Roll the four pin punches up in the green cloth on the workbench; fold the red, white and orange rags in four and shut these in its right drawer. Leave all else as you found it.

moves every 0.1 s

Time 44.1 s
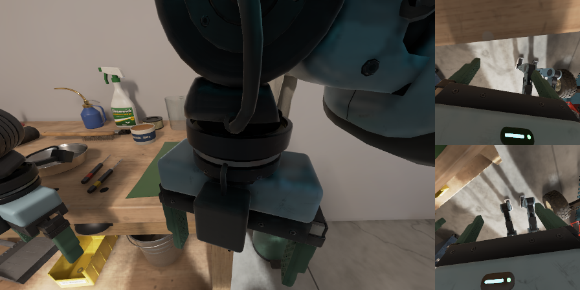C526 R499548279500600501595500469110e573506261 L420573297500600501595500470110e355520256 E517526

hold
R510501496
R527503489
R538504485
R541504484e540506483
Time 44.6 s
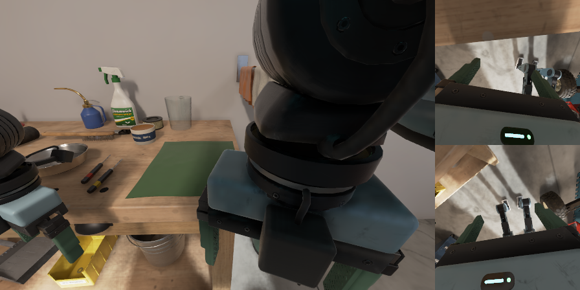C526 R509549275500600501595501469110e583508258 L420573297500600501595500470110e355520256 E517526

R540504483e540506480
R539504483e537507479
R539504484e536510478
R540504484e535511476
R540504484e533512474
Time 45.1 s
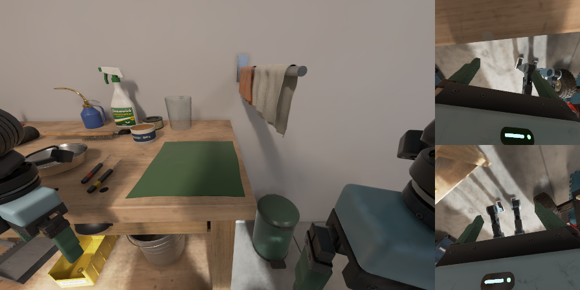C526 R532552265500600501595501469110e603513246 L420573297500600501595500470110e355521256 E517526

R540504484e534513470
R540504484e531515469
R540504484e529516467
R539504484e527516465
R539504484e525516462
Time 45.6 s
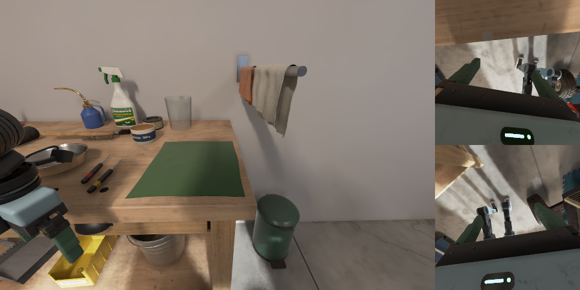C526 R552554257499600501595501469110e620521228 L420573297500600501595500470110e355521256 E517526

R540504484e522518461
R540504484e520519459
R539504484e516518458
R539504484e512517458
R530503488
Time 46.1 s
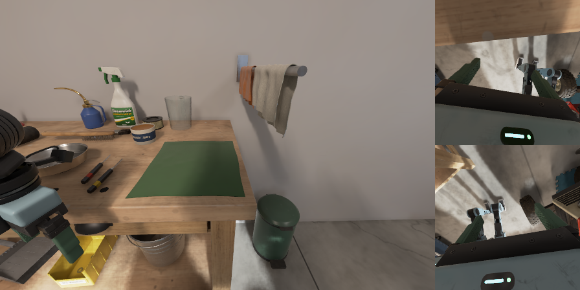C526 R573556248500600501595501469110e630531205 L420573297500600501595500470110e355521256 E517526

R513501494
R502501499499499499500
hold
hold
E506508
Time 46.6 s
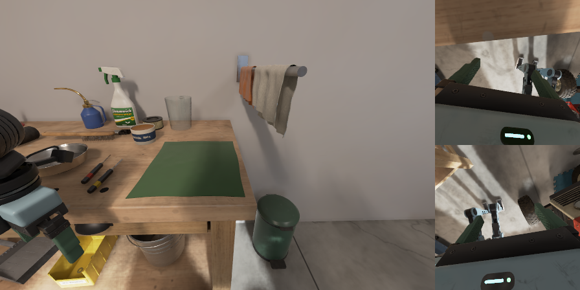C526 R577557247500600500595500470110e631533201 L420573297500600501595500469110e355520256 E517526

E520525
E532540
E532540
hold
hold
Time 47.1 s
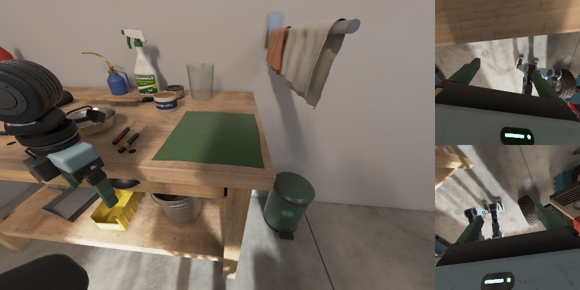C535 R578554237500600500591500458110e626529185 L430570307500600501590500457110e359517275 E525536

hold
hold
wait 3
E508496
E532486
E565472
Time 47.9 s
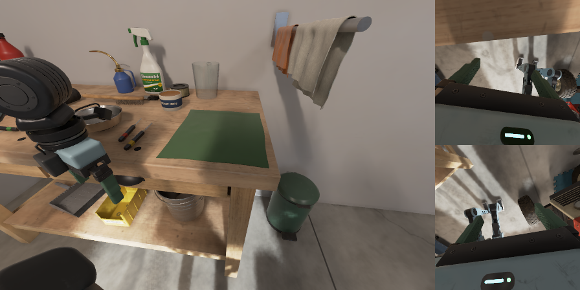C535 R578554235500600500590500456110e625529182 L431570308500600501589500455110e360517278 E526536

E594460
E606455
E597459
E567471
hold
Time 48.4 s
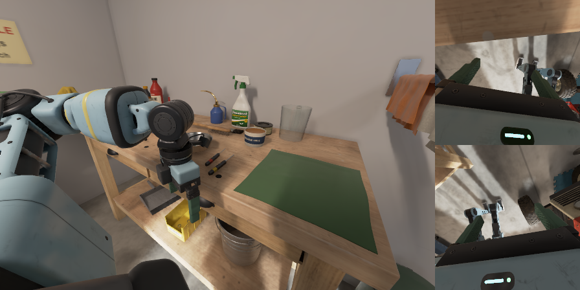C523 R570558193500600500557500418110e585534124 L477574329500600501556500417110e400521337 E555523

hold
hold
hold
hold
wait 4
Re499498498 L500501500e500498501
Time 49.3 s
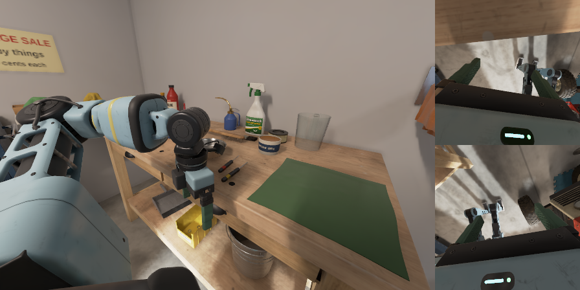C522 R568558189500600500553500415110e580534120 L482575329500600501552500415110e406522341 E558522

Le500495501
R500501500e498495497 Le500494501
Re498495497 Le500494501
Re497494496 Le501493502
Re497492496 Le501492502
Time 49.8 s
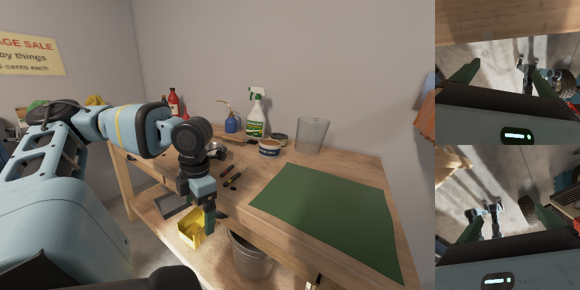C522 R570564190500600500553500415110e580537119 L484581330500600501552500415110e407525343 E558522

Re497491496 L500501500e501491502
Re497491496 Le501490502
Re496490495 Le501488502
Re496489495 Le501488502
Re496489496 L499500499e501488502
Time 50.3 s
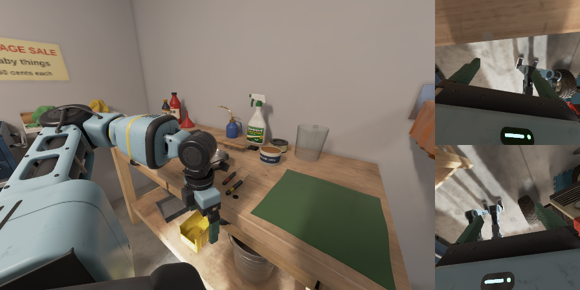C522 R572573192500600500553500415110e581540118 L486590332500600500552500415110e410527345 E558522

Re496488496 Le502488503
Re496487496 Le503486503
Re496486496 L500501500e503485503
Re496486496 Le503485503
Re496486496 Le504485503
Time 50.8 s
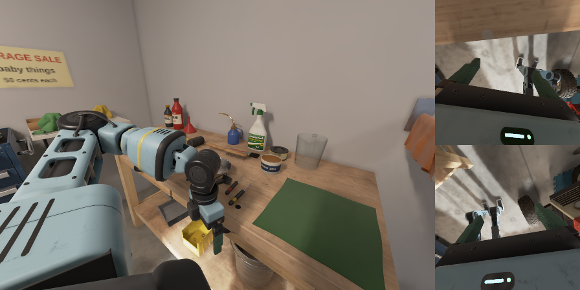C522 R574584193500600500553500415110e581544118 L488600333500600500552500415110e414530348 E558522

Re497486497 L500500500e504484503
Re497485497 L499500500e505482502
R499501500e497485497 Le505482502
Re497486497 L499500500e506482503
Re497486498 Le508480503
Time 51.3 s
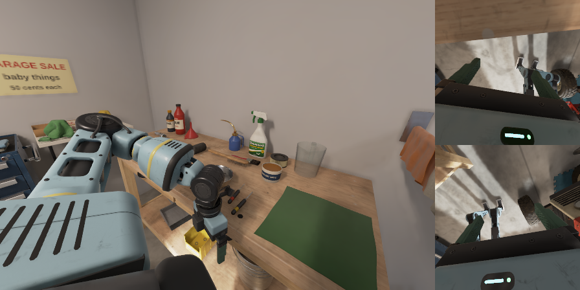C522 R577596195500600500553500415110e583548118 L491612335500600500552500415110e419533351 E558522

Re497484498 Le510477503
Re497483499 Le511477503
Re497482499 L499500500e512476503
R500499500e497481499 Le514475502
Re497481500 L499500500500500500500e515475502
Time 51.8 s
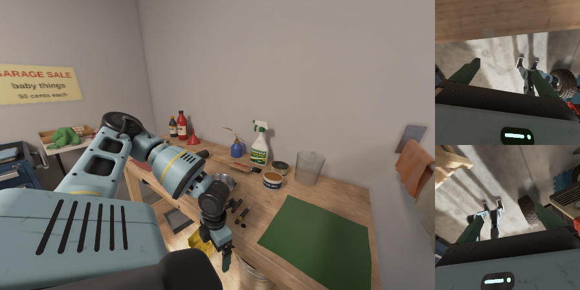C522 R582611198500600500553500415110e586553121 L495627338500600500552500415110e430535355 E558522

Re497481500 Le516477502
Re497483501 Le514480501
R499500500e498485501 L500499500e512483500
Re498487501 L499499500e511485500
R500498500e497487501 Le509486499
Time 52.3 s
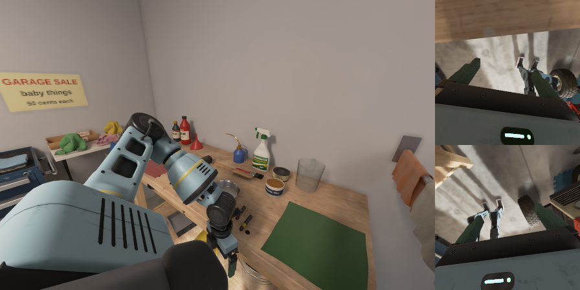C522 R587623201500600500553499415110e590557125 L501639341500600500552500415110e443536359 E558522

Re498488501 Le509488499
Re498490501 L499500500e508491499
R500499500 Le505493499
R500497501501501500500e498492500 L501497501
Re499495500 L499500500
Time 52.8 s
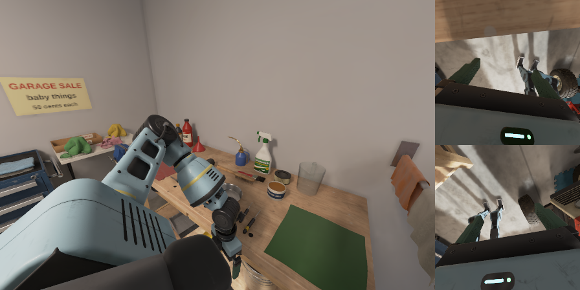C522 R590629203500600500552500415110e593558128 L504645343500600500552500415110e451537361 E558522

R501497501
R500499500
hold
hold
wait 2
B500501500
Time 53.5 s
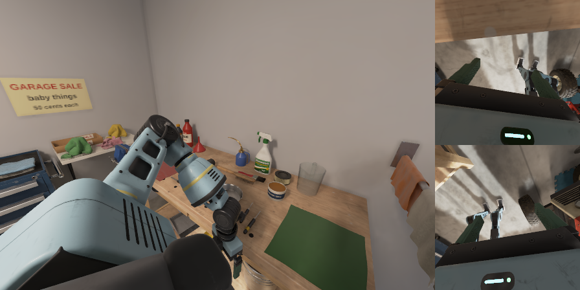C522 R591629203500600500552500415110e593557128 L505645343500600500552500415110e452537361 E558522

B500503501
B499506503
B499509504
B499513505
B499516507
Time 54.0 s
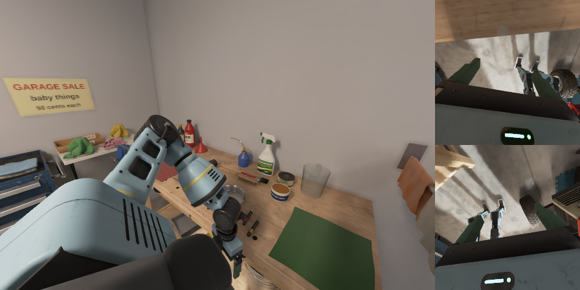C522 R591629203500600500552500415110e593557129 L505645343500600500552500415110e451537362 E558522

B498518508
B498521509
B498523510
B497526512
B497528513
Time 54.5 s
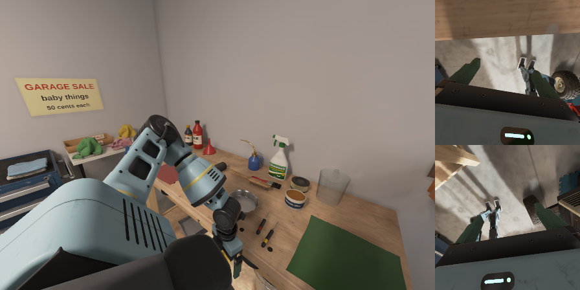C522 R591629203500600500552500415110e593557128 L504645343500600500552500415110e452537361 E558522

B497530513
R500500500 B497532514
B496534515
B496536516
B496537516
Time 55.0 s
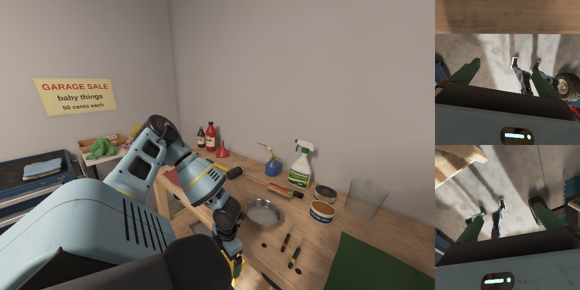C522 R591629203500600500552500415110e593557128 L505645343500600500552500415110e452537361 E558522

B496538516
B496538517
B496539517
B496539517
B496539517
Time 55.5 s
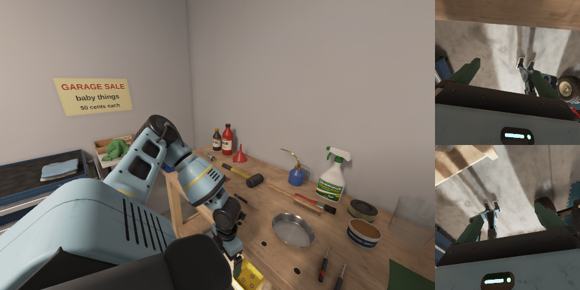C522 R591629203500600500552500415110e592557131 L505645343500600500552500415110e449537363 E558522

B496539517
B496539517
B496539517
B496538517
B496536516
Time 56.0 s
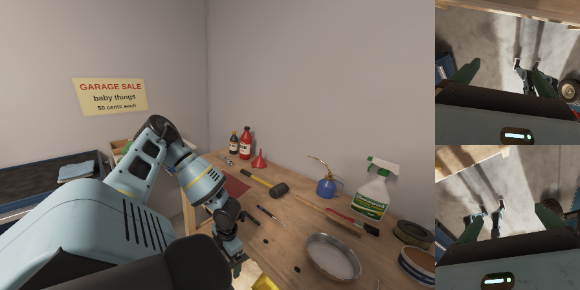C522 R591629203500600500552500415110e593557128 L505645343500600500552500415110e452537361 E558522

B496535515
B496534515
B497532514
B497529513
B497527512
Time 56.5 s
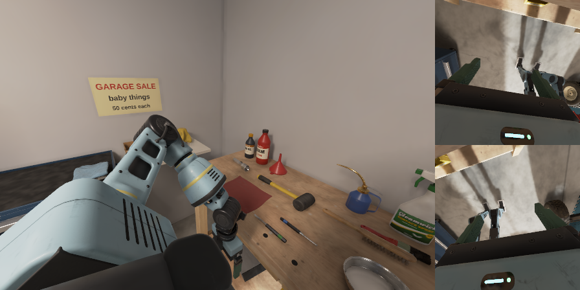C522 R591629203500600500552500415110e593557128 L505645343501600500552500415110e452537361 E558522

B497524511
B498522509
B498520508
B499517508
B499514507
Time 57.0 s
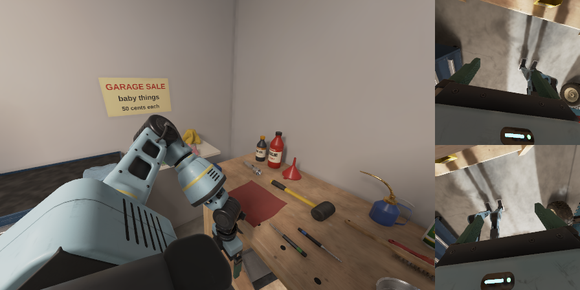C522 R591629203500600500552500415110e593557128 L505645343501600500552500415110e452537361 E558522

B499511505
B499509503
B499505502
hold
hold
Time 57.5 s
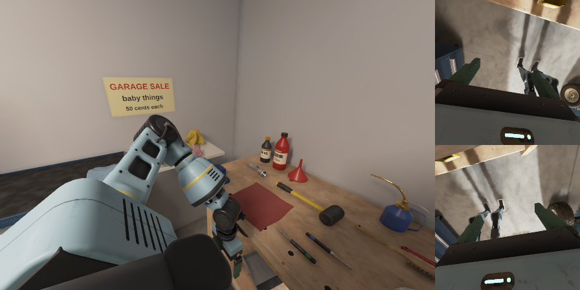C522 R591629203500600500552500415110e593557128 L505645343501600500552500415110e452537361 E558522

hold
hold
hold
E498501
E483506
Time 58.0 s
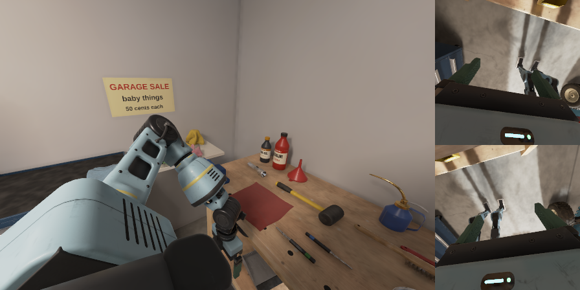C522 R591629203500600500552500415110e593557128 L505645343500600500552500415110e452537361 E558522

E456516
E421527
E390538
E368545
E360548
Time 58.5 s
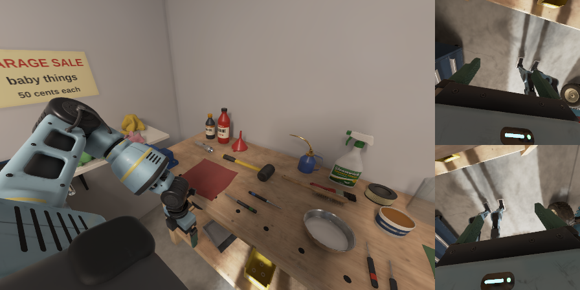C530 R593626245500600500583500444110e626554178 L457642338500600500583500444110e402534332 E534530

E367546
E387539
E418528
hold
hold
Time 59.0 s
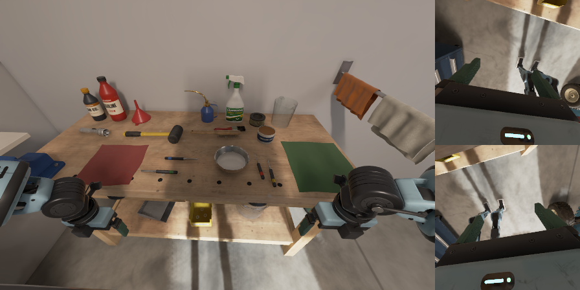C541 R571622295500600500600500495110e634551254 L407639304500600500600500495110e362530270 E502541

hold
hold
hold
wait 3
L499499500
L498499501500499501500
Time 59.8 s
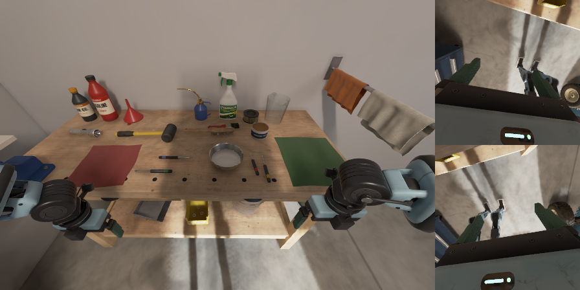C542 R568622299500600500600500499110e633551260 L404638300500600500600500499110e361530264 E500542

L496498501500498501500
L493496502501497501500
L491495502501496502500e498494496
L489494502501495503500e500493497
L488492503501494503500e499493494
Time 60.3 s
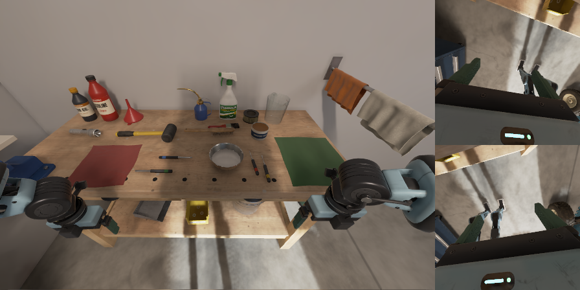C542 R568622299500600500600500499110e633551261 L399636302496600502600504506110e360528263 E500542

Re499498501 L486491502501493503500e498492492
L483491502501492503500e499491492
L482490502502491504500e498492490
L482487503502490504500e497491488
L481487501502490504500e498491488
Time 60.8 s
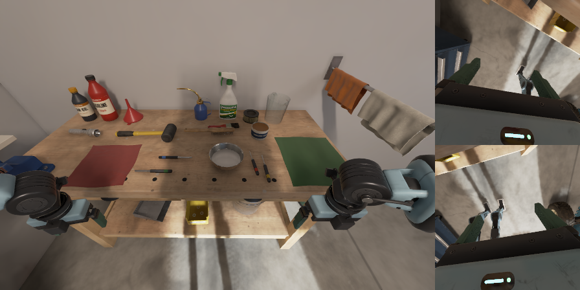C542 R568622299500600500600500499110e633550260 L391630302490599504597509521110e359524257 E500542

L479486501502489504500e498491487
L479487499502488504500e497493486
L478485499503487504500e497492484
L478485498503486504500
L478486496502485503500
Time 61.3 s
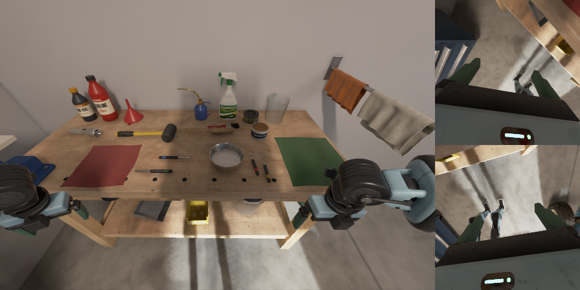C542 R568622299500600500600500499110e633550261 L378622302482598505587514547110e357520249 E500542

L479485496503485503500
L480486495503485503500e496496480
L480486494503484502500e496500480
L482487493503484501500e496500479
L483488492503484501500e497501480
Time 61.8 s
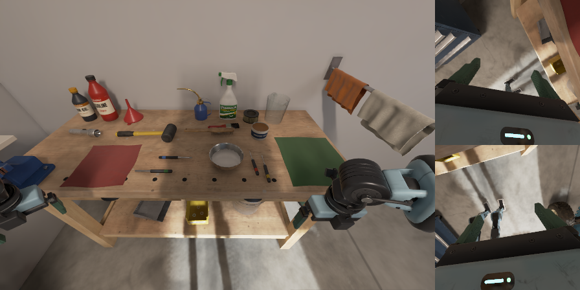C542 R568622299500600500600500499110e633550261 L367614298478597505569512571110e355518238 E500542

L484489491503484501500e497502480
L486490491503483500500e497503481
L488491491503483500500e496506481
L490493491503484499500e496508481
L491494491503484499500e497508482
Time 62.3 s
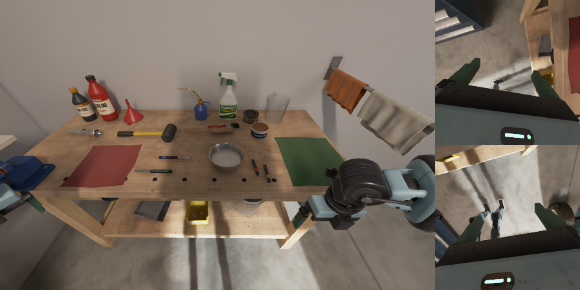C542 R568622299500600500600500499110e633550261 L361610294477597504547507588110e353520227 E500542

L493495491502484498500e497509484
L495496492502485497500e497511485
L496496493502485498500e497512485
L497498493502486498500e497513487
L499499494502487497500e498512489
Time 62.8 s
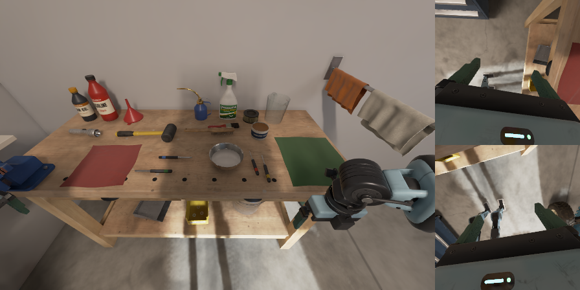C542 R568622299500600500600500499110e633550261 L358607289481598502518501598110e352526219 E500542

L500499495502487496500e498512489
L502501495501488496500e498514491
L502499497501488497500e498512493
L503500497501489497500e498513494
L504500498501490497500e498513495
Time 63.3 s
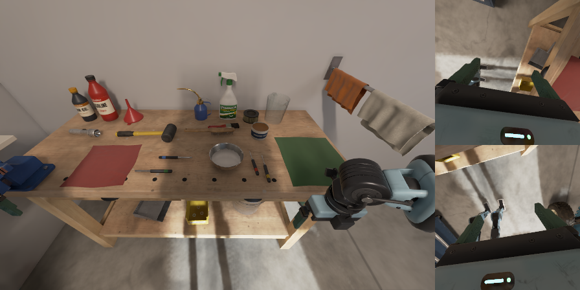C542 R568622299500600500600500499110e633550260 L359607287488599501497498600110e351532214 E500542

L505500499500491497500e498513497
L505500500500491497500e498512497
L505500500501492497500e499512497
L505500500501493497500e499510497
L505501501500494497500e499509500
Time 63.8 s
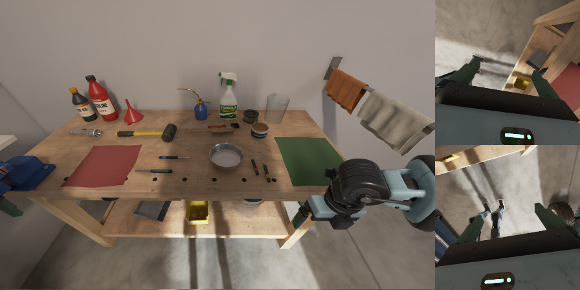C542 R568622299500600500600500499110e633550261 L362608287494600501480498598110e350539213 E500542

L504499501500494498500e500508502
L504500501500495498500e500508502
L505499501500495498500e499508499
L504498501500495498500e499506500
L503500501500496498500e500505503
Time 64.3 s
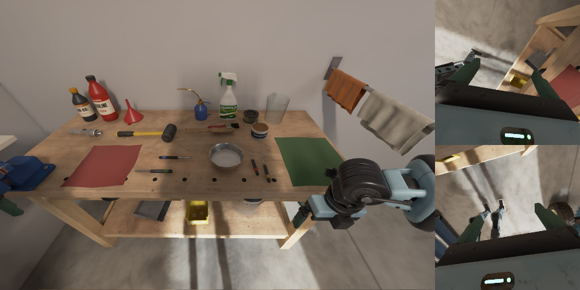C542 R568622299500600500600500499110e633550261 L364607287498600500470499595110e350543213 E500542

L503501501500497499500
L503499501500498499500
L502498501500498499500e500505502
L502500501
L501500501500499500500
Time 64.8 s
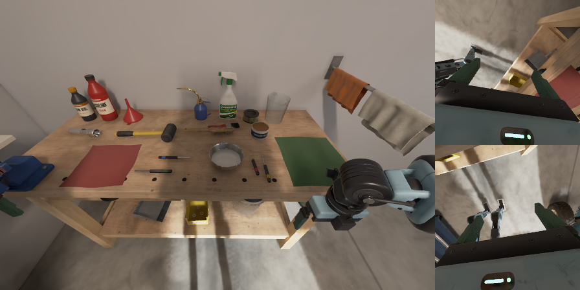C542 R568621298500600500600500499110e633550260 L365606287500600500467500594110e350544213 E500542

hold
hold
B501499499
B504496496
B510491491
B517485485
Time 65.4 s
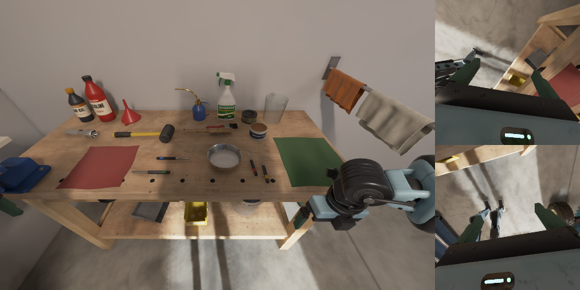C542 R569621298500600500600500499110e634550261 L365606287500600500466500594110e350544214 E500542

B523480479
B528475473
B532470469
B536467466
B539464463
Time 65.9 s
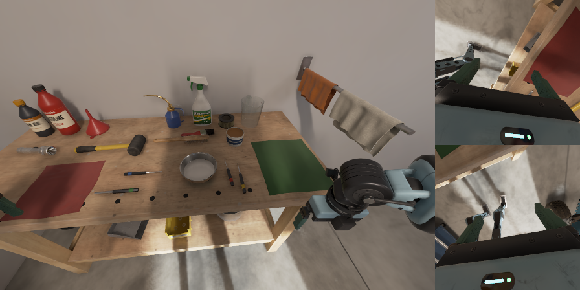C542 R568621298500600500600500499110e634550260 L365606287500600500466500594110e350544213 E500542

B540463462
B540463462
B539463462
B537465464
B534469467
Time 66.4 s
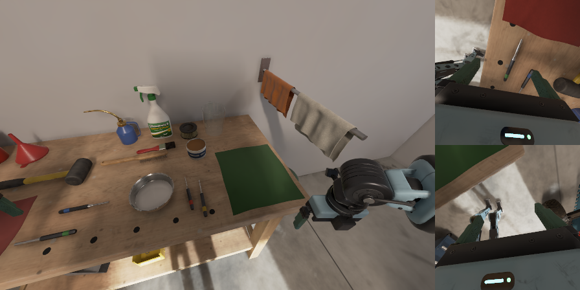C542 R568621298500600500600500499110e636550260 L365606287500600500466500594110e351544216 E500542

L500500499 B531472471
B526477476
B520482481
B514488487
B508493493
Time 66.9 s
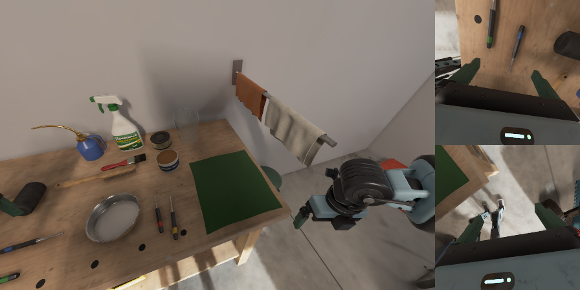C542 R568622298500600500600500499110e633550260 L365606287500600500466500594110e349544212 E500542

hold
hold
hold
hold
hold
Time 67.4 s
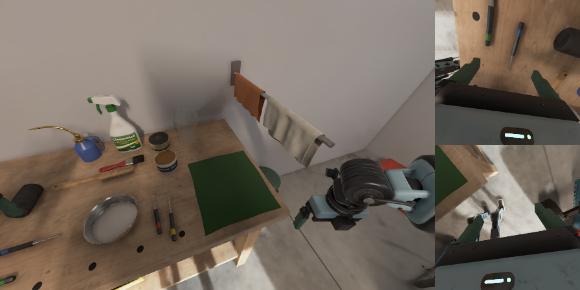C542 R568621298500600500600500499110e633550260 L365606287500600500466500594110e350544213 E500542

E502502
E518511
E545527
E571542
E581548
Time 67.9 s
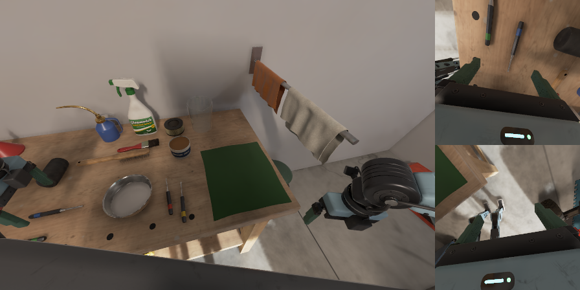C545 R575620291500600500599500488110e636549246 L372605301500600500476500597110e348543229 E506546

E568540
hold
hold
hold
hold
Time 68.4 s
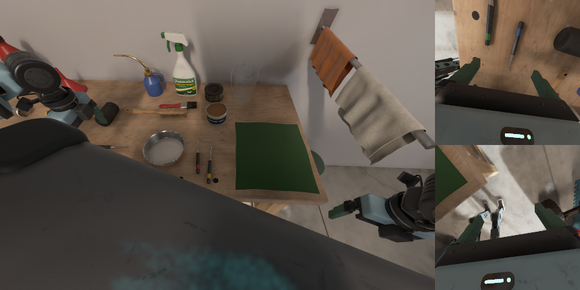C555 R588617269500600500592500461110e634546209 L395602334500600500504500600110e353540271 E522555

hold
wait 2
L495506502500500500482
L489514504500500500460
L483522506500500500460
L480528507500500500460
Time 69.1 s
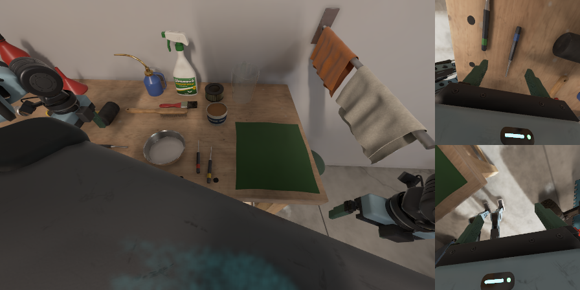C555 R588617268500600500592500461110e634546209 L391608336500600500504500600073e353540271 E522555

L482532507500501500469
L486533505
L492529503
L497521501
L499511500
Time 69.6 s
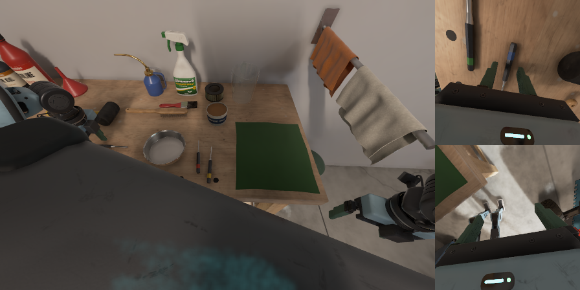C555 R588617268500600500592500461110e634546209 L385623339500600500505500600042e354541275 E522555

hold
hold
hold
L501501500
hold
L500502500
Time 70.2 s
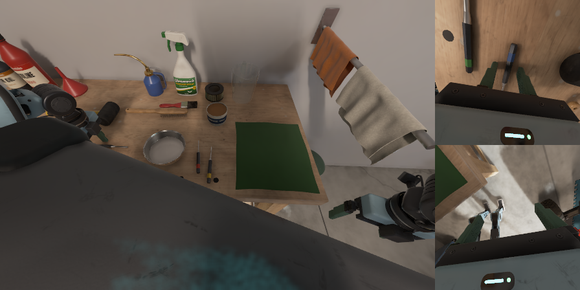C555 R588617268500600500592500461110e634546209 L385624339500600500505500600042e354541275 E522555

L500502500
L500503500
L500503500
L500502500
L500502500
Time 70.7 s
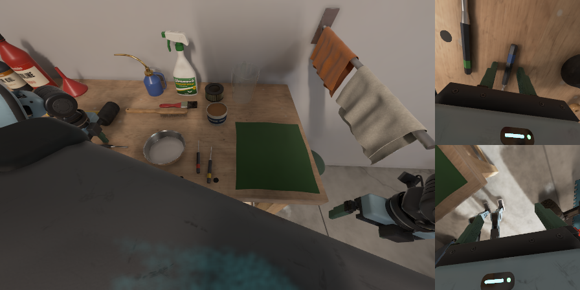C555 R588617268500600500592500461110e634546209 L385626339500600500505500600042e354541275 E522555

L500502500
L500502500
L500503500
L500500500
hold
hold
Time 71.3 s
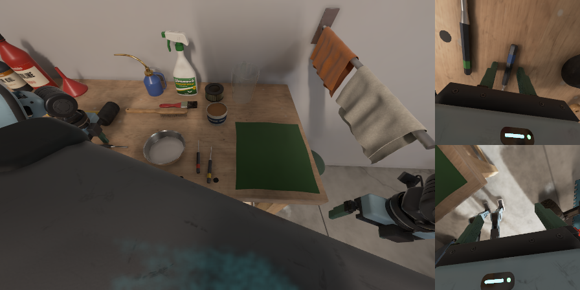C555 R588618268500600500592500461110e634546209 L385626339500600500505500600042e354541275 E522555

hold
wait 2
L500499499500500500493
hold
L499499500500500500493
L500499500500500500493
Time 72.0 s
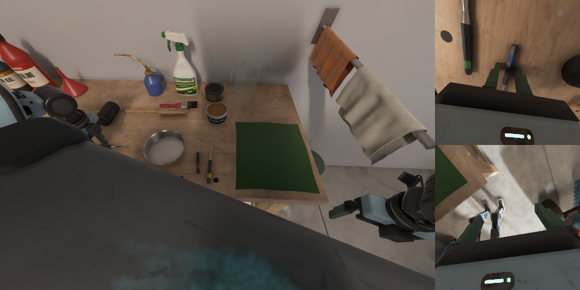C555 R588617268500600500592500461110e634546209 L385626339500600500505500600031e354541275 E522555

L500499500500500500493
L500500500500500500493
L500500500500500500493
L500500500500500500493
L500500500500500500493
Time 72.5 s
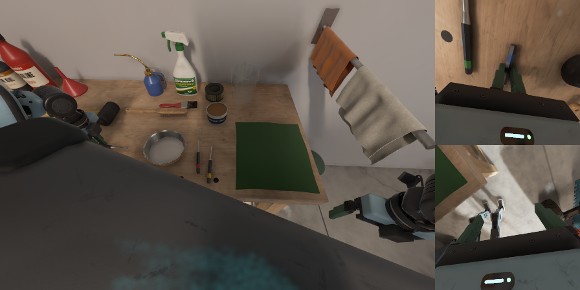C555 R588617268500600500592500461110e634546209 L385625339500600500505500600014e354541275 E522555

hold
L500500500500500500495
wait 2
L502490500
L504479501499501500500
L509467501499502500500
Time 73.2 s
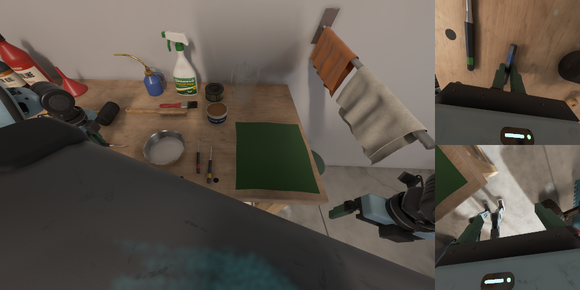C555 R588617268500600500592500461110e634546209 L386621339500600500505500600013e354541274 E522555

L515463501500503500500
L525470500500507500500
L536483500500511500500
L544493500499513500500
L548498499499514499500
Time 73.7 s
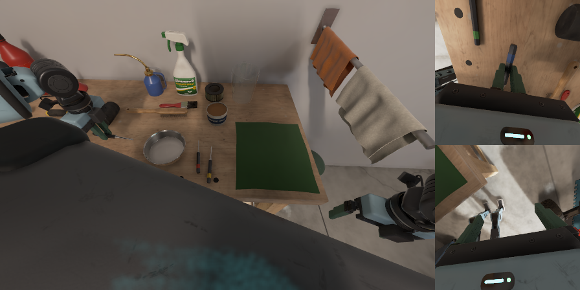C555 R588617268500600500592500461110e634546209 L401608338499600500521501598013e355541279 E522555

L550499499500514499500
L550499499500514500500
L550499499500514500500
L549500499500513499500
L549499499500514499500e523509535
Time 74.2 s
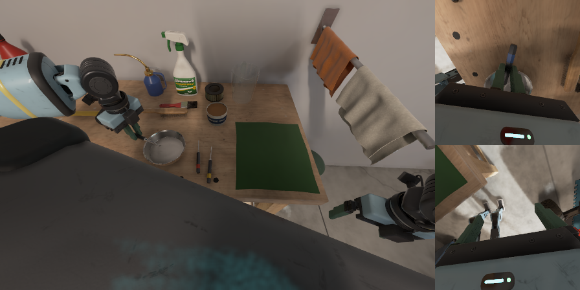C555 R588617268500600500592500461110e634546209 L428608338500600500545501589013e364548297 E522555

L549499499500514499500
L550498499500514500500
L550499499500514500500
L550499499500514499500
L549499499500514499500
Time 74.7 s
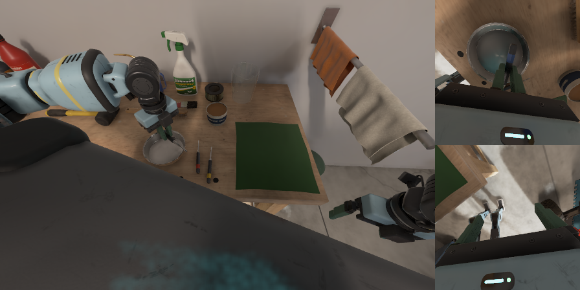C555 R588617268500600500592500461110e634546209 L455607337500600499567501574013e381552316 E522555

L550500499500514500500
L549500499500514500500e544504526
L550502498500514500500
L549503499501514499500
L549504498500514499500
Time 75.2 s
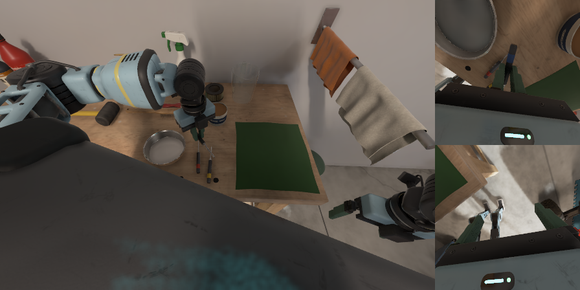C555 R588618268500600500592500461110e634546209 L482608336500600500584501554013e406556329 E522555

L549503499500514500500
L549504499500514500500
L549504499501514499500e548500507
L549504498501514499500e547499504
L549504499500514500500e549500501
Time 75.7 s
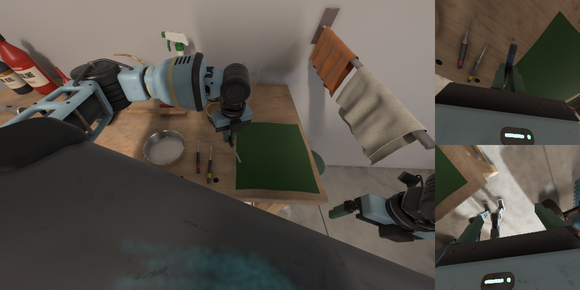C555 R588617269500600500592500461110e634546209 L508611336500600500596500530013e432558334 E522555

L548505499500514500500e548501498
L549504499500514499500
L549503499501514499500
L548505499501513499500
L544511499500511500500
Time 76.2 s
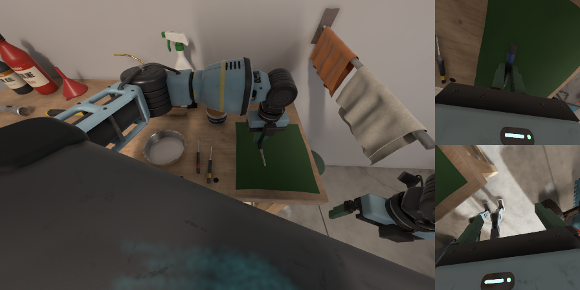C555 R588617268500600500592500461110e634546209 L532613335500600500600500506013e459559330 E522555

L537517498500509500500
L526520499
L515520500501502499500
L506513500
hold
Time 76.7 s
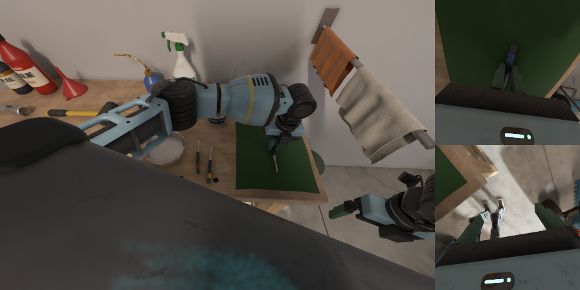C555 R588618268500600500592500461110e634546209 L547622334500600500600500495013e472563324 E522555

hold
L499500500
hold
L500501500
L500502500
L500502500
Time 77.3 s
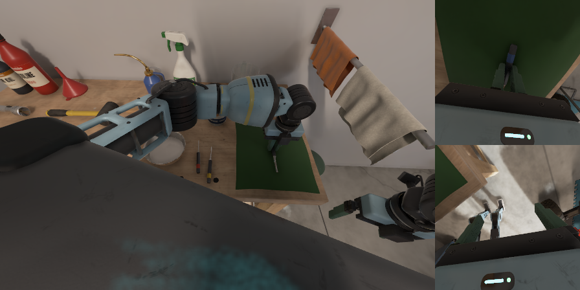C555 R588618268500600500592500461110e634546209 L547623335500600500600500495013e472563324 E522555

L500502500
L500502500
L500502500
L500502500
L500502500
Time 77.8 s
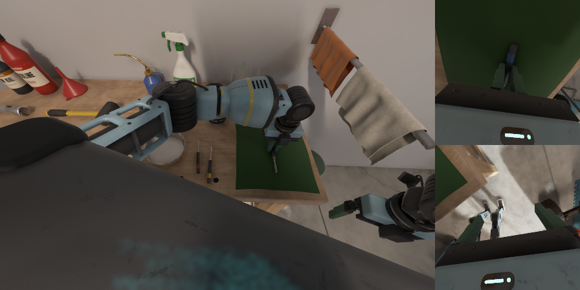C555 R588618268500600500592500461110e634546209 L547624335500600500600500495013e472564323 E522555

L500502500
L500502500
L500502499e501497500
L500502499e501497500
L500500500e500502500
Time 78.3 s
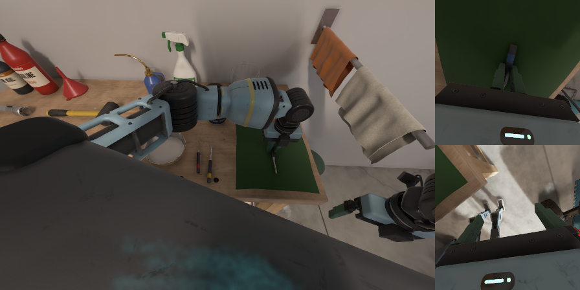C555 R588618269500600500592500461110e634546209 L547625335500600500600500495013e472563323 E522555

hold
hold
hold
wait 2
L500500500500500500513
hold
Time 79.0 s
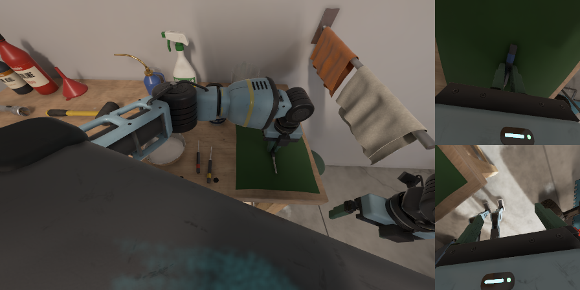C555 R588617268500600500592500461110e634546209 L547625335500600500600500495013e472564323 E522555

hold
hold
hold
hold
L499490500
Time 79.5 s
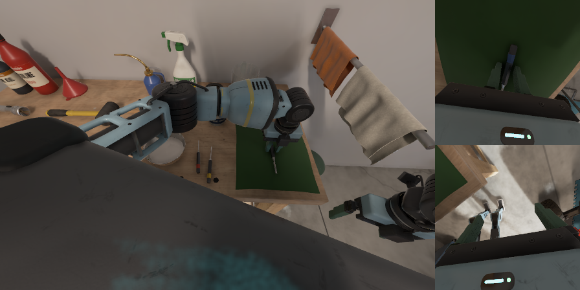C555 R588617268500600500592500461110e634546209 L547625335500600500600500495026e472564323 E522555

L497479500499500500504
L492470500
L485469499500501501503
L473476498500506501500
L462486497499510500500
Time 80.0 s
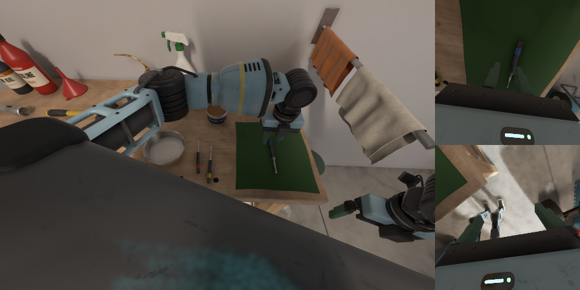C555 R588618268500600500592500461110e634546209 L540612334499600500600501491031e464558328 E522555

L455493497499512500500e455497514
L453496496500513500500e454497511
L453497495500513500500e454498508
L453498495499512501504e454499506
L451497496499512501500
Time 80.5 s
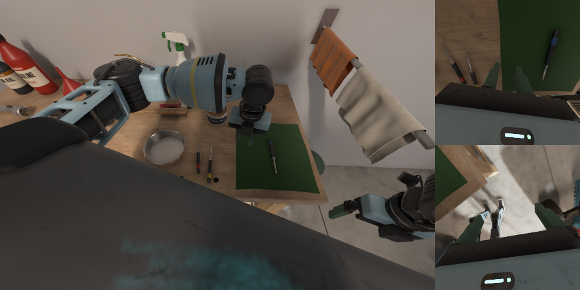C555 R588618269500600500592500461110e634546209 L518609332500600500596500471033e439557334 E522555

L453497496499512501500
L462497496499510501500
L473499497499508501500
L487499499
L496500500500501500500
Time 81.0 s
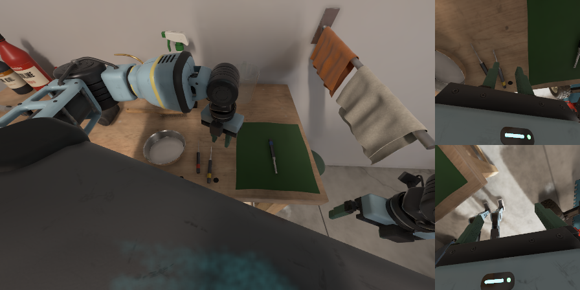C555 R588617268500600500592500461110e634546209 L498607330499600500589500454035e422557333 E522555

hold
hold
R494499501500499500497 L490500499500503500500
R486499501500498500500 L478500498500506500503
R478498502500497500493 L464500496500510500500
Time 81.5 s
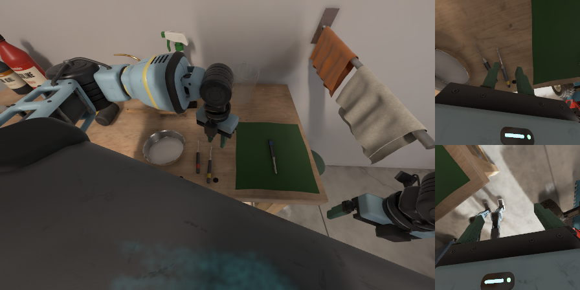C555 R585617269500600500593500463107e633546211 L493607330500600500587500450036e417556332 E522555

R473497503500497500486 L454500495499513500500
R470496503500496500500 L449500495499514500500e450492483
R469497503500496500493 L449500494500514500500
R470497503500496500500 L450499494500514500500
R470497503500496500493e490498532 L450500494499514501500
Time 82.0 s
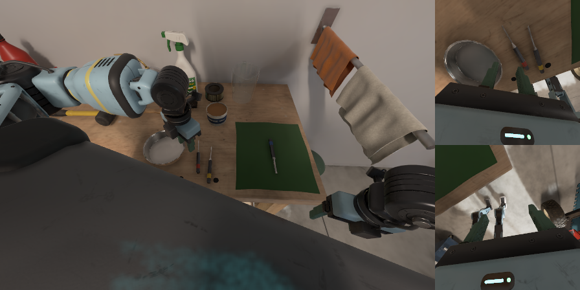C555 R570615270500600500595500469086e631547226 L467607327500600500571500430038e391553322 E522555

R470497503500496500500 L450500494499514501503
R470497503500496500493 L450500494499514500500
R470498503499496500500 L450500495500513500500
R470497505500496500494 L451500495500513500500
R467497510500496501500 L453501495500513500500
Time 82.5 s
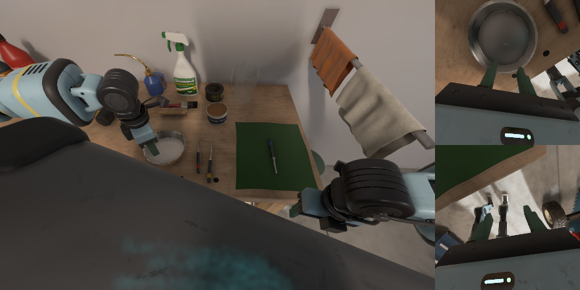C555 R555614273501600500597499476066e623547244 L443608324500600500553500415041e367548302 E522555

R464498516500496501495e473499540 L455501496499513501500
R461498522500496500500 L456502497499512501500
R459498526500496500494 L456503497500511500500
R458498527500496500500 L457502497500511500500
R458498527500496500495 L458502497500511500500
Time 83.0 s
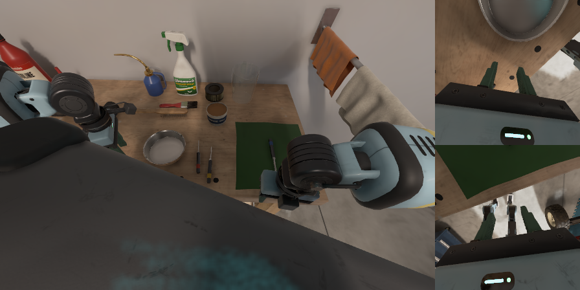C555 R534613283500600500599500483055e606548266 L419608322500600500533500405041e355542278 E522555

R458498528500497500500 L458503497500511500500e491493463
R458498528501497501495 L458503497500511501500
R458498527501496501500 L458503497500511500500
R458498527500496500494 L458503496500511500500
R458499527500496500500 L458502497500511500500
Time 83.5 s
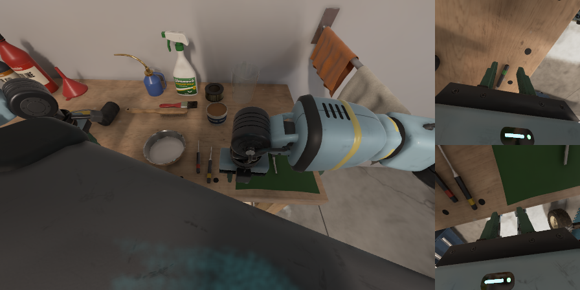C555 R509612300501600499600499490039e583549280 L394610320500600500510500401041e351537260 E522555

R459500527501496501497 L459504497499511501500e499496478
R462506525501497501500 L465512497499509501500e499499484
R468514521501498500500 L474519498500507500500e500500493
R477520516 L484523498500504500500e500501500
R486520510 L494522499
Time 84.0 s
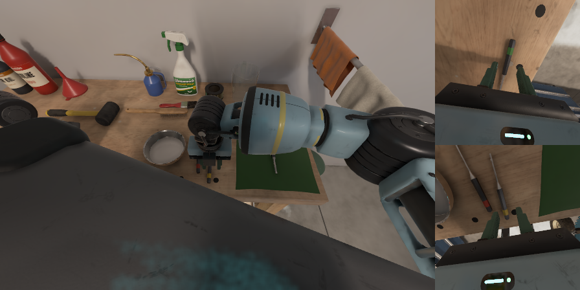C555 R491617312501600500600499495036e562552286 L378618319500600500496500400041e351536253 E522555

R494513505 L499514500
hold
hold
hold
R501505500 L500504500
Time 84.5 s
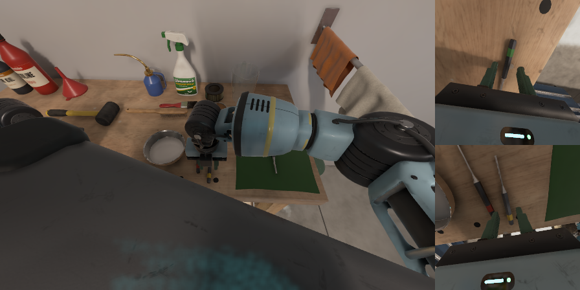C555 R489620313500600500600500495036e560554286 L377621319500600500496500400041e351536255 E522555

R501509500500500500497 L500508500501501500500
R501511500 L501510500
R501509500500500501500 L501509501
R501506500 L500506501
L500502500
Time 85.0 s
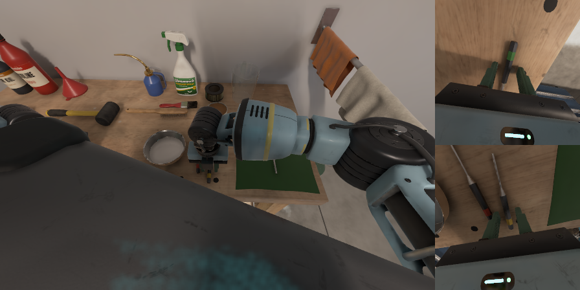C555 R489624313499600500600501495033e561557285 L377625320500600501495501400041e351536256 E522555

hold
hold
hold
R500501500
R500502500
R500502500
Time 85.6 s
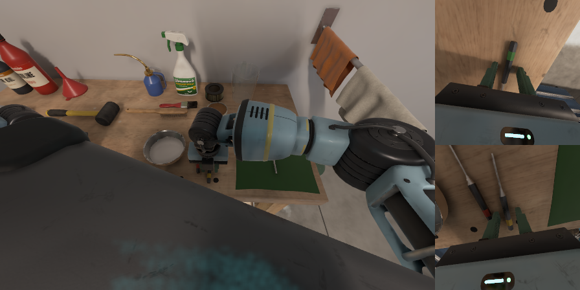C555 R490625313499600500600501495033e561557285 L377625319500600501495501400041e351536256 E522555

R500502500
R500502500
R500503500
hold
R499502500
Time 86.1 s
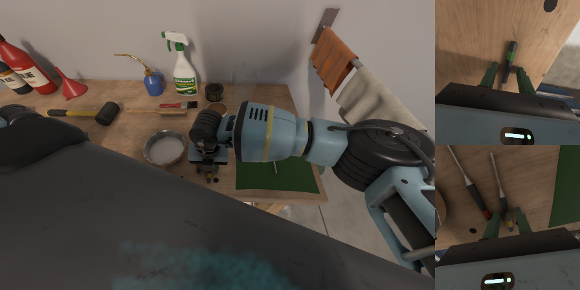C555 R490626313499600500600501495033e560558285 L377625319500600501495501400041e351536256 E522555

R499502500
R500503499
hold
R500502500
R500503501
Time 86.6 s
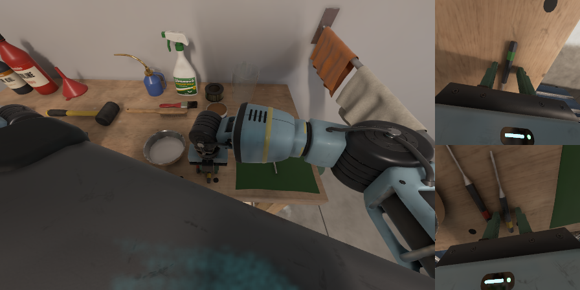C555 R489627313499600500600501495033e560558285 L377625319500600501495501400041e351536256 E522555

R500500500
hold
hold
hold
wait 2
R500499500500500500493 L500500500500500500493
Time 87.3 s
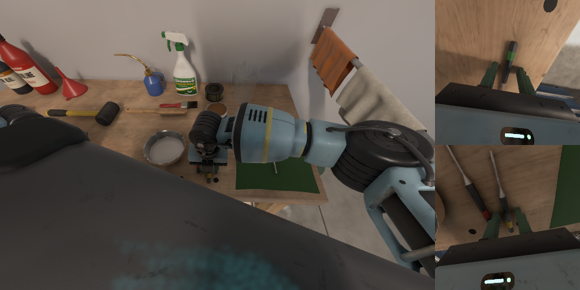C555 R489627313499600500600501495033e560558285 L377625319500600501495501400041e351536256 E522555

R500498500
hold
L500500500500500500493
hold
R500500500500500500493 L500500500500500500493
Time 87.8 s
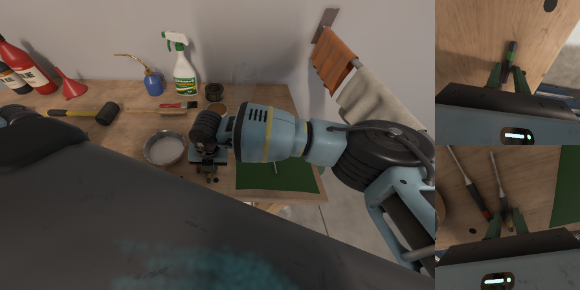C555 R489627313500600500600500495026e560558285 L377625319500600501495501400027e351536256 E522555

hold
R500500500500500500493 L500500500500500500493
hold
R500500500500500500495 L500500500500500500495
hold
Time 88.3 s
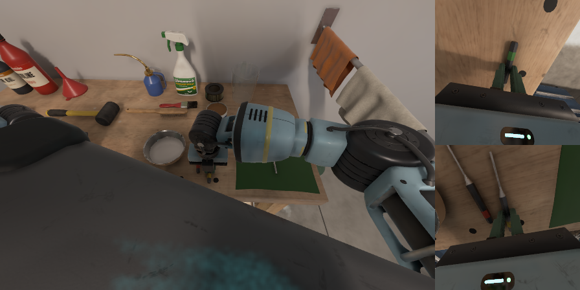C555 R489627313499600500600501495013e560558285 L377625319500600501495501400013e351536256 E522555

L500500500500500500495
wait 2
Re498493501
Re496481503
Re494474504
Re492472503
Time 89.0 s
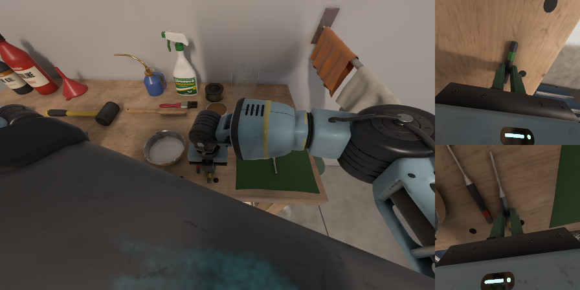C555 R489626313499600500600501495013e559551286 L377625319500600501495501400013e351536256 E522555

Re490472502
Re488472501
Re490480501
R501500500
hold
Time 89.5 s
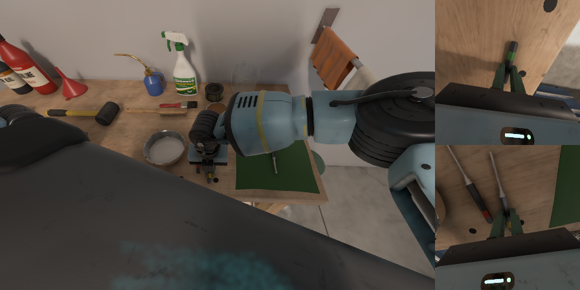C555 R489626313499600500600501495013e555539287 L377625319500600501495501400013e351536256 E522555

hold
hold
R502491502499500499500 L500491500
R506483505 L500482501
R516480510500500496500 L502477501500499500500
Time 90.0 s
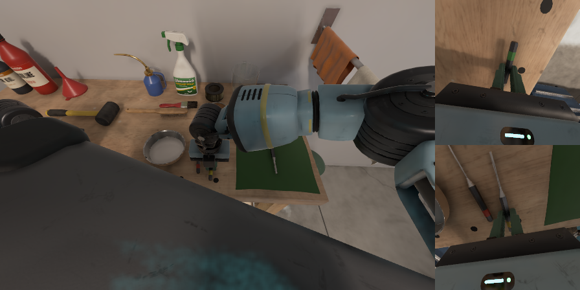C555 R491622314501600499600499495013e556538286 L378620319500600501495501400013e351535254 E522555

R528482514500500492500 L503476501500498500500
R537487519500500489500 L504480501500497500500
R541494521499500488500 L505486501499496500500
R543496521499500488500 L505488501499496500500
R544496521500500487500 L506488501500496500500
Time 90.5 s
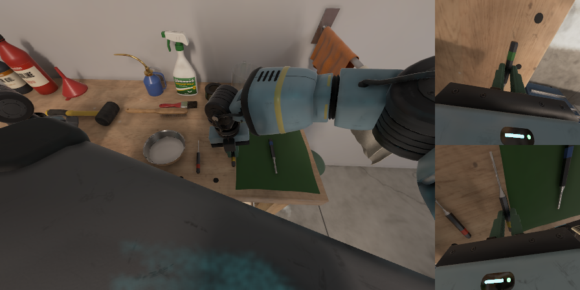C555 R512617324521598498598479495013e559533285 L380611320500600500501500400013e351534253 E522555

R545499519500500487500 L509489500500495500500
R544503515500500488500e504498499 L514491500500494500500e499504503
R545508512500500490500e507500499 L520494501500491500500
R543511509500500491500 L524496501500489500500
R535512506500500493500 L521497501500491500500
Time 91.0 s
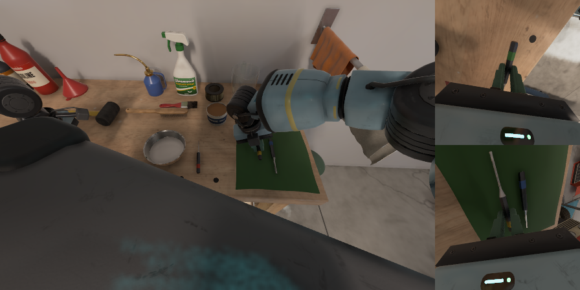C555 R536620331540592498592460495013e563534285 L389608320500600500517500401013e351536256 E522555

R525508504500500495500e509508500 L516498501500493500500
R512504501 L508499500
R504502500
hold
hold
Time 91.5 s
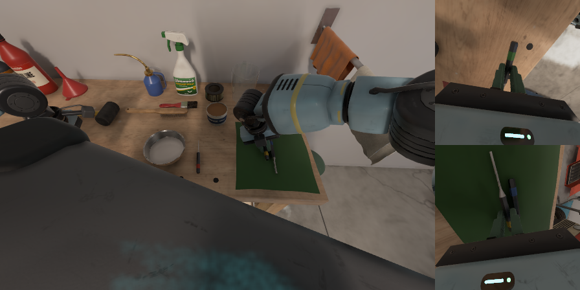C555 R541622332542591498590458495013e565535285 L392607320500600500521500402013e351536258 E522555

R501501499
R503502499
R506504500
R508504500500499500500
R507504499
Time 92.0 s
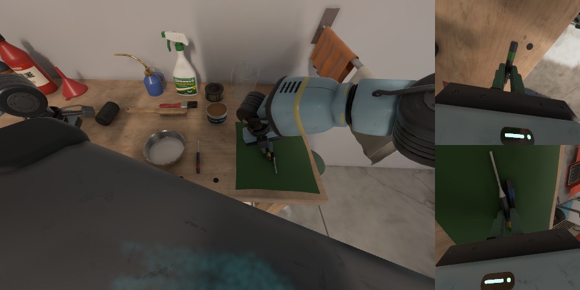C555 R544624331542591498590458496013e567536285 L392607320500600500521500402013e351536258 E522555

R505503499
hold
hold
hold
R500500500500500500510
R500500500500500500508
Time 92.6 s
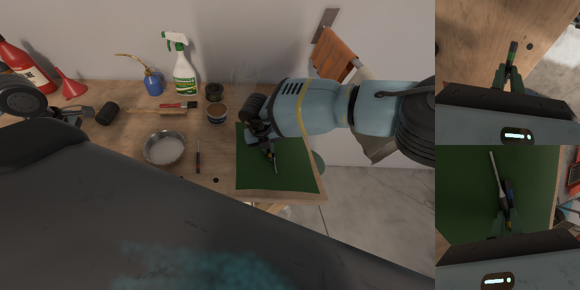C555 R545624331542591498590458496013e568536285 L392607320500600500521500402013e351536258 E522555

hold
hold
hold
hold
R495492500
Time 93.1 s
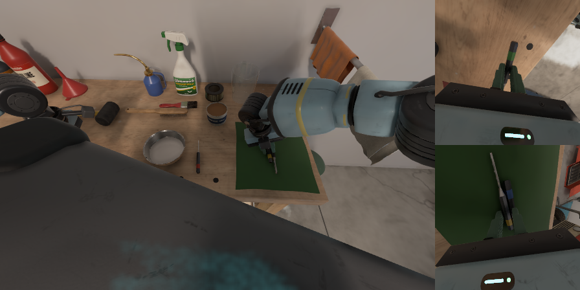C555 R545624331542591498590458496021e568536285 L392607320500600500521500402013e351536258 E522555

R490485499500500501505
R480480497501501504500
R471479494500501508503
R465481492500500511500
R463485490500500512500
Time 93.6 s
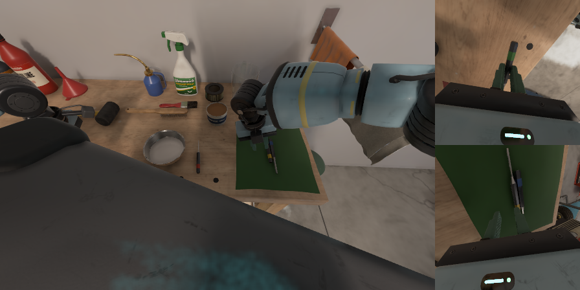C555 R532614329533595498594467496029e567531284 L392607320500600500521500402013e351536258 E522555

R468489491500500511500
R476492494501500508500
R488496497
R496499499500500502500
hold
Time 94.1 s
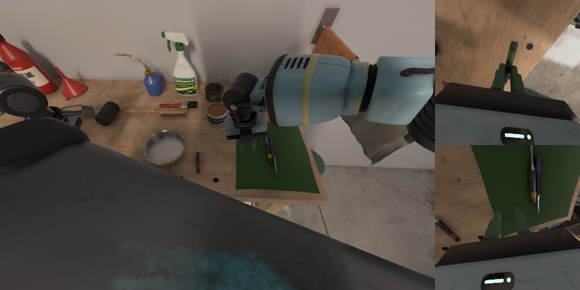C555 R522611326521598499598479495029e568530284 L392607320500600500521500402013e351536258 E522555

hold
R506499492500500502500 L511499500501496500500
R513498483500500504500 L523499501501492500500
R522497473500500507500 L536498502500488500500
R527497466500500509500e548490480 L545497502500485500500
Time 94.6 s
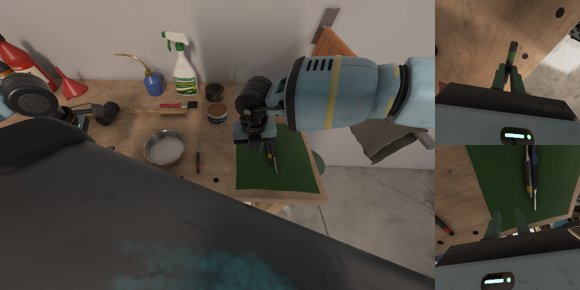C555 R527610320515599499599485495029e578527280 L401607320500600500531500405013e352537264 E522555

R530496464500500509500e552490474 L550498502500484500500
R529496464500500509500e549493471 L550498503500484499500
R526498467499500507500e542496472 L549499503500484498500
R523498472499500505500 L549499504499484497500
R521500475 L548501505499484496500
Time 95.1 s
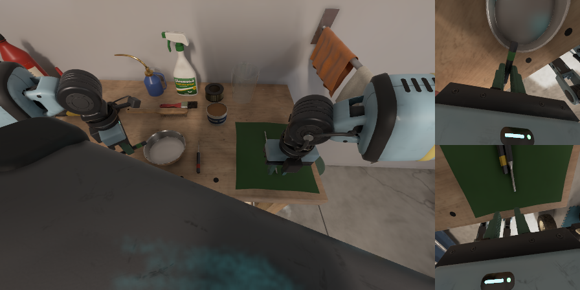C555 R541609302501600500600499496029e602524266 L428607322502600500558499418013e359544288 E522555

R520499478 L549501505499484496500
R519500479 L549501505498484495500
R518500480 L549500505498484495500
R519500480 L549500506498484495500e531509536
R519500480e517496479 L548501506499484495500
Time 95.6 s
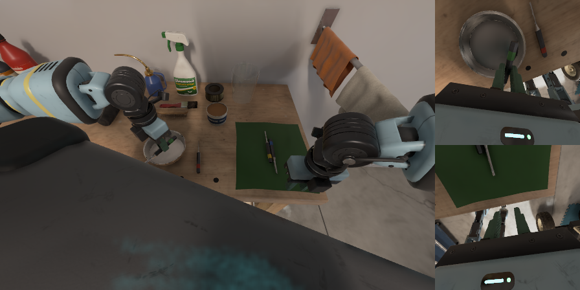C555 R551609290500600500600500495029e613524255 L454607325510599498579490439013e374551309 E522555

R519500479500500500500 L548501506499484495500
R518499480 L549500505498484495500
R518501480 L549501505498485496500
R517500481 L549501506499485495500
R514500486 L549503506498487495500
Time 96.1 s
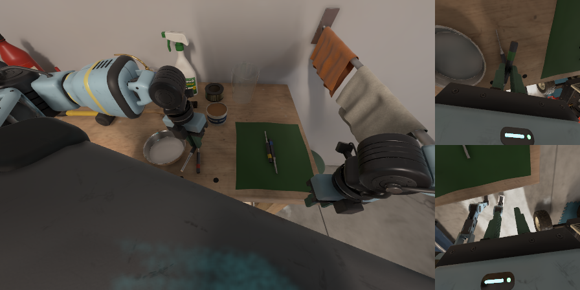C555 R561609279500600500600500495029e622524242 L481607328519598499592482465013e394556324 E522555

R509500490 L549504506498489494500
R505500494 L549506506498491494500e537509514
R503500497 L549506507498492493500e537508512
R503500498e501497497 L550506507497492493500e537509509
R503500497 L549507507497492493500
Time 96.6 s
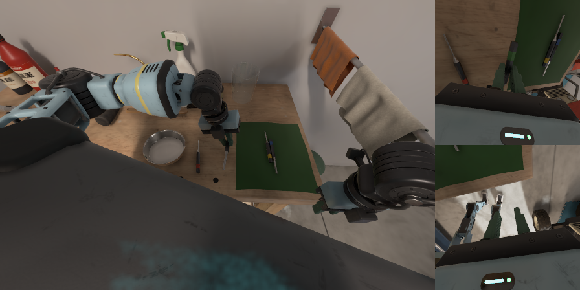C555 R564609276500600500600500495029e624524237 L507610331530595498594470483013e415562331 E522555

R502499497 L549507507498492493500
R502500497 L548509506498492494500
R502500498 L546513505499494495500
R502500499 L543518504499497495500
L533519503500499496500
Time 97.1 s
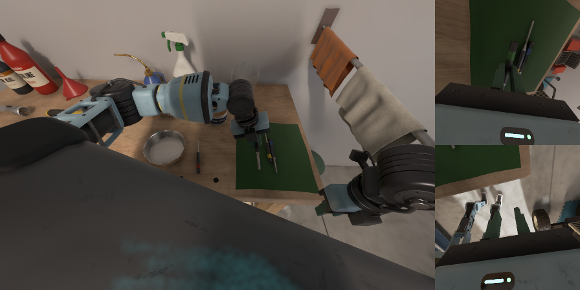C555 R565609275500600500600500495029e625524236 L533617334539592498592460496013e435569331 E522555

R500500500 L522515502501500497500e517507497
L510508501e508502499
L503503501500500499500e502500500
hold
hold
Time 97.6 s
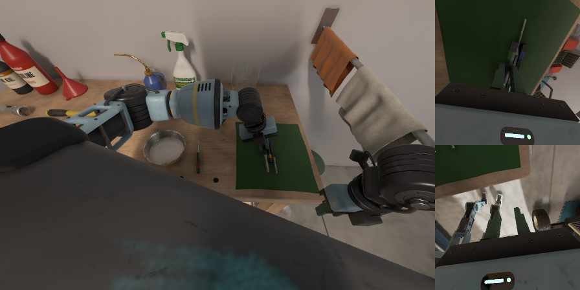C555 R566609275500600500600500495029e625524236 L539621335542591498591458496013e440571330 E522555

L500501500
L501502500
L503504500
L503505500
L503504499
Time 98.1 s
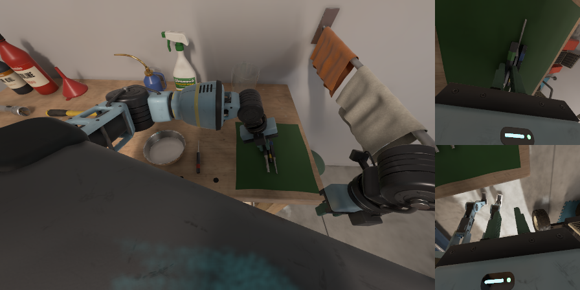C555 R566609275500600500600500495029e625524236 L540623335542591498591458496013e441572330 E522555

L502502499
L501501500
hold
L500500500
hold
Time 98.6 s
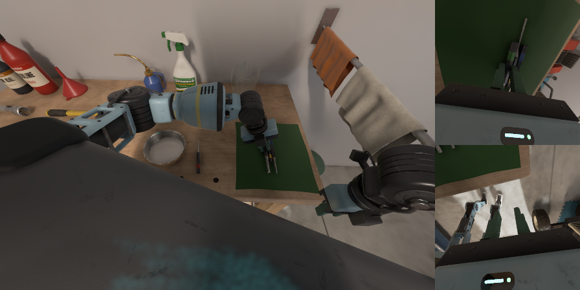C555 R566609275500600500600500495029e625524236 L541623335542591498591458496013e442572330 E522555

L500500500500500500510
L500500500500500500508
hold
hold
hold
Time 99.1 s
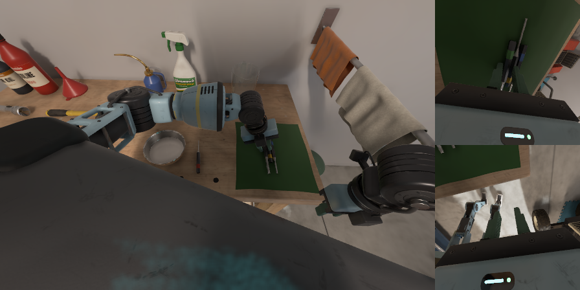C555 R566609275500600500600500495029e625524236 L541623335542591498591458496021e442572330 E522555

hold
hold
L495492500500500500503
L489484500500500501505
L478479497500501505500
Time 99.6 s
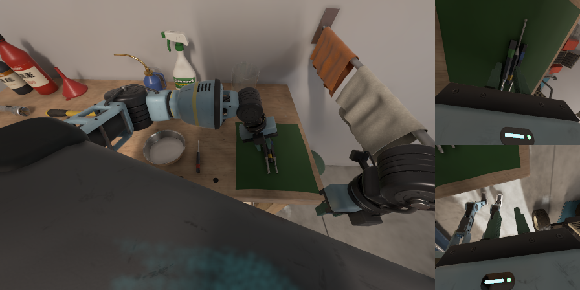C555 R565609275500600500600500495029e625524236 L539621335542591498591458496026e439571330 E522555

L466480493500501509503
L459483490501500512500
L455487489501500514500
L453492488500499513500e478484503
L452496489500498512503
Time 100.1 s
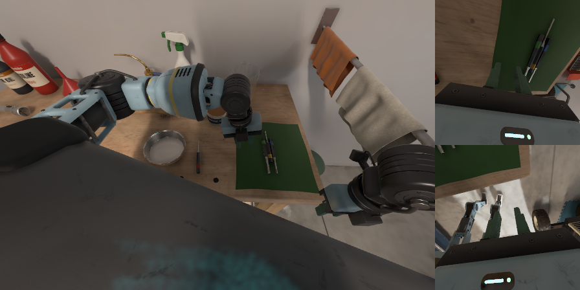C555 R566609275500600500600500495029e625524236 L517612330523597500597477495029e428562333 E522555

L452500489500498511500
L452502489500498509500
L452504489499497508500
L452505489499497509500
L457509490500498508500
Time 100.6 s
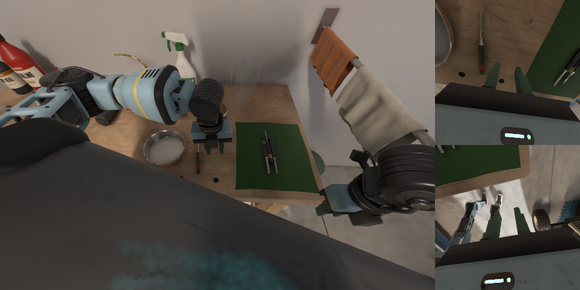C555 R566608274500600500600500495029e625524236 L494613324508600500600492500032e412560330 E522555

L463514491500498506503e475499492
L474518494499499504500
L485519497
L494512499
hold
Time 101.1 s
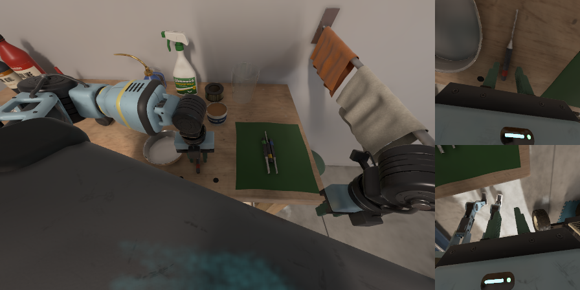C555 R565608274500600500600500495029e625524236 L479621321500600500600500502035e403561327 E522555

hold
L500500500
hold
L500502500
L499504500500499500500
L499507501501498500500
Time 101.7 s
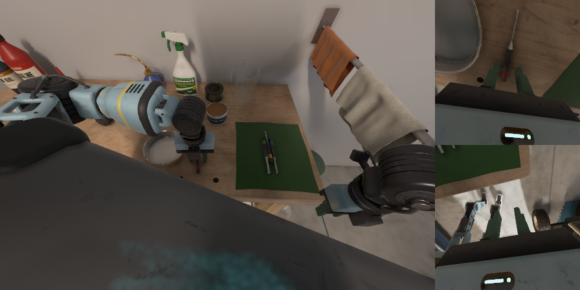C555 R565608274500600500600500495029e625524236 L479622321500600500600500503035e403562327 E522555

L498509501501498500500
L499508501500498500500
L499505501
hold
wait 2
L500500500500500500493
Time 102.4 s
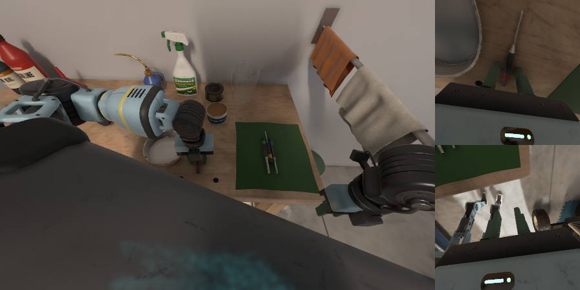C555 R565608274500600500600500495029e625524236 L478625322500600500600500505035e402563326 E522555

hold
L500500500500500500493
hold
L500500500500500500493
hold
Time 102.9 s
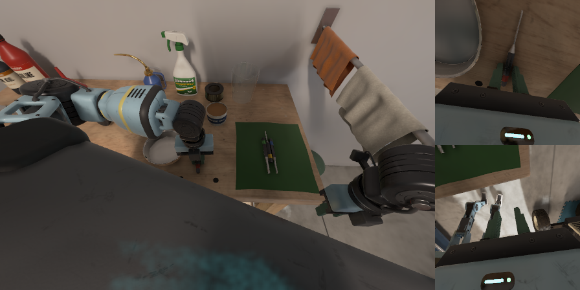C555 R565608274500600500600500495029e625524236 L478625321500600500600500505020e402563326 E522555

L500500500500500500493
hold
L500500500500500500495
hold
L500500500500500500495
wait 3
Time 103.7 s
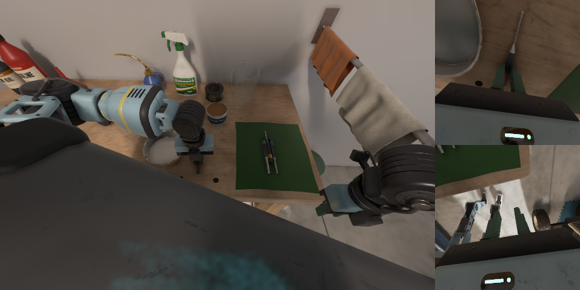C555 R565608274500600500600500495029e625524236 L478625322500600500600500505013e402563326 E522555

L503491500
L508482501500501499500
L520480504500502496500
L532484507500502493500
L542490509500502491500
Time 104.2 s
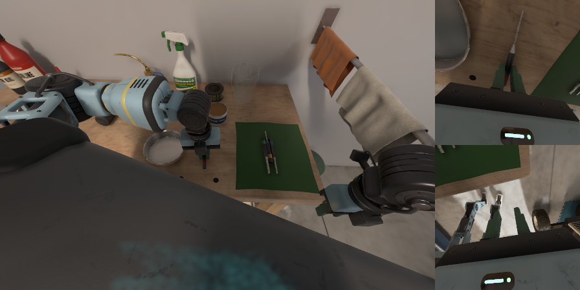C555 R565608274500600500600500495029e625524236 L486618323505600500600495503013e407562329 E522555

L548495511500503489500e525502507
L550497512500503488500e526504506
L549498512500502487500e525506504
L549501510500502487500
L549502510500502488500
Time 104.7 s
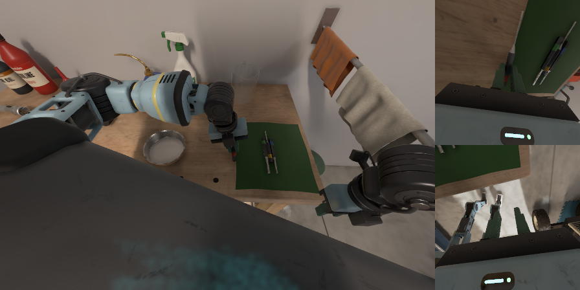C555 R565609274500600500600500495029e625524236 L510616328524597499597476499013e422565331 E522555

L549507508500502489500
L546511506501502490500
L537511504501501492500
L527508502501500494500
L514504501500500496500
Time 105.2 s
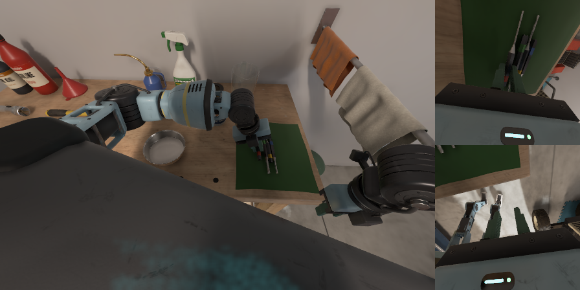C555 R565609275500600500600500495029e625524236 L534621332541591498591459496013e435572330 E522555

Le502498500
hold
hold
hold
L500500500
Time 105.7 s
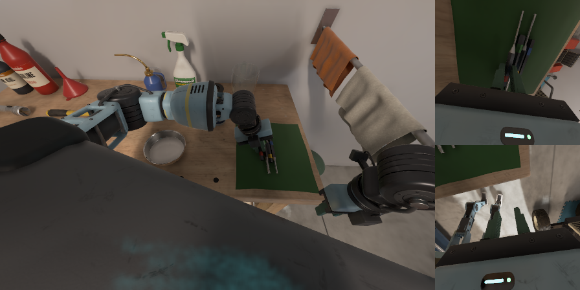C555 R566609275500600500600500495029e625524236 L536621332543590498590457496013e436571330 E522555

L501499500500500502500
L502499500501500505500
L504498501501500508500
L505497502501500512500
L507496501501500514500
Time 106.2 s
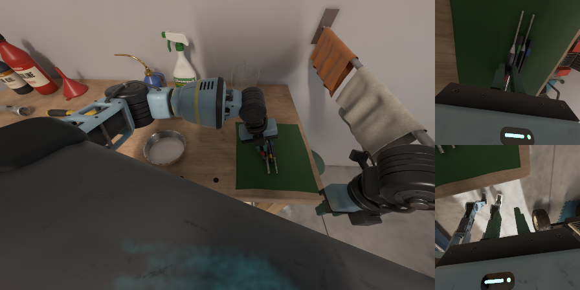C555 R566609275500600500600500495029e625524236 L537621333532595499595468495013e443568331 E522555

L508497501501500515500
L509499502501500515500
L510500501501500515500
L509501501501500513500
L507501501501500510500
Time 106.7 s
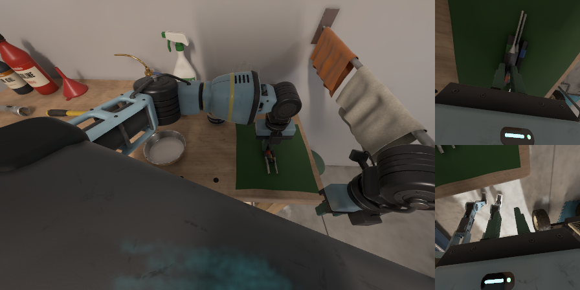C555 R566609275500600500600500495029e625524236 L542620333505600500600495495013e463563328 E522555

L504501501501500506500
hold
hold
L500500500500500500500
hold
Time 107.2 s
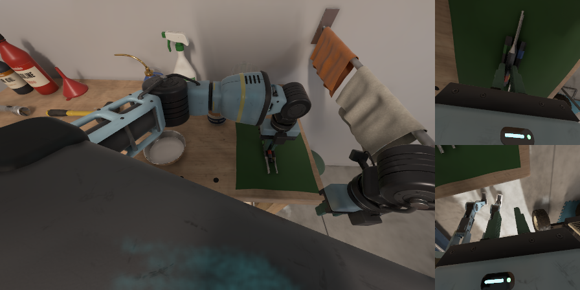C555 R566609275500600500600500495029e625524236 L543621333500600501600500495013e467562326 E522555

hold
hold
hold
L500501500
L500502500
L500502500
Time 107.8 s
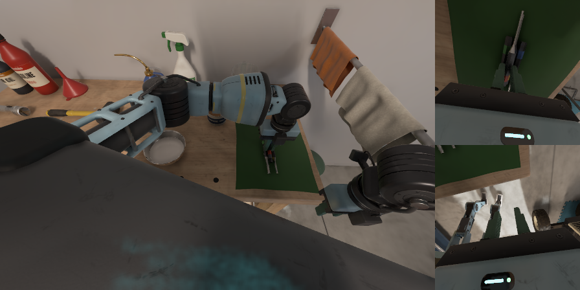C555 R566609275500600500600500495029e625524236 L543621333500600501600500495013e467562326 E522555

L500502500
hold
L500501500
L500501500
L500502499
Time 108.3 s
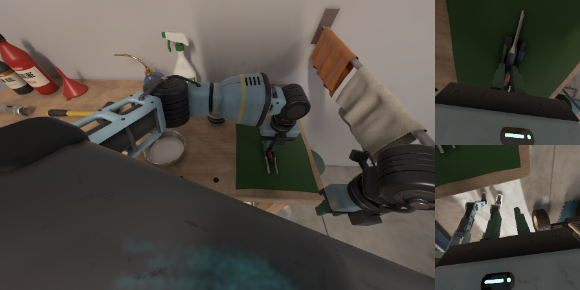C555 R566609275500600500600500495029e625524236 L543622333500600501600500495013e467563326 E522555

L500500500
hold
hold
hold
hold
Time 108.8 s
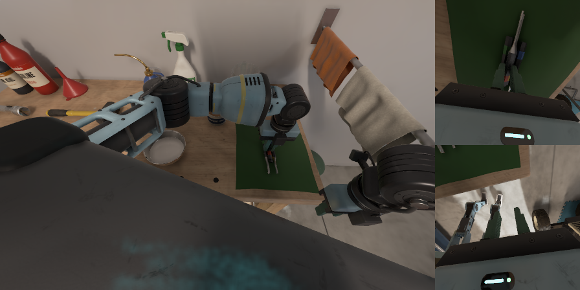C555 R566609275500600500600500495029e625524236 L543622333500600501600500495013e467563326 E522555

hold
L500500500500500500510
L500500500500500500509
hold
hold
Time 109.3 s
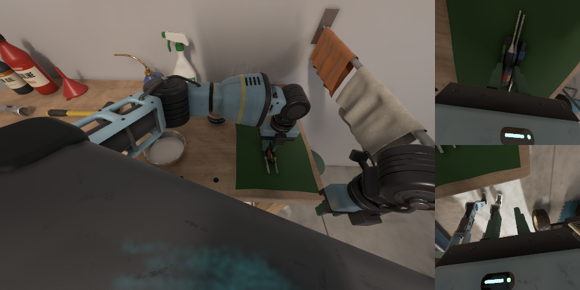C555 R566609275500600500600500495029e625524236 L543622333500600501600500495022e467563326 E522555

hold
hold
R494500503 L498492501
R488500506 L496485503500500500505
R479501512 L492483508
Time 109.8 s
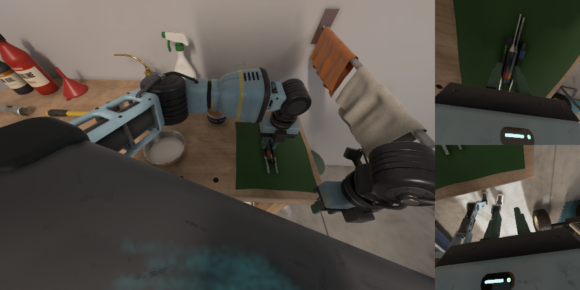C555 R562609277500600500600500495029e623524239 L542618334500600501600500495027e466561327 E522555

R472502517 L487485513499500500503
R468503520 L482491517
R468503521e473500536 L479497519
R468503521e472498533 L479500520
R467503521 L479500520
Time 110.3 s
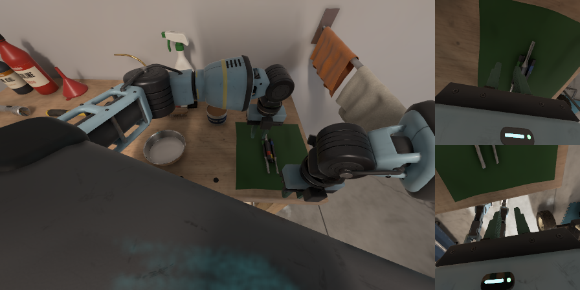C555 R547610286500600499600499495029e611523258 L533614343500600500600500495027e458559330 E522555

R467504522 L481501518500500500503
R469506523 L483503516
R471507525 L487504515
R472508526 L489505513
R473509527e470508521 L491506510
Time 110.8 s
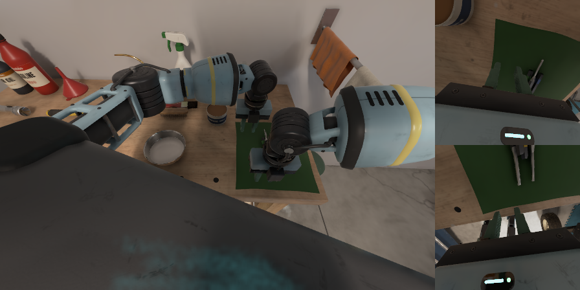C555 R529614301500600499600500495029e595528272 L524616352500600500600500495030e451560332 E522555

R474509527 L492506510
R475511525 L493508509
R478512522 L494508508e498499500
R486515514 L496509505
R494515507 L499507503
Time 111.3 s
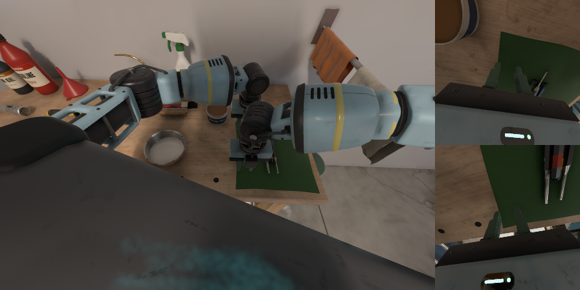C555 R518621312500600499600500495029e582534280 L521621356500600500600500495030e449561332 E522555

R499510502 L499506500
hold
hold
L500500500
R500501500
R500502500 L501502500
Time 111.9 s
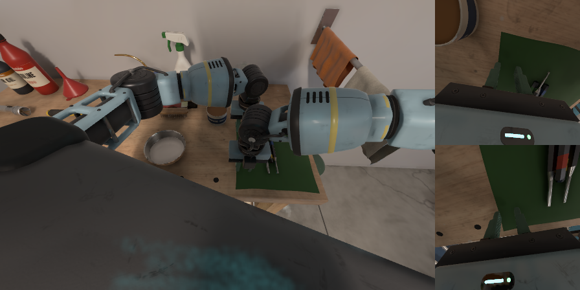C555 R518622312500600500600500495029e581536281 L521621356500600500600500495030e449561332 E522555

R500504500 L501504500
R500507500 L500507500
R500508500 L500509500
R500507500 L500508500
R500506500 L500505500
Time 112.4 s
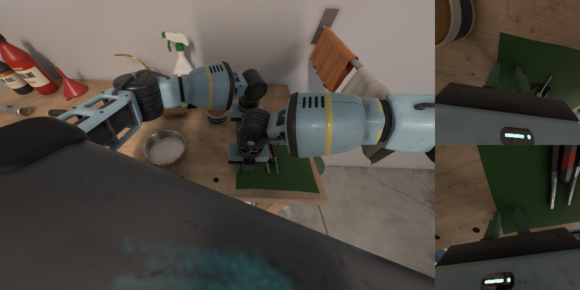C555 R518626312500600500600500495029e580538281 L521625356500600500600500495030e449563331 E522555

hold
L500501500
hold
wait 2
R501502500 L500502500
R500503500 L500503500
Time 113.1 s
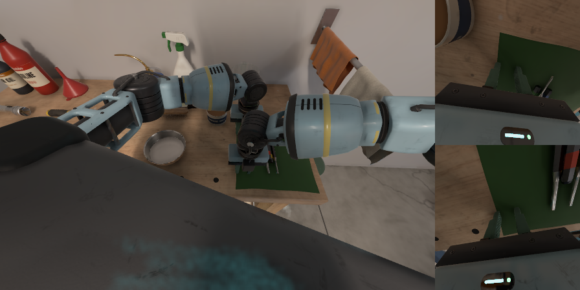C555 R518627312500600500600500495029e580539281 L521626356500600500600500495030e449564331 E522555

R500503500 L500504500
R500504500
hold
R500503500500500500500
L500504500500500501500
R500503500500500500496 L500504500500500501494
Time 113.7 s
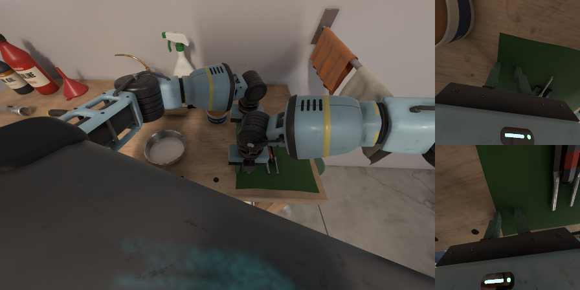C555 R518627313500600500600500495029e580539282 L521626357500600500600500495030e450564332 E522555

R500502500
L500503500
hold
R501503500500500500495 L499503500500500500495
hold
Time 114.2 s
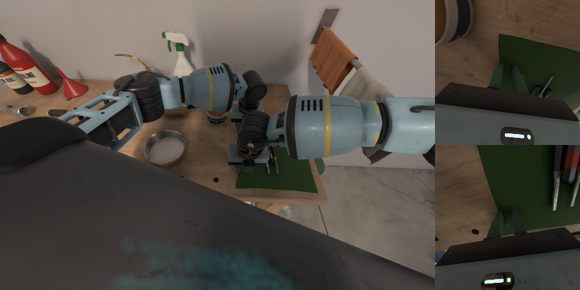C555 R518627313500600500600500495020e580539282 L521626356500600500600500495020e449564331 E522555

R501502500
hold
R500503500500500499495 L499503500500500501495
hold
R501503500500500500497
R501503500499500500492 L500504500
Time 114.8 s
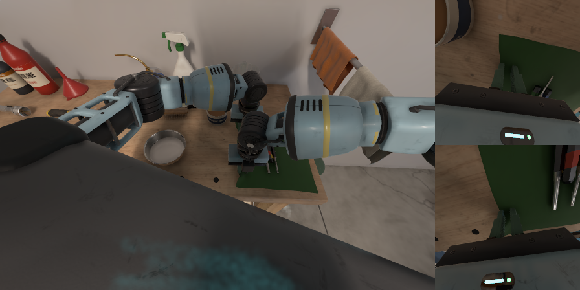C555 R518627313500600501600500495013e580539282 L521626356500600500600500495015e450564331 E522555

R501503500499500500497 L500504500500500500495
hold
L499503500500500500497
hold
R500503500500500500497 L500504500499500501497
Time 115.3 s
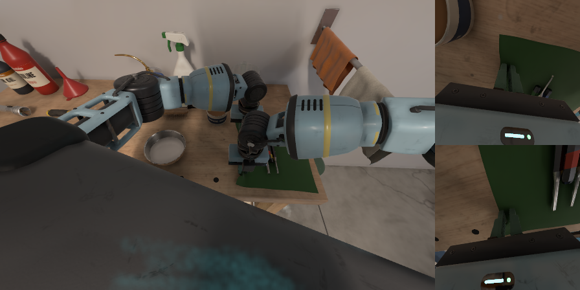C555 R518627313500600500600500495011e580539282 L521626356500600501600500495006e449564332 E522555

hold
L500504500500500500507
L500503500
hold
hold
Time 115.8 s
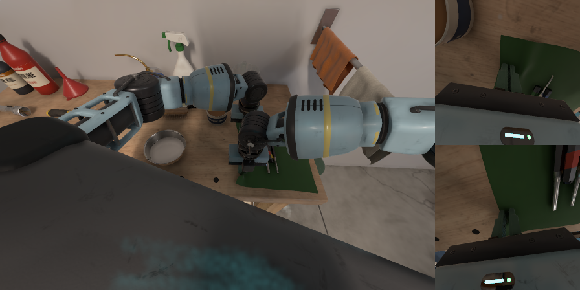C555 R518627313499600500600501495008e580539282 L521626356500600500600500495004e450564331 E522555

L500504500500500500495
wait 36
R501504500
hold
R501503500
hold
hold
hold
hold
hold
hold
hold
hold
hold
hold
hold
hold
hold
hold
L500500501
L500500501499500500512
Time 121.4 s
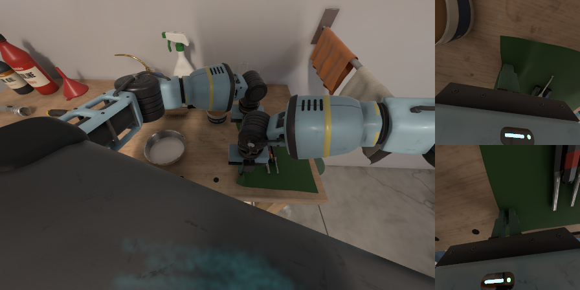C555 R518627313499600500600501495008e581539282 L522626356500600500600500495000e450564331 E522555

L501498501
L502495500500500500535
L503495500
L503497500
L502499500
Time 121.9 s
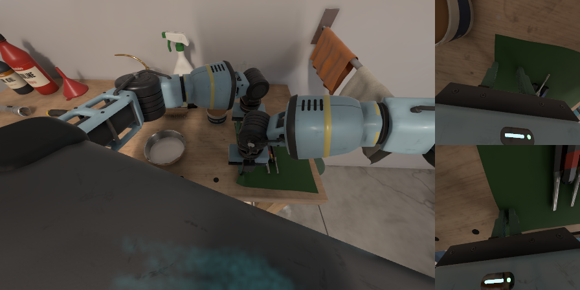C555 R518627313499600500600501495008e581539281 L522624356500600500600500495040e450563331 E522555

hold
hold
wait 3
L500502500
hold
hold
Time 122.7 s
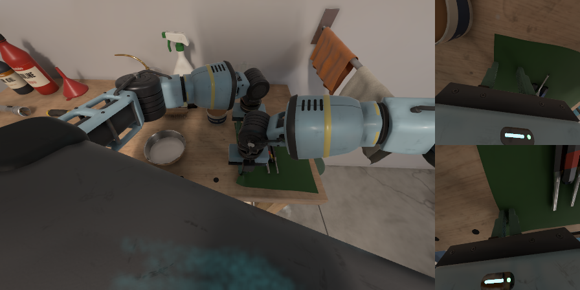C555 R518627313499600500600501495008e581539281 L523624356500600500600500495040e451563331 E522555

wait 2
L500501501
L499503501500500501500
L499504500
L499504500
hold
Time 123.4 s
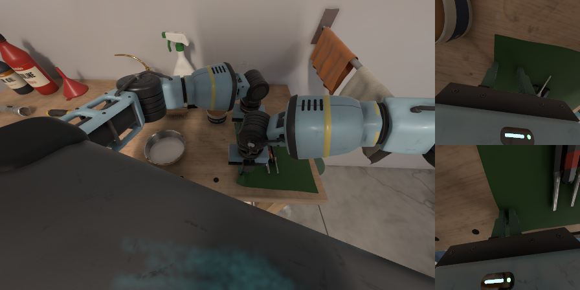C555 R518627313499600500600501495008e581539281 L522625356499600500600501495040e451564331 E522555

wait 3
L500501500
L500503500
L500504500
L500505500
hold
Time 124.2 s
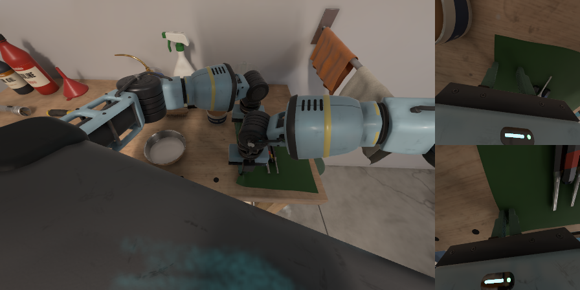C555 R518627313499600500600501495008e581539282 L522626356500600500600500495039e451564331 E522555

hold
hold
hold
hold
hold
hold
L500504500
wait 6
L500504500499500500496
hold
L500504500500500501497
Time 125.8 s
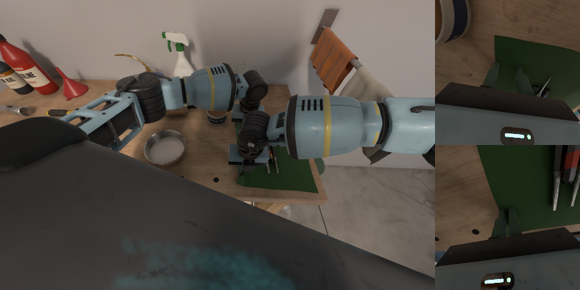C555 R518627313499600500600501495008e581539282 L522626356500600499600500495035e451564331 E522555

hold
L499504500500500501497
hold
hold
hold
L499505500500500501495
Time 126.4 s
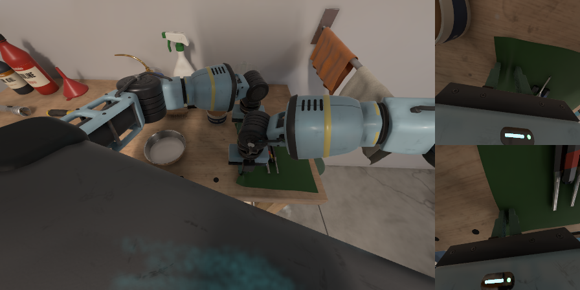C555 R518627313499600500600501495008e581539282 L523626356500600500600500495030e451564331 E522555

hold
hold
hold
hold
hold
L499504500
hold
hold
hold
hold
L499505500
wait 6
L499504500
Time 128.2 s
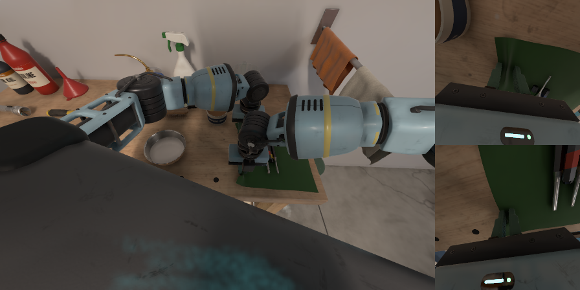C555 R518627313499600500600501495008e581539282 L523626356500600500600500495025e451564331 E522555

hold
hold
hold
L499505500
hold
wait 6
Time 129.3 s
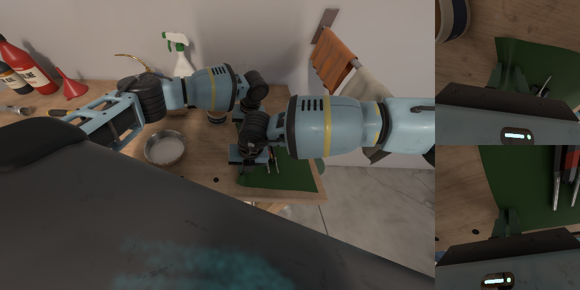C555 R518627313499600500600501495008e581539282 L523626356500600500600500495025e451564331 E522555

L499504500
hold
hold
hold
L499505500
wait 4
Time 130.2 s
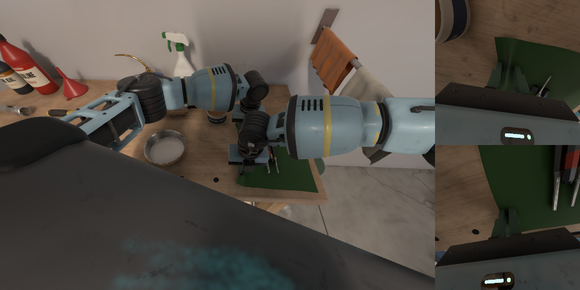C555 R518627313499600500600501495008e581539282 L523626356500600500600500495025e451564331 E522555

hold
hold
hold
L499504500
hold
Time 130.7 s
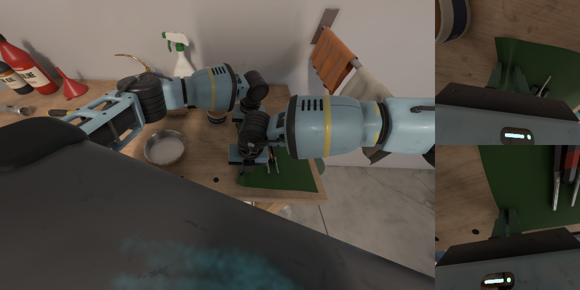C555 R518627313499600500600501495008e581539282 L523626356500600500600500495025e451564331 E522555

hold
L499505500
hold
hold
hold
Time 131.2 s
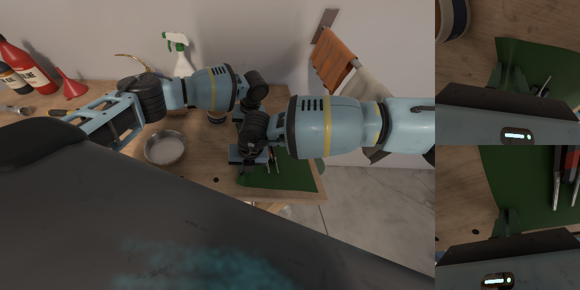C555 R518627313499600500600501495008e581539282 L523626356500600500600500495025e451564331 E522555

hold
L499504500499500501495
hold
L499505500500500500497
L498505500500500500490
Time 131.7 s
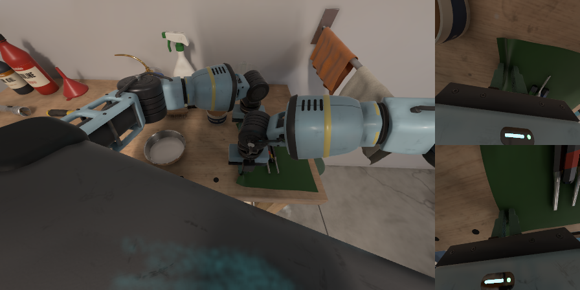C555 R518627313499600500600501495008e581539282 L523626356500600500600500495018e451564331 E522555

hold
L499505501500500501509
hold
hold
hold
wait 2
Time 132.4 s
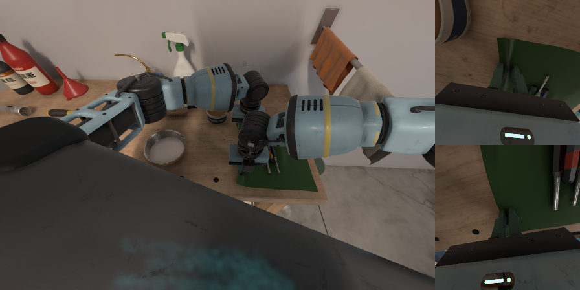C555 R518627313499600500600501495008e581539282 L523626357500600500600500495019e451564331 E522555

L499504500500499501495
hold
hold
hold
L499504500499500500495
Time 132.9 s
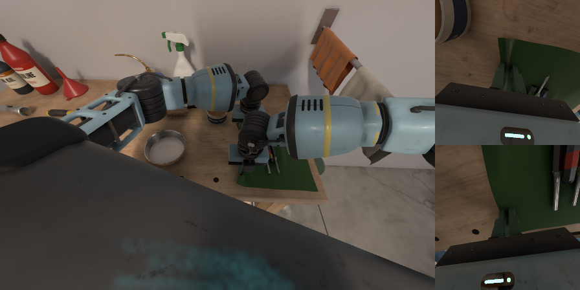C555 R518627313499600500600501495008e581539282 L523626356500600500600500495010e451564331 E522555

hold
hold
L499504500500500501500
L499505500500500501497
L499504500500500501505
hold
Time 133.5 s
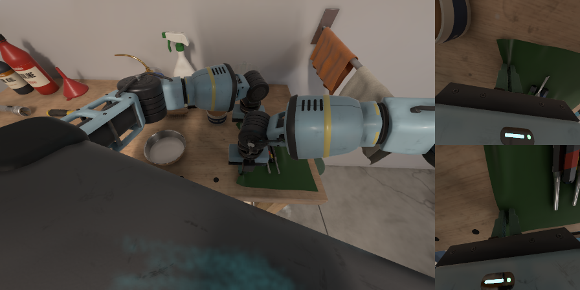C555 R518627313499600500600501495008e581539282 L523626356499600500600501495005e451564331 E522555

hold
L499504500500500500495
hold
hold
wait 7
R498501500500499499500 L497503500
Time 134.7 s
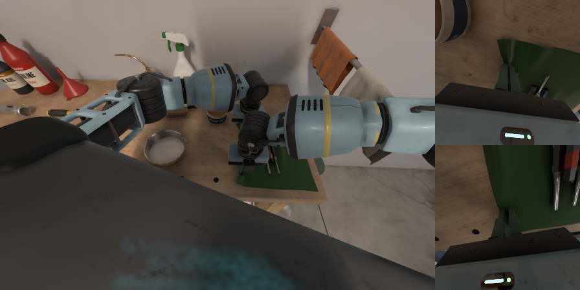C555 R518627313499600500600501495008e581539282 L522626356500600500600500495002e451564331 E522555

R496499500 L495501500
R491498501500500499500 L491500501
R487497501 L488499501
R484499500 L487499501499500500500
R483500500500500500495 L488499500
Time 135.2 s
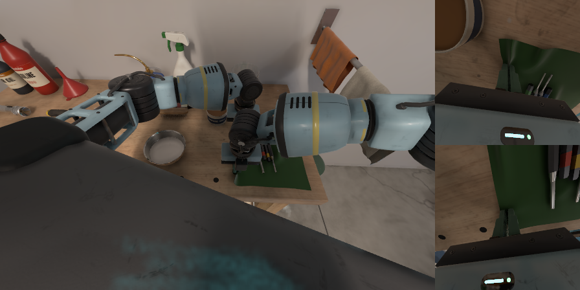C555 R512626313501600500600499495006e576539283 L517625356500600499600500495002e446564332 E522555

R483500500 L488499500
R486499500 L489499501
R492496500 L494497501
R498492500 L499494500
R504489500 L503492500
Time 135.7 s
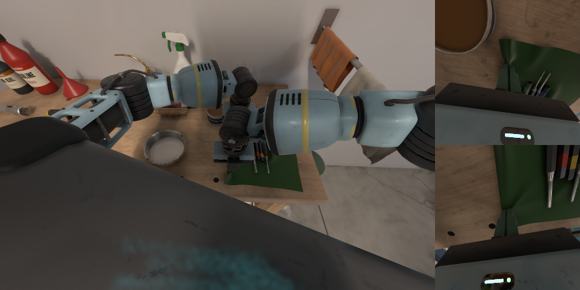C555 R508623313501600500600499495001e572538284 L514623357500600499600500495002e442564332 E522555

R507487499 L505491500
R508487499 L506491500
R508487500 L507490500
R509488500 L507491500
R510488500 L507492500
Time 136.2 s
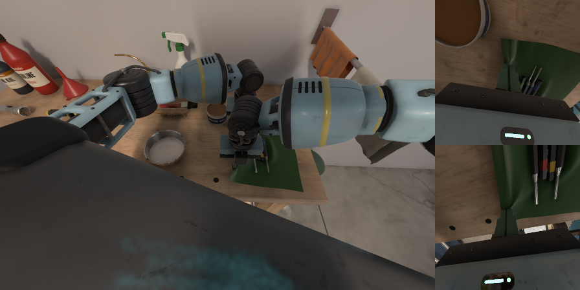C555 R512617313501600501600499495001e576534282 L517618357500600499600500495002e445561333 E522555

R511491499 L509493499
R513493499499500500500 L511494499
R514494499 L511495500
R515494500 L511495500
R515495500 L511495500
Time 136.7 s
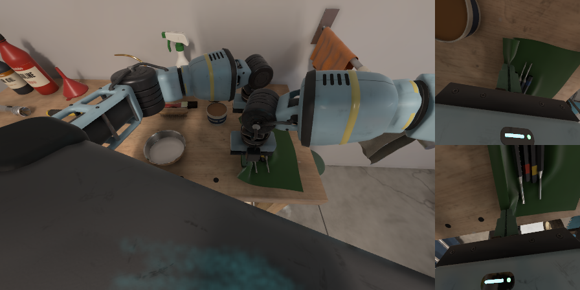C555 R520612313501600500600499495001e583531279 L523614356500600499600500495002e450560332 E522555

R515495499e511493494 L511495499
R515496499 L511496499
R514497499 L511498499
R515501500 L511500500
R515504500 L511501500501500500500
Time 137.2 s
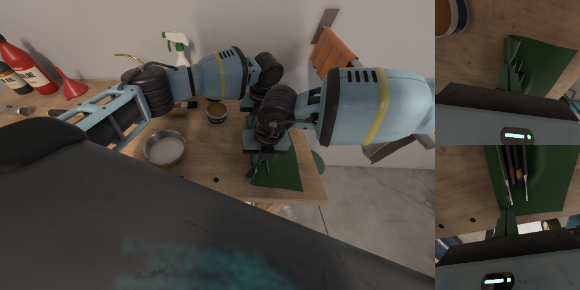C555 R528611312501600500600499495001e589529276 L529613356500600499600500495002e457559331 E522555

R515506499 L510503500e511497497
R514506499 L510503499e511497497
R514506500 L510503500
R514508499 L510505499
R513509499 L509505500
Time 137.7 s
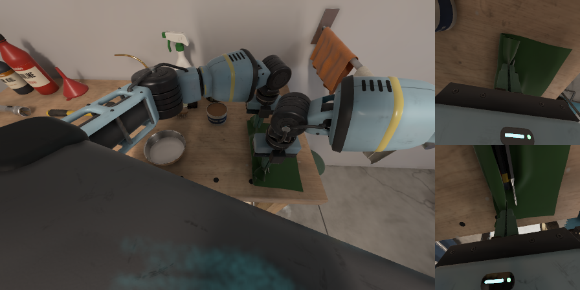C555 R535615312501600500600499495001e595531273 L534615356500600500600500495002e463558329 E522555

R511511500 L509507500
R509512500 L507508500
R509512500 L507508499
R507510500 L506506499
R505508500 L504505500
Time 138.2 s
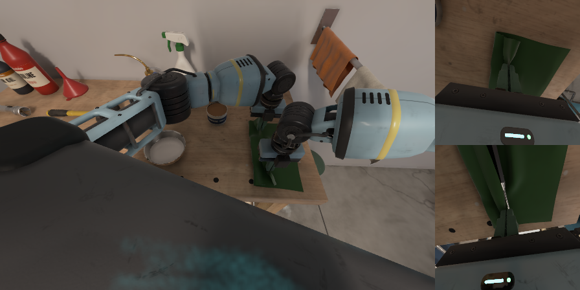C555 R540620312501600500600499495001e597534272 L538619356500600500600500495002e467560327 E522555

R503504499 L502503500
hold
R500500500
hold
hold
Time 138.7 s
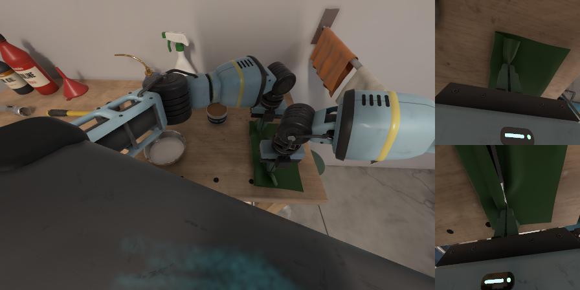C555 R541621312501600500600499495001e598535272 L539619356500600500600500495002e468560326 E522555

R502501500 L502501500
R504502500 L505501500
R507503500 L507502499
R509504500501500501500 L508503499
R508506500 L509506499
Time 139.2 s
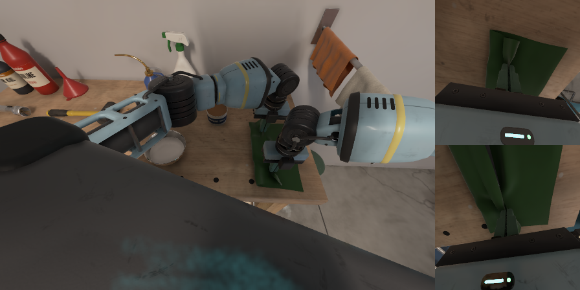C555 R544623312500600500600500495001e600536270 L542620355500600500600500495002e471560325 E522555

R506507499 L508507500
R505506500 L505507500
R503504500 L503505501
R502503500 L502503500
hold
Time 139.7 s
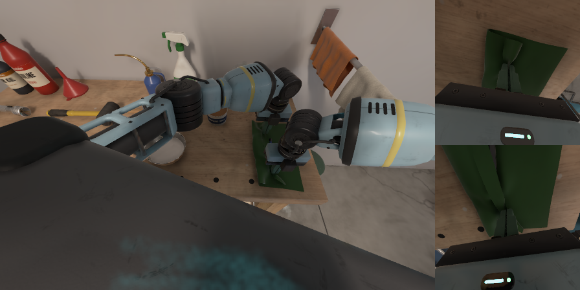C555 R545625312500600501600500495001e601537270 L544623355500600500600500495002e475562322 E522555

hold
hold
hold
R500499500500500500515 L500499500500500500514
R500498500
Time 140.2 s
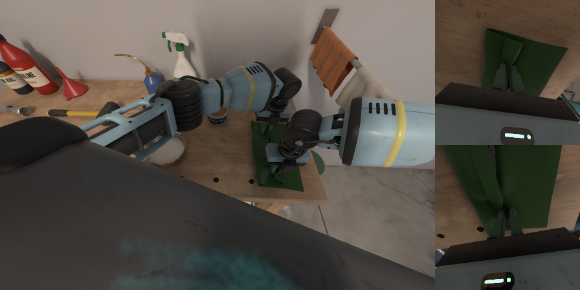C555 R546625311500600501600500495012e602537269 L544623355500600500600500495010e475562322 E522555

R500497501
L500499501
R500499500
hold
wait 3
L500499499
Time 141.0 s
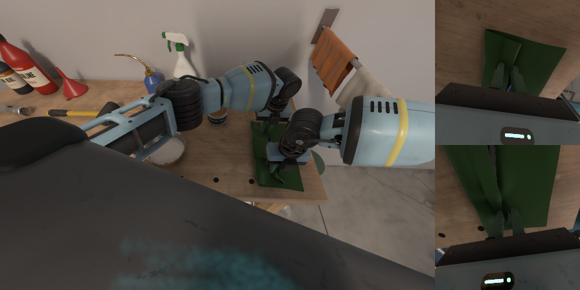C555 R546624312500600501600500495016e602537269 L544623355500600500600500495016e475561322 E522555

hold
hold
hold
R502498499499500500500 L503499499
R505496498499500500503 L506497497500500499503
R507493496 L508494495
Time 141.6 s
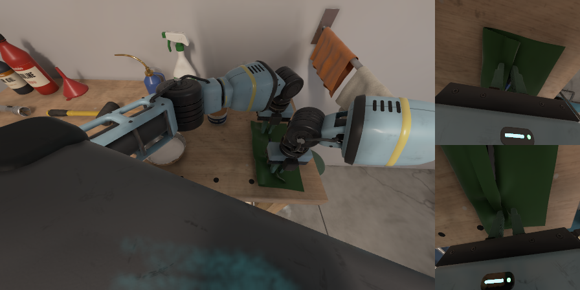C555 R547623311500600500600500495020e602536269 L545622354500600500600500495018e476561322 E522555

R507490493e506491494 L509492494
R504488492e505488494 L507489494
R502488491500500500505 L504488494500500500505
R500489490 L500488495
R498489490499500500504 L497489496500499500504
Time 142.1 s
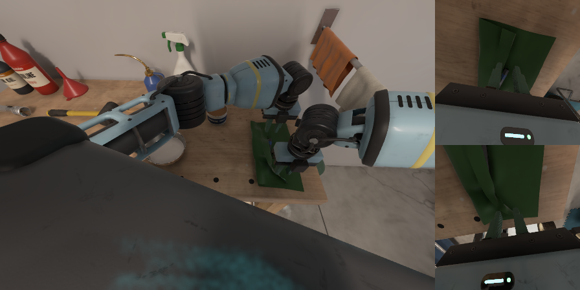C555 R548617307500600500600500496024e605531265 L548616351500600500600500495024e477559322 E522555

R497488490 L495488497
R496488490 L494489496
R497490492 L495491497
R498494494 L497494498
R499497497 L499497499
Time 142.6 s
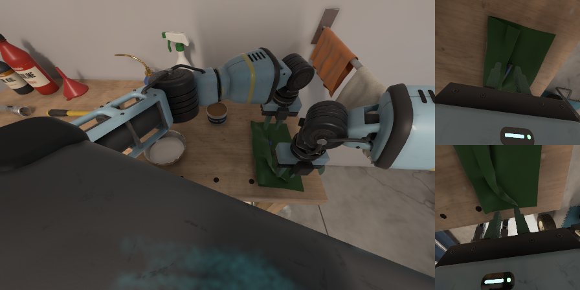C555 R547612302500600499600500495028e607528263 L545611350501600500600499496028e473557325 E522555

L500499499500500500503
R500500500
hold
hold
hold
R505499492 L499500497499501499494e495498503
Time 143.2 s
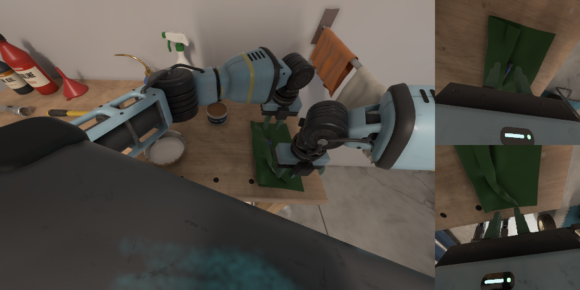C555 R547612301500600499600500496028e607528263 L545611349501600500600499496030e472557325 E522555

R512497483501500499500 L498500492499501497486e488500506
R519495472 L496500487500500495500e480504508
R524494465 L495499481500500492492
R526496464 L493501472499500491500
R525498467 L493502465499500490492
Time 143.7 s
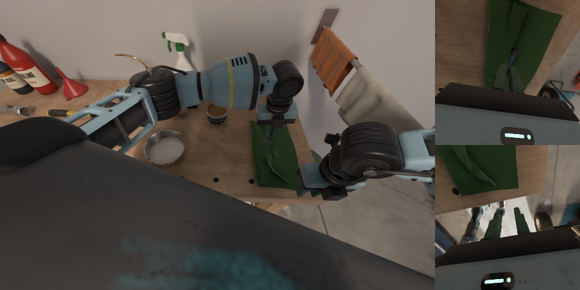C555 R558609285500600500600500495028e618526250 L542611339513599499599487495001e461560329 E522555

R523498471e520499467 L493503459499500490500
R520499475e516497470 L494505456499500490500
R514500482500501500500 L498510454499501490500
R509500489 L502513456499501491500e489517498
R505501494 L504513465498500493500e495514497
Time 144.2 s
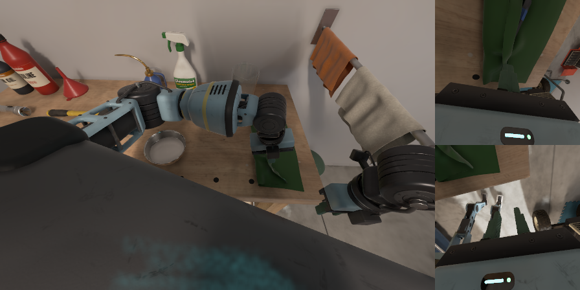C555 R566609275500600501600500495028e626526236 L541615318529596499595471495000e450569330 E522555

R503500498 L504509476499500495500
L502504487
L500502495
hold
L500500500
hold
L500501497500500499500
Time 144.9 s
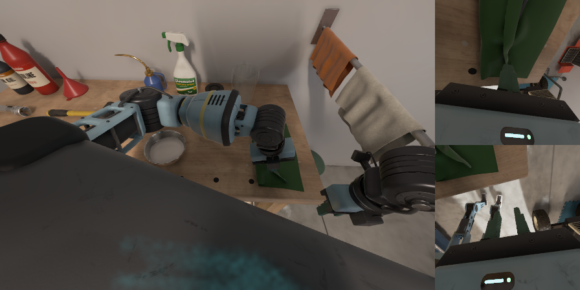C555 R567609275500600500600500495028e626526235 L542617311533594498594467495000e449571329 E522555

L499502493500500498500
L498504489500499497500
L497506487500499497500
L499508490500500498500
L500510495
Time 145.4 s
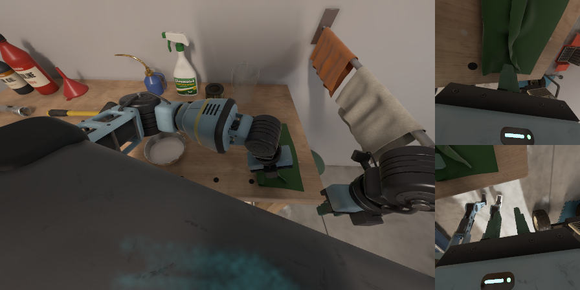C555 R567609275500600500600500495028e626526235 L541620306537593498593463496000e447575328 E522555

L502509502
L503506509
L504502513
L505500515
L505499516
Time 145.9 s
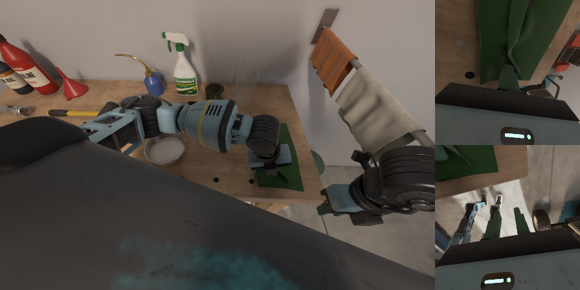C555 R567609275500600500600500495028e626526235 L543623311537593498593463496000e448576328 E522555

L505499517
L504499517e501495503
L504498516e501494503
L504499516e501496501
R500500500 L504498517e501496501
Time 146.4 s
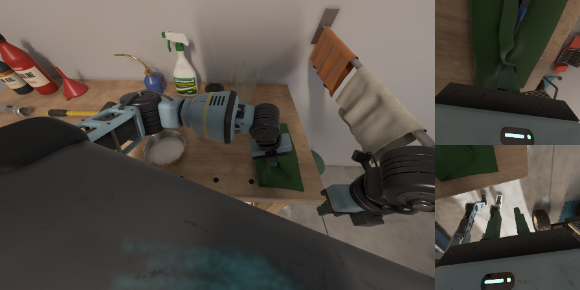C555 R567609275500600501600500495028e626526234 L545622319538593498593462496000e448573329 E522555

L503499517
L503499516
L503498517
L503499517
L503500517
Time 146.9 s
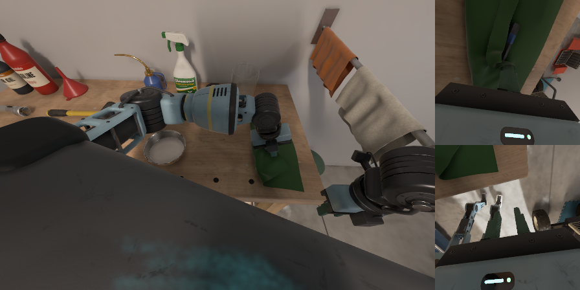C555 R567609275500600500600500495028e626526234 L547621328538593498593462496000e450572329 E522555

L503500517
L503500517
L503500516
L502500513
L502500509
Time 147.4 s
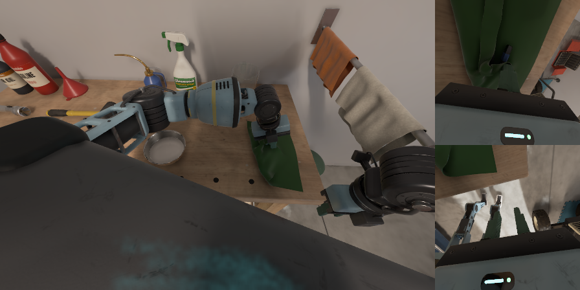C555 R567609275500600500600500495028e626526234 L548621337538593498592462496000e452571329 E522555

hold
L500500502
hold
hold
hold
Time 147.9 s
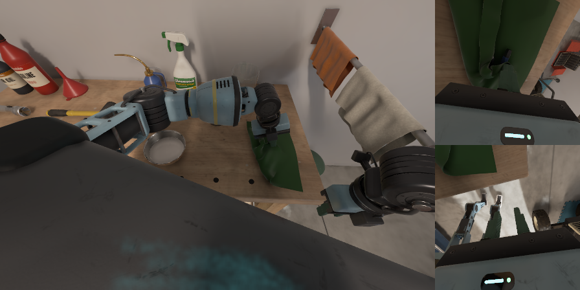C555 R567609275500600500600500495028e626526234 L548621338538593498592462496000e452571329 E522555

hold
hold
L499494498500500502510
L497486495500500504516
L494478494500500507500
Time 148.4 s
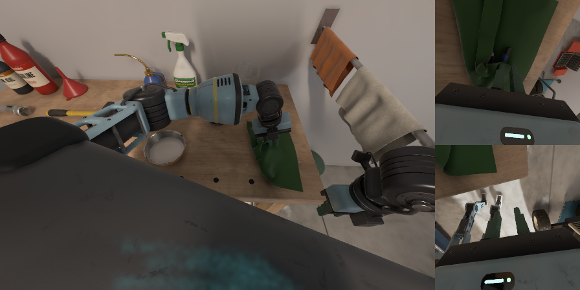C555 R567609275500600500600500495028e626526234 L548618337535594498593465495016e453569329 E522555

L490475493501499511516e508477504
L486473494501500513500e510473504
L483473494501500515510
L484479496500500513500
L489485497500500510500
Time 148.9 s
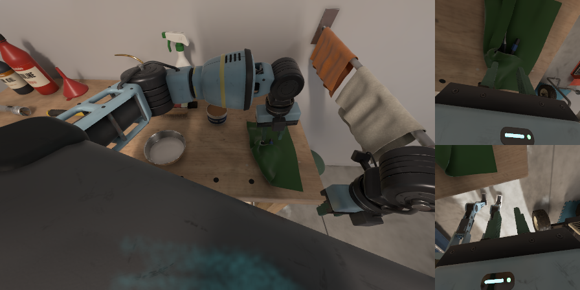C555 R567609275500600500600500495028e626526235 L541605334514599500599486495040e457557331 E522555

L494493499
L498498499
hold
hold
L505504499500500502492
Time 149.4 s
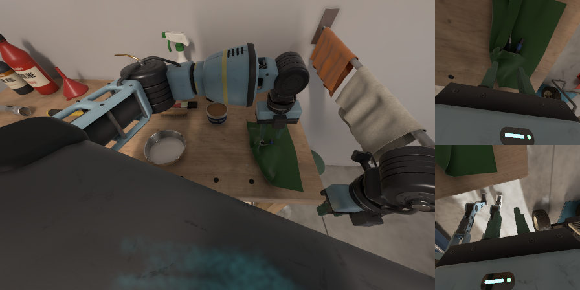C555 R567609275500600500600500495028e626526235 L539603333509600500599491496040e458556331 E522555

L510509498500500503476
L516515496500500504500
L520520495501500505490
L521522494501500505500
L521523495500500503494
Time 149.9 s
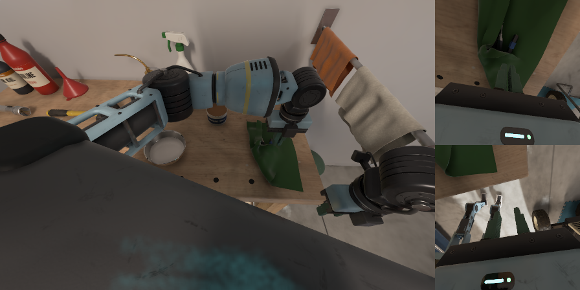C555 R567609275500600500600500495028e626526235 L548611331501600500600499496006e471558325 E522555

L518524497
L515525497
L509522498
L504517499
L501510500
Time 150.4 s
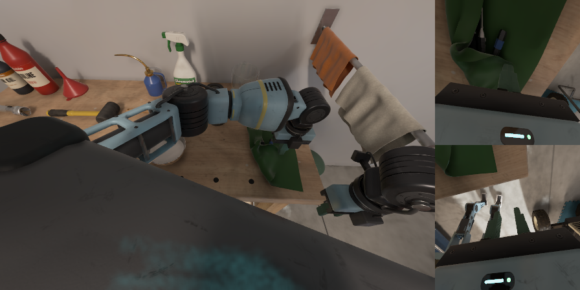C555 R567609275500600500600500495028e626526235 L554622330500600500600500496000e478564320 E522555

hold
hold
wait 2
L500501500
L500502500
L500503500
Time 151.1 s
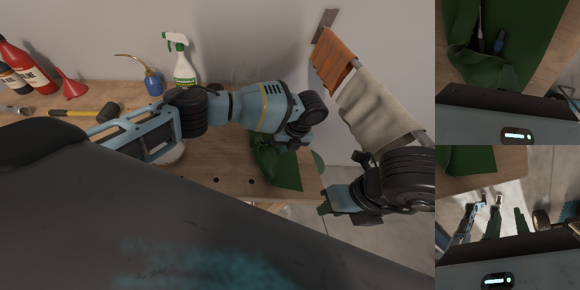C555 R567609275500600500600500495028e626526235 L554625330500600500600500496000e479564319 E522555

L500502500
L500502500
L500502500
L500503500
L500503500
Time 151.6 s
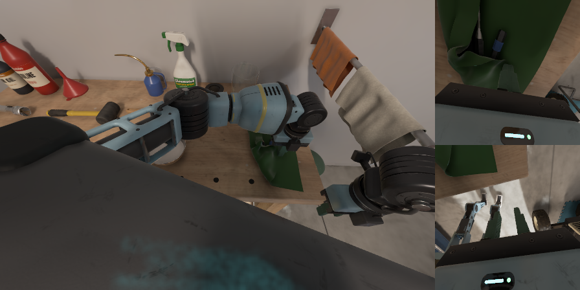C555 R567609275500600500600500495028e626526235 L554626330500600500600500496000e479565319 E522555

hold
L500500500
hold
hold
hold
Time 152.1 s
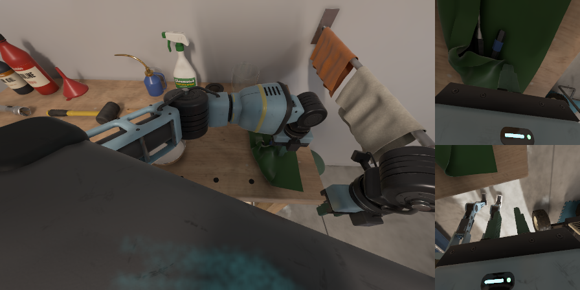C555 R567609275500600500600500495028e626526235 L554626330500600500600500496000e479565319 E522555

hold
hold
L500500499
L501501496
L503501493
L504501491
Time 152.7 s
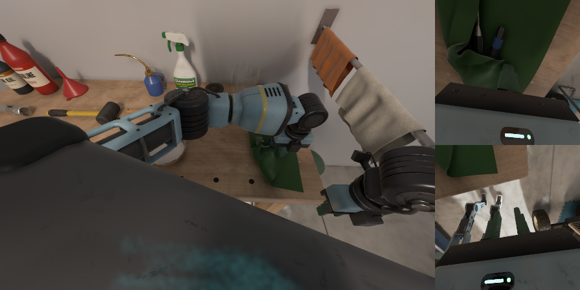C555 R567609275500600500600500495028e626526235 L555626329500600500600500496000e479565319 E522555

L503501491
L503501492
L503501492
L504501492
L504501491
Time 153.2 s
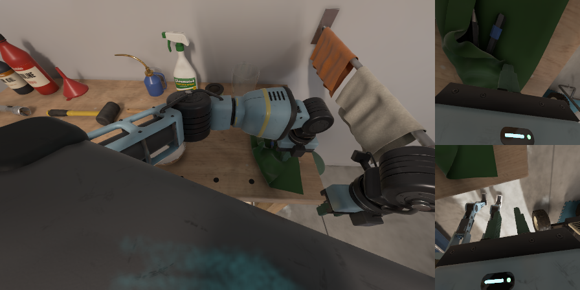C555 R567609275500600500600500495028e626526235 L556626325500600500600500496000e480566318 E522555

L503501491
L503501491
L503501492
L503501493
L502501496
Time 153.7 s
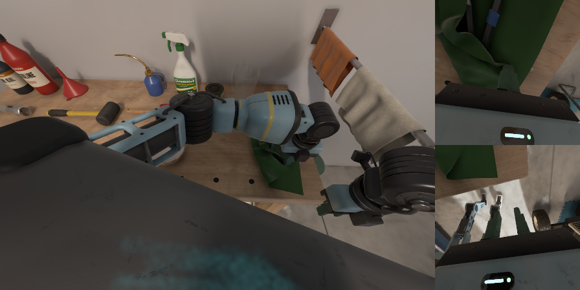C555 R567609275500600500600500495028e626526235 L558626321500600500600500496000e482566317 E522555

L501501498
hold
hold
L500501499
L499501496
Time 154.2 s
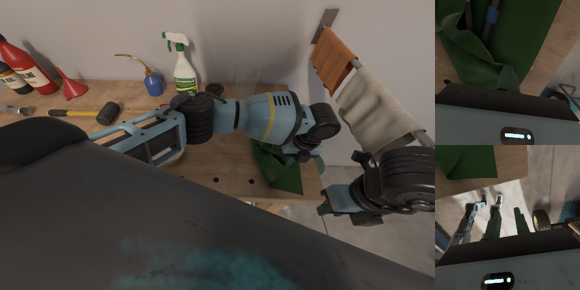C555 R567609275500600500600500495028e626526235 L558626320500600500600500496000e482566316 E522555

L498500493
L498501492
L498501493
L498501493
L498501493
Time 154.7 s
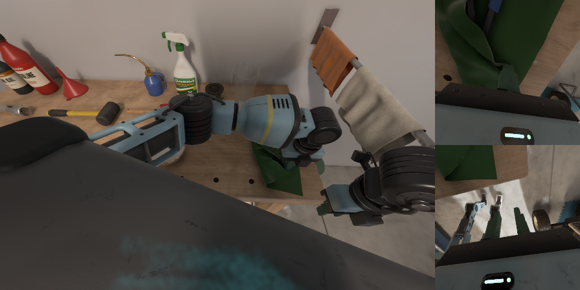C555 R567609275500600500600500495028e626526235 L557626316500600500600500496000e481567317 E522555

L498501492
L498501491
L498500491
L498501492
L498501493
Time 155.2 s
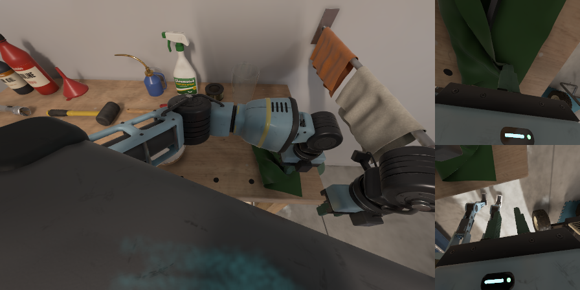C555 R567609275500600500600500495028e626526235 L556626312500600500600500496000e480568317 E522555

L498500492
L498501492
L498501492
L498500492
L498500492
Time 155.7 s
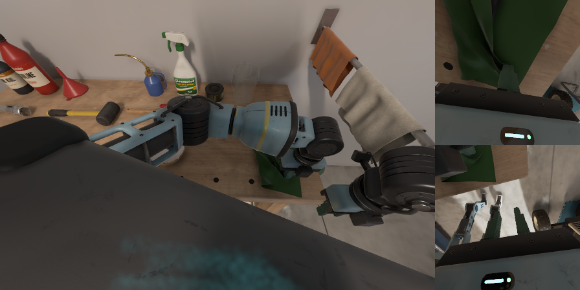C555 R567609275500600500600500495028e626526235 L555626308500600500600500496000e479569317 E522555

L498501493
L498501493
L498500492
L498500493
L499501496
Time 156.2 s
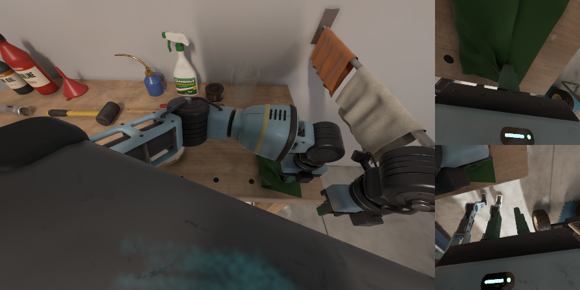C555 R567609275500600500600500495028e626526235 L554626304500600500600500496000e479570317 E522555

hold
hold
hold
hold
hold
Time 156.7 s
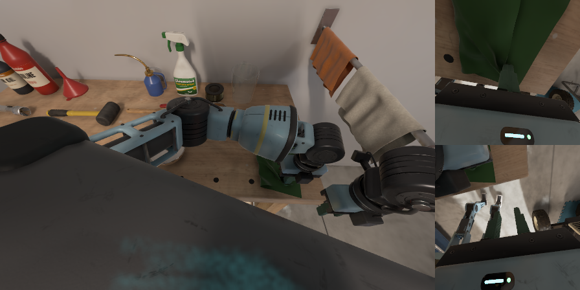C555 R567609275500600500600500495028e626526235 L554626304500600500600500496000e479570317 E522555

hold
L499492500
L498484502500500500510
L496477508500501500507
L494472513499501499514
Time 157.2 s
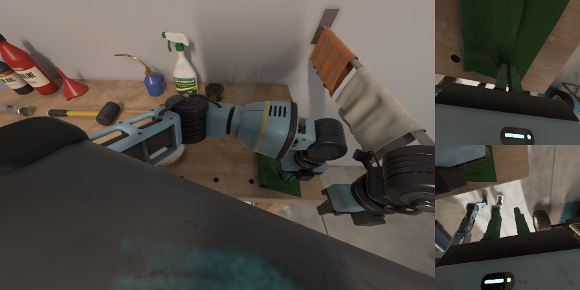C555 R566608275500600502600501495028e626526234 L553623305499600501600501496006e478568319 E522555

L491472520
L488475525496501498514
L484484531
L485487531499500500508
L485488532
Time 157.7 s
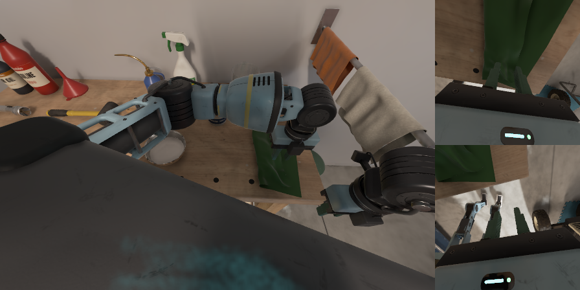C555 R567609275500600501600500495028e626526234 L547611318500600500600500495030e470562325 E522555

L485489533502500500503e485488509
L485492534504500500500e485488509
L485494535506500500504
L485497535506500500500
L486495535507500500500
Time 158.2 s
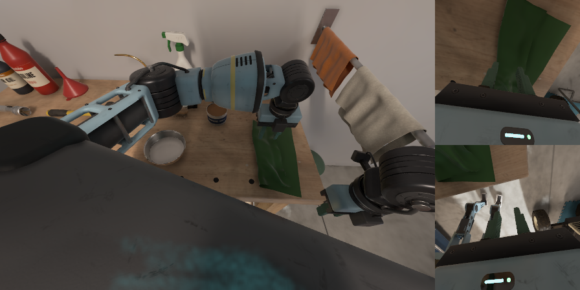C555 R567609275500600500600500495028e626526235 L538606338501600508600500495038e461557329 E522555

L488497528506500500500
L491498520504500500500
L495499511
hold
hold
hold
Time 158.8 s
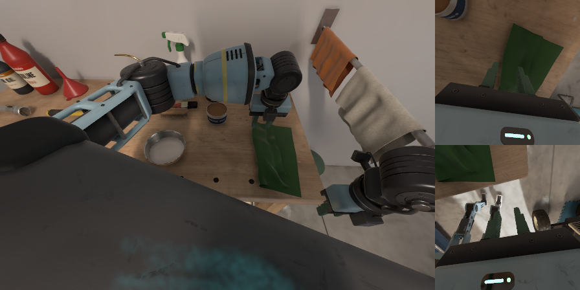C555 R567609275500600500600500495028e626526235 L534605347501599514600500495038e458556331 E522555

hold
L502503496499500500509
L504507491497500500525
L507511486495500500500
L508513483494500501525
L509514482494500501500
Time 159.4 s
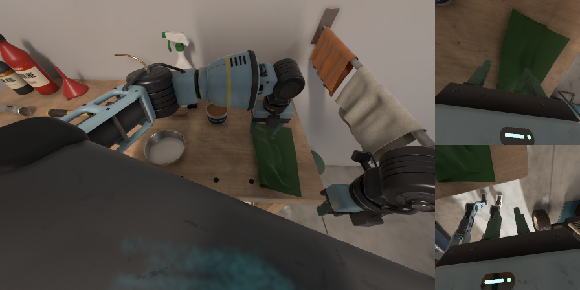C555 R567609275500600500600500495028e626526235 L536610342500600507600500495077e460559329 E522555

L509515483494500500506
L507517486495500500500
L505519489497500500500
L502522493
L501522496e501508498
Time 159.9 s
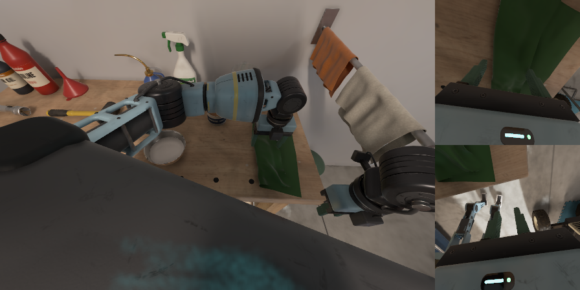C555 R567609275500600500600500495028e626526235 L540618335500600500600500495083e464565327 E522555

L500518498
L500512499
L500507500
hold
hold
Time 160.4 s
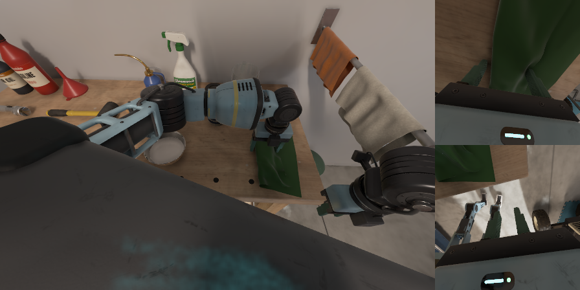C555 R567609275500600501600500495028e626526234 L540625335500600500600500495083e464567326 E522555

hold
hold
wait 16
L499500500500500500494
hold
L498500500499500500493
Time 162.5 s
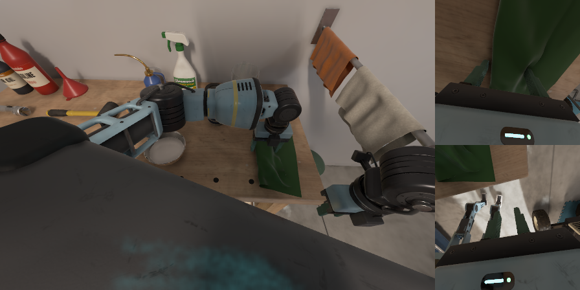C555 R567609275500600500600500495028e626526234 L539625335500600500600500495077e464567326 E522555

L498500500499500500493
L498500500500500500493
L498500500500500500493
L498501500500500500493
L498501500500500500493
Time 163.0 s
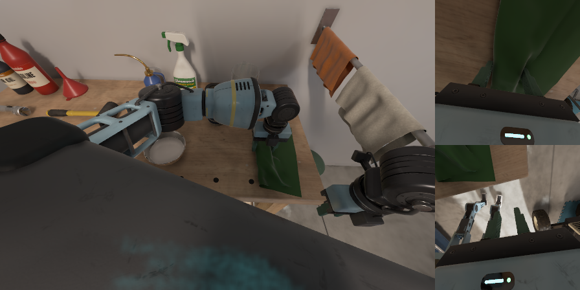C555 R567609275500600500600500495028e626526234 L539625335500600500600500495060e463567326 E522555

L498500501500500500493
L497500501
L498500500500500500493
L498500500
L498500500500500500493
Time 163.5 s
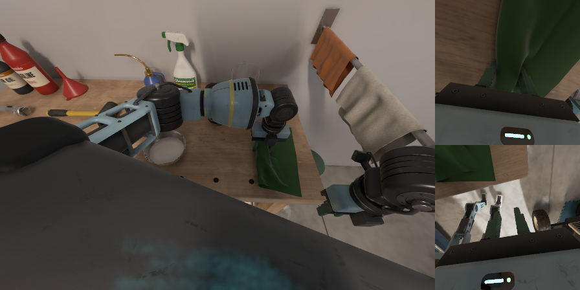C555 R567609275500600500600500495028e626526234 L537625335500600500600500495046e461568327 E522555

hold
L498500500500500500493
hold
hold
L499500500
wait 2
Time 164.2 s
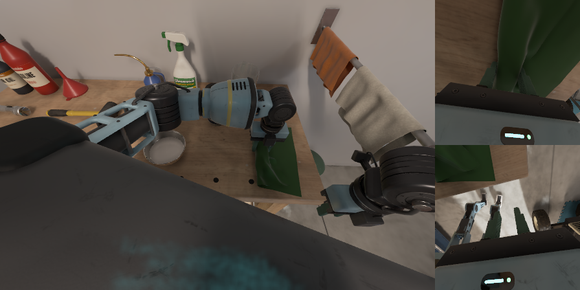C555 R567609275500600500600500495028e626526234 L537625335500600500600500495043e460568327 E522555

hold
Le501493501
Le502482504
Le503474505
L500500500500500500500e504472505
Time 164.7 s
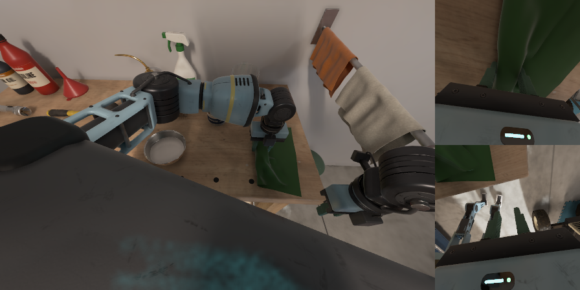C555 R567609275500600500600500495028e626526235 L537626335500600500600500496043e461562329 E522555

Le505472504
Le506473502
L499500501500501500500e507473500
Le509473499
Le510473497
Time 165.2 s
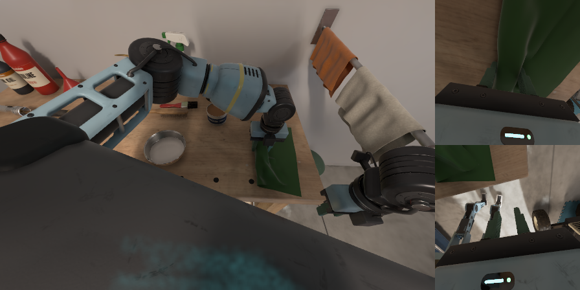C555 R567609275500600500600500495028e626526235 L537625335500600500600500495043e465546329 E522555

Le511476496
Le512475494
Le512478493
L499500501
hold
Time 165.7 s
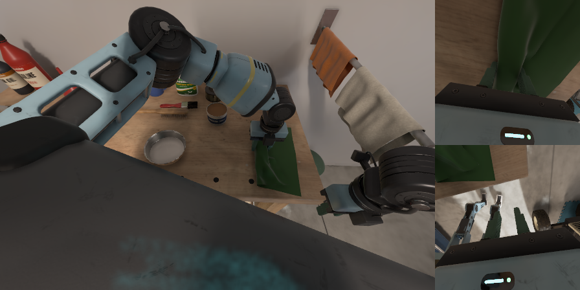C555 R567609275500600501600500495028e626526235 L537626335500600500600500495043e469535327 E522555

L499501500
hold
hold
L498498500500500503500
L495496500501499506500
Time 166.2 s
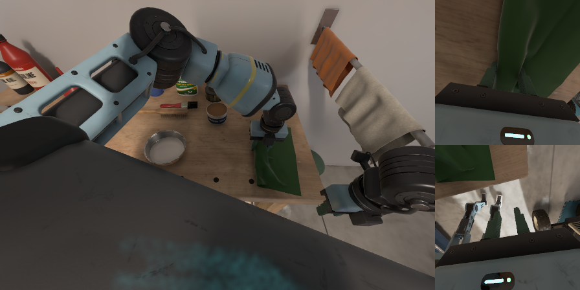C555 R567609275500600500600500495028e626526235 L536625335497600500600503495042e470536327 E522555

L492494501501499509500
L490495501501500511500
L488497501501500512495
L487497501501500513500
L486498500500500513500
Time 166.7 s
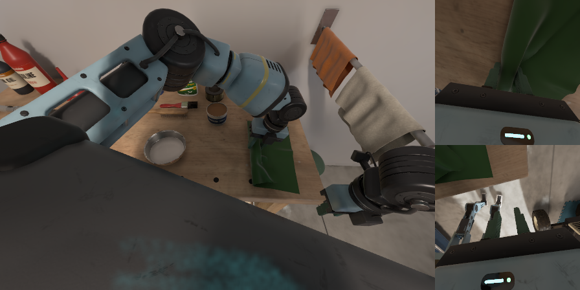C555 R567609275500600500600500495028e626526235 L531623335478598501597522496032e476535324 E522555

L489499500500500510500
hold
hold
hold
L499500500500500498503
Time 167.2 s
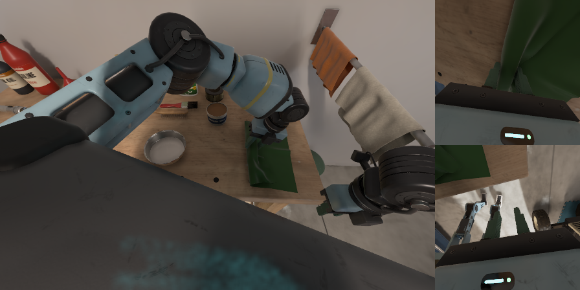C555 R567609275500600500600500495028e626526235 L528623335470595501595530496032e478536322 E522555

L499501500500500495507
L498501500499500492500
L498502500499500491503
L498502501500500490500
L499502500500500490500
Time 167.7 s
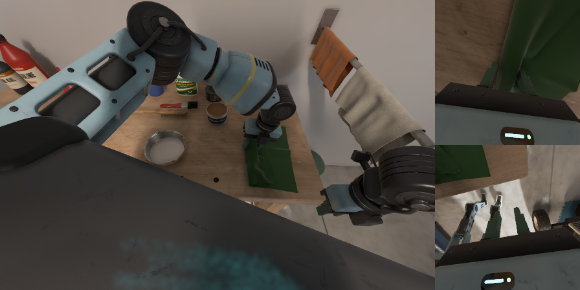C555 R567609275500600500600500495028e626526235 L527624336485599501599515496042e470534327 E522555

L499501500499501490500
L499502500499500490500
L499503500499500491500
L500504500499500494503
L500504500
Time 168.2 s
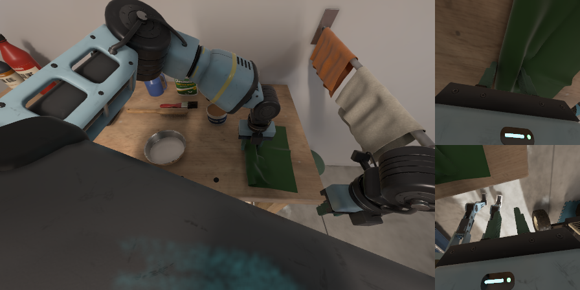C555 R567609275500600500600500495028e626526235 L527625336500600500600500495045e461533330 E522555

L500504500
hold
hold
hold
hold
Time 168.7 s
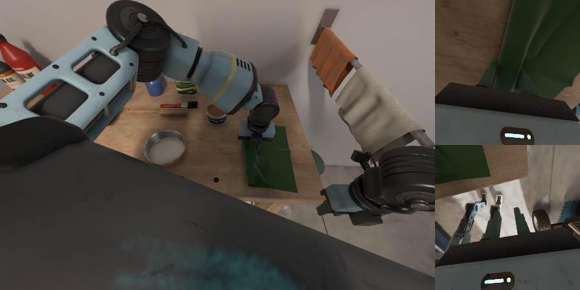C555 R567609275500600500600500495028e626526235 L527626336500600500600500495045e461534330 E522555

hold
hold
hold
hold
L500500500500500500493
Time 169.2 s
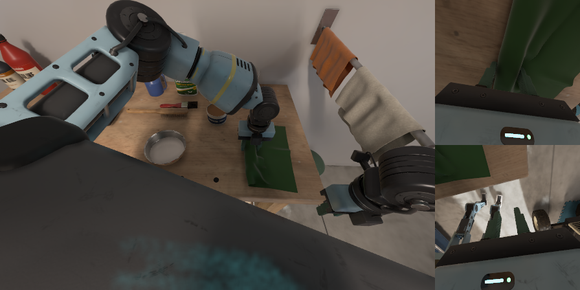C555 R567609275500600500600500495028e626526235 L527626336500600500600500495045e461534330 E522555

hold
hold
hold
L500500500500500500494
hold
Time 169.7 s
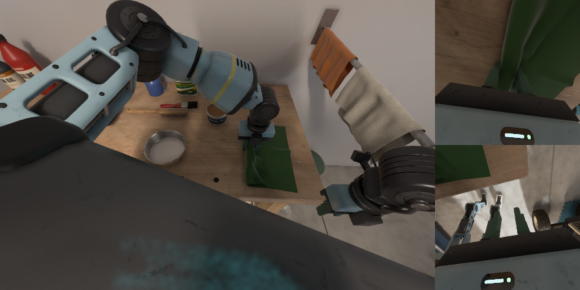C555 R567609275500600500600500495028e626526235 L527626336500600500600500495032e461534330 E522555

hold
hold
hold
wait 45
L500500500500500500493
hold
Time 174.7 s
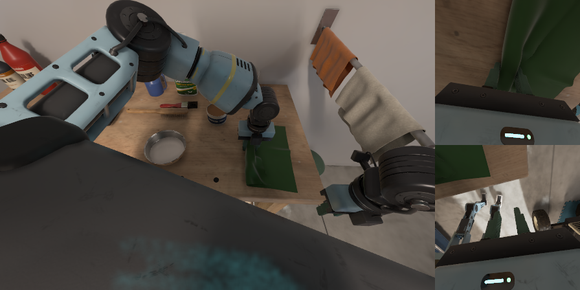C555 R567609275500600500600500495028e626526235 L527626336500600500600500495030e461534330 E522555

hold
hold
L500501500500500499492
hold
hold
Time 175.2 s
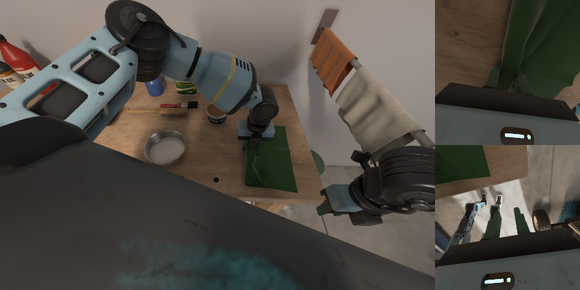C555 R567609275500600500600500495028e626526235 L527626336500600500600500495029e460534330 E522555

hold
hold
hold
hold
hold
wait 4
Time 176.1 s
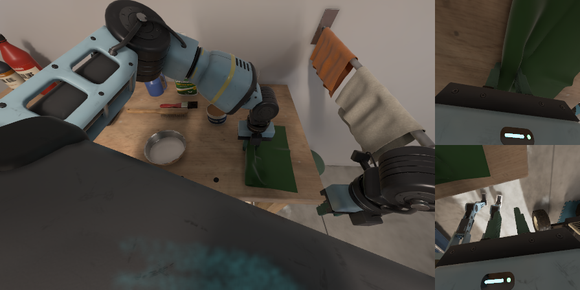C555 R567609275500600500600500495028e626526235 L527626336500600500600500495029e460534330 E522555

hold
hold
hold
hold
hold
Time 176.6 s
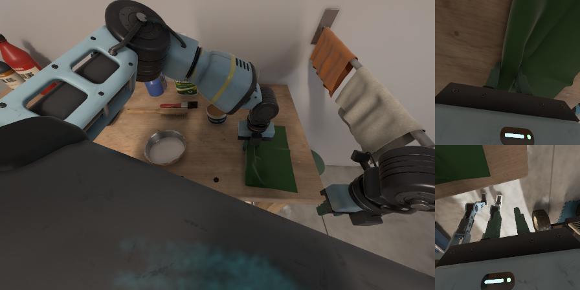C555 R567609275500600500600500495028e626526235 L527626336500600500600500495029e460534330 E522555

hold
hold
hold
hold
hold
hold
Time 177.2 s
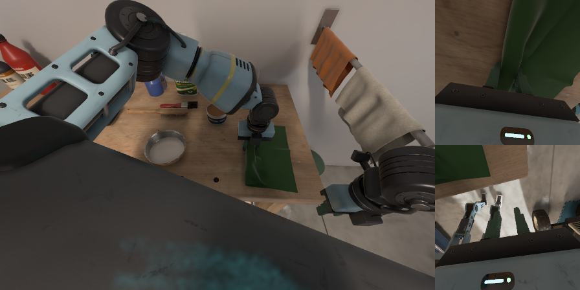C555 R567609275500600500600500495028e626526235 L527626336500600500600500495030e460534330 E522555

hold
hold
hold
hold
hold
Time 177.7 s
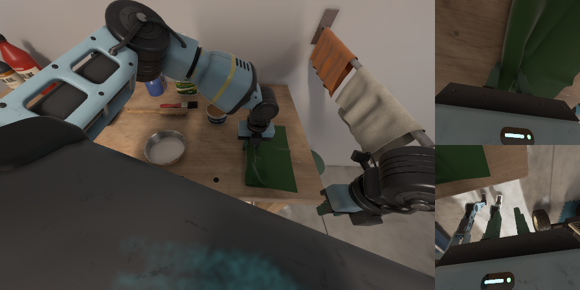C555 R567609275500600500600500495028e626526235 L527626336500600500600500495030e460534330 E522555

L499500500501500503500
L497499500501500506500e511496496
L495498500501500509500
L494497500501500511500
L492497500501500513500
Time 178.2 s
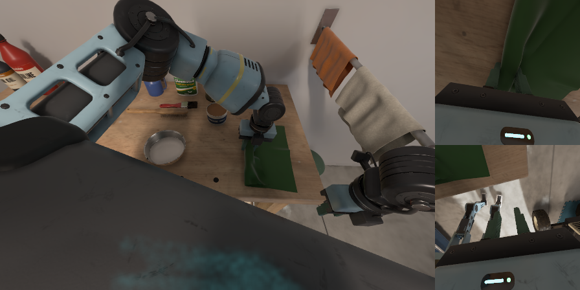C555 R567609275500600500600500495028e626526235 L525625335488599501599512495029e465533328 E522555

L492497501501500513500
L493497501501500513500
L493497500501500513500e514511494
L493497500501500513500e513511494
L493497501501500512500e514509493
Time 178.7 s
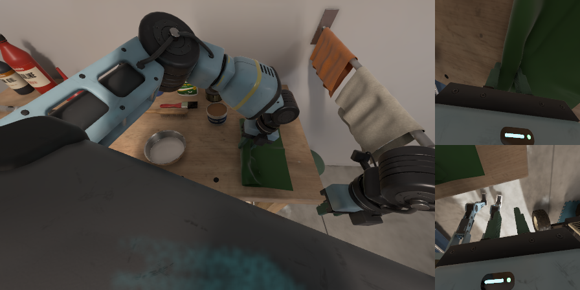C555 R567609275500600501600500495028e626526235 L521624336464593502593536496030e474537325 E522555

L494497500501500513500e514511493
L493497500501500513500e513515494
L493497500500500513500
L493497501501500513500
L494497500501500512500
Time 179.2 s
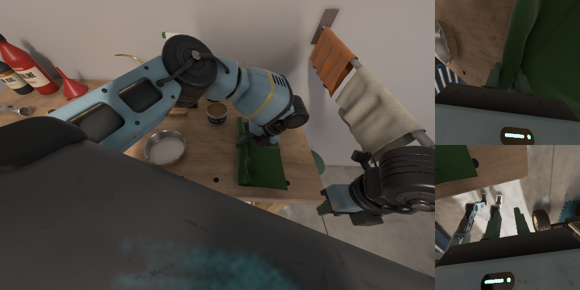C555 R567609275500600500600500495028e626526235 L517622336443582503582557496029e482543320 E522555

L494497500501500513500
L493497500501500513500
L494497500501500512500
L494497500500500512500
L494497500500500512500e511520488
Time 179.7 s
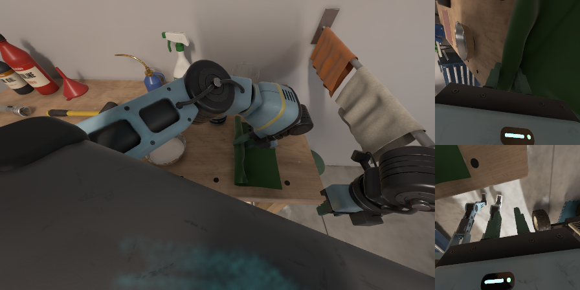C555 R567609275500600500600500495028e626526235 L513621336425566504566575497029e489550314 E522555

L496498500501500510500e508518490
L497498500501500507500
L498499500500501504500
L500498500
hold
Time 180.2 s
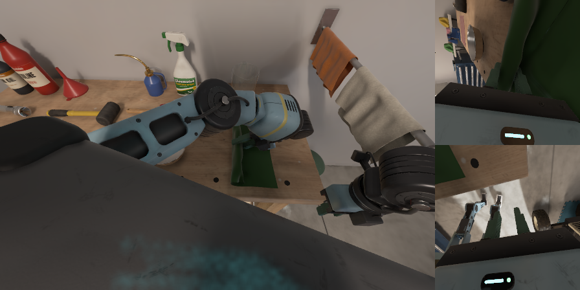C555 R567609275500600501600500495028e626526235 L512621336418557505557582497029e492556311 E522555

hold
hold
hold
hold
L500500500500500497500
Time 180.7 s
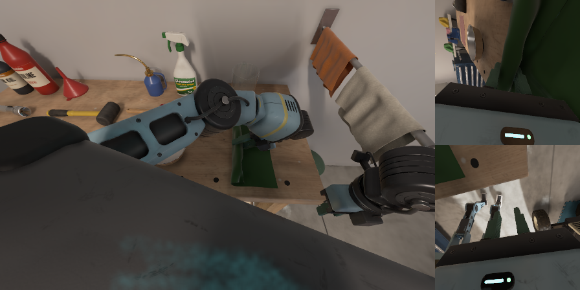C555 R567609275500600500600500495028e626526235 L512621336418558505557582497029e492556311 E522555

L499501500500499493500
L499501501499499489500
L499502500499499486500
L500502500499500485500
L500502500499500484500
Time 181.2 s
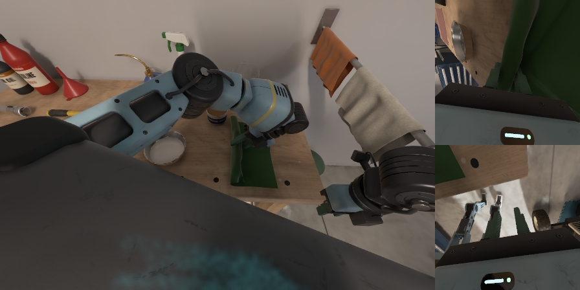C555 R567609275500600500600500495028e626526235 L512622336432573504573568497029e482548320 E522555

L501502500498500484500e474483516
L501502500498500484500
L501503500499500484500
L500504499499499484500
L501503500499500484500
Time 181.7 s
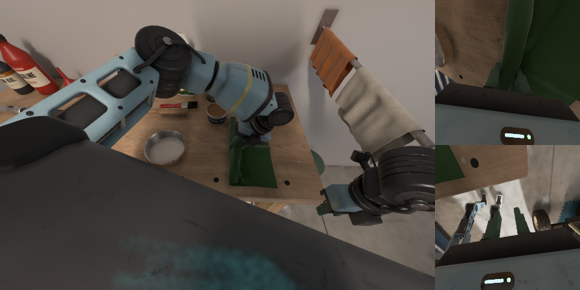C555 R567610275500600500600500495028e626526235 L512623336455589502589546496029e467541328 E522555

L501502500499500485500
L501503500499500485500
L502503499499500484500e472496508
L503504499499500484500
L502504499499500485500
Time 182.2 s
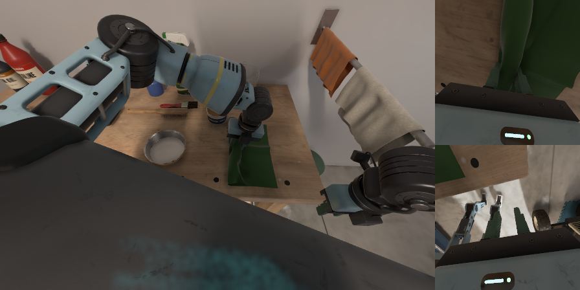C555 R567610275500600500600500495028e626526235 L513624336485599501599515496029e452539333 E522555

L502505500499500487500
L501505500499500490500
hold
hold
hold
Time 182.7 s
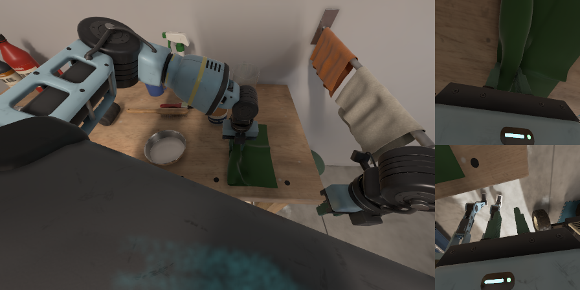C555 R567610275500600500600500495028e626526235 L514625336500600500600500496029e444540335 E522555

hold
hold
hold
L500500500
hold
hold
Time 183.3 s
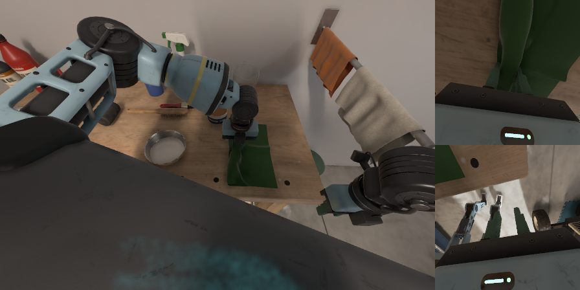C555 R567609275500600500600500495028e626526235 L514625336500600500600500496029e444540334 E522555

hold
L500501500500500500513
hold
hold
hold
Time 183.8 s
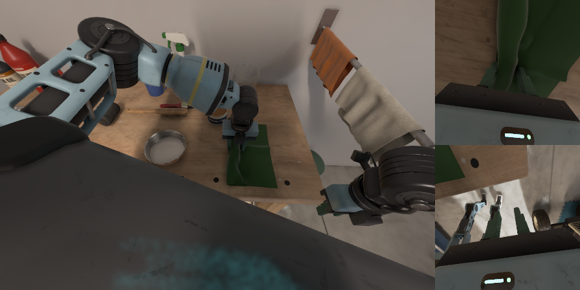C555 R567609275500600500600500495028e626526235 L514625336500600500600500495042e444540335 E522555

hold
hold
hold
hold
hold
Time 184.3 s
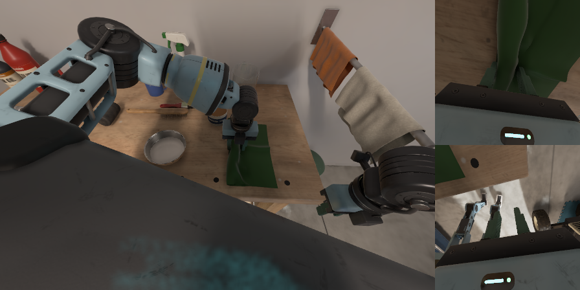C555 R567609275500600500600500495028e626526235 L514625336499600500600501496042e444540335 E522555

L501494501
L502488502
L503481504
L504476507
L507475513
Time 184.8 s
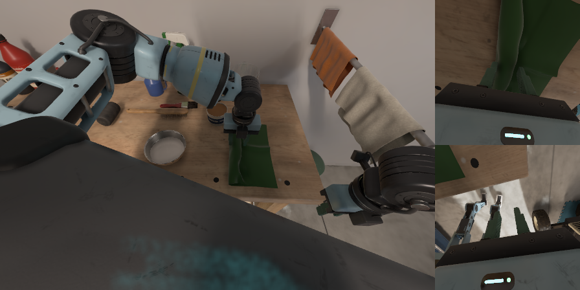C555 R567609275500600500600500495028e626526235 L515617338500600500600500495042e444537334 E522555

L510479517499500500500
L511485515
L508491511
L504495506
hold
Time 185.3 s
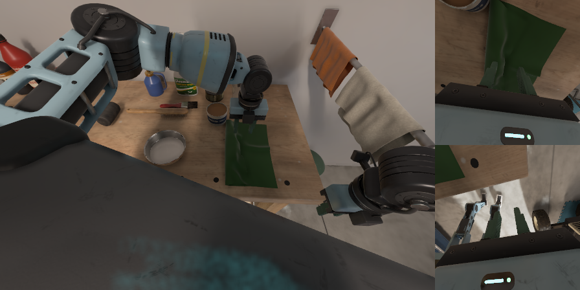C555 R567609275500600500600500495028e626526235 L519610345500600499600500495042e446535334 E522555

hold
hold
L497503497501500500509e497496500
L492505493501500500523
L487508489
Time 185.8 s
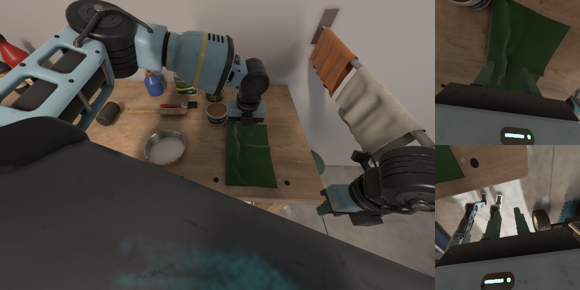C555 R567609275500600500600500495028e626526235 L517611343500600500600500495057e445534334 E522555

L485510487500500499515
L486514486
L488517488
L493521492
L496523495e502509500
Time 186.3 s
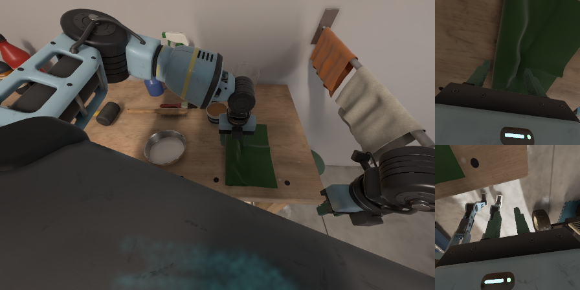C555 R567609275500600500600500495028e626526235 L511620337500600500600500495072e440537335 E522555

L499520497
L500514499
L500508499
L500502500
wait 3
L499500500500500500494
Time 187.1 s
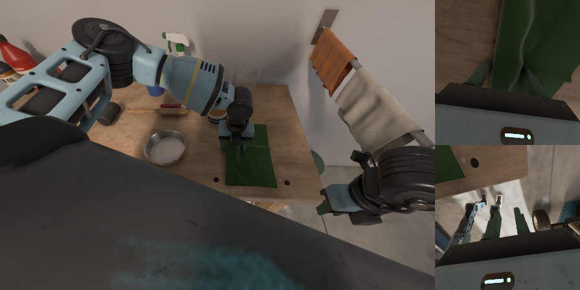C555 R567610275500600500600500495028e626526235 L511626337500600500600500495072e441541335 E522555

L498500500500500500488
L497500500
L498500500500500500495
L498500500
L497500500500500500493
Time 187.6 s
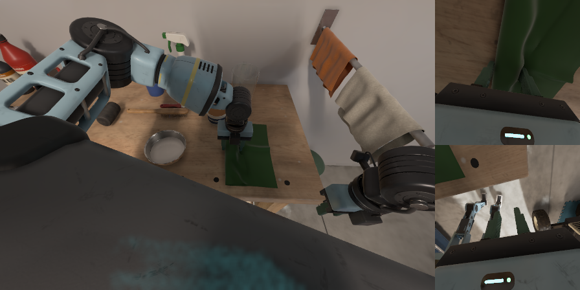C555 R567610275500600500600500495028e626526235 L510626337501600500600499495054e440540335 E522555

hold
L498500500500500500494
L498500500
L497500500500500500492
L497500500
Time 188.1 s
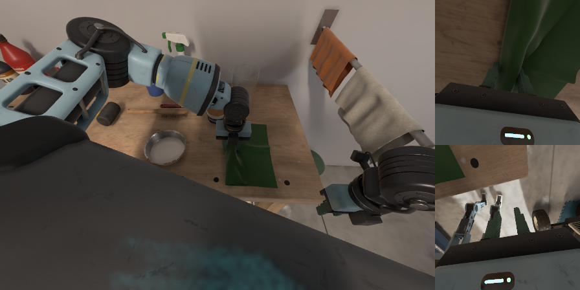C555 R567610275500600500600500495028e626526235 L509626337501600500600499495036e438540335 E522555

L497500501
hold
hold
hold
hold
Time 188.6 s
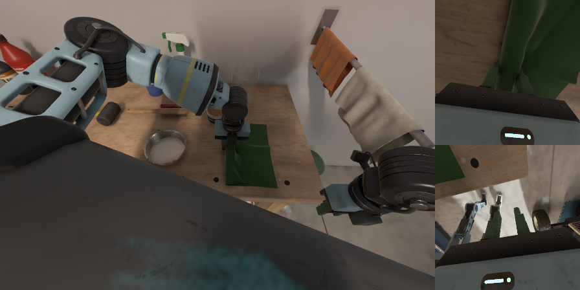C555 R567610275500600500600500495028e626526235 L508626337501600500600499495036e438540335 E522555

hold
L500500500500500500508
hold
hold
hold
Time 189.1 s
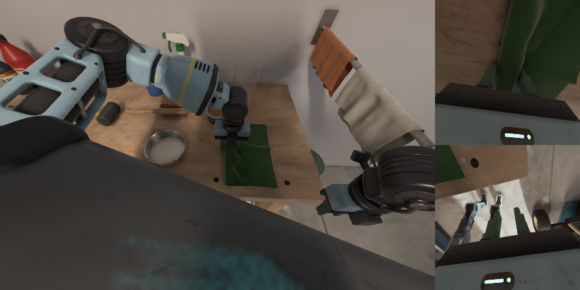C555 R567610275500600500600500495028e626526235 L508626337501600500600499495044e438540335 E522555

hold
hold
R495500503500500500504 L500492500
R490500506500500500508 L501484501
R484500511 L504477504
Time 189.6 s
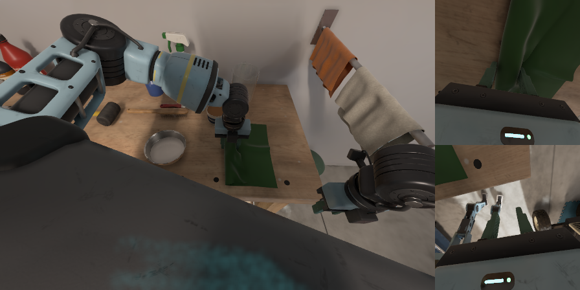C555 R565610276500600501600500495036e625526238 L508624337501600500600499495044e437539335 E522555

R480501516499499500500 L508476506500500501500
R477502521 L516481509
R475504524500500501505e479500532 L523488513500500500497
R475504525e478500530 L527494515500500500497
R475505526 L528496515
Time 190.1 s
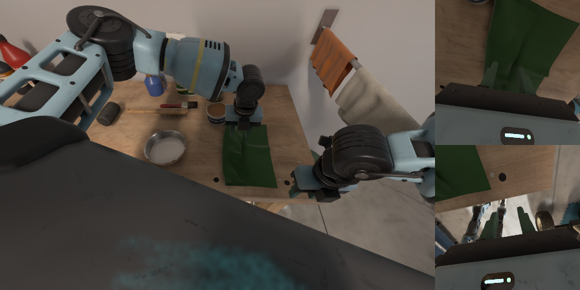C555 R552611288500600500600500495041e615526254 L517614342500600500600500495041e445536334 E522555

R477506527 L529499515
R480508529 L529503516500500500500
R483509531 L530505516e533509492
R486510532 L529507515e534510490
R488513530 L527510514e532514489
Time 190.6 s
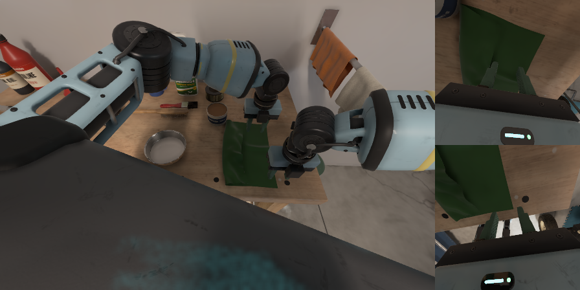C555 R543615302500600499600500495041e603530267 L532615350500600500600500495041e462541330 E522555

R489515526 L524513512e530516488
R492516516 L515515507
R496514507 L507513504
R499509501 L502509501
R500503500
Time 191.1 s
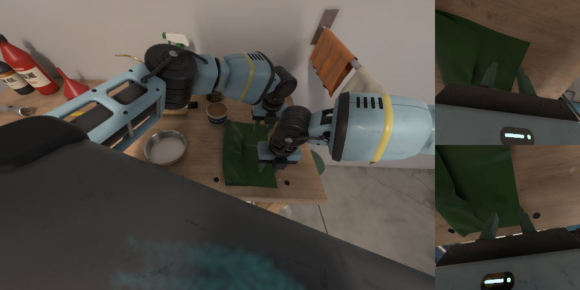C555 R539623311500600499600500495041e597536273 L540622355500600500600500495041e472548326 E522555

hold
hold
R500503500 L500502501
R500505500 L501504501
R500507500 L501508500
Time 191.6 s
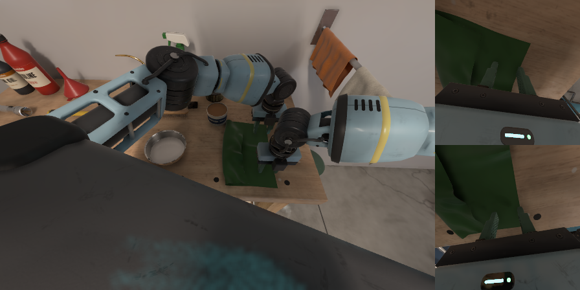C555 R539624312500600500600500495041e597537273 L540623355500600500600500496041e472549326 E522555

R500509500500500499500 L501509500
R500508499 L500508500
R500506500 L500506500500500499500
hold
hold
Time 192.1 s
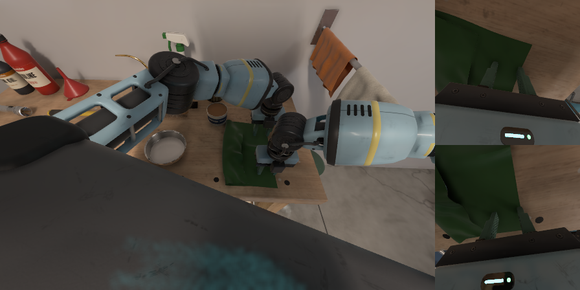C555 R539627312501600500600499495041e596539273 L541626355501600500600499496041e473551326 E522555

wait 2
R500501500 L500501500
R500502500 L500502500
R500503500 L500504500
R500504500 L500504500
R500505500
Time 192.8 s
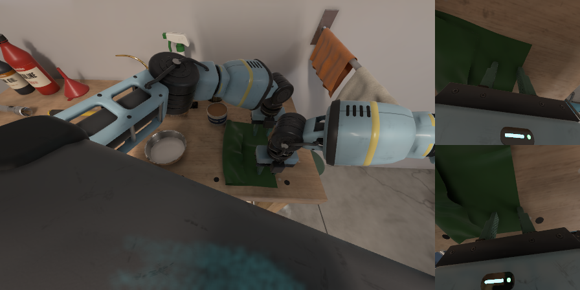C555 R539628312501600500600499495041e596539274 L541627355501600500600499496041e473551326 E522555

hold
R500504500500500500495 L500504500500500501495
hold
R501503500500500500492 L500504500500500501494
L499504500
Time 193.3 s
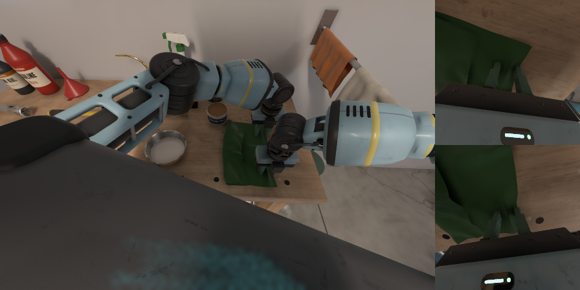C555 R539628312501600501600499495030e597539274 L541627355501600500600499496030e473551326 E522555

R501503500499500500494 L499504500500500501493
L499503500
R500503499500500500494 L499503500500500500494
hold
R500503499499500500494 L499504501500500501494
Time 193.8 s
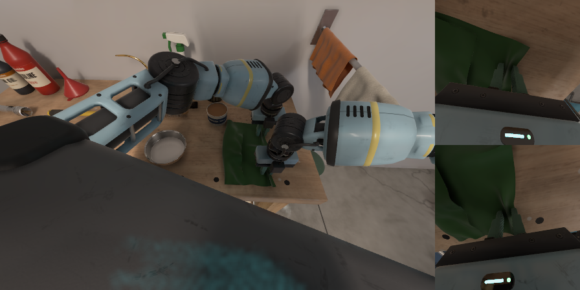C555 R539628312501600501600499495018e596539274 L541626355502600500600498496018e472551326 E522555

hold
R501503500500500500496 L499504500500500501496
R501504500
R500504500500500500495 L499503500499500500495
L499504500
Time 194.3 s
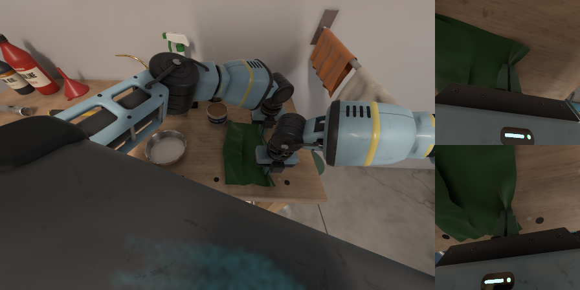C555 R539628312501600501600499496002e596539274 L541627355501600500600499496002e473551326 E522555

hold
R501503500
R501503500499500501500
hold
hold
R503501499500500497500 L502502500500500498500
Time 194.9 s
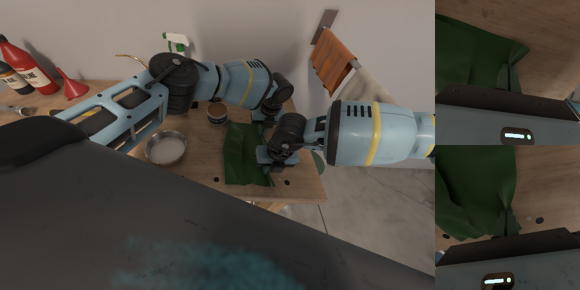C555 R539628312500600500600500496002e597539274 L541627355501600500600499495002e473551326 E522555

R507499498500500493500 L506500499500500496500
R512498497499500491500 L512499498500500493500
R516498496499500490500 L516499497500500490500
R518499495499500489500 L518500497499500489500
R519499495499500489500 L518500496499500489500
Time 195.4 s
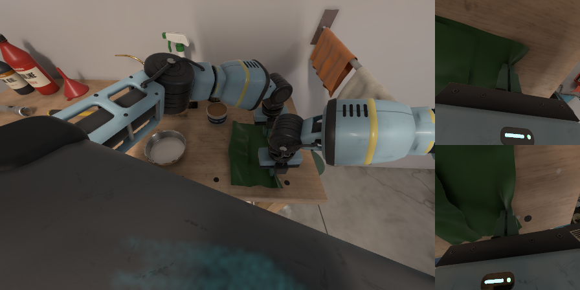C555 R545627310516599499599484496002e594536275 L547626354515599499599485495002e470552327 E522555

R518499495500500489500 L519500496499500489500
R516499495500500489500 L517499497500500489500
R510495496499500493500 L510495498500500492500
R503491498499500497500 L502492499
R497488499 L497488500
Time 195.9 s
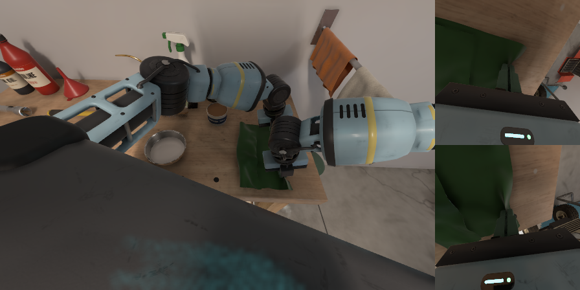C555 R552625308530595499595470496002e592532275 L553624352529596499596471496002e467553328 E522555

R494487499500500500500 L495486500500500501500
R493485500500500501500 L493485501e494487504
R493485500500500502500 L492486500499500502500e494487503
R492486500 L492487500500500502500
R491487501500500502500 L491488501500500502500
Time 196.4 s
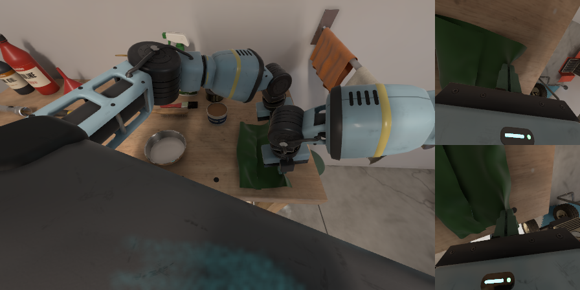C555 R549617308528596499596472496002e592528275 L550616352527596499596473496002e464547330 E522555

R488489501500500503500 L488489501500500503500
R487491500500501503500 L487490501500500504500
R486491500500500503500 L486491501500500504500
R486491501500500504500e496494501 L485491501500500504500
R485491501500500504500 L485491500500500504500
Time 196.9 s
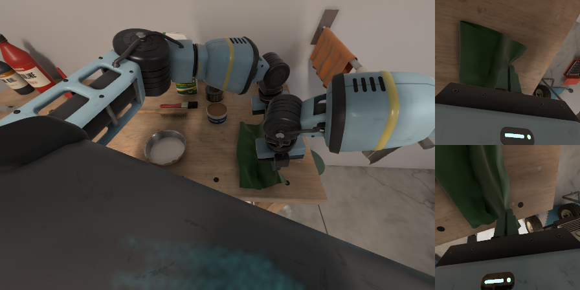C555 R542611308523597499597477496002e590526275 L544610353522598499597478495002e459543331 E522555

R485491501500500504500 L485491501500500504500
R484493500500500504500 L485493501500500504500
R484496501500500504500 L484497501500500504500
R484499501500500504500 L483498501500500504500e491491501
R483500501500500504500 L483499501500500503500
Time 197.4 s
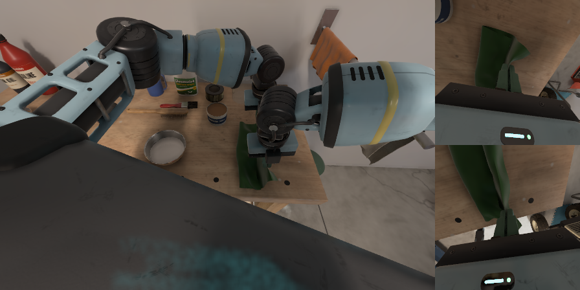C555 R533608308515599499599485496002e588525276 L534607353514599500599486495002e454539333 E522555

R482500500500500504500 L483499501500500503500
R482500500500500504500 L482501501500500504500
R483500501500500503500 L483500501500500504500
R483502501500500503500 L483502500500500504500
R483505500501500504500 L484505500500500504500
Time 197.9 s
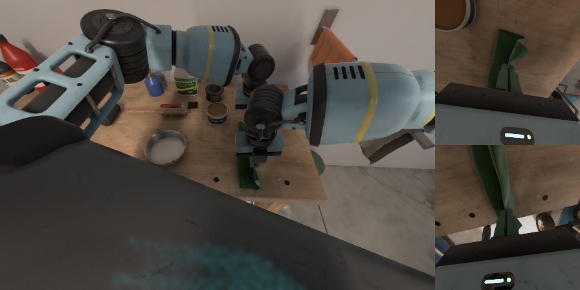C555 R524608309510600499599490496002e584527279 L526607354508600500600492495002e449537334 E522555

R485506501501500504500 L484506501500500504500
R485507501500500504500 L484507501500500503500
R484507500500500504500 L484508501500500503500
R484507500500500503500 L484508501500500504500
R485508501500500503500 L485507500500500504500
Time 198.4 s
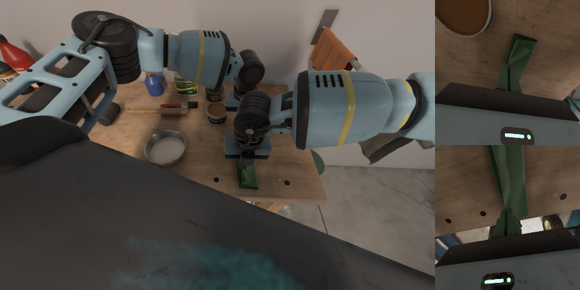C555 R515611309503600500600497496002e580531281 L517611354502600500600498495002e444538334 E522555

R486510500500500503500 L487509500500500503500
R488511500500500503500 L488512501500500503500
R490513500500500503500 L489513501e498503501
R491514500500500503500 L490513500500500502500e497501500
R491514501501500502500 L491513500500500502500
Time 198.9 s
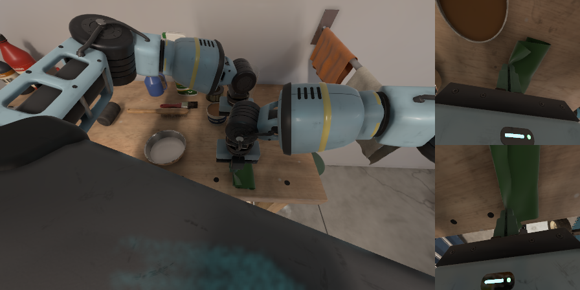C555 R508618310497600500600503495002e577537283 L510617354497600500600503495002e442539335 E522555

R491514501501500502500 L492514500500500502500
R493515500500500502500 L493516500500500503500
R497514500500500502500 L496514500
R500512500500500502500 L500511500500500502500
R501509500500500502500 L501509500
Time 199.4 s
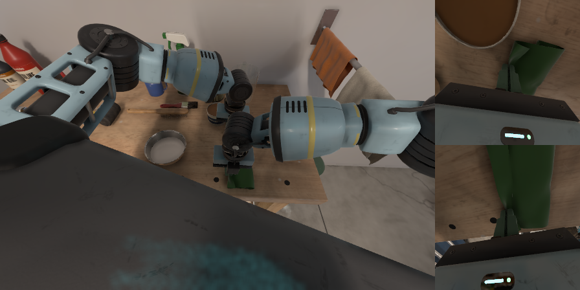C555 R506626310494600500600506496002e575542283 L507625354493600500600507496002e443543335 E522555

Re500500500 L501505500
L500502500
hold
hold
hold
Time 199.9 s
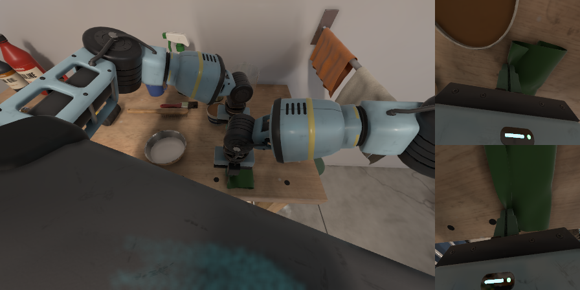C555 R506627310493600500600507496002e575542284 L508626354493600500600507496002e443544335 E522555

R499500500500500499500 L499499500501500499500
R498499500500500498500 L498499500501500498500
R497498500500500496500 L497498500500500496500
R496498500500501495500 L497498500500500495500
R495499500 L495499500500501496500
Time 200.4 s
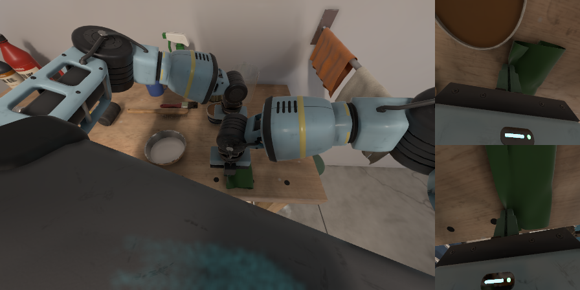C555 R505626310499600500600501495002e571541285 L507625354498600501600502496002e439543335 E522555

R494500500500500499500 L494500500
R495501500 L496501501
R497501500 L497501501
hold
R499500500
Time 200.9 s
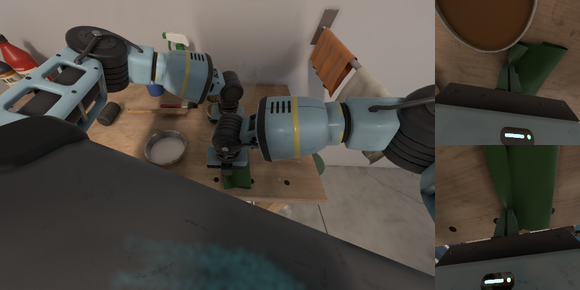C555 R503626310500600500600500495002e569541285 L504625355500600501600500495002e436544335 E522555

hold
hold
hold
R499500500500500500516 L499500500500500500516
R498500500 L498500500
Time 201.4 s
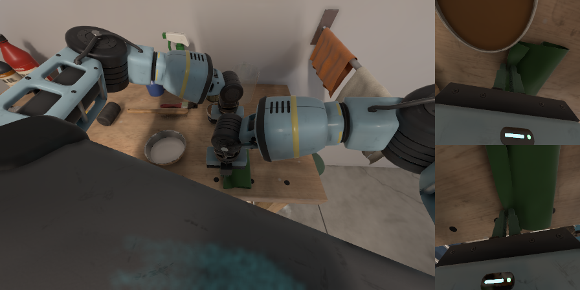C555 R502626310500600500600500495014e569541285 L504625355500600501600500495017e436543335 E522555

R497500500 L497499500
R498499500
R499499500 L499500500
hold
hold
hold
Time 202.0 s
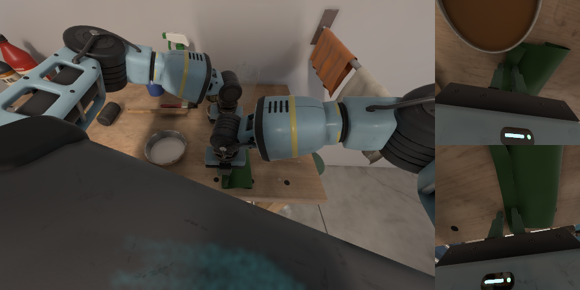C555 R501626310500600500600500495018e568541285 L503625355500600501600500495018e435543335 E522555

R498493500 L498492500
R498485500500500499505 L497484499499499500509
R504478495 L499479498e497486500
R512477488500500500508 L501481497499500500517
R521478483 L505482496500500500500
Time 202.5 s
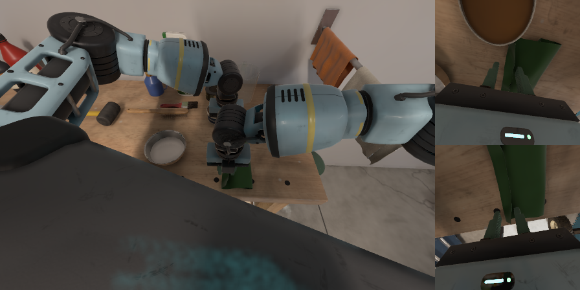C555 R504616306500600501600500495029e572536284 L503616353500600500600500495036e433538335 E522555

R526481480 L508485495500500500509
R529486480 L509489493
R530491481e529487486 L509492492500500500507
R532495481e529489484 L509495491
R533497481e532492482 L509497491500500500508
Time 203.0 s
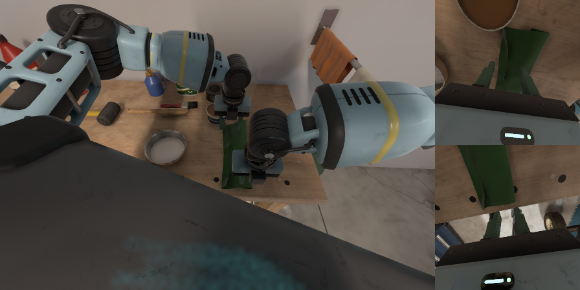C555 R519611297500600501600500495029e588528277 L507612350500600500600500495052e436536335 E522555

R534499481e531495481 L510497491
R534499481 L510498491500500501507
R534498482 L510496491
R534499481 L509498491500500500506
R534499483 L509499490
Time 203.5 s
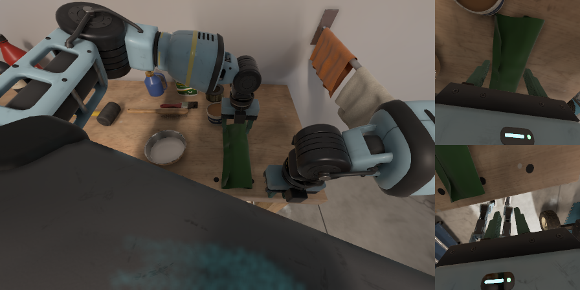C555 R539610286500600501600500495029e605527265 L513610345499600500600501495073e440535335 E522555

R535499485 L508500490500500500504
R536500486e527497469 L506502489
R537500487 L505503489500500500505
R536500487 L505504489
R535500488 L505503489e505498499
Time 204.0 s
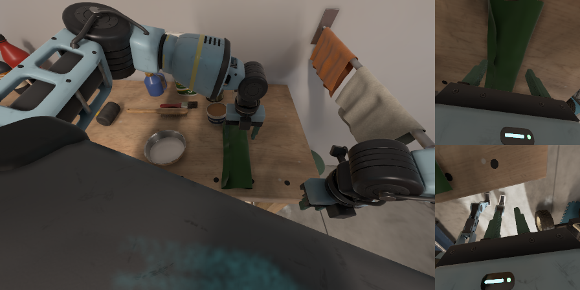C555 R558609278500600501600500495029e620526246 L516611338499600500600501495082e443535334 E522555

R529500490 L504503490e504498499
R521500493 L503502494e503499499
R510500497 L501502497
R503500499 L500501499500500499503
hold
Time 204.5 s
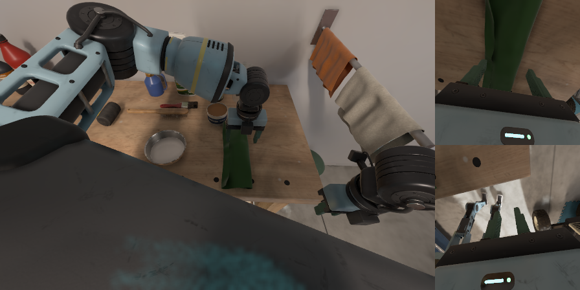C555 R566610275500600500600500495029e626527236 L517612336500600500600500495085e445535334 E522555

L500500501500500500500
hold
hold
hold
R492500503500500500503 L498499503500500500496
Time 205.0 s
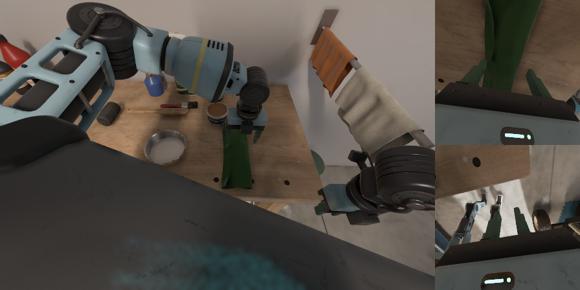C555 R566610275500600500600500495029e626527236 L517612336500600500600500495085e445535334 E522555

R483500506500500500504 L496498507500500500489
R472500508 L493497511
R465500510e477496537 L492497514499500500493
R462500511e473495539 L491497515
R462500511499500500503e473497536 L491497515500500500494
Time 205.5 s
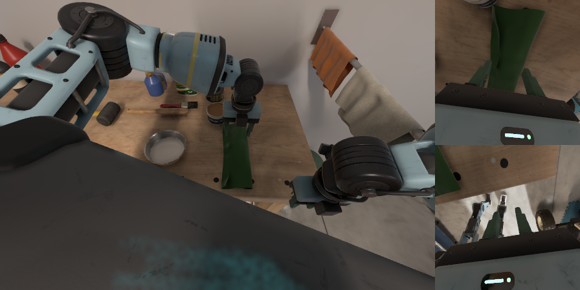C555 R551610280501600500600500495033e616525252 L514611342500600499600500495067e441535334 E522555

R462500512e471500534 L491497515
R462500512e469501532 L491497515500500500495
R463503514e470502529 L492502513
R464504517 L493503513500500500495
R465505518 L493504512
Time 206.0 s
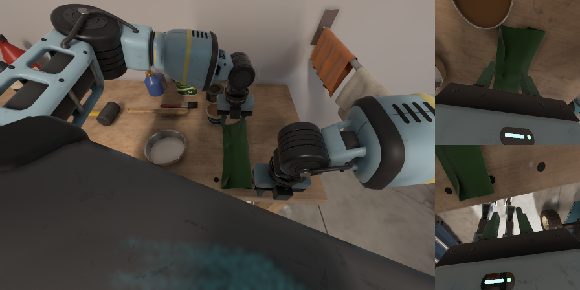C555 R531611288501600499600499495036e599527269 L509611350500600499600500495051e438535335 E522555

R466506518500499501503 L493506512500500500496
R466506519 L493506511
R466506519501500500500 L493506511501500500495
R467507518 L493507511
R468510517e468508514 L494510510500500500500
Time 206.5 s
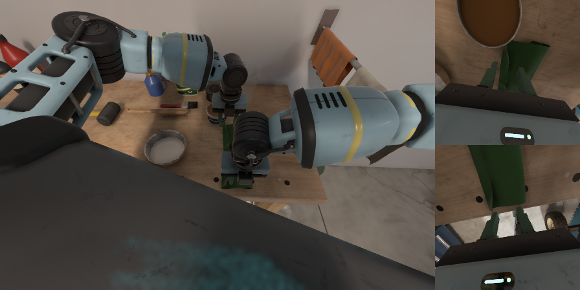C555 R512614298501600499600499496039e582532280 L506614356500600500600500495042e436538335 E522555

R472518514 L496516507
R479524511 L498521504e503509500
R488524506 L500520502e504508500
R495519503 L501515501500500500497e503507500
R499512500 L500509499
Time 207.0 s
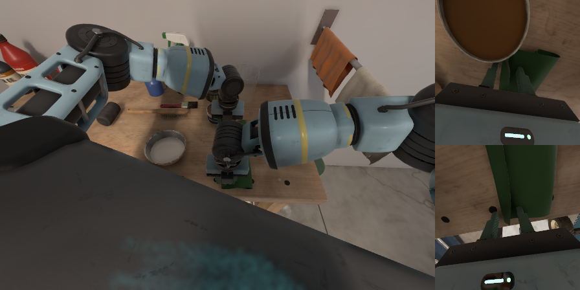C555 R502626303500600499600500495039e571539285 L505624358500600499600500495039e437543335 E522555

hold
L500500500
R500500500
hold
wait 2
R500500500500500500481 L500500500500500500481
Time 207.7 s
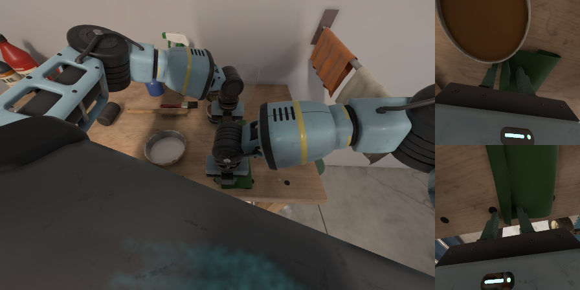C555 R502626303500600500600500496039e571540285 L505624358500600499600500495039e437543335 E522555

R499500500 L499500500
hold
hold
R500500500500500500480 L500499500500500500480
hold
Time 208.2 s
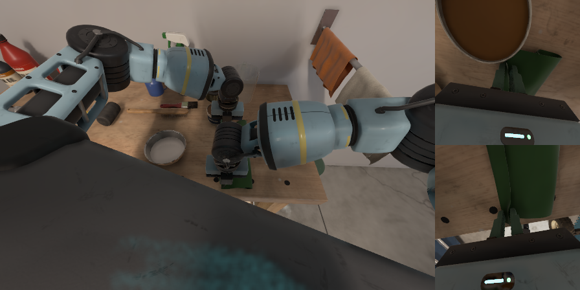C555 R502626303500600500600500496005e570540285 L504624358500600499600500495006e437543335 E522555

L500500500
hold
hold
hold
R500496500 L501497500
R501491500 L501493500
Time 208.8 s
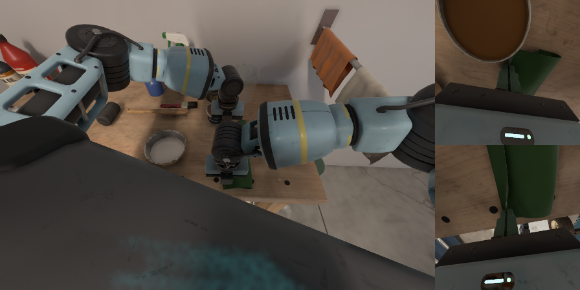C555 R502625303500600500600500496002e570540285 L504623358500600499600500495002e437543335 E522555

R502486500 L503487500501500500500
R503483499 L504485501
R504481499 L505483502
R505482499 L506482503
R507482499 L507482503
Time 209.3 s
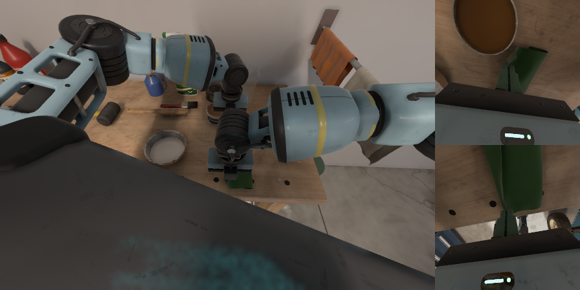C555 R504616302500600500600500496002e574534283 L507615359500600500600500495002e437539335 E522555

R508483499 L508483502
R510483499 L510483501500500499500e507490499
R512485499500501498500 L512484501500500498500
R513485499500501497500 L514485500500500498500
R513486500500500497500 L514486500500500498500
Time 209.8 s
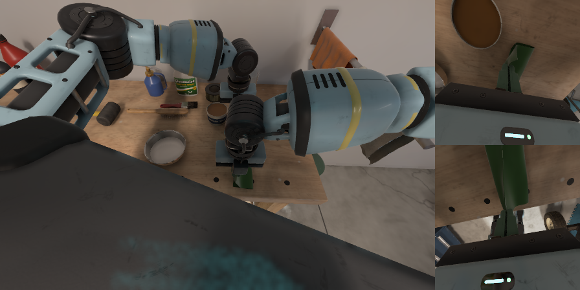C555 R510607302503600500600497495002e579528281 L513605359502600500600498495002e441535335 E522555

R515487500 L514487499500500497500
R516488500499500498500 L516488499500500497500
R517491499499500497500e508489494 L518491499500500497500
R518494499500500497500 L518494499500500497500
R519495499500500497500 L519496500500500497500
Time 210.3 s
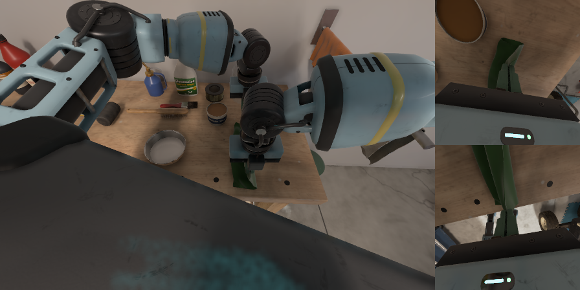C555 R519601301507600500600493495002e584523277 L522600359508600500600492495002e446534334 E522555

R520496499500500497500 L520496500500500497500
R520498500500500497500 L520498499500500497500
R520500500500500497500 L520500499500500497500
R519503499500500497500 L519503499500500497500e516502497
R519505499500500496500 L519505499500500497500
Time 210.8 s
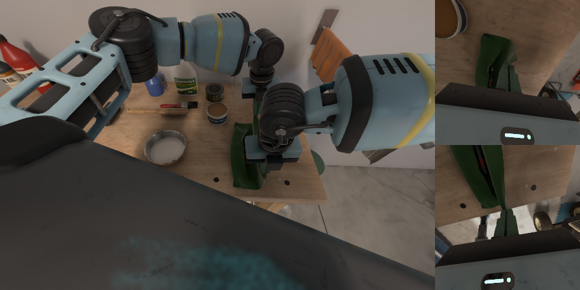C555 R530602301512599500599488495002e590522274 L533600359513599500599487495002e454536333 E522555

R519506499499500496500 L519506499500500497500
R519506499499500497500 L520507499500500497500
R519507499500500497500 L519507499500500497500
R518508499 L518508499500500497500
R516510499500500498500 L516510499
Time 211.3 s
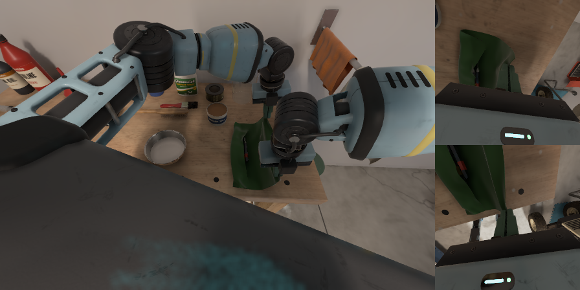C555 R540606300517599499598483495002e595523271 L543604358517598499598483495002e462540330 E522555

R515512500500500498500 L515512499500500498500
R514514500 L514514499500500498500
R514514500500500499500 L514514500
R514514499500500498500 L514513499501500498500
R514514499e504503498 L514514498
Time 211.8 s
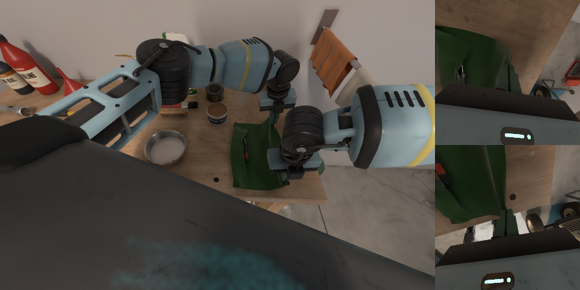C555 R548613300520598499598480495002e599527269 L550612358520598500598480495002e470546327 E522555

R513514499 L513514500
R512515500500500499500 L512516499500500499500
R511516500 L511516499
R509516500 L510516500
R507513500 L508512500
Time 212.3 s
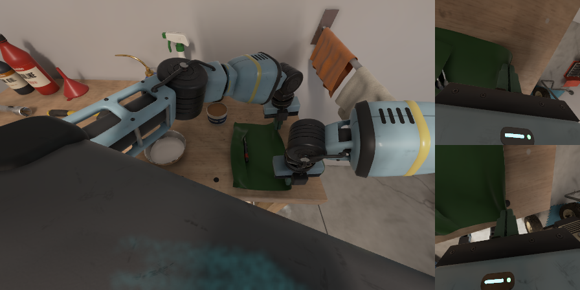C555 R553620300521598499598479495002e602530268 L556619357521598499598479495002e478552323 E522555

R506510500 L505510499
R503505499 L502505500
L501502500
hold
hold
hold
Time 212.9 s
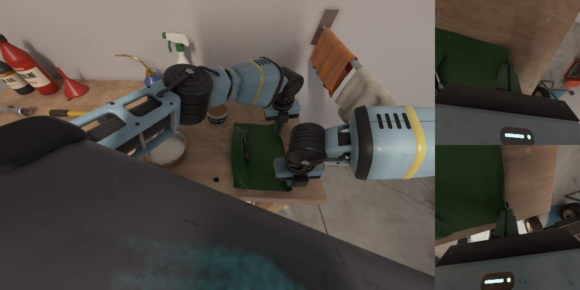C555 R555623299521598499598479495002e603532268 L558622357521598500598479495002e480554321 E522555

R502502500500500503500 L502502500499500502500
R504504500501500506500 L504504500499500504500
R506505500501500507500 L506505500500500505500
R505504500500500506500 L505503499501500505500
R503502500500500504500
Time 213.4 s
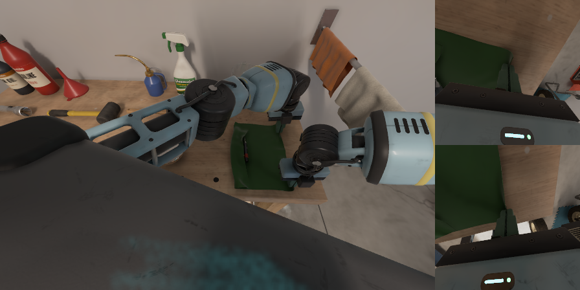C555 R557625300511599499599489495002e608534264 L559624357514599499599486495002e490557312 E522555

hold
hold
hold
hold
hold
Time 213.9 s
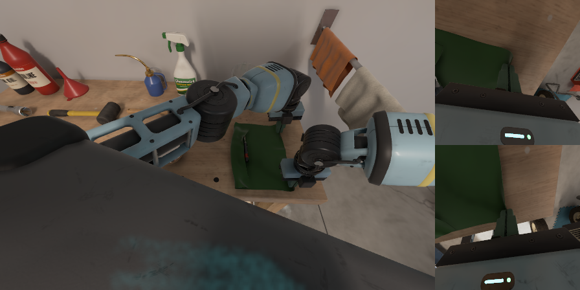C555 R557625300510599500599490496002e609534263 L559624357514599499599486495002e491557311 E522555

R501500500500500500518 L500500500499500500518
R502500500
R502500499
hold
hold
hold
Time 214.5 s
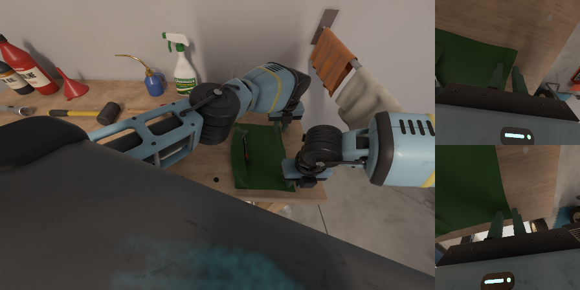C555 R558625299510599500599490496020e609534262 L559624357514599498599486495020e493557310 E522555

hold
hold
R499493500 L501493500501499499500
R498485500499501499500 L500486500
R493480501499501498500 L495481502501500499500
R486481501500500499495 L490482501500500499495e477482520
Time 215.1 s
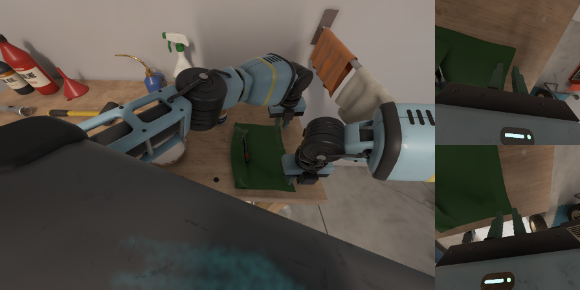C555 R555618300512599499599488495020e608531263 L558618357515599500599485496020e487553316 E522555

R477487500500500501500 L480486503500500502500e476482520
R470494500500500504496 L473494503500500506497e478487516
R466499501500500506500 L470499504500500507500
R466499501500500506497e484502513 L469498505500500507497
R466500501500500506500 L468499505500500507500
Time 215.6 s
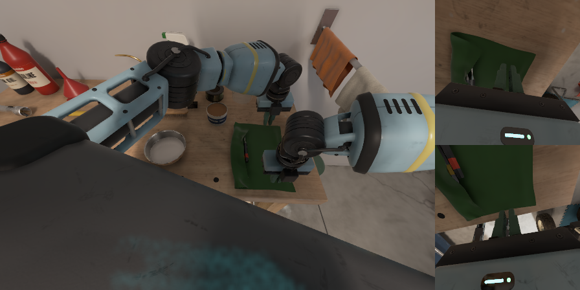C555 R541616300505600499600495495007e601531269 L545615359506600501600494496008e474546325 E522555

R466502500500500505500 L468502504500500507500
R467507500500500503500 L470507504
R470510501501500501492 L473510504500500501492
R475510500 L478511503
R483507501500500501500 L485508502
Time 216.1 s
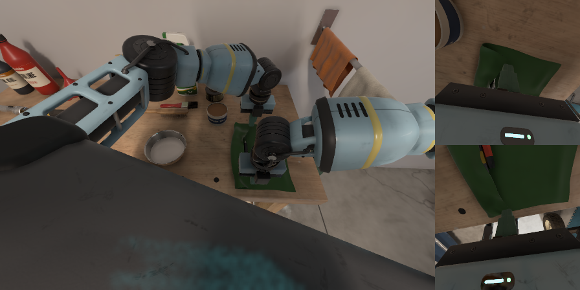C555 R523620300500600500600500495000e591535276 L530619361500600501600500496000e463546330 E522555

R492504500 L493504501
hold
R500500500
hold
hold
R499502500 L499502500
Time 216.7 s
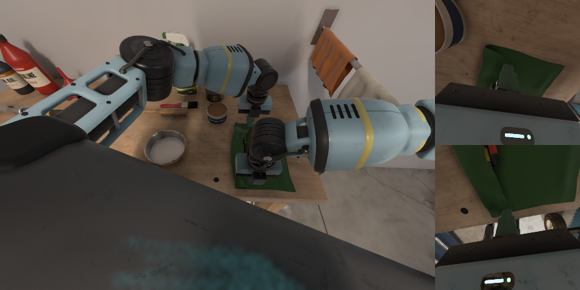C555 R522621300500600500600500495000e589536277 L528620361500600501600500496000e461546331 E522555

R498504500 L498504500
R496507500 L497507501499500501500
R495509499501500499500 L497509502
R496510499 L497510501499501500500e501503500
R498510499 L498510501
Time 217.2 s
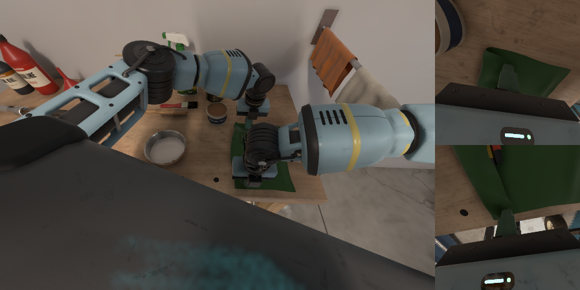C555 R520624300500600500600500495000e587538279 L527624362500600499600500495000e461548331 E522555

R499509500 L499507500
R500506500 L500506500
R500503500
hold
hold
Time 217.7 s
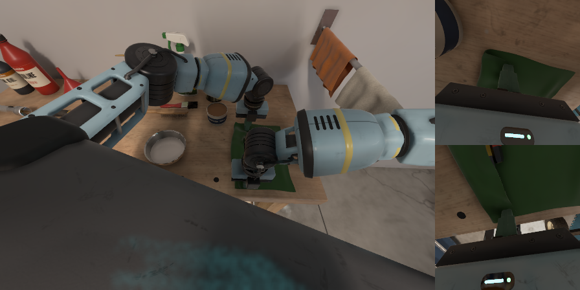C555 R520627300500600500600500495000e586540279 L527626362500600499600500495000e461549331 E522555

L500501500
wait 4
R500501500
hold
R502501500 L501501500
R505501500 L504501500
R508501500 L507501501
R510501500 L508501501
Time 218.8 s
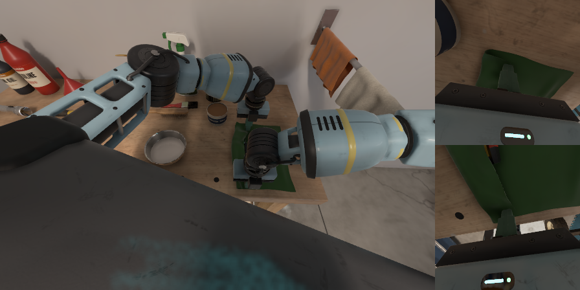C555 R522627300500600500600500495000e588540278 L528626362500600499600500495000e463550330 E522555

R510501499 L508501501
R509501499 L507501501
R509501500 L507500501
R509501500 L508501501
R509501499 L508501501
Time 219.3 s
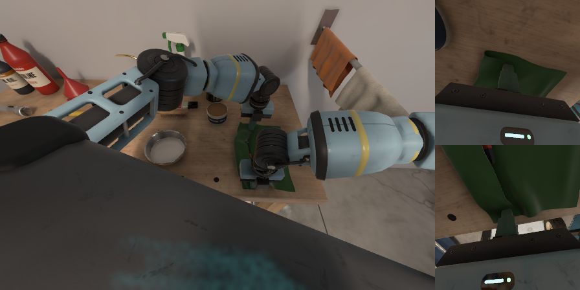C555 R526627300500600500600500495000e592540276 L532626363500600499600500495000e467551328 E522555

R509501499 L507500501
R509501500 L507501501
R509501500 L507501501
R510501499 L508500501
R510501499 L508501500
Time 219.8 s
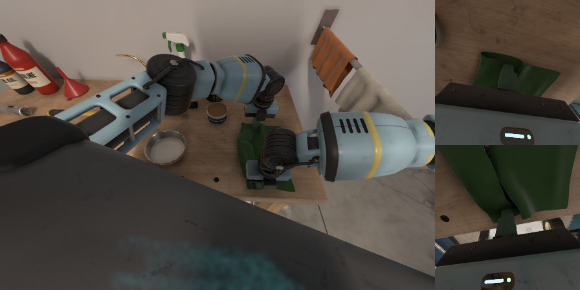C555 R531627299500600500600500495000e596539274 L536626363500600499600500495000e472552326 E522555

R509501500 L507501501
R509501500 L507500501
R510501500 L507501501
R510501500 L508501501
R509501499 L507501501
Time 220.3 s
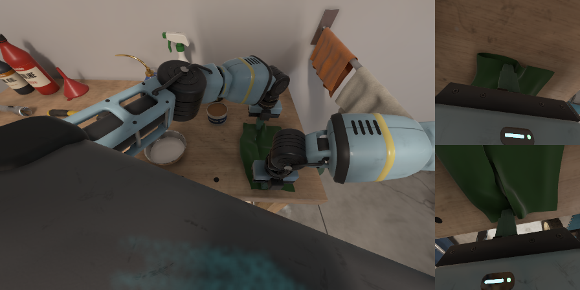C555 R535627299500600501600500495000e599539272 L539626363500600499600500495000e477554323 E522555

R509501499 L507501501
R508501500 L506501501
hold
hold
hold
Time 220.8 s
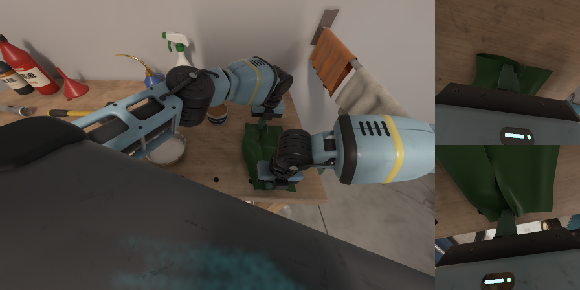C555 R538627299500600501600500495000e601539270 L541626364500600499600500495000e481555321 E522555

R501493499 L499494500
R501484498499499500500 L499486499
R503476497 L497479496501499500500
R506474493500500500510 L495477491
R514477486 L490481486
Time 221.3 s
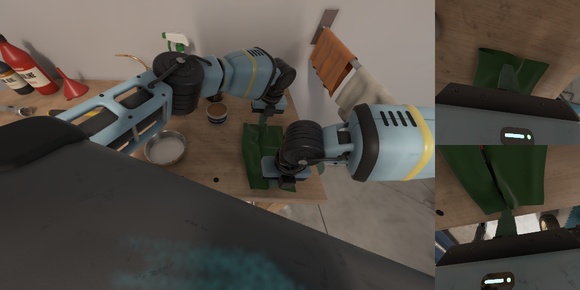C555 R539618297500600500600500496000e604533267 L540618361500600500600500496000e475549325 E522555

R521481481500500500518 L487486480
R524485478e523487475 L486490476e473482512
R525487477499500500505e523488473 L486492475e476483509
R527491477e524493470 L486496473e478488507
R528495478499500500505e524497467 L486499472e480492506
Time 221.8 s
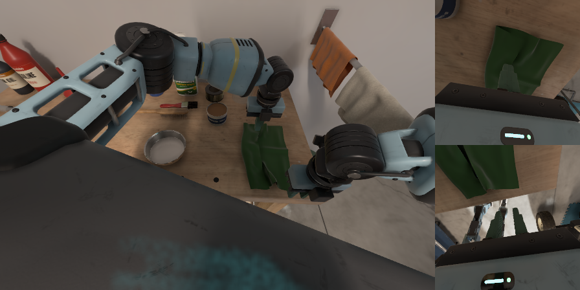C555 R552610285500600500600500496023e616527253 L533613349500600501600500496000e461540331 E522555

R529498478e523500466 L487502471e482493504
R529499479e521501464 L487504471e485495504
R524500483 L490505475e488496502
R517500487 L492503483500500499500
R509500494 L496501492
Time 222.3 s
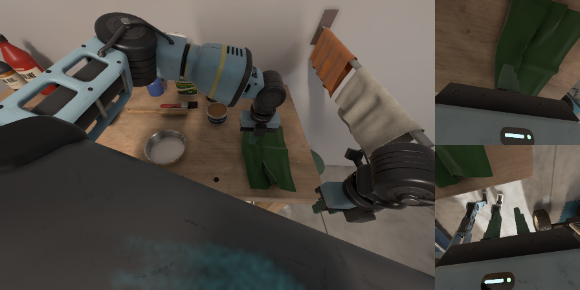C555 R565610276500600500600500496028e626528237 L527614336500600501600500496000e454538333 E522555

R503501498500500500503 L498501498499500500500
hold
L501500500
hold
hold
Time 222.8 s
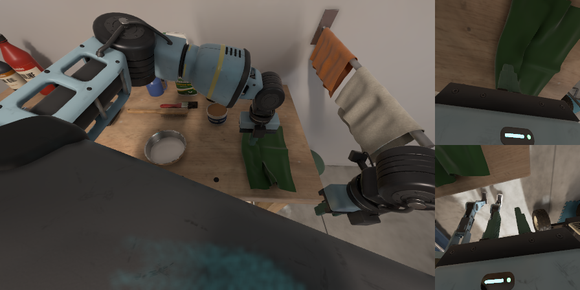C555 R566610275500600500600500496031e626528235 L527615335500600500600500496000e454538333 E522555

hold
L497506500
L494511499
L492514499
L493512499500501500500
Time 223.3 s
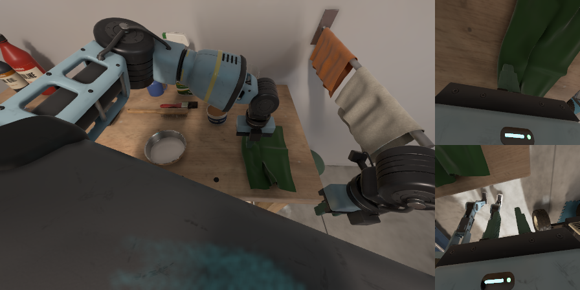C555 R566610275500600500600500496031e626528235 L524619335500600500600500496000e452540333 E522555

L496508499
hold
hold
hold
L500501500
L500502500
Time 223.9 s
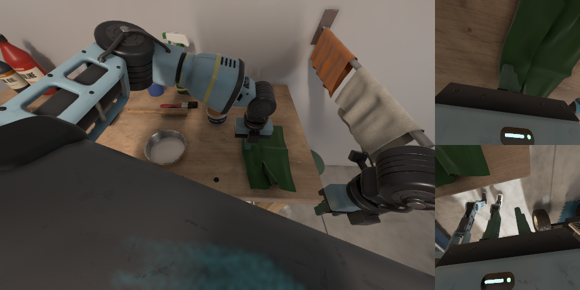C555 R566610275500600500600500496031e626528235 L524621334500600500600500495000e451541333 E522555

L500502500
L500502500
L500502500
L500503500
L500503500
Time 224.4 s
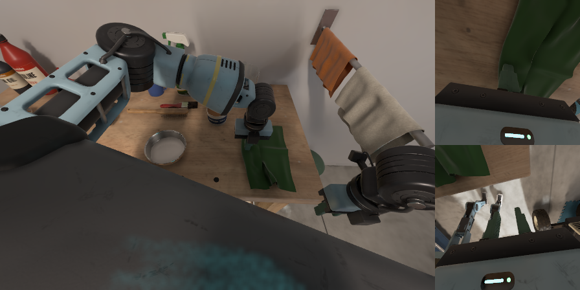C555 R566610275500600500600500496031e626528235 L524622334500600500600500495000e452542333 E522555

hold
L500502500
L500503500
L500503500
L500502500
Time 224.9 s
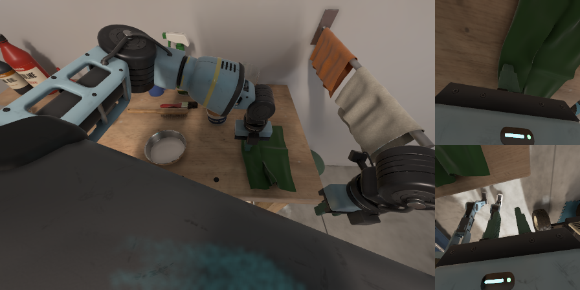C555 R566610275500600500600500496031e626528235 L524623334500600500600500495000e452543333 E522555

L500500500
hold
hold
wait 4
L503501500
L506501500
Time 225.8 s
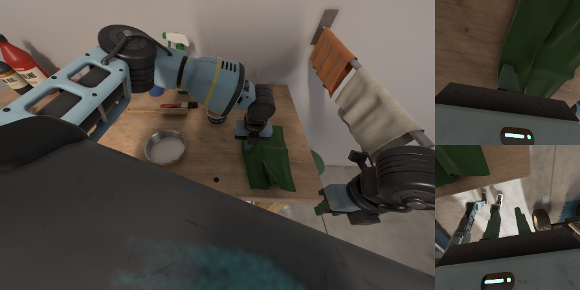C555 R566610275500600500600500496031e626528235 L524623334500600500600500495000e452543333 E522555

L507500500
L507501499
L507501499
L507500500
L507501500
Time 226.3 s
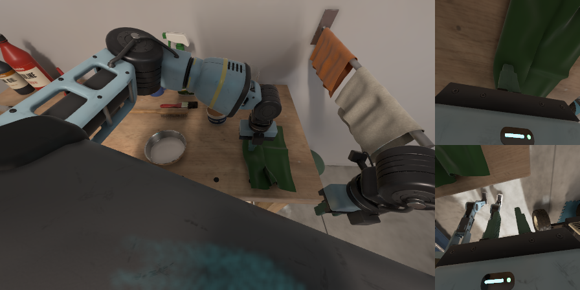C555 R566610275500600500600500496031e626528235 L528623334500600500600500495000e456543333 E522555

L507501499
L507500499
L507500500
L507501500
L507501500
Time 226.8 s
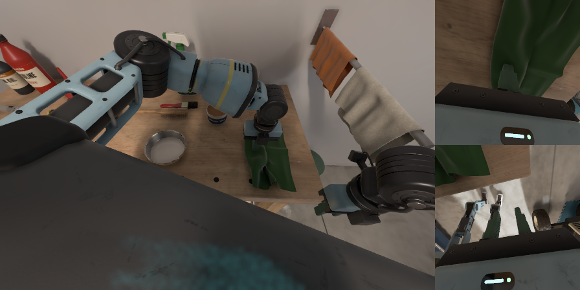C555 R566610275500600500600500496031e626528235 L531623334500600500600500495000e459544332 E522555

L507500499
L506501499
L507501500
L507500500
L507501500
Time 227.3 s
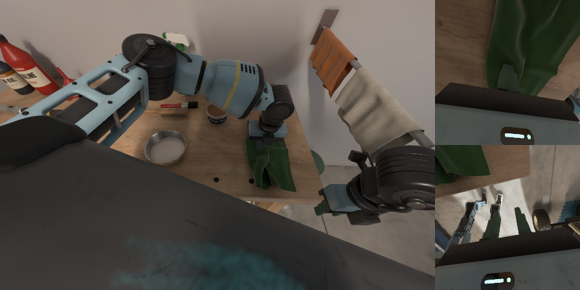C555 R566610275500600500600500496031e626528235 L535623334500600500600500495000e463545330 E522555

L506501500
hold
hold
hold
hold
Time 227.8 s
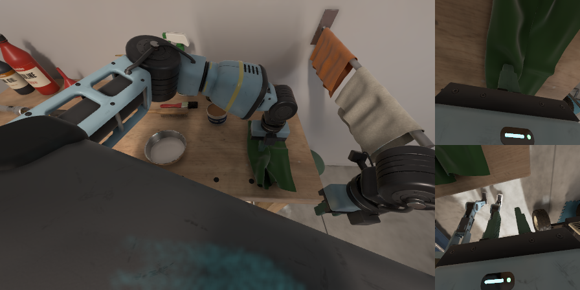C555 R566610275500600500600500496031e626528235 L537623334500600500600500495000e464546330 E522555

L500497500500500500510
L500493500
L500488501500499500500
L499485500500499500540
L498484499500500500540
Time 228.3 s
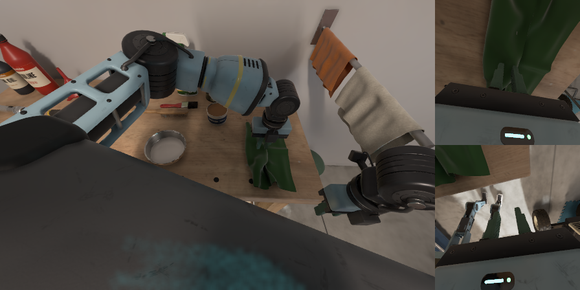C555 R566610275500600500600500496031e626528235 L536618334500600500600500496024e463543330 E522555

L497484499500500500540
L498486500500500500540
L498491499500500500540
L499496499500500500533
hold
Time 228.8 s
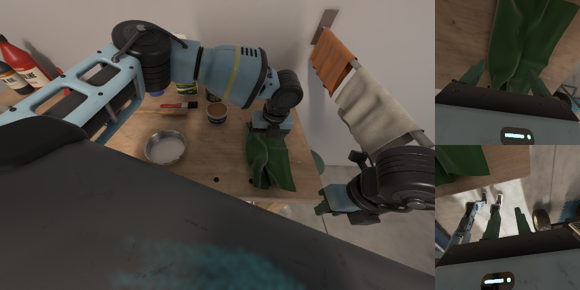C555 R566610275500600500600500496031e626528235 L535612333500600500600500495096e461540331 E522555

hold
hold
hold
L499502500500500500471
L497505500500500500460
L495508500500500501460
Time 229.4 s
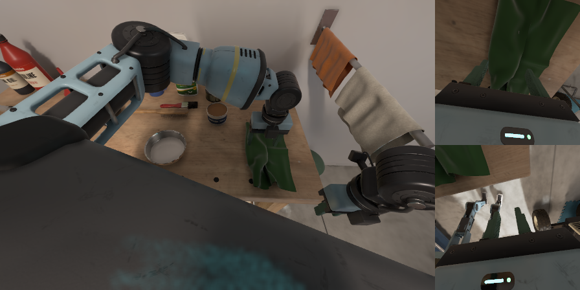C555 R566610275500600500600500496031e626528235 L535614333500600500600500495072e461540331 E522555

L494510499500500501460
L496512499500500500460
L498512499500500500460
L499510500500500500464e501502500
L500507500
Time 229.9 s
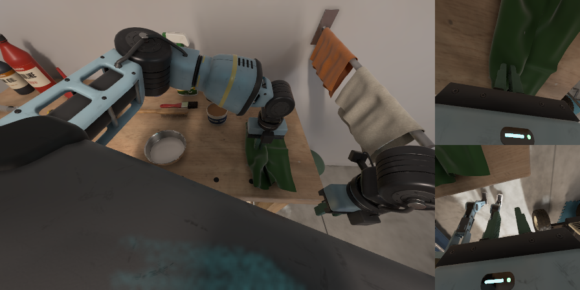C555 R566610275500600500600500496031e626528235 L533619333499600500600501496007e460543331 E522555

L500503500
hold
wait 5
L500501500
L500502500
L500502500
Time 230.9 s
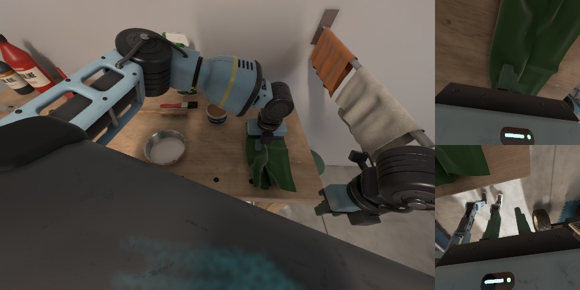C555 R566610275500600500600500496031e626528235 L533620333500600500600500496000e460543331 E522555

L500502500
L500502500
L500503500
hold
L500502500
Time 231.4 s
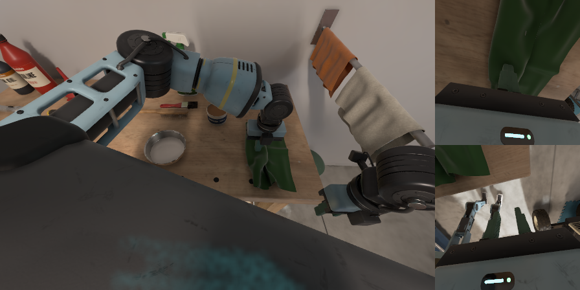C555 R566610275500600500600500496031e626528235 L533621333500600500600501496000e460544331 E522555

L500502500
L500503500
L500503500
L500503500
L500502500
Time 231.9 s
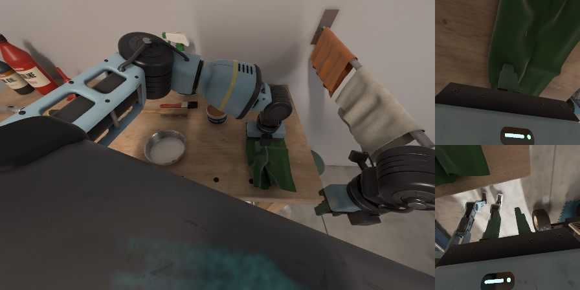C555 R566610275500600500600500496031e626528235 L533623333500600500600500496000e461545331 E522555

L500502500
L500503500
L500500500
hold
hold
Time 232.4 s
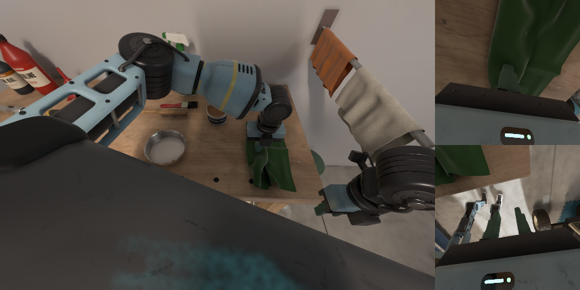C555 R566610275500600500600500496031e626528235 L533623333500600500600500496000e461545331 E522555

hold
hold
hold
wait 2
L502500500
L504501499
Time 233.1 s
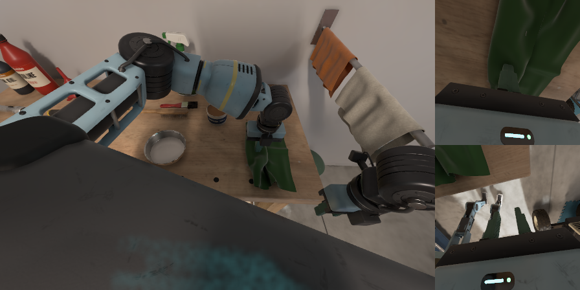C555 R566610275500600500600500496031e626528235 L533623333500600500600500496000e461545331 E522555

L506501499
L506500500
L506501500
L506501499
L506500499
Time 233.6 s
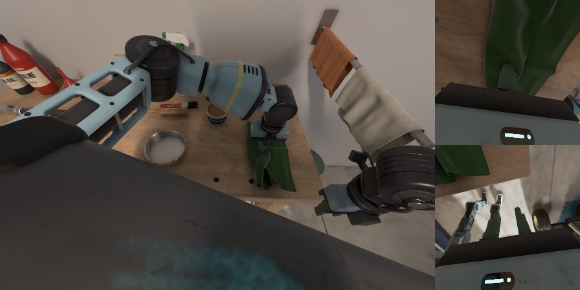C555 R566610275500600500600500496031e626528235 L536623333500600500600500496000e464546330 E522555

L506500500
L506501500
L506500499
L505500499
L505501500
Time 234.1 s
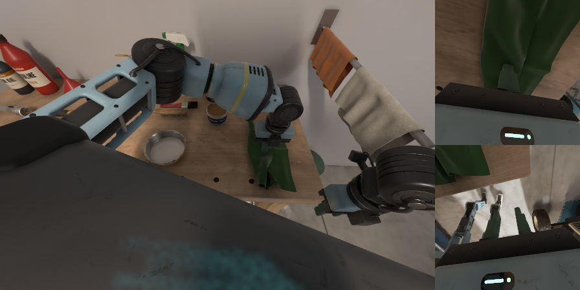C555 R566610275500600500600500496031e626528235 L540623332499600500600501496000e467546329 E522555

L506501500
L506500500
L506500500
L505501500
L503501500
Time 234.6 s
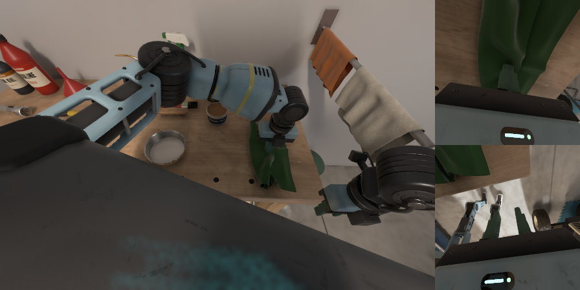C555 R566610275500600500600500496031e626528235 L542623332499600500600501495000e470547327 E522555

hold
hold
hold
hold
hold
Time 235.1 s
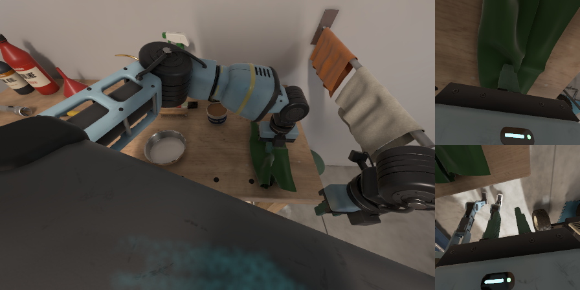C555 R566610275500600500600500496031e626528235 L543623332500600500600500496000e470547327 E522555

L500498500
L500495500
L500492500500500499500
L499490499500500499521
L497489499
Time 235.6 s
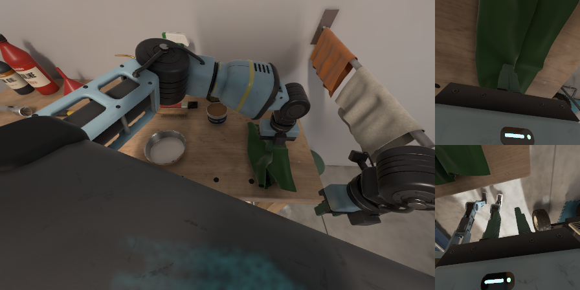C555 R566610275500600500600500496031e626528235 L543620332500600500600500495006e469546328 E522555

L495489499500500500540
L493491499500500500537
L492494499499500500540
L492496500499500500540
L494498499500500500540
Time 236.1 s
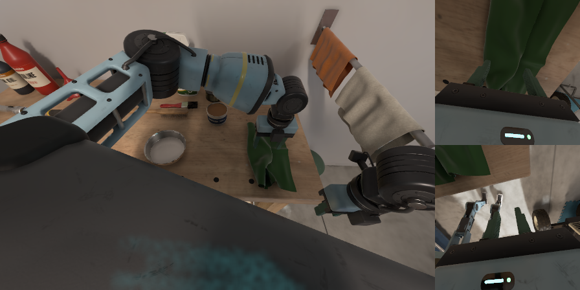C555 R566610275500600500600500496031e626528235 L539616332501600500600499495071e465543330 E522555

L497500499500500500528
hold
hold
hold
hold
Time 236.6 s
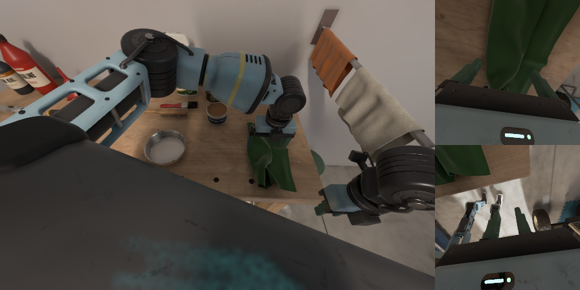C555 R566610275500600500600500496031e626528235 L538615331501600500600499495106e464543330 E522555

hold
hold
L499502500
L498505500
L496508500
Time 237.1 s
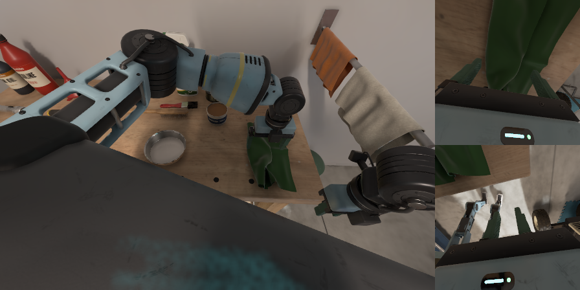C555 R566610275500600500600500496031e626528235 L538616331501600500600499495106e463543330 E522555

L495510500
L496512500
L497513500
L499512500
L500512500e502503499
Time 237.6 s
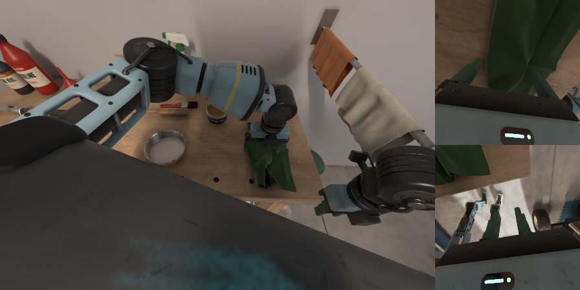C555 R566610275500600500600500496031e626528235 L536623332501600500600499496106e462547330 E522555

L500510499
L500507500
hold
hold
L500500500
hold
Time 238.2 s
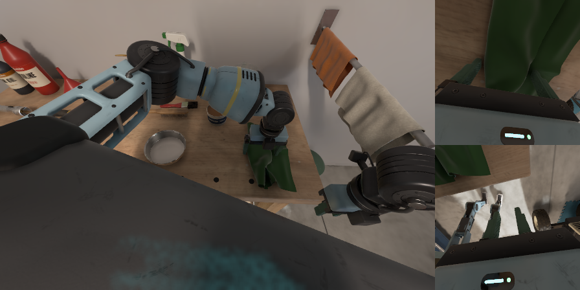C555 R566610275500600500600500496031e626528235 L536626332501600500600499495106e463548330 E522555

L500500500500500500492
hold
L500500499500500500495
hold
hold
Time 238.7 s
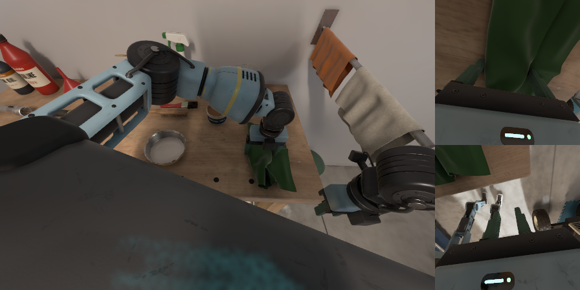C555 R566610275500600500600500496031e626528235 L536626331501600500600499495095e463548330 E522555

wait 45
L500500500500500500494
L499500500
L497500500500500500492
L497500501
L497500501500500500494
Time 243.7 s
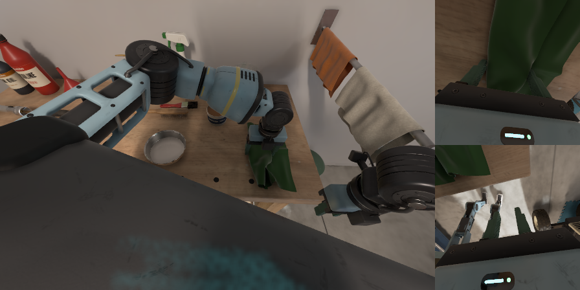C555 R566610275500600500600500496031e626528235 L535626331501600500600499495085e462548330 E522555

L497500500
L497500500500500500494
L497500500
L497500500500500500495
L497500500
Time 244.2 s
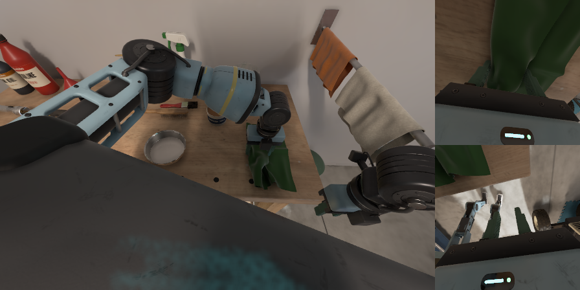C555 R566610275500600500600500496031e626528235 L534626331501600500600499495068e461547331 E522555

L497500500
hold
hold
hold
hold
L499501500500500500494
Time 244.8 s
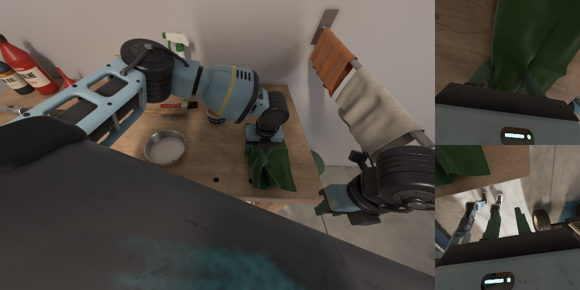C555 R566610275500600500600500496031e626528235 L533626331501600500600499495068e460547331 E522555

L497501500
L496500500500500500492
L496500501500500500492
L497500501
L496500501500500500492
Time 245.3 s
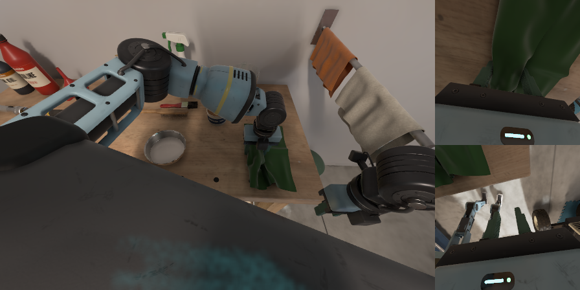C555 R566610275500600500600500496031e626528235 L531626332501600500600499495052e458547332 E522555

L496500500
L497500500500500500494
hold
hold
hold
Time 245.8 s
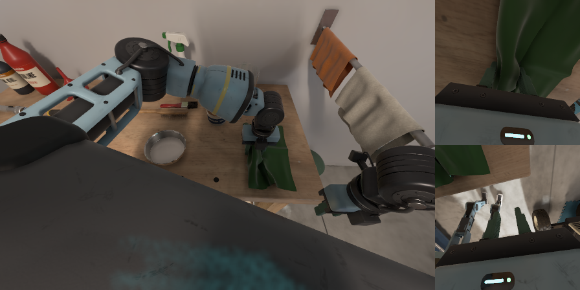C555 R566610275500600500600500496031e626528235 L530626332501600500600499495043e457547332 E522555

hold
hold
hold
L498500500
L496500500500500500503
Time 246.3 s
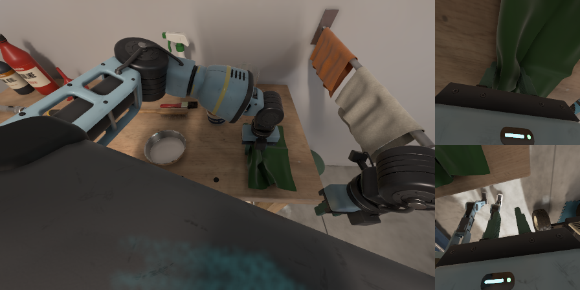C555 R566610275500600500600500496031e626528235 L530626332501600500600499495044e457547332 E522555

L495500501
L495500501
L495501500
L496501500
L496500500
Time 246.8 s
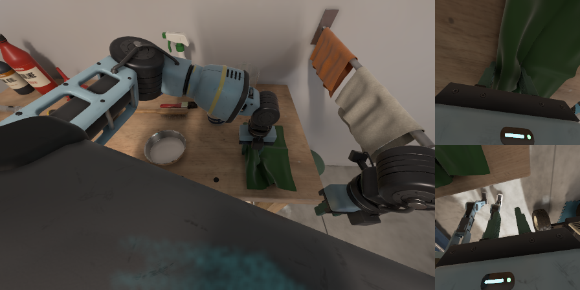C555 R566610275500600500600500496031e626528235 L527626332501600500600499495047e455547333 E522555

L495500500500500500492
L495500500
L496500500
L497500500
L498501500500500501496
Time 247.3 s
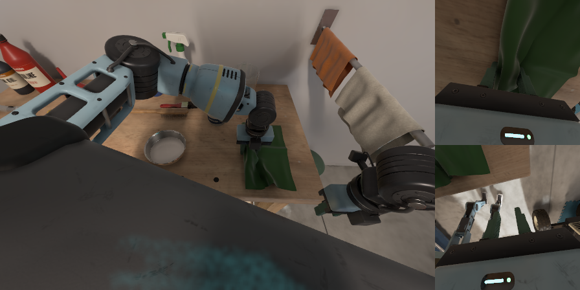C555 R566610275500600500600500496031e626528235 L525626332501600500600499495041e453547333 E522555

hold
hold
hold
hold
hold
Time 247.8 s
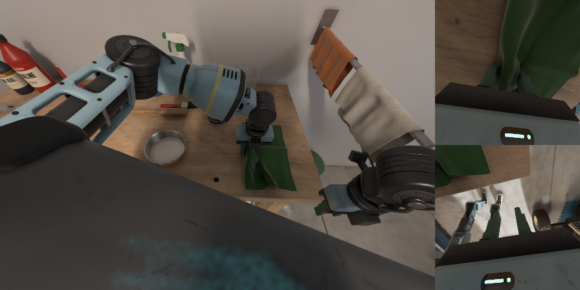C555 R566610275500600500600500496031e626528235 L525626332501600500600499495041e453547333 E522555

hold
hold
hold
hold
hold
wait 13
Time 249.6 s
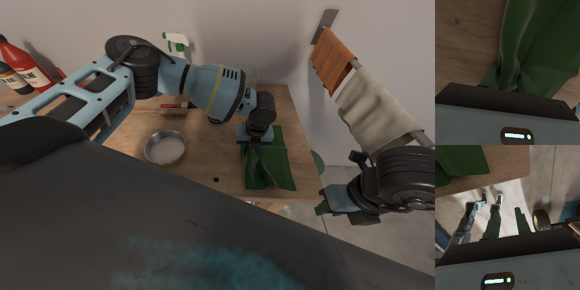C555 R566610275500600500600500496031e626528235 L525626332501600500600499495041e453547333 E522555

hold
hold
hold
hold
hold
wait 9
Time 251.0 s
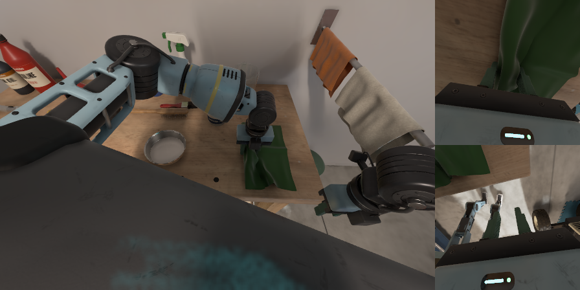C555 R566610275500600500600500496031e626528235 L525626332501600500600499495041e453547333 E522555

hold
hold
hold
hold
hold
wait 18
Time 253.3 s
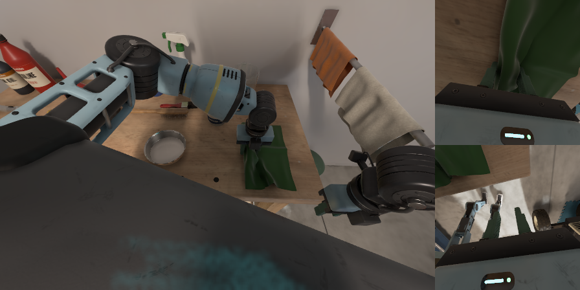C555 R566610275500600500600500496031e626528235 L525626332501600500600499495041e453547333 E522555

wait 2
L498501501500500500510
L497501501500500500508
L497501500
L498500500
L498500500
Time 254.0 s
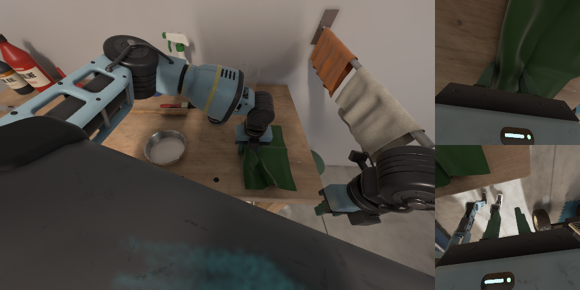C555 R566610275500600500600500496031e626528235 L524626332501600500600499495049e452547333 E522555

L498501500500500501497
L497501500
L497500500500500500495
L497500501
L497500501
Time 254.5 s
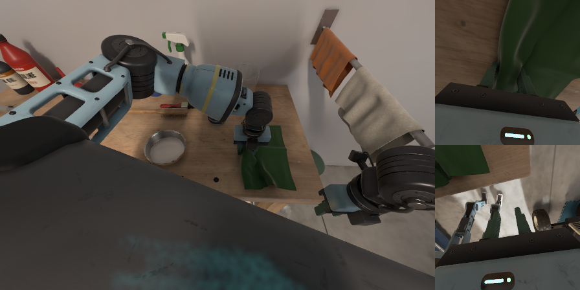C555 R566610275500600500600500496031e626528235 L523626332501600500600499495042e451547334 E522555

hold
hold
hold
L499499500500500500493
L498499500
L498499500500500500492
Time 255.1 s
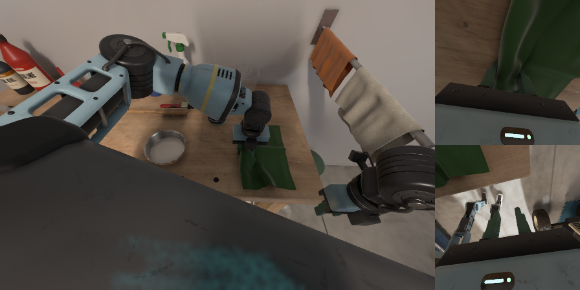C555 R566610275500600500600500496031e626528235 L522626332501600500600499495041e450546334 E522555

L498500500500500500492
L498499500
L498498500500500500492
hold
hold
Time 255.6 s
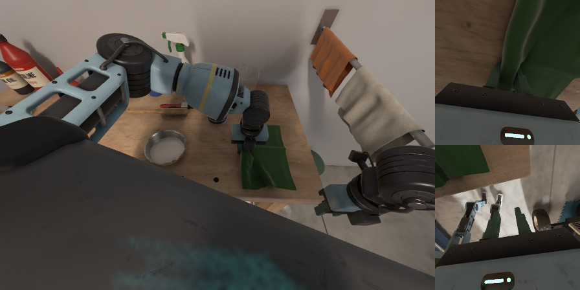C555 R566610275500600500600500496031e626528235 L521626332501600500600499495029e449546334 E522555

L500500500
hold
L500500500500500500510
L500499500500500501504
L500498500500500503500
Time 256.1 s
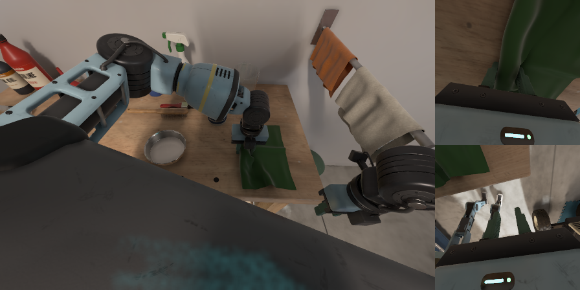C555 R566610275500600500600500496031e626528235 L521626332500600500600500495035e449546334 E522555

L501497500500500504500e509494498
L500497500500500504507
L500497500500500503500
L500498499500500503503
L501498500500500504500
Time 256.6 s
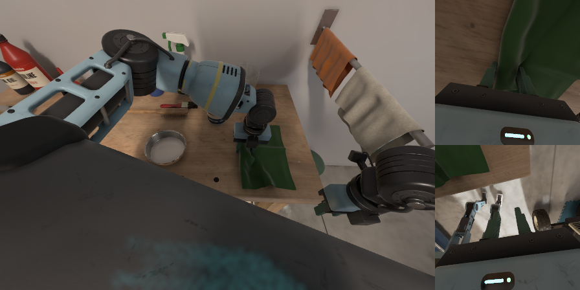C555 R566610275500600500600500496031e626528235 L521624332494600500600506495042e453544333 E522555

L501498500500500504497
L502498500501500507500
L503498500501500511494
L503498500501500512500
L503499500501500512496
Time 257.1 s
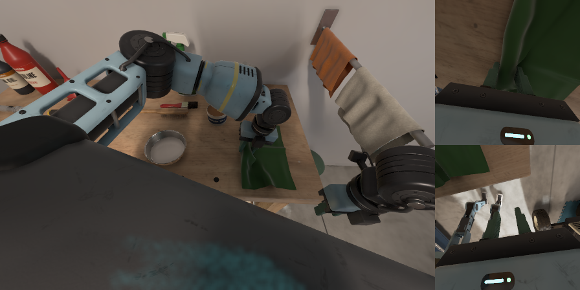C555 R566610275500600500600500496031e626528235 L522623332478598501598522495035e462544330 E522555

L503499500501500512500
L503499500500500513496
L503499500500500513500
L502499500501500511505
L499499500501500508500
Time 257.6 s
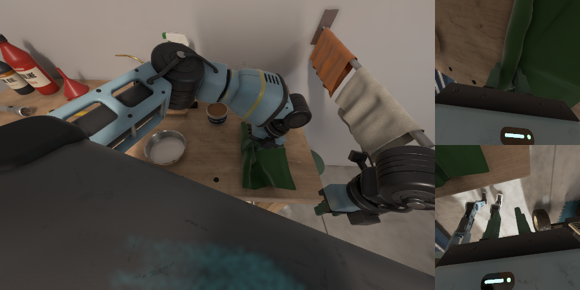C555 R566610275500600500600500496031e626528235 L524623332459591501591541495029e476547324 E522555

L496498500501500505508
L494498500500500503500
L494498501500500502506
L494498501500500503500
L494498500500500503507
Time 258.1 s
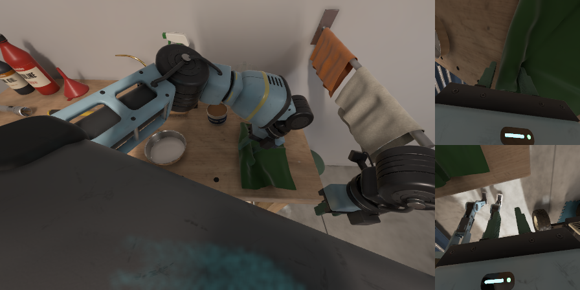C555 R566610275500600500600500496031e626528235 L521622332451587502587549496047e478547323 E522555

L494498500500500503500
L494498501501500503500
L496499500
hold
hold
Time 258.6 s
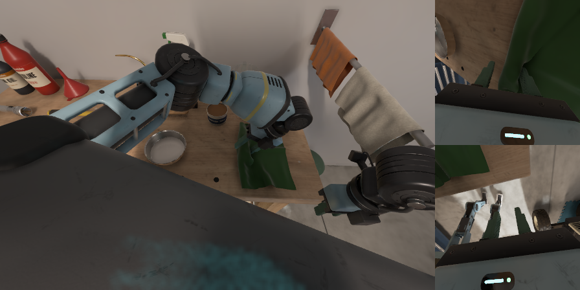C555 R566610275500600500600500496031e626528235 L519621332448585503585552496054e477547323 E522555

hold
hold
hold
hold
hold
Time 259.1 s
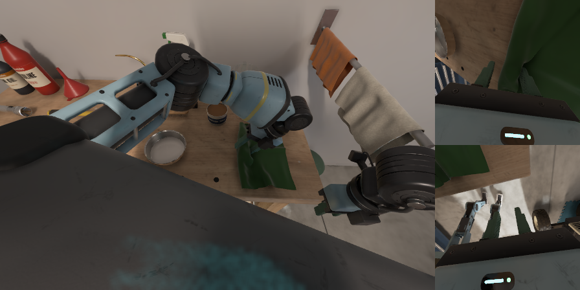C555 R566610275500600500600500496031e626528235 L519621332448585503585552496054e477547323 E522555

L504501500499500493506e492494505
L508503500499500485512e481491511
L509504501499500482500e475493513
L509505500499500482506
L510504500499500482500
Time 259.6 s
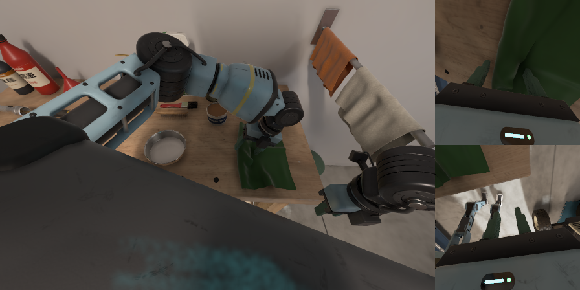C555 R566610275500600500600500496031e627528235 L523622332469595501595531496072e468544328 E522555

L509504499499500483500
L505503499499500490500
hold
hold
hold
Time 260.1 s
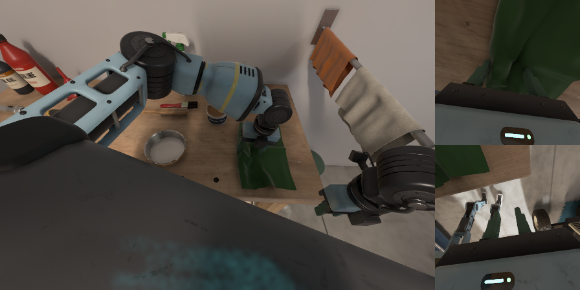C555 R566610275500600500600500496031e626528235 L525623332485599501599515495072e462544331 E522555

hold
R498499502 L499494501500500497500
R495499506500500500506 L498486501500500494494
R491499514501500500500 L503477505501500492500
R488500521502500500503 L509474509501500492492
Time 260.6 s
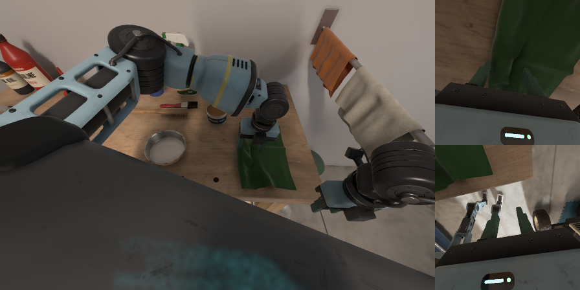C555 R564609278500600500600500496037e625528239 L525618333492600501600508495066e457541332 E522555

R488502526503500500500 L517478512502500493500e500488499
R488504528503500500500 L523486514502500494496
R489507527 L527496516
R490510526502500500500 L528506517501500499495
R491510527 L530509518502500500500
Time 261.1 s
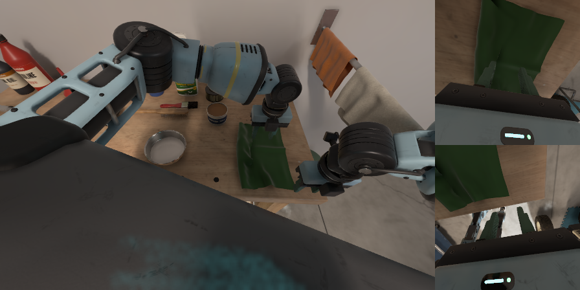C555 R558612291500600504600500496040e618530251 L536612340500600503600500495049e463541330 E522555

R492510527502500500500 L530510518502500499495
R491510526e485504519 L530511518502500499500
R491510524502500500500 L529510518
R493508520 L524507514502500500500
R495506515 L517506510
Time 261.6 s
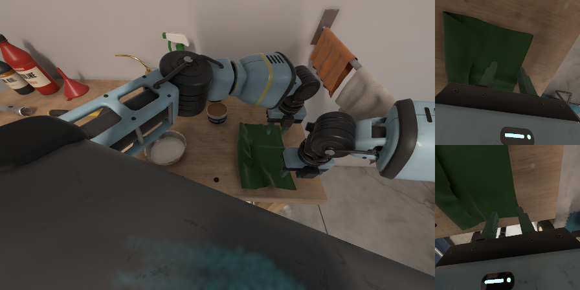C555 R554618305500600506600500495040e611533260 L553618350501600506600499496044e482549320 E522555

R497502508 L509503506
R499501502 L503501502501501499497
L500500501501500499497
L500500500500500500500
hold
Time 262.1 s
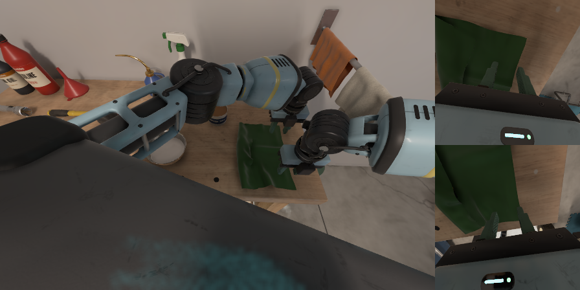C555 R553618308500600507600500495040e610534262 L555618352502600507600499495041e485551318 E522555

hold
hold
hold
R500502500500500500503 L499503500500500500503
R500506500 L499505500
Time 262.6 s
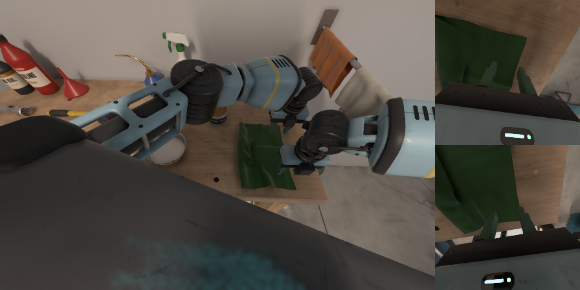C555 R553619308500600507600500495043e610534262 L555619351501600506600499495044e485551318 E522555

R500510500 L499508500
R500511500 L499510500
R499512499499500500500 L499511499
R499512499499500500503 L499510499499499500500
R500510500 L499508500499499500503
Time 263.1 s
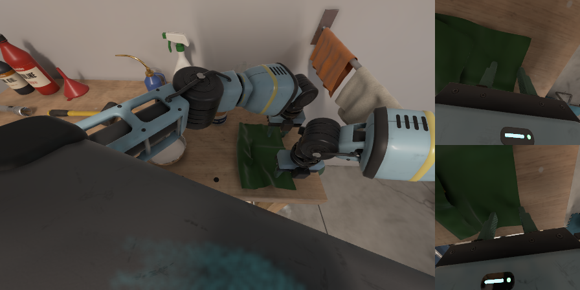C555 R553625307500600506600500496046e609538263 L554624351501600506600499495044e485554317 E522555

R500507500 L499507499
hold
R500501500
hold
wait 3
R500501500 L500501501
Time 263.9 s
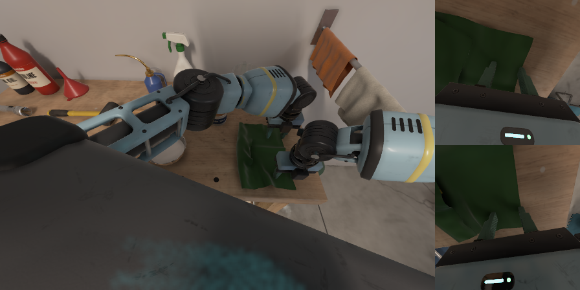C555 R553627307500600506600500495046e609539263 L554626351501600506600499496047e485555317 E522555

R500502500 L500502501
R500503500 L500503500
R500503500 L500503500
R500503500 L500504500
R500504500 L500504500500500500497
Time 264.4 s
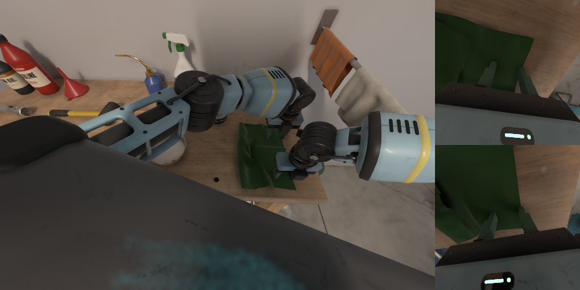C555 R553628308500600506600500495046e609539264 L554627351501600506600499496047e485556317 E522555

hold
R500504500499500500497
R499503500500500500494 L499504500500500501496
L498504500
R498503500500500501494 L497504500500500501494
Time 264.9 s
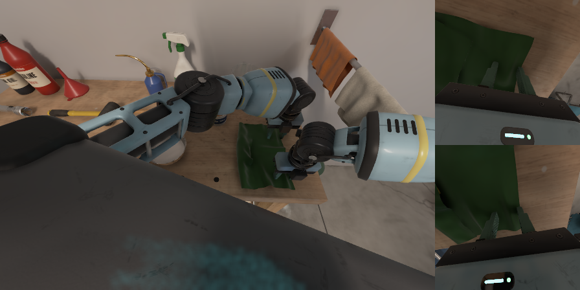C555 R553628308501600506600499496040e608539264 L554627351502600506600499496040e485556317 E522555

L496504500
R497502501500500500494 L496503501500500501494
R497502501 L495503501
R497503501500500500494 L495504501500500501494
R497503500 L495503501
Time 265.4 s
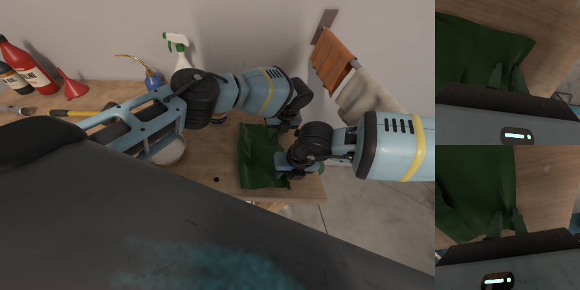C555 R551628308501600506600499495023e608540265 L553627351501600506600499496023e483555319 E522555

R497502500500500501494 L496503500500500501494
R497503500 L496504501
R498503500500500500494 L496504501500500500494
R497503500 L495503501
R497503501500500500497 L495504500500500501496
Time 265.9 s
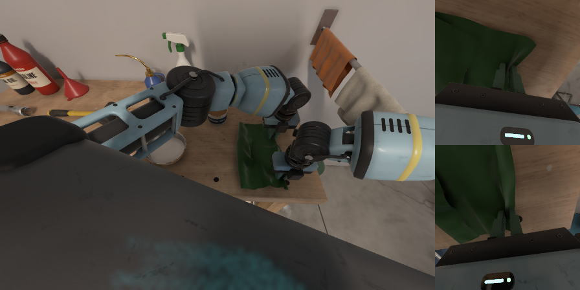C555 R550628308501600506600499495011e607540266 L551626352502600506600498496011e481555321 E522555

R497503501 L496504500
R498503500500500501495 L496504500
R498503500 L496504501
R498503500 L496504501
R498503500
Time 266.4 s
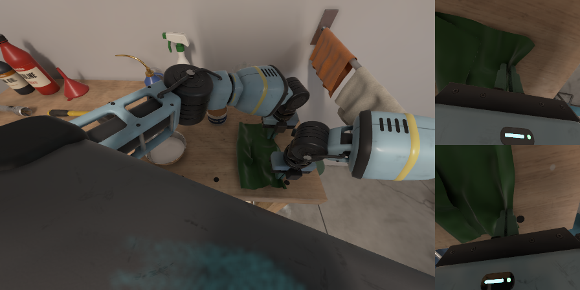C555 R549628308501600506600500495002e606540266 L550626352501600506600499496007e480554321 E522555

hold
hold
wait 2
R497498500499500500500 L497499500499500501500
R495492500498500500500 L495493500
R492484501 L493485500499501501495
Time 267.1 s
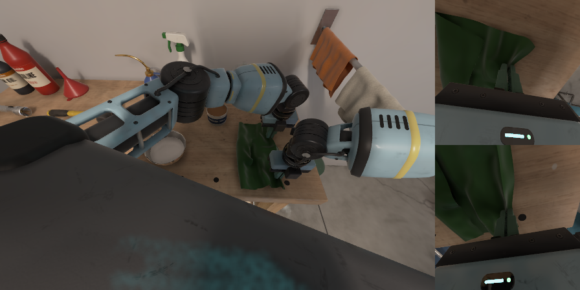C555 R547625308501600504600500495002e606539266 L548624351500600505600500495005e478554322 E522555

R490478500499500501500 L491479500
R488477500 L489478500499500500500
R487479500499500500500 L487479501
R484481500 L484481502
R481482501 L481483501
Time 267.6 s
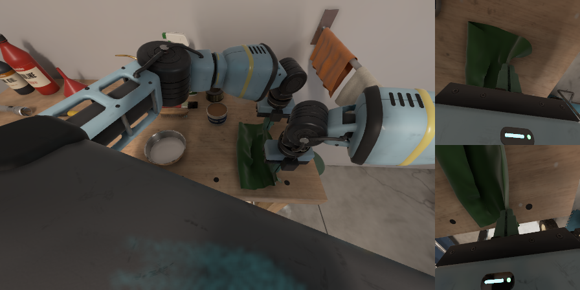C555 R540614308500600503600500495002e603533268 L541613352500600504600500495002e470547327 E522555

R479485501 L479485501e478486510
R477488501 L477488501
R476491501 L476491501
R476494501 L476494501
R480496501e484495509 L480496501
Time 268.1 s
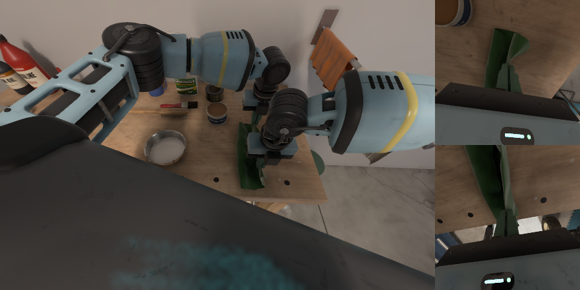C555 R528608308500600503600500495002e594530273 L529607352500600504600500495002e456541332 E522555

R486498500 L485499500
R493499500 L492500500
hold
R500501500
hold
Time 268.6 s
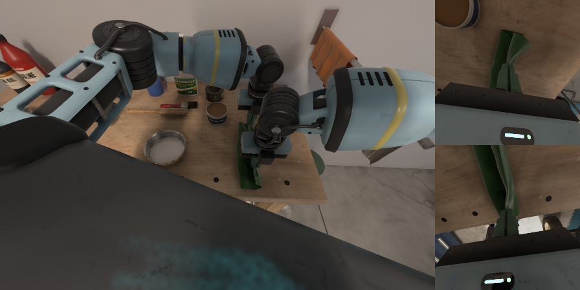C555 R525607308500600503600500495002e591529275 L526607352500600504600500495002e452540333 E522555

hold
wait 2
R496501500 L497501500499500499500
R491502501 L492501500499500497500
R485504502499500500500 L487502501499499494500
R481506502 L484503501499499492500
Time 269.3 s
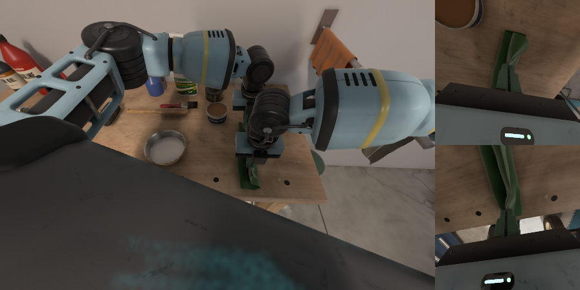C555 R521608309500600503600500495002e588530277 L523607352505600503600496495002e446541334 E522555

R481508501499500499500 L483506501499500491500
R483509501 L484509500499500491500e467505502
R485511500 L485511500499500490500
R486513500 L487513500500500489500
R487513501 L488514500500500489500
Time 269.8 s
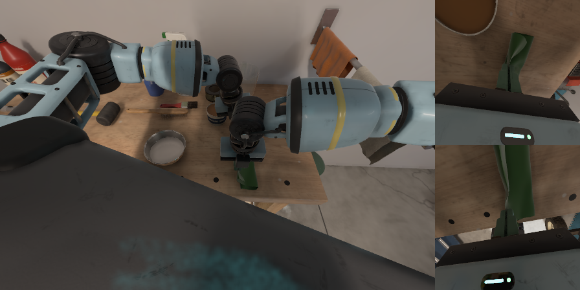C555 R511614309501600502600499495002e579534281 L514612352524597502597476496002e429545335 E522555

R488514501 L488515500499500489500
R489515500 L488515500499500488500
R489516500 L489516500499500487500
R489516500 L490516500499500487500
R490515501 L490515500499500488500
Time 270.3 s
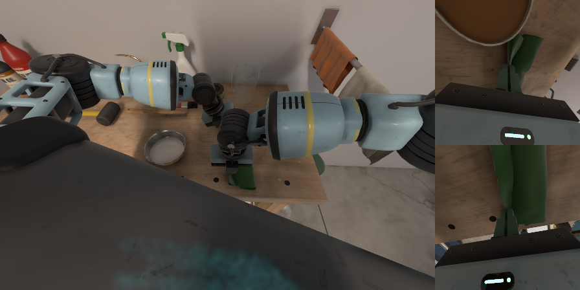C555 R506622309501600502600499495002e573540284 L508620353543590501590457496002e413553332 E522555

R492513501 L492513500500500491500
R495509500 L494510500500500493500
R498504500 L497505500500500496500
hold
hold
R500501500
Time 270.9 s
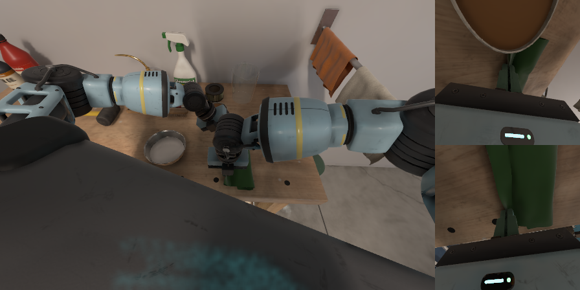C555 R503626310501600502600499495002e571542285 L506624353553585501585447496002e407558329 E522555

hold
R499501500
R497500499 L498501500
R495501499 L495501500500500499500
R492501500500500501500 L493501500500501498500
R491501500 L492500500500501498500
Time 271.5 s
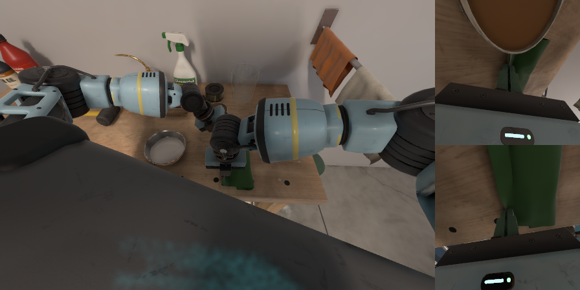C555 R501626310500600502600500495002e569543285 L504624353554584501584446496002e405558329 E522555

R491501500 L491500500500500498500
R492501500 L492501500
R493501500 L494501500500500499500e495497498
R496500500 L497501500
hold
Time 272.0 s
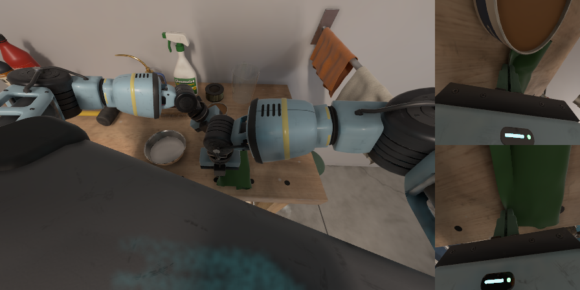C555 R498626310500600502600500495002e566544286 L501624353556583501583444496002e401558327 E522555

hold
L500500500
hold
R499498501500500500525
R498493502
R499487504500500500540
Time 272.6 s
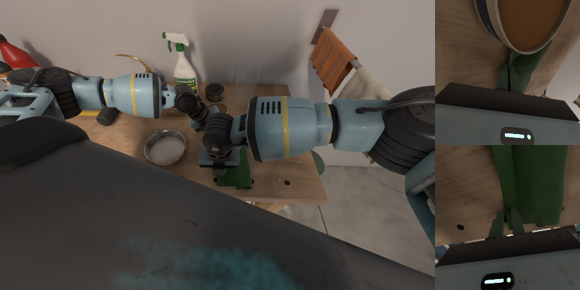C555 R497625310500600501600500495017e565543286 L500625353556583501583444496002e401558327 E522555

R503482506
R509481509501500500521e507485498
R514483512502500500500
R517486515503500500510
R518489516503500500500
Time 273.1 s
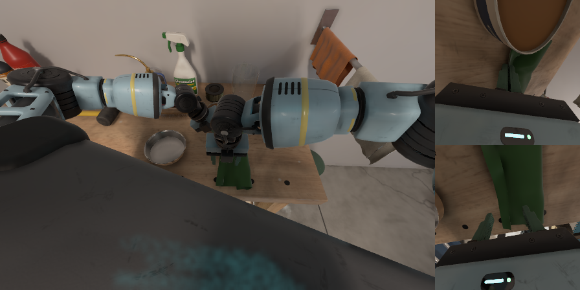C555 R502616315500600504600500495062e570537285 L500625353556583501583444496002e401558327 E522555

R519491517502500500507
R518495518502500500500
R518498519501500500504
R518502520
R516503518500500500503
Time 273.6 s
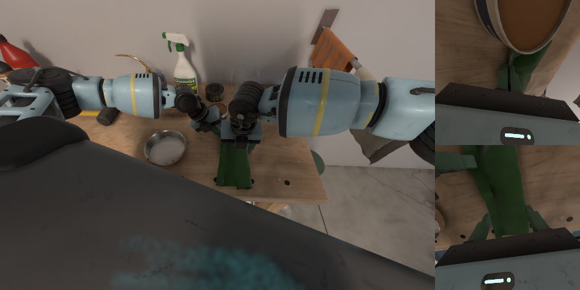C555 R514614326500600507600500495076e576537283 L500625353556583501583444496002e401558327 E522555

R512503514
R507502509
R503501504
hold
hold
R501502501
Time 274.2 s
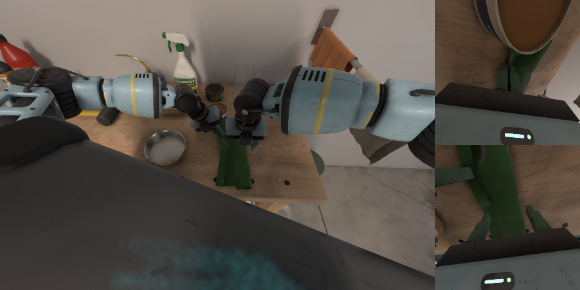C555 R516615329500600507600500495076e577538283 L500625353556583501583444496002e401558327 E522555

R502505502499501500495
R503509504498501500500
R504511505498500500495
R504510504
R503507503499500499500
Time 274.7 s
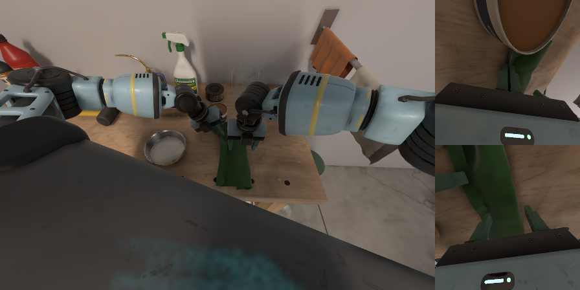C555 R518619331500600504600500495070e576541283 L500625353556583501583444496002e401558327 E522555

hold
hold
hold
R500501500
R499503500
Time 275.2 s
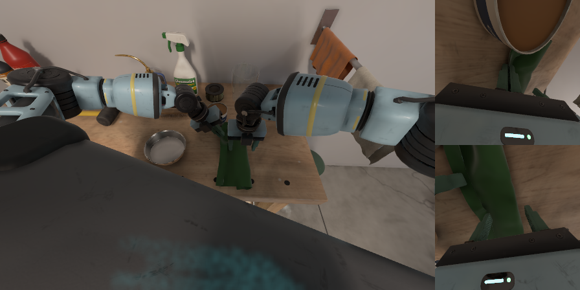C555 R518620332501600504600499495070e575542283 L500625353556583501583444496002e401558327 E522555

R499504500
R499505500
R499505500
R499505500
R499505501
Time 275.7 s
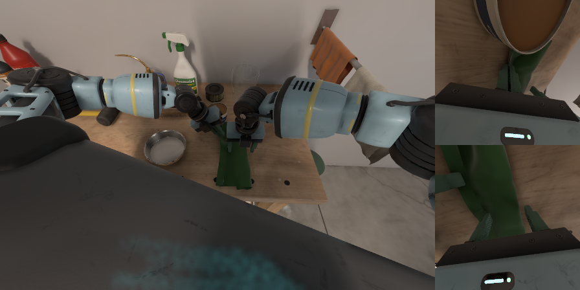C555 R518622332501600504600499495070e574543284 L500625353556583501583444496002e401558327 E522555

R499506500
R499506500
R499505500
R499505500
R500505500
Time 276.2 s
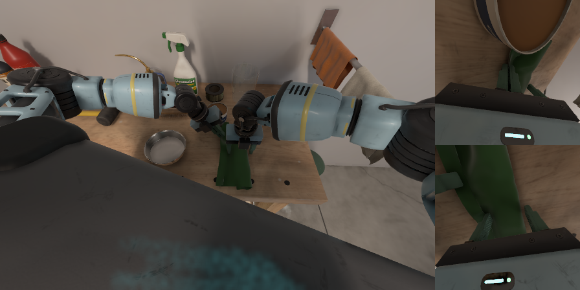C555 R517626332501600504600499495070e574545284 L500625353556583501583444496002e401558327 E522555

R500505500
R500503500
hold
hold
R498500500500500500494
R497500500
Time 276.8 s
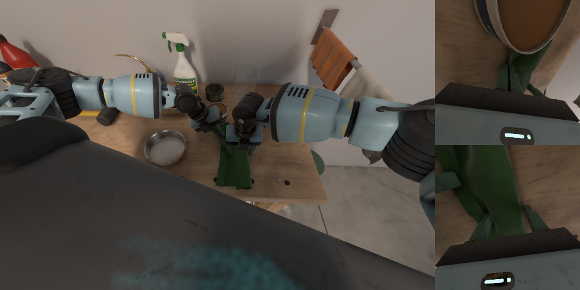C555 R517627332501600504600499495068e573546284 L500625353556583501583444496002e401558327 E522555

R496500500500500500492
R497500500500500500492
R496501500500500500492
R496501500
R497500500500500500494
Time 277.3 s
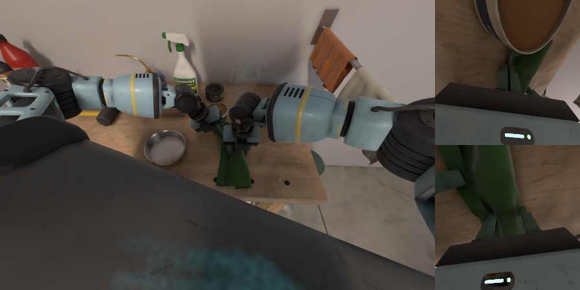C555 R515627332501600504600499495052e572546284 L500625353556583501583444496002e401558327 E522555

R497500500
R496500500500500500493
R495500500
R496500500500500501492
R496501500
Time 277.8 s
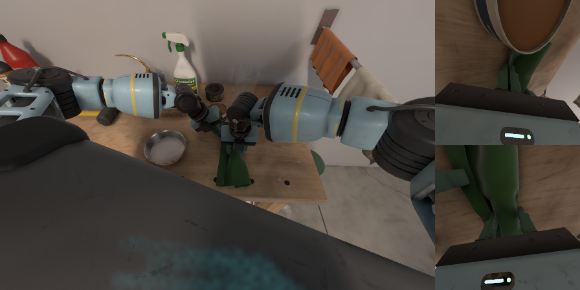C555 R513627332501600504600499494043e570547285 L500625353556583501583444496002e401558327 E522555

hold
R498501500
hold
hold
hold
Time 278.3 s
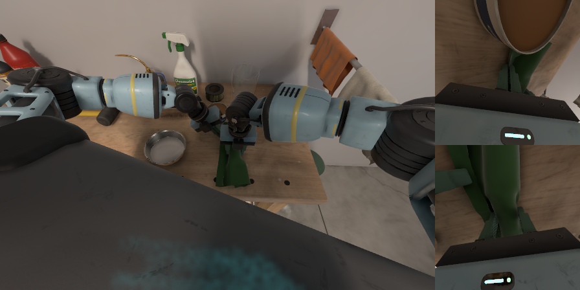C555 R513626332500600504600500494043e570547285 L500625353556583501583444496002e401558327 E522555

hold
hold
hold
hold
hold
hold
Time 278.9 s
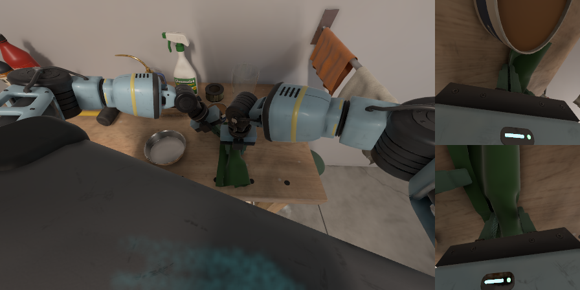C555 R513626332500600504600500494043e570547285 L500625353556583501583444496002e401558327 E522555

hold
hold
hold
hold
hold
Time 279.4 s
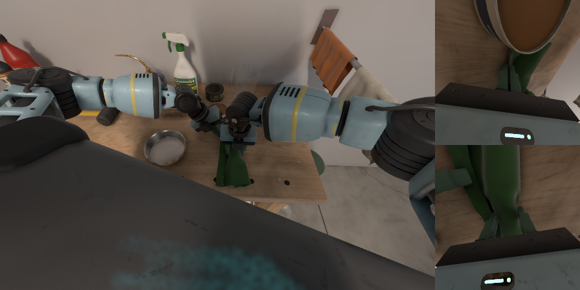C555 R513626332500600504600500494043e570547285 L500625353556583501583444496002e401558327 E522555

hold
hold
hold
hold
L497496500500500500524
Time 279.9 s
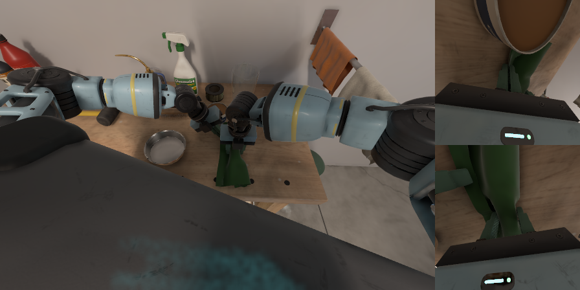C555 R512626332500600504600500495035e570547285 L500625353556583501583444496002e401558327 E522555

R500501500500500499492 L494490499500500500533
R500500500 L490485498
L487482497500500499515
R501501500500500500492 L486482495
L485483492499500498500
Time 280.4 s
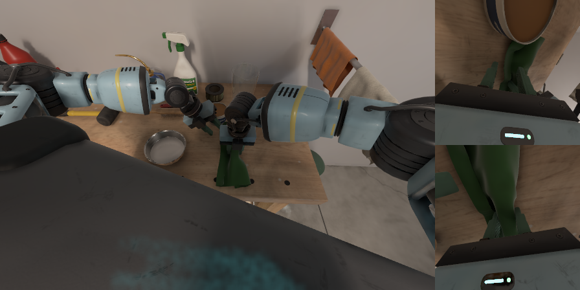C555 R512627332501600504600499495031e570547285 L495617351556583501583444496041e395554325 E522555

L485484489499500496500
L485485487499500495500
L485486486500500496500
L485487486500500496503
L486487486499500495500
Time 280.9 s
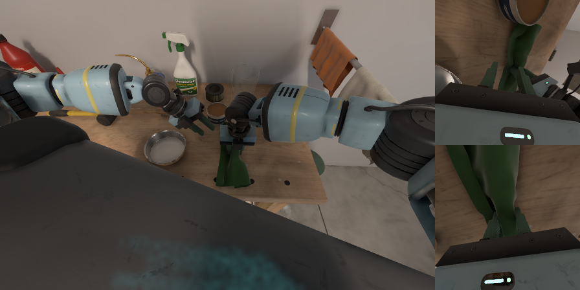C555 R512627332501600504600499495031e570547285 L486609345562578501578438496041e382552317 E522555

L486487486499500495500
L488489489500500496500
L492492492500500497500
L496496496
hold
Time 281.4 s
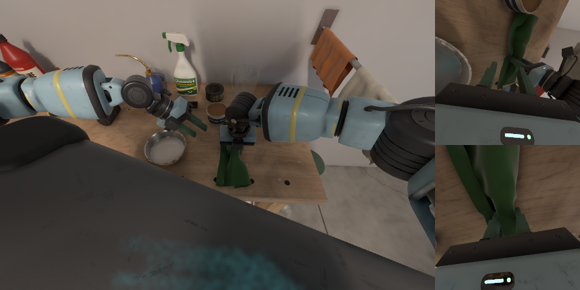C555 R512627332501600504600499495031e570547285 L481604339567574501574433496044e375550310 E522555

hold
hold
hold
hold
hold
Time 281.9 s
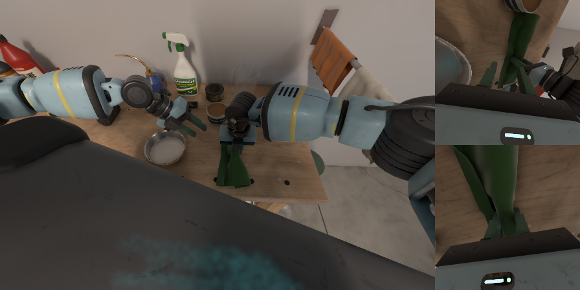C555 R513626332501600504600499495028e569546285 L481604339567574500574433496044e375550310 E522555

hold
R500502500500500501492
hold
R500501500
R500500500
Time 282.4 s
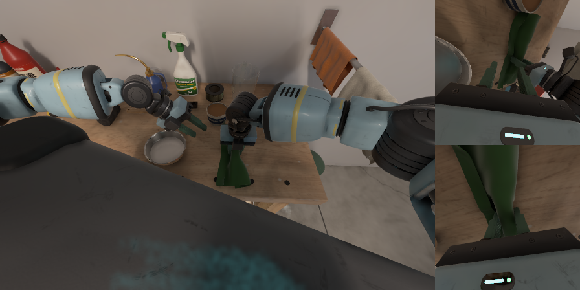C555 R513626332500600504600500494028e570547285 L481604339567574500574433497044e375550310 E522555

R501498500
R501496500
R502493500
R502492501
R502492501
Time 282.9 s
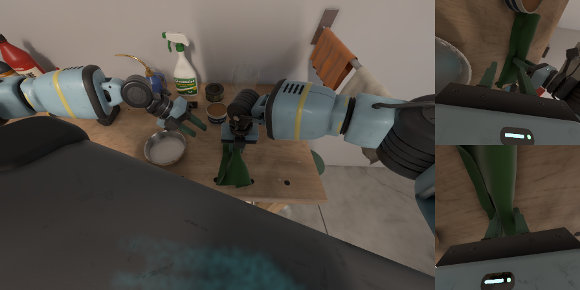C555 R514624332500600504600500494027e571545285 L481604339567574500574433496044e375550310 E522555

R501494500
R501495500
R500498499499500500492
hold
hold
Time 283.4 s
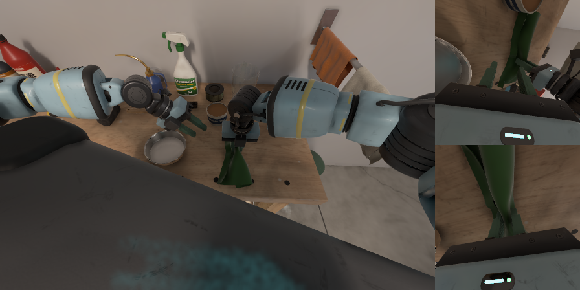C555 R514622332500600503600500494017e571544285 L481604339567574500574433497044e375550310 E522555

R500501500500500500493
hold
hold
hold
R501497500
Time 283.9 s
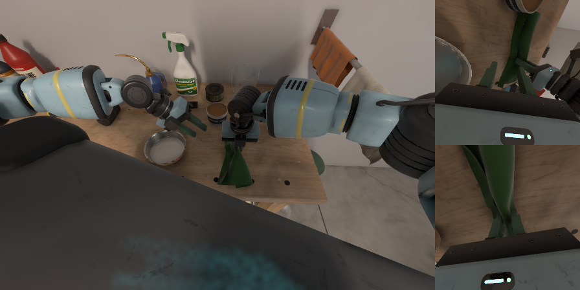C555 R514622332500600503600500495017e571544285 L481604339567574500574433497044e375550310 E522555

R503494500
R504489501
R505485500e504487498
R506483500
R507484499
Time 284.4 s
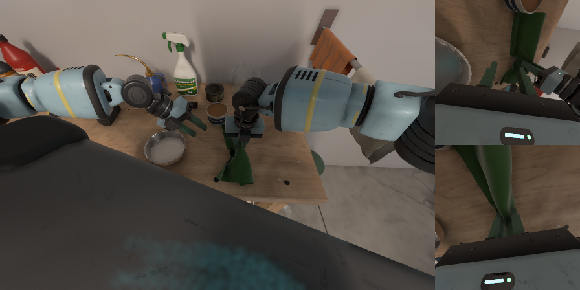C555 R516617332500600504600500495016e574540284 L481604340567574500574433496044e375550310 E522555

R508485499
R509485499
R510486499
R510487499
R511488499
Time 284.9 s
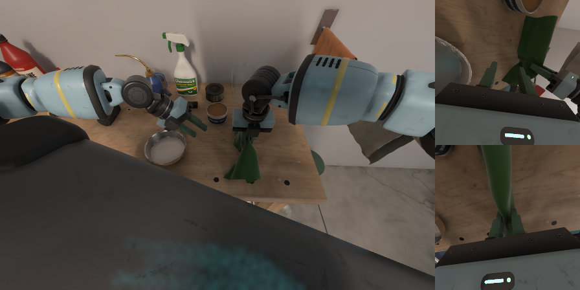C555 R522609331500600503600500494016e579536282 L481604340567574500574433496044e375551310 E522555

R511488499
R513489499
R513490499
R510492499
R507494500
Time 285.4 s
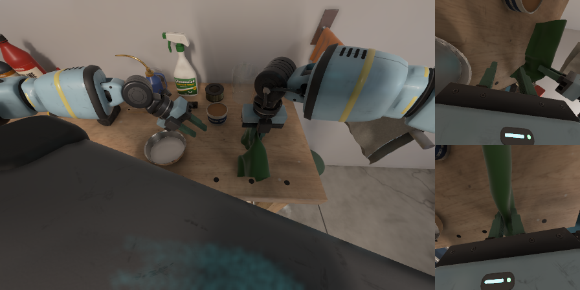C555 R528604331500600503600500495016e584533280 L481604340567574500574433497044e375551310 E522555

hold
R501498500
hold
hold
hold
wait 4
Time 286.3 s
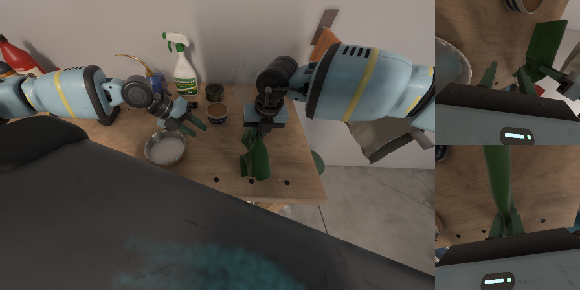C555 R528604331500600503600500494016e584533279 L481604340567574500574433497044e375551310 E522555

R504496500501500499500
R509493499501499497500
R515490498500499495500
R518489498499500494500
R520491498500500492500
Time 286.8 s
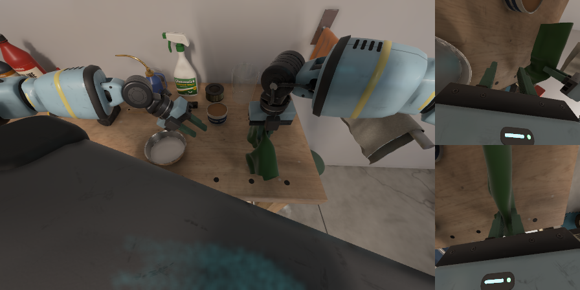C555 R534601330507600503600493495016e586530278 L481604340567574500574433497044e375551310 E522555

R521494498500500490500
R519500498500500488500
R515505498500500487500
R506510498499500488500
R497513499499500490500
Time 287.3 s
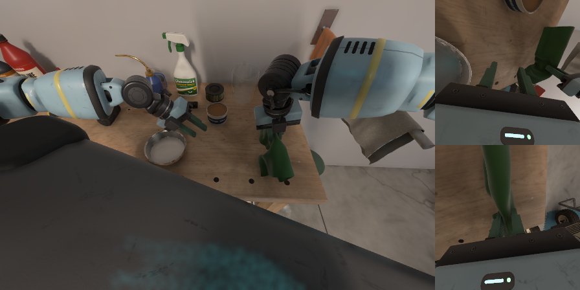C555 R542602329527596503596473496016e583527279 L481604340567574500574433497044e375551310 E522555

R490515500500500492500
R487514500500500494500 L500500500
R484512500500500496500
R483511499
R482510500501500498500e481505506
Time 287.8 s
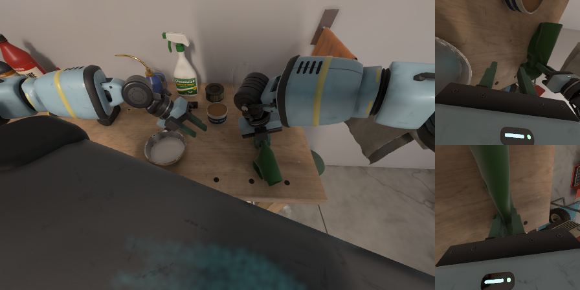C555 R536609329536593502593464496016e572532283 L481604340567574500574433497044e375551310 E522555

R481510500e480506506
R480509500e481507505
R481508500e483507504
R481508500e483508504
R480509500e483509503
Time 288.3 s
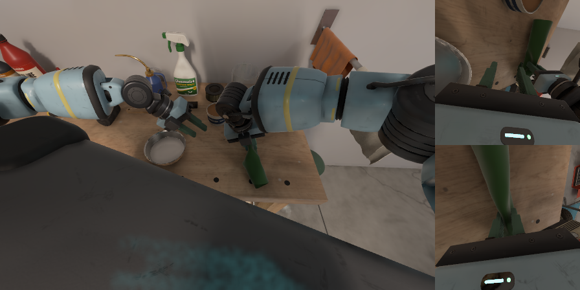C555 R526615329537593502593463495016e562536286 L481604339567574500574433497044e375551310 E522555

R479508500500499502500e485508502
R479507500500499504500e488508502
R479507500500500505500e490507501
R479506500501500506500
R482503501501500507500
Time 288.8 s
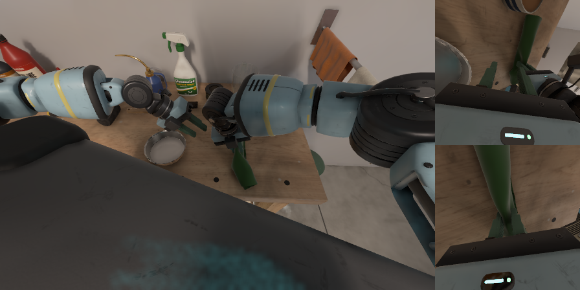C555 R515620329532595502595468496016e556540287 L481604340567574500574433497044e375550310 E522555

R486503500500500507500
R493501500500500505500
hold
hold
hold
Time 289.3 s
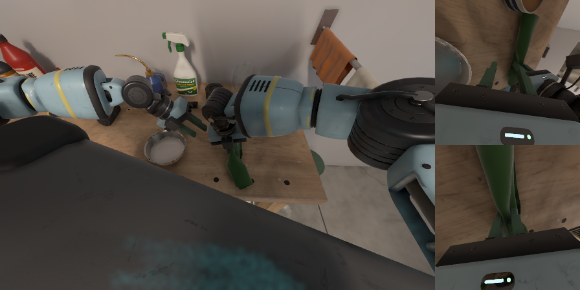C555 R510621330524597503597476496016e557541287 L481604340567574500574433497044e375551310 E522555

hold
R500501500500500504500
R501502500501501509500
R502502499501501512500
R502502499500500511500
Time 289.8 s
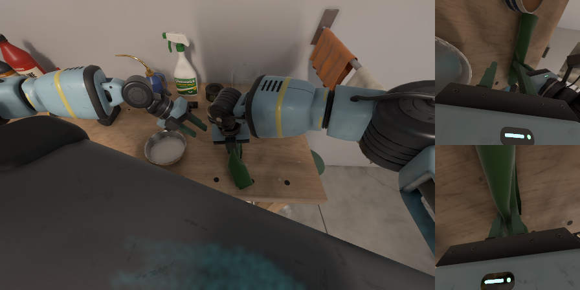C555 R511621330516599504599485495016e563542286 L481604340567574500574433497044e375551310 E522555

R501502500500500506500
R500502500500500502500
hold
hold
hold
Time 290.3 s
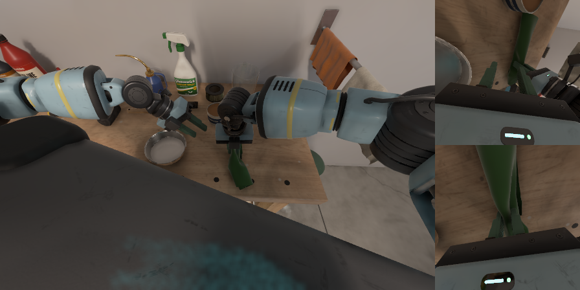C555 R511622330507600504600493495016e567543286 L481604340567574500574433497044e375551310 E522555

hold
hold
R503503500499500502510
R506503500499500504540
R510501499500500504540
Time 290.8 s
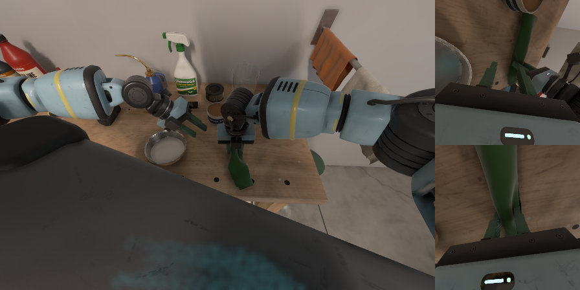C555 R512622330505600503600495495028e569544285 L481604340567574500574433497044e375551310 E522555

R511496499500500504535
R509491500
R506487500500500500512
R503484499
R503484498500500500500
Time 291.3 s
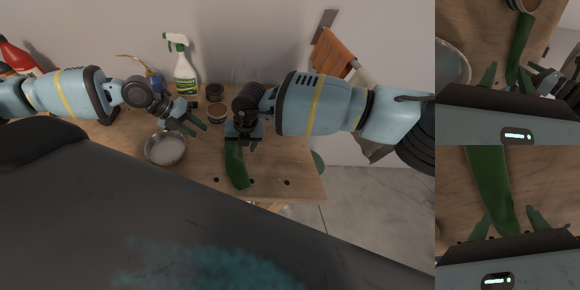C555 R516618329501600503600499495076e575541284 L481604340567574500574433496044e375551310 E522555

R503484497501500500500
R503484497502500500500
R502485496502500500500
R502485496502500500500
R502485495502500500500
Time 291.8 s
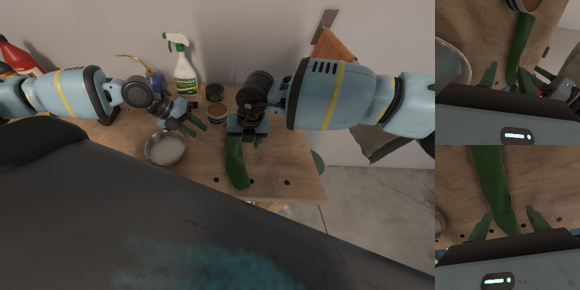C555 R517609327501600507600500495076e579535282 L481604340567574500574433497044e375551310 E522555

R503485495503500500500
R502487497
R501491498501500500500
hold
hold
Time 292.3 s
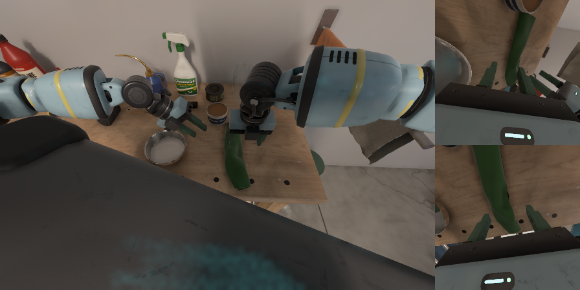C555 R518603326501600510600500495076e581531280 L481604340567574500574433497044e375551310 E522555

R500500500
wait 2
B500501500
B499503500
R500500500 B498506500
B497509500
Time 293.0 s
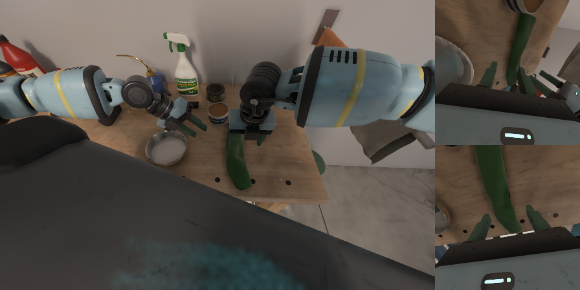C555 R518603326500600510600500495076e581531280 L481604340567574500574433497044e374551310 E522555

B496511500
B495513500
B494516500
B493518500
B493520500
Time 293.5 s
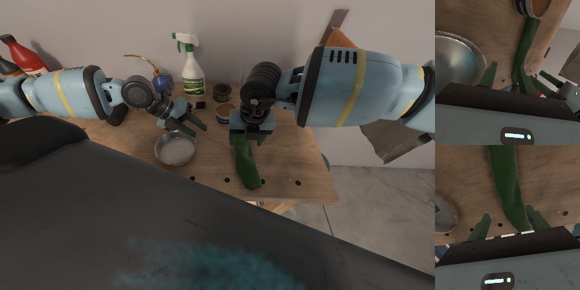C555 R518603326501600510600500495076e582531280 L481604340567574500574433497044e376551310 E522555

B492522500
B492524500
B491526501
B490528501
B489530500
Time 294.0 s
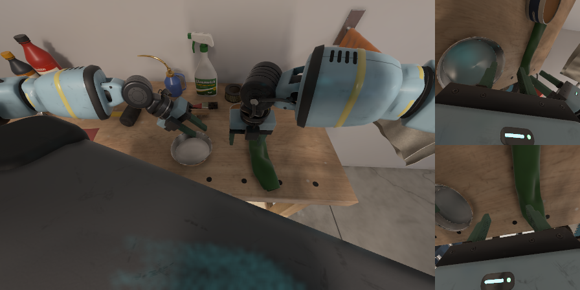C555 R518603326501600510600500495076e581531280 L481604340567574500574433497044e375551310 E522555

B489532500
B489533500
B488534500
B487535500
B487537500
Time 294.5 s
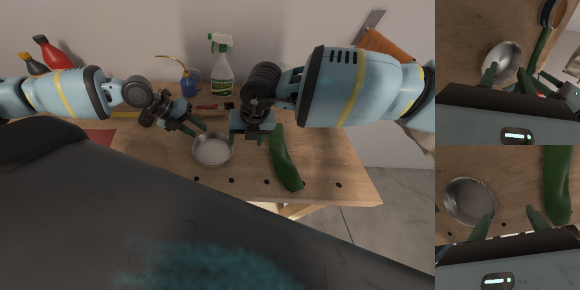C555 R518603326501600510600500495076e581531280 L481604340567574500574433497044e375551310 E522555

B487538501
B486538501
B486539500
B486540500
B486540500
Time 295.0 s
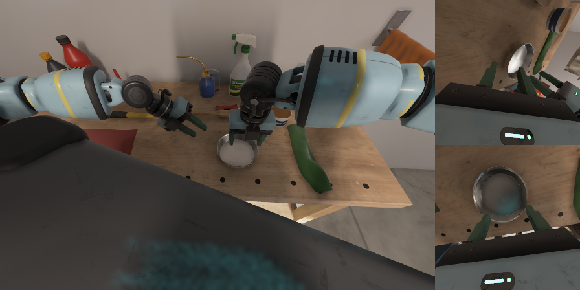C555 R518603326501600510600500495076e581531280 L481604340567574500574433497044e375551310 E522555

B486541500
B485541500
B485541501
B486540501
B486539500
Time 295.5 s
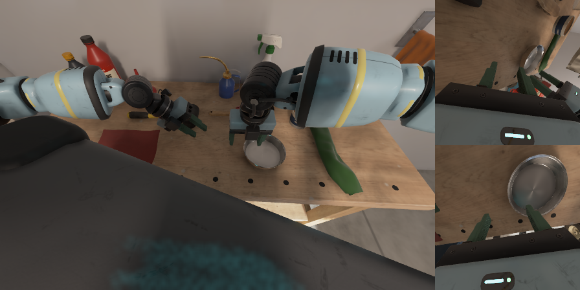C555 R518603326501600510600500495076e582531281 L481604340567574500574433496044e375551310 E522555

B486539500
B486539500
B487537500
B487536500
B488536500
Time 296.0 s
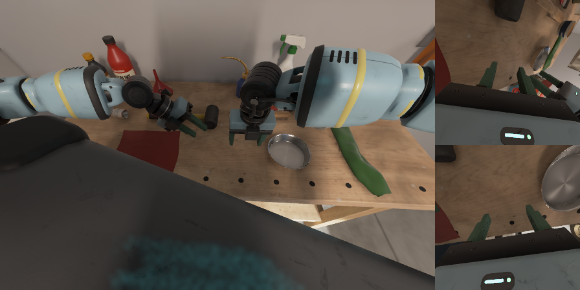C555 R518603326501600510600500495076e582531280 L481604340567574500574433496044e375551310 E522555

B488535500
B488533501
B489531501
B490530500
B490528500
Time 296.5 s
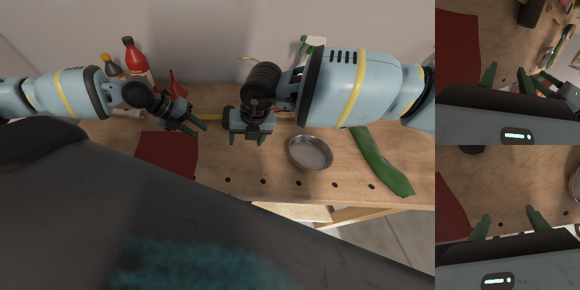C555 R518603326501600510600500495076e581531281 L481604340567574500574433496044e375551310 E522555

B490526500
B491524500
B492523500
B493520500
B494518500
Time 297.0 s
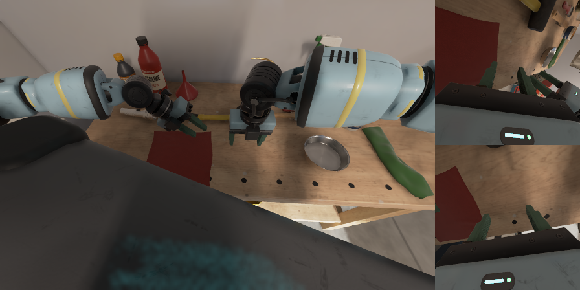C555 R518603326501600510600500495076e583531280 L481604340567574500574433497044e376551310 E522555

B495516500
B495513500
B496511500
B497508500
B498506500
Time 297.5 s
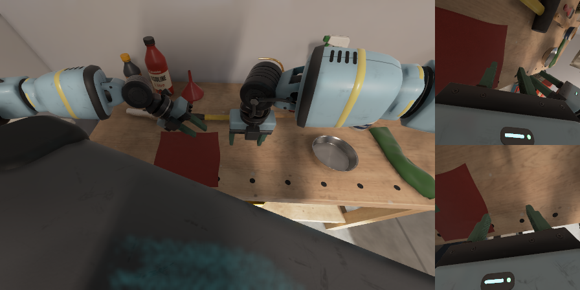C555 R518603326501600510600500495076e582531280 L481604340567574500574433496044e375551310 E522555

B499504500
hold
hold
hold
R496502496499500500497 L502502502500500503500
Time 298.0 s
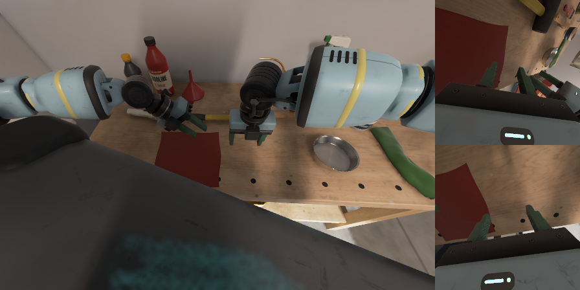C555 R518603326501600510600500495076e581531280 L481604340567574500574433497044e375551310 E522555

R491504493 L503505504500500507500
R485506489498500500494 L505508507500501512500
R482508486498500500500 L507510509500501515500
R481509484498500500494 L508510510500500516500
R480509483497500500500 L508510510500500517500
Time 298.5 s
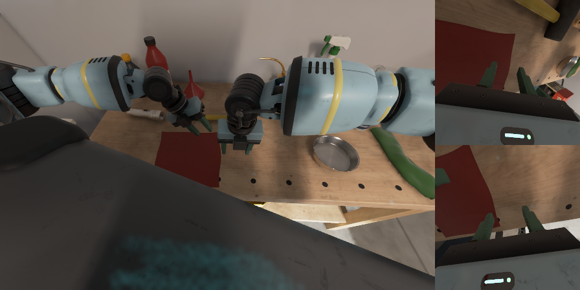C555 R510606320501600506600500495061e577533282 L484608343550587499587450496044e385550319 E522555

R480509484497500500493 L507510509500501517500
R480509484497500501500 L507510509501501516500
R481509484498500501494 L507509510501501516500
R480510484498500500492 L507509509500500516503
R481514486498500500500 L507511508500500515500e536495515
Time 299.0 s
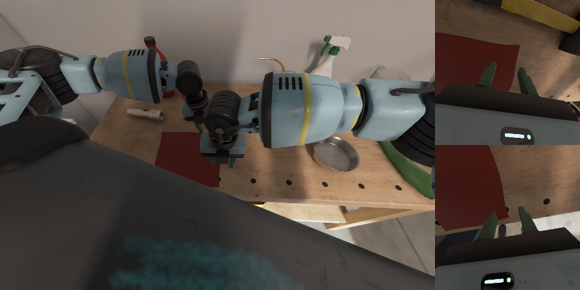C555 R498612310500600501600500495046e569536285 L488614349519598499598481495047e403549329 E522555

R481520488 L506516507501500514500
R482525491499500500500 L505519506501500513500
R483528493 L505520505501500511500
R489525496 L503519503
R494518498e492508500 L502515501500500502500
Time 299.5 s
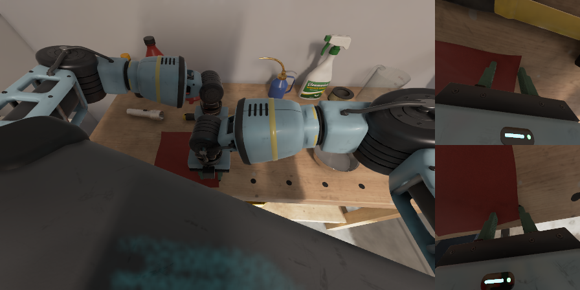C555 R491624306500600500600500495046e561545286 L491623351501600500600499495047e418550333 E522555

R498510499 L501509500
hold
R501501500
hold
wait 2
R499500500 L498501500
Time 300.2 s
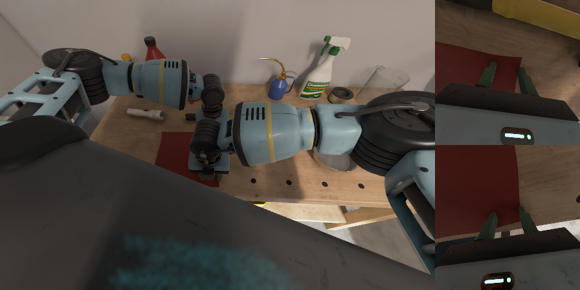C555 R490627306500600500600500495046e560546287 L491626351500600500600500495047e420552334 E522555

R498502500 L496502500
R498503500 L496504500
R499503500 L498504500
R500503500 L499504500
R500504500 L499504500500500500497
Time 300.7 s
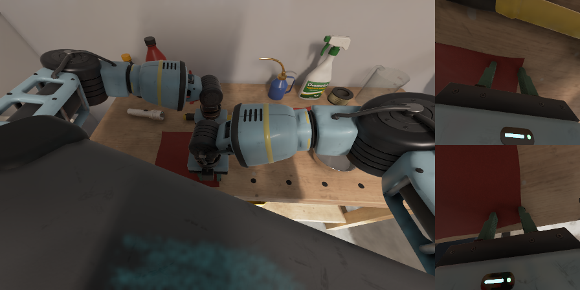C555 R490628307500600500600500495046e559547287 L490627352501600500600499495047e418552334 E522555

L499504500500500500496
R500504500
R500504500500500500494 L499504500500500501497
R500503500
R501503500500500501493 L500504500500500501494
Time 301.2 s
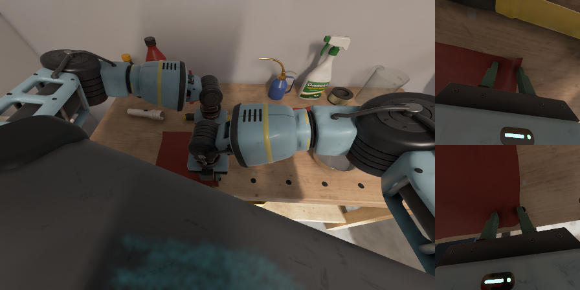C555 R490628307500600500600500495040e559546287 L490627352501600500600499495040e418552334 E522555

hold
R501503500500500500495 L499503500499500500494
hold
R500502500499500500494 L499503500500500501495
R501503500 L500503500
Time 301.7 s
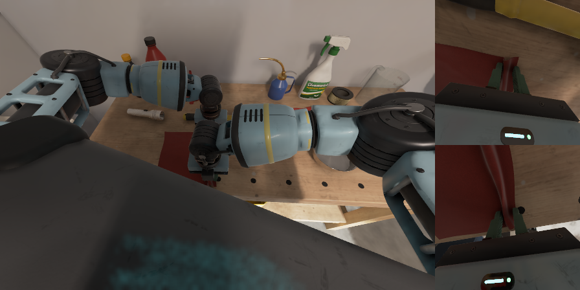C555 R490628307500600500600500495023e559546287 L490627352501600500600499495023e419552334 E522555

R501503500500500500494 L500504500500500500494
L500504500
R500503500500500500494 L499503500500500501494
L500504500
R501503500500500501497 L500504500499500500496
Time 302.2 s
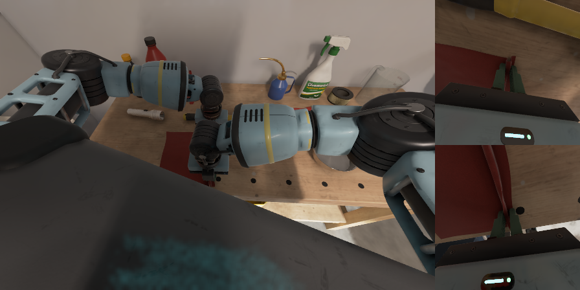C555 R490628307501600500600500495011e559546287 L491627352501600500600499495011e419552334 E522555

L500504500499500500500
R501503500499500500495
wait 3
L500503500
hold
hold
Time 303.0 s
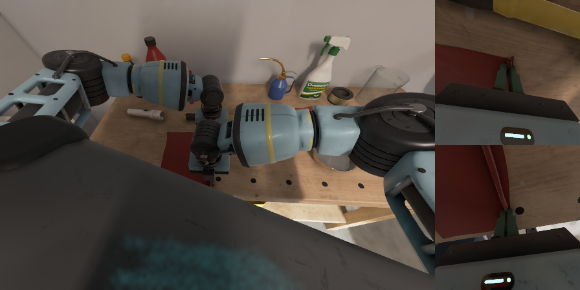C555 R490628307500600500600500495002e560546287 L491627352501600500600499495007e419552334 E522555

R501495500500500499500 L500495500
R501484500 L500485500500500499500
R502471499500500498500 L503472500501500498500
R505464498500500497500 L506464499500500498500
R510462496500500496500 L510462497500500498500
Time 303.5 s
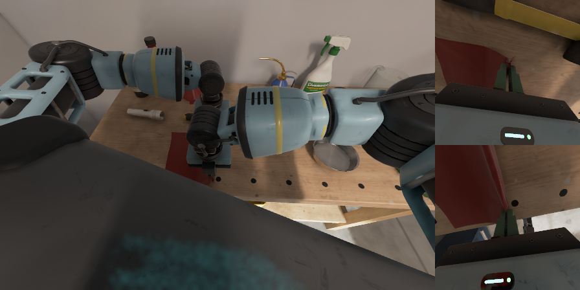C555 R492617306503600500600497495002e561540287 L492616351503600500600497495007e418548334 E522555

R513462495499500496500 L513462496500500497500
R516463495499501497500 L516463495499500497500e505482501
R518464495499500497500 L518464495499500497500e509481502
R523467493500500497500 L523467494500500497500
R527471492500500497500 L527471492500500498500
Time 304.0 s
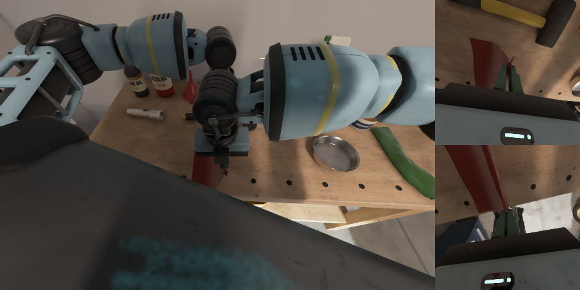C555 R502595302509600500599491495002e569527283 L503594347509600500599491495007e421539334 E522555

R530473492499500497500 L530473492500500498500
R532476492e526483487 L532476492500500498500
R532477492499500498500e527482485 L533477492500500498500
R533478492500500498500 L534478492500500498500
R535482491500500498500 L535483491
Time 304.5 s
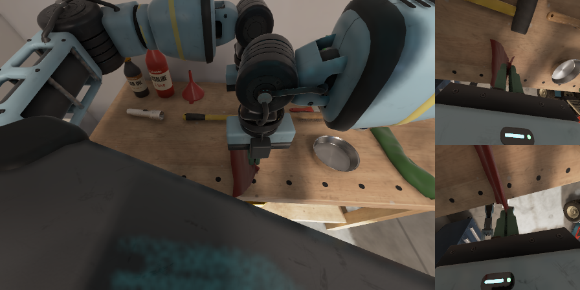C555 R520582298512599500599488495002e584517276 L520581343512599500599488494007e436533334 E522555

R537486491 L537486491500500499500e535490496
R538490491 L539490491500500499500
R540492491 L540491491
R540495491499500499500 L539495491
R539497492 L538497492
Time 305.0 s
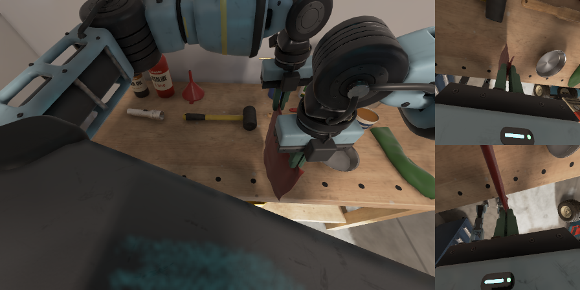C555 R541578293513599499599487495002e602516264 L541577338513599499599487494007e456530331 E522555

R532499494e522500479 L532500494
R522501497 L523501496
R511500499 L511501499
hold
L499500501500500499500
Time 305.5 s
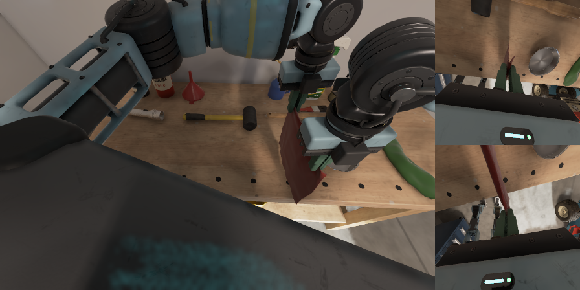C555 R549578291514599499599486495002e610517256 L549577336513599499599487494007e467530327 E522555

hold
hold
hold
hold
L500500500
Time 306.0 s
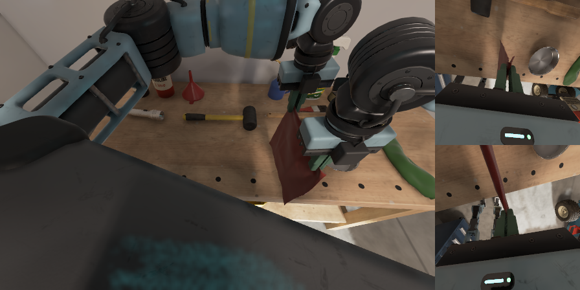C555 R549578291514599499599486495002e609517256 L549577337514599499599486494007e466531328 E522555

hold
hold
hold
hold
hold
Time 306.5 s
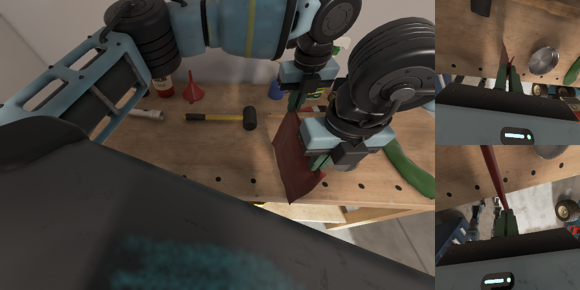C555 R549578291514599499599486495002e609517256 L549577336514599499599486494007e466531328 E522555

hold
hold
hold
hold
hold
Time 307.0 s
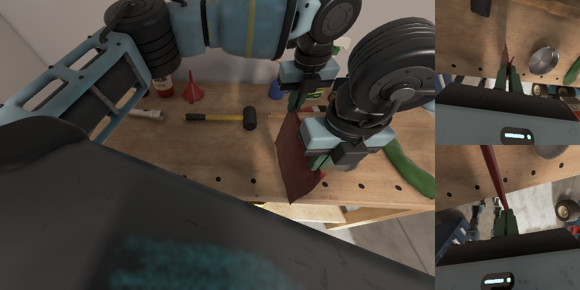C555 R549578291514599499599486495002e609517256 L549577336514599499599486494007e466531328 E522555

hold
hold
hold
hold
hold
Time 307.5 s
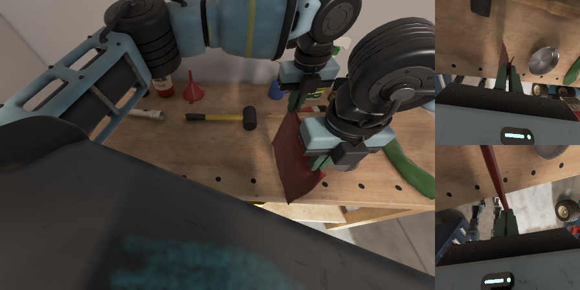C555 R549578291514599499599486495002e609517256 L549577336514599499599486494007e466531328 E522555

hold
hold
hold
hold
hold
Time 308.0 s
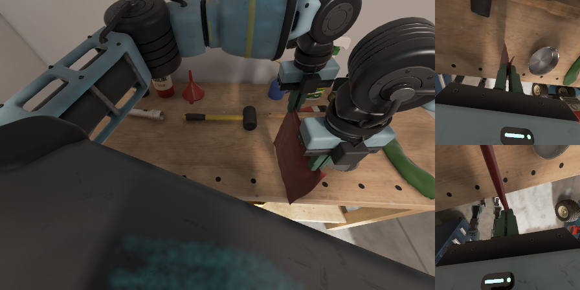C555 R549578291514599499599486495002e609517256 L549577336514599499599486494007e466531328 E522555

hold
hold
hold
hold
hold
R497505500 L497505500
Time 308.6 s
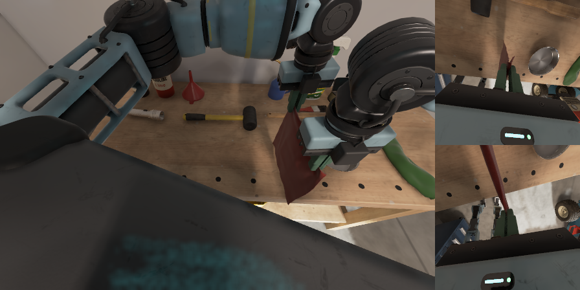C555 R549578291514599499599486495002e609517256 L549577336514599499599486494007e466531328 E522555

R492510500 L494509500500500501500
R485514500 L487513501e488502505
R480514501501501501500 L481515501500500501500
R477515501 L477516501
R477516501500500502500 L476516501500500501500
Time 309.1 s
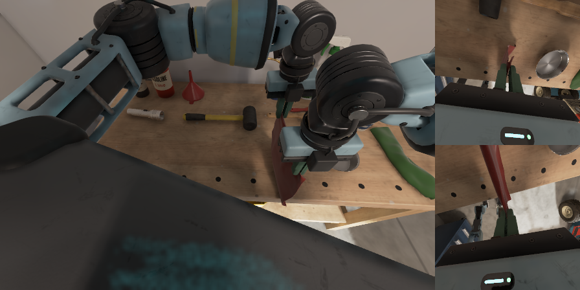C555 R540585292513599500599487494002e604520263 L542584337512599499599488495007e459533331 E522555

R477517501 L477517501500500502500
R478518501500500502500 L478518501
R479518501 L479518501500500502500
R478518501500500502500e484507513 L478518501
R478519501 L478518501500500502500
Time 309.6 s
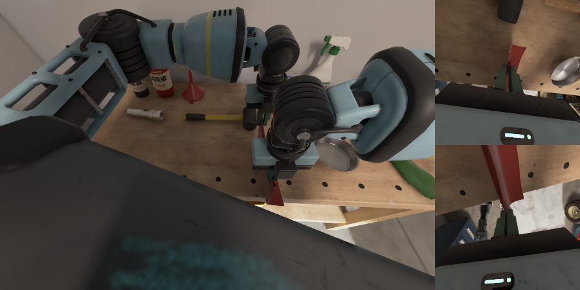C555 R528594293510600499599490494002e596525271 L530593338509600500599491495007e448537334 E522555

R479519500501500502500 L478519501
R480520500 L480520500500500502500
R480519501500500502500 L480520501
R480520501500500502500 L480520501500500502500e484506502
R481520501500500502500 L481519501e486505501
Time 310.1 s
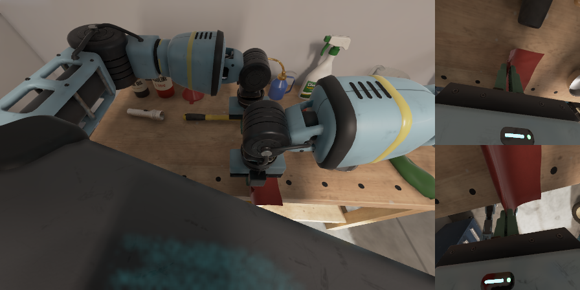C555 R517605293507600500600493494002e587532278 L518604338506600500600494495007e439542335 E522555

R486517500 L486516501
R491512501501500501500 L491512501500500501500
R496507500 L495509499
R499502500
hold
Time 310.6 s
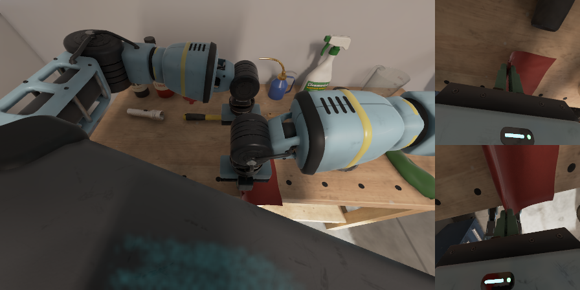C555 R513611293505600500600495494002e583535280 L514610338505600500600495495007e436544335 E522555

hold
R502500500499500501500 L504500500
R505501499499500502500 L508500500500500501500
R509501499500500502500 L513500499500500502500
R512502499500500503500 L517501499500501502500
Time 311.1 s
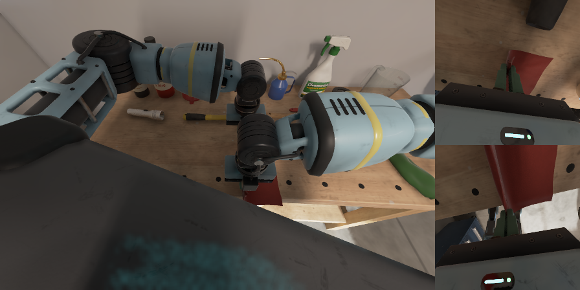C555 R515611293503600500600497494002e586536279 L518610338503600500600497495007e440544335 E522555

R512503499500500503500 L518502499500501502500
R513505499500500502500 L518504499500500502500
R514506500 L517506499
R515508500 L516509499
R516509499 L515510499
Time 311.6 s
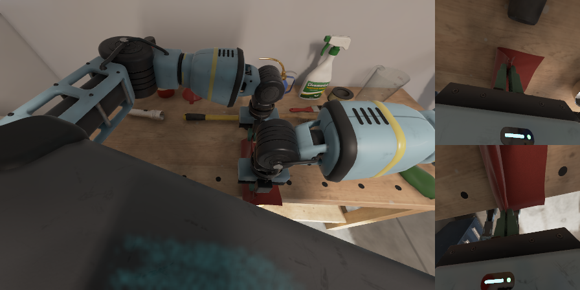C555 R523615293500600500600500494002e594538275 L527613338501600500600499494007e451547334 E522555

R516510499 L515510499
R515511499 L515511500e516503496
R514512499 L514512499
R513513499 L514512499
R512513500 L513513499
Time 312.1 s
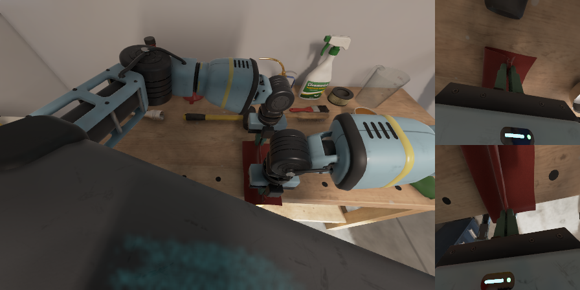C555 R531621292500600500600500495002e600541271 L535619337501600499600499494007e459550331 E522555

R511513500e507504495 L511513500
R509513500e505504497 L508513500
R503511500e501505500 L503511500
R498508500 L498508500
R497503500500500500500 L497503500
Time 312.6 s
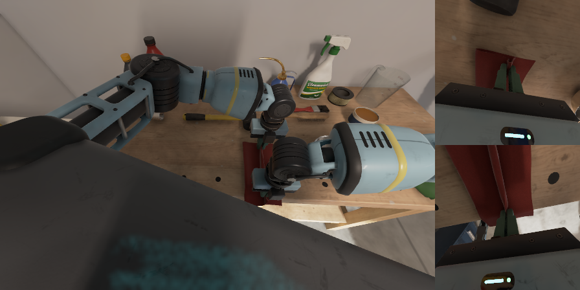C555 R533626292500600500600500494002e601544270 L537625337501600500600499495007e463553330 E522555

hold
hold
R500500500
R500500500500500500510
R502500500
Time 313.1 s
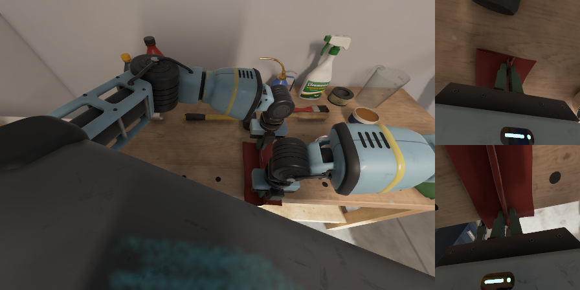C555 R533626292500600500600500494011e601544270 L537625337501600500600499495007e462553330 E522555

R505500500500500500512
R507500500
R507500500500500500512
R507500500
R506500500500500500512
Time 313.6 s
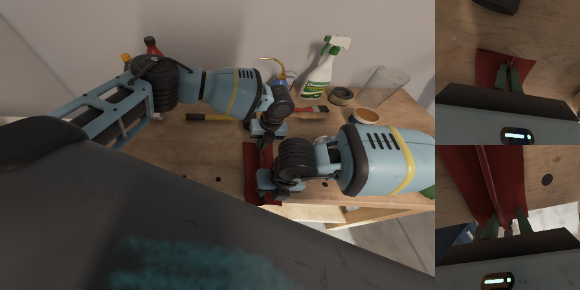C555 R536627292500600500600500495042e604544268 L537625337501600500600499495007e462553330 E522555

R506500500
R506501500
R504501500
hold
hold
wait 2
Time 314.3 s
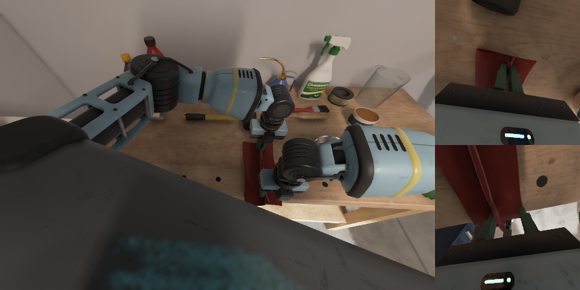C555 R538627292500600500600500494047e606544267 L537625337501600500600499495007e462553330 E522555

R497499500500500500486
R494499500500500500472
R492499501
R492499501500500500476
R492499501
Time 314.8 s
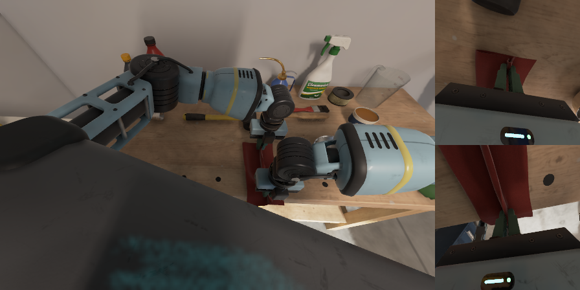C555 R535626292500600500600500494006e603544269 L537625337501600500600499495007e462553330 E522555

R492499500
hold
hold
R500500500
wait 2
R500501500 L500502500
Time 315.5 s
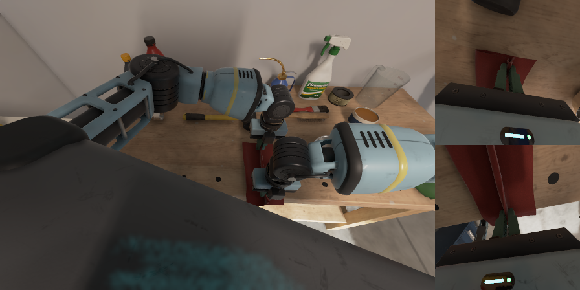C555 R533626292500600500600500495006e602544270 L537625337501600500600499495007e462553330 E522555

R500502500 L500503500
R500503500 L500503500
R500503500 L500503500
R500502500 L500503500
R500502500 L500503500
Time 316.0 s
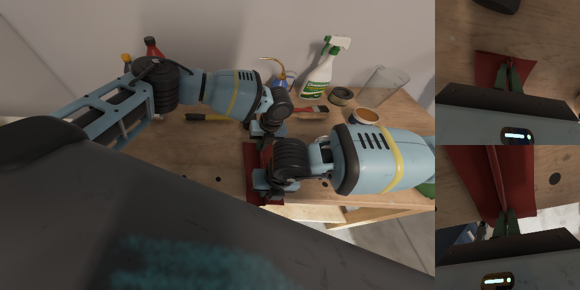C555 R533627292500600500600500495006e602545270 L537626337501600500600499495007e462554330 E522555

R500503500 L500503500
R500503500500500500506 L500503500500500500505
R501503500 L502503500
R503503500500499500510 L503503500500500500510
R505502500 L504503500
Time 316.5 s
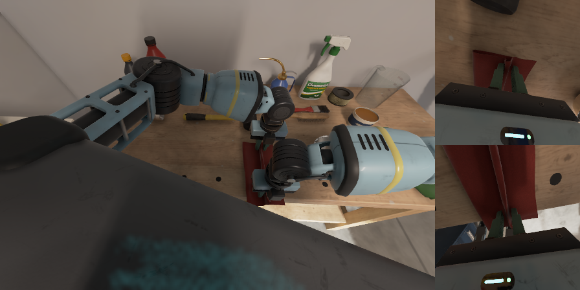C555 R534628292500600500600500495018e602545270 L538626337501600500600499495018e463554330 E522555

R505502500499501500506 L504502500500500500506
R505502500 L504502499
R505502500500500500506 L503502500500500500506
R505502500 L504502500
R505502500500500500506 L504502500500500500506
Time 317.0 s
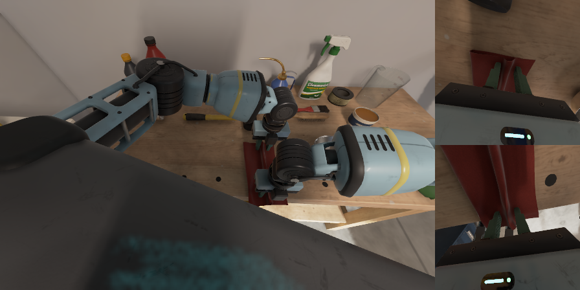C555 R535628292500600500600500495029e604545269 L539626337501600500600499495029e465555329 E522555

R505502500 L504502500
R505503500500500500506 L504502500500500500506
R505502500 L504502500
R505502499499500500506 L503502500500500500506
R505502499 L503503500
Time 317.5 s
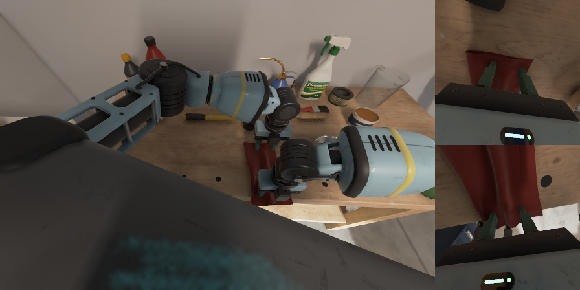C555 R537628292500600500600500495046e605545267 L541626337501600500600499495047e467555328 E522555

R504503500500500500500 L503503500
R503503500 L503503500
hold
hold
hold
R501500500500500501500
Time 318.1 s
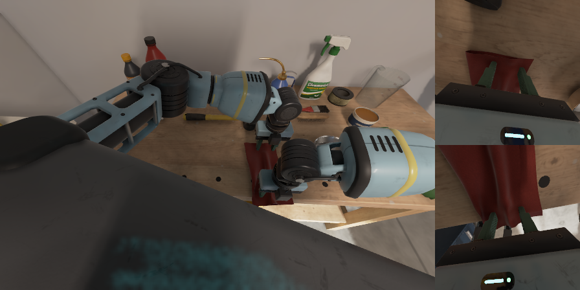C555 R538628292500600500600500495046e606545267 L542626337501600500600499495047e468555328 E522555

R500499500500500503500
R499497501500500505497
R499495502500500506500
R498495502500500508500
R497496502500500510500
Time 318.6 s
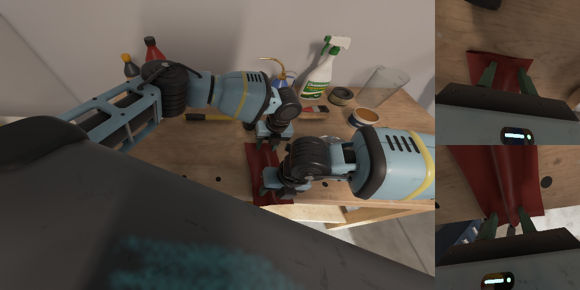C555 R537626293489599500599511495043e609546263 L542626337501600500600499495047e468555328 E522555

R498498502501500510500
R498499502501500508500
R499501501
R499503500500500501503
hold
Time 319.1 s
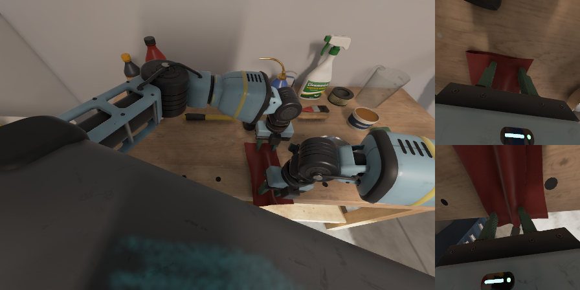C555 R536626293479598501598521495046e613548259 L542626337501600500600499495047e468555328 E522555

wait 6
R500501501
hold
R500501500
hold
R502501500
R504501500
R506501500
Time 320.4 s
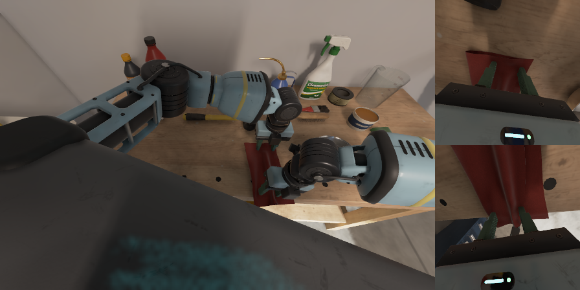C555 R537626293480598501598520495046e613548259 L542626337501600500600499495047e468555328 E522555

R507501500
R507502500
R506502500
R506502500
R507502500
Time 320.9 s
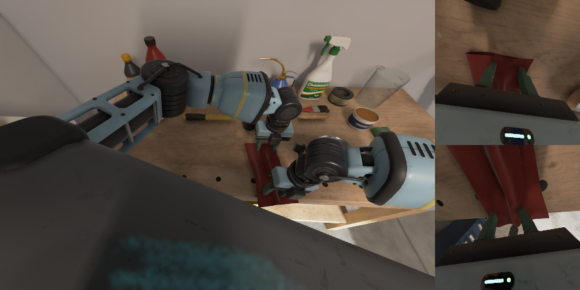C555 R540626293480598501598520496046e615548257 L542626337501600500600499495047e468555328 E522555

R507502499
R507502499
R507502500
R507502500
R506502499
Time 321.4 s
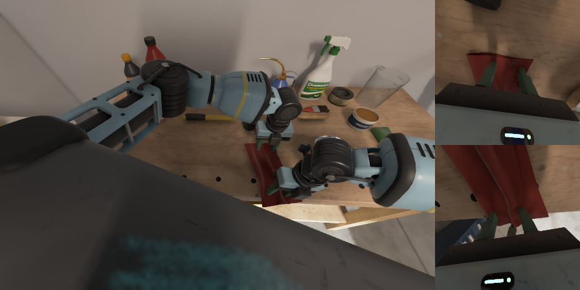C555 R543626293480598501598520496046e617548254 L542626337501600500600499495047e468555328 E522555

hold
hold
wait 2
R501497500
R501494500499501498494
R499490503499501495500
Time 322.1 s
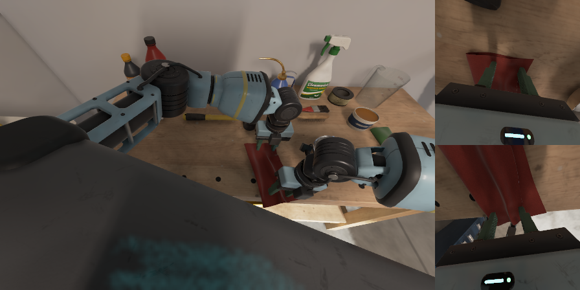C555 R544625293480598501598520495046e617547254 L542626337501600500600499495047e468555328 E522555

R497488504499500492487
R496487507499500489500
R495489508500500488495
R495491508500500489500
R496494506500500492500
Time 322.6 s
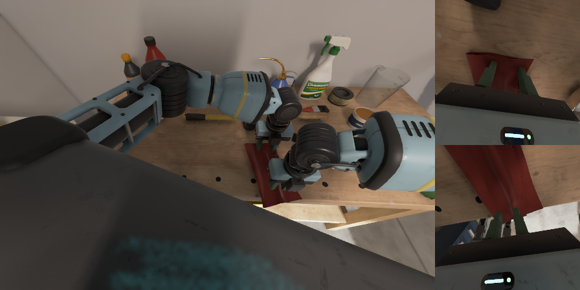C555 R542619296499600500600501494024e609540264 L542626337501600500600499495047e468555328 E522555

R498497503500500496500
R500499501
hold
hold
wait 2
R499503500499499499497
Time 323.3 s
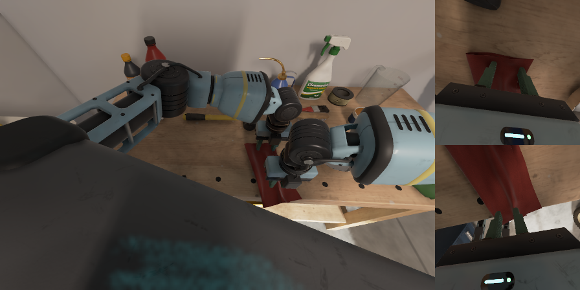C555 R542618297503600500600497494024e606539266 L542626337501600500600499495047e468555328 E522555

R498505499499497499493
R496507498500495499500
R495509498500493499495
R496510498499492499500
R497510498499493499500
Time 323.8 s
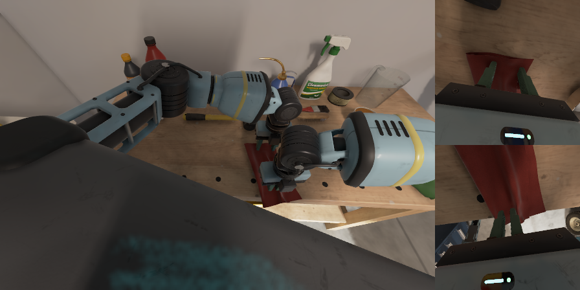C555 R540622296505600499600495506012e604541268 L542626337501600500600499495047e468555328 E522555

R497510499
R498511500500498500500
R499509500
R500507500
hold
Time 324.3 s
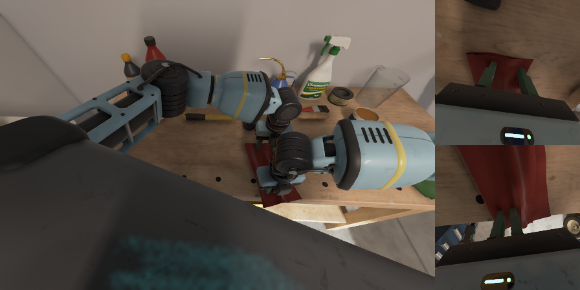C555 R539627295506600499599494509012e602544269 L542626337501600500600499495047e468555328 E522555

hold
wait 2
R500501500
R500502500
R500502500
R500502501
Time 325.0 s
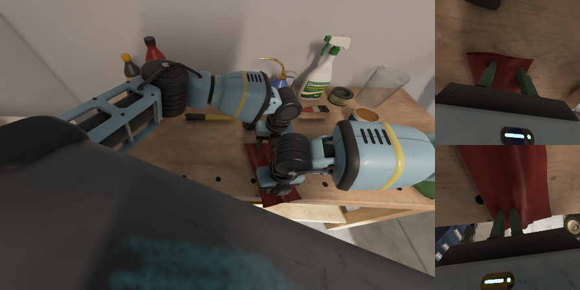C555 R539627295506600499599495509012e602544269 L542626337501600500600499495047e468555328 E522555

R500502501
R501502500500500500508
R504501500
R505501500500500500516
R505501501
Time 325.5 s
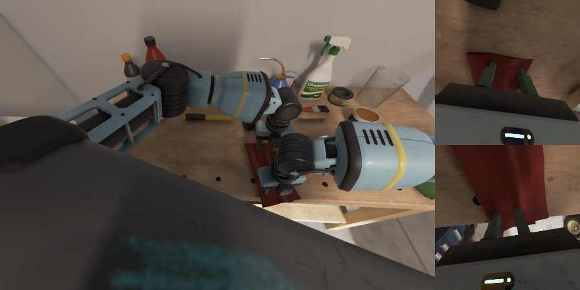C555 R540627295505600499599495509029e603545269 L542626337501600500600499495047e468555328 E522555

R505501501500500500509
R506501501
R506501500500500500509
R506501501
R506502501500500499508
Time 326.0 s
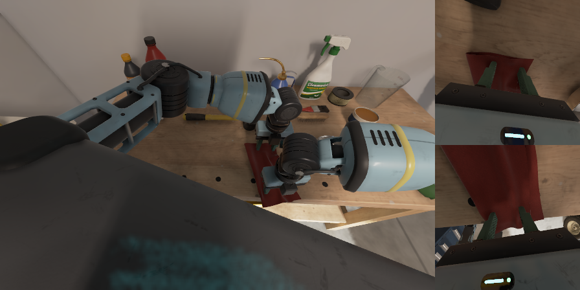C555 R543627296505600499600495509054e605544267 L542626337501600500600499495047e468555328 E522555

R506501501
R506502500500500500509
R506501500
R506501500500500499509
R506501501
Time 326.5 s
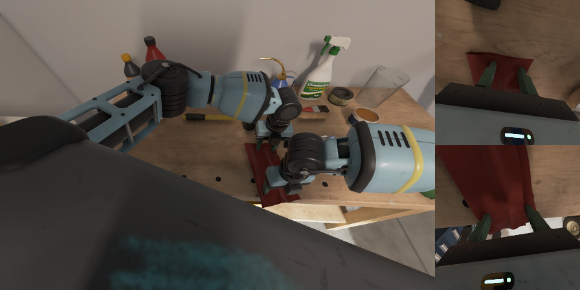C555 R545627296505600500600495509074e607544265 L542626337501600500600499495047e468555328 E522555

R505502501499500499508
R506502501
R505502500
hold
hold
hold
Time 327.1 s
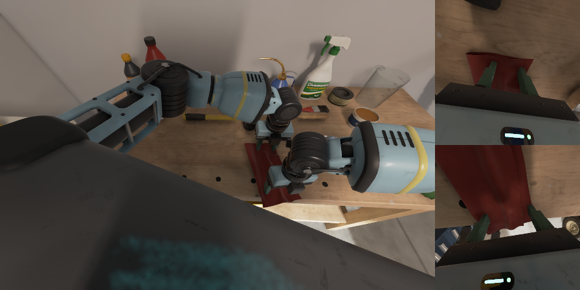C555 R547627296505600499600495509082e608544264 L542626337501600500600499495047e468555328 E522555

L498493500
L495484500
L487476500
L477473499
L469472499
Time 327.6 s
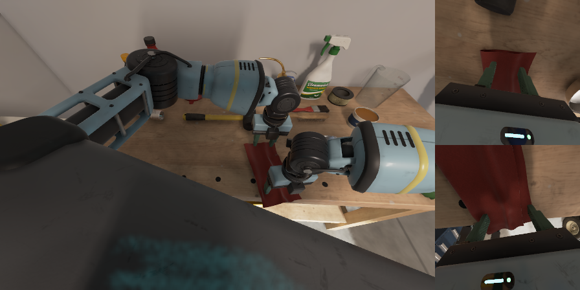C555 R547627296505600499600495509082e608544264 L536617336501600501600499495047e460550331 E522555

L466475498e465482510
L465476498e464482508
L464477498e463485506
L463481496500499498500e459489504
L462485495502499496500e454491502
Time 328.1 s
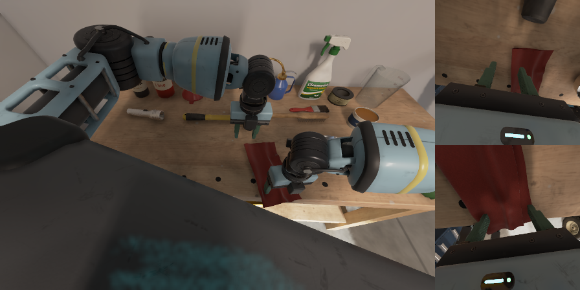C555 R547627296505600499600495509082e608544264 L517605335503600501600497495047e440542335 E522555

L461488495503499495500e451493499
L461491494503500494500e450496496
L461491494503500494500
L460492494503499494500
L460491494503499494500
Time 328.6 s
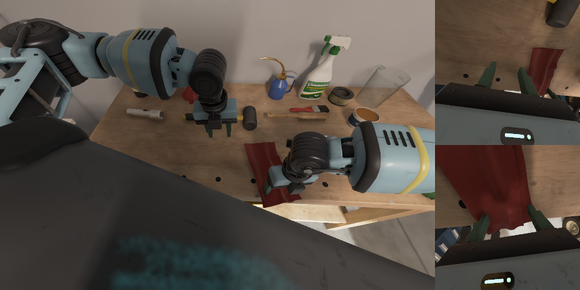C555 R547627296505600499600495509082e608544264 L498599332513599507599488495047e412539332 E522555

L459491493504500494500
L461491493504500494500
L462491494503499494500
L468493495502499495500
L477495496502500497500
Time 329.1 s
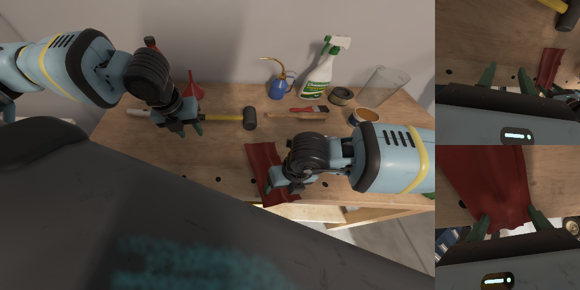C555 R547627296505600499600495509082e608544264 L475594328525596515597475495047e385541319 E522555

L489498498
L497499500500500500500
hold
hold
hold
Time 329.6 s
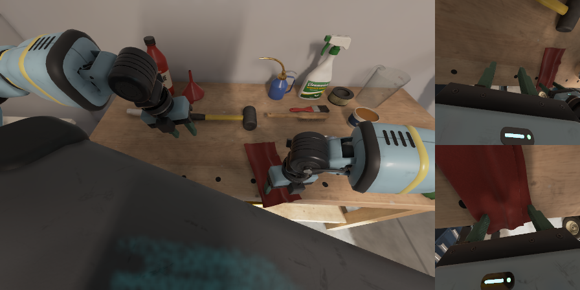C555 R547627296505600499600495509082e608544264 L472593328526595516597474495047e381541316 E522555

R500502500501500501500
R500503500501500503500
R499504500501500503500
R499503500500500503500
hold
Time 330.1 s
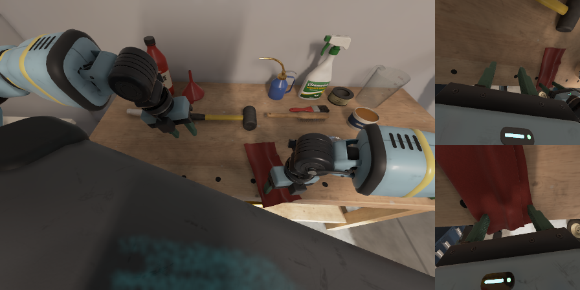C555 R547627296500600500600500509082e610545262 L472593328526595516597474495047e381541316 E522555

R499503500500501500500
R498503499500503500500
R496503498500505500500
R495503497500506500500
R495503497500507500500
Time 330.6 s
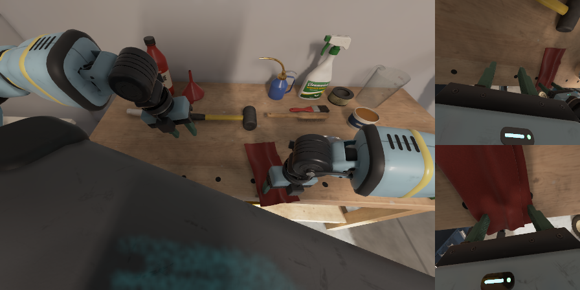C555 R546628295500600501600500502082e610545263 L472593328526595516597474495047e381541316 E522555

R495503497500507500500
R495504497500507500500
R495504497499506500500
R495503497499506500500
R495503497500507500500
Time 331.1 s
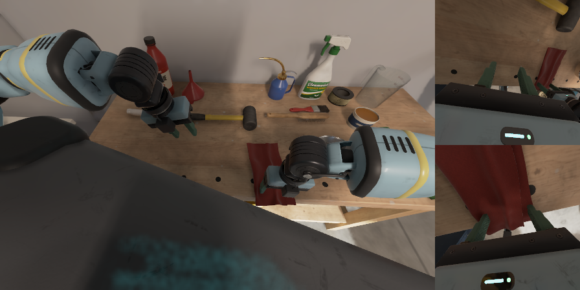C555 R543628294500600500600500490082e609546264 L472593328526595516597474495047e381541316 E522555

R495503497500506500500
R497503498499504500500
hold
R499503499
hold
R500499500
R500495500500500500500
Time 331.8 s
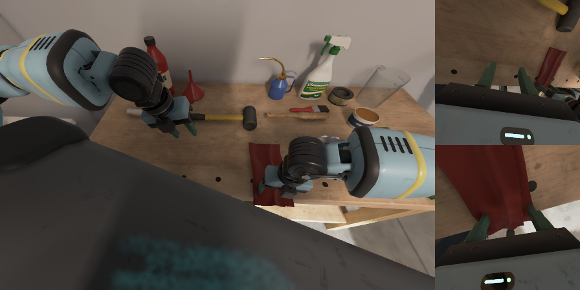C555 R542627294500600500599500484082e608547264 L472593328526595516597474495047e381541316 E522555

R500489500
R503481500500501500500
R507474501500502500500
R511472502500503500500
R515473503500504500500 L500501500
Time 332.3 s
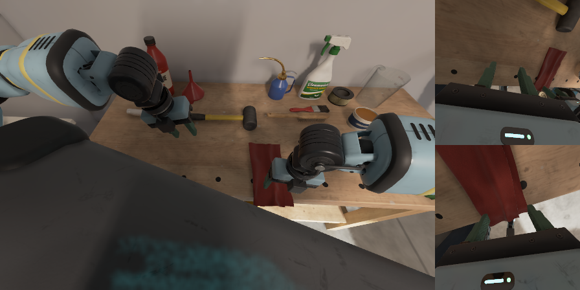C555 R544618294500600501598500482082e611540261 L472593328526595516597474495047e381541316 E522555

R517474503500504500500
R518475503499505500500
R515480502499504500500
R511485502500503500500
R505492501
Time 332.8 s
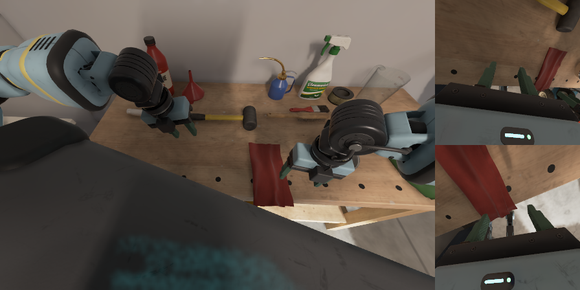C555 R553605295500600500597500475082e617535254 L472593328526595516597474495047e381541316 E522555

hold
hold
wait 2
B500499500
B500496501
B499493503
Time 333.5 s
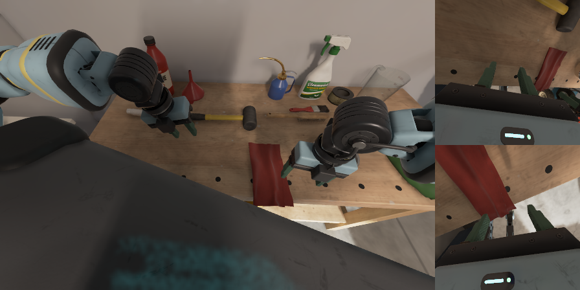C555 R553604295500600500597500474082e617534254 L472593328526595516597474495047e382541316 E522555

B499491504
B499488504
B499485505
B499483507
B499481508
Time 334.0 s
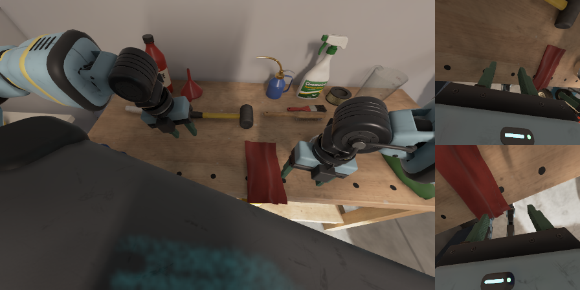C555 R553604295500600500597500474082e617534254 L472593328526595516597474495047e381541316 E522555

B498478508
B498476508
B498474509
B498472511
B498470512
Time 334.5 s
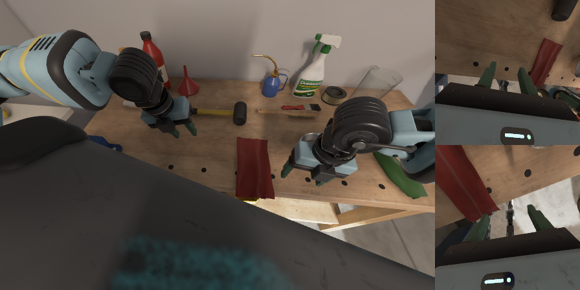C555 R553604295500600500597500474082e618534254 L472593328526595516597474495047e382541315 E522555

B498468512
R501500500 B497467512
B497465512
B497464513
B497463514
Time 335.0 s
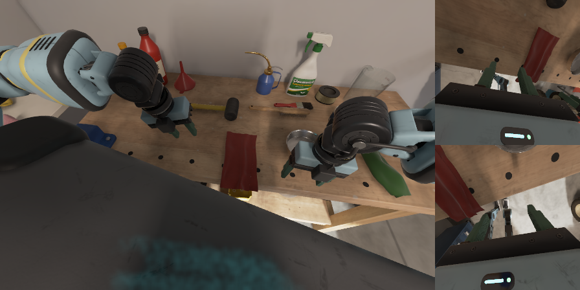C555 R553604295500600500597500474082e617534254 L472593328526595516597474495047e381541316 E522555

B498462514
B498461514
B497460515
B497460515
B497460515
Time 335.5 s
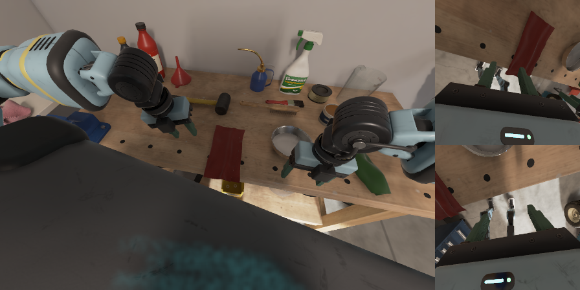C555 R553604295500600500597500474082e618534253 L472593328526595516597474495047e383541314 E522555

B497460515
B497460515
B497460515
B497461514
B498462514
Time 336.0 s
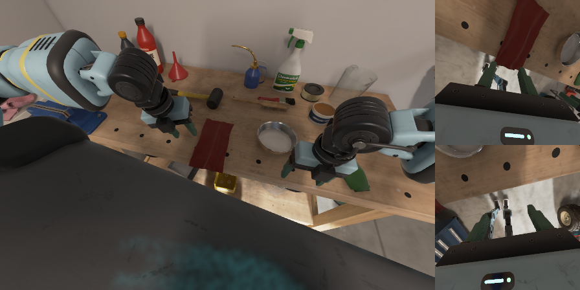C555 R553604295500600500597500474082e617534254 L472593328526595516597474495047e381541316 E522555

B498463514
B497464514
B497464513
B498466512
B498468512
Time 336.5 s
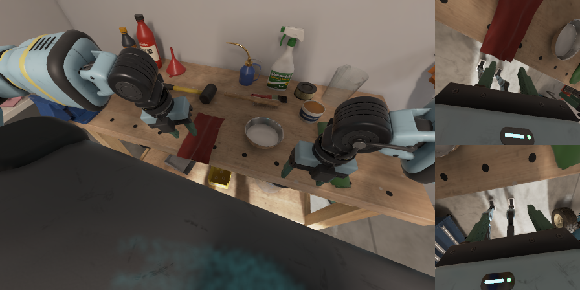C555 R553604296500600500597500474082e617534254 L472593328526595516597474495047e381541317 E522555

B498470511
B498471511
B498473510
B498476509
B498478508
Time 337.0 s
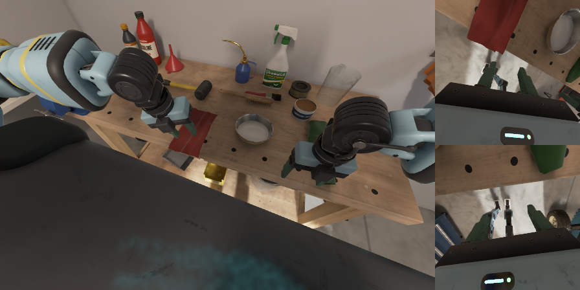C555 R553604296500600500597500474082e616534254 L472593328526595516597474495047e381541316 E522555

B498480507
B498482507
B499485506
B499488505
B499490503
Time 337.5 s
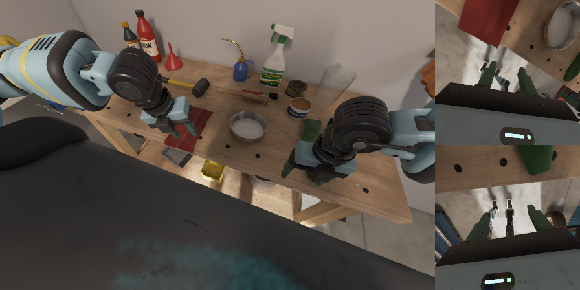C555 R553604296500600500597500474082e616534254 L472593328526595516597474495047e381541316 E522555

B500493502
B500496502
hold
hold
hold
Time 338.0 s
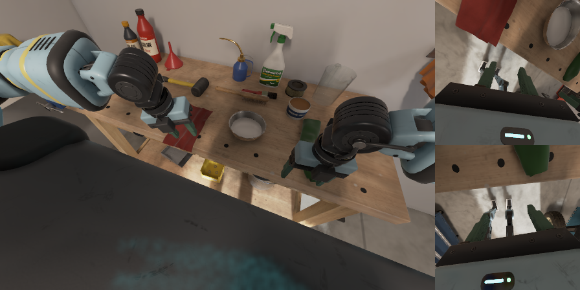C555 R553604295500600500597500474082e617534254 L472593328526595516597474495047e381541316 E522555

hold
hold
E498499
E482488
E455469
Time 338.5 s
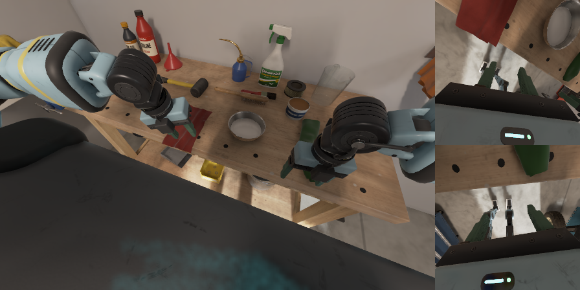C555 R553604296500600500597500474082e617534254 L471593327526595516597474495047e381541316 E522555

E429451
E419445
E433454
hold
hold
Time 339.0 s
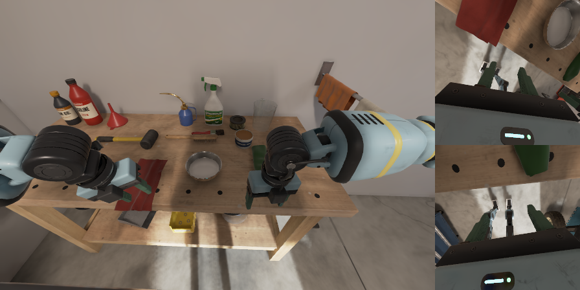C541 R528608309500600500600500510082e602538293 L440598311519595524592474529047e360545268 E501541

hold
hold
hold
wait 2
L499501500500503501500
L497502500500507503503
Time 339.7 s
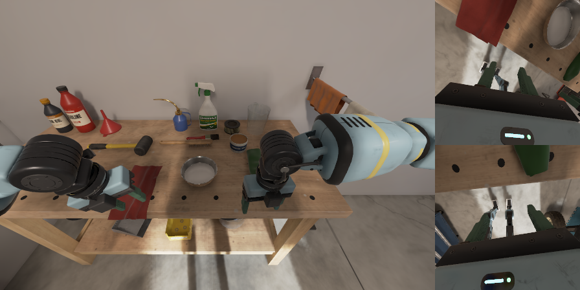C540 R526608310500600500599500512082e601539295 L439598309518595524592475530047e359545265 E500540

L495503501499511505500
L494503501499514507500
L494503501499515507500
L493503501499515507503
L493504501499515507500
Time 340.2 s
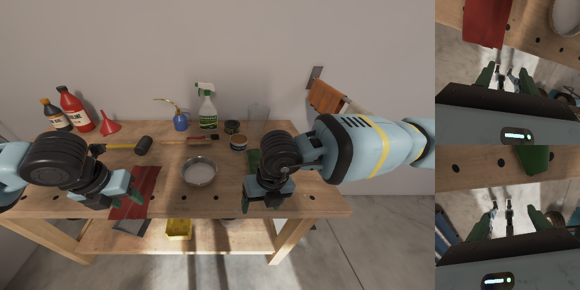C540 R526608310500600500599500512082e601539295 L435600310512597519599486506053e360545266 E500540

L493504501499515508500
L494504501499515508500
L493503502499515507503
L493503502499515507500
L493504501499515507500
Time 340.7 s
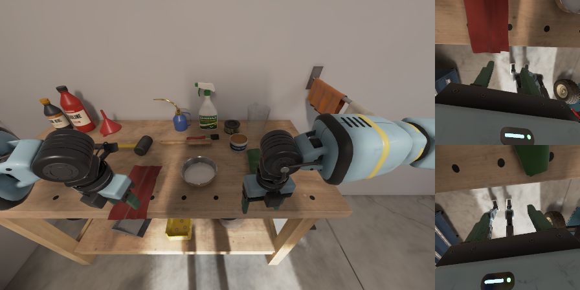C540 R526608310500600500599500512082e601539295 L432602311503599515597500478056e361545269 E500540

L493504501499515507500e503496504
L493503501499515507503
L494502502499515507500
L493503502499515508500
L493504502499515508500
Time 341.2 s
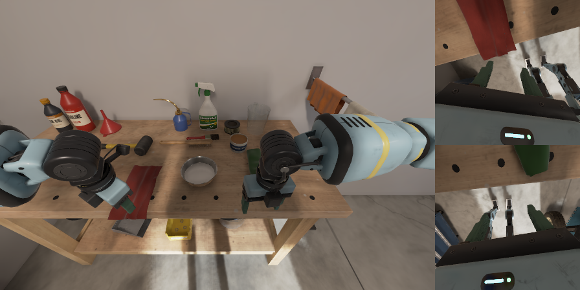C540 R526608310500600500599500512082e601539295 L429603311495599514588511453059e363544271 E500540

L493504502499515507503
L493503502499515507500
L493504502499515507500
L494506503501516505500
L494507505503516503500
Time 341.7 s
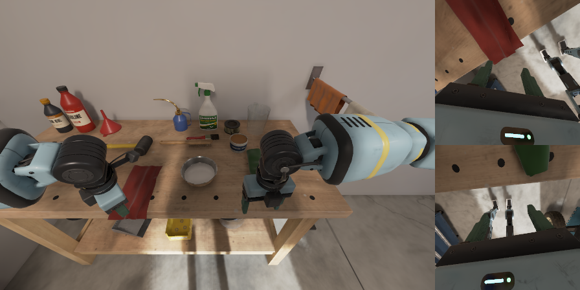C540 R526608310500600500599500512082e601539295 L424606313486598516566521428062e363545272 E500540

L493508505504516502500
L494509505505516502504
L494510505505516502500
L495510506504516502500
L494509506504516501500
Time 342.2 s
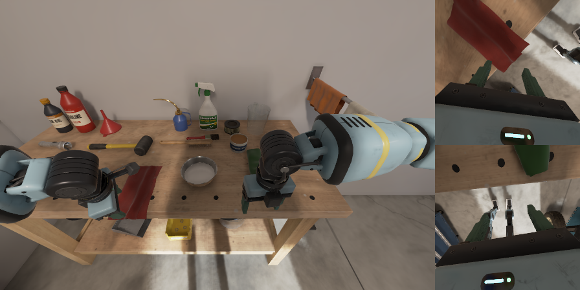C540 R526608310500600500599500512082e601539295 L421611316489595528541530414066e360548267 E500540

L494509506505516501500e492501486
L495509505505516502500
L495509505504516502503
L495510505504516502500
L494510505504515501500
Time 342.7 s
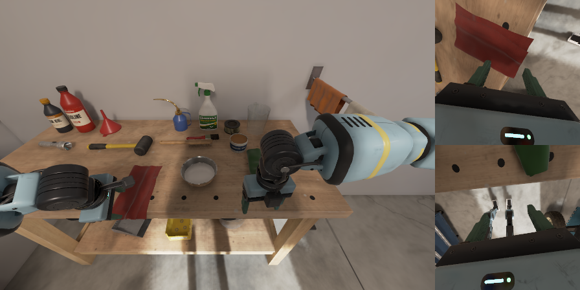C540 R526608310500600500599500512082e601539295 L418615319495593537516538409069e356549260 E500540

L496508504504512501500
L497505503503509501500
L499502501
hold
L500500500500500500500
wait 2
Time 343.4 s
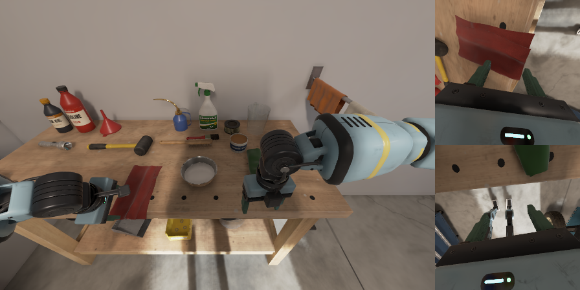C540 R526608310500600500599500512082e601539295 L417618320500591542499542409069e355550256 E500540

L500503500502500500500
L500506499504501500500
L501510498505500499500
L501512499507500499500
L501513499508500500500
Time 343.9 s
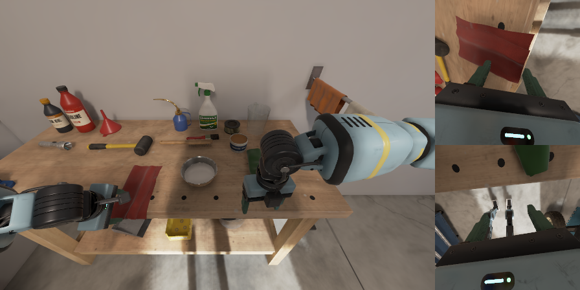C540 R526608310500600500599500512082e601539295 L417621320500588548500548412069e354553255 E500540

L500513499508500500500
L500513499508500499500
L500512499508500500495
L500509500509500500500
L500505501511501500492
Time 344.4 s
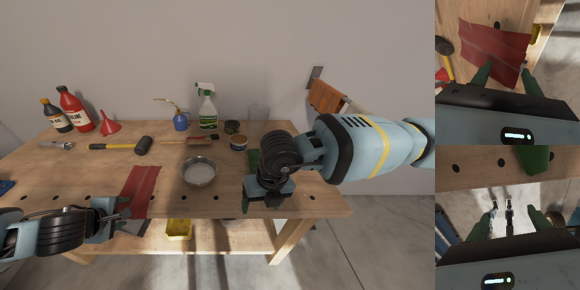C540 R526608310500600500599500512082e601539295 L417628320500578562500562422064e354557253 E500540

L500502502512500500500
L501500502512500500496
L501500502510500499500
L500500501507500499500
L500500501504500500500
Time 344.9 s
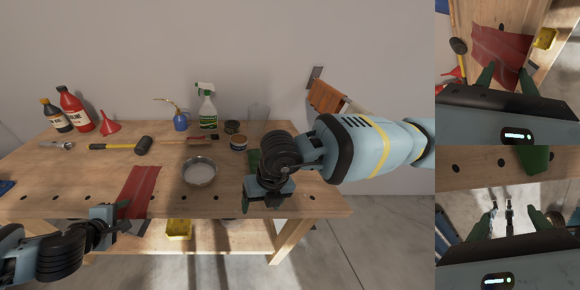C540 R526608310500600500599500512082e601539295 L417629321501565576500576435052e354560251 E500540

hold
hold
hold
L500500499500500500486
L500500498500500500472
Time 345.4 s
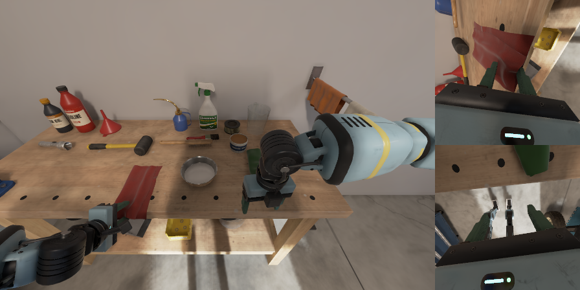C540 R526608310500600500599500512082e601539295 L417629321501564577500577436042e354560251 E500540

hold
L500501498500500500484
L500501498
L500501498500500500494
L500500498500500500494
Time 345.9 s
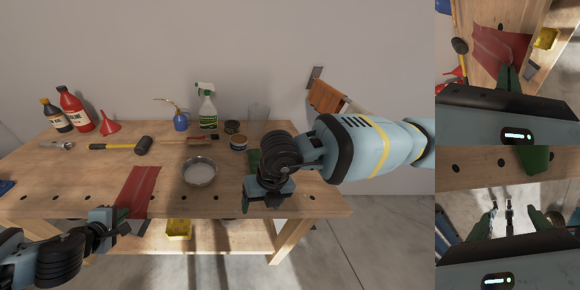C540 R526608310500600500599500512082e601539295 L417629320501564577500577436003e353561250 E500540

L500500498
hold
L500501500
hold
hold
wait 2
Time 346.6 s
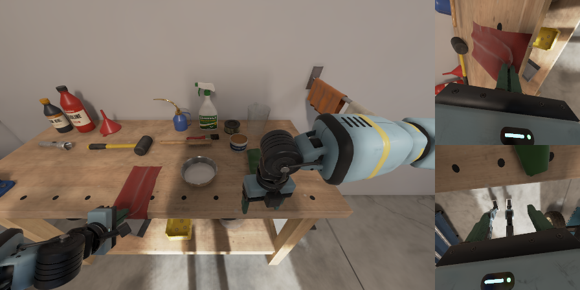C540 R526608310500600500599500512082e601539295 L417630319501564577500577436003e353561250 E500540

L500498498500500500513
L500497495500500500540
L500498493500500500540
L500500493500500500540
L500502498500500500540e501498503
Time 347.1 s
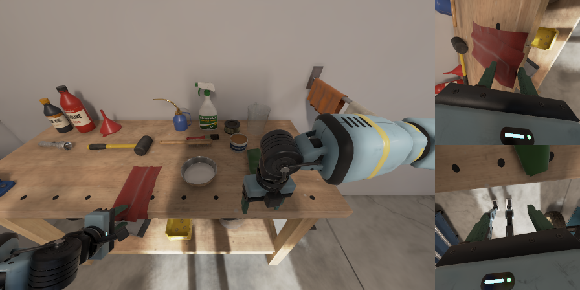C540 R526608310500600500599500512082e601539295 L417629317501564577500577436053e353560248 E500540

L499505505500500500540
L500504511500500500529
L500503512
L500501513
L500501512
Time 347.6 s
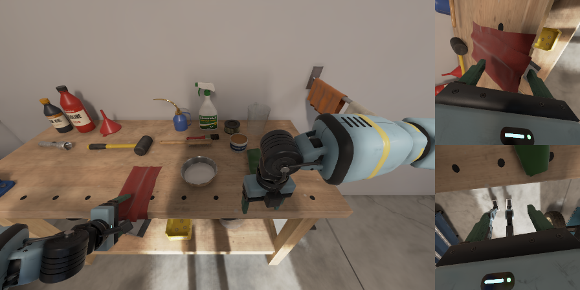C540 R526608310500600500599500512082e601539295 L417631322501564577500577436089e354560252 E500540

L500501510
L500500507
L500500504
hold
hold
hold
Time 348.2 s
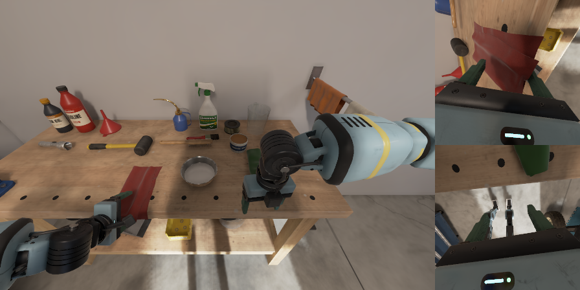C540 R526608310500600500599500512082e601539295 L417631325501564577500577436089e355561254 E500540

L500500497500500501480
L500500495500500501464
L500499494
L499499494500500500462
L500499494
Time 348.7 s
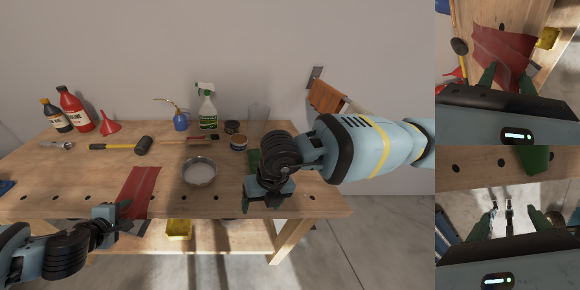C540 R526608310500600500599500512082e601539295 L417630322500564577499577436039e354560253 E500540

L500499495500500500472
L500499495
L500499495500500500477
L500499494
L500500495
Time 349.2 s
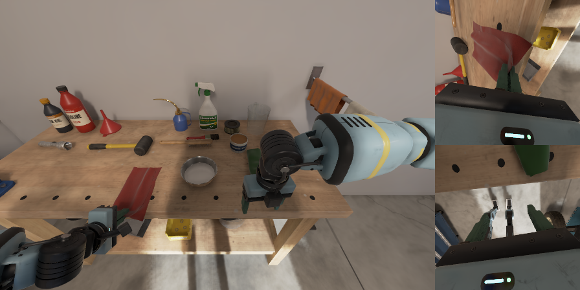C540 R526608310500600500599500512082e601539295 L417630320500564577499577436003e354560251 E500540

L500500497
hold
hold
hold
L500497499497500500500
L500494498494499500500
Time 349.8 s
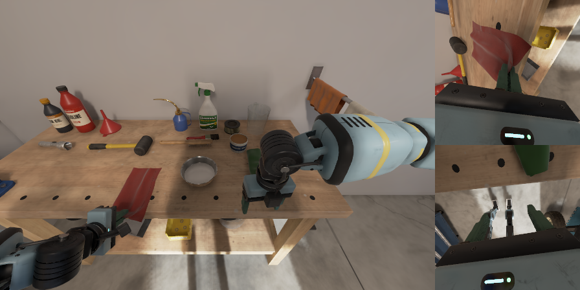C540 R526608310500600500599500512082e601539295 L417629319500566575499575434003e353560250 E500540

L500490497490499500500
L500487496487500500500
L499485495486500500500
L499486494486500500500
L500487493486500500500
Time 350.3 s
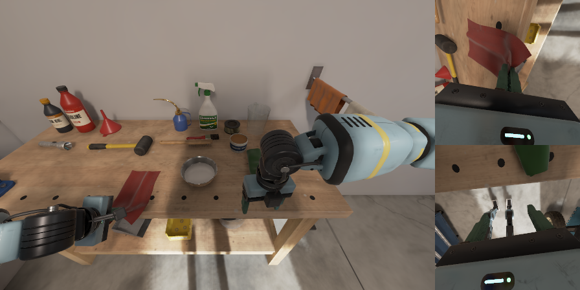C540 R526608310500600500599500512082e601539295 L417622316500582557499557418003e353555249 E500540

L501488492486499500500
L500488492485499500500
L500488491485500500500
L500488491486500500500
L500488491486500501500
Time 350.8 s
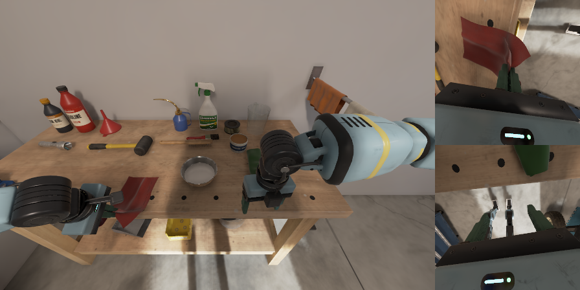C540 R526608310500600500599500512082e601539295 L417615311500594534500534406003e353550252 E500540

L500488491486500501500e503489510
L500488491486500500500
L500489490485499500500
L500490490485499500500
L500490490486500500500
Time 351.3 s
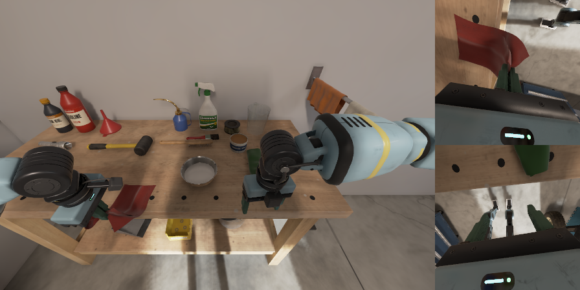C540 R526608310500600500599500512082e601539295 L417609306500600508500508400003e355546257 E500540

L500490492486500500500
L500492501487500501500
L500495510488500501500
L501499517490500500500
L500502520491500500500
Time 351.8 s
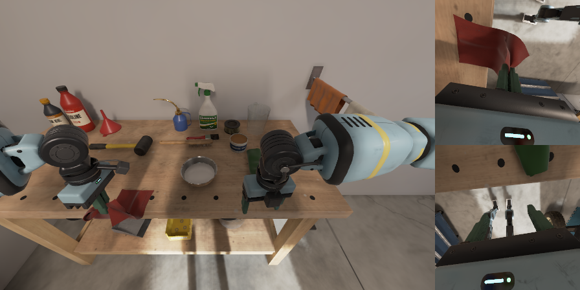C540 R526608310500600500599500512082e601539295 L417606309500599487500487401003e359544266 E500540

L500504522492500500500
L500505521493500500500
L500505518494500500500
L500503513496500501500e510498513
L500502506e505497506
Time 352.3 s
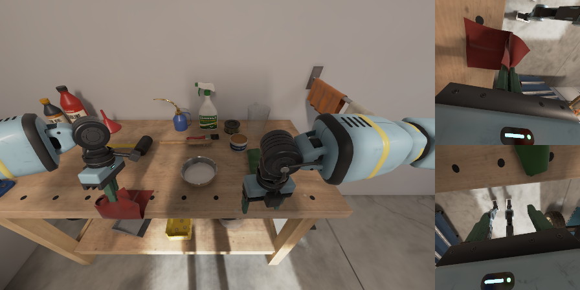C540 R526608310500600500599500512082e601539295 L417608318500597476500476403003e366544276 E500540

L500500502500500500500
hold
hold
hold
hold
L500502503497500500500
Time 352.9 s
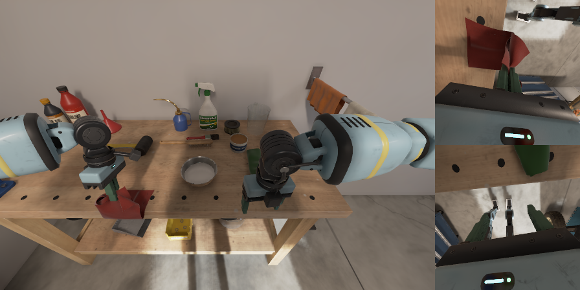C540 R526609310500600500599500512082e601539295 L418608319500597476500476403003e367544277 E500540

L500504507493500500500
L500505512490500500500
L500506515488500500500
L500508516488500500500
L500510516489500501500
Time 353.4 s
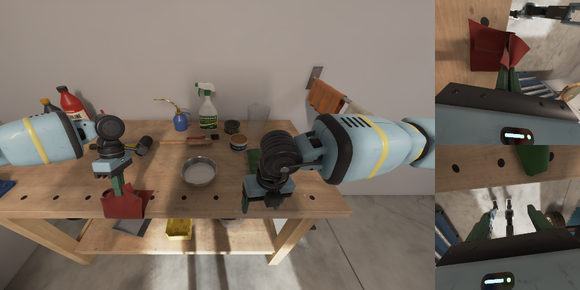C540 R526609310500600500599500512082e601539295 L417611325500591459499459409003e375547286 E500540

L500512516490500501500
L500514516491500500500
L500515516492500500500
L500515516493500501500
L500512513494500501500
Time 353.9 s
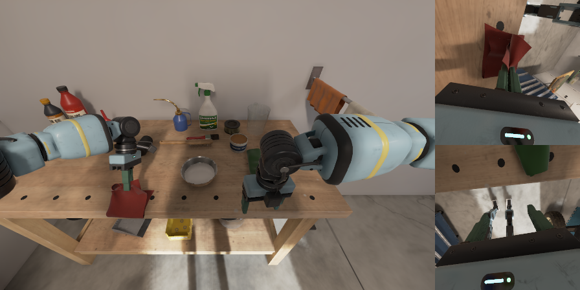C540 R526609310500600500599500512082e601539295 L417619334500583444500444417003e390554297 E500540

L500509509496500500500
L500504504498500500500
L500501501
hold
hold
hold
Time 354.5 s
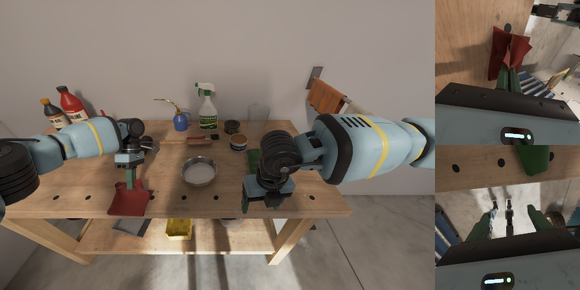C540 R526609310500600500599500512082e601539295 L417621337500581441500441419003e395557299 E500540

L500500500
hold
L500502500
L500504500499500500500
L501507499
L501509499499500500500
L500511498e503503502
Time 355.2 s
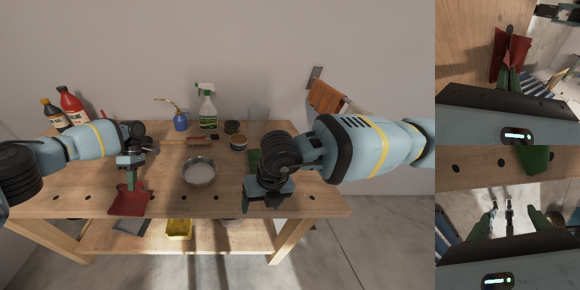C540 R526609310500600500599500512082e601539295 L418624337500580440500440420003e396558300 E500540

L500512497
L501510497
L501508497
L500505498
hold
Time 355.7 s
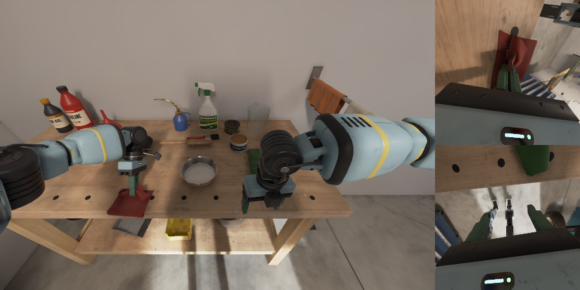C540 R526608310500600500599500512082e601539295 L418628335500580440500440420003e396560299 E500540

hold
hold
hold
L500498498500500500511
L500496496501500500528
L500495497503501499500
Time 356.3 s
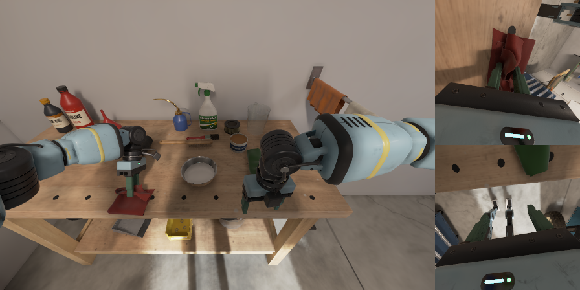C540 R526608310500600500599500512082e601539295 L418627334500581441500441419030e394559299 E500540

L499497500505501499507
L499498508507500500500
L500498515510500500500
L501498518512500500500
L500498518512500500500
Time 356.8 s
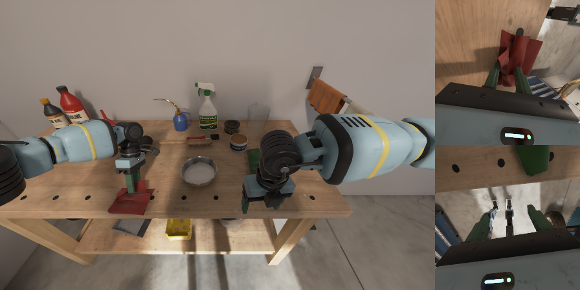C540 R526608310500600500599500512082e601539295 L418626339500589454499454411031e390556297 E500540

L500496516512500500500
L500493514511500500504
L500489510509500500500e492488495
L500487506508500500503e491487495
L500485504507500500500
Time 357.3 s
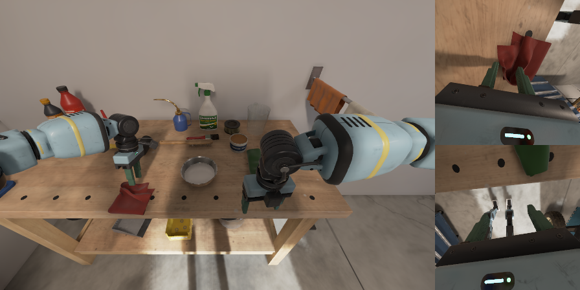C540 R526609310500600500599500512082e601539295 L418621346499596472499472404038e386551295 E500540

L500486503506500500500
L500487503505500499500
L500491502503500500500
L500496501502500500500
hold
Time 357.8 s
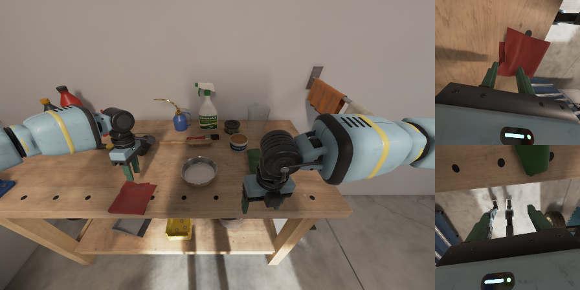C540 R526608310500600500599500512082e601539295 L418616347500598479499479402038e383548292 E500540

L500500500
hold
L500500500500499500503
L500501500500496501500
L499502500499492502500
L499502500499487503500
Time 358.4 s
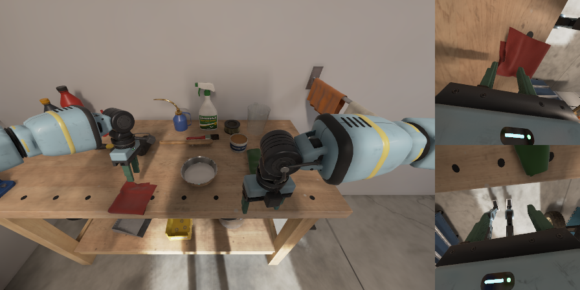C540 R526608310500600500599500512082e601539295 L418616347500598479505479402041e383548292 E500540

L499503500500484504500
L498503500500482504500
L498504500500482504504e501498501
L498504500500481505500
L498503501500481505504
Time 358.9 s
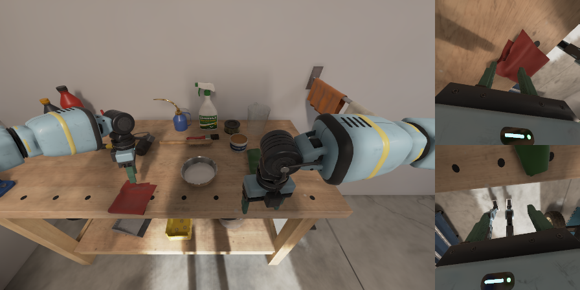C540 R526608310500600500599500512082e601539295 L417618347499597478542480411046e383548293 E500540

L498503500499482504500
L498503500499482504500
L499503500500482504500
L499503500500482504503
L498504500500482505500
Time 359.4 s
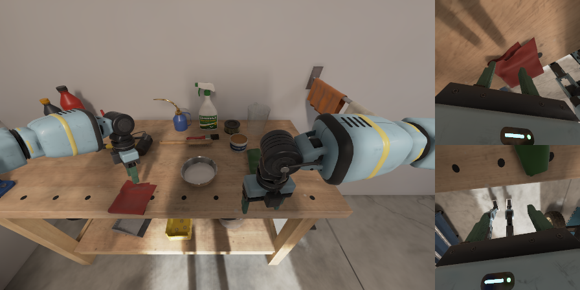C540 R526608310500600500599500512082e601539295 L416620347500597476571483431049e384549293 E500540

L498504500499482505500e503499502
L499505500499481504500e503498502
L500506500500481504500
L500507500500482505500
L500507500500483505503
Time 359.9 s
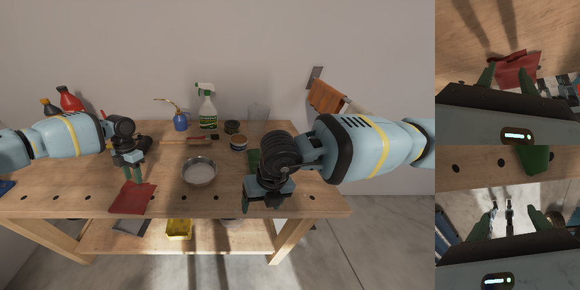C540 R526609310500600500599500512082e601539295 L416623347500597475590489457049e385549294 E500540

L500508500500482505500
L500508499500482505500
L500508499500482505500
L500507500500483505500
L500506500500486504500
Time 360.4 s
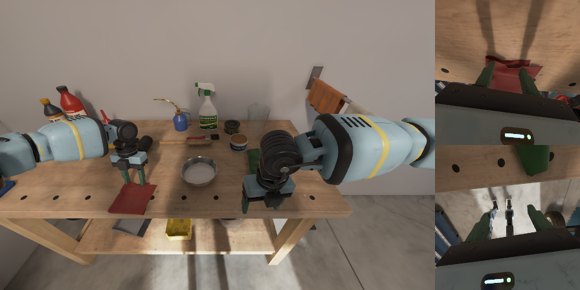C540 R526608310500600500599500512082e601539295 L416627347500597474600498492052e386551294 E500540

L500504500500489502500
L499502500500494501500e501498501
hold
hold
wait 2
L500501500
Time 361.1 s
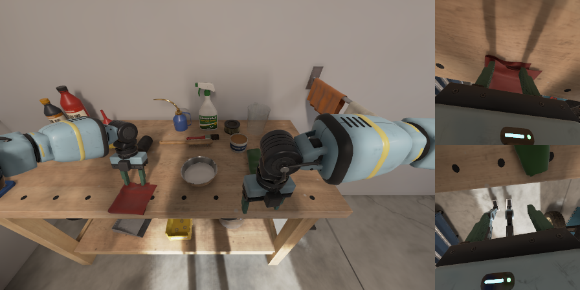C540 R526609310500600500599500512082e601539295 L415628347500597474600500500052e386551295 E500540

L500503500
L500504500
L500504500
L500503500
L501503500
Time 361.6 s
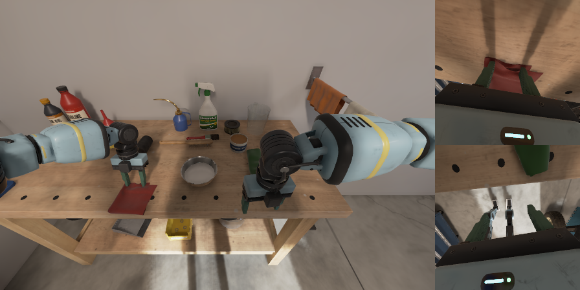C540 R526609310500600500599500512082e601539295 L415630347500597474600500500052e387552295 E500540

L501504500
L500504499
L500500500
L500500500
hold
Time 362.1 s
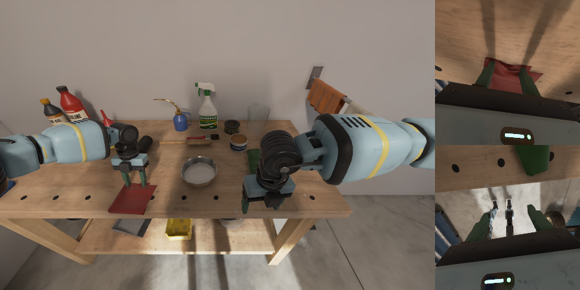C540 R526609310500600500599500512082e601539295 L415630347500597474600500499052e387552295 E500540

hold
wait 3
L500501497
L500501495
L500501494
L499501494
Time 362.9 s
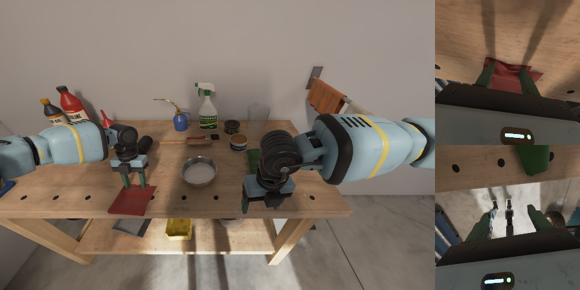C540 R526609310500600500599500512082e601539295 L416630345500597474600500499052e385552294 E500540

L499500494
L500500494
L500501494
L500501495
L500500495
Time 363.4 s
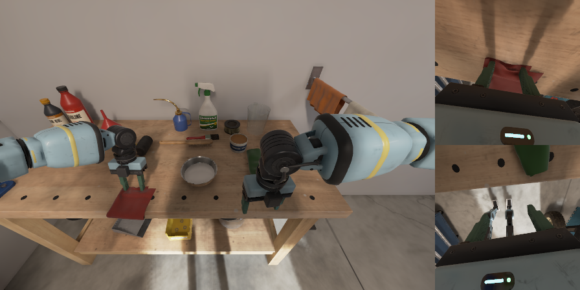C540 R526609310500600500599500512082e601539295 L415630342500597474600500499052e383551292 E500540

L500500495
L500500496
hold
hold
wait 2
L500495500501500500500
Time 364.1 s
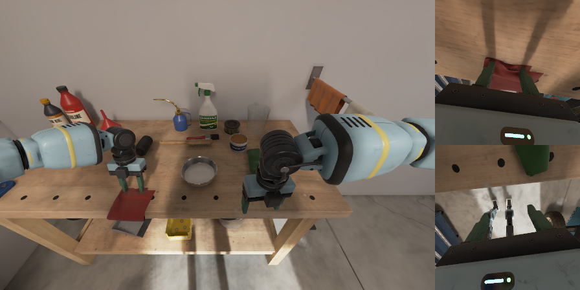C540 R526609310500600500599500512082e601539295 L415630341500597474600500499052e382551292 E500540

L500490500502501500500
L498487500503505499500
L497488500503511499500
L497491500503516498500
L496494500502518498500
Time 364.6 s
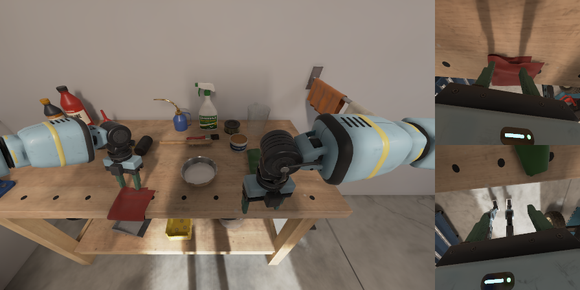C540 R526608310500600500599500512082e601539295 L414624341498598480598498481052e379548289 E500540

L496495500502518498500
L496494500501518498500
L496494500501518497500
L496495500502518497500e495495496
L496496500502518498500
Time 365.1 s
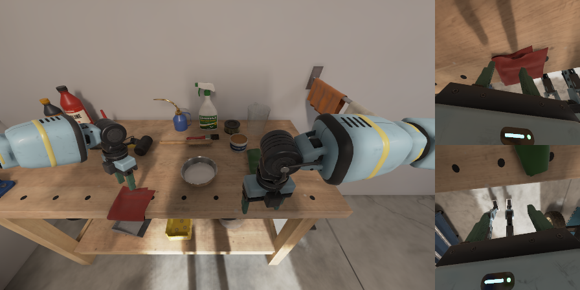C540 R526608310500600500599500512082e601539295 L412621340496599485586495449052e376547287 E500540

L496495500502519498500
L496494500502518498500
L496495500502518498500
L496495499501518498500
L496495499501518498500
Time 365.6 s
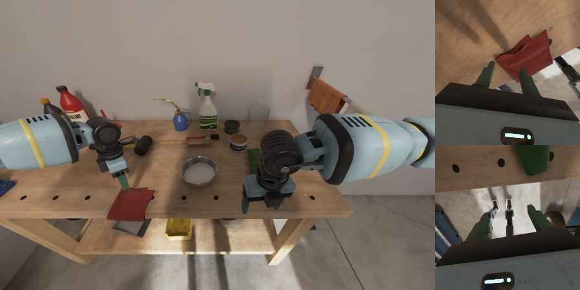C540 R526608310500600500599500512082e601539295 L410618340495599490563495423052e373546284 E500540

L496495500502519498500
L496495500502519498500e495496494
L496495500502518498500e495495494
L497494500502518497500
L497496499501518497500
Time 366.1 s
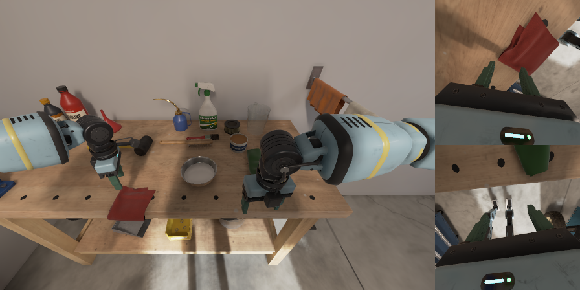C540 R526609310500600500599500512082e601539295 L408616340497600495536497407052e370544280 E500540

L496495500502518498500
L496495500502518498500
L497495500502517498500
L498496500501514498500
L498497500501510499500
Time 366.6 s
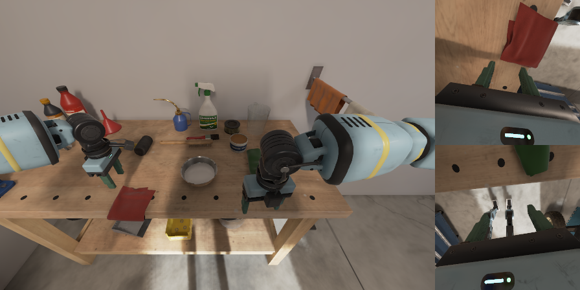C540 R526608310500600500599500512082e601539295 L406613340500600499503499400052e367545277 E500540

L498498500501506499500
L499499500500502500500
hold
hold
hold
R500500500500501501500
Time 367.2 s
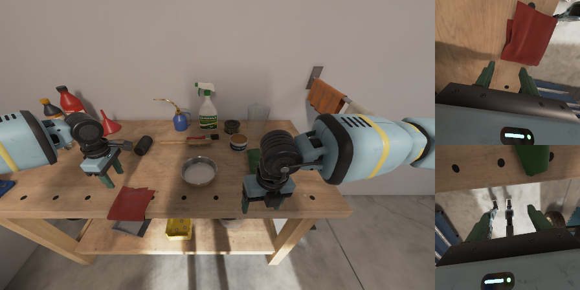C540 R526608310500600500599500512082e601539295 L406613340500600500499500400052e367544276 E500540

R499501499499503502500
R499501498498506503500
R499501498498509503500
R498501497498511504500e506499496
R497502496497513506500
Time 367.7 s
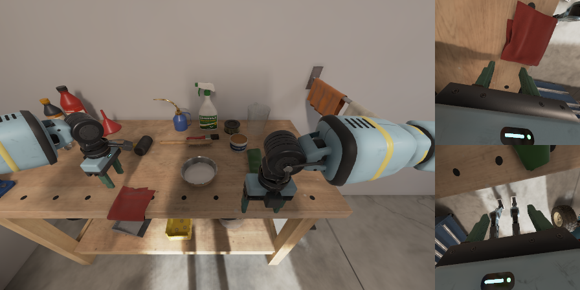C540 R526609309494600498600506499082e603540294 L406613340500600500500500400052e367545277 E500540

R497502497495516507500e510501494
R497502496494519508500
R497500497494521509500e513503491
R496500496493523509500
R496499497491525510500e514503489
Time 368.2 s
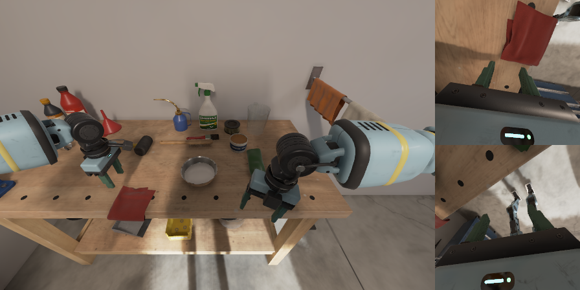C540 R524610307477597493591519462082e609542290 L406613340500600500500500400052e367545277 E500540

R495498497490527511500e515503488
R495496499489529511500e516504487
R495495500487531512500e517506486
R496493502485533513500e518505484
R497492504483534514500e518505482
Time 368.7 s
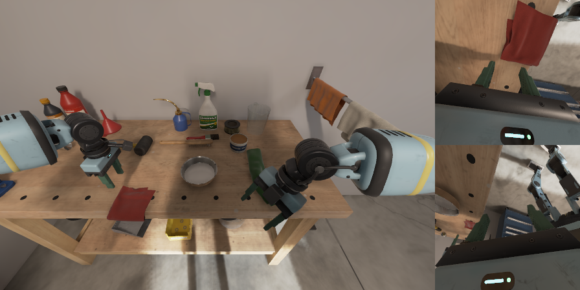C540 R521607307452587492551520416082e618543282 L406613340500600500500500400052e367544276 E500540

R498490506482535514500e519506480
R500489508481536514500e517506480
R502488510478537516500e518506478
R504486513477537517500e518505477
R507485515476537518500e517506476
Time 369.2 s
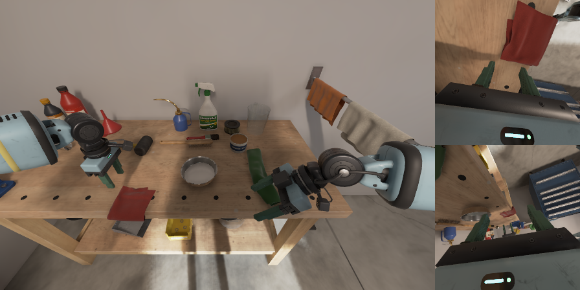C540 R522601312427568505483489402082e627546271 L406613340500600500500500400052e367545277 E500540

R510485517475537520500e516506475
R514484519474537521500
R518484520474537522500
R523484521474536524500
R527484522474535526500
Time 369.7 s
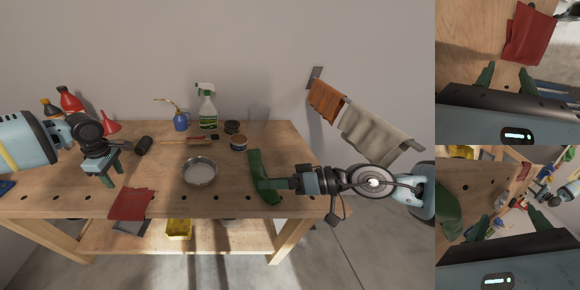C540 R529593321417546531445439443082e635549257 L406613340500600500500500400052e367545277 E500540

R531486522474534527500
R535486521475533528500
R540488519477532529500
R543490517479531530500
R546492515481530531500
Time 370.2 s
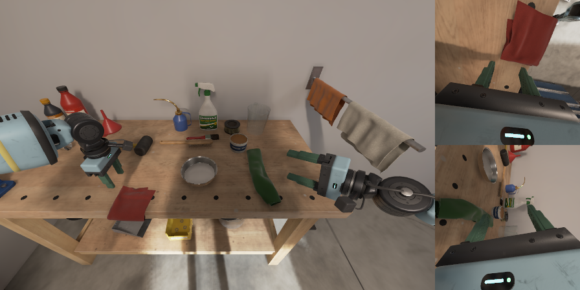C540 R551585333430523568481403514082e640551241 L406613340500600500500500400052e367545277 E500540

R548492513483529532500
R550494509485527532500
R551496506487526532500
R551497503489525531500
R550498500491524530500e501501476 Le500500499
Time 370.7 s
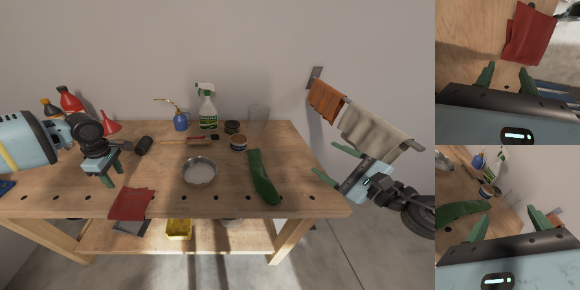C540 R578582337461511591551420531082e642551227 L406613340500600500500500400052e367545277 E500540

R549500496493523528500
R551500494494524529500
R547503491496522527500
R541502490498519524500
R539503489499518521500
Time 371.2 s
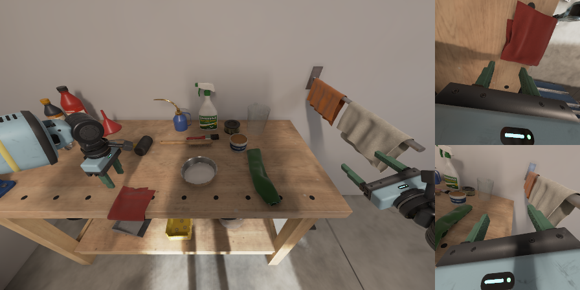C540 R603583333495508600591459508082e641552215 L406613340500600500500500400052e367545277 E500540

R536503488500517519500
R531503487501515517500
R528502487502513515500
R524502488502511513500e498496490
R520502490502510511500e499497492
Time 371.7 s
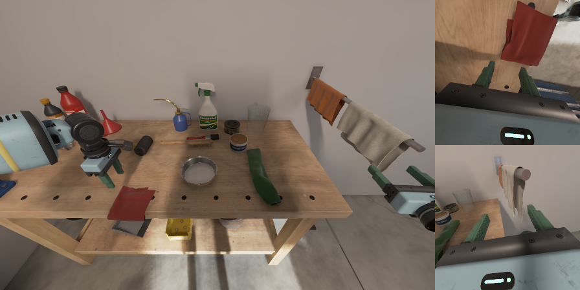C540 R619584326519508598598489482082e640551207 L406613340500600500500500400052e367545277 E500540

R516502492502508509500e499499494
R512499494502506506500
R509502495500504504500
R505501497500502502500
R502500499500501501500
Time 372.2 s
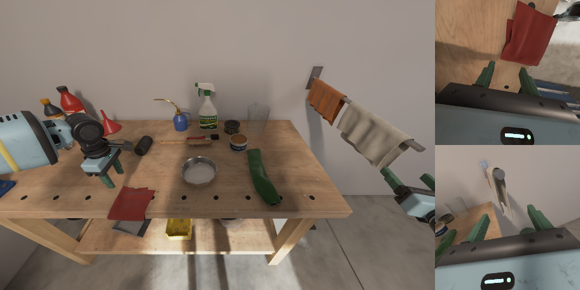C540 R625585322528509596596500472082e639551204 L406613340500600500500500400052e367545277 E500540

R500500500
hold
hold
R500499505501500502500
R500498511501500504496
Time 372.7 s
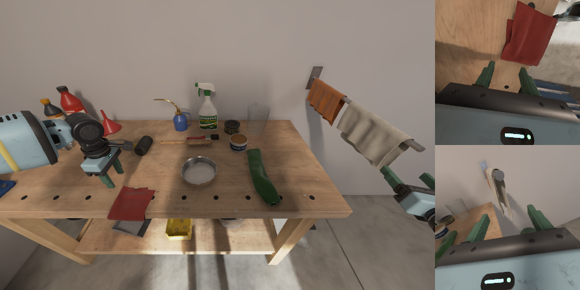C540 R626585323528509596596501472082e640551205 L406613340500600500500500400052e367545277 E500540

R501497518502501506500
R501496522502501508497
R502496524503501510500
R502496523504501511496
R502497521504501513500
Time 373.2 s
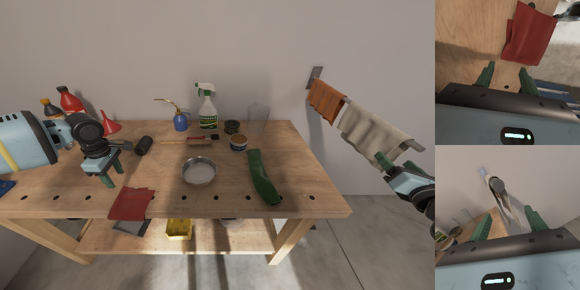C540 R626583334528508596594518471071e641552216 L406613340500600500500500400052e367545277 E500540

R502498518504501515494
R499497513504502515500
R496496508504502515493
R493496504504501515500
R492496501504501515493
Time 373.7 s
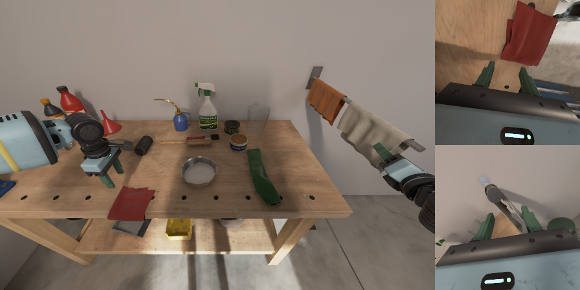C540 R625581341528509596583548472051e642552222 L406613340500600500500500400052e367545277 E500540

R491495500504502515500
R491494500504502515486
R490493500505501515500
R491493500504501514493
R492493500503501511500
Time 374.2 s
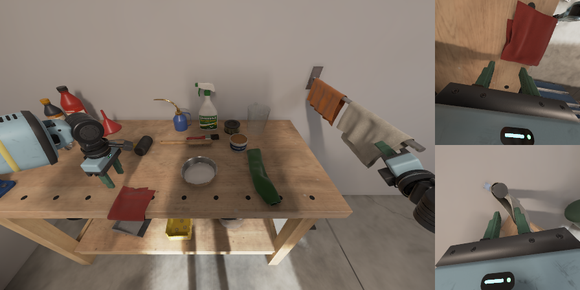C540 R620578341528509596567569474030e642551224 L406613340500600500500500400052e367545277 E500540

R494495500503501508500
R497498500502500505500
R499500500500500502500
hold
hold
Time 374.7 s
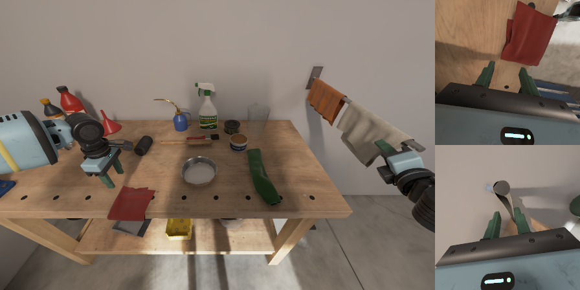C540 R619576341528509596561575475030e642551225 L406613340500600500500500400052e367545277 E500540

hold
hold
hold
hold
hold
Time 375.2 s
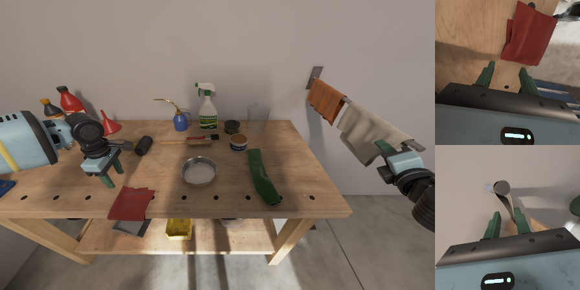C540 R619576341528509596561575475030e642551225 L406613340500600500500500400052e367545277 E500540

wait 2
R501500503500500500496
R502499506
R503499507500500500495
R502500506
R501500503
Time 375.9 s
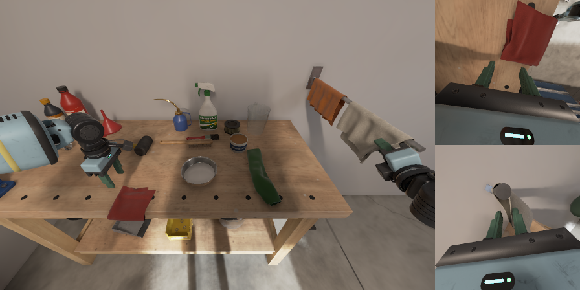C540 R620576343528509596561575475022e642551227 L406613340500600500500500400052e367545277 E500540

hold
R501500500500500500495
hold
R500500500500500500495
hold
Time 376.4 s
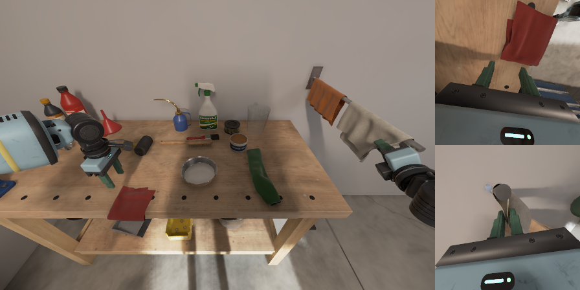C540 R620576344528509596561575475012e642551227 L406613340500600500500500400052e367545277 E500540

R500500500500500500497
hold
R500500500500500500497
hold
R500500500500500500497
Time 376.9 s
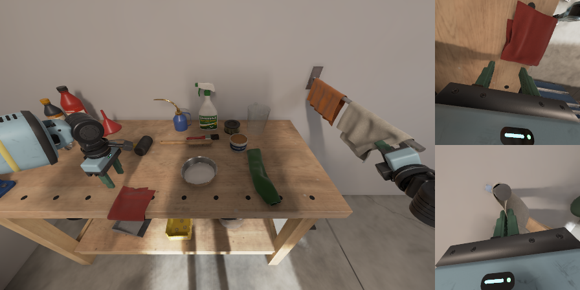C540 R620576344528509596561575475003e642551227 L406613340500600500500500400052e367545277 E500540

hold
hold
R500500500500500500505
hold
hold
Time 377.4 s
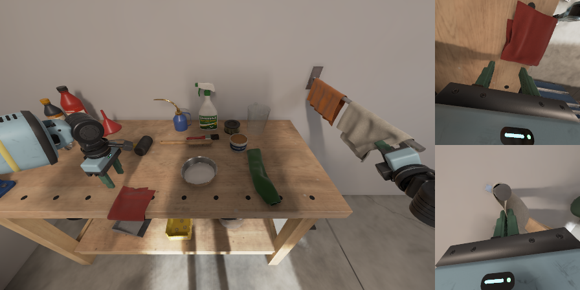C540 R620576344528509596561575475003e642551227 L406613340500600500500500400052e367545277 E500540

hold
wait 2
R501501494498500497500
R503501488496499494500
R505502480494498491500
R506502475493498489500e500503468
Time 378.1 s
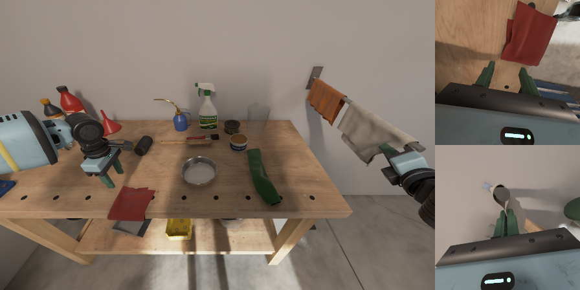C540 R621577339528512595567568472003e642551221 L406613340500600500500500400052e367545277 E500540

R507502473492498488500e497505467
R507502474491498488500
R507500477488498491500
R506501480486497494500
R505499482486496495500
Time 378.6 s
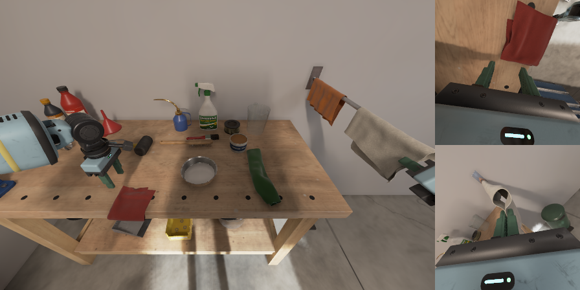C540 R624578326527526593579549464003e639551204 L406613340500600500500500400052e367545277 E500540

R505498482485497495500
R505497481485497495500
R505498481485497495500
R505498481486496495500
R506497480486496496500
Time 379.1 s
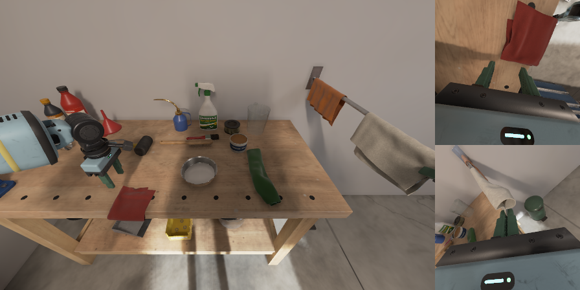C540 R627576315524547585586531458003e636543195 L406613340500600500500500400052e367545277 E500540

R506496477486497498500
R506495474486497499500
R506494473486497499500e490485482
R507493472486497500500
R507494472486497501500
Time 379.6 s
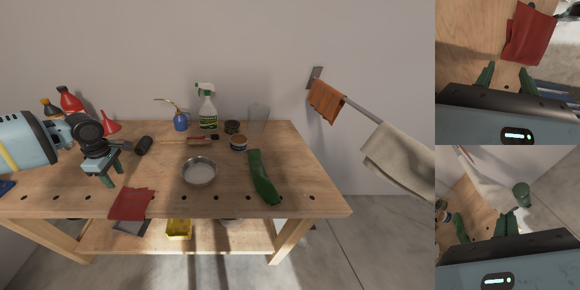C540 R630573303522565573588519457003e631533186 L406613340500600500500500400052e367545277 E500540

R506494471487497501500
R505494471489499501500
R505495471491501502500
R505495471491501503500
R505495472491501503500
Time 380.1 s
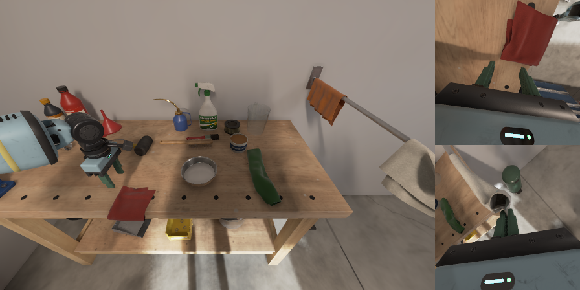C540 R633570287518579558589512456003e624527177 L406613340500600500500500400052e367545277 E500540

R505495471492501502500
R505495472492501502500e489499486
R504495477493501502500
R503497484495501502500
R502499492
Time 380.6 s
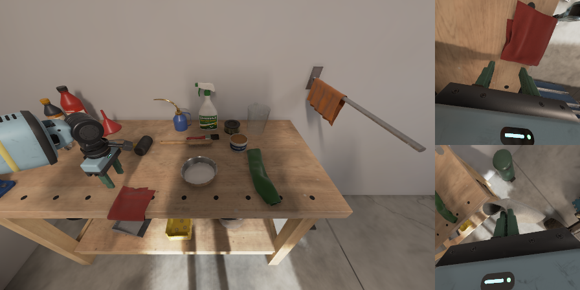C540 R635567272515588546587510452003e619526171 L406613340500600500500500400052e367545277 E500540

hold
R500500500
hold
hold
hold
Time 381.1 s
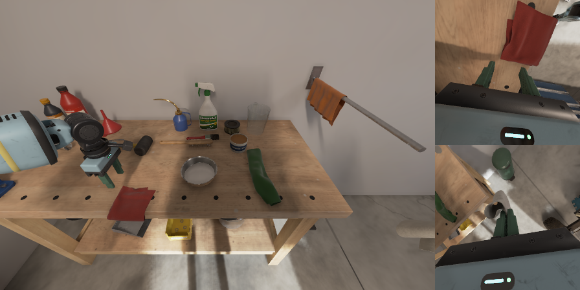C540 R636567272515588545587510452003e618526171 L406613340500600500500500400052e367545277 E500540

hold
hold
hold
hold
hold
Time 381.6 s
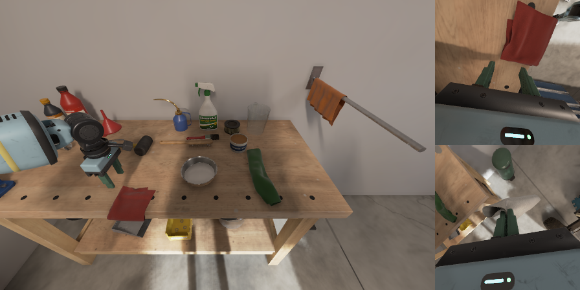C540 R636567272515588545587510452003e618526171 L406613340500600500500500400052e367545277 E500540

hold
hold
hold
hold
hold
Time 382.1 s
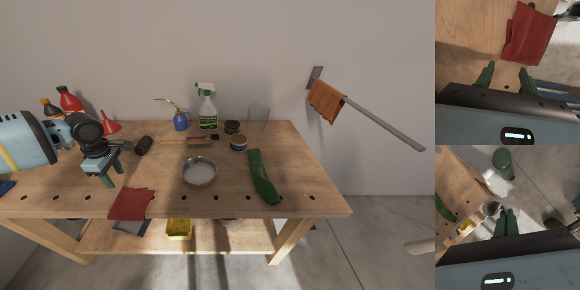C540 R636567272515588545587510452003e618526171 L406613340500600500500500400052e367545277 E500540

hold
hold
hold
hold
hold
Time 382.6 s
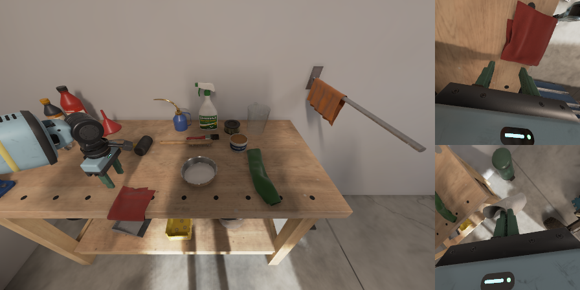C540 R636567272515588545587510452003e618526171 L406613340500600500500500400052e367545277 E500540

hold
hold
hold
hold
hold
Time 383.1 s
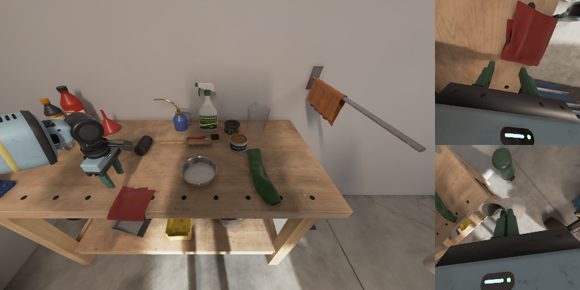C540 R636567272515588545587510452003e618526171 L406613340500600500500500400052e367545277 E500540

hold
hold
hold
hold
hold
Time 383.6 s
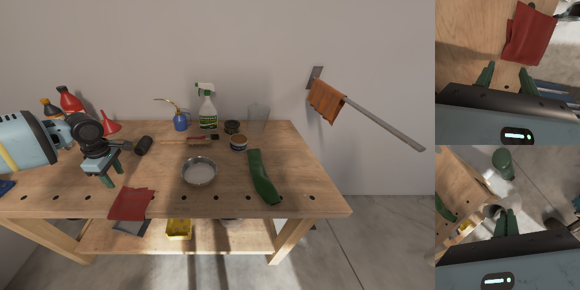C540 R636567272515588545587510452003e618526171 L406613340500600500500500400052e367545277 E500540

hold
hold
hold
hold
hold
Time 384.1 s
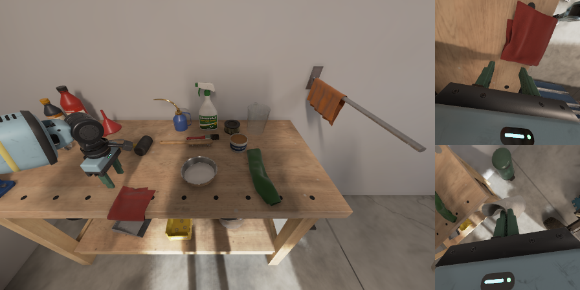C540 R636567272515588545587510452003e618526171 L406613340500600500500500400052e367545277 E500540

hold
hold
hold
hold
hold
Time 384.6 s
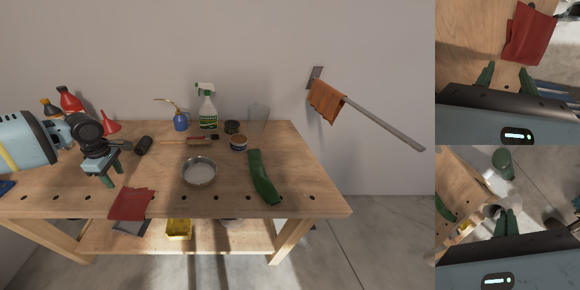C540 R636567272515588545587510452003e618526171 L406613340500600500500500400052e367545277 E500540

hold
hold
hold
hold
hold
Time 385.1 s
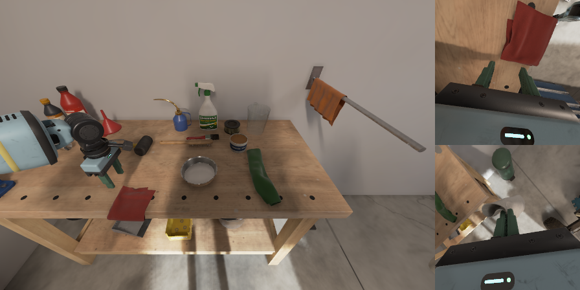C540 R636567272515588545587510452003e618526171 L406613340500600500500500400052e367545277 E500540

hold
hold
hold
hold
hold
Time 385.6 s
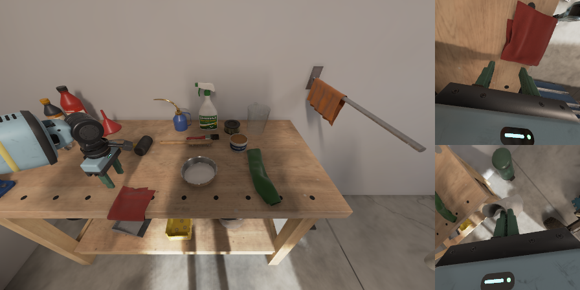C540 R636567272515588545587510452003e618526171 L406613340500600500500500400052e367545277 E500540

hold
hold
hold
hold
hold
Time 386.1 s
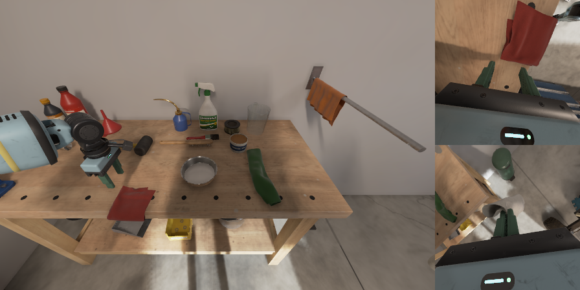C540 R636567272515588545587510452003e618526171 L406613340500600500500500400052e367545277 E500540

hold
hold
hold
hold
hold
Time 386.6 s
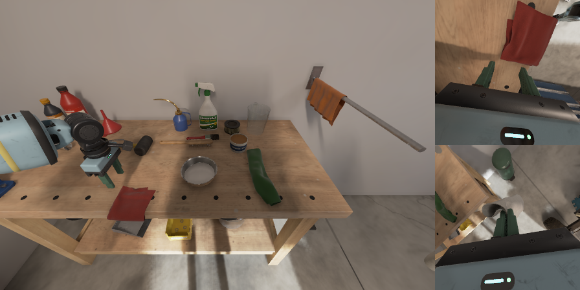C540 R636567272515588545587510452003e618526171 L406613340500600500500500400052e367545277 E500540

hold
hold
hold
hold
R497500506500501500500
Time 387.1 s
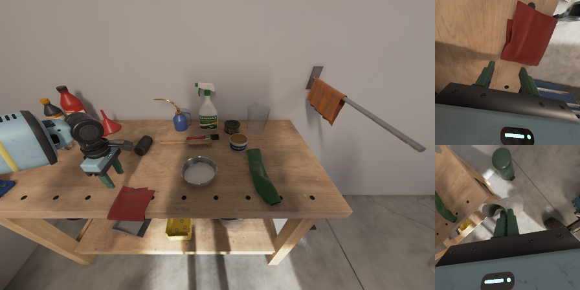C540 R636567272515588545587510452003e618526171 L406613340500600500500500400052e367545277 E500540

R493500514501503501500
R489500523503505502500
R486499529504506502500
R484499532504506502500
R483499532504506502500
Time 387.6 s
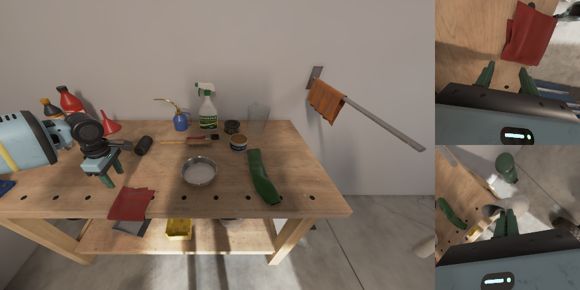C540 R630567284516586548582515445003e625523181 L406613340500600500500500400052e367545277 E500540

R484499532504506503500
R484499531504506503500e518506532
R483499530504507503500
R482499529502508503500
R479499526499509503500
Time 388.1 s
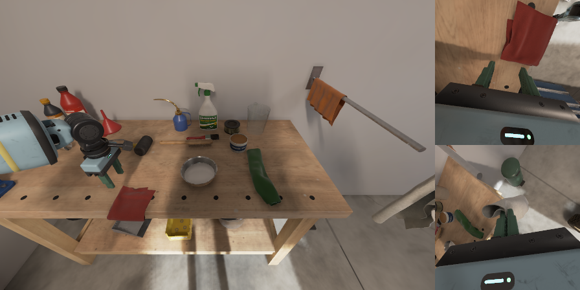C540 R620566301518584551574523436003e635525200 L406613340500600500500500400052e367545277 E500540

R476500523497511503500
R479500518497510503500
R483500514497508503500
R485500512497507503500
R485500513497508503500e497560563
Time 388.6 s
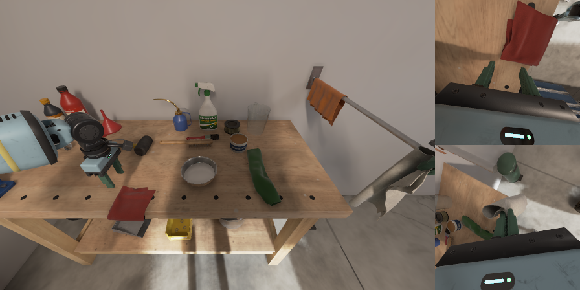C540 R610566310520588543561523424003e641544228 L406613340500600500500500400052e367545277 E500540

R483500515497510503500e489553565
R479500517496510503500e485528557
R477499517496510503500e486502544
R478498517496510503500e489486533
R478499517496510504500e489481529
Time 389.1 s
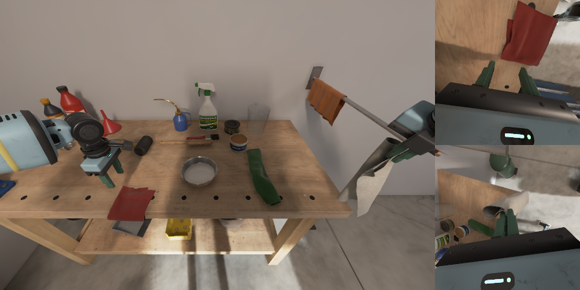C540 R600566318521592534546521414003e635555255 L406613340500600500500500400052e367545277 E500540

R476499520496511504500e487481530
R475499522496511505500e484483531
R478500524495511506500e482487530
R482502527494510507500e482489527
R485502529494509507500e482486524
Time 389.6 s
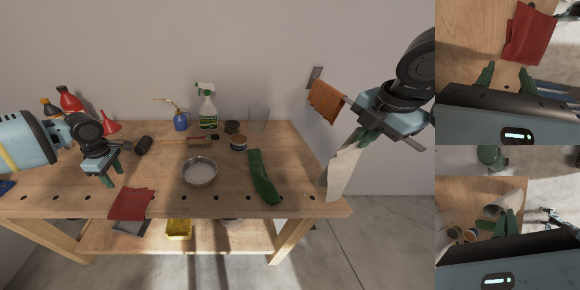C540 R587566332517597519523515404003e626546272 L406612340500600500500500400052e367544276 E500540

R488502531493509507500e482484522
R488501531493508508500e480483522
R488501531494508508500e480483519 L500500500
R488501532494509508500e477482520
R490501529494508507500e476482519
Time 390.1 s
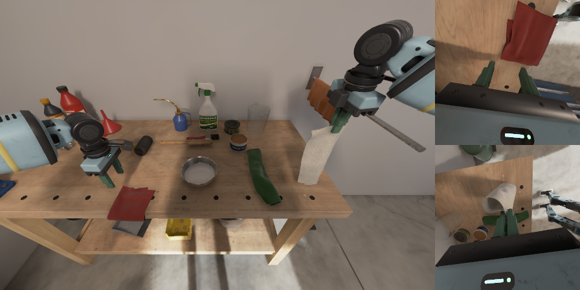C540 R581567347506600506507505400003e615537284 L406613340500600500500500400052e367545277 E500540

R492501522496506505500e480490516
R495499513498503503500e487495510
R498502505
hold
hold
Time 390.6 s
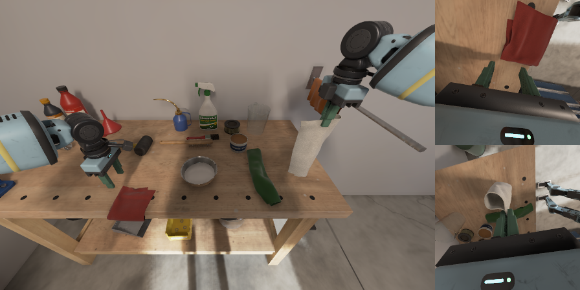C540 R579567355500600499500499400003e609534288 L406613340500600500500500400052e367545276 E500540

hold
hold
hold
R500500500500501500500
hold
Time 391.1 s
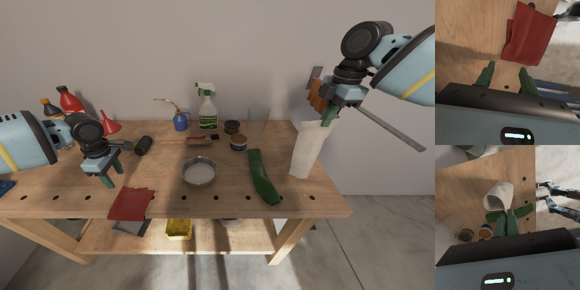C540 R579567355500600500500500400003e609534288 L406613340500600500500500400052e367545277 E500540

hold
hold
hold
hold
hold
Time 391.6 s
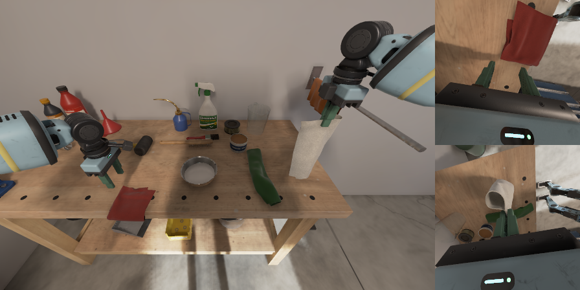C540 R579567355500600500499500400003e609534288 L406613340500600500500500400052e367545277 E500540

hold
hold
hold
hold
hold
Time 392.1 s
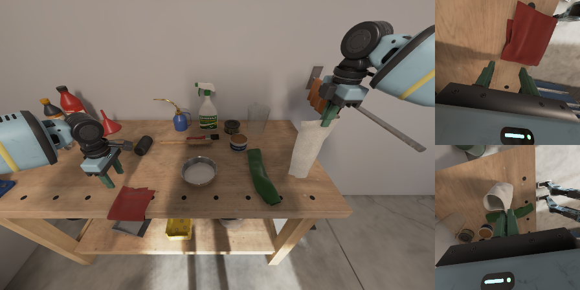C540 R579567355500600500499500400003e609534288 L406613340500600500500500400052e367545277 E500540

hold
hold
hold
hold
hold
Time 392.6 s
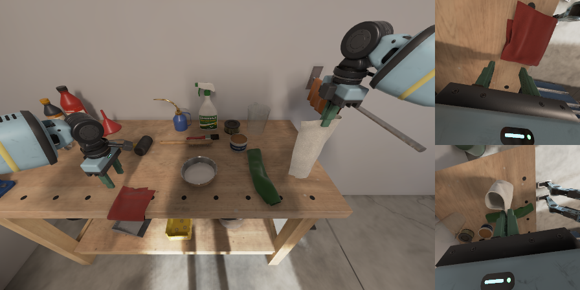C540 R578567355500600500499500400003e609534288 L406613340500600500500500400052e367545277 E500540

hold
hold
hold
hold
hold
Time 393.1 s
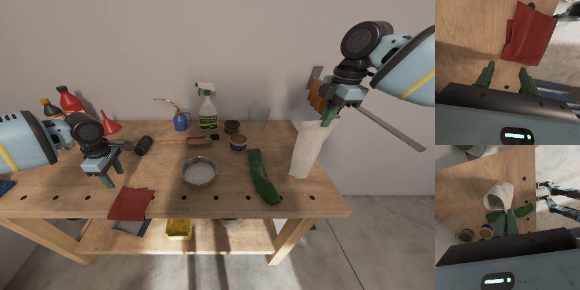C540 R579567355500600500499500400003e609534288 L406613340500600500500500400052e367545277 E500540

hold
hold
hold
hold
hold
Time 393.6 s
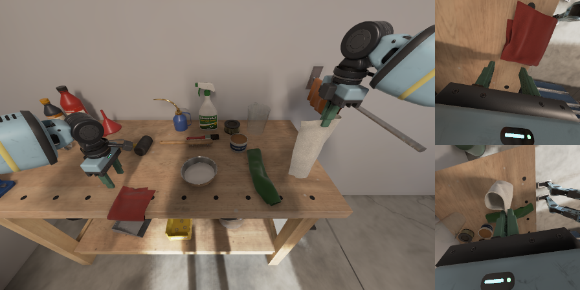C540 R579567355500600500499500400003e609534288 L406613340500600500500500400052e367545277 E500540

hold
hold
R500504500
R500510499
R501515496
R501516492501501500500
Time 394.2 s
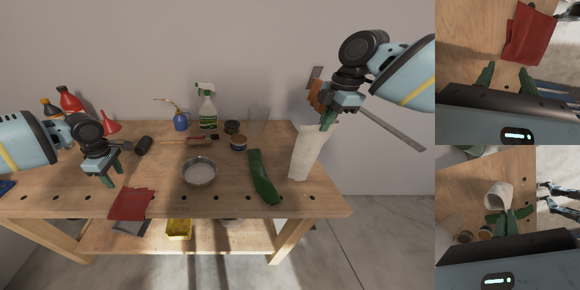C540 R579571355500600500499500400003e611536287 L406613340500600500500500400052e367545276 E500540

R500515487
R500512484502500501500
R500511482502500501500
R500511481502500500500
R500511481502500500500
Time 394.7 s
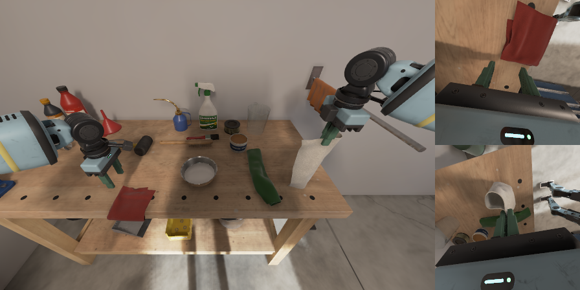C540 R579578345500600504499504400003e619541281 L406613340500600500500500400052e367545277 E500540

R500511481502500500500
R500511481e513503485
R500511481501500500500e512502485
R500511482502500500500
R500512482
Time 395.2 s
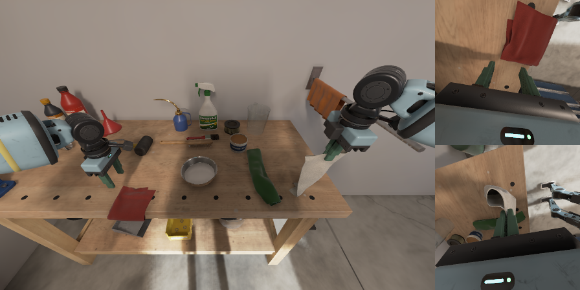C540 R579584336500600507499507400003e626543273 L406613340500600500500500400052e367545277 E500540

R500512482501500501500
R500512481501500501500
R500511481502500500500
R500511481
R500512481
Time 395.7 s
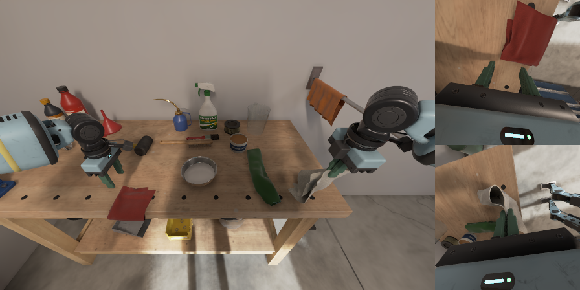C540 R578590326500599510499510401003e631546265 L406613340500600500500500400052e367545277 E500540

R500512481
R501511481
R500511481
R500511481
R500512481
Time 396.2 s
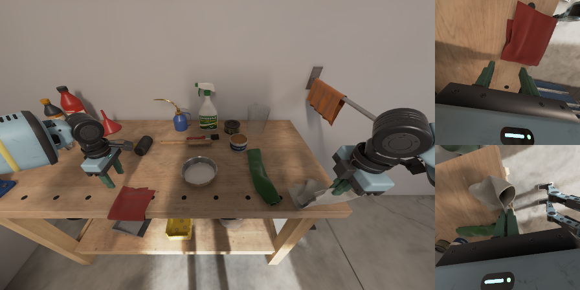C540 R578597315500599510499510401003e634548258 L406613340500600500500500400052e367545277 E500540

R500511481
R500511482
R500509485
R500506489
R500504494
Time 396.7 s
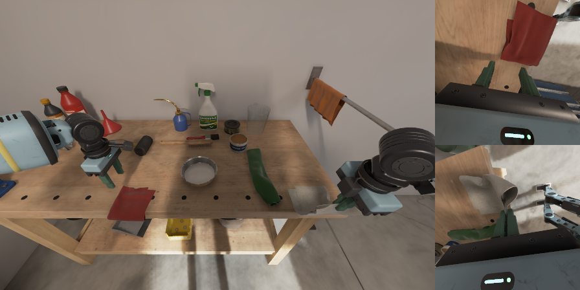C540 R578602307500599510499510401003e637550252 L406613340500600500500500400052e367545277 E500540

hold
hold
hold
hold
hold
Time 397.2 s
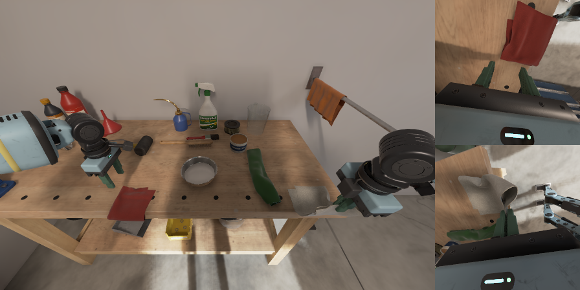C540 R578602307500600510499510400003e637550251 L406613340500600500500500400052e367545277 E500540

hold
R501501500498500500500
R503503500495500500500
R503505504492500500500
R503507510490500500500
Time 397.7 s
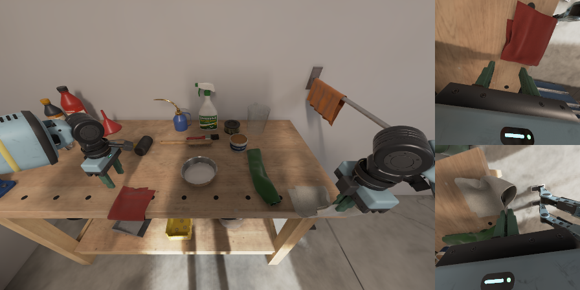C540 R579604308500600501499501400003e636550254 L406613340500600500500500400052e367545277 E500540

R502507514490500500500e491499521
R503507516490500500500
R503507517490500500500
R502508517490500499500
R502508517491500499500
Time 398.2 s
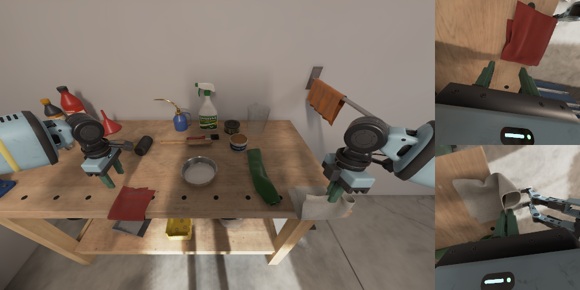C540 R581608317500598482499482402003e630551266 L406613340500600500500500400052e367545277 E500540

R502508517491500500500
R502508517491500500500
R503507517491500500500
R503507517491500500500
R502508517491500500500
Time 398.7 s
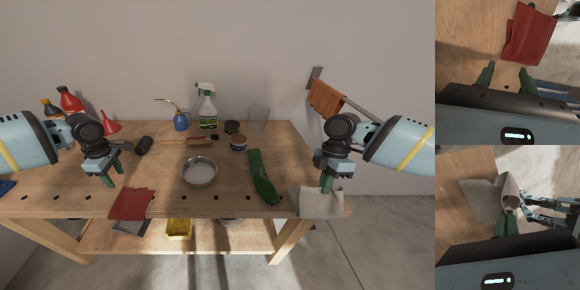C540 R582612325499594467499467406003e622554277 L406613341500600500500500400052e367545277 E500540

R501510516493500499500
R502511516494500499500
R502511516495500500500
R501511516495500500500
R501512516495499500500
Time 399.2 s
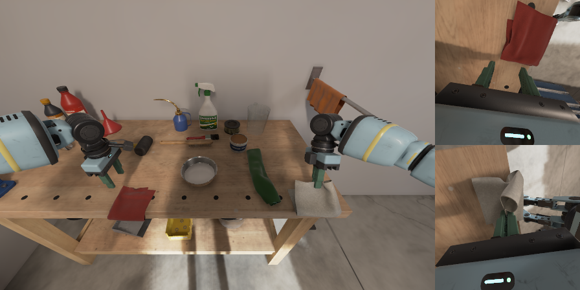C540 R583618335499589455499455411003e611558287 L406613341500600500500500400052e367545277 E500540

R501512515496499500500
R501509513497500500500
R501506510498500499500
R501504505499500499500
hold
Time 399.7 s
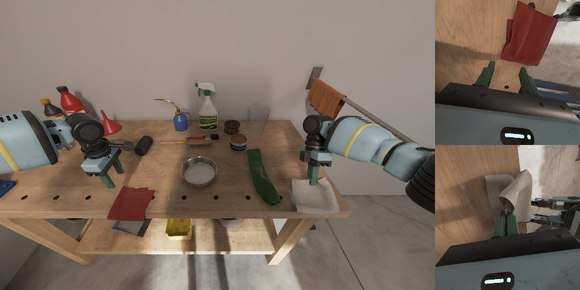C540 R584622340500587450499450413003e603560293 L406613340500600500500500400052e367545277 E500540

hold
hold
R500502500
R500505499
R501509499499500501500e499501501
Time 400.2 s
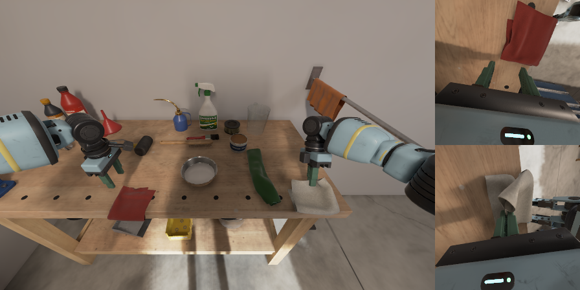C540 R584623339500587450499450413003e603561293 L406613340500600500500500400052e367545277 E500540

R501511499
R501511499
R501511499
R501509499
R500507500500500500514
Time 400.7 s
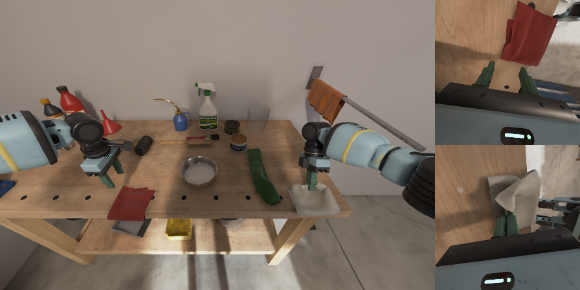C540 R584628339499587450499450413003e602563293 L406613340500600500500500400052e367545277 E500540

hold
hold
hold
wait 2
R500498498502500500515
R500496498504499500524
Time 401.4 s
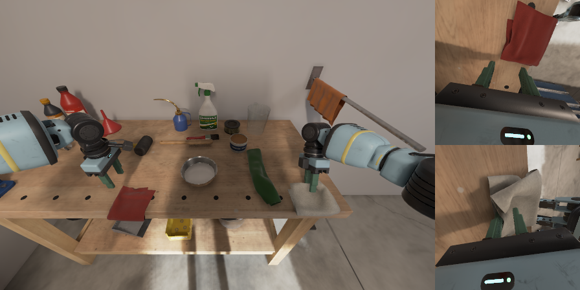C540 R584629339499587451499451413031e603563293 L406613340500600500500500400052e367545276 E500540

R500495502507499499500
R500496507509500499500
R500495512510500500500
R499495515510500501503
R500493513509500500500
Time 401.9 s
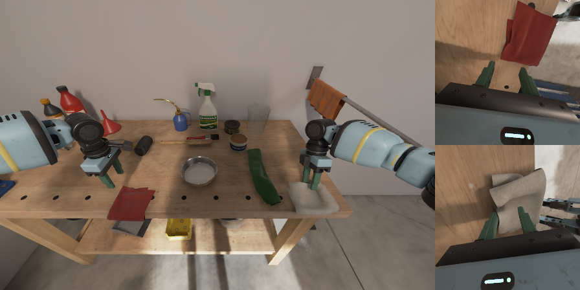C540 R584626343500594465500465406044e608560290 L406613340500600500500500400052e367545277 E500540

R500489509508500500503
R500486507508500500500
R500485506508500500500
R500485505507500500500
R500486505507500500503
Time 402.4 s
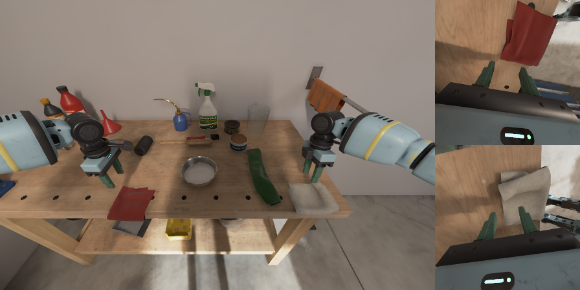C540 R584619347501598479500479402047e612556287 L406613340500600500500500400052e367545277 E500540

R500488504506500500500
R500491503504500500500
hold
hold
hold
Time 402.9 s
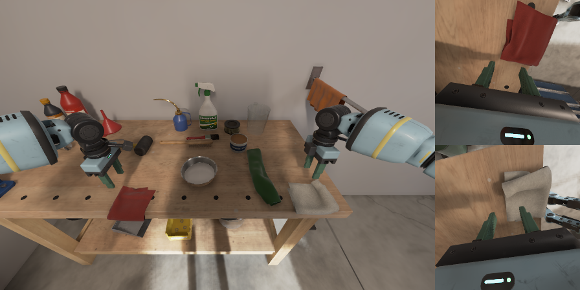C540 R584615348501599486500486401050e614555285 L406613340500600500500500400052e367545277 E500540

R501498503502499498503e500494501
R502495506505497495506
R503493510508495491500
R503492513509493488504
R503490515510493488500
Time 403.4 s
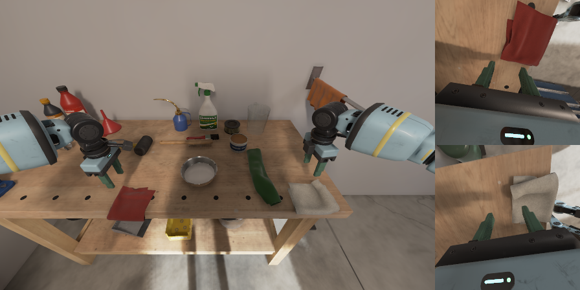C540 R585612352513599496506496400060e613551286 L406612340500600500500500400052e367545276 E500540

R504490515510493487503
R505490514510493487500
R503490514511493487504
R503489515511493487500
R503489515510493488503
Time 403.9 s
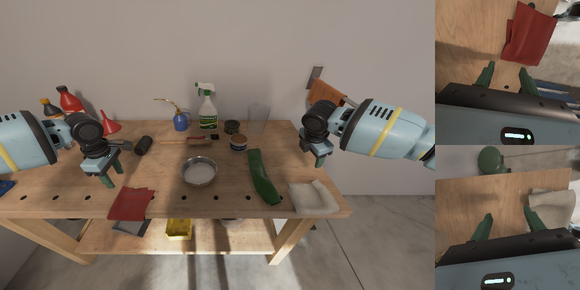C540 R587607359534593516518510402067e612548287 L406613340500600500500500400052e367545276 E500540

R504489515510493488500
R506490516510492487500
R509491516509492486500
R511492516509493486504e497495502
R513492517509493486500
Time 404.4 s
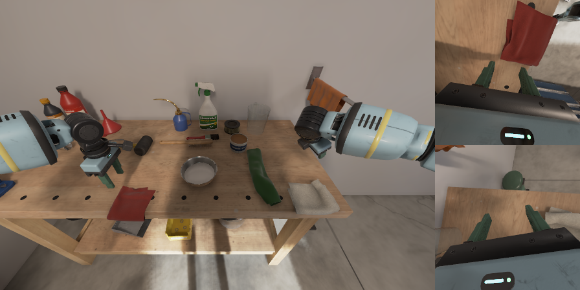C540 R591601369553575539537521410074e611546289 L406613340500600500500500400052e367545276 E500540

R514491518508492486500
R513492517508492486500
R513491517508493486503
R513492517508493486500
R513492517508492486500
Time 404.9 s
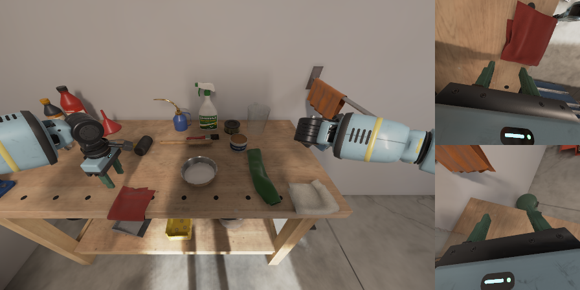C540 R598597377563555555553522418077e610546289 L406613340500600500500500400052e367545277 E500540

R512492517508492486500
R513491517509493486504e499500501
R514490517509493486500
R516489518510494486500
R517489517511495487500
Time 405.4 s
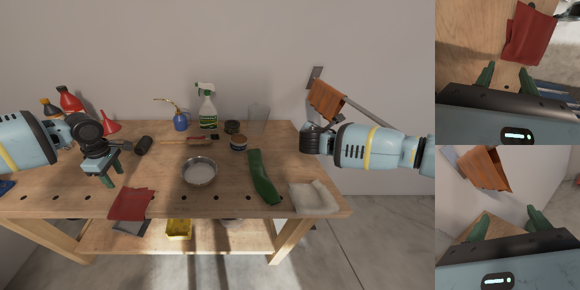C540 R607591387565525571570517430081e610548289 L406613340500600500500500400052e367545276 E500540

R519489518512496488500
R520488518512497488500
R518488517512497488500
R515490514510497490500e493506504
R510494509507498493500e494504504
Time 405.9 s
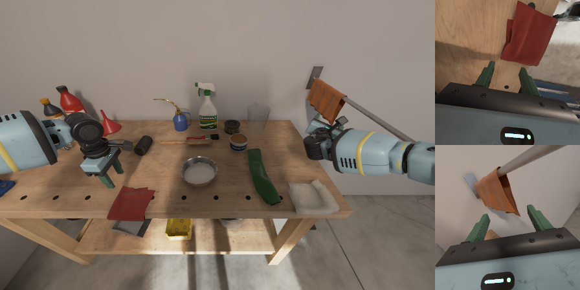C540 R616586396563497577577515438081e608552291 L406613340500600500500500400052e367544276 E500540

R505495504504499496500
hold
hold
R500500500
R501501501
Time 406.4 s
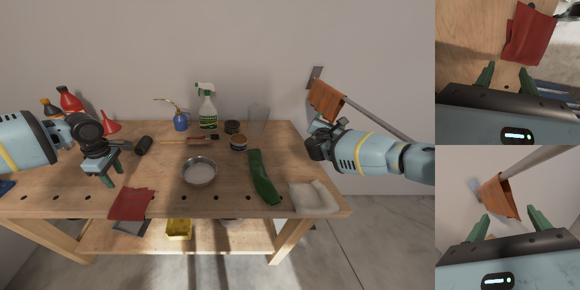C540 R618584398562490578578514439081e607553291 L406613340500600500500500400052e367545277 E500540

R503500504501499501500
R506499507
R509499511502499502500
R512498514502499502500
R513498515502499502500
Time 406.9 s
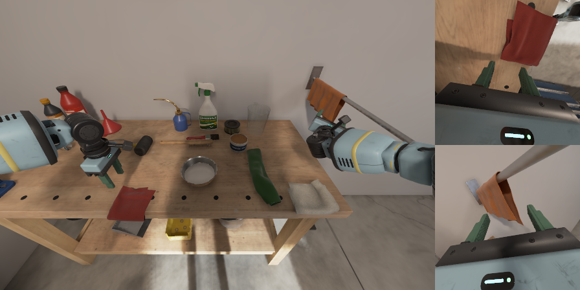C540 R621584402561490579579517441081e605555293 L406613340500600500500500400052e367545277 E500540

R513498516502499503500
R512499516502499504500
R511498517503499504497
R507497517505498505500
R505497516505499507495
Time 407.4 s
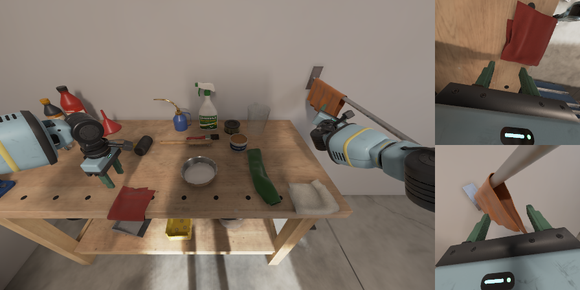C540 R628583411560489579579526444078e598559296 L406613340500600500500500400052e367545277 E500540

R501496512506499509500
R497496508508499511495
R495496504509498511500
R493495503509498511495
R492495502508498512500e498496503
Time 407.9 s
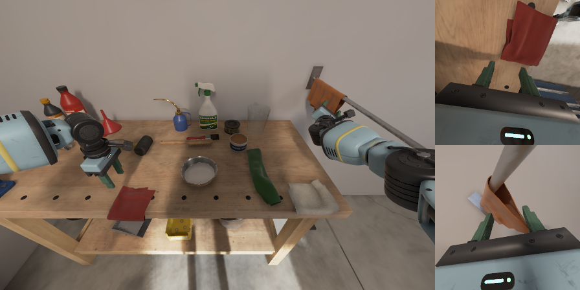C540 R627581415560489579574546451063e593562299 L406613340500600500500500400052e367545277 E500540

R492495502508499512495e497495502
R492494502509499511500
R492495502509499511495
R494495501507499509500
R495496501505499507495e502502499
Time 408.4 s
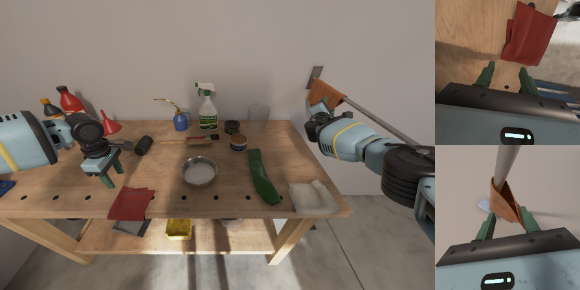C540 R622578416560489579562569462053e591560299 L406613340500600500500500400052e367545277 E500540

Re502504499
R499500500501500501495
hold
R500500500500500500495
hold
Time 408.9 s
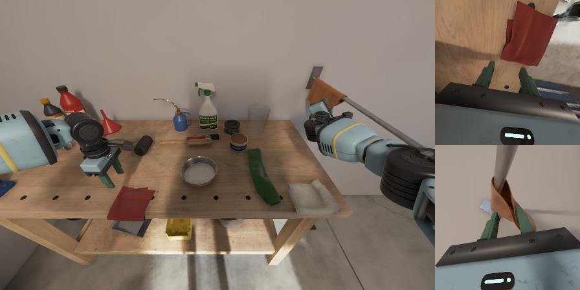C540 R621577416560489579559572464038e592561299 L406613340500600500500500400052e367545276 E500540

R500500500500500500495
hold
R500500500500500500495
hold
hold
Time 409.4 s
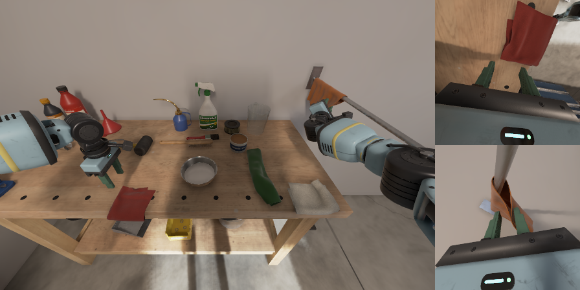C540 R621577416560489579559572464028e592561299 L406613340500600500500500400052e367545276 E500540

hold
hold
R500500500500500500495
hold
R500500500500500500495
hold
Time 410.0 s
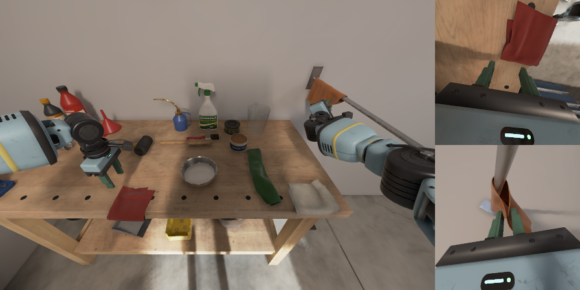C540 R621577416560489579559572464018e592561299 L406613340500600500500500400052e367545276 E500540

R500500500500500500495
hold
R500500500500500500496
hold
R500500500500500500497
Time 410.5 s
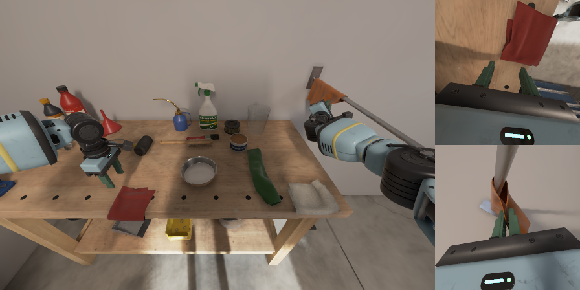C540 R621577416560489579559572464003e592561299 L406613340500600500500500400052e367545276 E500540

hold
hold
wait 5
R502501495498501497500
R504501488497502494500
R506501481495504490500
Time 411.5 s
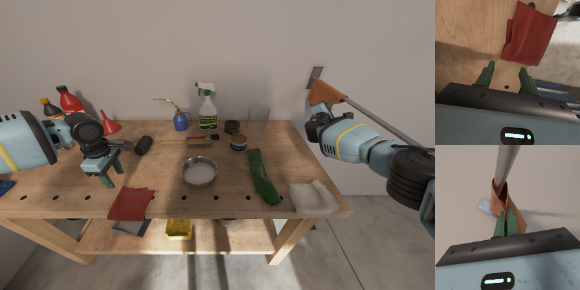C540 R622577415561489579561570462003e595560297 L406613340500600500500500400052e367545276 E500540

R508501476494505488500
R508502474493506487500
R509502473493507486500e519493489
R508502472493507487500e517493489
R508502470492507487500e519494487
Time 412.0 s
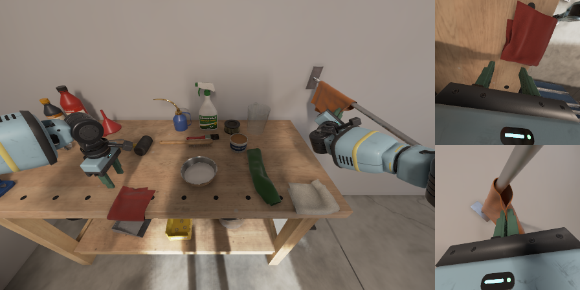C540 R626578401566484574570549448003e607557291 L406613340500600500500500400052e367544276 E500540

R508502468492507488500e519494486
R507503466492507489500e519495486
R506501465493507490500e518494485
R505502465494506492500e518495484
R504500466496504495500e519495481
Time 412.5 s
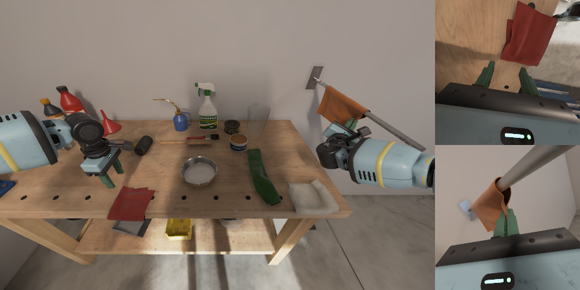C540 R629579382571480567570525433003e617554282 L406613340500600500500500400052e367545277 E500540

R502501466497502498500e519495480
R501499466e519495478
R500500466499500500500e518496478
R501500466499500500500e517497477
R501499466499501500500e515498478
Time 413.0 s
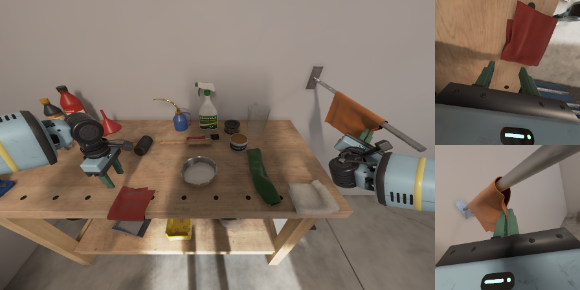C540 R630580363572482567570521431003e627552270 L406613340500600500500500400052e367545276 E500540

R500499466498500500500e515497476
R499500466497498501500
R500499467497496503500
R500499467496494504500
R499499467496493504500
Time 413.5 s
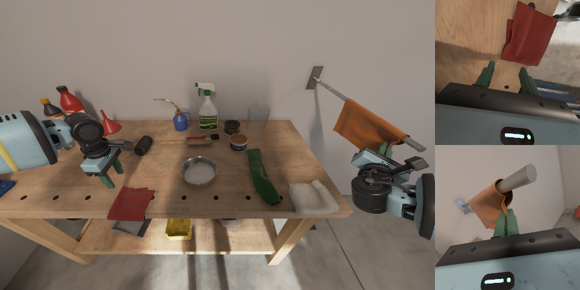C540 R629580344569489572572520434003e636551253 L406613340500600500500500400052e367545276 E500540

R498499468496493504500
R499499471494493504500
R500498474493493505500
R500497477491493506500
R500498481489492506500
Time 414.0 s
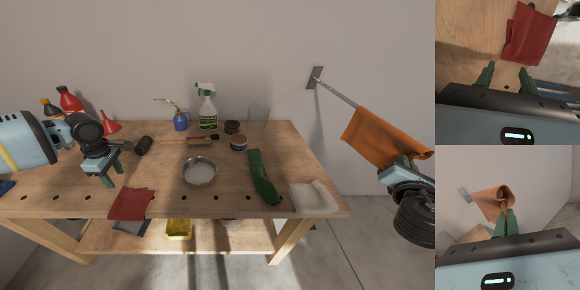C540 R629579329559504581579519441003e641552228 L406613340500600500500500400052e367545277 E500540

R500498483488491506500
R500497483488491507500e496508455
R500497483488492507500e494510457
R500497483488492507500e493506462
R500498483488492507500
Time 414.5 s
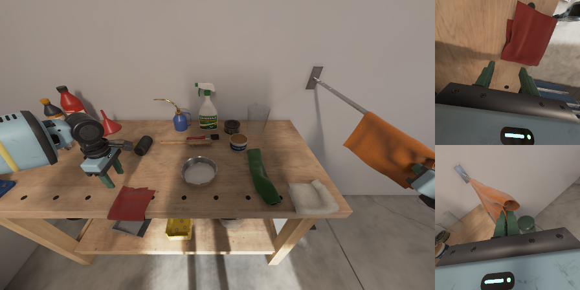C540 R629577320544529585585518450003e639555205 L406613340500600500500500400052e367545277 E500540

R500498482487492507500
R501497480487492506500
R502496478487493506500
R504495474486494506500
R505494471485496505500
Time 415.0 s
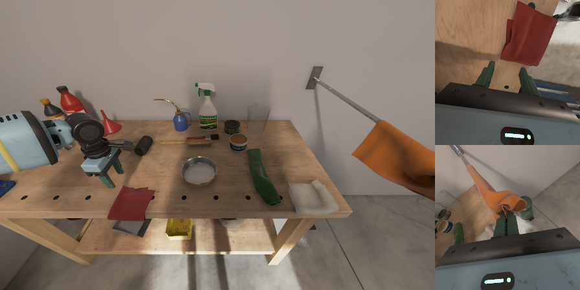C540 R630575308528554580589517457003e635552190 L406613340500600500500500400052e367545277 E500540

R506494470485497505500e492492483
R506494470485497505500e493495485
R505493468486497505500e492496486
R505494467487499504500e492496485
R506494466489501504500e491498485
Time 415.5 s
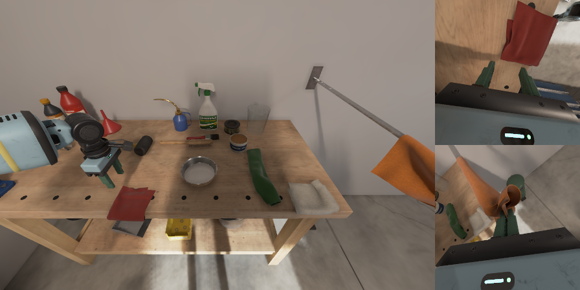C540 R632571291519574564589514458003e630548181 L406613340500600500500500400052e367545277 E500540

R506494465490501503500
R506494465490501503500
R506494466490502503500
R505496472491501502500
R504497480494501502500
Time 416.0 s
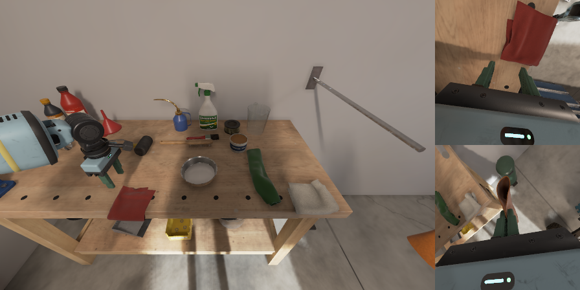C540 R635568273516585550588511453003e624546173 L406613340500600500500500400052e367545277 E500540

R502498490497501501500
hold
hold
hold
hold
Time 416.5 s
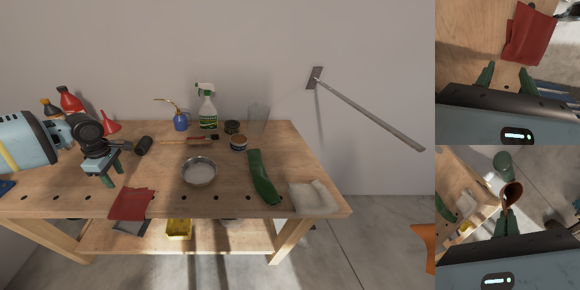C540 R636568270516586548587510452003e623546172 L406613340500600500500500400052e367545277 E500540

hold
hold
hold
hold
hold
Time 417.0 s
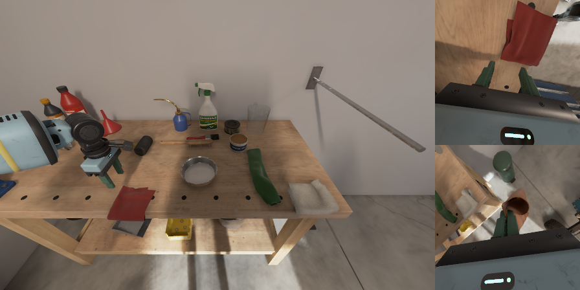C540 R636568271516587548587510452003e623546172 L406613340500600500500500400052e367545277 E500540

hold
hold
hold
hold
hold
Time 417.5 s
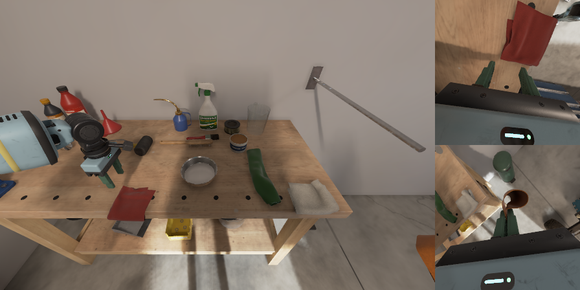C540 R636568271516587548587510452003e623546172 L406613340500600500500500400052e367545277 E500540

hold
hold
hold
hold
hold
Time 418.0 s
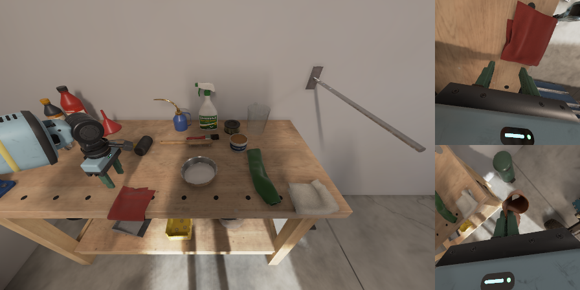C540 R636568271516586548587510452003e623546172 L406613340500600500500500400052e367545277 E500540

hold
hold
hold
hold
hold
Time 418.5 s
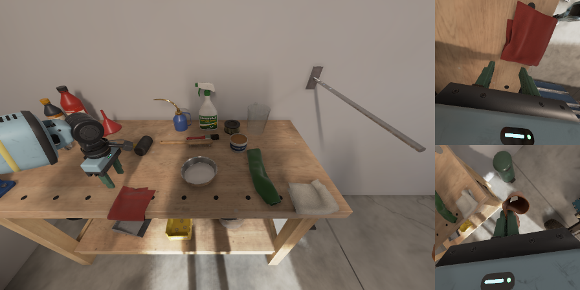C540 R636568271516586548587510452003e623546172 L406613340500600500500500400052e367545277 E500540

hold
hold
hold
hold
hold
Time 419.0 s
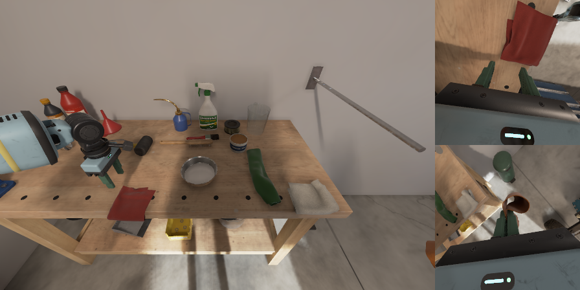C540 R636568271516586548587510452003e623546172 L406613340500600500500500400052e367545277 E500540

hold
hold
hold
hold
hold
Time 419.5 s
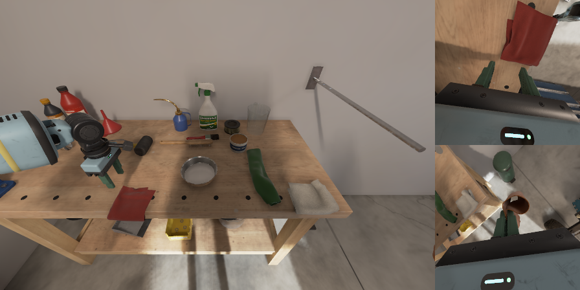C540 R636568271516586548587510452003e623546172 L406613340500600500500500400052e367545277 E500540

hold
hold
hold
hold
hold
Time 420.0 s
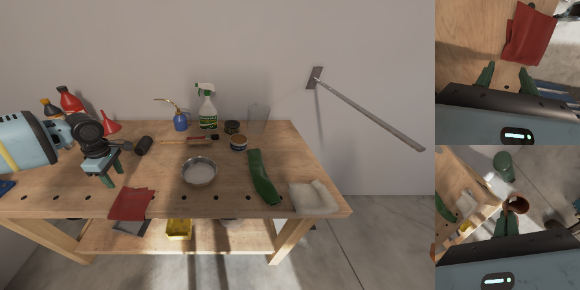C540 R636568271516586548587510452003e623546172 L406613340500600500500500400052e367545277 E500540

hold
hold
hold
hold
R497500507501501501500e505502507
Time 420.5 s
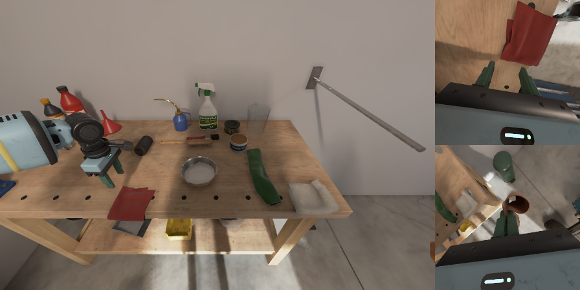C540 R636568271516586548587510452003e623546172 L406613340500600500500500400052e367545277 E500540

R494499516502502501500e510501514
R490498526503504502500
R487498533504505503500
R485498536504505503500
R485498535504505503500
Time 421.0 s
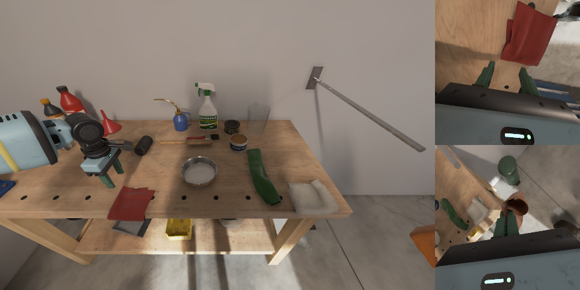C540 R631567283515585551584516448003e631544184 L406613340500600500500500400052e367545277 E500540

R485497535505505503500e516499535
R485497535505506503500e515501537
R482497532503507503500e514501539
R478497528501508503500
R474496523498509503500
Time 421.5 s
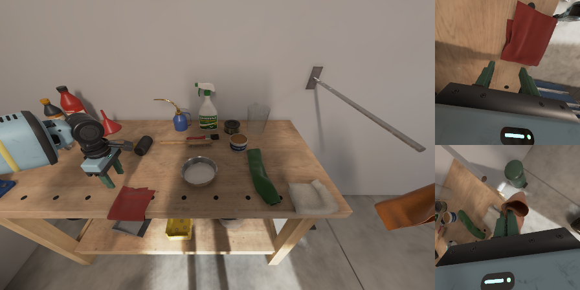C540 R621565302517582554575525439003e639543205 L406613340500600500500500400052e367545277 E500540

R471496521497510503500
R470497520496511504500
R470497520496512504500
R469497519496511504500
R469497519496511504500
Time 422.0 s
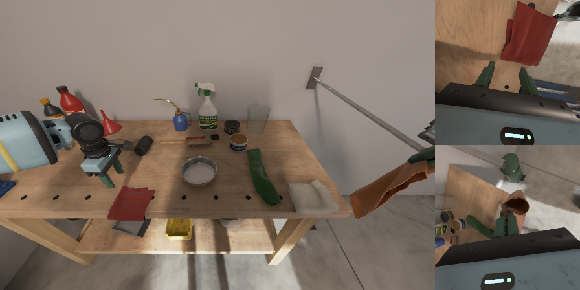C540 R604564313521587544559525423003e641546237 L406613340500600500500500400052e367545277 E500540

R470496519496511504500
R469496520496511504500e482498553
R468497520496511504500e480494548
R468497519496511504500e479487541
R468498517496510504500e479484535
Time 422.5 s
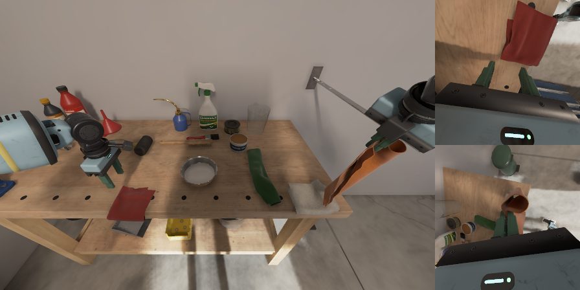C540 R587562324522592533540522411003e631544264 L406613340500600500500500400052e367545276 E500540

R468499516496508504500e479482530
R466501515496506504500e479480526
R465501515497505504500e478478523
R465503514497505504500e478480521
R465503514496504504500e476479520
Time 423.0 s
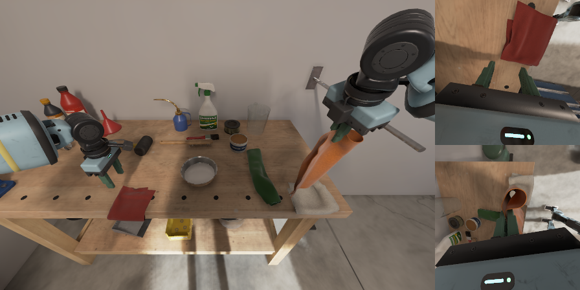C540 R571562332519595524528519406003e619534278 L406613340500600500500500400052e367545277 E500540

R465502514496504504500e475477518
R465502515496505504500e473482519
R465503514496505504500
R465502514497505505500
R465502515497505505500
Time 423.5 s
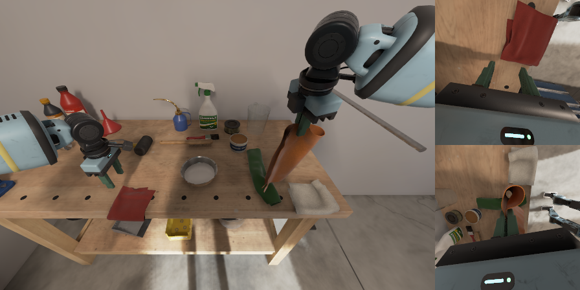C540 R550563341513598515517513402003e605526289 L406613340500600500500500400052e367544276 E500540

R465503514496504504500
R464502514496504504500
R464502515497505504500
R465502515497505504500
R465502514496505504500e465498512
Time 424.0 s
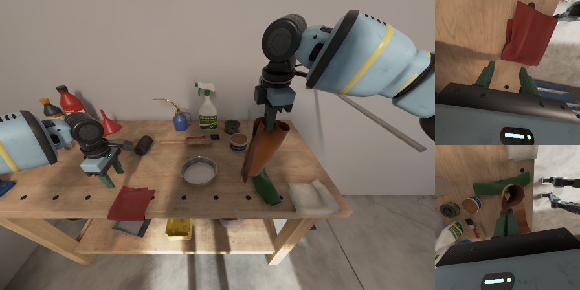C540 R531564349506600507507506400003e587527299 L406613340500600500500500400052e367544276 E500540

R465502514496505504500
R466502514497504504500
R472503512497503504500
R480501508499503503500
R490500504500502501500
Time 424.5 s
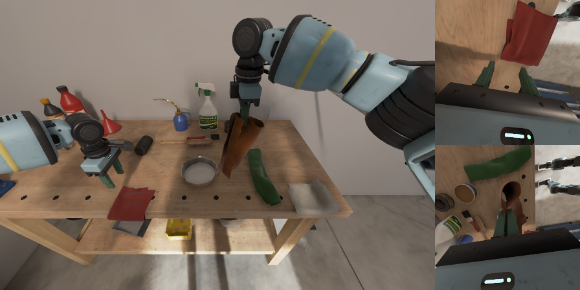C540 R515566355500600500500500400003e570528304 L406613340500600500500500400052e367545277 E500540

hold
hold
hold
hold
hold
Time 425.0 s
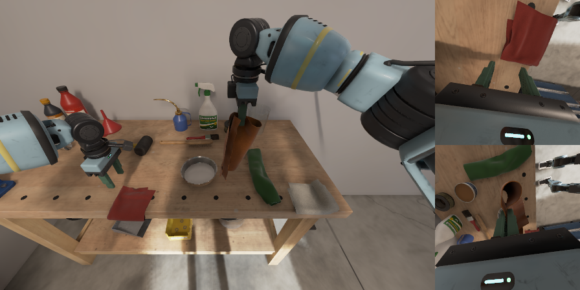C540 R514566356500600500499500400003e569528304 L406613340500600500500500400052e367545277 E500540

R500500500
hold
hold
hold
hold
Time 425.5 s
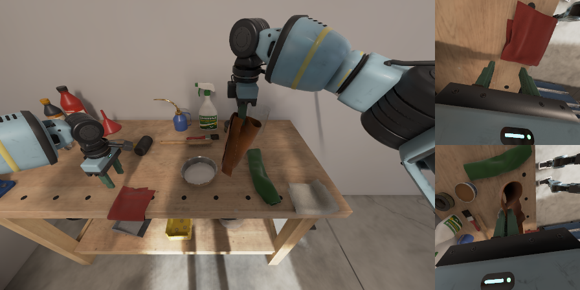C540 R514566356500600500499500400003e569528304 L406613340500600500500500400052e367545277 E500540

hold
hold
hold
hold
hold
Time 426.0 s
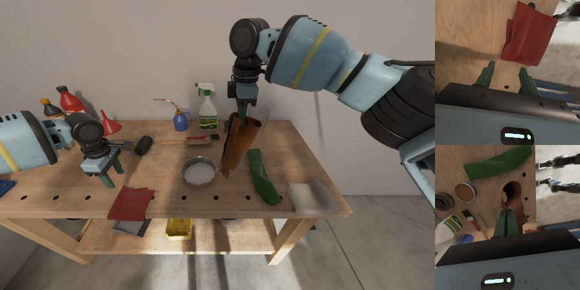C540 R514566356500600500499500400003e569528304 L406613340500600500500500400052e367545277 E500540

hold
hold
hold
hold
hold
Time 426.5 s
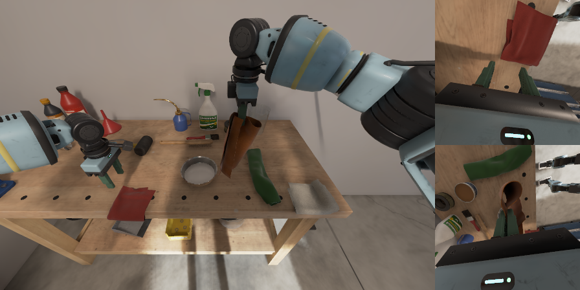C540 R514566356500600500499500400003e569528304 L406613340500600500500500400052e367545277 E500540

hold
hold
hold
R500500500499498500500
R500500500499490500500
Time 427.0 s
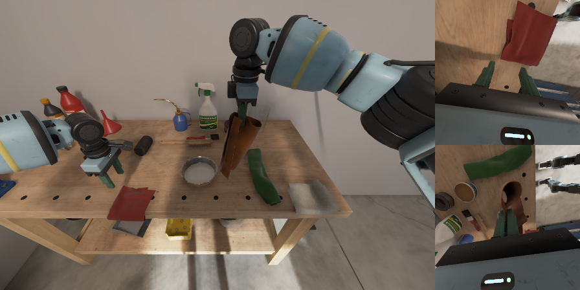C540 R514566356500600500501500400003e569528304 L406613340500600500500500400052e367545277 E500540

R500500500500480500500
R500500500500468501500
R500500500500458501500e501500500
R500500500500453500500
R500499500500450500500
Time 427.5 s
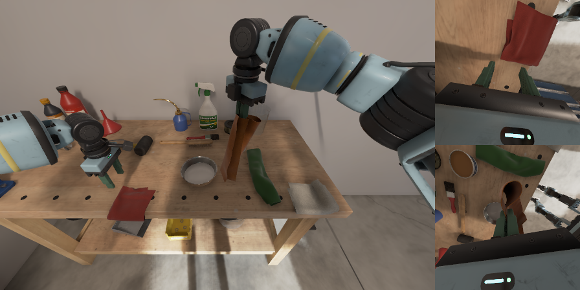C540 R514566356500600500552500414003e569528304 L406613340500600500500500400052e367545277 E500540

R500500500500449500500 L500500500
R500500500500449500500e500501500
R500500500500449500500
R500500500500449500500
R500500500500449500500
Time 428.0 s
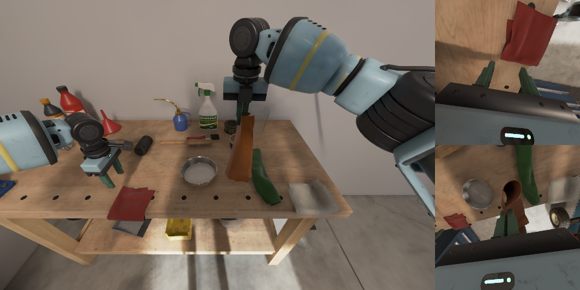C540 R514565356500600500600500502003e568530304 L406613340500600500500500400052e367545277 E500540

R500500500499448500500e498499500
R500500500499448500500
R500500500500448500500
R500501500500448500500
R500500500500450501500e501500500
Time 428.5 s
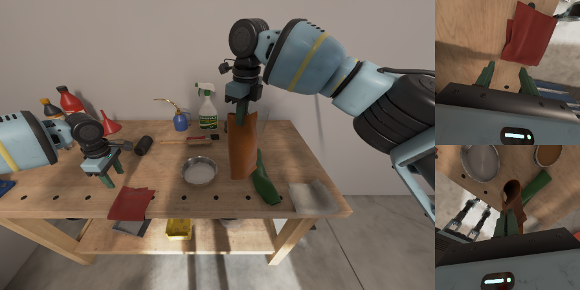C540 R514566356501600500563500578003e568531305 L406613340500600500500500400052e367545277 E500540

R500499500500453500500
R500499500500459501500
R499501500501475507500
R500501500501491514500
R501500500500499517500
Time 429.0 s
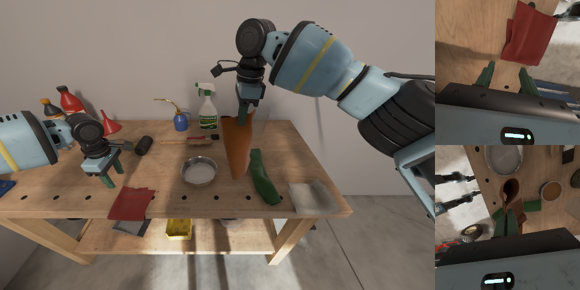C540 R514566356490600500500500600003e573534305 L406613340500600500500500400052e367545277 E500540

R501500500500501517500
R500500500500500517500
R499499500500500516500e523513495
R500499500500500514500
R500500500500500511500
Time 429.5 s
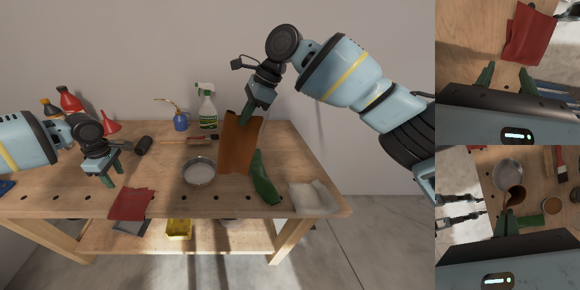C540 R514565356462592501501499600003e585541302 L406613340500600500500500400052e367545277 E500540

R500500500
R500500500499500502500
hold
hold
hold
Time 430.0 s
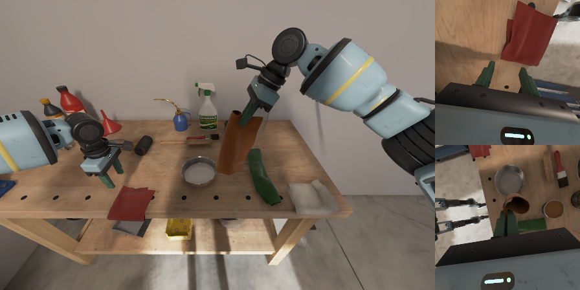C540 R514566356456590500501500600003e587543302 L406613340500600500500500400052e367545277 E500540

hold
hold
hold
hold
hold
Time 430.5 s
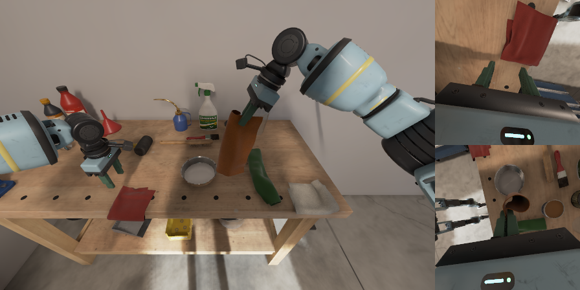C540 R514566356457590500501500600003e587543302 L406613340500600500500500400052e367545277 E500540

hold
hold
hold
hold
hold
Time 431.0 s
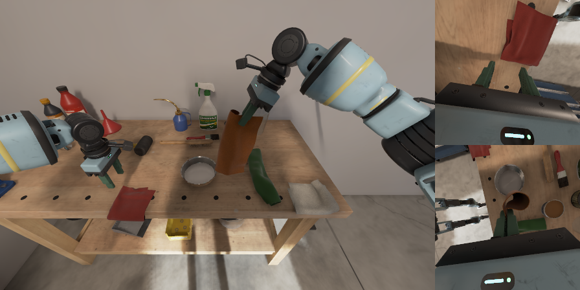C540 R514565356457590500501500600003e587543302 L406613340500600500500500400052e367545277 E500540

hold
hold
hold
hold
hold
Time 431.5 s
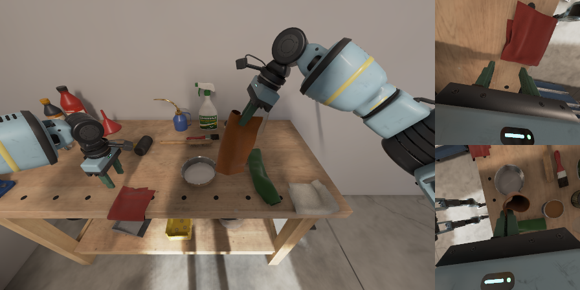C540 R514565356457590500501500600003e587543302 L406613340500600500500500400052e367545277 E500540

hold
hold
hold
hold
hold
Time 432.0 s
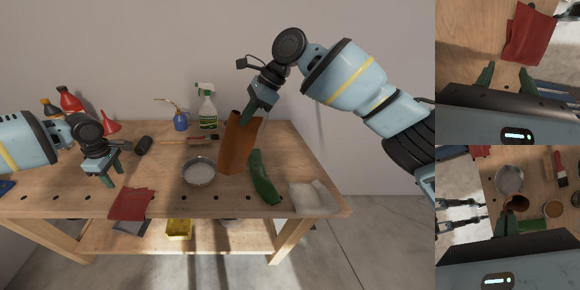C540 R514566356457590500501500600003e587543302 L406613340500600500500500400052e367545277 E500540

hold
hold
R501504499
R503509497
R505514495
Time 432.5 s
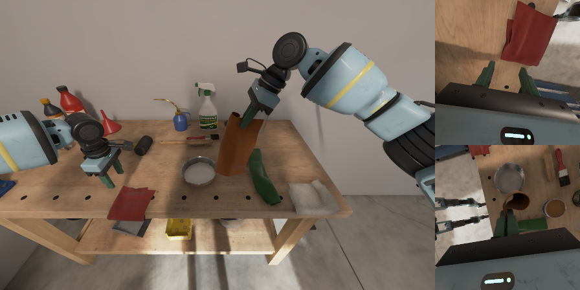C540 R515568355457590500501500600003e588544302 L406613340500600500500500400052e367545277 E500540

R506517494
R507519493500499500500
R506518492
R504516489501500501500
R502514486502500501500
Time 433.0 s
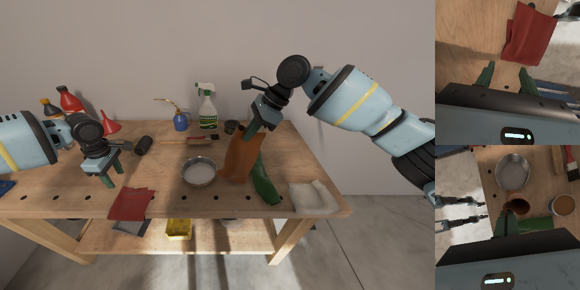C540 R518577350456590501501499600003e594550299 L406613340500600500500500400052e367545276 E500540

R501512484502500500500e515505492
R501511483502500500500
R500511482502500500500
R500512482502499500500
R500511482502499500500
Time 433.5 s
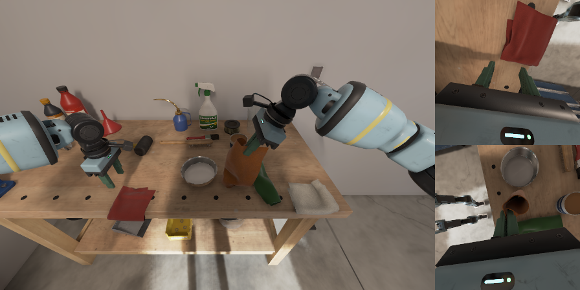C540 R518584341456590505500494600003e602554295 L406613340500600500500500400052e367545277 E500540

R500511482502500500500
R500511482
R500511482501500500500
R500511482501500500500
R500510482502500500500
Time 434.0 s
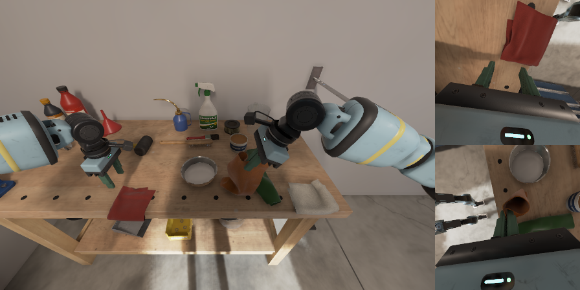C540 R518590331456590508500492600003e607558291 L406613340500600500500500400052e367545277 E500540

R500511482
R501511481501500500500e509502493
R501511482
R500511482
R500511481
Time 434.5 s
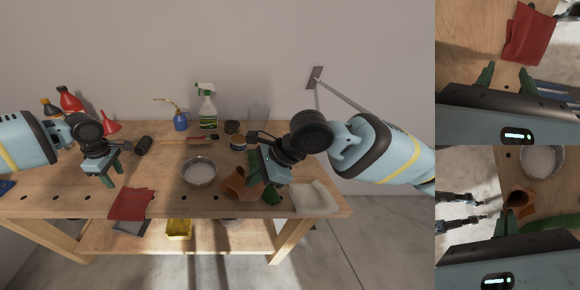C540 R518596321456589509501490599003e612560287 L406613340500600500500500400052e367545276 E500540

R500512481499499500500
R500512482
R500512482499500500500
R500511482498500500500
R500510482
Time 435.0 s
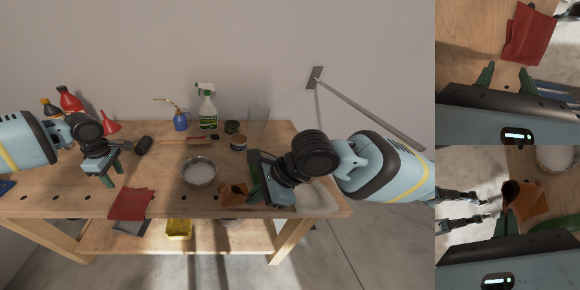C540 R518602311456590507500492600003e614563284 L406613340500600500500500400052e367545277 E500540

R500509485
R500507489
hold
R500501499
R500500500
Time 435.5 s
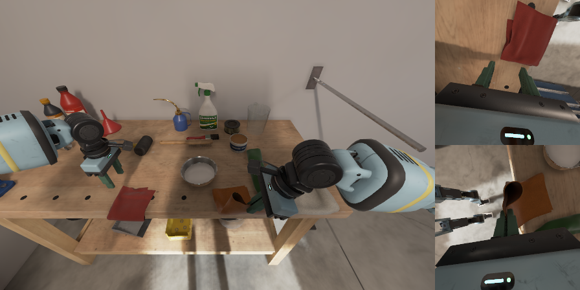C540 R518604307456590507500492600003e615565282 L406613340500600500500500400052e367545276 E500540

hold
hold
hold
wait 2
R500501496498501499500
R499502494496501498500
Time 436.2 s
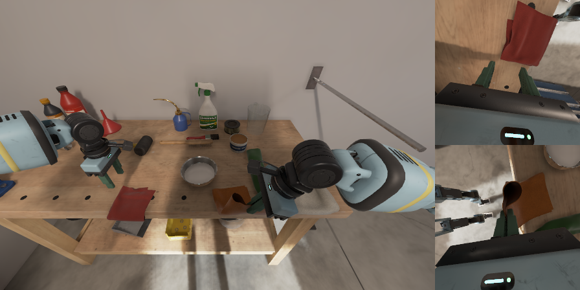C540 R518604307457590506500494600003e615565282 L406613340500600500500500400052e367545277 E500540

R498503499494500498500
R496504507492500498500
R495505513491500497500
R495505516491500497500
R495505517492500498500
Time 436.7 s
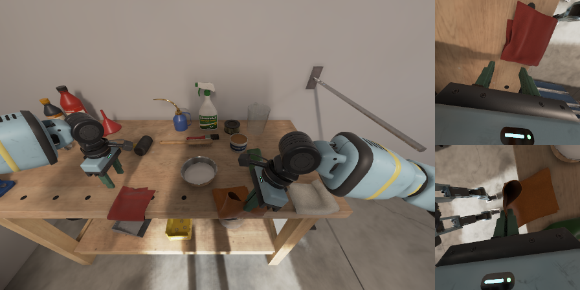C540 R516606310460592494501507600003e609565288 L406613340500600500500500400052e367545276 E500540

R495505517492500498500e485498511
R495506517492500498500
R495506517492500498500
R495508516491500498500
R495507516492500499500
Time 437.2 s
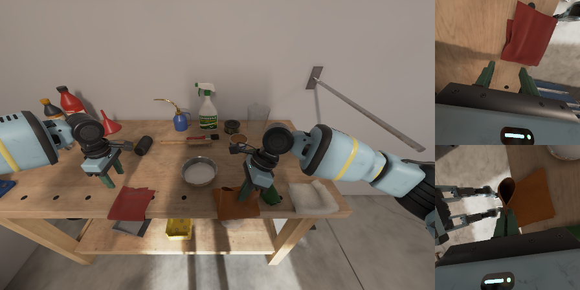C540 R513610320464591478501524597003e600566294 L406613340500600500500500400052e367545277 E500540

R495508515492499499500
R495508515492499499500
R495508516492500499500
R495509515493500499500
R495511514493500499500
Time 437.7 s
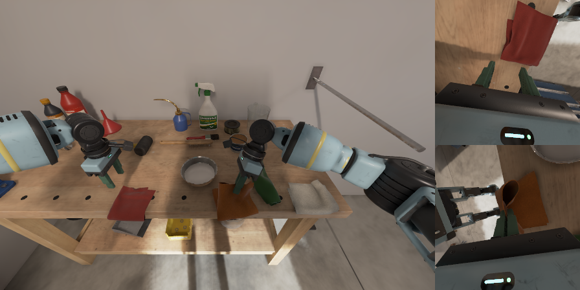C540 R511614328465587465501537593003e589569299 L406613340500600500500500400052e367545277 E500540

R496513514494500499500
R496513514494500500500
R496512513494500500500
R496510511495500500500
R498508508497500500500
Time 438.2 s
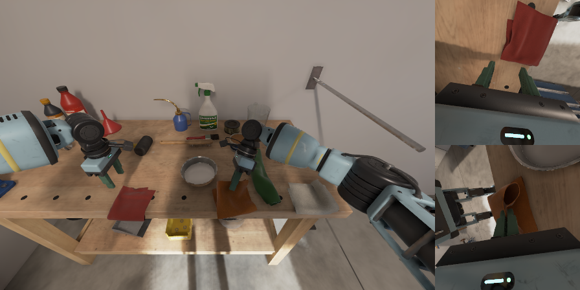C540 R509621335466582455501548588003e577571302 L406613340500600500500500400052e367545277 E500540

R499504504
hold
hold
hold
R500503500499500499500
R500507499
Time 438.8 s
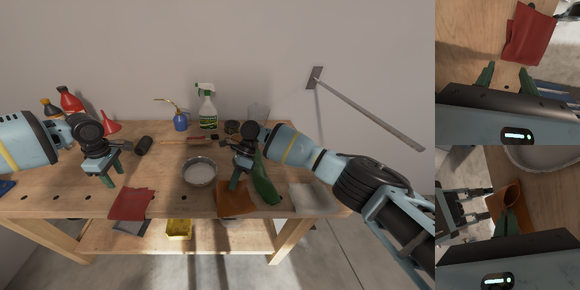C540 R508622336466582453501550587003e575572302 L406613340500600500500500400052e367545277 E500540

R499511498500499499500
R499512497500499498500
R499511497
R500509498500500499514
R500505500
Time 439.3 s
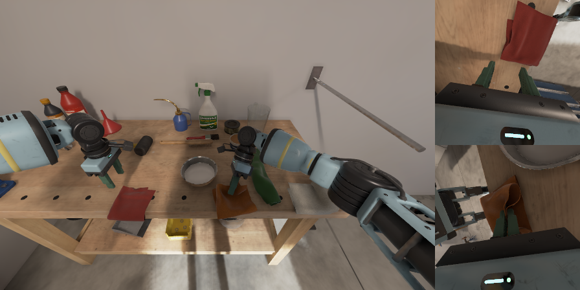C540 R508628335469582452501550586011e574574302 L406613340500600500500500400052e367545277 E500540

hold
hold
hold
hold
hold
R500498498502498498512
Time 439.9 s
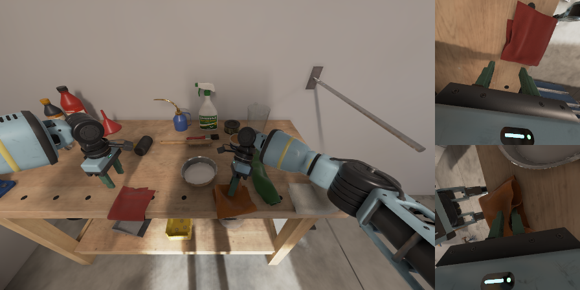C540 R508629335469582453501550587017e573574302 L406613340500600500500500400052e367545277 E500540

R500496497504497496524e503491503
R500494501506497495500
R501495506508497494504
R500496511509497494500
R500496514510498495500
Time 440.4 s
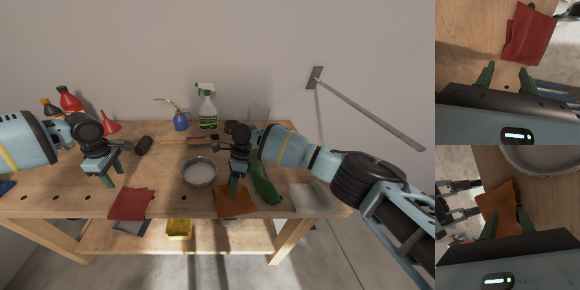C540 R508626337479590462501539592042e573569303 L406613340500600500500500400052e367545277 E500540

R500493514510498496500
R501490511510498496504
R501487507510499496500
R501485505509499496503
R502484505509499496500
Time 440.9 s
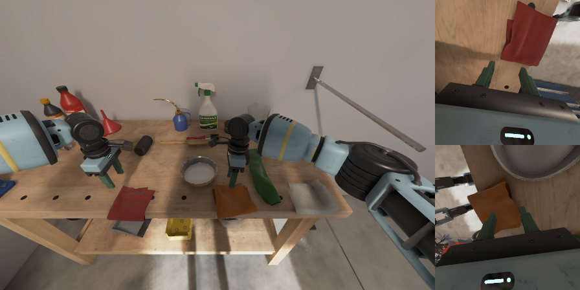C540 R508620342487597478500522598049e574563304 L406613340500600500500500400052e367545277 E500540

R502485505509499496500
R501488504507500496500
R500491503505500497500
R500495501
hold
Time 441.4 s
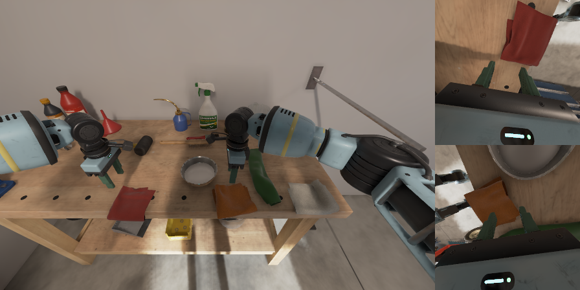C540 R509614344493599490501511599049e575558305 L406613340500600500500500400052e367545277 E500540

hold
hold
R501500492502499500500
R502500482504498499503e514496497
R504499472505497499500e520495496
R504498465506496499500e522496494
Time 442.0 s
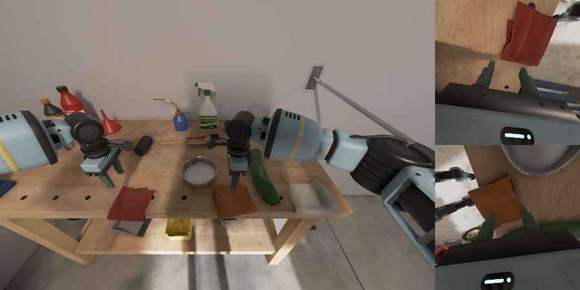C540 R510614337494600494498505600052e581557304 L406613340500600500500500400052e367545277 E500540

R505500461507496499500
R504499461507496499500
R504500460507496498500
R504499461507496498503
R505501463507496498500
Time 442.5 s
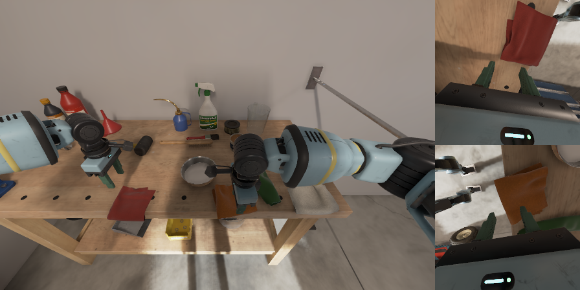C540 R512614316497600508490491599055e590557301 L406613340500600500500500400052e367545277 E500540

R505505466507495499500
R506516472509494501500
R507526480512493502500e511512494
R508531484513492503500
R508533486514491504503
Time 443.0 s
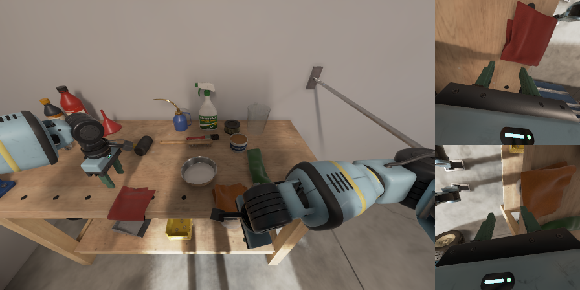C540 R515622303494597525481474595055e595562298 L406613340500600500500500400052e367545277 E500540

R508534486514491504500
R507533488514491504500
R506529493515492505500
R506524498515494506500
R506520501515494508500
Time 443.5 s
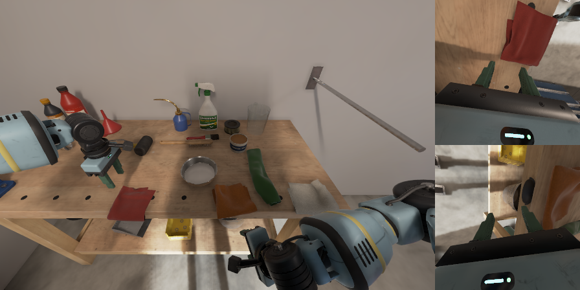C540 R519640297480584550470446579058e602576289 L406613340500600500500500400052e367545277 E500540

R506517504516494508503e519515480
R506516505516495508500e517514480
R505516505516495508500e516515478
R506516505517494508500e515515476
R506517504517494509500e515517474
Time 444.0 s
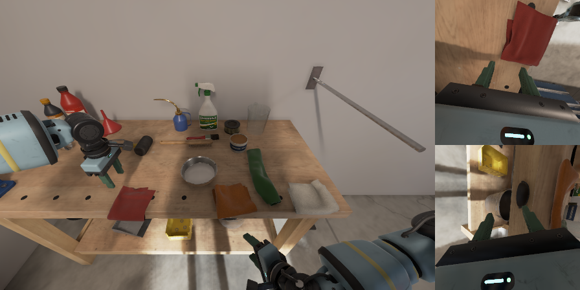C540 R522650299463562569472422556061e611584277 L406613340500600500500500400052e367545277 E500540

R506516504516494509500e512517475
R505514505516494508500e509517476
R502511509516496508500e503517482
R498509513516497509503
R495506518516498510500
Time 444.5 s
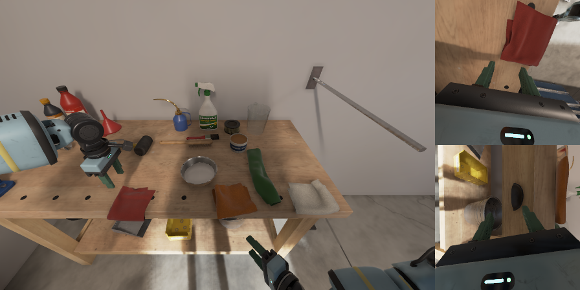C540 R524657303449533579482406527064e614593267 L406613340500600500500500400052e367545277 E500540

R494505519515499511500
R493504520515499511500
R494503519515499510500
R495503515512499508500
R496502510509499505500
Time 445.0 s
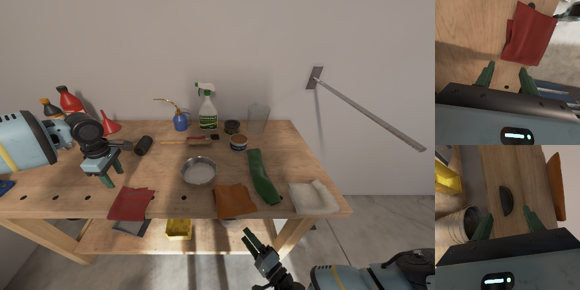C540 R521659313444501583499400501064e605603267 L406613340500600500500500400052e367544276 E500540

R498501505
R500500502501500501500
hold
hold
R496501504
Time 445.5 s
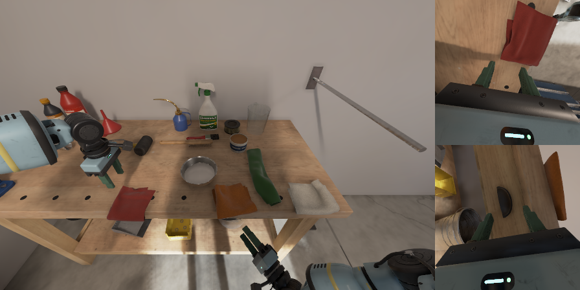C540 R520659314443496582502400497064e603604267 L406613340500600500500500400052e367545276 E500540

R492501509
R488501515e488501509
R485501519e485501511
R484502520e484502510
R484503519
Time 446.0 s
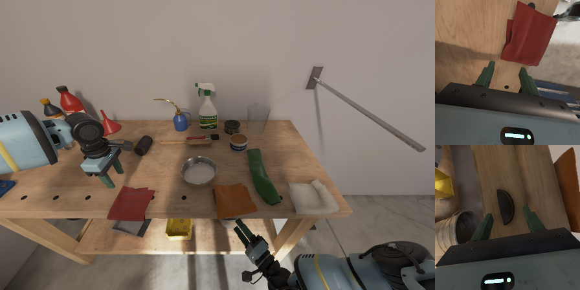C540 R514660322443496582502400497064e597605272 L406613340500600500500500400052e367545277 E500540

R487501516
R491501512
R496501506
hold
hold
hold
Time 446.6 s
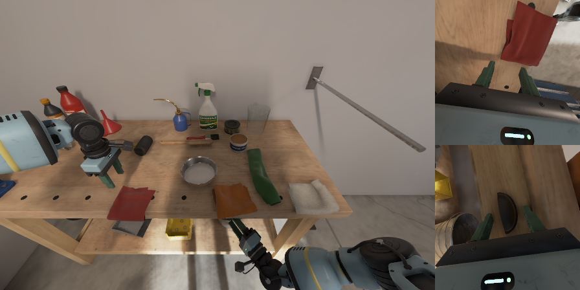C540 R510661328443497582502400497064e592606274 L406613340500600500500500400052e367545277 E500540

R499500501
R498500503
R498500504
R498500503
R498500503
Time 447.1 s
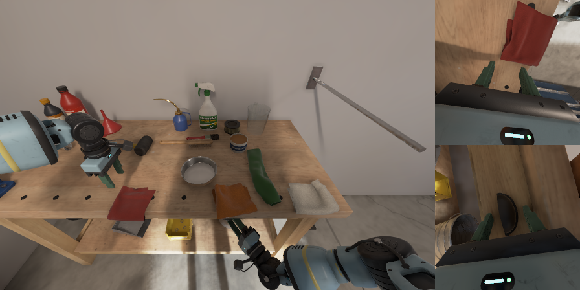C540 R509661329443496582502400497064e592606274 L406613340500600500500500400052e367545277 E500540

R499500503
R499500503
R498500503
R498500503
R498500503
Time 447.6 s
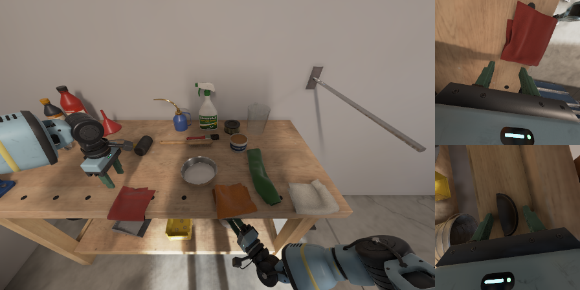C540 R508661331443496582502400497064e591606275 L406613340500600500500500400052e367545277 E500540

R498500503
R498500503
R499500503
R499500503
R498500504
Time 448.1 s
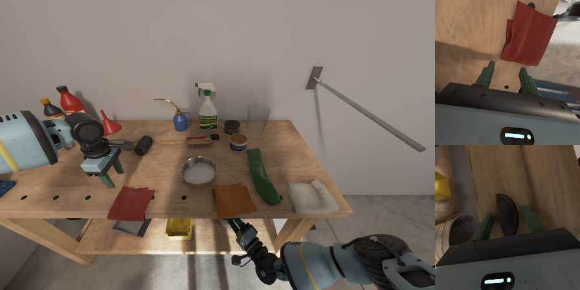C540 R507661332443497582502400497064e590606275 L406613340500600500500500400052e367545277 E500540

R500500500
hold
hold
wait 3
R500500499
R500500497
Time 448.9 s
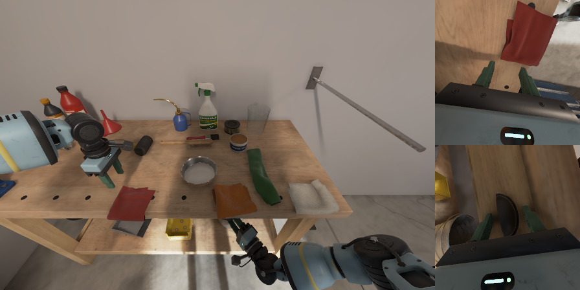C540 R507661332443497582502400497064e590606275 L406613340500600500500500400052e367545277 E500540

hold
hold
hold
R500500500500500500460
R500500500500500500460
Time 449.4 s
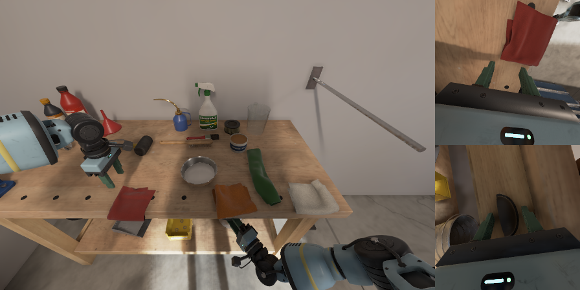C540 R507661331443497582502400497051e590606275 L406613340500600500500500400052e367545277 E500540

R500500500500500500460
R500500500500500500460
R500501500499500500466
hold
hold
R500501500
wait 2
R500501499
R500501497
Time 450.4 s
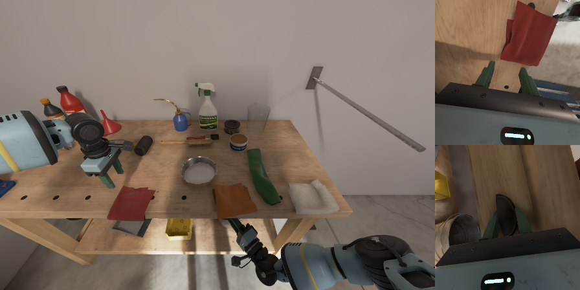C540 R507660331444497582501400497033e590606275 L406613340500600500500500400052e367545277 E500540

R500501495
R500501492
R500501489
R500501485
R500501480
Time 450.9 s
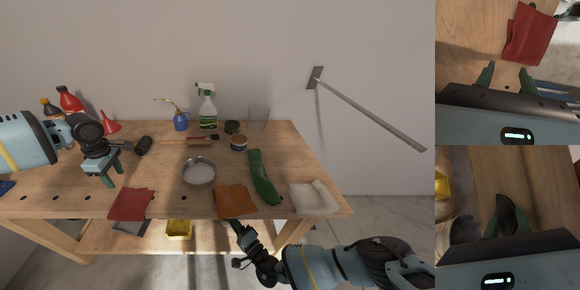C540 R507660330444497583501400497033e591606274 L406613340500600499500499400052e367545276 E500540

R500501476
R500501476
R500501478
R501501481
R501501482
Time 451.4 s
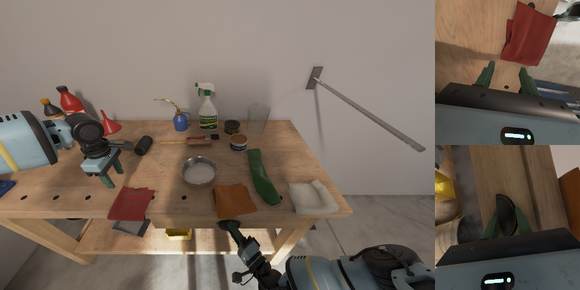C540 R507660320444497583500400497033e593608270 L406613340500600500500500400052e367545277 E500540

R501501485500499502500
R500501490
hold
hold
hold
R501501494
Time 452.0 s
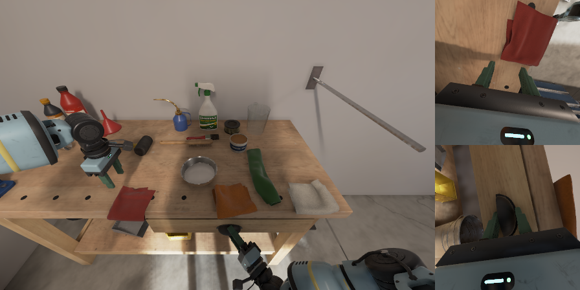C540 R507660317444497582500400497033e594609269 L406613340500600500500500400052e367545277 E500540

R501501490
R501501484
R501501479
R501501474
R501501472
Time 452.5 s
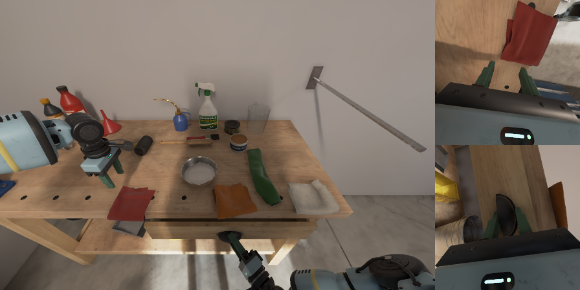C540 R507660309444497582500400497033e595610266 L406613340500600500500500400052e367545276 E500540

R501501470500500501500
R501501469
R501501469
R501501469
R501501469
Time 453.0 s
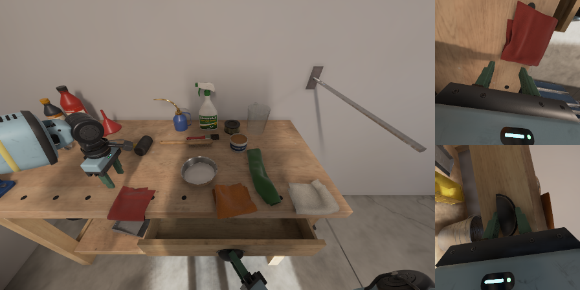C540 R507660295444497583500400497033e597613259 L406613340500600500500500400052e367545276 E500540

R501501469
R501501470
R501500471
R501500473
R501500476499499501500
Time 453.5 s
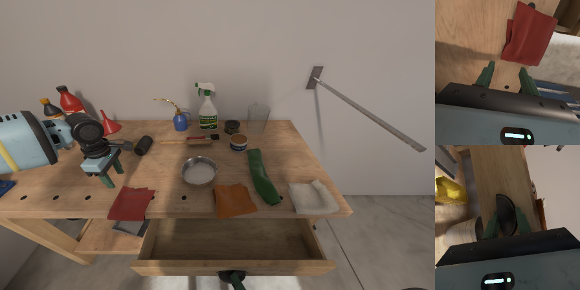C540 R507660280444497583500400496033e598616252 L406613340500600500500500400052e367545276 E500540

R501500479
R501500481
R501500484
R501500486
R501500489
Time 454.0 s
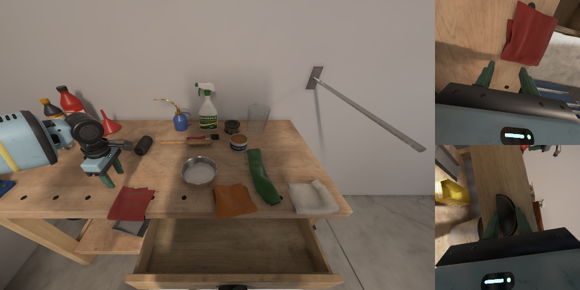C540 R507660273444497582500400496033e598618248 L406613340500600500500500400052e367545276 E500540

R501500491
R501500494
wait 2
R501500497
R501500495
R501500492
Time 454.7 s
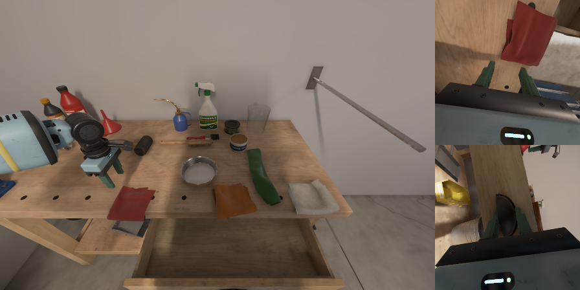C540 R507660270443497582500400496033e598618247 L406613340500600500500500400052e367545276 E500540

R501500490
R501500490
R501500491
R501500492
R501500492
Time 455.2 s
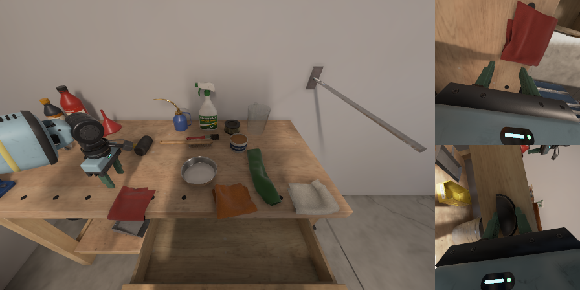C540 R507660267443497582500400496033e597619245 L406613340500600500500500400052e367545277 E500540

R501500491
R501500491
R501500491
R501500491
R501500491
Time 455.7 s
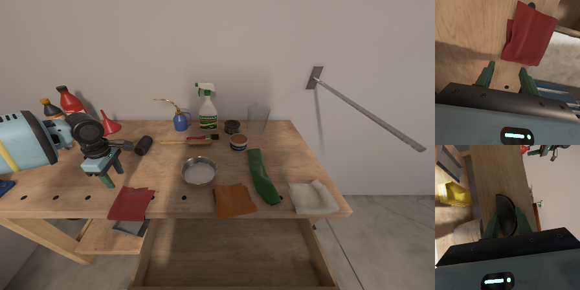C540 R507660264443497582500400496033e597620243 L406613340500600500500500400052e367545276 E500540

R501500491
R501500491
R501500491
R501500492
R501500492
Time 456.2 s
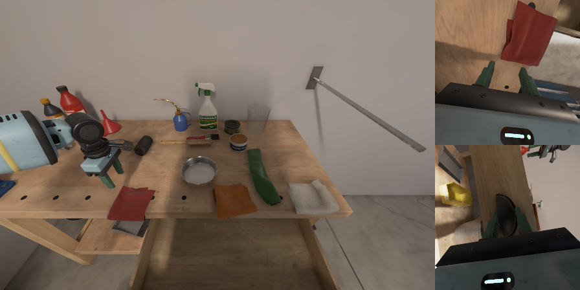C540 R507660261443497582500400496033e597620242 L406613340500600500500500400052e367545276 E500540

R501500491
R501500491
R501500491
R501500492
R501500492e499501500
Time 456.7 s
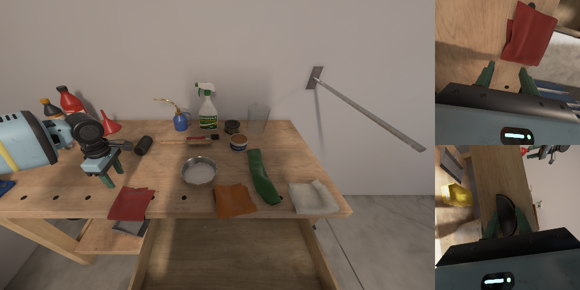C540 R507660258443497582500400496033e597621240 L406613340500600500500500400052e367545277 E500540

R501500492
R501500493
hold
hold
hold
R500500500500500500500
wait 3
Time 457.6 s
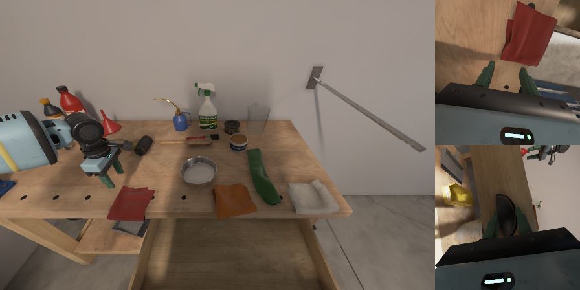C540 R507660256443497582500400496033e596621240 L406613340500600500500500400052e367545277 E500540

R500500500500500500529
hold
hold
hold
R504500499
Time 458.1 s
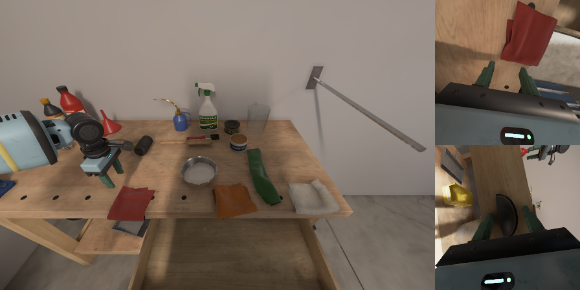C540 R507660256443497582500400497062e596621240 L406613340500600500500500400052e367545277 E500540

R512500496499500501500
R521500493499499502500
R530499492499497502500
R537498493499496501500
R539497494499494500500e534475497
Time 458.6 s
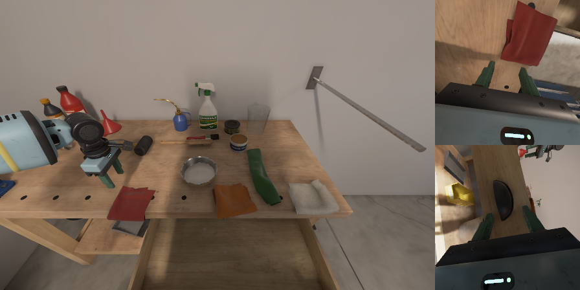C540 R519660253440498580502400499062e606615239 L406613340500600500500500400052e367545277 E500540

R538495494499492499500e536472495
R537494494499491499500e535469492
R535491494498492499500e532468494
R532485496497494498500e532464493
R528479498496495496500e532460490
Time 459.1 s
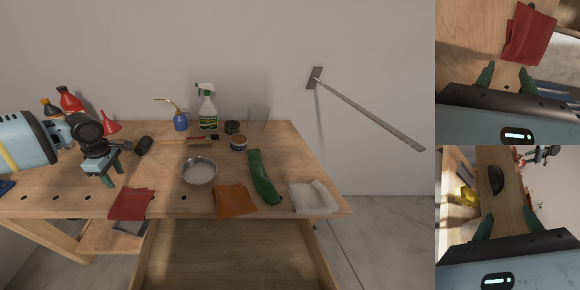C540 R539655250430502571500400503062e624598235 L406613340500600500500500400052e367545277 E500540

R526473500496496495500
R524470501496497495500
R523469501495498495500e524447483
R522469500495497494500
R523469500495497494500
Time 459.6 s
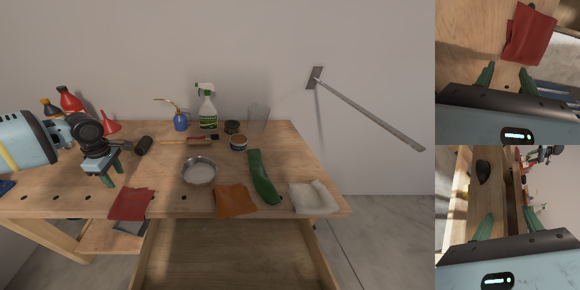C540 R552640250427516566488401512062e639571228 L406613341500600500500500400052e367545277 E500540

R523472504495498495503
R521478512494502495500
R519485522494505495500
R517493531493508494500
R517497537493511494500
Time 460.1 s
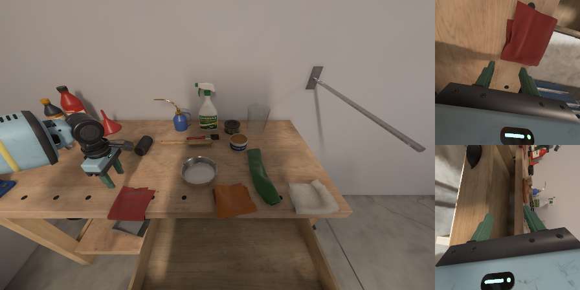C540 R562630256431530566480405522065e641547218 L406613340500600500500500400052e367545277 E500540

R516498539492512494500
R516499539492512494503
R516498539492512493500
R516498538493512493500
R515499535493512494500
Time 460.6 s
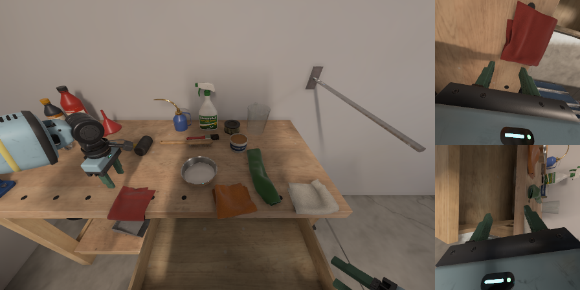C540 R572628280453549574476413542068e641542216 L406613340500600500500500400052e367545277 E500540

R514500533493512495500
R514501533494513497500
R513502534495516498500
R513504534495518498500
R513505533495518499500
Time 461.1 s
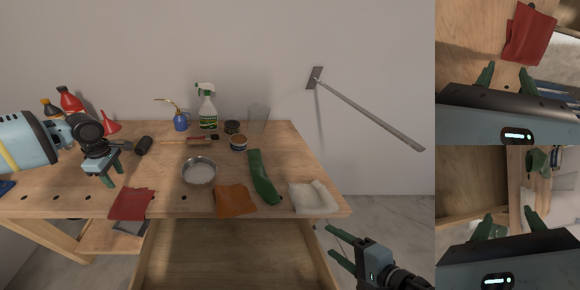C540 R578628296474558577483418555068e642548222 L406613340500600500500500400052e367545277 E500540

R513505533496518499500
R512505531496518499500
R509504525496514499500
R506503518497510499500
R503501509499506499500
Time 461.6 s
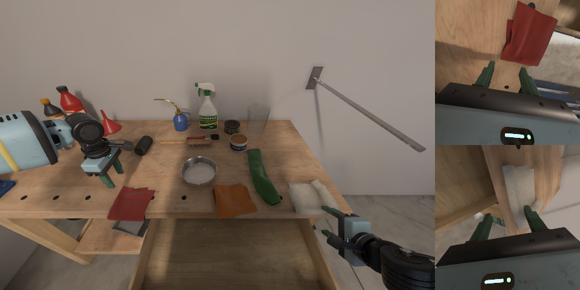C540 R585631313499564577500423564068e641558232 L406613340500600500500500400052e367545277 E500540

hold
R501500500
hold
hold
hold
R499500505500500500497
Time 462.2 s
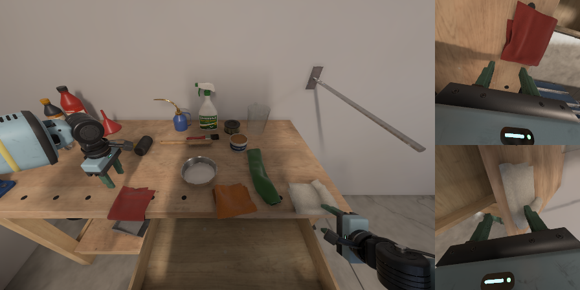C540 R585631313501564577501423564068e640559233 L406613340500600500500500400052e367545277 E500540

R498499510500500500492
R498499512500499500500
R498500511
R498502509
R499505507
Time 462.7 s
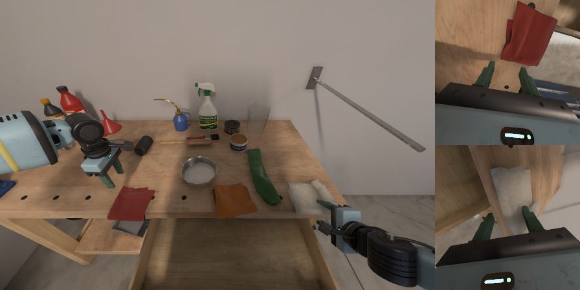C540 R584631319500564577501423564060e640562236 L406613340500600500500500400052e367545277 E500540

R499508504
R500510501500500499497
R500507499
R500503500500500500500
hold
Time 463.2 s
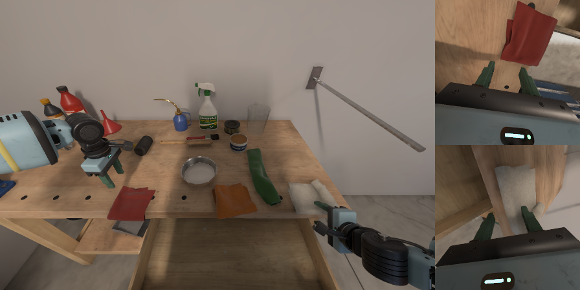C540 R584635320500564577500423564057e639564238 L406613340500600500500500400052e367545277 E500540

R500500500
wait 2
R500501500
R500502500
R500503500
R500503500
R500504500
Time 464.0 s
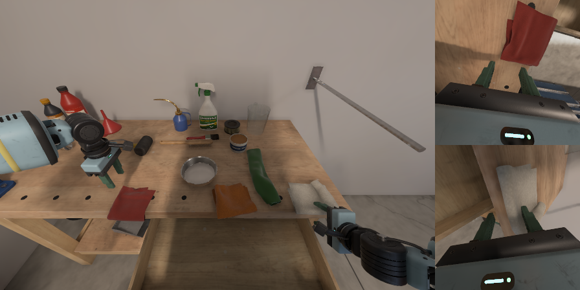C540 R584636320500564577500423564057e639564238 L406613340500600500500500400052e367545277 E500540

R500504500
R500504500
R500503500
R500503500
R500504499
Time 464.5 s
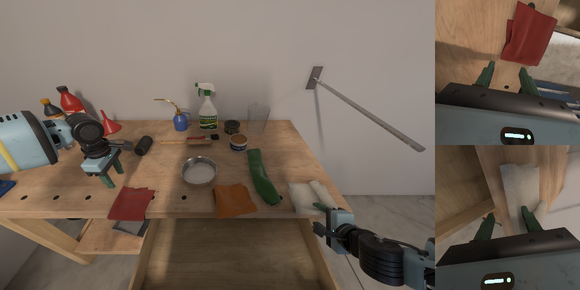C540 R584637320500564577500423564057e639565238 L406613340500600500500500400052e367545277 E500540

R500500500
hold
hold
hold
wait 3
R500501498
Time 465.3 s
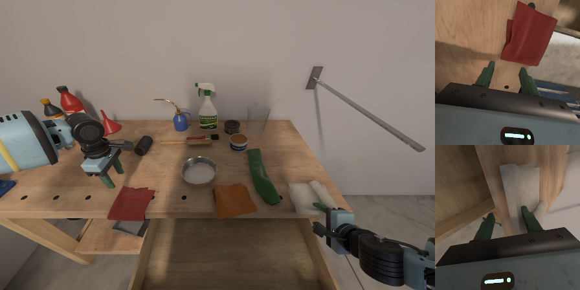C540 R584637320500564577500423564057e639565238 L406613340500600500500500400052e367545277 E500540

R500501496
R500501496
R500501496
R500502495
R500502495
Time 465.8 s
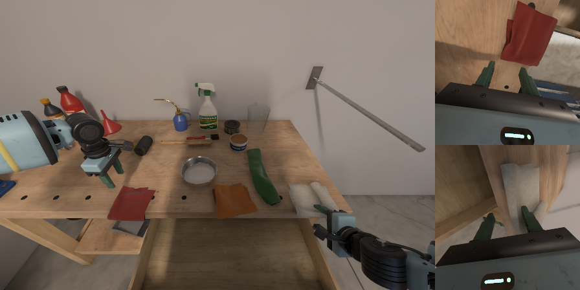C540 R584637318500564577500423564057e639565237 L406613340500600500500500400052e367545277 E500540

R501501495
R501502495
hold
R500502498
hold
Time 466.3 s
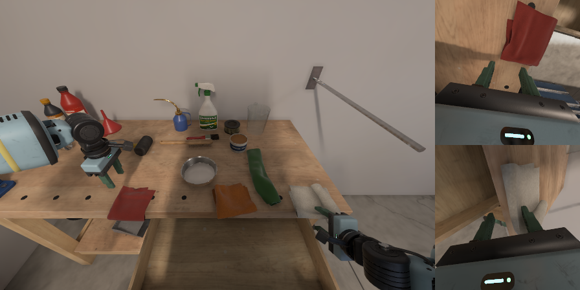C540 R584637316500564577500423564058e639564236 L406613340500600500500500400052e367545277 E500540

hold
R500496500499500500495
R500493500
R500492501499500500495
R500492503
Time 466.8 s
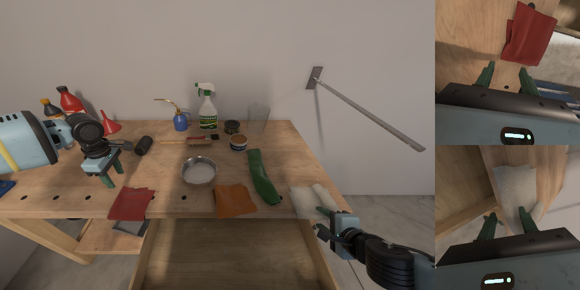C540 R584635316500565576500424565048e639563236 L406613340500600500500500400052e367545277 E500540

R501493504499500500495
R500494504
R500494503500500500495
R500495502
R500497501500500500495
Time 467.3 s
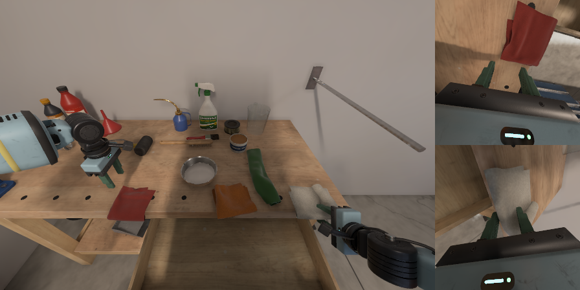C540 R584632318500565576500424565038e640562236 L406613340500600500500500400052e367545277 E500540

hold
R500500500500500500495
hold
R500500500500500500495
hold
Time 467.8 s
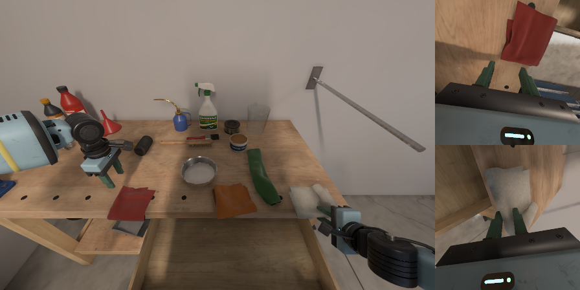C540 R584631318500565576500424565023e640562236 L406613340500600500500500400052e367545277 E500540

R500500500500500500495
hold
R500501500500500500495
hold
R500500500500500500496
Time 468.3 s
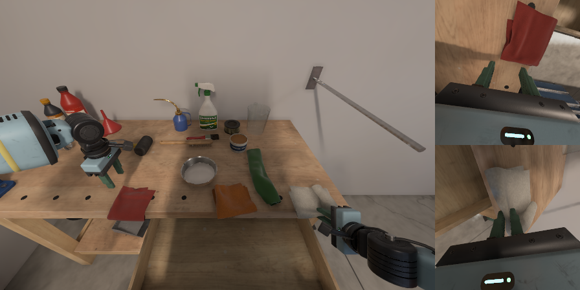C540 R584632318500565576500424565013e640562236 L406613340500600500500500400052e367545277 E500540

hold
R500500500500500500497
hold
hold
hold
R500503499499500500497
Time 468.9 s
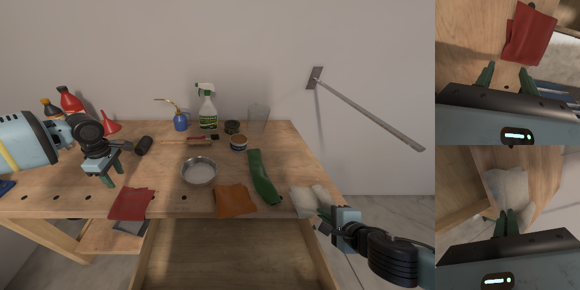C540 R584631319500564577500423564003e640562236 L406613340500600500500500400052e367545277 E500540

hold
hold
R500498499496500500505
R501492498494500500500
R501484499491500500500
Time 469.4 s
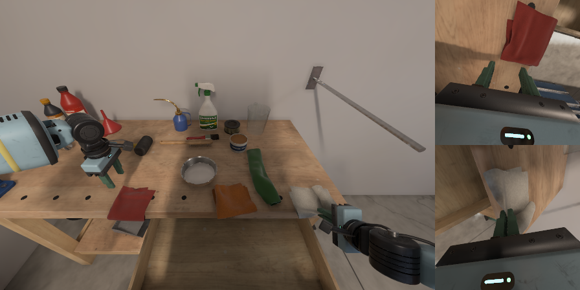C540 R584629318500568574500426568003e640560235 L406613340500600500500500400052e367545277 E500540

R500479499489501499500
R500478499486500499500
R500478499483500500500
R499478500482500500500
R498479499482500500500
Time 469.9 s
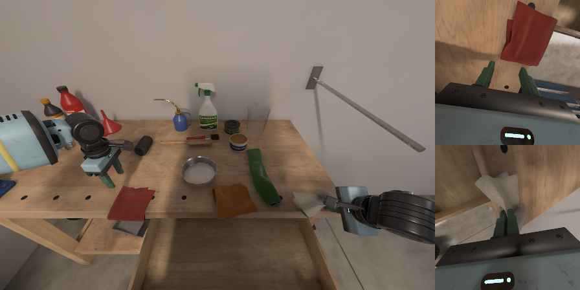C540 R584617318501585553501447585003e640557238 L406613340500600500500500400052e367545277 E500540

R499479498482500500500
R498479497482501500500
R497481495483504501500
R497482494483507502500
R496483493484508502500
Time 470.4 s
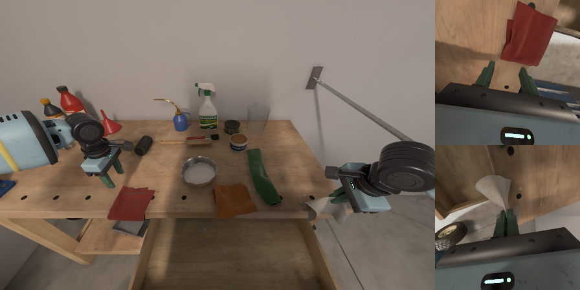C540 R583607316501596527505473596003e637557249 L406613340500600500500500400052e367545277 E500540

R495484492485509501500
R495487492487510501500
R495493491489512501500e495497513
R495501490493514501500
R495506490497517500500
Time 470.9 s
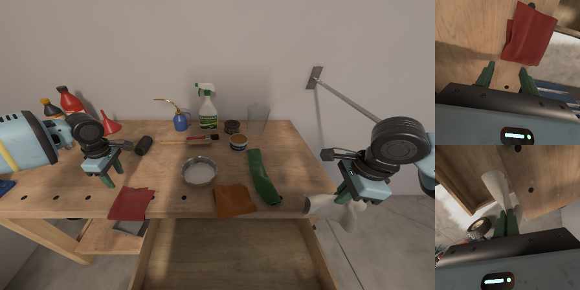C540 R580601311500600502527498596003e635557256 L406613340500600500500500400052e367545277 E500540

R494510489499518500500
R493510489499518501500
R494510489499517501500
R494510490499517500500
R494510490499518500500
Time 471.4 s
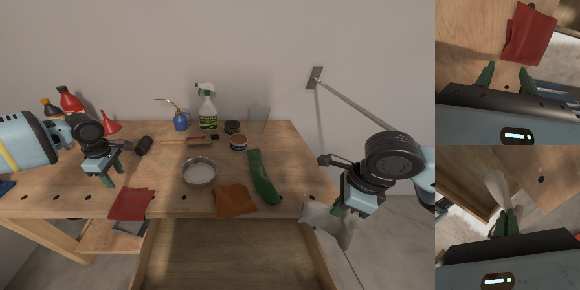C540 R577606306500600501554499584003e635558255 L406613340500600500500500400052e367545277 E500540

R493510489499518500500
R494510489500518501500
R494509489500517501500
R495508491499514500500
R496506494499510500500
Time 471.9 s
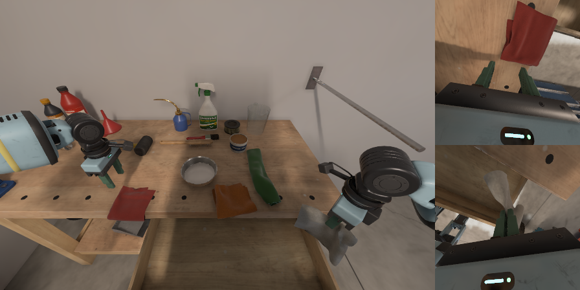C540 R573611300499600500578501562003e635560254 L406613340500600500500500400052e367545277 E500540

hold
hold
R500500500500500500500
hold
hold
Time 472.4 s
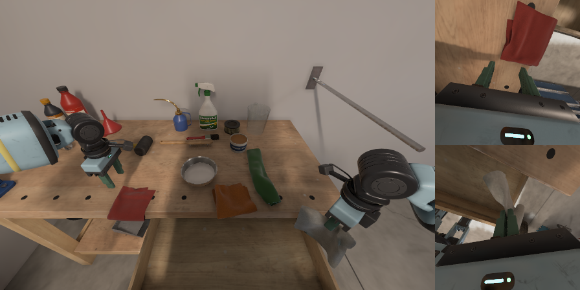C540 R573612299499600499582501557003e635560254 L406613340500600500500500400052e367545277 E500540

hold
hold
hold
hold
hold
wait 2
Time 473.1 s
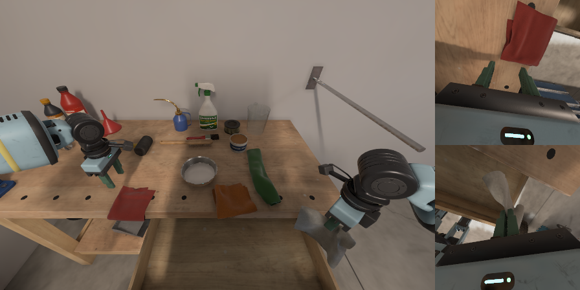C540 R573612299499600499582501557003e635560254 L406613340500600500500500400052e367545277 E500540

R500504499500504500500
R500508498500508500500
R500513497500511500500
R499516497500514500500
R499518496500516499500
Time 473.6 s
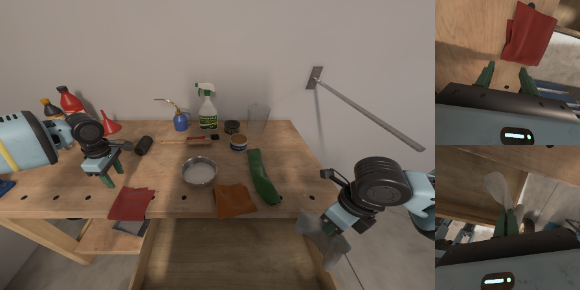C540 R573618298499600499590501543003e635562253 L406613340500600500500500400052e367545277 E500540

R499518496501516499500
R499518496501516500500
R500518496500516500500
R500518497500515500500
R500519497500513500500
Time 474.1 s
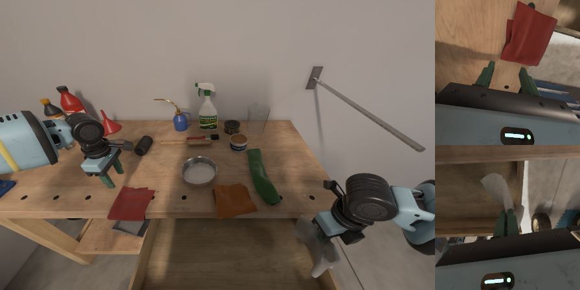C540 R572627296500600500598500518003e635566252 L406613340500600500500500400052e367545277 E500540

R500520498500510500500
R500521498500508500500e499504501
R499521499500506500500
R497520499501505499500
R492517499501504498500
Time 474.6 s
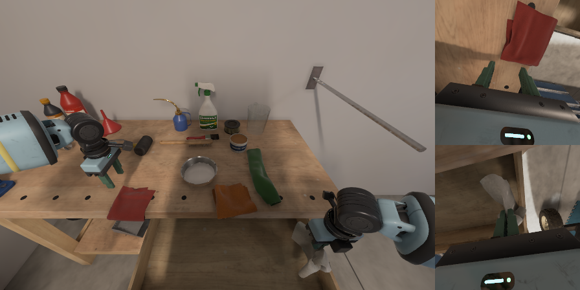C540 R572639295501600500600499501003e634569252 L406613340500600500500500400052e367545276 E500540

R487513500500502496500
R483510500500500495500
R481510500500500494500
R481509500500500494500
R481509500500500495500
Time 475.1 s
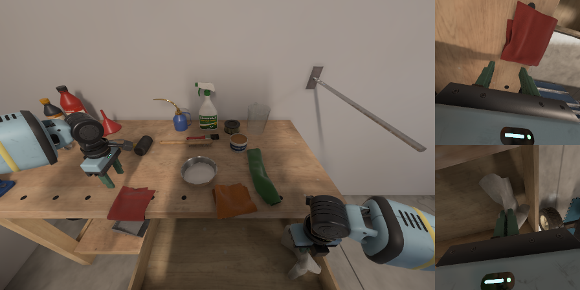C540 R563645295510600500600490499003e626578262 L406613340500600500500500400052e367545277 E500540

R482510500500500494500
R482511500500500493500
R483512500500500493500
R484513500500500493500
R485513499500500493500
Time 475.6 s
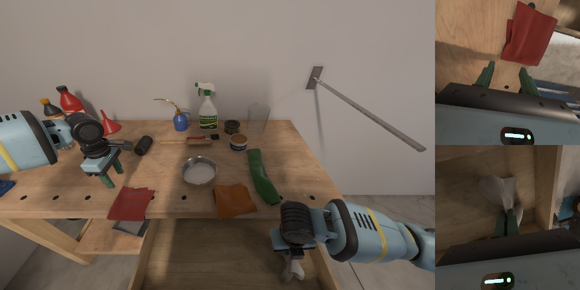C540 R554650295521598499598479499003e614588272 L406613340500600500500500400052e367545277 E500540

R485513500501500492500
R484514500501500492500
R484514500500500493500
R485514500500500493500e473509513
R486514500500500492500e472505516
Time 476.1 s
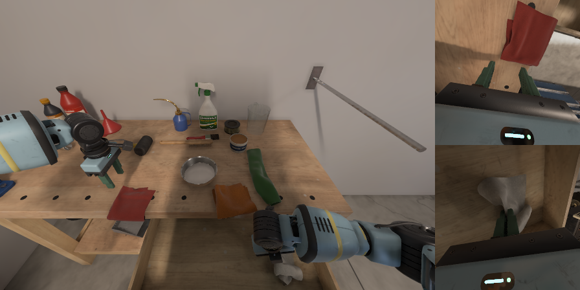C540 R545659295535594500594465499003e600595279 L406613340500600500500500400052e367545277 E500540

R486515500500500492500e470502517
R486515500500500492500e470501517
R486514500500500492500e469500516
R487514500500500492500e469500514
R489512500500500493500e474499510
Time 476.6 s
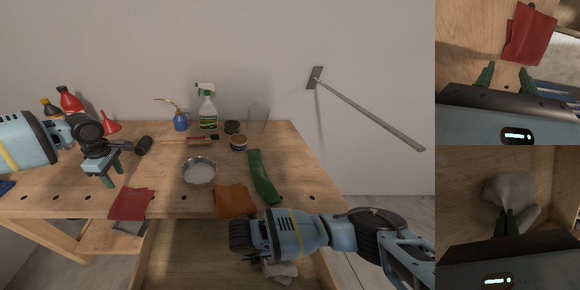C540 R538667295550587499587450499003e584596288 L406613340500600500500500400052e367545277 E500540

R492508500500500496500e481499507
R496504499500500498500
hold
R500501500
hold
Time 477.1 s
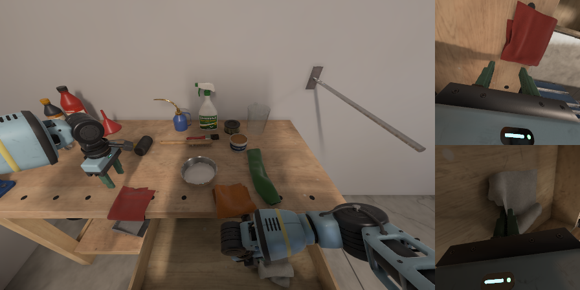C540 R536669295553585500585447499003e578596290 L406613340500600500500500400052e367545277 E500540

R500500500
hold
R500500500500500500515
hold
hold
hold
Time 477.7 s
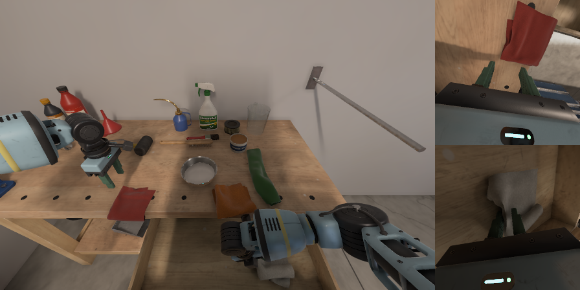C540 R536669295553585500585447499018e578596289 L406613340500600500500500400052e367545277 E500540

R501500500500500500515
R502498500500499502500
R502496500500499505511
R498495501500500507500
R492495501499500509500
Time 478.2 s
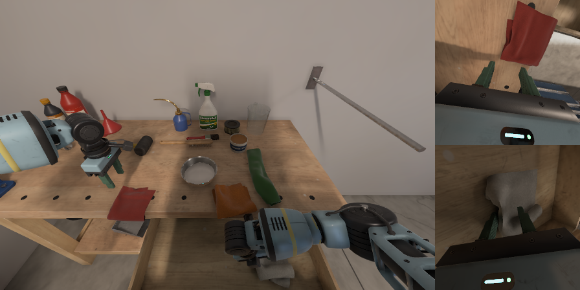C540 R536668295548588500588452499042e582595289 L406613340500600500500500400052e367545277 E500540

R488495500499500509500
R486494500500499509504
R489491500499497509500
R494487500499494508503
R496484499498493508500
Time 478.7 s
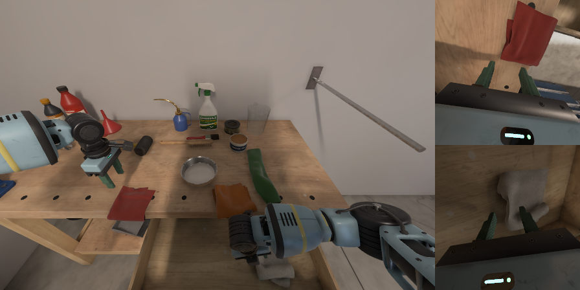C540 R530664295534594500594466503050e587593289 L406613340500600500500500400052e367545277 E500540

R497483499498493508500
R498483499498492508500e515487501
R498483499498492508505e515486500
R498483499498493508500e516488499
R498483499498493508500
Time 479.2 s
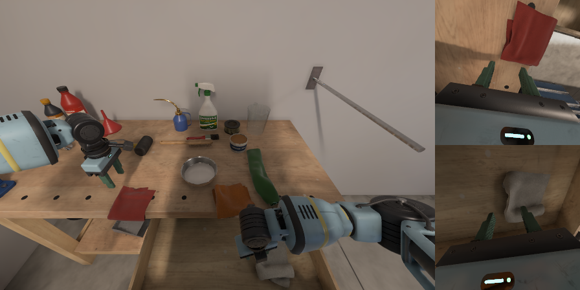C540 R529654295518598501597482519054e595586289 L406613341500600500500500400052e367545277 E500540

R499487499498494506500
R499490499499496505500
R499495500
hold
R500500500
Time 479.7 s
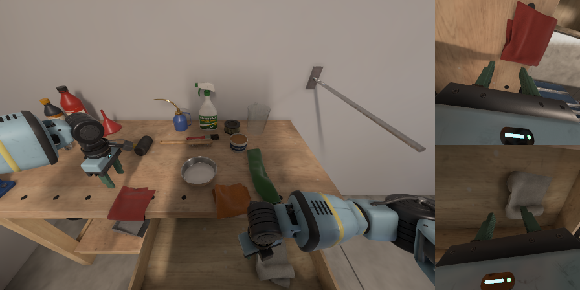C540 R528649294510599500596490525054e599584288 L406613340500600500500500400052e367545277 E500540

hold
R501500500500499500500
R503501501499496501500
R505502501499492501495
R508504502499487502500
R511504502498483503495
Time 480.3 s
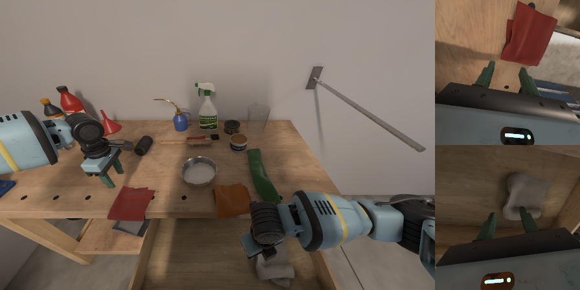C540 R530650295509600500594491534049e601583287 L406613340500600500500500400052e367545277 E500540

R512504503498482503495
R511505502498481503495
R511505502498481503495
R512504503498481503495
R512504503498481503495
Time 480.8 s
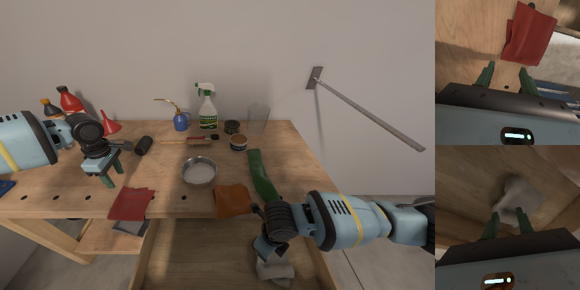C540 R536652296504600499577498564037e608579283 L406613340500600500500500400052e367545277 E500540

R512505502498482503495e510491495
R512507502498482503495e509491496
R511507502498481502495
R511509501498481501495
R510509502498481501495
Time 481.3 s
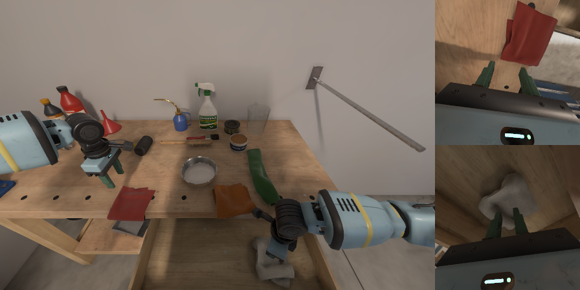C540 R543656297500600495546504589024e613576281 L406613340500600500500500400052e367545277 E500540

R510510502498481502495
R510510502498481502495
R510511501498481501495
R509511501499482501500
R507514501499486501500
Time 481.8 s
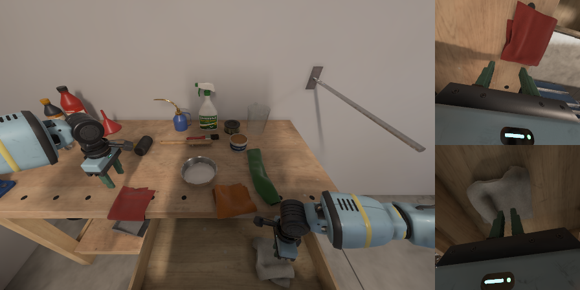C540 R548662298500600492512508599014e614575279 L406613340500600500500500400052e367545277 E500540

R505518500499490501500
R503517500500493500500
R501512500501496500500
R500506500
hold
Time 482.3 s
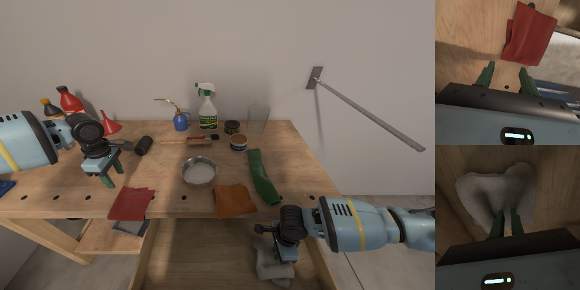C540 R550669298500600491501509600014e613578279 L406613340500600500500500400052e367545277 E500540

R500500500500500500500
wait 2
R500501500
R500503500
R500504500
R500504500
R500503500500500500497
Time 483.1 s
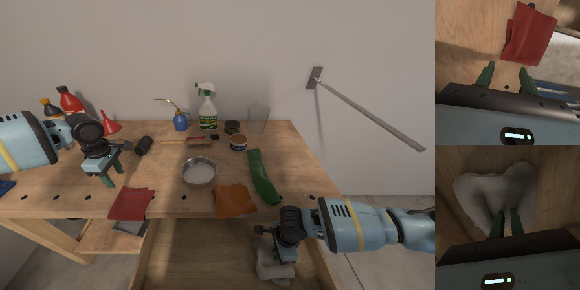C540 R550671298500600491501509600014e613579279 L406613340500600500500500400052e367545277 E500540

R500503500
R500503500
R500500500
hold
hold
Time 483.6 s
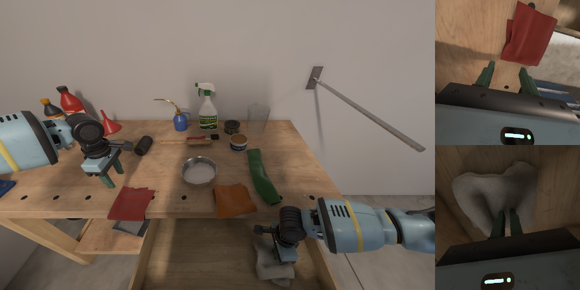C540 R550671298500600491501509600011e613579279 L406613340500600500500500400052e367545277 E500540

R500500500500500500503
hold
hold
R500501500500500500497
R500501500500500500508
R500500499
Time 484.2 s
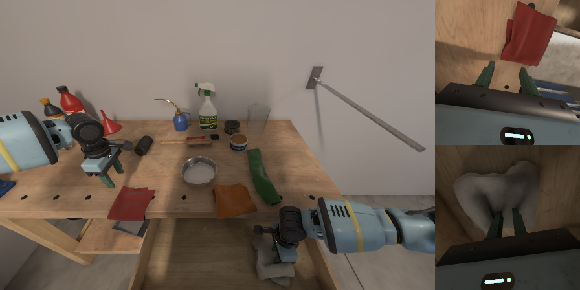C540 R550671298500600492501508600022e613579279 L406613340500600500500500400052e367545277 E500540

R500500497500500500511
R500501495
R501501494499500500512
R501500493
R501501494500500500512
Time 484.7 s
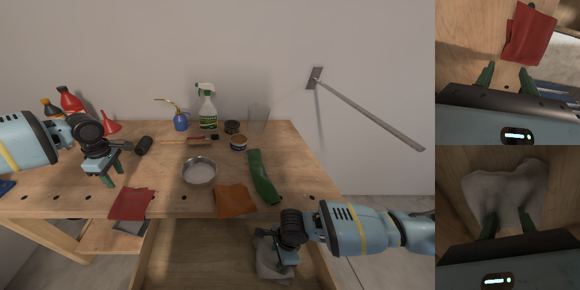C540 R550671295500600491501509600051e614579278 L406613340500600500500500400052e367545277 E500540

R500501493
R500501493500500500512
R500501492
R500501492499500500510
R500501492
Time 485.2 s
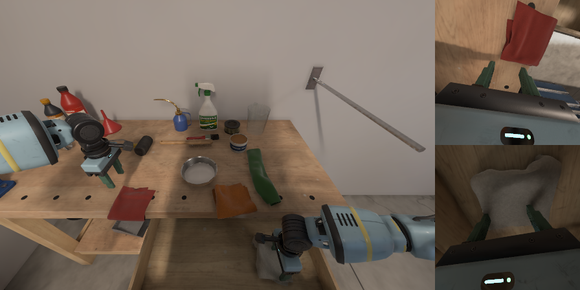C540 R550670292500600492501508600078e615580277 L406613340500600500500500400052e367545277 E500540

R500501494500500500506
R500501495
R500501495499500500500
hold
hold
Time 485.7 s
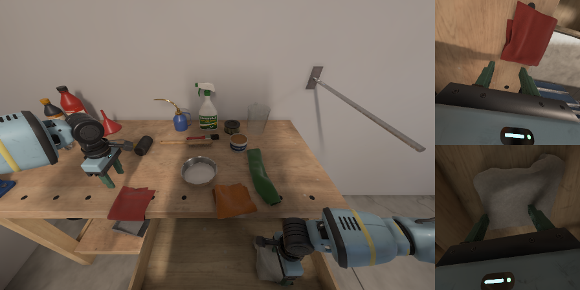C540 R550670290500600492501508600084e615580276 L406613340500600500500500400052e367545277 E500540

hold
R500493500501500500497
R499486501502500500505
R496478503504500500500
R492474503507500500500
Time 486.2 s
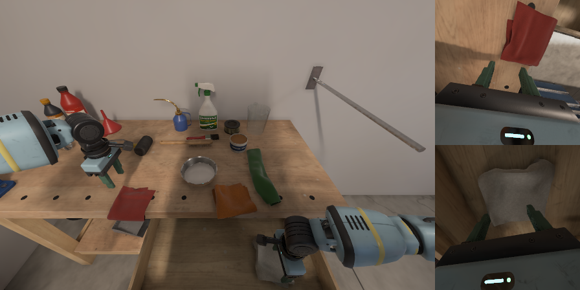C540 R549665290500600495501505600079e617578276 L406613340500600500500500400052e367545277 E500540

R486473504510500500500
R481474505512500500496
R478475505513500500500
R477476505513500500500
R477476506514500500500
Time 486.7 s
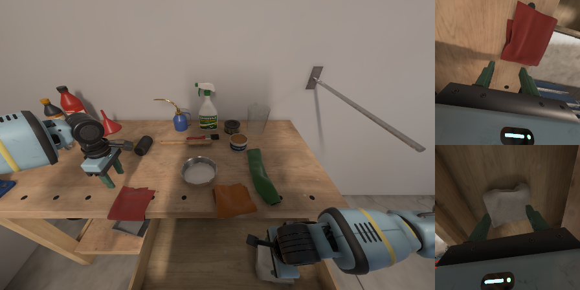C540 R538649293500598520501480598075e613577280 L406613340500600500500500400052e367545277 E500540

R477476507514500500497e481502516
R477480509514499501500e479502517
R476484513515498501500e478504515
R476488517516497501500
R475490520517496501500
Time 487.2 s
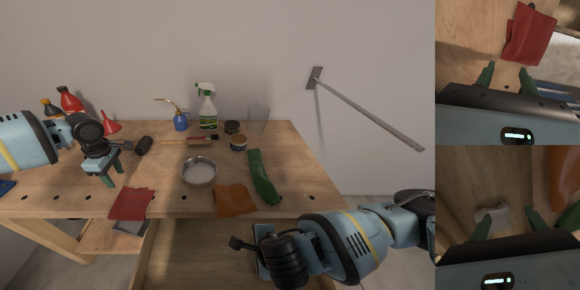C540 R526640299498590544499456590072e602579288 L406613341500600500500500400052e367545277 E500540

R475493520517495501500
R476492521517495501500
R475492522518495501500
R476492520517496501497
R480493516514497502497e482502508
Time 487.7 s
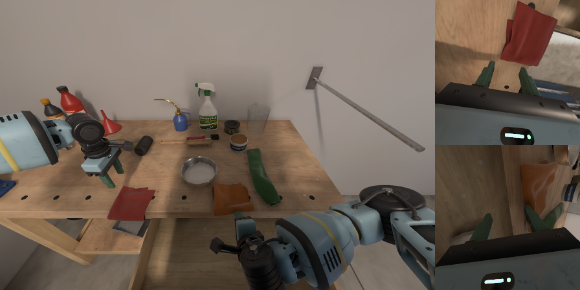C540 R512636311492570571492428569069e590583293 L406613341500600500500500400052e367545277 E500540

R486495512510497501500
R493497507
hold
hold
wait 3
R500499497501500500503
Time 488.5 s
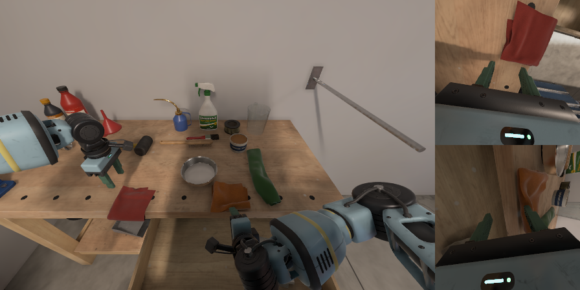C540 R509635313490565575491424564069e587583294 L406613340500600500500500400052e367545277 E500540

R499498495501500501505
R498497493
R498495492501500500512
R498492492501502500500
R498491493500503500506
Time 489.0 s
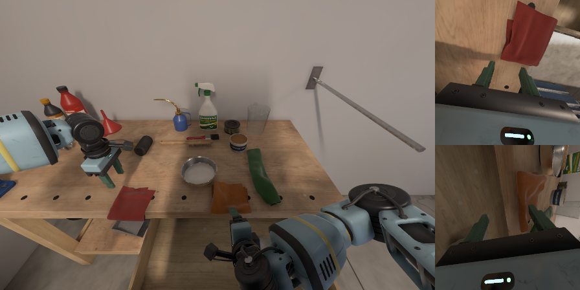C540 R508632310490564576492423563086e585584294 L406613340500600500500500400052e367545277 E500540

R499492496
R500494498500501500500
R500496499500501500500
hold
hold
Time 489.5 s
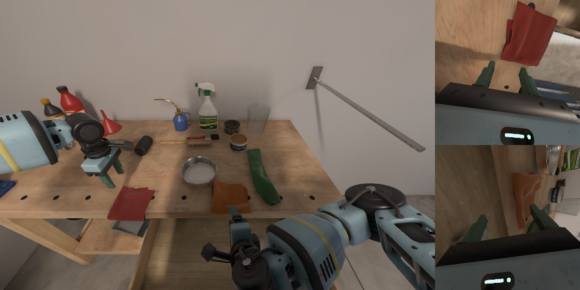C540 R508629308492564576494423564092e583584295 L406613340500600500500500400052e367545277 E500540

hold
R500500504500501500497
R499500508500502500495
R499500512500503500500
R499499514500504500495
R499499515500504500500
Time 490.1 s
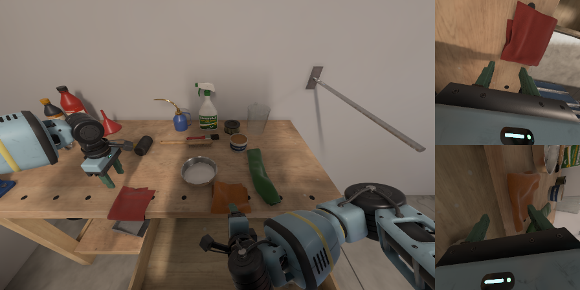C540 R508629313496564577497423564082e583584295 L406613340500600500500500400052e367545277 E500540

R499500516500504500495e495496504
R499501516500504500500e496496503
R500504513500503500495
R500509510500502500500
R500513506500501500495
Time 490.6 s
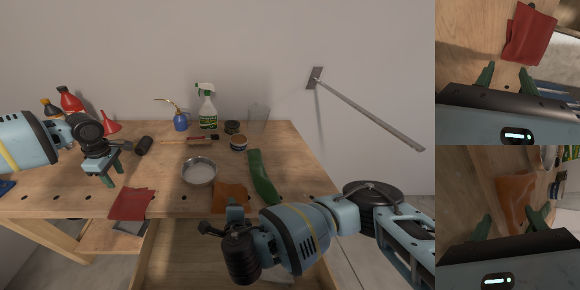C540 R508631321500564577501423564072e581584296 L406613340500600500500500400052e367545277 E500540

R500511503
R500508502500500500495
R500505501
R500502500
hold
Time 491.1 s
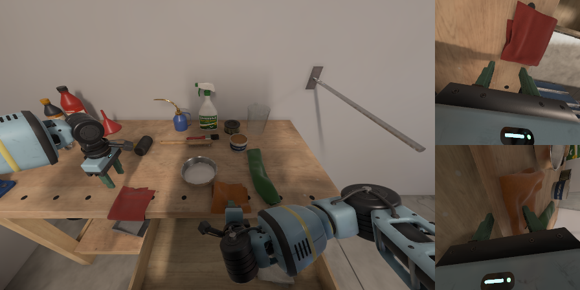C540 R508635322501564577501423564062e581585295 L406613340500600500500500400052e367545277 E500540

hold
hold
R500502500500500500497
R500503500500500500497
R500504500
R500504500
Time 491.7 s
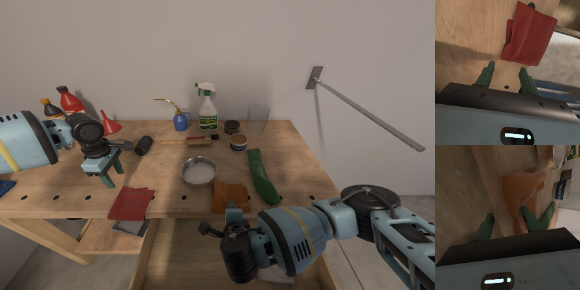C540 R508636322501564577501423564059e581586295 L406613340500600500500500400052e367545277 E500540

R500504500
R500503500
R500503499
R500503499
R500504500
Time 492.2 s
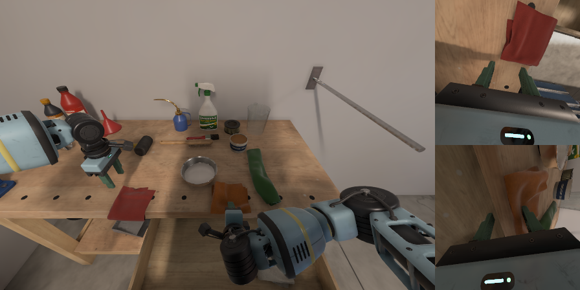C540 R508638322501564577501423564059e581587295 L406613340500600500500500400052e367545277 E500540

R500500500
hold
hold
hold
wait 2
R500500499
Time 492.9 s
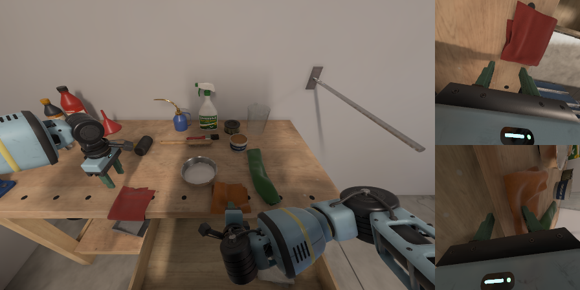C540 R508637322501564577501423564059e581587295 L406613340500600500500500400052e367545277 E500540

R500501497
R500501496
R500501495
R500502495
R500502495
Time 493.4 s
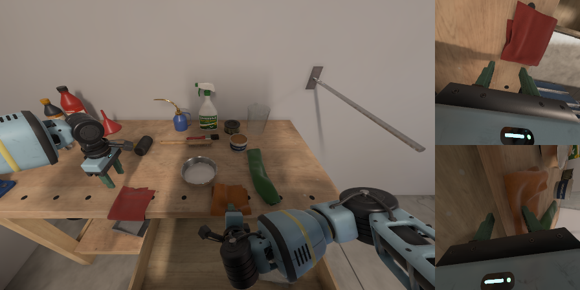C540 R508638320501564577501423564059e581587294 L406613340500600500500500400052e367545277 E500540

R500501494
R500501494
R500502495
R500502495
R500502495
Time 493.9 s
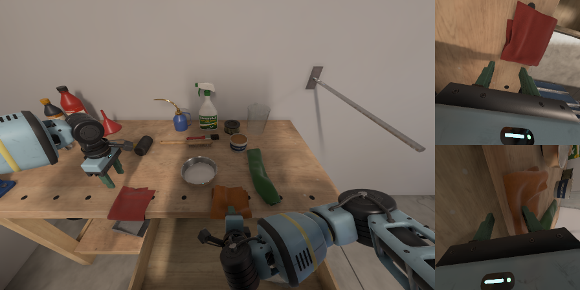C540 R508638317501564577501423564059e580588294 L406613340500600500500500400052e367545277 E500540

hold
hold
hold
R500496501
R501492504498499499500
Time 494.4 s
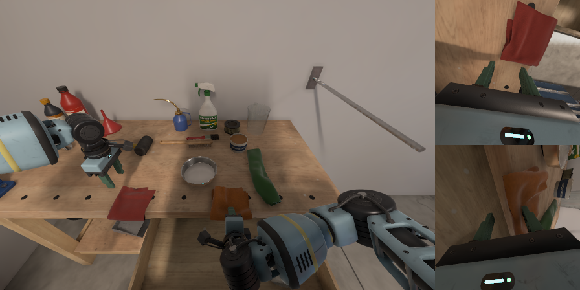C540 R507638317501564577501423564059e580588294 L406613340500600500500500400052e367545277 E500540

R501492512
R500496516499500500495
R500497511500500500500
R500495502500500500495
R500494497500500500495
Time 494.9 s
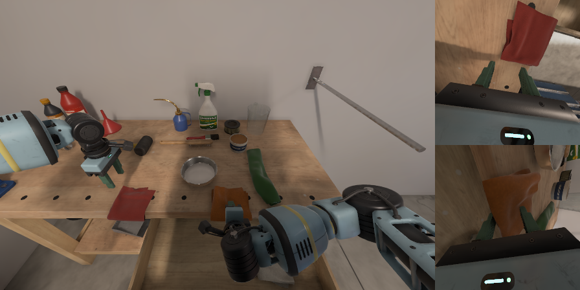C540 R508634321501565576500424565051e582585295 L406613340500600500500500400052e367545277 E500540

R500493495500500500495
R500493494500500500495
R500494494500500500495
R500496496500500500495
R500499499500500500495
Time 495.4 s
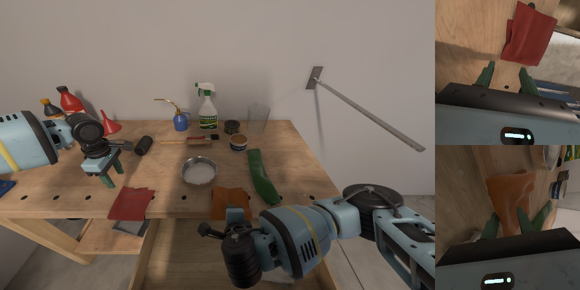C540 R508631319500565576500424565039e582585295 L406613340500600500500500400052e367545277 E500540

R500500500500500500495
R500500500500500500495
R500500500500500500495
R500500500500500500495
R500501500500500500495
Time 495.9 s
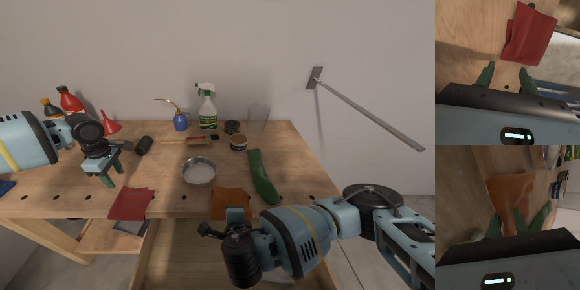C540 R508631319500565576500424565027e582585295 L406613340500600500500500400052e367545277 E500540

R500501500500500500495
R500500500500500500495
R500500500500500500495
R500500500500500500495
R500500500500500500495
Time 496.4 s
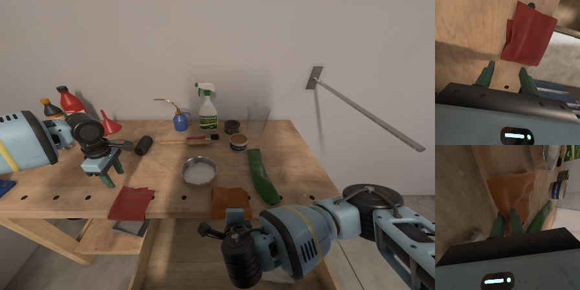C540 R508631319500565576500424565014e582585295 L406613340500600500500500400052e367545277 E500540

R500500500500500500496
R500500500500500500497
R500500500500500500497
hold
R500500500500500500497
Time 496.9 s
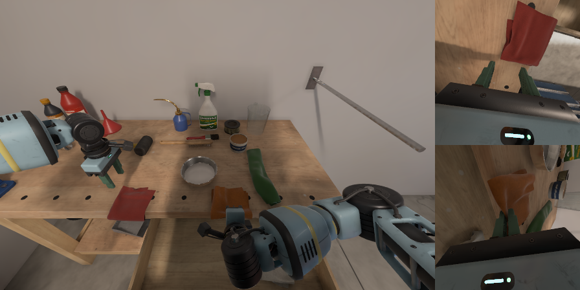C540 R508631319500565576500424565006e582585295 L406613340500600500500500400052e367545277 E500540

hold
hold
hold
hold
R500497499497500500505
R500491499494500500500
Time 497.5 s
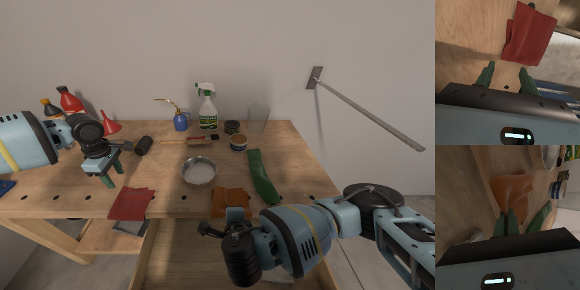C540 R508629318500567574500426567004e582585295 L406613340500600500500500400052e367545277 E500540

R500483499491500500500e503487505
R500478499489500500500e502483507
R499477499486500500500
R499477499484500500500
R499476500483500500500
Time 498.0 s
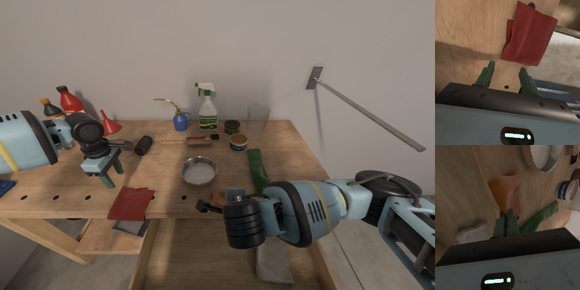C540 R507618318500583556500444583004e583577298 L406613340500600500500500400052e367545277 E500540

R499477500482501500500
R498478498482502500500e497479507
R497479497483503500500e496473509
R495481495485505501500e495474508
R494484493485508502500e493478507
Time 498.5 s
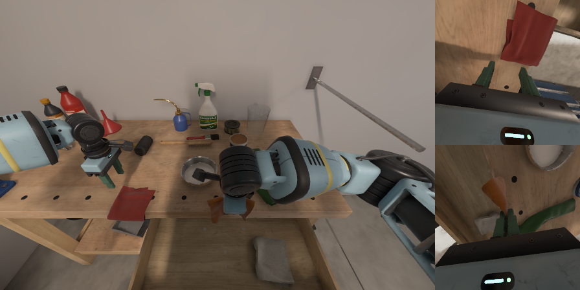C540 R506607316501596528507472596004e582566302 L406613340500600500500500400052e367545277 E500540

R493485492485510503500e493478506
R493486492485510502500e494481505
R492490492488511502500e492490503
R491496491491513502500e492499502
R491504490495515501500
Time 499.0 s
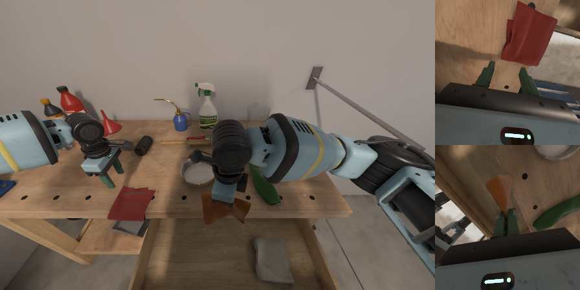C540 R501602312500600506529494596004e578558304 L406613340500600500500500400052e367545277 E500540

R491509490497517501500
R491510489498517501500
R491511489499517501500
R490511489499518501500
R490511490498518500500
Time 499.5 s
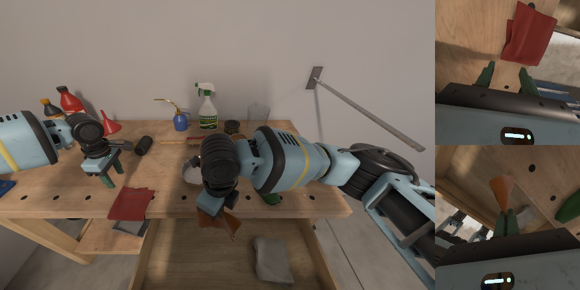C540 R496607306500600503558497581004e573563305 L406613340500600500500500400052e367545277 E500540

R490511490498517500500
R490511489499517501500
R490511489499518501500
R490511489499518501500
R491512491499517501500
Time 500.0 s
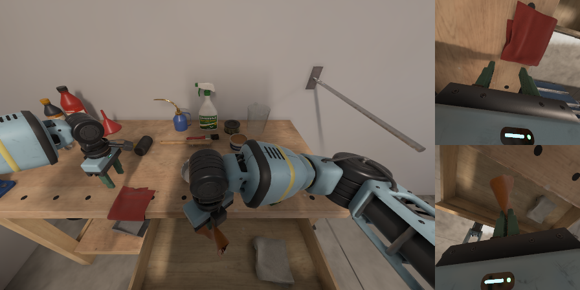C540 R491613300500600501582500558004e567569304 L406613340500600500500500400052e367545277 E500540

R491514492499517501500
R491516494499518500500
R491518495500518500500
R491519495500517500500
R491519495500517500500
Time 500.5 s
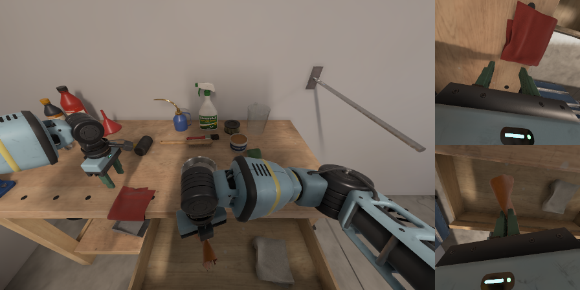C540 R486623297500600500596501529004e563576302 L406613340500600500500500400052e367545277 E500540

R492519496500518500500e493510496
R492518496500517500500
R493514497500514500500
R495511498500510500500
R498506499500505500500
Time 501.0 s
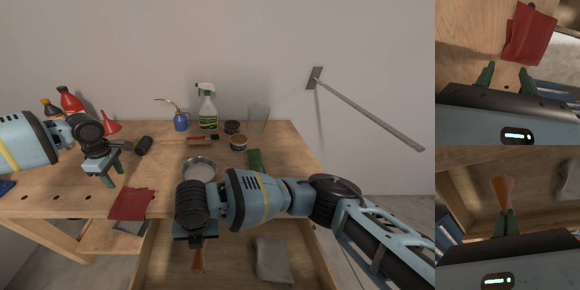C540 R482631296500600500600500504004e559582300 L406613340500600500500500400052e367545277 E500540

hold
hold
hold
hold
hold
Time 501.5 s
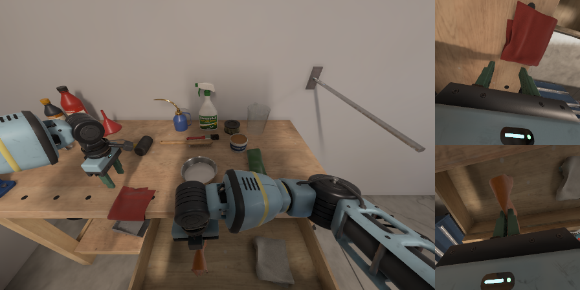C540 R482631296500600500600500504004e559582300 L406613341500600500500500400052e367545277 E500540

hold
hold
R500500500500501500500
hold
hold
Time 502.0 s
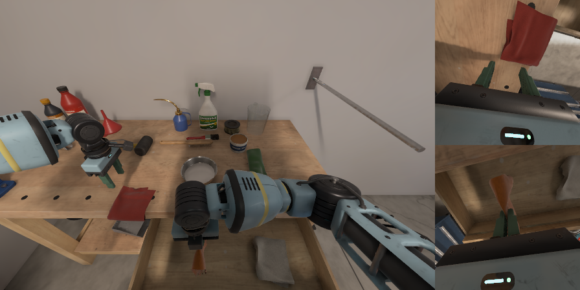C540 R482631296500600500600500503004e559582300 L406613341500600500500500400052e367545277 E500540

hold
hold
hold
hold
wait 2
R499504500
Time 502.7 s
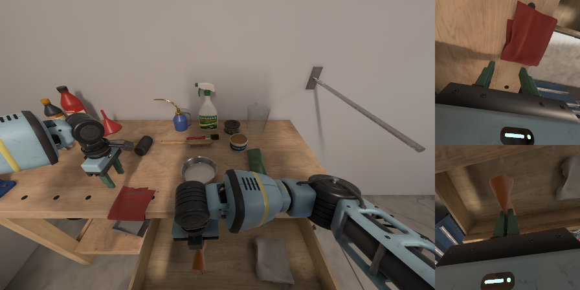C540 R482631296500600500600500503004e559582300 L406613341500600500500500400052e367545277 E500540

R499509500500501500500
R499515500501502500500
R500519501501502500500
R501520501500502501500
R504518500500502501500
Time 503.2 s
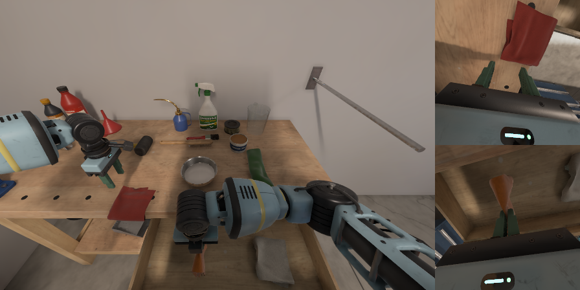C540 R482638296500600500600500501004e559586298 L406613341500600500500500400052e367545277 E500540

R509515500500501503500
R515512500500501505500
R518509500500501506500
R518508500500500505500
R518509500500500505500
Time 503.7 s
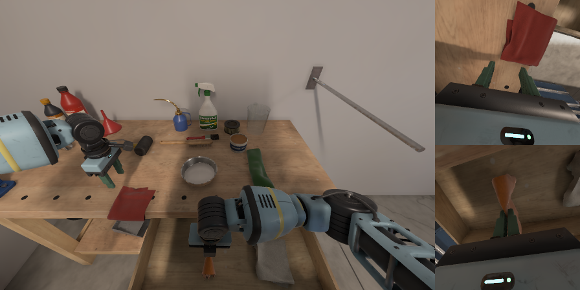C540 R490645296492600501600508499004e571590295 L406613341500600500500500400052e367545277 E500540

R518509500500500505500e528502493
R517510500500500506500e528502492
R516510500500500507500
R516512500499500507500
R515512500500500508500
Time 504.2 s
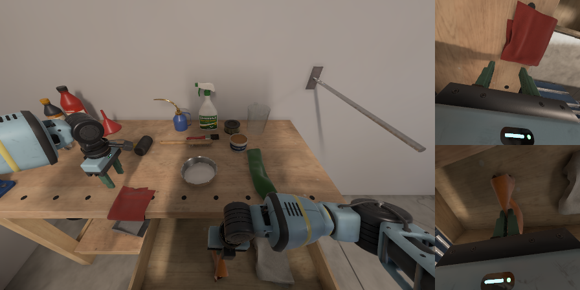C540 R499651296480598500598520499004e586592289 L406613340500600500500500400052e367545277 E500540

R515512500500500508500
R515512500500500508500
R515513500500501507500
R515513500500501508500
R515513500500500509500
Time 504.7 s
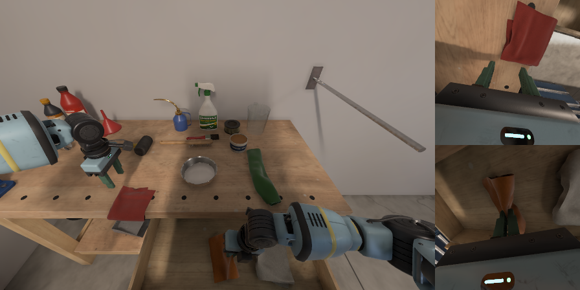C540 R507658296466594501594534499004e600594280 L406613340500600500500500400052e367545277 E500540

R514514500500500509500
R513514500500500509500
R513514500500500509500
R513514500500500509500
R512514500500500509500
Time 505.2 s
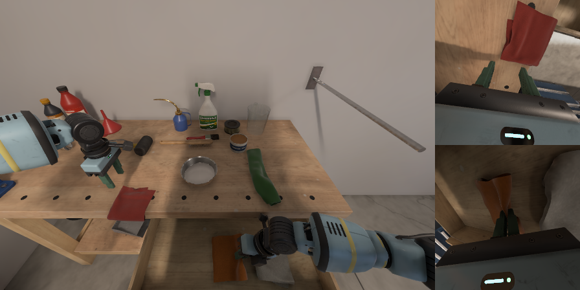C540 R514665296451587501587549499004e610594270 L406613340500600500500500400052e367545277 E500540

R510511499500500508500e511496491
R508507500500500506500
R504504501
hold
hold
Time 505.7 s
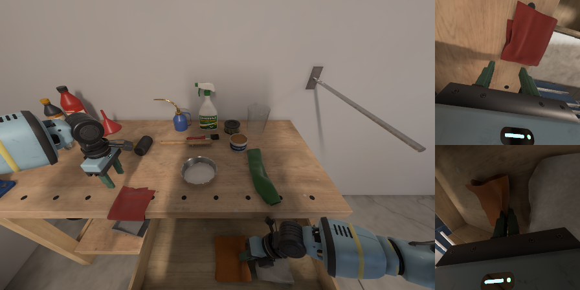C540 R518669296444583501583556499004e614593267 L406613340500600500500500400052e367545277 E500540

hold
R500499500500500500514
hold
R500500500
hold
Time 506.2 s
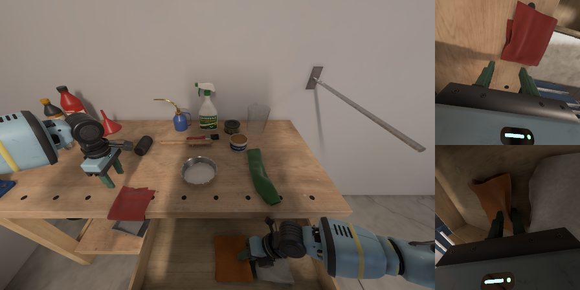C540 R518669296444583501583556499018e614593267 L406613340500600500500500400052e367545277 E500540

R499499499500500499516
R497496499499500497500
R499494500499500494510
R505492501500500490500
R510490500500500488500
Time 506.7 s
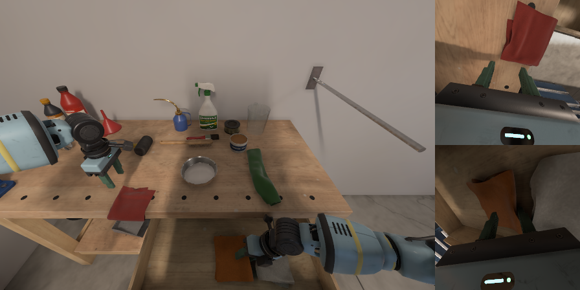C540 R519666295454589500589546499042e613592269 L406613340500600500500500400052e367545277 E500540

R510488500500500489500
R507485500500500490503
R504482500500500491500
R503481500500499492500
R502481500500499492500
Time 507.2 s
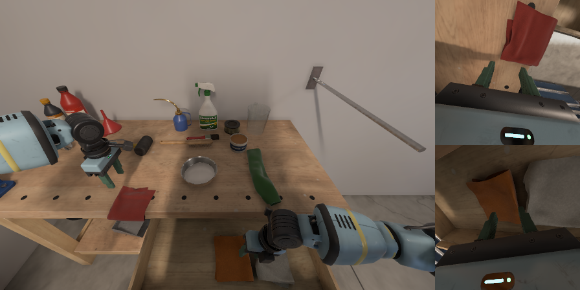C540 R522657295469595500595531499045e611589274 L406613340500600500500500400052e367545277 E500540

R502481500500500492504
R502480500500500491500
R502483500500500492500
R501487500500500494500
R501492500
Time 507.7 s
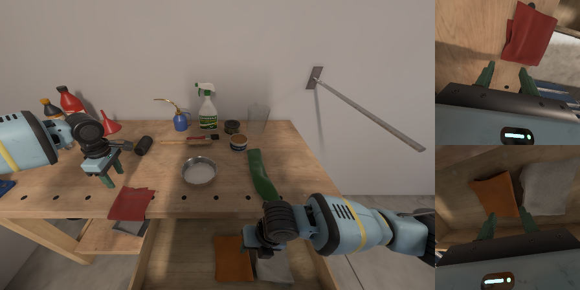C540 R523648295482598500598518499049e608585280 L406613340500600500500500400052e367545277 E500540

hold
hold
hold
R501499497500497498500e498495504 L501500498501500500500
R502497495500493496496 L501499495502500500503
R502495492500489495500 L502498492503500500500
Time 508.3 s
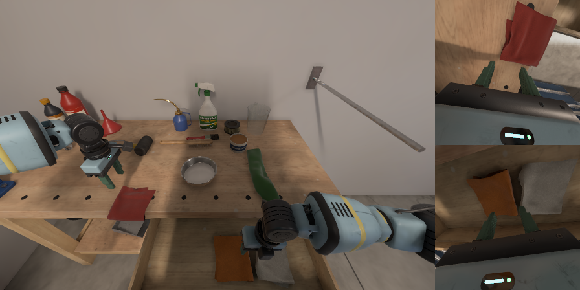C540 R523647294485599500599515504048e607584282 L406613339500600501500501400056e366545276 E500540

R502496488499486494495 L504499490503500500500
R503495488499485494497 L504498489504500500503
R503494489500484493496 L504498489504500499505
R503494488500484493500 L503498489504500499500
R502494488500485493497 L503498489504500500500
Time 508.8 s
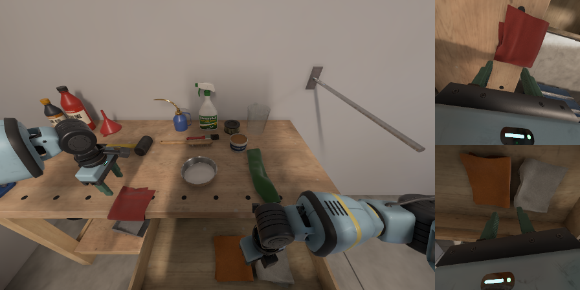C540 R524644288497600496595504531039e602582287 L408612334500600508500508400060e362545270 E500540

R503494489499485493500 L503498489504500500500
R503494489499484494497 L504498489503500500505
R503494489500485494500 L504498489503500500500
R503494489500485493497 L504498489504501500500
R503493489500485493500e485493512 L503498489504501500500
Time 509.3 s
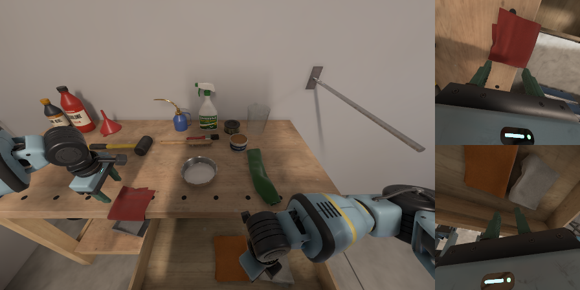C540 R526641282509600497584494554030e596580291 L410611328500599514500514401065e358545264 E500540

R503494489499485493497 L503499489504500500505
R503494489499485493500 L504500490504500500500
R502495487499485494495 L505501491505500499505
R502497485497484495500 L505505492508500500500
R502499482496484495495 L506508493510500500505
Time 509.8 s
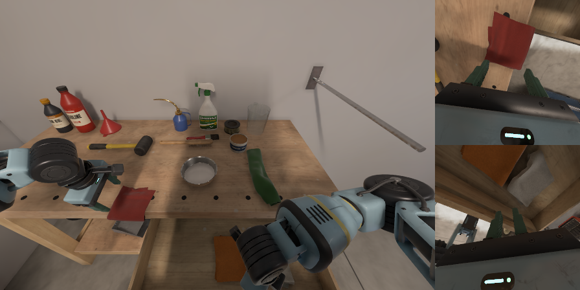C540 R527638276522598500563486576022e589577296 L412611323500597524500524403075e356547258 E500540

R501500480495485496500e484495508 L507509494511500500500
R501500479495485496495e481489510 L507510494512500499505
R502499481495485496500e481492508 L507510494512500499500
R502500481495485496496e481499506 L507510494511501500500
R502501481494485496500e479497507 L506512495510501500500
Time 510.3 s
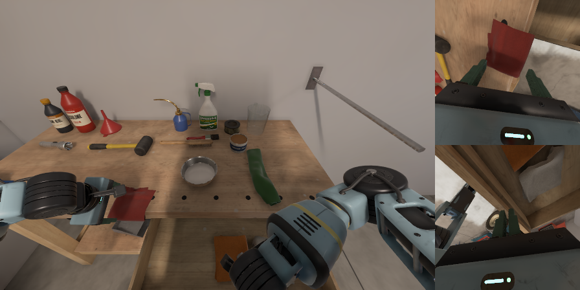C540 R528638265530595499538490592007e579575300 L415617320500590544500544410085e354551254 E500540

R501501482494485496497e476492508 L506513497510500500500
R500501483494485496500e477495505 L505517498509500500500
R500502485493485496500 L504520498508500499500
R500504487494487497500 L504522498508500499500
R500505489495490499500 L504522499509500500500
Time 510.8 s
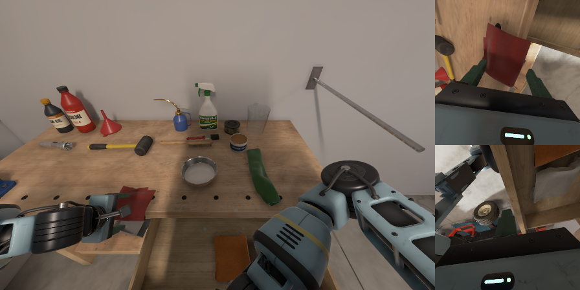C540 R528639256537593497510499600000e568575303 L418625318500581558500558419085e354556253 E500540

R500505492497493500500 L503520498508500500500
R500504495498496500500 L502514499506501500500e502507504
R500502497499498500500 L501507499504501500500e501502503
R500501499
L500500500
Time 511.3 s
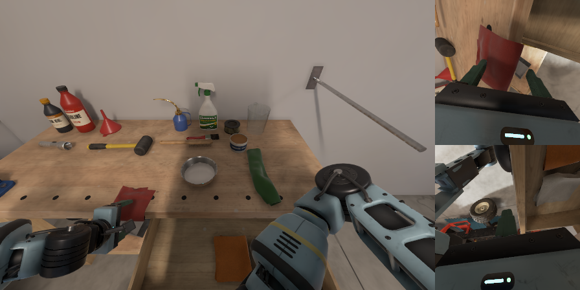C540 R528641253538592497500503600000e566576302 L419633317501574567499567426085e355559255 E500540

hold
L500501501
L500503506501499500500
L500505511503499500500
L500503516505500500500
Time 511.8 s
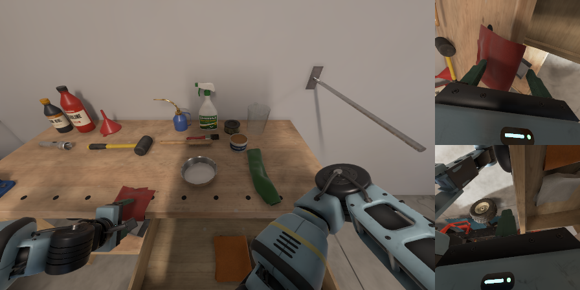C540 R528641253538593497500503600000e566576302 L419634320500573569500569427085e356560257 E500540

L500500518505500500495
L500497510505500500500
L500495499504500500495
L500494493502500500495
L500493491501500500495
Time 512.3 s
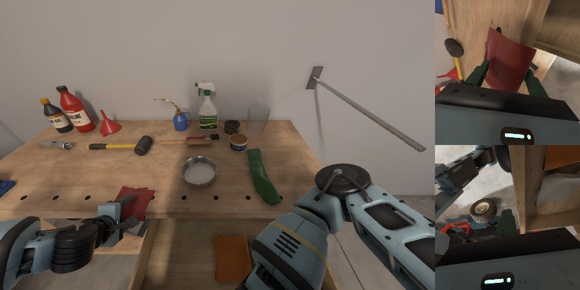C540 R528641253538593497500503600000e566576302 L419633324500568574500574432075e356561257 E500540

L500493491500500500495
L500494492500500500495
L500495494500500500495
L500497495500500500495
L499498497500500500495
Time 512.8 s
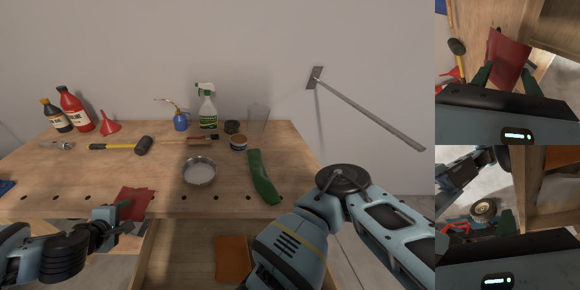C540 R528641253538593497500503600000e566576302 L419629319500567574500574433063e354560253 E500540

L500500499500500500495
L500500500500500500495
L500500500500500500495
L500500500500500500495
L501500500500500500495
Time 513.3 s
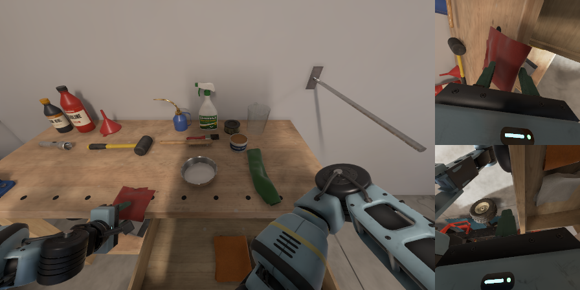C540 R528641253538593497500503600000e566576302 L419629319500567574500574433050e354560253 E500540

L500500500500500500495
L500500500500500500495
L500500500500500500495
L500500500500500500495
L500500500500500500495
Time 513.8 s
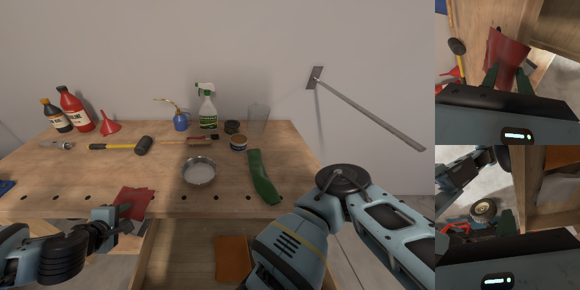C540 R528641253538593497500503600000e566576302 L419629319500567574500574433038e354560253 E500540

L500500500500500500495
L500500500500500500495
L500500500500500500495
L500500500500500500495
L500500500500500500495
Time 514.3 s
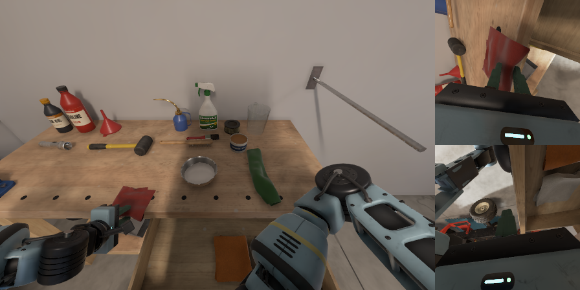C540 R528641253538593497500503600000e566576302 L419629319500567574500574433025e354560253 E500540

L500500500500500500495
L500500500500500500495
L500500500500500500495
L500500500500500500495
L500500500500500500495
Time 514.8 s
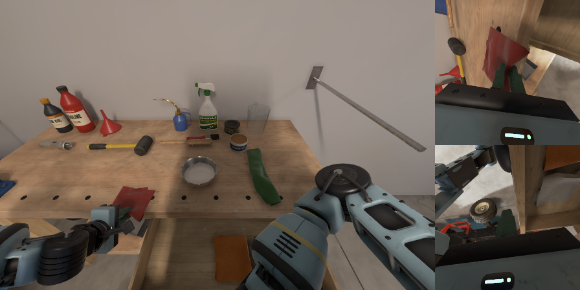C540 R528641253538593497500503600000e566576302 L419629319500567574500574433013e354560253 E500540

L500500500500500500496
L500500500500500500497
hold
L500500500500500500497
hold
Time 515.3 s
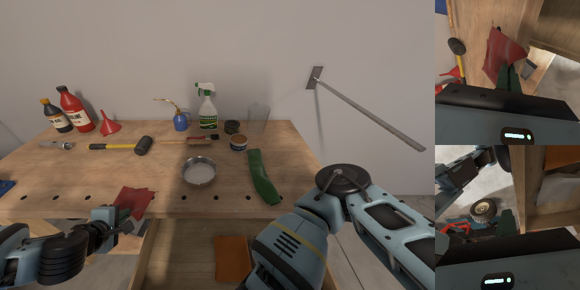C540 R528641253538593497500503600000e566576302 L419629319500567574500574433003e354560253 E500540

hold
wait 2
L500495501497500500505
L500489501493500500500
L500482500489500500500
L499478500486500500500
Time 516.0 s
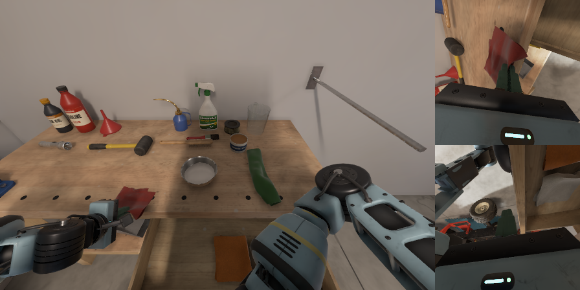C540 R528641253538593497500503600000e566576302 L419625319500574567500567426003e354556253 E500540

L499476500483500500500
L500476500482500500500
L502476500481500501500e504481514
L502475500481500501500e507482517
L503475498482497500500e507483517
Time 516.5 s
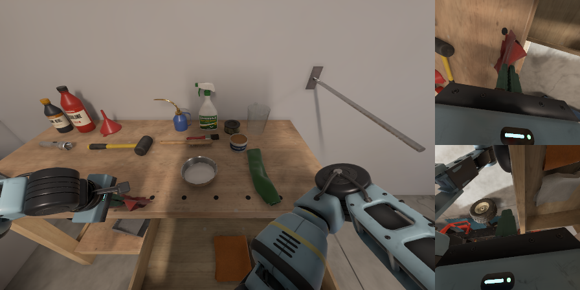C540 R528641253538593497500503600000e566576302 L419612319500592540499540408003e355548258 E500540

L504479496483494499500e507485517
L505480494484492499500
L507479492484490499500
L508482491485489498500
L508487491486488498500
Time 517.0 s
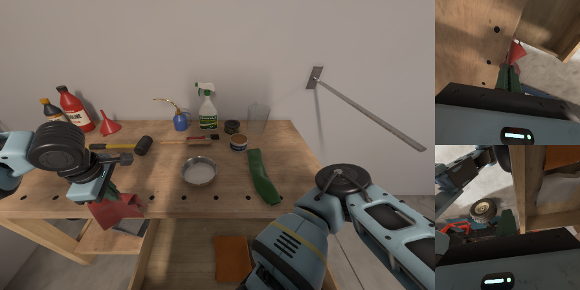C540 R528641253538593497500503600000e566576302 L422601315499599514512514402003e360540266 E500540

L509495490491485499500
L509503489497483500500
L509509489499482500500
L509511489499482499500
L509511489499482499500
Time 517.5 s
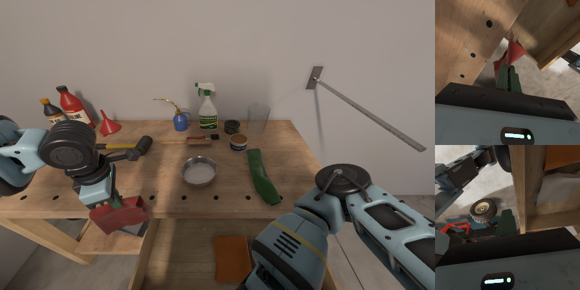C540 R528641253538593497500503600000e566576302 L427601310499600503541503409003e362541270 E500540

L509512489500482499500
L509512489500481499500e502501503
L509512488499481499500
L509511489499482499500
L510512489500482500500
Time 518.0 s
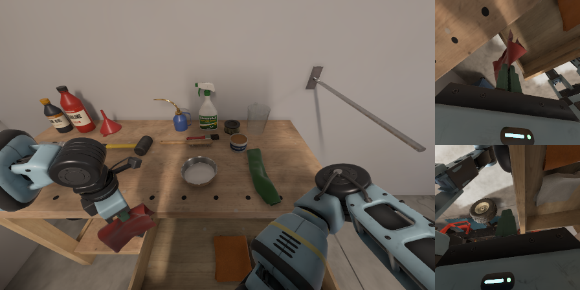C540 R528641253538593497500503600000e566576302 L432607304500600501570501428003e363542272 E500540

L509513489500482500500
L509514490500481499500
L508515492500481499500
L508517495500482500500
L508518496500482500500e507506509
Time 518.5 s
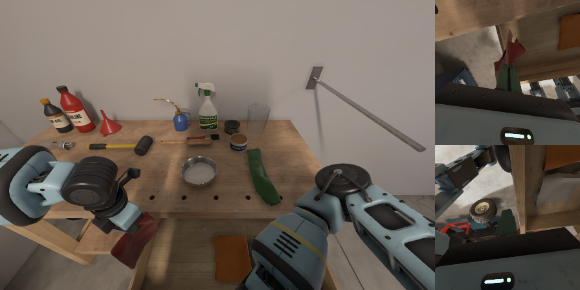C540 R528641253538593497500503600000e566576302 L437615299500600501590500456003e366547276 E500540

L508518496500481500500e506506508
L507518495500481500500e506508507
L507518495500482500500
L506514497500486499500
L504510498500490499500
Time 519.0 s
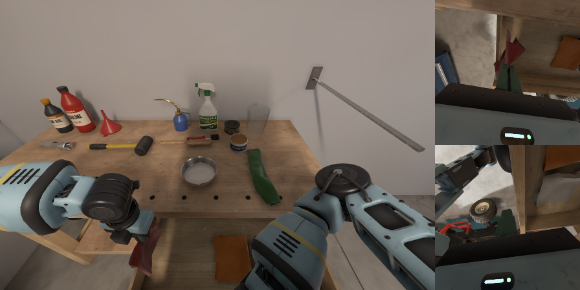C540 R528641253538593497500503600000e566576302 L441626297500600500600500491003e369551280 E500540

L502505498500494500500
hold
L500500500
hold
hold
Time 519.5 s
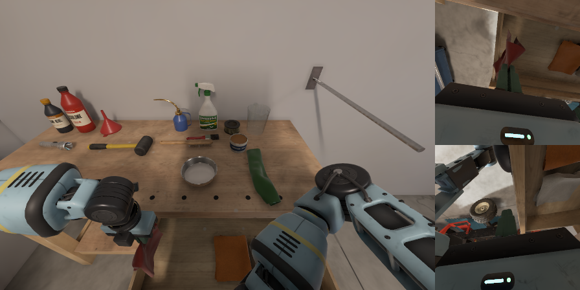C540 R528641253538593497500503600000e566576302 L441627297500600500600500496003e369552280 E500540

hold
hold
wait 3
L503502500
L507505500500499500500
L511509500500498500500
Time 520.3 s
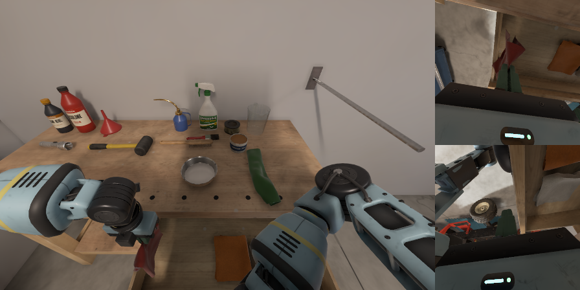C540 R528641253538593497500503600000e566576302 L442628297500600500600500496003e371553281 E500540

L513512500500497500500
L510515500501498501500
L505517500
L501518500500500502500e507507507
L501519499500500502500e509507507
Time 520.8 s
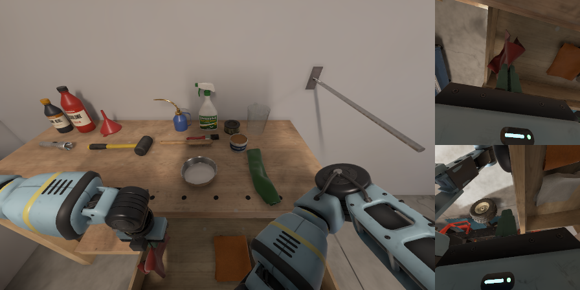C540 R528641253538593497500503600000e566576302 L447636297498600500600502499003e376557286 E500540

L504518500500500503500
L507516500500500504500
L510515500500500505500
L512514500500500505500
L513512500500500505500
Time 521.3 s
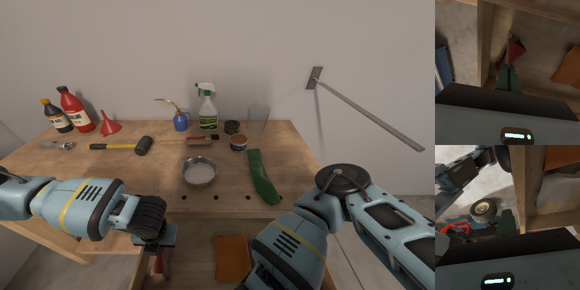C540 R528641253538593497500503600000e566576302 L451645297490600500600510499003e385563292 E500540

L514511499501500505500
L515510500501500506500
L516509500500500506500
L517508500500500506500
L517508500500500506500e530506512
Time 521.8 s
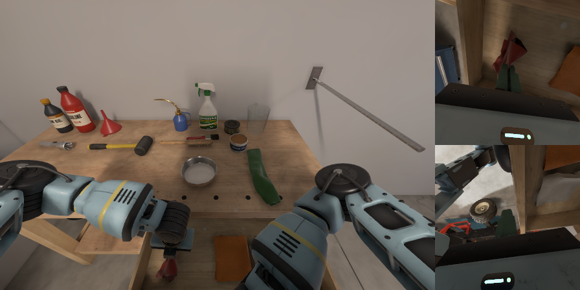C540 R528641253538593497500503600000e566576302 L458650297481598500598519499003e400569299 E500540

L516508499500500506500
L515508500500500506500
L515509500500500507500
L515510500501500507500
L514511499501500508500
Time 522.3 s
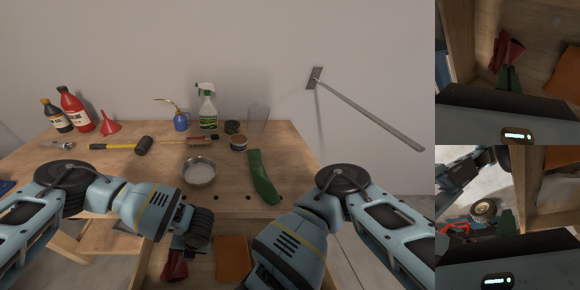C540 R528641253538592497500503600000e566576302 L467656296467595500595533499003e416573303 E500540

L513511500500500508500
L514511500500500508500
L514511500500500508500
L513512500501500507500
L512513500501500506500
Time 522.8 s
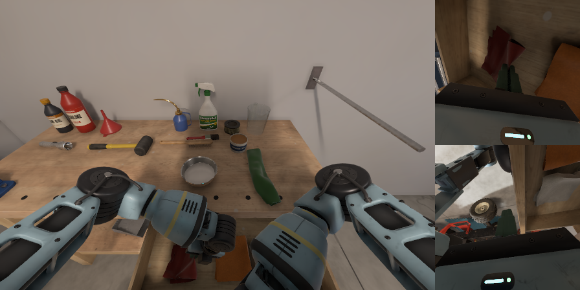C540 R528641253538593497500503600000e566576302 L474662296454589500589546500003e432579303 E500540

L512513500500500506500
L512513500500500505500
L510511500500501504500
L507508500500501503500e516504496
hold
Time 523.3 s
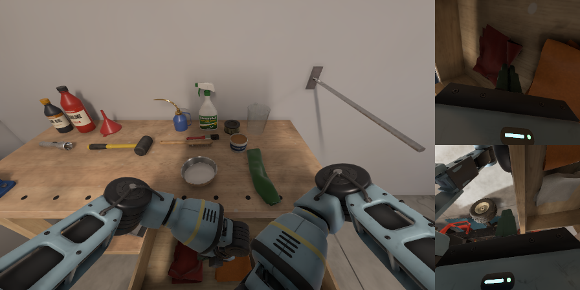C540 R528641253538593497500503600000e566576302 L480668296446584500584554499003e443584300 E500540

L501501500
hold
L500500500
L500500500500500501515
hold
hold
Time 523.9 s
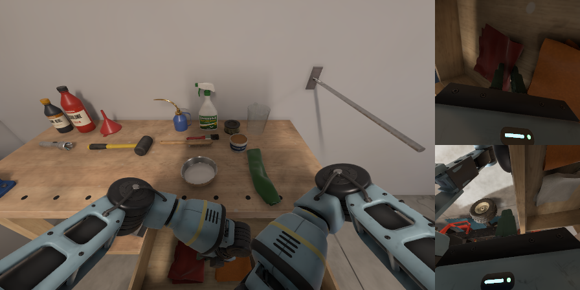C540 R528641253538593497500503600000e566576302 L480669296445584501584555499018e444585299 E500540

hold
L500499500500500499517
L498497500500499498500
L498494500500499496510
L503493500500500492500
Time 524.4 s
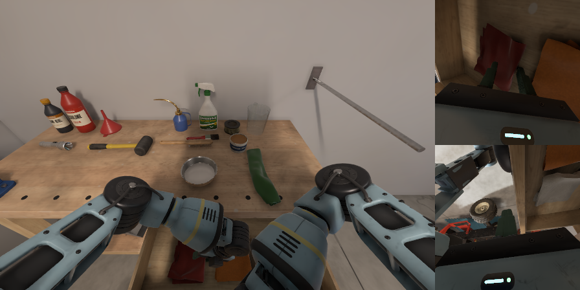C540 R528641253538593497500503600000e566576302 L480667296448585500585552499042e442584300 E500540

L508491500500500488500
L509489500500499487500
L507486500500499488504
L505483500500500489500
L502482500499500489500
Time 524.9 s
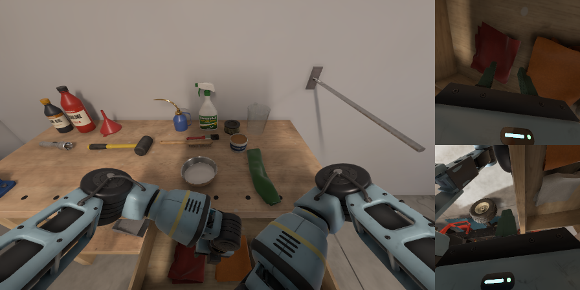C540 R528641253538593497500503600000e566576302 L483661296466594501594534500046e431579303 E500540

L499482500499500490500e476487504
L497482500500500491504e476486503
L494483499500500491500
L492483500500500492500
L490483500499500493500
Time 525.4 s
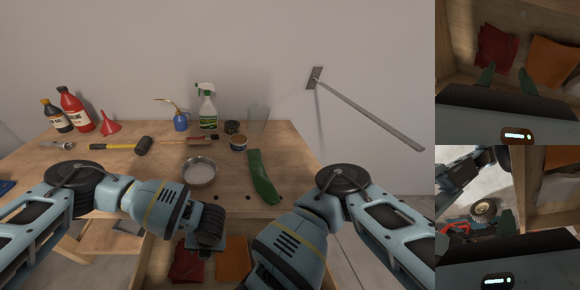C540 R528641253538593497500503600000e566576302 L481650296485599500599515500050e417573304 E500540

L490484500499500493503
L490484500500500493500
L491484500500500493500
L492487501500500494500
L495491501500500496500
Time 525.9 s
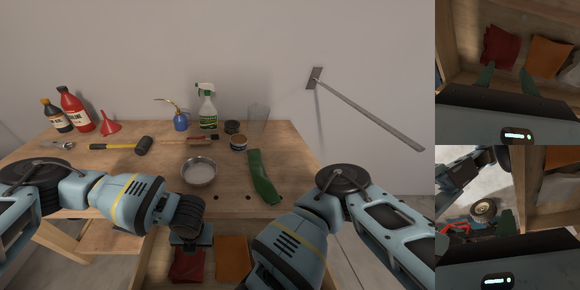C540 R528641253538593497500503600000e566576302 L476642296498600500600502499053e404568301 E500540

L497495500
hold
hold
hold
R500503500 L497497500
R500506500 L493492501499500500503
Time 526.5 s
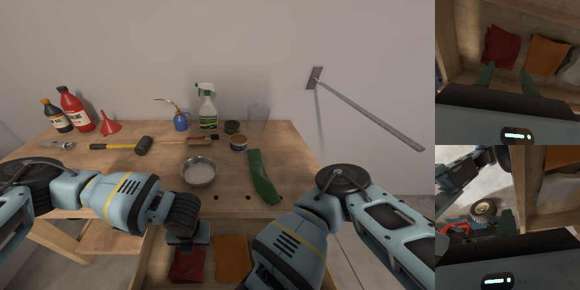C540 R528642253538593497500503600000e566577302 L475640296499600500600501499053e402567300 E500540

R500510499 L488487502
R500513500 L484484502e483485495
R500514500 L483482501e481484494
R500514500 L483482502500500500503e481486493
R500514499 L483482502e481487492
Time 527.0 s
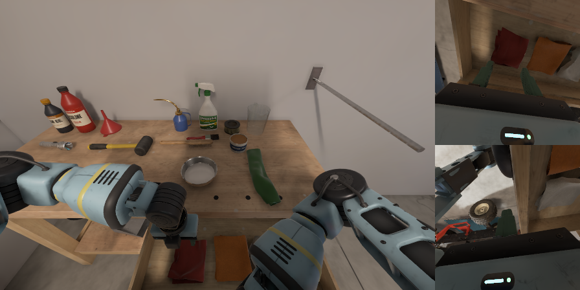C540 R528648253538592497500503600000e566580301 L468633297500600500600500499059e393561298 E500540

R500513501500500501500 L483482502e481486492
R500511505 L483483502
R500509510500500502500 L483485502
R500505517501500504500 L484486502
R500502522502501505500 L484487502
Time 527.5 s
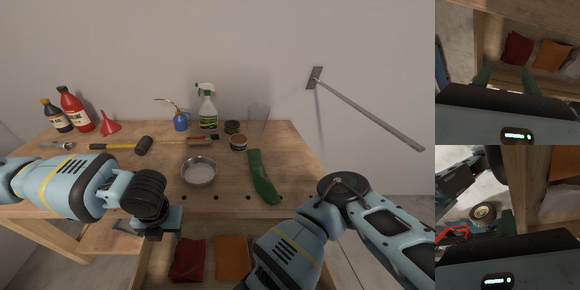C540 R528654256535594497500503600000e570580300 L458622298500600500600500499059e383554293 E500540

R501502528502501505500 L484488503
R502502530502500505500 L484489503
R502502529503500505500 L485490503
R501501528504500506500 L487491503500499500500
R501501528504500506500e517486500 L488492502
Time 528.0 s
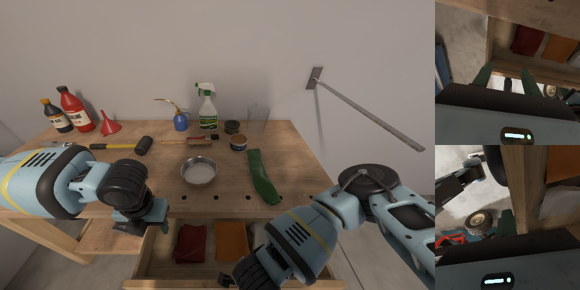C540 R529654270525597501500498600000e580574300 L450616299500600500600500500059e376551286 E500540

R501501529505500506500 L489494501
R502501529505500506500 L489494502
R502500529505499506500 L490494502
R502500529506499506500 L490494502
R501501527506500506500 L490495502
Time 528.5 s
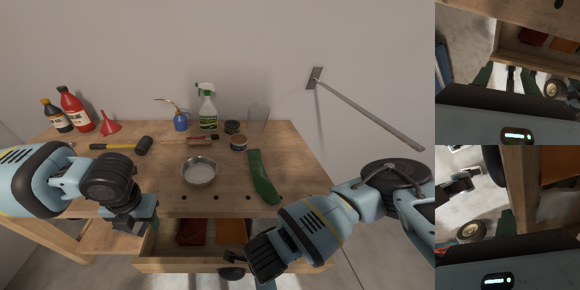C540 R529654285514598510500490599000e588569299 L444613300500600500600500500059e370549281 E500540

R501501524508498506500 L491496501
R501501521510495505500 L493497501
R501502517511494504500 L494497501
R501502516512494504500 L495498501
R500503515512494504500 L495498501
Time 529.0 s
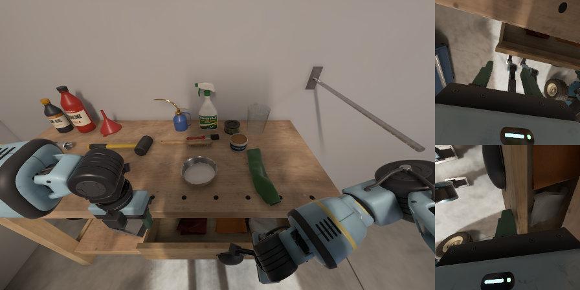C540 R529655294504596528493472596000e594568297 L440611300500600500600500500059e368548278 E500540

R500503515512493504500 L495498501
R500502515511493504500e513510490 L494498501
R500502515511493504500e514512488 L494498501
R500502515512493504500e514513487 L495498502
R500502515512494504500e514514486 L495498502
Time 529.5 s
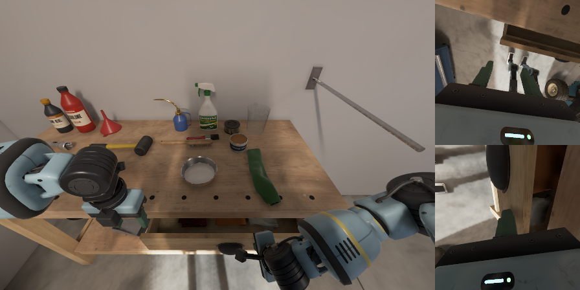C540 R530656302492587548484451586000e600573292 L437610301500600500600500500059e365548275 E500540

R500502515512494504500e513512487 L495499501
R499502515512494504500e513513486 L495499501
R499504514512495504500e513515483 L496499501
R499505513512495504500e510514485 L497499501
R500505514512496504500 L497499501
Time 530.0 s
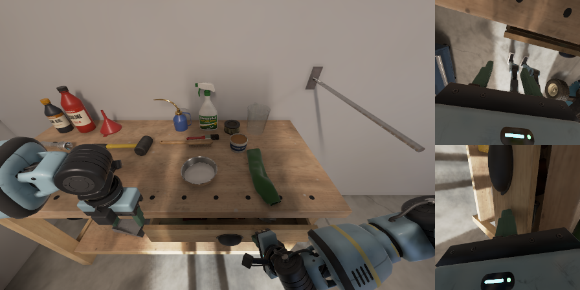C540 R530657309480573565480432571000e607580284 L435609301500600500600500500059e364547274 E500540

R500506514512496504500 L496499501
R500505514512496505500e507512487 L496498501
R500505513511495505500e509514483 L497499501
R500505512512495504500 L497499500
R501504512512496504500 L497499501
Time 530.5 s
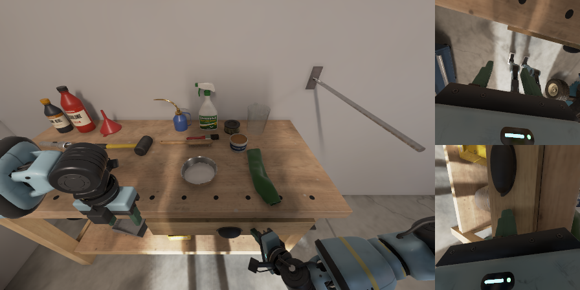C540 R529659315469555577480417551000e611587276 L433608301500600500600500500059e363547272 E500540

R500504513512496504500 L497500501
R500504514512496505500 L497500501
R500505514511496506500 L497499501
R500504514511497506500 L498499501
R499504514511498506500 L498500501
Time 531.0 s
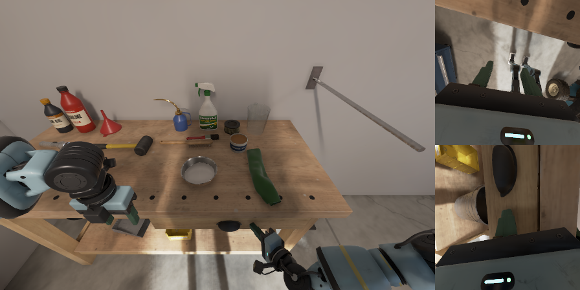C540 R530661322458533585486406530000e611592273 L432608301500600500600500500059e362547271 E500540

R499503514511498506500 L498500501
R500503514511497506500 L498500501
R500503514511497506500e488509503
R500503511509498505500 L499500501
R500502508506499504500
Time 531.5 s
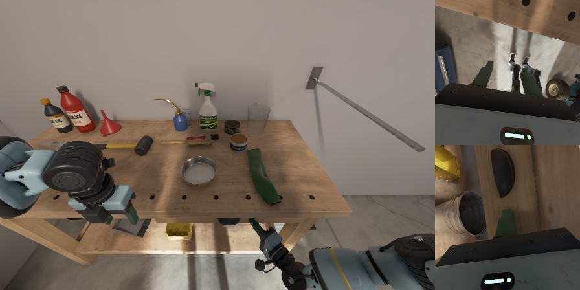C540 R530662328451510587495400508000e605597272 L431608302500600500600500500059e362547270 E500540

R500502505
R500501503
R500500501500500500500
hold
hold
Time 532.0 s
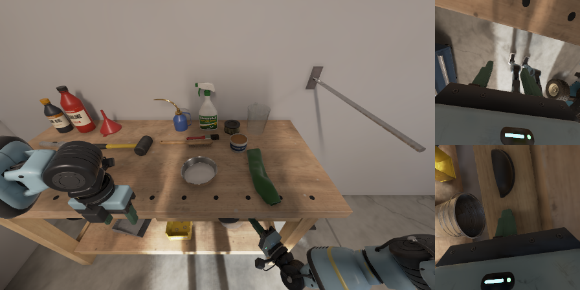C540 R530662329450507587497400506000e604598272 L431608301500600500600500500059e362547270 E500540

hold
hold
hold
hold
R500500501
R500500503
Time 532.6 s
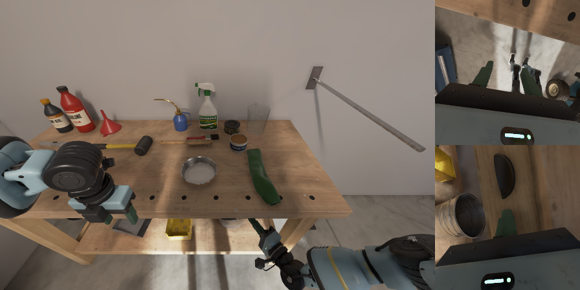C540 R530662329451507587497400506000e604598273 L431608301500600500600500500059e362547270 E500540

R500500504
R500500503
R500500503
R500500504
R500500504
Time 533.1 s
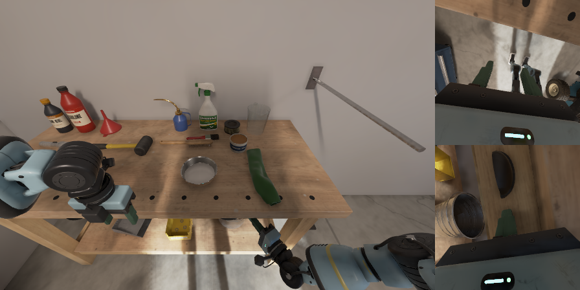C540 R530662331451507587497400506000e604598273 L431608301500600500600500500059e362547270 E500540

R500500503
R500500503
R500500503
R499500503
R500500504
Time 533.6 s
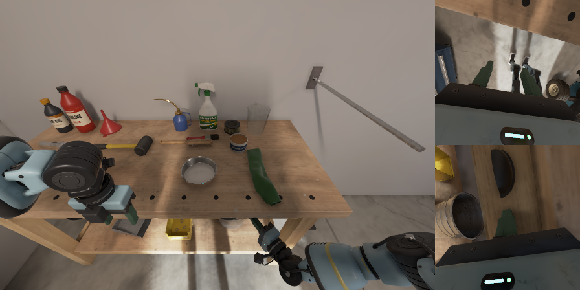C540 R530662332450507587497400506000e603598274 L431608302500600500600500500059e362547270 E500540

R500500505
R500500507
R500500508
R500500501
hold
hold
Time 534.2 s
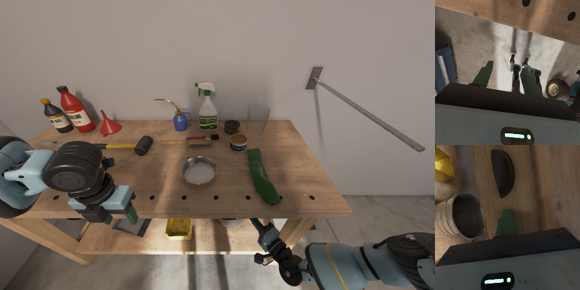C540 R530662332450507587497400506000e603598273 L431608301500600500600500500059e362547270 E500540

hold
hold
hold
R500500497
R500500494
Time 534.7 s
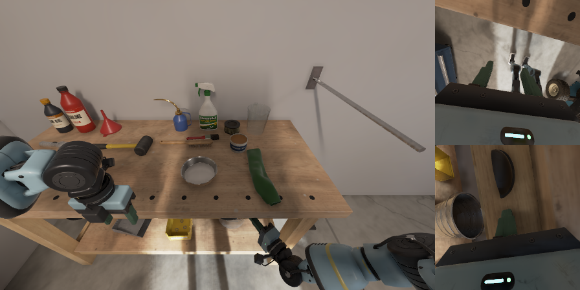C540 R530662332451507587497400506000e604598273 L431608301500600500600500500059e362547270 E500540

R500501494
hold
hold
hold
R502499494500500500509
R505499487499500500526
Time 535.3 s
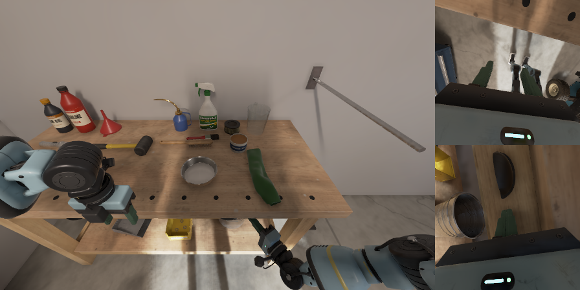C540 R530662330451507587497400506000e604599272 L431608301500600500600500500059e362547270 E500540

R509499479499500499500
R512499474499500499523
R513499472e514496489
R513498471499500499522e514494490
R512495472497499498500
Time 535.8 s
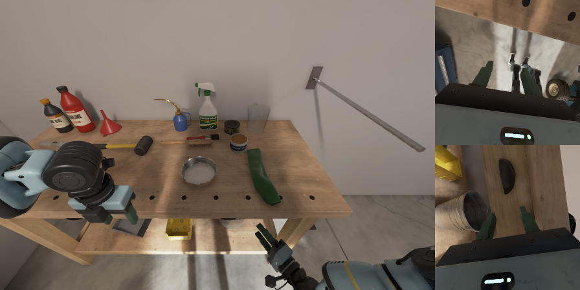C540 R536662316451510587495400508058e612597266 L431608301500600500600500500059e362547270 E500540

R512495472495498498523
R513494473495498497500
R513494473495498497514e521490479
R510495478496498498500
R507497484498499499500
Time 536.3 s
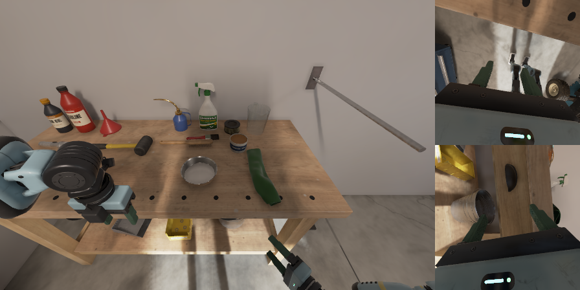C540 R542659301449520584490402517090e622590257 L431608301500600500600500500059e362547270 E500540

R503498493499500499500
hold
R500500500
hold
hold
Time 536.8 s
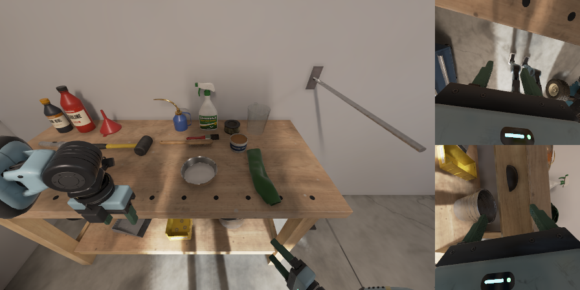C540 R543658299449521583489402518090e623590256 L431608301500600500600500500059e362547269 E500540

hold
hold
hold
hold
hold
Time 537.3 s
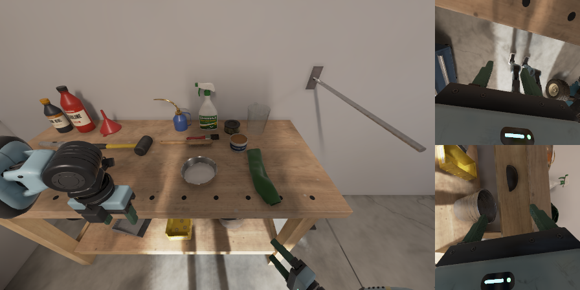C540 R543658299449521583489402518090e623590256 L431608301500600500600500500059e362547270 E500540

done
